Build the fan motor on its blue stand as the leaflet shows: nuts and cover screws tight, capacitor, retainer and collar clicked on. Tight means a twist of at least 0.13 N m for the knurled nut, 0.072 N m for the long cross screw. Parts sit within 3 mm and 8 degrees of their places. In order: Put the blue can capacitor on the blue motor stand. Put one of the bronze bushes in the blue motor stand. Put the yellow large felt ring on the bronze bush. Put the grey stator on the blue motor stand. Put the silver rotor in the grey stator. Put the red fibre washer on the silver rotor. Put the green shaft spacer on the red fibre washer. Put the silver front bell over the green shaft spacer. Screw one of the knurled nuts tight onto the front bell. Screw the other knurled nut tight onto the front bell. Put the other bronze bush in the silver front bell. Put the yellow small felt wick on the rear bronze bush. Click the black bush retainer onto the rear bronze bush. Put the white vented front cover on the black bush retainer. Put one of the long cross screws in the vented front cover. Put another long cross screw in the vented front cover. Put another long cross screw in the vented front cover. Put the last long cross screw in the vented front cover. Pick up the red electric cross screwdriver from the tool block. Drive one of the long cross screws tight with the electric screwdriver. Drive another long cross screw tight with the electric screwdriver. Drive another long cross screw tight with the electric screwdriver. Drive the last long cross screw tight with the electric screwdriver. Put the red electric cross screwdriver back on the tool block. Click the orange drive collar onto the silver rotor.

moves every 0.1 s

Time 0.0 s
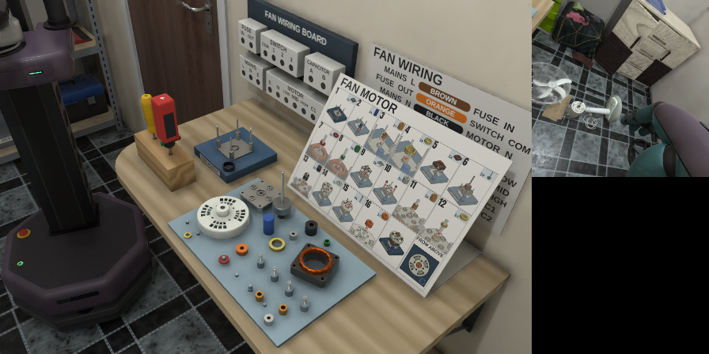C540 R361620438500600500530500405096t515488623i521606624m504606625r487607622l472604602e327516531

R499499501
B501499502
B505495507
R499500500 B510490515
B515485523
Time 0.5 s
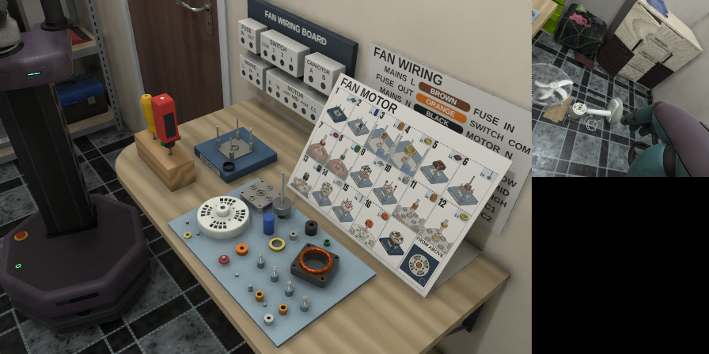C540 R362620437500600500533500406096t515488623i521606624m504606625r487607622l472604602e326516529

B519481530
B524477537
B529473544
B534469551
B538465557
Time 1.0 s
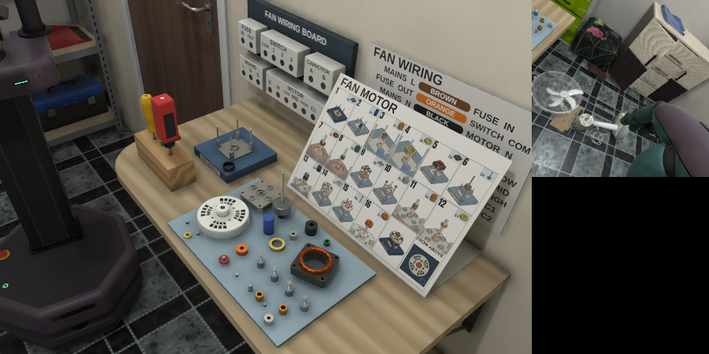C540 R371620426500600500547500412096t515488623i521606624m504606625r487607622l472604602e321516514

B541462562
B545459567
B548457572
B551455576
B553453579
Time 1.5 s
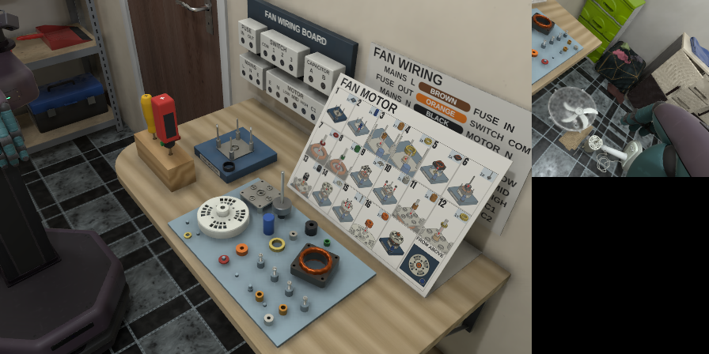C540 R389620413500600500568500426096t515488623i521606624m504606625r487607622l472604602e319516486

B555451582
B557450584
B558450585
B558449586
B557450585
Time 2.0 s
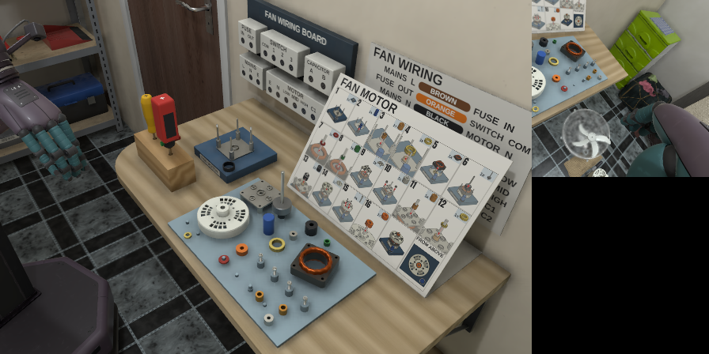C540 R412620404500600500585500447096t515488623i521606624m504606625r487607622l472604602e325516452

B557450584
B556451582
B554452581
B552454578
B550456574
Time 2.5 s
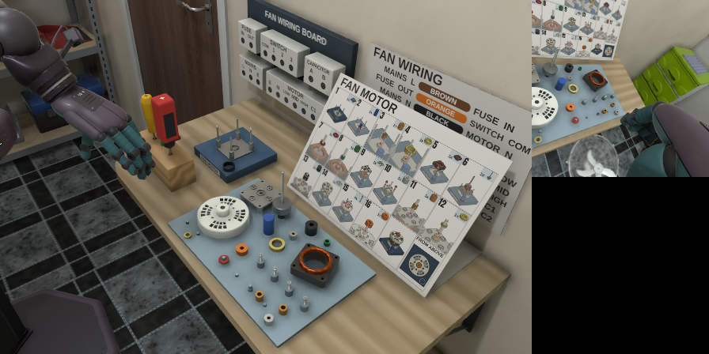C540 R440620401500600500597500477096t515488623i521606624m504606625r487607622l472604602e341516422

B547458569
B543461564
B539464559
B535468554
B530471547
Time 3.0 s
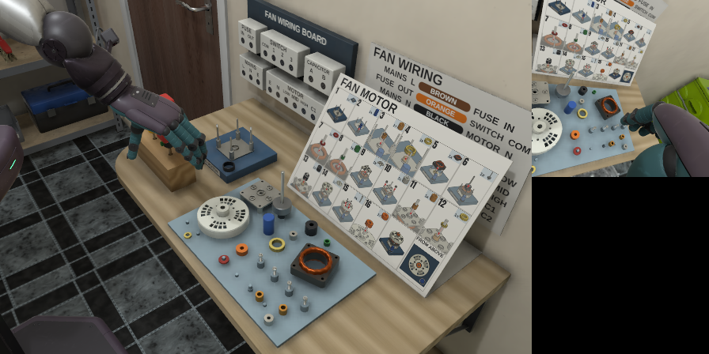C540 R460620405500600500600500499096t515488623i521606624m504606625r487607622l472604602e359516403

B526475540
B521479533
B517484526
B512488519
B507493511
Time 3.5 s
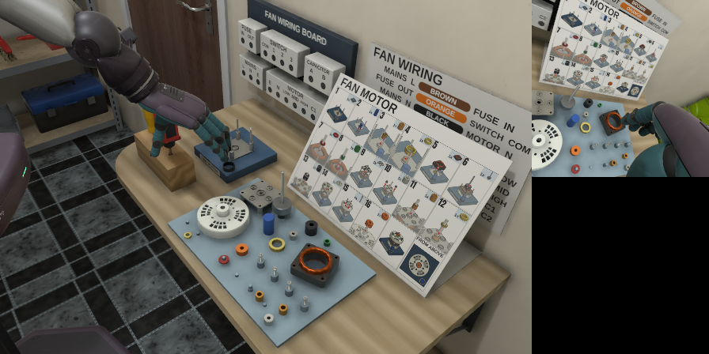C540 R468620408500600500600500509096t515488623i521606624m504606625r487607622l472604602e369516395

hold
hold
hold
hold
hold
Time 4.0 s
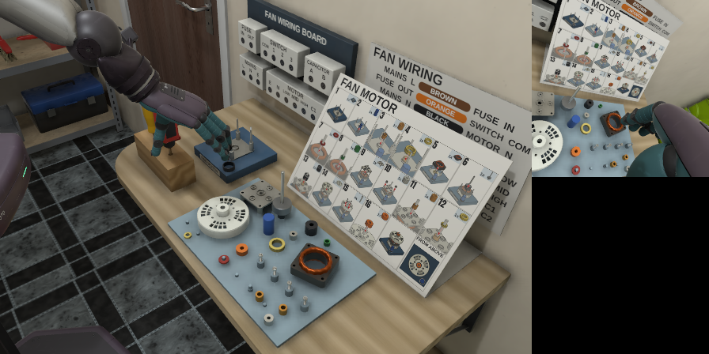C540 R468620408500600500600500509096t515488623i521606624m504606625r487607622l472604602e370516395

hold
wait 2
Ri501500500r500495501
Rm501500500r500472499l501485506
Ri502500500m502500500r501440477l505454502
Rr502441452l507436478
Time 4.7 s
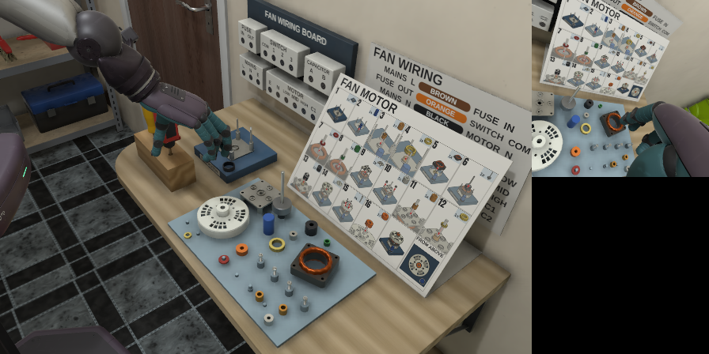C540 R468620408500600500600500509096t515488623i523605624m505606625r485560612l473573609e370516395

Rr504464447l506451454
Rr502491466l504479458
Rl501499479
Rr500501497l500501493
R502500500r500500499l500501497
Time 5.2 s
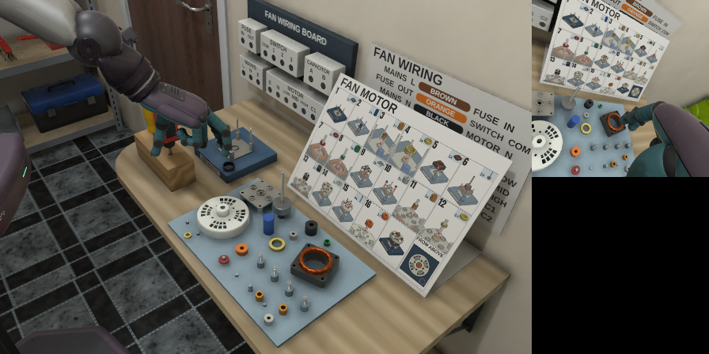C540 R468620408500600500600500509096t515488623i523606624m506606625r490540567l478538562e370516395

R508500502501501500500
R518503506502501500500t500505501i501493501m500495500l501501498
R532507511503502500500
R543513515504502500500t500512501i500486501m500488500
R551520518505502500500t500514500i500488500m500488500
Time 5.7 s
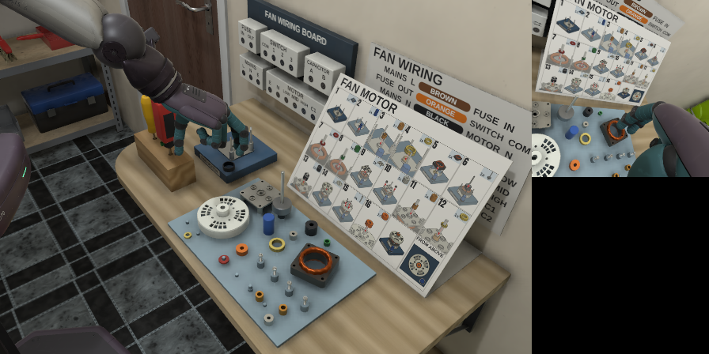C540 R478622412500600503600500507084t515497624i524594626m506597625r490540566l479539559e378518397

R554526520505503500500t500513500i500488500m500488500
R553533521506503500500t500512500i500489500m500488500
R549537522507504499500t500514500i500488500m501488500
R542542521507504499500t500514500i500488500m501488500
R532543519506504499500t500511500i500495500m500488500
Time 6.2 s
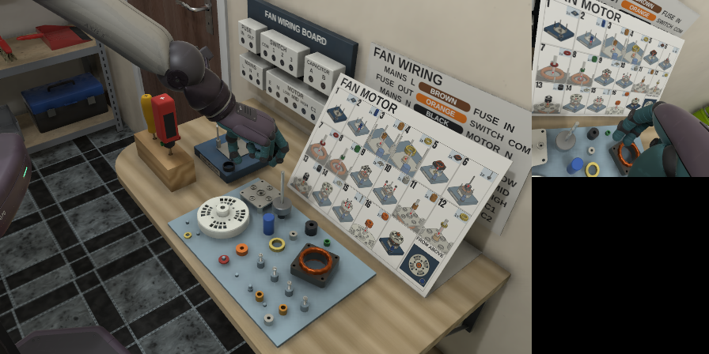C540 R497635421499599510600500503045t515518624i524576626m507579625r490540566l479539559e401525402

R521543514t500502500i500495500m500495500
R512540509503502499500t500502500m500496500
R506532504t500504499i500496499m500497499r500500499
R502523501t500501500i500499500m500498500r500501500
R500513500t500506499i500496499m500496499r500500499
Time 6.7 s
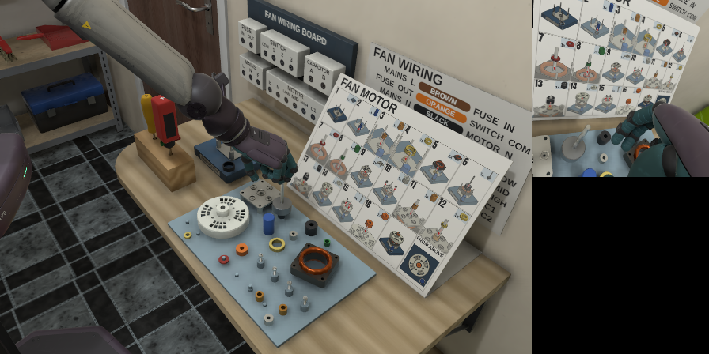C540 R501649424500599514600500501035t515522624i524572625m506572625r490540566l479539559e414533403

Rt500499500i500501500m500500501r500500501
R499502499i500501500m500501500r500500501
Rr500500501
Rm500501500r500500499
Rr500500499
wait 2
R499499499
R498498498
hold
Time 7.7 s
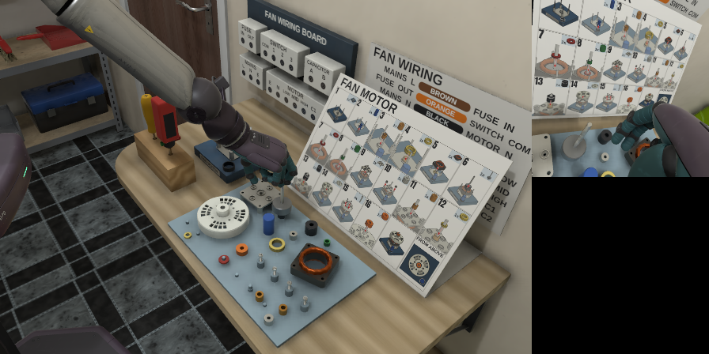C540 R501650424500599514600500501036t515521624i524572625m506573625r490540566l479539559e415534403

hold
R499499499
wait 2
R499501500
R499506499e501507499
R499514499e501515499
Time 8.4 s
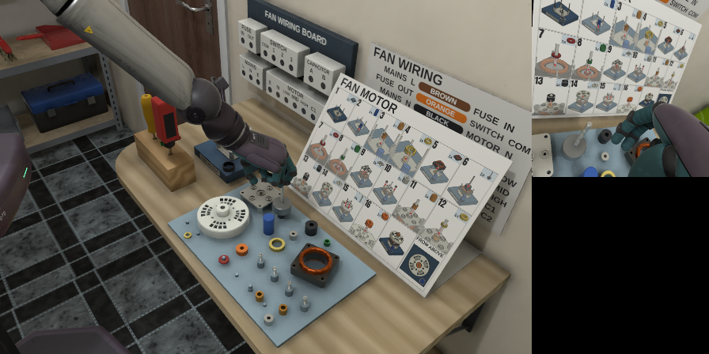C540 R501651424500599514600500501036t515521624i524572625m506573625r490540566l479539559e415534403

R499524499e502524499
R499532499e504530499
R499533499e504532499
R499532499e503532500
R499529499e501530500
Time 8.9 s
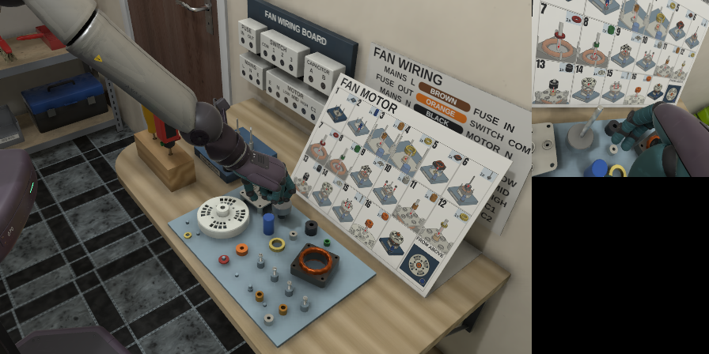C540 R501662424500599514600500501036t515521624i524572625m506573625r490540566l479539559e416544402

R499528500e500530500
R499527499e499530500
R499523499e496528501
R500515499e497520501
Re498512501
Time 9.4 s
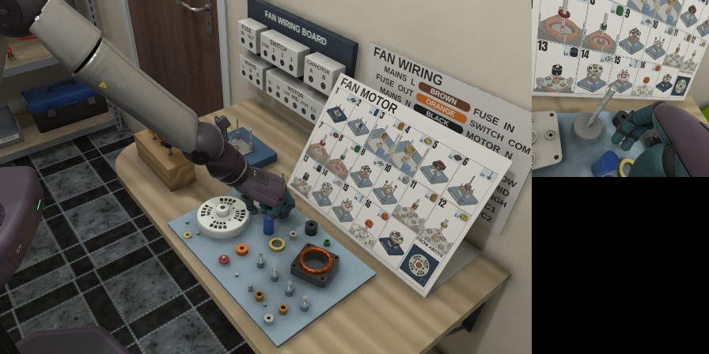C540 R501671424500599514600500501036t515521624i524572625m506573625r490540566l479539559e415554403

hold
hold
hold
R500506499
R501512499500499501500
R501517499
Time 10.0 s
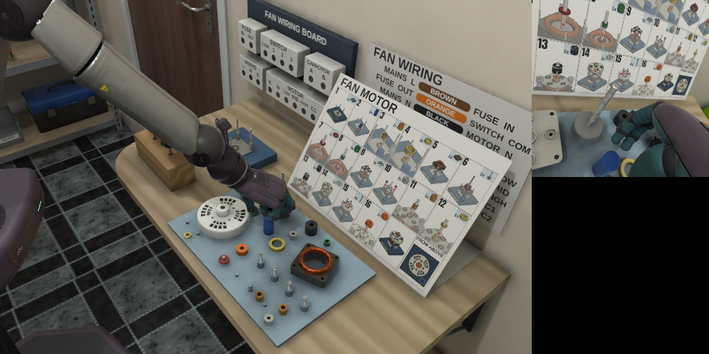C540 R501673424500599514600500501036t515521624i524572625m506573625r490540566l479539559e416556403

R500517499
R499512499501500500500
R499507499
hold
hold
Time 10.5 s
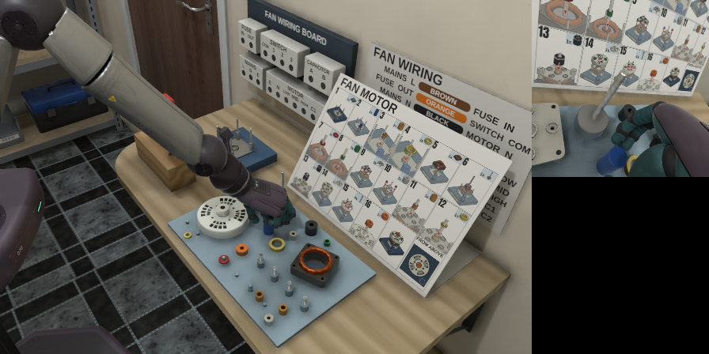C540 R502678424499599514600500501036t515521624i524572625m506573625r490540566l479539559e419559401

hold
Rt500504500i500496500m500495500
hold
Ri500496500m500495500
Rt500503500i500496500m500495500
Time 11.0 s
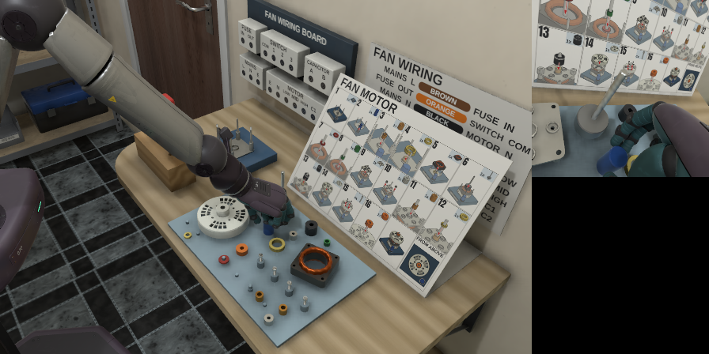C540 R502678424499599514600500501028t515525624i524568625m506568625r490540566l479539559e419559401

Rt500503500i500496500m500495500
Ri500496500m500495500
Rt500503500i500496500m500495500
Rt500503500i500496500m500495500
Rt500499500i500495500m500500499
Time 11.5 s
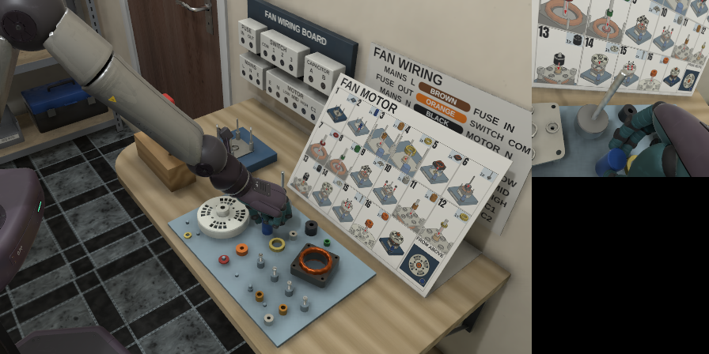C540 R502678424499599514600500501020t515527624i524563625m507561626r490540566l479539559e419559401

R499497500t500503500i500499500m500498499
R499494500t501512497i499496498m499494497r500500498l500500499
R499490500t502520494i498493497m499491496r500500497l500500497
R499486499t501515496i499494498m500493497
R499485499i499493498m500492497r500500497
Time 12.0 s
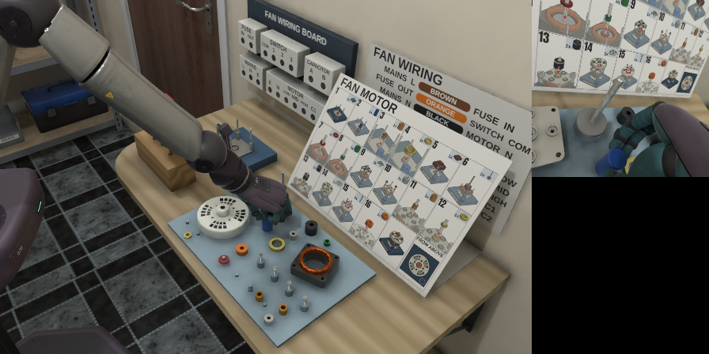C540 R502675424499599514600500501017t516529624i523562625m506560625r490540563l479539557e418558402

R499485499r500500497l501501498
R499489499t500514496l501501498
Rr500500497l501501498
Rl500500498
Rr500501497l500500498
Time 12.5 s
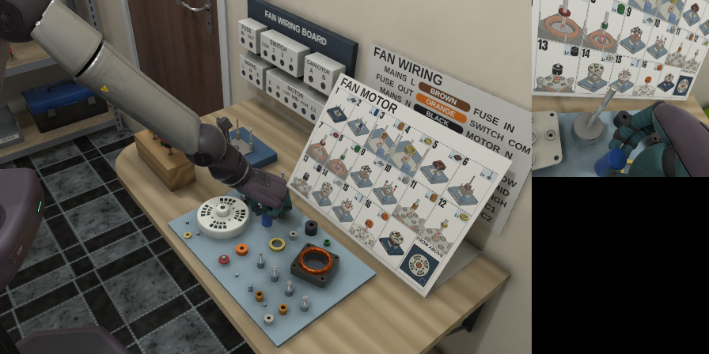C540 R502672424499599514600500501017t516529624i524562625m506560625r490540559l479540554e416556402

hold
Rr500501498l500501498
R500498499
R500491499
R499484500r499501499l500501499
R493478505
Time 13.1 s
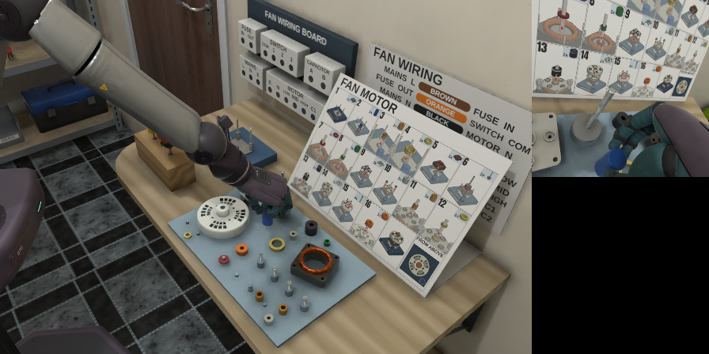C540 R502671424499599514600500501017t516529624i524562625m506560625r490541557l478541551e415555402

R486476513500499500500
R476477525r500502499
R468479537500498500500
R463485548
R461492555500498500500
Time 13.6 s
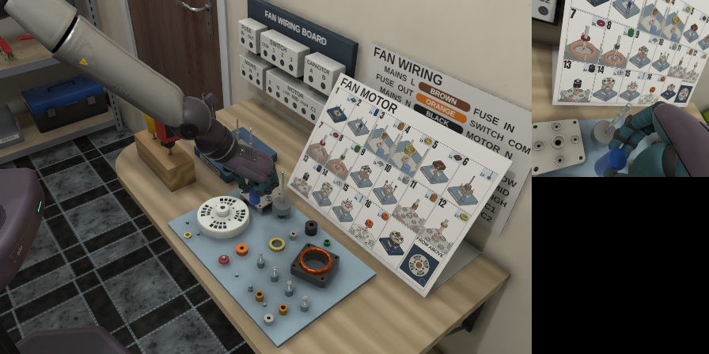C540 R495663432499599514600500503017t516529624i524562625m506560625r490543556l478542551e404550409

R463500560
R467506563500498500500
R472511564500498500500
R477513564
R482513559
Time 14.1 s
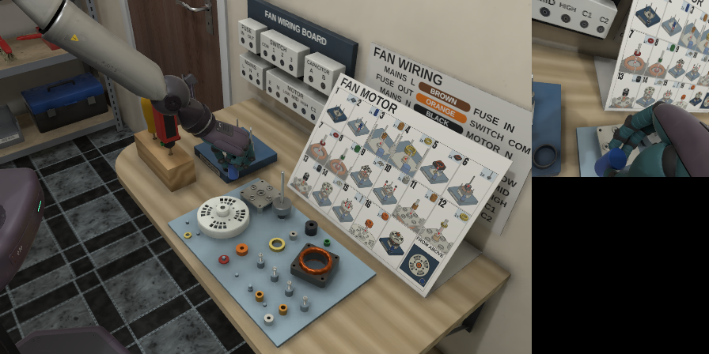C540 R482664455499599514600501505017t516529624i524562625m506560625r490543556l478542551e394551428

R487511552500499500500
R491508540
R494505529500499500500
R496503517t499514496
R497501508500499499500
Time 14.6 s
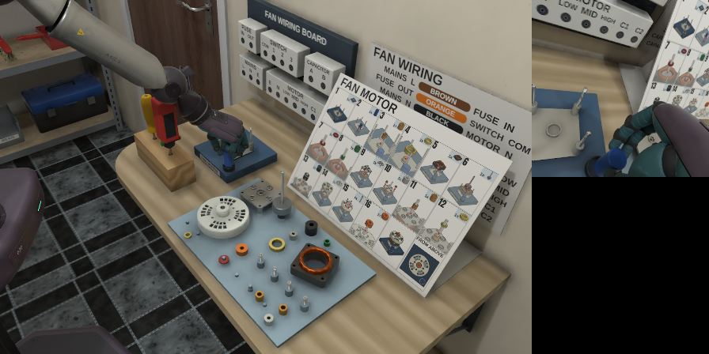C540 R478668473498599514600501506017t516529624i524562625m506560625r490543556l478542551e390557440

hold
R499499500
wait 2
R500500499
R500501499
R500503499
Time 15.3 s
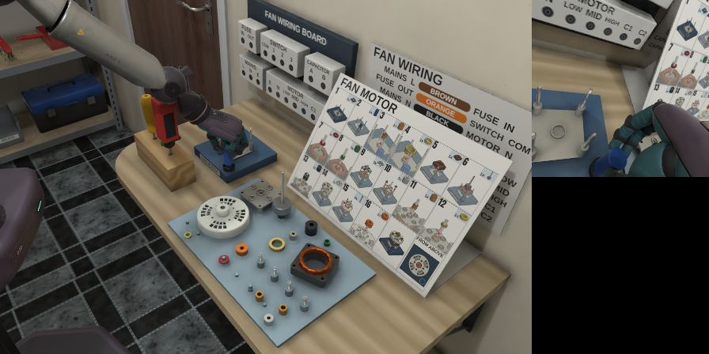C540 R478668474499599514600500507017t515529624i524562625m506560625r490543556l478542551e389557441

R500505500
R500507499
R499508499
R499509499
R499509499
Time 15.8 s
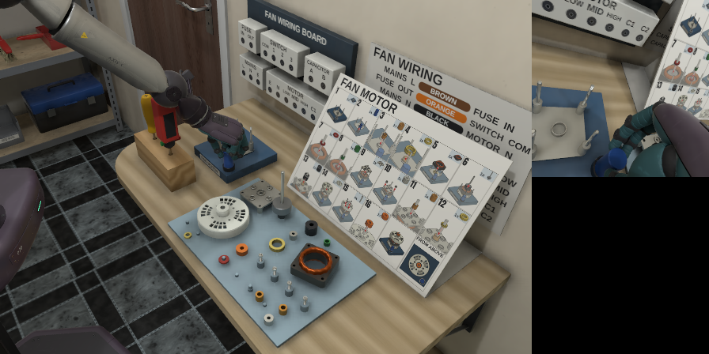C540 R478671474499599514600500507017t515529624i524562625m506560625r490543556l478542551e391558442

R499510499t500515496
R499510499t500517495i499492498m500491497
Rt500519494i499491497m500490496
Rt500520493
Ri498491497
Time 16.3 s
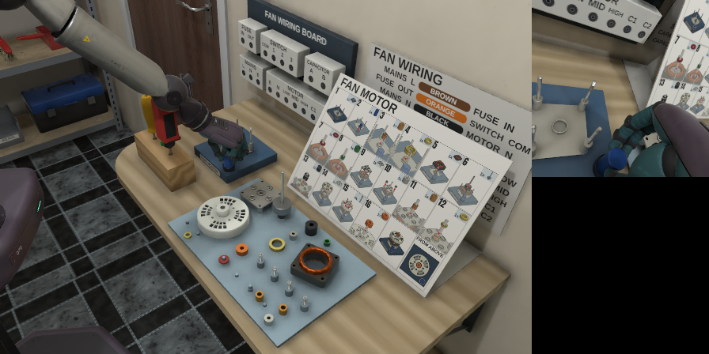C540 R478673474499599514600500507017t515529624i524561625m507560625r490543556l478542551e392559443

hold
hold
R499501499
R498498499
hold
R499498499
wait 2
Rt501516496i499494498m499492497
Rt500505499i500498499m500497499
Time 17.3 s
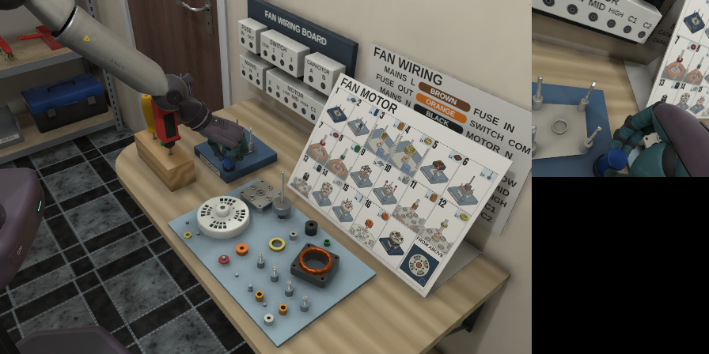C540 R478673474499599514600500507018t515528624i524562625m507560625r490543556l478542551e392559443

Rt500499500i500501500m500501500
Rt500497500i500503500m500503500
Rt500495500i500505500m500505500
Rt500492500i500510500m500513500r500498504l500498503
Rt500494500i500508500m500510500l500499503
Rt500498500r500498507l501498506
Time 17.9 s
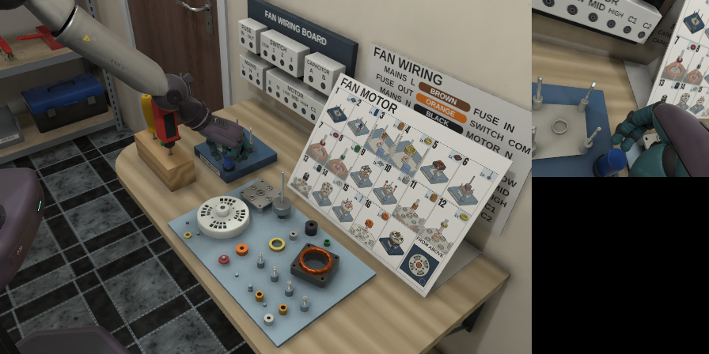C540 R478673474499599514600500507037t515520624i524572625m507572625r490541559l478541553e392559442

Rm500501500r500500504l500499502
Rr500500503l501498504
R499498499r500500502l501499503
R499494499r500500502
R499489499r500500502
R499485499r500500502l500500501
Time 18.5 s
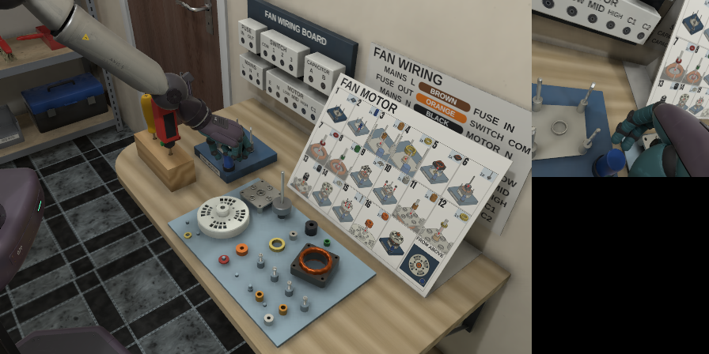C540 R478671474499599514600500507036t515521624i524572625m507573625r490541564l479539559e391559442

R499484499
R499487499r500499501
hold
hold
hold
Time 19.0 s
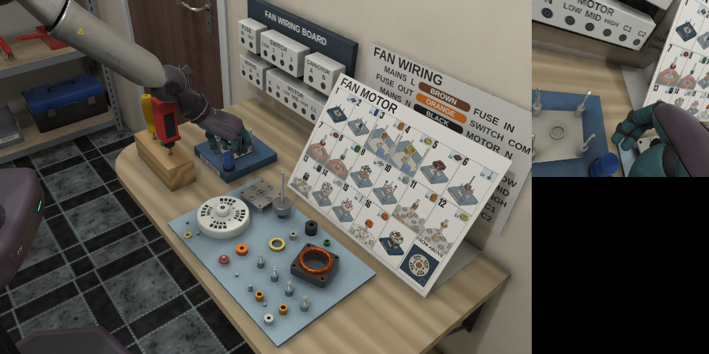C540 R478668474499599514600500507036t515521624i524572625m507573625r490540566l479539559e389557441

hold
hold
Rt500497501i499505501m499496498
Rt500487502i497516502m498483487
Rt500475501i494524501m499475471
Rt500472499i493527498m500476456
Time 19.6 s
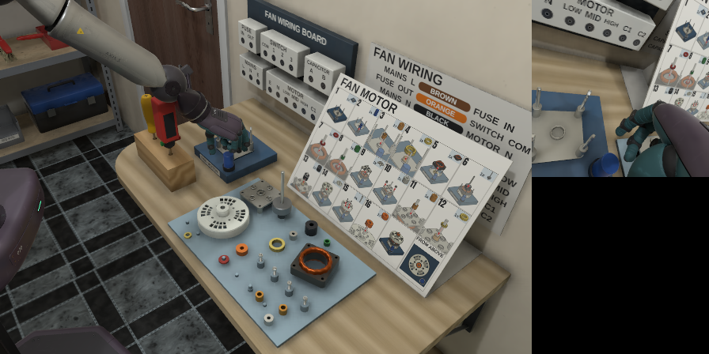C540 R478667474499599514600500507053t515504626i520592627m505551605r490540566l479539559e389557441

Rt500478497i494518497
Rm501496482
Rm500499494
Rm500501496
R500498498i500502499m500501496
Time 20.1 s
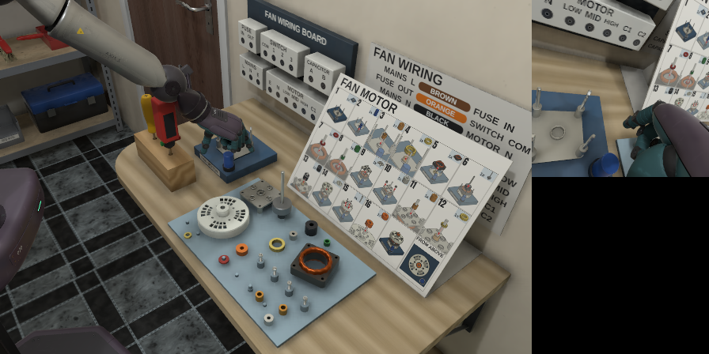C540 R478667474499599514600500507071t515488623i515604624m506543576r490540566l479539559e389557441

R502496492
R506492484500499500500t501502501i500501500
R511488469499499500500t500502501
R515484456499498500500t500505502i499495501
R517483444t500505501i500496501
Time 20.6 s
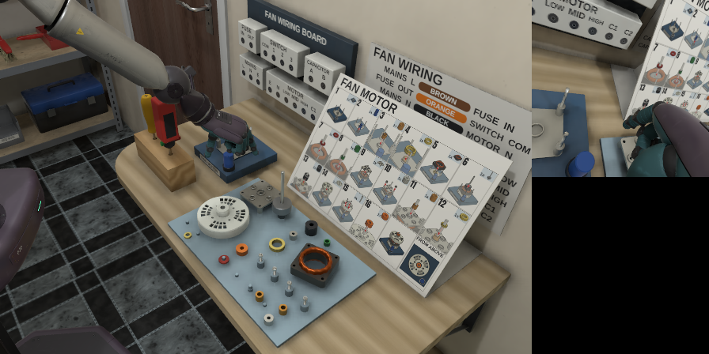C540 R481664465499599513600500508067t515491624i515601625m506544574r490540566l479539559e392554435

R518483436499498500500t500510501i500488501
R518486431498498500500t500512500i500488500
R516489429498498500500i500489500
R515494428498498499500i500490500
R513498427498498499500t500504499i500489500
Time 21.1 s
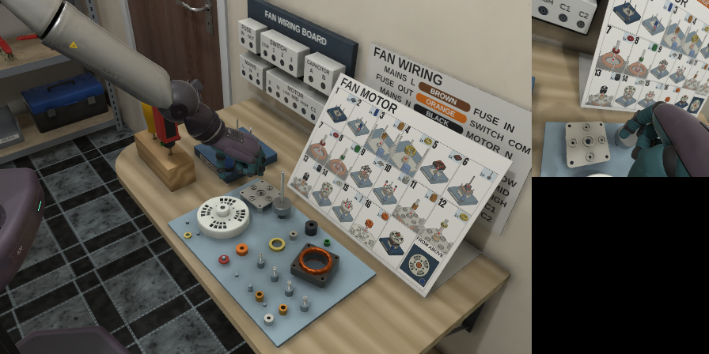C540 R488660442499599511599500510046t515504625i515586626m506544574r490540566l479539559e399548414

R512503427499497499500t500510500i500489500
R511506427499497500500t500511500i500489500
R510511427499498500500t500510500i500488500
R509515427498498500500t500509500i500494500
R508520429t500509500i500494500
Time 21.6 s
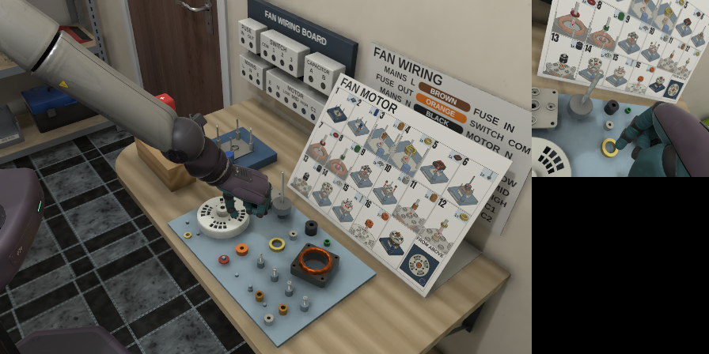C540 R492663415498600509599500514025t515516625i515569626m506544574r490540566l479539559e406549391

R508524430499498499500t500510500
R508528433499498499500t500503499i500492498
R508529436499498499500t501515496i502483495m500500498r500500498l500501498
R507528443499498500500t500503500i500501500m500500501r500500501l500501500
R506526452499498500500m500500501r500500501l500500501
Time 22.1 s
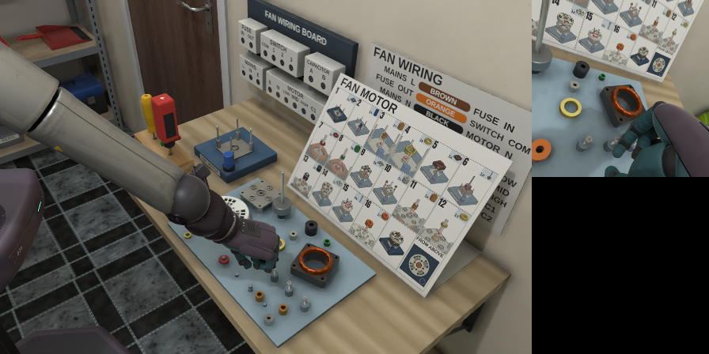C540 R496673390499600507599500517004t516531623i517557623m506544573r490540565l478539558e411557368

R505521463r500500501
R504516474499499499500
R502510484t500499500
hold
hold
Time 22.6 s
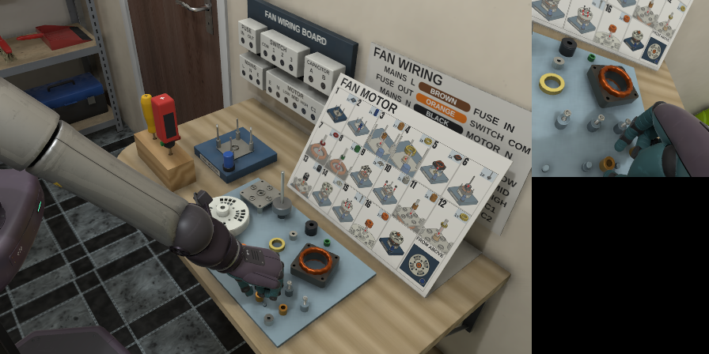C540 R498680380499600506598500518013t515527624i516566626m506544575r490540566l478539560e413563358

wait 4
R499499501
hold
hold
hold
R499503501
R498507501
R498510501
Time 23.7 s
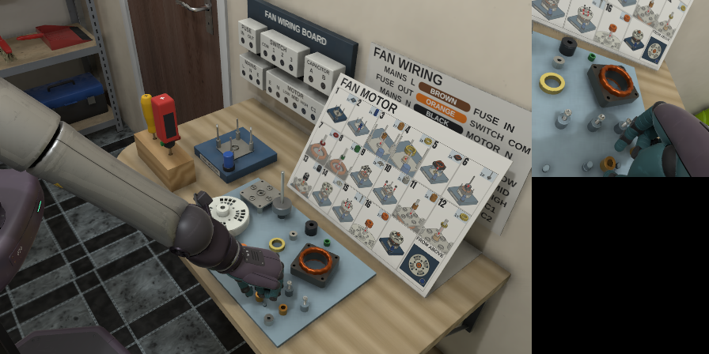C540 R498681380499600506598500518013t515527624i516566626m506544575r490540566l478539560e414563358

R498510501
R499507500
R499504500
hold
hold
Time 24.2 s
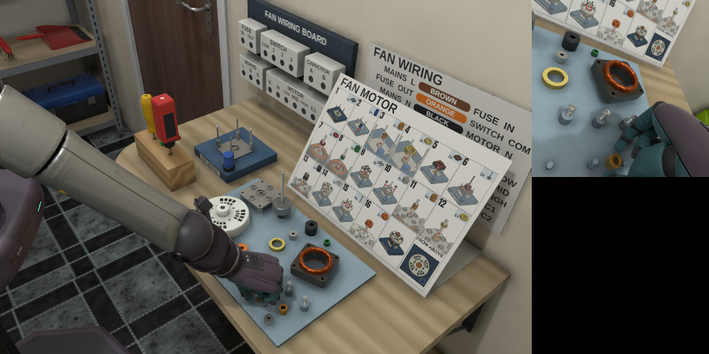C540 R498683380499600506598500518013t515527624i516566626m506544575r490540566l478539560e415565357

Rt500506500i500495500
hold
Ri500495500
Rt500505500i500494500
Rt500504500i500494500
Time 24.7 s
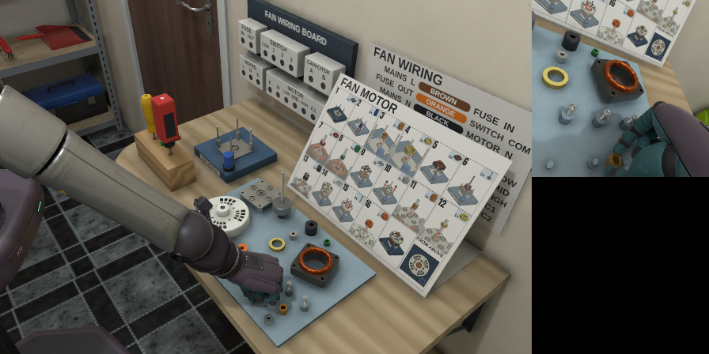C540 R498683380499600506598500518004t515533625i515561626m506544575r490540566l478539560e415565357

Rt500502500i500498500
Rt500504498i501495498m500500499r500500499l501500499
Rm500500497r500500497l501500497
R499499500t500507498i501493498
R499497500m500500497r500500497
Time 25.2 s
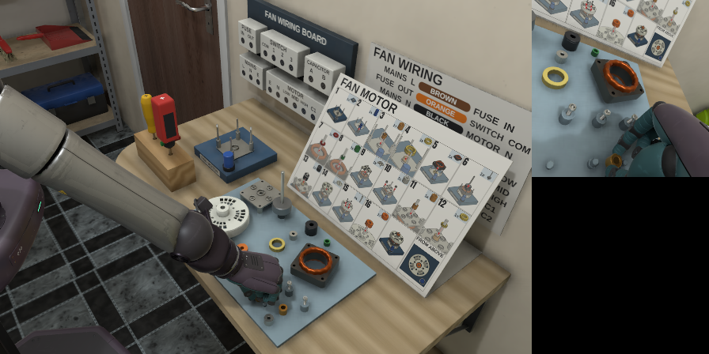C540 R498683380499600506598500518003t515533624i516559626m506544572r490540564l479539557e415565357

R499494500m500500497r500501498l500501498
R499490500
R499486500
R499484500t502506499m500500498r500501498l500500499
R499484500
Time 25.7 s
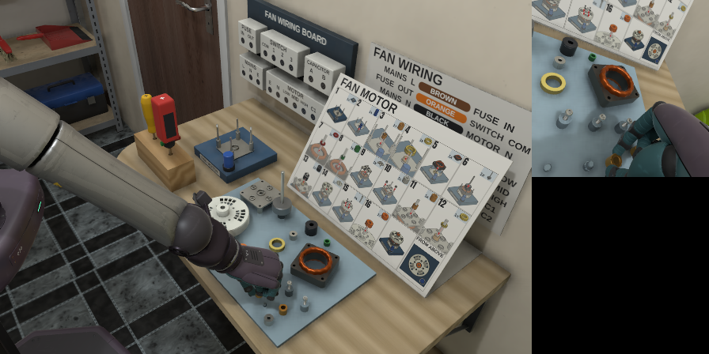C540 R498679380499600506598500518004t515533625i516559626m506544569r490541561l479540555e413563358

R499489500
hold
hold
hold
hold
R500493508500497500500
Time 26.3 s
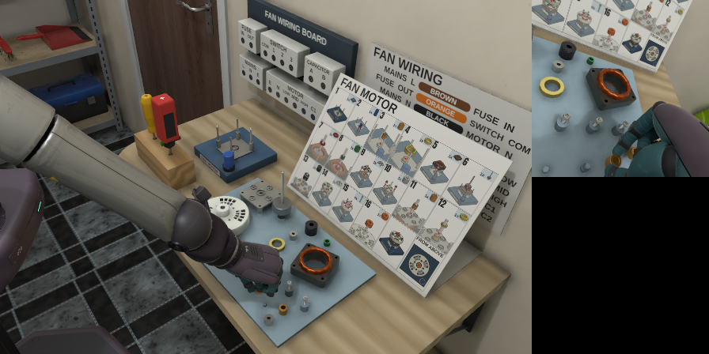C540 R497677380499600506598500518004t515533625i516559626m506544568r490542560l479540555e412562358

R501486517499493500500
R502476532499485500500e496493508
R503470545499477500500e496494506
R503466557499471499500
R503465566499468499500
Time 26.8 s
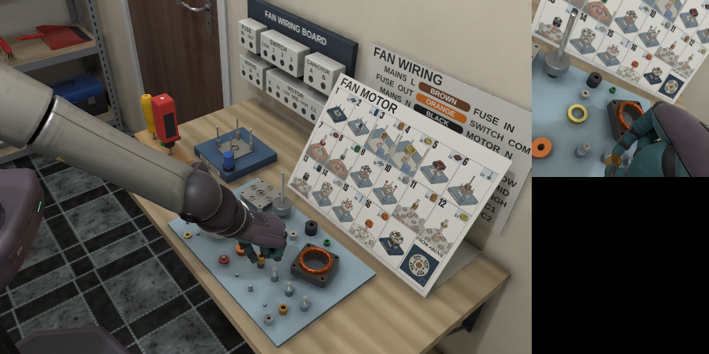C540 R499668394498600504591500541004t516533625i516559626m506544568r490542560l479540555e411559361

R502468571500467499500
R501471574500466500500
R500476575500466500500
R498480577500466500500
R496485578500467500500
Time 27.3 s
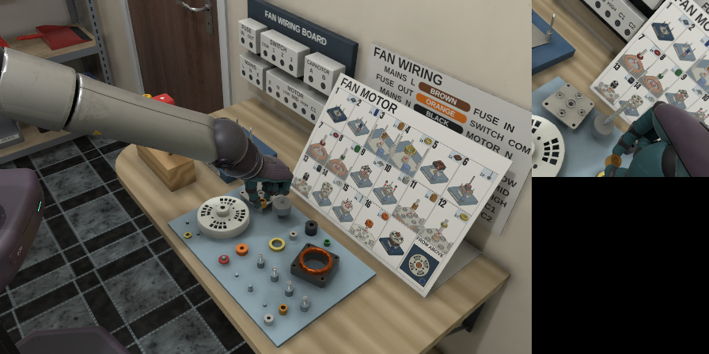C540 R499659419497600502568500573004t516533625i516559626m506544568r490542560l479540555e416562364

R494489578500467500500t500507498
R492494578500467500500
R489498578500467500500
R486503578500468500500
R484507577501469500500
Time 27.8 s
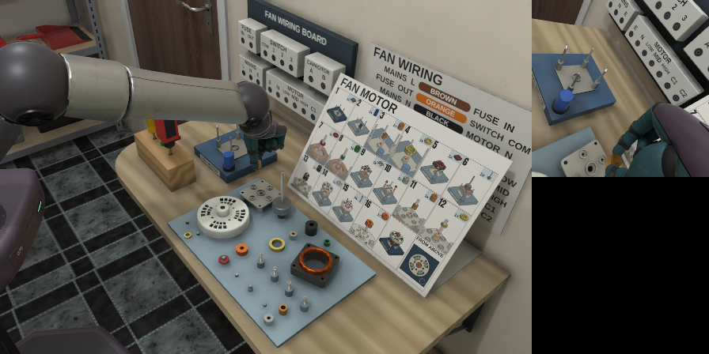C540 R495657452496600500527501596003t515534625i516559626m506544568r490542560l479540555e428570373

R481511576501469500500
R479514575501469501500
R477517573500469501500
R475520571500469501500
R473521566501470501500
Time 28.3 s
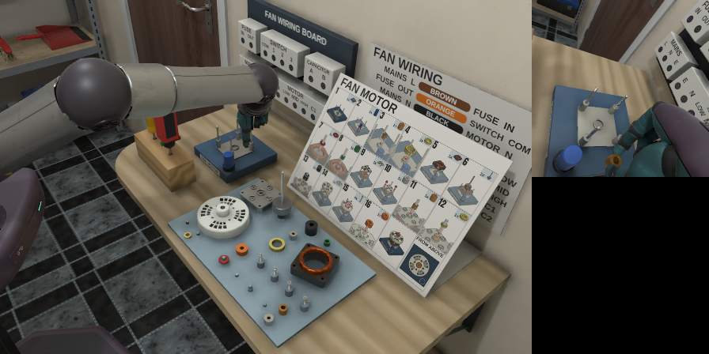C540 R488663480495600498486501599003t515534625i516559626m506544568r490542560l479540555e440583389

R473522559501471501500
R478521544501475501500
R484519529500480500500
R491519515500487500500
R495518507
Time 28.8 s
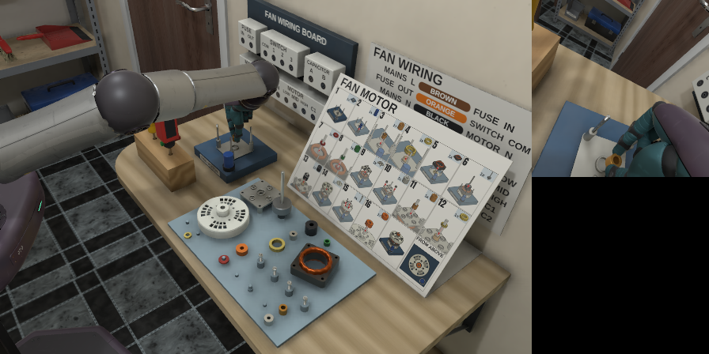C540 R481671494495600497460500592003t515534625i516559626m506544568r490542560l479540555e445595405

R497514502
hold
hold
hold
hold
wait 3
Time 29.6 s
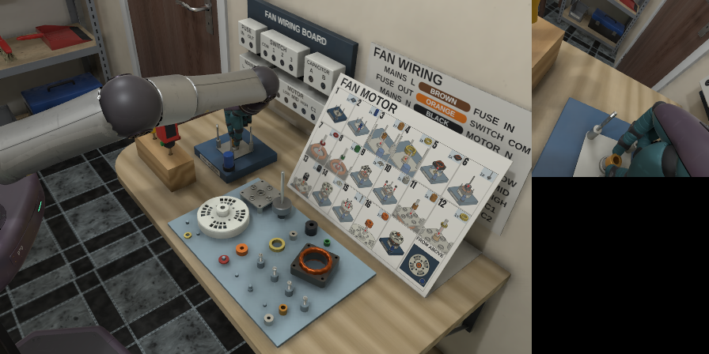C540 R480675495495600497458500591003t515534625i516559626m506544568r490542560l479540555e446598406

R500499498
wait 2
R499499498
R499500498499500501500
R499502498
R499505499
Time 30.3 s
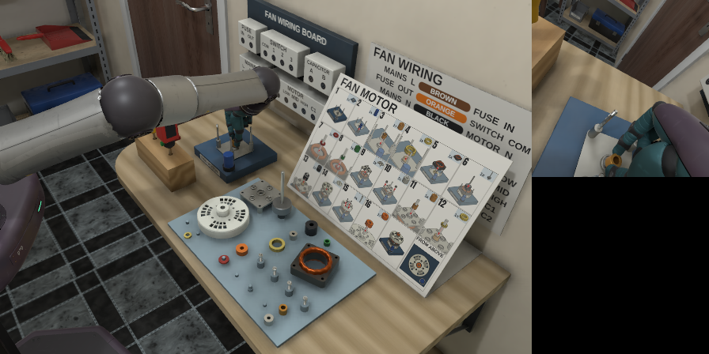C540 R481675495494600497458501591003t515534625i516559626m506544568r490542560l479540555e446598406

R499507499
R499507499
hold
hold
hold
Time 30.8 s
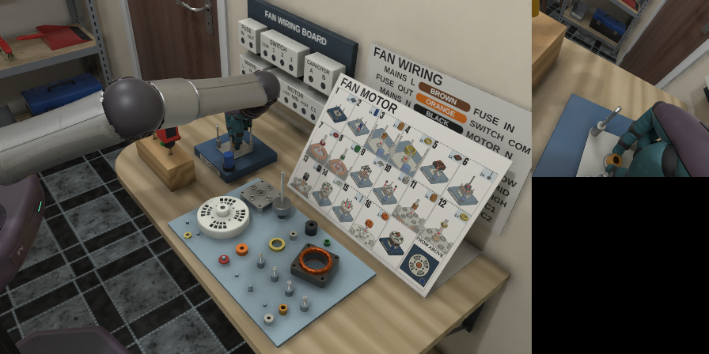C540 R480677495494600496458501591003t515534625i516559626m506544568r490542560l479540555e446600407

R499500498
hold
hold
hold
hold
Rt501503499i501497499
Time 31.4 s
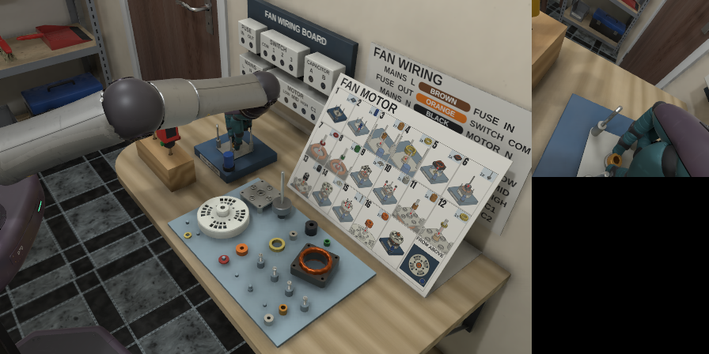C540 R480677495494600496458501591003t515534625i516560626m506544568r490542560l479540555e446600407

Rt500499500i500499500
Rt500498500i500502500
Rt500496500i499504500
Rt500492500i499508499m500500502r500500501l500500501
Rt500494500i499508499m500499503r500500502l500500502
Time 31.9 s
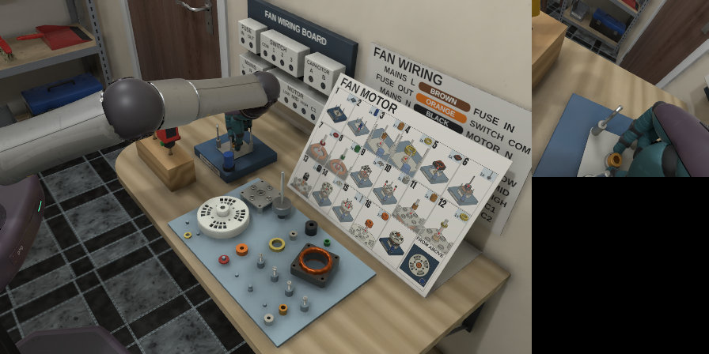C540 R480677494494600496458501591007t515531625i515562626m506544568r490542560l479540555e446600407

Rt500497500i499505500m500499504r500500503l500499504
Ri500501500m500499503l501499503
R499495500i500498500m500500502r500500502l500500502
R499490499m500500502r500500502l500500501
R500480499l500500501
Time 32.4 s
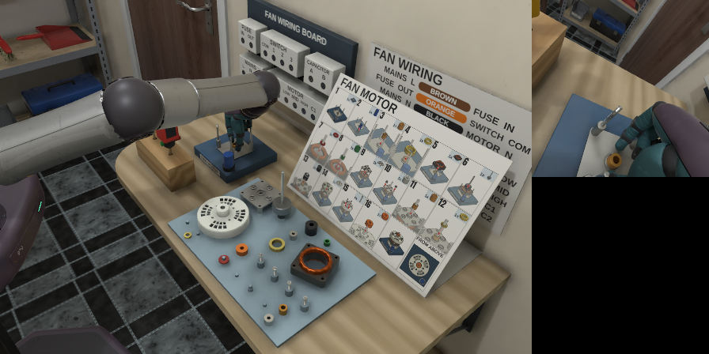C540 R480677494494600496458501591014t515527625i515568625m506543573r490541564l478539559e446599407

R500470497500501500500r500499501
R503463490500503500500r500499501
R507460478500507499500
R512462464500510499500t500499500i500501500
R516466449500512499500
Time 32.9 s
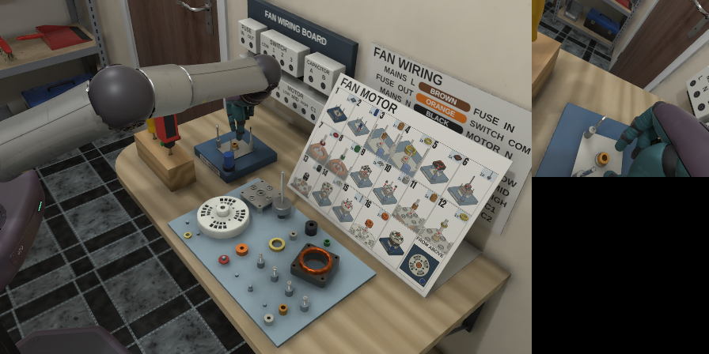C540 R482664490494600497462501593014t515527625i515567625m506543574r490540566l479539560e444591402

R518472439500514499500t500497500i500502500
R517477432500515499500
R514482428500516499500t500496500i500504500
R511486426500516498500
R509491425500517498500t501495500i500506500e475478446
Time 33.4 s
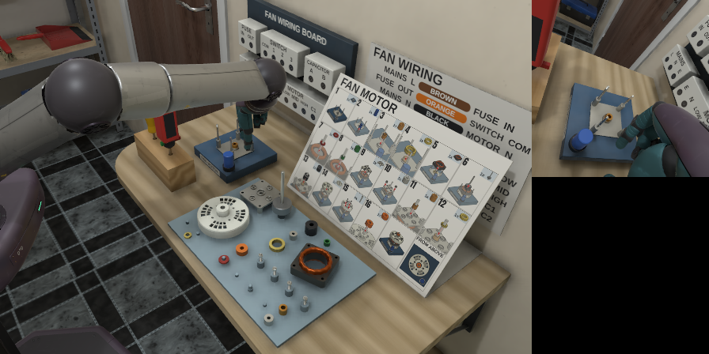C540 R489656468495600498479501598019t515523625i515570625m506543574r490540566l479539560e438580382

R507496425500519498500i500504500
R506503425500520498500t500496500i500504500
R506511426500521498500
R508521429500522499500
R512530433500522499500
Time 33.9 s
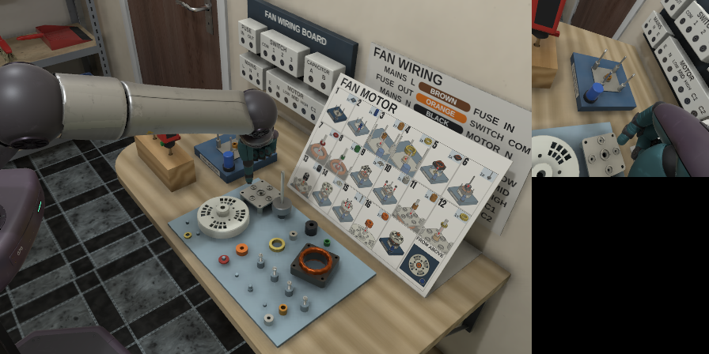C540 R493657438498600499507501600027t515518625i515576625m506543574r490540566l479539560e427573364

R517538440500521499500
R523544447501519498500
R526545456501516498500
R526542464500514498500
R523535473500510499500
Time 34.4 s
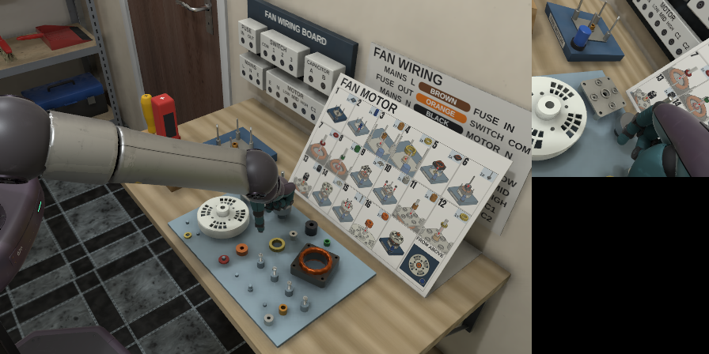C540 R500671419499600500530500596027t515518625i515576625m506543574r490540566l479539560e427580355

R518527482500507499500
R512518489
R507510494
hold
hold
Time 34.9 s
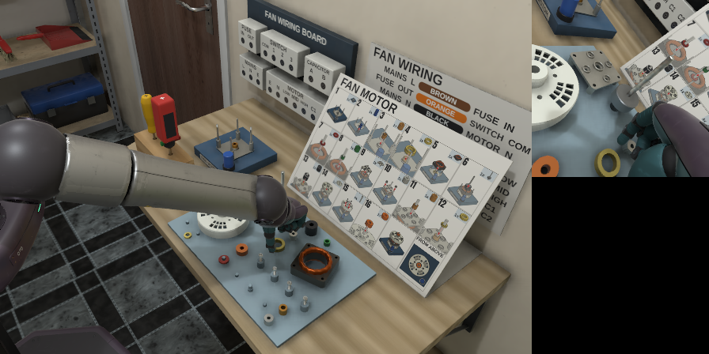C540 R506680413499600501537500593027t515518625i515576625m506543574r490540566l479539560e430585353

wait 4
R499499501
hold
hold
R499503501
R499507501
R499510501
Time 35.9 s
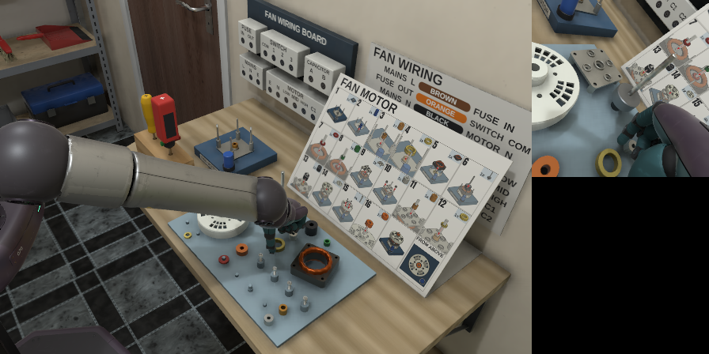C540 R507682413500600501537500593027t515518625i515576625m506543574r490540566l479539560e431586353

R499510500
hold
hold
R499501500
hold
Rt500507500i500495500
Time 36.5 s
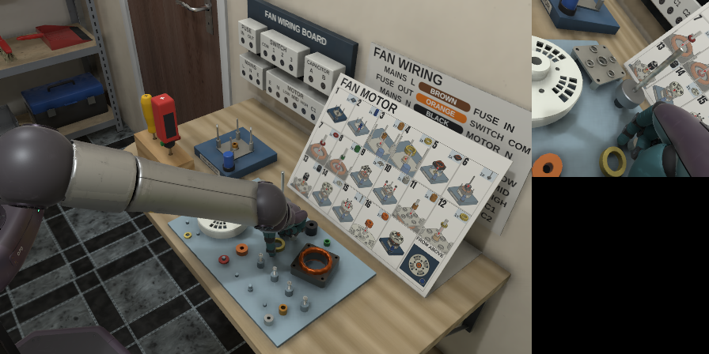C540 R507684413500600500537500593027t515518625i515576625m506543574r490540566l479539560e431587353

hold
Ri500495500
Rt500505500i500495500
Rt500505500i500495500
Rt500501500i500499500
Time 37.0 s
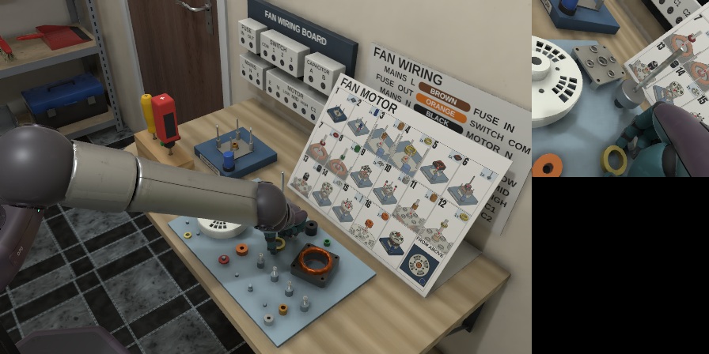C540 R507684414500600500537500593017t515525625i515571626m506543574r490540566l479539560e431587353

Rt500504499i500496499m500500499r500500499l500500499
Rm500500497r500500497l501500498
R499498500t500506499i500493499l501500497
R499496500m500500497r500500497
R499492500t501506499i501494499m500500497l500501498
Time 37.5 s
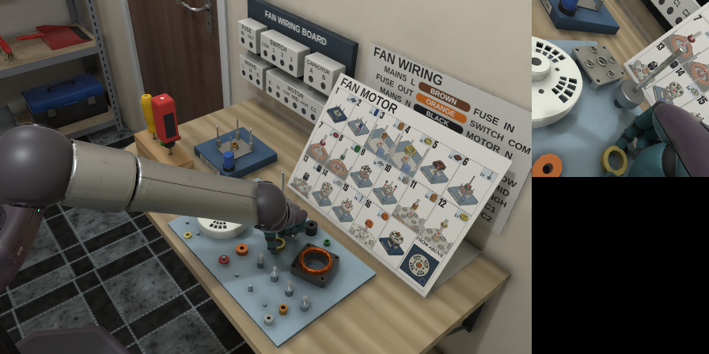C540 R507684414500600500537500593016t515525625i515570626m507543570r491540562l479539557e431587353

R499488500r499501498
R499485500
R499484500
R499487500
R499491500
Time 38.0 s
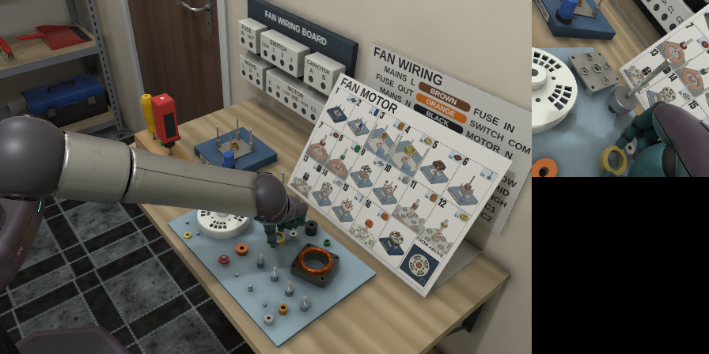C540 R506679414500600500537500593016t515525625i515570626m507543569r490541561l479540556e430584354

hold
hold
hold
hold
R498490500500499500500
R496480502500497500500
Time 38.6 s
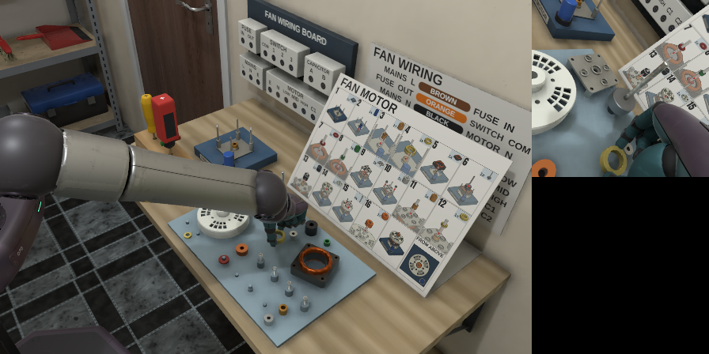C540 R506678414500600500537500593016t515525625i515570626m507543569r490541561l479540556e430584354

R492465510500493500500
R486455521500489500500
R482451536500486500500
R480452549500484500500
R481457559500483500500
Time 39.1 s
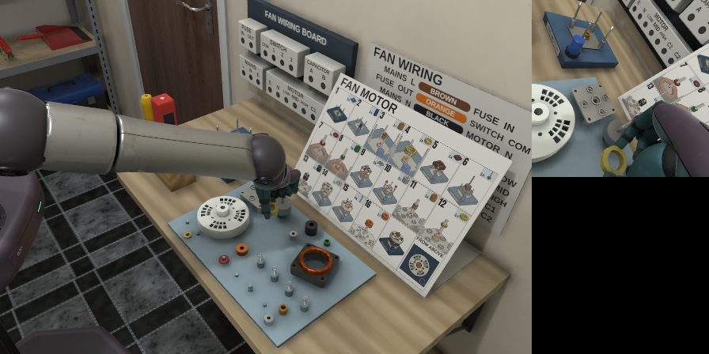C540 R502663422500600500524500597016t515525625i515570626m507543569r490541561l479540556e426576358

R482462565500483500500
R483469570500483500500
R484474572500484500500
R484480574500485500500
R484486575500485500500
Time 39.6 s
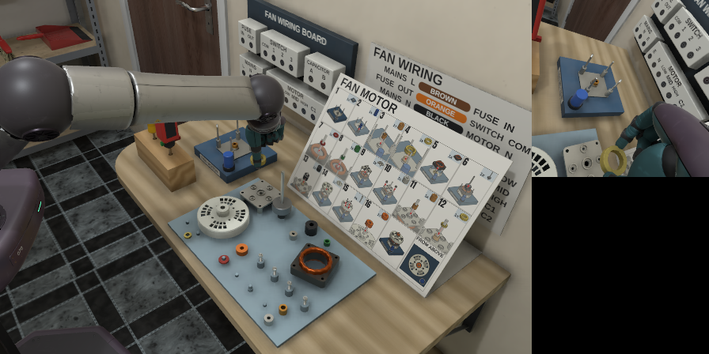C540 R496652445500600500504500600016t515525625i515570626m507543569r490541561l479540556e430573371

R482494576500485500500
R481502575501485500500
R479512573501486500500
R477521570501486500500
R475531564500486500500
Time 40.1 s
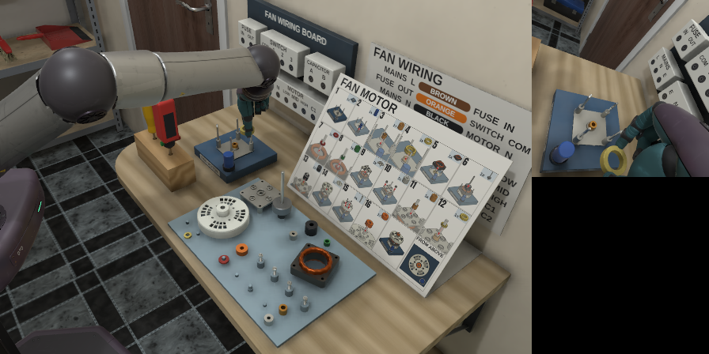C540 R489652476499600500483500599016t515525625i515570626m507543569r490541561l479540556e437579388

R475540557500487500500
R478544545500488500500
R482545532501490499500
R488539518
R493530509
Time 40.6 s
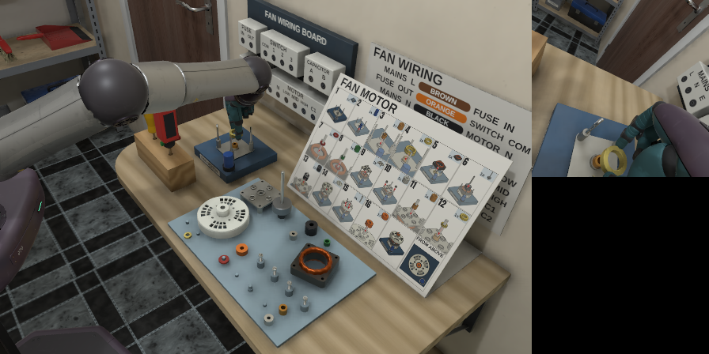C540 R481668494499600500468500595016t515525625i515570626m507543569r490541561l479540556e443589401

R496519503
R498510500500499500500
hold
R499500499
hold
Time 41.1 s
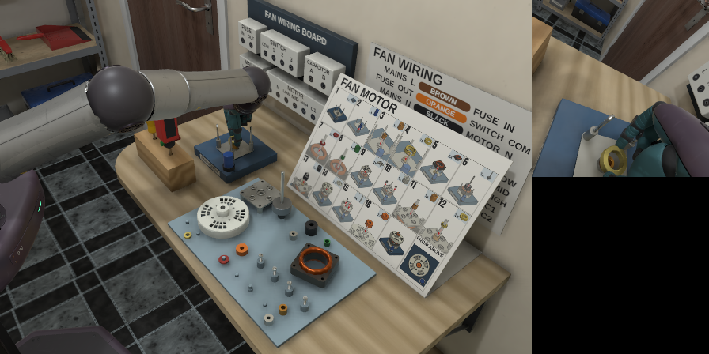C540 R480673495499600500467500594016t515525625i515570626m507543569r490541561l479540556e444592402

hold
R499501499
R499504499
R499506499
R499508499
R499508499
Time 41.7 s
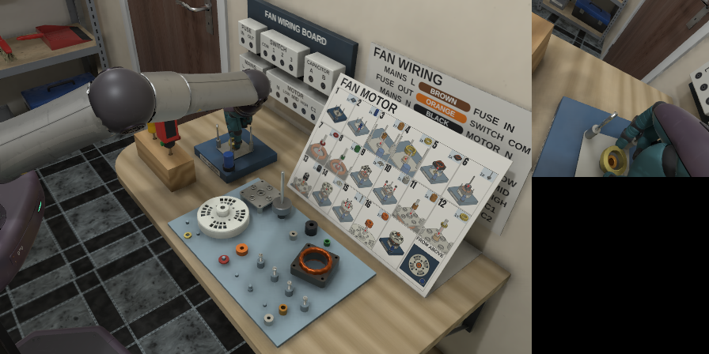C540 R480675495499600500467500594016t515525625i515570626m507543569r490541561l479540556e444593402

R499508499
R499507499
R499507499
hold
hold
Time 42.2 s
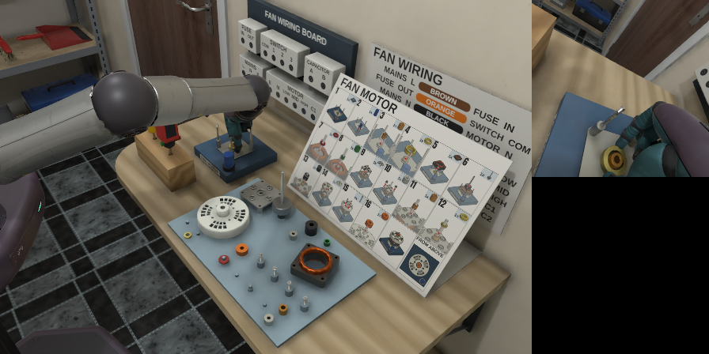C540 R480678495499600500467500594016t515525625i515570626m507543569r490541561l479540556e445595402

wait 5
R499499498
hold
hold
hold
Rt500505499i500496499l500500499
Rt500502500i500499500l500500499
Rt500499500i500501500l500500501
Rt500496500i500503500l500500501
Rt500495500i500505500
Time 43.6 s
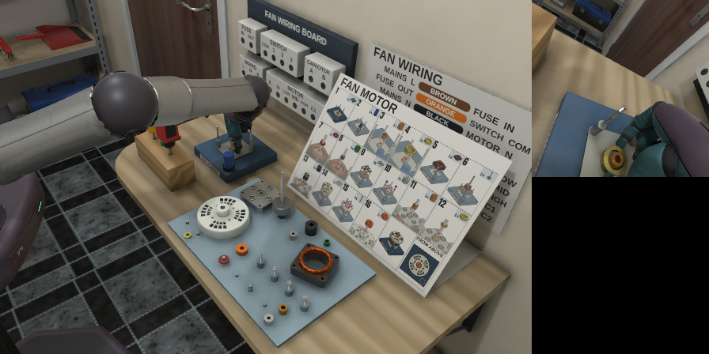C540 R480678494499600500467500594018t515524625i515571626m507543569r490541561l478540556e445595402

Rt500492500i500507500m500500503r500500502l501500501
Rt500494500i500504500m500500504l501499502
Rt500497500i500501500m500500504l501499503
Rm500500503r500500502l500500502
Rr500500502l500500502
R499498499
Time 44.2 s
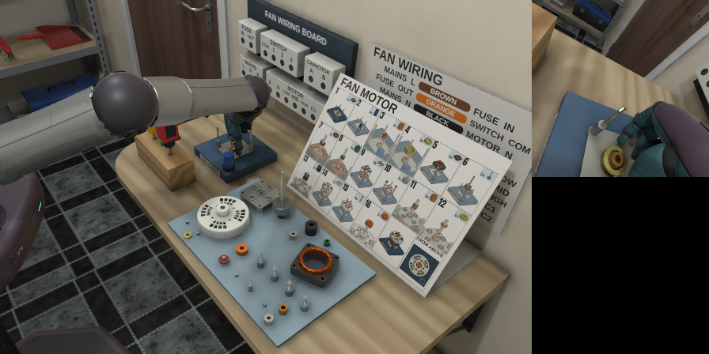C540 R480678494499600500467500594028t515517625i515576626m507543573r490541564l478539559e445595402

R499493499r500500501
R499485499r500499501
R500471499500503500500
R502458497500506500500r500499501e491478493
R508447491499514500500e487469489
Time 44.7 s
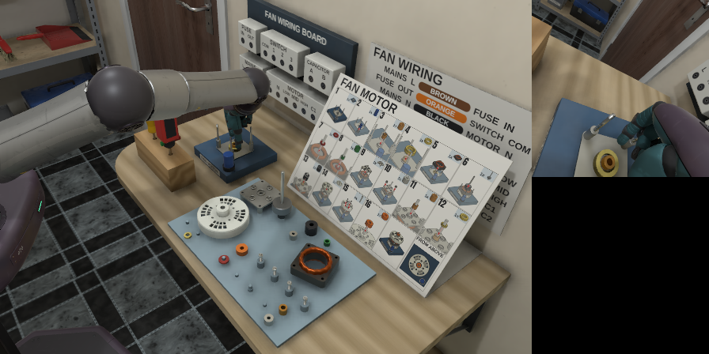C540 R481672494499600500469500595028t515517625i515576626m507543574r490540566l478539560e444591401

R516443483499522500500t500499500i500502500e482462485
R526446471498531501500
R533453460498537501500t500495500i500505500
R537463450498540501500t500494500i500505500
R537473443498542500500
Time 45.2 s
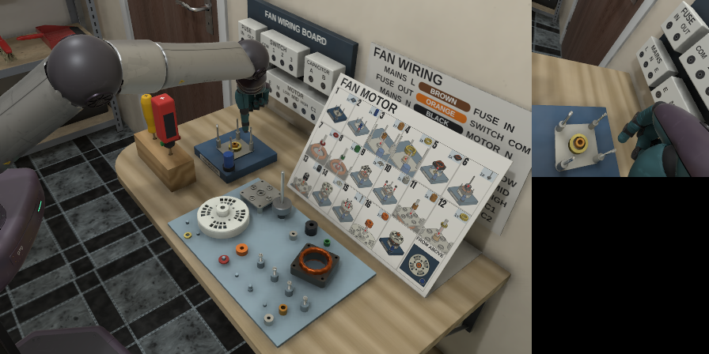C540 R489654486498600498501502600032t515515625i515580626m507543574r490540566l478539560e435576394

R535482438497543500500t500492500i500508500
R533489435497544500500t501495500i500505500
R531494432497544499500t501490500i500510500
R528498430496543499500
R526502428496543499500t500490500i500509500
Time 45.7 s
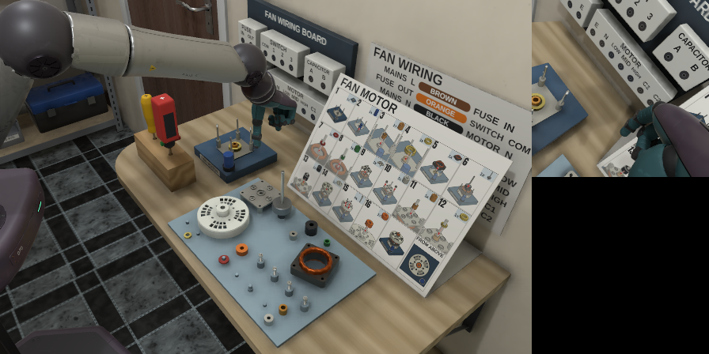C540 R503649460496600496559506580050t515502625i515592626m507543574r490540566l478539560e424563390

R524506427496543499500t500493499i500506499
R522509427496543498500i500504500
R521511426496543498500i500502500
R520512427495543497500t500499500
R520515427495543497500
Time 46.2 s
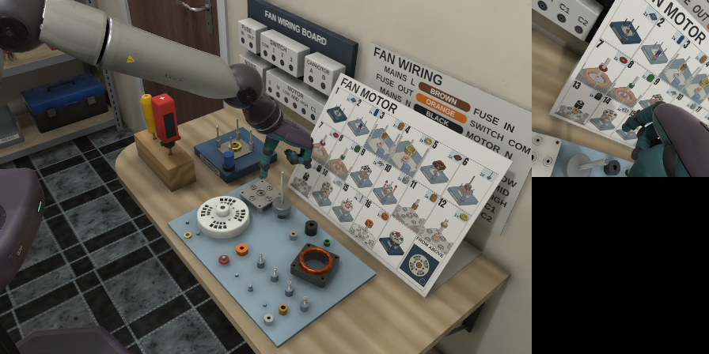C540 R512652432494600493593508535060t515496624i515598626m507543574r490540566l478539560e417557397

R521517429495543497500
R522521430494543497500
R522526434494543497500
R522531440494542497500
R519535452494538497500
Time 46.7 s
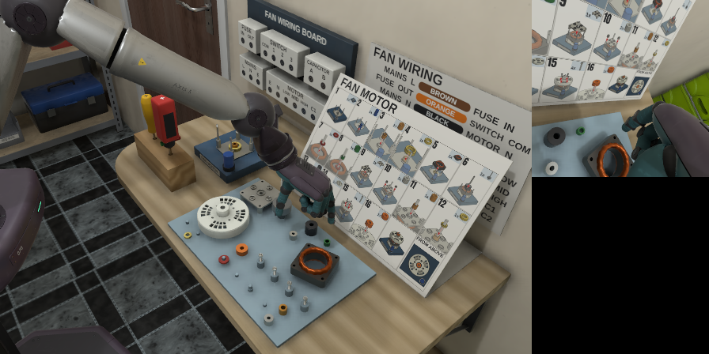C540 R521661407493599491598505479061t515495624i515598626m507543574r490540566l478539560e421562411

R515537464495532497500
R510534478496524497500
R505529487497516498500
R502519494498509499500
hold
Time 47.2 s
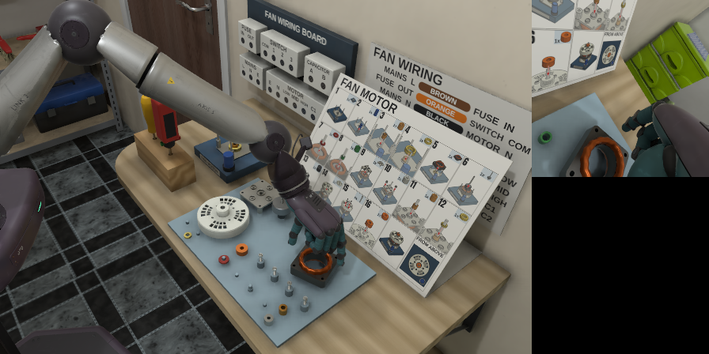C540 R525673397493599489586501450061t515495624i515598626m507543574r490540566l478539560e429574421

R499504499499502500500
hold
hold
hold
R499504499
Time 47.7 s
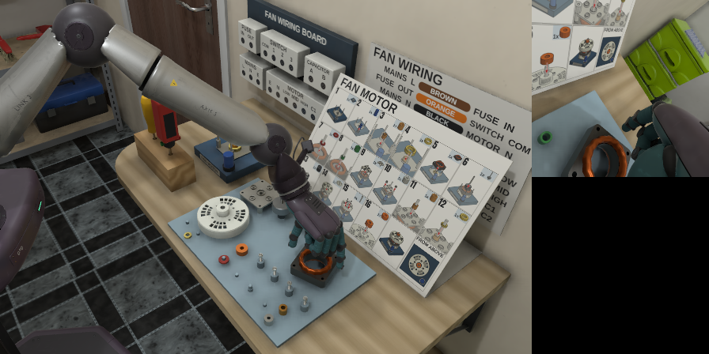C540 R525674397492599488585500448061t515495624i515598626m507543574r490540566l478539560e429575422

R499508499
R499512499
R499514499
R499513499
R499512499
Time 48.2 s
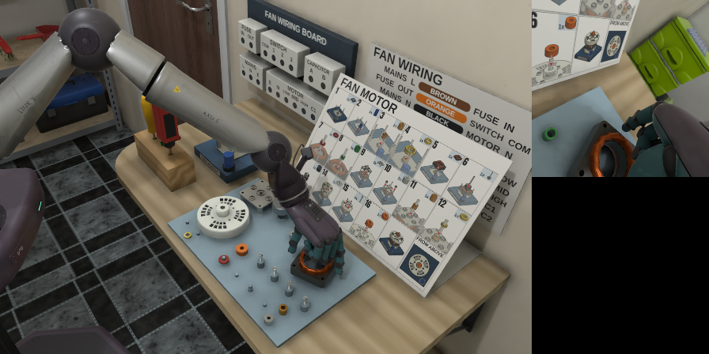C540 R525679397492599488585500448061t515495624i515598626m507543574r490540566l478539560e430578423

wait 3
R499500499
Rt500505500i500496500
hold
Rt500505500i500496500
Rt500505500i500497500
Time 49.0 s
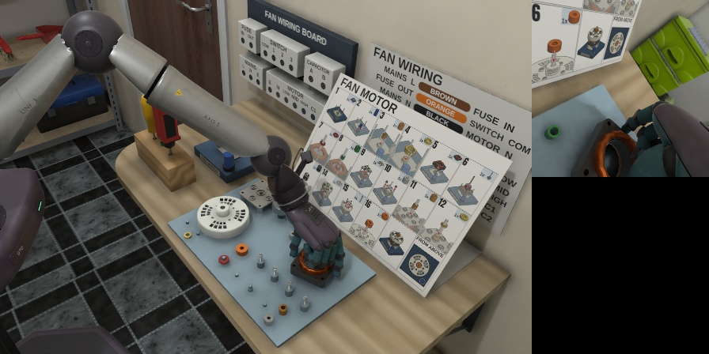C540 R525681397492599488585500448054t515500624i515594626m507543574r490540566l478539560e431579424

Rt500505500i500496500
Rt500505500
Rt500499500i500496500
Rt500504500
Rt500511501i501490501m500500498r500501498l501500498
Rt500519500i501484501m500500497r500500497
R499498499t501519499i501484500m500500497l501500497
R500495499i501483500m500500497r500500497
R500492499m500500497r500500497l501500497
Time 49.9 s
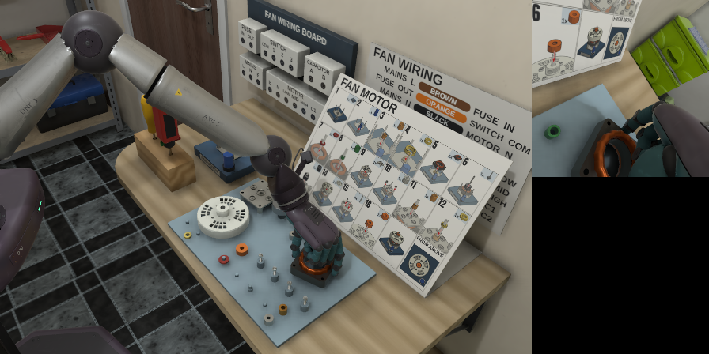C540 R525680397492599488585501448047t516505624i515590626m507543570r490540562l479539557e431579424

R500487499m500500497
R500483499t500518500m500500497r500500497l500500498
R499481499m500500497l500500498
R499482499
Rm500500497r500501498l500501498
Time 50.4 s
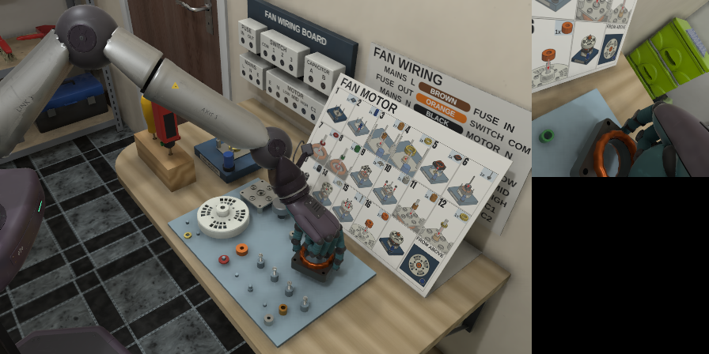C540 R525675397492599488585500448047t516505625i516590626m507543566r490540559l479539553e430576423

hold
hold
Rm500501499r500501498l500501499
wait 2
R499493502500497500500m500501499r500502499l500501499
R498486506501494500500
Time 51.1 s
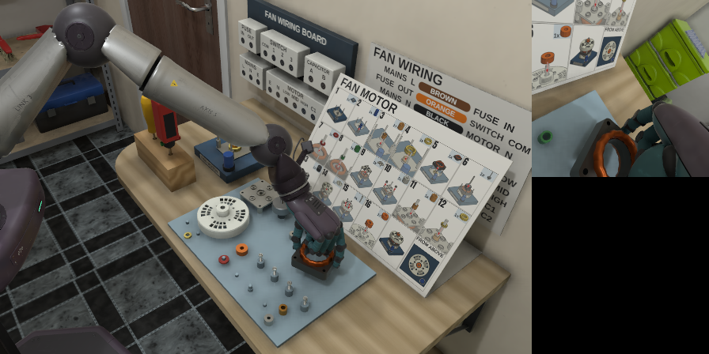C540 R525674397492599488586500448048t516505625i516590626m507544563r490542556l478541551e429575422

R495473516501489500500
R491460526502485499500
R487450536501482499500
R484445544501480499500
R481445549501480500500
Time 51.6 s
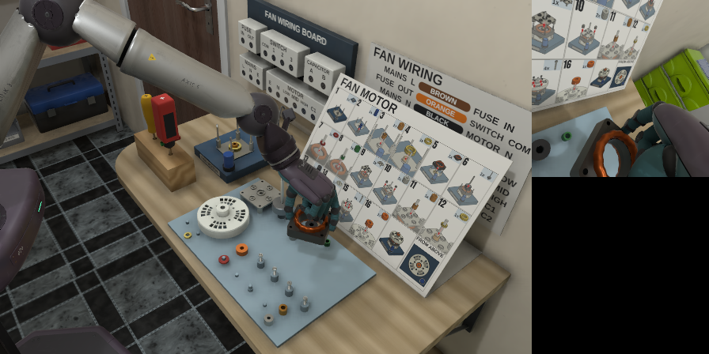C540 R522659409495599488595500468048t516505625i516590626m507545562r490543556l478542551e421565420

R479448553501479500500
R476453555501479500500
R473458558501479500500
R471464561501480500500
R469470563501480500500
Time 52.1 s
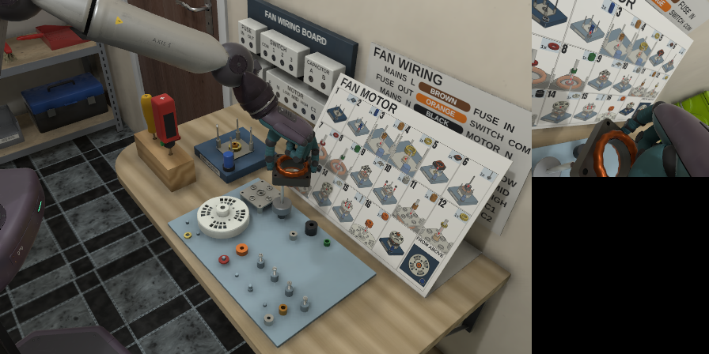C540 R513644430499599488600501494048t516505625i516590626m507545562r490543556l478542551e408554417

R467477565501480500500
R466484566501479500500e481489499
R465491567500479500500e485493501
R465497566500480499500
R465504566500480499500
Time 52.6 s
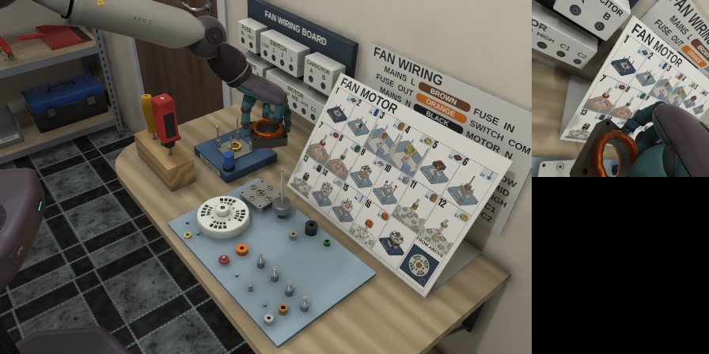C540 R500640456502599488598500521048t516505625i516590626m507545562r490543556l478542551e400550418

R465509565500480499500
R465515565500481500500
R466520563500481500500
R467525562500481500500
R469527559500482500500
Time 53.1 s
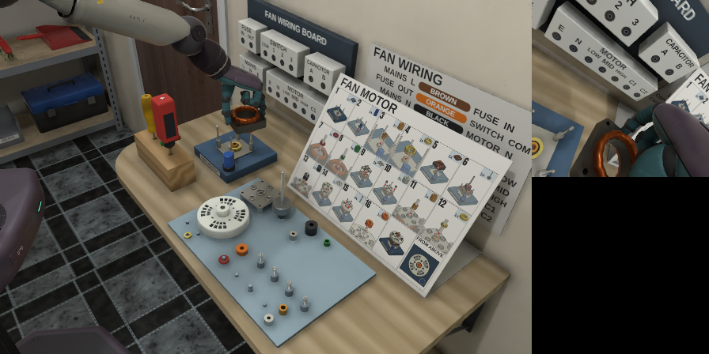C540 R489646478505599489590500543048t516505625i516590626m507545562r490543556l478542551e399552423

R472528552499482500500
R477525542499484500500
R484520528500487499500
R490514516500491499500
hold
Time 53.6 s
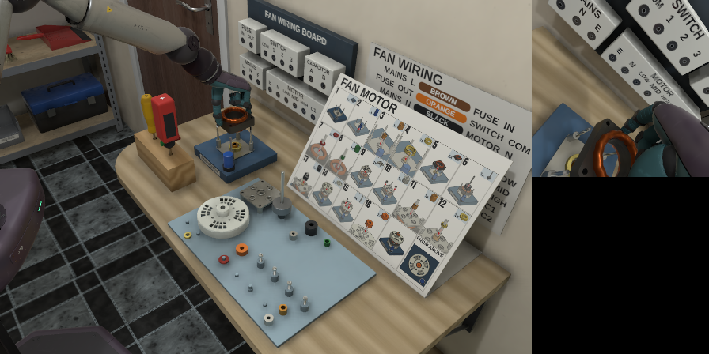C540 R481656494508599489580500560048t516505625i516590626m507545562r490543556l478542551e402556429

hold
hold
hold
hold
R499498499501500501500
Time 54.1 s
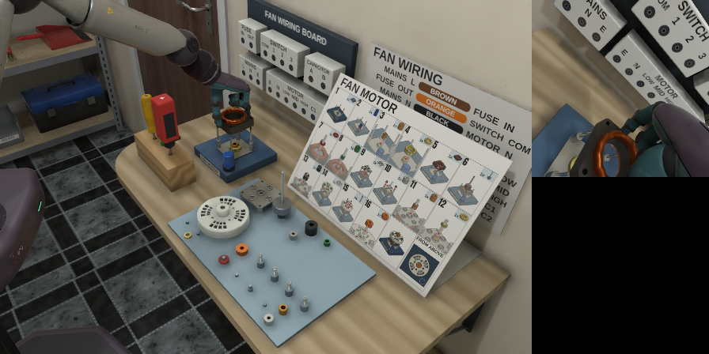C540 R480657494509599489579500561048t516505625i516590626m507545562r490543556l478542551e402556430

hold
R498498499
R499498499
R498500499
R499502500
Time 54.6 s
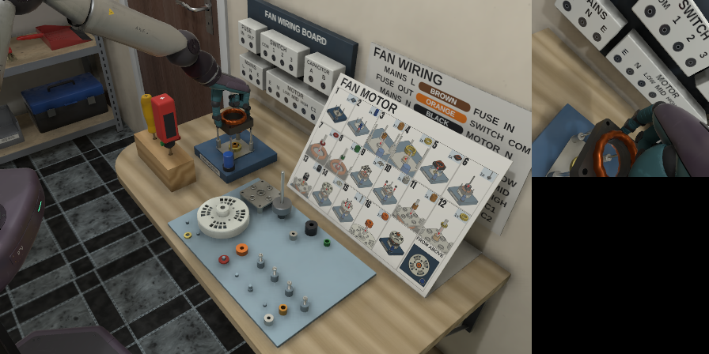C540 R480658494508599490579500561048t516505625i516590626m507545562r490543556l478542551e403556429

R499505499
R499506499
R499506499
R499505499
R499503499
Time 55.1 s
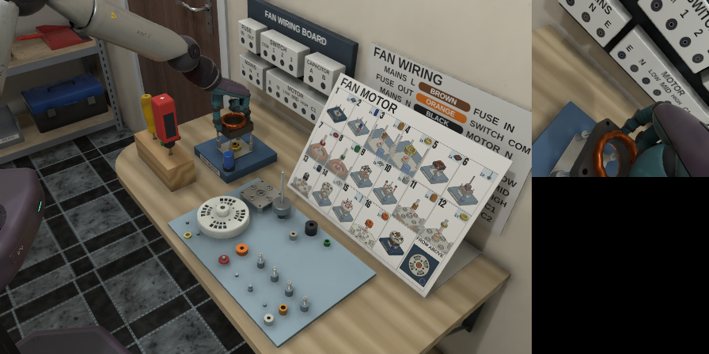C540 R480661494508599490579500561048t516505625i516590626m507545562r490543556l478542551e403558431

hold
hold
hold
hold
R499504499
R499511499
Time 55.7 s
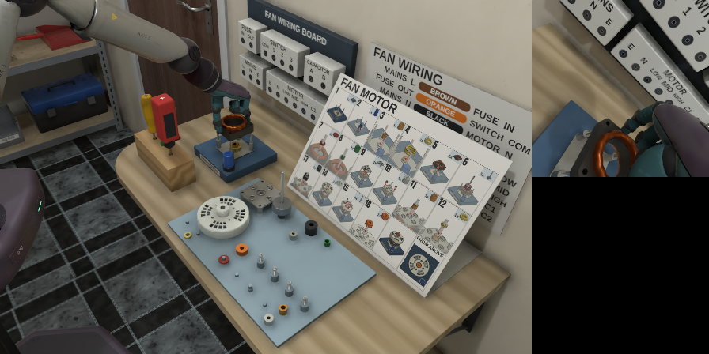C540 R480662494508599490579500561048t516505625i516590626m507545562r490543556l478542551e403558431

R499517499
R499519500
R499517499
R498514499
R499508499
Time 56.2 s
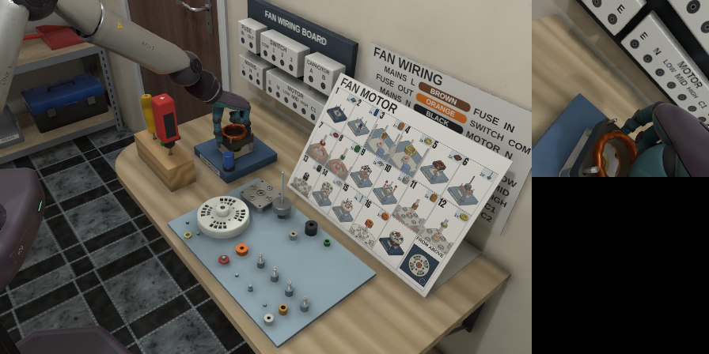C540 R480670494507599490579501561048t516505625i516590626m507545562r490543556l478542551e405561435

R499504499t499513499i500487500
R499501499t500504500i500496500
Rt500499500i500501500
Rt500497500i500503500
Rt500495500i500505500
Rt500493500i500507500m500499505r500498504l501498504
Ri500504500m500499506l500499503
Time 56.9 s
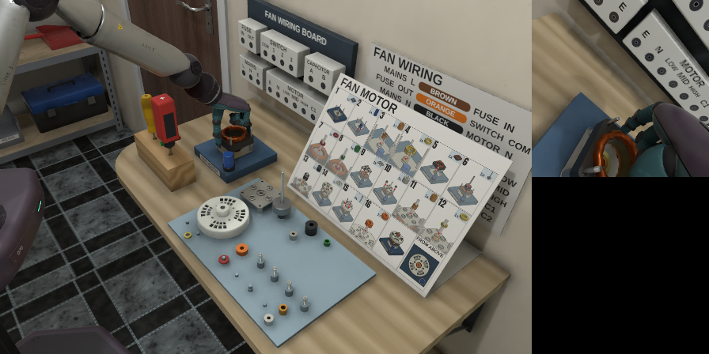C540 R480670494508599490579500561057t516499625i515596626m507545563r490543556l478541551e405562436

Rm500500506r500498507l501498506
Rm500500506
Rt499500500m500500506l500500503
Rr500500502l500500502
Ri500501500r500500502l500500502
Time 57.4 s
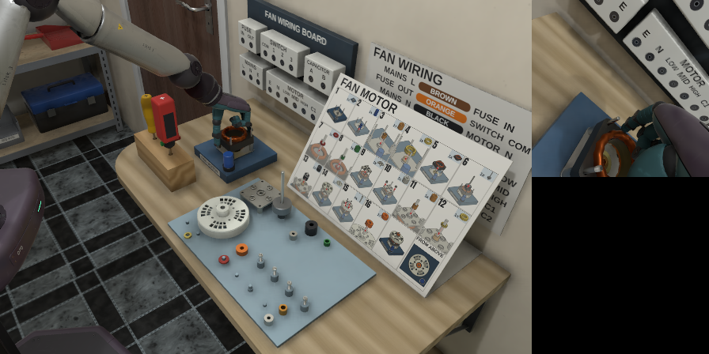C540 R480671494508599490579500561060t515495625i515598626m507544573r490541563l478540557e405562436

hold
Rr500500502
hold
R499498499
R499493499
R500487499
R502481496500501500500
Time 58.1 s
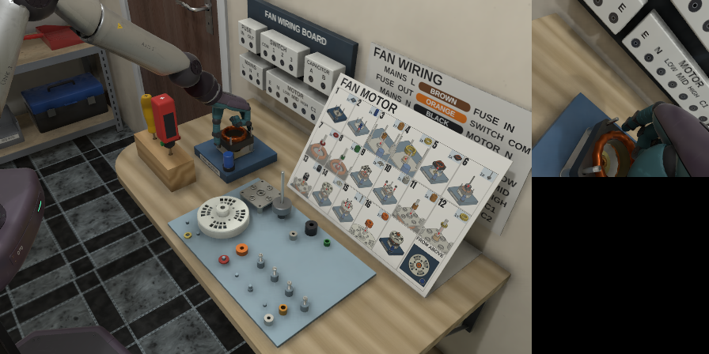C540 R480669494508599490579500561061t515495625i515599626m507544574r490541566l478539559e405561435

R507477490501502500500
R516475479501504500500t500506501i500494501m500500499r500500499
R525474467502506501500t500504500i500496500m500500501r499500500
R532475455503507501500t500504500i500495500
R537474447503508501500t500511501i500490501m500500499r500500498l500500499
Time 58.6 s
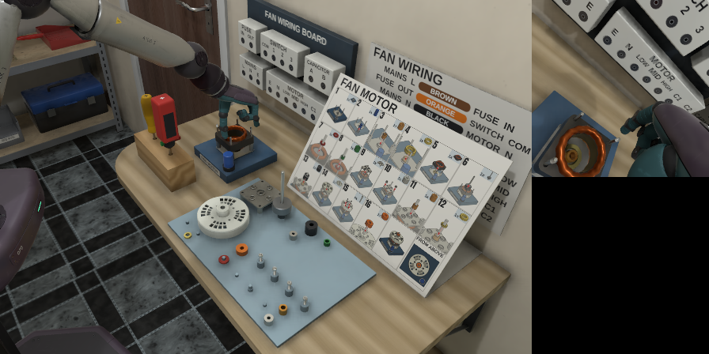C540 R486661487506599491582500557054t515500625i515594626m507544574r490540566l478540559e406558427

R538476441503509501500t500502499i500499499m499500500r500500501l500500501
R538477438504510501500t500509499i500492499r500500501
R535481435504511502500t500506499m500500501r500500501
R533484433504512502500t500510500i500490500
R529487431504512502500t500511500i500488500
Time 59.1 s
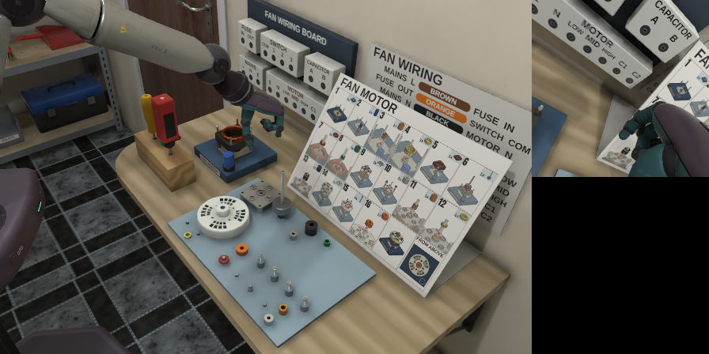C540 R501653464504600495589499546038t515511624i515583625m506544574r490540566l478539560e411555412

R524491431504513502500t500510500i500488500
R518494435504512502500t500509500i500488500
R513496442504511502500t500509500i500488500
R509497455503509502500t500509500i500494500
R506497467t500504499i500496499
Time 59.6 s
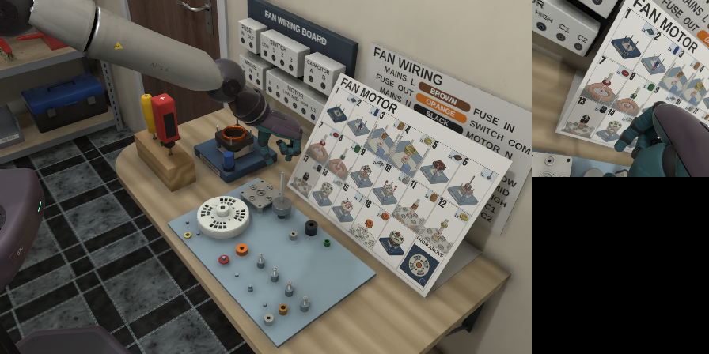C540 R508651441500600500595500532014t515525625i515565626m506544574r490540566l478539560e412554401

R503498479501504501500t501512497i502485496m500500498r500500498l501500498
R501498489t500503500i500498500m500499500r500499500l501500500
R500499495500501500500t501509498i501491498m500500499r500500499l501500499
Rt499497502i498507502m500500501r500500501l500500501
Ri499505501
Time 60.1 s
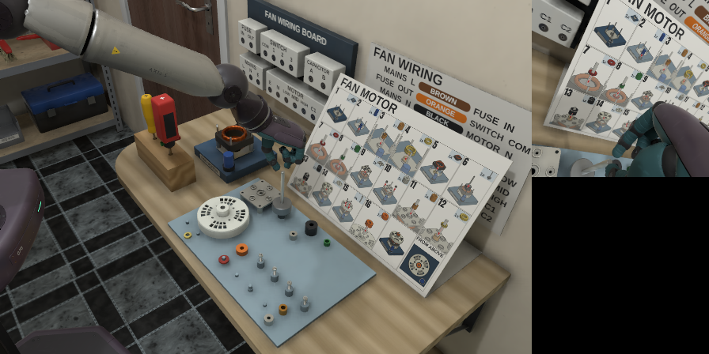C540 R509650436499600500596500529001t516534623i516557624m506544574r490540565l479539559e412553399

Rt499496501
hold
R499504499
R500509499
R500513499
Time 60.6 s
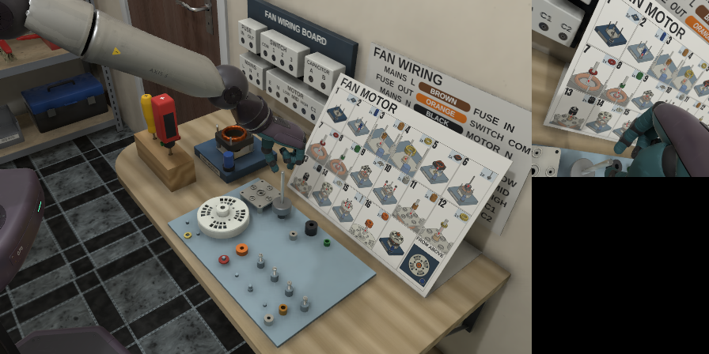C540 R510651436499600500596500529008t515530624i515563625m506544574r490540566l479539560e413554399

R500515499
R499515499
R499514499
R499509499
hold
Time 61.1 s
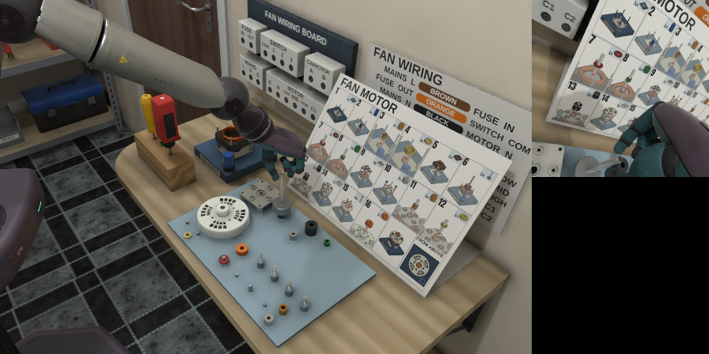C540 R510657436499600500596501529008t515530624i515563625m506544574r490540566l479539560e415556400

hold
hold
R499500499t500504500i500495500
hold
Rt500504500
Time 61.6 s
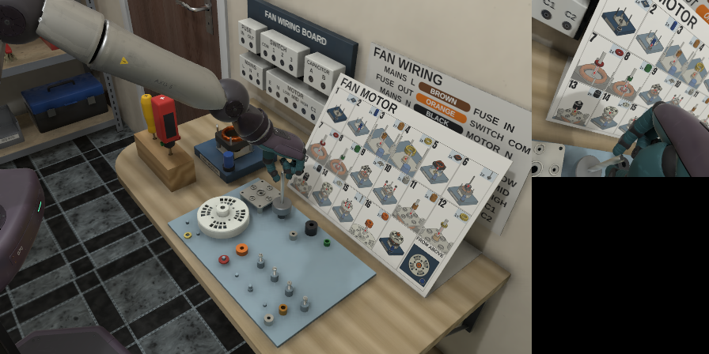C540 R510657436499600500596500529003t515534624i516559626m506544574r490540566l479539560e416556400

Rt500504500i501495500
Ri501495500
Rt500504500i501495500
Rt500501500i500498499
Rt501505498i501495498m500500498r500500499l500500498
Ri501494498m500500497r500500497
Rt501506498m500500497l501500497
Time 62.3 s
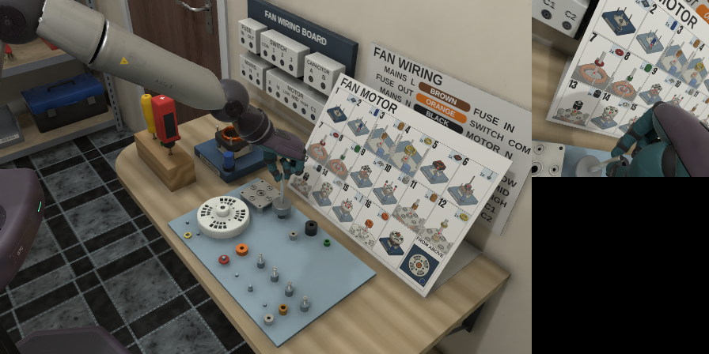C540 R510658436499600500596500529000t515536624i516555625m506544573r490540566l478540559e416556400

Rm500500497r500500497
Rm500500497r500500497l501500498
Rm500500497l500500498
Rm500500497r500501498l500500498
hold
Rt501507498i501492497m500500498r500501498l500501498
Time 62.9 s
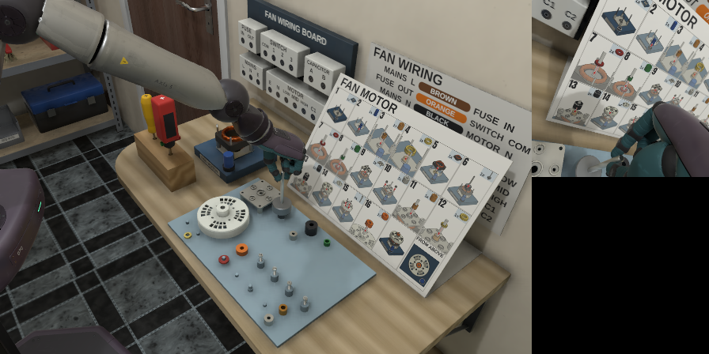C540 R510658436500600500596500529000t515536624i517555626m507544567r490541560l479540554e416556400

Rt501510497i501490496m500500497r500501498
Rt501511497r500501497l500501498
R499496499m500500497l500501498
R499493499m500501498r499501498
R499489499i502490497
R499485499
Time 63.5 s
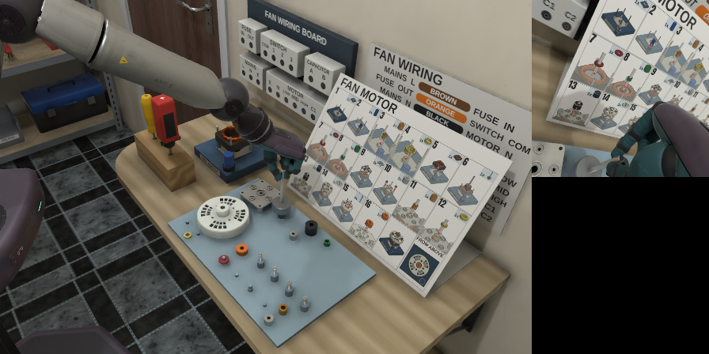C540 R510657436499600500596501529000t515537624i516555625m507545563r490542557l478541552e415555400

R499483499
R499483499
R499487499
hold
hold
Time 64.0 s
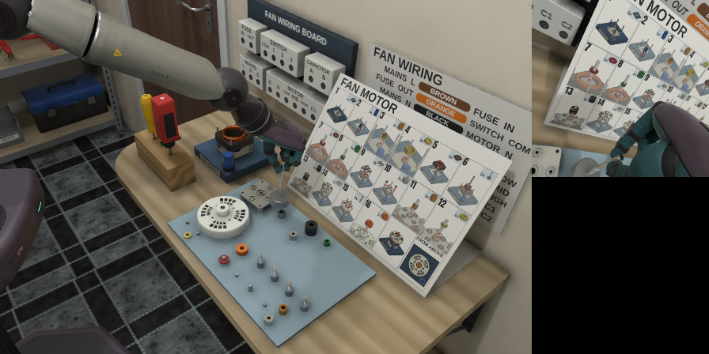C540 R510652436500600500596500529000t515537624i517555626m507545563r490542557l478541552e413554399

hold
hold
R500496501
R500495503
R499491508500498500500
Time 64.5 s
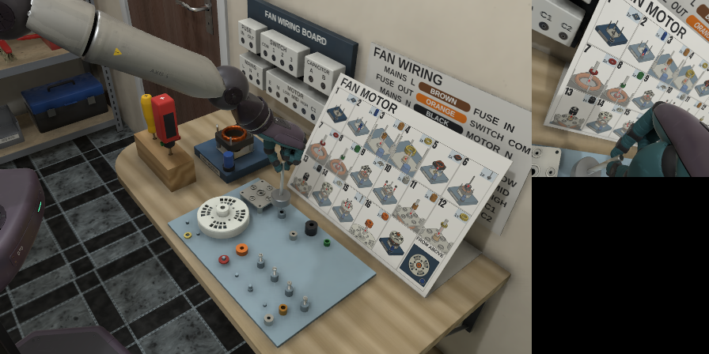C540 R510651437499600500596500529000t515537624i517555626m507545563r490542557l478541552e413554399

R499488513500495500500
R497482521500493500500
R495477528500491500500
R492472537500490500500
R488469545501489500500e497497503
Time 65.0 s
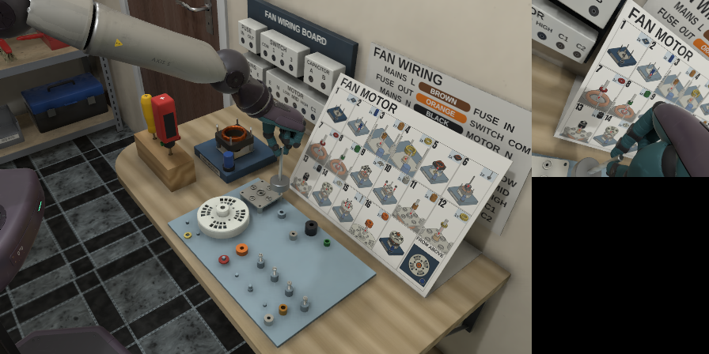C540 R509645445499600500593501537000t515537624i517555626m507545563r490542557l478541552e412553400

R483469551501488500500e496497506
R479471555501488500500e495497509
R474475558500489500500e493497514
R470479559500489500500
R466485558500489500500
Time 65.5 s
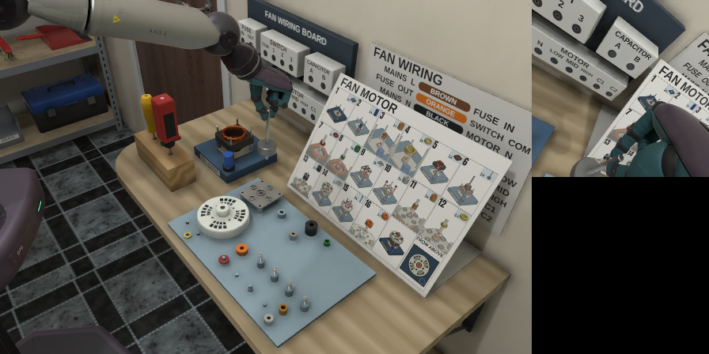C540 R501635466499600500587501550000t515537624i517555626m507545563r490542557l478541552e410552404

R464490556500489500500
R463496552501490500500
R464501549501491500500
R467506542501492500500
R471509536500493500500
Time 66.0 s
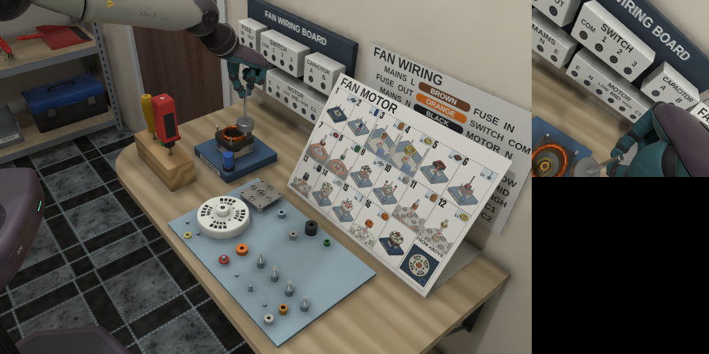C540 R488634486499600500579500561000t515537624i517555626m507545563r490542557l478541552e407551410

R476512527500494500500
R481512520500495500500t502510497i501489496r500501499l500500499
R487512513
R492510507
R495508503
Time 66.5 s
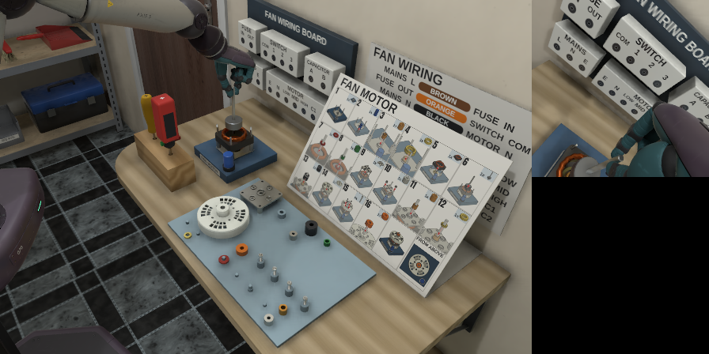C540 R481639494499600500576500566000t516537624i516555626m507545563r490543556l478541551e407552414

R497506501
hold
hold
R499499499
hold
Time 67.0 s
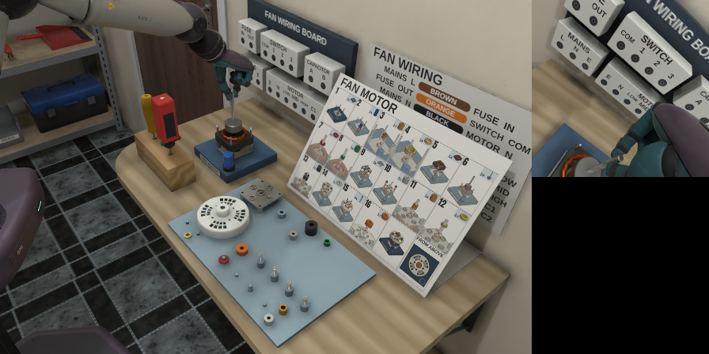C540 R481641495499600500575500566000t516537624i516555626m507545563r490543556l478541551e407553414

hold
R499501499
R500503499
R500506499
R500508499
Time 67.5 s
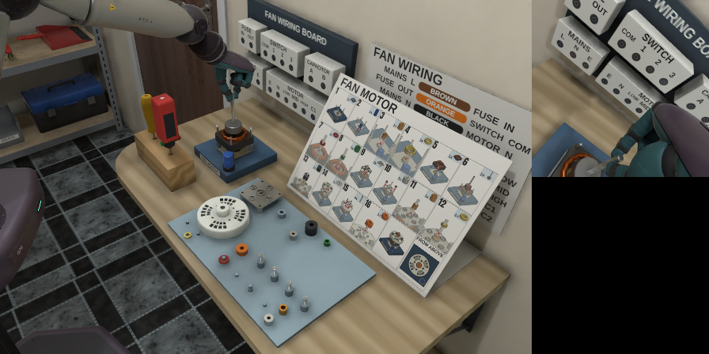C540 R481642495499600500575500566000t516537624i516555626m507545563r490543556l478541551e408553415

R499510499
R499513499
R499514499
R499515499
R499513499
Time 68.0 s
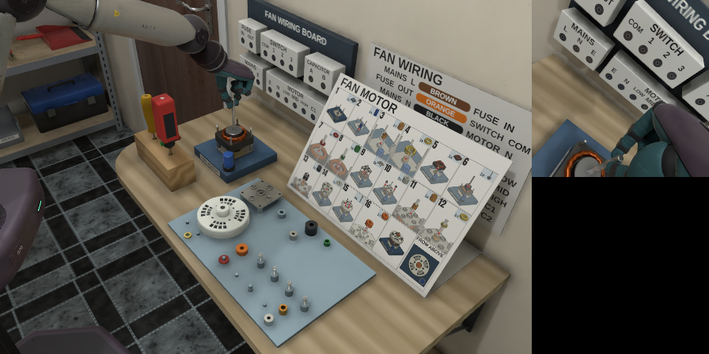C540 R481648495499600500575500566000t516537624i516555626m507545563r490543556l478541551e409554416

R499511499
hold
hold
R499500499
hold
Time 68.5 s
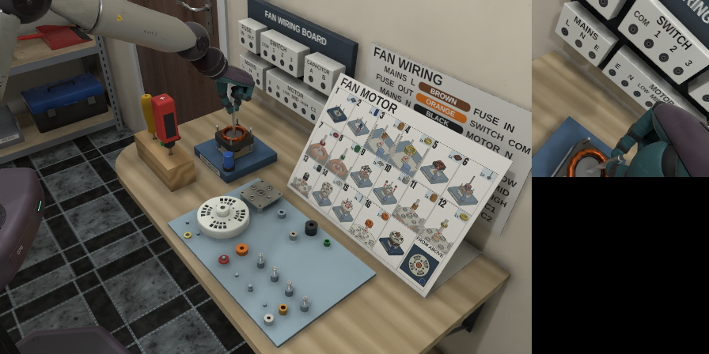C540 R481651495499600500575500566000t516537624i516555626m507545563r490543556l478541551e410555417

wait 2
R499499499t500508497i501492497
Rt500503499i500497499
Rt500499500i500501500
Rt500497500i499503500
Rt500495500i499505500
Rt500493500i499509499m500498503r500498503l501499504
Ri499507500m500499503r500499503l500499503
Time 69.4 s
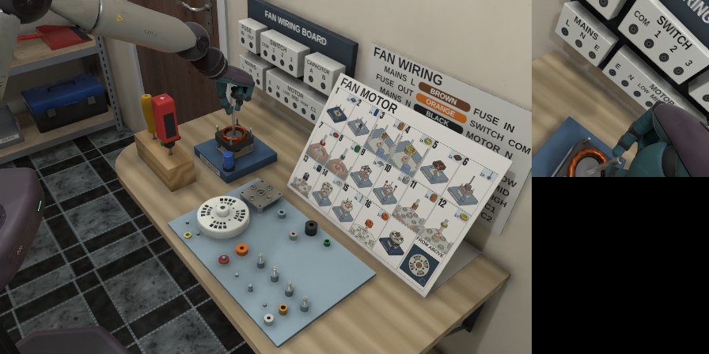C540 R481651495499600500575500566006t515532624i516560626m507545564r490543556l478541551e410555417

Rt500499500i500504500m500499507r500498507l501498506
R499498498m500500504r500500504l500499503
R499493498r500499503l500500503
R499486498m500500502r500500502l501500502
R500481496r500500502l501500502
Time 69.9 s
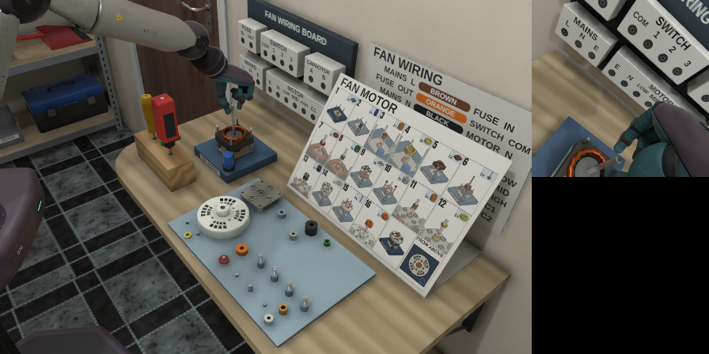C540 R481650495499600500575500566009t515530624i516564626m507544570r490541563l478540557e410555417

R501480491m500500502r500500502
R504485477m500500502r500500502l500500501
R508491462t500499500m499500502l500500501
R512497445501503500500m499500502r500499501
R515501434502507500500t500497500i500503500m500500502r500499501
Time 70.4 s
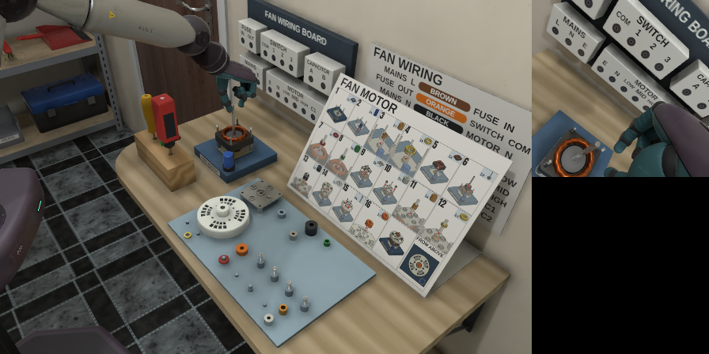C540 R483645486500600500576500565009t515530624i516564626m506543573r490541565l478539559e408552410

R516507428503511500500
R515511425503514500500t500495500i500505500
R513517425504517501500i499503500
R510522425504519501500t500496500i499503500
R505528426505520501500
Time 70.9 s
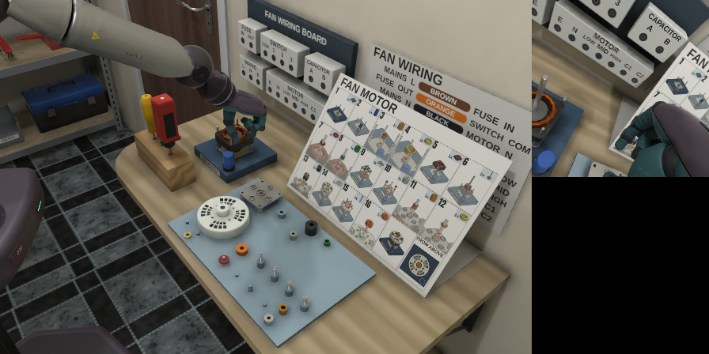C540 R489649459499600505586498551017t515525624i515569626m507543574r490540566l478539559e406549398

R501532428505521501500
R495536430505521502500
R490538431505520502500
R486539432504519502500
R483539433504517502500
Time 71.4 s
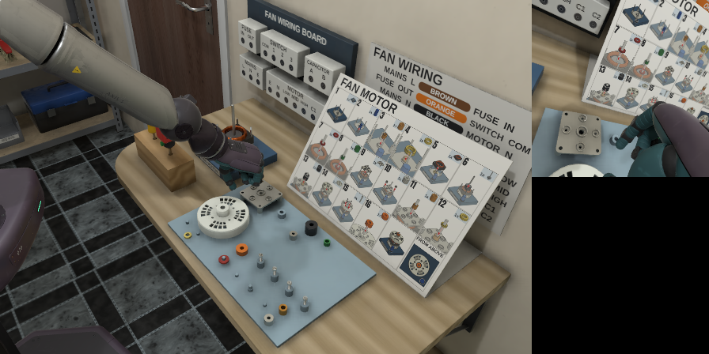C540 R489661435499599511596497529018t515524624i515570626m507543574r490540566l478539559e406549392

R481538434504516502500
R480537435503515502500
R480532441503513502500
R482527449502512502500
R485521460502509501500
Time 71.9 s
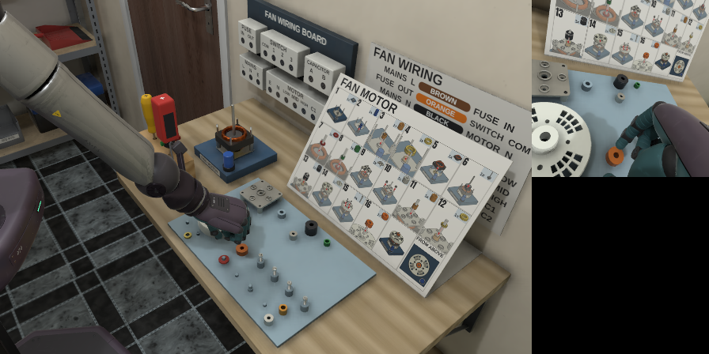C540 R482675411499599516600499509018t515523624i515570626m507543574r490540566l478539559e409552380

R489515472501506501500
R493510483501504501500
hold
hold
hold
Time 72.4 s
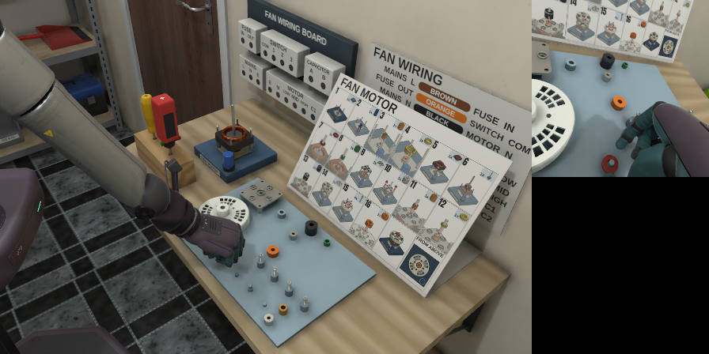C540 R479681402499598518600501501018t515523624i515570626m507543574r490540566l478539559e410554376

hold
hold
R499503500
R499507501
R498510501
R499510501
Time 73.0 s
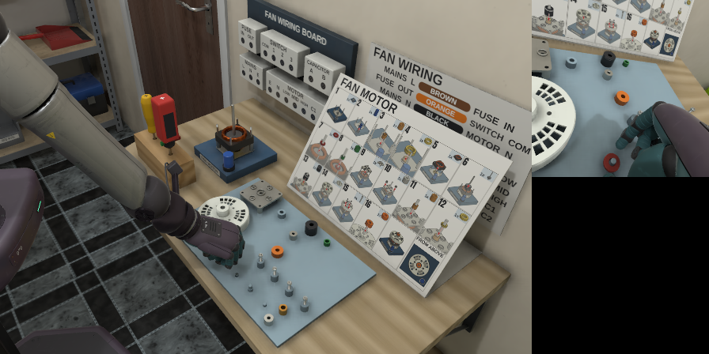C540 R479682402499598518600501501018t515523624i515570626m507543574r490540566l478539559e412555376

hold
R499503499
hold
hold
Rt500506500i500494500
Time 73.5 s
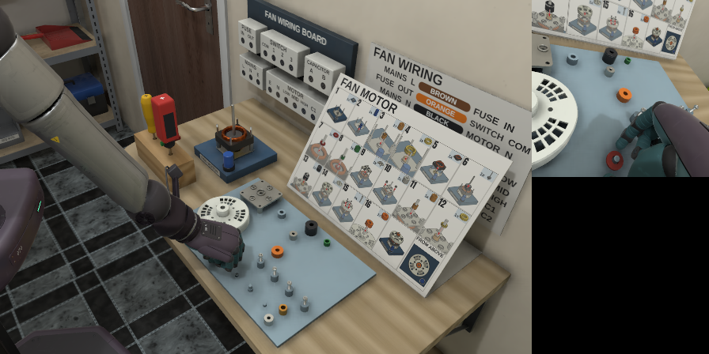C540 R479684402499598518600501501018t515524624i515570626m507543574r490540566l478539559e413556376

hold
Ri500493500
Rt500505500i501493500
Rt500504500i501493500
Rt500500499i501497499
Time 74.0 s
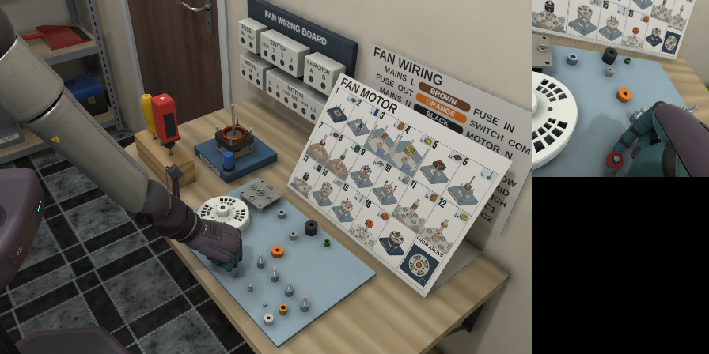C540 R479684402499598518600501501009t515530625i515563627m507543574r490540566l478539559e413556376

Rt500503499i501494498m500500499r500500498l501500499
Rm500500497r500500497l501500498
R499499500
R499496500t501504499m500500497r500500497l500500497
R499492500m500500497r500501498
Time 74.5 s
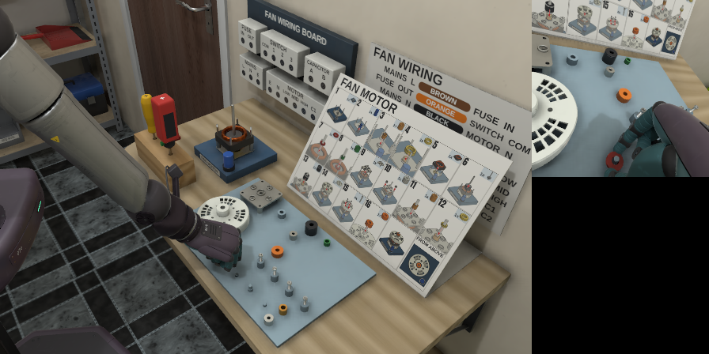C540 R479684402499598518600501501009t515529624i516562626m507543571r490540563l479539557e413556376

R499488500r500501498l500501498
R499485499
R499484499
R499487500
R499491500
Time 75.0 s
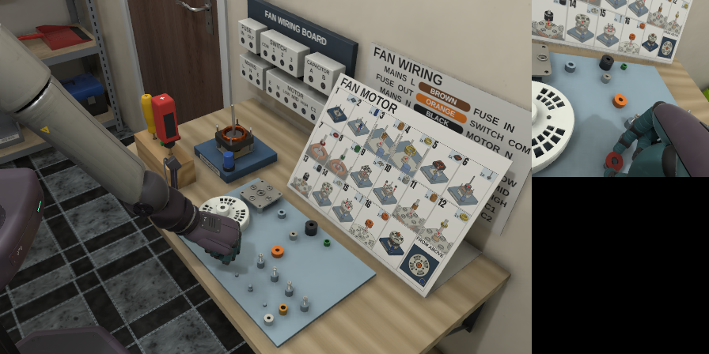C540 R479679402499598518600501501009t515529624i516562626m507544569r490541561l479540555e409553376

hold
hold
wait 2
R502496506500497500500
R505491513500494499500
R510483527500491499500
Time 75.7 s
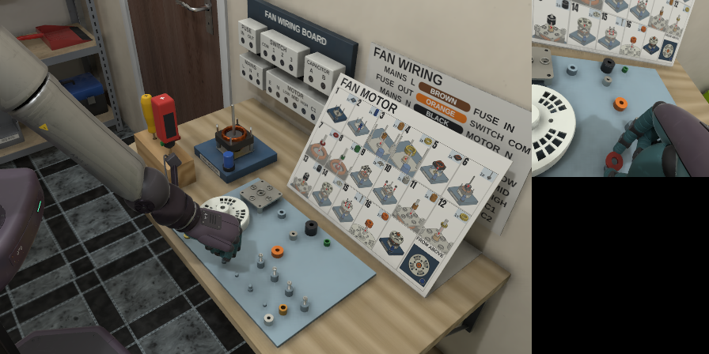C540 R479677403499598518600501503009t515529624i516562626m507544569r490541561l479540555e408552376

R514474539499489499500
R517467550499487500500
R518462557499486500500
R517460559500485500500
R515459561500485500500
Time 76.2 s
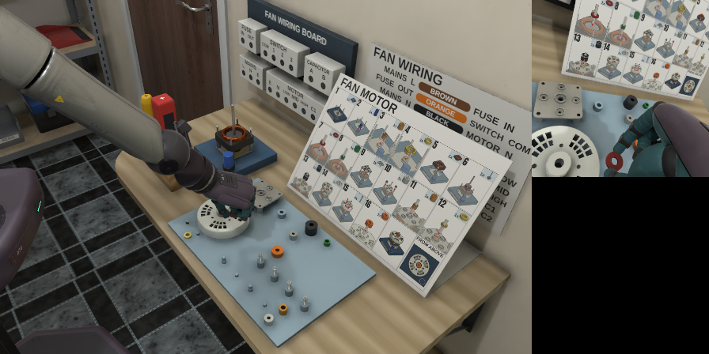C540 R486666421496599516598500519009t515529624i516562626m507544569r490541561l479540555e406550381

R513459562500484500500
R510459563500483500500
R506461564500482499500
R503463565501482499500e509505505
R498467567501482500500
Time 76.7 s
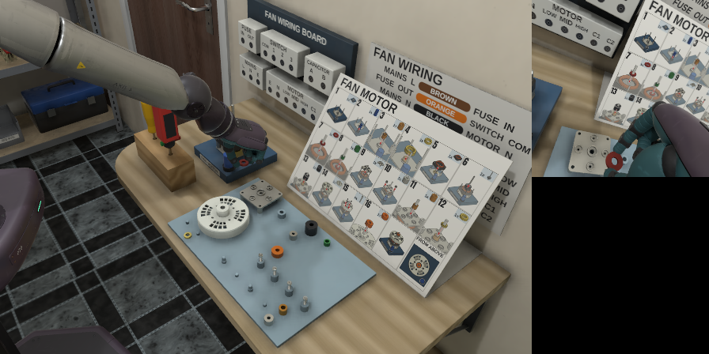C540 R489651445493599515591500540009t515529624i516562626m507544569r490541561l479540555e407550385

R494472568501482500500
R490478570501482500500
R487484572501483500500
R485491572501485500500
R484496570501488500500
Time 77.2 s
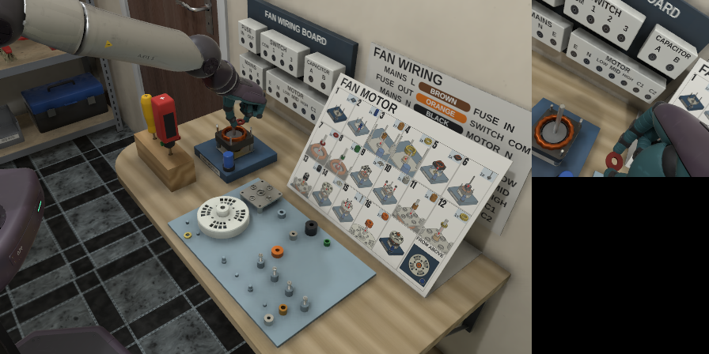C540 R486643472490599513580500560009t515529624i516562626m507544569r490541561l479540555e413553392

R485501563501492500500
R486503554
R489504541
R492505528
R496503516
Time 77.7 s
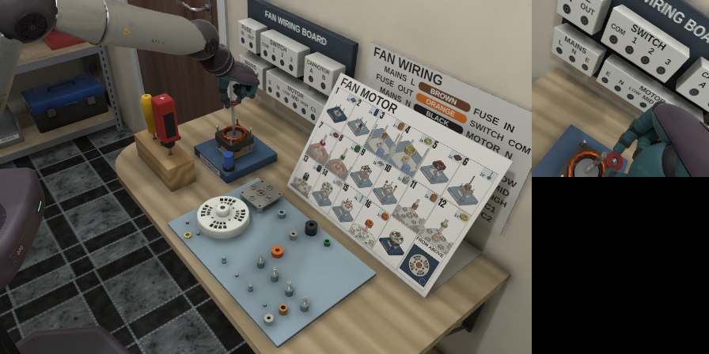C540 R481645492489598513575500566009t515529624i516562626m507544569r490541561l479540555e416557403

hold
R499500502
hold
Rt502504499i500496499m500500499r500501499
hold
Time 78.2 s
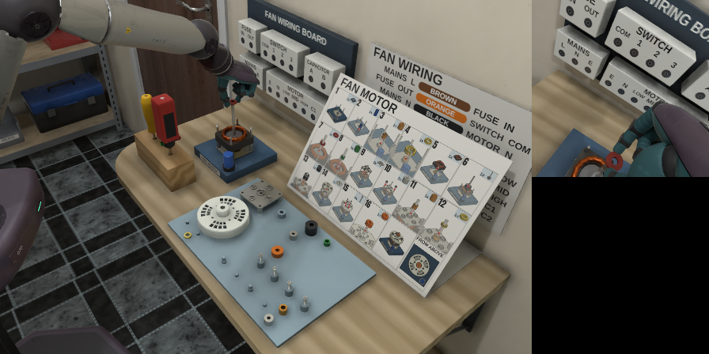C540 R481645494489598513575500566009t516529624i516562626m507544569r490541561l479540555e417557405

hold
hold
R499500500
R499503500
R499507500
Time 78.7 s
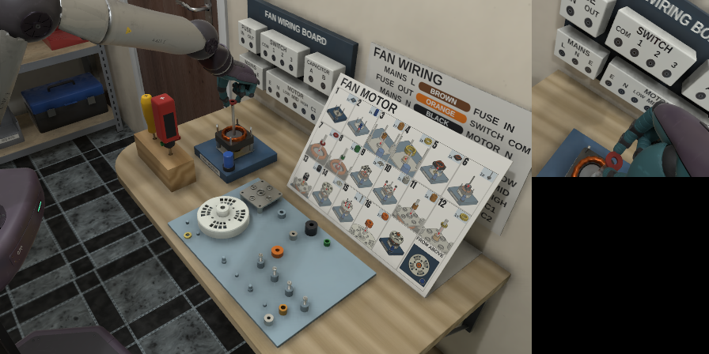C540 R481645494489598513575500566009t517529624i515562626m507544568r490542561l479540555e417557405

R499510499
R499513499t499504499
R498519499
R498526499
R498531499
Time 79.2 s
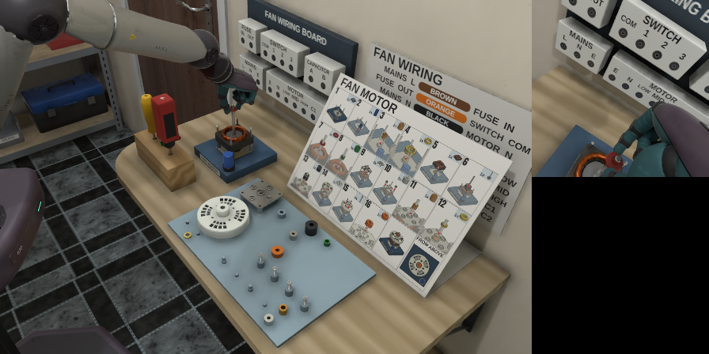C540 R481651495489598513575500566009t516529624i515562626m507544568r490542561l479540555e419559406

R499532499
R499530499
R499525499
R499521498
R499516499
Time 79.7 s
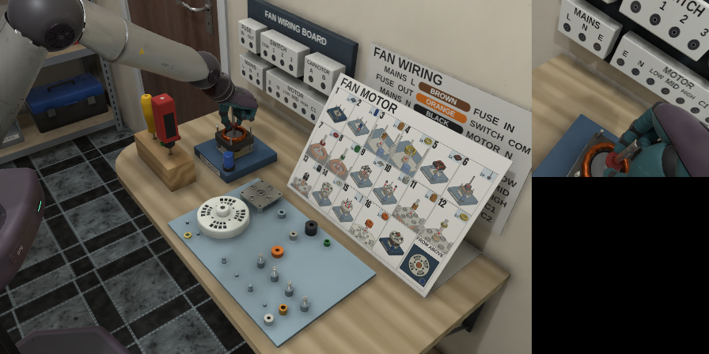C540 R481663494489598513575500566009t516529624i515562626m507544568r490542561l479540555e422563409

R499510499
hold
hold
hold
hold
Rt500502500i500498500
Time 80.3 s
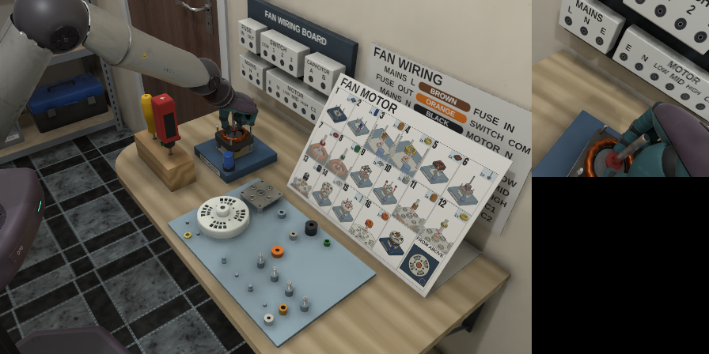C540 R481665494489598513575500566009t516529624i515562626m507544568r490542561l479540555e423564410

Rt501500500i500499500
R499499499t500498500i500502500
Rt500496500i500504500
Rt500493500i500510499m500500502r500500501l500500501
Rt499495500i499508499r500500502l500500502
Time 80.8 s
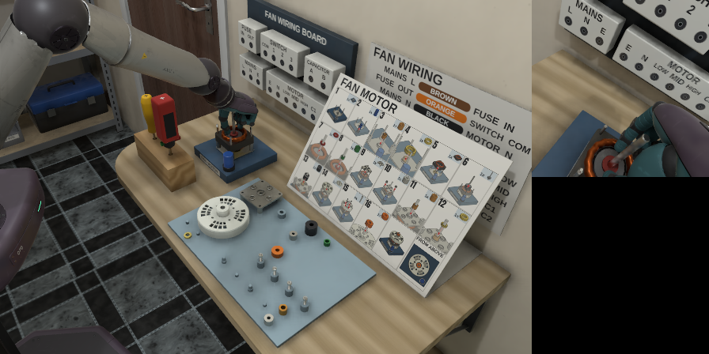C540 R481665495489598513575500566014t516526624i515566626m507544568r490542561l479540555e423564410

Rt499495500i500505499
Rt499496500m499500502r500500502l500500502
R499496499m499500502r500500502
R499490499t499496501i500501501m500500502r500500502
R499479499t499501500i500499500m500500503r500499502l501499502
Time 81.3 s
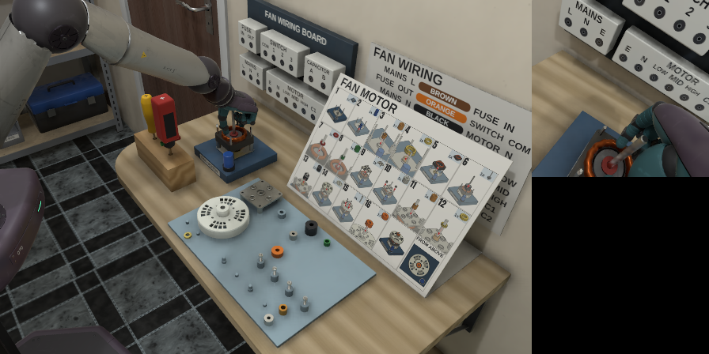C540 R481664495489598513575500566022t515521624i515572625m506543572r490541564l478540558e423563410

R499464499t501511498i501490498m500500501r500499500l501499500
R499454499t502520495i502483495m500500497r500500497l501500498
R499450499t500503500i500497500m500500501r500499501l500500501
R502455496t499492502i499508502r500500502
R506466491i498511503m500500502r500500502l500500502
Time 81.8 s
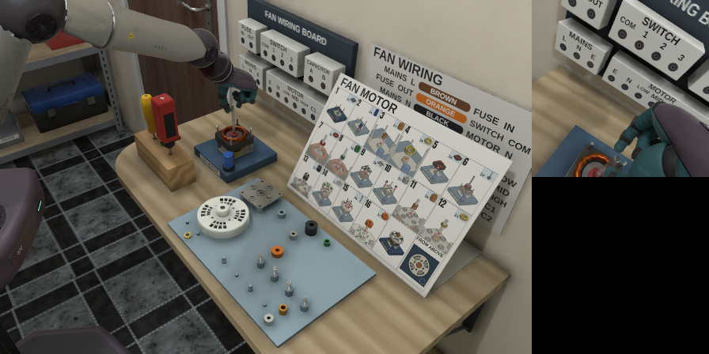C540 R481650494489598513575500566009t516530623i516564624m506543573r490540565l479540559e418558406

R514478481500501500500m500500501r500500501l500500501
R524488467500504500500e505501479
R533494456500506500500t500501500m500500501
R539500446500508500500t500501500
R542504441500509500500t500505499i500497499
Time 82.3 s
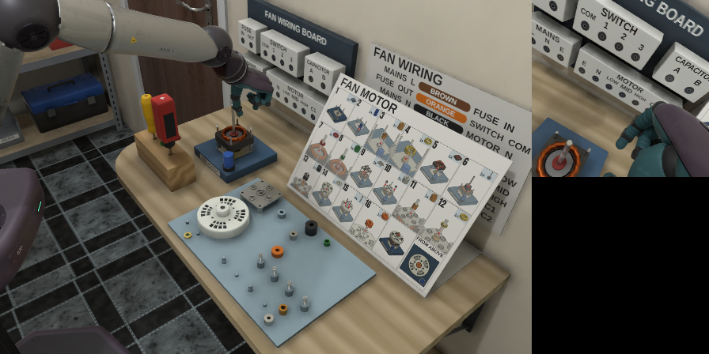C540 R492645481490598514579500561017t515524624i515570625m506543574r490540566l479540560e419558399

R543508438500510500500t501509499i501493499m500500498r500500498l500500498
R542512437499511500500t500504499i500497499m500501500r499500500l500499500
R541516437499511500500t501511498i502489498m500500498r500500498l500500498
R540521437500512500500t500499500i500500501m500500501r500500501l501500501
R539524437500512500500t501506499i501493499m500500499r500500499l501500499
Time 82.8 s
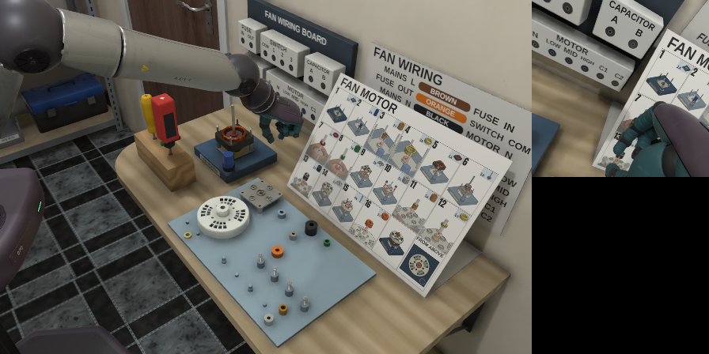C540 R507649460491599514586500550003t516534623i517561624m506543573r490540565l478539558e423561390

R537528438500513500500t499494502i498505502m500500502r500500502l500500501
R535531439500513500500m500500501r500500501l500500501
R533536440500513499500i499505501
R532538441500513499500
R530541443500513500500
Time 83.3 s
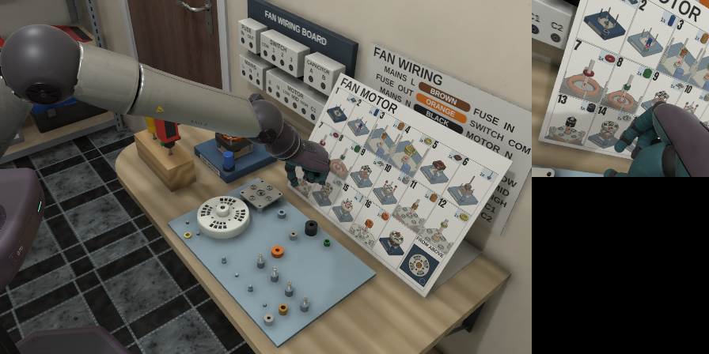C540 R522663435494598516594500534011t515528625i515565625m507543574r490540566l479539560e429569383

R528542444500514500500
R526542448500513500500
R523538454500513499500
R518532463500511500500
R513523473500509500500
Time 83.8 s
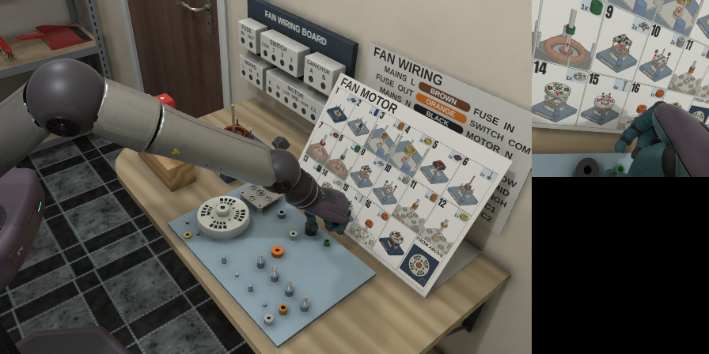C540 R532678418496598517598501518011t515528625i515566625m507543574r490540566l479539560e436578378

R507514483500507500500
R504507490
hold
hold
hold
hold
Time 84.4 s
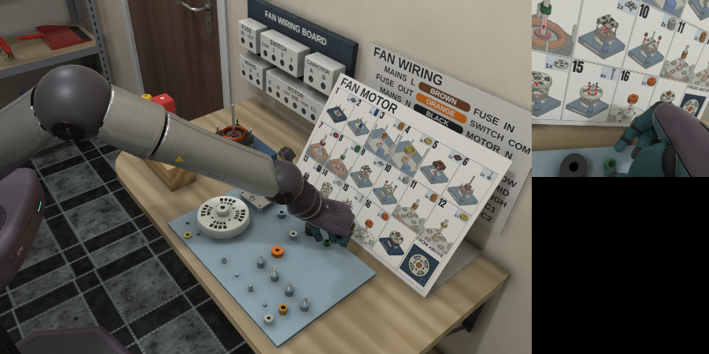C540 R533681414497598518599501513011t515528625i515566625m507543574r490540566l479539560e437580379

R498503500
R498506499
R498509499
R499509499
R499507499
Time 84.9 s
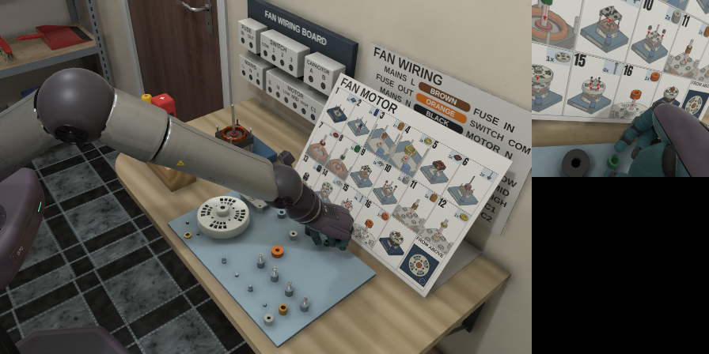C540 R533684414497598517599501513011t515528625i515566625m507543574r490540566l479539560e438581379

hold
R499501500
hold
Rt500507500i500495500
hold
Ri500495500
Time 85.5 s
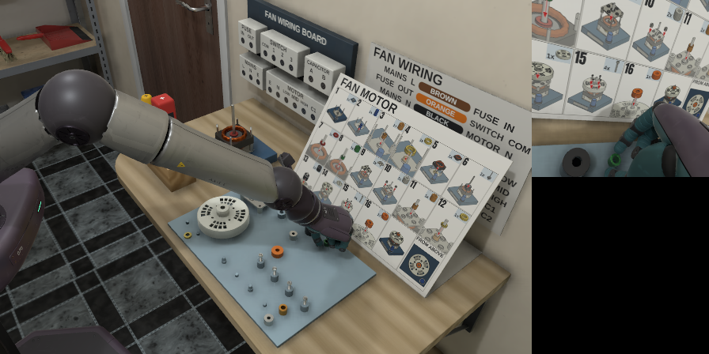C540 R533684414497598517599501513006t515532625i515562626m507543574r490540566l479539560e438582379

Rt500506499i500495500
Rt500502499i500497500
Rt501505498i501496498m500500499r500500499l500500499
Ri501496498m500500497r500500497l500500497
R499497500t501507499i501495499
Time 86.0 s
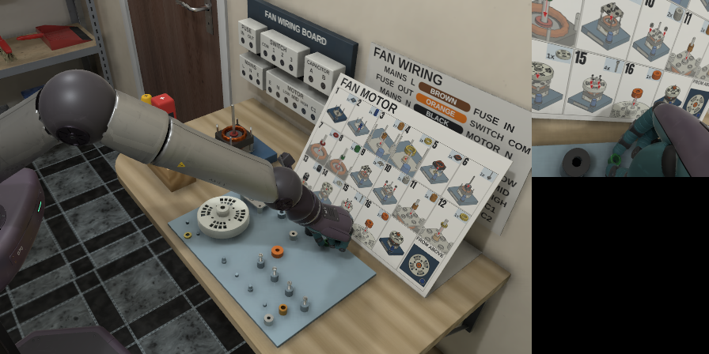C540 R533684414497598517599501513002t515535624i516560625m507543573r490540565l479539559e438582379

R499494500t500506499m500500497r500500497
R499489499m500500497r500501498l501501498
R499486499
R500484499
R500485500
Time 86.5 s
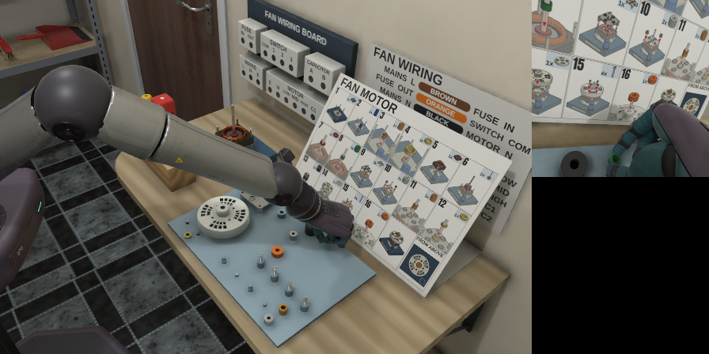C540 R533681414497598517599500513001t514536624i516560626m507544569r490541562l479540556e437580379

R499489500
R499493500
hold
hold
Rt502504499i500495498m500500499r500500499l500500499
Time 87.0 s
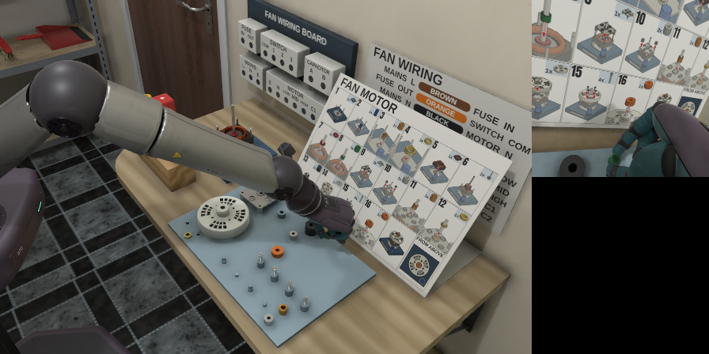C540 R533678414497598517599501513001t514536625i516560626m507544569r490541562l479540556e436579379

hold
R498498500
R494495505
R487490511
R478482522500499500500
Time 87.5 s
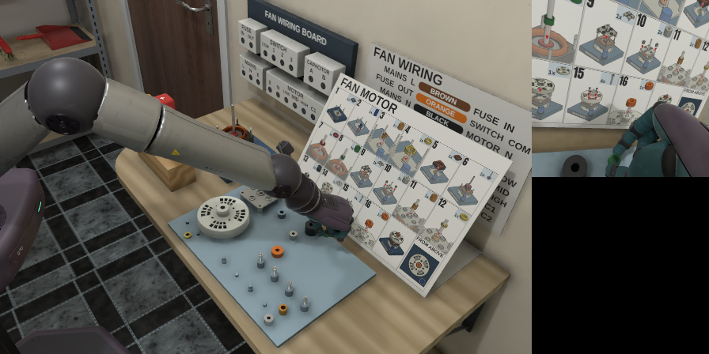C540 R533678415497598517599501513002t515535625i516560625m507544568r490541561l479540555e436577380

R469474532500497500500
R464467541500494499500
R462463547500491499500
R463461550500489499500
R465461553501487500500e478477507
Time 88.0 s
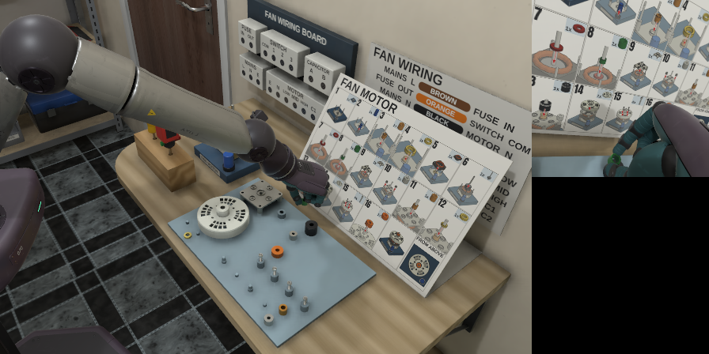C540 R520666430497598517598499520002t515535625i516560625m507544568r490541561l479540555e427565386

R466462555501486500500e481481506
R467464557501485499500e484485506
R467466560501485499500
R467469561501485499500
R466473562501486499500
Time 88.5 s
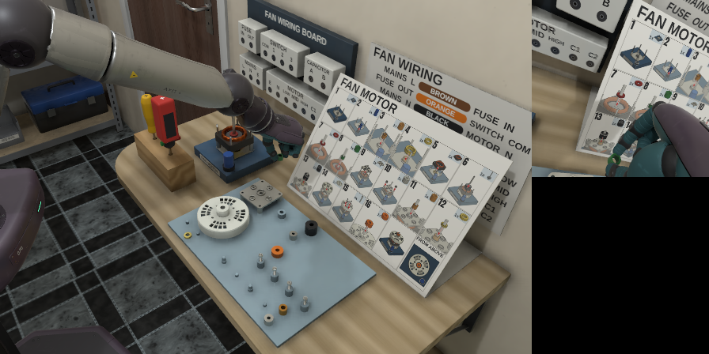C540 R507653452495598517592498538002t515535625i516560625m507544568r490541561l479540555e420559389

R464476563501486499500
R462480562501487499500
R461482562501488500500
R460485561501489500500
R460487559501490500500
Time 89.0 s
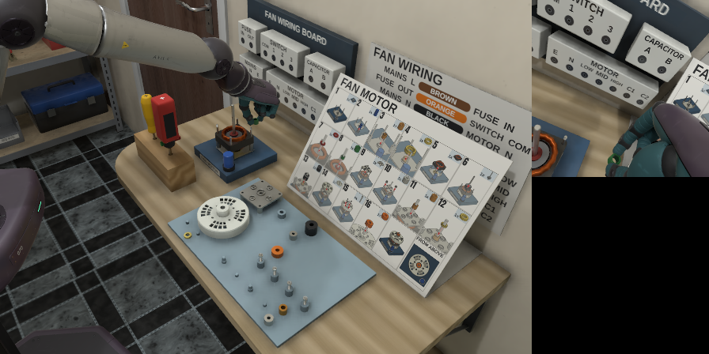C540 R493645476493598517585497553002t515535625i516560625m507544568r490541561l479540555e416556397

R462490553501491499500
R466493545501493499500
R474497532
R482501521
R489502511
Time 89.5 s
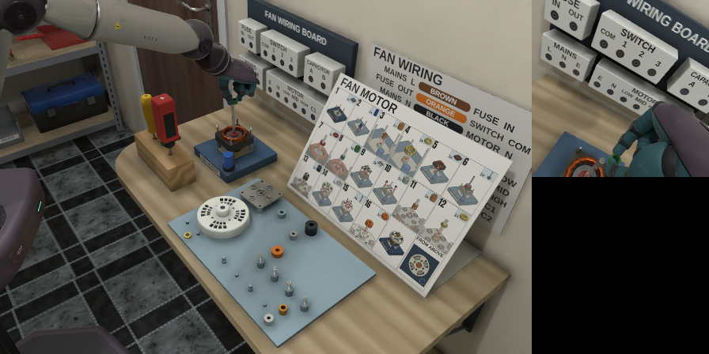C540 R481643493492598517580496560002t515535625i516560625m507544568r490541561l479540555e413554405

hold
hold
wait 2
R500500499
R500501499500500501500
R500503499
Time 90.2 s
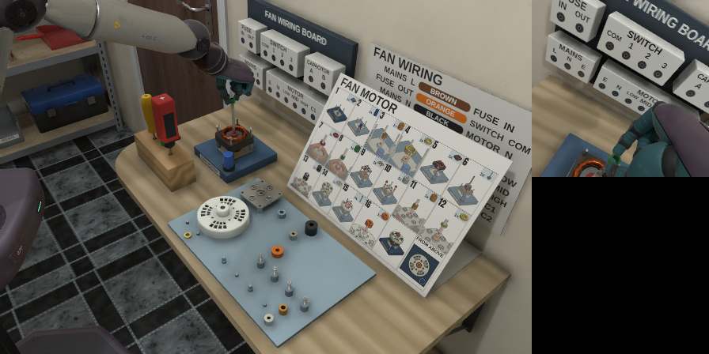C540 R480644494492598517580496560002t515535625i516560625m507544568r490541561l479540555e413554406

R500506499
R499508499
R499511499
R499515499
R499521499
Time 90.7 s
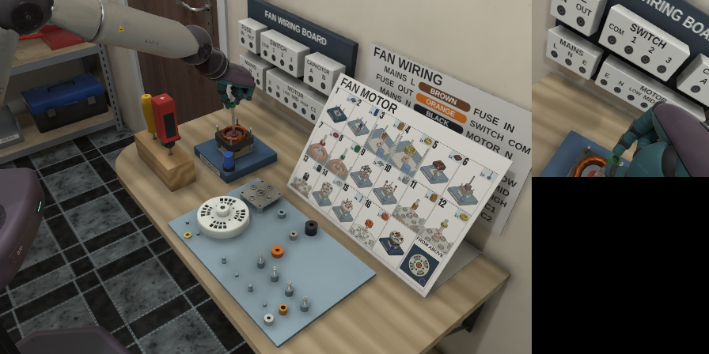C540 R480647494491598517580497560002t515535625i516560625m507544568r490541561l479540555e414556407

R499526499
R499529499
R499530499
R499529499
R499526499
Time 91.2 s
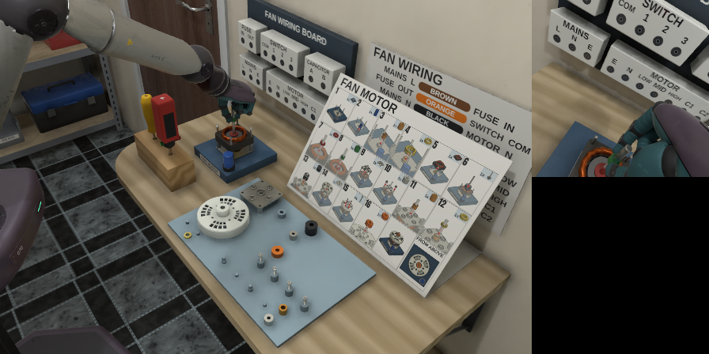C540 R480658494491598517580497560002t515535625i516560625m507544568r490541561l479540555e418559410

R499522499
R498517499
R499513499
R499509499
hold
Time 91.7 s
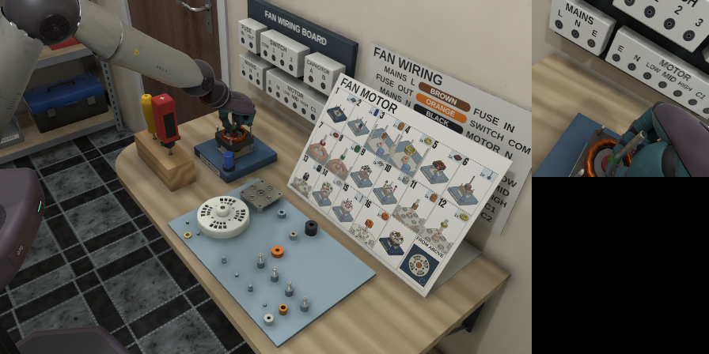C540 R480665494491598517580497560002t515535625i516560625m507544568r490541561l479540555e420562412

hold
hold
hold
Rt500504499
Rt500501500i500499500
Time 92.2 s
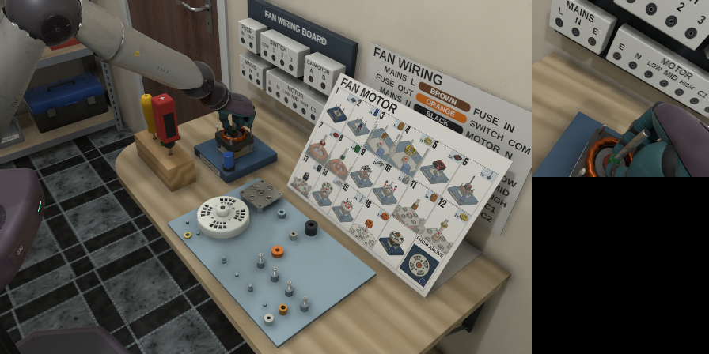C540 R480666494491598517580497560002t515535625i516560625m507544568r490541561l479540555e420562412

Rt500499500i500501500
Rt500497500i499503500
Rt500495500i499505500
Rt500493500i499507500m500500502r500500502l500500502
Rt500495500i500503500m500499503l500499503
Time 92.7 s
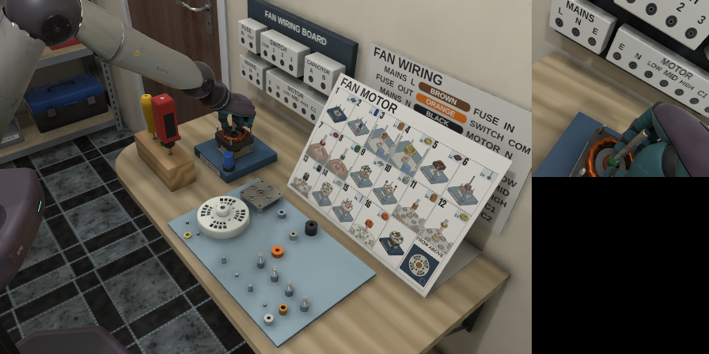C540 R480666494491598517580497560009t515530625i515565626m507544569r490541561l479540555e420562412

Rm500500505r500500503l500499504
Rt500498500m500500503
Rr500500502
R499498499t501497500m499500502r500500502
R499493499
R499485499
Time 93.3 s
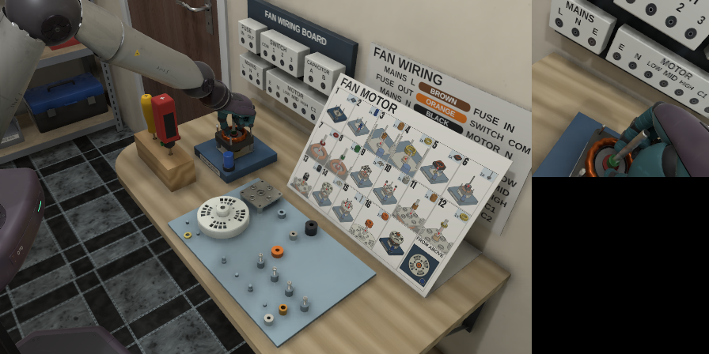C540 R480665494491598517580497560011t515528624i515566626m506543574r490541565l479539559e420562412

R499472499
R499461499t499500500
R500454498
R499452498t500501500
R499459499t500501500
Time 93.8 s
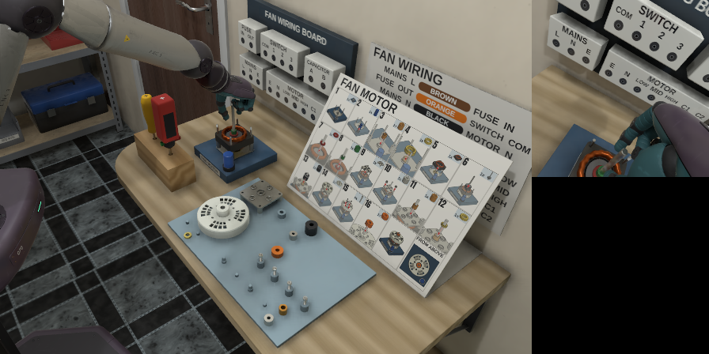C540 R480652494491598517580496560013t515527624i515566626m506543574r490541566l479539559e416557408

R499468499
R499480499
hold
hold
hold
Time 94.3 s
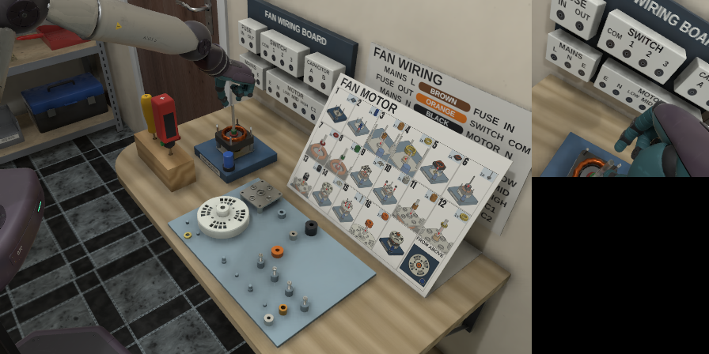C540 R480644494491598517580497560012t515528624i515566626m506543574r490541566l479539559e413555406

hold
hold
Rt500496501i500506501m500500504
Rt500484502i500519502m499504520
Rt500470501i502530501m499525542
Rt500466498i506530498m499549544
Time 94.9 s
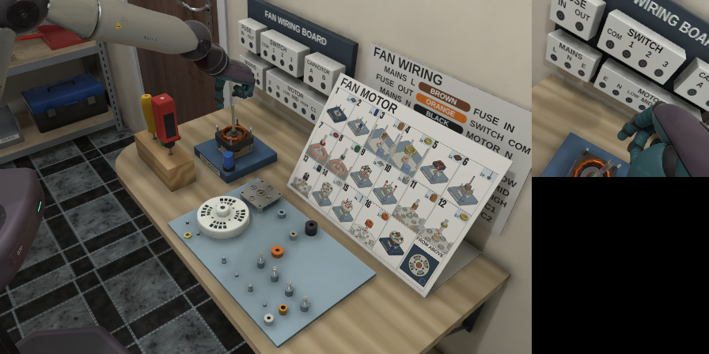C540 R480644494491598517580497560050t515507627i516590628m505554606r490541566l479539559e413555406

Rt500474497i506521497m501558530
Ri506511497m501537510
Rm501521501
hold
R499499499500499499500
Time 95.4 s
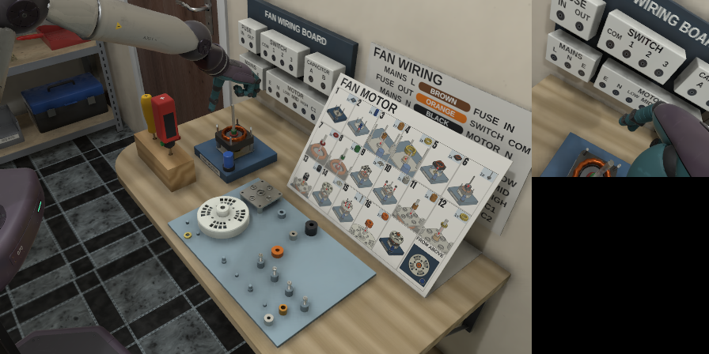C540 R480644494491598517580497560096t515488623i523604625m506606625r490541566l479539559e413555406

R500497495500495499500
R502494489500489497500t500501500i500502499m500499500
R507488476499480496500e522512455
R511483463499472494500t500503501i500499500m500497500
R513482453499465493500
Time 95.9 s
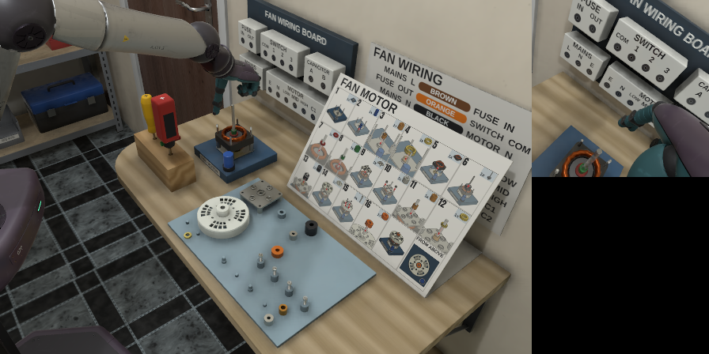C540 R482642487492599514565494576096t515489623i523600626m506605625r490541566l479539559e418557397

R514483448499461493500t500504501i501499500m500495500
R514488449500459493500t500508502i501503499m500499500
R513495452500458493500t500516503i500499500m500495501r500500498l500500499
R513504456499457494500t500502500i500502499m501497500r500500501l500500501
R512513460499457494500i500502499
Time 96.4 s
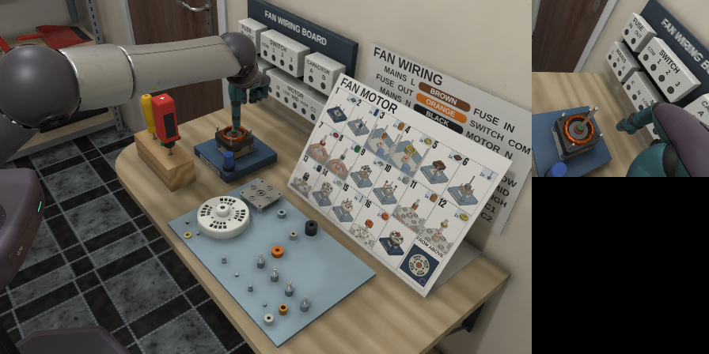C540 R488639469495599509517492598082t515500626i523594627m506599626r491540565l478539559e430572374

R512521464498457495500i501505498
R512529466498457495500i501505498
R513538468497457496500i501505498
R514548469497457496500t500501500i500506498
R514557473496461497500t500513501i500503499m499494500r500500498l501500498
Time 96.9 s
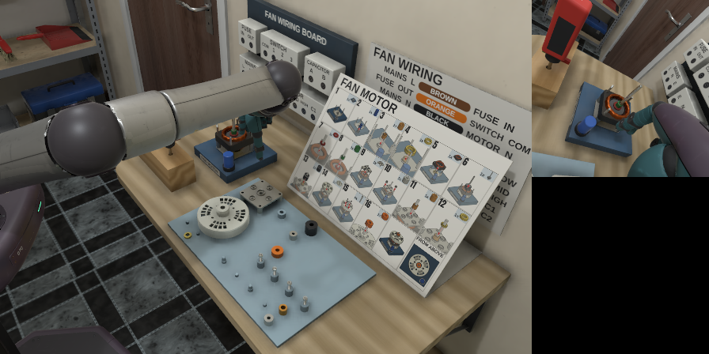C540 R493650458498600505466495594087t515495624i524595627m507599625r490541566l478539560e441590372

R513562477497466498500t500499500i500505498m499500500r499500500l501500500
R510561483497474498500t500497500i500504498m500501500
R506555488498480499500t500493499r500500501l500500501e515540519
R503544493498487499500
R501532496499492499500i501504498
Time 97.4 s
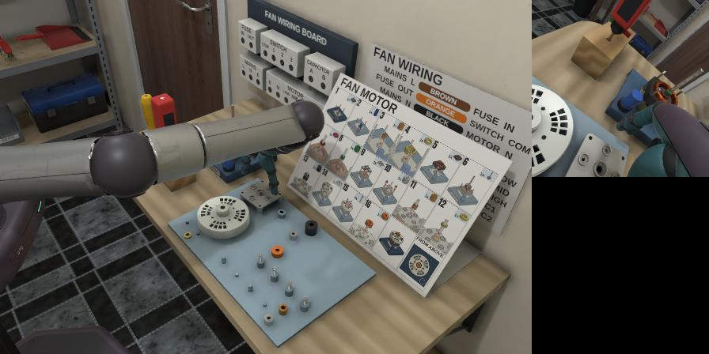C540 R497672451499600501436499577086t515495625i523595627m507598625r490541566l479539560e448607380

R500519498i501504498
R499510499t500506501i500506499m500497500r500500499l500500499
Rt500515502i500501500m500492500r500500497l500500497
Rt501522502i500496501m500489500
Rt500495499i500500499m500503500r500500501l500500501
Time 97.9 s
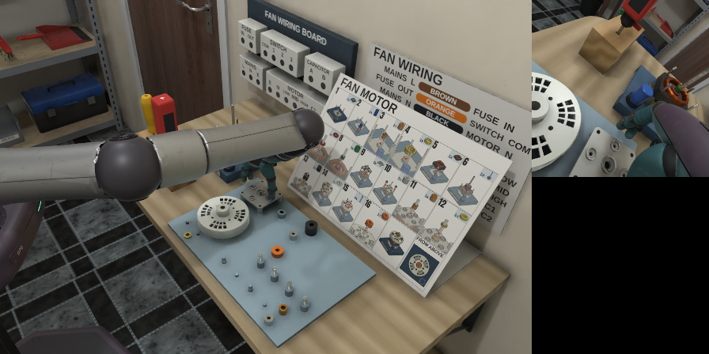C540 R497677451500600500433500574066t515511626i523595627m507590625r490540564l479539557e449609381

R499499499i500503498
R499500499i500505498
R499504499
R499509499i501504498
R499512499t500499500i501504498
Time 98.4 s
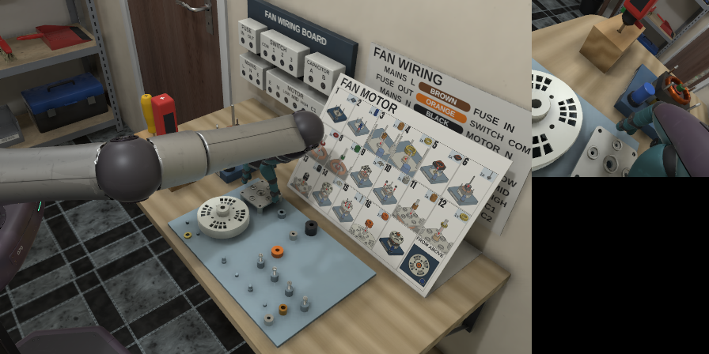C540 R497679451500600500433500574086t515496624i523595627m507598625r490541566l478539560e449610381

R499513500t500504501i500507498m500498500r500500499
R499509500t500512502i500503499m500494500r500500497l501500498
Rt501516502i500501500m500492500l501500497
R500502499500500500500t500512501r500500497
R499500499t500490498i500499499m500505500r500500502l500500501
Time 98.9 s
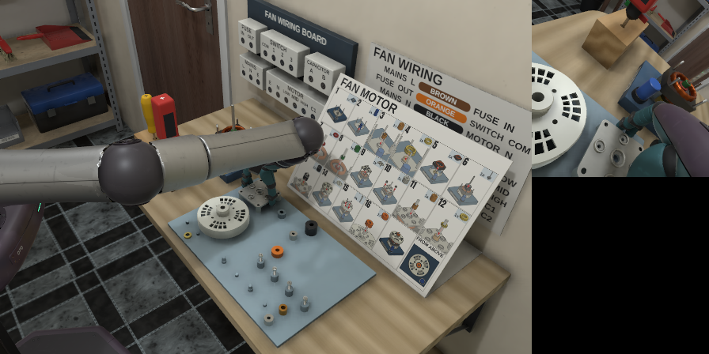C540 R497682451500600500433500575074t515506626i523596627m507594625r490540563l479539557e450612381

Rt500490498i500504498m499500500
Ri500503498
R499498499i501501499m500500499l500500501
R499495499i500497500m500501500
R500492499i500496500
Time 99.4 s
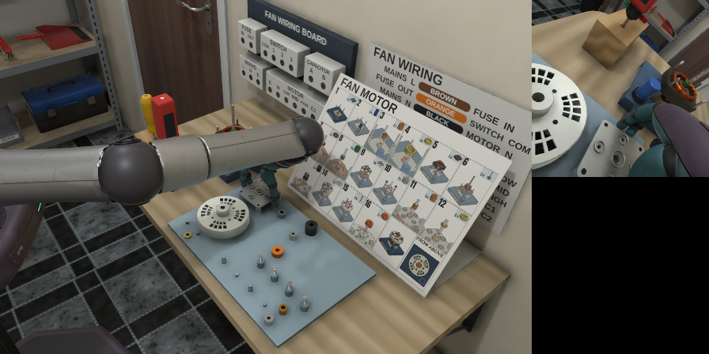C540 R497681451500600500433500574085t515496624i524596626m506595625r490541566l479539559e449612381

R499488500i500496499
R499485500i500496500
R499484500i500495500
R499486499i500494500
hold
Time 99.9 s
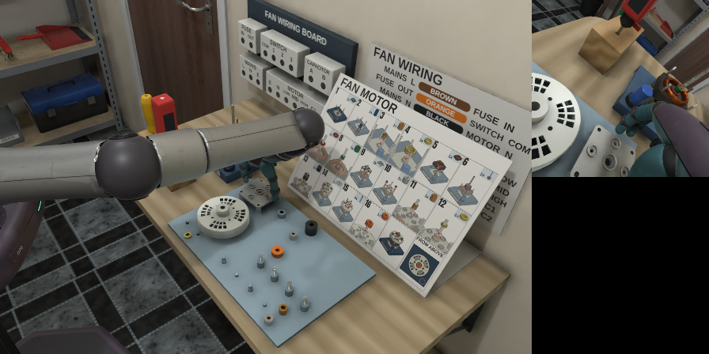C540 R497677451500600500433500574081t515496624i523589625m506596625r490541566l479539559e449609381

Ri500495500
Ri500494500
hold
Ri500495500
Ri500495500
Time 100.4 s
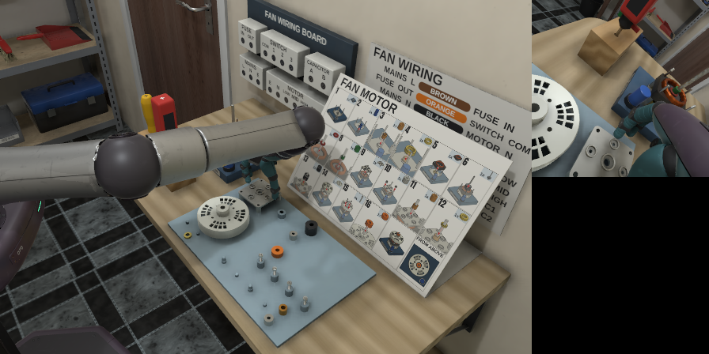C540 R497676451500600500433500574077t515496624i523580625m506596625r490541566l479539559e449609381

Ri500495500
Ri500495500
Ri500495500
Ri500495500
Ri500495500
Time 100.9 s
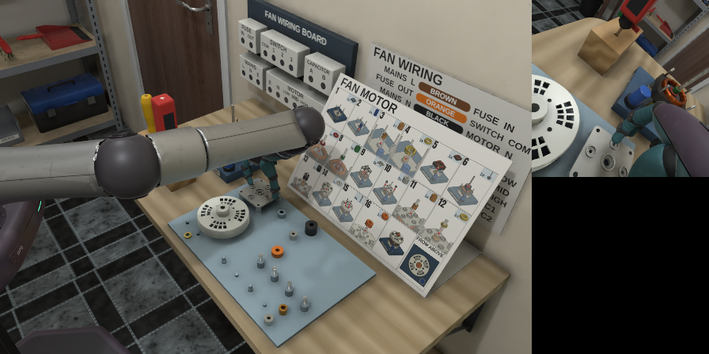C540 R497676451500600500433500574073t515496624i523573625m506596625r490541566l479539559e449609381

Ri500495500
Ri500495500
Ri500495500
Ri500495500
Ri500495500
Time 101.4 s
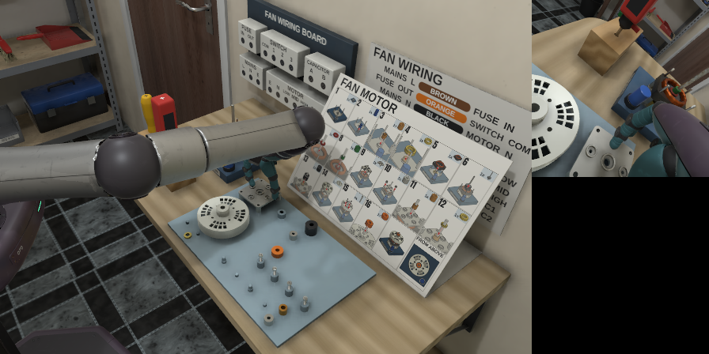C540 R497676451500600500433500574069t515496624i523565625m506596625r490541566l479539559e449609381

Ri500495500
Ri500495500
Ri500495500
Ri500495500
Ri500495500
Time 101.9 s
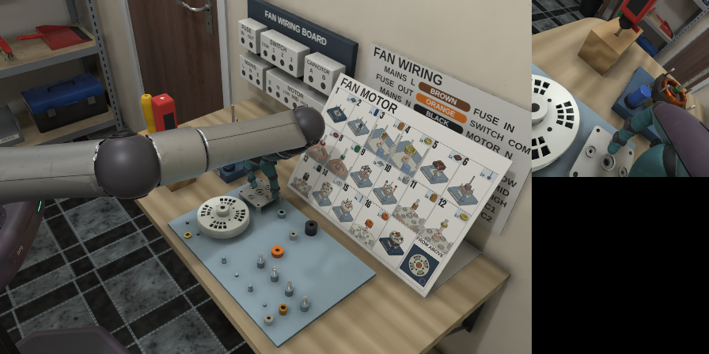C540 R497676451500600500433500574066t515496624i524558625m506596625r490541566l479539559e449609381

Ri500495500
Ri500495500
Rt500503501i500498500m500499500
Rt500508501i499498499m500497500r500500499l500500499
Rt500505500i500497500m500495500r499500500l501500500
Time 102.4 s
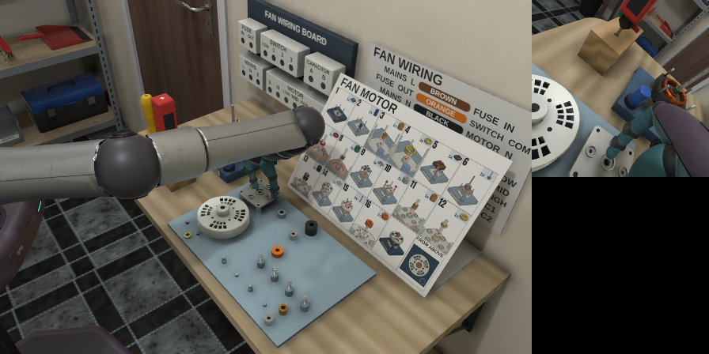C540 R497676451500600500433500574058t515500625i523552625m506594625r490541565l479539559e449609381

Rm500495500l501500500
Rt500502499m500495500r500500501l500500501
Rt500504500m500495500
Rt500506500m500495500
Rt500507500m500495500
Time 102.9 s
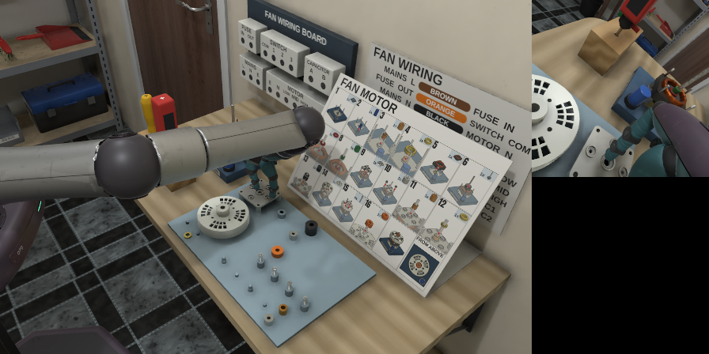C540 R497676451500600500433500574047t515506624i524550626m506586625r490540566l479539560e449609381

Rt500506500m500495500
Rt500507500m501495500
Rt500507500m501495500
Rt499507500m500495500
Rt499507500m500495500
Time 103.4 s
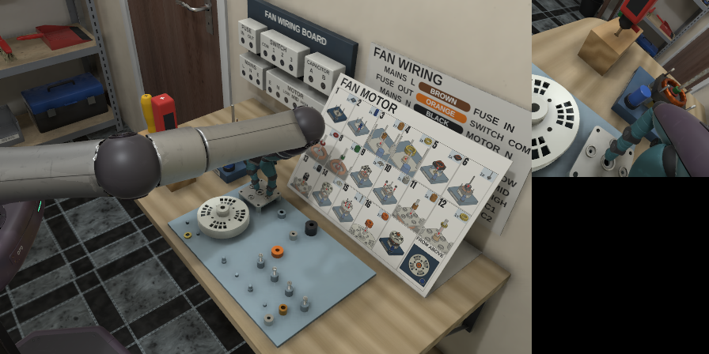C540 R497676451500600500433500574033t515516624i524550626m506578625r490540566l479539560e449609381

Rt500506500m500495500
Rt500506500m500495500
Rt500506500m500495500
Rt500506500m500495500
Rt500506500m500495500
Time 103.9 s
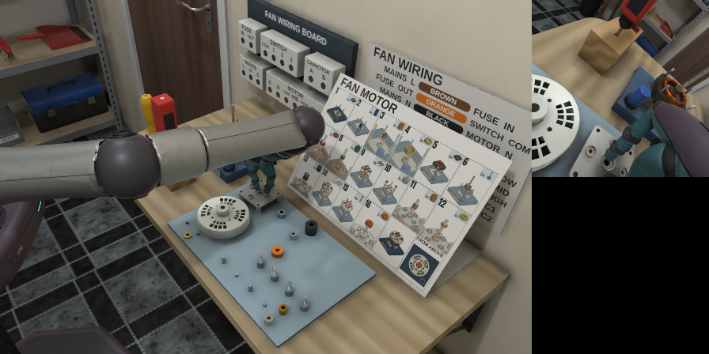C540 R497676451500600500433500574022t515524624i524550626m506571625r490540566l479539560e449609381

Rt500506500m500495500
Rt500506500m500495500
Rt500506500m500495500
Rt500505500m500495500
Rt500505500m500495500
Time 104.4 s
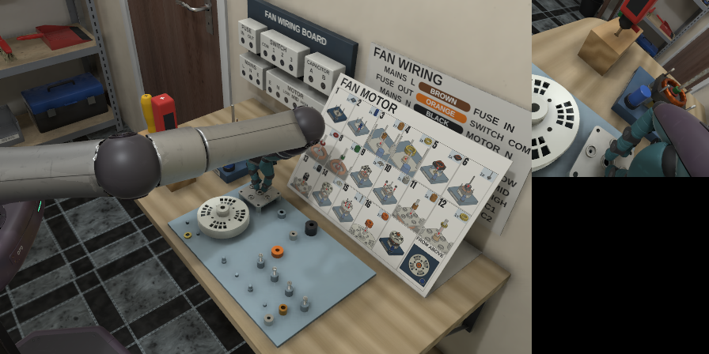C540 R497676451500600500433500574008t515533625i524550626m506563625r490540566l479539560e449609381

Rt500505500m500495500
Rt500505500m500495500
Rt500494500i500511500m500503500
Rt500481500i501524500m500516500
Rt500469500i501532501m500524500
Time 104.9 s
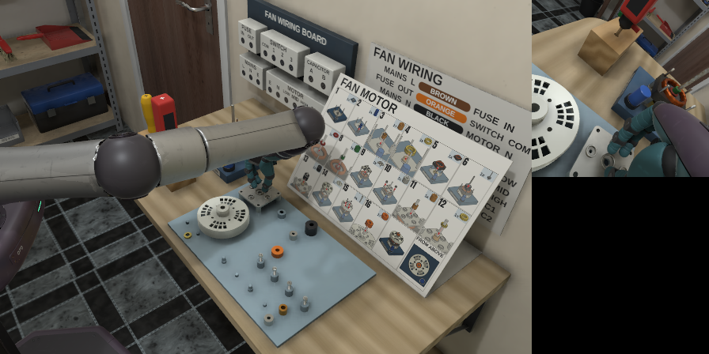C540 R497676451500600500433500574025t515526625i524564626m506568626r490540566l479539560e449609381

Rt500464500i501536501m500535500
Ri499528499
Rm500516499
hold
hold
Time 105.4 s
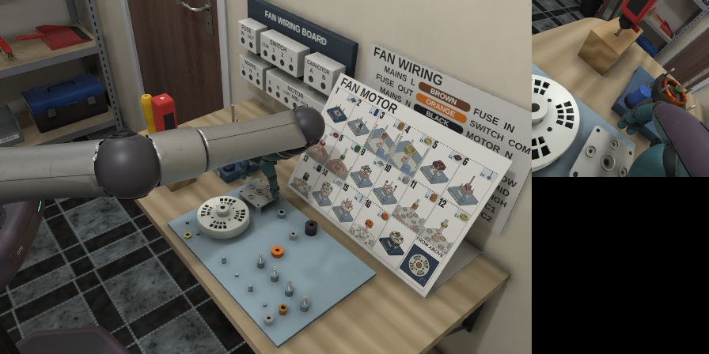C540 R497676451500600500433500574089t515495625i523598625m507599625r490540566l479539560e449609381

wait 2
R498503501
R497507502
R497512502
R497514502
R498514501
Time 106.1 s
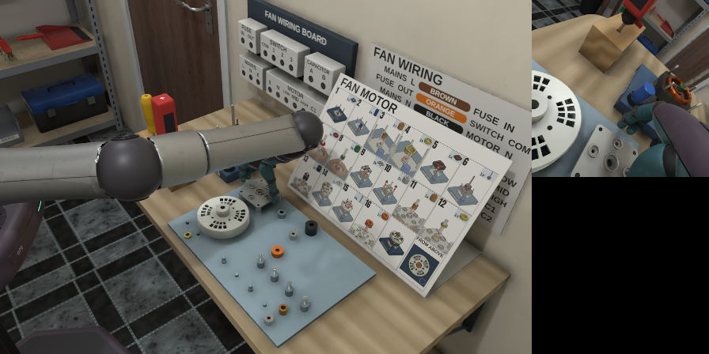C540 R497679452500600500433500575089t515495625i523598625m507599625r490540566l479539560e449610382

R498512500
R499508499
R499504499
hold
hold
Rt500504500i500495500m500495500
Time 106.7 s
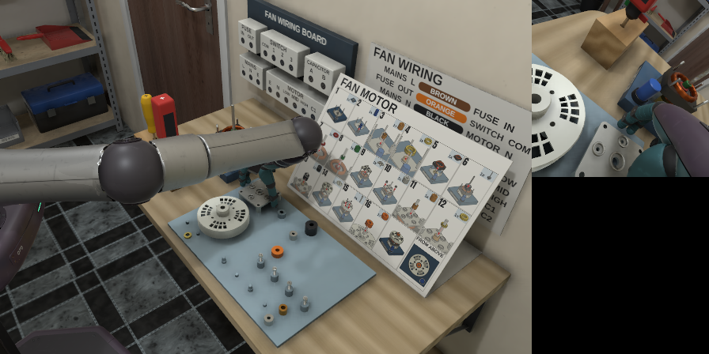C540 R497682452500600500433500574089t515495625i523598625m507599625r490540566l479539560e450611382

hold
Ri500495500m500495500
Rt500503499i500495500m500495500
Rt500503500i500495500m500495500
Rt500504500i500495500m500495500
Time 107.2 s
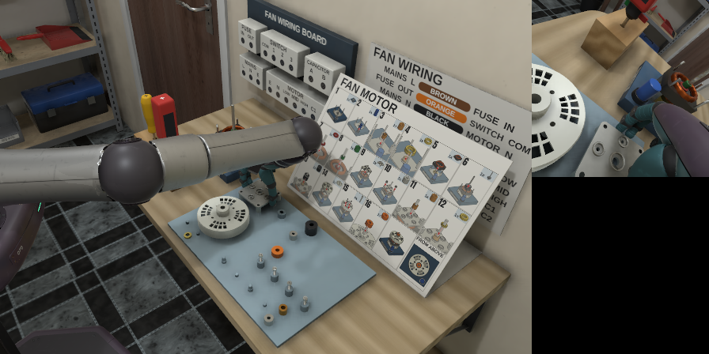C540 R497682452500600500433500574075t515500624i523590625m506591625r490540566l479539560e450611382

Rt500501500i500495500m500495500
Ri500499500m500499500
Rt500506500i500498500m500499500r500500499l500500499
Rt500512501i500497500m500498500r500500497l500500497
Rt500514501i500495501m500495500l501500497
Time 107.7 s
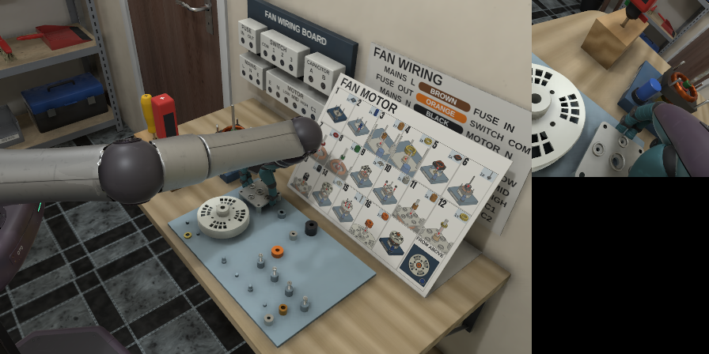C540 R497682452500600500433500574072t515502624i524589625m506589625r490540564l478539558e450611382

Ri500494501r500500497
Ri500492500m500493499r500500497l501501497
hold
Rr500500497
Rt501513500r500500497l500500498
hold
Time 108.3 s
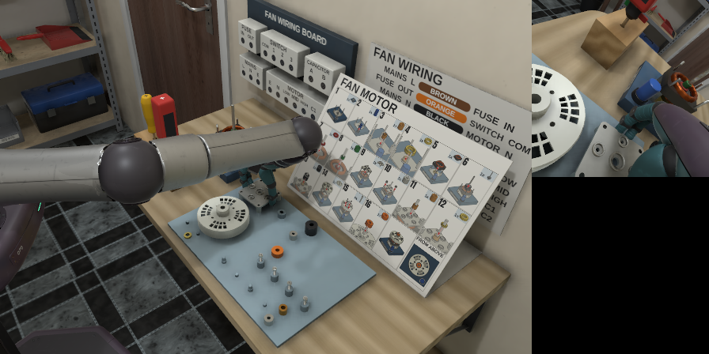C540 R497682452500600500433500574072t515502625i524588625m507588625r490540560l479540554e450611382

Rr500501497l500500498
hold
R499498499
R499495499r499501499l500501499
R499492499
R499487499
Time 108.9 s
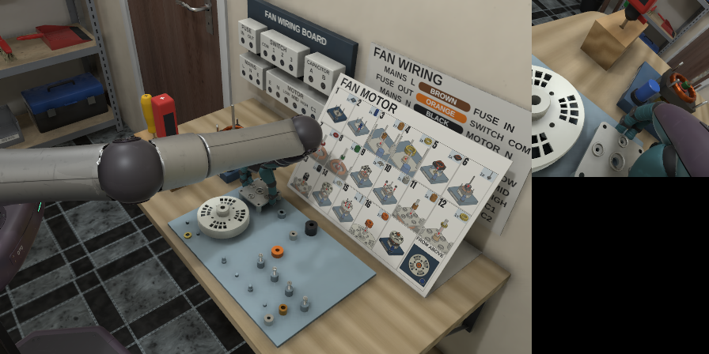C540 R497681452500600500433500574072t515502624i524588625m507588625r490542557l478541552e449611382

R499485499i499493500r500501499l500501499
R499484499
R499486500
hold
hold
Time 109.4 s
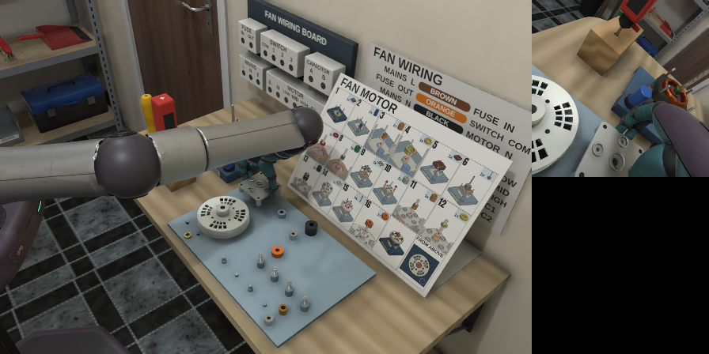C540 R497676452500600500433500575072t515502624i524588625m507588625r490543556l478542551e449608382

hold
hold
R499489499500502500500
R499478500500504500500
R499460502500509500500e494482492
R499445505500515500500
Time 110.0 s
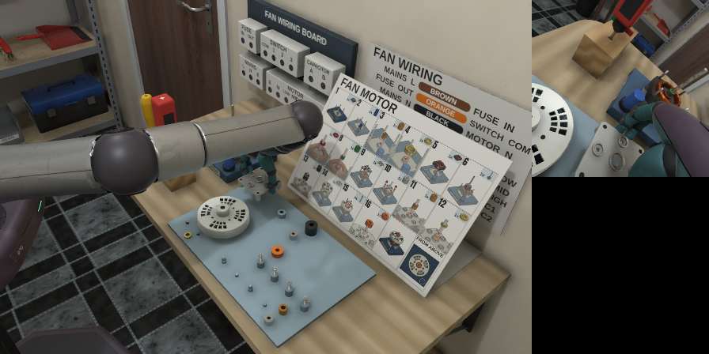C540 R497671452500600500436500577072t515502624i524588625m507588625r490543556l478542551e448605381

R498434511500523500500
R496430517500530500500
R493433523500536500500
R490439527500540500500
R485449531501543500500
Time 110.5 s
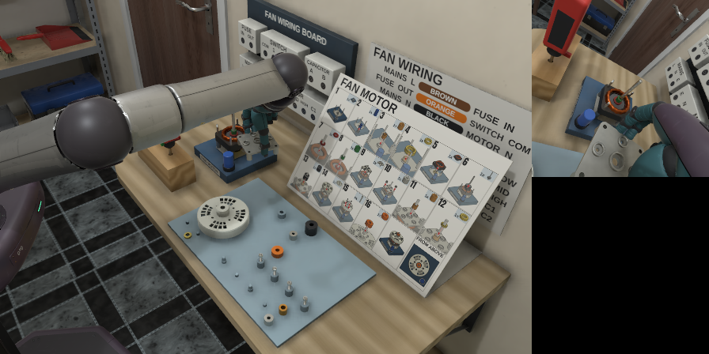C540 R496647459500600499469500595072t515502624i524588625m507588625r490543556l478542551e441588376

R482459533501544500500
R479469537501544500500
R478478540501544500500
R477489544500545500500
R477498548500545500500
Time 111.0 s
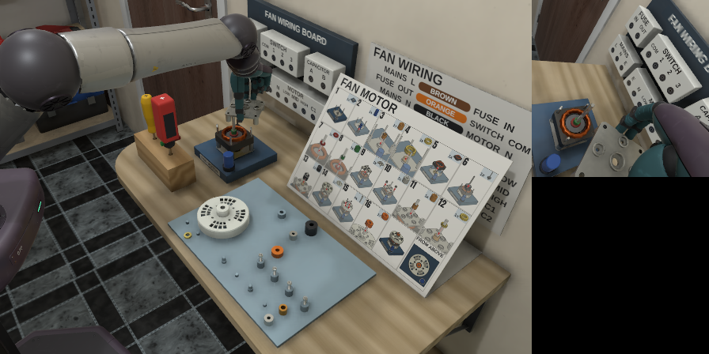C540 R488636473499600499526501597072t515502624i524588625m507588625r490543556l478542551e427567381

R478508551500544500500
R480514553501543499500
R484516546501538499500
R489515537501533498500e472489562
R493515523501522498500e483496543
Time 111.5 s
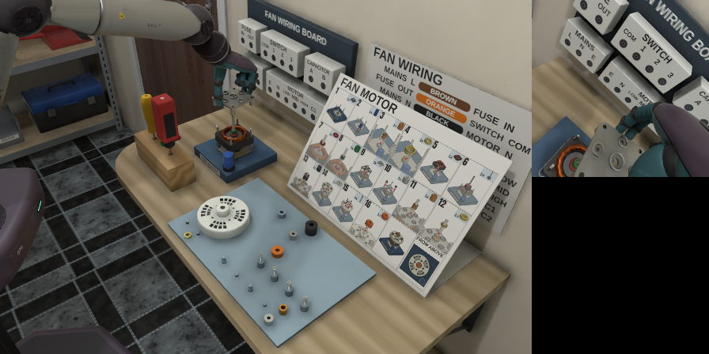C540 R481641492498600500572501570072t515502624i524588625m507588625r490543556l478542551e413555406

R497515512
R498512504
R499507501500502500500
R499503500500501500500
R499500499
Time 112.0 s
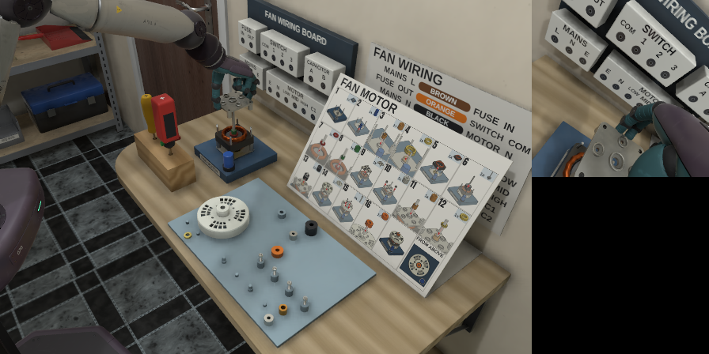C540 R481645495499600500579500561072t515502624i524588625m507588625r490543556l478542551e411555412

hold
hold
R499501499
R499504499
R499507499500501500500
R499509499
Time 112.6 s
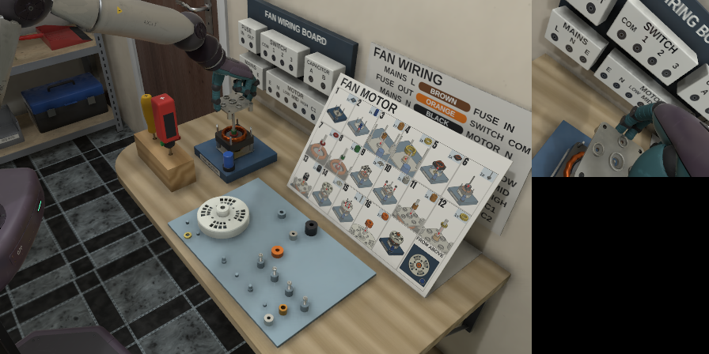C540 R481647495499600500579500561072t515502624i524588625m507588625r490543556l478542551e412555413

R498513499
R499518499t502513500m499494500
R499523499
R499526499
R499525499
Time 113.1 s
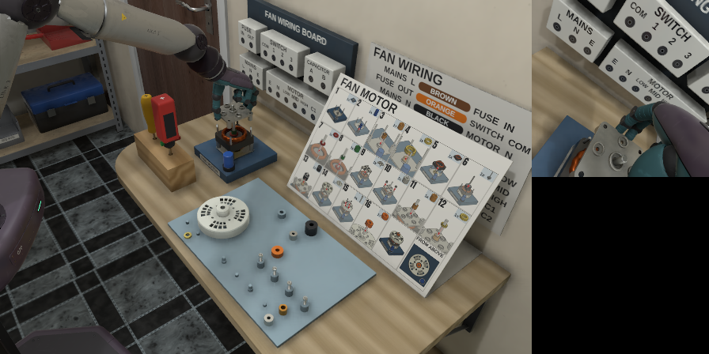C540 R481654495499600500580501560072t517502624i523588625m506588625r490543556l478542551e413557416

R499521499
R499517499
R499513499t499513500
R499509499
hold
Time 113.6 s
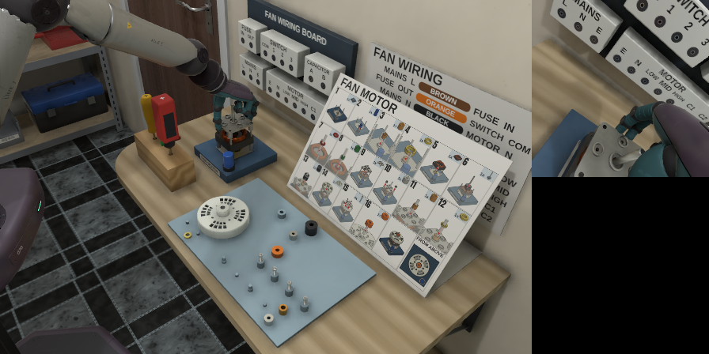C540 R481661495499600500580500560072t516502624i523588625m506588625r490543556l478542551e414559419

hold
R499499499
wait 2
R499503499
R499507499
R499510499
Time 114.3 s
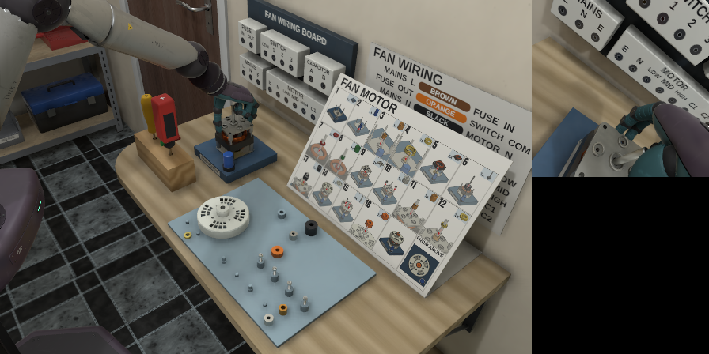C540 R481662495499600500580500560072t516502624i523588625m506588625r490543556l478542551e415560419

R499510499
hold
R499503499t500510500i500495500m501496499
Rt500503500i500498500m500499500
Rt500499500i500501500m500501500
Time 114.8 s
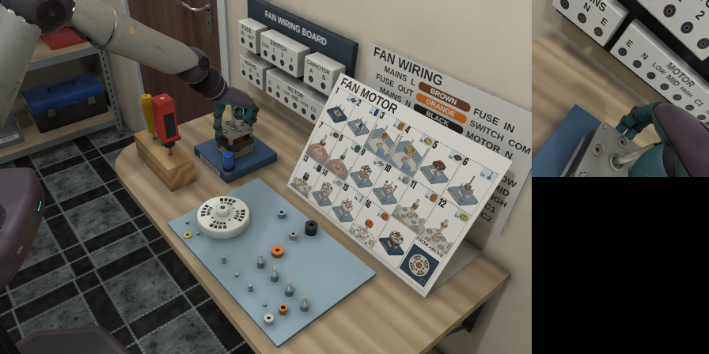C540 R481665495499600500580500560072t515501624i524588625m506588625r490543556l478542551e415560421

Rt500497500i500503500m499503500
Rt500495500i500505500m500505500
Rt500492500i500510500m500510500r500500503l501498502
Rt500496500i500507500m500507500r500499504l500499503
Rt500499500m500504500r500498507l501498506
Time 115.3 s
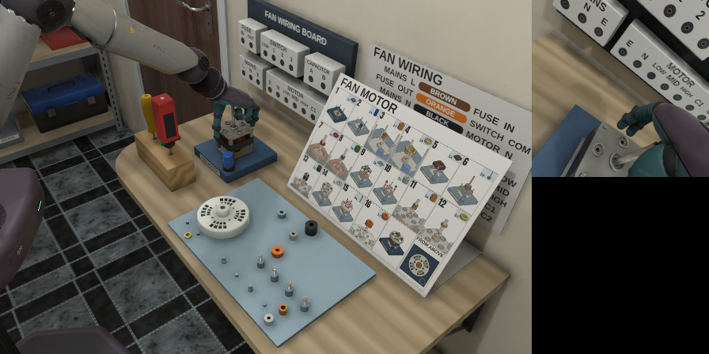C540 R481665495499600500580500560088t515494624i524597625m506596625r490542557l478541552e415560421

Rr500499504l500499504
Rt500501500r500501504
Rr500500502l500500502
Rr500500502
hold
Rr500499501l500500501
Rr500499501
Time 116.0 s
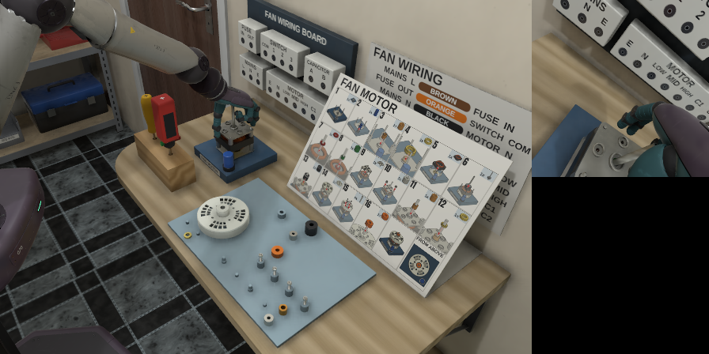C540 R481665495499600500580500560088t515495624i524598625m506598625r490540565l478540558e415560421

R499498499l501500501
R499494499r500500501
R499486499
R499474499
R500462499
R500456498
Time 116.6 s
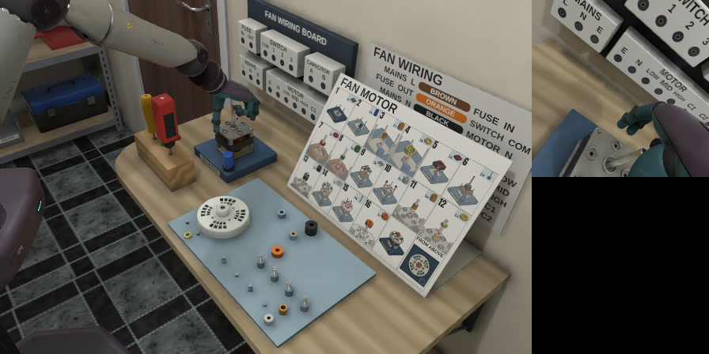C540 R481659495499600500580500560088t515495624i524598625m506598625r490540566l479540559e414558418

R499455498
R499461499
R499469499
R499481499
R499489499
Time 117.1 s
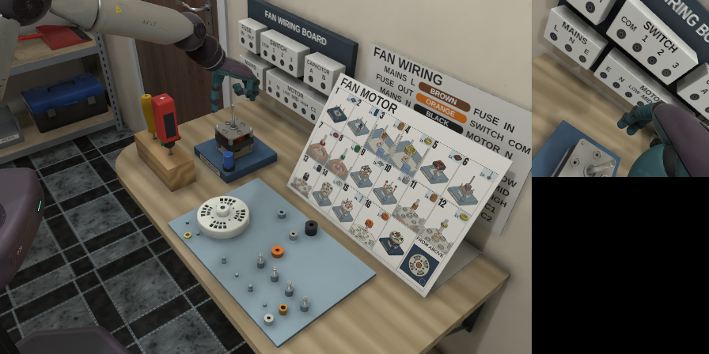C540 R481646495499600500580500560088t515495624i524598625m506598625r490540566l479540559e411555414

hold
hold
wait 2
Ri500501500m500499500
Rt500499500i498503500m500486498
Rt500496500i495505500m499459483
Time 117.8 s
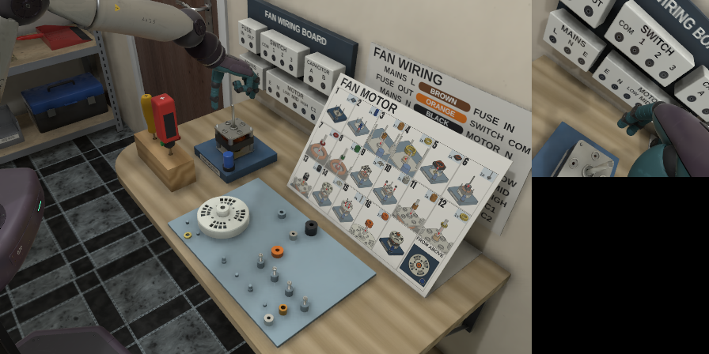C540 R481645495499600500580500560088t515495624i523600625m506595625r490540566l479540559e411554413

Rt500494500i493506499m499452464
Rt500494499i494504499m501462454
Ri496502499
Rm501495484
Rm500499494
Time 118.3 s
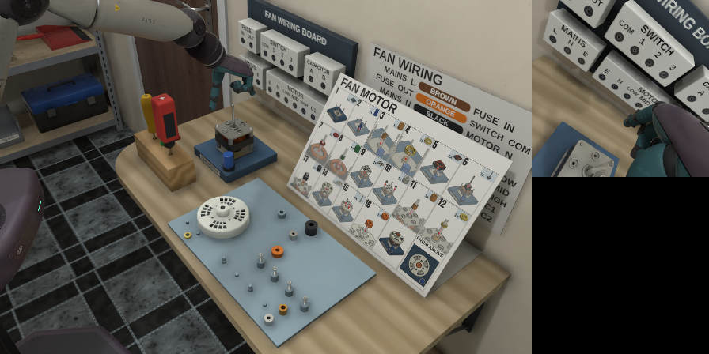C540 R481645495499600500580500560072t515488623i515606624m506543577r490540566l479540559e411555413

hold
R499499496500501500500
R498500490500504500500
R499501477500508500500t500503501i500497501
R499504461500512500500t500510503i500490503m500500498r500500498l500500499
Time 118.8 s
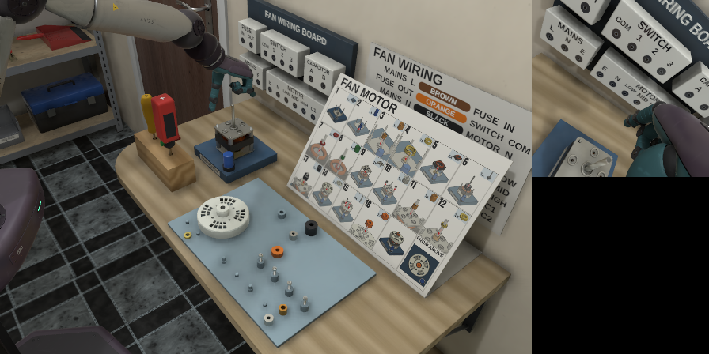C540 R481645493499600500582500558072t515488623i515605624m506543574r490540566l479540559e409554413

R501506445500514500500t500504501i500496501m500501500r500499500l500499500
R503508434500515500500t500505501i500495501m500500501r500500501
R506509428500514500500t500510500i500491500m500500501r500500501e484487478
R508510426500514500500t500506501i500495501e487489477
R510510425500513500500t500512501i500487501m500500498r500500498l500501499
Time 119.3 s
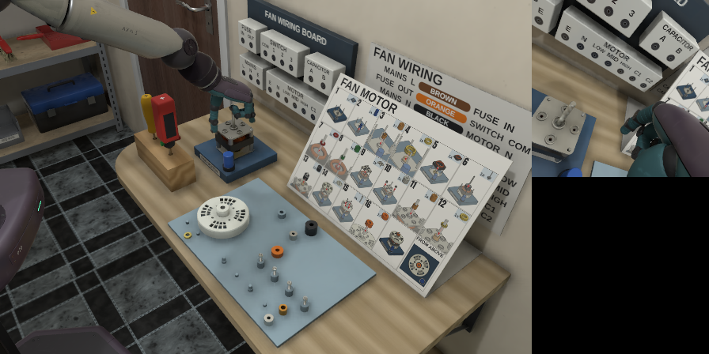C540 R482648473499600500590500544054t516499625i515593626m506543574r490540566l479539559e402548406

R511511424500513500500t500504499i500494499m501500500r499500500l500500501
R512511425500512500500t500506499i500494499l500500501
R512512425500512500500t500504499i500495499m500500501r500500501
R513512426499511500500t499509500i499489500
R514513426499511500500t500510500i500489500
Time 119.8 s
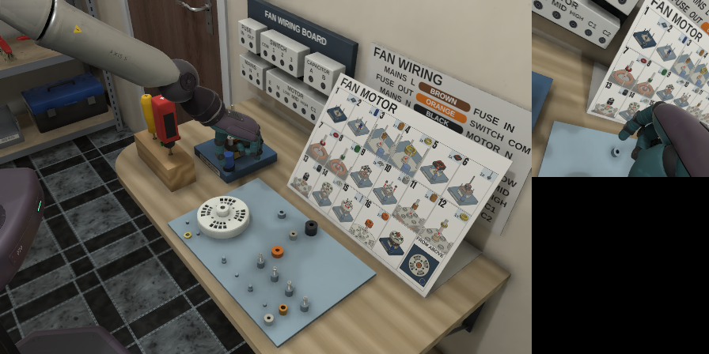C540 R488653442499600501596500527038t515509625i515581626m506543574r490540566l478539560e400546399

R514513426500511500500t500509500i500488500
R514514426500511500500t500509500i500494500
R515514426500512500500t500509500i500494500
R514515426500512500500t500505499i500492498r500500499l500500499
R514516427500512500500t501517495i502478494m500500497r500500497l501501498
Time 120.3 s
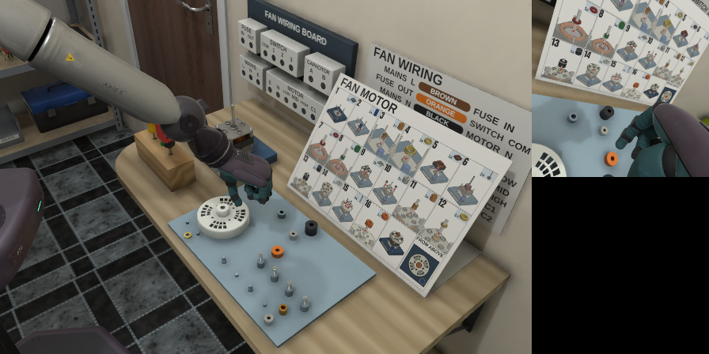C540 R494658414499600501599501512018t515523625i515569625m506543574r490540566l478539560e403548390

R514517427500511500500t500505499i500495499m500501500r500500499l501500500
R514518427499511499500t501514497i502489497m500500498r500500498l500500499
R513520427499512499500t499494502i498512503m500500502r500500502l500500501
R512522429499513500500i499509502
R510526431500513500500
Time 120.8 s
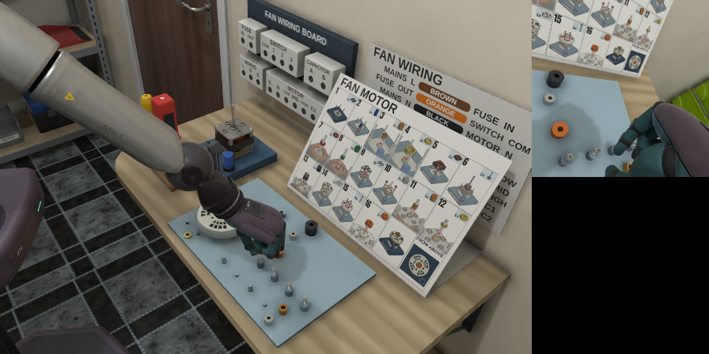C540 R499665390500600500600500499005t516532623i516560624m506544573r490540565l479539559e409552381

R508529438500512500500
R505532448500511500500
R503530461500509499500
R501527476
R500520487499504499500
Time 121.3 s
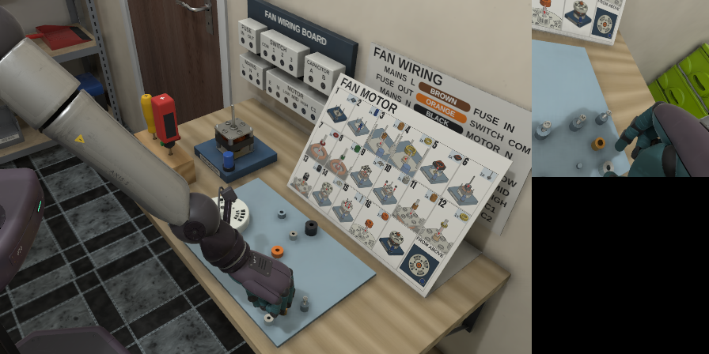C540 R502677368499600501599501483015t515526624i515567625m506544574r490540566l479539559e417558375

hold
hold
hold
R499500500500500500500
hold
hold
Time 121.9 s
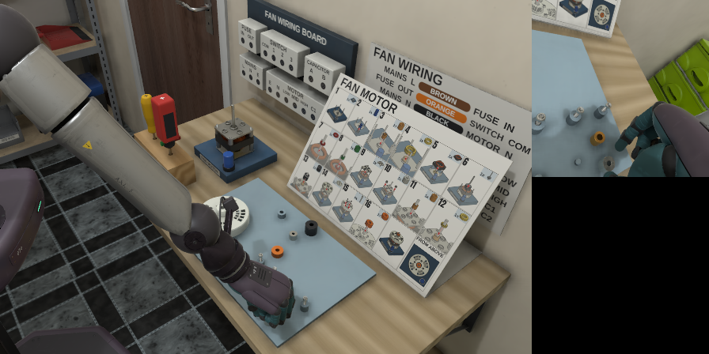C540 R502680367500600500598500481015t515526624i515567625m506544574r490540566l479539559e419560377

hold
R498503500
R498508500
R497511500
R498512500
hold
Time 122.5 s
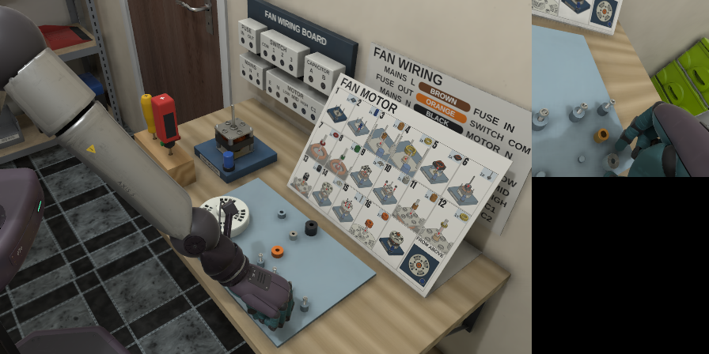C540 R502683367500600500598500482015t515526624i515567625m506544574r490540566l479539559e421561378

hold
hold
hold
Rt501505500i500496500
hold
Ri500496500
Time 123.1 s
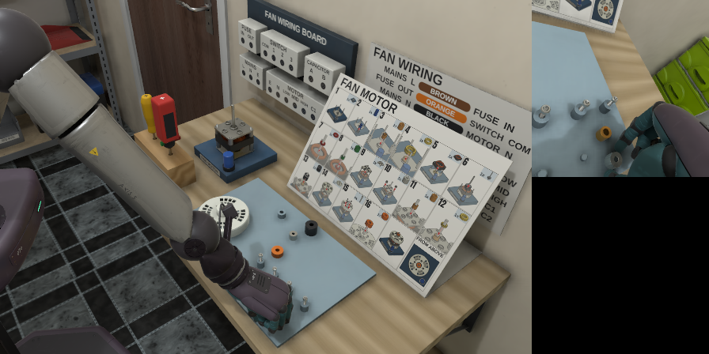C540 R502684367500600500598500481010t515529624i515564625m506544574r490540566l479539559e422562378

Rt500504500i500496500
Ri500496500
Rt499503500i500496500
Rt500501499i500498499
Rt501506498i501494498m500500498r500500498l500500498
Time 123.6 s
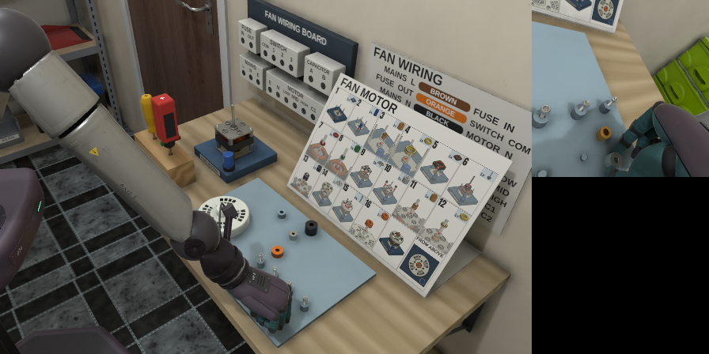C540 R502684367500600500598500481006t515531624i515561625m506544574r490540566l479539559e422562378

Ri501494498m500500497r500500497
R499497500t501507498l501500497
R499494500m500500497r500500497
R499490500m500500497r500500497l501501498
R499486500t501506499m500500497l500500498
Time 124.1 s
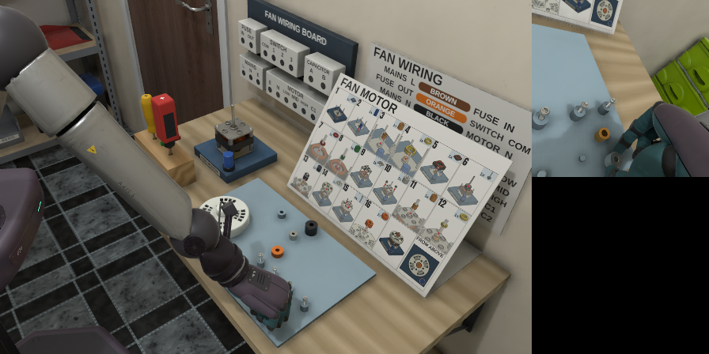C540 R502682367500600500598500482005t515532624i516560625m506544570r490540562l479540556e421561378

R499485500i501494498m500500497r500500497l500500498
R499485500
R499489500m500500497r500501498l500501498
hold
hold
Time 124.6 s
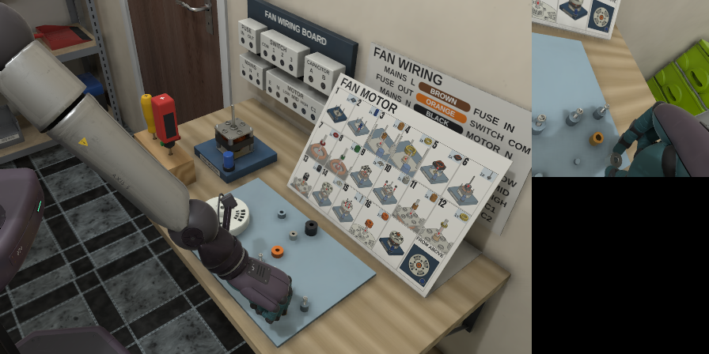C540 R502678367500600500598500481005t515532624i516560625m507544566r490541559l479541553e418559377

Rm500500498r499501499l500501499
hold
hold
R499495503500497500500
R498490508500494500500
R497482522500488500500
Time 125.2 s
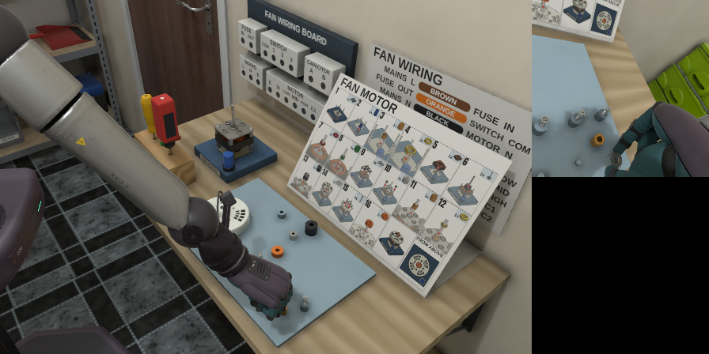C540 R502677368499600500599500485005t515532624i516560625m507544564r490541558l478541552e417558376

R495475537500484500500
R493471553500481500500
R492471562500480500500e480489492
R491473568501480500500e484491496
R491475570501480500500e488493498
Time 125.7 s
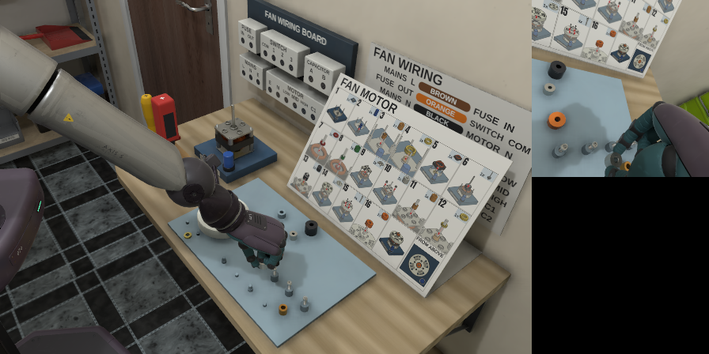C540 R499667389500600500600500509005t515532624i516560625m507544564r490541558l478541552e410554373

R491478571501480500500e493495503
R492480572500480500500e497497505
R492483573500480500500
R492485574501480500500
R492487574501480500500
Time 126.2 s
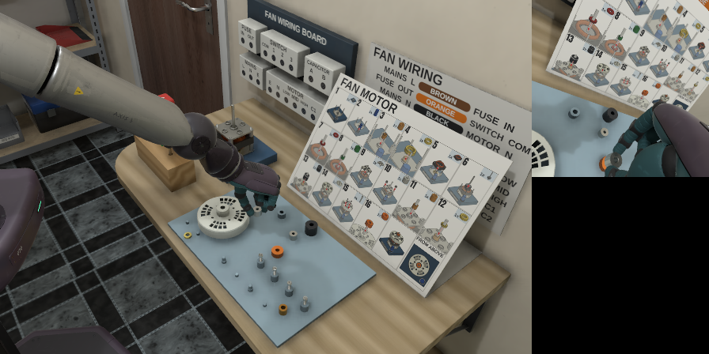C540 R496660416500600500594500535005t515532624i516560625m507544564r490541558l478541552e408553375

R492489574501481500500
R493491575500480500500
R493492575500480500500
R494494575500480500500
R494495574501480500500
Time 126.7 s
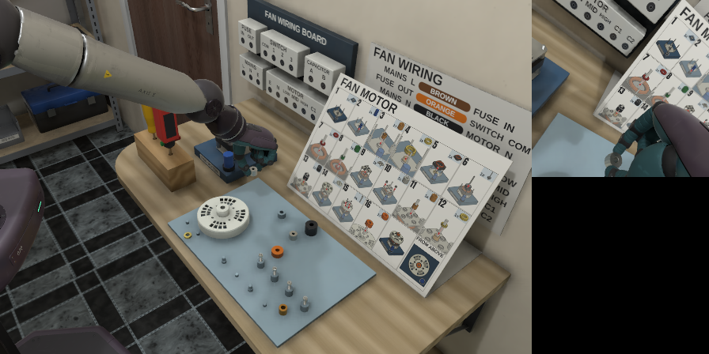C540 R494657445499600500582501558005t515532624i516560625m507544564r490541558l478541552e415556380

R494496575501479500500
R495497574501479500500t502507498i500495499r500501499e532525515
R495499574501478500500e535530518
R496500574501478499500e536534520
R496501572501477499500
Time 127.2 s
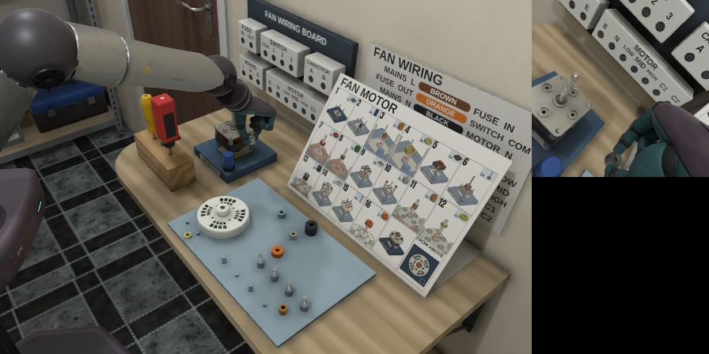C540 R492657473499600500562501578005t516533624i515561625m507544564r490542557l478541552e426565387

R497501568501477499500
R497501556501478500500
R498501542500481500500
R498502526500486500500
R499504514501490500500
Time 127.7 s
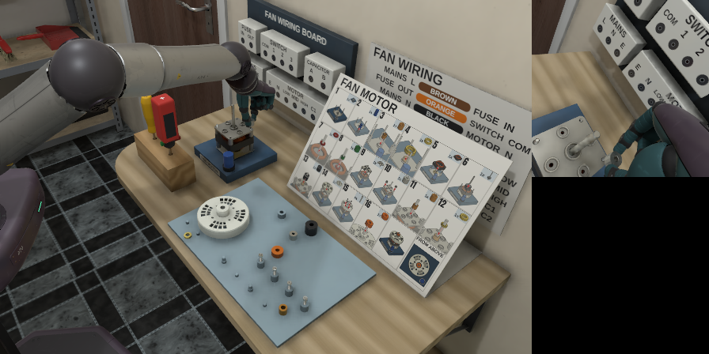C540 R491658492499600500540501592005t516533624i515561625m507544564r490542557l478541552e437578394

hold
hold
hold
hold
Rt500506499i501493498
hold
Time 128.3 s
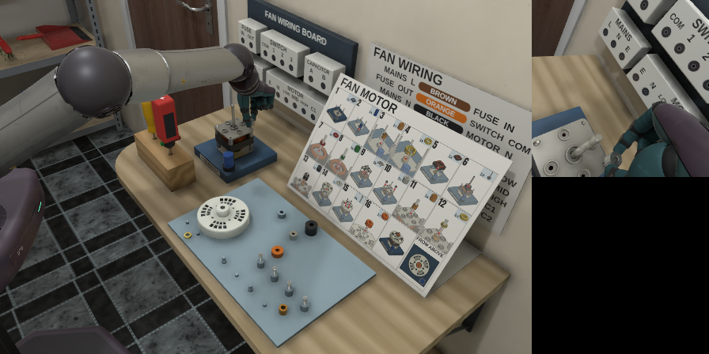C540 R492659493499600501537500593005t516533624i515561625m507544564r490542557l478541552e439581394

hold
R499499498501500500500
R499500498503500500500
R499500498504500500500
R499500497505500501500
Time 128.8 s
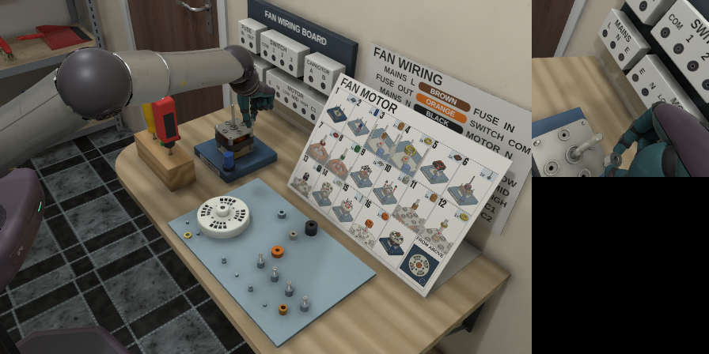C540 R492659493499600502537499593005t516533624i515561625m507544564r490542557l478541552e439582393

R499502497
R499505498
R499507499
R499507499500501500500
R499505499500506500500
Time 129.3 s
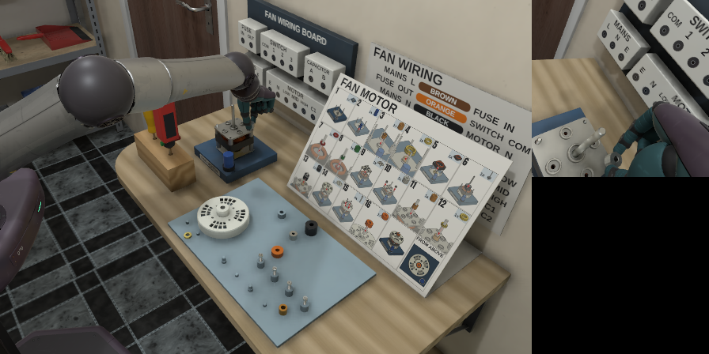C540 R492661493498600506537496593005t516533624i515561625m507544564r490542557l478541552e440583392

R498502499500513500500
R498501499500524500500
R498501499499535500500
R498501499499543500500
R498500498500547499500
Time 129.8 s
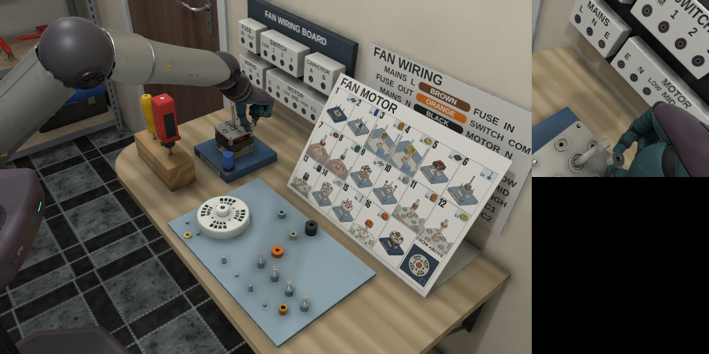C540 R491662493499600505564497577004t514533624i515561625m507544564r490542557l478541552e431571403

R499497498500545499500
R499496497501540498500
R500496498501532499500e461489550
R500496498500523498500e473495535
R500497498500515499500
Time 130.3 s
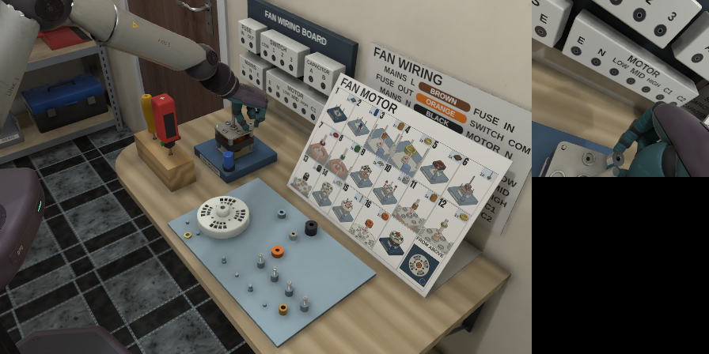C540 R491662493502600505593496538004t515533624i515561625m507544564r490542557l478541552e413561426

hold
hold
hold
hold
hold
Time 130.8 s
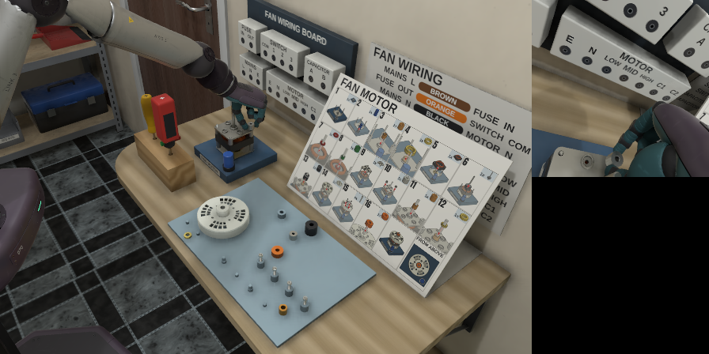C540 R491662493503600505595496531005t516533624i516561625m507544564r490542557l478541552e411561429

R500499500496494505500t501505499i501495499
R501499502492487510500t500502500i500498500
R502499502489476515500t500499500i500501500
R502498502490468516500t500497500i500503500
R501498501493462512500t500496500i500504500
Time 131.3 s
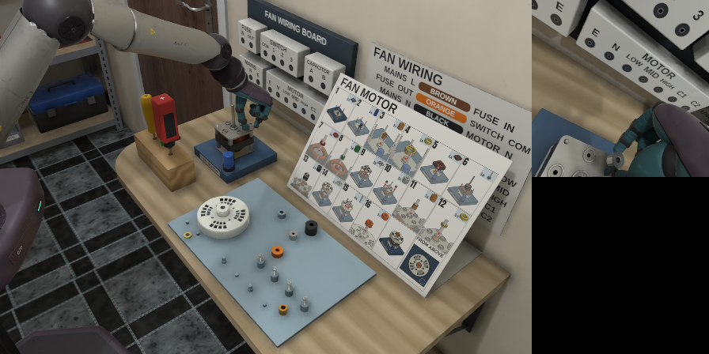C540 R491662493489599492585513552008t516531625i516563626m507544564r490542557l478541552e421566421

R500497500496459507500
R499497500499458503500t500498500m500500501r500500501l500500501
R498497500500459501500t500503500i500497500m500500510r500498509l501498507
R499498499501465500500t500507499i500494499m500499509r500498508
R499498499501473500500t500505500i500495500m500500508r500499507
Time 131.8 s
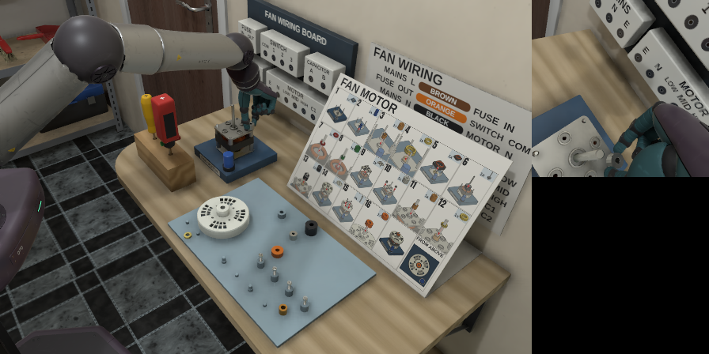C540 R491662493491598485548518586006t516532625i516562626m507543573r490540565l479539558e434576410

R499499499501491500500t500505499i500496499r500500502
R499499499500511500500t500508498i501492498m500500499r500500498l500500499
R500500499500535500500t500511496i502489496m500500497r500500497l500500497
R500499498500555500500t500509497i501491497
R500499497500568500500t501510497i501490497m500500497r500500497l501500497e458471551
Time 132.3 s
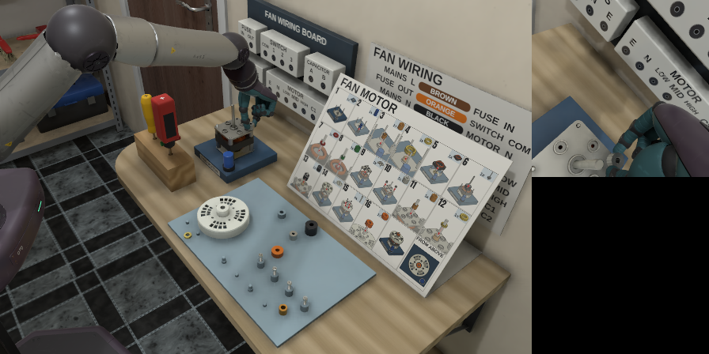C540 R491662493487598487570518569004t514533624i516560625m507544571r490540563l479539557e431573413

R500498496500576500500t503512497i502489497m500500497r500500497
R500498496500579499500m500500497l501501498
R500498496499580499500m500500497r500500497l500500498
R499498497499575498500m500500497l500500498
R499498497499566498500t502508498i501491497l500500498
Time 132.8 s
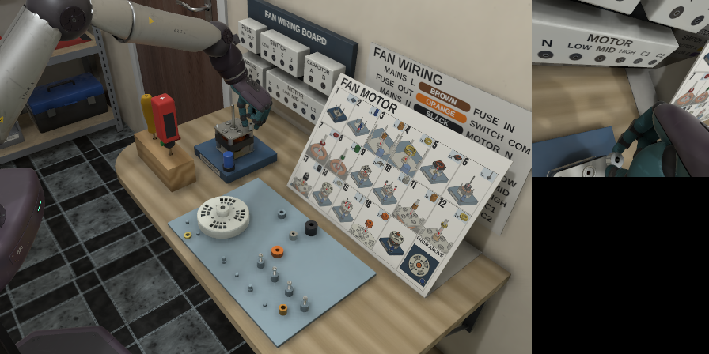C540 R491662493481598503597519488004t515533624i516561626m507544567r490540559l479540554e416569434

R498498498499537498500t500504499i500497499m500500501r500500501l500501500
R499499499499505499500t500499500i500501500l500500501
R499499500499469500500t500498500i500503500e506491481
R500499500500444500500t501496500i500504500
R499499501500429500500t500497500
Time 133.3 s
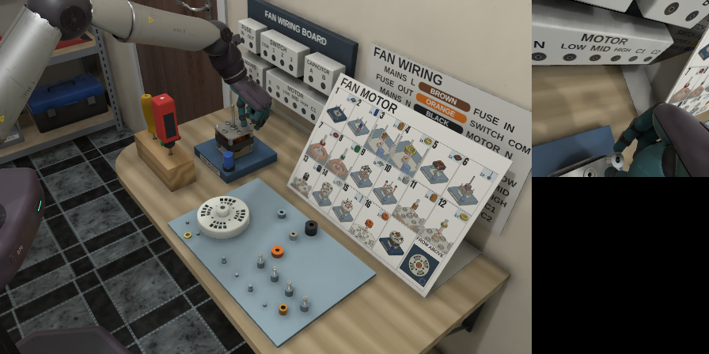C540 R491662493481598501598519490009t515530625i516564626m507544568r490540560l478540554e416570436

R499498501501423499500m500500501r500500501l501500501
R498498502501421499500t500499500m500500502r500500503l500500503
R498497502502421499500t500504500i499497500m499500506r500500506l500499505
R499497501502428499500t500505500i499495500e547532443
R499497500503440499500i500494500
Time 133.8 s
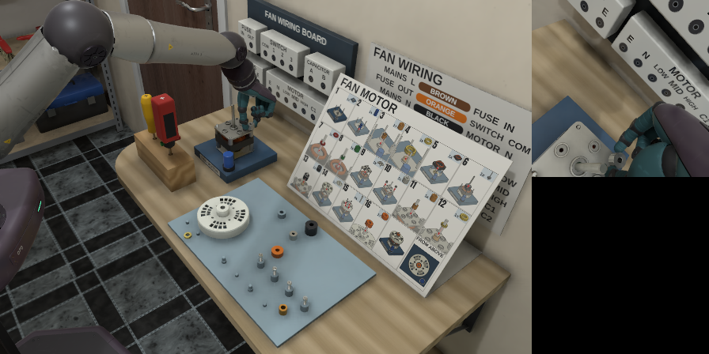C540 R491662493487598486567519571007t515532625i515564626m506543573r490540565l478539558e429572415

R500496499503464499500t500503499i500496499m500500501r500501500
R501497498502492500500t500508497i501493497m500500498r500501498l501501498
R501498498501522500500t500510497i501493497m500500497r500500497
R500499498500547500500t500508497i501495498m500500497r500500497l501501497
R501498497500564500500t500506499i500497500m500500497r500500497
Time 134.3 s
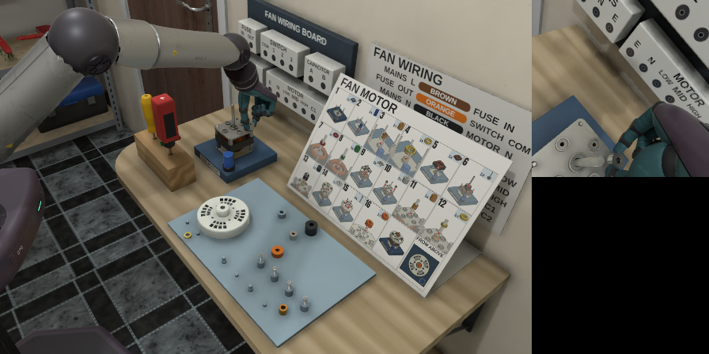C540 R491662493487598487566518573005t515533624i516561625m506544571r490540563l479540556e432574412

R501498497500574500500m500500497r500500497l500500498
R501497496500578499500t501506499i500495499m500500497r500500497l500500498e458489561
R501498496499580499500t501507498i501493498m500500497l500500498
R500498496499577499500t501508498i501492498m500500497r500501498l500501498
R499498496499571499500t501509497i501491497m500500497r500501498l500501498
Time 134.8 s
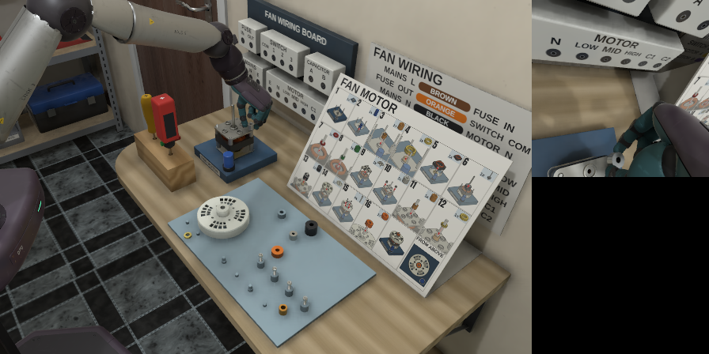C540 R491662493481598504597519484005t515533624i515562625m506544567r490541559l479541553e417569433

R498498497499554498500t501508498i501493498m500500497r500501498
R498498497499534499500t501506499i501496499r499501498
Rm500501500r499501500
Rm500500501l500500501
Rt500506498m500500502r500500501
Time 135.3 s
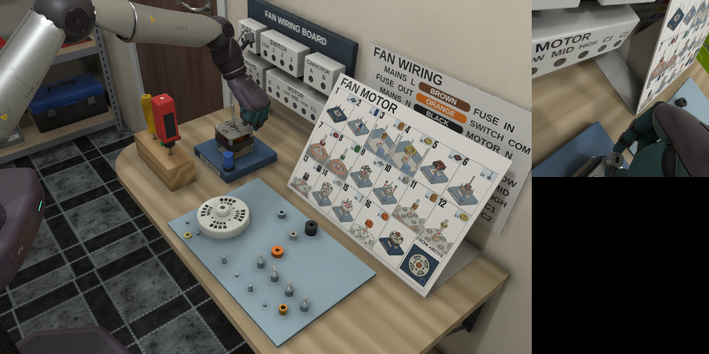C540 R491662493485598510584518448006t515533625i516562626m506544565r490542558l478541553e414574442

hold
hold
R499499499500492500500t500503499i500498499
R499499499500480500500t500500501i500501500m500500499
R500499500500462500500t500497500i500502500
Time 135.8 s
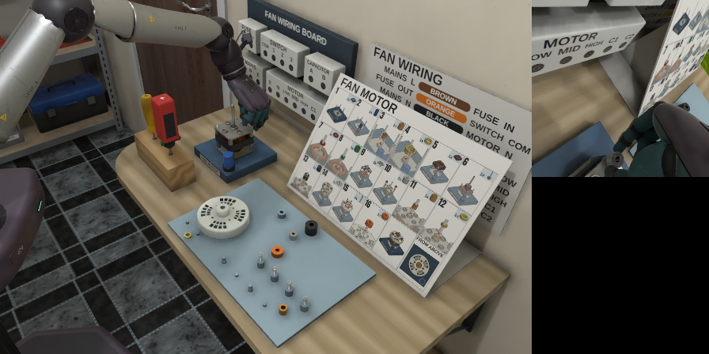C540 R491662493484598508588518457007t516532625i516563626m506544566r490542559l478541553e414573441

R500499500501443500500t500496500i500504500
R500499501501430500500e519483452
R499498502501423499500t500497500i500501500m500500502r500500502l500499501
R498498502501421499500i499500500m500498504r500498503l501498503
R498497502502421498500m500498504r500498504
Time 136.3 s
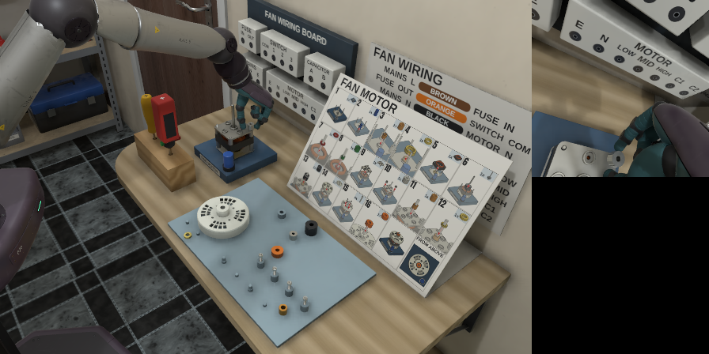C540 R491662493482598491588520543012t515528625i516566626m506543568r490541561l479539555e422568425

R498497502502426499500t500506500i500495500m500500507r500499506l501499505
R499496501503436499500i500495500l500500504
R500496500503456499500i500494500e531530467
R500497499503483500500t500503499i500497499r500501500
R501498498501513500500t500507497i501494497m500500497r500500497l500500498
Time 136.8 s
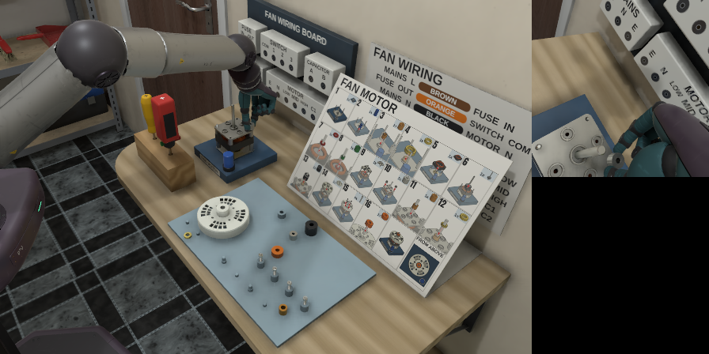C540 R491662493492598484545518587006t516532625i515562626m506544574r490540566l478539560e435577409

R501498498500540500500l501500497
R500498498500560500500t499507498i500495499r500500497
R501497497500571500500i501494499m500500497r500500497l501501497
R501497496500577499500t501507499i501493499m500500497r500500497
R501497496500579499500t502508498i501491498m500500497r500500497l500500498e463497561
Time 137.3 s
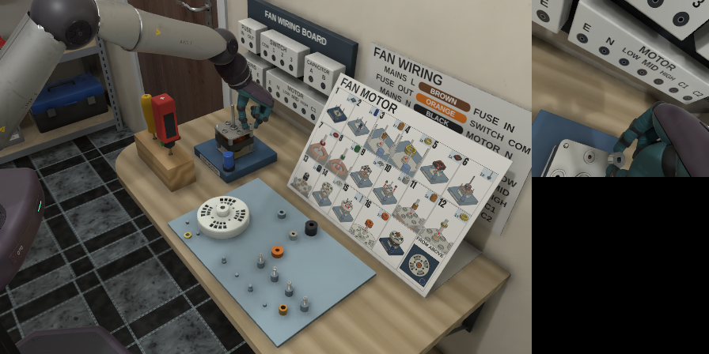C540 R491662493481598495594519530005t515533624i516562625m507544569r490540561l479540555e422568424

R500497496499578498500t502509497i501490497m500500497r500500497l500500498e472509556
R500497496499573498500t501510497i501489497m500500497l500500498
R499498497499556498500t501506498i501494498m500500499
R499498498499525499500t499501500i500499500m500500501r500500501l500500501
R499498499500490499500t500499500i500503500m500500502
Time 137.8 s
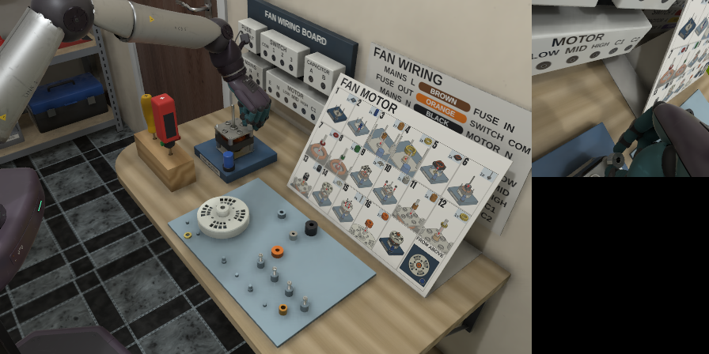C540 R491662493484598508589518459005t515532624i516562625m507544567r490540559l479540553e415572440

R499498500500458500500t500497500i500505500
R499498500500436500500i500504500
R499499501500426500500i500502500
R499499502501421499500t500498500m500500502r500500502l500500502
R498498502501420499500m500499503l501499504
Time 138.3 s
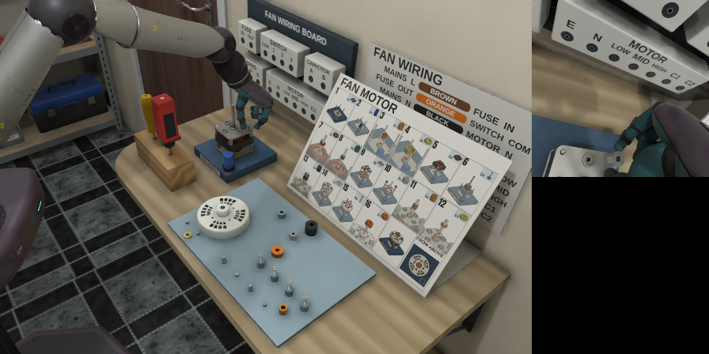C540 R491662493482598492591520537011t515529624i516566625m507544569r490540561l478540555e420568427

R498497502502423499500t500504500i500495500m499500506r500500506l501499505e548527437
R499496501503432499500t500505500
R500496500503448499500i500495500l500500502
R501496499503475499500t500502499i500497499r500500501
R500497498502504499500t500506498i501494498m500500498r500501498l500501498
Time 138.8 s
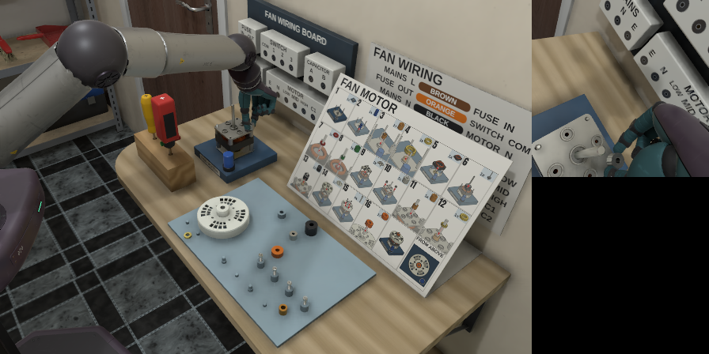C540 R491662493492598484545518588007t516531625i516562626m506544574r490540566l479539560e435577409

R500498498501533500500t500511496i501490496m500500497r500500497l501500497
R500498498500555500500t499507498i500494498l501500497
R500498497500568500500t500503499i500498499m500500497r500500497l501500497
R501498497500575500500t501503499i500497499m500500497r500500497
R501497496500579499500t503504499i501496499m500500497l500500498e461494561
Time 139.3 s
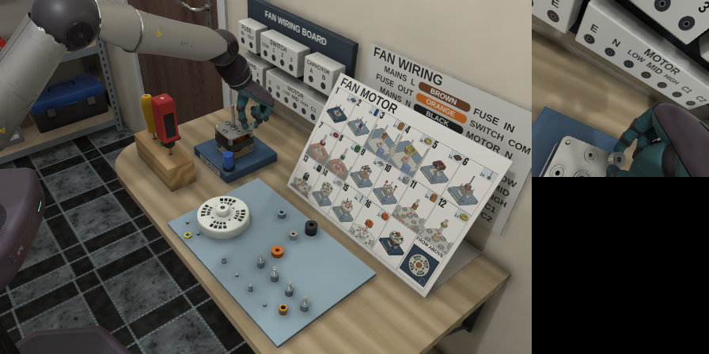C540 R491662493482598494592519535005t514533624i516562625m506544570r490540561l479539555e423568422

R501497496500579499500t502505499i501494499m500500497r500500497l500500498
R500497496499575498500t502506498i501493498m500500497l500500498
R499497497499566498500t501507498i501492498m500500497r500501497l500501498
R498497498498546499500t501507498i501494498m500500497l500501498
R498497498499527499500t501506499i500496499m500500497
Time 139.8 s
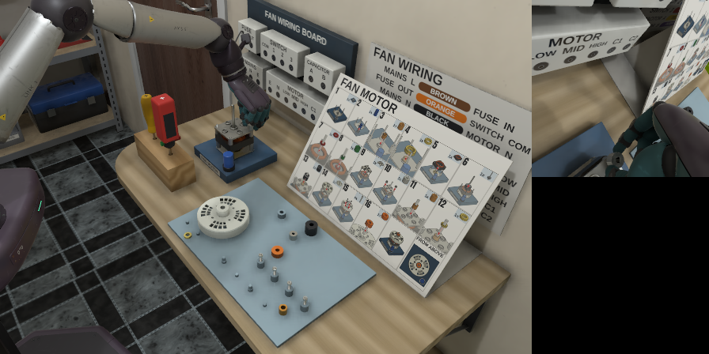C540 R491662493484598509587518454005t515533624i516561625m506544565r491541558l479540552e414572440

Rt501505499i500497499m500501498r499501499l500501499
Rt501503499i500498499r499502500l500501500
Ri500498499m500500502r499501501l500500501
R499499499t501504499i500497499
R499499499500498500500m500500501
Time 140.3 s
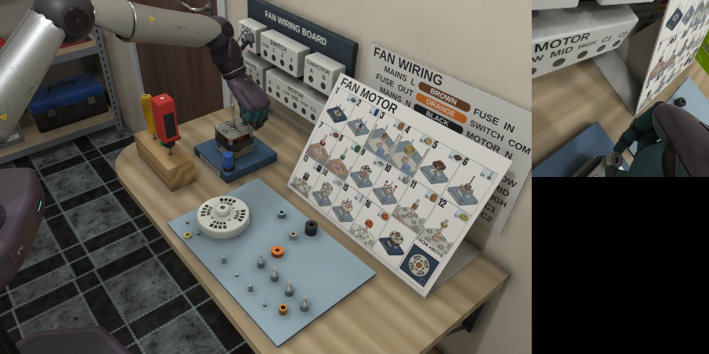C540 R491662493485598509584518448006t515532624i516562625m506544565r490542558l478541553e414574442

R499499499500487500500t500501500i500499500m500500499r500500499
R500499500500474500500t500499500i500501500l500501499
R500499500500454500500t500498500i500502500m500500499
R500500501501438500500
R499499501501427500500
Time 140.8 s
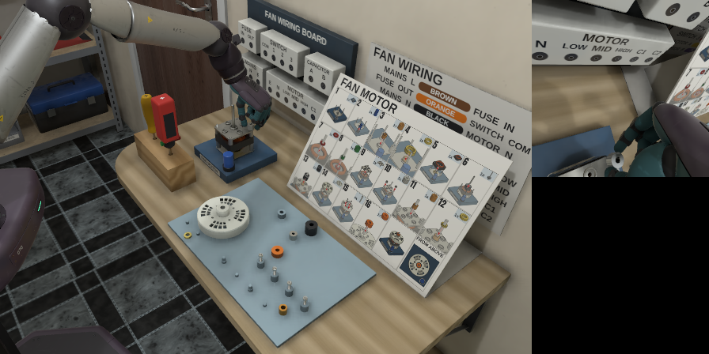C540 R491662493482598501598519492009t515531624i516564625m506544564r490542557l478542552e415570436

R498499501501422500500i500499500e534496440
R498498501501420499500
R499497502502421499500t500503500m500499510r500498509l501497508
R499496501503429499500t500502500r500498508l501497507
R499496500503442499500t500506499i500494499m500500506r500499505l501499504
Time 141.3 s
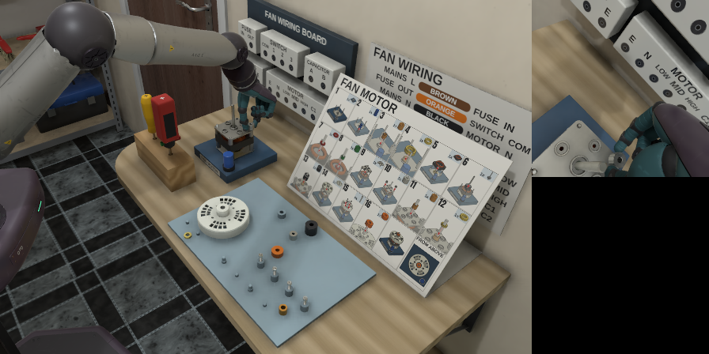C540 R491662493488598485560519578006t515532624i516563625m506543573r490540565l479539558e430572415

R500496499503467499500t501510497i501491497m500500498r500501498l501501498
R500497499502495499500r500500497
R500498499501525500500t500510497i501491497m500500497r500500497l501500498
R500498498500549500500i501492498m500500497r500500497l500500498
R501498498500565500500m500500497l500500498e459472549
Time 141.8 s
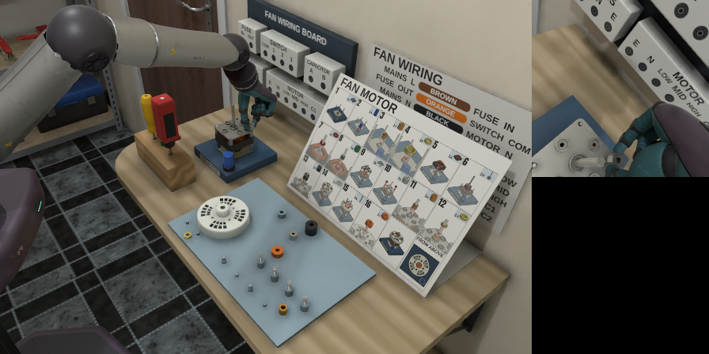C540 R491662493487598487567518572004t515533624i516561624m506543568r490540561l479540555e431573413

R501498497500574500500m500500497r500501497l500500498
R501498496500579499500m500500497r500501497l500501498
R501497496500580499500
R500497496499577499500t502509497m500501498r500501498l500501498
R499497496499569499500t502508498i501492498
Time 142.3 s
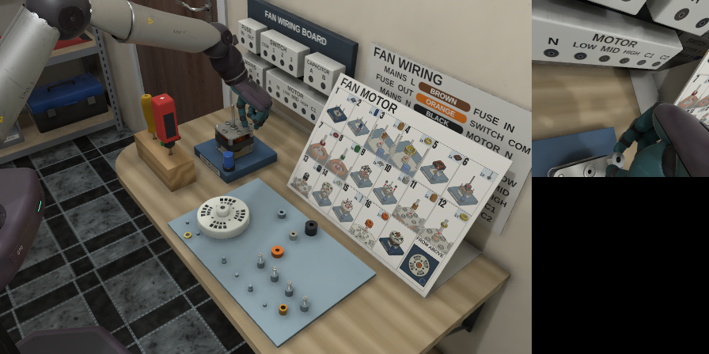C540 R491662493481598503598519491004t515534624i516561625m507544565r490541557l478541552e416569434

R499497497499544499500t500504499i500497499l500500499
R499498498499511499500t499500500i500501500m500499501r500499501l500500501e499505507
R499498499499475499500t499499500i500502500m500499501
R500498500500447499500
R499499501500431500500i500501500
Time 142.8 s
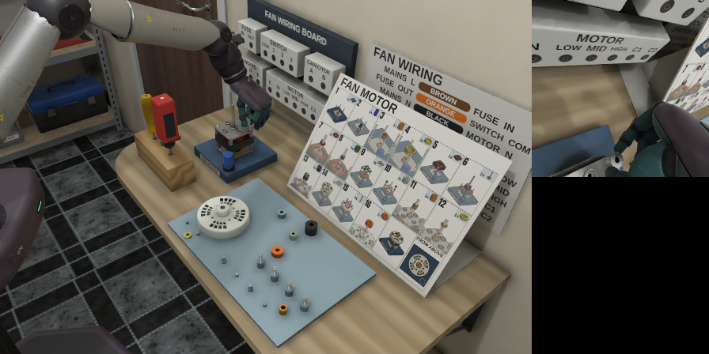C540 R491662493482598502597518487007t514531624i516563625m507543565r490541558l478541552e415570437

R499499502501424500500i500499500
R498499502501421499500i500499500e540505438
R498498502502420499500
R498497501502426498500t501502500m500500509r500500508l501498507
R499496501503436499500t501506499i500495499m500500508r500500507l501498506
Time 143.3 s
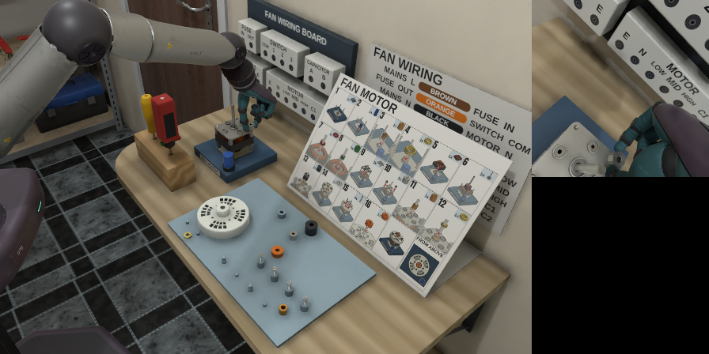C540 R491662493488598485564519574006t515532624i515564625m507543569r490540562l479539556e429572416

Rt501510497i501491497m500501503r500501502l501500502
R500496499502486500500i501490497m500500497r500500497l501501497
R500497499501516500500t500511497r500500497l501500497
R500497498500542500500m500500497r500500497l500500498
R501498498500561500500m500500497r500500497l500500498
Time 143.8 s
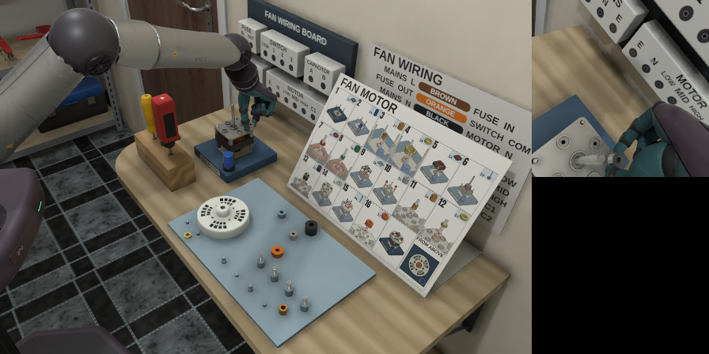C540 R491662493489598485558519580004t515533624i516561624m507543568r490541561l479540555e432574412

R501498497500572499500m500500497e456475555
R501497496500577499500m500500497r500501497l500501498
R501497496500580498500
R500497496500578498500
R500497496499572498500m500501498r499501499l500501499
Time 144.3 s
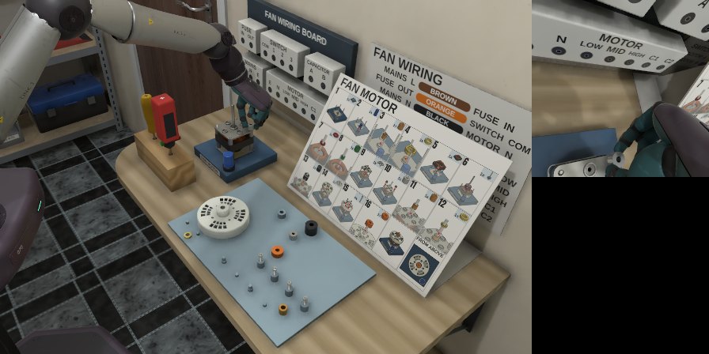C540 R491662493481598503597519488004t515534624i515562625m507544564r490542557l479541552e417568433

R499497497499558499500
R499497497499538499500
hold
hold
hold
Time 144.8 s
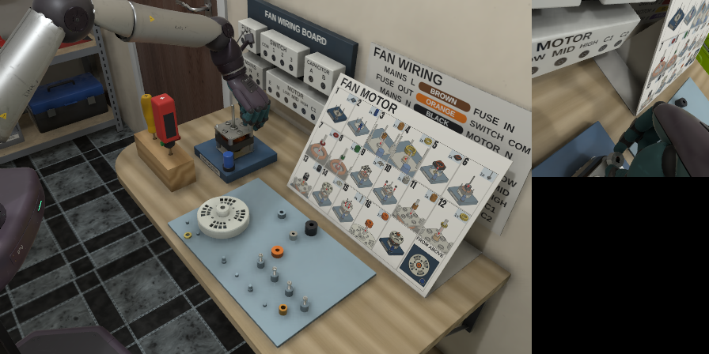C540 R491662493485598509584518448005t515533624i515562624m507544563r490542557l478542551e414574443

hold
hold
R499498499500488500500t500506498i501495499
R500498499500473500500t500501500i500499500
R500498500501453500500t500498500i500502500
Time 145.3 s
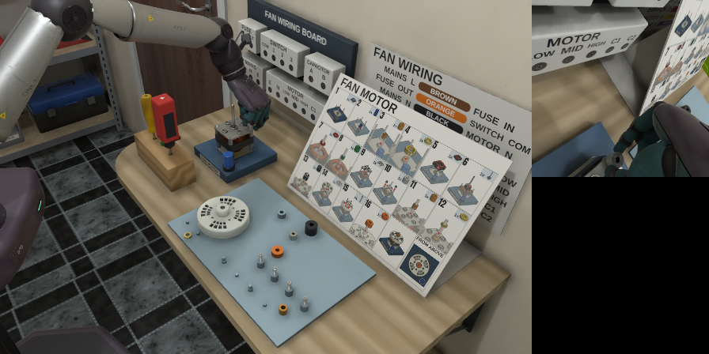C540 R491662493484598507590517460006t515532624i516562625m507544563r490542557l478542551e414573442

R500499501501436500500t500498500
R499499501501426500500e524486447
R498499502501421500500i500499500
R498498502501419499500
R498497503502420499500t500503500i500503501m500499508r500498507l501498507
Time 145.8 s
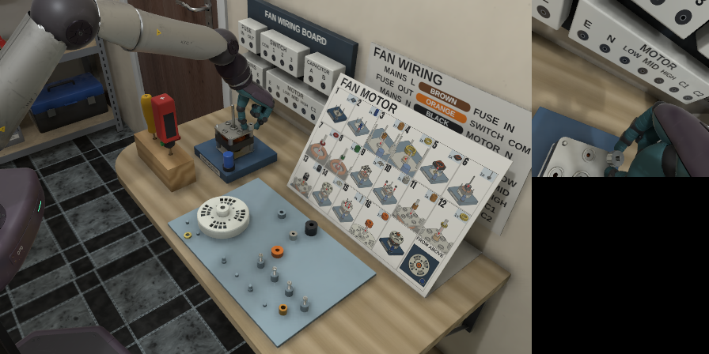C540 R491662493482598491590520540008t516531624i515564625m507544563r490542557l478542551e422568424

R498496502503428499500t500504499i500499500m499499511r500498509l501498508
R499496501503440499500t500508498i501494499m499500508r500499506l501498505
R500495500503466499500t500511497i501488497m500501499r500501498l500501498
R501496500503494499500i501490497m500500497r500500497l501500497
R500497500502524499500t500511497m500500497r500500497
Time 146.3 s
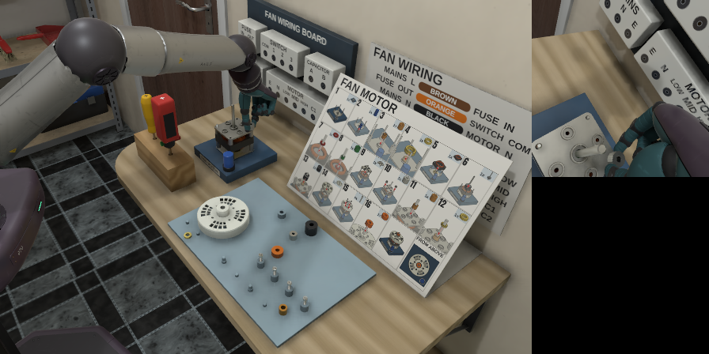C540 R491662493491598484547519586004t516534624i515562625m506544569r490541561l479540556e434577410

R501497499501548499500m500500497r500501497l500501498e470474531
R501497498500565499500r500501497l500500498
R501497497500574499500m500500497l500500498
R501496497500578499500m500500497r500501497l500501498
R501496496500580499500
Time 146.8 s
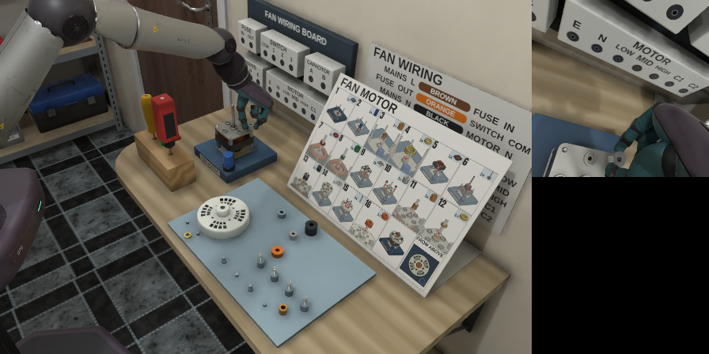C540 R491662493481598496596519521004t516534624i515563625m507544565r490542557l478541553e421568426

R501496496500576498500
R500496496499569498500t500509497m500501499r500501499l500501499e486521544
R500497497499543498500t500504499i501496499
R500497498499511499500t499500500i500501500m500500501r500500501l500500501
R500497499500475499500t500498500i500503500m500499501r500499501l500499501
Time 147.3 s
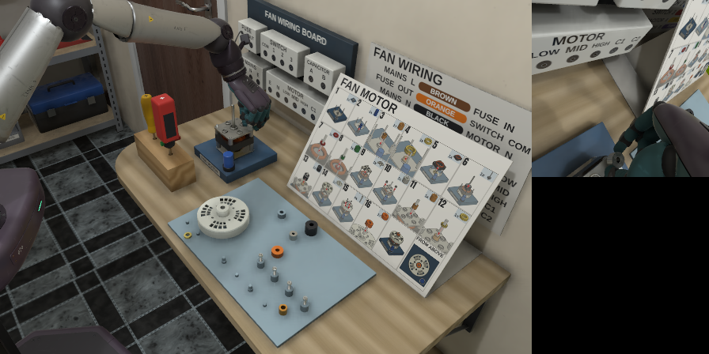C540 R491662493484598507590518461007t515532625i516563625m507544564r490542557l478542552e414572441

R500498500500448500500
R499499501501431500500
R498500502501423500500i500498500
R497499502501420499500t500501499i500498500
R497498502502420499500
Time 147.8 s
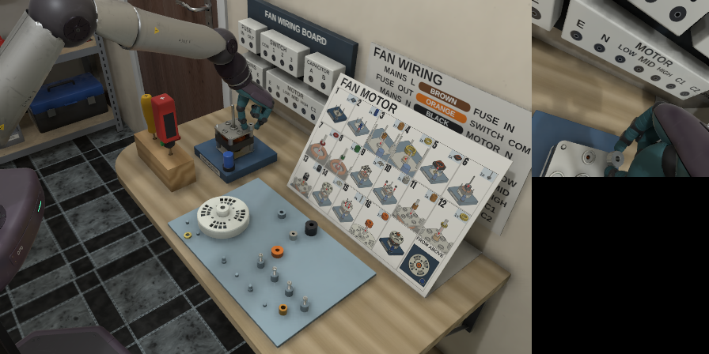C540 R491662493482598493592520535008t516531624i515564625m507544564r490542557l478541552e421568426

R498496502502426499500t499500500i499502500m500500510r500498509l501498507e548529440
R499496502503436499500t499504499i500497499m500500509r500499508
R500495501503458499500t500508498i501493498m500500505r500500504l501499503
R500496499503486499500t501511497i502490497m500500497r500500497l501501498
R500497499502516499500i501492498m500500497r500500497
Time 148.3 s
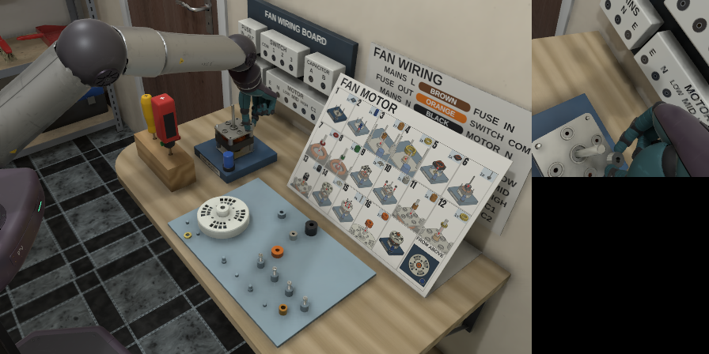C540 R491662493491598484546518587005t516533624i516562624m507543570r490540562l479540556e435577410

R500498499501542500500m500500497r500500497l501501498
R501498498500561500500m500500497r500500497l500500498
R501498497500572500500l500500498
R501497497500577499500m500500497r500501497l500500498
R501497496500579499500m500500497l500501498e463500561
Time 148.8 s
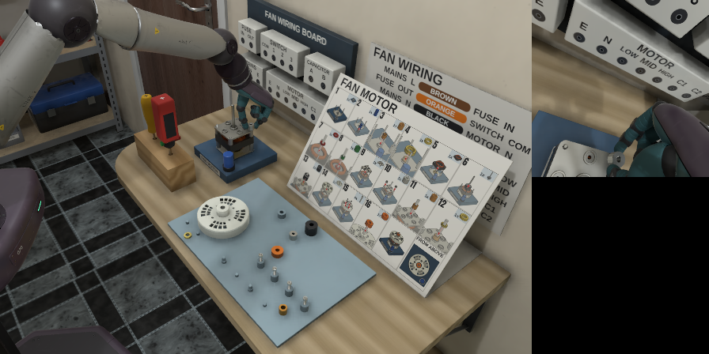C540 R491662493481598495594519527004t514534623i516562624m507543566r490541558l479540553e421568425

R500497496499577498500e473512555
R500497496499572498500m500501498r500501498l500501498e483520548
R499497497499558498500
R499498498499538499500
Rt503510497m499501499r499501499
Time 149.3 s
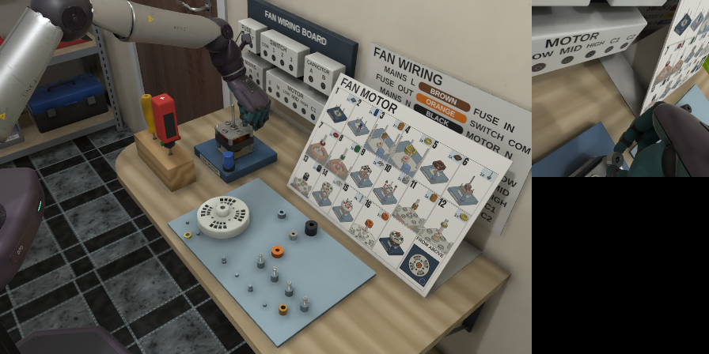C540 R491662493485598509586518452004t514533624i516561624m507544563r490542556l478541551e414573441

hold
R499498499
hold
hold
R500498499500488500500t502506498i501497499
R500499499500474500500t500501500i500499500
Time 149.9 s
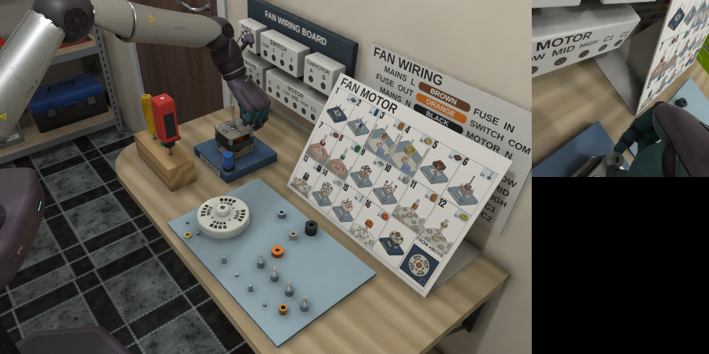C540 R491662493485598509584518449005t514533624i516561624m506545563r490543556l478542551e414574443

R500499500500454500500t500499500i500501500
R500499501501437500500
R499499501501427500500
R498499501501422500500
R498498501501421499500e542508436
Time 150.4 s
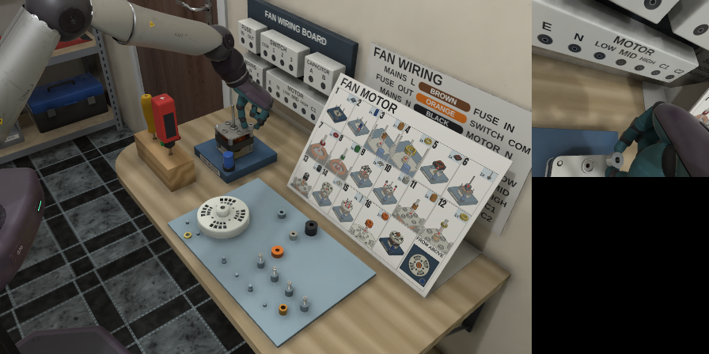C540 R491662493481598498597519512008t515531624i516563624m506545563r490543556l478542551e419568429

R498498502502421499500t500502500i499504501m500498509r500498507l501498506
R498497501502429499500t501503500i500500501m500498511r500498510l501498508
R499497500503441499500t501507498i501495499m500499508r500499507l501498506
R500496499503467499500t501510497i501489497m500501499r500501499l500501499
R500497499502495500500m500500497r500500497l501500497
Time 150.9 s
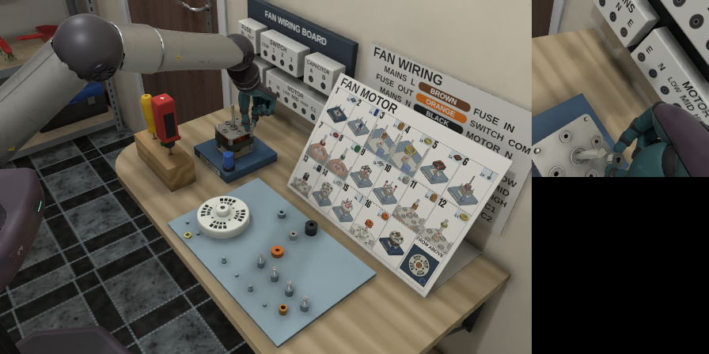C540 R491662493492598484546518587004t516533624i516562624m506543571r490541563l479539558e434576410

R500498499501526500500t500510497m500500497r500500497
R500498499500549500500t499510497i501493498m500500497r500501497l500501498
R500498498500565500500r500501497l500500498
R501498497500574500500m500500497l500500498e456479558
R501497496500578499500t502510497m500500497r500501497l500501498
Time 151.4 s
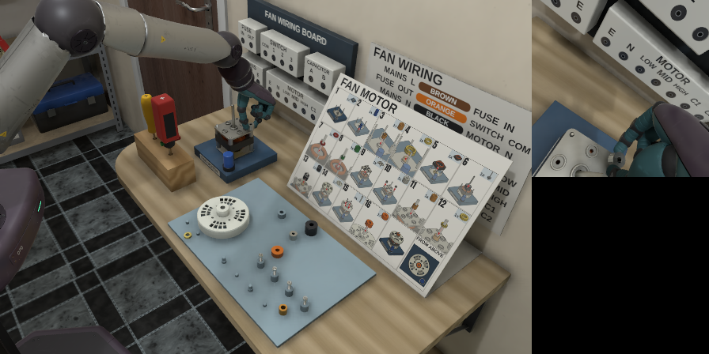C540 R491662493485598489579519558004t514534624i516561624m506544567r490542559l479540554e424569422

R501497496500580499500
R500497496499576498500
R499497496499569498500t501509498i501494499m500501499r500501499l500501499
R499497497499544499500t500504499i500497499
R499497498499512499500t499500500i500501500m500500501r500500501l500499500
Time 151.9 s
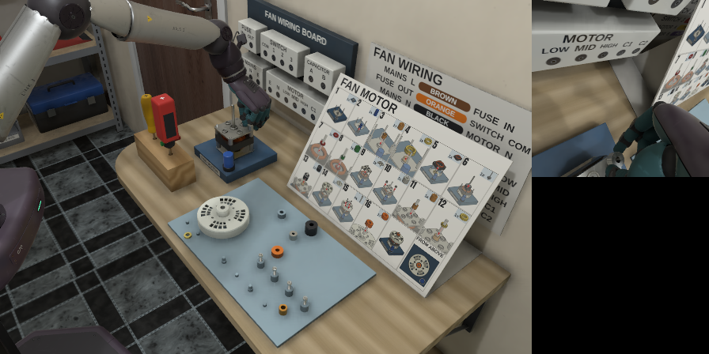C540 R491662493483598507592518467004t515534624i516562625m506544564r490543556l478542551e414572441

R500498499500476500500t500499500i500501500m500499501r500499501l500499501
R500498500500447500500i500501500
R499499501500431500500e521486452
R498500502501423499500i500499500
R498499502501421499500
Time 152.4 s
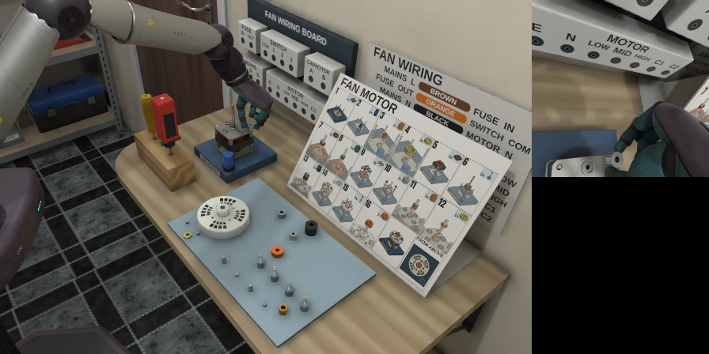C540 R491662493481598496597519515007t515531624i516563625m506543565r490542557l478541552e418568430

R498498502502420499500t499501499
R498497502502426499500t500503499i499500500m500500509r500498508l501498507
R499496501503436499500t501506499i501496499m500500508r500498507l501498506
R499496500503458499500t501510497i501491497m500501503r500500502l501500502
R500496499503486499500t500510497m500500497r500500497l501501498
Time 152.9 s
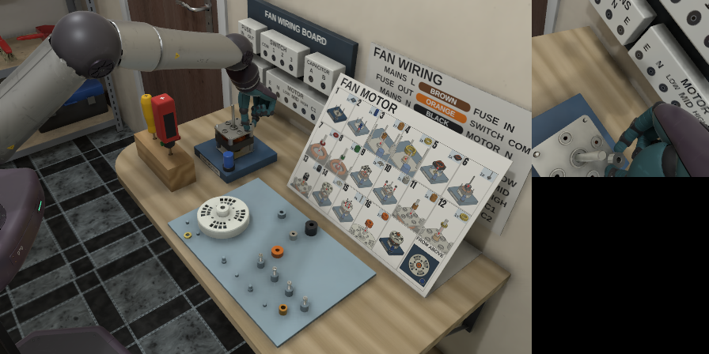C540 R491662493491598484548519586005t516533624i516562624m506543572r490540563l478539557e433576411

R501497499501516500500t499511497m500500497
R501498499500542500500m500500497r500500497l501501498
R501498498500561500500m500500497l500500498
R501498497500572499500m500500497r500501497l500500498e456476555
R501497496500577499500m500500497l500500498
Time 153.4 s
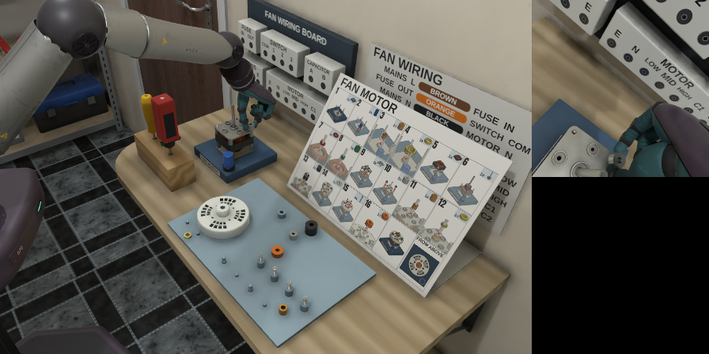C540 R491662493484598490582519555004t515534624i515562624m507543566r490541559l479540553e424569421

R501497496500580499500
R501497496500578498500t501507498i501494499m500501498r499501498l500501498
R500497496499572498500
R499497496499558498500m500501499
R499497497499538499500t500509497i501493498m500501499r500501499
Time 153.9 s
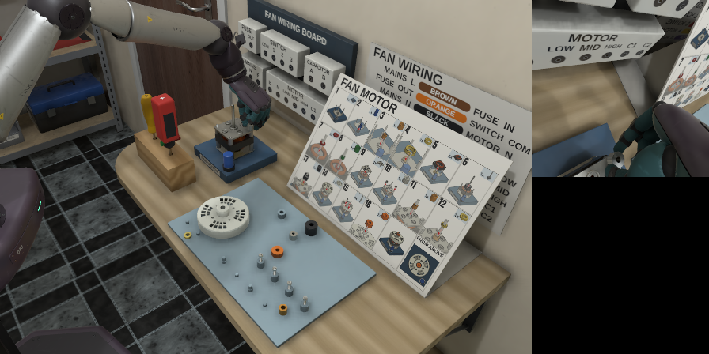C540 R491662493483598507591518464005t516533624i516562625m507544563r490542556l478541551e414572440

Rt500510497
R499498498t500511497i501493498r500501500
hold
hold
hold
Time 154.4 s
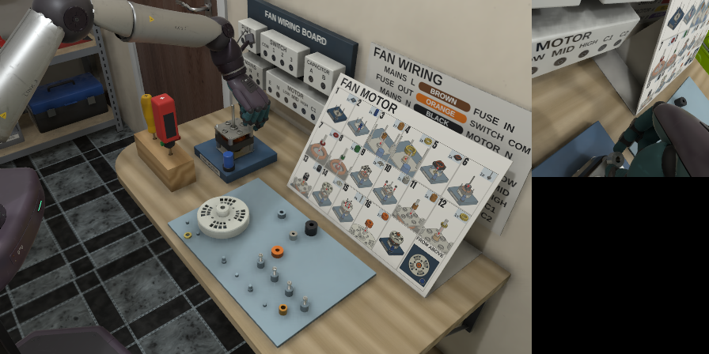C540 R491662493485598509583518448005t516533624i516562625m507545563r490543556l478541551e413574444

R500498498500487500500t500506498i500496499
R500498499500473500500t500501500i500499500
R500499499501453500500t500498500i500502500
R500499500501437500500
R499499501501426500500
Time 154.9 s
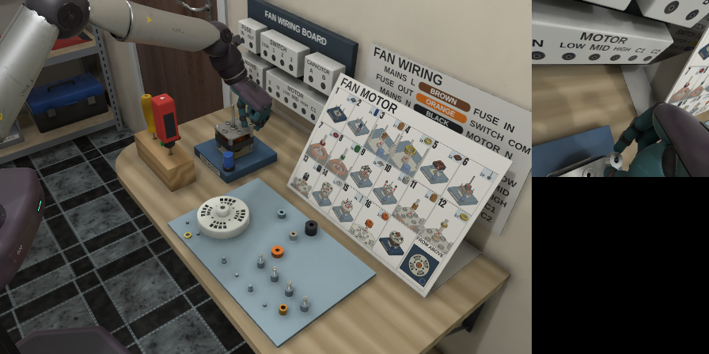C540 R492662493481598501598519491009t516531625i516563625m507545563r490543556l478541551e414570438

R498499503501421500500i500499500e535495439
R498498503502419499500
R498497503502419499500t499503500i499503501m500498509r500498507l501498506
R498495502503428499500t500504499i500499500m500498511r500498510l501498508
R499495501503440499500t500508498i500494498m500499507r500498506l501499505
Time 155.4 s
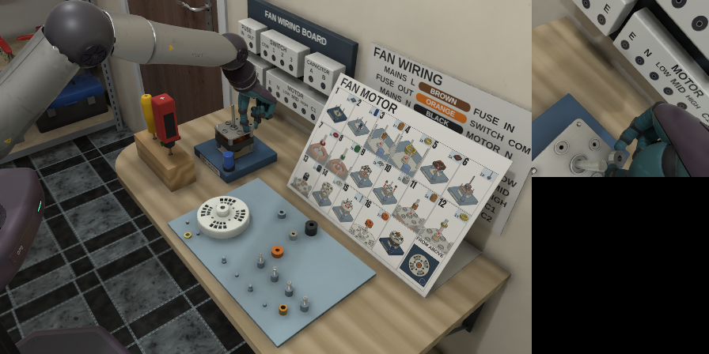C540 R491663493486598485567520572006t515533624i516566625m507543569r490541562l479539556e429572416

R500494501504466499500t501511497i501488497m500501498r500501499l500501499
R501495500503494499500i501490497m500500497r500500497l501500497
R501496500502525499500i501492498m500500497r500500497l500500498
R501496499501548499500t499511497m500500497r500500497l500501498
R501497498500564499500l500500498
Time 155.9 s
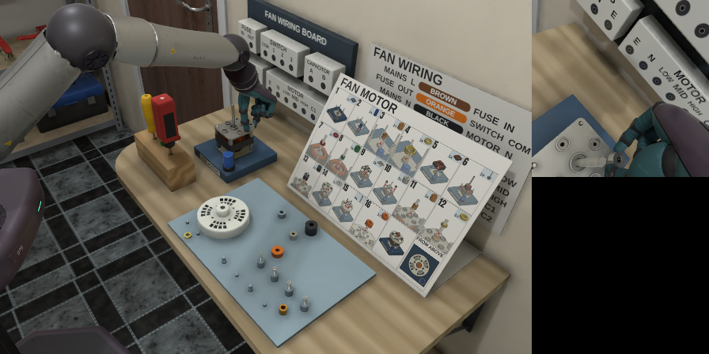C540 R491663493487598487568519571004t515534624i516562625m507544567r490541560l479540554e430573414

R501496497500574499500m500500497r500501497l500501498e455479558
R501496497500578499500m500500497r500501497l500501498
R501496496500580499500
R501496496500576498500
R500496496499569498500t501509497i501492498m500501499r500501499l500500499
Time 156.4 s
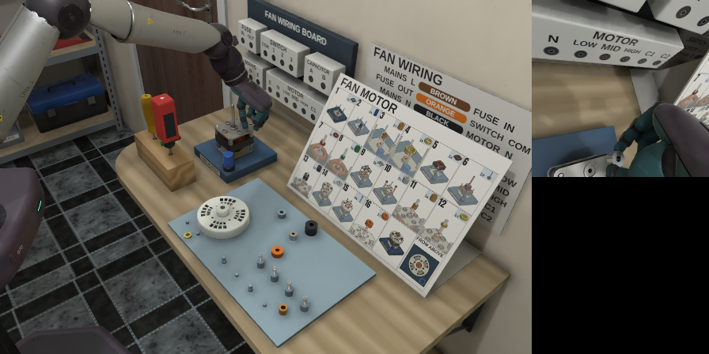C540 R491663493481598502598520491004t515535624i516563625m507544564r490542557l478541552e416569435

R500497498499543498500t501504499i501497500
R500497499499511499500t501500500i500502500m500500501r500500501l500500501
R500498500500476499500t501498500i500504500r500499501l500500501
R500498500500448500500
R499499501501431500500i500501500
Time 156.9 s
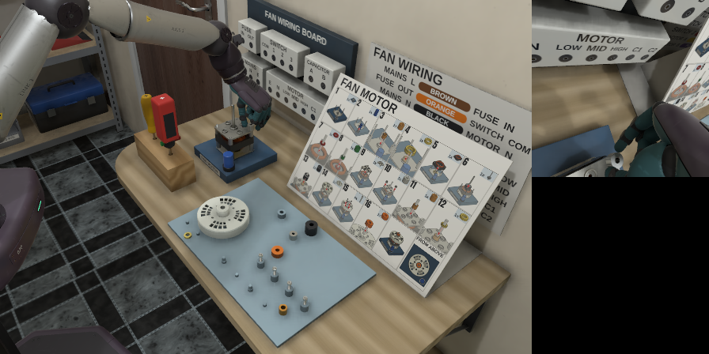C540 R491662493482598502597518486009t515531625i516566625m507544564r490542557l478541552e414570438

R498499501501423500500i500498500e531492442
R498499502501421499500
R498498502502420499500t500500499
R498497502502426499500t500502500i499497501m499500510r500499509l501498508
R499496501503436499500t500501500i499500500
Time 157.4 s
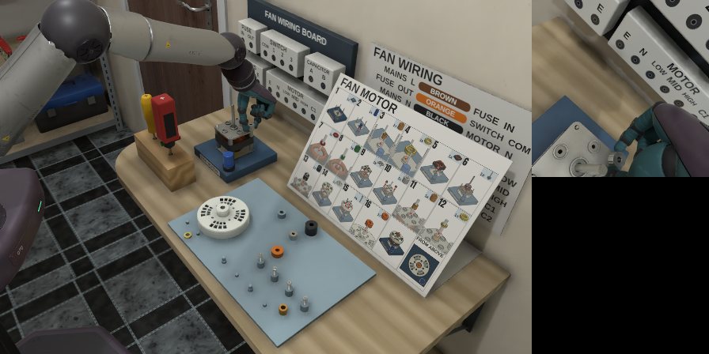C540 R491663493486598486570520568007t515532624i515564625m507543566r490541559l478541553e428571417

Rt501505499i501496499m499500507r500499506l501499505
R500497499502486500500t501510497i501492497m500500498r500501498l500500498
R500498499501516500500t501511497i501491497m500500497r500500497l501500497
R500499499501542500500t500511497m500500497r500500497
R500498498500561500500m500500497r500500497l501501498e462472544
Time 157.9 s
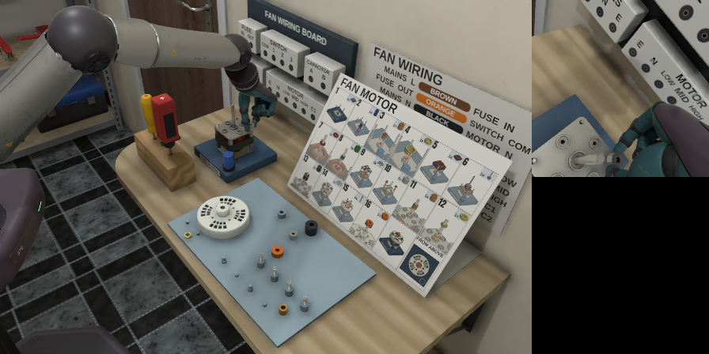C540 R491662493489598485558518580004t515533624i516561624m506544570r490541562l479539556e431573413

R501498497500572500500i501493498m500500497l500500498
R501498497500577499500t502510497m500500497r500500497l500500498
R501498496500580499500t503510497m500500497r500500497l500500498
R500497496499578498500
R499497496499572498500m500500497r499501498l500501498
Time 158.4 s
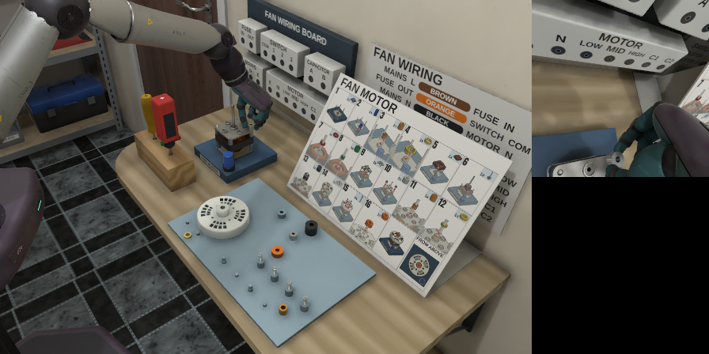C540 R491662493481598503597519488004t515534624i516562624m506544566r491541558l479540553e416568434

R499498497499558498500
R499498498499538499500
Rm500501499r500501499l500501499
hold
hold
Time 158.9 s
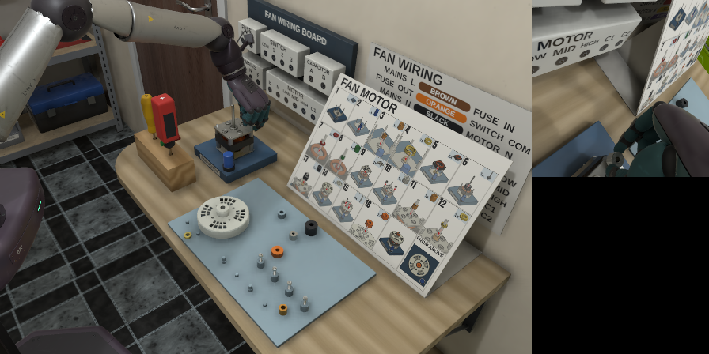C540 R491662493485598509584518449004t515534624i515562624m506545563r490542557l478541551e413574444

Rm500501499r500501499
hold
R499498499500495500500t501506499i501496499
R500498499500484500500t500501500i500499500m500499501r500499500
R500499499500467500500t500498500i500502500m500499501e505487479
R500499500500447500500
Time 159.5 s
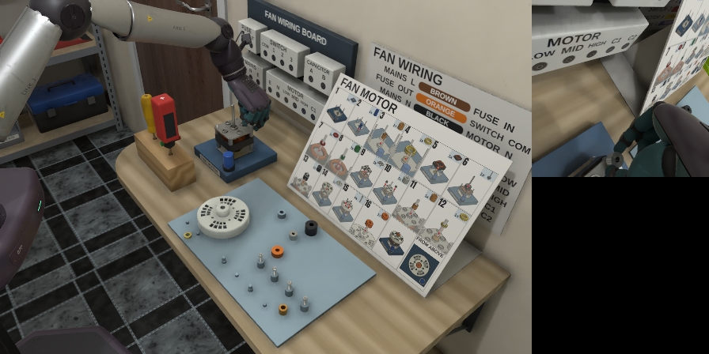C540 R491662493483598507590518460006t515532624i516562625m506545563r490542556l478542551e413572442

R499499500501432500500
R499499501501424499500i500499500
R498498502501421499500
R498498502502421499500
R498497502502424499500t500503500i500498501m500499511r500499510l501497508
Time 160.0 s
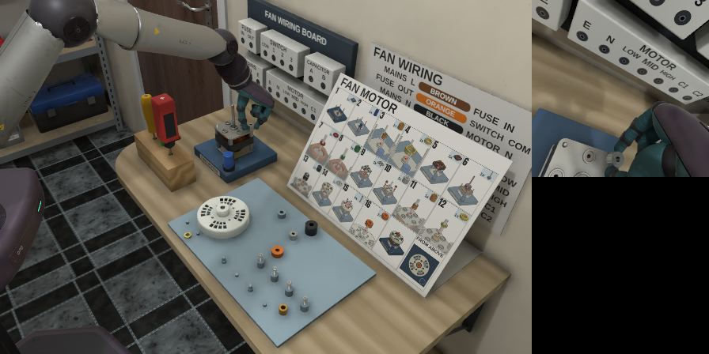C540 R491663493483598490585519548008t515531624i515563625m506544563r490542556l478542551e423569423

R499497501503434499500t500502500i500499500
R499496500503450499500t501506498i501495498m500500507r500500506l501499505
R500497499502478499500t501510497i501491497m500501498r500501498l500501499
R500498499501507500500t501511497m500500497r500500497l501500497e499498500
R500499499500536500500t500510497m500500497r500500497l501500498
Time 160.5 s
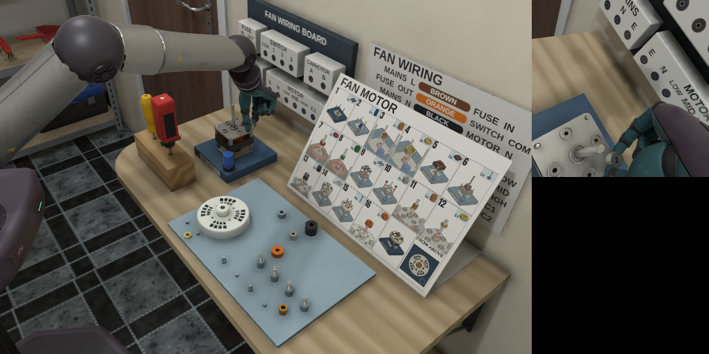C540 R491662493492598484547518587005t516533624i516561624m507544570r490541562l479539556e433576411

R500499498500556501500t500511497i501493498m500500497r500500497l501501498
R500498497500569500500l500500498
R500498497500576500500m500500497r500500497l500500498
R500498496500579499500t502510497m500500497l500500498
R500498496500579498500m500500497r500501497l500501498
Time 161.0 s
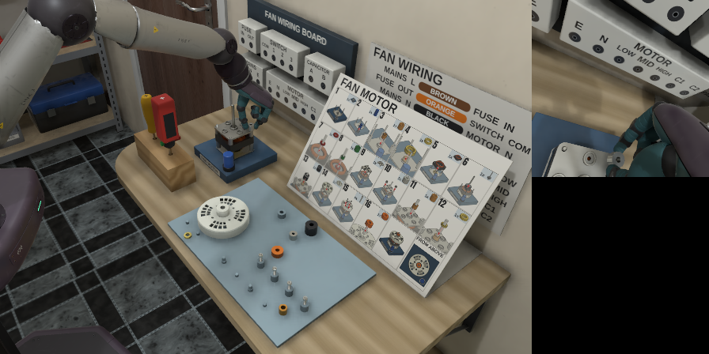C540 R491662493481598496595519524004t514534624i516562625m507544566r490541559l479540553e419568429

R500498496499574498500
R499498497499561498500t501507498i501494498r500500499
R499498498499531499500t500502500i500498500m500500501r500499501l500500501
R499498499499498499500t500499500i500502500l500499501e502501499
R499498500499464500500t500499500i500503500
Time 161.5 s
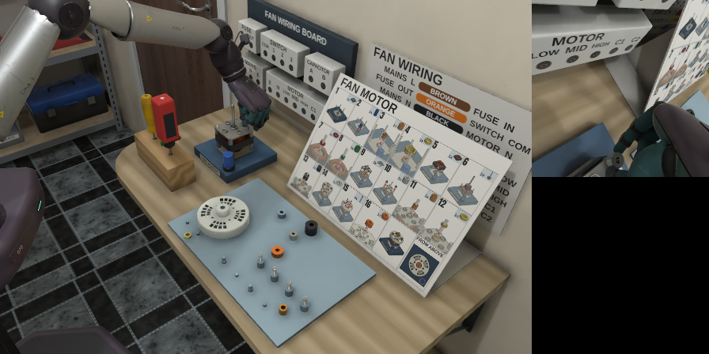C540 R491662493484598508589518459005t514532624i516562625m507544565r491541558l479540552e413572442

R499499500500440500500i500502500
R499499501500427500500
R499499501501422499500i500499500
R498498502501421499500i500498500
R498497502502422499500t501502500i500498501m499500509r500500508l500499507
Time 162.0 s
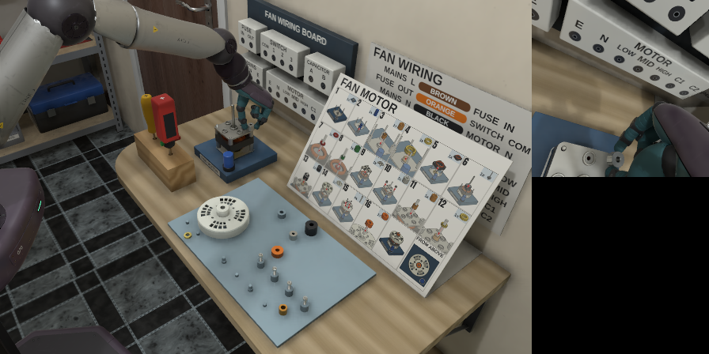C540 R491663493483598491588519543007t515532624i516564625m507544566r491540558l478540553e422568424

R498497501502430499500i500498500
R499497500502443499500t501503499i500498499m500500507r499500506l500500505
R500497499502470499500t501507498i501494498m500500499r499501500l501501499
R501497498502498500500t500511496i501492497m500500497r500500497
R501498498501528500500t499511497m500500497l501501497e485486514
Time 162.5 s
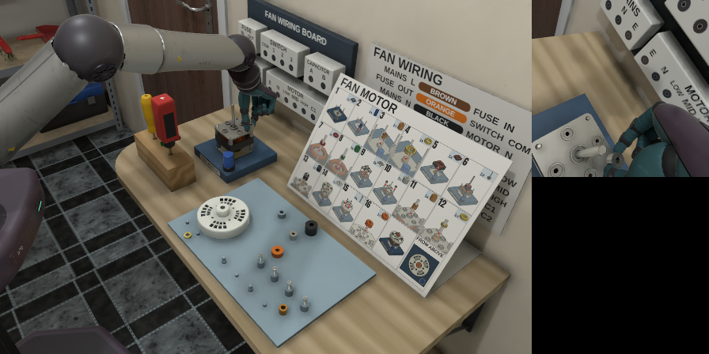C540 R491662493492598484546518587005t517533624i516561625m506544572r490541564l479539558e433576411

R501499498500551500500t498511497m500500497r500500497
R501498497500566500500m500500497r500500497l500500498
R501498496500574500500m500500497l500500498
R501498496500578499500t501510497m500500497r500500497l500500498
R501498495500580499500
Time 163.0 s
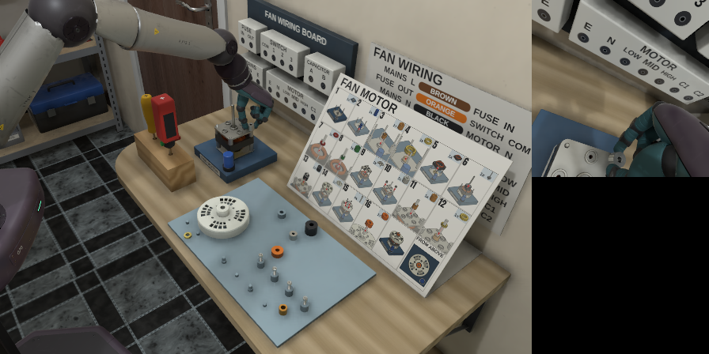C540 R491662493482598493590519539004t515534624i516562624m506544568r490540561l479540555e420568427

R501497495499576498500i501492498m500500497r500501497l500501498
R500497496499569498500
R499498496499550498500m500500497r500501498l500501498
R499498497499530499500
hold
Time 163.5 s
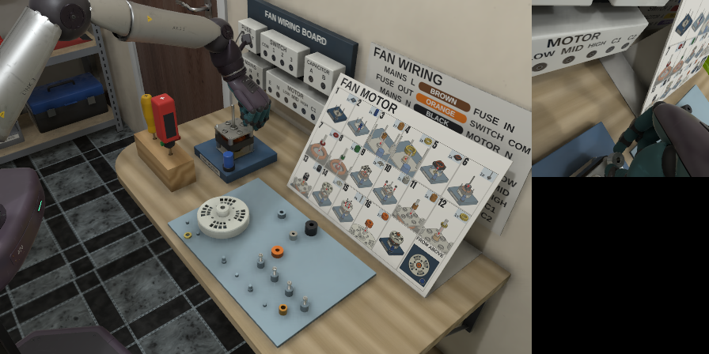C540 R491662493485598509586518452004t516534624i516561624m507544564r490541557l478541552e412573444

R499498498m500501499r499501499l500501499
hold
hold
R499499498501488500500t499509497i500494498r500501499
R499499498501474500500t499504499i500498499e505488483
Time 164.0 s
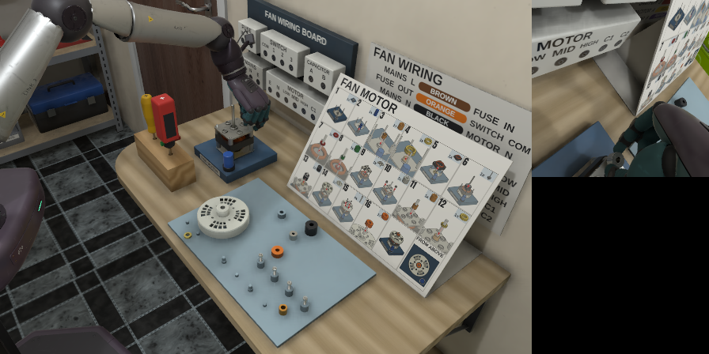C540 R491662493485598509584517449005t516533624i516561624m507545563r490542556l478542551e412574444

R500499499501453501500t500499500i500501500r500499500
R500499500500436501500t500498500i501502500r500499501
R499499501501425500500i500501500
R498498502501421499500i500501500
R498498503502420499500i500498500
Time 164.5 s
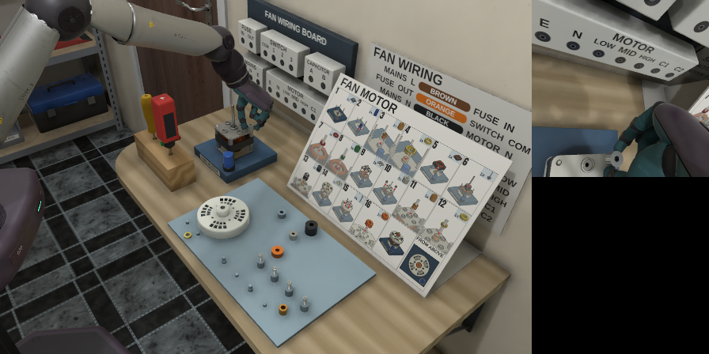C540 R491663492481598495596520521008t516531624i516563624m507545563r490542557l478542551e418568430

R498496503502420499500t499503500i499504501m500499508r500499507l501497507
R498496503503428499500t499503499i499500500m500499511r500499509l501497508
R499495502504440499500t499507498i500495499m500499508r500499506l501498506e541533454
R500495500504466499500t500510497i501489497m500500499r500501498l500501499e525521472
R501495500503494499500m500500497r500500497l501500497e507505490
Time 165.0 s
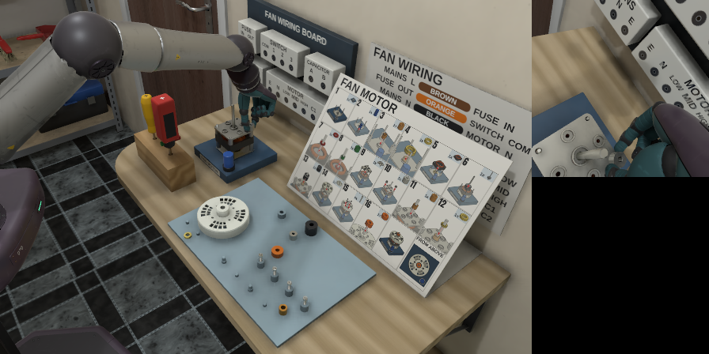C540 R491663493491598483546519586004t516534624i515563625m507543571r490541563l479539558e433576411

R501496499502525499500t500510497m500500497r500500497l501501498
R501496499501548499500i501493498m500500497r500500497l501501498
R502496498500565499500l500500498
R502496497500574499500m500500497l500500498
R502496496500578499500m500500497r500501497l500500498
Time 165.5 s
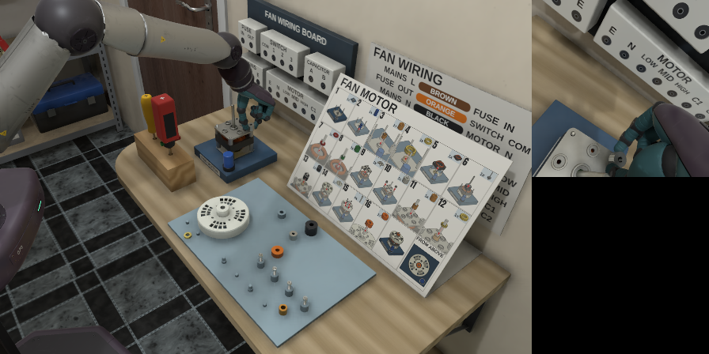C540 R491663493483598491585519549004t516535623i516563624m507543566r490541559l479540554e423568423

R501496496500580499500
R501496496500576498500e475515553
R500496496499569498500t500508498m500501499l500501499e486522544
R500496497499543498500t500504499i500497499
R500497498499511499500t501500500i500501500m500500501r500500501l500500501
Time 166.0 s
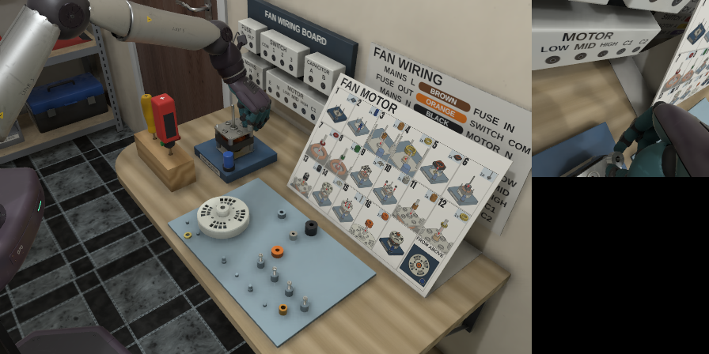C540 R491662493483598507590518461005t515534624i516562624m507544564r490542557l478541552e413572441

R500498500500475499500t501500499i500502500l500499501
R500498500500448500500
R499499501501431500500
R499499501501424500500t500502500i500499500
R499499501501421499500i500498500
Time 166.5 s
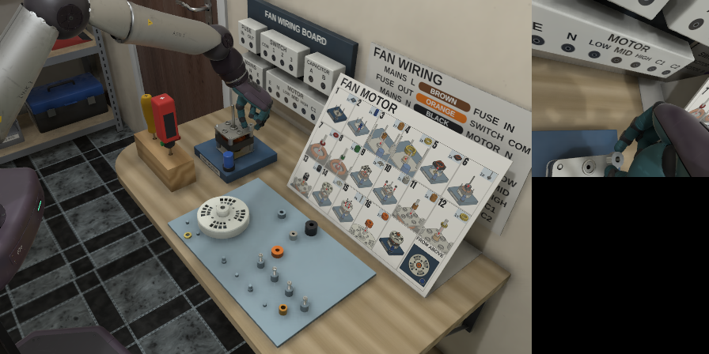C540 R491663493481598497597519515007t516532623i516564624m507544565r490542558l478540553e417568431

R498498502502420499500t499499501i500503501m499500509r500499508l501499507
R498497502502426499500t499503499i500499500m499500508r500499507l501499506
R499496501503436499500t500507498i501494499m500500504r500500503l501500502e544534450
R500495500503458499500t501510497i501490497m500500497r500500497l501500497
R501496499503486499500m500500497r500500497l501500497
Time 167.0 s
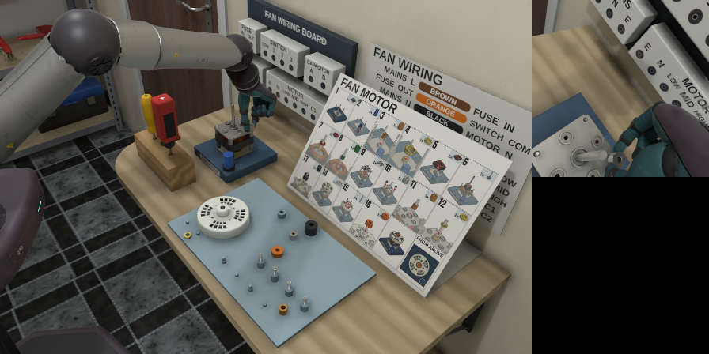C540 R491663493491598483548519586004t516533624i516562625m506543571r490541562l479539556e433575412

R501497499502516500500t500510497m500500497r500500497l500500498
R500497499501543500500t499510497m500500497r500500497l500500498
R500498499500561500500
R501497498500572500500t499506499i500497500m500500497r500501497l500501498
R501497497500577499500t501507498i500496499m500500497l500501498
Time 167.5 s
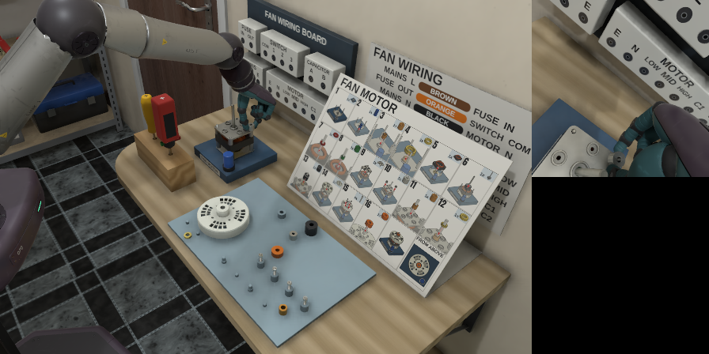C540 R491663493484598490582519554004t514534624i516562624m506543566r491541558l479540553e424569421

R501497496500579499500t502509498i501494499e462501561
R501497496499578498500t502510497i501492498m500501498r499501499l500501499e472513556
R500497496499572498500r499501499
R499497497499558498500t501511497l500501499
R499497498499538499500m500501499r500501499
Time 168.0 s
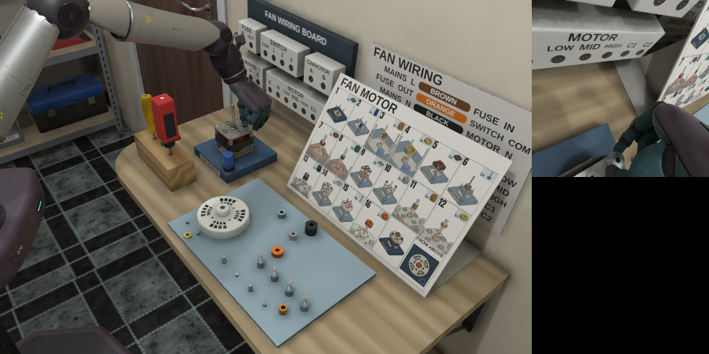C540 R491662493483598507591518464005t515534624i516562625m506544563r490542556l478541551e413572441

R499498498
hold
hold
hold
hold
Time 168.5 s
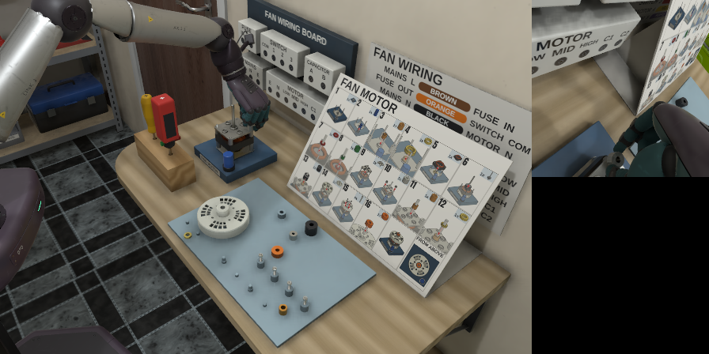C540 R491662493485598510584518448005t515534624i516562625m507545562r490543556l478541551e413574444

R500498498500488500500t501506498i500496499
R500499499500474500500t500501500i500499500
R500499499500453500500t500498500i500502500
R500499500500437500500i500502500
R499499501500426500500t499499500i500502500
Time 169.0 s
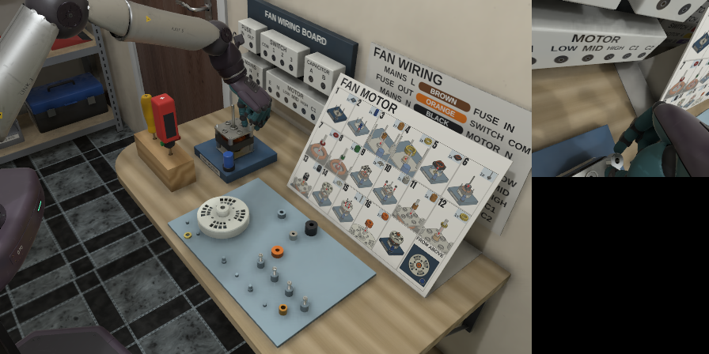C540 R492662493482598503597518482008t515531625i516563625m507545562r490543556l478541551e414570438

R498499501500421500500i500499500
R498499501501420499500e544507435
R498498502502421499500t500498500i500499500m500500502r500499501l500499501
R498497501502429499500r500499502
R499496501503440499500t501505500i500502501m500498511r500498509l501498508
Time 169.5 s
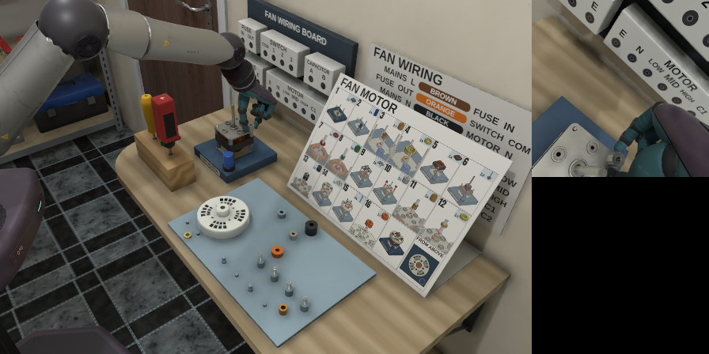C540 R491663493487598486567519572010t514530625i516564625m507545563r490542557l478541551e429572417

R499496500503459499500m500499511r500498509l501498508
R499498499502476500500
Rt500503499i500497499
Rt500507498i500492498m500500499r500500499l500501499
Rt500511496i501488497m500500497r500500497l501500497
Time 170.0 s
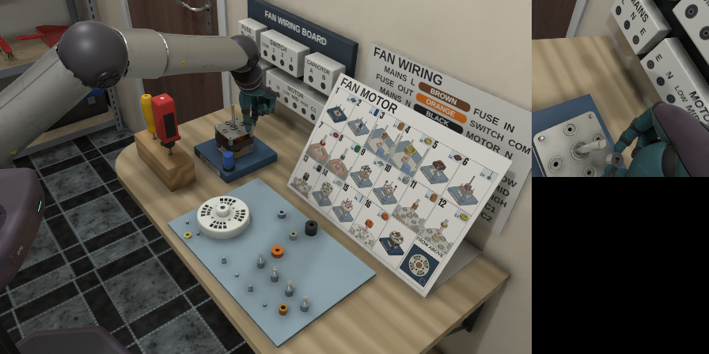C540 R491662493493598484537518591006t515533625i516564625m507544574r490540566l479539559e435578410

Rt500512496i501490497
Rt501513496i502491497m500500497r500500497l501501497
R500498499501501500500m500500497r500500497l501500497
R500498499500513500500m500500497
R500499499500529500500m500500497r500500497l500500498
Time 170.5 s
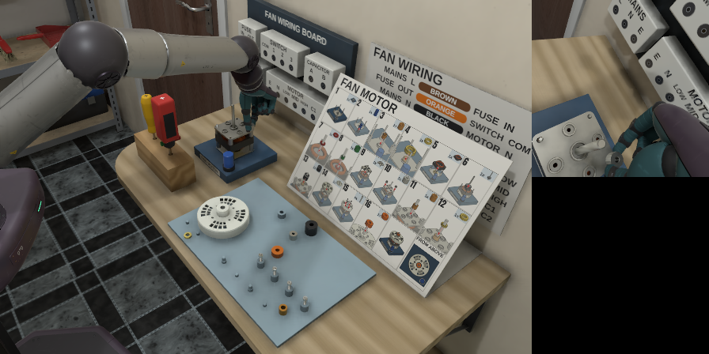C540 R491662493492598484541517589004t516533625i516561625m507544569r490540560l480539554e435578409

R500499499500543500500
R500498498500551500500m500500497r500501497l500501498
R500498498500554500500
R500498498500555499500m500500497
R500498497500555499500m500500497r499501499l500501499e467491545
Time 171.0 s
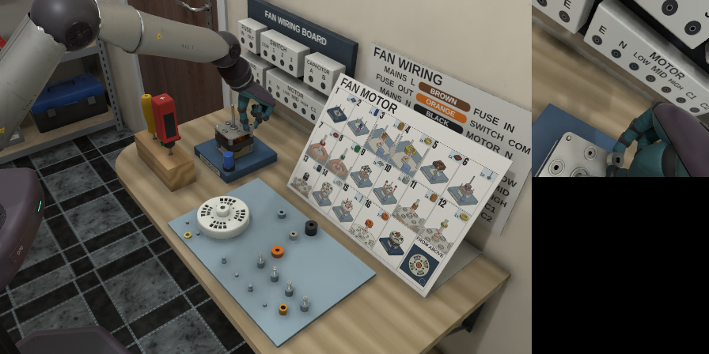C540 R491662493483598492587518546004t514534624i516561625m507544565r490541557l479540552e423568422

R500498497499556499500
R500498497499556499500
R500498497499556499500t503512496m500501499r500501499l500501499
R499498497499556499500
R499498497499555500500
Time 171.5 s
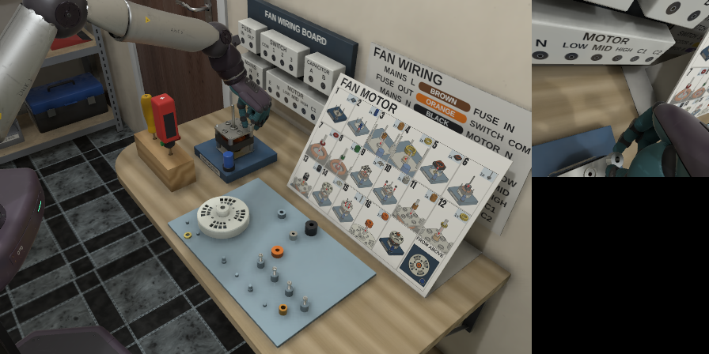C540 R491662493483598505595518476004t515534624i516561625m507545562r490542556l478542551e414569438

R499498498499543500500
hold
hold
hold
Rt504513497r500501500
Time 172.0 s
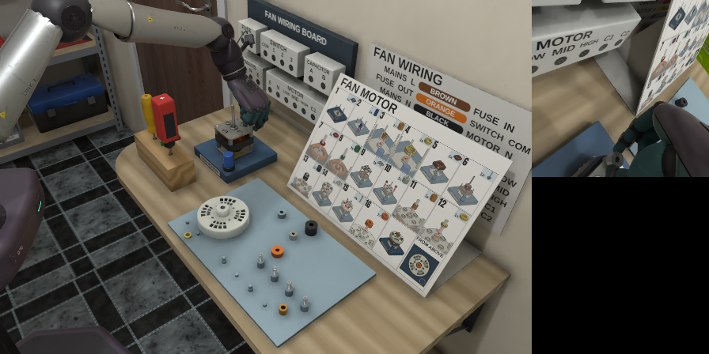C540 R491662493485598509584518449004t515534624i516561625m507545562r490542556l478542551e412574445

hold
Rt503511497i500493498
R500499499501491500500t501504498i500497499
R500499499501478500500t499499499i500501500r500499500
R500499500501458500500t500497500i501503500
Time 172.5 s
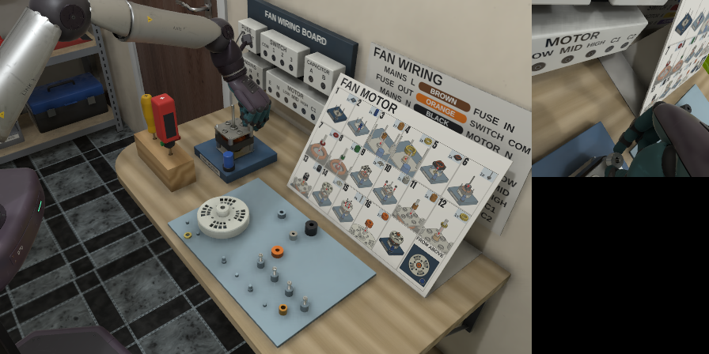C540 R492662493484598508589518459007t515532624i516562625m507545562r490542556l478542551e412573443

R499499501500440500500t499498500e513479461
R499499501500428499500
R498499501501423499500i500498500
R498499501501421499500
R498498502502421499500t500498500i499499500m500499504r500499502l500499501
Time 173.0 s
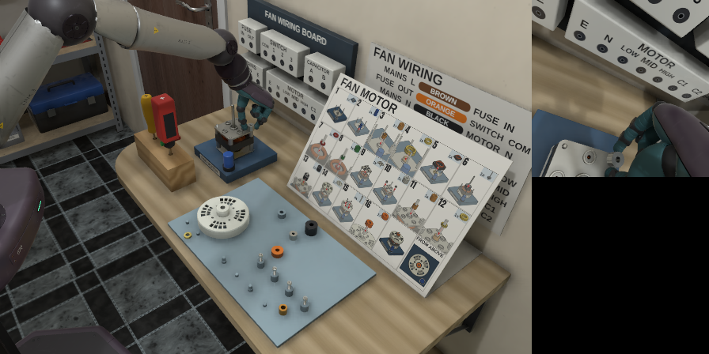C540 R491663493483598490587519546009t514530624i516563625m507545562r490542556l478542551e421568426

R498497501502427499500m500499505
R498497501503438499500t501501500i499502500m500499507r500499506l501498506
R499496499503455499500t500506500m499500509r500499509l501498508
R499497499502473500500m499500507
Rt500505500i499501501
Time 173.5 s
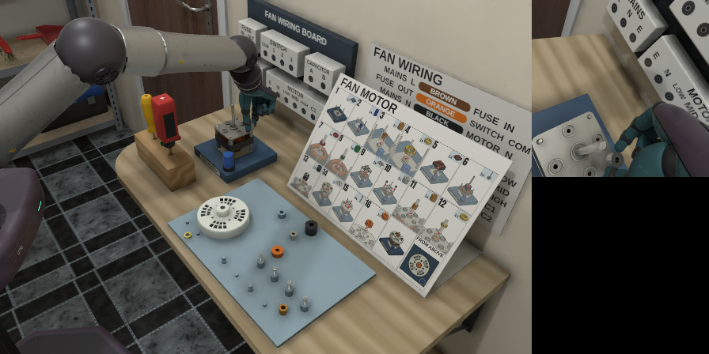C540 R491662493493598484540518590007t515532625i515565625m506544573r490540565l479539558e434577410

Rt500503499i500498500m500500501r500501500
Rt501507497i501493498m500500498r500500498l500500498
Rt500508497i501492498m500500497r500500497
Rt501510497i501493498m500500497r500500497l501500497
Rm500500497r500500497l501501497
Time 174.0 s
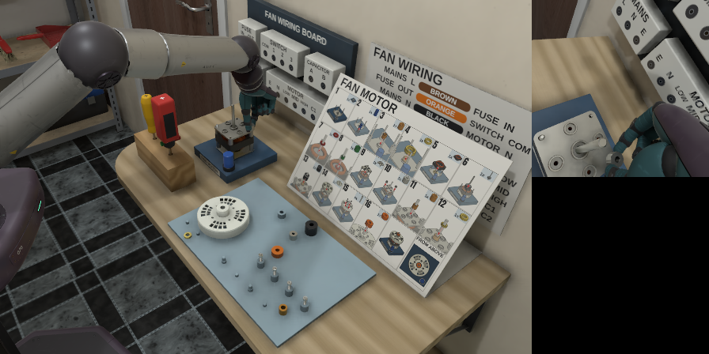C540 R491662493493598484536517592004t516533624i516562624m506544571r490540563l479539557e435578409

R500499499500510500500m500500497r500500497
R500499499500526500500m500500497r500500497l500500498
R500499499500541500500m500500497r500500497l500500498
R500498499500550500500m500500497l500500498
R501498498500554500500m500500497r500501497l500501498e465478540
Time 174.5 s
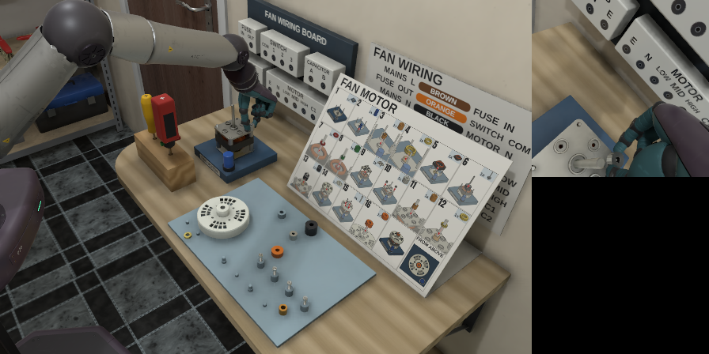C540 R491662493487598488569518570004t514534624i516561624m506544566r491540559l479540553e429572415

R501498498500555499500
R500498497500555499500m500500497l500501498
R500498497500556499500m500501498r499501499
R500498497499556499500
R500498497499556499500
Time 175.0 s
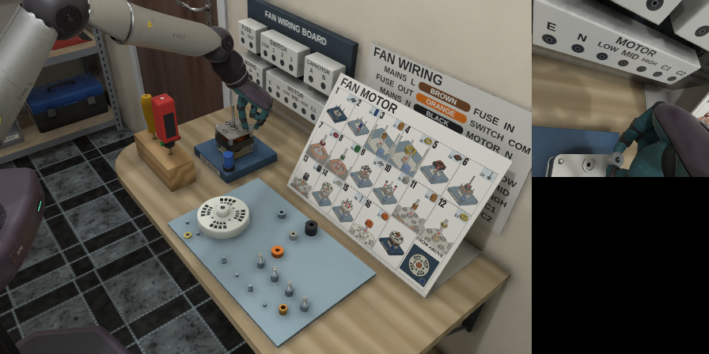C540 R491662493482598499598518508004t514534624i516562624m506545563r490541557l479541551e417567431

R500498497499556499500t503509498r500501499l500501500
R499498497499556499500
R499498497499546500500
R499498498499530500500
hold
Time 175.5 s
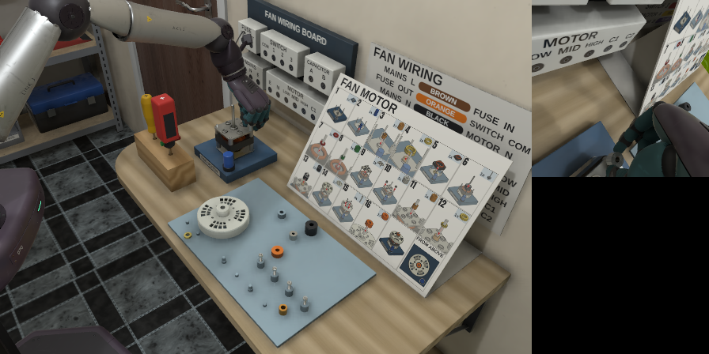C540 R491662493484598509586518453005t514534624i516562624m506545563r490542556l478542551e412573444

hold
hold
hold
R499499498500499500500t504509497i500496499r500501500
R500499499500491500500t502504499i500498500
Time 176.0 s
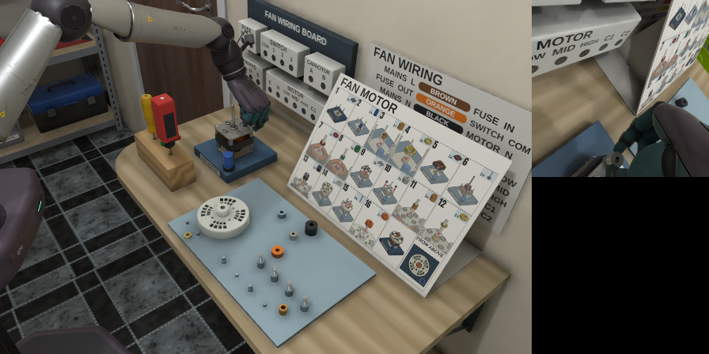C540 R491662493485598509584518449004t515534624i516562624m506545563r490543556l478542551e412574445

R500499499500480500500t499500500i500501500r500499500
R500499499500464500500t499497500i500502500r500499500
R500499500501450500500i500502500e510481468
R499499500501440500500
R499499501501436499500i500499500
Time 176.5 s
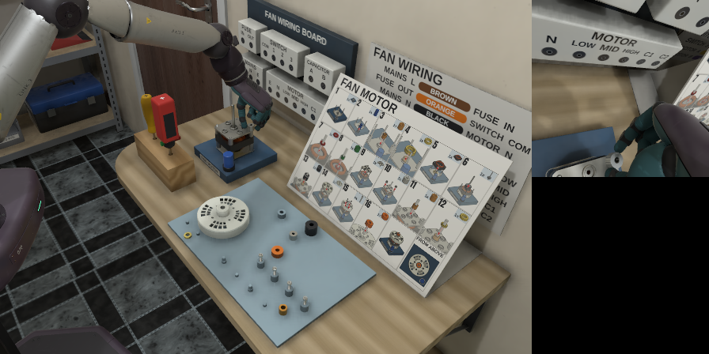C540 R492662493481598500598519499009t514530625i516564625m506545563r490542556l478542551e414569437

R498498502501434499500i500497500
R498498502501435499500t500498500i500498500m500500501r500500501l500500501
R498497501502443499500t501497500i499500500m500500502r500500503l501498503
R499497500502454499500t501505500i499502500m500499511r500498510l501497508
R499497500502470499500t501506500
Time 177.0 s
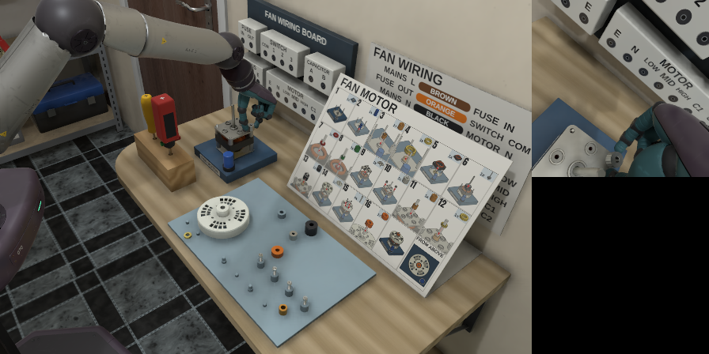C540 R491662493487598488572518567008t515531625i515564625m507543569r490540563l479539556e425569419

hold
R499498500501493500500t500502499i500499500
Rt501509497i501491498m500500499r500501498l500500499
Rt502517494i503484495m500500497r500500497l500500497
Rt503523492i504480493r500500497l501500497
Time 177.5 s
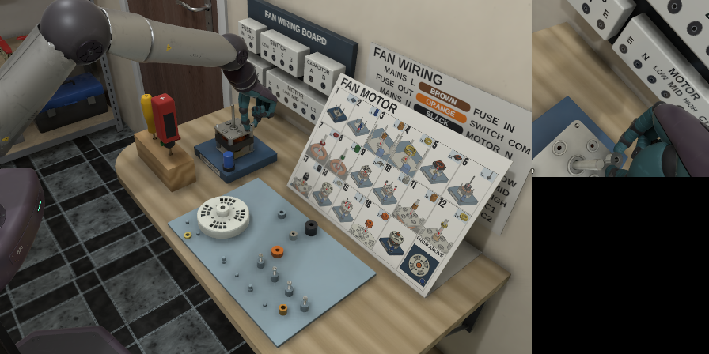C540 R491662493488598487565517574004t515533624i516561624m507544572r490540564l479539557e428571416

Rt503522491i503482493m500500497r500500497
R499499499500502500500t503523491m500500497r500500497l501501498
R499499500500512500500m500500497r500500497l500500498
R499499499500524500500m500500497r500500497l500500498e485492519
R499499499500534500500t503516495i502489497m500500497r500500497l500500498
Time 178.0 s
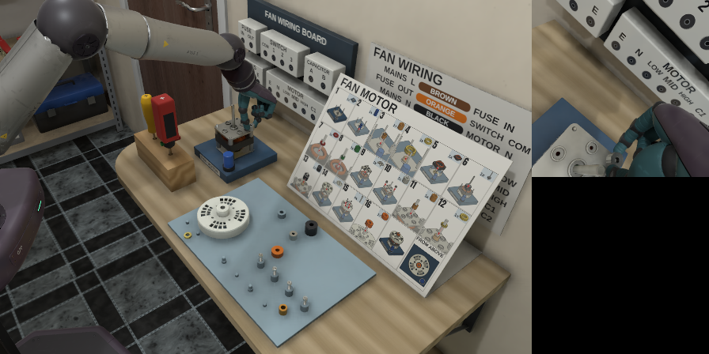C540 R491662493486598489575518564003t514534624i516560624m507544568r491540560l479539554e427570418

R499499499500539500500t503518494i502487496m500500497l500501498
R500499500500541500500t504520493i503485495m500500497r500501498l500501498
R500499500499542500500t504522492i503482493m500500497
R500499500499542500500m500501498r499501498l500501499
R500499500499540499500t505523491r499501499
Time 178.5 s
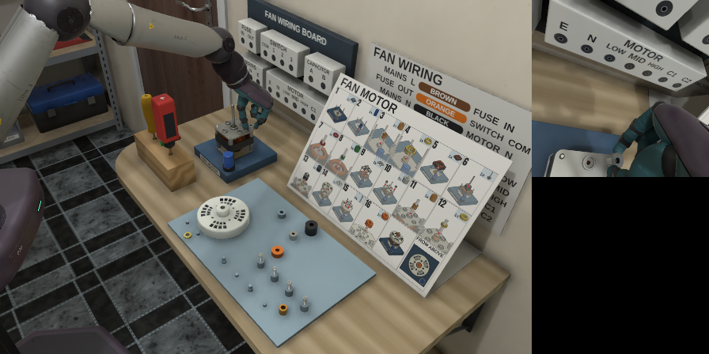C540 R491662493482598497597518518004t512534624i516560624m507544563r490541557l479541552e418567430

R500499500500530499500t506523491m500501499l500501499
hold
Rt508523492r500501499
hold
hold
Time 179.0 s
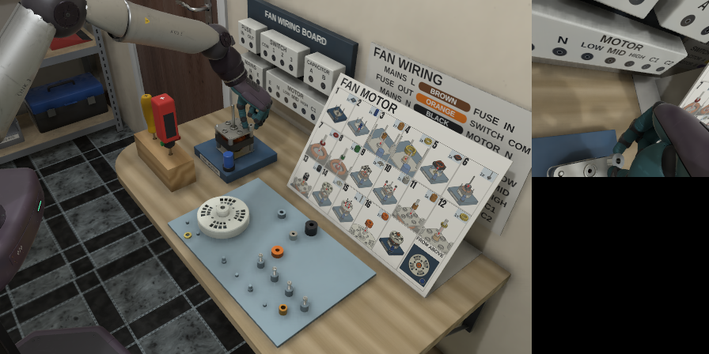C540 R491662493483598501598517498004t512533624i516560624m507545563r490542556l478541551e414568436

hold
R499499499500489500500t507518494i502488496r500501500
R499499498500475500500t502506499i500496499
R499499498500455501500t500499500i500501500r500499500
R499499500500440500500t499497500i500503500r500499500e535503449
R499499500501438500500
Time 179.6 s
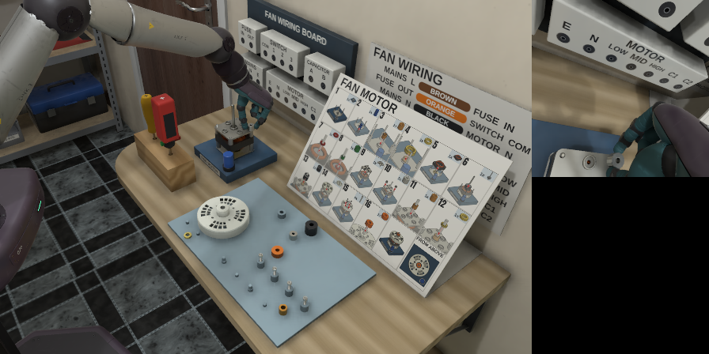C540 R491663493483598494593519532007t513532625i516562625m507545563r490542556l478541551e419568428

R499498499501445499500t502505499i499501500m499499511r500499509l501498508
R499496499502462499500t504514497i501491498m500499510r500499508l501498507
R499497499t504522493i502483495m500499505r500500504l500499504
Rt503524491i503480493m500500497r500500497l500500498
R500498500501498500500m500500497r500500497
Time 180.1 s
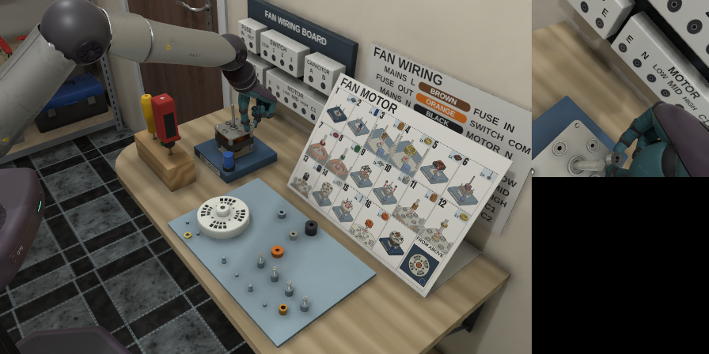C540 R491662493488598487566517573004t514534624i516561624m507544570r490541562l479540556e428571416

R499498500500510500500m500500497r500500497l501501498
R499498500500523500500m500500497r500501497l501501498
R499498500500533500500t503523491l500501498
R499498500500539500500m500500497r500501497l500500498
R500498500500541500500
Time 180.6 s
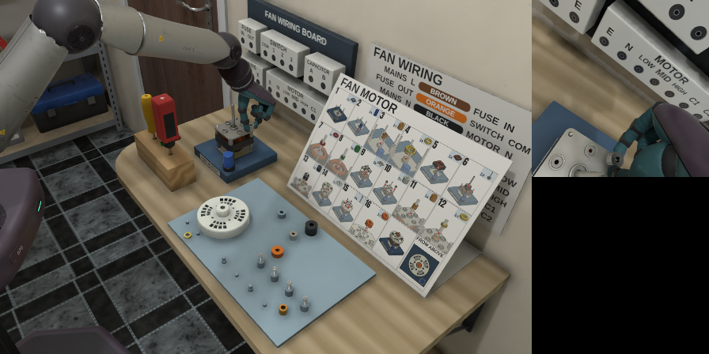C540 R491663493485598491583518553003t512534624i516561624m507544565r490541558l479541553e423568422

R500498499500542500500t506523491m500501498l500501498
R501498499500542500500r499501499l500501499
R501498499500541499500
R500498499499532499500
Rt510523492m500501499r500501499
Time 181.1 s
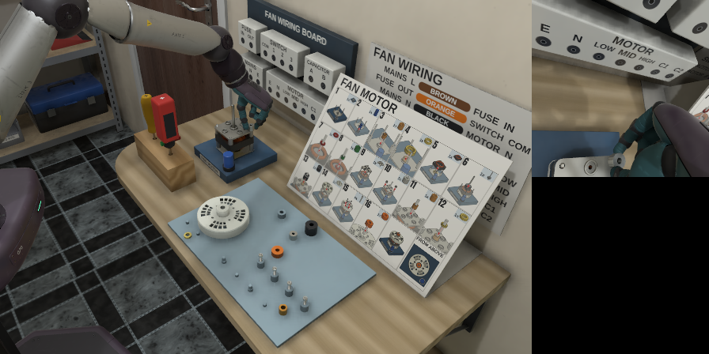C540 R491663494482598499598518510003t509535624i516560624m507545563r490542556l478541551e415568434

hold
R500498498500504500500t512523492
hold
hold
R500498498500489500500t510519493i502487495
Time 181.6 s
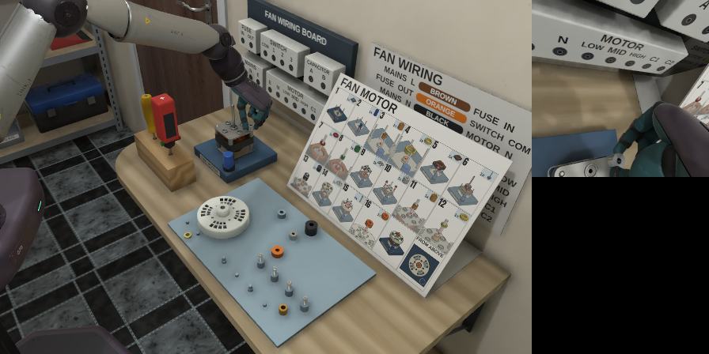C540 R491663494482598501598518497003t509534624i516560624m507546563r490543556l478541551e414568436

R499498498500474500500t504507498i501495498
R499498498500455500500t499499500i500501500
R499498499500441500500t499497500i500503500e534503449
R499498499501439500500
R499498499501445499500t505505499i500501500m499498512r500497510l501498508
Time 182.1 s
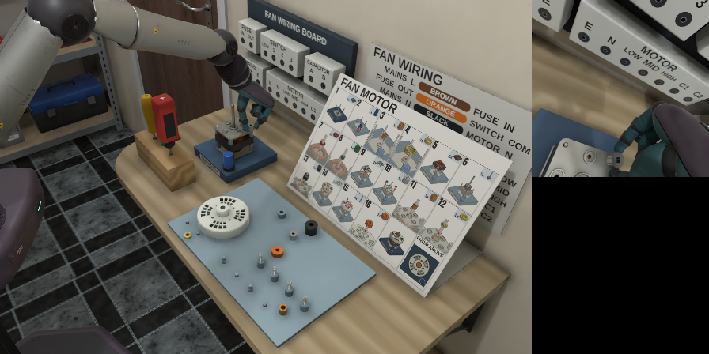C540 R491663493484598491586519547008t510531624i516563624m507546563r490543556l478541551e422568424

R499497500502462499500t506514497i501492498m500498510r500497508l501498507
Rt506521493i502484495m500499505r500499504l500499503
Rt505523491i503481493m500500497r500500497l500500498
R499498500501498500500m500500497r500500497
R499498500500510500500t504522492m500500497r500500497l501501498
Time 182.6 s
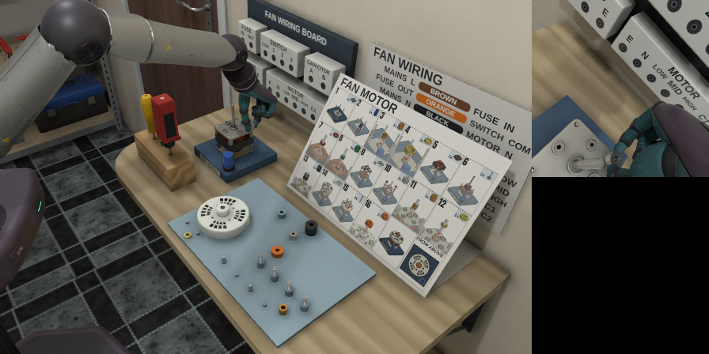C540 R492662493488598487566517573002t514535624i516561624m506543569r490540561l479539555e428571415

R499499501500522500500m500500497r500501497l501501498
R499499501500533500500l501501498
R499498500500539500500m500500497r500501498l500501498
R500498500500541500500
R500498500500542500500
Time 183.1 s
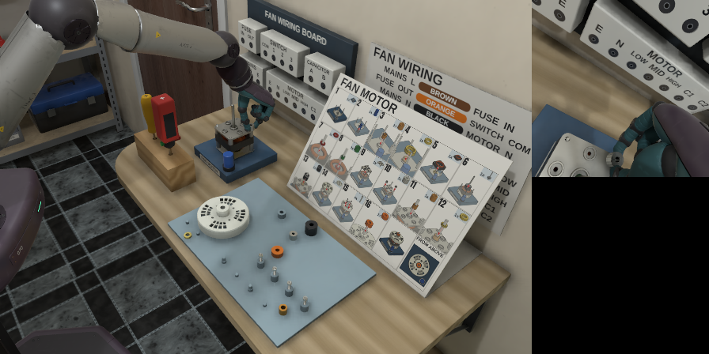C540 R491662493484598491585518549002t510535624i516561624m507544565r490541558l479541552e421568425

R500498500500543500500t509522492i502483494m500501498r500501499l500501499
R499498501500542499500
R499498501500532499500
hold
Rt514521492m500501500r499501499
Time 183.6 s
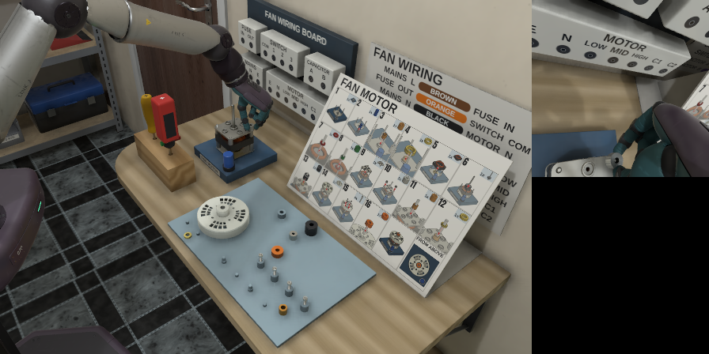C540 R492662493482598500598518501000t506537623i516559624m507544563r490542557l478542551e414568435

hold
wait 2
Rt513517494i502489496
Rt505507499i501496499
Rt500499500i500501500
Rt500497500i499503500
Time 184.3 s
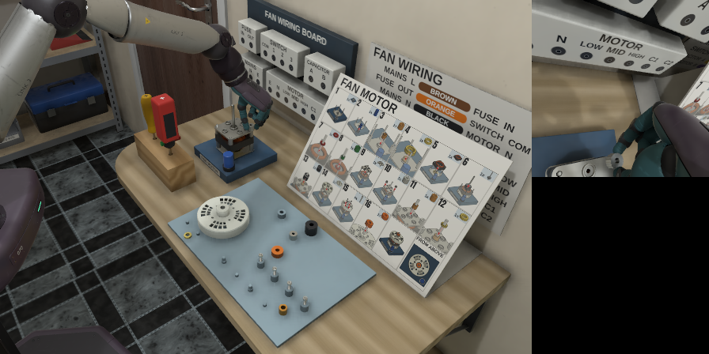C540 R492662493482598500598518498003t505535623i516560624m507545563r490543556l478542551e414568436

Rt501497500i499503500
hold
Rt502499500
Ri500498500
R499498499i500497500
R499493499
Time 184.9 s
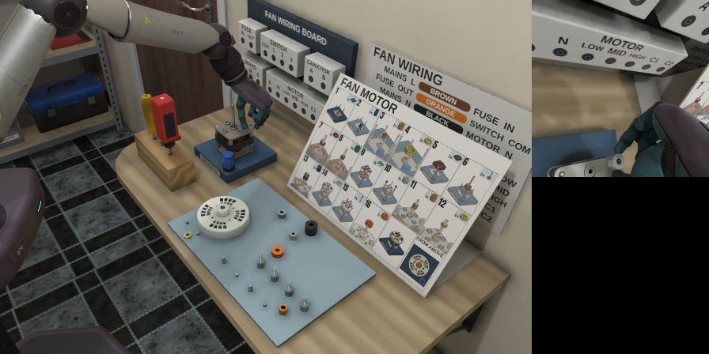C540 R491662494482598500598518498007t506532623i516562624m507545563r490543556l478542551e414569436

R499486499
R499477499
R500470498i501498499
R504473491t501497500i500500499m500499502r500499501l500499501
R510481482500501500500t505496501i500503501m500501504r500500503l500500503
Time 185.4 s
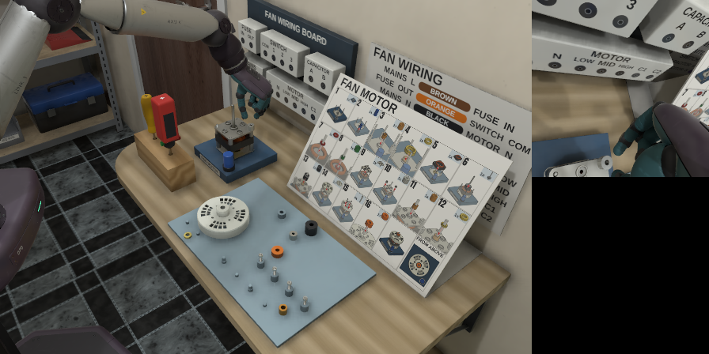C540 R492654493483598501598517497007t507531623i516560623m507545564r490542556l478542552e413566435

R517492466499503499500t506496501i499505501m500500505r500499504l500499504
R524498453499505497500t506497501i499505501m500497506r501497504l501498506
R527504441498506495500t504498501i499503501m500498506r500498506
R528507434498507494500i500502501l500499502
R526511430498508494500m499501504l500500502e505493480
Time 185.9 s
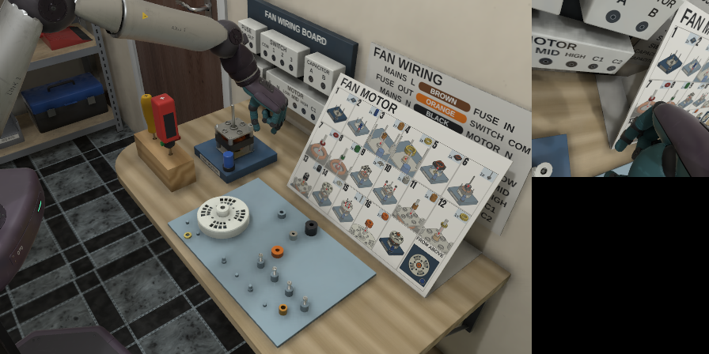C540 R501654477486599500599514492013t514527624i515567625m507543571r490540564l478540558e414563429

R524514428498508493500t501500500r500500502
R522518428498509493500
R519521428498509493500m500500501l501499501
R516525429498509493500r500500501
R514528429499509492500
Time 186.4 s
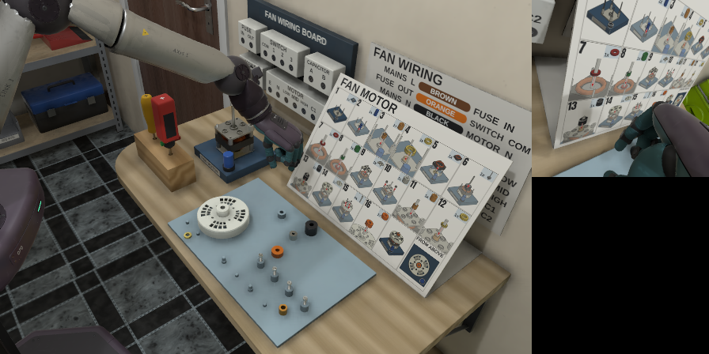C540 R511662448496600498598504479014t515527624i516567626m506543574r490540566l479539560e415562423

R511532431499510492500
R509534434499510492500
R506535441499510492500
R504533450499509493500
R502526462499507493500
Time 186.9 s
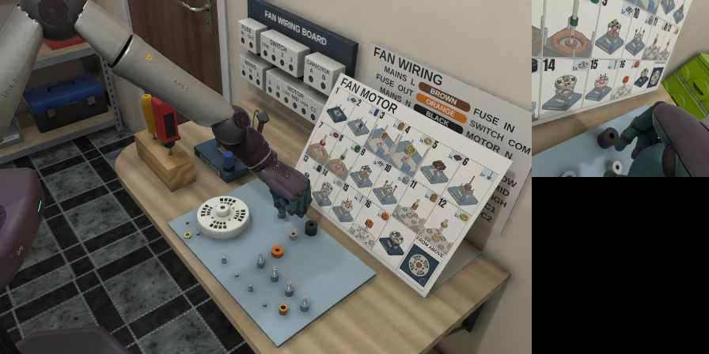C540 R514674426504600497595495468014t515527624i516567626m506543574r490540566l479539560e418566426

R501519473499506494500
R500512484499504496500
hold
hold
hold
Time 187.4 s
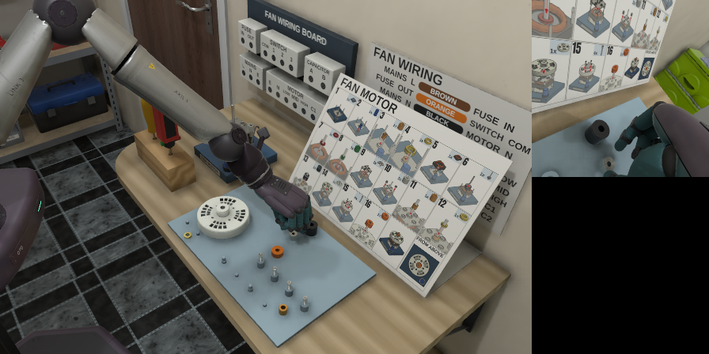C540 R515679420509599496592490463014t515527624i516567626m506543574r490540566l479539560e419570433

hold
R499504499
R499509498
R499512499
R499513499
hold
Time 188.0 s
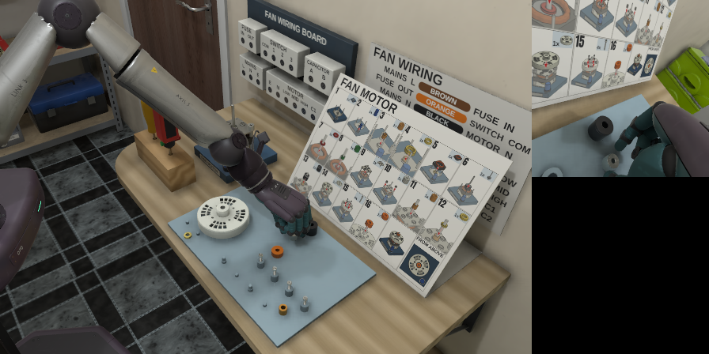C540 R515683420509599496592490463014t515527624i516567626m506543574r490540566l479539560e420573435

hold
hold
hold
R500500499t500505500i500495500
hold
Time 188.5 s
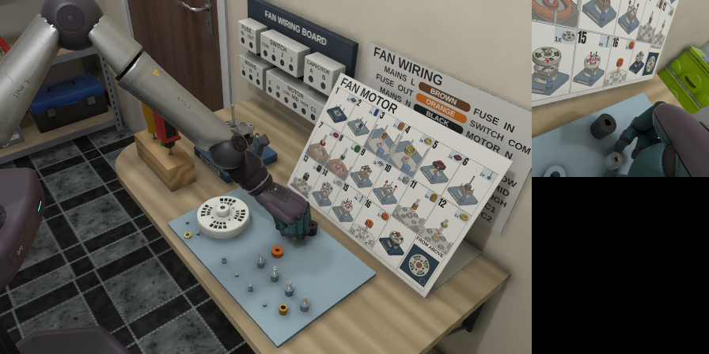C540 R515684420509599496592490463011t515529625i516565626m506543574r490540566l479539560e420574435

Rt500505500i500494500
Rt500505500i500494500
Rt500505500i500494500
Rt500502499i500497499
Rt501506498i501493498m500500498r500500498l500500498
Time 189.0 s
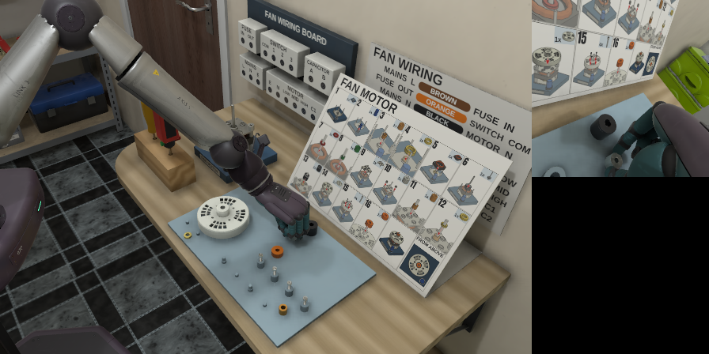C540 R515684420509599496592490463006t515531625i515561626m506543574r490540566l479539560e420574435

Rt501508497i502492497m500500497r500500497l501500497
R499499499t501509498i502491498
R499497499m500500497r500500497l501501497
R499494499m500500497r500500497
R499490499m500500497l500500498
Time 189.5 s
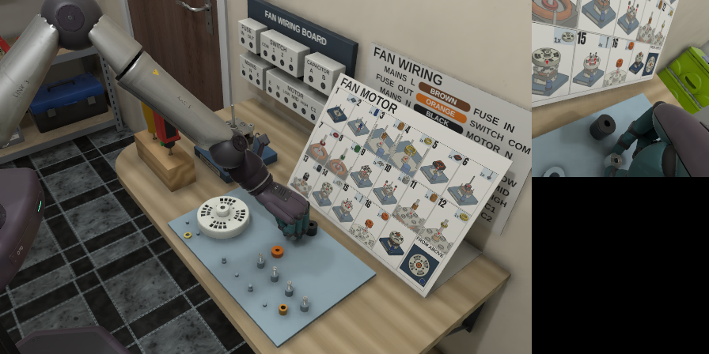C540 R515683420509599496592490463005t515532625i516560626m506544569r490540561l479540556e420574435

R499486499i500492497m500500497r500500497l500500498
R499484499
R499485499m500500497r500501498l500501498
R499489499
hold
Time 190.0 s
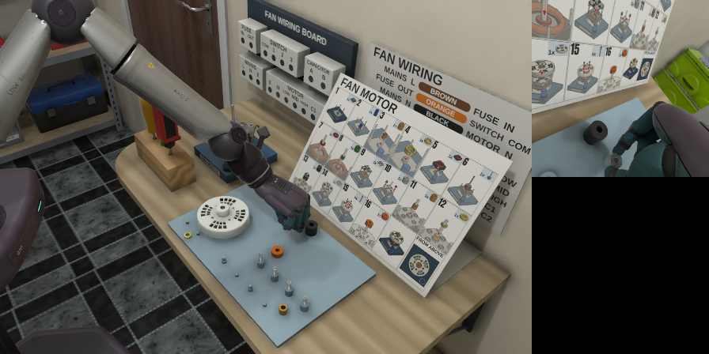C540 R515678419509599496592490463005t515532625i516559626m506544566r490541559l479540553e419570433

Rm500501498r500501499l500501499
hold
hold
R497493504500498500500r499501499
R494486510501496500500
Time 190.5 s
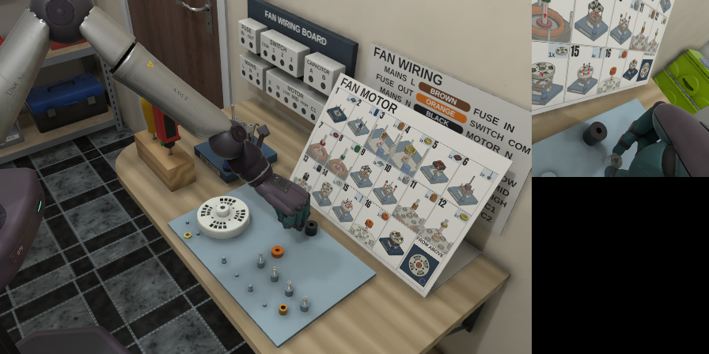C540 R515677420509599496593490464005t515532625i516559626m506545564r490542558l478541552e418569432

R488475521501494500500
R482467530500493501500e477474489
R476460539500492501500e470471489
R471458544500492501500e466470490
R467458548501492501500e464472492
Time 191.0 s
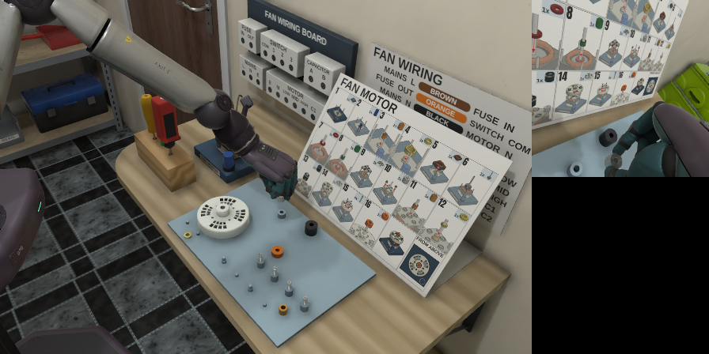C540 R508665433509600497596491472005t515532625i516559626m506545564r489542557l478541552e409560429

R464459550501491500500e463474493
R462462551501491500500e464477493
R461464552500491500500
R460468553500492501500
R460470554500492501500
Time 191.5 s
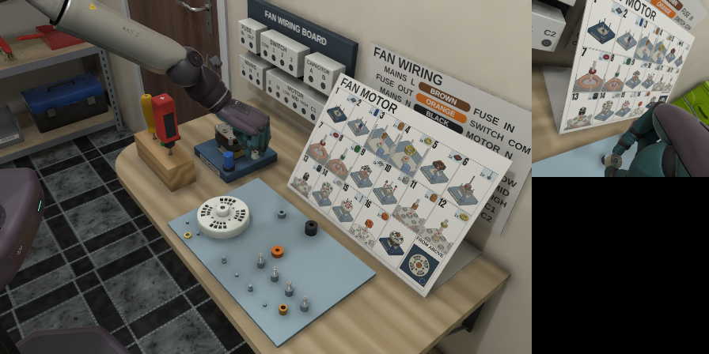C540 R493651453509600499598491483005t515532625i516559626m506545564r489542557l478541552e395551427

R459474556500491501500
R459477556501491501500
R459481559501491501500
R461485560501491500500
R464493562501490500500
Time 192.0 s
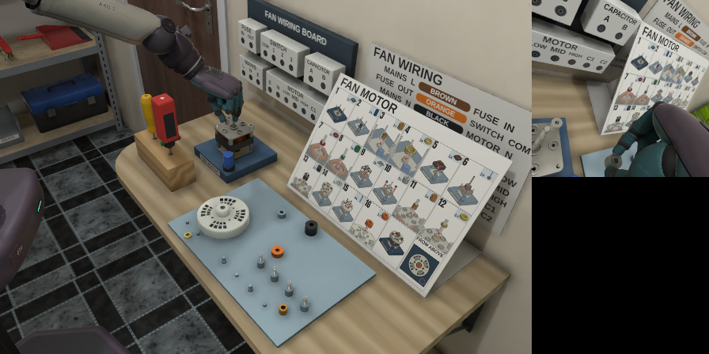C540 R478643475508600501600492495005t515532625i516559626m506545564r489542557l478541552e386548427

R467501562500490500500
R474512556500490501500
R481521547500491501500
R488530533501493500500
R494535520
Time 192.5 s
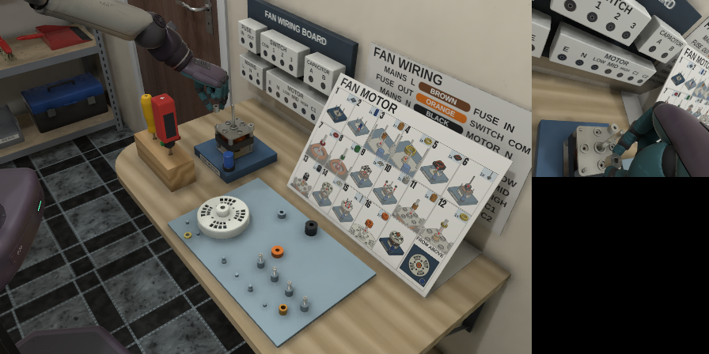C540 R470648493508600501600492506005t515532625i516559626m506545564r489542557l478541552e386552434

R497532510
R498526504
R499516501
hold
R499503499
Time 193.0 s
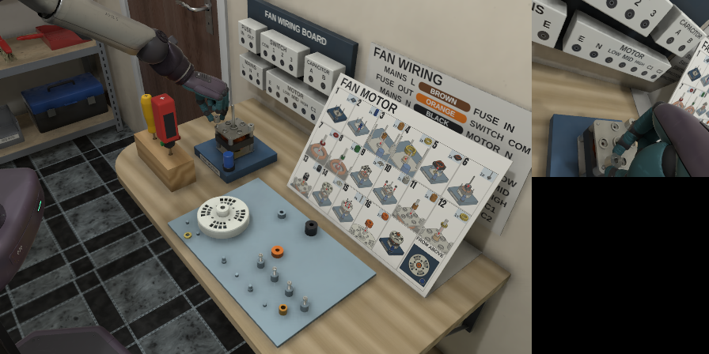C540 R470658496508600502599492507005t515532625i516559626m506545564r489542557l478541552e387556441

Rt499508498
hold
hold
R499502499500500501500
R499505499501500501500
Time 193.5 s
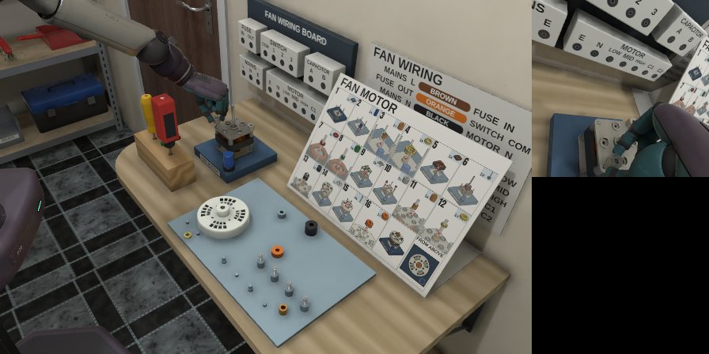C540 R470658496508600502599492507005t514532625i516559626m506545564r489542557l478541552e387556441

R499508499
R499508499
R499506499500504500500
R499503499500510500500
R499501499500520500500t501509498
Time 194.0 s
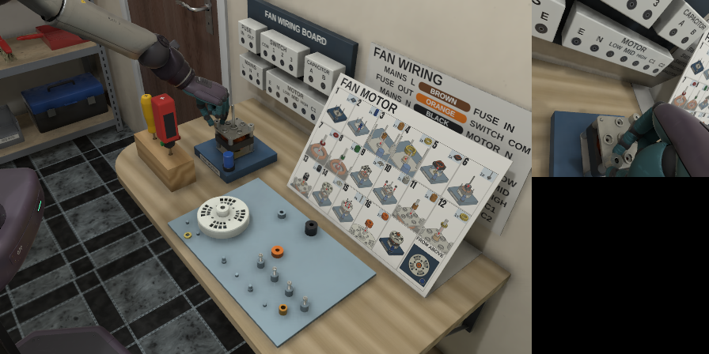C540 R470661496507600502600493502005t514532625i516560626m506545564r489542557l478541552e387557443

R499500499500528500500
R499500499500535500500e501518522
R499500499500538500500
R499500499500536500500
R498500499500531500500
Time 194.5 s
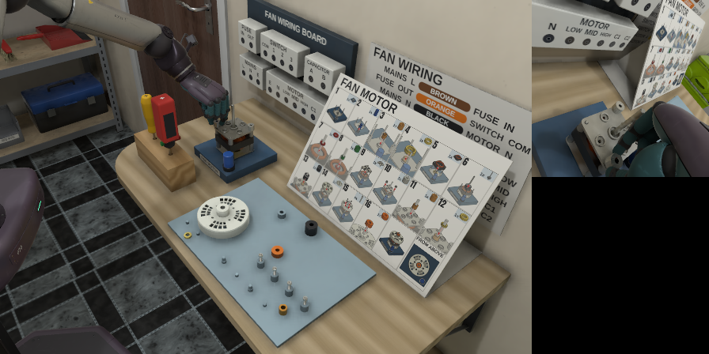C540 R470661496507600500591493459005t514532625i516559626m506545564r489542557l478541552e387563450

R498500499499524500500
R498500499499518500500
R499500499500511500500
R499500499500506500500
hold
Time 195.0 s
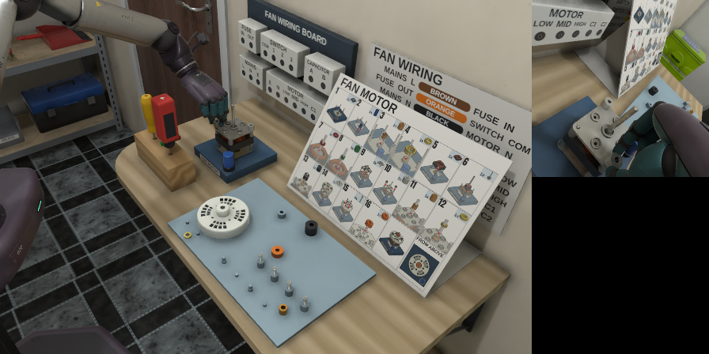C540 R470661496507600498581493442005t514532625i516560626m506545564r489542557l478541552e388568454

hold
hold
Rt502508498
R499500499500498500500t502506498i501494498
R499500499499490501500t500502499i500498499
R499500499498478501500t500499500i500501500
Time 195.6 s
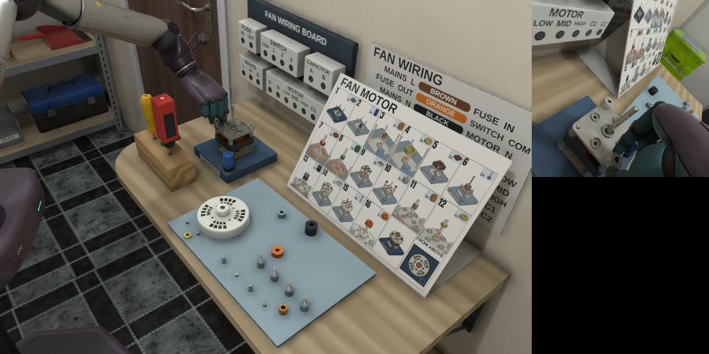C540 R470661496507600497582493444006t515532624i516560626m506545564r489542557l478541552e388568454

R499500499499461501500t500497500i500503500
R499500498499446501500t500495500i500505500
R498499498500435500500t500495500i499505500m500501503r500499504l500500502
R498498498500432500500t501502500i500499500m500499510r501498509l501498507
R497498498501438500500t501508499i501493499r501499507
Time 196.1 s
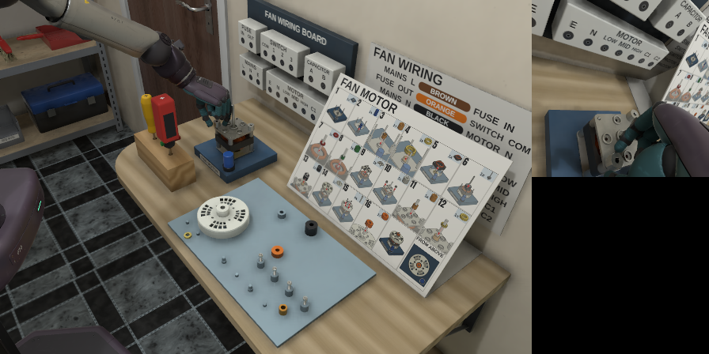C540 R470662496506600499600494496013t514527625i515565626m506545565r490541559l478541553e389558443

R498498499501451499500t500507500i500495500r500500505
R498497499502475499500t500505499i500496499
R499497500501500499500t500507498i501493498m500500498r500500499l500500499
R499498500501527500500t501510496i502489496m500500497r500500497l500500497
R499498500500547500500e476516539
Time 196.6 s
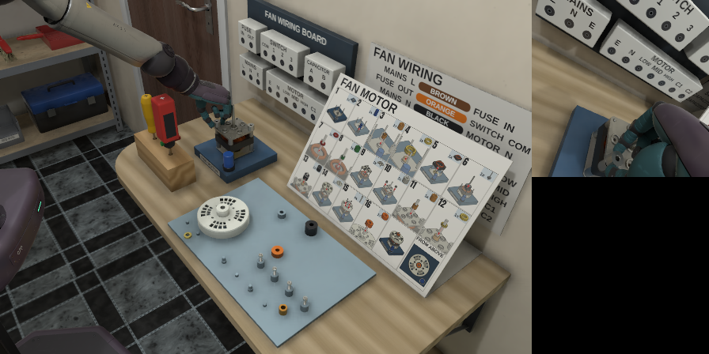C540 R470662496506600502594494535004t515533624i516561625m506544572r490540564l479539558e392555436

R499498500500560499500t501511497i502489496m500500497r500500497
R499497500500565499500m500500497r500500497l501501498
R498497500500563499500i501490497m500500497l501501498
R498497500500555499500t502509498i500493498
R498498500499530499500t501503499i500498499m500500501r500500501l500499501
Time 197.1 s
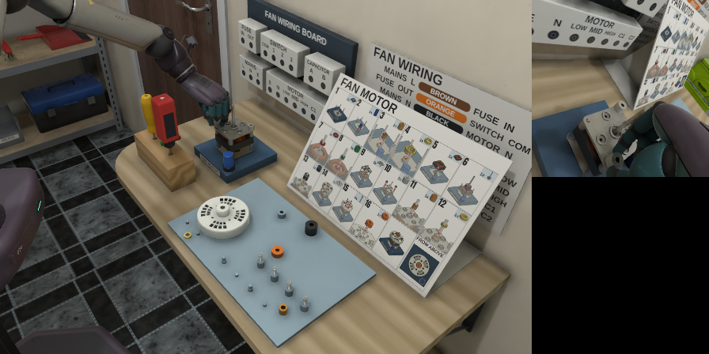C540 R470662496506600498591494460004t513533624i516559625m507544568r490540561l479540555e387565452

R498498499499501500500t501499500i501501500m500500502
R499498499500471500500t501497500i501503500
R499498498500449500500i500502500
R499498498500437500500
R498499498500433500500t501504500i499498500m500499504r500500504l500500504
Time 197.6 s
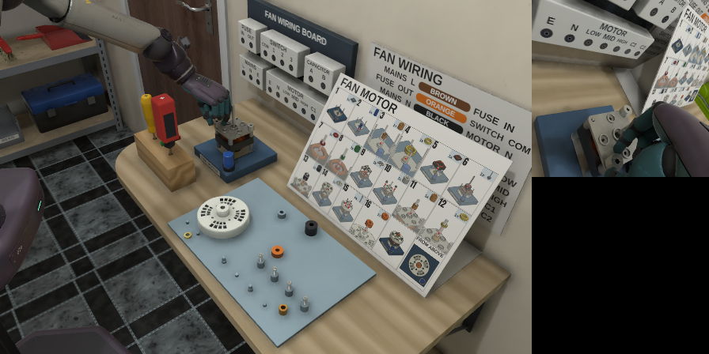C540 R470662496506600499599494488009t514529624i516563625m507544570r490540562l479539556e387560447

R497499498501439500500t501505499l500500503
R498499498501451499500t501509498i500493498m500500501r500500501l500500501
R498498498502475499500t501511497i501491497m500500497r500500497l501500497
R499498499501500499500e498499500
R498498500501527500500t500510497i502491497m500500497r500500497e481508524
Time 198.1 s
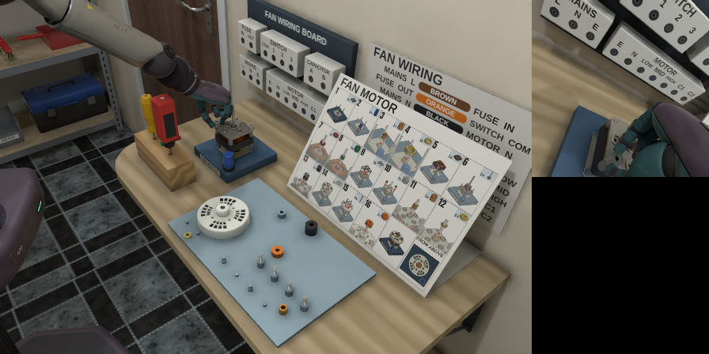C540 R470662496506600503591494542004t516533624i516561625m507543571r490540563l479539557e393554434

R499498500500547500500m500500497r500500497l501501498
R499498500500560499500m500500497l500501498
R499498500500565499500i501490497m500500497r500500497l500500498
R499498500499563499500i501491497m500500497r500501497l500500498
R498498500499554499500t502508498i500494498r500500498
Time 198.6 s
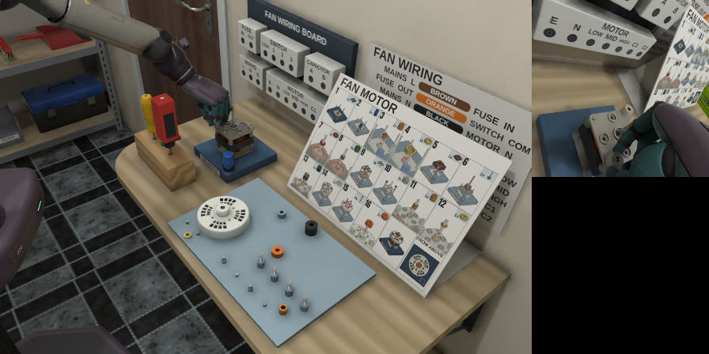C540 R470662496506600499596494473004t514533624i516559625m507544566r491540559l479540553e386563450

R498498500499529500500t501503499i500498499m500500501r500500501l500501500
R498498499500501500500t500499500i500502500l500500501e502500500
R499498498500471500500t501498500i501502500e499480480
R499498498500450500500t501498500
R499499498500437500500i500501500
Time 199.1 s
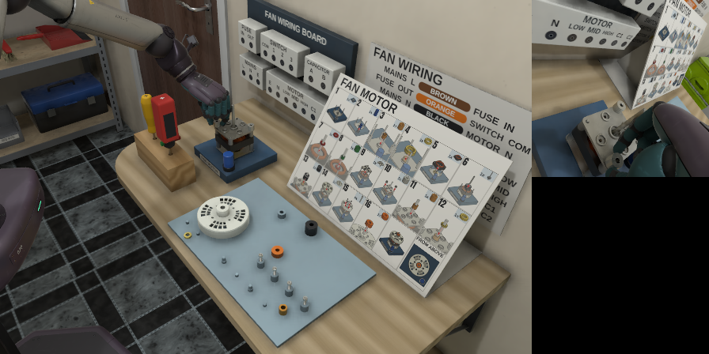C540 R470662496506600498596494471008t514530624i517562625m507544567r491540560l479540554e386563450

R498499498501433500500t501500501i499499501m499500507r499500507l500499506
R497499498501439500500t501500500
R497498498501451499500i499497500
R498498499501475499500t501506499i500497499r500500501
R498498499501500499500t501510498i501493498m500500498r500501498l500501498
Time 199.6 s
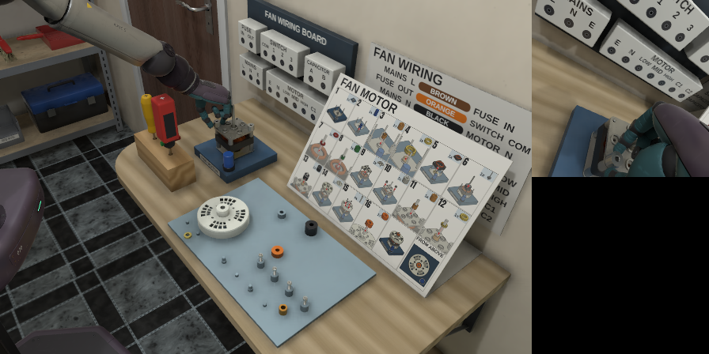C540 R470662496506600502591494541007t515530624i515561625m506543574r490540566l478539560e394554434

R498499500501527500500t501513497i502490497m500500497r500500497l501500497
R498499500500547500500i502489496r500500497l501501497e474517540
R499498501500560500500m500500497r500500497l501501497
R499498500500565499500m500500497r500500497
R499498500500563499500i501490497m500500497r500500497l500500498
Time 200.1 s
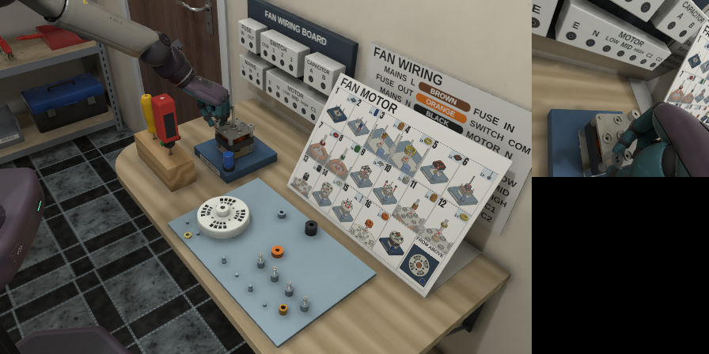C540 R470662496505600500599495490004t514533624i516560625m506544570r490540562l479540555e387560446

R498498500499556499500t504511497m500500497r500500497l500500498
R498498500499540499500
Ri501491497m500500497r500501497l500501498
hold
R499499499500504500500m500500497l500501498
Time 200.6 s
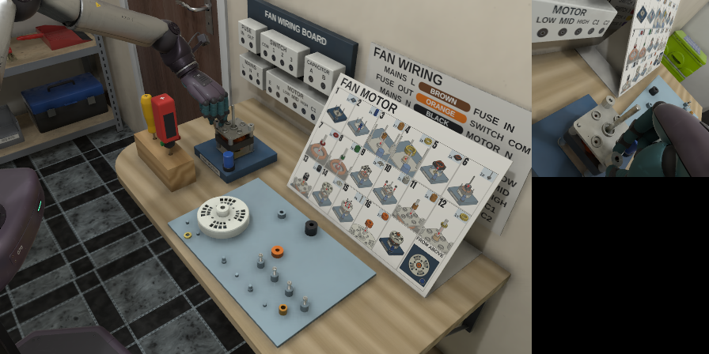C540 R469662496506600496582493443004t515533624i516560625m506544566r490541558l478541552e387569456

R499499500
Rm500501498r500501499l500501499
R499499499500499500500t502508498i501492498
R499499499500490500500t501503499i501497499m500500501
R499499499500478500500t500499500i500501500r500499501l500499501
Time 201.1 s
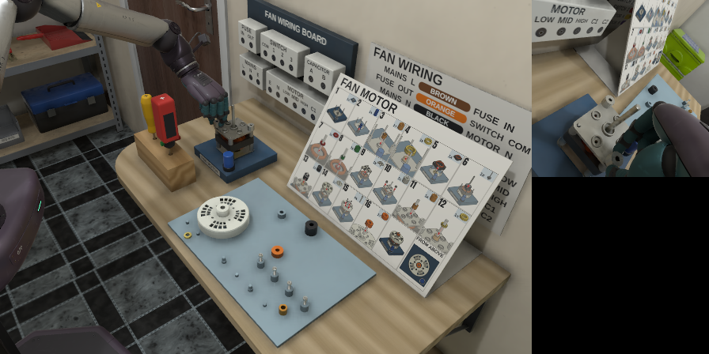C540 R469662496505600496582493444004t515533624i516561625m506545564r490542557l478542551e387569456

R500499498500460500500t500496500i500503500
R500499498501446500500
R499499497501436500500
R497499497501432500500t500501500i499499500m500499510r500499509l501498508
R497499498501439499500t501506499i500495499m500499509r500500508l501498507
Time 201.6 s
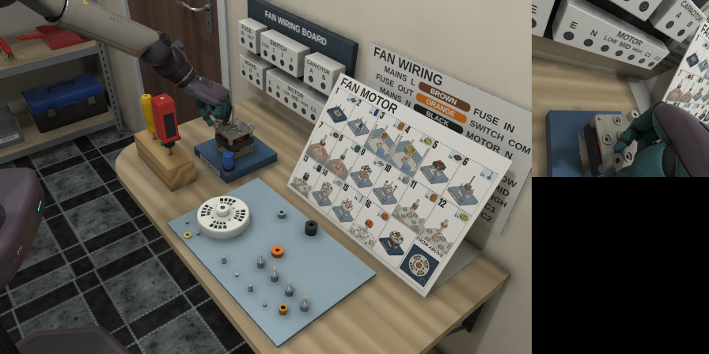C540 R470662496506600500600494505009t515529624i516564625m506543566r490540559l478540553e387558444

R497498498501451499500t501510498i501491498m500500504r500500504l501499504
R498498499501475499500t501512497i502489497m500500497r500500497l501501497
R499497499501500499500m500500497r500500497l501501497
R499498500500527500500i501490497m500500497r500500497l501501498e480508525
R499498500500547500500m500500497r500500497l500500498
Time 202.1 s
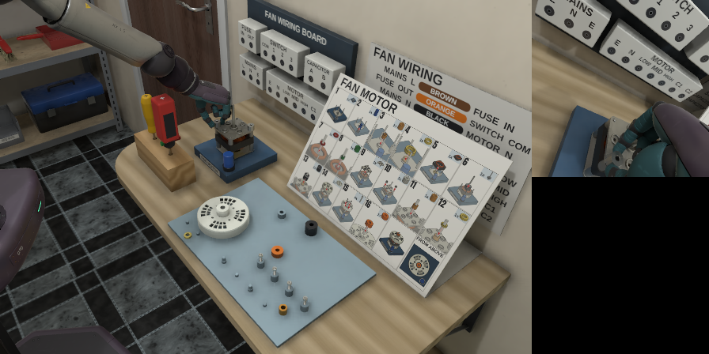C540 R469662496506600502594494535003t515533624i516560625m506543569r490540562l479540555e391555437

R499498500500560500500m500500497
R499498500500566499500t502510497m500500497r500500497l500500498
R498498500500563499500
R498498500499555499500t502508498i501493498m500500498l500500499e505535535
R498498500499529499500t501503499i501498499m500500501r500500501
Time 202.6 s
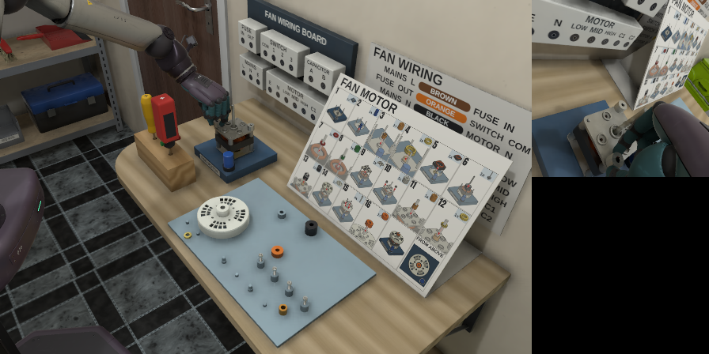C540 R470662496506600498591494460004t514533624i516560625m506543565r490540558l479540553e385566453

R498498499499501500500t500499500i500501500l500500501
R499498498500471500500t501497500i500503500
R499498497500450500500
R499499497501437500500t500498500
R498499498501433500500t501504500i500497500m500500508r500500507l500499506
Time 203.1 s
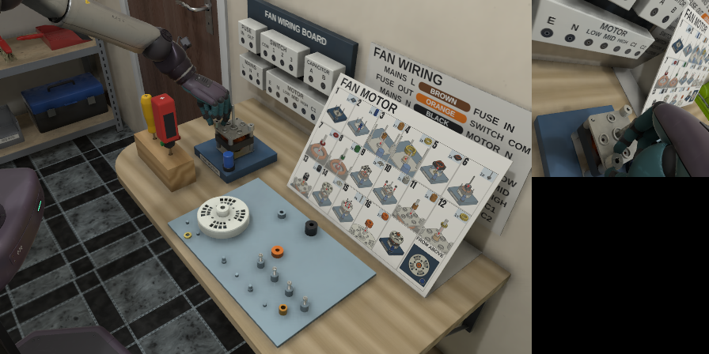C540 R470662496506600499599494488009t515529624i516563625m507543567r490540559l478540554e386561447

R497499498501439499500t501505499i500497499m500500507r500500506l500499505
R497498498501452499500t501509498i501493498m500501503r500501503l500500502
R498498499501476499500t501510497i501491497m500500497r500500497l501501497
R499498499501500499500l501501497
R499498500501527500500i501491497m500500497r500500497l501501498
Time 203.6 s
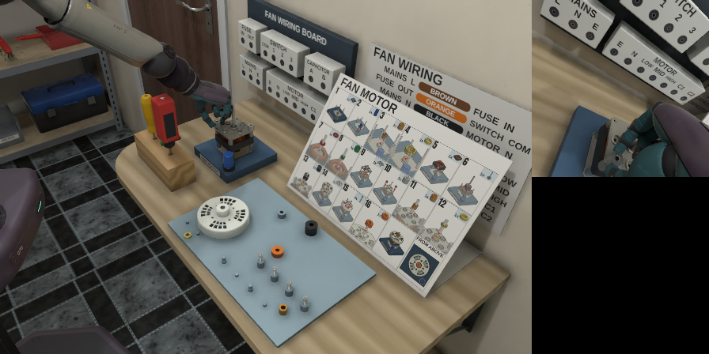C540 R469662496506600503591494542004t516533624i516561625m507543571r491540563l479540556e393555435

R499498500500547500500t499508498m500500497r500500497l500500498e473517541
R499498500500560500500m500500497l500500498
R499498500499565499500t501509498m500500497r499500497l500500498
R498498500499563499500
R498498500499554499500t502507498i501494498m500500498r500500499l500500499
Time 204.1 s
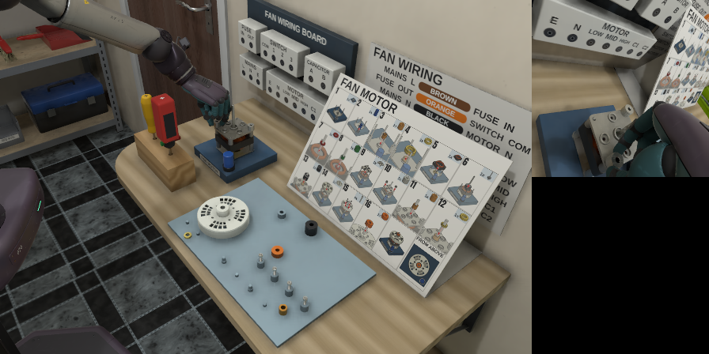C540 R470662496506600499596494473004t514533624i516560624m507544566r490540558l479540553e385563450

R498498500500529499500t501503499i500498499m500500501r501500500
R498498499500501500500t500499500i500501500r501500501l500500501
R499498498500471500500t500498500i500502500
R499498497500450500500i500501500
R499499497500437500500
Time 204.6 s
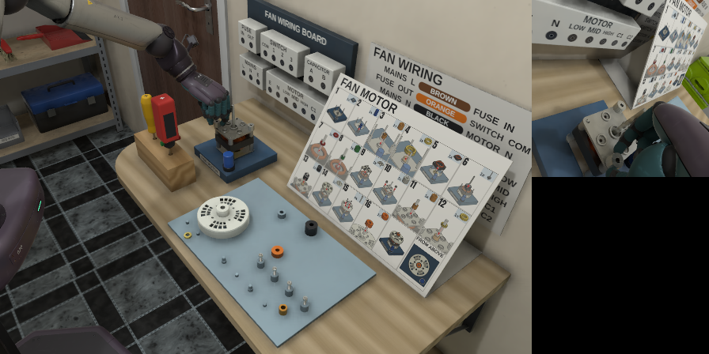C540 R470662496506600498596494471007t514531624i516562624m507544567r491540559l478540554e385564451

R498500497500433500500t502500500i500499501m499500507r499500507l500499506
R497500498501439499500t501500500
R498499498501451499500i500498501
R498498499501475499500t501505499i500498499
R499497500501500499500t501509498i501493497m500500498r500501498l501500498
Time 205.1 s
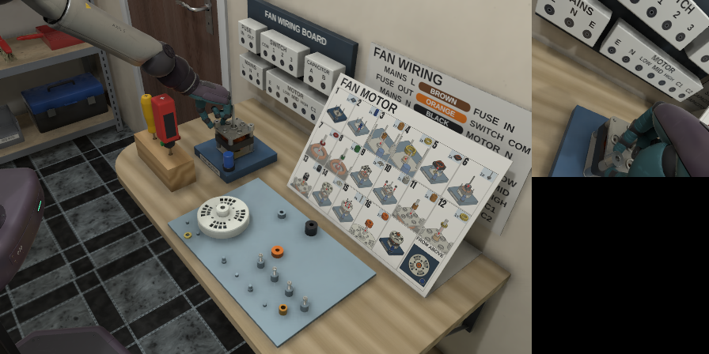C540 R470662496506600502591494541007t515531624i516562626m506543574r490540566l478539560e393555435

R498498500501527500500t501512497i501490496m500500497r500500497e480509525
R498498501501547500500
R499498500500560500500m500500497r500500497l501500497
R499498501500565499500m500500497r500500497
R498498501499563499500t503509498m500500497
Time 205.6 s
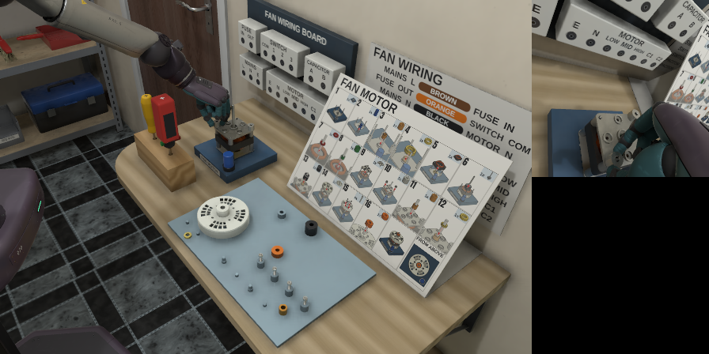C540 R470662496505600500600495499004t514533624i516560625m506544570r490540562l479539556e385561447

R498498501499556499500i501492498m500500497r500500497l500500498
R498498500499540499500
Rt504510497m500500497r500501497l500500498
R498498500500511500500
Rm500500497r500501498l500501498
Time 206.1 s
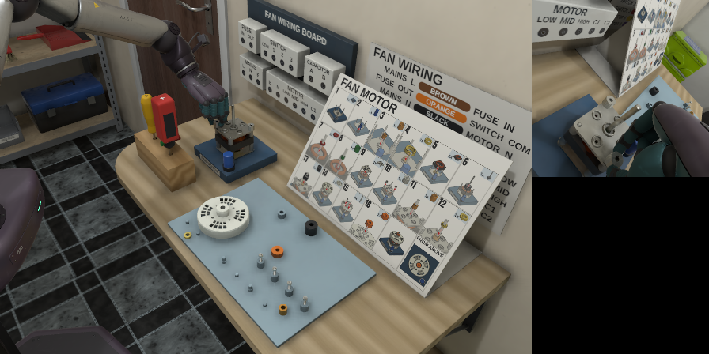C540 R469662496505600496582493443004t514533624i516560625m506544566r490541558l479539553e385570457

hold
R499499499
R499499499500498500500t502507498i501493498m500501499r500501499
R499499499500490500500t501502499i501498499m500501500r500501500
R499499499500478500500t500499500i500501500m500500501r500500501
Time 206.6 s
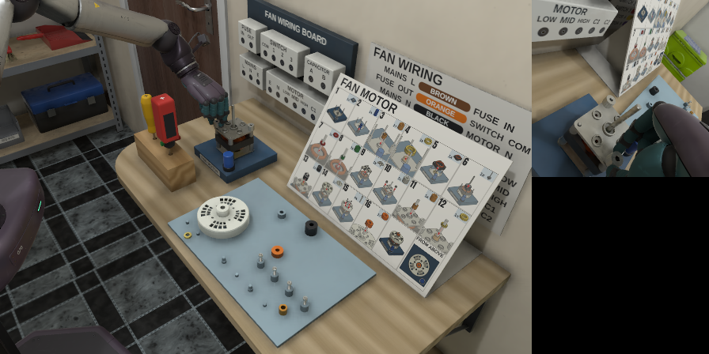C540 R469662496505600496584494446005t514533624i516561625m506545564r491542557l479540552e386570457

R500499499500461500500t500497500i500503500r500499501
R499499498500446500500
R499499497501435500500
R498499497501432500500t501503500i500497500m500499510r499499508l500499508
R498499497501439499500i500496499m500499509
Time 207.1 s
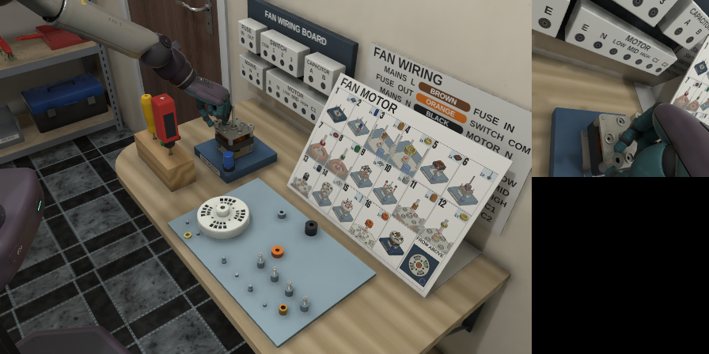C540 R470662496505600500600495506008t514530624i516564625m506544566r490540559l479540553e386559445

R498498498501452499500t502508498i501492498m500500505r500500504l500500504
R498498499501476499500t501510497i501491497m500500497r500501498l501501498
R499498499501500499500m500500497r500500497e499499499
R498498500501527500500i501491497m500500497r500500497
R499498500501547500500m500500497r500500497l500500498
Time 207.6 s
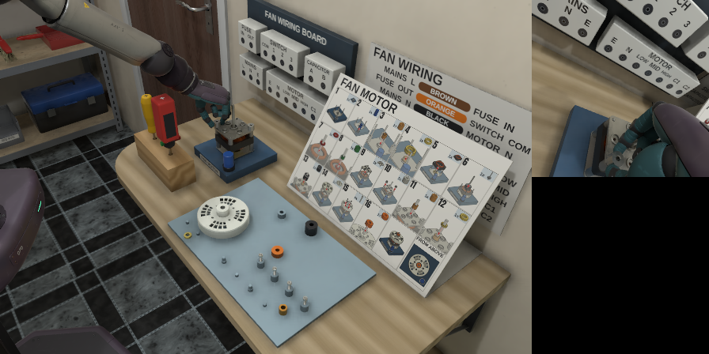C540 R469662496505600502595494529004t515534623i516561625m506543569r490540561l479540556e391555437

R499497500500560499500l500500498
R499497500500565499500m500500497r500501497l500500498
R499498500499563499500
R498498500499554499500t501507498i501494498m500500498l500500499
R498498499499529500500t501503500i500498500m500500501r500499500
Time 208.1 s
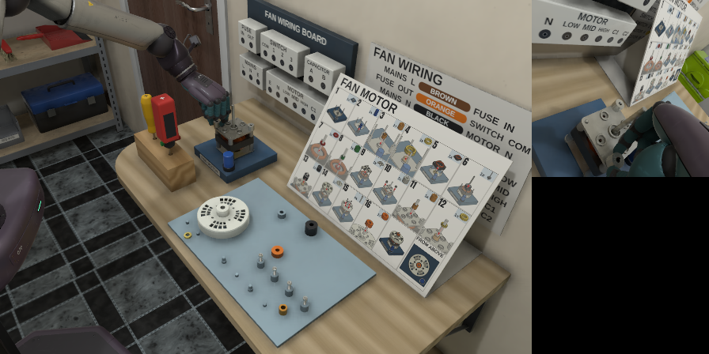C540 R470662496506600497589494455004t513533624i516560624m507543565r490541558l478540553e384566454

R498498499500501500500t501499500i500502500r500499501l500500501
R498498498500471500500t501498500i500502500
R499498497500450500500r500500501
R499499497500437500500
R498499498500433500500t501501501i500498501m500500507r500500507l501499506
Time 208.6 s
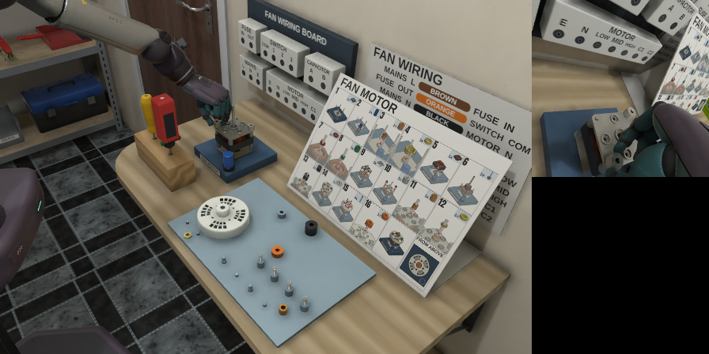C540 R470662496506600499600494497008t514530624i516562625m507543567r490540560l478540554e384561449

R498499498501439499500t501499501
R498499498501451499500t501500500i500501500
R498498499502475499500t500506499i500496499r500501501l500500501
R498498499501500499500t501511497i501492497m500500497r500500497l500500498e499499500
R498498500501527500500t501512497i501490497
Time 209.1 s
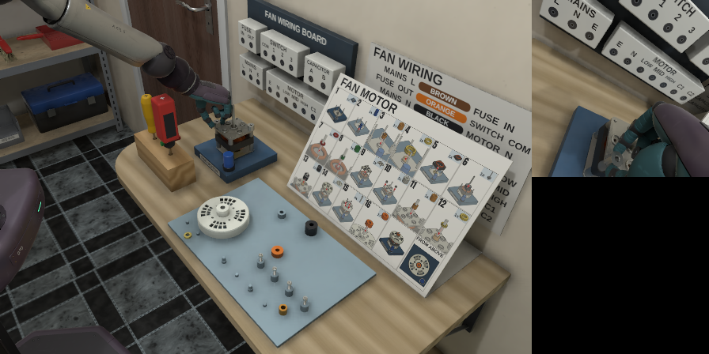C540 R469662496506600503592494539004t515533624i516561625m507543572r490540564l479539559e392555435

R499499500500547500500r500500497l501500497
R499498500500560500500i502489497m500500497r500500497l501501497
R499498500500565499500m500500497r500500497
R498498500499563499500t502510497m500500497r500500497l500500498
R498498500499555499500t502508498i501493498l500500499
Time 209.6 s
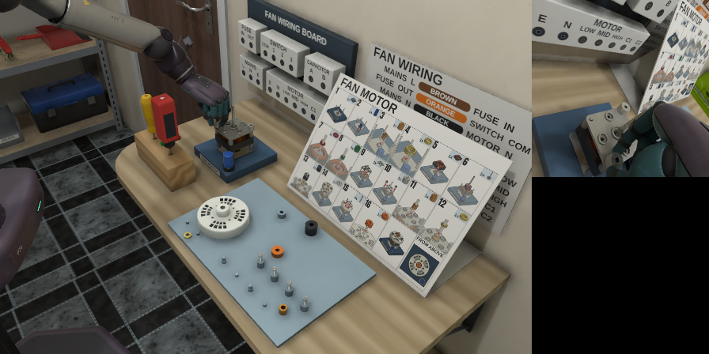C540 R470662496506600498594494466004t514532624i516559625m507544568r491540560l479540555e384563451

R498498500499530499500t501503499i500498499m500500501r500500501
R498498500500501500500t501499500i500502500m500500502l500500501
R499498499500471500500t501497500i500503500
R499499498500450500500
R499499497500437500500t500498500
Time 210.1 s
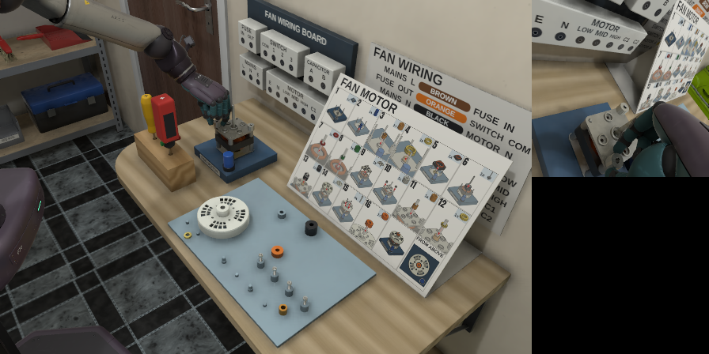C540 R470662496506600498596494471008t514530624i516562625m507544570r491540561l479540556e383564452

R498500497500432500500t501502500i499499500m499500505r499500505l500499504
R497499498501439500500t501505499i500496499m499500504r499500504l500500503
R497498498501451499500t501510498i500492498m499500500r500501501l500500501
R498498499502476499500t501511497i501490497m500500497r500500497l501500497
R498498500501500499500r500500497l501501497
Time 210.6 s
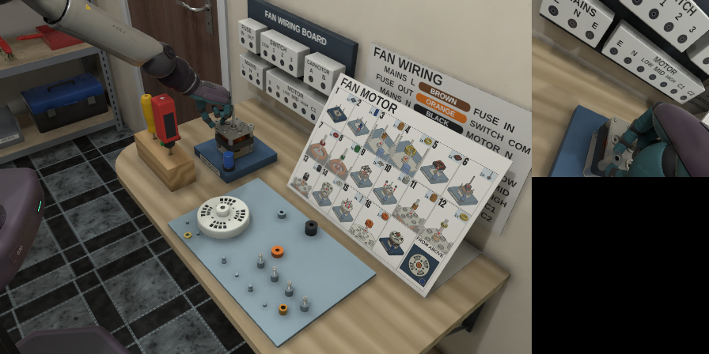C540 R470662496506600502591494542004t516533624i516561625m506543571r490540563l479539557e392555436

R498498500501527499500i502490497m500500497r500500497e478509526
R499498501500547500500m500500497r500500497l501501498
R499498500500560499500m500500497l500500498
R499497500500565499500m500500497r500501497l500500498
R498498500500563499500
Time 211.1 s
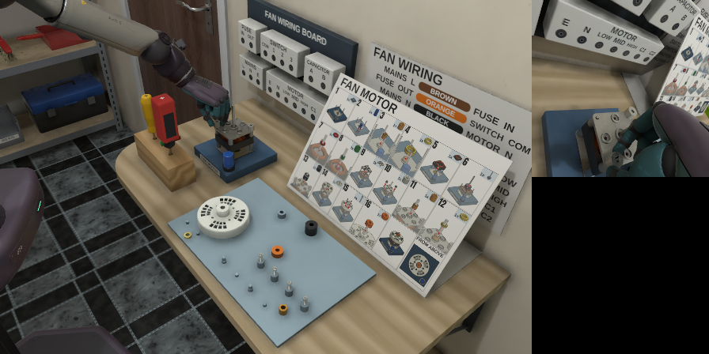C540 R470662496506600499598494481004t514533624i516560625m506544567r490540559l479540553e384561448

R498498500500556499500t503510497m500500497r500501498l500501498
R498498500499540500500
Rm500501498r500501498l500501498
R498498500
R498498500500504500500
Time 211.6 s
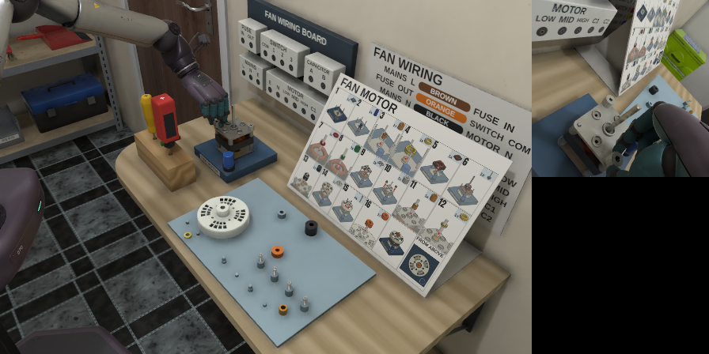C540 R469662496505600496582494443004t514533623i516560625m506545564r490542556l478541551e385570457

Rm500501499r499501499
hold
R499498499500499500500t502507499i500493498
R499498499500490500500t501502499i500497499m500499500r501500500
R499498499500478500500t500499500i500501500m500499501
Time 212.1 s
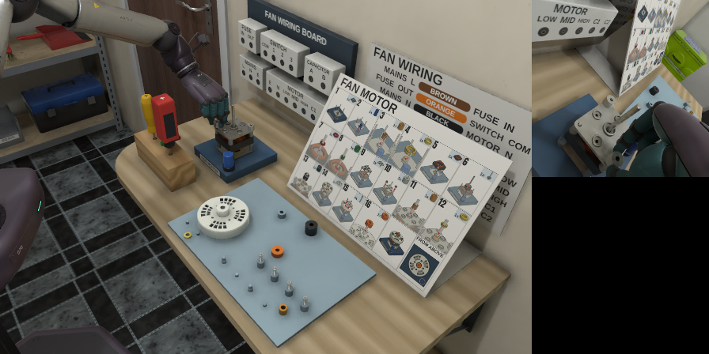C540 R469662496505600496584494446005t514533624i516561625m506545563r490542556l478541551e385570457

R499498498501460500500t500497500i500502500
R499499498501446500500
R499499497501436499500i500501500
R498500497501432499500t501503501i500497500m500499511r499498510l501498509
R498500497501439499500t501504499i500496499m500499510l501498508
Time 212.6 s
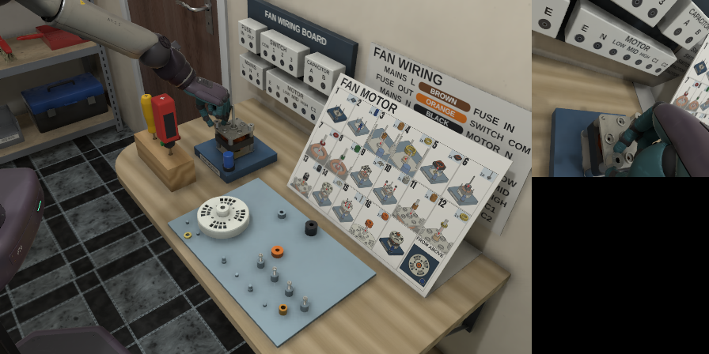C540 R470662496506600501599494514007t514531624i516562625m506543569r490540561l479540555e385559445

R498499498501452499500t502508498i501492498m500500506r499499506l500499505
R499498499501476499500t501510497i501490497m500500497r500501498l500500498
R499497499501500499500m500500497r500500497
R498498500500527500500i501490497m500500497r500500497l501501498
R498498500500547500500t500510497m500500497r500500497l501501498e470519542
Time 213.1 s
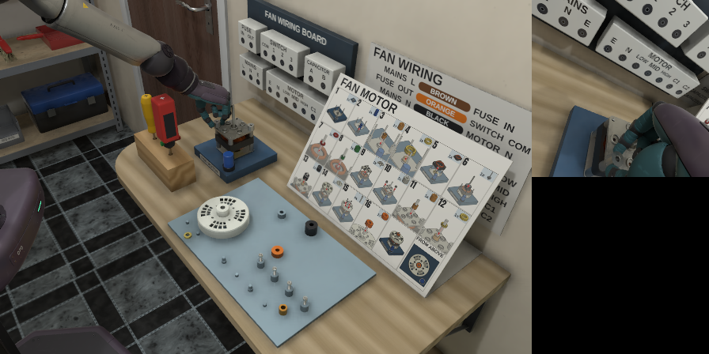C540 R470662496506600503594494535004t515533624i516560625m506543570r490540562l479540556e390555438

R499498500500560500500i502490497l501501498
R499497500500565499500m500500497r500501497l500500498
R499498500499563499500
R498498500499554499500t501508498i501493498m500500498l500500499
R498498500499529499500t501503499i500498499m500500501r500499500
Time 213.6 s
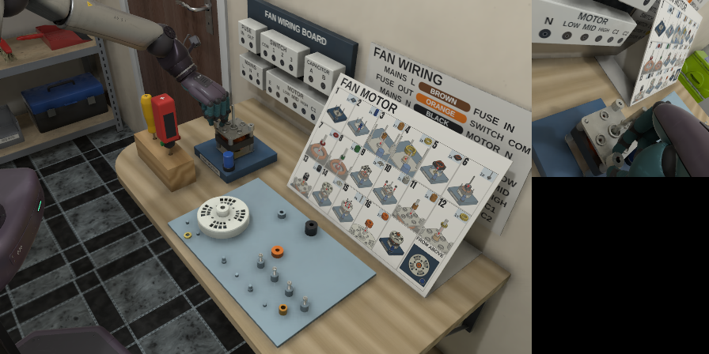C540 R470662496506600497589494455004t513533624i516560625m507544566r490541558l479540553e383567455

R498498499500501500500t501499500i500501500r500499501l500500501
R498498498500471500500t501497500i499503500
R499498497500450500500r500500501
R499499497500437500500
R498500498500433500500t501503500i500497500m500500507r500500507l501499506
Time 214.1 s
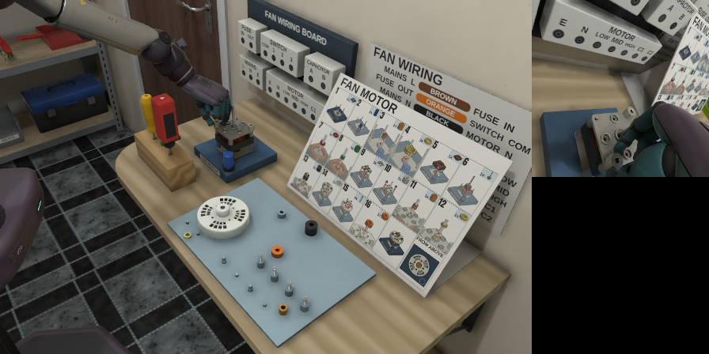C540 R470662496506600499600494497009t514530624i515563625m507544567r490540560l478540554e383562449

R498499498501439500500i500496499r500500506l501499505
R498498498501451499500t502508498i501492498m500500503r500500503l500500502
R498497499502475499500t501510497i501490496m500500497r500500497l500500497
R498498499501500499500m500500497r500500497l501500497
R498498500501527499500i502490497m500500497r500500497l501501498e476510528
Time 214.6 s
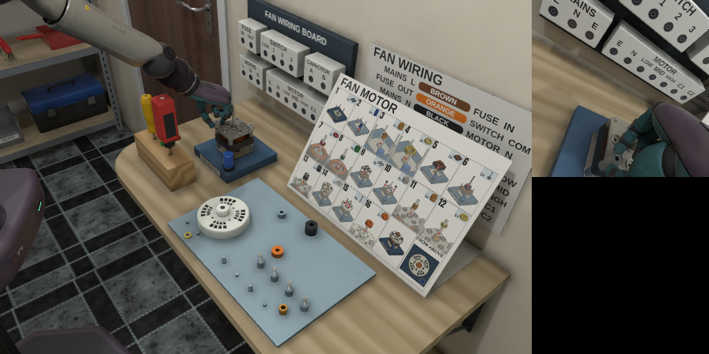C540 R470662496506600502592494539004t515533623i516561625m507543570r490540562l479539556e391555436

R498498501500547500500m500500497r500500497l501501498
R499497501500560499500l500500498
R499497500500566499500m500500497r500500497l500500498
R499497500500563499500
R498498500500555499500t502507498i501494498m500500498l500500499
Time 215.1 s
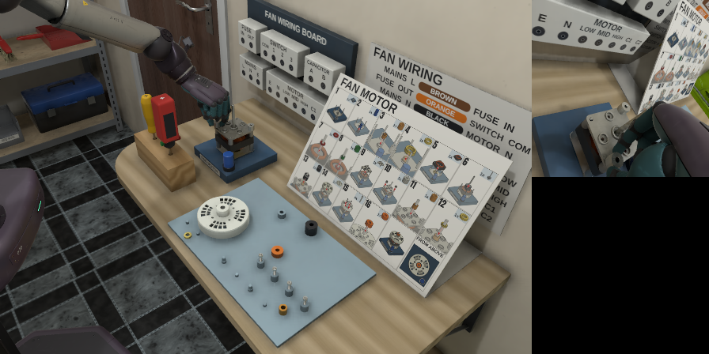C540 R470662496506600498594494466004t513532623i516559625m507544566r491540558l479540553e383564452

R498498500499529499500t501503499i500498499m500500501r500500501
R498498500499501500500t501499500i500502500l500500501
R498498499500471500500t501498500i500502500
R499498498500450500500
R499499497501437500500t500499500
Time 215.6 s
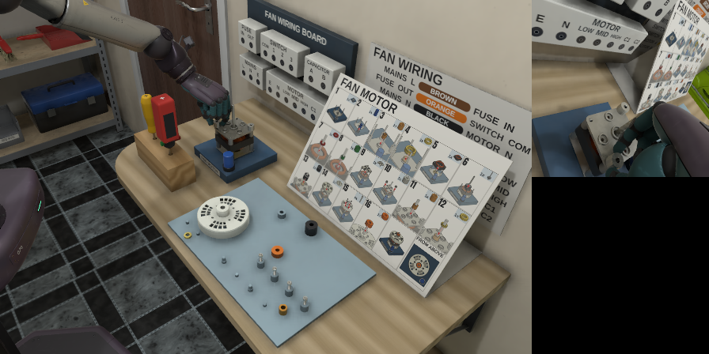C540 R470662496506600498596494472007t514530623i516562625m507544567r491540560l479540554e382565453

R498499497501433500500t501503501i499498501m499500507r499500507l500499506
R497499498501439500500t501503500i499499500m499500506r499500506l500499505
R498498498501452499500t502507498i500494498m500500503r500501503l500500502
R498498499501476499500t501510497i501491496m500500497r500500497l501500497
R499498500501501499500t501508498r500500497l501501497
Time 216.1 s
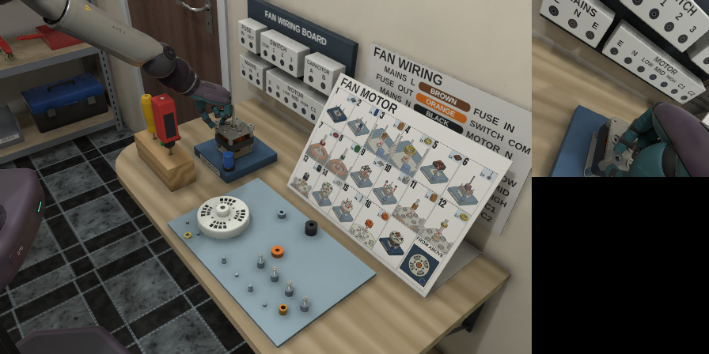C540 R470662496505600503591494542004t515533623i516561625m506543571r490540563l479539556e392555436

R498498500501527499500t500508498i502491497m500500497r500500497l501501498e476510529
R499498500500547500500t500508498m500500497r500500497l500501498
R499497500500560499500m500500497l500500498
R499497500500565499500m500500497r500500497l500500498
R499497500499563499500
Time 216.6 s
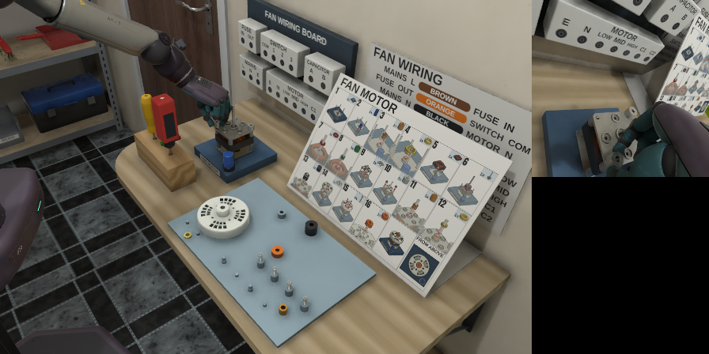C540 R470662496506600499598494481004t514533624i517560624m506544566r490540559l479540553e383561449

R498498500499556499500m500500497r500501498l500501498
R498498500499540499500
hold
R498498499500511500500t503510498m500501498r500501499l500501499
R498498499
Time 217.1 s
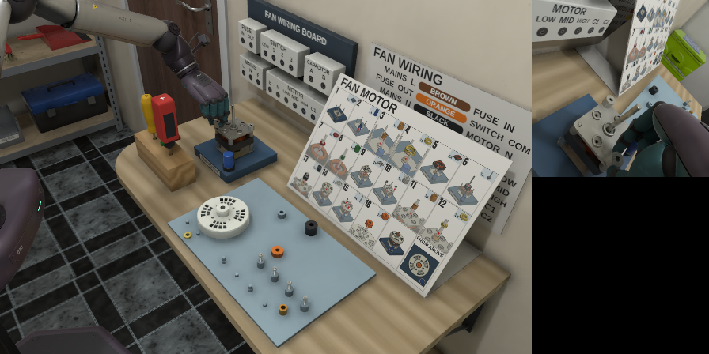C540 R469662496506600496582493443004t513533624i517561625m506544564r490541557l478541552e383571459

hold
Rm500501500r499501499
R499498499500498500500t501506498i500493498
R499498499500490500500t500502499i500497499r500501500
R499499499500478500500t500499500i500501500m500499500r501499501
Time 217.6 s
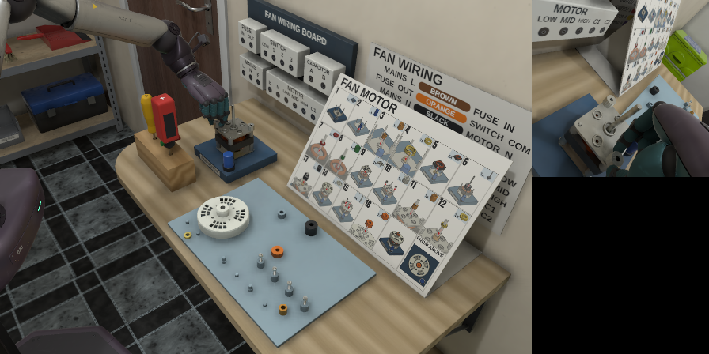C540 R469662496505600496584494446006t514533624i516562625m507545563r490542556l478542551e383571458

R500499498500461500500t500497500i501502500
R500499498501446499500t500498500
R499499497501435500500
R498499498501432500500t501500500i499498501m500499512r499499509l501497509
R497499497501439499500i499498501
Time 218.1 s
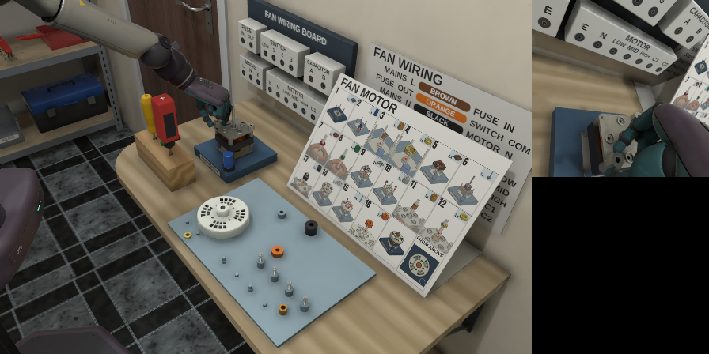C540 R470662496505600500599495514008t514530624i516563625m507543568r490540562l479540555e384559446

R498498498501451499500i499497500
R498498499501475499500t501505499m500501502r500500502l500500502
R499498500501500499500t501509498i501493497m500501498r500500498l500500498
R498498500501527500500t501513497i501490496m500500497r500500497
R498498501500547500500t501511497m500500497r500500497l501500497e467520544
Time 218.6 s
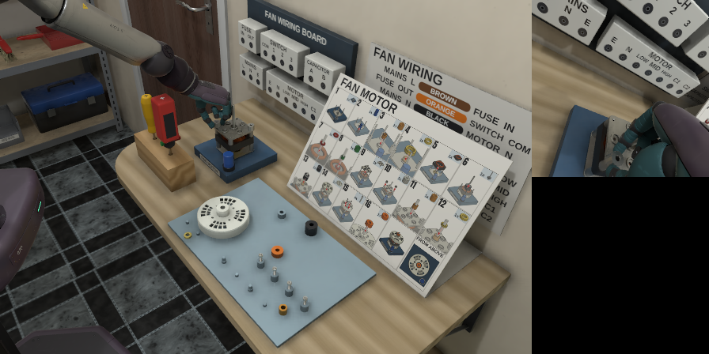C540 R470662496505600502594494535004t514533624i516561625m507544572r490540564l479539558e389556439

R499497501500560499500m500500497r500500497l501501497
R499497500500565499500i502490497m500500497r500500497
R499497500500563498500m500500497r500500497l500500498
R498498500499555499500t502508498i501493498l500500499
R498498500499530499500t501503499i500498499m500500501r500500501
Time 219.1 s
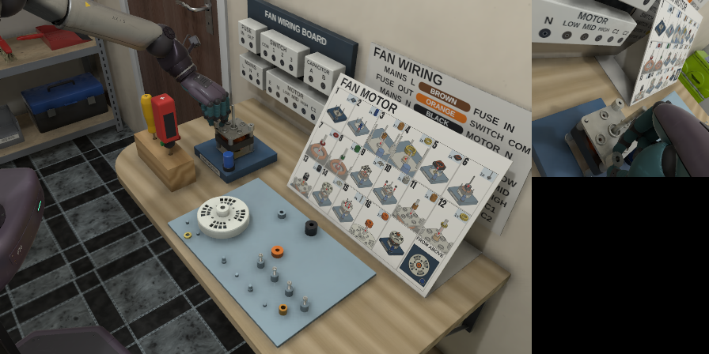C540 R469662496506600497589494455004t513533624i516560625m507544568r490540560l479540555e382567456

R498498500499501500500t500499500i499501500l500500501
R499498499500471500500t501498500i500502500
R499498498500450500500t501498500
R499499497501437500500
R498499497501433500500t502503501i500498501m499500505r500500504l500499504
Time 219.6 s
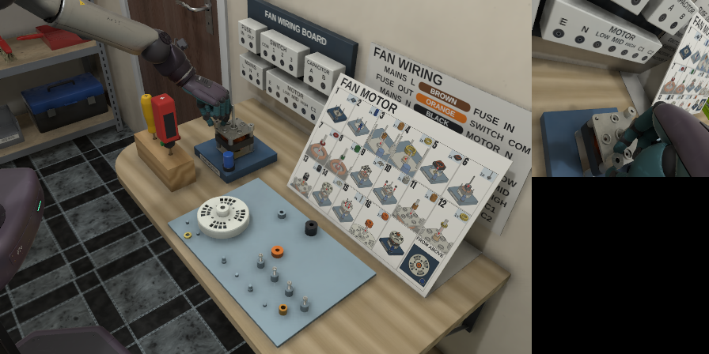C540 R470662496506600499600494497008t514530624i516562625m507544570r490540562l479540556e382562451

R498499498501439499500t502505500i500498500m499500504
R498498498501451499500t502509498i501494498m500500501r500501501l500500501
R498497499501475499500t501511496i501491496m500500497r500500497l501501497
R499497500501500499500t500509497r500500497l501501497
R499497500501527499500t499510497i501490497m500500497r500500497l501501497e475510528
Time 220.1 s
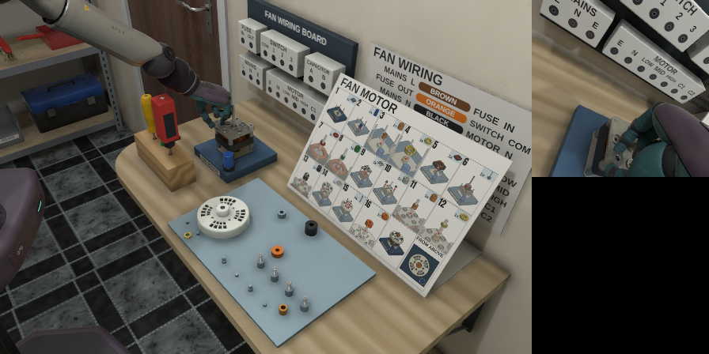C540 R469662496505600502591494541004t516534624i516561624m506544571r490540562l479540556e391555437

R499497501500547499500m500500497r500500497l500501498
R499497500500560499500m500500497l500500498
R499497500500565499500m500500497r500500497l500500498
R499497500500563499500
R498497500500555499500t501508498i501493498m500500498
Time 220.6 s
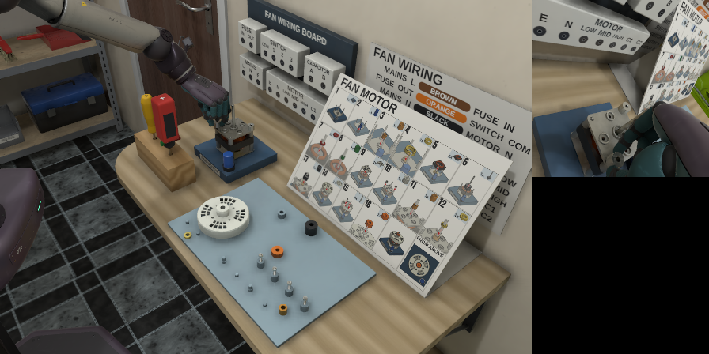C540 R470662496506600498594494466004t513533624i516560625m506544567r490540558l479540553e381565453

R498498499499530499500t501503499i501498499m500500501r500500501
R498498499499501500500t501499500i500501500l500500501
R499498498500471500500t501497500i500503500
R499498498500450500500
R499499497500437500500t500499500
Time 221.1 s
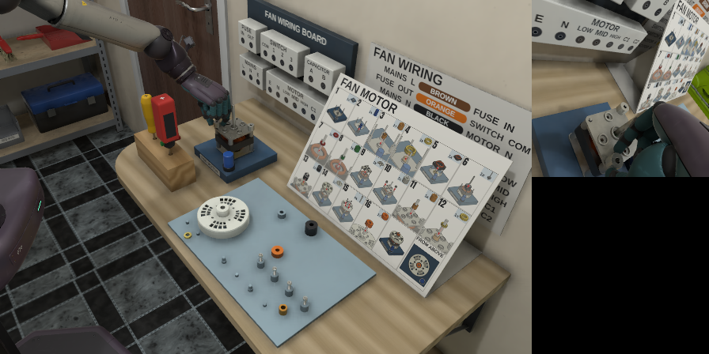C540 R470662496506600499598494479009t514530624i516563625m506544568r490540560l478540554e381565454

R498500498500432500500t501504500i499498501m500500507r500500507l500499506
R498499498501439500500t501504500
R498498498501451499500t501500500i500497500
R498497499502476499500t501503499m500500501r500500501
R499498499501500499500t501507498i501494498m500500498r500500498l501500498
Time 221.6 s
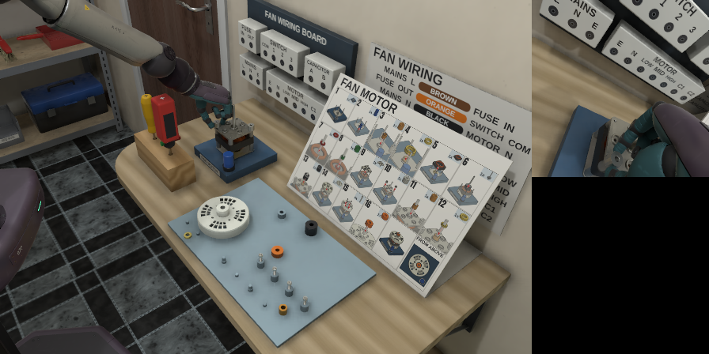C540 R470662496506600502591494541006t515531624i516562625m506544574r490540566l478539560e391555437

R498499500501527500500t501510497i501492497m500500497r500500497e475511529
R499498500500547500500t501507498i501494498m500500497r500500497
R499498501500560499500t501508498i501492497m500500497r500500497l501500497
R499497501500565499500t501508498i501491497m500500497r500500497
R499498501500563499500t502510497i501491497m500500497r500500497
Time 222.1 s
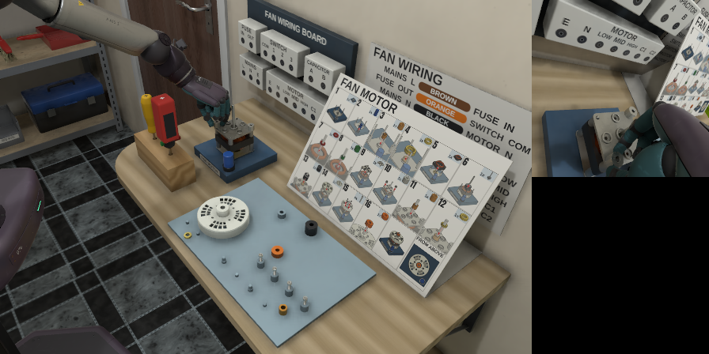C540 R470662496506600499598494481004t514533624i516560625m507544570r491540561l479539556e381562451

R498498500499556499500t503511497m500500497r500500497l500500498
R498498500499540499500t503512497m500500497l500500498
Rm500500497r500500497l500500498
hold
Rt503510497m500500497r499501498l500501498
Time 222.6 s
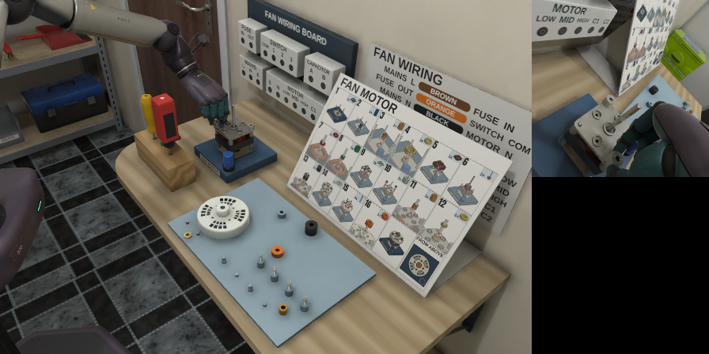C540 R469662496505600496582493443004t514534624i516561625m507544566r491540558l479539553e381572460

hold
hold
R499498499500490500500t502507498i501492498m500501499
R499498499500478500500t501503499i501497499m500500501
R499498498501460500500t500499500i500501500
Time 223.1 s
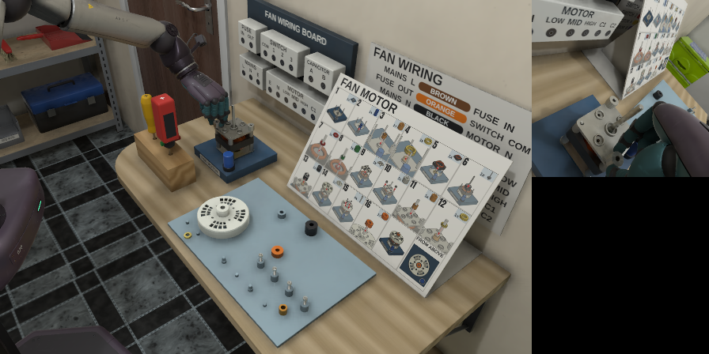C540 R469662496506600496585493448005t514533624i515561625m507545563r490540557l479540552e381571459

R500499498501445500500t500497500i500503500
R499499497501435500500
R498500497500432500500t501502500i499500500m499499510r500500509l500499508
R497499497501439499500t501508499i501495499m499499509r500500508l500499507
R498498499501452499500t501512497i501490497m500500504r500501504l500500503
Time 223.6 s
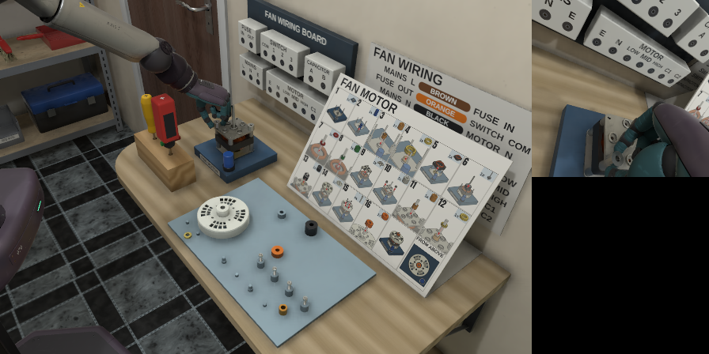C540 R469662496505600501596495529005t515533624i516562625m506543573r490540564l478539558e385558444

R498497499501476499500t501512496i502490497m500500497r500500497l501501498
R499498500501500499500t500510497m500500497r500500497
R499498500501527500500m500500497r500500497l501501498e475511528
R499498501500547500500m500500497r500500497l500500498
R499497501500560499500l500500498
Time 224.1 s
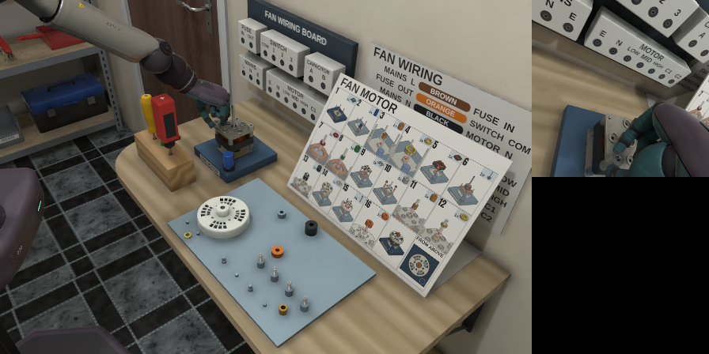C540 R469662496505600502597495523003t514534624i516561624m506543568r490541560l479540555e385557443

R499497500500565499500t502510497m500500497r500501497l500500498e479537549
R499497500500563498500
R499498500499554499500t502508498i500494499m500500498l500500499
R498498500499529499500t501503499i500498499m500500501r500499501
R498498499499501500500t500499500i500501500r500499501l500500501
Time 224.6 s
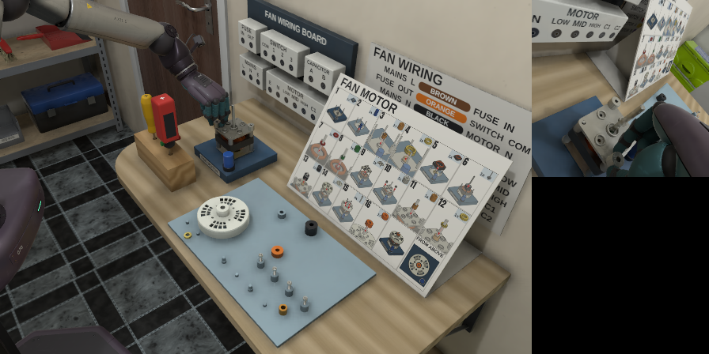C540 R469662496506600497587493451004t513533624i516561625m507543565r490541558l478540552e381570458

R499498498500471500500t500498500i500502500
R499498497500450500500
R499499497500437500500i500501500
R498500497500433500500t502501500i500498501m500500508r500500508l501499506
R498500498501439500500t501501500
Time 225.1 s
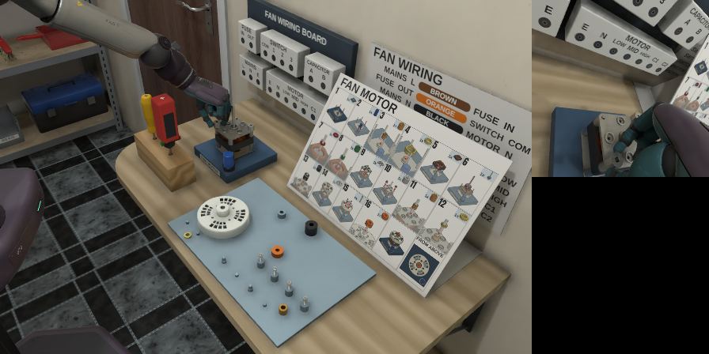C540 R470662496506600500600494506008t514530624i516563625m507543568r490540560l478540554e382560448

R498499498501452499500r500500506
R498497499502476499500t501506499i500497499m500501501
R498498500501500499500t501510498i501493497m500500498r500500498l500500498
R498498500501527500500t501509498m500500497r500500497
R499498501500547500500i501492497m500500497l501500497e465522546
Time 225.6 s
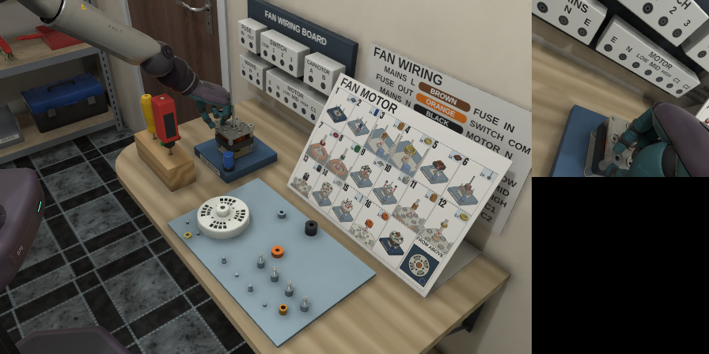C540 R469662496505600502595494529004t514534624i516561625m507543572r490540564l479539557e388556440

R499498501500560499500t502509498i501491498m500500497r500500497l501500497
R499497501500565499500t502510497i501490497m500500497r500500497
R499497501500563498500t503511497i501490497m500500497l500500498
R498498501499554499500t502509498i501493498
R498498500499529499500t501503499i500498499m500500501r500500501l500500501
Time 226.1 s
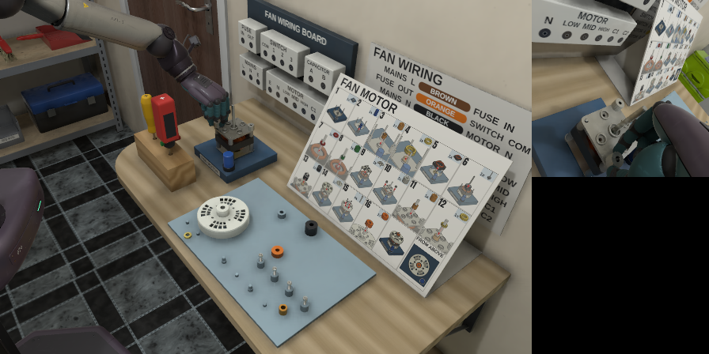C540 R469662496506600497589494455004t513533624i516560625m507544568r490540561l479539554e380568457

R498498499499501500500t500499500i500501500
R499498498500471500500t501496500i500503500
R499498498500450500500t501496500i500503500
R499499498501437500500
R498500498501433500500t502502500i500499500m499500505r500500504l500500504
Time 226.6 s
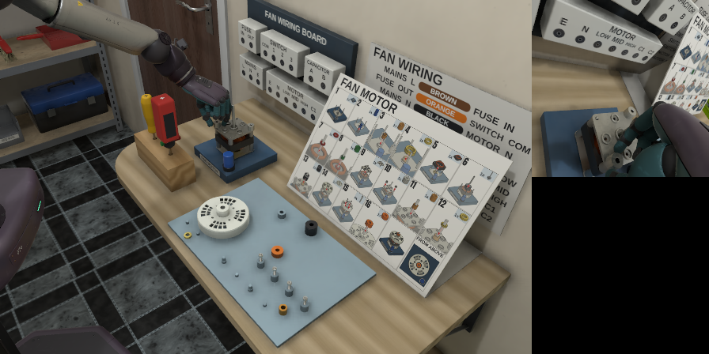C540 R470662496506600499599494488010t513529624i516564625m507544570r490540562l479539556e380563452

R498499498501439499500t502507499i500495499m499500504l500500503
R498498498501452499500t501504500i500496500m500500504l500500503
R498497499501476498500t501503499i500498499m500500501
R499497499501500499500t501506498i501494498m500500499r500501498l500500499
R498498500501527500500t501510497i502491497m500500497r500500497l500500497e474512529
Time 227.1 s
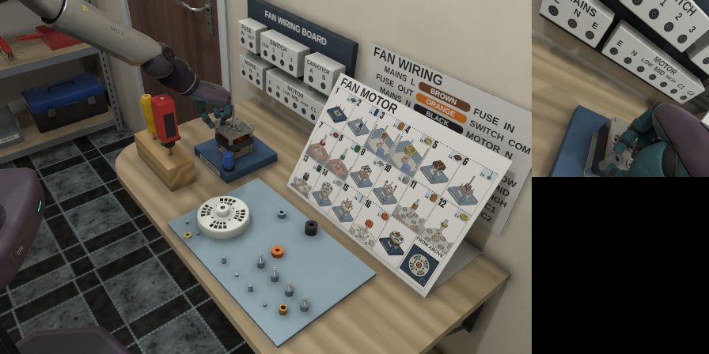C540 R469662496506600502592494539004t515533624i516561625m506544573r490540565l479539559e389555438

R499498500501547500500i501491497l501500497
R499498501500560500500i501491497m500500497r500500497
R499497501500565499500m500500497r500500497l501501498
R499497500499563499500t502509497m500500497l500500498
R498497500499556499500t502510497m500500497r499500497l500500498
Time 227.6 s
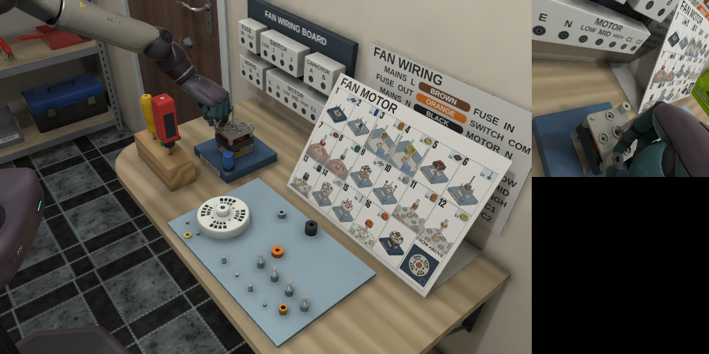C540 R470662496505600498594494466004t514533624i516560624m506544569r491540561l479540555e379566455

R498498500499540499500m500500497l500500498
Rm500500497r500501497l500501498
hold
Rm500500497r500501498l500501498
hold
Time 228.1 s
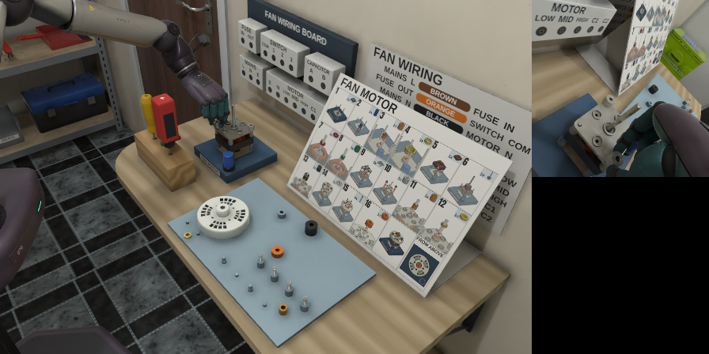C540 R469662496505600496581493442004t514534624i516561625m506544564r490541557l479541552e380573461

R499498499500501500500
Rm500501499r500501499l500501499
hold
R499498499500498500500t502507498i501493498
R499498499500490500500t501502499i500498499
R499498499500478500500t500499500i500501500m500499501r500499501l500499501
R499498498501460500500t500498500i500502500
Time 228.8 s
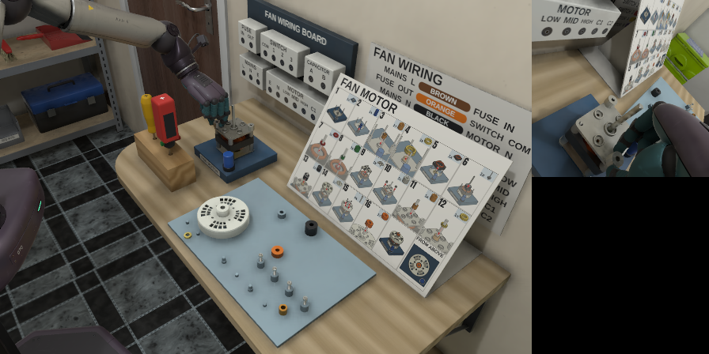C540 R469662496505600496586493449006t514532624i516562625m507545563r490542556l478542551e379572460

R499498498501446500500e501461464
R499499497501435500500
R498500497501432500500t501499501i500498501m500500511r500499509l501498508
R498500498501439499500
R498498499501452499500i500497500
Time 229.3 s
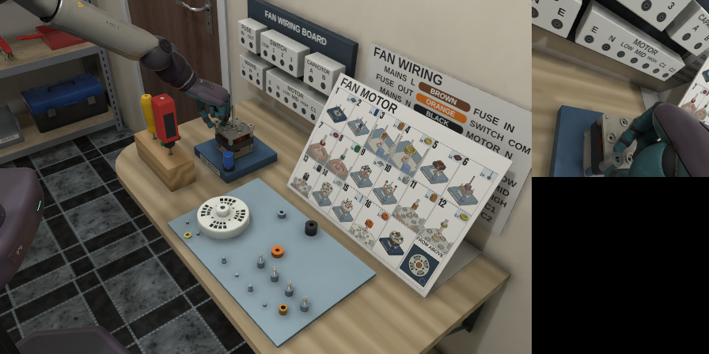C540 R470663496505600501597495522008t515530625i516562626m507543572r491540564l479539558e385558444

R498497500501476498500t500506499i500497499m499501502
R498498499501500499500t501511497i501492497m500500498r500501498l500501498
R498499499501527500500t501514496i501489496m500500497r500500497l501500497
R499498500500547500500t501512497m500500497e463523546
R499498500500560500500m500500497r500500497l501500498
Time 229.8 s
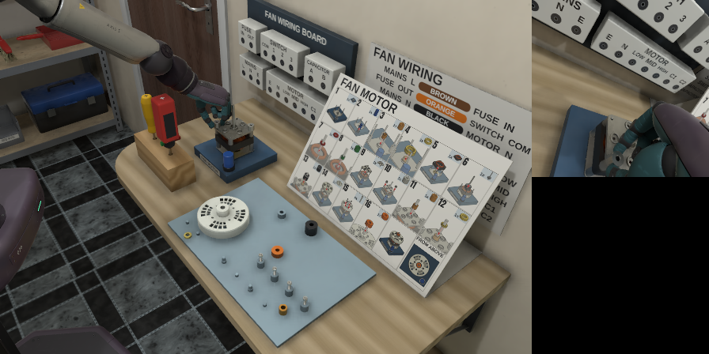C540 R469662496505600502597494523004t514534624i516560625m506544572r491540563l479539557e384558444

R499497500500565499500t502510497m500500497r500500497l500500498
R499498500500563499500m500500497l500500498
R498498500499554499500t502508498i501493498
R498498500499529499500t501503499i501498499m500500501r500500501l500500501
R498498499499501499500t500499500i500502500
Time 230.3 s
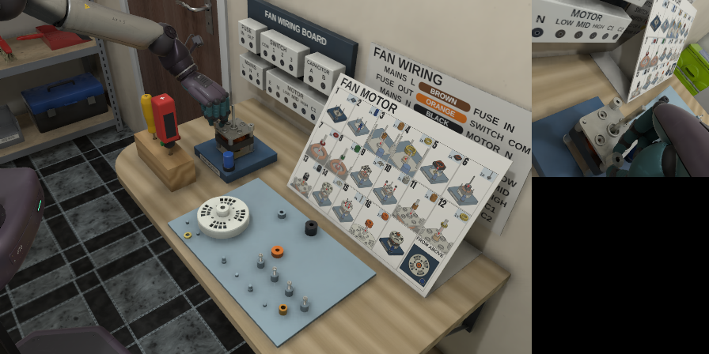C540 R470662496505600498589494455004t514533624i516560625m506544568r491540560l479539555e379571460

R499498499500471499500t501497500i500503500
R499498498500450500500i499503500
R499499497500437500500t500498500
R498500497500433500500t501503500i500498501m500499504r499500504l500500504
R498499498501439500500t501501500
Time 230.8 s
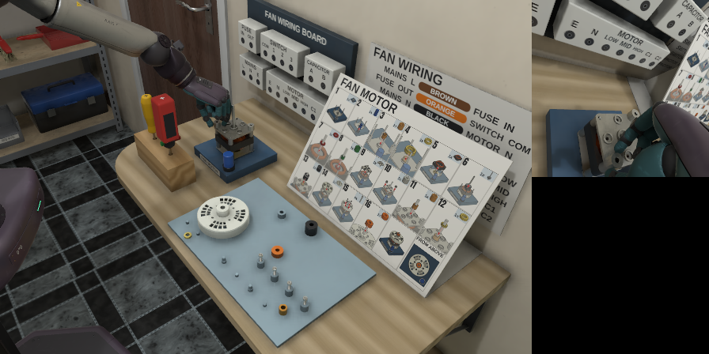C540 R470662496506600500600494506009t514530624i515564625m507544571r491540562l479539557e381561449

R498498499501452499500i500496500l500500503
R498497500502476499500t500505499i500496499
R498498500501500499500t501510498i501492497m500501498r500501498l500500498
R498498500501527500500t501514496i502489496m500500497r500500497l501500497e473512530
R498498500500547500500t501512497m500500497
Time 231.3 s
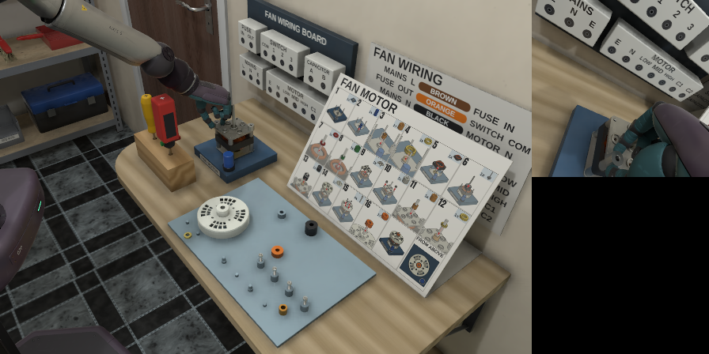C540 R469662496506600502594494535004t515534624i516561625m507544572r490540564l479539558e387556441

R499498500500560499500m500500497r500500497l501501497
R499497501500565499500m500500497r500500497
R499497501500563498500t503511497m500500497l500500498
R498498500499555499500t503508498i501493498l500500499
R498498500499530499500t501503499i500498499m500500501r500500501
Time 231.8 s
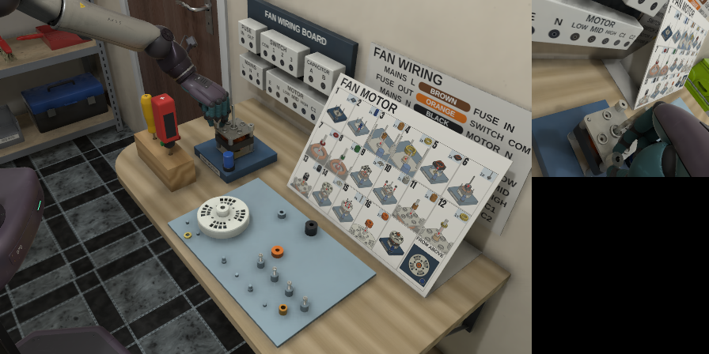C540 R469662496506600498591494460004t513533624i516560625m507544568r490540560l479540555e378569459

R498498499500501500500t501499500i500501500l500500501
R499498499500471500500t501497500i500503500
R499498498500450500500t501497500i500503500
R499499498500437500500t500498500
R498500497501433500500t501503500i500497500m499500505r500500505l501499504
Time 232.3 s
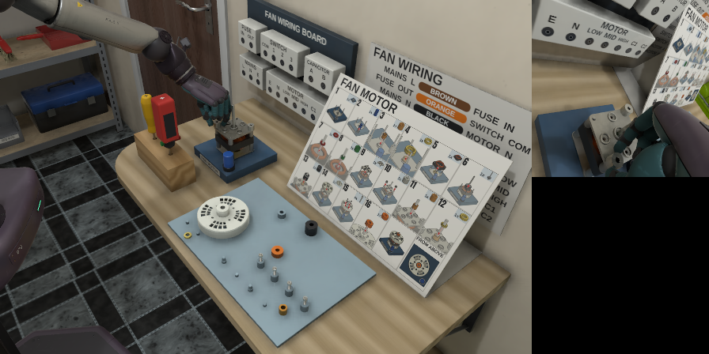C540 R470662496506600499599494488009t514530624i516564625m507544570r490540562l478540556e378564453

R498499498501439499500t502505499i500497499m499500504r500500504
R498498498502452499500t502510498i501493498m500500501r500501501l500500501
R498497500501475498500t501512497i501491497m500500497r500500497l501500497
R499497500501500499500t500510497r500500497l501500497
R499497500501527499500m500500497r500500497l501501497e473513529
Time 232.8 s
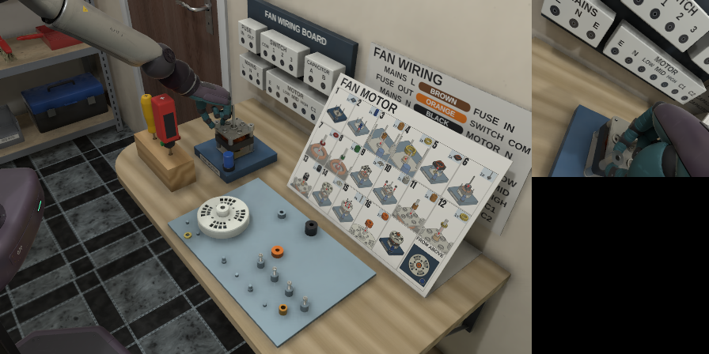C540 R469663496506600503591494542004t516534624i516561624m506544571r490540563l479539557e389555439

R499497500500547500500i501491497m500500497r500500497l501500498
R499497500500560500500m500500497l500500498
R500497500500565499500m500500497r500500497l500500498
R499497500500563499500
R498497500499556499500t502510497i501492498m500500497r500501498l500501498
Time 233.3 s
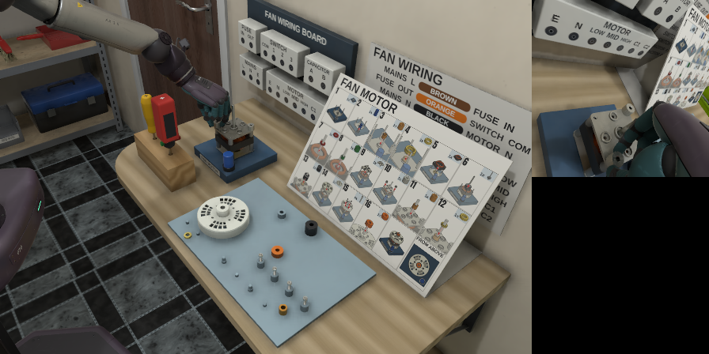C540 R470662496505600499596494474004t514533624i516560624m506544567r490540559l479540553e378566456

R498497500499540499500
hold
Rt503511497m500501498r500501499l500501499
hold
R499498499500502500500
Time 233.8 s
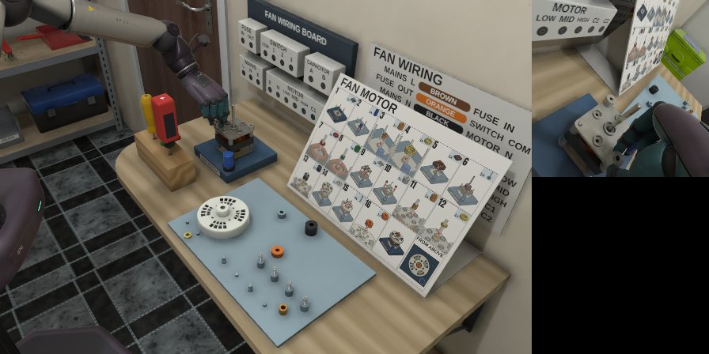C540 R469662496505600496582493443004t514534624i515561625m506544564r490541557l478541552e379574462

Ri502490497r499501499l500501499
hold
R499498499500499500500t501507498i501493498
R499498499500490500500t501503499i500498499r501500500
R499498498500478500500t500499500i499501500r501499501l500499501
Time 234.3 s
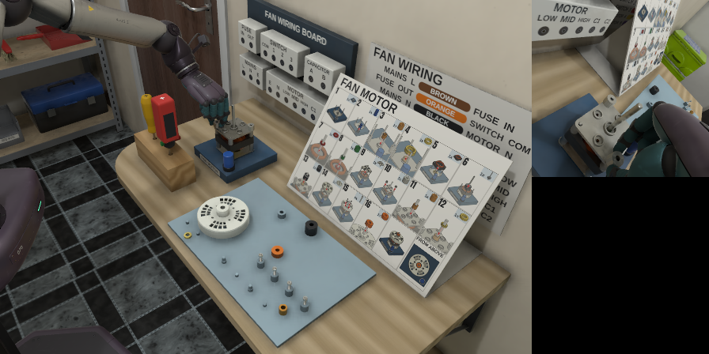C540 R469662496505600496584493446005t514533624i516562625m506545563r490542556l478542551e379574462

R500498498500460500500t500497500i499503500
R500499497501445500500i500502500
R499499497501435500500
R498500497501432500500t501500500i500497500m500499511r499499509l501498508
R497499498501439499500
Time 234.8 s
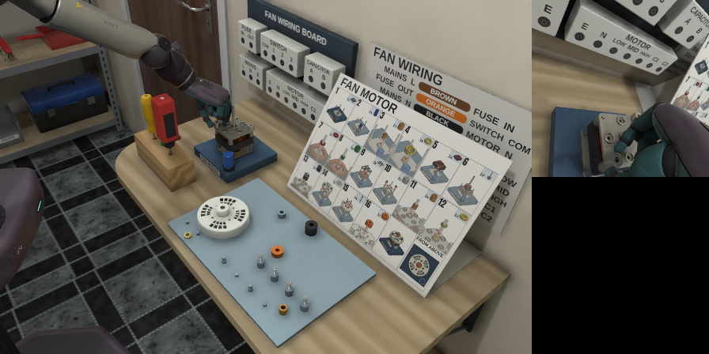C540 R470663496505600500599495514008t515530624i515563625m507543568r490540562l478539555e381561449

R497498499501452499500
R497497500501476499500t500503500
R498498500501500499500t501507498i501495498m500500499r500501499l500500499
R498499500501527500500t501511497i502491497m500500497r500500497l501500497
R498499501500547500500t500509498i501492498
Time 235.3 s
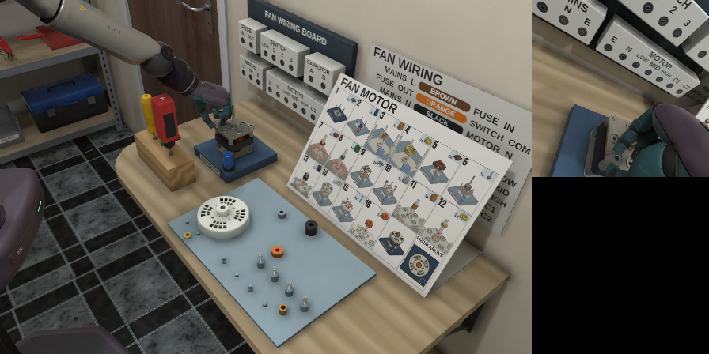C540 R469663496505600502595494529004t515533623i516561625m507544572r490540564l479539558e387556441

R499498501500560499500t501508498i501492498m500500497r500500497l501501497e463535554
R499497501500565499500t502508498i501491497m500500497r500500497
R499498501500563498500t503510497i501490497m500500497l500500498
R498498500500554499500t503508498i501493498l500500498
R498498500499529499500t501503500i500498500m500500501r500500501l501500500
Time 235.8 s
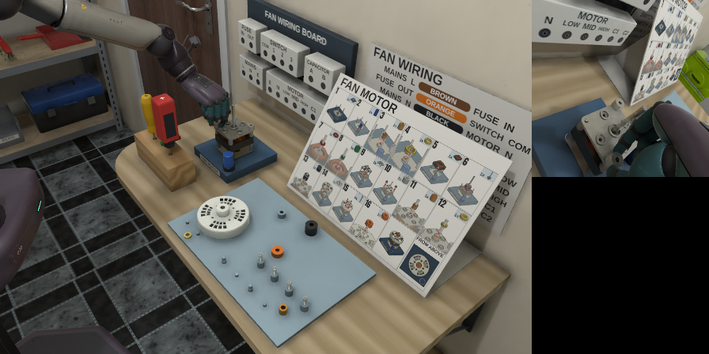C540 R470662496506600498589494455004t513533624i516560625m507544568r490540561l479540554e378570459

R498498500499501500500t500499500i500502500m500500502l500500501
R499498499500471500500t500497500i500503500
R499499498500450500500l500500501
R499499497501437500500
R498500497501433500500t502503500i500497500m499500504r500500504l500500504
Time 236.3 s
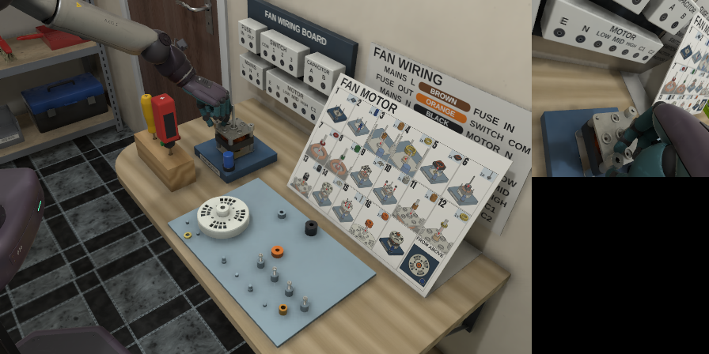C540 R470662496506600499599494488009t513530624i516563625m507544570r490540562l479540556e378564453

R498499498501439499500t502505499i500497499r500500503l500500503
R498498499501452499500t502509498i501494498m500500501r500501500l500500501
R498497500501476498500t501511497i501491497m500500497r500500497l501500497
R499497500501500499500r500500497
R498498500501527499500m500500497r500500497
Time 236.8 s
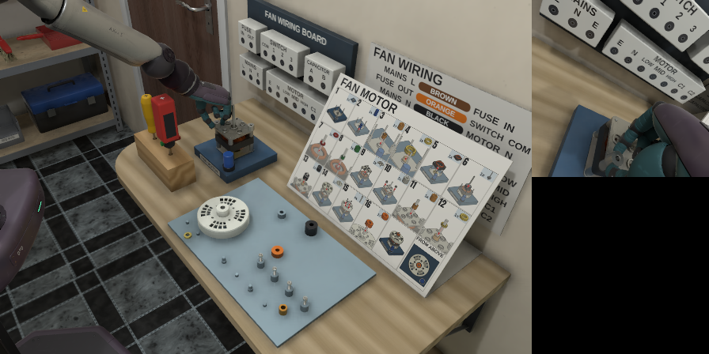C540 R469663496506600502592494539004t515533624i516561624m506544570r490540562l479539556e389556439

R499498500501547500500m500500497r500500497l500500498
R499497500500560499500i501491498m500500497l500500498e462535555
R499497500500565499500m500500497r500500497l500501498
R499497500499563499500
R498498500499554499500t502507498i501494498m500500498l500500499
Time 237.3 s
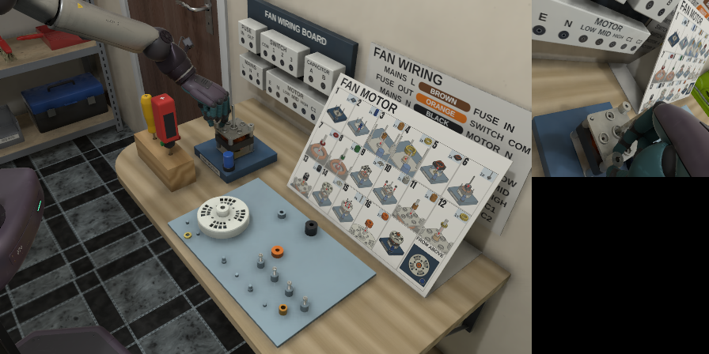C540 R470662496506600498594494466004t514533624i516560625m506544566r490540558l479540553e377567457

R498498500499530499500t501503499i500498499m500500501r500500501l500499500
R498498500500501499500t501499500i500502500l500499501
R499498499500471500500t501498500i500503500
R499498498500450500500
R499499497500437500500t500499500
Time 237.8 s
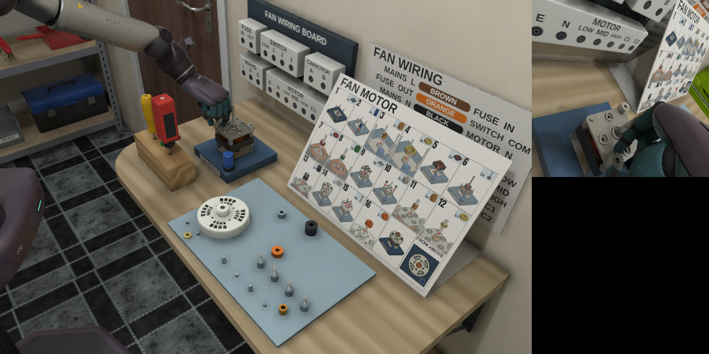C540 R470662496506600498598494479008t514530624i516563625m506544568r490540560l478539554e377568457

R498500497500433500500t501503501i500497501m500500507r500500507l501500506
R498499497501439500500t501504500i500497500m500500506r500500506l501500505
R498498498501451499500t501508498i500493498m500500502r500501502l500500502
R498498499502475499500t501511496i501491496m500500497r500500497l500500497
R498498500501500499500t500509497l501500497
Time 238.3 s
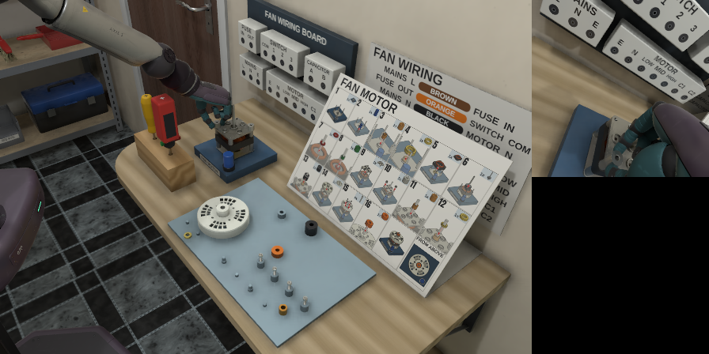C540 R470663496505600502591494542004t516533624i516561625m507544571r490540563l479539557e389556439

R498498500501527500500t500510497i502490497m500500497r500500497l501501497
R499497501500547500500m500500497r500500497l501501498
R499497501500560499500m500500497l500500498e461536555
R499497501500565499500m500500497r500500497l500500498
R499497501500563498500
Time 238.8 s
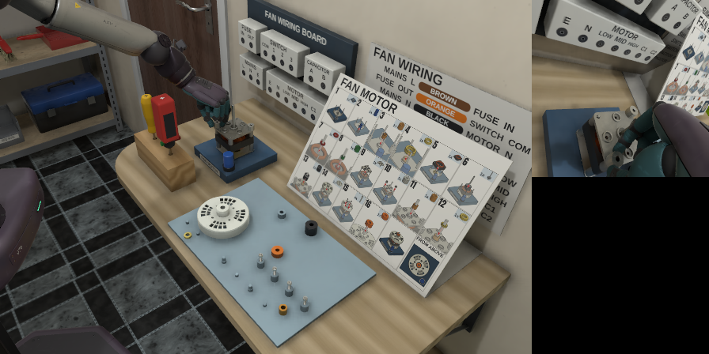C540 R469663496505600500599495490004t513533624i516560625m507544567r491540559l479540554e378564454

R498497500499556499500t504510497m500500497l500501498
R498497500499540499500t504511497r499501498
hold
Ri501491497m500501498l500501499
Rr500502499
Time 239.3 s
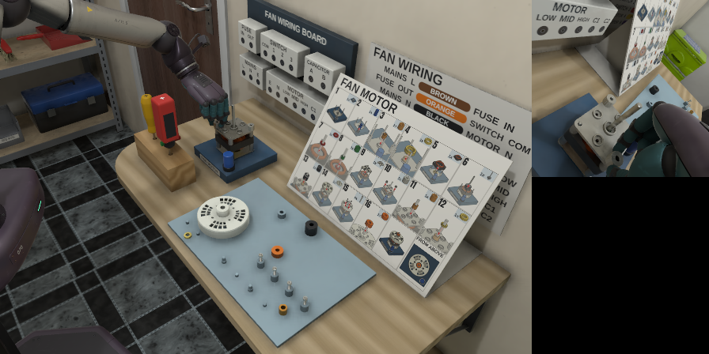C540 R469662496505600496582493443004t514534624i516561625m507544563r490541557l478541551e378575463

R499498500500502500500
hold
hold
R499498499500490500500t503507498i501493498
R499498499500477500500t501502499i500497499
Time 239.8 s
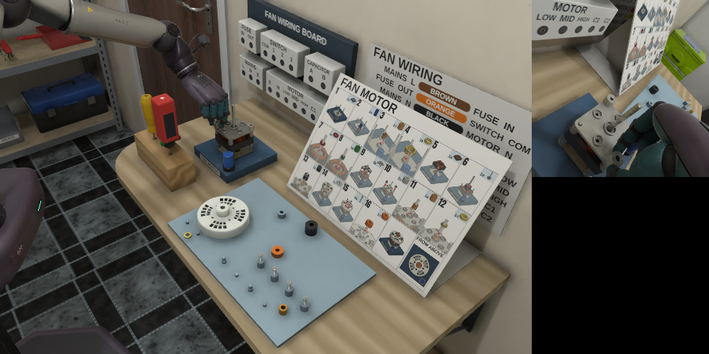C540 R469662496505600496583493445004t514534624i516561625m507545562r490543556l478541551e378575463

R500498498501460500500t500499500i500501500
R500498498501445500500t500497500i500503500
R499499497501436500500
R498500497501432500500t501501500i500499500m499499512r500498510l501498509
R498499497501439499500t501507499i500494499m499499511r500498509l501498508
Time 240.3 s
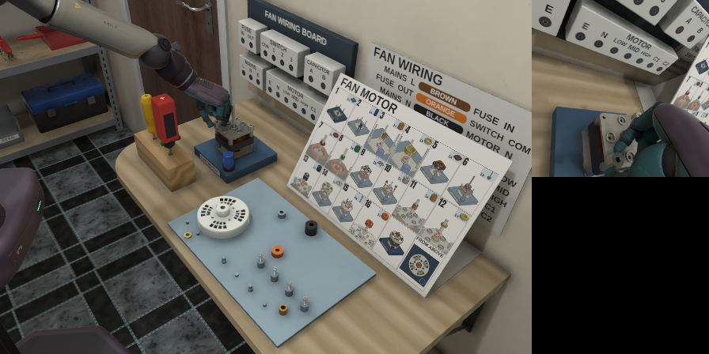C540 R470663496505600501599495514008t515531624i516563625m506543568r490541561l479540555e380561450

R498498498501452498500t501511498i501490498m500499506r500499505l500499504
R498498499501476498500t501512497i501490497m500500497r500500497l500500498
R498498500501500499500i501490497m500500497r500500497
R498498500500526500500m500500497r500500497l501501498
R499498500500545500500m500500497r500500497l501501498
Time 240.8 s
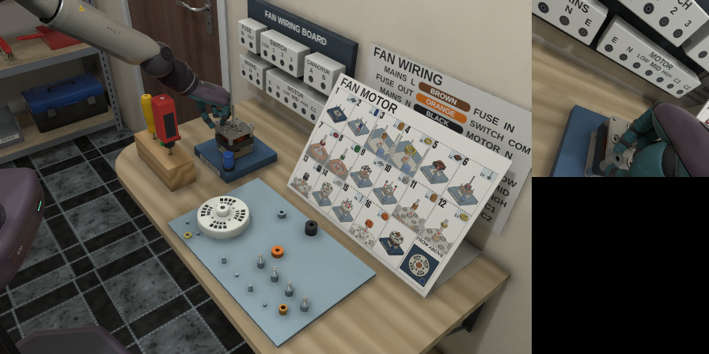C540 R469663496505600502595494530004t515534624i516560625m506544569r490541561l479540555e386557442

R499498500500558500500l500501498e460536554
R499497500500564499500m500500497r500501497l500500498
R499497500500563499500
R498498500499556499500t501509498i501492498m500500498l500500498
R498498500499532499500t501504499i501497499m500500501r500499500l500501500
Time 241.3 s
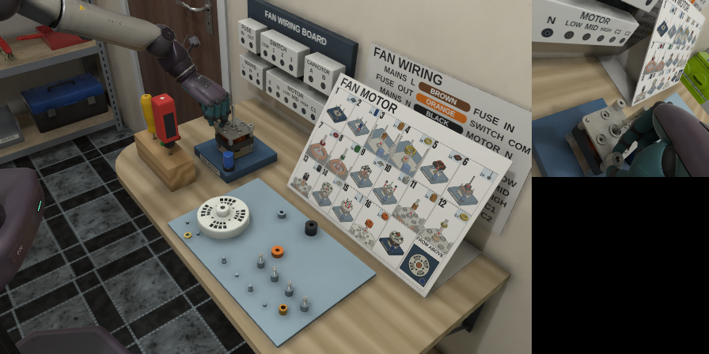C540 R470662496505600498589494456004t514533624i516560625m506544565r490541557l479540552e376571460

R498498499499504499500t501500500i500501500r500499501l500500501
R499498498500474499500t501497500i500503500
R499498497500452500500
R499499498500438500500
R498500497500433500500t501503500i500497500m500500508r500500508l501499506
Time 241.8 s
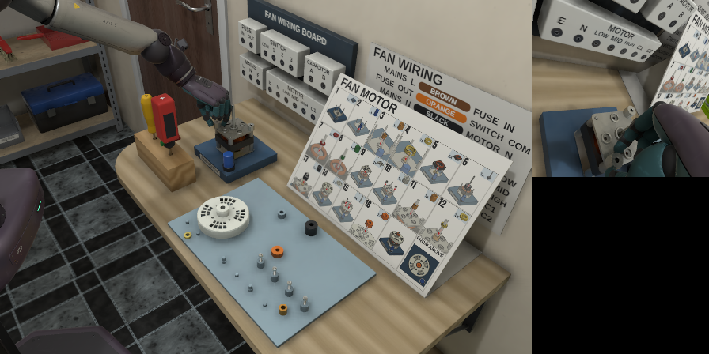C540 R470662496506600499600494495009t515530624i516563625m506544566r490540559l478540554e376566455

R498500498501438499500t501505499i500497499r500500507
R498498498502450499500t501509498i501493498m500500504r500500504l500499503
R498498500502473499500t501511497i501490497m500500497r500500497l500500498
R498497500501498499500m500500497r500500497
R498498500500524500500m500500497r500500497l501501497
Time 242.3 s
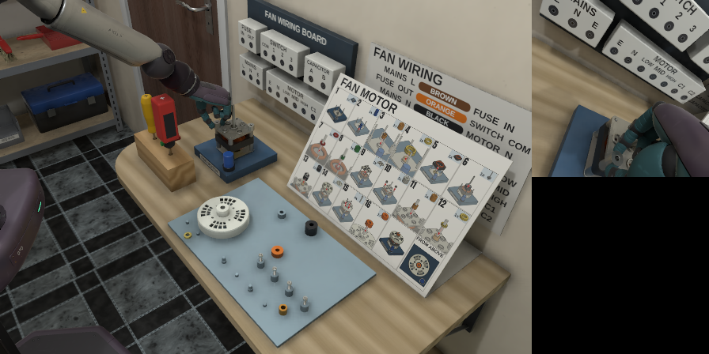C540 R470663496506600503592494539004t516533624i516561625m507543570r491540562l479539556e388556440

R498498501500544500500t500510497m500500497r499500497l501501498e459525548
R499497501500557500500i502490497l501501498
R499497501500564499500m500500497r500500497l500500498
R499497500500563498500
R498497501499558498500t502509498i501492498m500500498l500500498
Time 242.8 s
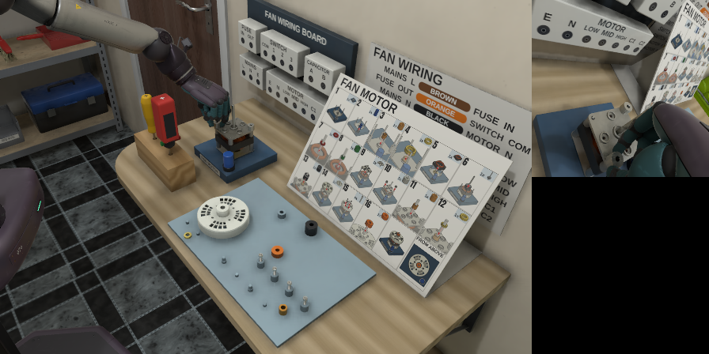C540 R470663496505600499597495476004t514533624i516560625m507544567r490540558l479540553e376567457

R498498500499535499500t501504499i500497499m500500499l500501500
R498498500500507500500t501500500i500501500m500500501r499500501l500500501
R499498499500476500500t501497500i500503500
R499498498500453500500
R499499497500439500500
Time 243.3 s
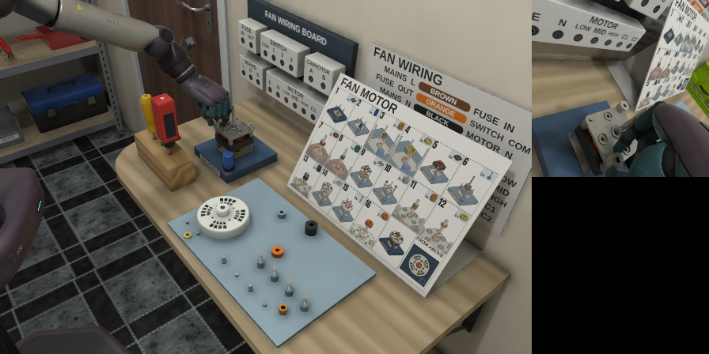C540 R470662496506600498597494476008t514530624i516563625m507544567r490540559l478540554e375569459

R499500497501433500500t501503500i499498500m499500507r500500507l501499506
R498499497501438499500
R498498498501448499500t501508498i500494498m500500504r500501504l500500503
R498498500501470498500t502511497i502490497m500500497r500501497l500500497
R499498500501495499500t501510497m500500497r500500497l501500497
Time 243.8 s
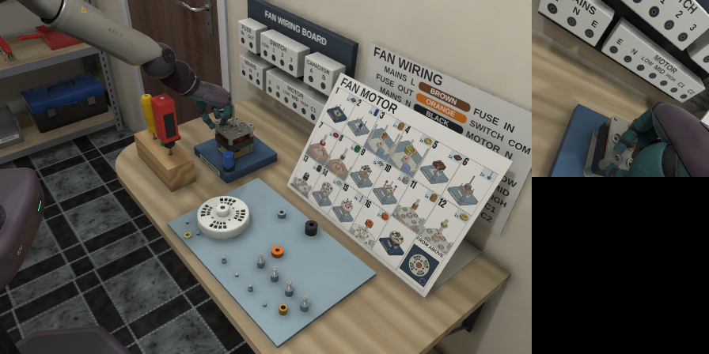C540 R470663496506600502591494542004t515533624i516561625m506543571r490541563l479539557e388556440

R498498501501521500500m500500497r500500497l501501497
R498498501501542500500t500510497m500500497r500500497l501501498
R499497501500556500500i501491497l500500498e457535555
R499497501500564499500m500500497r500501497l500500498
R499497501500564499500
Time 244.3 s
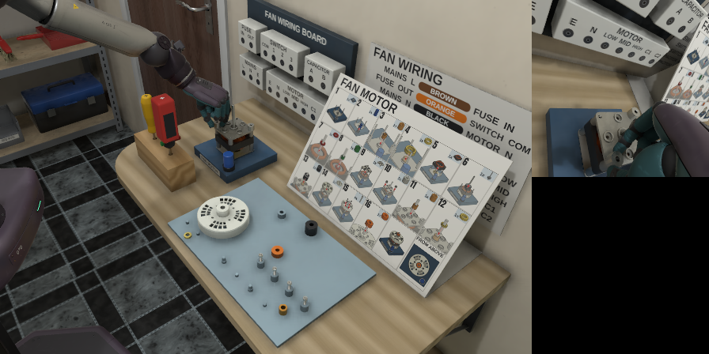C540 R470663496505600499599495486004t513533624i516560625m506544567r490541559l479540554e377564454

R499497501499560498500t504510497m500500497r500501497l500501498
R498497500499545499500
R498498500499528499500
Rm500501498r500501499l500501499
hold
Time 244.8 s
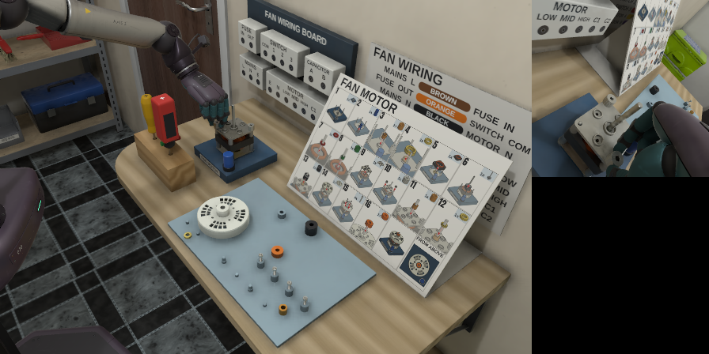C540 R469663496505600496582493443004t514534624i516561625m506544564r490542557l478541552e376576464

hold
hold
R499498499500490500500t503509498i501492498r500501499
R500498499501478500500t501504499i500496499
R500498499501460500500t500499500i500501500r500499500
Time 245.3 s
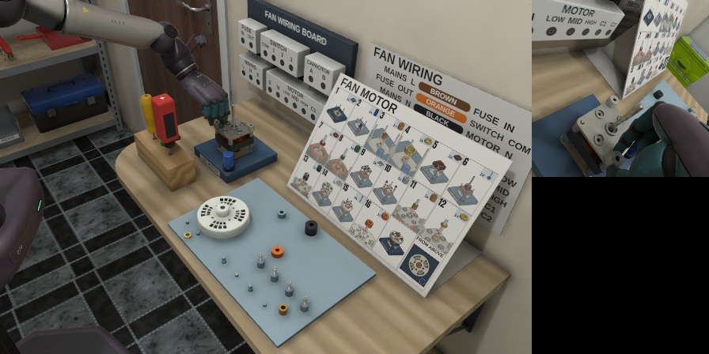C540 R469662496505600497588494452005t514533624i515561625m506544563r490543556l478542551e375575464

R500498498501445500500t500497500i500502500r500499500
R499499497500435500500
R498499497500432500500t501502500i499500500m500499511r500498510l501497508
R498499497501439499500t501507499i501495499m500499510r500499509l501498507
R498498499502452498500t501512498i501491498m500500505r500500504l501499504
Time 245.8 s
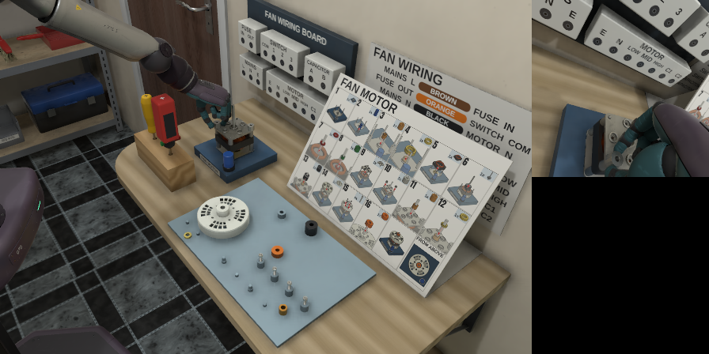C540 R470663496505600501596495529005t515532624i516561625m507543572r490540564l479539558e382559447

R498498500502476498500t501512497i502490497m500500497r500500497l500501498
R498498500501500499500m500500497r500500497
R499498500500526500500i501491497m500500497r500500497l500500498e470515531
R499498500500545500500m500500497r500500497l500501498
R499498501500558500500
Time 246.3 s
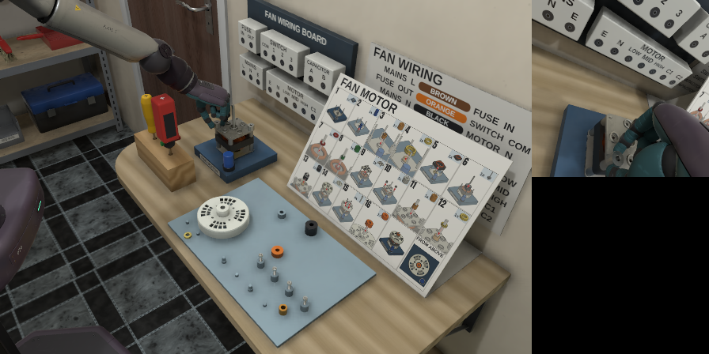C540 R469663496505600501598495517004t515534624i516561625m507544567r490540559l478540554e382559447

R499497500500565499500m500500497r500501497l500501498
R499497500500564499500
R498497500499557498500t502509497i501493498l500500499
R498498500499532499500t501504499i500498499m500500501r500499501
R498498499499504499500t501499500i500501500r500499501l500500501
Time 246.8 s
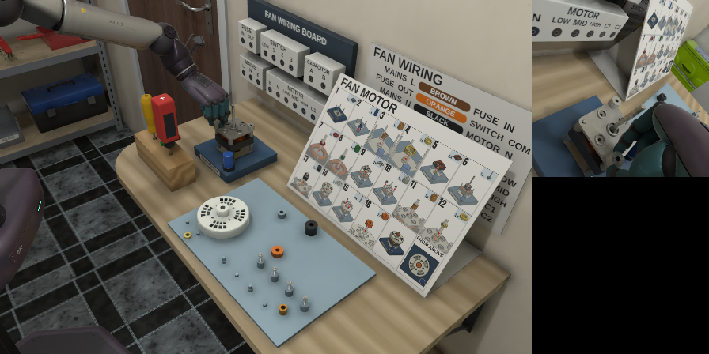C540 R469662496506600497587494451004t514533624i515561625m507544565r491541558l478541552e374575463

R499498498500474500500t501497500i500503500
R499498497500452500500t501497500
R499499498500438500500
R498500498501432500500t501503500i500498501m499500509r499500508l501498506
R498500498501438499500
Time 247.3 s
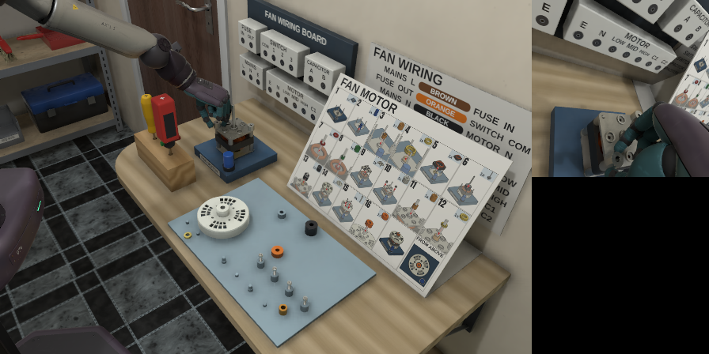C540 R470663496505600500599495513007t515531624i515563625m506543570r490540562l479540556e377563453

R498498499502450499500t500504500
R498498500501473498500t500503499i500498499m500501502r500500502
R498498500501497499500t501506498i501494498m500500498r500500499l500500499
R498499500500524500500t501510497i501491497m500500497r500500497l500500497e472514529
R499498500500544500500t501511497m500500497l501500497
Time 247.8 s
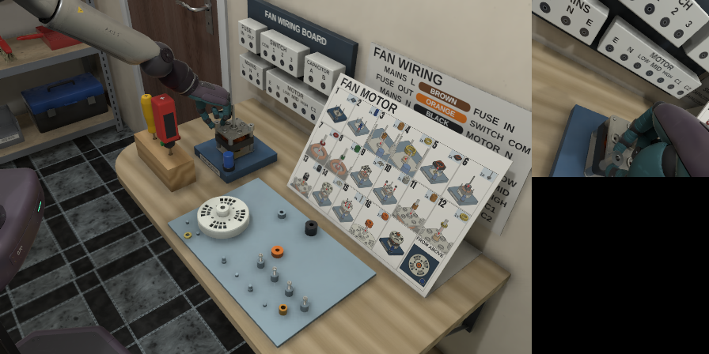C540 R469663496505600502595494531004t515534624i516561625m506544572r490540564l479539557e385557443

R499498501500557500500i501490497m500500497r500500497
R499497500500564499500t502510497m500500497r500500497l501501498
R499498500500563498500m500500497l501500498
R498498500500558498500t502509498i501493498l500500498
R498498500499535499500t501504499i501497499m500499500r500500501l500499500
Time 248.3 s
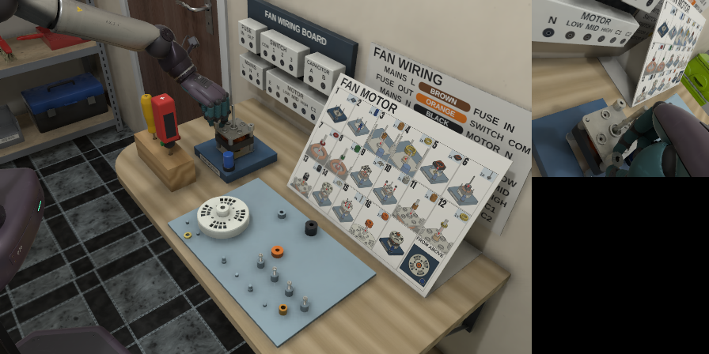C540 R469662496506600498590494456004t514533624i516560625m506544569r490540561l479539554e374572461

R498498500499507500500t500499500i500501500m500500502l500500502
R499498499500476500500t500497500i499503500
R499498498500453500500i499503500
R499499498501439500500
R498500497500433500500t501503500i500498500m500500504r500500504l500500503
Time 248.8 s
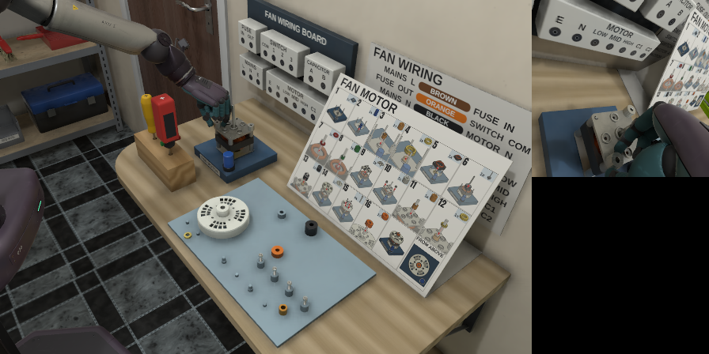C540 R470663496505600499600495493009t514530624i515564625m506544571r490540562l479539556e374567457

R498499498501438499500t501504499m500499503
R498498499501448499500t501508498i501493498m500500501r500501501l500500501
R498498500502470499500t501511497i501490497m500500497r500500497l501500497
R499498500501495499500m500500497l501500497
R498498500501521499500m500500497r500500497
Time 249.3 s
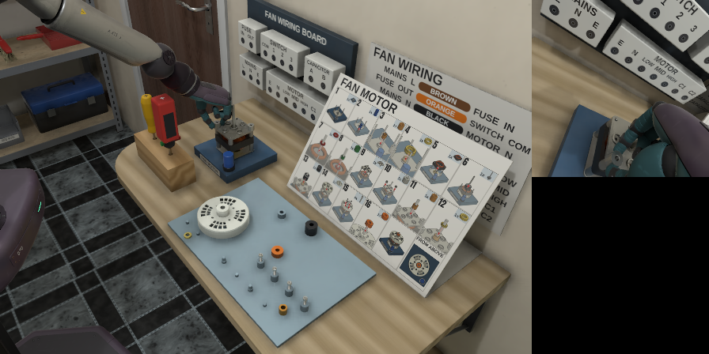C540 R470663496505600503592494540004t515534624i516561625m506544571r490540562l479539556e388556440

R498498500500542500500t501510497m500500497r500500497l500500498e456526550
R499497501500556499500i501491497m500500497l500500498
R499497501500564499500m500500497r500500497l500501498
R499497501500564498500m500500497r500501497l500501498
R499497501500559499500
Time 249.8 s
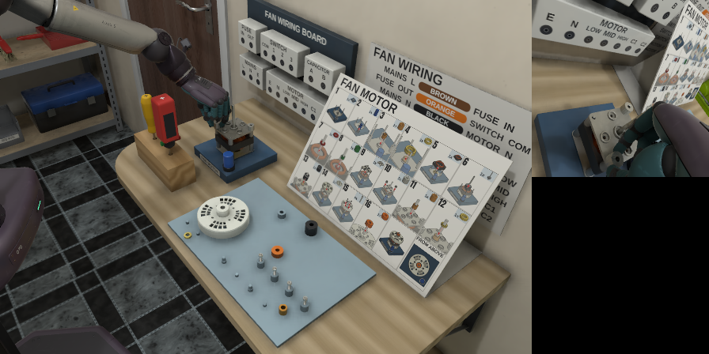C540 R469663496506600498595494470004t514533624i516560625m507544566r490541558l479540553e373569459

R498498500499545499500m500500497r500501498l500501498
R498498500499528499500
hold
Rt503510497m500501498r499501499l500501499
R499498499500502500500
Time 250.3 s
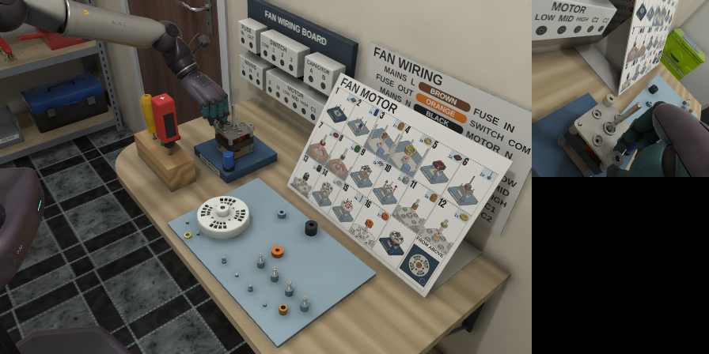C540 R469663496506600496582493443004t514534624i516561625m507544564r490541557l478541551e374578466

hold
Rt503509498i501492498r500501499
R499498499500493500500t501504499i500496499
R500498499500482500500t500499500i500501500r500499500
R500498499500465500500t500498500i500502500r500499501
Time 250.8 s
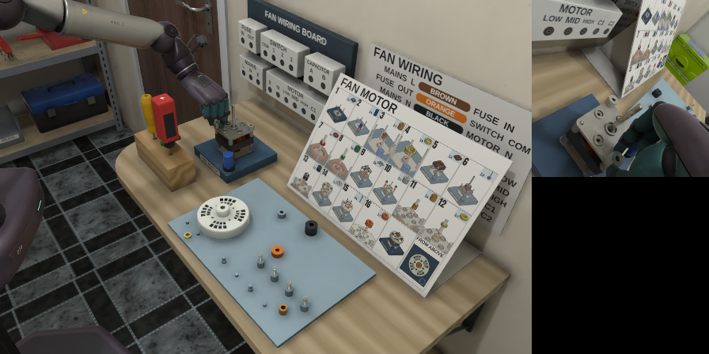C540 R469662496505600496586493450006t514532624i515562625m507545562r490542556l478542551e374577465

R500498498501450500500t500498500
R499499497501438500500
R498500497501432500500t501500500i500499500m500499506r500499504l501498504
R498500497501436499500t501503500m499499512r500499509l501497508
R498498499501446499500t501507499i500494499m500499508r500500506l501498506
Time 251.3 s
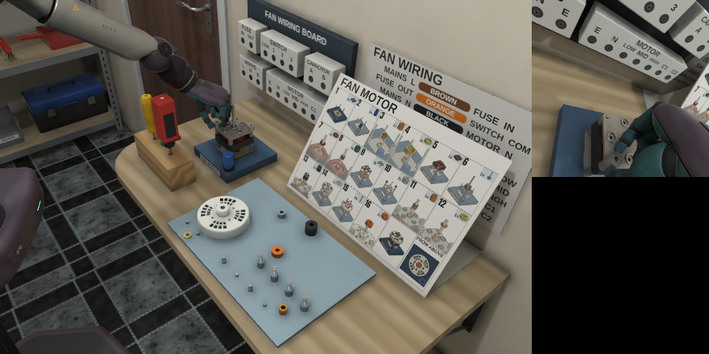C540 R470663496505600501597495525007t515531624i515563625m506543570r490540563l479539556e380560449

R498498500501468498500t501509498i501493498m500501500r500501500l500501500
R498498500501493499500i501493498m500500497r500500497l501501497
R498499500501518499500t500508498m500500497r500500497
R498498500501539500500m500500497r500500497l500501498e458525545
R499498501500553500500l500500498
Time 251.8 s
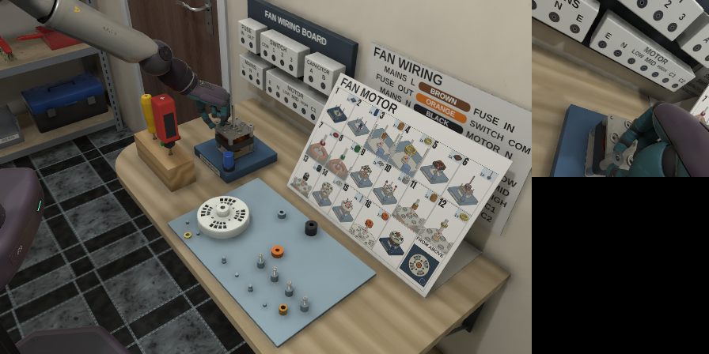C540 R469663496505600502597494522004t514534624i516561625m507544567r490541560l479541554e382559446

R499497501500562499500t502507498m500500497r500501497l500500498
R499497501500564499500t503507498m500500497l500501498
R499497501500561498500
R498498500499543499500t501504499i500497499m500500499l500500499
R498498500499515499500t500501500i500501500m500500502r500499501l500499501
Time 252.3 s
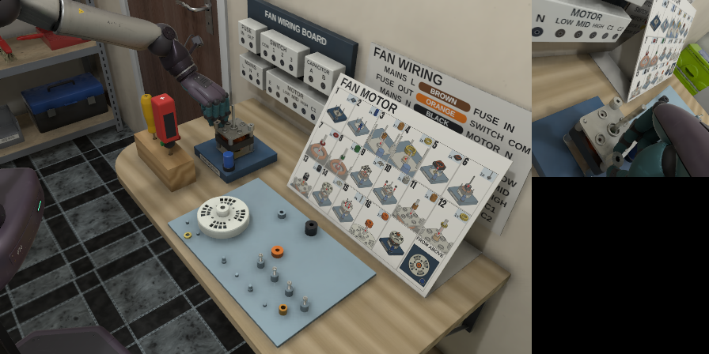C540 R469662496506600497587494452005t513533624i516561625m507544564r490542557l478541552e373575464

R499498499500485500500t500498500i500502500m500500502
R499498498500459500500i500502500
R499499497500443500500
R499500497500434500500i500500499
R498500497501435499500t502500500i500498501m499499509r500500508l501499507
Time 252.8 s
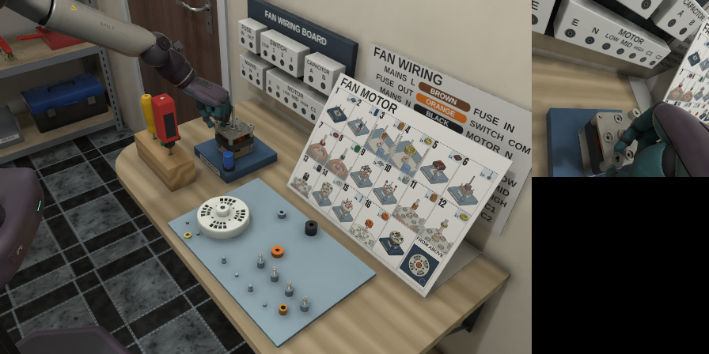C540 R470663496505600499600495497008t513530624i516563624m507544566r490541558l478541553e375565455

R498498498501444499500
R498497500502463499500i500499501
R498498501501487499500t500502500m500501502l500500502
R498499501501513500500t501506499i501495498m500501499r500500499l500500499
R498499500500535500500t501509498i501492498m500500497r500500497l500500497
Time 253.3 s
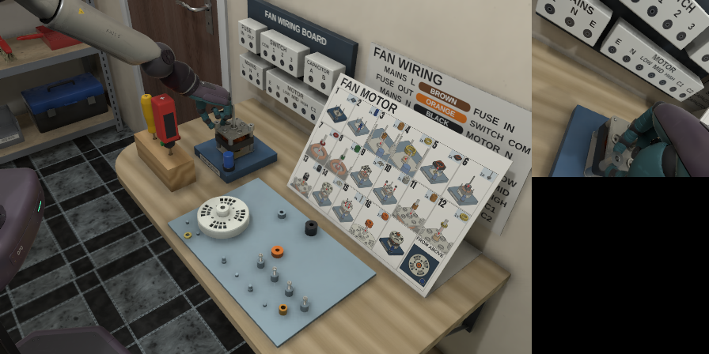C540 R469663496505600502593494535005t515532624i516561625m506544574r490541566l479539559e386557442

R498498500500551500500m500500497l501500497e452536555
R499498500500561499500m500500497r500500497
R499498500500564499500m500500497r500500497l501501498
R499498500499561498500m500500497l500500498
R498498500499551499500t502508498m500500497r500500497l500500498
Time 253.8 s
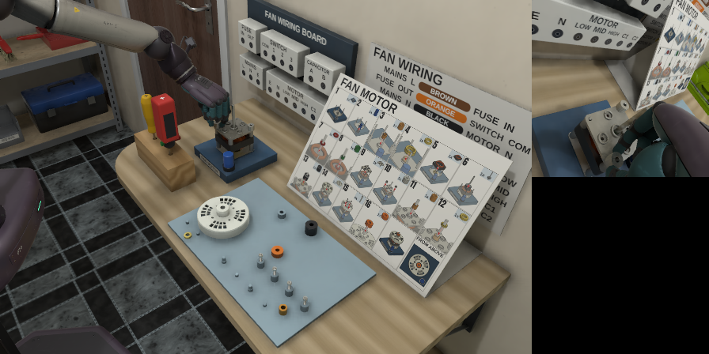C540 R470663496505600498592494462004t514532624i516560625m506544569r490540561l479540555e372572461

R498498500499535499500m500500497r500500497l500500498
hold
Rm500500497r500501497l500501498
hold
Rt503507498m500500497l500501498
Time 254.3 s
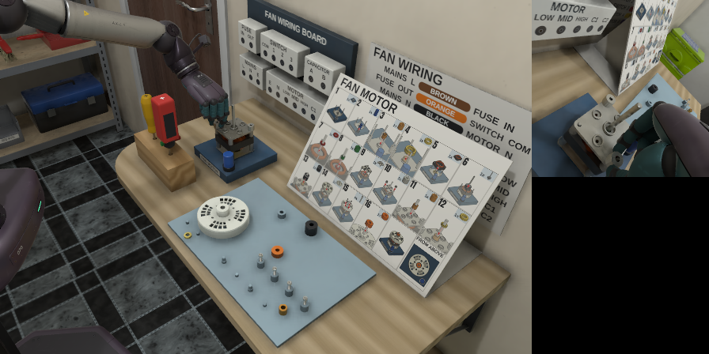C540 R469662496505600496581493442004t514533624i516561625m506544565r490541557l479541552e373579466

hold
R499499499500496500500t502504499i501496499
R499499499500486500500t500501500i500499500m500500501l500500501
R499499499501472500500t500498500i500502500
R499498499501456500500t499496500i499504500
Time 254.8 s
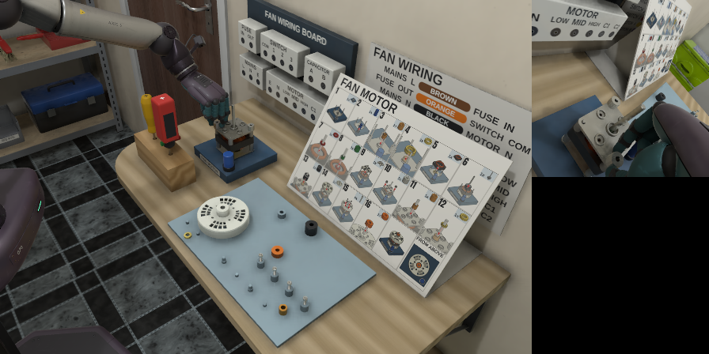C540 R469662496506600496587493451006t514532624i516562626m506544564r490541557l478541552e372577465

R499499498501443500500t500497500
R499500497500434500500
R498500497501434499500m500500502r500499502l500500502
R498499498501442499500
R497498500501455499500t501505500i501495500m500500509r500499509l501498507
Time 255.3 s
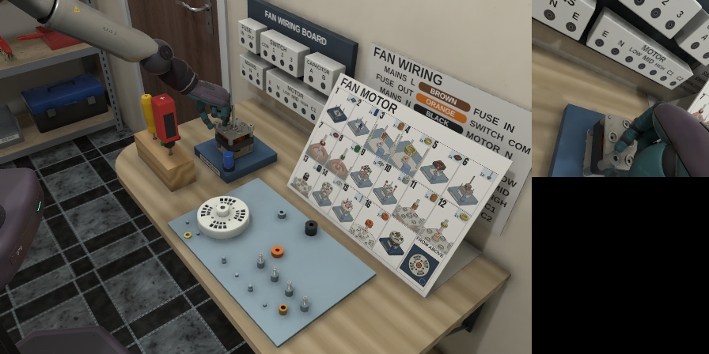C540 R470663495505600502595495532010t514529624i515565625m506544566r491540559l478541554e381559447

R498498501501471499500
hold
Rt500499500i500496500
Rt500504499i500495499r499500500
Rt501509497i501491497m500500497r500500497l500500498
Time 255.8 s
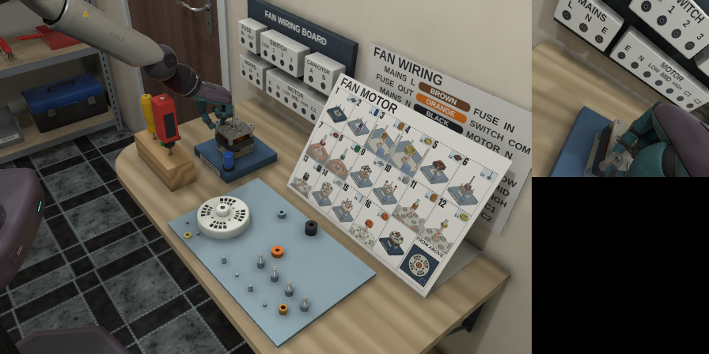C540 R470662496506600503587494549006t514532624i515561626m506544574r490540566l479539560e390555437

R499499499501506500500
R498499499500520500500t501510497i501490497m500500497r500500497l501500497e475509527
R498499500500534500500m500500497r500500497l501501497
R498499500500545500500t501509498m500500497r500500497
R499498500500551499500m500500497r500500497l500500498
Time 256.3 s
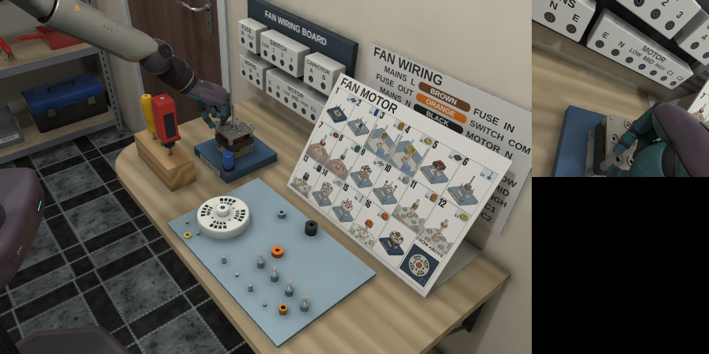C540 R469663496505600502598495518004t512534624i515560626m506544569r490540561l479540555e382559446

R499498499499553499500t504509498m500500497r500500497l500500498
R499498499499554499500
R499499499499555499500m500500497r500501497l500501498
R498499500499550499500
R498499500499535499500m500500497l500501498
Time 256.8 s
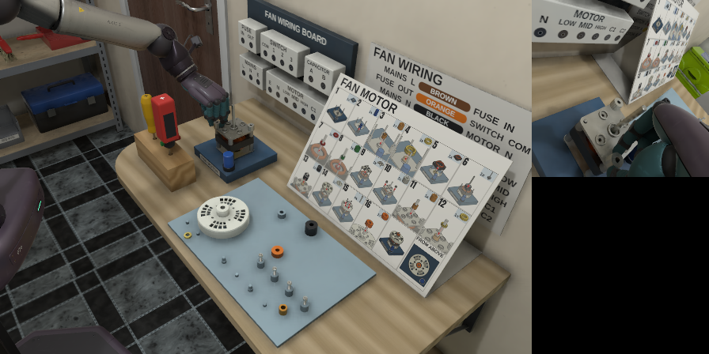C540 R470662496506600498590494457004t513533624i516559626m507544565r491541558l479541553e374573463

R498499500499520500500
Rt505509498i501492498m500501498r499501499
hold
hold
Rt505509498i501491497r500502499l500501499
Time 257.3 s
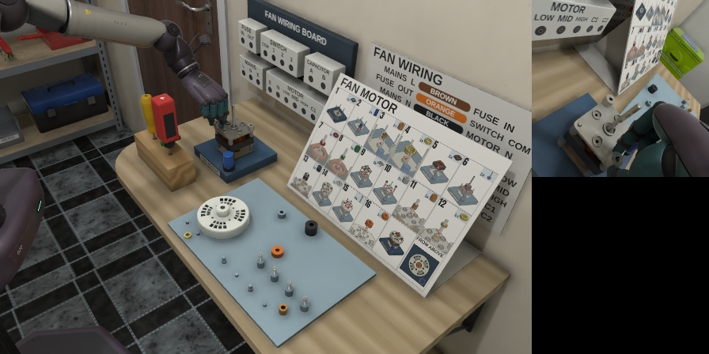C540 R469662496505600496581493442004t513533624i515560626m507545563r490541556l478541551e375578466

R499499499500497500500t503506499i501494498r500501500
R499499499500487499500t500501500i500499500r500499500l500500501
R499499499500474499500t500498500i500502500l500499501
R499499498500457499500t500496500i499504500r500499500
R499499497500444499500t500495500i499506500m500500501r500500501
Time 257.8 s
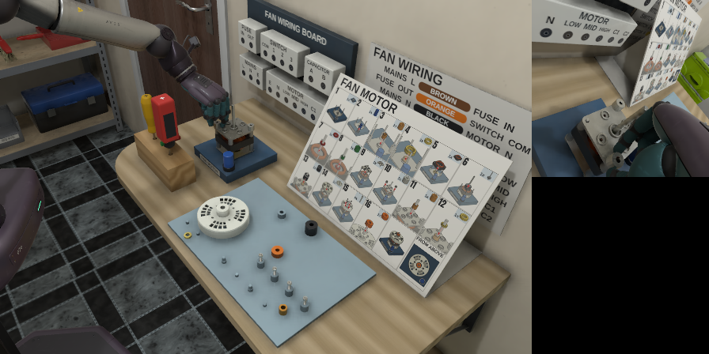C540 R470662496506600497591493460008t513531625i515562626m507545563r490541556l478541552e373573463

R498499497501435499500t501495500i499505500m500498504r500500503l501498503
R498499497501433499500t502497500i500502500m500497506r500499503
R497499498501441499500t502500500i500500499m500500505r500499507l501499505
R498498500502453498500t501507500i501492500m499500508r500500507l500500506
R498498501502470498500i501493500
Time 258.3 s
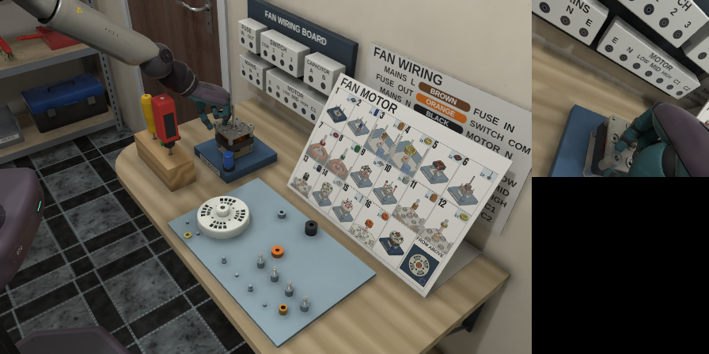C540 R470663496507600502593493536012t515528625i515566626m507544570r490540563l479539557e385557443

hold
Rt500501499i501492499r500500501
Rt501506498i501492498l501500500
R499498499500499500500t502515495i503484494m500500497r500500497l501500498
Rt503523492i504477490
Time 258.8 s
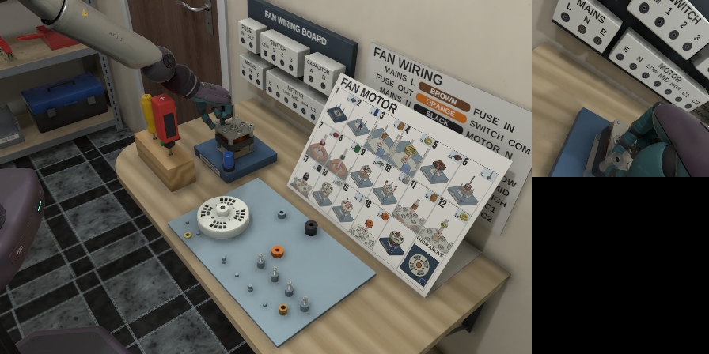C540 R470663496507600504587491549004t515533624i516560626m506544573r490540565l479539559e390555438

Rt503523492i504477490l501500497
R499498499500503500500i504477490m500500497r500500497l501500497
R499499500500514500500m500500497
R498499501500526500500m501500497r500500497l500500498
R497498502500535500500t505522492i498477490m501500497r500500497l500500498
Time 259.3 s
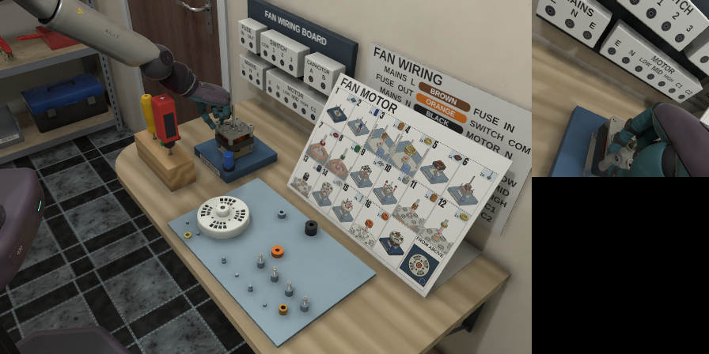C540 R470663496507600503593492535001t512535624i522558626m506544569r490540561l479539555e385557442

R498498502500540500500
R499498502500541499500t509521492m500500497r500501497l500501498e465531542
R499498501500542499500
R499498501500542499500t514521492m500500497l500501498
R499498501500539499500
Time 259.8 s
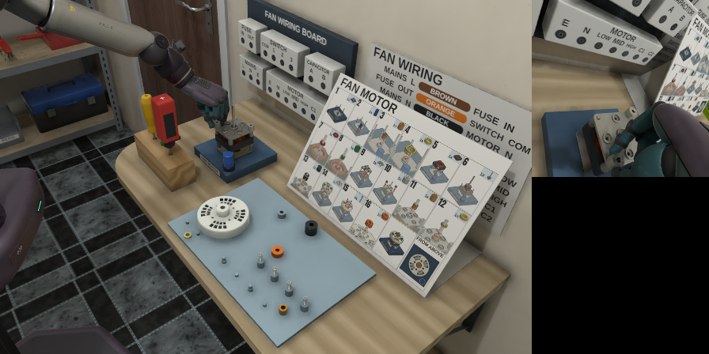C540 R470663496508600499598492483001t508535623i520557626m507544565r490541557l479541552e373567457

R499498501500528499500t516522492m500501498r499501499l500501499
hold
R499498500500507500500t517522491l500501499
Rt517522491r500501499
hold
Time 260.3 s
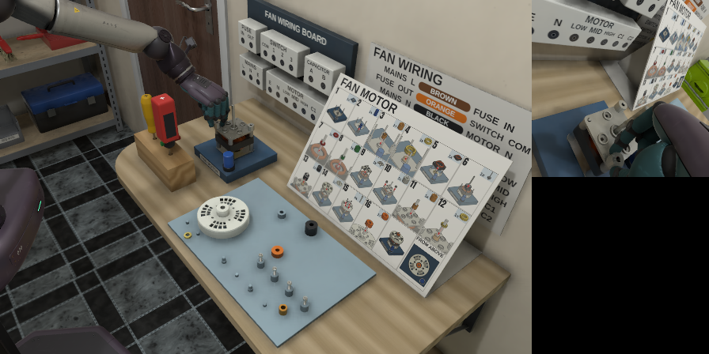C540 R470663496508600497593492465002t510535624i520558626m507545563r490542556l478542551e372573462

hold
R499498499500488500500t511515495i499485493
R499498498500474500500t501504499i499496499
R499499497500455500500t499499500i501501500
R499500496501441500500t499497500i501503500
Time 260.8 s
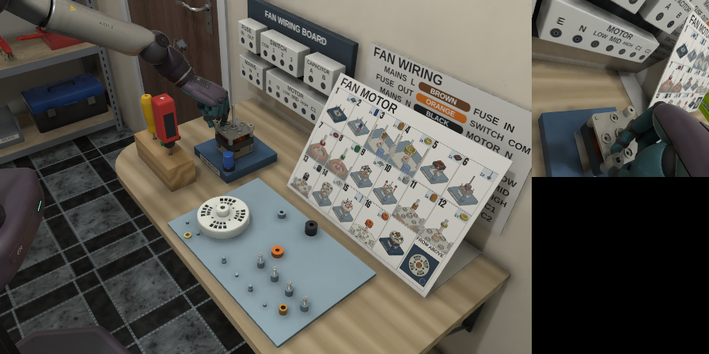C540 R470662496508600498599492485004t511533624i519560626m507545563r490543556l478542551e372568458

R499500497501439500500t500495500i501506500m500500501r500499501l500500501
R498499498501445499500t504504500i496497499m499499511r500498510l501497509
R497498500501462499500t505514497i498487496m500499509r500498508l501497507
R498498501501478499500t505522493i500478492m500500504r500500503l501499503
R498498500501490499500t504523491i504476490m500500497r500500497l501501498
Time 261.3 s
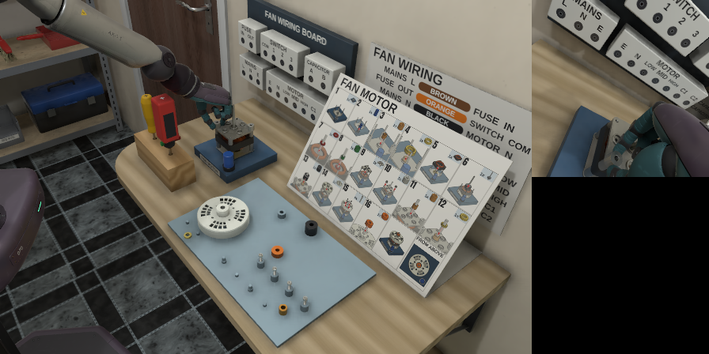C540 R470663496507600503588492547003t513534624i516560625m507544571r490541563l479539557e389556439

R498498500501497500500t503516495i503482494
R497499501501510500500t503517494i504481493m500500497r500500497l500500498
R498499502501523500500t503519493i504478491m500500497r500501497l500500498
R497499502500533500500t503522492i504477490m500500497l500500498
R497498503500538500500m500500497r500501497l500501498
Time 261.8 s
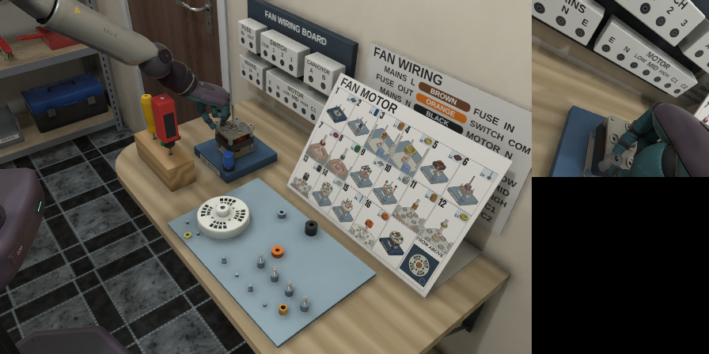C540 R470663496507600503596492529002t511535624i517559625m506544566r490541558l479540553e383558445

R498498503500541499500m500500497l500501498
R498498504500542499500m500501498e470533540
R498498504500542499500e480534536
R498498503500541499500t510520493m500501499r500501499l500501499
R498498503500531499500
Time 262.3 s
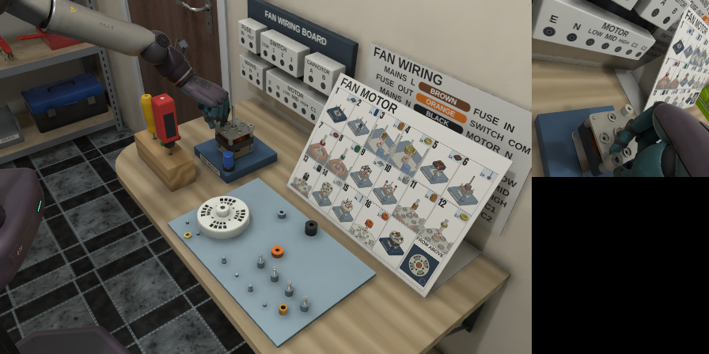C540 R470663496508600498597492476000t506537623i521557625m506545563r490542556l478541551e372569459

Rt511519493
R498498502500509500500
hold
hold
hold
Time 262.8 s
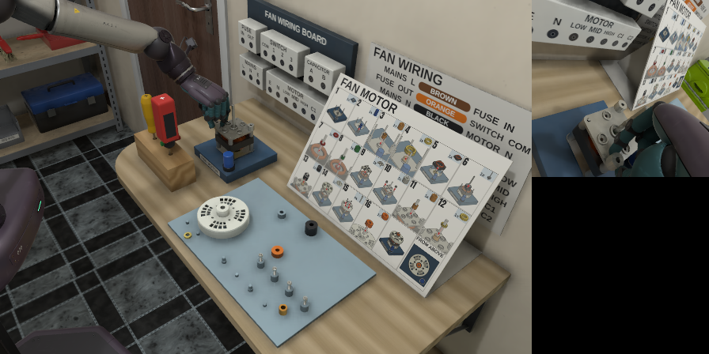C540 R470663496508600497593492465000t504537622i521557625m506545563r490542556l478542551e371573463

R498497500500488500500t511515496i499483493
R498497499500474500500t504506499i499494498
R498498498501455500500t500499500i500501500
R498499498501441500500t500497500i500503500
R498499498501439500500t500495500i501504500
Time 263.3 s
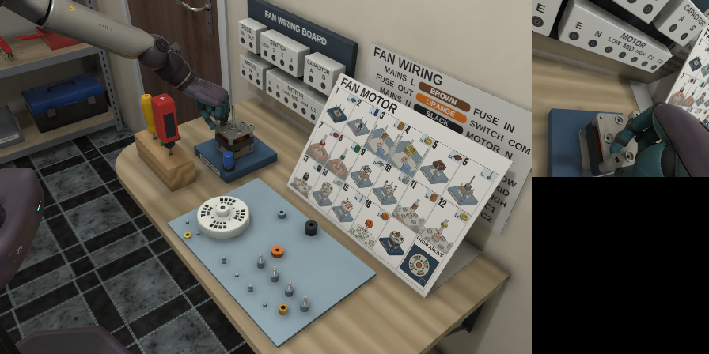C540 R470663496507600500599493509002t504535622i521560625m506545563r490542556l478542551e374565455

R498499498501446499500t511501501i496500499m500499511r500498510l501497509
R497498500501462499500t511511499i496489497m500499510r500498508l501497507
Rt510520495i498480493m500499505r500499504l501499503
R498497500t506523492i502477491m500500497r500500497l501501498
R498498500501498500500t504517495i503483494m500500497r500500497
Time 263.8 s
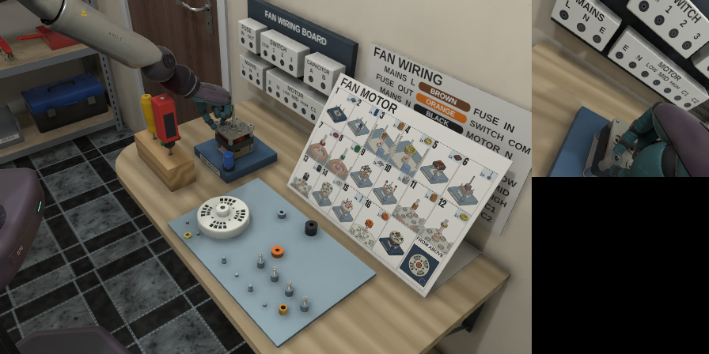C540 R470663496507600504587492548001t511536624i515560625m507544569r490541561l479540556e389555438

R498499501501510500500t504517494i503481493m500500497r500500497l500500498
R498499501501522500500t504519493i504479492m500500497r500500497l500500498
R498499502500533500500t504522492i504477491l500500498
R498498502500539500500i504477490m500500497r499501498l500501498
R498498503500541500500t505521492m500500497l500501498
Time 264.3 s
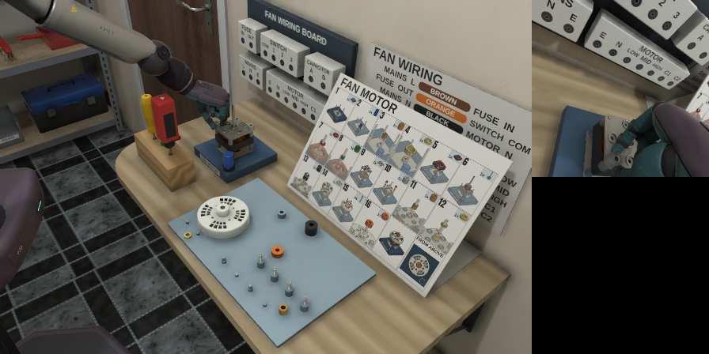C540 R470663496507600502598492519000t508537623i520559625m507544565r490541558l479540553e379560449

R498498503500542499500i502478490r499501499e470533540
R498498504500542499500i497480491m500501498r500501499l500501499
R498498503500541499500
R498497501500532499500t512518494r500501499l500501499
hold
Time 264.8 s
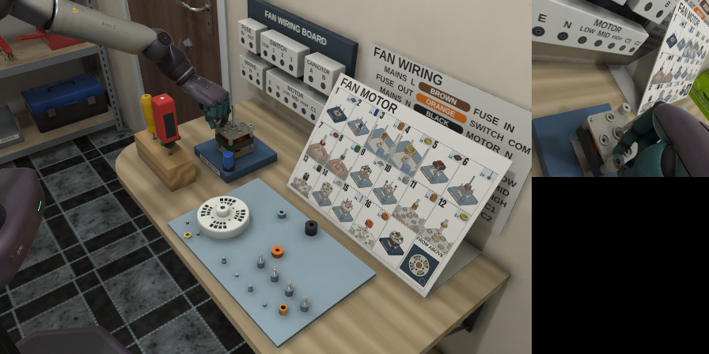C540 R470663496508600498595492470000t502539621i516557624m507545563r490542556l478542551e371572461

R497497501
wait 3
Rt514517494r500501500
Rt514512497i503487495m500500502r500500501l500499501
Rt511499501i500498499m500500504r500497503l501498503
Rt509490502i498507500m500499510r500498506l501498505
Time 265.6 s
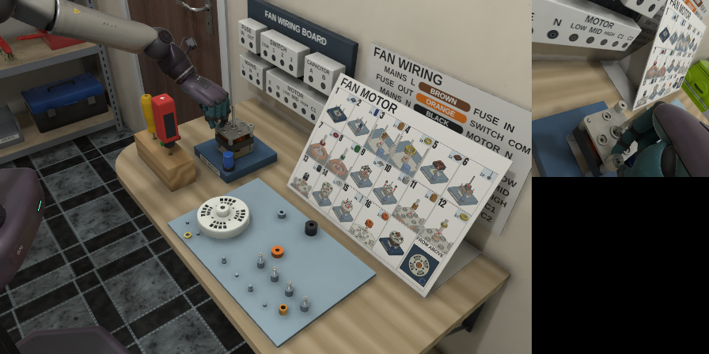C540 R470663496508600497593491465000t503539622i517558625m507545564r490542557l478541552e371573463

Rt510488503i498509501m500499506
Rt512489502i498508500r500500504l500499503
Rt507494501m499500502
Rt503498500i500501500r500500502l500500502
Rt500501500i500499500r500500502
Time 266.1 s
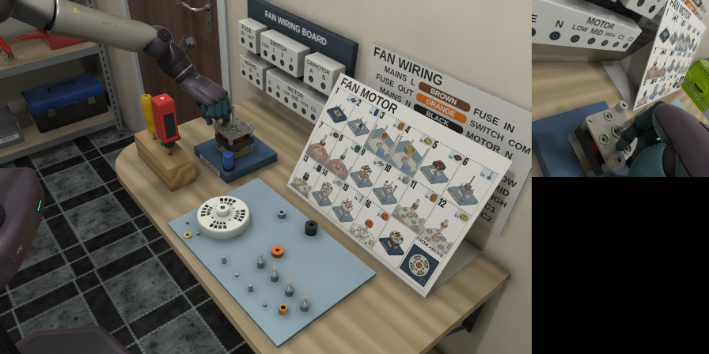C540 R469662497508600497593492465015t516526624i515567625m506543571r490540563l478539556e371573463

R499493499m500500502r500500502l501500502
R499486499i500499500r500500502
R499474499l500500501
R499466498l500500501
R500465496500501500500
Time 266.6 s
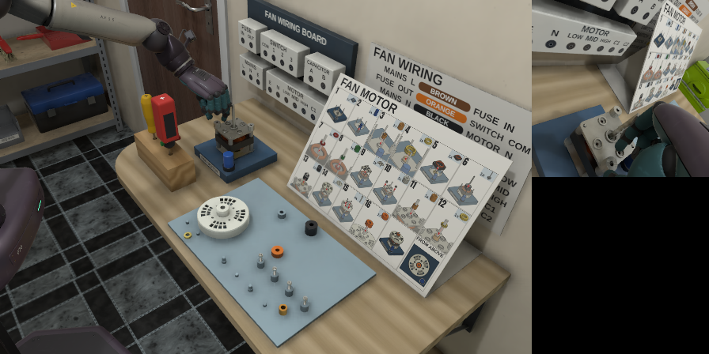C540 R469657497508600497593491465013t515527624i515567625m506543574r490540566l478539559e370571461

R500471491501502500500
R501481478502504500500
R503491462502506499500
R506497446503508499500
R509501434503508499500
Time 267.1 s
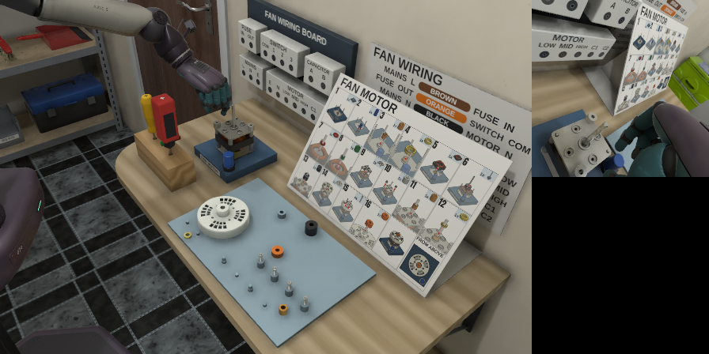C540 R470650490508600499592492461013t515527624i515567625m506543574r490540566l479539559e369565456

R513503428503508499500
R516504425503508499500
R518505424503508499500
R520506425503507499500
R521507425503507500500
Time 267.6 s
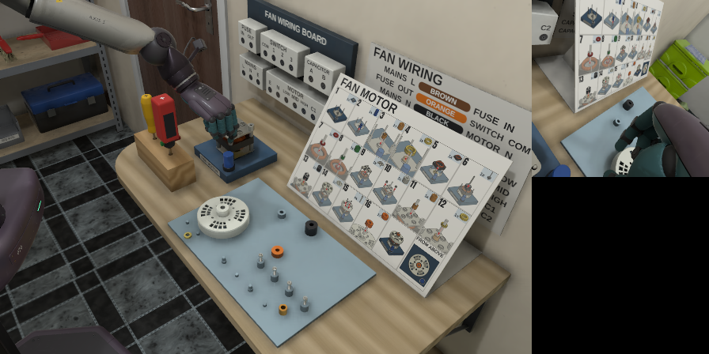C540 R477651461510600502587493450013t515527624i515567625m506543574r490540566l479539559e372559449

R522508425503507500500
R523509426503507500500
R523510426502507499500
R523511427502506499500
R524511427502506499500
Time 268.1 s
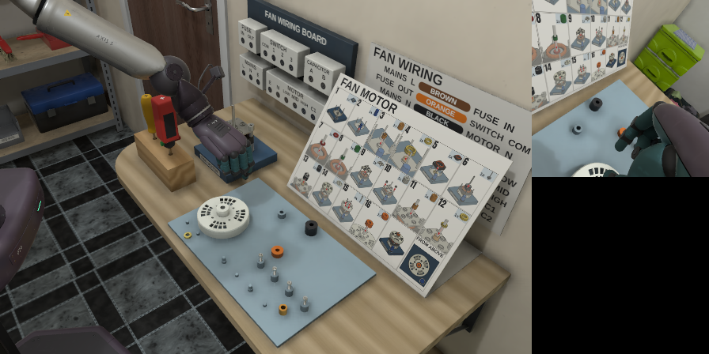C540 R485655436510599505582495443013t515527624i515567625m506543574r490540566l479539559e383556443

R524512427503506499500
R525514427503507499500
R525515427503507499500
R525517428503507499500
R525519429503507499500
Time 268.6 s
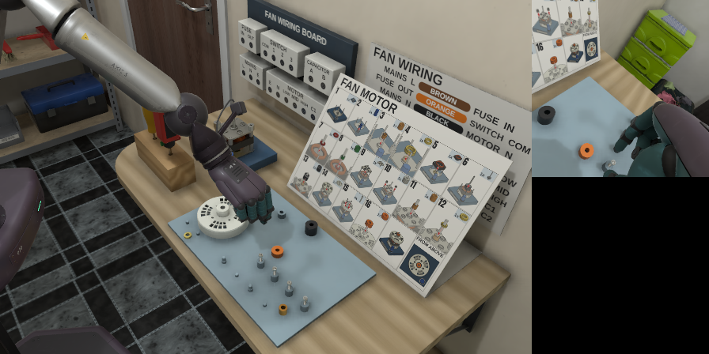C540 R497661407511599508577496436013t515527624i515567625m506543574r490540566l479539559e400557433

R524522429503507500500
R522525430503507500500
R521528433503507500500
R518530441503507499500
R514531451503506499500
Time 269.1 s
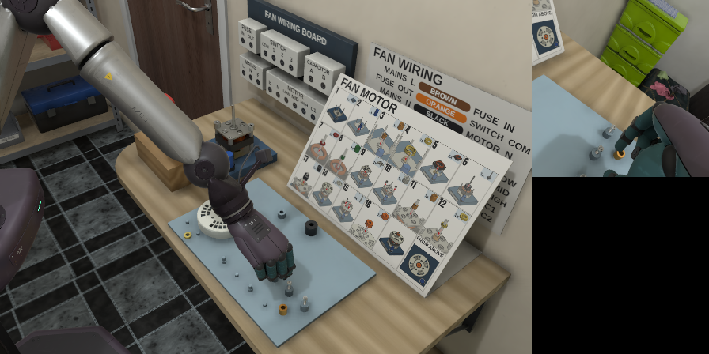C540 R506671381511599510571499429013t515527624i515567625m506543574r490540566l479539559e417561419

R509529465502505499500
R505524478502504500500
R502517488501503500500
hold
hold
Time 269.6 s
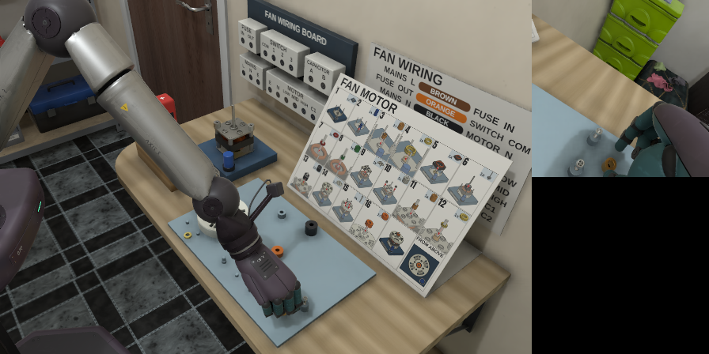C540 R508679372512599512567501426013t515527624i515567625m506543574r490540566l479539559e425567413

hold
hold
R498504501
R498507501
R498511501
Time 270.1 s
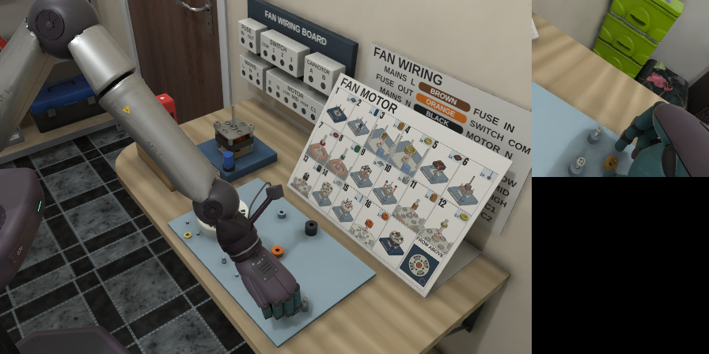C540 R508681372512599512567501425013t515527624i515567625m506543574r490540566l479539559e426567413

R499510500
R499507500
R499504499
hold
hold
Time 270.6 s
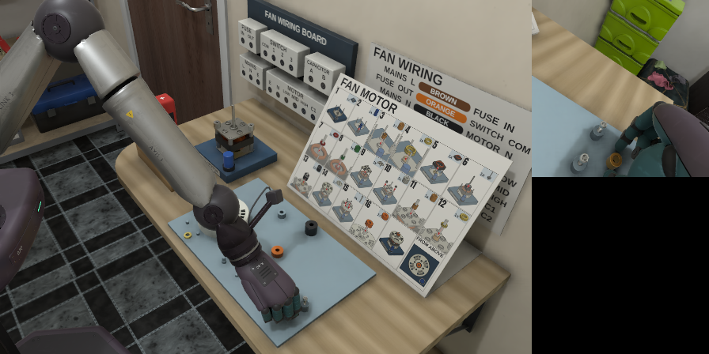C540 R508684372512599512567501425013t515527624i515567625m506543574r490540566l479539559e427569414

hold
Rt500505500i500495500
hold
Ri500495500
Rt500504500i501495500
Rt500504500i501495500
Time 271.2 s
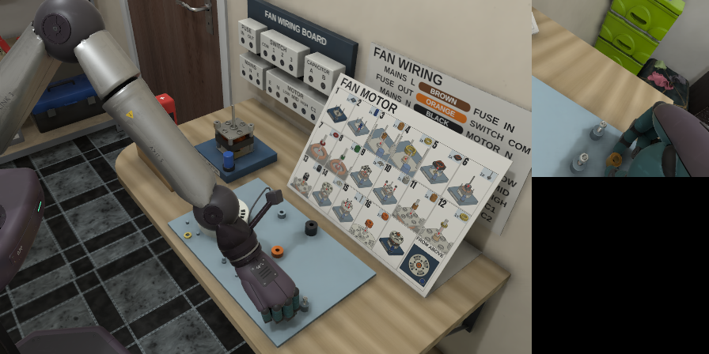C540 R508684372512599512567501425006t515532624i515562625m506543574r490540566l479539559e427569414

Rt500502500i500499500
R499498500t500503499i500496499m500500499r500500499l500500499
R499496500i500496498m500500497r500500497l500500498
R499492500t500505498i501493498l501500497
R499488499t500506499i501494499m500500497r500500497
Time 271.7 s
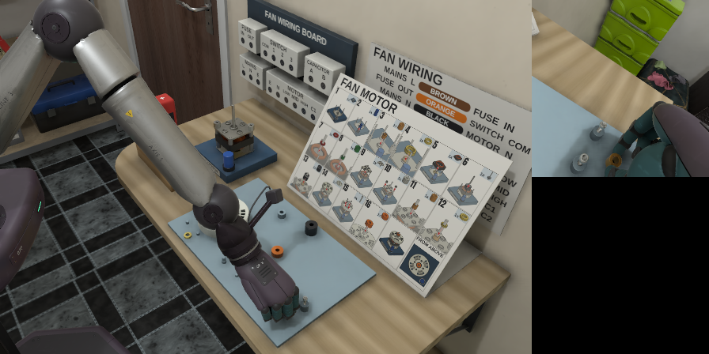C540 R508683372512599512567501425005t515532624i516560625m506544572r490540563l478539558e427569414

R499485499m500500497r500501498l501501498
R499484499r500501498
R500486499
hold
hold
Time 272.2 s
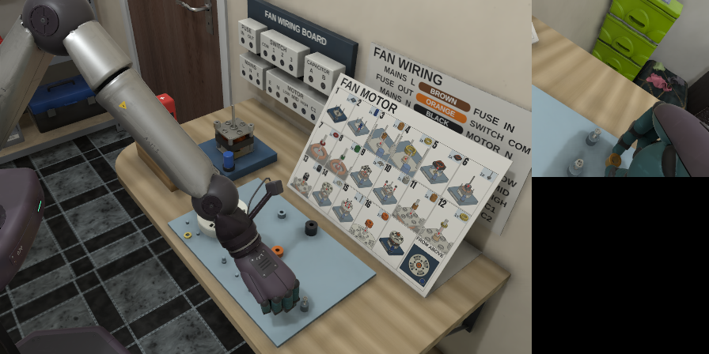C540 R508678372512599512567501425004t515533625i516560626m506544569r490541561l479540556e424566413

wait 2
R499499500
hold
R499495503500498500500
R500489508500496500500
R501479519500493500500
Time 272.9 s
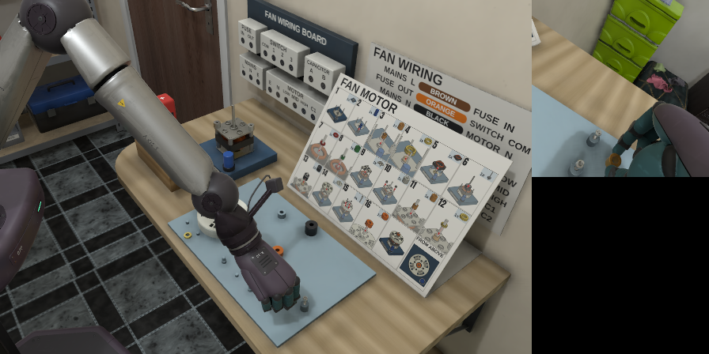C540 R508677373512599512567501426004t515533625i516560626m506544569r490541561l479540555e424565413

R501471535500490500500
R500465550500488500500
R497464561500487501500
R494465567500487501500
R491468570500487501500t502505498m500500499l500500499
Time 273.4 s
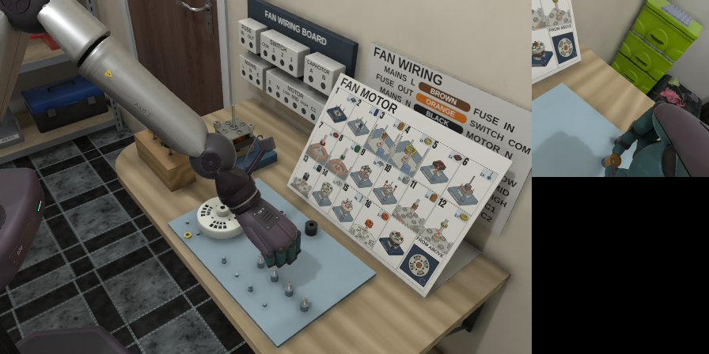C540 R508665391510599513578501437004t515533625i516560626m506544569r490541561l479540555e414558417

R489470572500487500500
R487473573500488500500
R485475574500488500500
R482477574500488500500
R481479574501487500500
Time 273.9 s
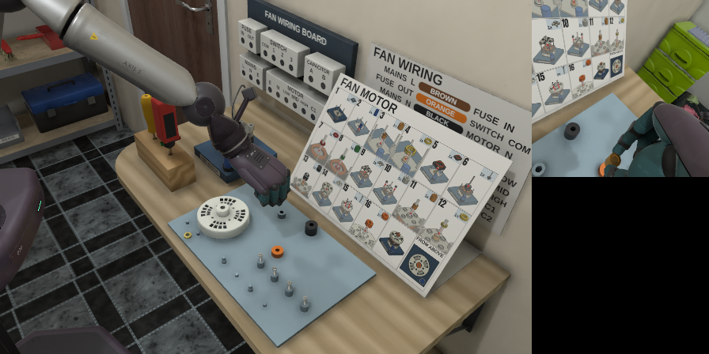C540 R503655419507599514587501450004t516533624i516560626m506544568r490541561l479540555e401553425

R479481574501487500500e475493510
R478483574501487501500e477494509
R477484574501487501500e479496509
R476485574501487501500e481498510
R476486574501487500500e483499511
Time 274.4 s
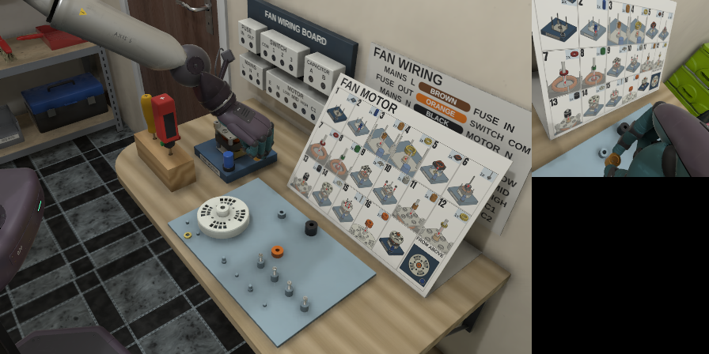C540 R495648447504599516594502466004t516533624i516560626m506544568r490541561l479540555e392551429

R475487574501487500500e485500512
R475488574501486500500t499505499e488501512
R475489574501485500500e491503512
R476489573501485500500e494504512
R478490569502484500500
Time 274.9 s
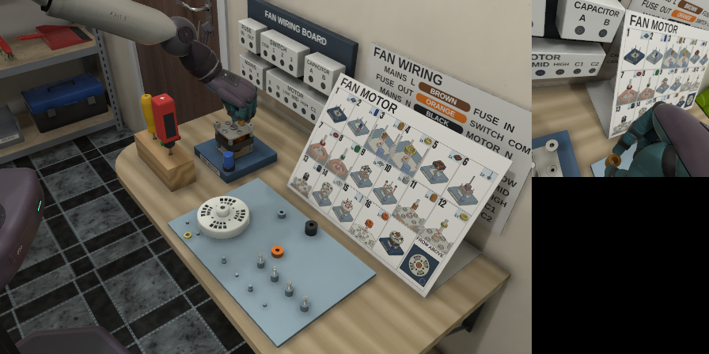C540 R486644476501599517599502483004t515533624i516560626m506544568r490541561l479540555e387552433

R482490561502484500500
R486494546502486500500
R491498529502489500500
R495501515501493500500
hold
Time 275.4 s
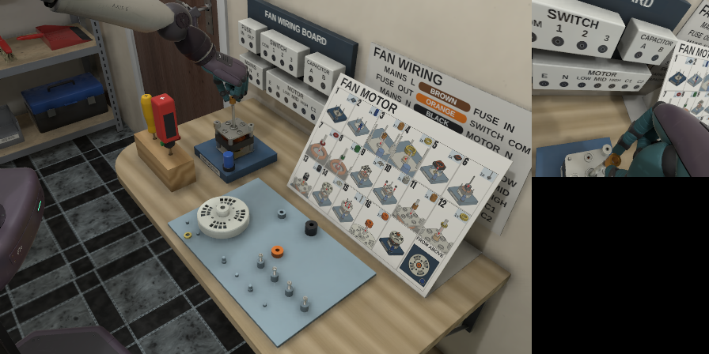C540 R481642493498598519600502500004t515533624i516560626m506544568r490541561l479540555e388553435

hold
R499500500
hold
hold
R500500499500500499500
R500501499
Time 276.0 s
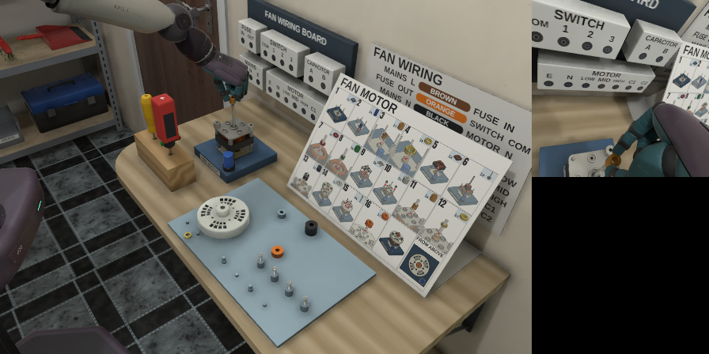C540 R481643494498598519600502502004t515533624i516560626m506544568r490541561l479540555e389553435

R500504499t502505499
R499506499
R499509499
R499511499
R499517499
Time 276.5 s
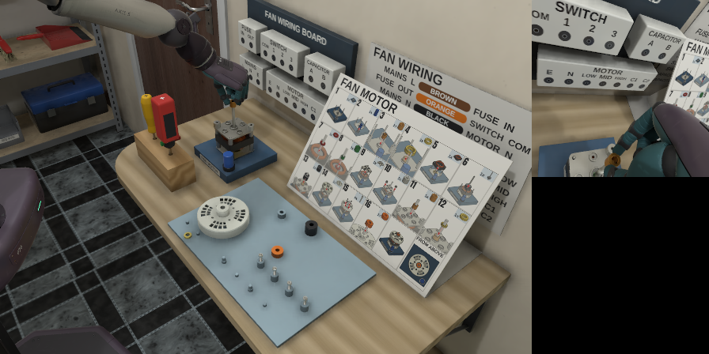C540 R481646494498598519600501502004t516532625i516560626m506544568r490541561l479540555e389554436

R499524499
R499529499
R499530499
R499527499
R499523499
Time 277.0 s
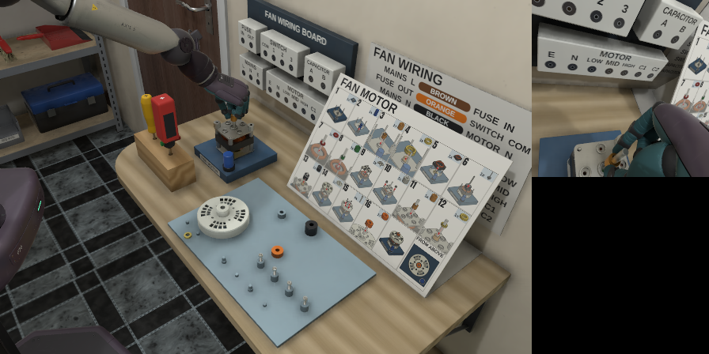C540 R481657494498598519600501502004t517532625i516560626m506544568r490541561l479540555e391557440

R499519498
R499515498t499505499
hold
R499505499
hold
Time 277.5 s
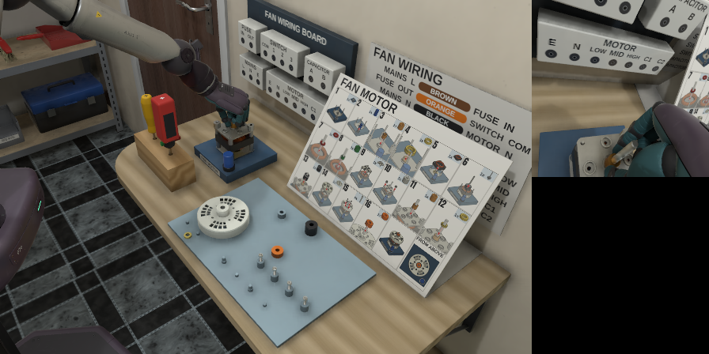C540 R481662494498598519600501502005t516532625i516559626m506544568r490541561l479540555e392559443

hold
hold
Rt500504499i500497499
Rt500501500i500499500
Rt500499500i500501500
Rt500497500i500503500
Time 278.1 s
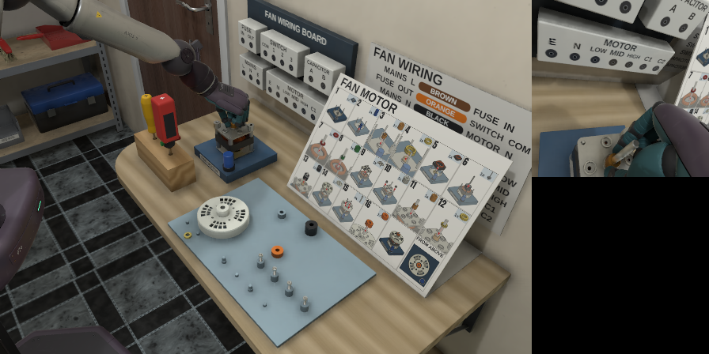C540 R481662494498598519600501502006t516531625i516560626m506544568r490541561l479540555e392560443

Rt500495500i499505500
Rt500493499i499508499m500500502r500500502l500500502
Rt500497500i500506500l500499503
Ri500503500m500501503l500498503
R499498499t500501500m500500502r500500502l500499503
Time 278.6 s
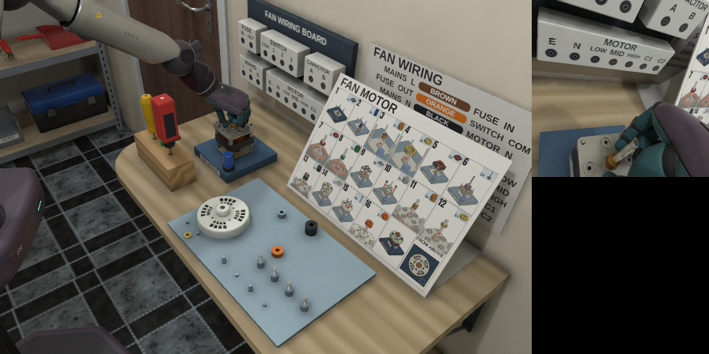C540 R481662494498598519600501502015t515525625i515567626m506544570r490541563l479540557e392560443

R499494499m500500502r500500502
R499488499m500500502
R499478499m500500502r500500502
R499469499m500500502r500499501
R499463499r500499501
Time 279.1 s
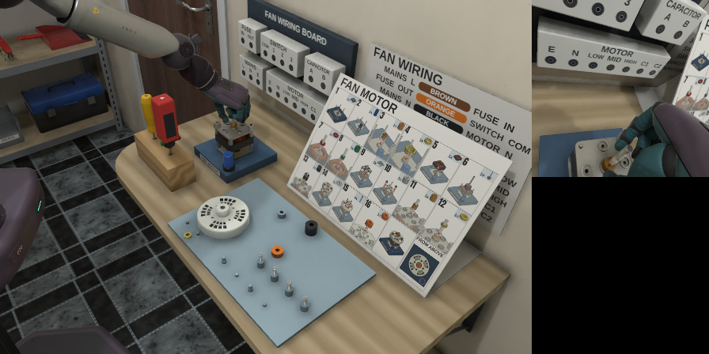C540 R481658494498598519600501502014t516526624i515567626m506544573r490541565l478539559e391558441

R499462499
R499467499
R500474499
R500483499
hold
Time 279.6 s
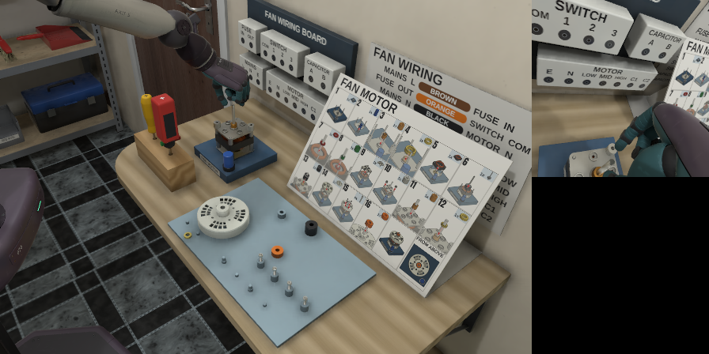C540 R481645494498598519600501502014t516526624i515567626m506544574r490540566l478539559e389554436

R499496499
hold
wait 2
Rt499496501i499505501
Rt499485502i499518502
Rt499471501i499530500
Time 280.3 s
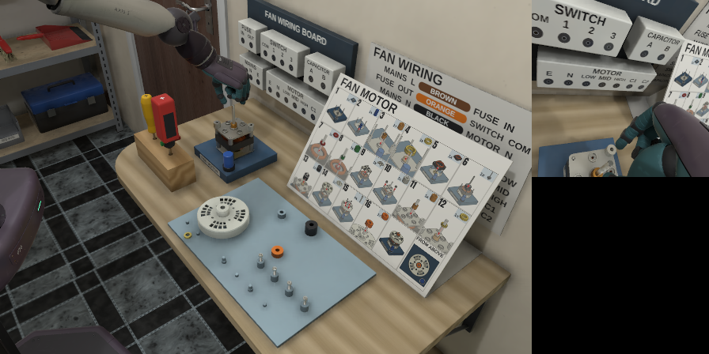C540 R481645494498598519600501502017t515525625i515570627m506544574r490540566l478539559e389554436

Rt500467498i500532497
Rt501475497i501521496
hold
hold
hold
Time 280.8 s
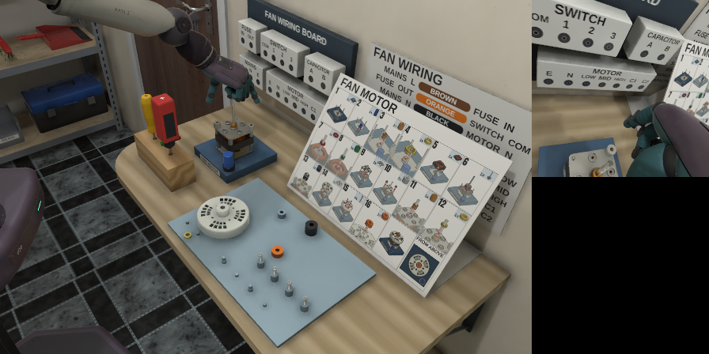C540 R481645494498598519600501502071t515489623i515605624m506544574r490540566l478539559e389554436

R500500490500502500500t500499500
R501501479500504500500t500505501i500495501
R503503461499508500500t500504501
R505507446498512500500t500510501i500491501
R505512435497516501500t500513501i500486496
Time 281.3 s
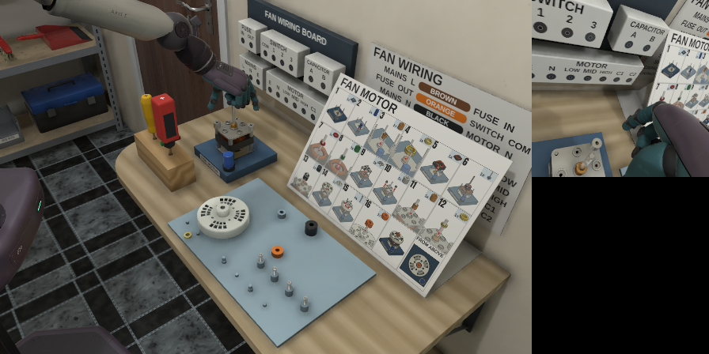C540 R482646485500598518600501495064t515492624i515599625m506544574r490540566l478539559e388552434

R504517430497519501500i500487493
R499523428497521501500i500486485
R494528428497521501500t500501498i501489486
R486533431497520501500t500504493i501489490
R480536433497520501500t500509486i502490496
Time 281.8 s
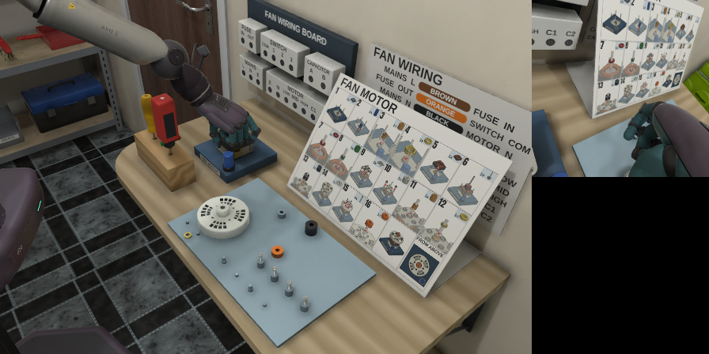C540 R482655459502599514595502470040t516505624i516576609m506544574r490540566l478539559e385552435

R473538437497518500500t500511483i501494499
R468539440497517500500t500510487i500495500
R463539442498515500500t501510494i500497500
R460538445498514500500t501510498
R459537448498512500500t500504499i501494498m500500499r500500499
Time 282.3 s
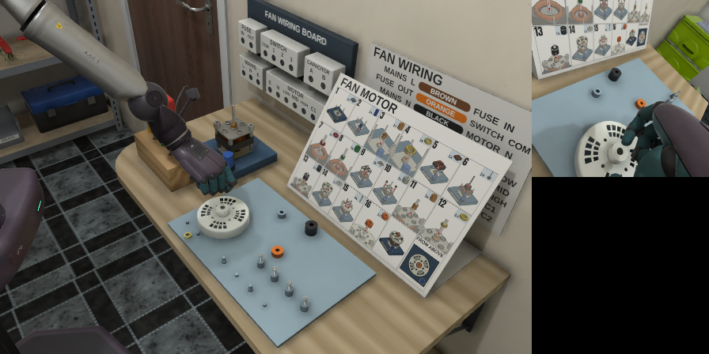C540 R471670436504599511586501450020t517522607i517568608m506544574r490540566l478539559e381555442

R460534452498510500500t500499500i500499500m500500501r499500500
R465530460499507500500t500501500i500501500
R471526468t501505499i501497499m499500500r500500499
R481523480t501513496i502489495m500500497r500500497l501501498
R489521489t500501500i499501501m500499500r500500501l501500500
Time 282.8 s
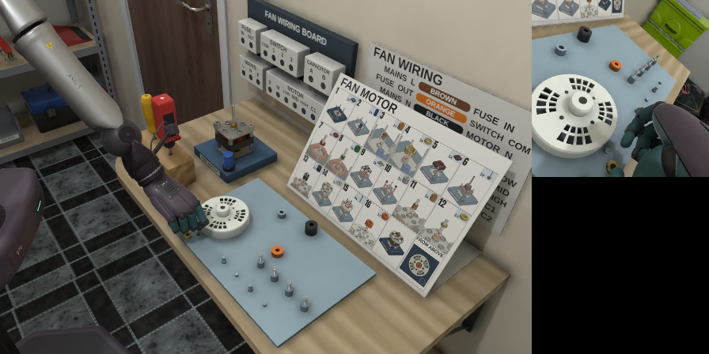C540 R458681421506599509581501442011t517528605i518563606m506544573r490540565l479539559e380561450

R495515495t500498501i499505502m500500501
Rr500500502
Rl500500501
hold
hold
R500503499
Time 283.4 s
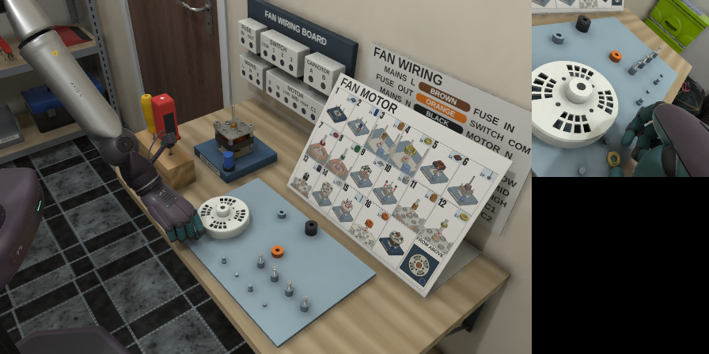C540 R457685420505599509581501442015t517526606i517568608m506544574r490540566l479539560e382564453

R500507499
R501510499
R500510499
hold
hold
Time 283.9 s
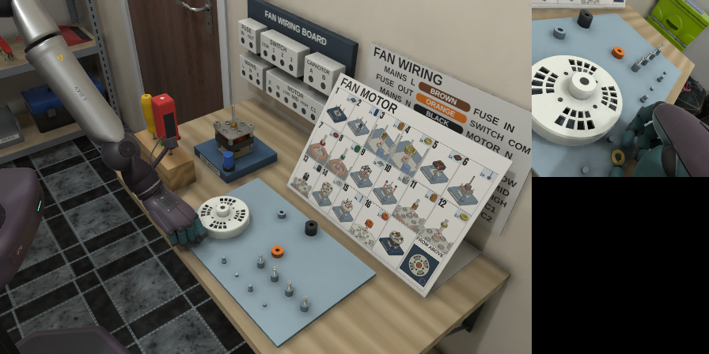C540 R458689420505599509581501442015t517526606i517568608m506544574r490540566l479539560e384567455

hold
hold
Rt500505500i500495500
hold
Ri500495500
Ri500495500
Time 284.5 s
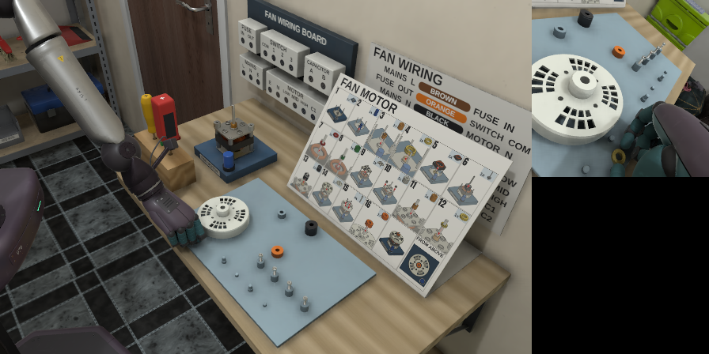C540 R458689420505599509581501442009t517530606i518564608m506544574r490540566l479539560e384567455

Rt500501500i500495500
Rt500501500i500495500
Rt500503500i501495500
Ri500499500
Rt501501499i501498498m500500499r500500499l500500499
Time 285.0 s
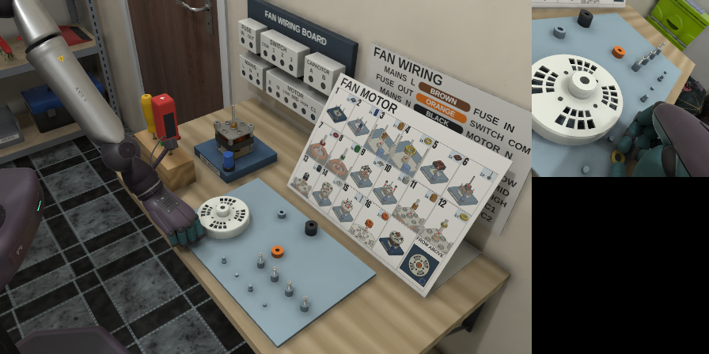C540 R458689420505599509581501442004t517532607i518559609m506544574r490540566l479539560e384567455

Rt501503498i501496497m500500497r500500497l501500497
hold
R500497499t500504498i500495498m500500497r500500497
R500495499m500500497r500500497l501500497
R500492499m500500497
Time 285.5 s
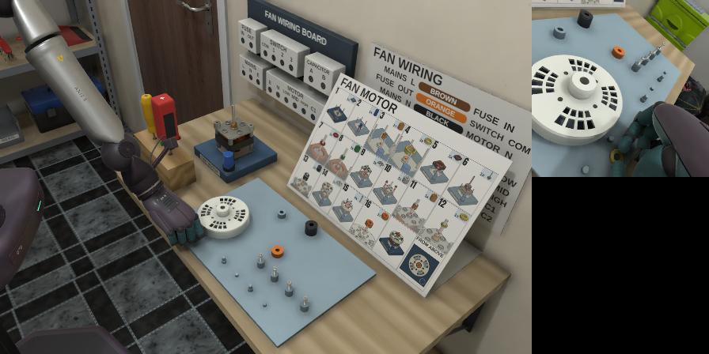C540 R458688420505599509581501442003t518533606i518559608m506544570r490540562l479539556e384567455

R499490499m500500497r500500497
R499489499m500500497r500501497l500501498
R499489499
R499490499m500500497
R499490499m500501498r500501499l500501499
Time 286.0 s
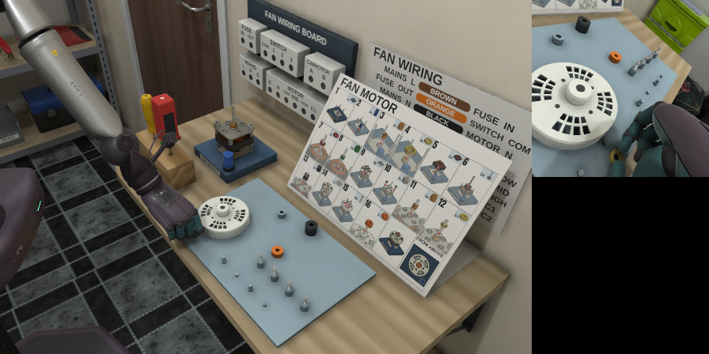C540 R458685420505599509581501442003t518533606i518559608m506544566r490540559l479540553e382564452

hold
hold
Rr499501499
R500499500
hold
hold
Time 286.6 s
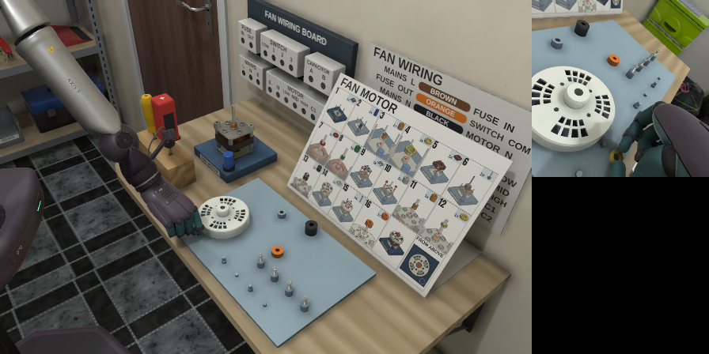C540 R458683420505599509581501442004t518533606i518559608m506545565r490542558l479541552e381562451

hold
hold
R500494500500499500500
R501487503500497500500
R504478513500491500500
R508470526500485500500
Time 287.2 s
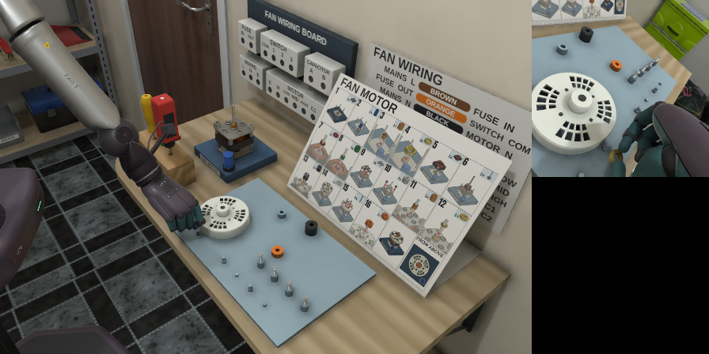C540 R458679423505599509584501446004t518533606i518559608m506545565r490542558l478541552e380560449

R513463538500480500500
R518458547500476500500
R521456551500475500500
R523456554501474500500
R524458555501474500500
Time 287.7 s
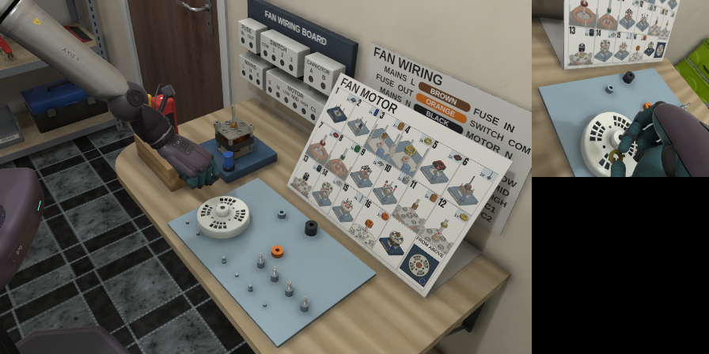C540 R464666439502600510596501471004t518533606i518559608m506545565r490542558l478541552e376549434

R524461556501474500500
R524465558502473500500
R523468561502473500500
R523472564502474500500
R522476567502474500500
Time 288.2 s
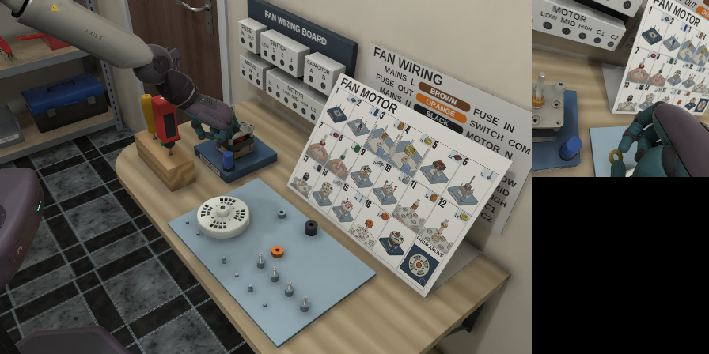C540 R474652464497599511600502508004t518533606i518559608m506545565r490542558l478541552e385546422

R520481569503475500500
R518484569503476500500
R514488563503479500500
R511492555503482499500
R507497539503486499500
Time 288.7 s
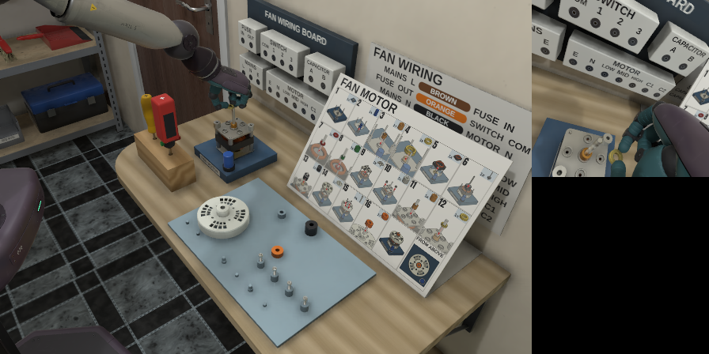C540 R480647489494599512593502537004t518533606i518559608m506545565r490542558l478541552e398550422

R504501525
R501502512502495500500
hold
hold
R499500500
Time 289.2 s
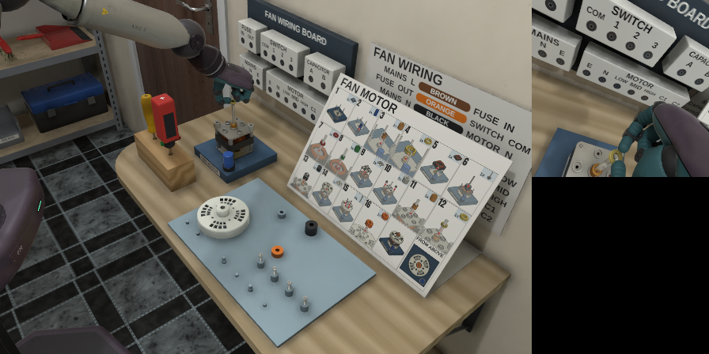C540 R481648494493599513591501542004t518533606i518559608m506545565r490542558l478541552e402553422

hold
hold
R499500499501500499500
hold
R499500499502500498500
R499500499
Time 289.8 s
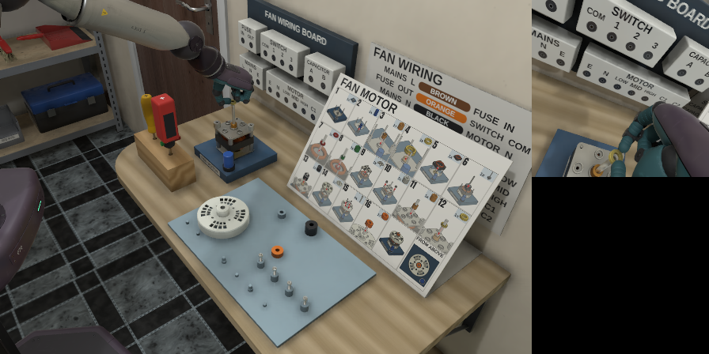C540 R481648494494599514591499542004t518533606i518559608m506545565r490542558l478541552e402553422

R499503499501500498500
R499506499
R499510499
R499513499
R499518499
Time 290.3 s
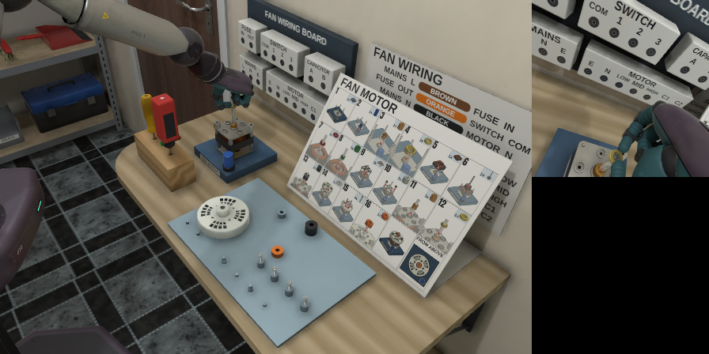C540 R481651494496599515591498542004t518533606i518559608m506545565r490542558l478541552e403553423

R499524499
R499525499
R499524499
R499519499
R499515499
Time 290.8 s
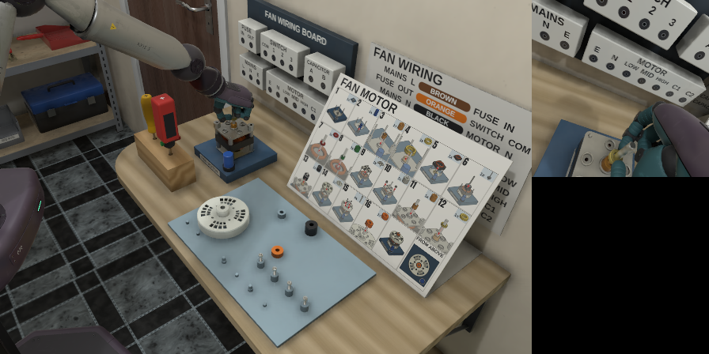C540 R481660494496599515591498542004t518533606i518559608m506545565r490542558l478541552e405556426

R499510499
hold
hold
hold
hold
Rt500502499i501496498
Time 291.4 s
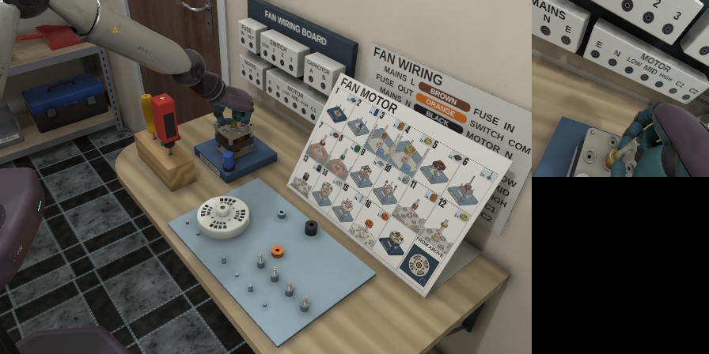C540 R481662494496599515591498542004t518533606i518559608m506545565r490542558l478541552e406557428

Rt500501500i500499500
Rt500499500i500501500
Rt500496501i499503500
Rt500494501i499506500
Rt500493501i499509500m500499504r500500502l500498502
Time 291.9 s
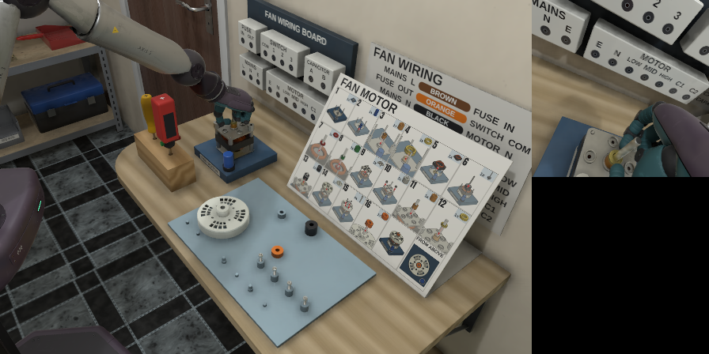C540 R481662494496599515591498542010t518529607i518563608m506545565r490542558l478541552e406557428

Rm500499507l501498503
Rt500498499m500499507r500499506l500499506
Rm500500505
Rm500500503r500499505l500500503
R499498499t499500500m500500502l501500502
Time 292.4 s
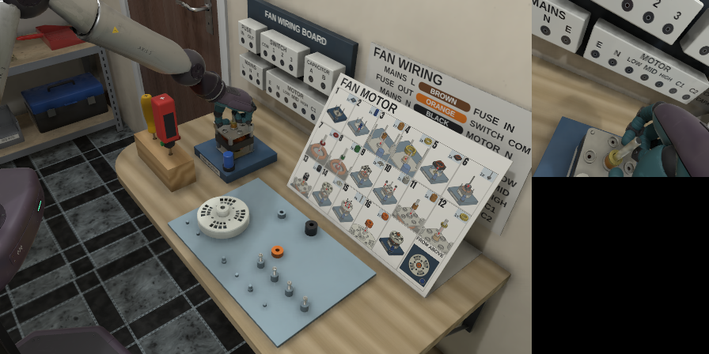C540 R481662494496599515591498542016t518525606i517568608m506543573r490541564l478539559e406557428

R499494499
R499488499m500500501r500500501
R500477499
R500467499
R500460499
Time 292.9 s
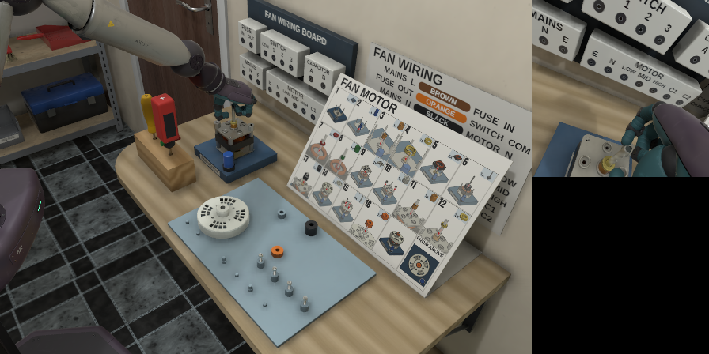C540 R481656494496599515591498542016t517525607i517569608m506543574r490540566l479539560e405555426

R499460498
R499465498e493491486
R499473498
R499483499
hold
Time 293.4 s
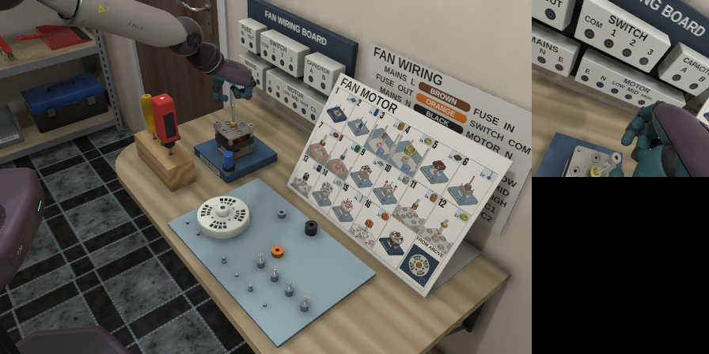C540 R481645494496599515591498542016t517525607i517569608m506543574r490540566l479539560e401552421

hold
hold
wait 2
Rt501498504i500503505m500500504
Rt501489513i500515514m499505522
Rt500475517i502528516m499528543
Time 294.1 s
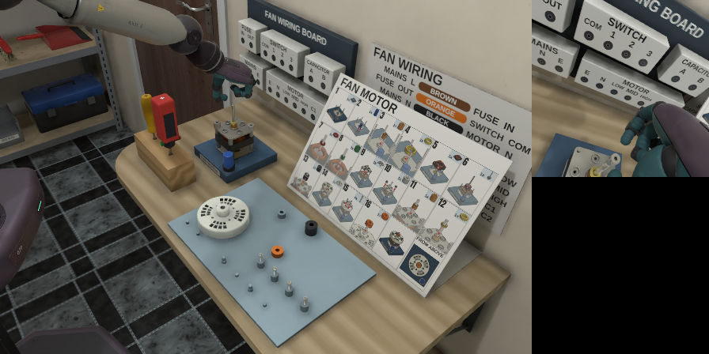C540 R481644494496599515591498542021t518522611i517573615m506543581r490540566l479539560e401552421

Rt500469513i504531510m500552545
Rt500473504i505518503m501553528
Rt498485499i505506500m502539509
Ri503503499m501518500
hold
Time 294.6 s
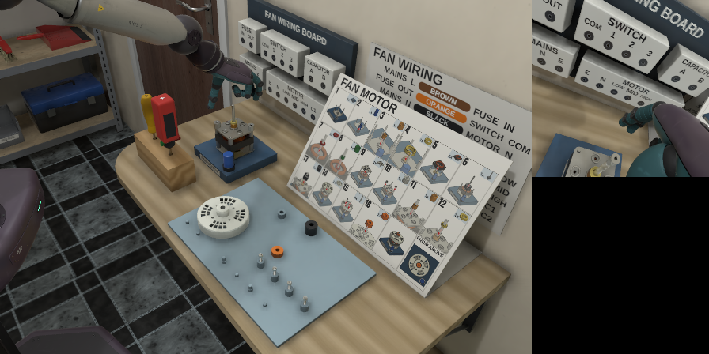C540 R481645494496599515591498542096t516488623i523603625m506604626r490540566l479539560e401552421

Ri501503499
R500499498m500501500
R505498492
R511497484
R522497471500502500500t500501500i500499500m500499500
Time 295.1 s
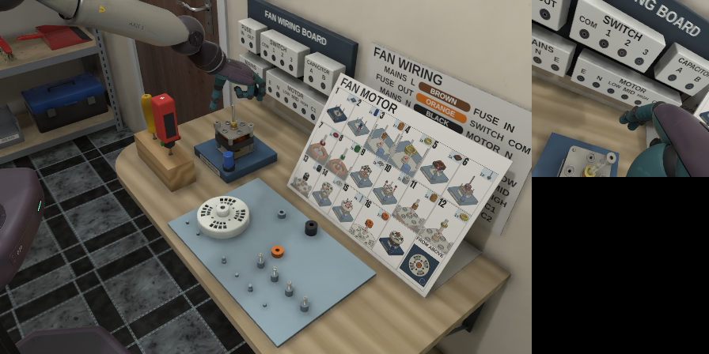C540 R483644492496599515590498542096t515488623i524606624m506606625r490540566l479539560e402552420

R531497460499503500500t500504501i500494501m500495500
R538499450498504500500
R542502444498504500500t500511501i500492501m500490500
R544506441497505500500t500512500i500493500m500488500
R544509440497506500500t500513500i500488500m500488500
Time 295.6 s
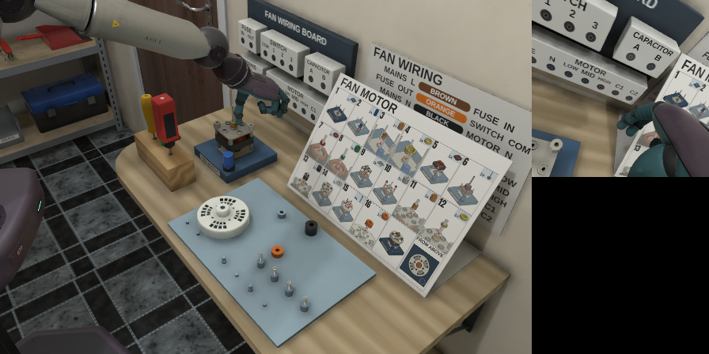C540 R498645473496599512593499537079t516501624i524595625m506594625r490540566l479539560e409553412

R543515440497506500500t499511500i500488500m500488500
R542519441497507500500t499513500i500487500m500488500
R539525441497507500500t500513500i500487500m500488500
R537529442496508499500t500511500i500488500m500488500
R533535443496508499500t501502500i500498500m500498500
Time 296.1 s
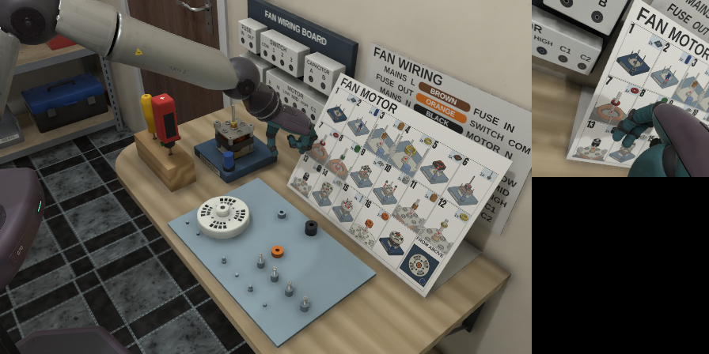C540 R513652453497600509595501530045t515517624i524577625m506577625r490540566l479539560e418558405

R529540444496508499500t501515497i499493499m500493498r500500498l500500498
R524545446496509499500t500502500i500498500m500498500r500500501l500499500
R521546448496509499500t500502500i500498500m500498500r500500501l500499500
R515544454496508499500t501512498i500492499m500492499r500500499l500500499
R511539459496508499500t500498500i500500501m500500501r501500500l500501500
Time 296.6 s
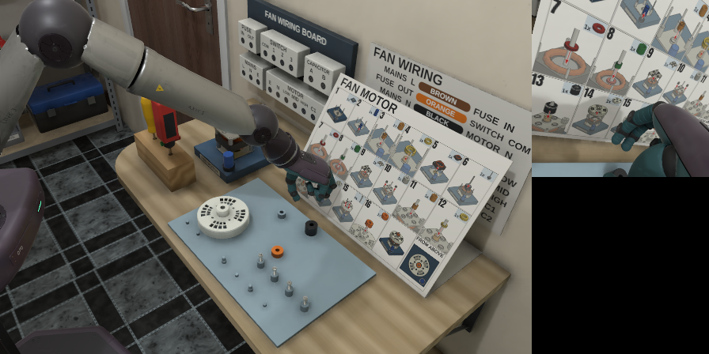C540 R523669433498600504598501519033t515524624i523572625m506572625r490540566l478538559e427566403

R507530469497507499500t500497501
R504521478497506499500i500504501m500504501r500500501
R501512487
R500506493
hold
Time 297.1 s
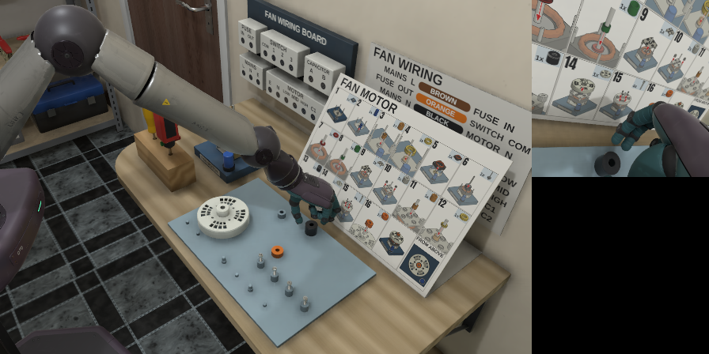C540 R525678424499600500599501512036t515521625i523572626m506573625r490540566l478539559e430570405

hold
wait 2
R499504498
R499509497
R499513497
R499513498
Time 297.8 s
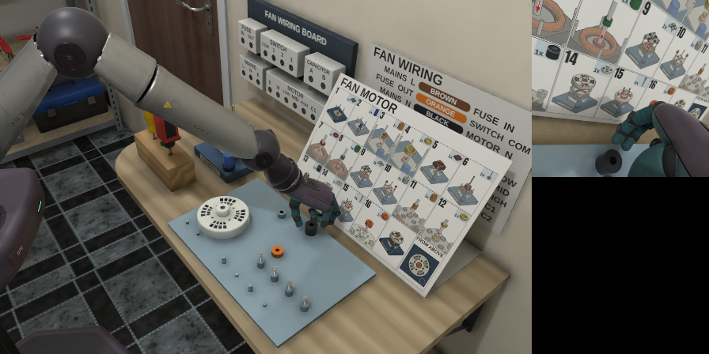C540 R525679424499600500599501512036t515521625i523572626m506573625r490540566l478539559e431571405

R500509499
hold
hold
hold
Rt500507500i500494500m500495500
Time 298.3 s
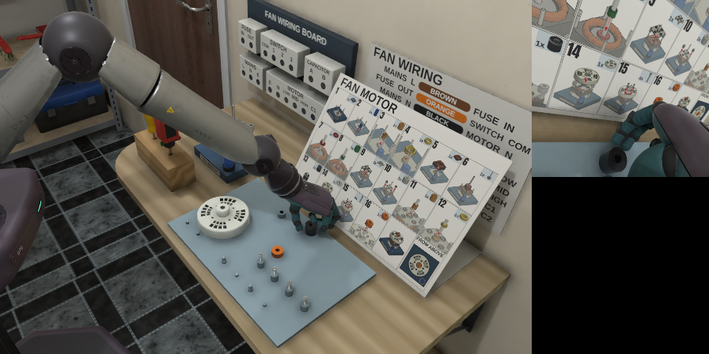C540 R525682424499600500599501512036t515521625i523572626m506573625r490540566l478539559e432573405

hold
Rt500507500i500494500m500495500
Rt500506500i500494500m500495500
Rt500505500i500494500m500495500
Rt500500499i500499499m500495500
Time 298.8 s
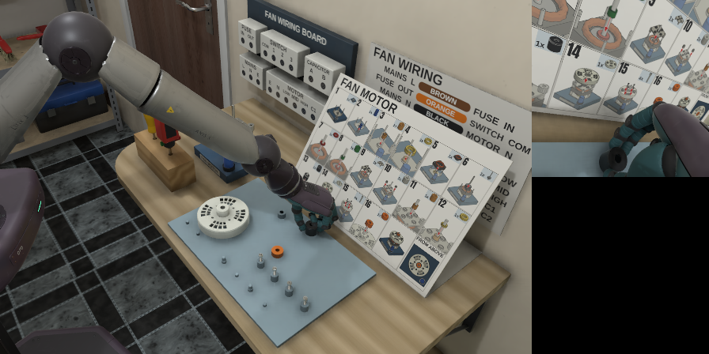C540 R525682424499600500599501512022t515528625i524565626m506566626r490540566l478539559e432573405

Rt500505498i500496498m500499499
R499497499t501513496i499494498m500497498r500500498l501500499
R499494499t501519495i499491498m500495497r500500497l501500497
R499489499t501515496i499493498m500495498
R499486499t501513497i499492498r500500497
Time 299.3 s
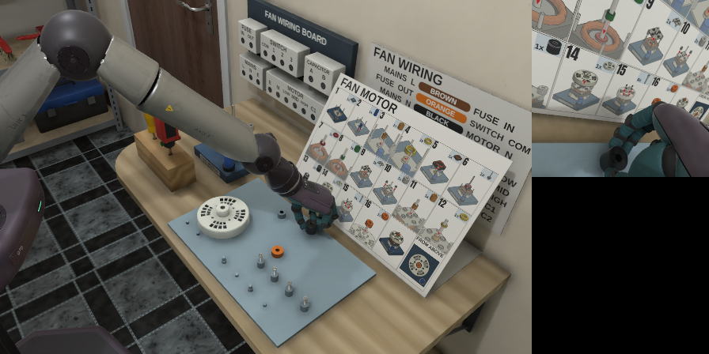C540 R525681424499600500599501512020t515530624i524565626m507565625r490540563l479540557e432572405

R499484499r500500497l501500498
R499485499l501500498
R499489499t502513497r500500497l500500498
Rl500500498
hold
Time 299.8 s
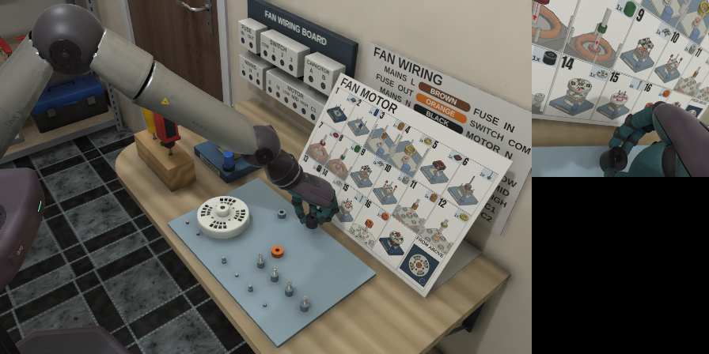C540 R525676424499600500599501512020t515530625i524565626m507565625r490540559l479540554e430570404

Rr500501497l500501498
hold
hold
R499494508
R498489517500498500500r499501499l500501499
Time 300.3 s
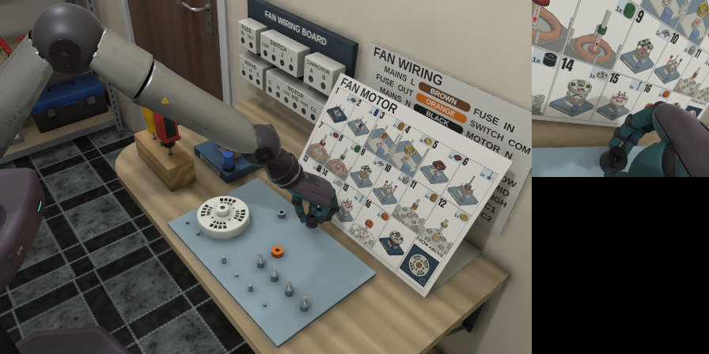C540 R525676425499600500599501512020t515530625i524565626m507565625r490541557l478541552e430570405

R497479532500495499500
R494470543500492500500
R490462551500490500500t502513496r500502499
R485456556500488500500
R479455557500487500500
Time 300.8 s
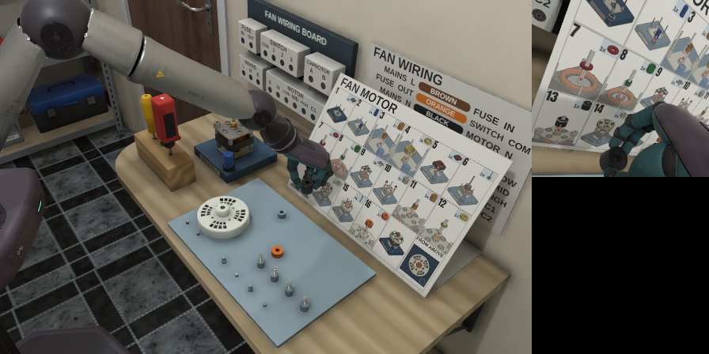C540 R523666440499600500598500521020t515530625i524565626m507565625r490543556l478542551e425566409

R473455557500486500500
R467458556501486500500
R462461555501486500500
R457465555501486500500
R454469554500487500500
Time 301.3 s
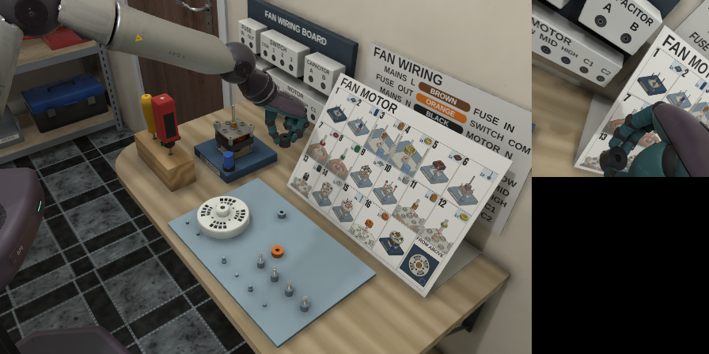C540 R509649463500600500592500540020t515530624i524565626m507565625r490543556l478542551e416558412

R451474554500488500500
R449478554500489500500
R447483553500489501500
R448486553500489501500
R451490548500490501500
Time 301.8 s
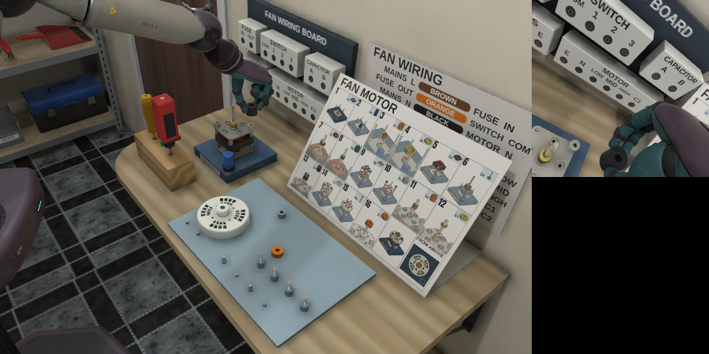C540 R492642482499600500585500552020t515530624i524565626m507565625r490543556l478542551e406553416

R458493542500491500500
R469498530501493500500
R479502519501495500500
R488503510
R494502504500498500500
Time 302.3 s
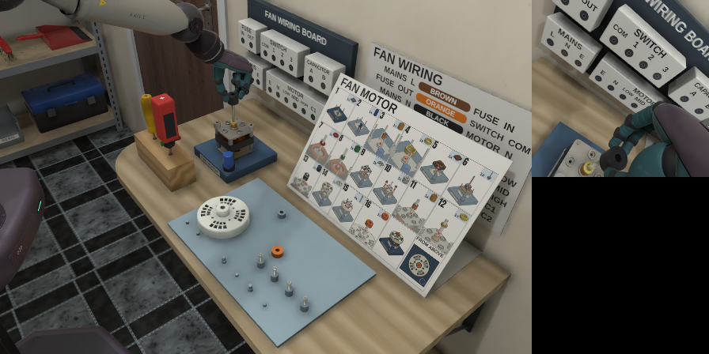C540 R480642494499600500580500560020t515530624i524565626m507565625r490543556l478542551e402552420

hold
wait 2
R500499499
R500500499
R500503499
R500506499
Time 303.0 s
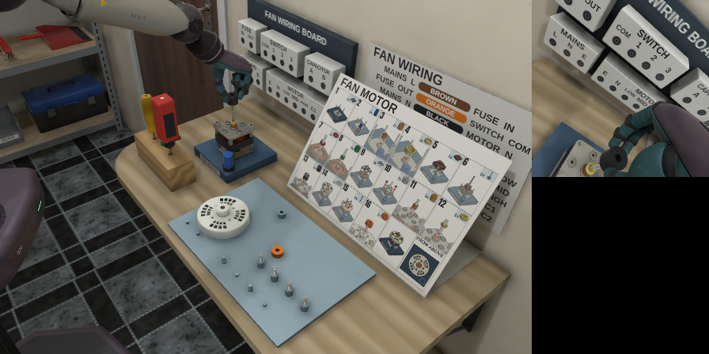C540 R480642494499600500580500561020t515530624i524565626m507565625r490543556l478542551e402552420

R500510499
R499513499
R499519499
R499525499
R499530499
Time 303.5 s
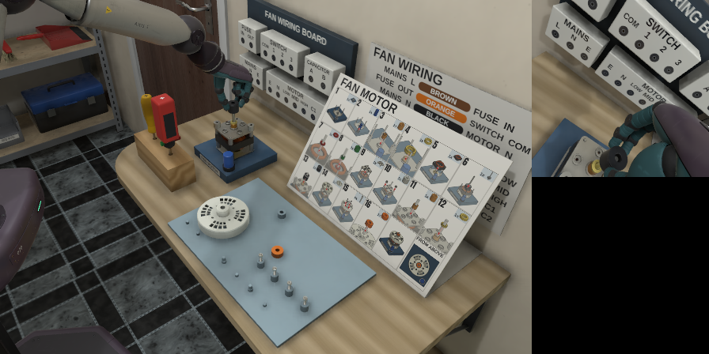C540 R480648494499600500580500561020t515530624i524565626m507565625r490543556l478542551e404553421

R499532499
R499529499
R499525499
R499520499
R499516498
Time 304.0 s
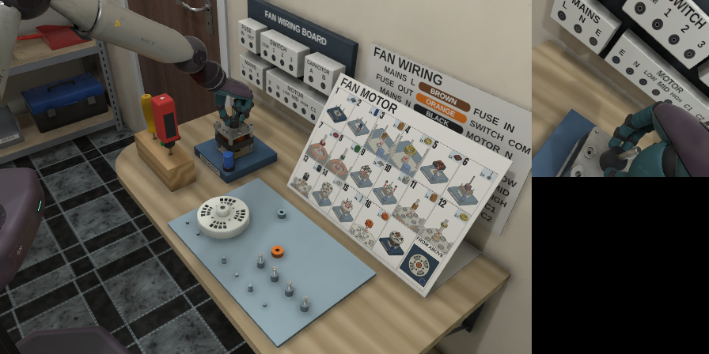C540 R480659494499600500580501561020t515530624i524565626m507565625r490543556l478542551e407557425

R499510499
hold
Rt503514496i498491497m500495498
Rt503516495m500494498
Rt503518495i498490497
Rt503519494m499494498
hold
R499500498
R499498498
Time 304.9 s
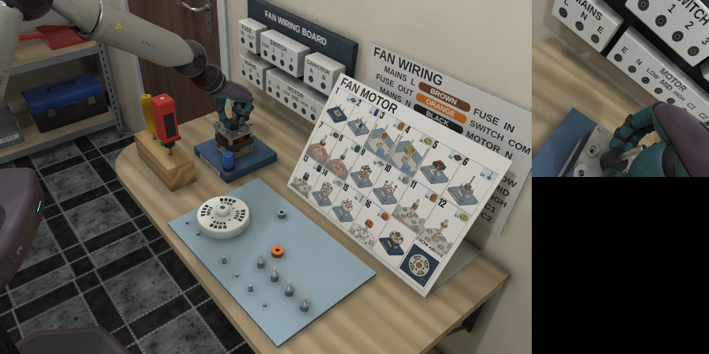C540 R480661494500600500580500561019t516529624i524564625m506564624r490543556l478542551e408558426

R499497498
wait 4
R500498499
R500497499
hold
hold
Rt501514497i498492498m500495499
Rt500505499i499497499m500498499
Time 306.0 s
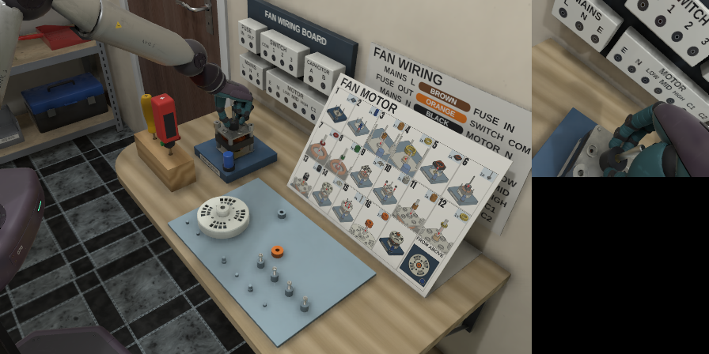C540 R480660494499600500580501561019t516530624i524564625m506564625r490543556l478542551e408557426

Rt500499500i500501500m500501500
Rt500497500i500503500m500503500
Rt500496500i500505500m500505500
Rt500493499i500509499m500508500r500498504l500499504
Ri500506499m500506500l500499503
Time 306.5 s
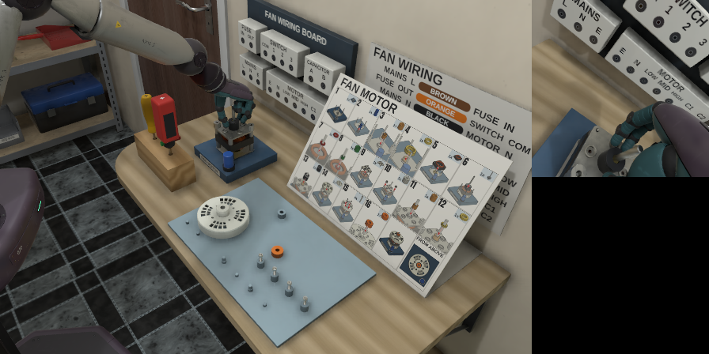C540 R480660494499600500580500560033t516523624i524571625m506571625r490542558l478541553e407557425

Rt499496500i500503500r500498507l501498506
R498499499r500500504l500499503
R498494499r500500503l500500503
R499486499r500500502l500500502
R499474499r500500502
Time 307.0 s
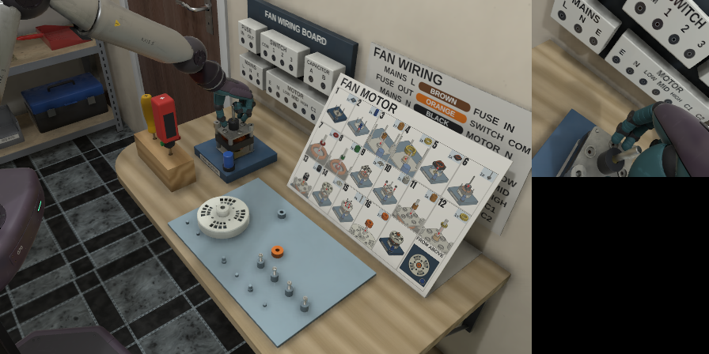C540 R480658494499600500580501561038t515520625i524573625m506573625r490541563l478540558e407557425

R500464499r500500502
R499461499r500500502l501500501
R499464497
R501476489500502500500r500499501
R504489477500503500500
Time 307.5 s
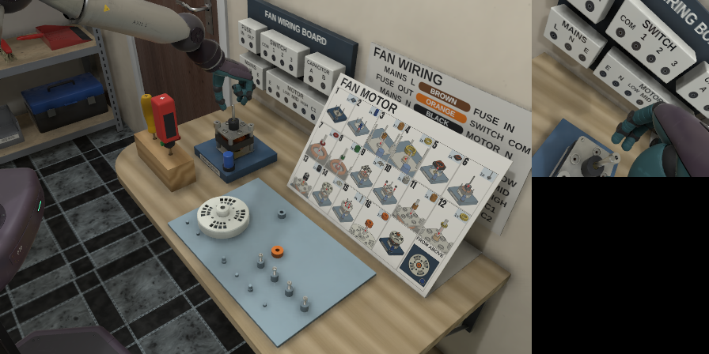C540 R481646493500600500580500560038t515520625i524573625m506573625r490540566l479540559e403553421

R507502460500505500500
R509509446500506500500i500501500m500501500
R509514436500507500500
R507516431500508500500t500499500
R504518430500508500500
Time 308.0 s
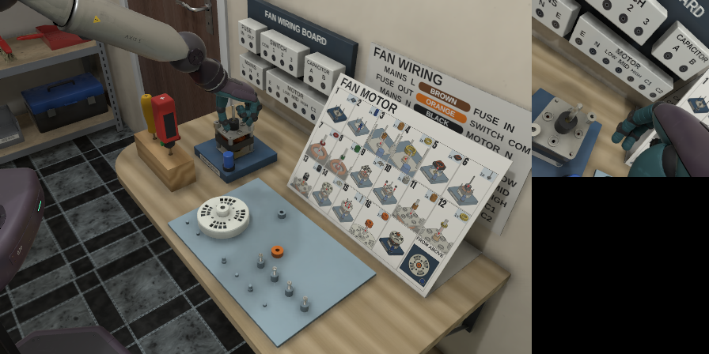C540 R484650472499600500585500553039t515520625i524574625m506574625r490540566l479540559e403550413

R500521430500508500500i500501500m500501500
R494524431500507500500
R488528433500506500500
R483533436
R481535441
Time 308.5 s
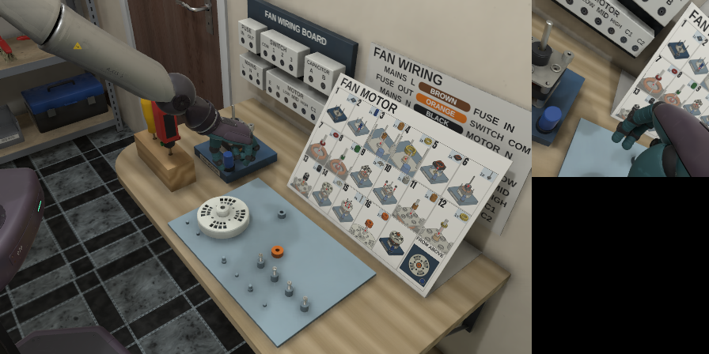C540 R482659450500600501589500546040t515520625i524575625m506575625r490540566l479540559e402548402

R482535448
R485532456
R489525467
R492519476
R495511486
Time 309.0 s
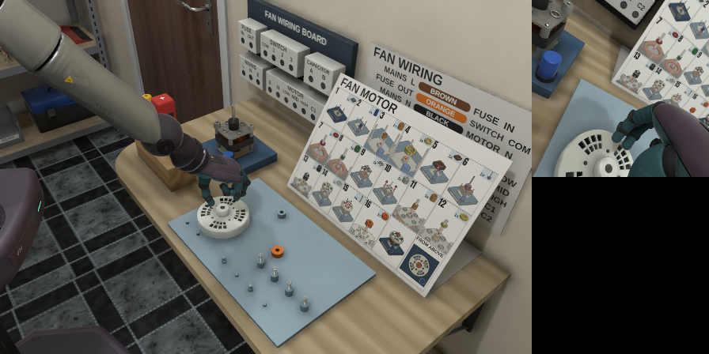C540 R477671433499600501589500546040t515520625i524575625m506575625r490540566l479540559e406549392

R497506492
hold
hold
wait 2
R499504500
R499510500
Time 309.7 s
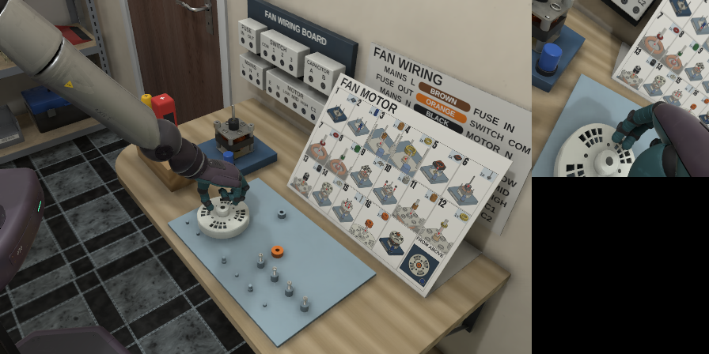C540 R477672432499600500589500546040t515520625i524575625m506575625r490540566l479540559e407550391

R499514501
R499514500
R499510500
hold
R499502499
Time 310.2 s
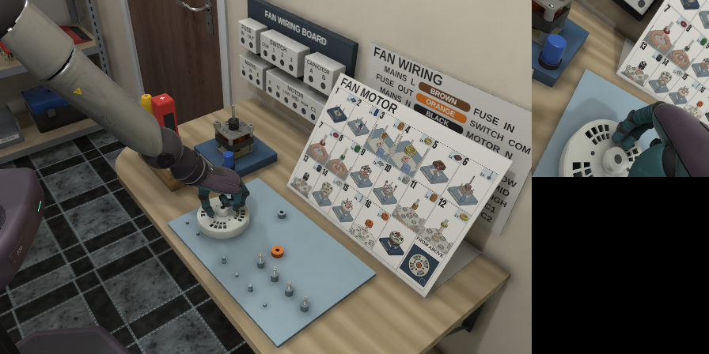C540 R477677432499600500589500546040t515520625i524575625m506575625r490540566l479540559e411552392

hold
hold
Rt500506500i500495500m500496500
hold
Rt500506500i500495500m500496500
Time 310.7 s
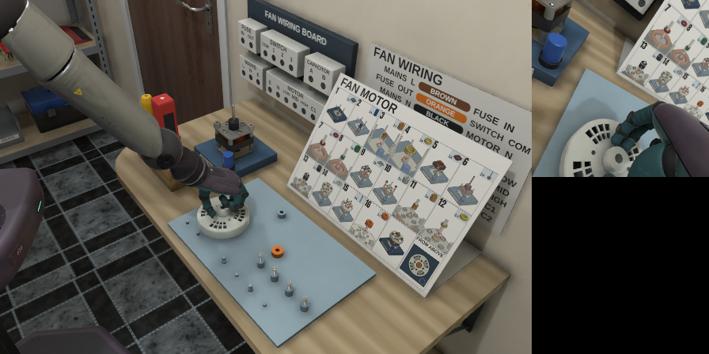C540 R477677432499600500589500546031t515524625i524570625m506571625r490540566l479540559e411552392

Rt500505500i500495500m500496500
Rt500505500i500495500m500496500
Rt500505500i500495500m500496500
Rt500500499i500499500m500496500
Rt500502499i500498499m501500500
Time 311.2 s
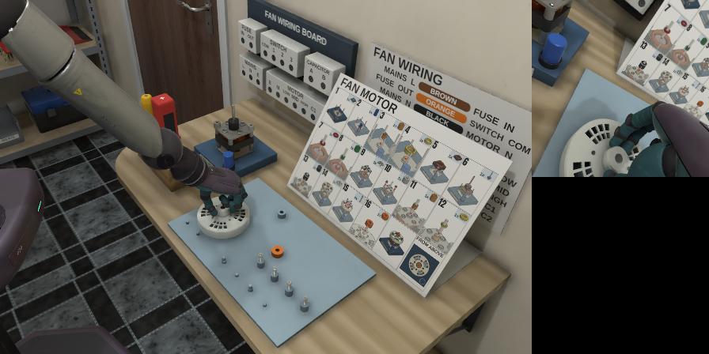C540 R477677432499600500589500546025t515527625i524566626m506567625r490540566l479540559e411552392

Rt501509498i499495499m500498499r500500499
Rt501516496i499493498m500496498r500500497l500500497
Rt501514496m500495498
R499497499i499493498m500494498r500500497
R499494499t502512497i499492498r500500497l501501498
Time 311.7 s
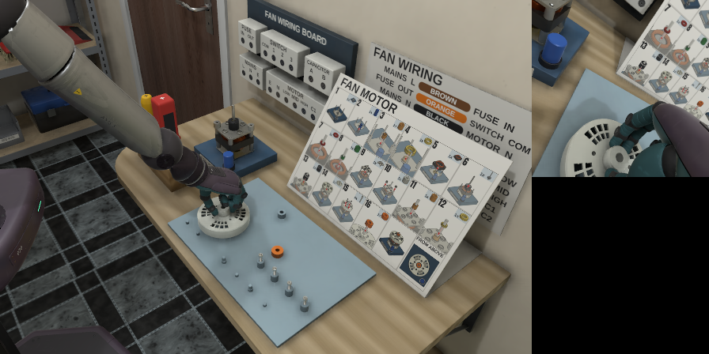C540 R477677432499600500589500546022t514530624i524566625m506567625r490540563l479540556e411552392

R499489499l501501498
R499486499r500500497l501501498
R499484500t502513497r500500497l500500498
R499485500
R500489500r500501497l500500498
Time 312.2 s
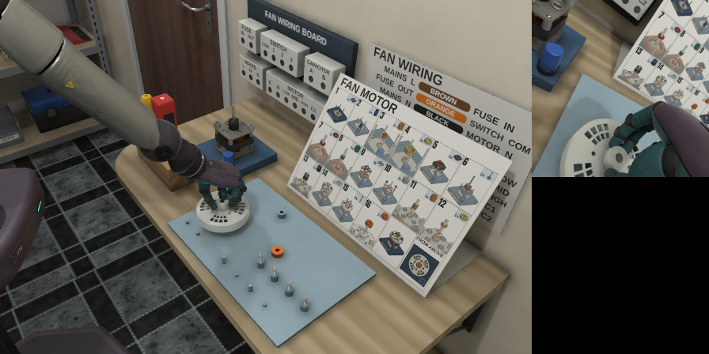C540 R477672432499600500589500546022t515529624i524565625m506567625r490540559l479540553e408550391

R500493499
hold
Rr500501499l500501499
hold
hold
R501492506t503513496r499502499
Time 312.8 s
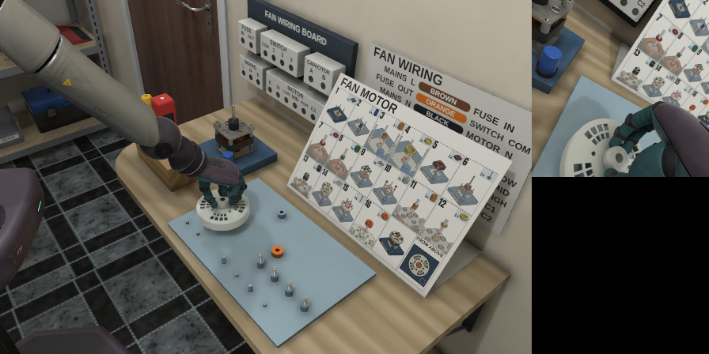C540 R477671432499600500589500546022t515529624i524565625m506567625r490541556l478542551e407549391

R504484514
R509471526
R513460536
R516451544
R517445549t502514496
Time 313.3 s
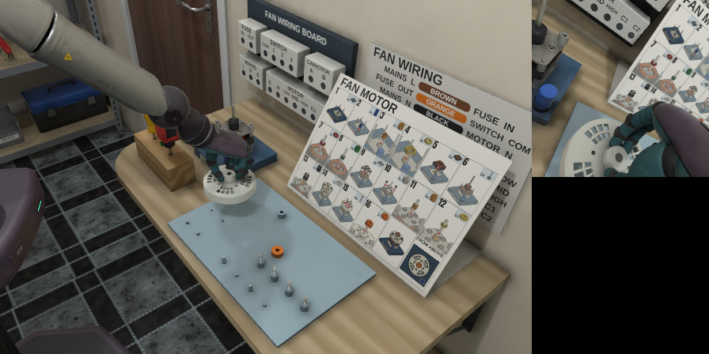C540 R481659443499600500589500546022t516529624i524565626m506566625r490543556l478542551e402547397

R516444552m500494498
R514444555i498492498
R510449560501501500500t502515496
R506455565i498491498e498503525
R500465570m499493498
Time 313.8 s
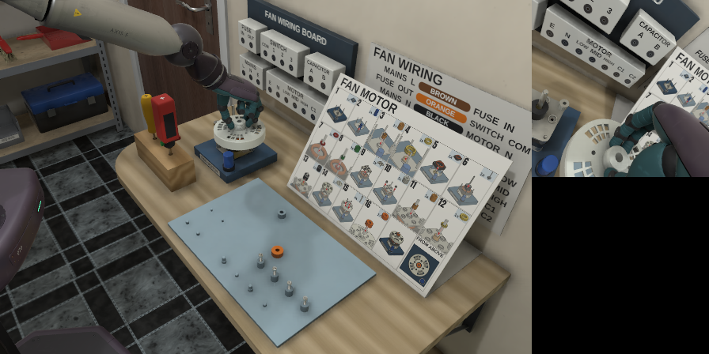C540 R486640466499600501589500545022t516530624i524566626m506567625r490543556l478542551e397546407

R494476572
R488489570
R485500564
R485509551
R487514537t501516495i499491497
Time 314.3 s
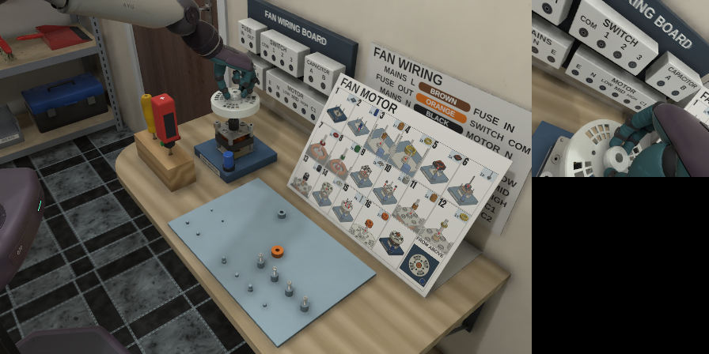C540 R482638490499600501589501545021t516530624i524566626m505566625r490543556l478542551e398550419

R491517522
R495518511
R497514504t502517495m501493497
hold
hold
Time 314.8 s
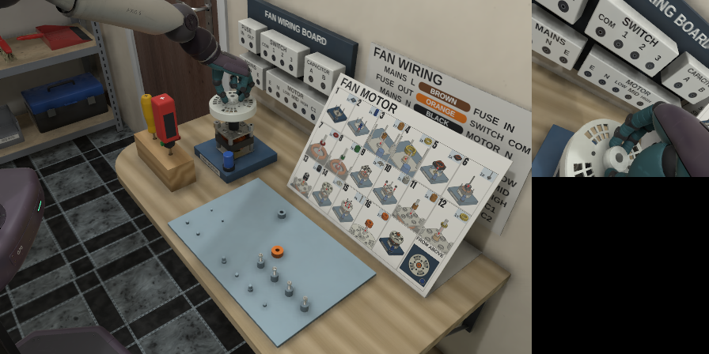C540 R480643495499600501589500545021t515530624i524565625m506566625r490543556l478542551e399552424

hold
hold
R499500498
R499501497501501499500
R499503497
R499505498
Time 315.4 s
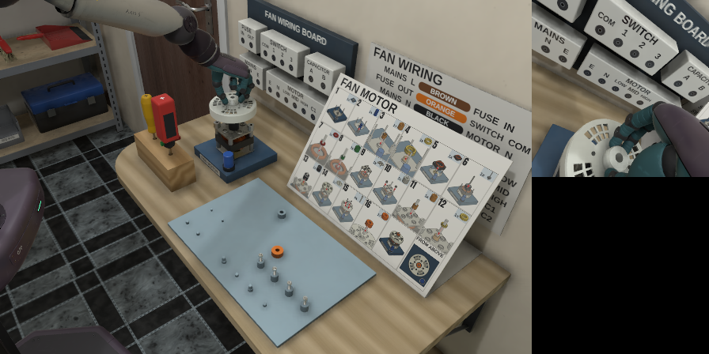C540 R480644494500600502590499544021t515530624i524565625m507566625r490543556l478542551e399552424

R499507499
R499510499
R499515499
R499519499
R499521499
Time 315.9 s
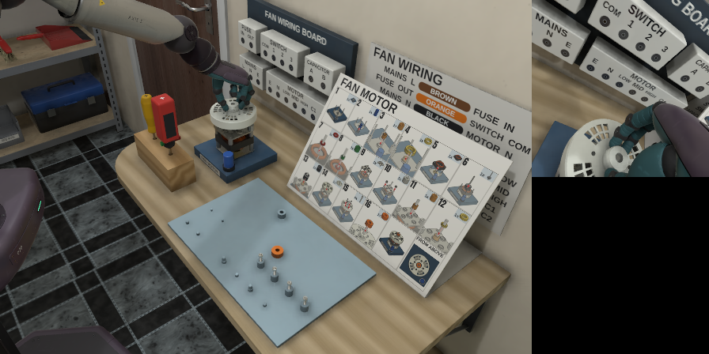C540 R480650494500600502590499544021t515530624i524565625m507566625r490543556l478542551e400553426

R499519499
R499516499
R499512499
R499508499
hold
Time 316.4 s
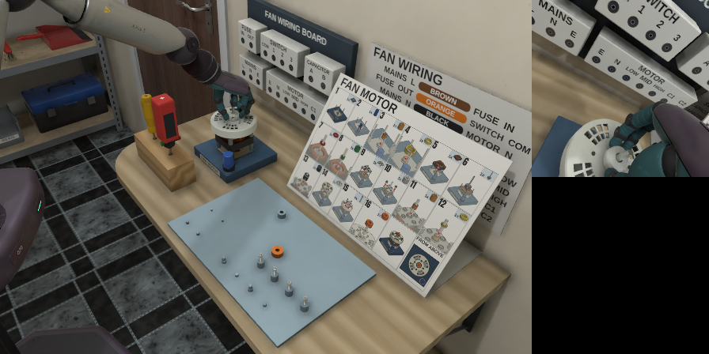C540 R480655494500600502590499544021t515530624i524565625m507566625r490543556l478542551e401555429

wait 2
Rt502512497i499493498m499494498
Rt501504499i500498499m500498499
Rt500499500i500501500m500501500
Rt500497500i500503500m501503500
Rt500495500i500505500m500505500
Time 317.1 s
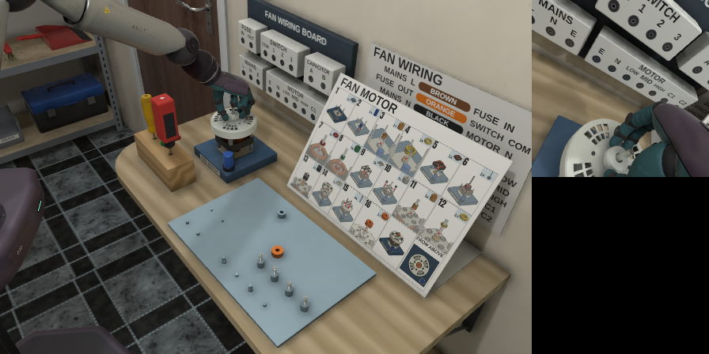C540 R480655494500600502590499544025t515528624i525567625m506568625r490543556l478542551e401555429

Rt500490500i499509500m500509500r500498504l500499502
Ri499507500m500507500r500499504l501498505
Rt500495500i499504500m500503500r500498507l500499504
Rm500499500
Ri500499500r500500503l501498503
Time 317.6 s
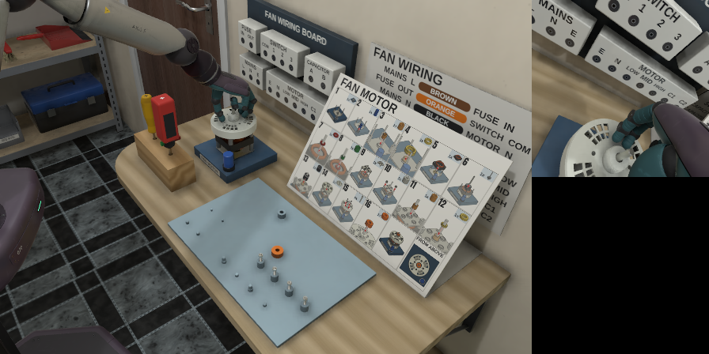C540 R480656494500600502590499544041t515519624i523575625m506575625r490541562l478540556e401555429

R499498499r500500502l501498503
R499494499r500500502l501499503
R499488499r500500502
R499479498r500500502
R499472498
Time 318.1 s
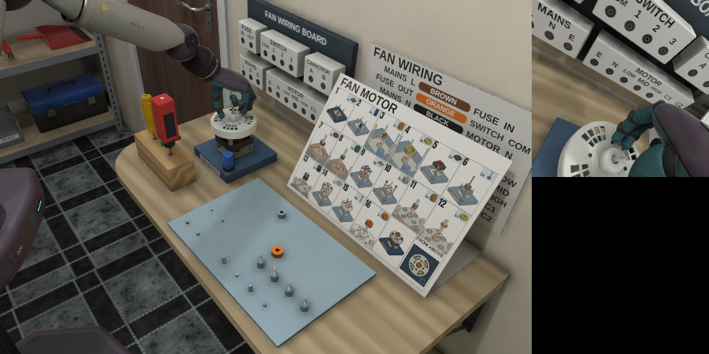C540 R480653494500600502590499544040t515519624i524574625m506574625r490541565l479539559e401554428

R499472499l500500501
R499476499
R499484499
hold
R499495499
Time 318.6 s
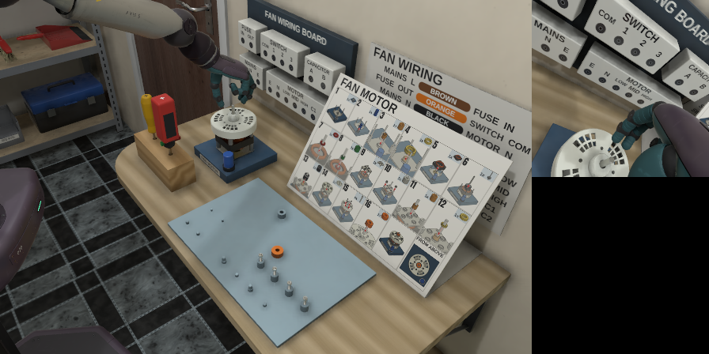C540 R480645494500600502590499544040t515519624i524574625m506574625r490541566l479539560e399552425

hold
hold
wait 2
Rt500497501i499505501m499496498
Rt500488502i497515502m499483488
Rt500477500i495525500m499471468
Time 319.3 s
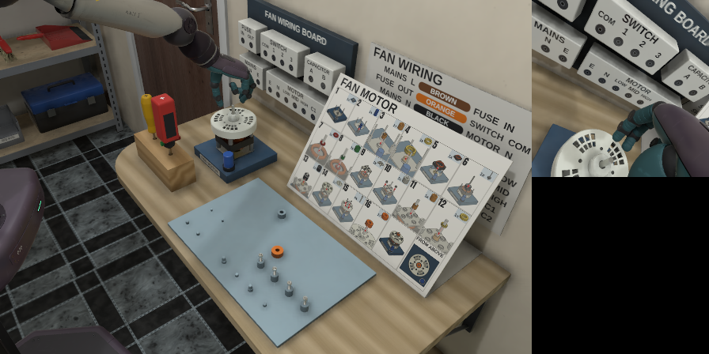C540 R480645494500600502590499544044t515515625i523580627m506568622r490541566l479539560e399552425

Rt500474498i493525498m500475458
Rt500480497i494517496m501487464
Rm501497484
Rm501499494
Rm500500496
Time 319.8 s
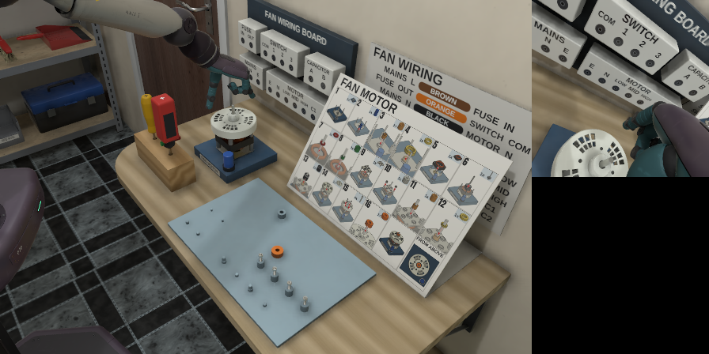C540 R480645494500600502590499544069t515488623i515602625m506543578r490541566l479539560e399552425

R500499498
R500500491500502500500
R502501482500504500500t500502501i500502500
R503502466500506500500
R505504451500507500500t500505501i500495500
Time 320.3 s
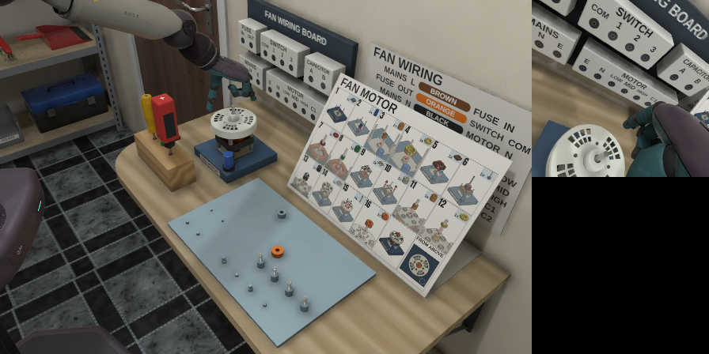C540 R481645490500600502591499541069t515489623i515603625m506544574r490541566l479539560e398551424

R507506438500508500500t500506501i500492501
R508507431500509500500t500512501i500487501
R508509428499509500500t500511500i500487500
R508510427499509500500i500488500
R508512427499509501500t500506499i500489500
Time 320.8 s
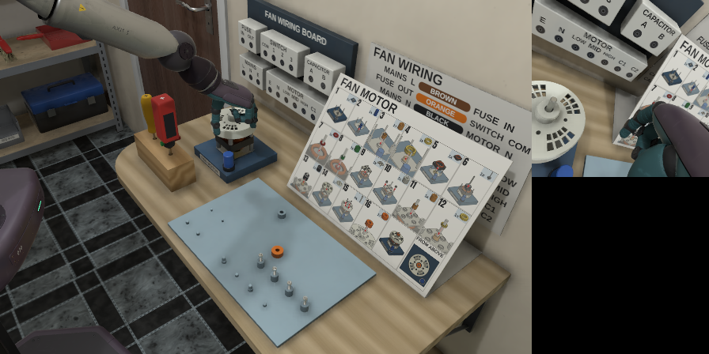C540 R484648466500600501595499531047t515503625i515586625m506544574r490541566l479539560e396547415

R509513427500508501500t500511500i500488500
R509515427500508500500t500512500i500488500
R510516428500509500500t500511500i500488500
R510519428499509500500t500510500i500488500
R511521429499509500500t500509500i500495500
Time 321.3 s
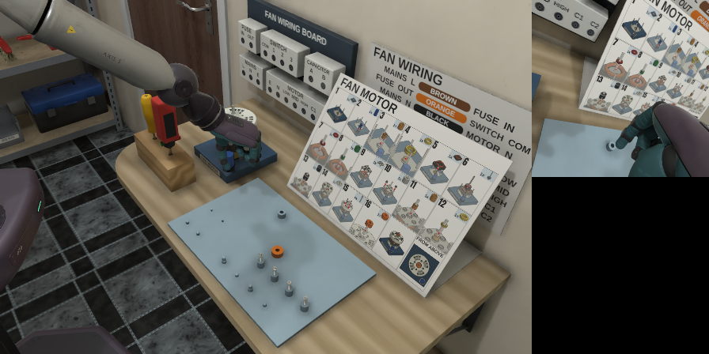C540 R488654439500600501598500520024t515517625i515568626m506543574r490541566l479539560e398546406

R512524430499509500500t500510500i500494500
R513527432500509500500t500511500
R514530434500510500500t501507498i501489497r500500499l500500499
R514532438500510500500t500503500i500499500r500499500l501500500
R514532446500509500500t501508498i501492498r500500499l500500499
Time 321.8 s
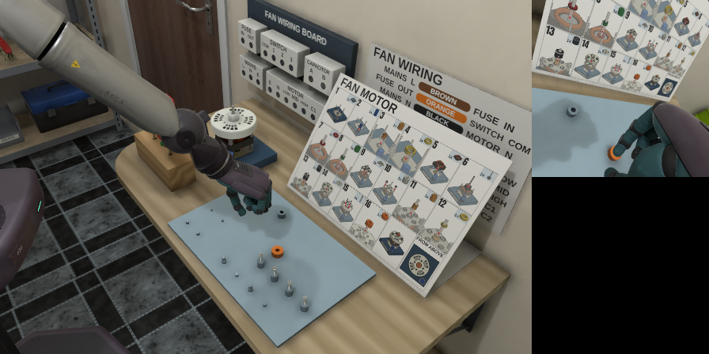C540 R493663416499600501600500509007t515530624i516559624m506543574r490541566l478539559e406549398

R513530455499508500500t502518494i503485494m500500497r500500497l501501498
R510525466499507500500t500502500i500499500m500500501r500500499l500501500
R507519476499506500500t499495502i498509502m500500501r500500501l500500501
R504512486
hold
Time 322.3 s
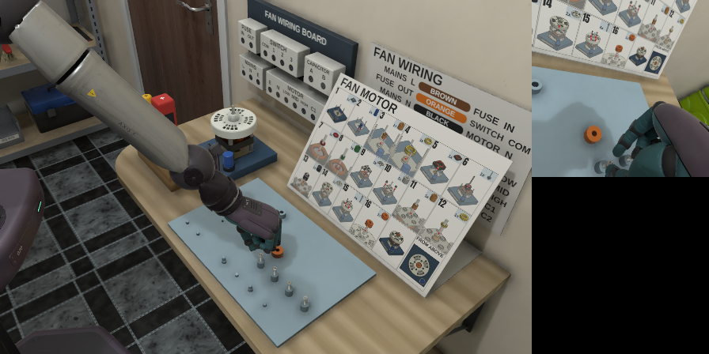C540 R498674401499600500600501499005t515533624i516560625m506544574r490540566l478539559e414554396

hold
Rt500499500
hold
R499499499
R499500499
R499503499
R499507499
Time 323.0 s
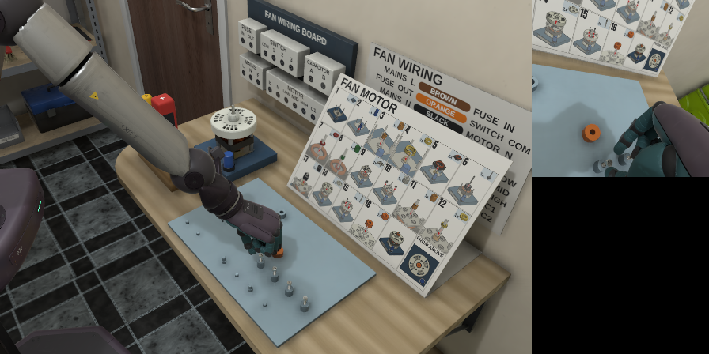C540 R498675400499600500600501498007t515531624i515562625m506544574r490540566l478539560e415555396

R499510499
R499510499
R499507499
hold
hold
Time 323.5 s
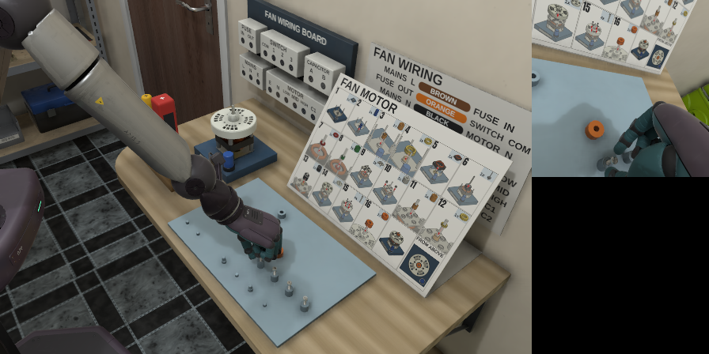C540 R498678400499600500600501498007t515531624i515562625m506544574r490540566l478539560e417556397

hold
R499500500t500505500i500496500
hold
Rt500505500
Rt500505500i500496500
R499499499t500504500i500496500
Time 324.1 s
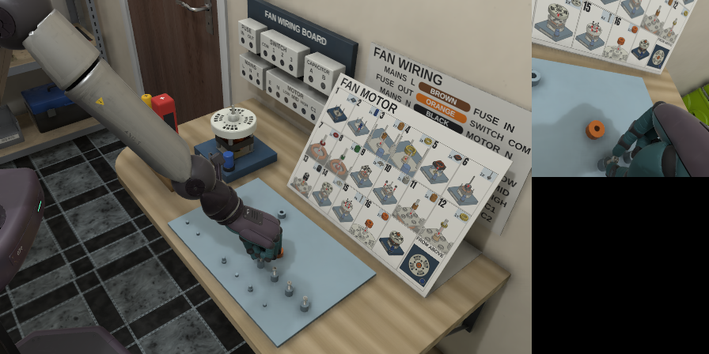C540 R498678400499600500600501498000t515536624i516558625m506544574r490540566l478539560e417556397

Rt500501500i500499500
Rt500500499m500500499r500500499l501500499
R499497499
R499494499m500500498
R499490499t500502500i500498500r500500499
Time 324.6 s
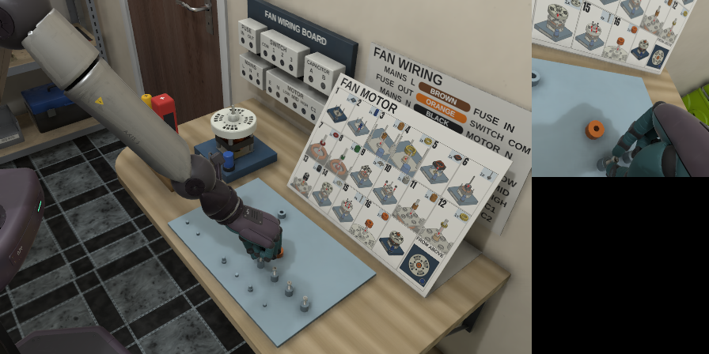C540 R498678400499600500600501498000t515536624i516558626m506544573r490540565l479539559e417556397

R499486500l500500499
R499485500
R499485500
R499489499
hold
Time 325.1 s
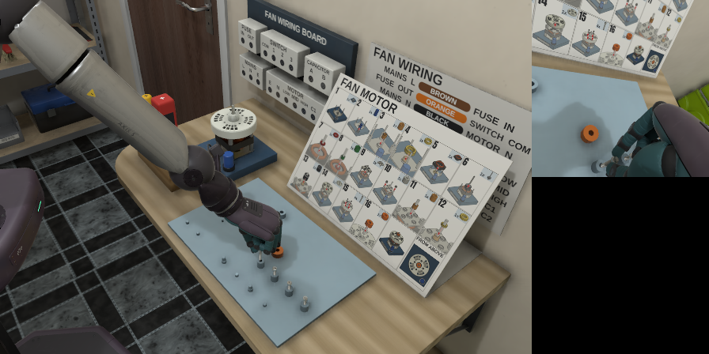C540 R498673400499600500600501498000t515536625i516558626m506544572r490540564l479539558e413554396

hold
hold
hold
R499494504500498499500
R498488511501496499500
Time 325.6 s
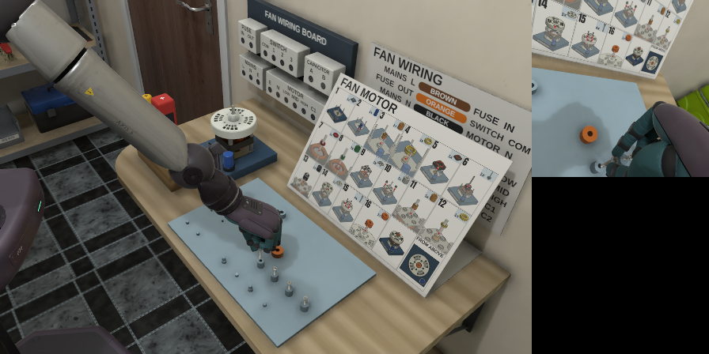C540 R498672400499600500600501498000t515536625i516558626m506544572r490540564l479539558e413553396

R495480525501492499500
R491474539501488499500t501502499
R488470552501485499500
R486469561501484499500
R485469566501485499500i500498499
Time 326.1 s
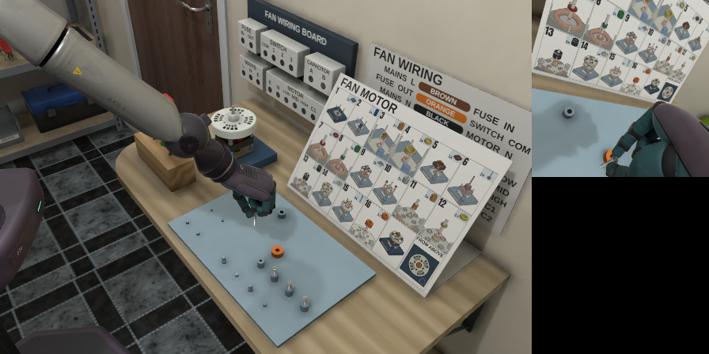C540 R495662417501600501599499515000t515536624i516558626m506544572r490540564l479539558e406549395

R485471568501485500500t500501500
R485472570501485499500
R485474570501485499500
R486475571500486499500
R487477571500486499500
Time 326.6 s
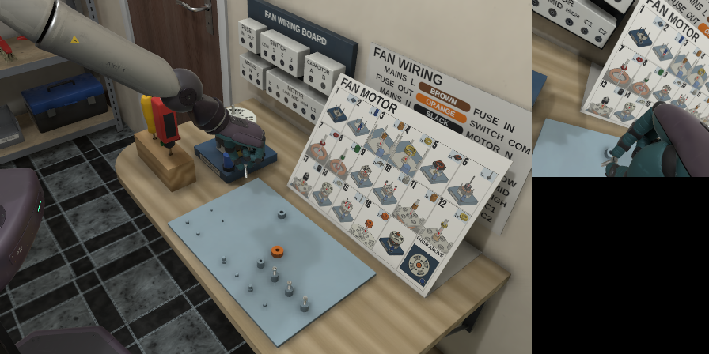C540 R489652443502600502594498534000t515536625i516557626m506544572r490540564l479539558e401547400

R488479572501486499500e500502515
R489481573501486499500e504504515
R490484573501486499500e509507517
R491486573501486499500e511509519
R492489569501487499500e514511520
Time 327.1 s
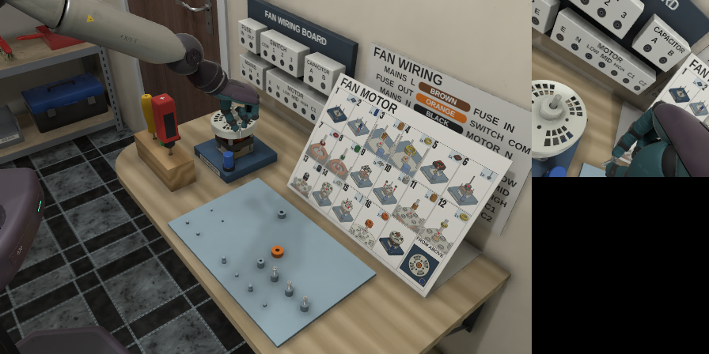C540 R486646471502600503586497550000t515536625i516557626m506544572r490540564l479539558e402548407

R494491564501487499500
R496494551501488499500
R498498538501490499500
R499504523501493499500
R499510512
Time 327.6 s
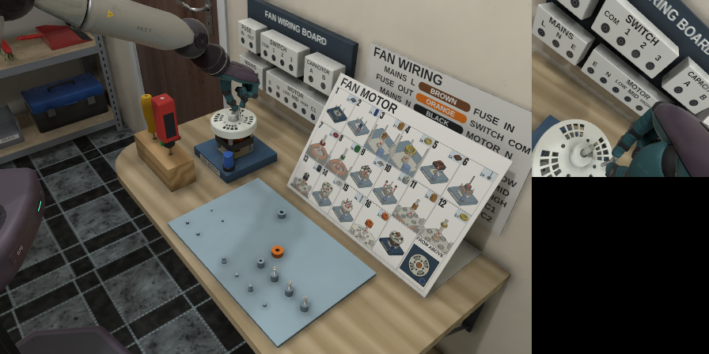C540 R485645488503600503579496561000t515536625i516557626m506544572r490540564l479539558e407552412

R499510504
hold
hold
hold
hold
R499499499499500501500
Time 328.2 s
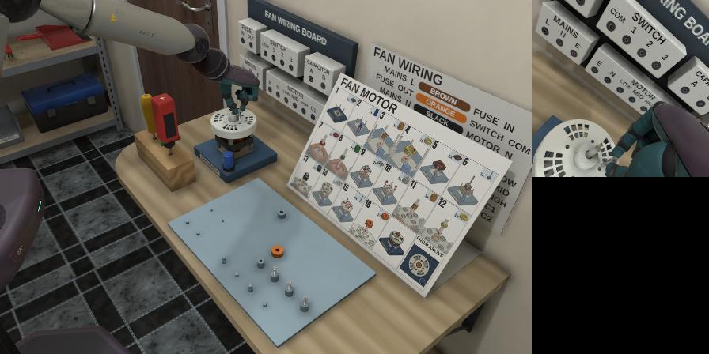C540 R485648489503600504578495562000t515536625i516557626m506544572r490540564l479539558e409553413

R500499498498500502500
R500500498498500503500
R500500498497500503500
hold
hold
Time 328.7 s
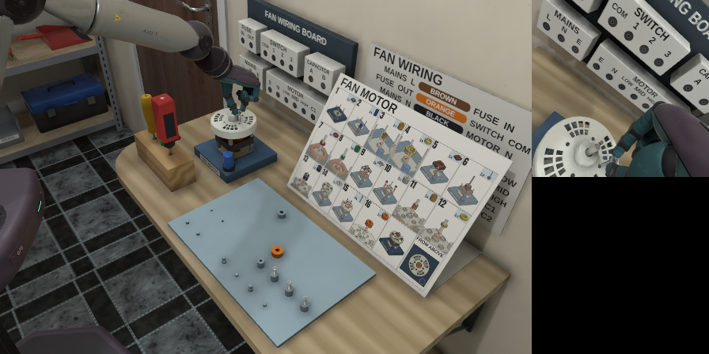C540 R485648489500600501578500562000t515536625i516557626m506544572r490540564l479539558e410554413

R499499499
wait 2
R499502498
R499505498
R499507498
R499507499
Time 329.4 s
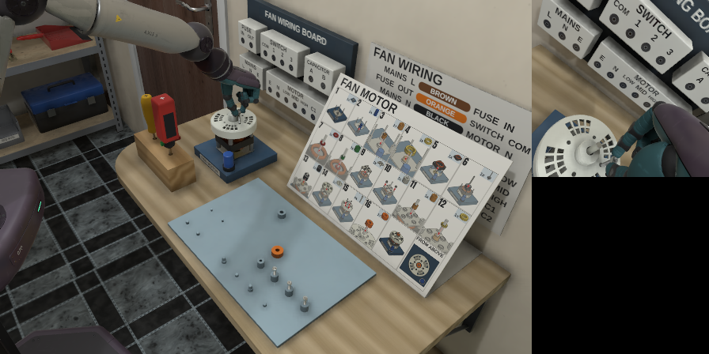C540 R485649489500600500578500562000t515536625i516557626m506544572r490540564l479539558e410555414

R500505499
hold
hold
R499499499
hold
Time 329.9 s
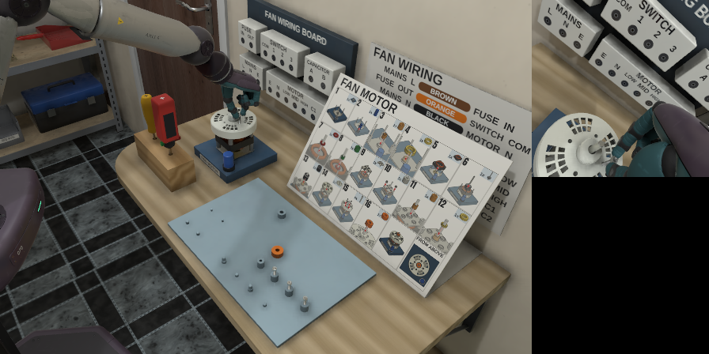C540 R485651489500600500578500562000t515536625i516557626m506544572r490540564l479539558e411555414

hold
R499503499
R499508499
R499511499
R499512499
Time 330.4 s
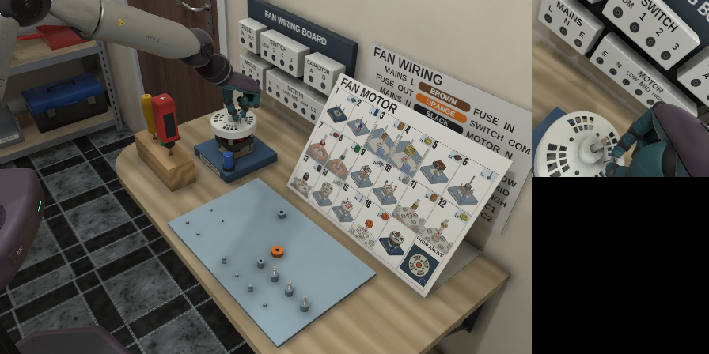C540 R485653489500600500578500562000t515536625i516557626m506544572r490540564l479539558e411556415

hold
Rt499502500i500499500
Rt500501500i500499500
R499500499t500499500i500501500
Rt501496500i500503500
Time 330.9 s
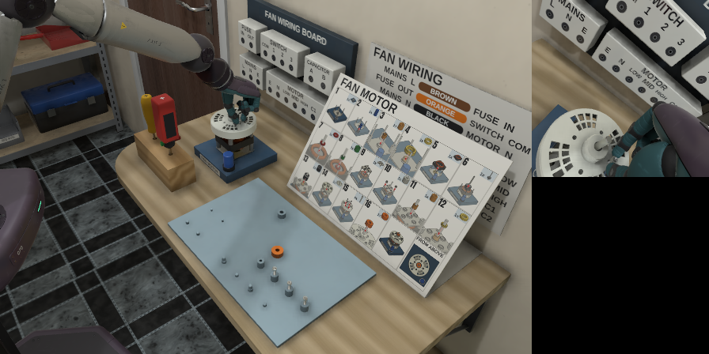C540 R485655489500600500578500562000t515536625i516558626m506544572r490540564l479539558e412556416

Rt500495500i499505500
hold
Rt500498500m500500501r500500501l500500501
hold
Rm500500501
Rm500500501r500500501
R499498499
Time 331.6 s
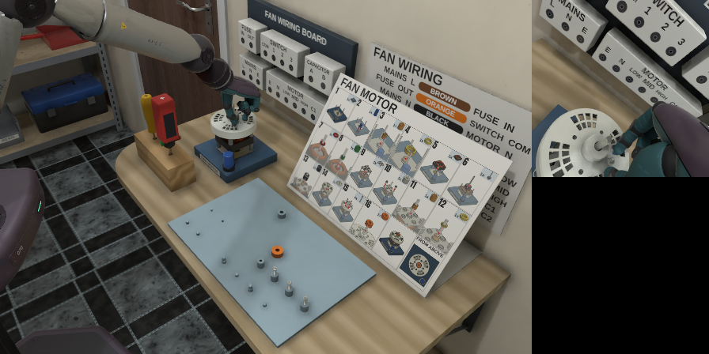C540 R485655489500600500578500562007t515531625i515562626m506544574r490540566l478539559e412556416

R499493499
R499487498
R501486493500503500500
R504488485500507500500
R509492469500513500500
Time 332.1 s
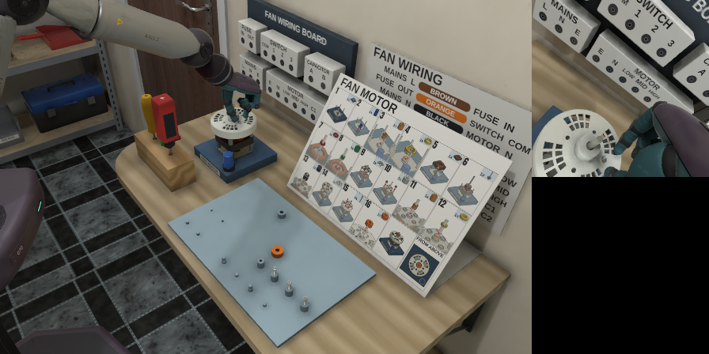C540 R485651487500600500580500559007t515531625i515562626m506544574r490540566l478539559e410555415

R513495453500518500500
R516497439500521500500l500500501
R518499431500523500500
R518502427500523500500
R517505425500523500500
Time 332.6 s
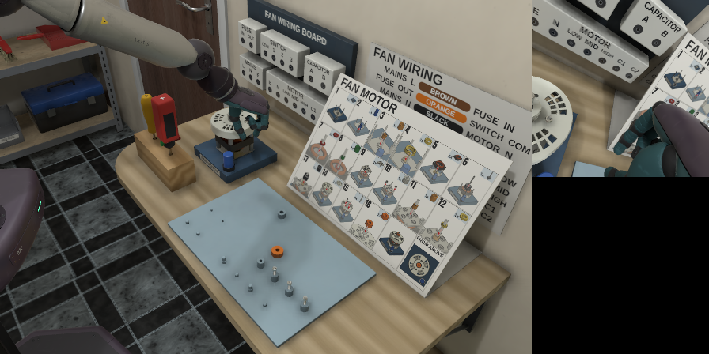C540 R492651464500600501594500535007t515531625i515562626m506544574r490540566l478539560e405551412

R515509425500522500500
R514511425500522500500
R513515426500521500500
R512517426499521500500
R511520426499520500500
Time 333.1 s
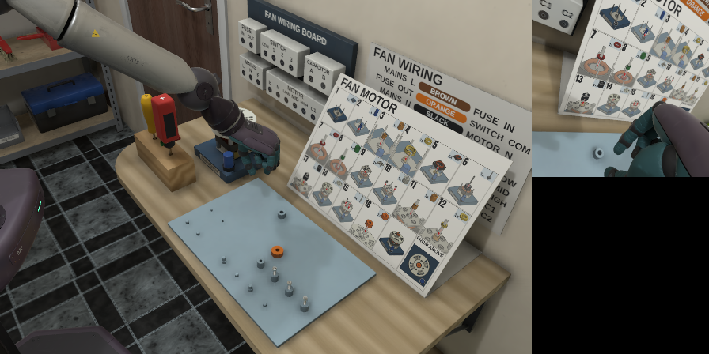C540 R497656439500600501599500510007t515531625i515562626m506544574r490540566l478539560e404550410

R511522427499520500500
R510525427500519500500
R510526428500518500500
R509528429500518500500
R509528432499517500500
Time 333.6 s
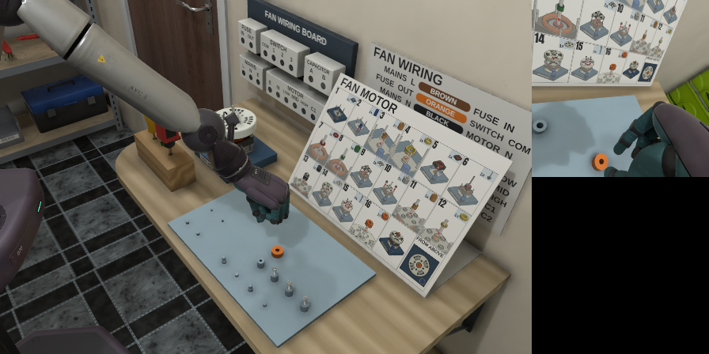C540 R502665412499600501599501486007t515531625i515562626m506544574r490540566l478539560e410553409

R507527439499516500500
R507524447499515500500
R505518461500512499500
R503512473500510499500
R501507485
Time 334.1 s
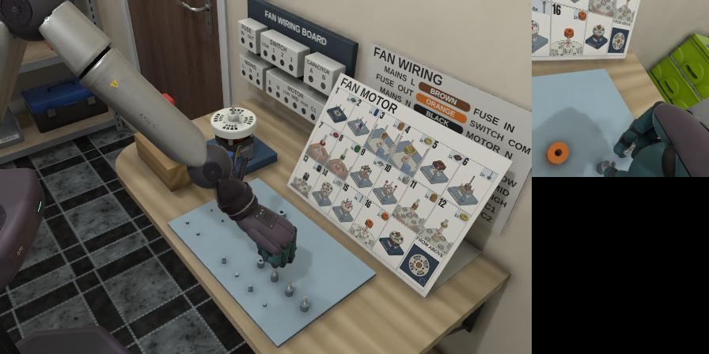C540 R505674392500600501594501467007t515531625i515562626m506544574r490540566l478539560e417559409

hold
hold
hold
hold
R498503500
R497507500
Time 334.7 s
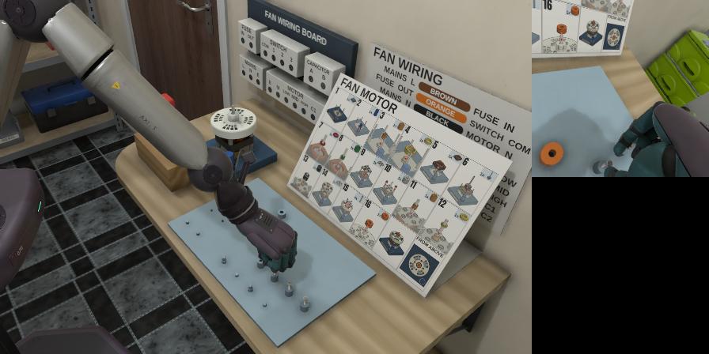C540 R505675391500600500594500465007t515531625i515562626m506544574r490540566l478539560e418559410

R497510500
R498510499
R499507499
hold
hold
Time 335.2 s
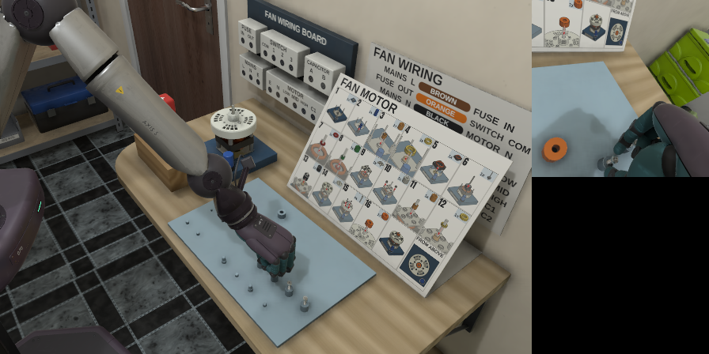C540 R505678391500600500594500465007t515531625i515562626m506544574r490540566l478539560e420561411

hold
Rt500506500i501493500
hold
Rt500506500i501493500
Rt500506499i501493499
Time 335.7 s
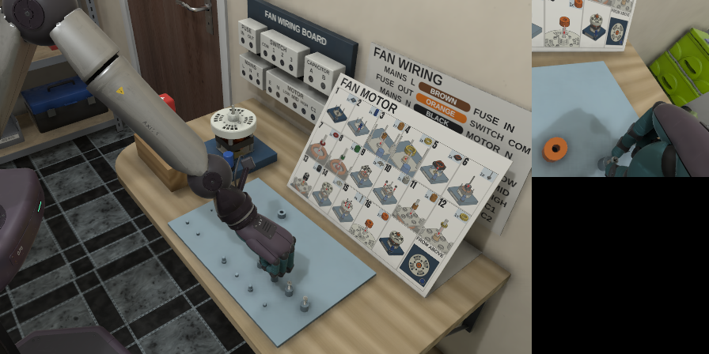C540 R505678391500600500594500465000t515535625i516557626m506544574r490540566l478539560e420561411

Rt500502499i501496499l501500499
R499497499m500500499r500500499
R499494499i500498499
R499490499m500500498l500500499
R499486500
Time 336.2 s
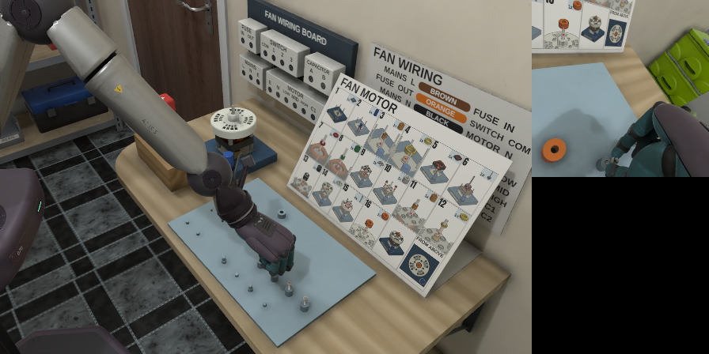C540 R505677391500600500594500465000t515535625i516556626m506544573r490540565l479539559e419561411

R499485500
R500485500
R500489499
hold
hold
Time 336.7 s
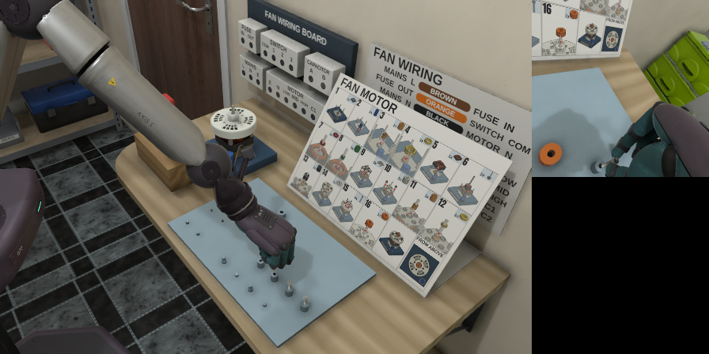C540 R505673391500600500594500465000t515535625i516556626m506544572r490540565l479539558e417558410

hold
hold
R498491502
R497483507500501500500
R494473520500502500500e480488508
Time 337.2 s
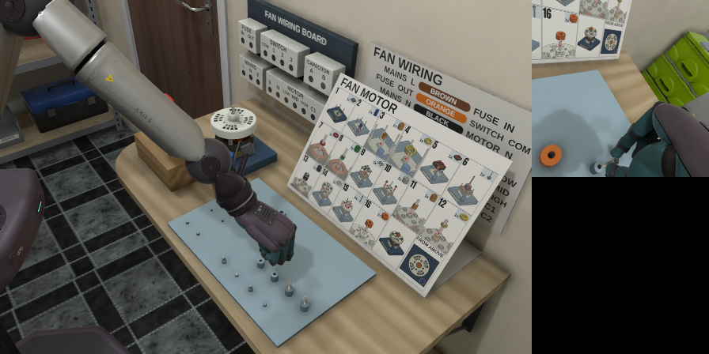C540 R505670392500600500593500464000t515535625i516556626m506544572r490540565l479539558e415557410

R492467534500503500500e474486517
R490465549500503500500
R490467559500503500500
R490472566500503500500
R490476569501503500500
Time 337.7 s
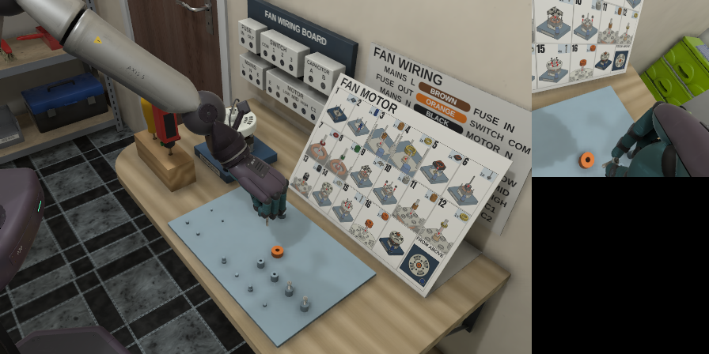C540 R501658412500600500592500461000t515535625i516556626m506544572r490540565l479539558e405553418

R490479570501503500500
R490481571501503500500
R490483572500503500500
R491485572500503500500
R490485573500503500500
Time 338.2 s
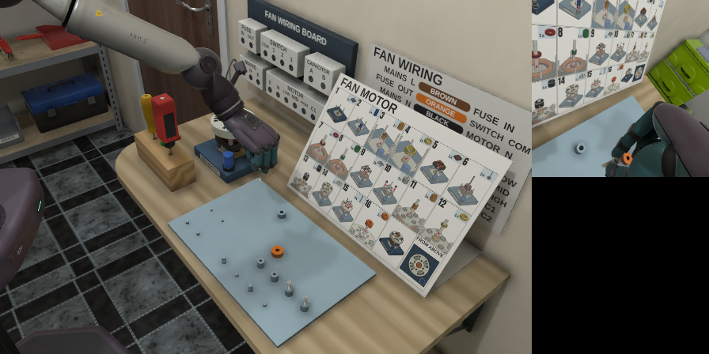C540 R498652439500600501590500457000t515535625i516556626m506544572r490540565l479539558e397554430

R490486572501503500500
R489486572501503500500
R489486572501503500500
R488486572501503500500
R487485572501503500500
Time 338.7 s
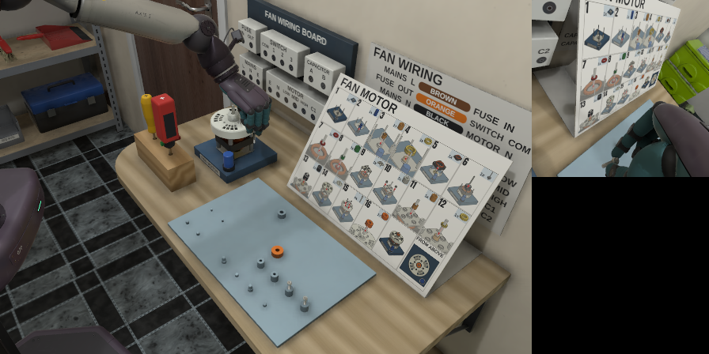C540 R494646467500600502588501453000t515535625i516556626m506544572r490540565l479539558e394559440

R485484571501503500500
R483483569500503500500
R482483564500503499500
R483484556
R485488543501502500500
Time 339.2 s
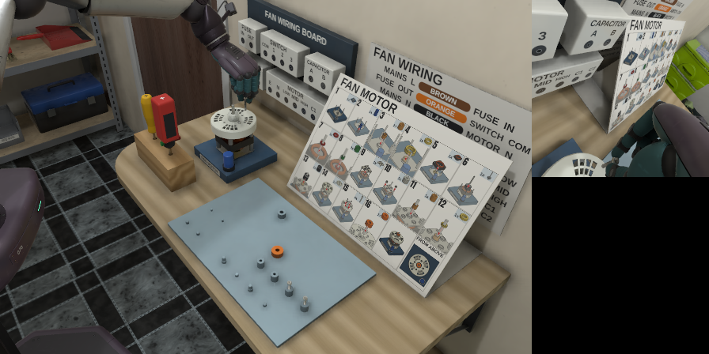C540 R488641492501600502587500450000t515535625i516556626m506544572r490540565l479539558e393566450

R488494531501502500500
R492507517
R495518508
R497524503
R498523500
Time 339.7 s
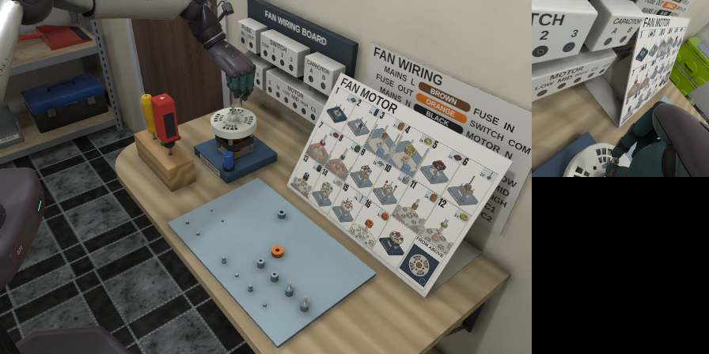C540 R486644498501600502586500449000t515535625i516556626m506544572r490540565l479539558e393570454

R499515500
R499508499
hold
hold
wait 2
R500500499
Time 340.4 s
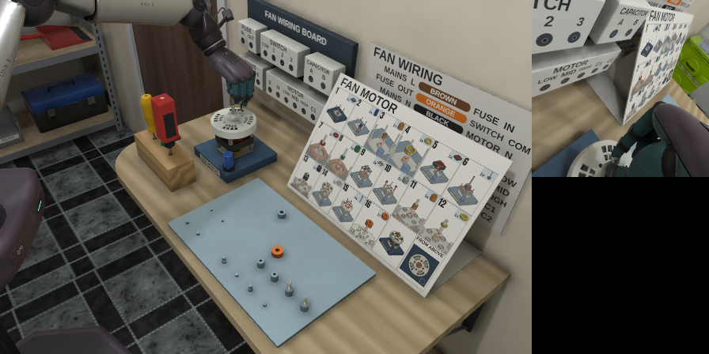C540 R485648498501600502586500449000t515535625i516556626m506544572r490540565l479539558e393571455

R501501499501500499500
hold
R501501498
R500502498
R499504499
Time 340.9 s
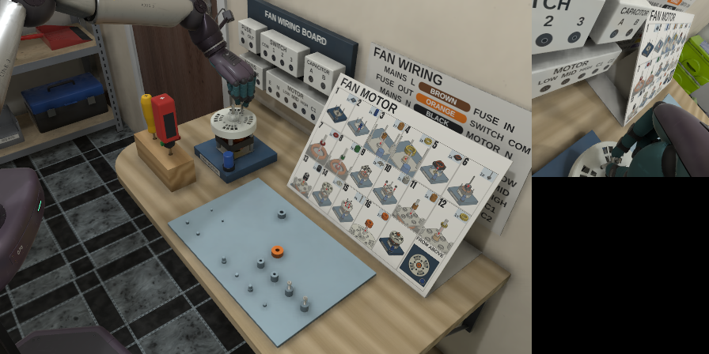C540 R486649498502600503586500449000t515535625i516556626m506544572r490540565l479539558e393571455

R499506499
R499506499
R499504499
hold
hold
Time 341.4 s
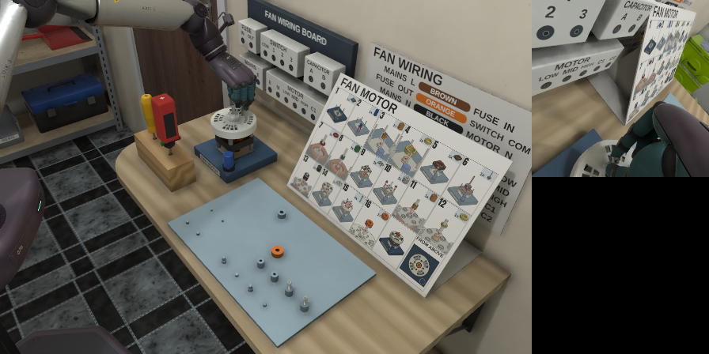C540 R486651498502600503586500449000t515535625i516556626m506544572r490540565l479539558e393572456

hold
R499503499
R499508499
R499511499
R499511499
R499508499
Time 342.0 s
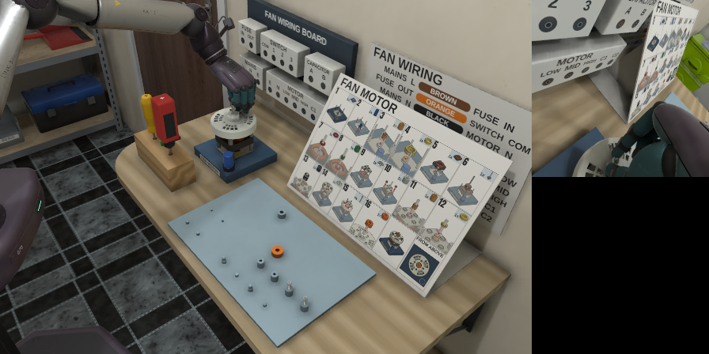C540 R486653498502600503586500449000t515535625i516556626m506544572r490540565l479539558e394573456

Rr500500499
Rt500501500i500499500r500500499
Rt500499500i500501500r500500501
Rt500496500i500503500r500500501
Rt500494500i499505500
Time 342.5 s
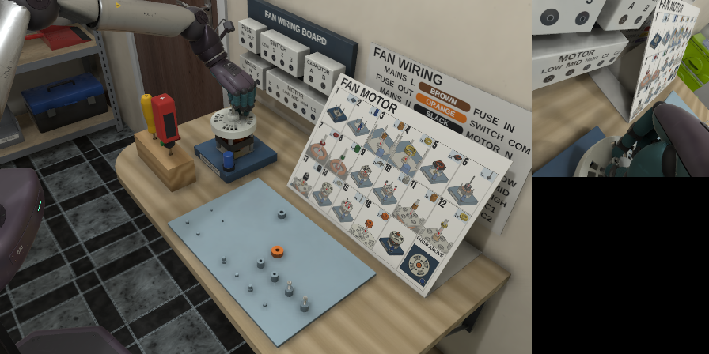C540 R486655498502600503586500449001t515534625i516557626m506544572r490540565l479539558e394574457

Ri499506500m500500501l500500501
Rt500499500
Ri500502499m500500502
Rr500500501
hold
R499498498
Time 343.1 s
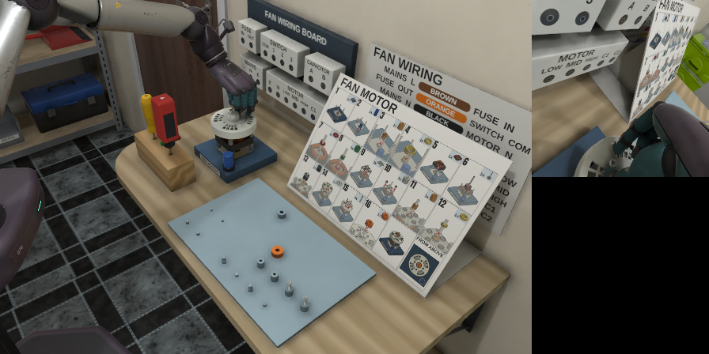C540 R486655498502600503586500449007t515531625i515562625m506544574r490540566l478539559e394574457

R499493498
R499485498
R501474496
R504465491
R510461479500499500500
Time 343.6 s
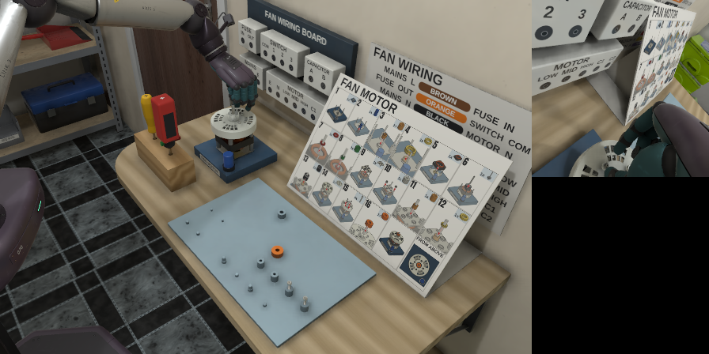C540 R486649498502600503586500449007t515531625i515562625m506544574r490540566l478539559e393571455

R516463466
R523471451499498500500
R528480441499498501500
R531489435
R531497431500498500500
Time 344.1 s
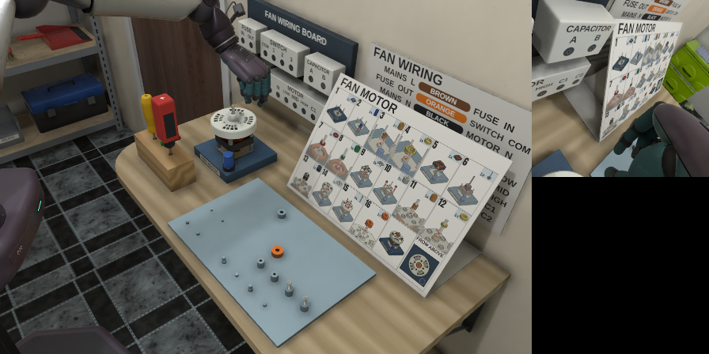C540 R495639481501600502587500451007t515531625i515562625m506544574r490540566l478539559e396564446

R530504430500498500500
R529508429
R528512429499498500500
R526515429499498500500
R524518429
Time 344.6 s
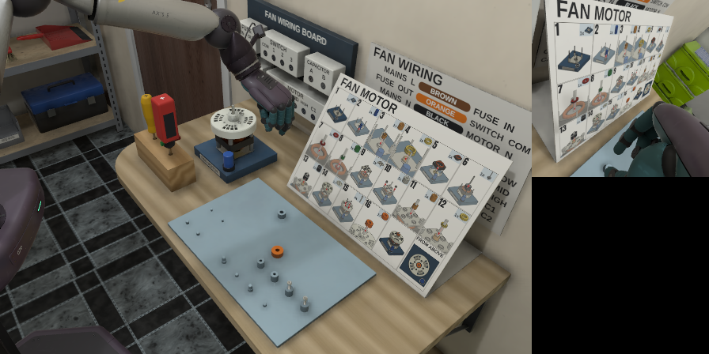C540 R506642457500600502588501453007t515531625i515562625m506544574r490540566l478539559e402560437

R522520428500498500500
R520522428500498500500
R518524428500498500500
R516526429500498500500
R514527429499498499500
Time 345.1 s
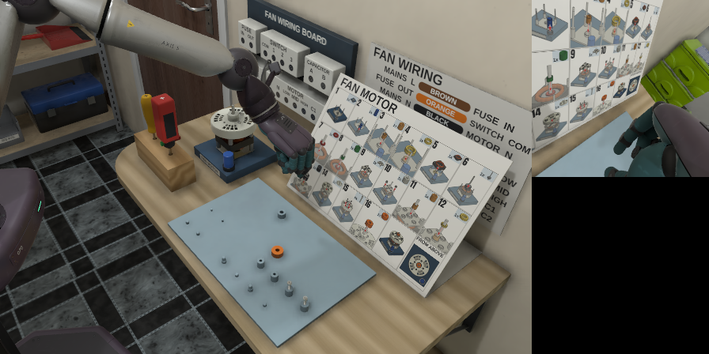C540 R515650431500600502589501455007t515531625i515562625m506544574r490540566l478539559e410560427

R511528429499498499500
R509529429499498499500
R506530428500498500500
R504530429500498500500
R501531429500498500500
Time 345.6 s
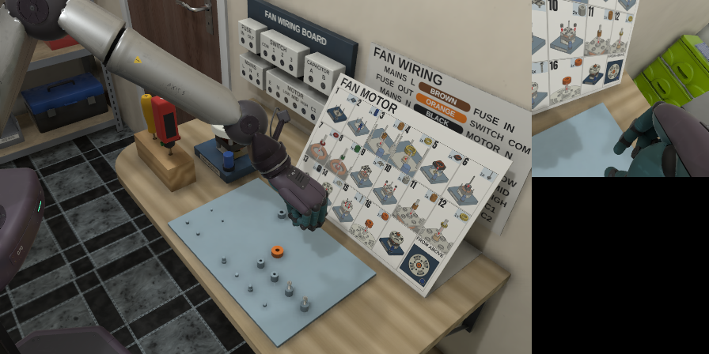C540 R520662402500600501591501458007t515531625i515562625m506544574r490540566l478539559e419562415

R499530431500498500500
R497528437500498500500
R496524445500498500500
R496518458
R496513469
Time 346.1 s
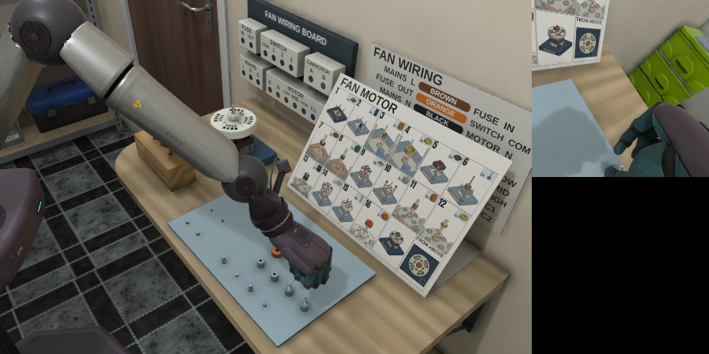C540 R519673379499600501592501460007t515531625i515562625m506544574r490540566l478539559e426565401

R497508481500499500500
hold
hold
hold
hold
R499503500
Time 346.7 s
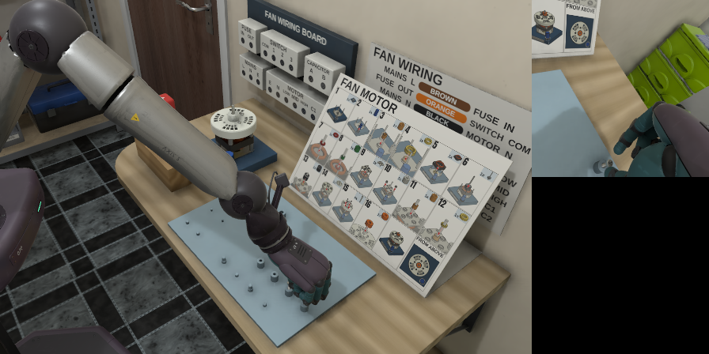C540 R519675374499600501592501461007t515531625i515562625m506544574r490540566l478539559e427565397

R498506500
R498509500
R498509500
R499507499
hold
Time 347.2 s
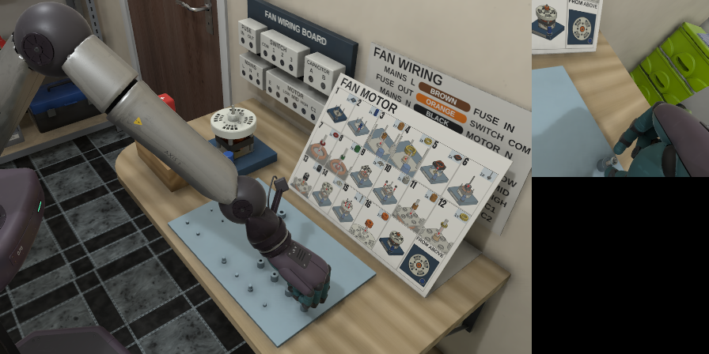C540 R519678374499600501592501461007t515531625i515562625m506544574r490540566l478539559e428567397

hold
hold
Rt500506500i500496501
hold
Rt500506500i501495500
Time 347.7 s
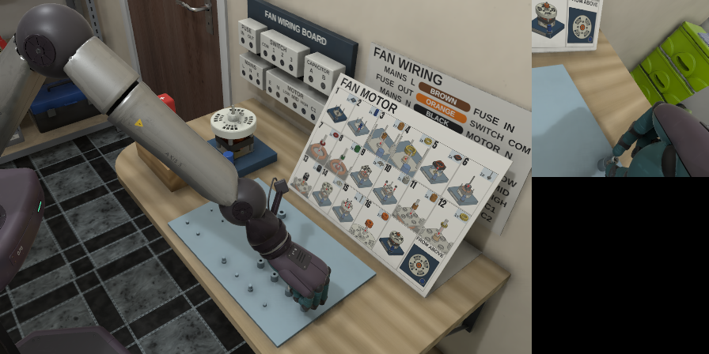C540 R519678374499600501592501461001t515536625i516559626m506544574r490540566l478539559e429567397

Rt500506499i501492499
Rt500502499i501494499
Ri500497499m500500499r500500499
R499499500l501500499
R499497500m500500498r500500498
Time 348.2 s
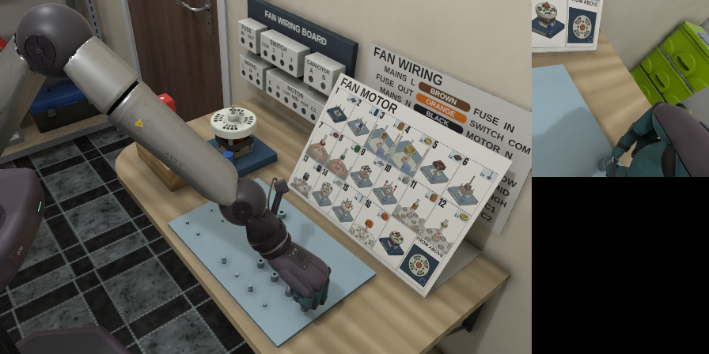C540 R519678374499600501592501461000t515536624i516557626m506544574r490540566l479539559e429567397

R499494500
R499489500
R499486500
R499485499
R499485499
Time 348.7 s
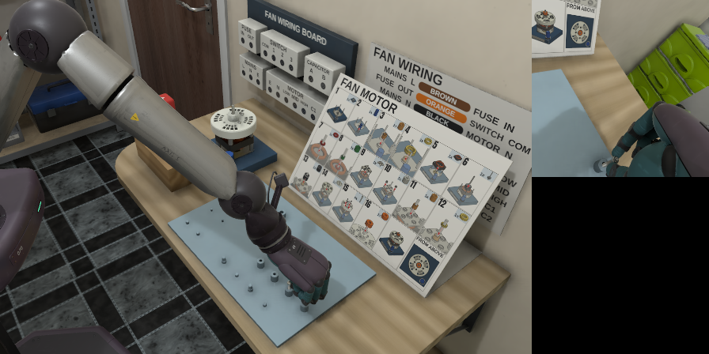C540 R519674374499600500592501461000t515536624i516557626m506544572r490540564l479539558e427565397

R499489499
hold
hold
hold
hold
R498490502500498499500
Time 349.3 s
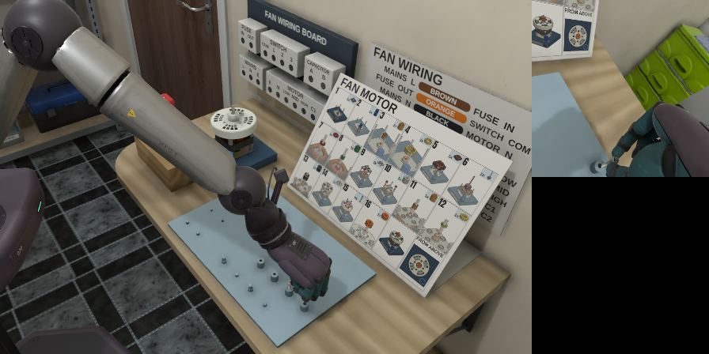C540 R518673374499600501592501461000t515536624i516557626m506544572r490540564l479539558e426564396

R497481505500495499500
R492469515500491499500
R486462526500487500500
R480459539500484500500
R474461550501483500500
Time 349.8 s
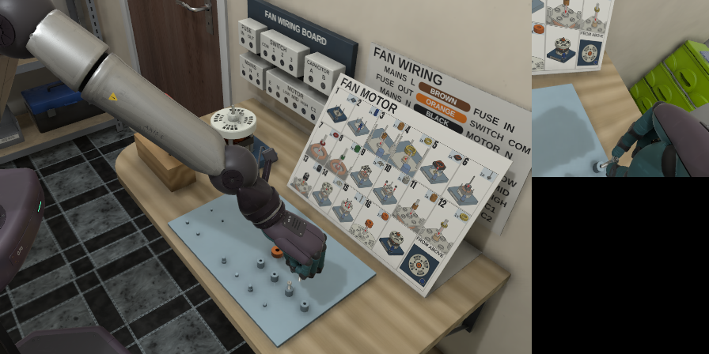C540 R516664379500600500595500470000t515536624i516557626m506544572r490540564l479539558e418557394

R471466558501482500500
R470471562501483500500
R469475565501483500500
R469478566501484500500
R469481567501484500500
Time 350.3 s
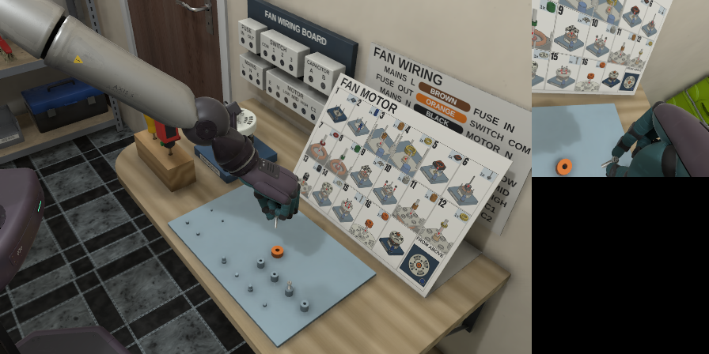C540 R505651404500600501600500494000t515536624i516557626m506544572r490540564l479539558e405548396

R470483568500484500500
R471484569500484500500
R472485569500485500500
R472487569501485500500e485495507
R472487569501485500500
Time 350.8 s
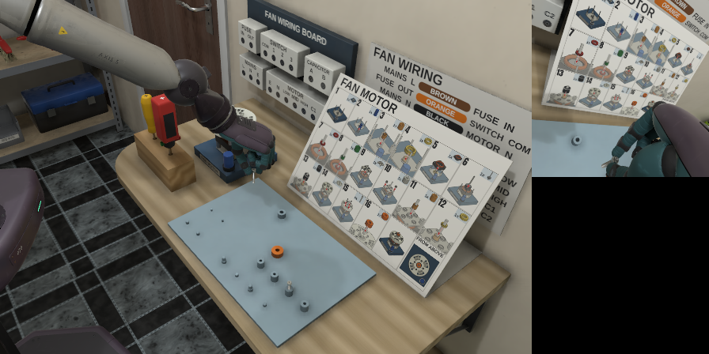C540 R494645430500600501599500514000t515536624i516557626m506544572r490540564l479539558e396545400

R473488569501485500500
R475488570501485499500
R476490571501485499500
R477491571501485499500
R478492572501485500500
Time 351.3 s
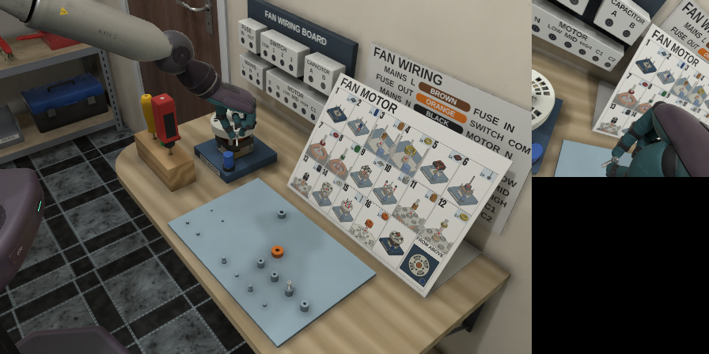C540 R484641457501600502594499533000t515536624i516557626m506544572r490540564l479539558e394544405

R480492572501484500500
R482492573501484500500
R484493572501483499500
R487494569501483499500
R490495563501484499500
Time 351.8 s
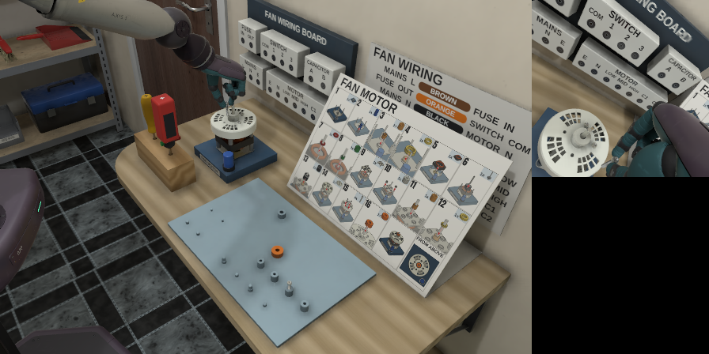C540 R478639484500600503585498553000t515536624i516557626m506544572r490540564l479539558e398547412

R494498552501487499500
R497501540501490499500
R498512524
R498521512501496500500
R499525504
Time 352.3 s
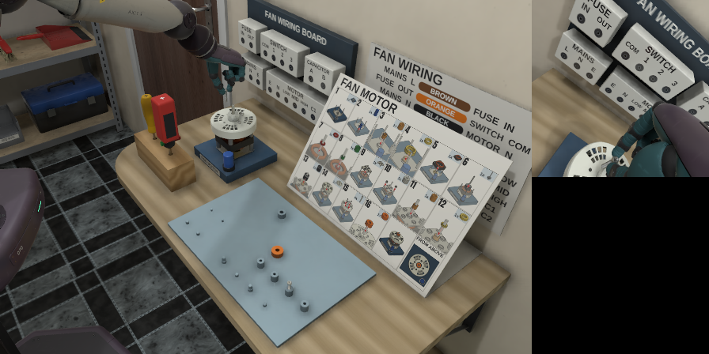C540 R476640499501600503578497563000t515536624i516557626m506544572r490540564l479539558e404552417

R499524500
R499516499
hold
hold
hold
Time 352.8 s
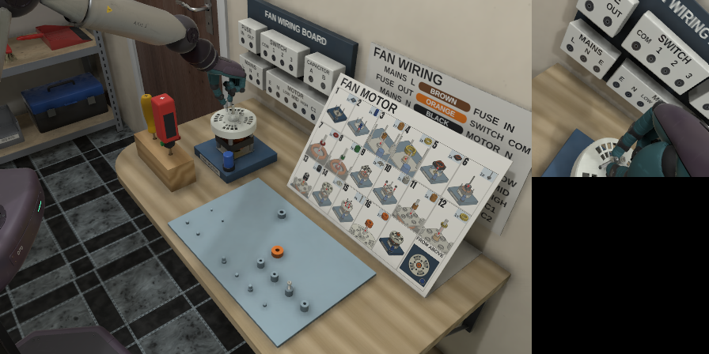C540 R476648500500600504577497564000t515536624i516557626m506544572r490540564l479539558e406554419

hold
R500501499
R501502499500500499500
R501502499
R500502499
R499503499
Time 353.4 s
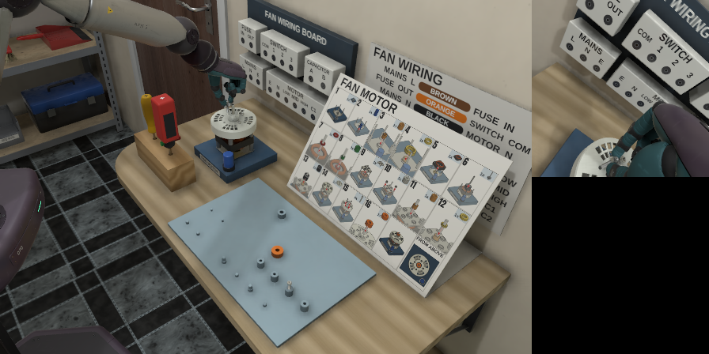C540 R477648500501600504577497564000t515536624i516557626m506544572r490540564l479539558e406554420

R499504499
R499506499
R499506499
hold
R499502499
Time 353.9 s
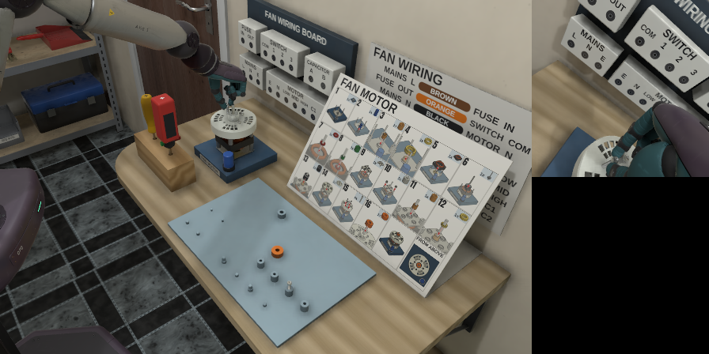C540 R477651500501600504577497564000t515536624i516557626m506544572r490540564l479539558e406555421

hold
hold
hold
R499503499
R499508499
R499511499
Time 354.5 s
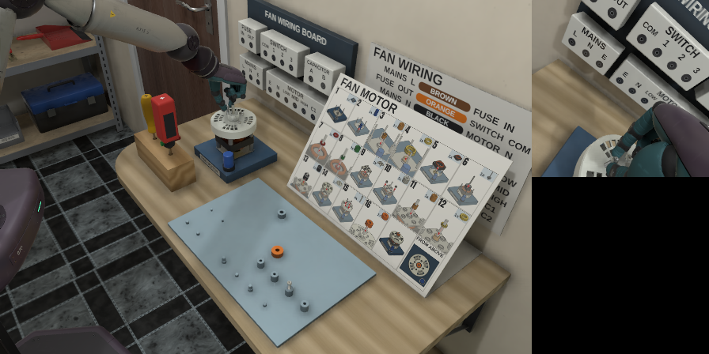C540 R477652500501600504577497564000t515536624i516557626m506544572r490540564l479539558e407555421

R499511499
R499508499
Rt501502500i500499500
Rt500501500
Rt500499500i500501500
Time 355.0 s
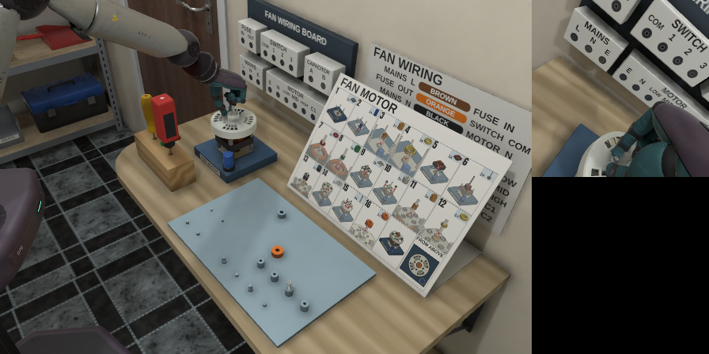C540 R477655500501600504577497564000t515536625i516558626m506544572r490540564l479539558e407556422

Rt500496500i500503500
Rt500495500i500505500
Ri499505500
Rt500498500m500500501r500500501l500500501
hold
R499498499m500500502
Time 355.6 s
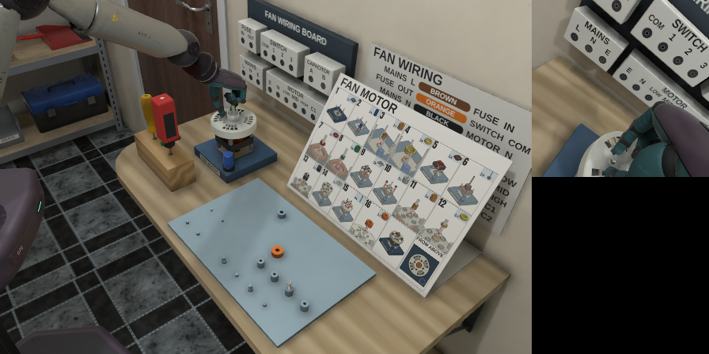C540 R477655500501600504577497564007t515531625i515563626m506544573r490540565l479539559e407556422

R499492499i500500499r500500501
R499485499
R500474498
R500466497500501500500
R503467491500504500500i500500501
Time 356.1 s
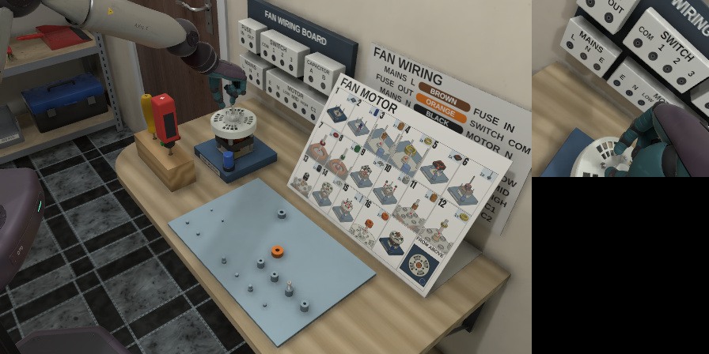C540 R477648500501600504577496564007t515531625i515562625m506544575r490540566l479539559e406554420

R506473482500507501500
R513478467500511501500
R520480452499514501500
R525483440499516501500
R528487432499517501500
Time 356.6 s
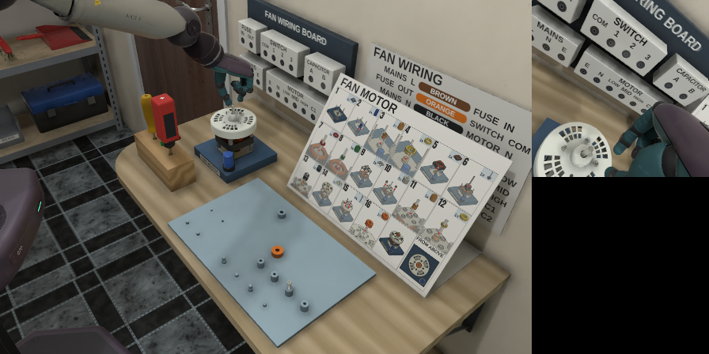C540 R482641488501600503585498553007t515531625i515562626m506544574r490540566l479539559e402550415

R528492429500517501500
R528498427500517500500
R527504426500517500500
R527509427499518500500
R526514427499518501500
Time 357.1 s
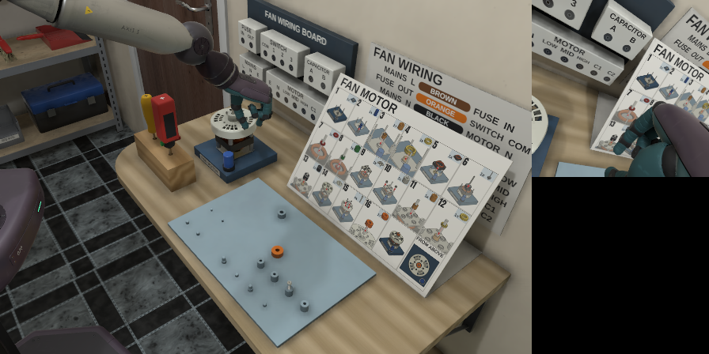C540 R494641458501600503595498530007t515531625i515562626m506544574r490540566l479539559e400548408

R524519428499518501500
R522524429499517501500
R521527429500517500500e515506492
R519530430499517500500e518508494
R518532430499518500500
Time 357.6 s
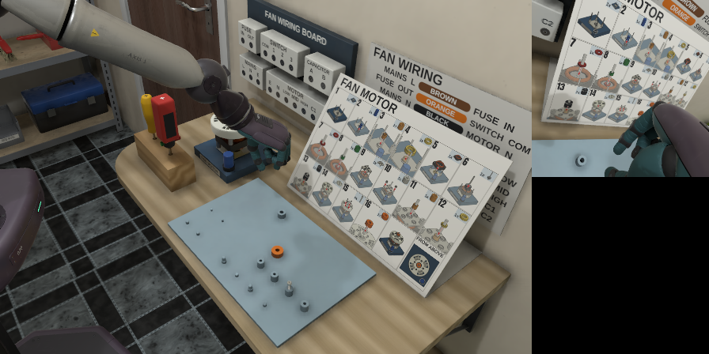C540 R503650432500600502600500508007t515531625i515562626m506544574r490540566l479539559e404549405

R516534431499518500500
R514535432499518500500
R513536432500518500500
R511536432500518500500
R510536432500518500500
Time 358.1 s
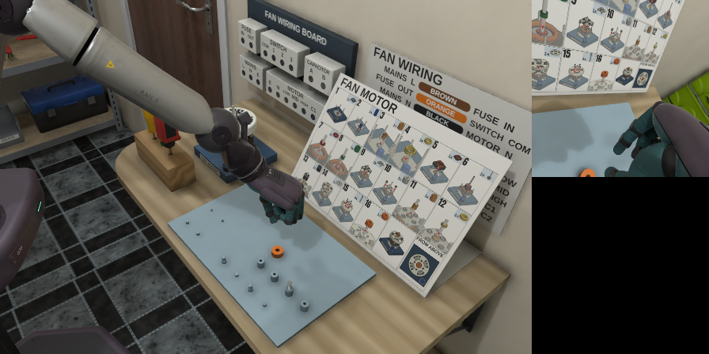C540 R509664406500600502599500484007t515531625i515562626m506544574r490540566l479539559e413554404

R508534432499518500500
R506529438499517500500
R505523445499516500500
R503516459499514500500
R501510472499511500500
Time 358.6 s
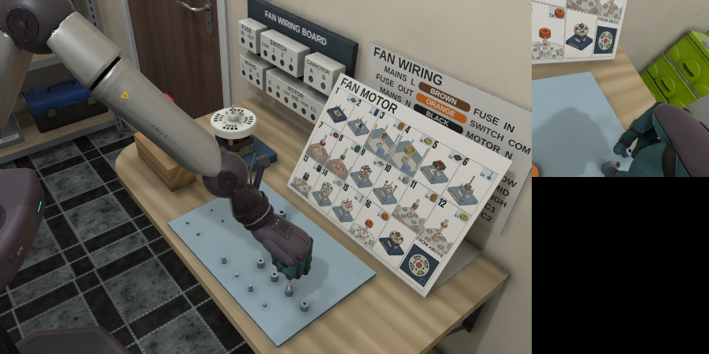C540 R512674385499600501593501463007t515531625i515562626m506544574r490540566l479539559e422561404

hold
hold
hold
hold
hold
R499503499
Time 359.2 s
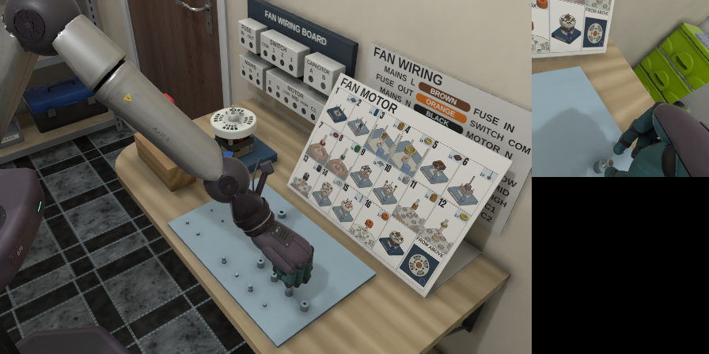C540 R512675383500600500591501460007t515531625i515562626m506544574r490540566l479539559e423562405

R498507498
R498510498
R499510499
R499507499
hold
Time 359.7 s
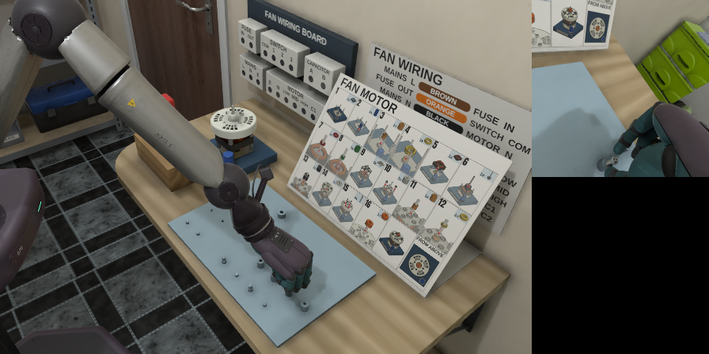C540 R512678383499600500591501460007t515531625i515562626m506544574r490540566l479539559e424564406

R499501499
hold
Rt500506500i500494500
hold
Rt500506500i501493500
Rt500506500i501493500
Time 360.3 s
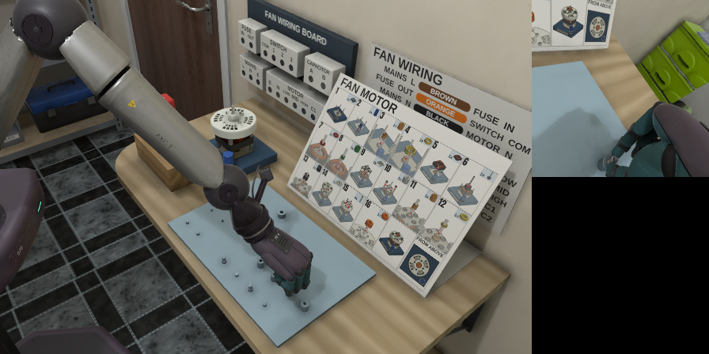C540 R512679382500600500591500460000t515536625i516557626m506544574r490540566l479539559e425564406

Rt500502499i500496499
Rm500499499r500500499
R499498500m500499498l500500499
R499496500t501502499
R499492500i500499499m500500499r500501499
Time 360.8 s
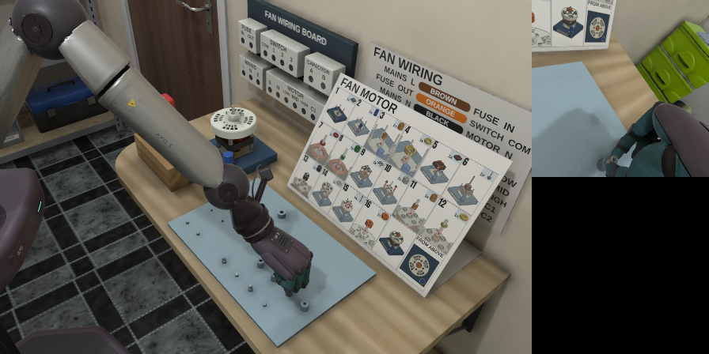C540 R512678383500600500591500460000t515536624i516555626m506543573r490540565l479539558e425564406

R499488499
R499485499t500502500i500499500
R499484499i500499500
R499487499
R500491500t500503500i501497500m500500502r500500502l500500501
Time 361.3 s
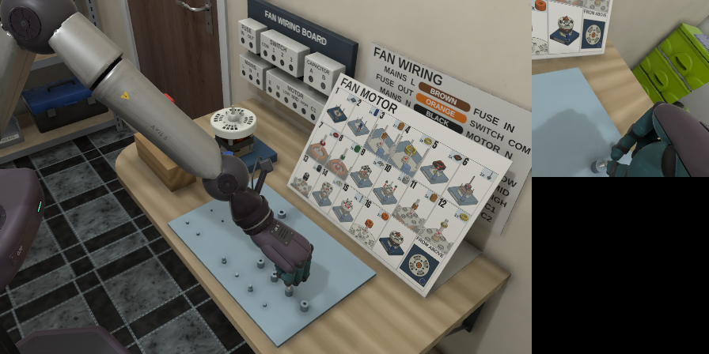C540 R512673382500600500591500460000t515538624i516553625m506543573r490541565l479539558e422561405

Rt500504500
Rt500504500i500497500
Rt500501499
Rt500501499i500497499m500500499r500500499
Rt500502499i501496499m500500498l500500499
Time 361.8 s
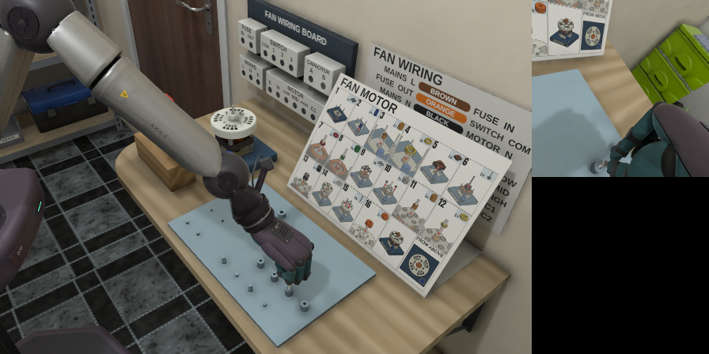C540 R512673383500600500591500460000t515539624i517552626m506543574r490541566l478539559e422561405

Rr500500498
Rt500502500i500499500
Rt500498500i499504500m500500501r499500500l501500500
Rt500493500i499509500r500500501l501500501
Rt500492500i499511500
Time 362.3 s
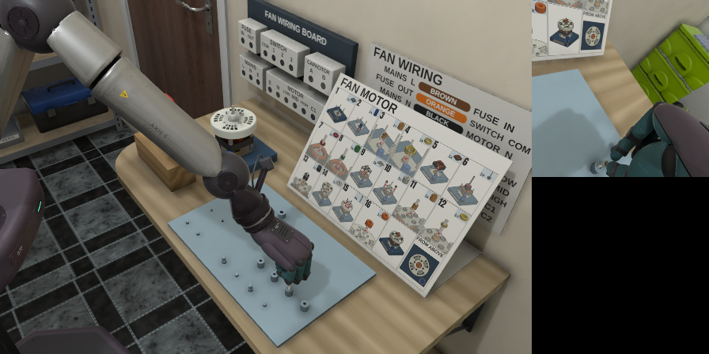C540 R512673383500600500591500460000t515536624i516555626m506543574r490541565l479539559e422561405

Rl500500501
hold
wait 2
R498500499
R496502499
R496504499
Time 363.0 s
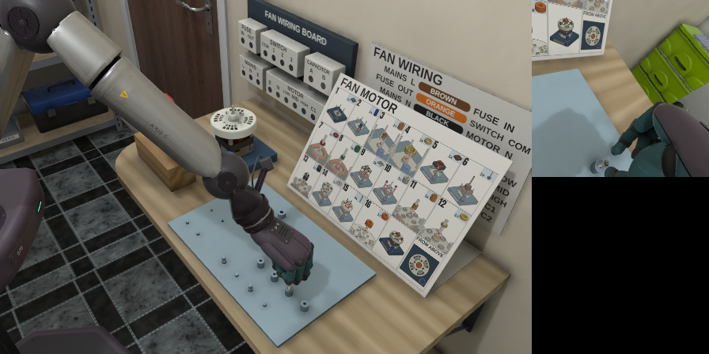C540 R512673383500600500591500460007t515531625i516562626m506543574r490541566l479539560e422561405

R499506500
R501505500
hold
hold
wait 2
R499504500
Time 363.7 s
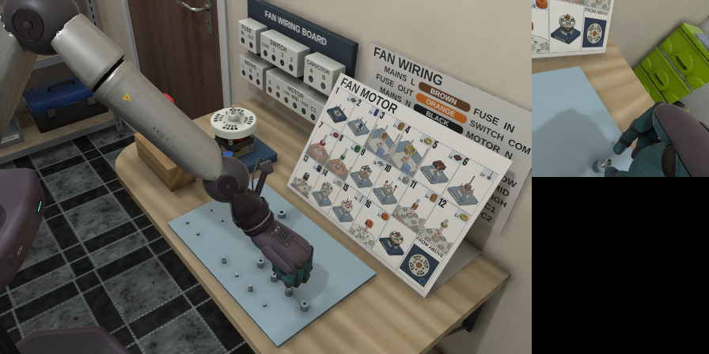C540 R512675383499600500591501460007t515531625i516562626m506543574r490541566l479539560e423562405

R499508499
R499511499
R499511499
hold
R499504500
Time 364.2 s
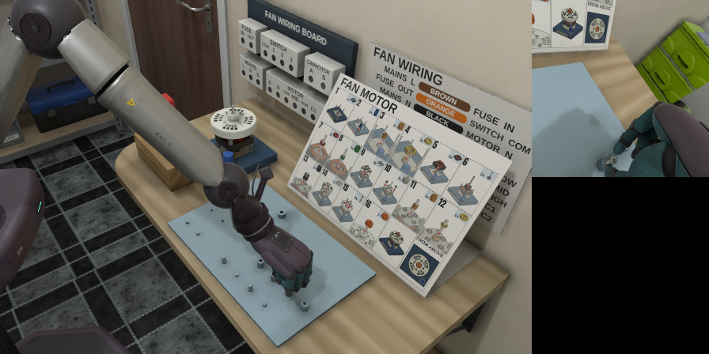C540 R512678383499600500591501460007t515531625i516562626m506543574r490541566l479539560e424564406

hold
hold
hold
Rt500506500i500494500
hold
Rt500506500i500494500
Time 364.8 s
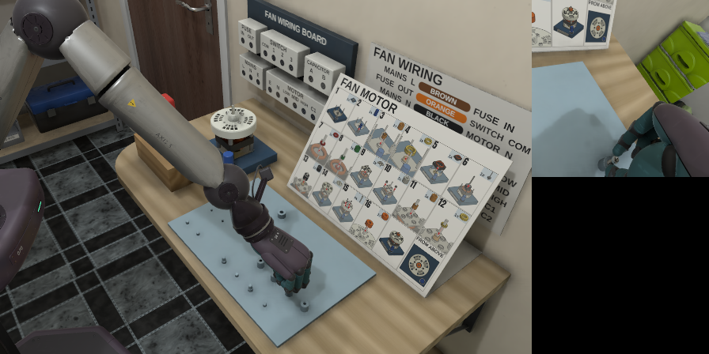C540 R512678383500600500591500460004t515533625i516560626m506543574r490541566l479539560e425564406

Rt500505500i501494500
Rt500502499i500497499
Rt500501499m500500499r500500499l500500499
R499498499
R499496499
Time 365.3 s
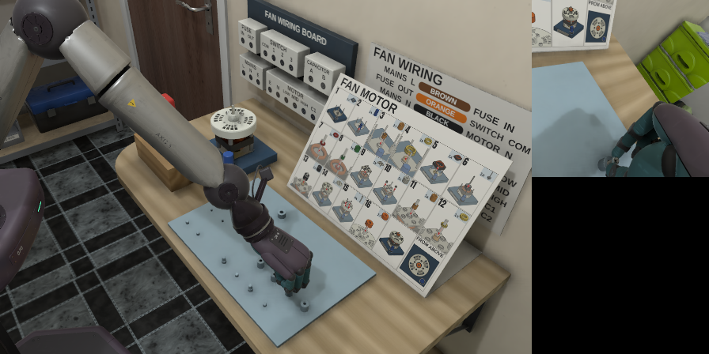C540 R512678383500600500591500460000t515535625i516557626m506543573r490541565l479539559e425564406

R499492499m500500499
R499488499
R499485499
R499484499
R499487500
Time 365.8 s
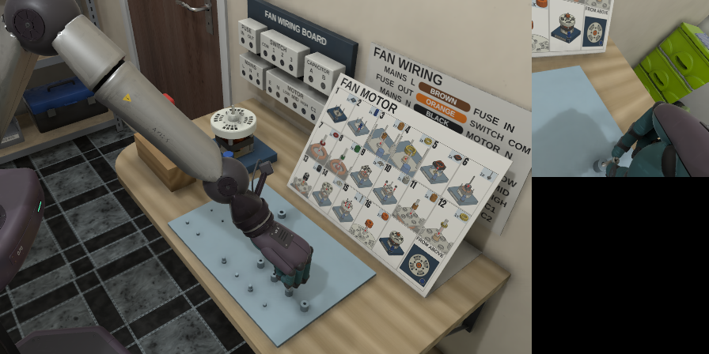C540 R512675383500600500591500460000t515535624i516556626m506543572r490541565l478539559e423562405

R500491500
hold
hold
hold
R498493506
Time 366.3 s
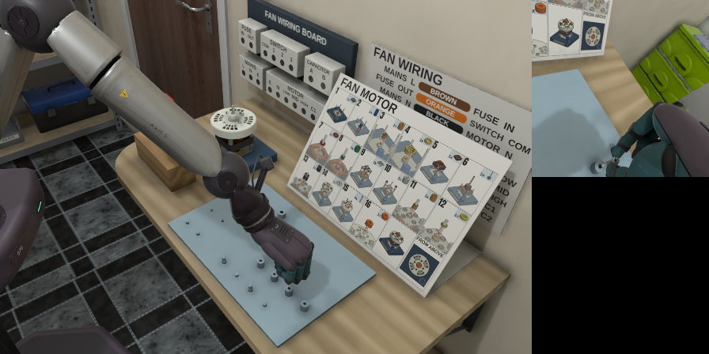C540 R512672383500600500591500460000t515535624i516556626m506543572r490541565l478539559e422561405

R496486514500501500500
R493475528
R491466540500502500500
R489459550
R487455555500502500500e465482525
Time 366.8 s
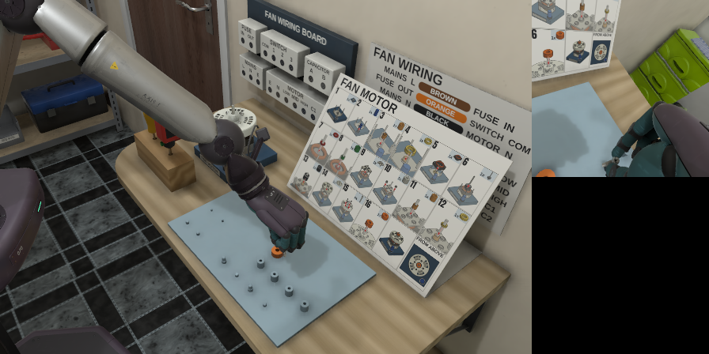C540 R509662395500600500591500458000t515535624i516556626m506543572r490541565l478539559e415557411

R485454559
R484455560500502500500
R483457562
R482460564500502500500
R480462565500502500500
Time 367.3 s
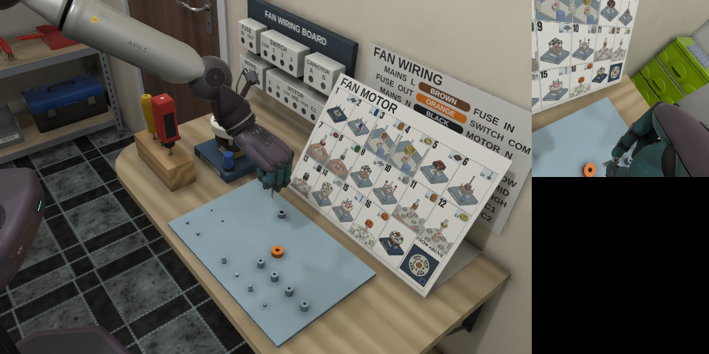C540 R503646419500600500590500456000t515535624i516556626m506543572r490541565l478539559e401551420

R479465566500502500500
R477469567500502500500
R476473568500502500500
R475478569
R474482570500502501500
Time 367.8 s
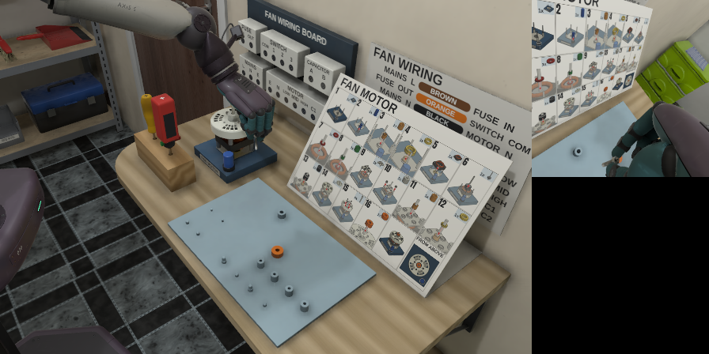C540 R495635445500600500589500454000t515535624i516556626m506543572r490541565l478539559e392550426

R472488570500502501500
R471493571
R469498571500502500500
R469503570500502500500
R469509567500502500500
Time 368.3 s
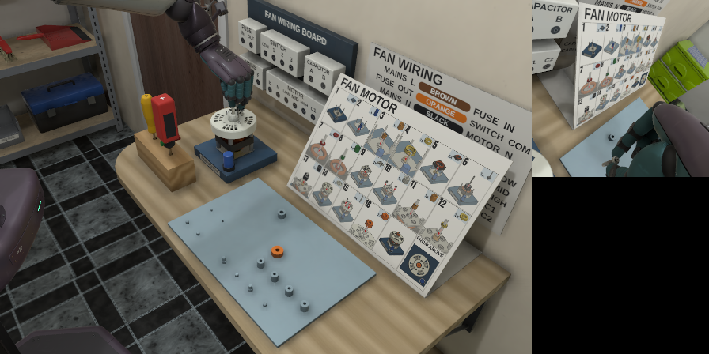C540 R484633472500600500587500451000t515535624i516556626m506543572r490541565l478539559e388553436

R470513562500502500500
R474515552500502500500
R478516541
R485522525
R491528514
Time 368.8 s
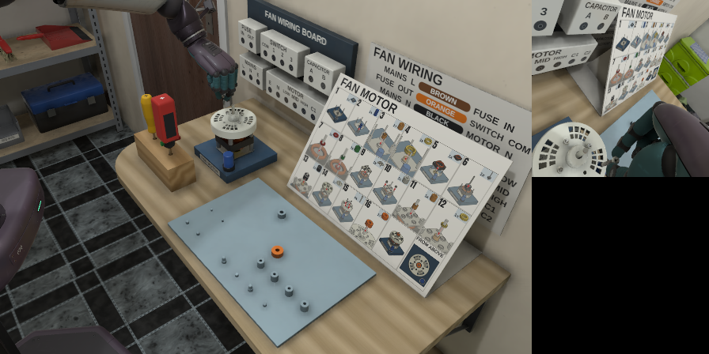C540 R475640489500600499586500449000t515535624i516556626m506543572r490541565l478539559e386559446

R496529504
R498525501
R499517499
hold
hold
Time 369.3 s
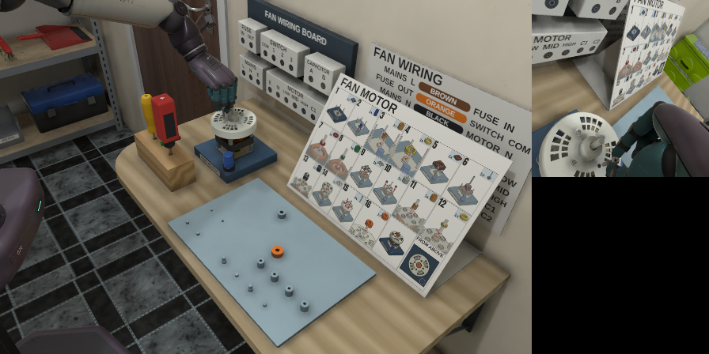C540 R475648490500600499586500449000t515535624i516556626m506543572r490541565l478539559e387562449

hold
hold
R499500500
R499502500500500501500
R499504500
R499505499
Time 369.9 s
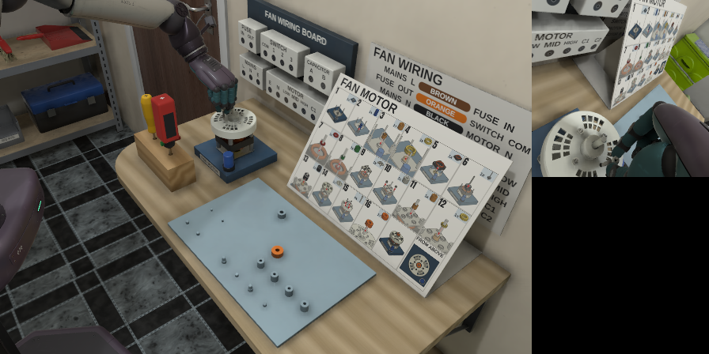C540 R475649490499600499586501449000t515535624i516556626m506543572r490541565l478539559e387563449

R500506499
R499506499
R499505499
hold
hold
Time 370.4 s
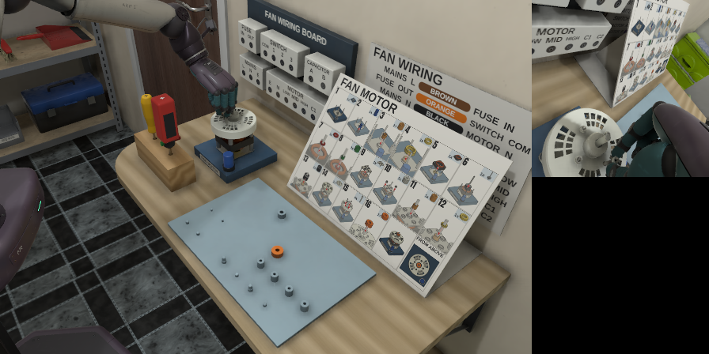C540 R475651490499600499586501449000t515535624i516556626m506543572r490541565l478539559e387564450

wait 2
R500502499
R500506499
R500509498
R499511498
R499508498
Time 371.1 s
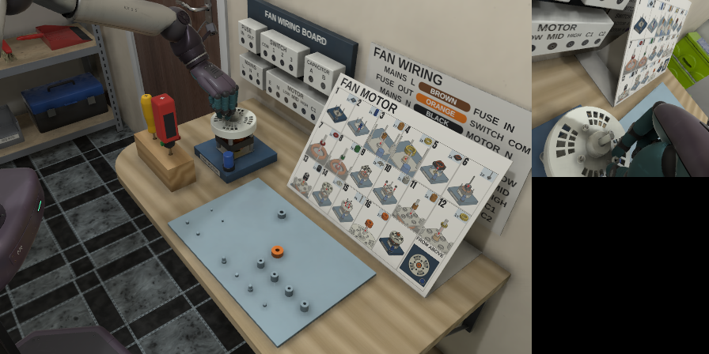C540 R475653490499600499586501449000t515535624i516556626m506543572r490541565l478539559e388564451

Ri500499500
Rt500501500
Rt500499500i500501500
Rt500496500i500503500
Rt500495500i499505500
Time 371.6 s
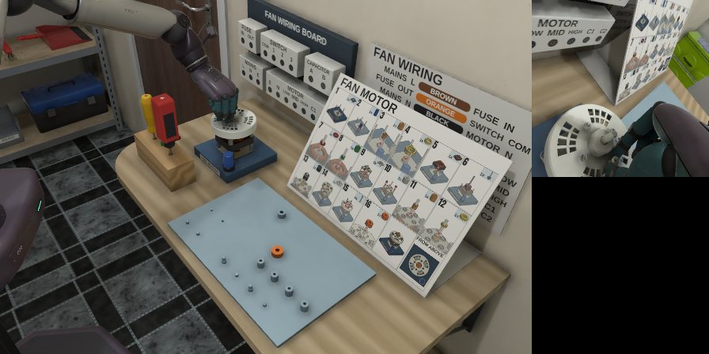C540 R475655490499600499586501449002t515534625i516558626m506543572r490541565l478539559e388565451

Ri499505500
Rt500499500m500500501r500500501
Rl500500501
R499498499m500500501
R499494499m500500501
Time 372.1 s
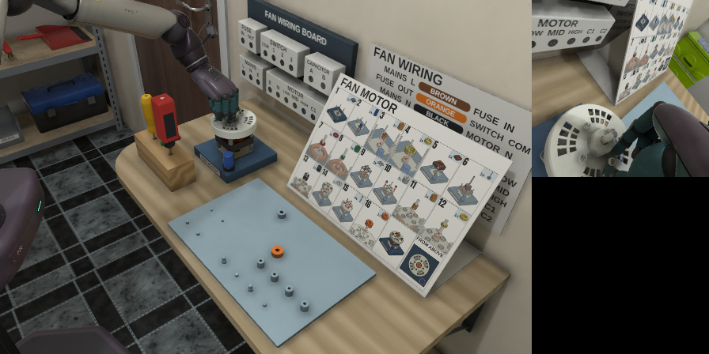C540 R475655490499600499586501449007t515531624i515562626m507544573r490541566l478539559e388565451

R499488499
R499479499
R499472499
R499471499
R499475499
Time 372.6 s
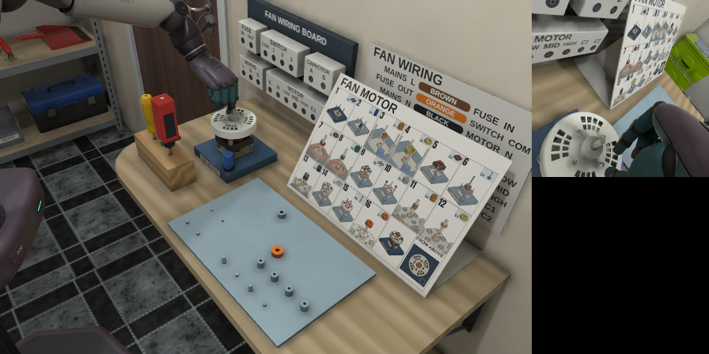C540 R475647490499600499586501449007t515531624i515562626m507544574r490541566l478539560e387562449

R499484499
hold
hold
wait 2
Rt500499500i500502500m500500501
Rt500490502i500513502m499501511r499500503l501500501
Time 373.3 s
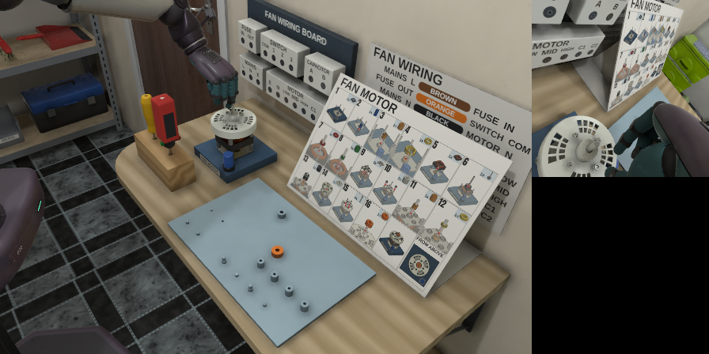C540 R475644490499600499586501449007t515531624i515563626m507544574r490541566l478539560e387561448

Rt500475502i500526502m498509532r499501525l501498514
Rt500464500i503534500m496537547r497526551l499510538
Rt501466497i503529497m497559539r496552552l494540547
Ri506519496m499553519r498564530l491561530
Rl494552507
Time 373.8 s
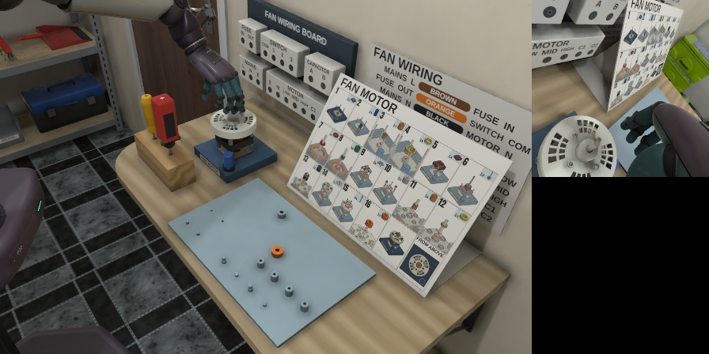C540 R475644490499600499586501449093t515491624i518602625m503595626r486585624l474572609e387561448

Rm501511499r501518498l498528495
Rr501507499l501510496
Ri500503499l501504498
Rl500504498
R499494498500499500500l500502499
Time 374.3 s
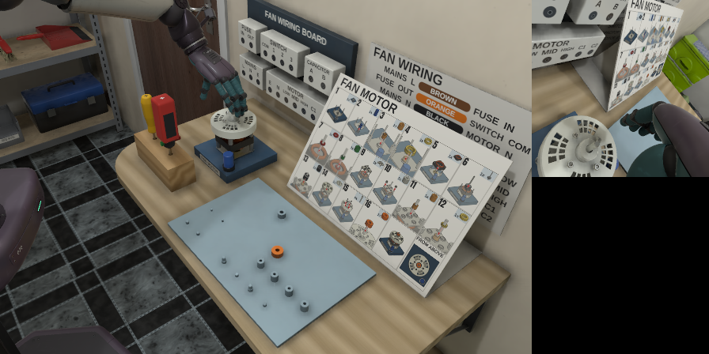C540 R475644490499600499586501449096t516488623i521605625m504606625r488607622l472602603e387561448

R498484498500497500500l500502499
R494470495500491500500t499501501i500499501m500498500r500498500l500499500
R487456491500482500500
R478451485501473500500t500511501i500489501m500488500r500488500l500492504
R470453480501465499500t500508502i500492501m500488500
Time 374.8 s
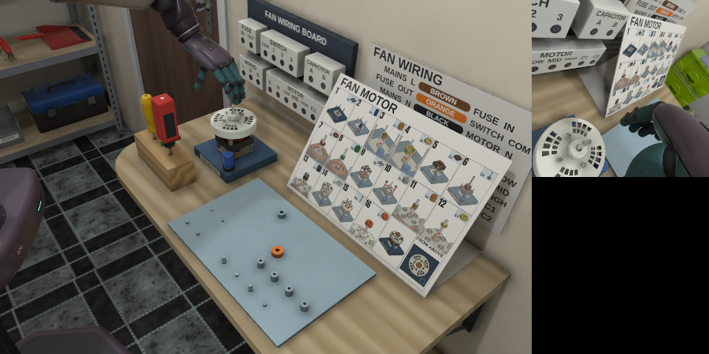C540 R472634489499600499593501463096t515490623i521602625m504603625r488603622l472601603e383554440

R464464477501460499500t500513501i500486500m500488500r500489500l501486506
R460475477501457499500i500488500m500488500r500489500
R455487478501455500500m500495500r500490500l500492502
R451497479501455500500t500505499i500495500m500495500r500496500
R449506481501456500500t500502500i500497500r499497500l500499500
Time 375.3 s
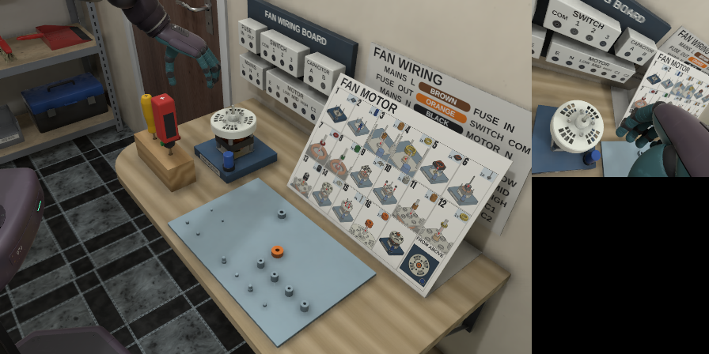C540 R458625480499600500599501517067t515504624i521585625m504587625r488586622l472587609e373541413

R449511484501459499500t501516500i500490499m500493499
R457516488500466499500t500504500i500498500m500499500
R469519491500475499500t501518498i500492499m500495499
R482521495500484500500t499496499i500506500m500502500
R491522497t499495500i500505500
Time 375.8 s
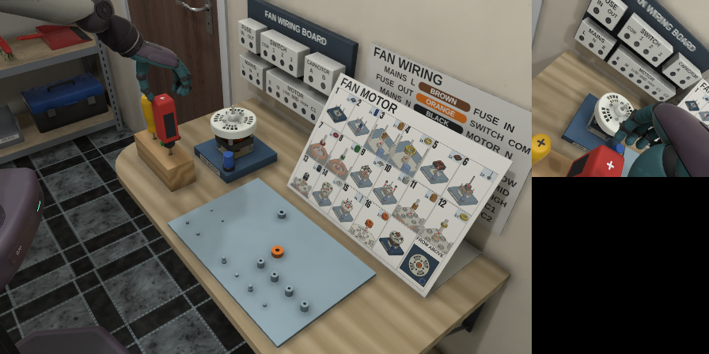C540 R443631476500600500583500556046t516519624i521578625m504582625r487585622l473587609e368539400

R496518498
hold
R499506498
hold
hold
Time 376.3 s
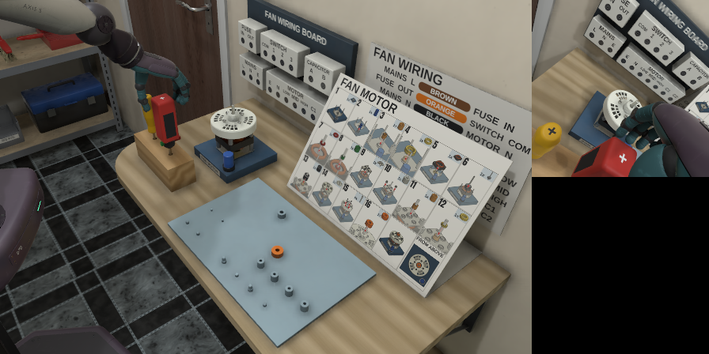C540 R442635476500600500581500559060t514509625i521584625m504584625r487585622l473587609e369539401

hold
hold
R500504499
R500509500500499500500
R500515500
R499517500
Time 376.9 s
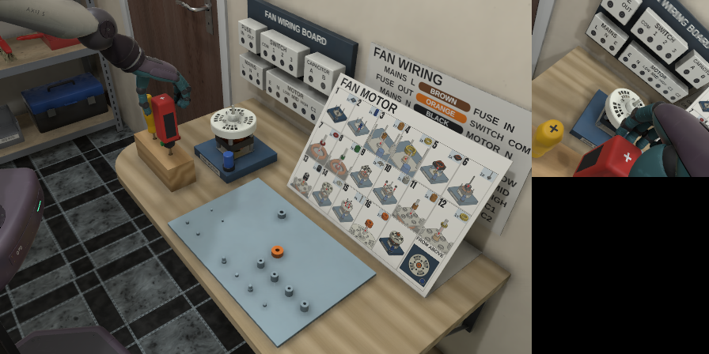C540 R442638476500600500580500560060t514509625i521584625m504584625r487585622l473587609e370539403

R499517499
R499515499
hold
hold
hold
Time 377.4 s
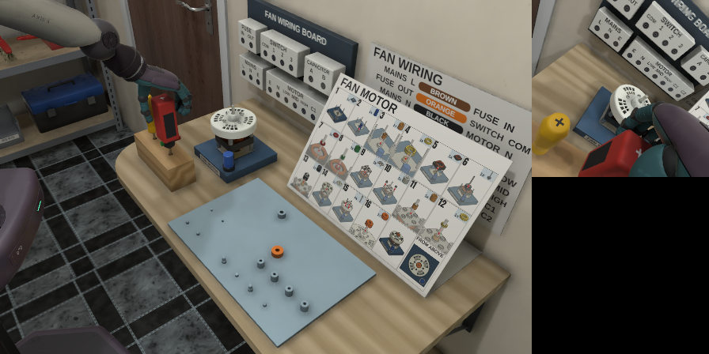C540 R442643476500600500580500560060t514509625i521584625m504584625r487585622l473587609e371540406

hold
Rt501505500i500495500m500495500r500495500l500495500
hold
Ri500495500r500495500
Rt500504500i500495500m500495500r500495500l500496500
Rt500504500i500495500r500495500l500495500
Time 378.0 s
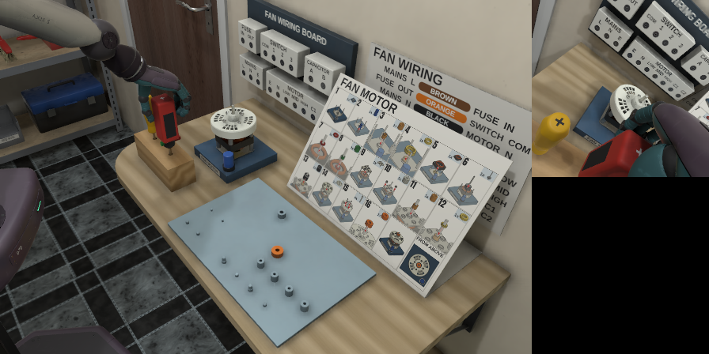C540 R442643476500600500580500560049t515514625i521578625m504579625r487579622l473581609e372540406

Rt500504500i500495500m500496500r500494500
Rt500504500i500496500m500496500r500494500l500496500
Rt500504500i500496500m500496500r500494500l500495500
Rt500504500i500496500m500496500r500494500
Rt500500499i500501500m500496500r500494500l500495500
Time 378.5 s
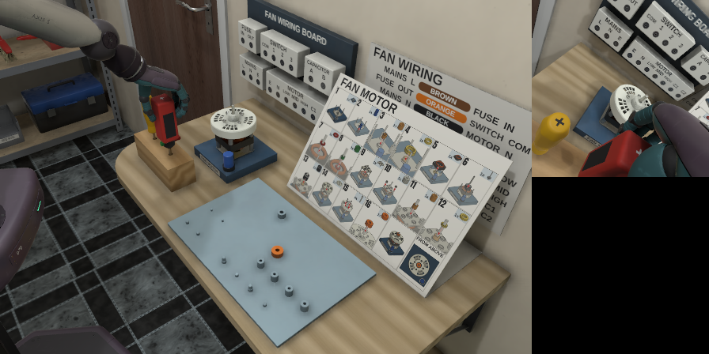C540 R442643476500600500580500560040t515518625i521573625m504573625r487570622l472573609e372540406

Rt500508499i500497500m500499500r500499500
Rt501522495i500491498m500497499
Rt503535490i499483496m501494498
Rt503535488i499482495m501491497r501498499
Rt503534488i499479494m501488496r501492498l500498500
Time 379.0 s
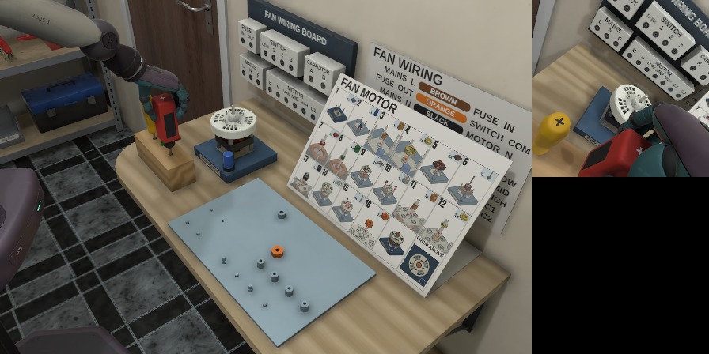C540 R442643476500600500580500560036t515522624i521573625m504574625r487570622l472570609e371540406

R500494499
R500487499r501493498
R500476499
R500466499
R499457499
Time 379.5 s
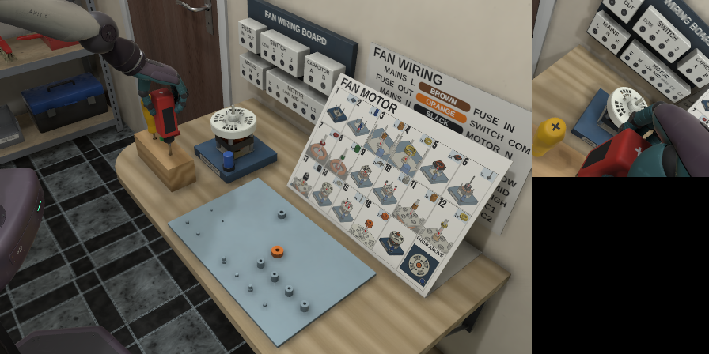C540 R442638476499600500580501560036t517522624i521573625m504573625r488567622l472568609e370539403

R499454498
R499457498
R500466498
R500478499
Rt500534488m500489497
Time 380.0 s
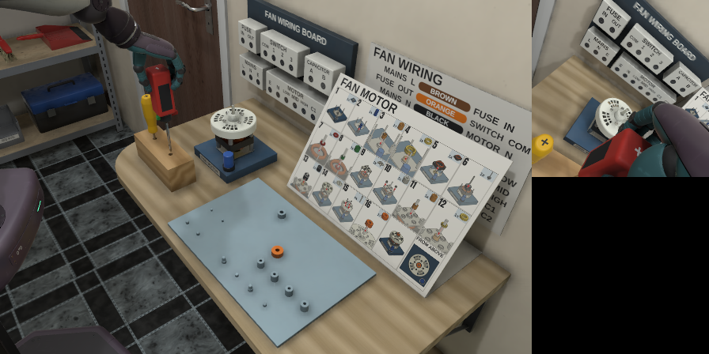C540 R442625476500600500580500560036t517522624i521573625m504573625r488567622l472568609e366538397

hold
R499497499
hold
hold
R507494502
R517489505
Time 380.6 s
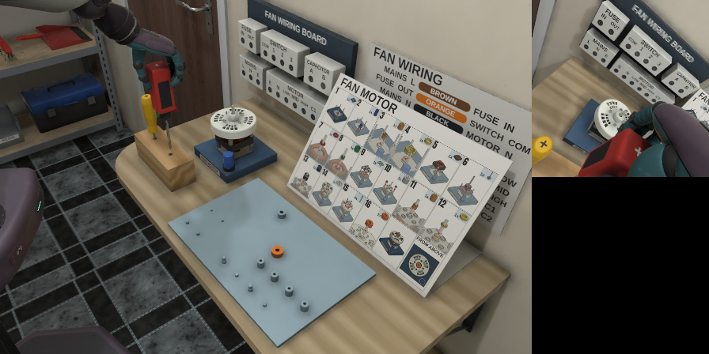C540 R442623476500600500580500560036t517522624i521573625m504573625r488567622l472568609e366538397

R533481510501499500500
R547475515501498500500
R558470518501497500500
R565468519501496500500
R568468519501496500500t499534488
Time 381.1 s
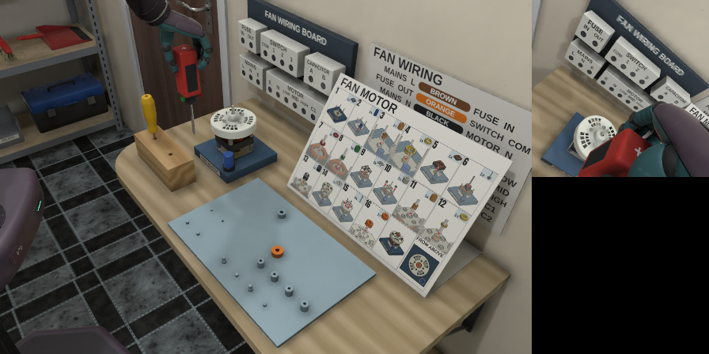C540 R459614482499600500579501562036t517522624i521573625m504573625r488567622l472568609e375540407

R567470518501496500500
R559473517501496500500
R549479515
R534489511
R521501507501499499500
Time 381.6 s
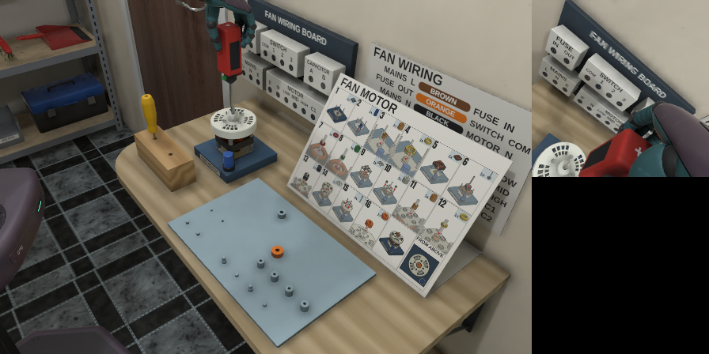C540 R481606489498600501576501565036t516522624i521573625m504573625r488568622l472568609e391546417

R510511503
R504515500
R501513499
hold
hold
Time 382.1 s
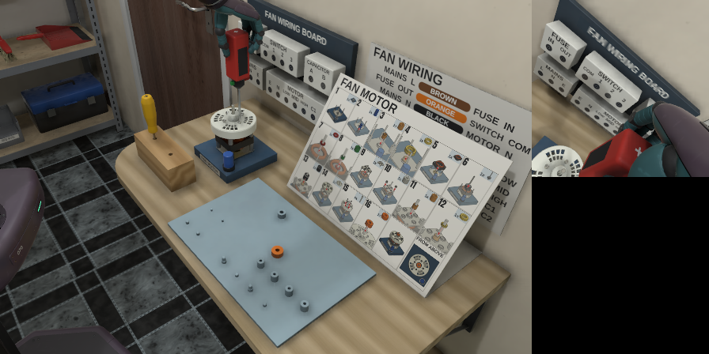C540 R484610490499600501575500566036t516522624i521573625m504573625r488568622l472568609e393548419

hold
hold
R499498498i500479494m500488496r500495499
R498498498
hold
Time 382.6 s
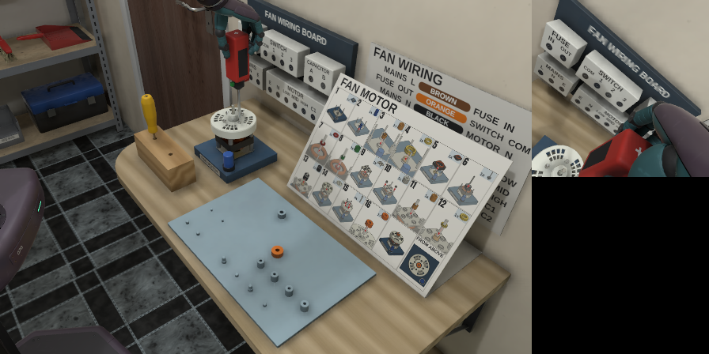C540 R484611490499600501576500566036t515522624i522573625m504573625r487567622l472568609e393548419

R498498498
R498500498
R499502498
R499504499
R499505499
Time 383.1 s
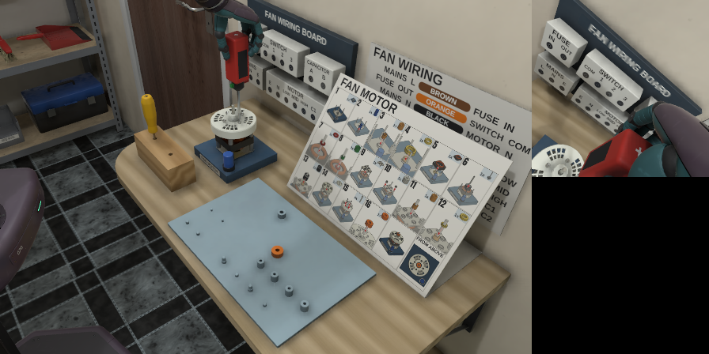C540 R484612490499600501576500566036t515522624i522573625m504573625r487567622l472568609e393547419

R499506499
R499506499
R499506498
hold
hold
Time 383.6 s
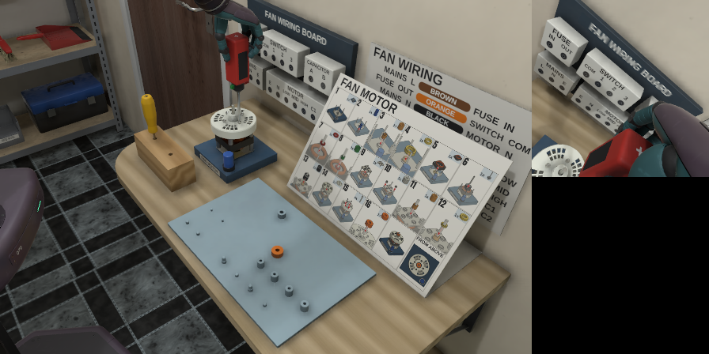C540 R484613490500600502576499566036t514522624i522572625m504573625r487567622l472568609e393548419

hold
R498506499
hold
hold
hold
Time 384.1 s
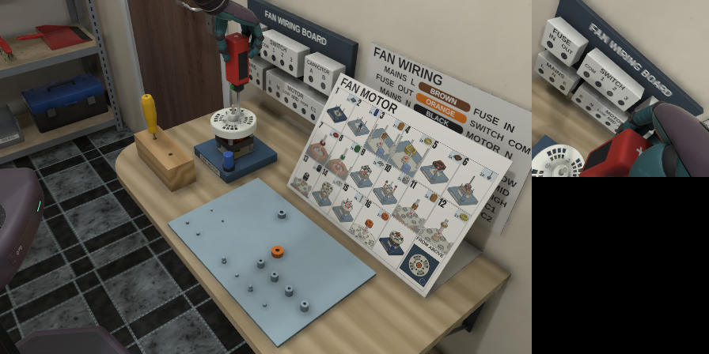C540 R484613490500600502576499566036t514522624i522572625m504573625r487567622l472568609e393548419

hold
R499506498
hold
Rt503534488
hold
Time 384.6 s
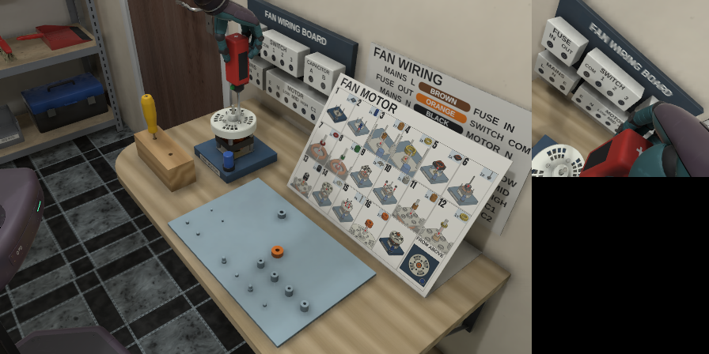C540 R484613490500600502576499566036t514522624i522572625m504573625r487567622l472568609e393548419

hold
hold
hold
R499506498
Rt504534488r501496499
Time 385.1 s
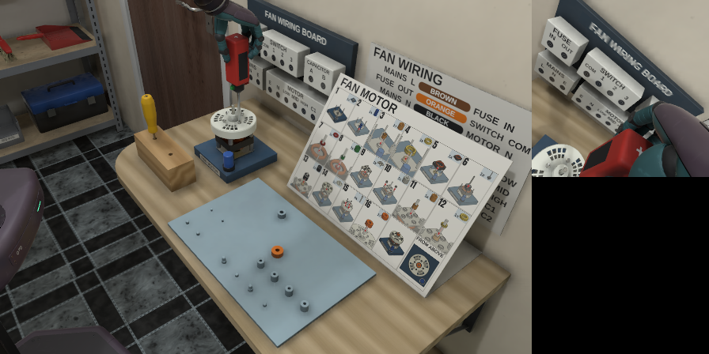C540 R484613490499600502576499566036t514522624i522572625m504573625r487567622l472568609e393548419

hold
hold
hold
hold
hold
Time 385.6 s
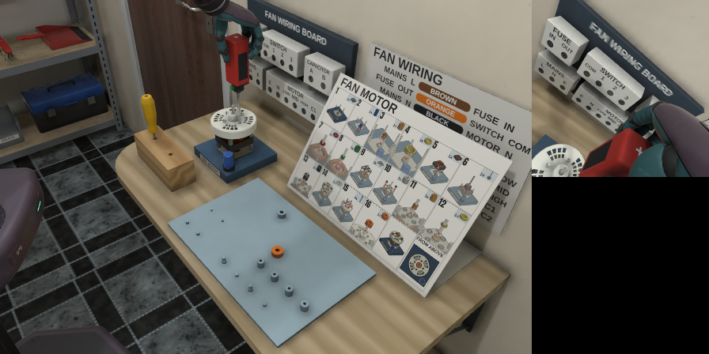C540 R484613490499600502576499566036t515522624i522572625m504573625r487567622l472568609e393548419

hold
hold
hold
R499505499
hold
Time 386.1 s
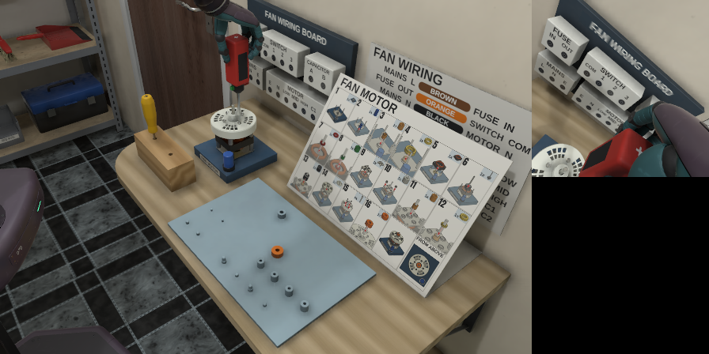C540 R484613490499600502576499566036t515522624i522572625m504573625r487567622l472568609e393548419

hold
hold
hold
hold
hold
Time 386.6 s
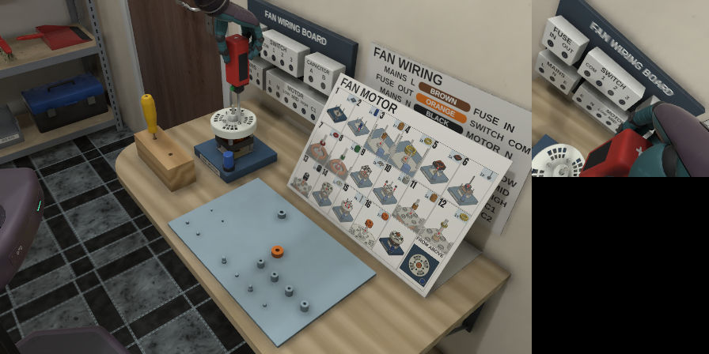C540 R484614490499600502575499566036t514522624i522572625m504573625r487566622l472568609e394548419

hold
Rt506534488m500487496r501498500
R499504498500500501500
Rt512535489m500486496
Rt516535488i498483495
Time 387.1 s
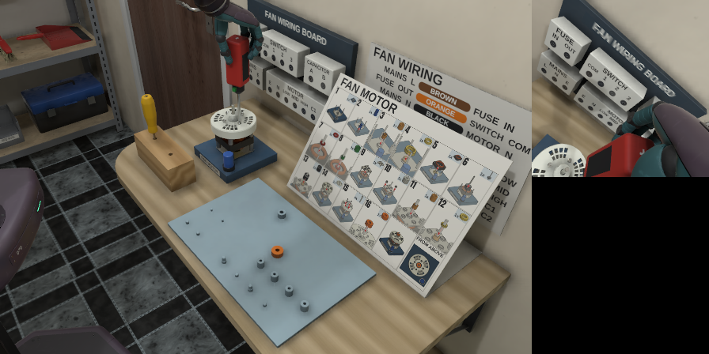C540 R484614490499600502574500567035t504521623i523568625m506574625r487567622l472568609e394548419

Rt520536488m499485495
Rt523537488i497486496r500497499
Rt525537487
hold
Rt527538487
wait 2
R500504498500501500500
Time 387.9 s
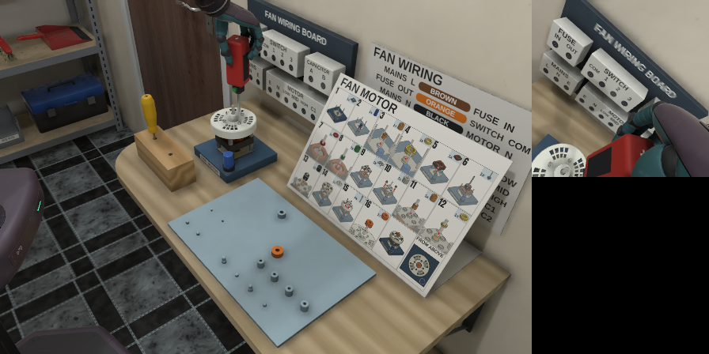C540 R484614490499600502573500568035t504521623i522568625m506574625r487567622l472568609e394548419

R500503498500497500500e501501502
R499503497500492500500
R499503497500488500500
R499503498500485500500
R499502498500485500500i498483495m498485496r499500500
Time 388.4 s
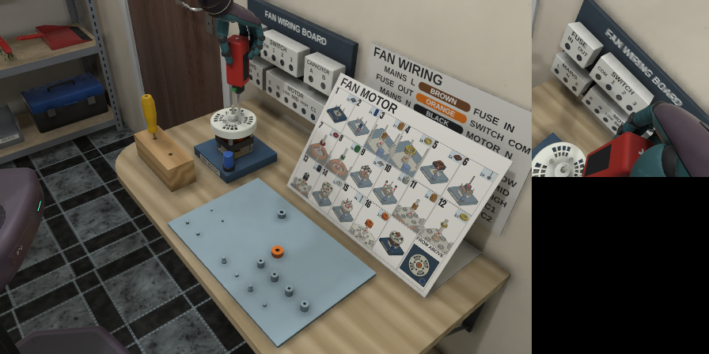C540 R484614490499600501564500577036t509521624i522570625m505574625r487566622l472568609e396548417

R499502499500486500500
R498501499500488500500t519537486r500502500
R498498499
R498494499m499488496
R498490499t516537486r500498500
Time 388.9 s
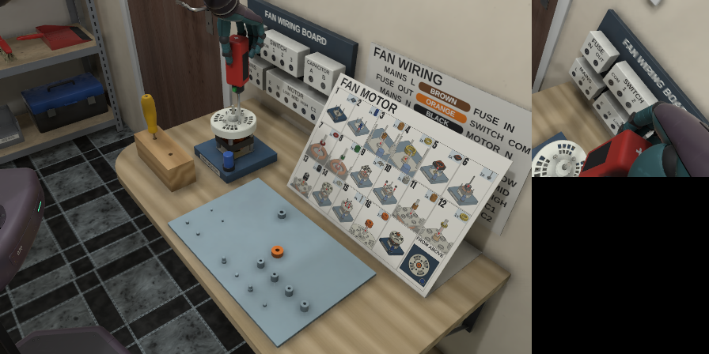C540 R484613489499600501551500586036t515521624i521571625m504573625r487566622l472568609e400549416

R498487499
hold
R498487499i499480494r500503500
Rt502536487i500481494m502489497r501502500
hold
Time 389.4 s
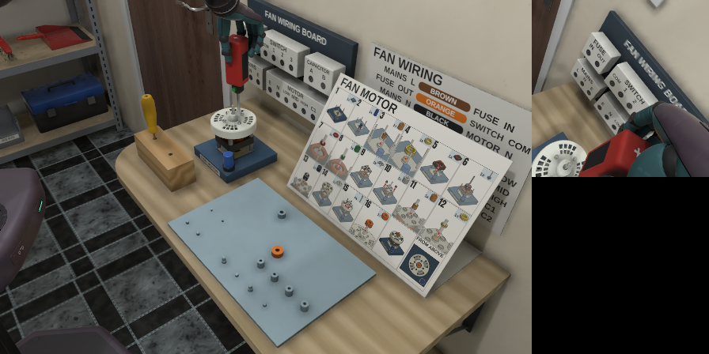C540 R484613490498600501550500587036t516521625i521572626m503573625r487567622l472568609e400549415

Rr501496499
hold
R501503499499501501500
R502500500499503501500
R503497501500505500500r500499500
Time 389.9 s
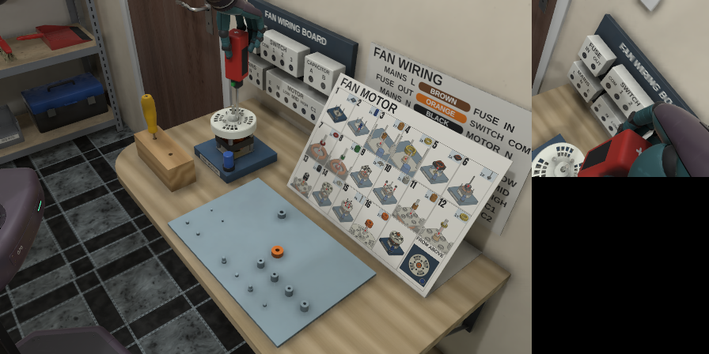C540 R484610490498600501552500585036t515522624i522572625m504574625r487566621l472568609e399549416

R504496504500508499500
R506497508499511499500
R506498511499513499500
R504498514499514499500
R501498515499514498500
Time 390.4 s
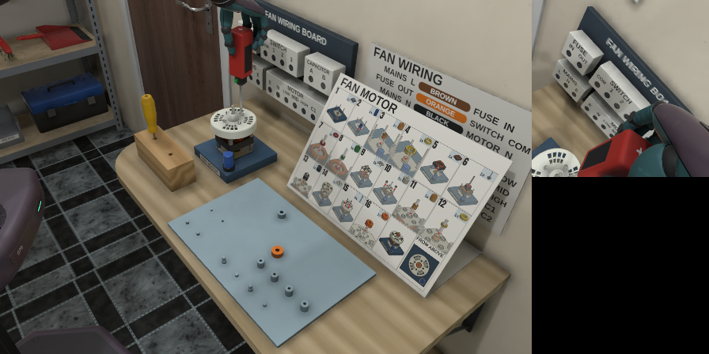C540 R486610493499600500561500579036t515522624i522573625m504574625r487566622l472568609e399550420

R498498515499513498500
R496499514500512498500
R495499512500511498500
hold
hold
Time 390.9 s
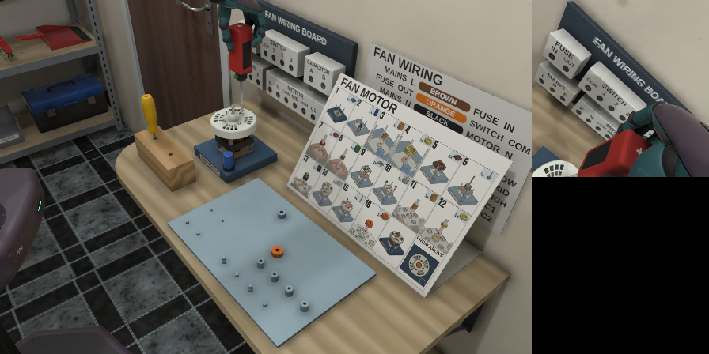C540 R486610499501600499574499567036t515522624i522573625m504574625r487566622l472568609e396551425

hold
hold
hold
R498499499
R498501499
R499502498
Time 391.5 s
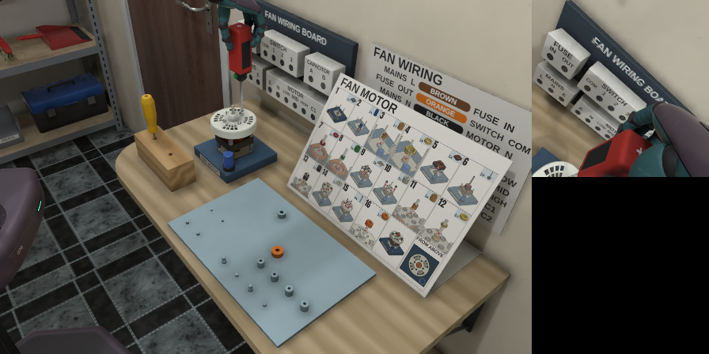C540 R485610499502600499575499566036t515522624i522573625m504574625r487566622l472568609e395551425

R499504498t504535488
R499505498
R499506499
R499506499
R499506499
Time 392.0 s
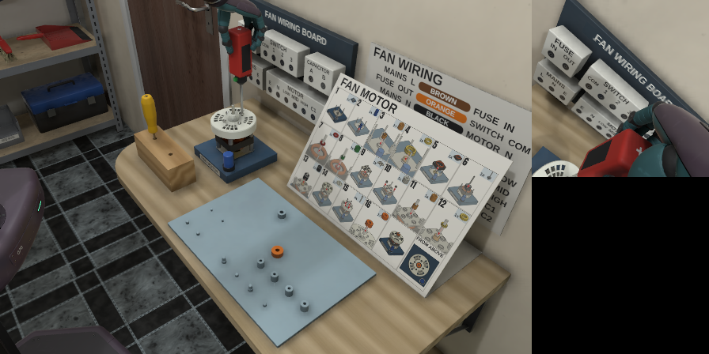C540 R485612499502600499575499566036t516522624i522573625m504574625r487566622l472568609e395551425

hold
R499506499
hold
hold
hold
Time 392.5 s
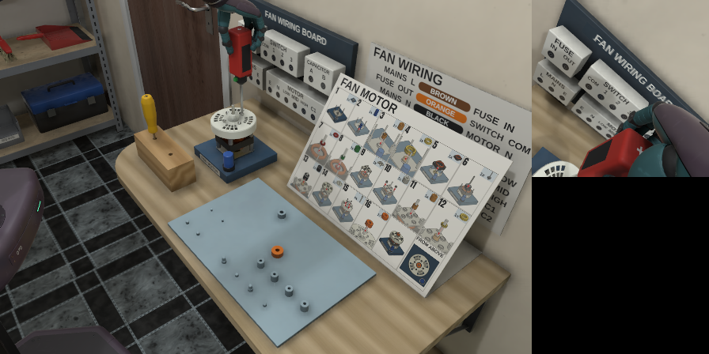C540 R485612499502600500575499566036t516522624i522573625m504574625r487566622l472568609e395551425

R499506498
hold
R499506498
hold
hold
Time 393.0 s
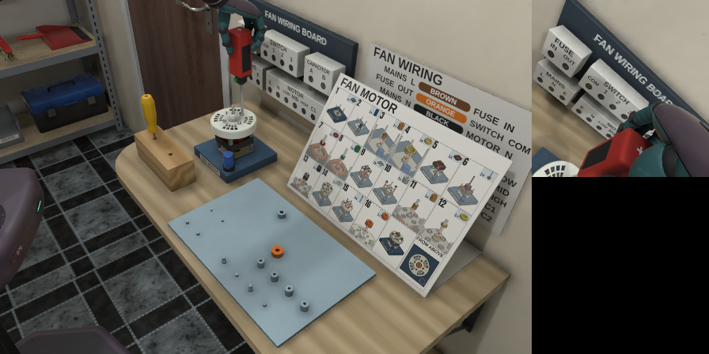C540 R485613499502600500575499566036t516522624i522573625m504574625r487566622l472568609e395551425

hold
hold
hold
R499506499
hold
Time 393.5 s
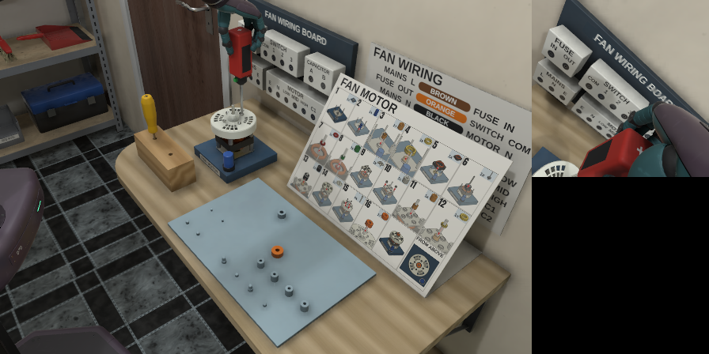C540 R485613499502600500575499566036t516523624i522573625m504574625r487566622l472568609e395551425

hold
hold
R499506498
hold
R498506498
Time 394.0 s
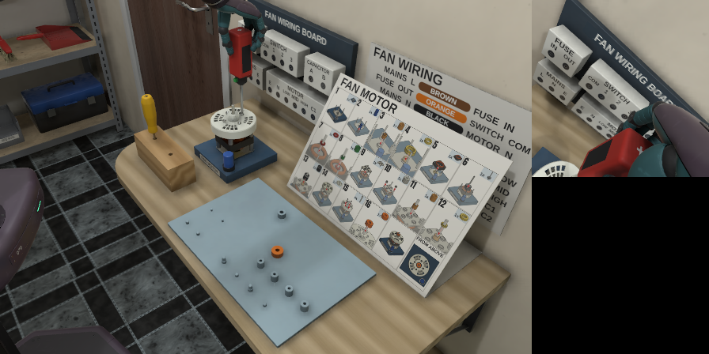C540 R485613499502600500575499566036t516523624i522573625m504574625r487566622l472568609e396551426

hold
hold
hold
R499506498
hold
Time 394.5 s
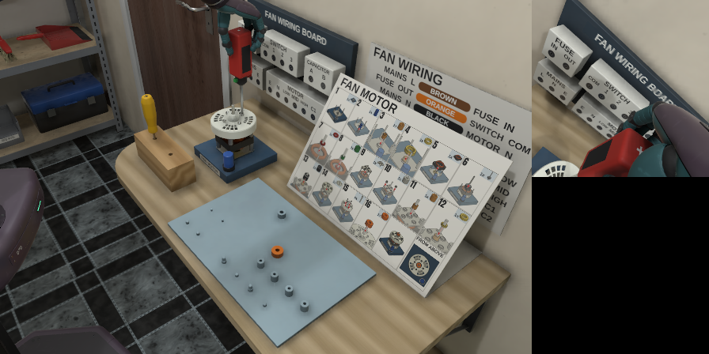C540 R485613499502600500575498566036t516523624i522573625m504574625r487566622l472568609e395551425

hold
hold
hold
hold
hold
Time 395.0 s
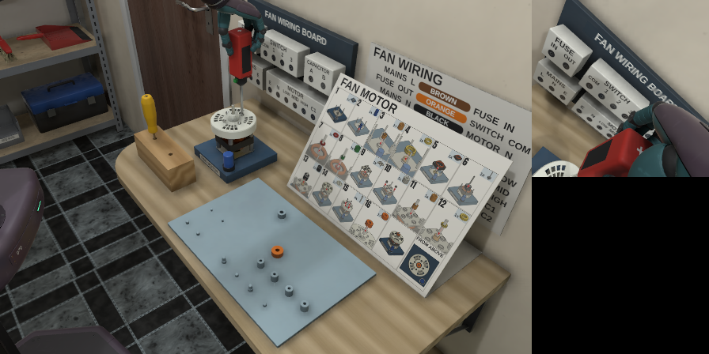C540 R485613499502600500575499566036t516523624i522573625m504574625r487566622l472568609e395551425

hold
hold
hold
hold
hold
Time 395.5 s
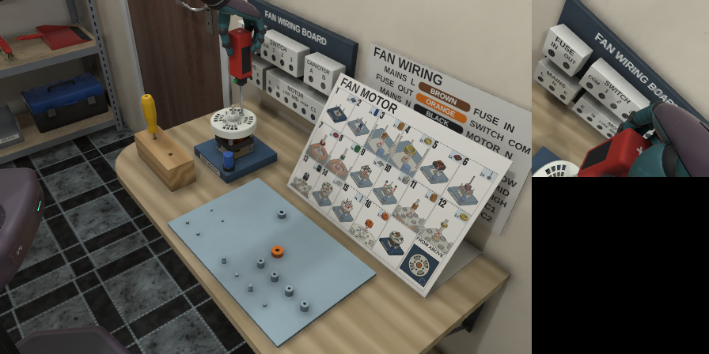C540 R485613499502600500575499566036t516523624i522573625m504574625r487566622l472568609e395551425

hold
hold
hold
hold
Rt510534488i498481495m499486496r501498499
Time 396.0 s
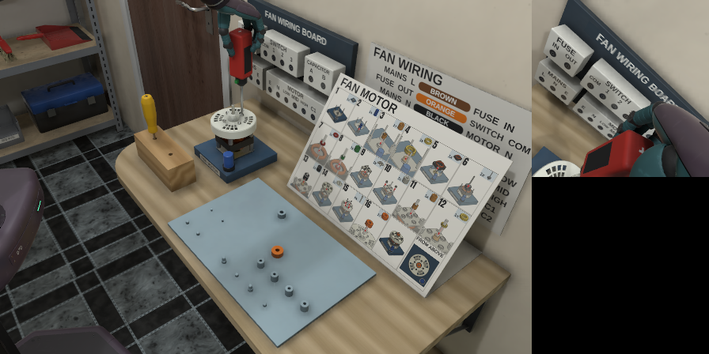C540 R485614499502600500574499567036t509523624i522571625m505576626r487566622l472568609e396551425

hold
Rt516535488i498483496m498485496r501497499
Rt519536487r501496499
R501504497t522537487i498486496r501495498
R501504497499503501500t523537487
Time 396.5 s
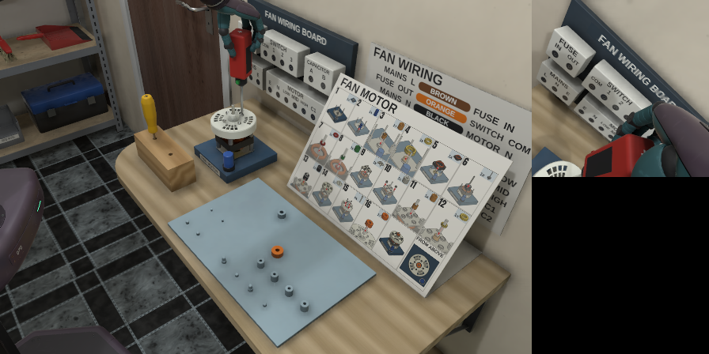C540 R485614499502600500573498568036t504522623i522569625m505576625r488566622l472568609e396551425

Rt524537486
hold
Rt525538486
hold
R499504497500500501500
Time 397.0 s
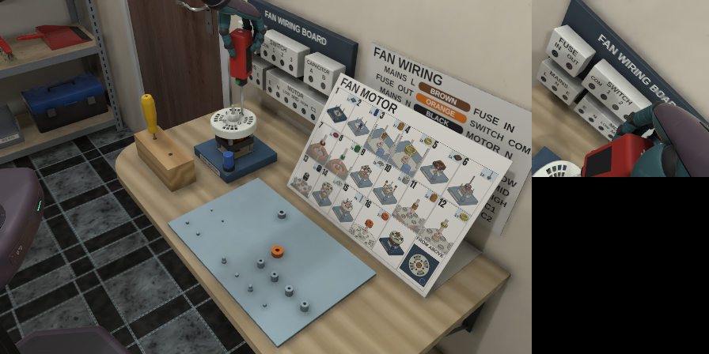C540 R485614499502600500573499568036t506521623i522569625m505576625r488566621l472568609e396551425

R499503498500496501500
R499503498500491501500
R499503498499486500500r500497499
R499503498500485500500
R499502498500486500500i497483495
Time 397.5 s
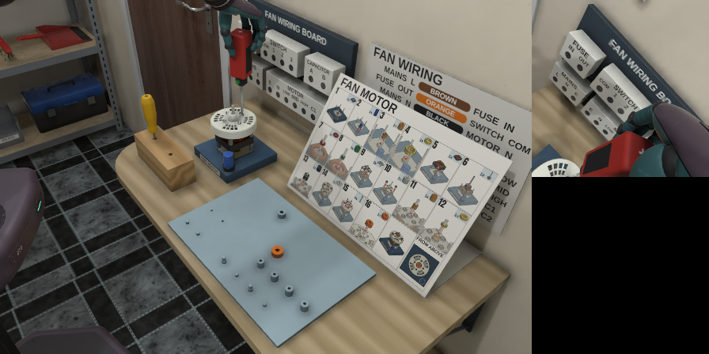C540 R485614499502600500563499578037t512521624i522571625m504575625r488564621l472568609e399551422

R499499498500490501500
R499495499t517537485m499487496r500500501
R499491499500498500500
R499487499500500500500r500503501
R498487499t515537486i499480495r500505501
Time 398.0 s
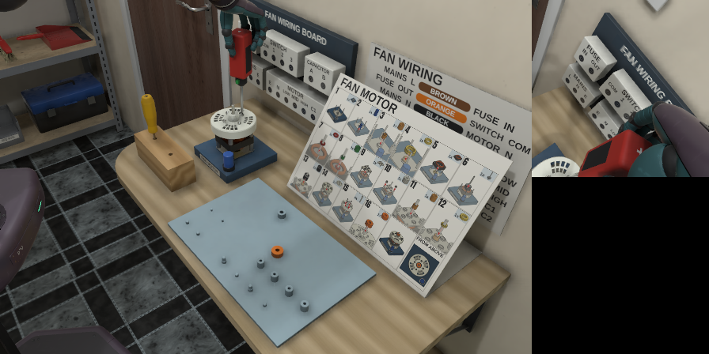C540 R485613499501600499554500584037t516522624i520572625m503574625r487563621l472568609e402552421

hold
Rt514536486r500501500
Rt502535487i500480494m502488496r500497499
hold
hold
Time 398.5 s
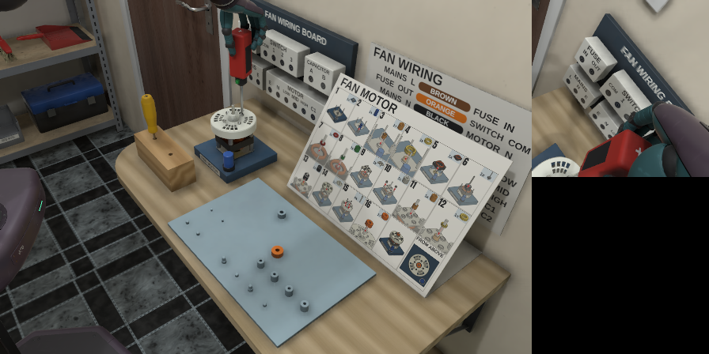C540 R485612499501600500554499584036t515523624i521573626m504575626r487565621l472568609e401552421

hold
R500503498
hold
hold
hold
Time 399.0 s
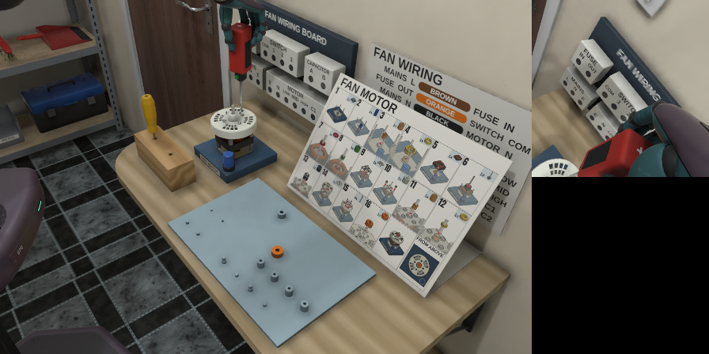C540 R485610499501600500555500584036t515523624i521573625m504575626r487565621l472568609e401552421

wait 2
R496498502500503500500
R492497506500507500500
R487496508500510499500
R483496508500513499500
R481497504500514499500
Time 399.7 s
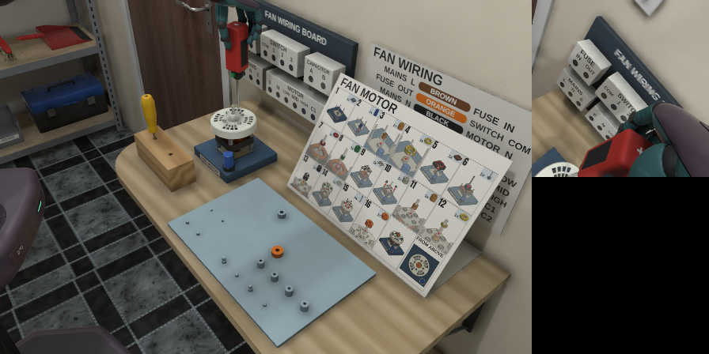C540 R483610501501600499562500579036t515523624i521573625m504575626r487565621l472568609e398551422

R480498501500514500500
R481499497500513500500
R484500495500511500500
R489499495499508500500
hold
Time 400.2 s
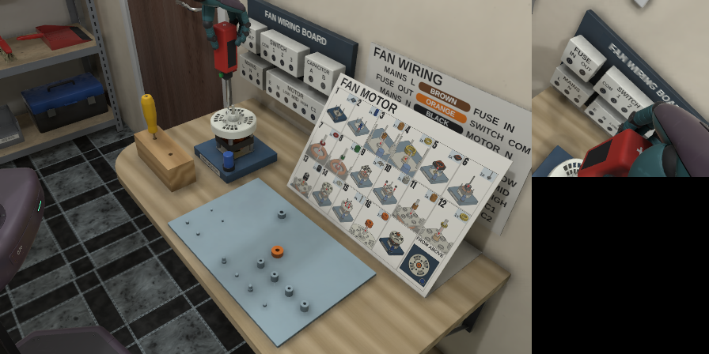C540 R477610501501600499573500568036t515523624i521573625m504575626r487565621l472568609e390548423

hold
hold
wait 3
R499499499
R500499499
hold
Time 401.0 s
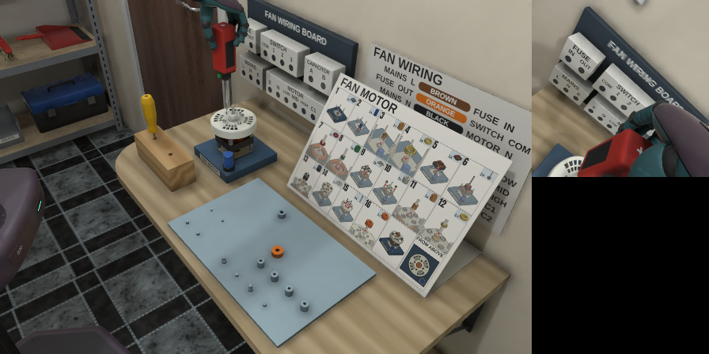C540 R476611500501600498575500566036t515523624i521573625m504575626r487565621l472568609e390548423

R500499499
R499501499
R499503499
R499505499
R499505499
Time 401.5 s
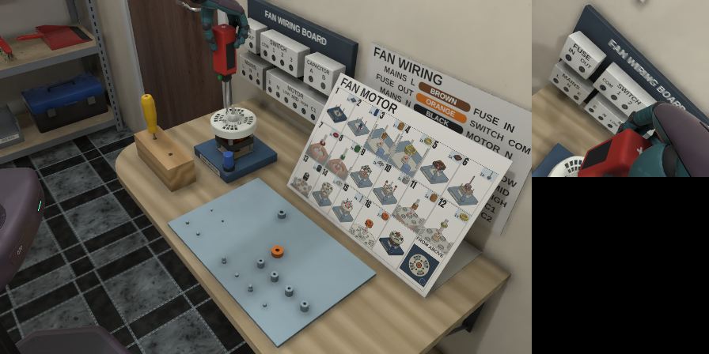C540 R476612500501600498575500566036t515523624i521573625m504575626r487565621l472568609e390548424

R499506499
R499506499
R499506499
R499506499500500500500
hold
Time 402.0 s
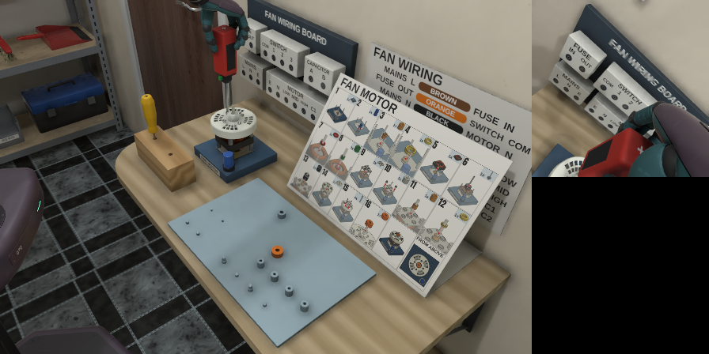C540 R476612501502600499575500566036t515523624i521574625m504575625r487565621l472568609e390548424

R499506498
hold
R499506498
hold
hold
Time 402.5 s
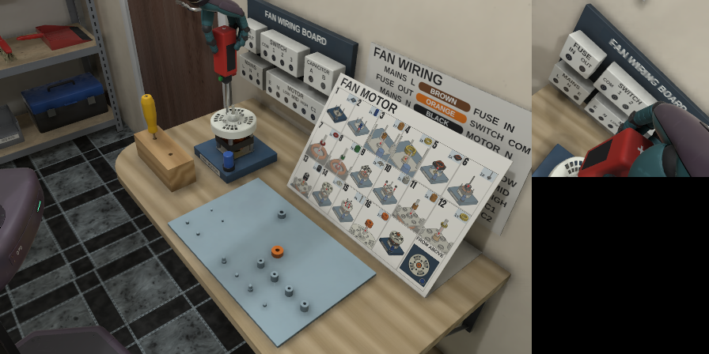C540 R476613501502600499575500566036t515523624i521574625m504575625r487565621l472568609e390548424

hold
hold
hold
R499506499
hold
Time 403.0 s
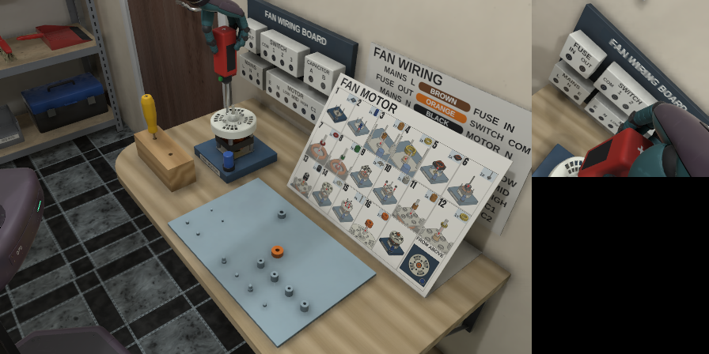C540 R476613501502600499575500566036t515523624i521574625m504575625r487565621l472568609e390548424

hold
hold
hold
hold
R499506498t502533488m500487497r501499500
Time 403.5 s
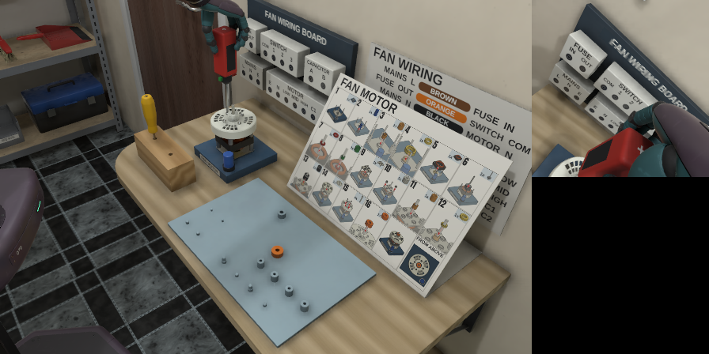C540 R476613501502600499575500566036t515523624i521574625m504575625r487565621l472568609e390548424

hold
hold
hold
hold
hold
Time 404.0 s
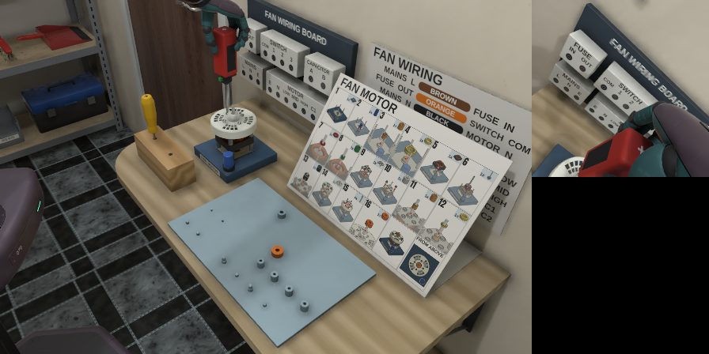C540 R476613501502600499575499566036t515523624i521574625m503575626r487565621l472568609e390548424

hold
hold
hold
hold
hold
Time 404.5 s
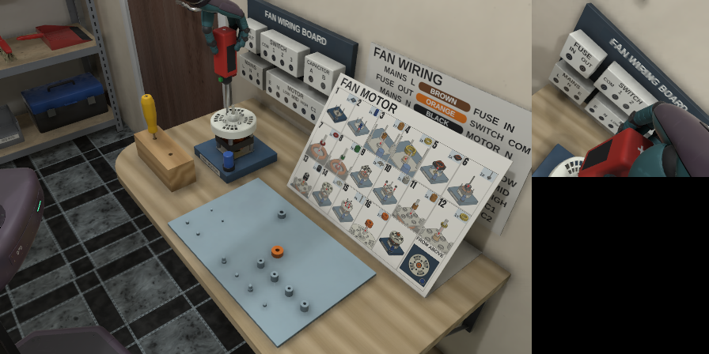C540 R476613501502600499575499566036t515523624i521574625m503575626r487565621l472568609e390548424

hold
hold
hold
hold
hold
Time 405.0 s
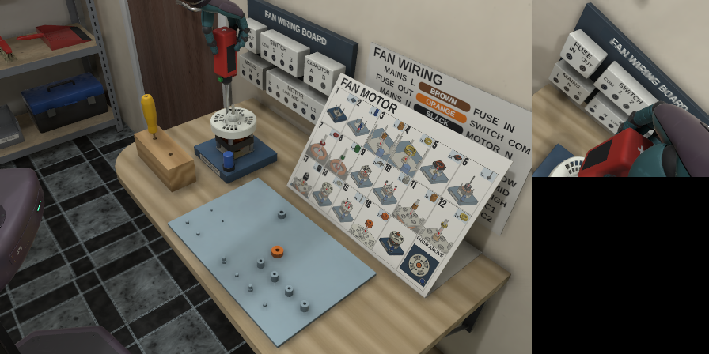C540 R476613501502600499575500566036t515523624i521574625m503575626r487565621l472568609e390548424

hold
hold
Rt507533488i499480495
Rt510534488r501496499
Rt514535488i498483496m500486496r501495498
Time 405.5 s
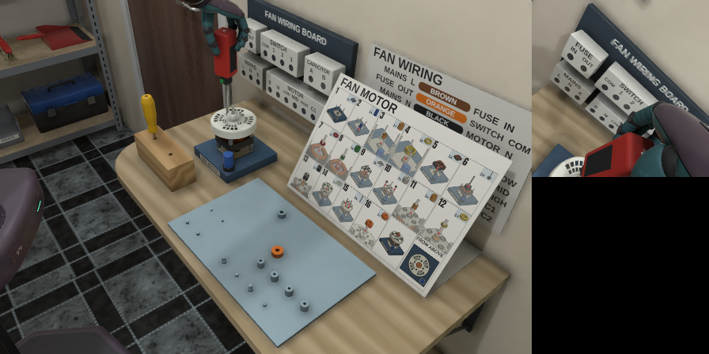C540 R476614501502600499574499567036t507522623i522570625m504576626r487567622l472568609e390548424

hold
Rt520537488i498487497
Rt523538487i498489497m498487497
R500504498t525538487
hold
Rt526539486r500496499
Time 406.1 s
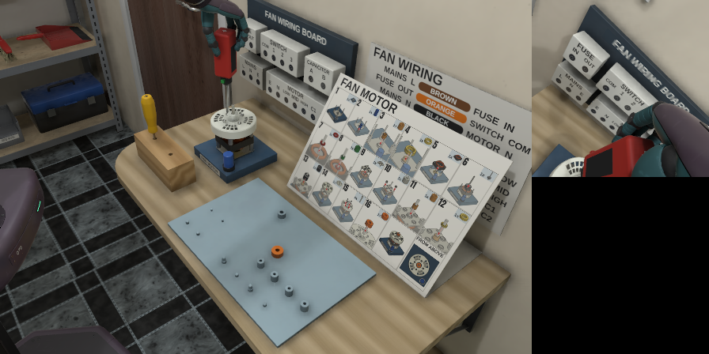C540 R476614501502600499573499568036t503521623i522568625m505575625r488567621l472568609e390548423

hold
R500504498500501501500
R499504498500498501500
R499504498500493501500
R499503498499488500500
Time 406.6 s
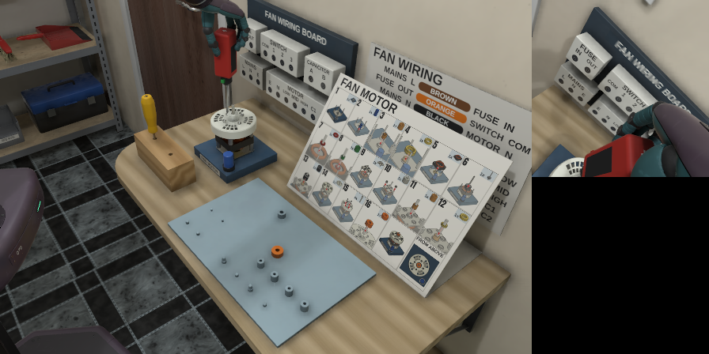C540 R476614501502600499571499570036t506521623i522569625m505576626r487566621l472568609e391548422

R499503498499485500500t524538486i498486496m498486496
R499503499500484500500
R499503499500486501500i498484496r500499500
R498502499500488501500
R498498499m500488497r500502500
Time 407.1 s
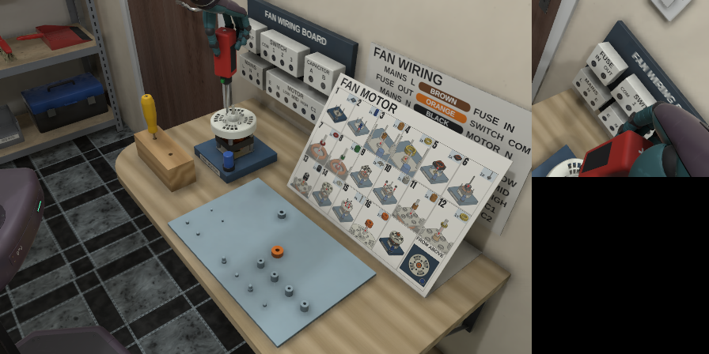C540 R476613500502600499554500584037t514522624i521572625m503575625r487564621l472568609e396549419

R498494499t516537486i499481495r500503501
R498490499
R498487499r500499500
hold
hold
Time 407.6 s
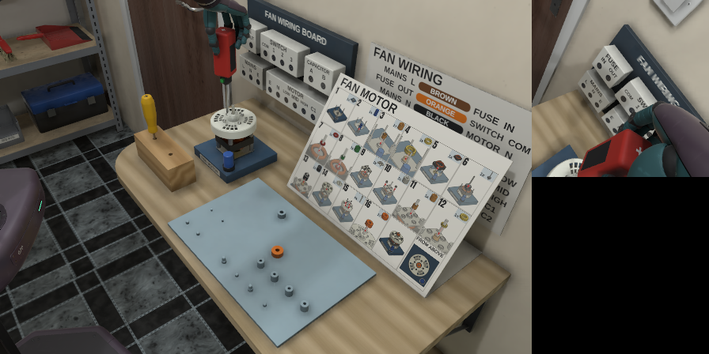C540 R476613500501600498550501587037t517523624i521573626m503575626r487565621l472568609e397549419

R498488499t502534487m501487496r501500500
hold
hold
hold
R499499497
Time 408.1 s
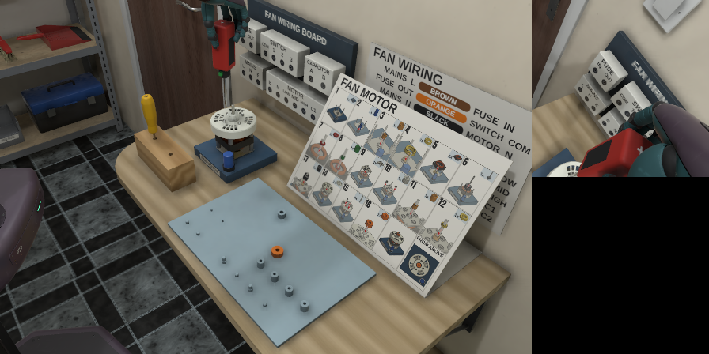C540 R476609500502600500551499586036t516523624i521574626m504575626r488565621l472568609e396548418

R498496497500502500500
R494493493500506500500
R490494488500510499500
R490496485500513499500
R491498483500515499500t502533488i500478494
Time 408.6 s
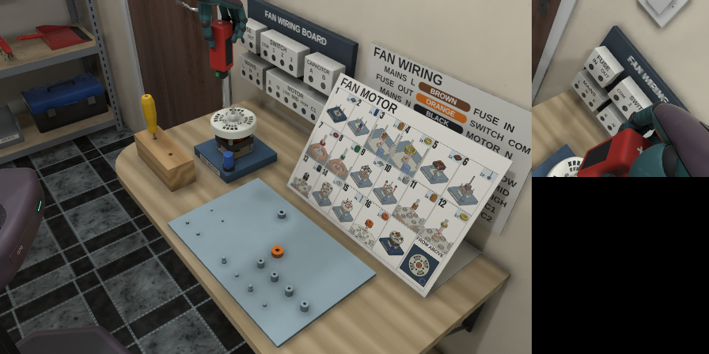C540 R474608498502600499558499581036t516523624i521574626m504576626r488565621l472568609e392547417

R496498482500515499500
R498499482500515499500
R501499483500514499500
R503500485500512499500
hold
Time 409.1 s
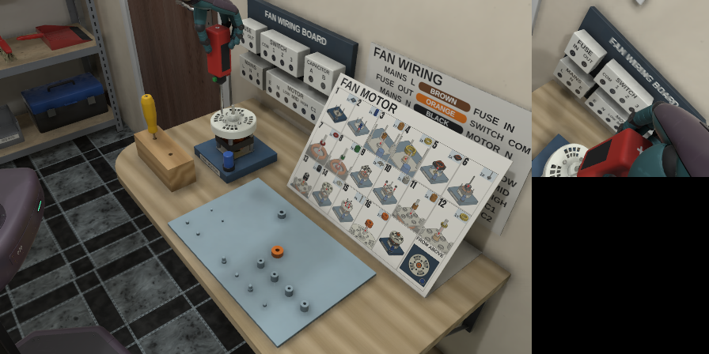C540 R473609492503600499571499570036t516523624i522574626m504576626r488565621l472568609e386544416

R501499494500505500500
hold
hold
hold
hold
R500500499
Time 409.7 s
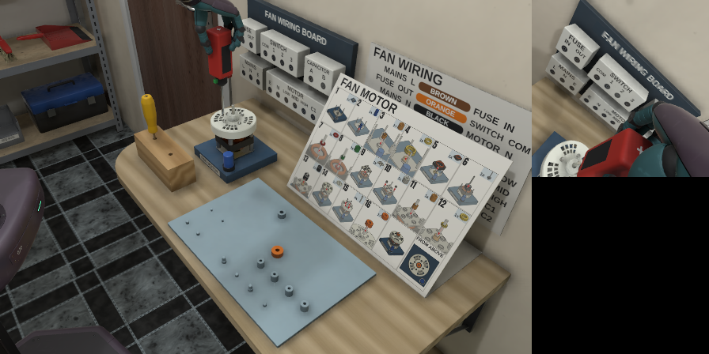C540 R474609491503600498576499566036t516523624i522574626m504576626r488565621l472568609e386544416

R500501499
R501503499
R500503499
hold
R499500499
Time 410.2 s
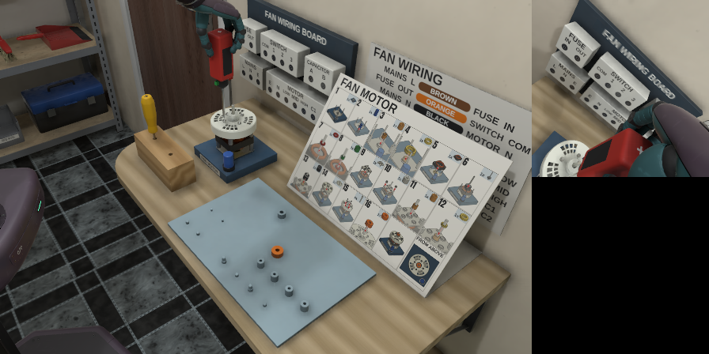C540 R475611491503600498575499566036t516523624i522574626m504576626r488565621l472568609e386544416

R499500499
R499502499
R499504499
R499505499
R499506499
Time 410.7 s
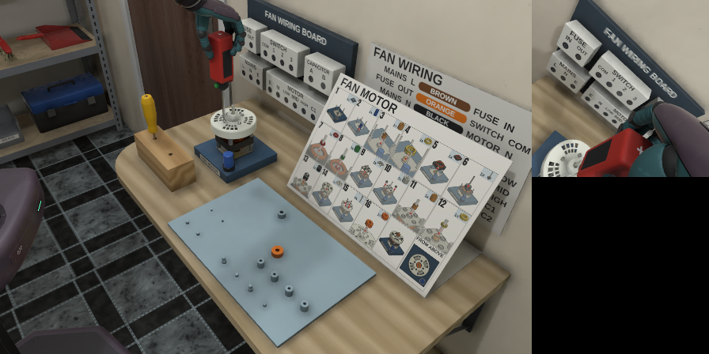C540 R475612491503600498575499566036t516523624i522574626m504576626r488565621l472568609e386545417

R499506499
R499506498
hold
R499506498
Rt502533488r500499500
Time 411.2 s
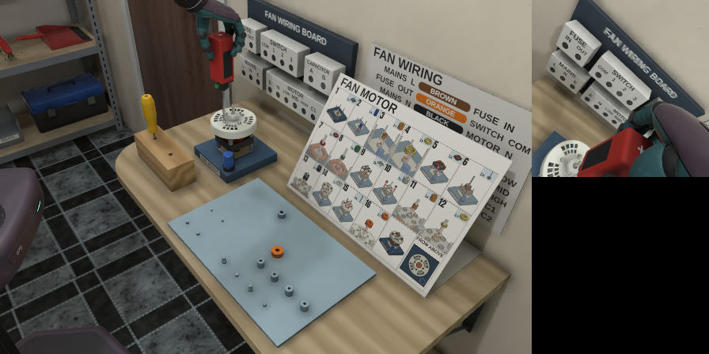C540 R475612491503600499575498566036t515524624i522574626m504576626r488565621l472568609e387545417

hold
hold
hold
hold
R499506498
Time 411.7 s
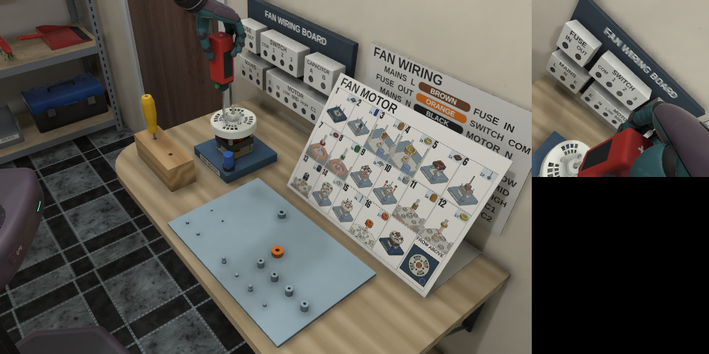C540 R475613491503600499575498566036t515524624i522574626m504576626r487565621l472568609e387545417

hold
hold
hold
R498506499
hold
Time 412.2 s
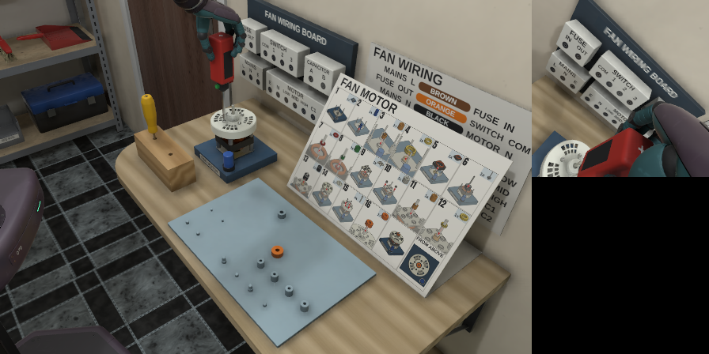C540 R475613491503600499575498566036t515524624i522574626m504576626r487565621l472568609e387545417

hold
R499506498
hold
hold
R499506498
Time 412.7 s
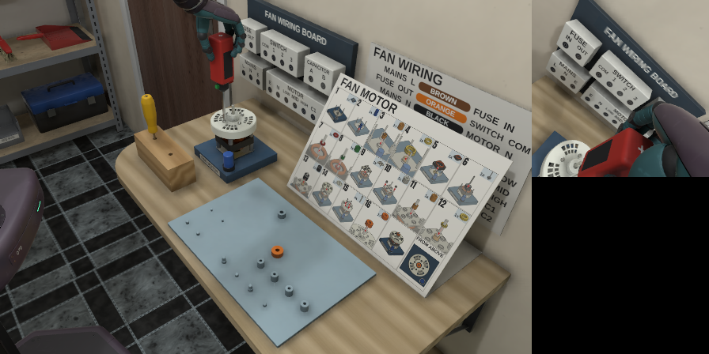C540 R475613491503600499575498566036t515524624i522574626m504576626r487565621l472568609e387545417

hold
hold
Rt504533488
hold
hold
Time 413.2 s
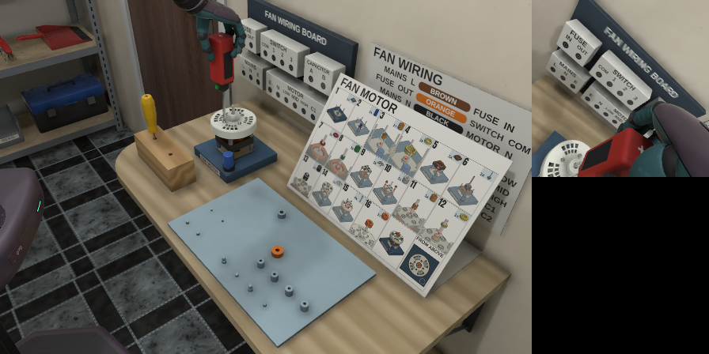C540 R475613491503600499575498566036t515524624i522574626m504576626r487565621l472568609e387545417

hold
hold
hold
hold
hold
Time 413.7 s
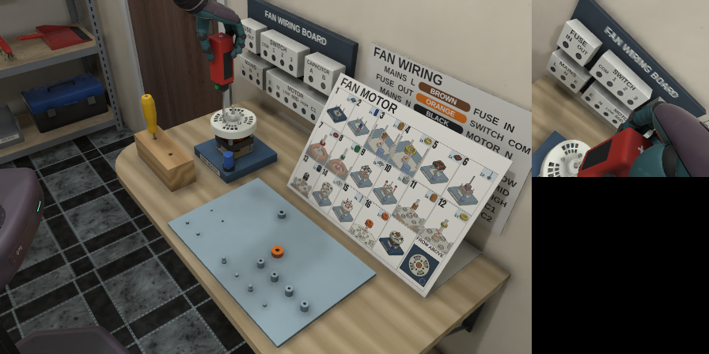C540 R475613491503600499575498566036t515524624i522574626m504576626r487565621l472568609e387545417

hold
hold
hold
hold
hold
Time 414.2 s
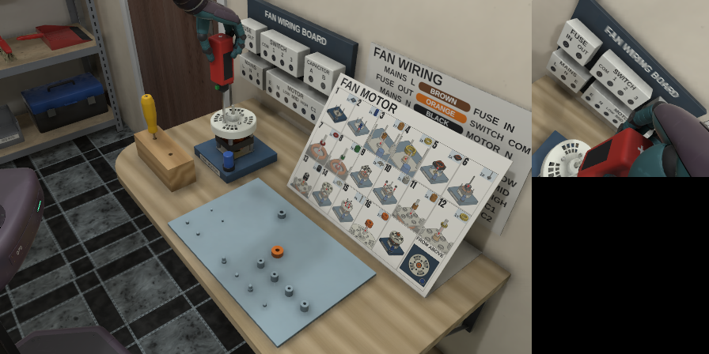C540 R475613491503600499575498566036t515524624i522574626m504576626r487565621l472568609e387545417

hold
hold
hold
hold
R499504498t510534488i498480494m500485496r501498499
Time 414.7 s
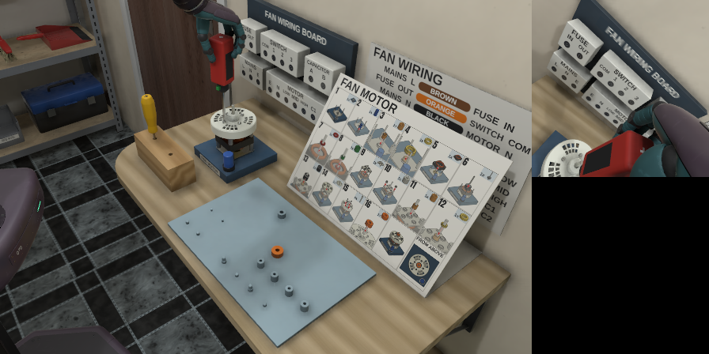C540 R475613491503600499575498566036t508523623i522571625m505577626r487566622l472568609e387545417

hold
Rt518536488i498484496r501496498
Rt521537487i498486496m499486496r500494498
Rt524538487i498488497m498487497r500495498
Rt525538487r500495499
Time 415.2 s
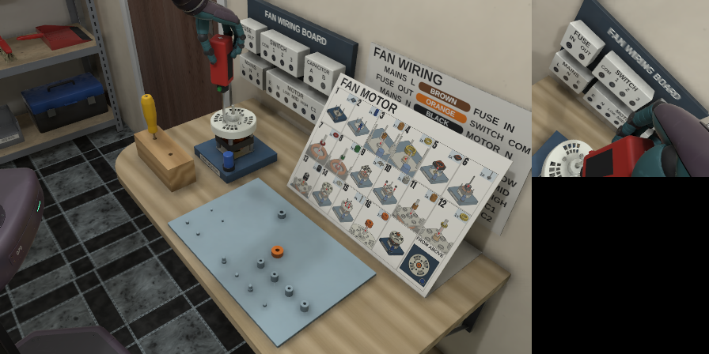C540 R474614491504600499574498567036t503521623i522568625m506576626r487566621l472568609e387545416

Rt526538486
hold
hold
R500504498499500500500e499501505
R500503498499497500500
R500503498499492500500
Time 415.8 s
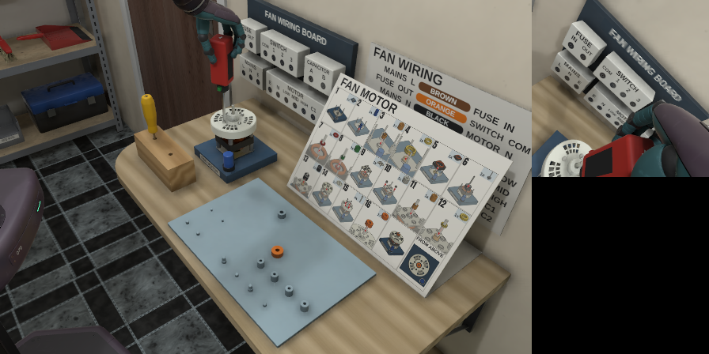C540 R475614491504600499573498569036t505521623i522569625m506576626r487565621l472568609e387545417

R500503498500489501500t525538486i498485496m498486496r500498499
R500503498500486501500
R499502498500485501500
R499502499500486500500
R499501499500489500500t519537486i498482495
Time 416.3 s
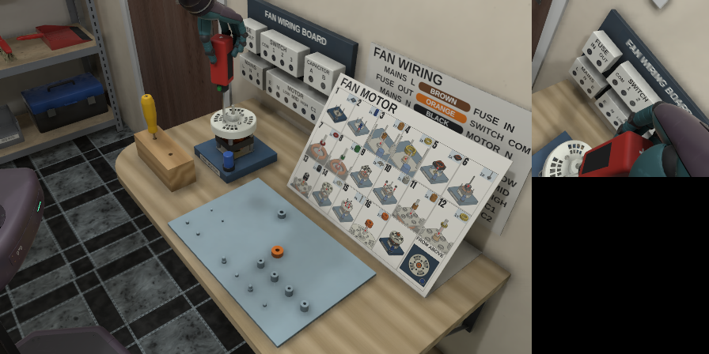C540 R475613491504600499557499582037t513521624i522571626m504576626r487563620l472568609e391545414

R498498499
R498494499500497500500
R498490499
R498487499
hold
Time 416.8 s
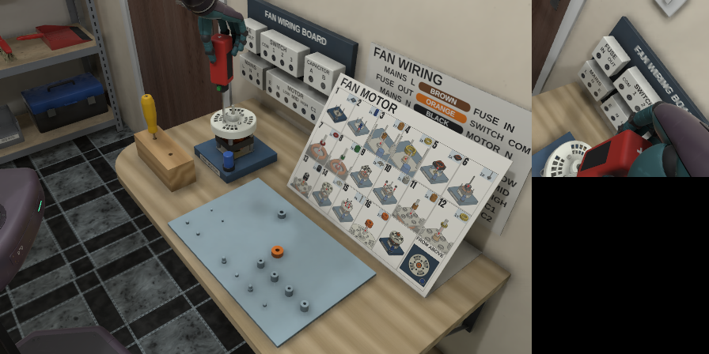C540 R475613491503600499551500586037t516522624i521572626m504575626r487563620l472568609e392546413

R499487499
Rt502535487i499480494
R499488499
hold
hold
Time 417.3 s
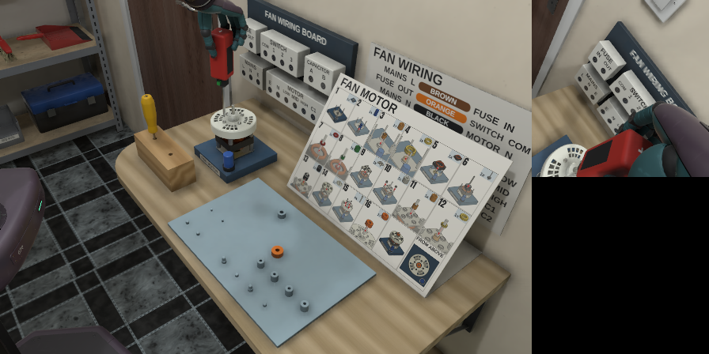C540 R475610491504600500551498586037t515523624i521573626m503575626r487563620l472568609e391545413

R496501496499503501500
R492500494500507501500
R483499488500512500500
R474501483500518500500
R465507479500522499500
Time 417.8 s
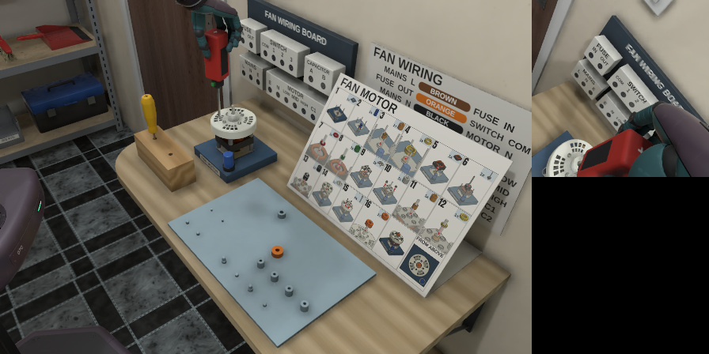C540 R471610488504600499560499580037t515523624i521573626m503575626r487563620l472568609e386543411

R457513478500524499500
R448521477500523499500
R442526476500521499500t502534488m501487496r501500501
R442528477500517500500
R447526480500514500500
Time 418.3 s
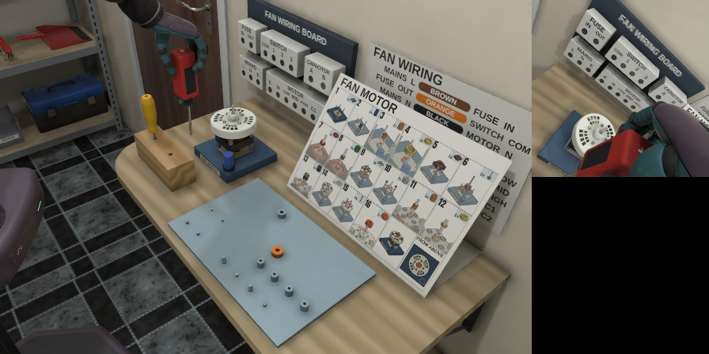C540 R453618480504600498581498559037t515523624i521573626m504575626r487563621l472568609e370539403

R459520484500510500500r500502501
R470514488500508500500
R482508493
hold
hold
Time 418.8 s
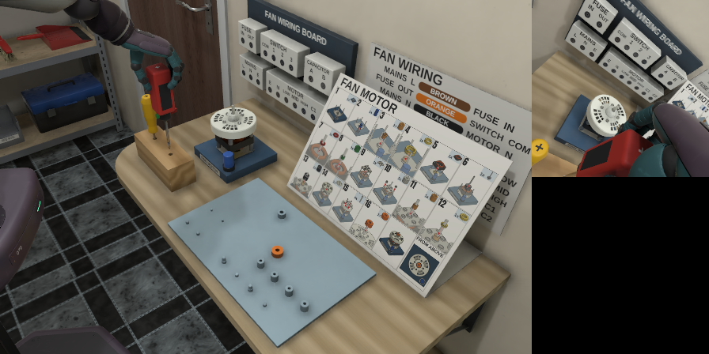C540 R442624476504600498586497551037t515523624i521573626m504575626r487564621l472568609e366538397

hold
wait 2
R499499498499500500500
R500499498498500499500
R500500498
R500500499498500498500
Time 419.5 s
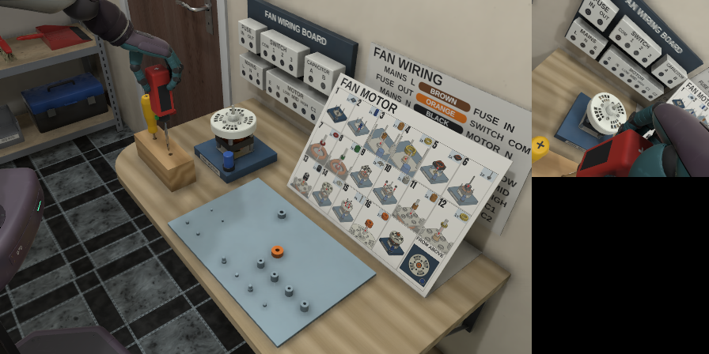C540 R441624475505600496586498551037t514523624i521573626m504575626r487564621l472568609e366538397

R499500499499500499500
hold
R499499499
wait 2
R500499499
R500500500
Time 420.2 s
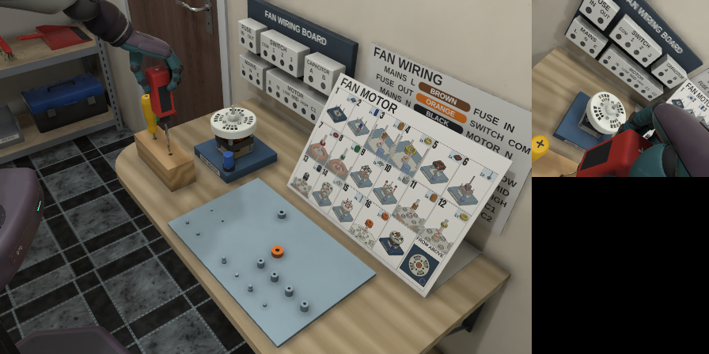C540 R441625475505600495586498551037t514523624i521573626m504575626r487564621l472568609e366538397

R500503500
R500507500
R499511499
R499515499
R499523499
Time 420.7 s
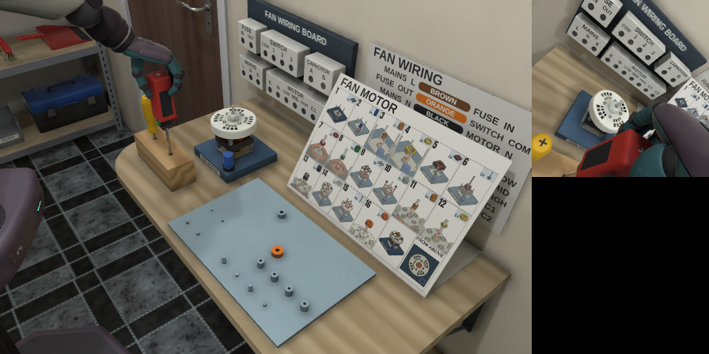C540 R441629476505600495586498551037t514523624i521573626m504575626r487564621l472568609e367539399

R499530499
R499533499
R499530499
R499525498t503533488r500500499
R499518499
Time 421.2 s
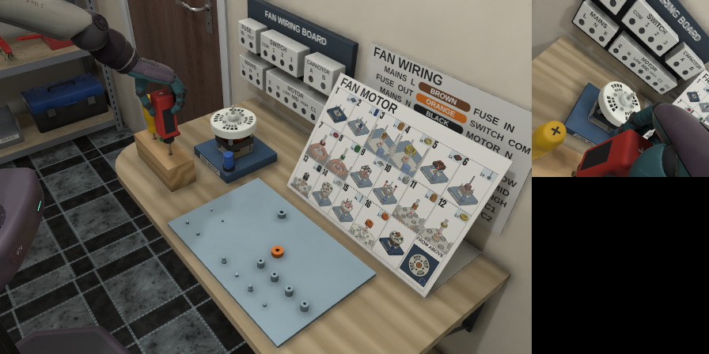C540 R441641476505600495586498551036t515523624i521573626m504575626r487564621l472568609e370539405

R499512499
R499505499r501498499
hold
Rr501497499
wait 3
R500500499t502526492i500485496m501490497r500499500
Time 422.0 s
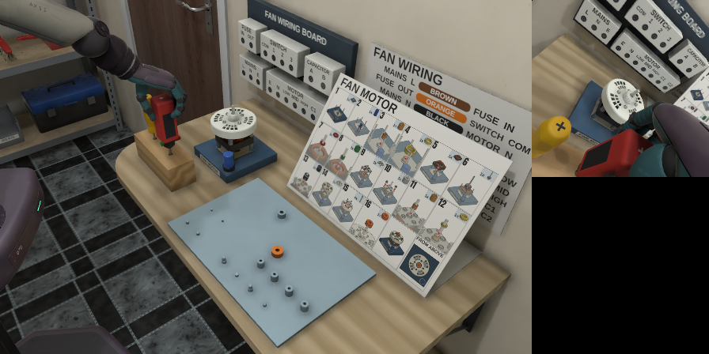C540 R441643476505600495586498551037t515523624i521573626m504575626r488563620l472568609e371540406

Rt500509498i500495499m500497499
Rt500499500i500501500m500501500r500501500l500501500
Rt500497500i499503500m500503500r500503500l500504500
Rt500495500i500505500m500505500r500506500l500506500
Rt500485499i500513499m500513499r500518501l500517500
Rt500488500i500510499m500510499r501517501l500515500
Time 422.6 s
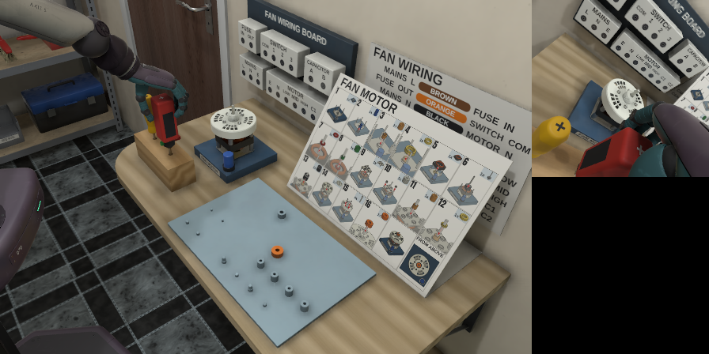C540 R441643476505600495586498551050t515516624i521580626m504582626r487570620l472576610e371540407

Rt500492500i500505499m500503499r500515501
R499498499t500499500i500499500
R499491499t500501500m500497500
R499482499
R500471499
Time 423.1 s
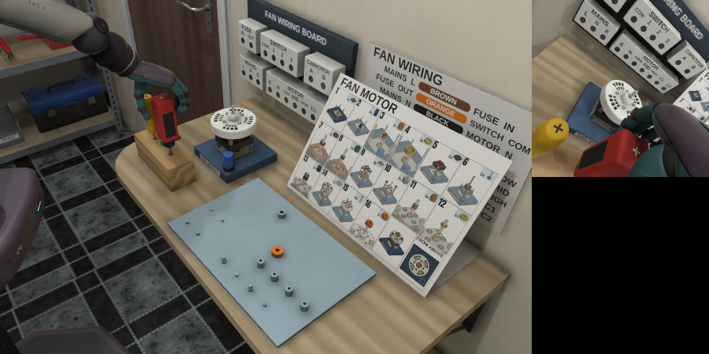C540 R441640476505600495586498551061t515509624i521584625m504585625r487585621l472587609e370539406

R500463499
R500464498
R499470499
R499480499
R499489499
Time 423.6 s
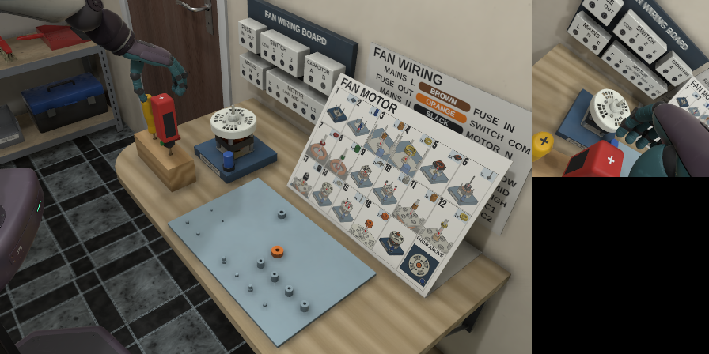C540 R441630476505600495586498551061t515509624i521584625m504585625r487585621l472587609e367539399

hold
hold
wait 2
Rt500498501i500503501m500501501r500499500
Rt500491501i501510501m501506501r500484495l501495501
Rt500484500i502514501m501514501r501462478l504472495
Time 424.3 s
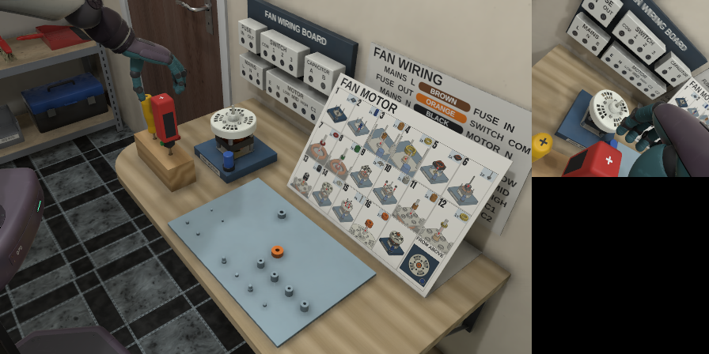C540 R441629476505600495586498551071t515504625i521591626m504588626r487575619l473584610e367539399

Rt500482499i502517499m502518500r502459459l507452473
Rt500487498i502512498m502516499r503473456l506460454
Rr502490469l503482457
Rl500500477
Rm500501500r500500496l500501494
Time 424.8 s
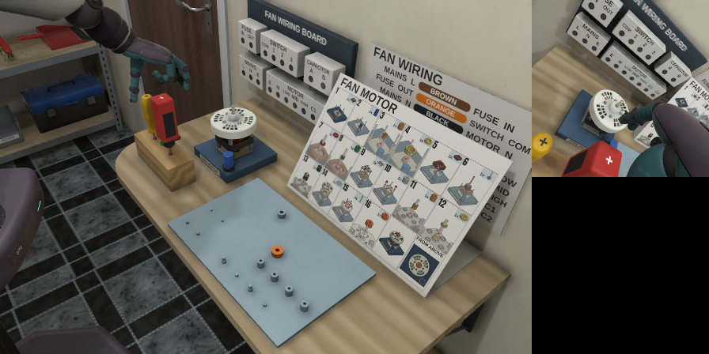C540 R441629476505600495586498551096t515488623i524606624m506606625r490539571l479539563e367539399

R501500498r500501496l500500497
R505502492r500501496
R511506484r500500498
R521512471r500500499
R530517460
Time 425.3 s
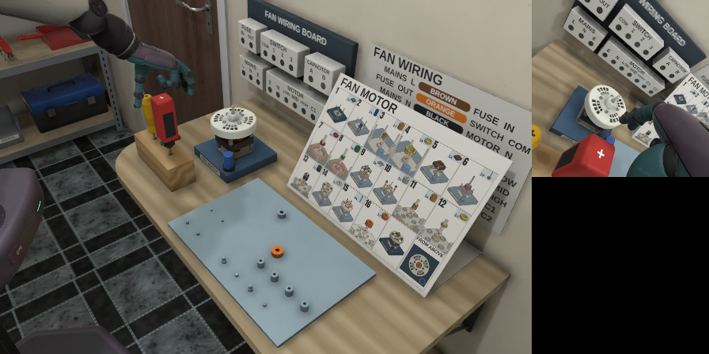C540 R445631471505600495586498551096t515488623i524606624m506607625r490540567l478539560e367539399

R538523451t500509503i500496502m500495501r500500498l501500499
R542526446t500504501m500495500r500500499l501500500
R545528444t500504501i500494501
R546529443t500509500i500489500m500492499
R547531444500501499500t500511500i500489500m500489500
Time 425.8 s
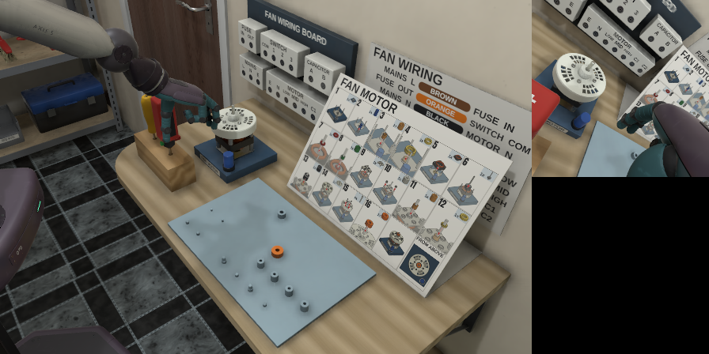C540 R462641452505600495586498551084t515497625i524595626m506598625r490540566l479539560e373539401

R547532444500502499500t500504501i499500500m500498500
R547533445501504499500t501517500i499494500m500491500r500500498l500500498
R547535446501507500500t500508500i500490500m500491500r500500501l499500500
R547537448502509500500t500506499i501491500m500488500r500500501l500500501
R546539449502512500500t500505499i501491500m500488500l500500501
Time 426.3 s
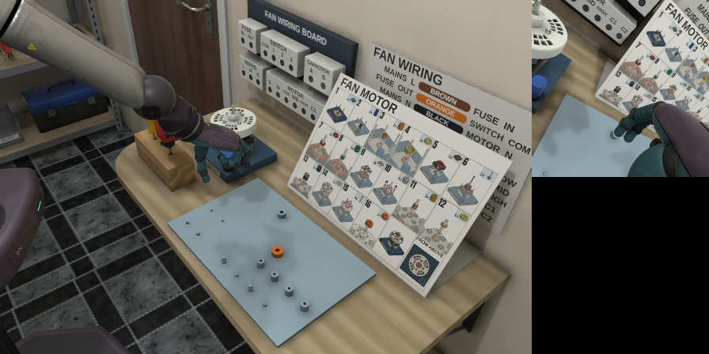C540 R480655432504600496590498544059t515510625i524584626m506584625r490540566l478539560e391543399

R546541452502514501500t500508500i500489500m500488500
R546543454502517501500t500509500m500490500
R546545457502520501500t500503500
R544546460503522501500t500503500i500497500
R539542465503522501500t500503499i500496499m500498499
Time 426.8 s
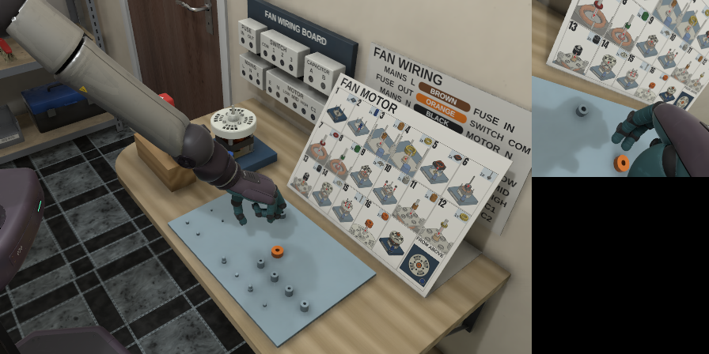C540 R498671416501600498598499522040t515518625i524573626m506573625r490540566l479539560e411552397

R533536471502520501500t501512497i500493498m500494498r500500498l500500498
R524526478501515501500t500502500i500500499m500499500r500500499l501500500
R517518484501511501500m500501501r500501500
R510510490i500504501m500503501r500500501l500500501
hold
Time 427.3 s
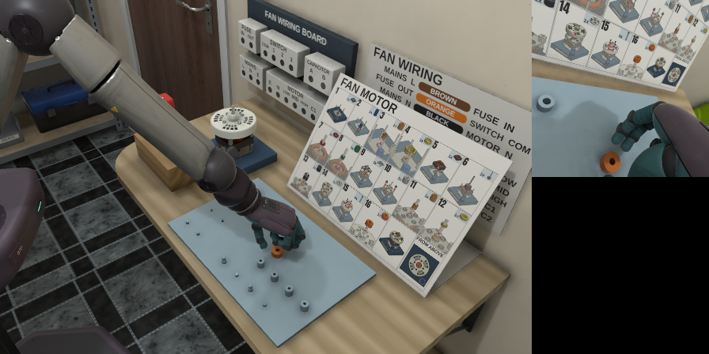C540 R506680409499600500600501505035t515522625i524572625m506572625r490540566l479539559e422561402

hold
hold
hold
R499503499
R498507499
R498510499
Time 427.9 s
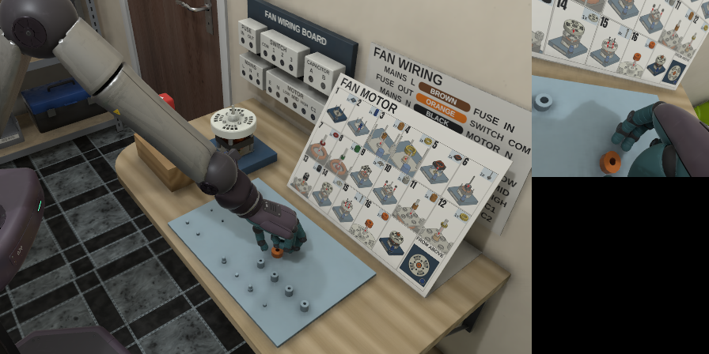C540 R506682408499600500600501504036t515521625i524572625m506572625r490540566l478539560e423562402

R499510499
hold
hold
R499501499
hold
Rt500507500i500495500m500495500
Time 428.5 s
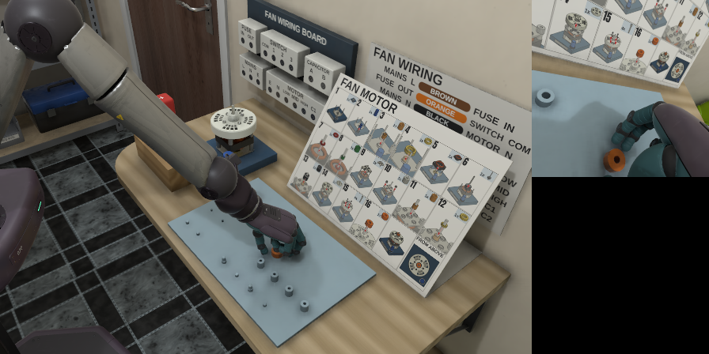C540 R506684408499600500600501504036t515521625i524572625m506572625r490540566l478539560e424563401

hold
Rt500507500i500495500m500495500
Rt500506500i500495500m500495500
Rt500505500i500495500m500495500
Rt500502500i500495500m500495500
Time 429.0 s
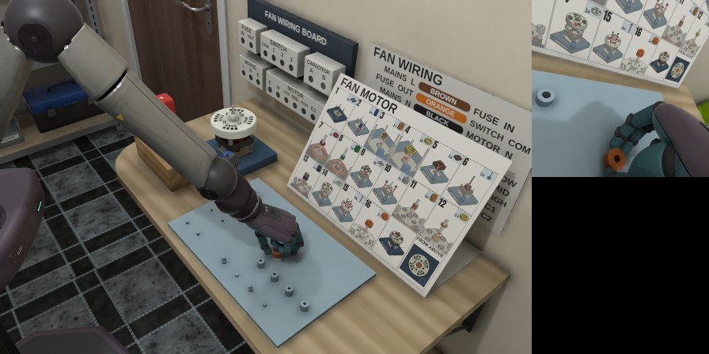C540 R506684408499600500600501504021t515529625i524566626m506565626r490540566l478539560e424563401

R499498499t500504499i500499500m500499500
R499496499t500510497i499497499m500497498r500500498l501500499
R499492499t501516495i499495498m500495497r500500497l501500497
R499488499t501516495i499493498m500493497
R499485500m500492497r500500497
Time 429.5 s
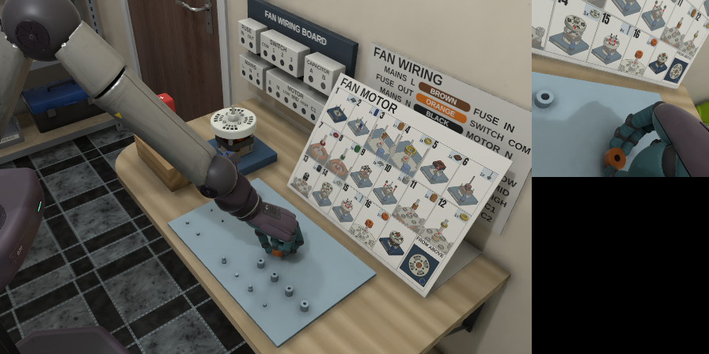C540 R506683408499600500600501504019t515532624i524565625m506565625r490540564l479539557e423562401

R500484499i499492498r500500497l501501497
R500486499
Rr500500497
Rr500500497l500500498
hold
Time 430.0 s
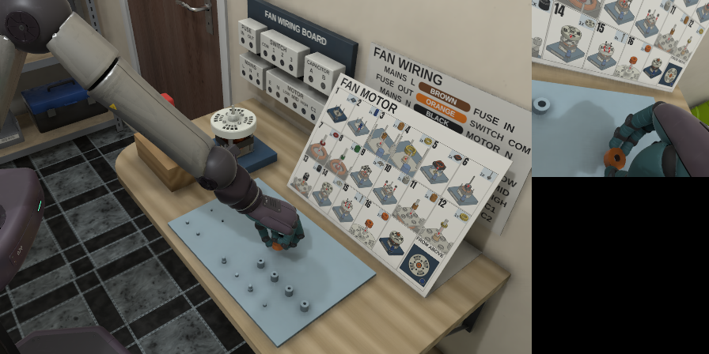C540 R506678408499600500600501504018t515532624i524565625m507565625r490540560l479540554e421560402

Rr500501498l500500498
hold
hold
R497494505500497500500r499501499l500501499
R495488512500494500500
R492477527500490500500
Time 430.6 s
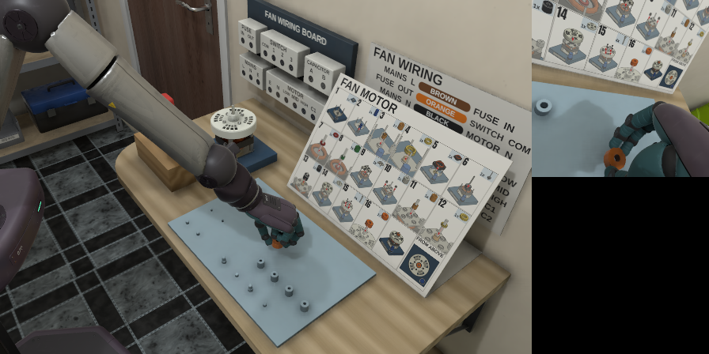C540 R506677409499600500600501506018t515532624i524565625m507565625r490541557l479541552e420559402

R488468540501486499500r500501499l500501499
R486462553501484499500
R483460560501483500500e472483517
R482461566501483500500
R481462569501484500500
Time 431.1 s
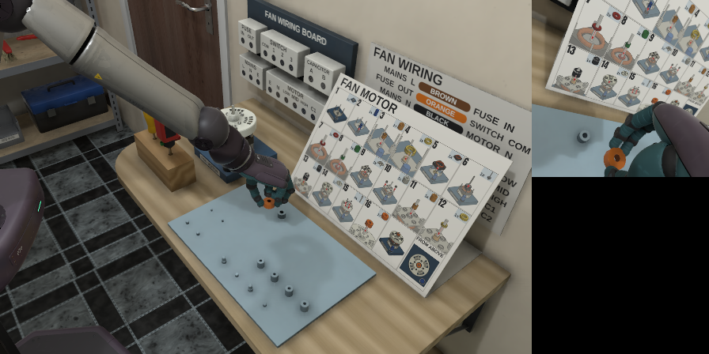C540 R502666426500600501597500523018t515532624i524565625m507565625r490542556l478542551e411553406

R481465570501485500500
R480468571501485500500
R479470571501485500500
R478473572501486500500
R477474572501486499500
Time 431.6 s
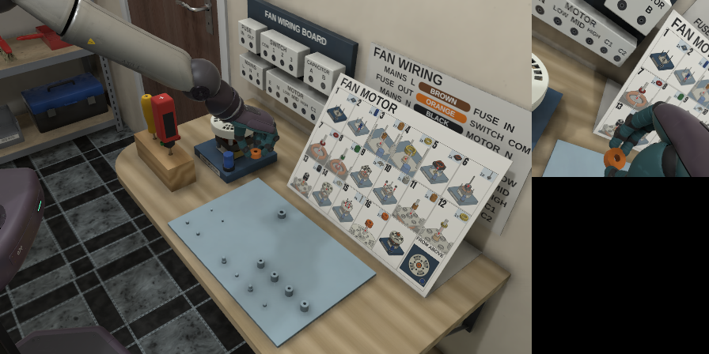C540 R494652455500600502590499544018t515532624i524565625m507565625r490542556l478542551e402550414

R475477572501487499500
R474479572501487499500
R473481571501487500500
R475483565501488500500
R477486556501489500500
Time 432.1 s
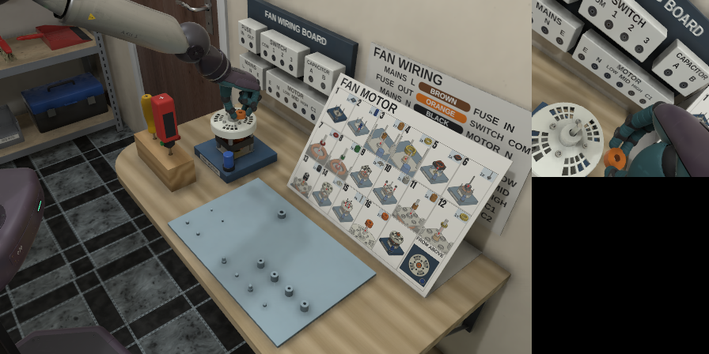C540 R485645480500600502582499558018t515532624i524565625m507565625r490542556l478542551e398550422

R483492541501491500500
R488497527501493500500
R493501514
R496501506
hold
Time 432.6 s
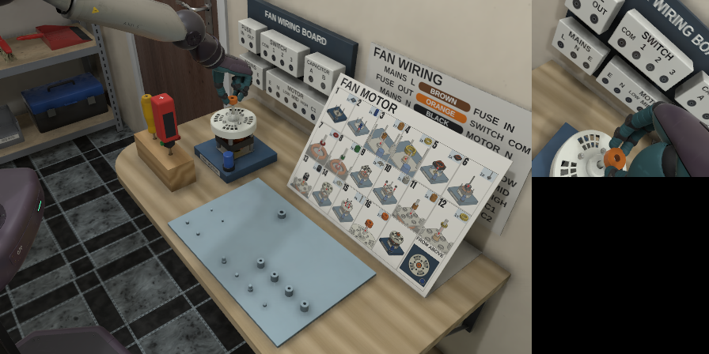C540 R480643494500600503575498566018t515532624i524565625m507565625r490542556l478542551e398552425

hold
hold
hold
R500500499500500499500
R501502499
R501504499
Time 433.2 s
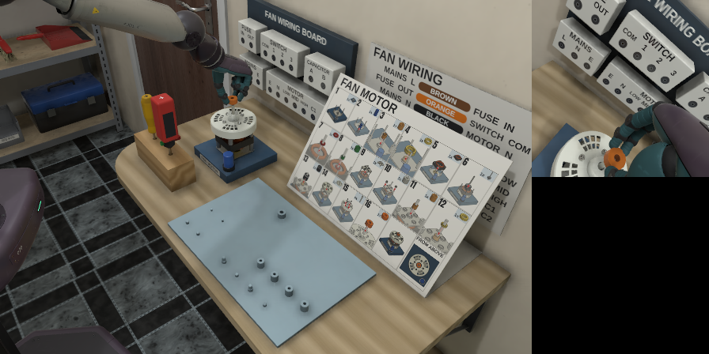C540 R480644494500600503575498566018t515532624i524565625m507565625r490542556l478542551e398552425

R500507499
R499509499
R499511499
R499513499
R499515498
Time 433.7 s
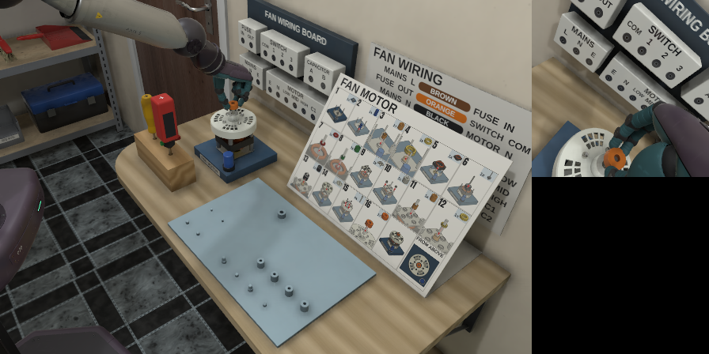C540 R480648494500600503575498566018t515532624i524565625m507565625r490542556l478542551e399553426

R499515498
R499514498
R499509499
hold
hold
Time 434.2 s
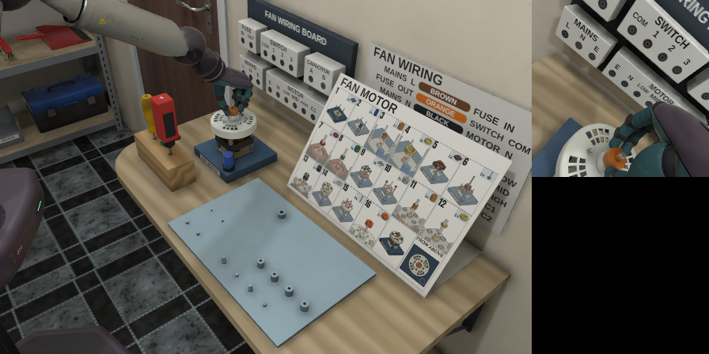C540 R480651494501600503575497566018t515532624i524565625m507565625r490542556l478542551e401554427

Rt502513496i499492497r500501499
hold
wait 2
R499499498
R499496498
hold
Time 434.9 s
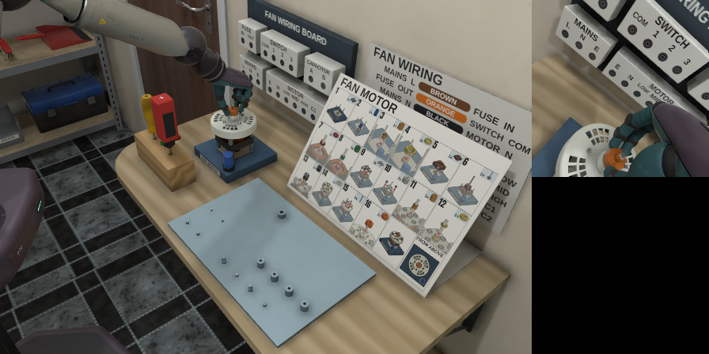C540 R480651494500600503575498566018t516531624i524564625m507564625r490543556l478542551e401554427

R499496499
hold
hold
hold
Rt500511497i499495499m499495498
Rt500504499i500498499m500498499
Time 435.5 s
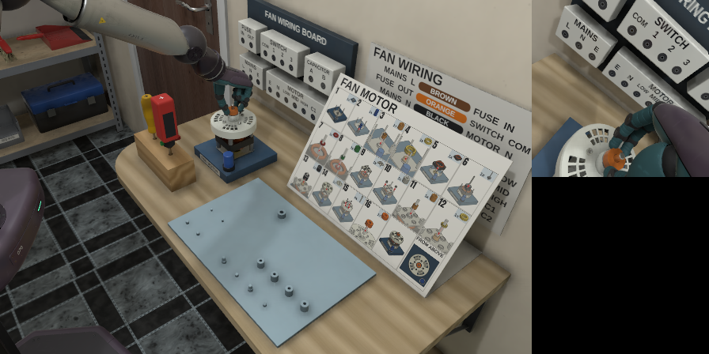C540 R480651494500600503575498566018t516531624i524564625m507564625r490543556l478542551e401554426

Rt500499500i500501500m500501500
R499498499t500497500i500503500m501503500
Rt500495500i500505500m500505500
Rt499491500i500509500m500508500r500498504l500499504
Rt499493500i499505500m500505500r500499503l500499503
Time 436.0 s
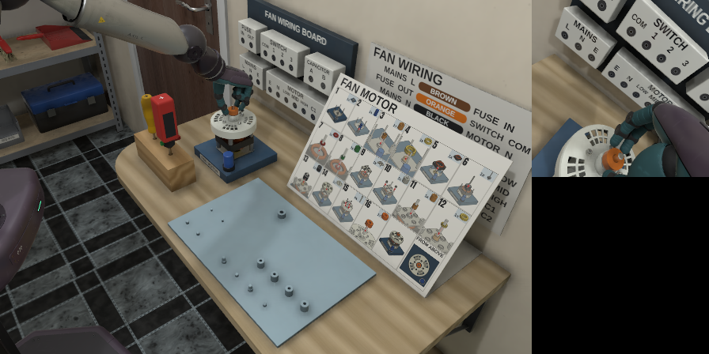C540 R480651494500600503575497566029t516525625i525570625m507570625r490542556l478541551e401554426

Rm500503500r500498507l501498506
R499499499r500499504l500499503
R499494499
R499487499r500500502l500500502
R499474498r500500502
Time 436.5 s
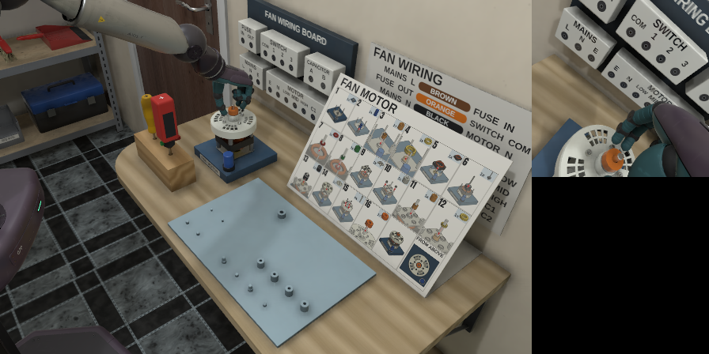C540 R480650494500600503575498566037t515521624i524572625m507572625r490540563l478540557e400553426

R498463497t500499500i500501500m500501500
R493454492r500500502l500500502
R488449487t500494500i500506500m500506500r500500502
R479450479t500484500i500516500m500516500
R472454473l501500501
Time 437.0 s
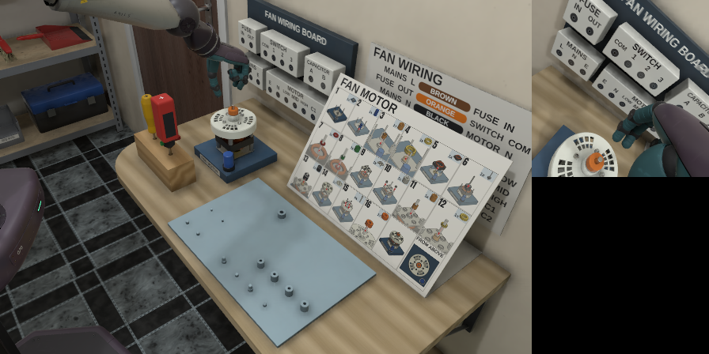C540 R478636492501600503575497566043t515518625i524576625m507576625r490540565l478540559e393548421

R468462471
R468470473
R472480478
R478487484
R486492490
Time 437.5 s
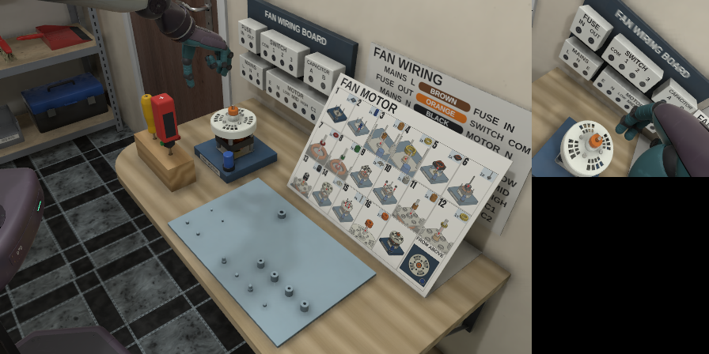C540 R467623482501600504575497566070t515504624i524589625m507589625r490540566l479539560e381542410

hold
hold
hold
hold
hold
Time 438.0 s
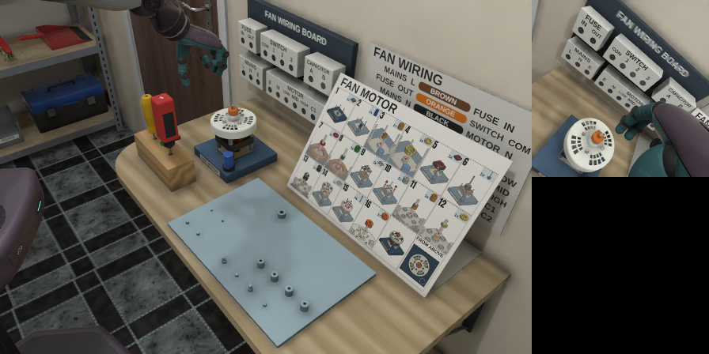C540 R465622481500600503575498566070t515504624i524589625m507589625r490540566l479539560e379541409

hold
hold
hold
hold
hold
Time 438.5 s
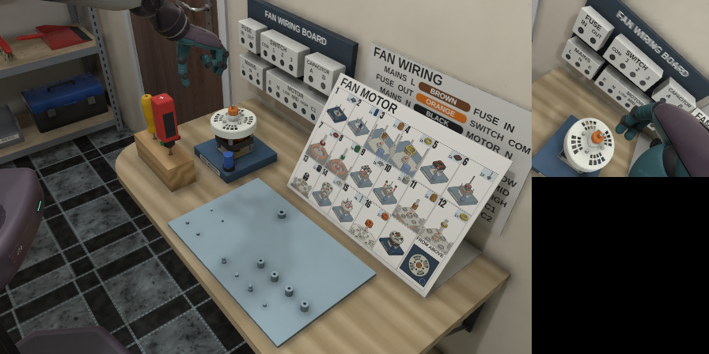C540 R465622481500600503575498566070t515504624i524589625m507589625r490540566l479539560e379541409

done
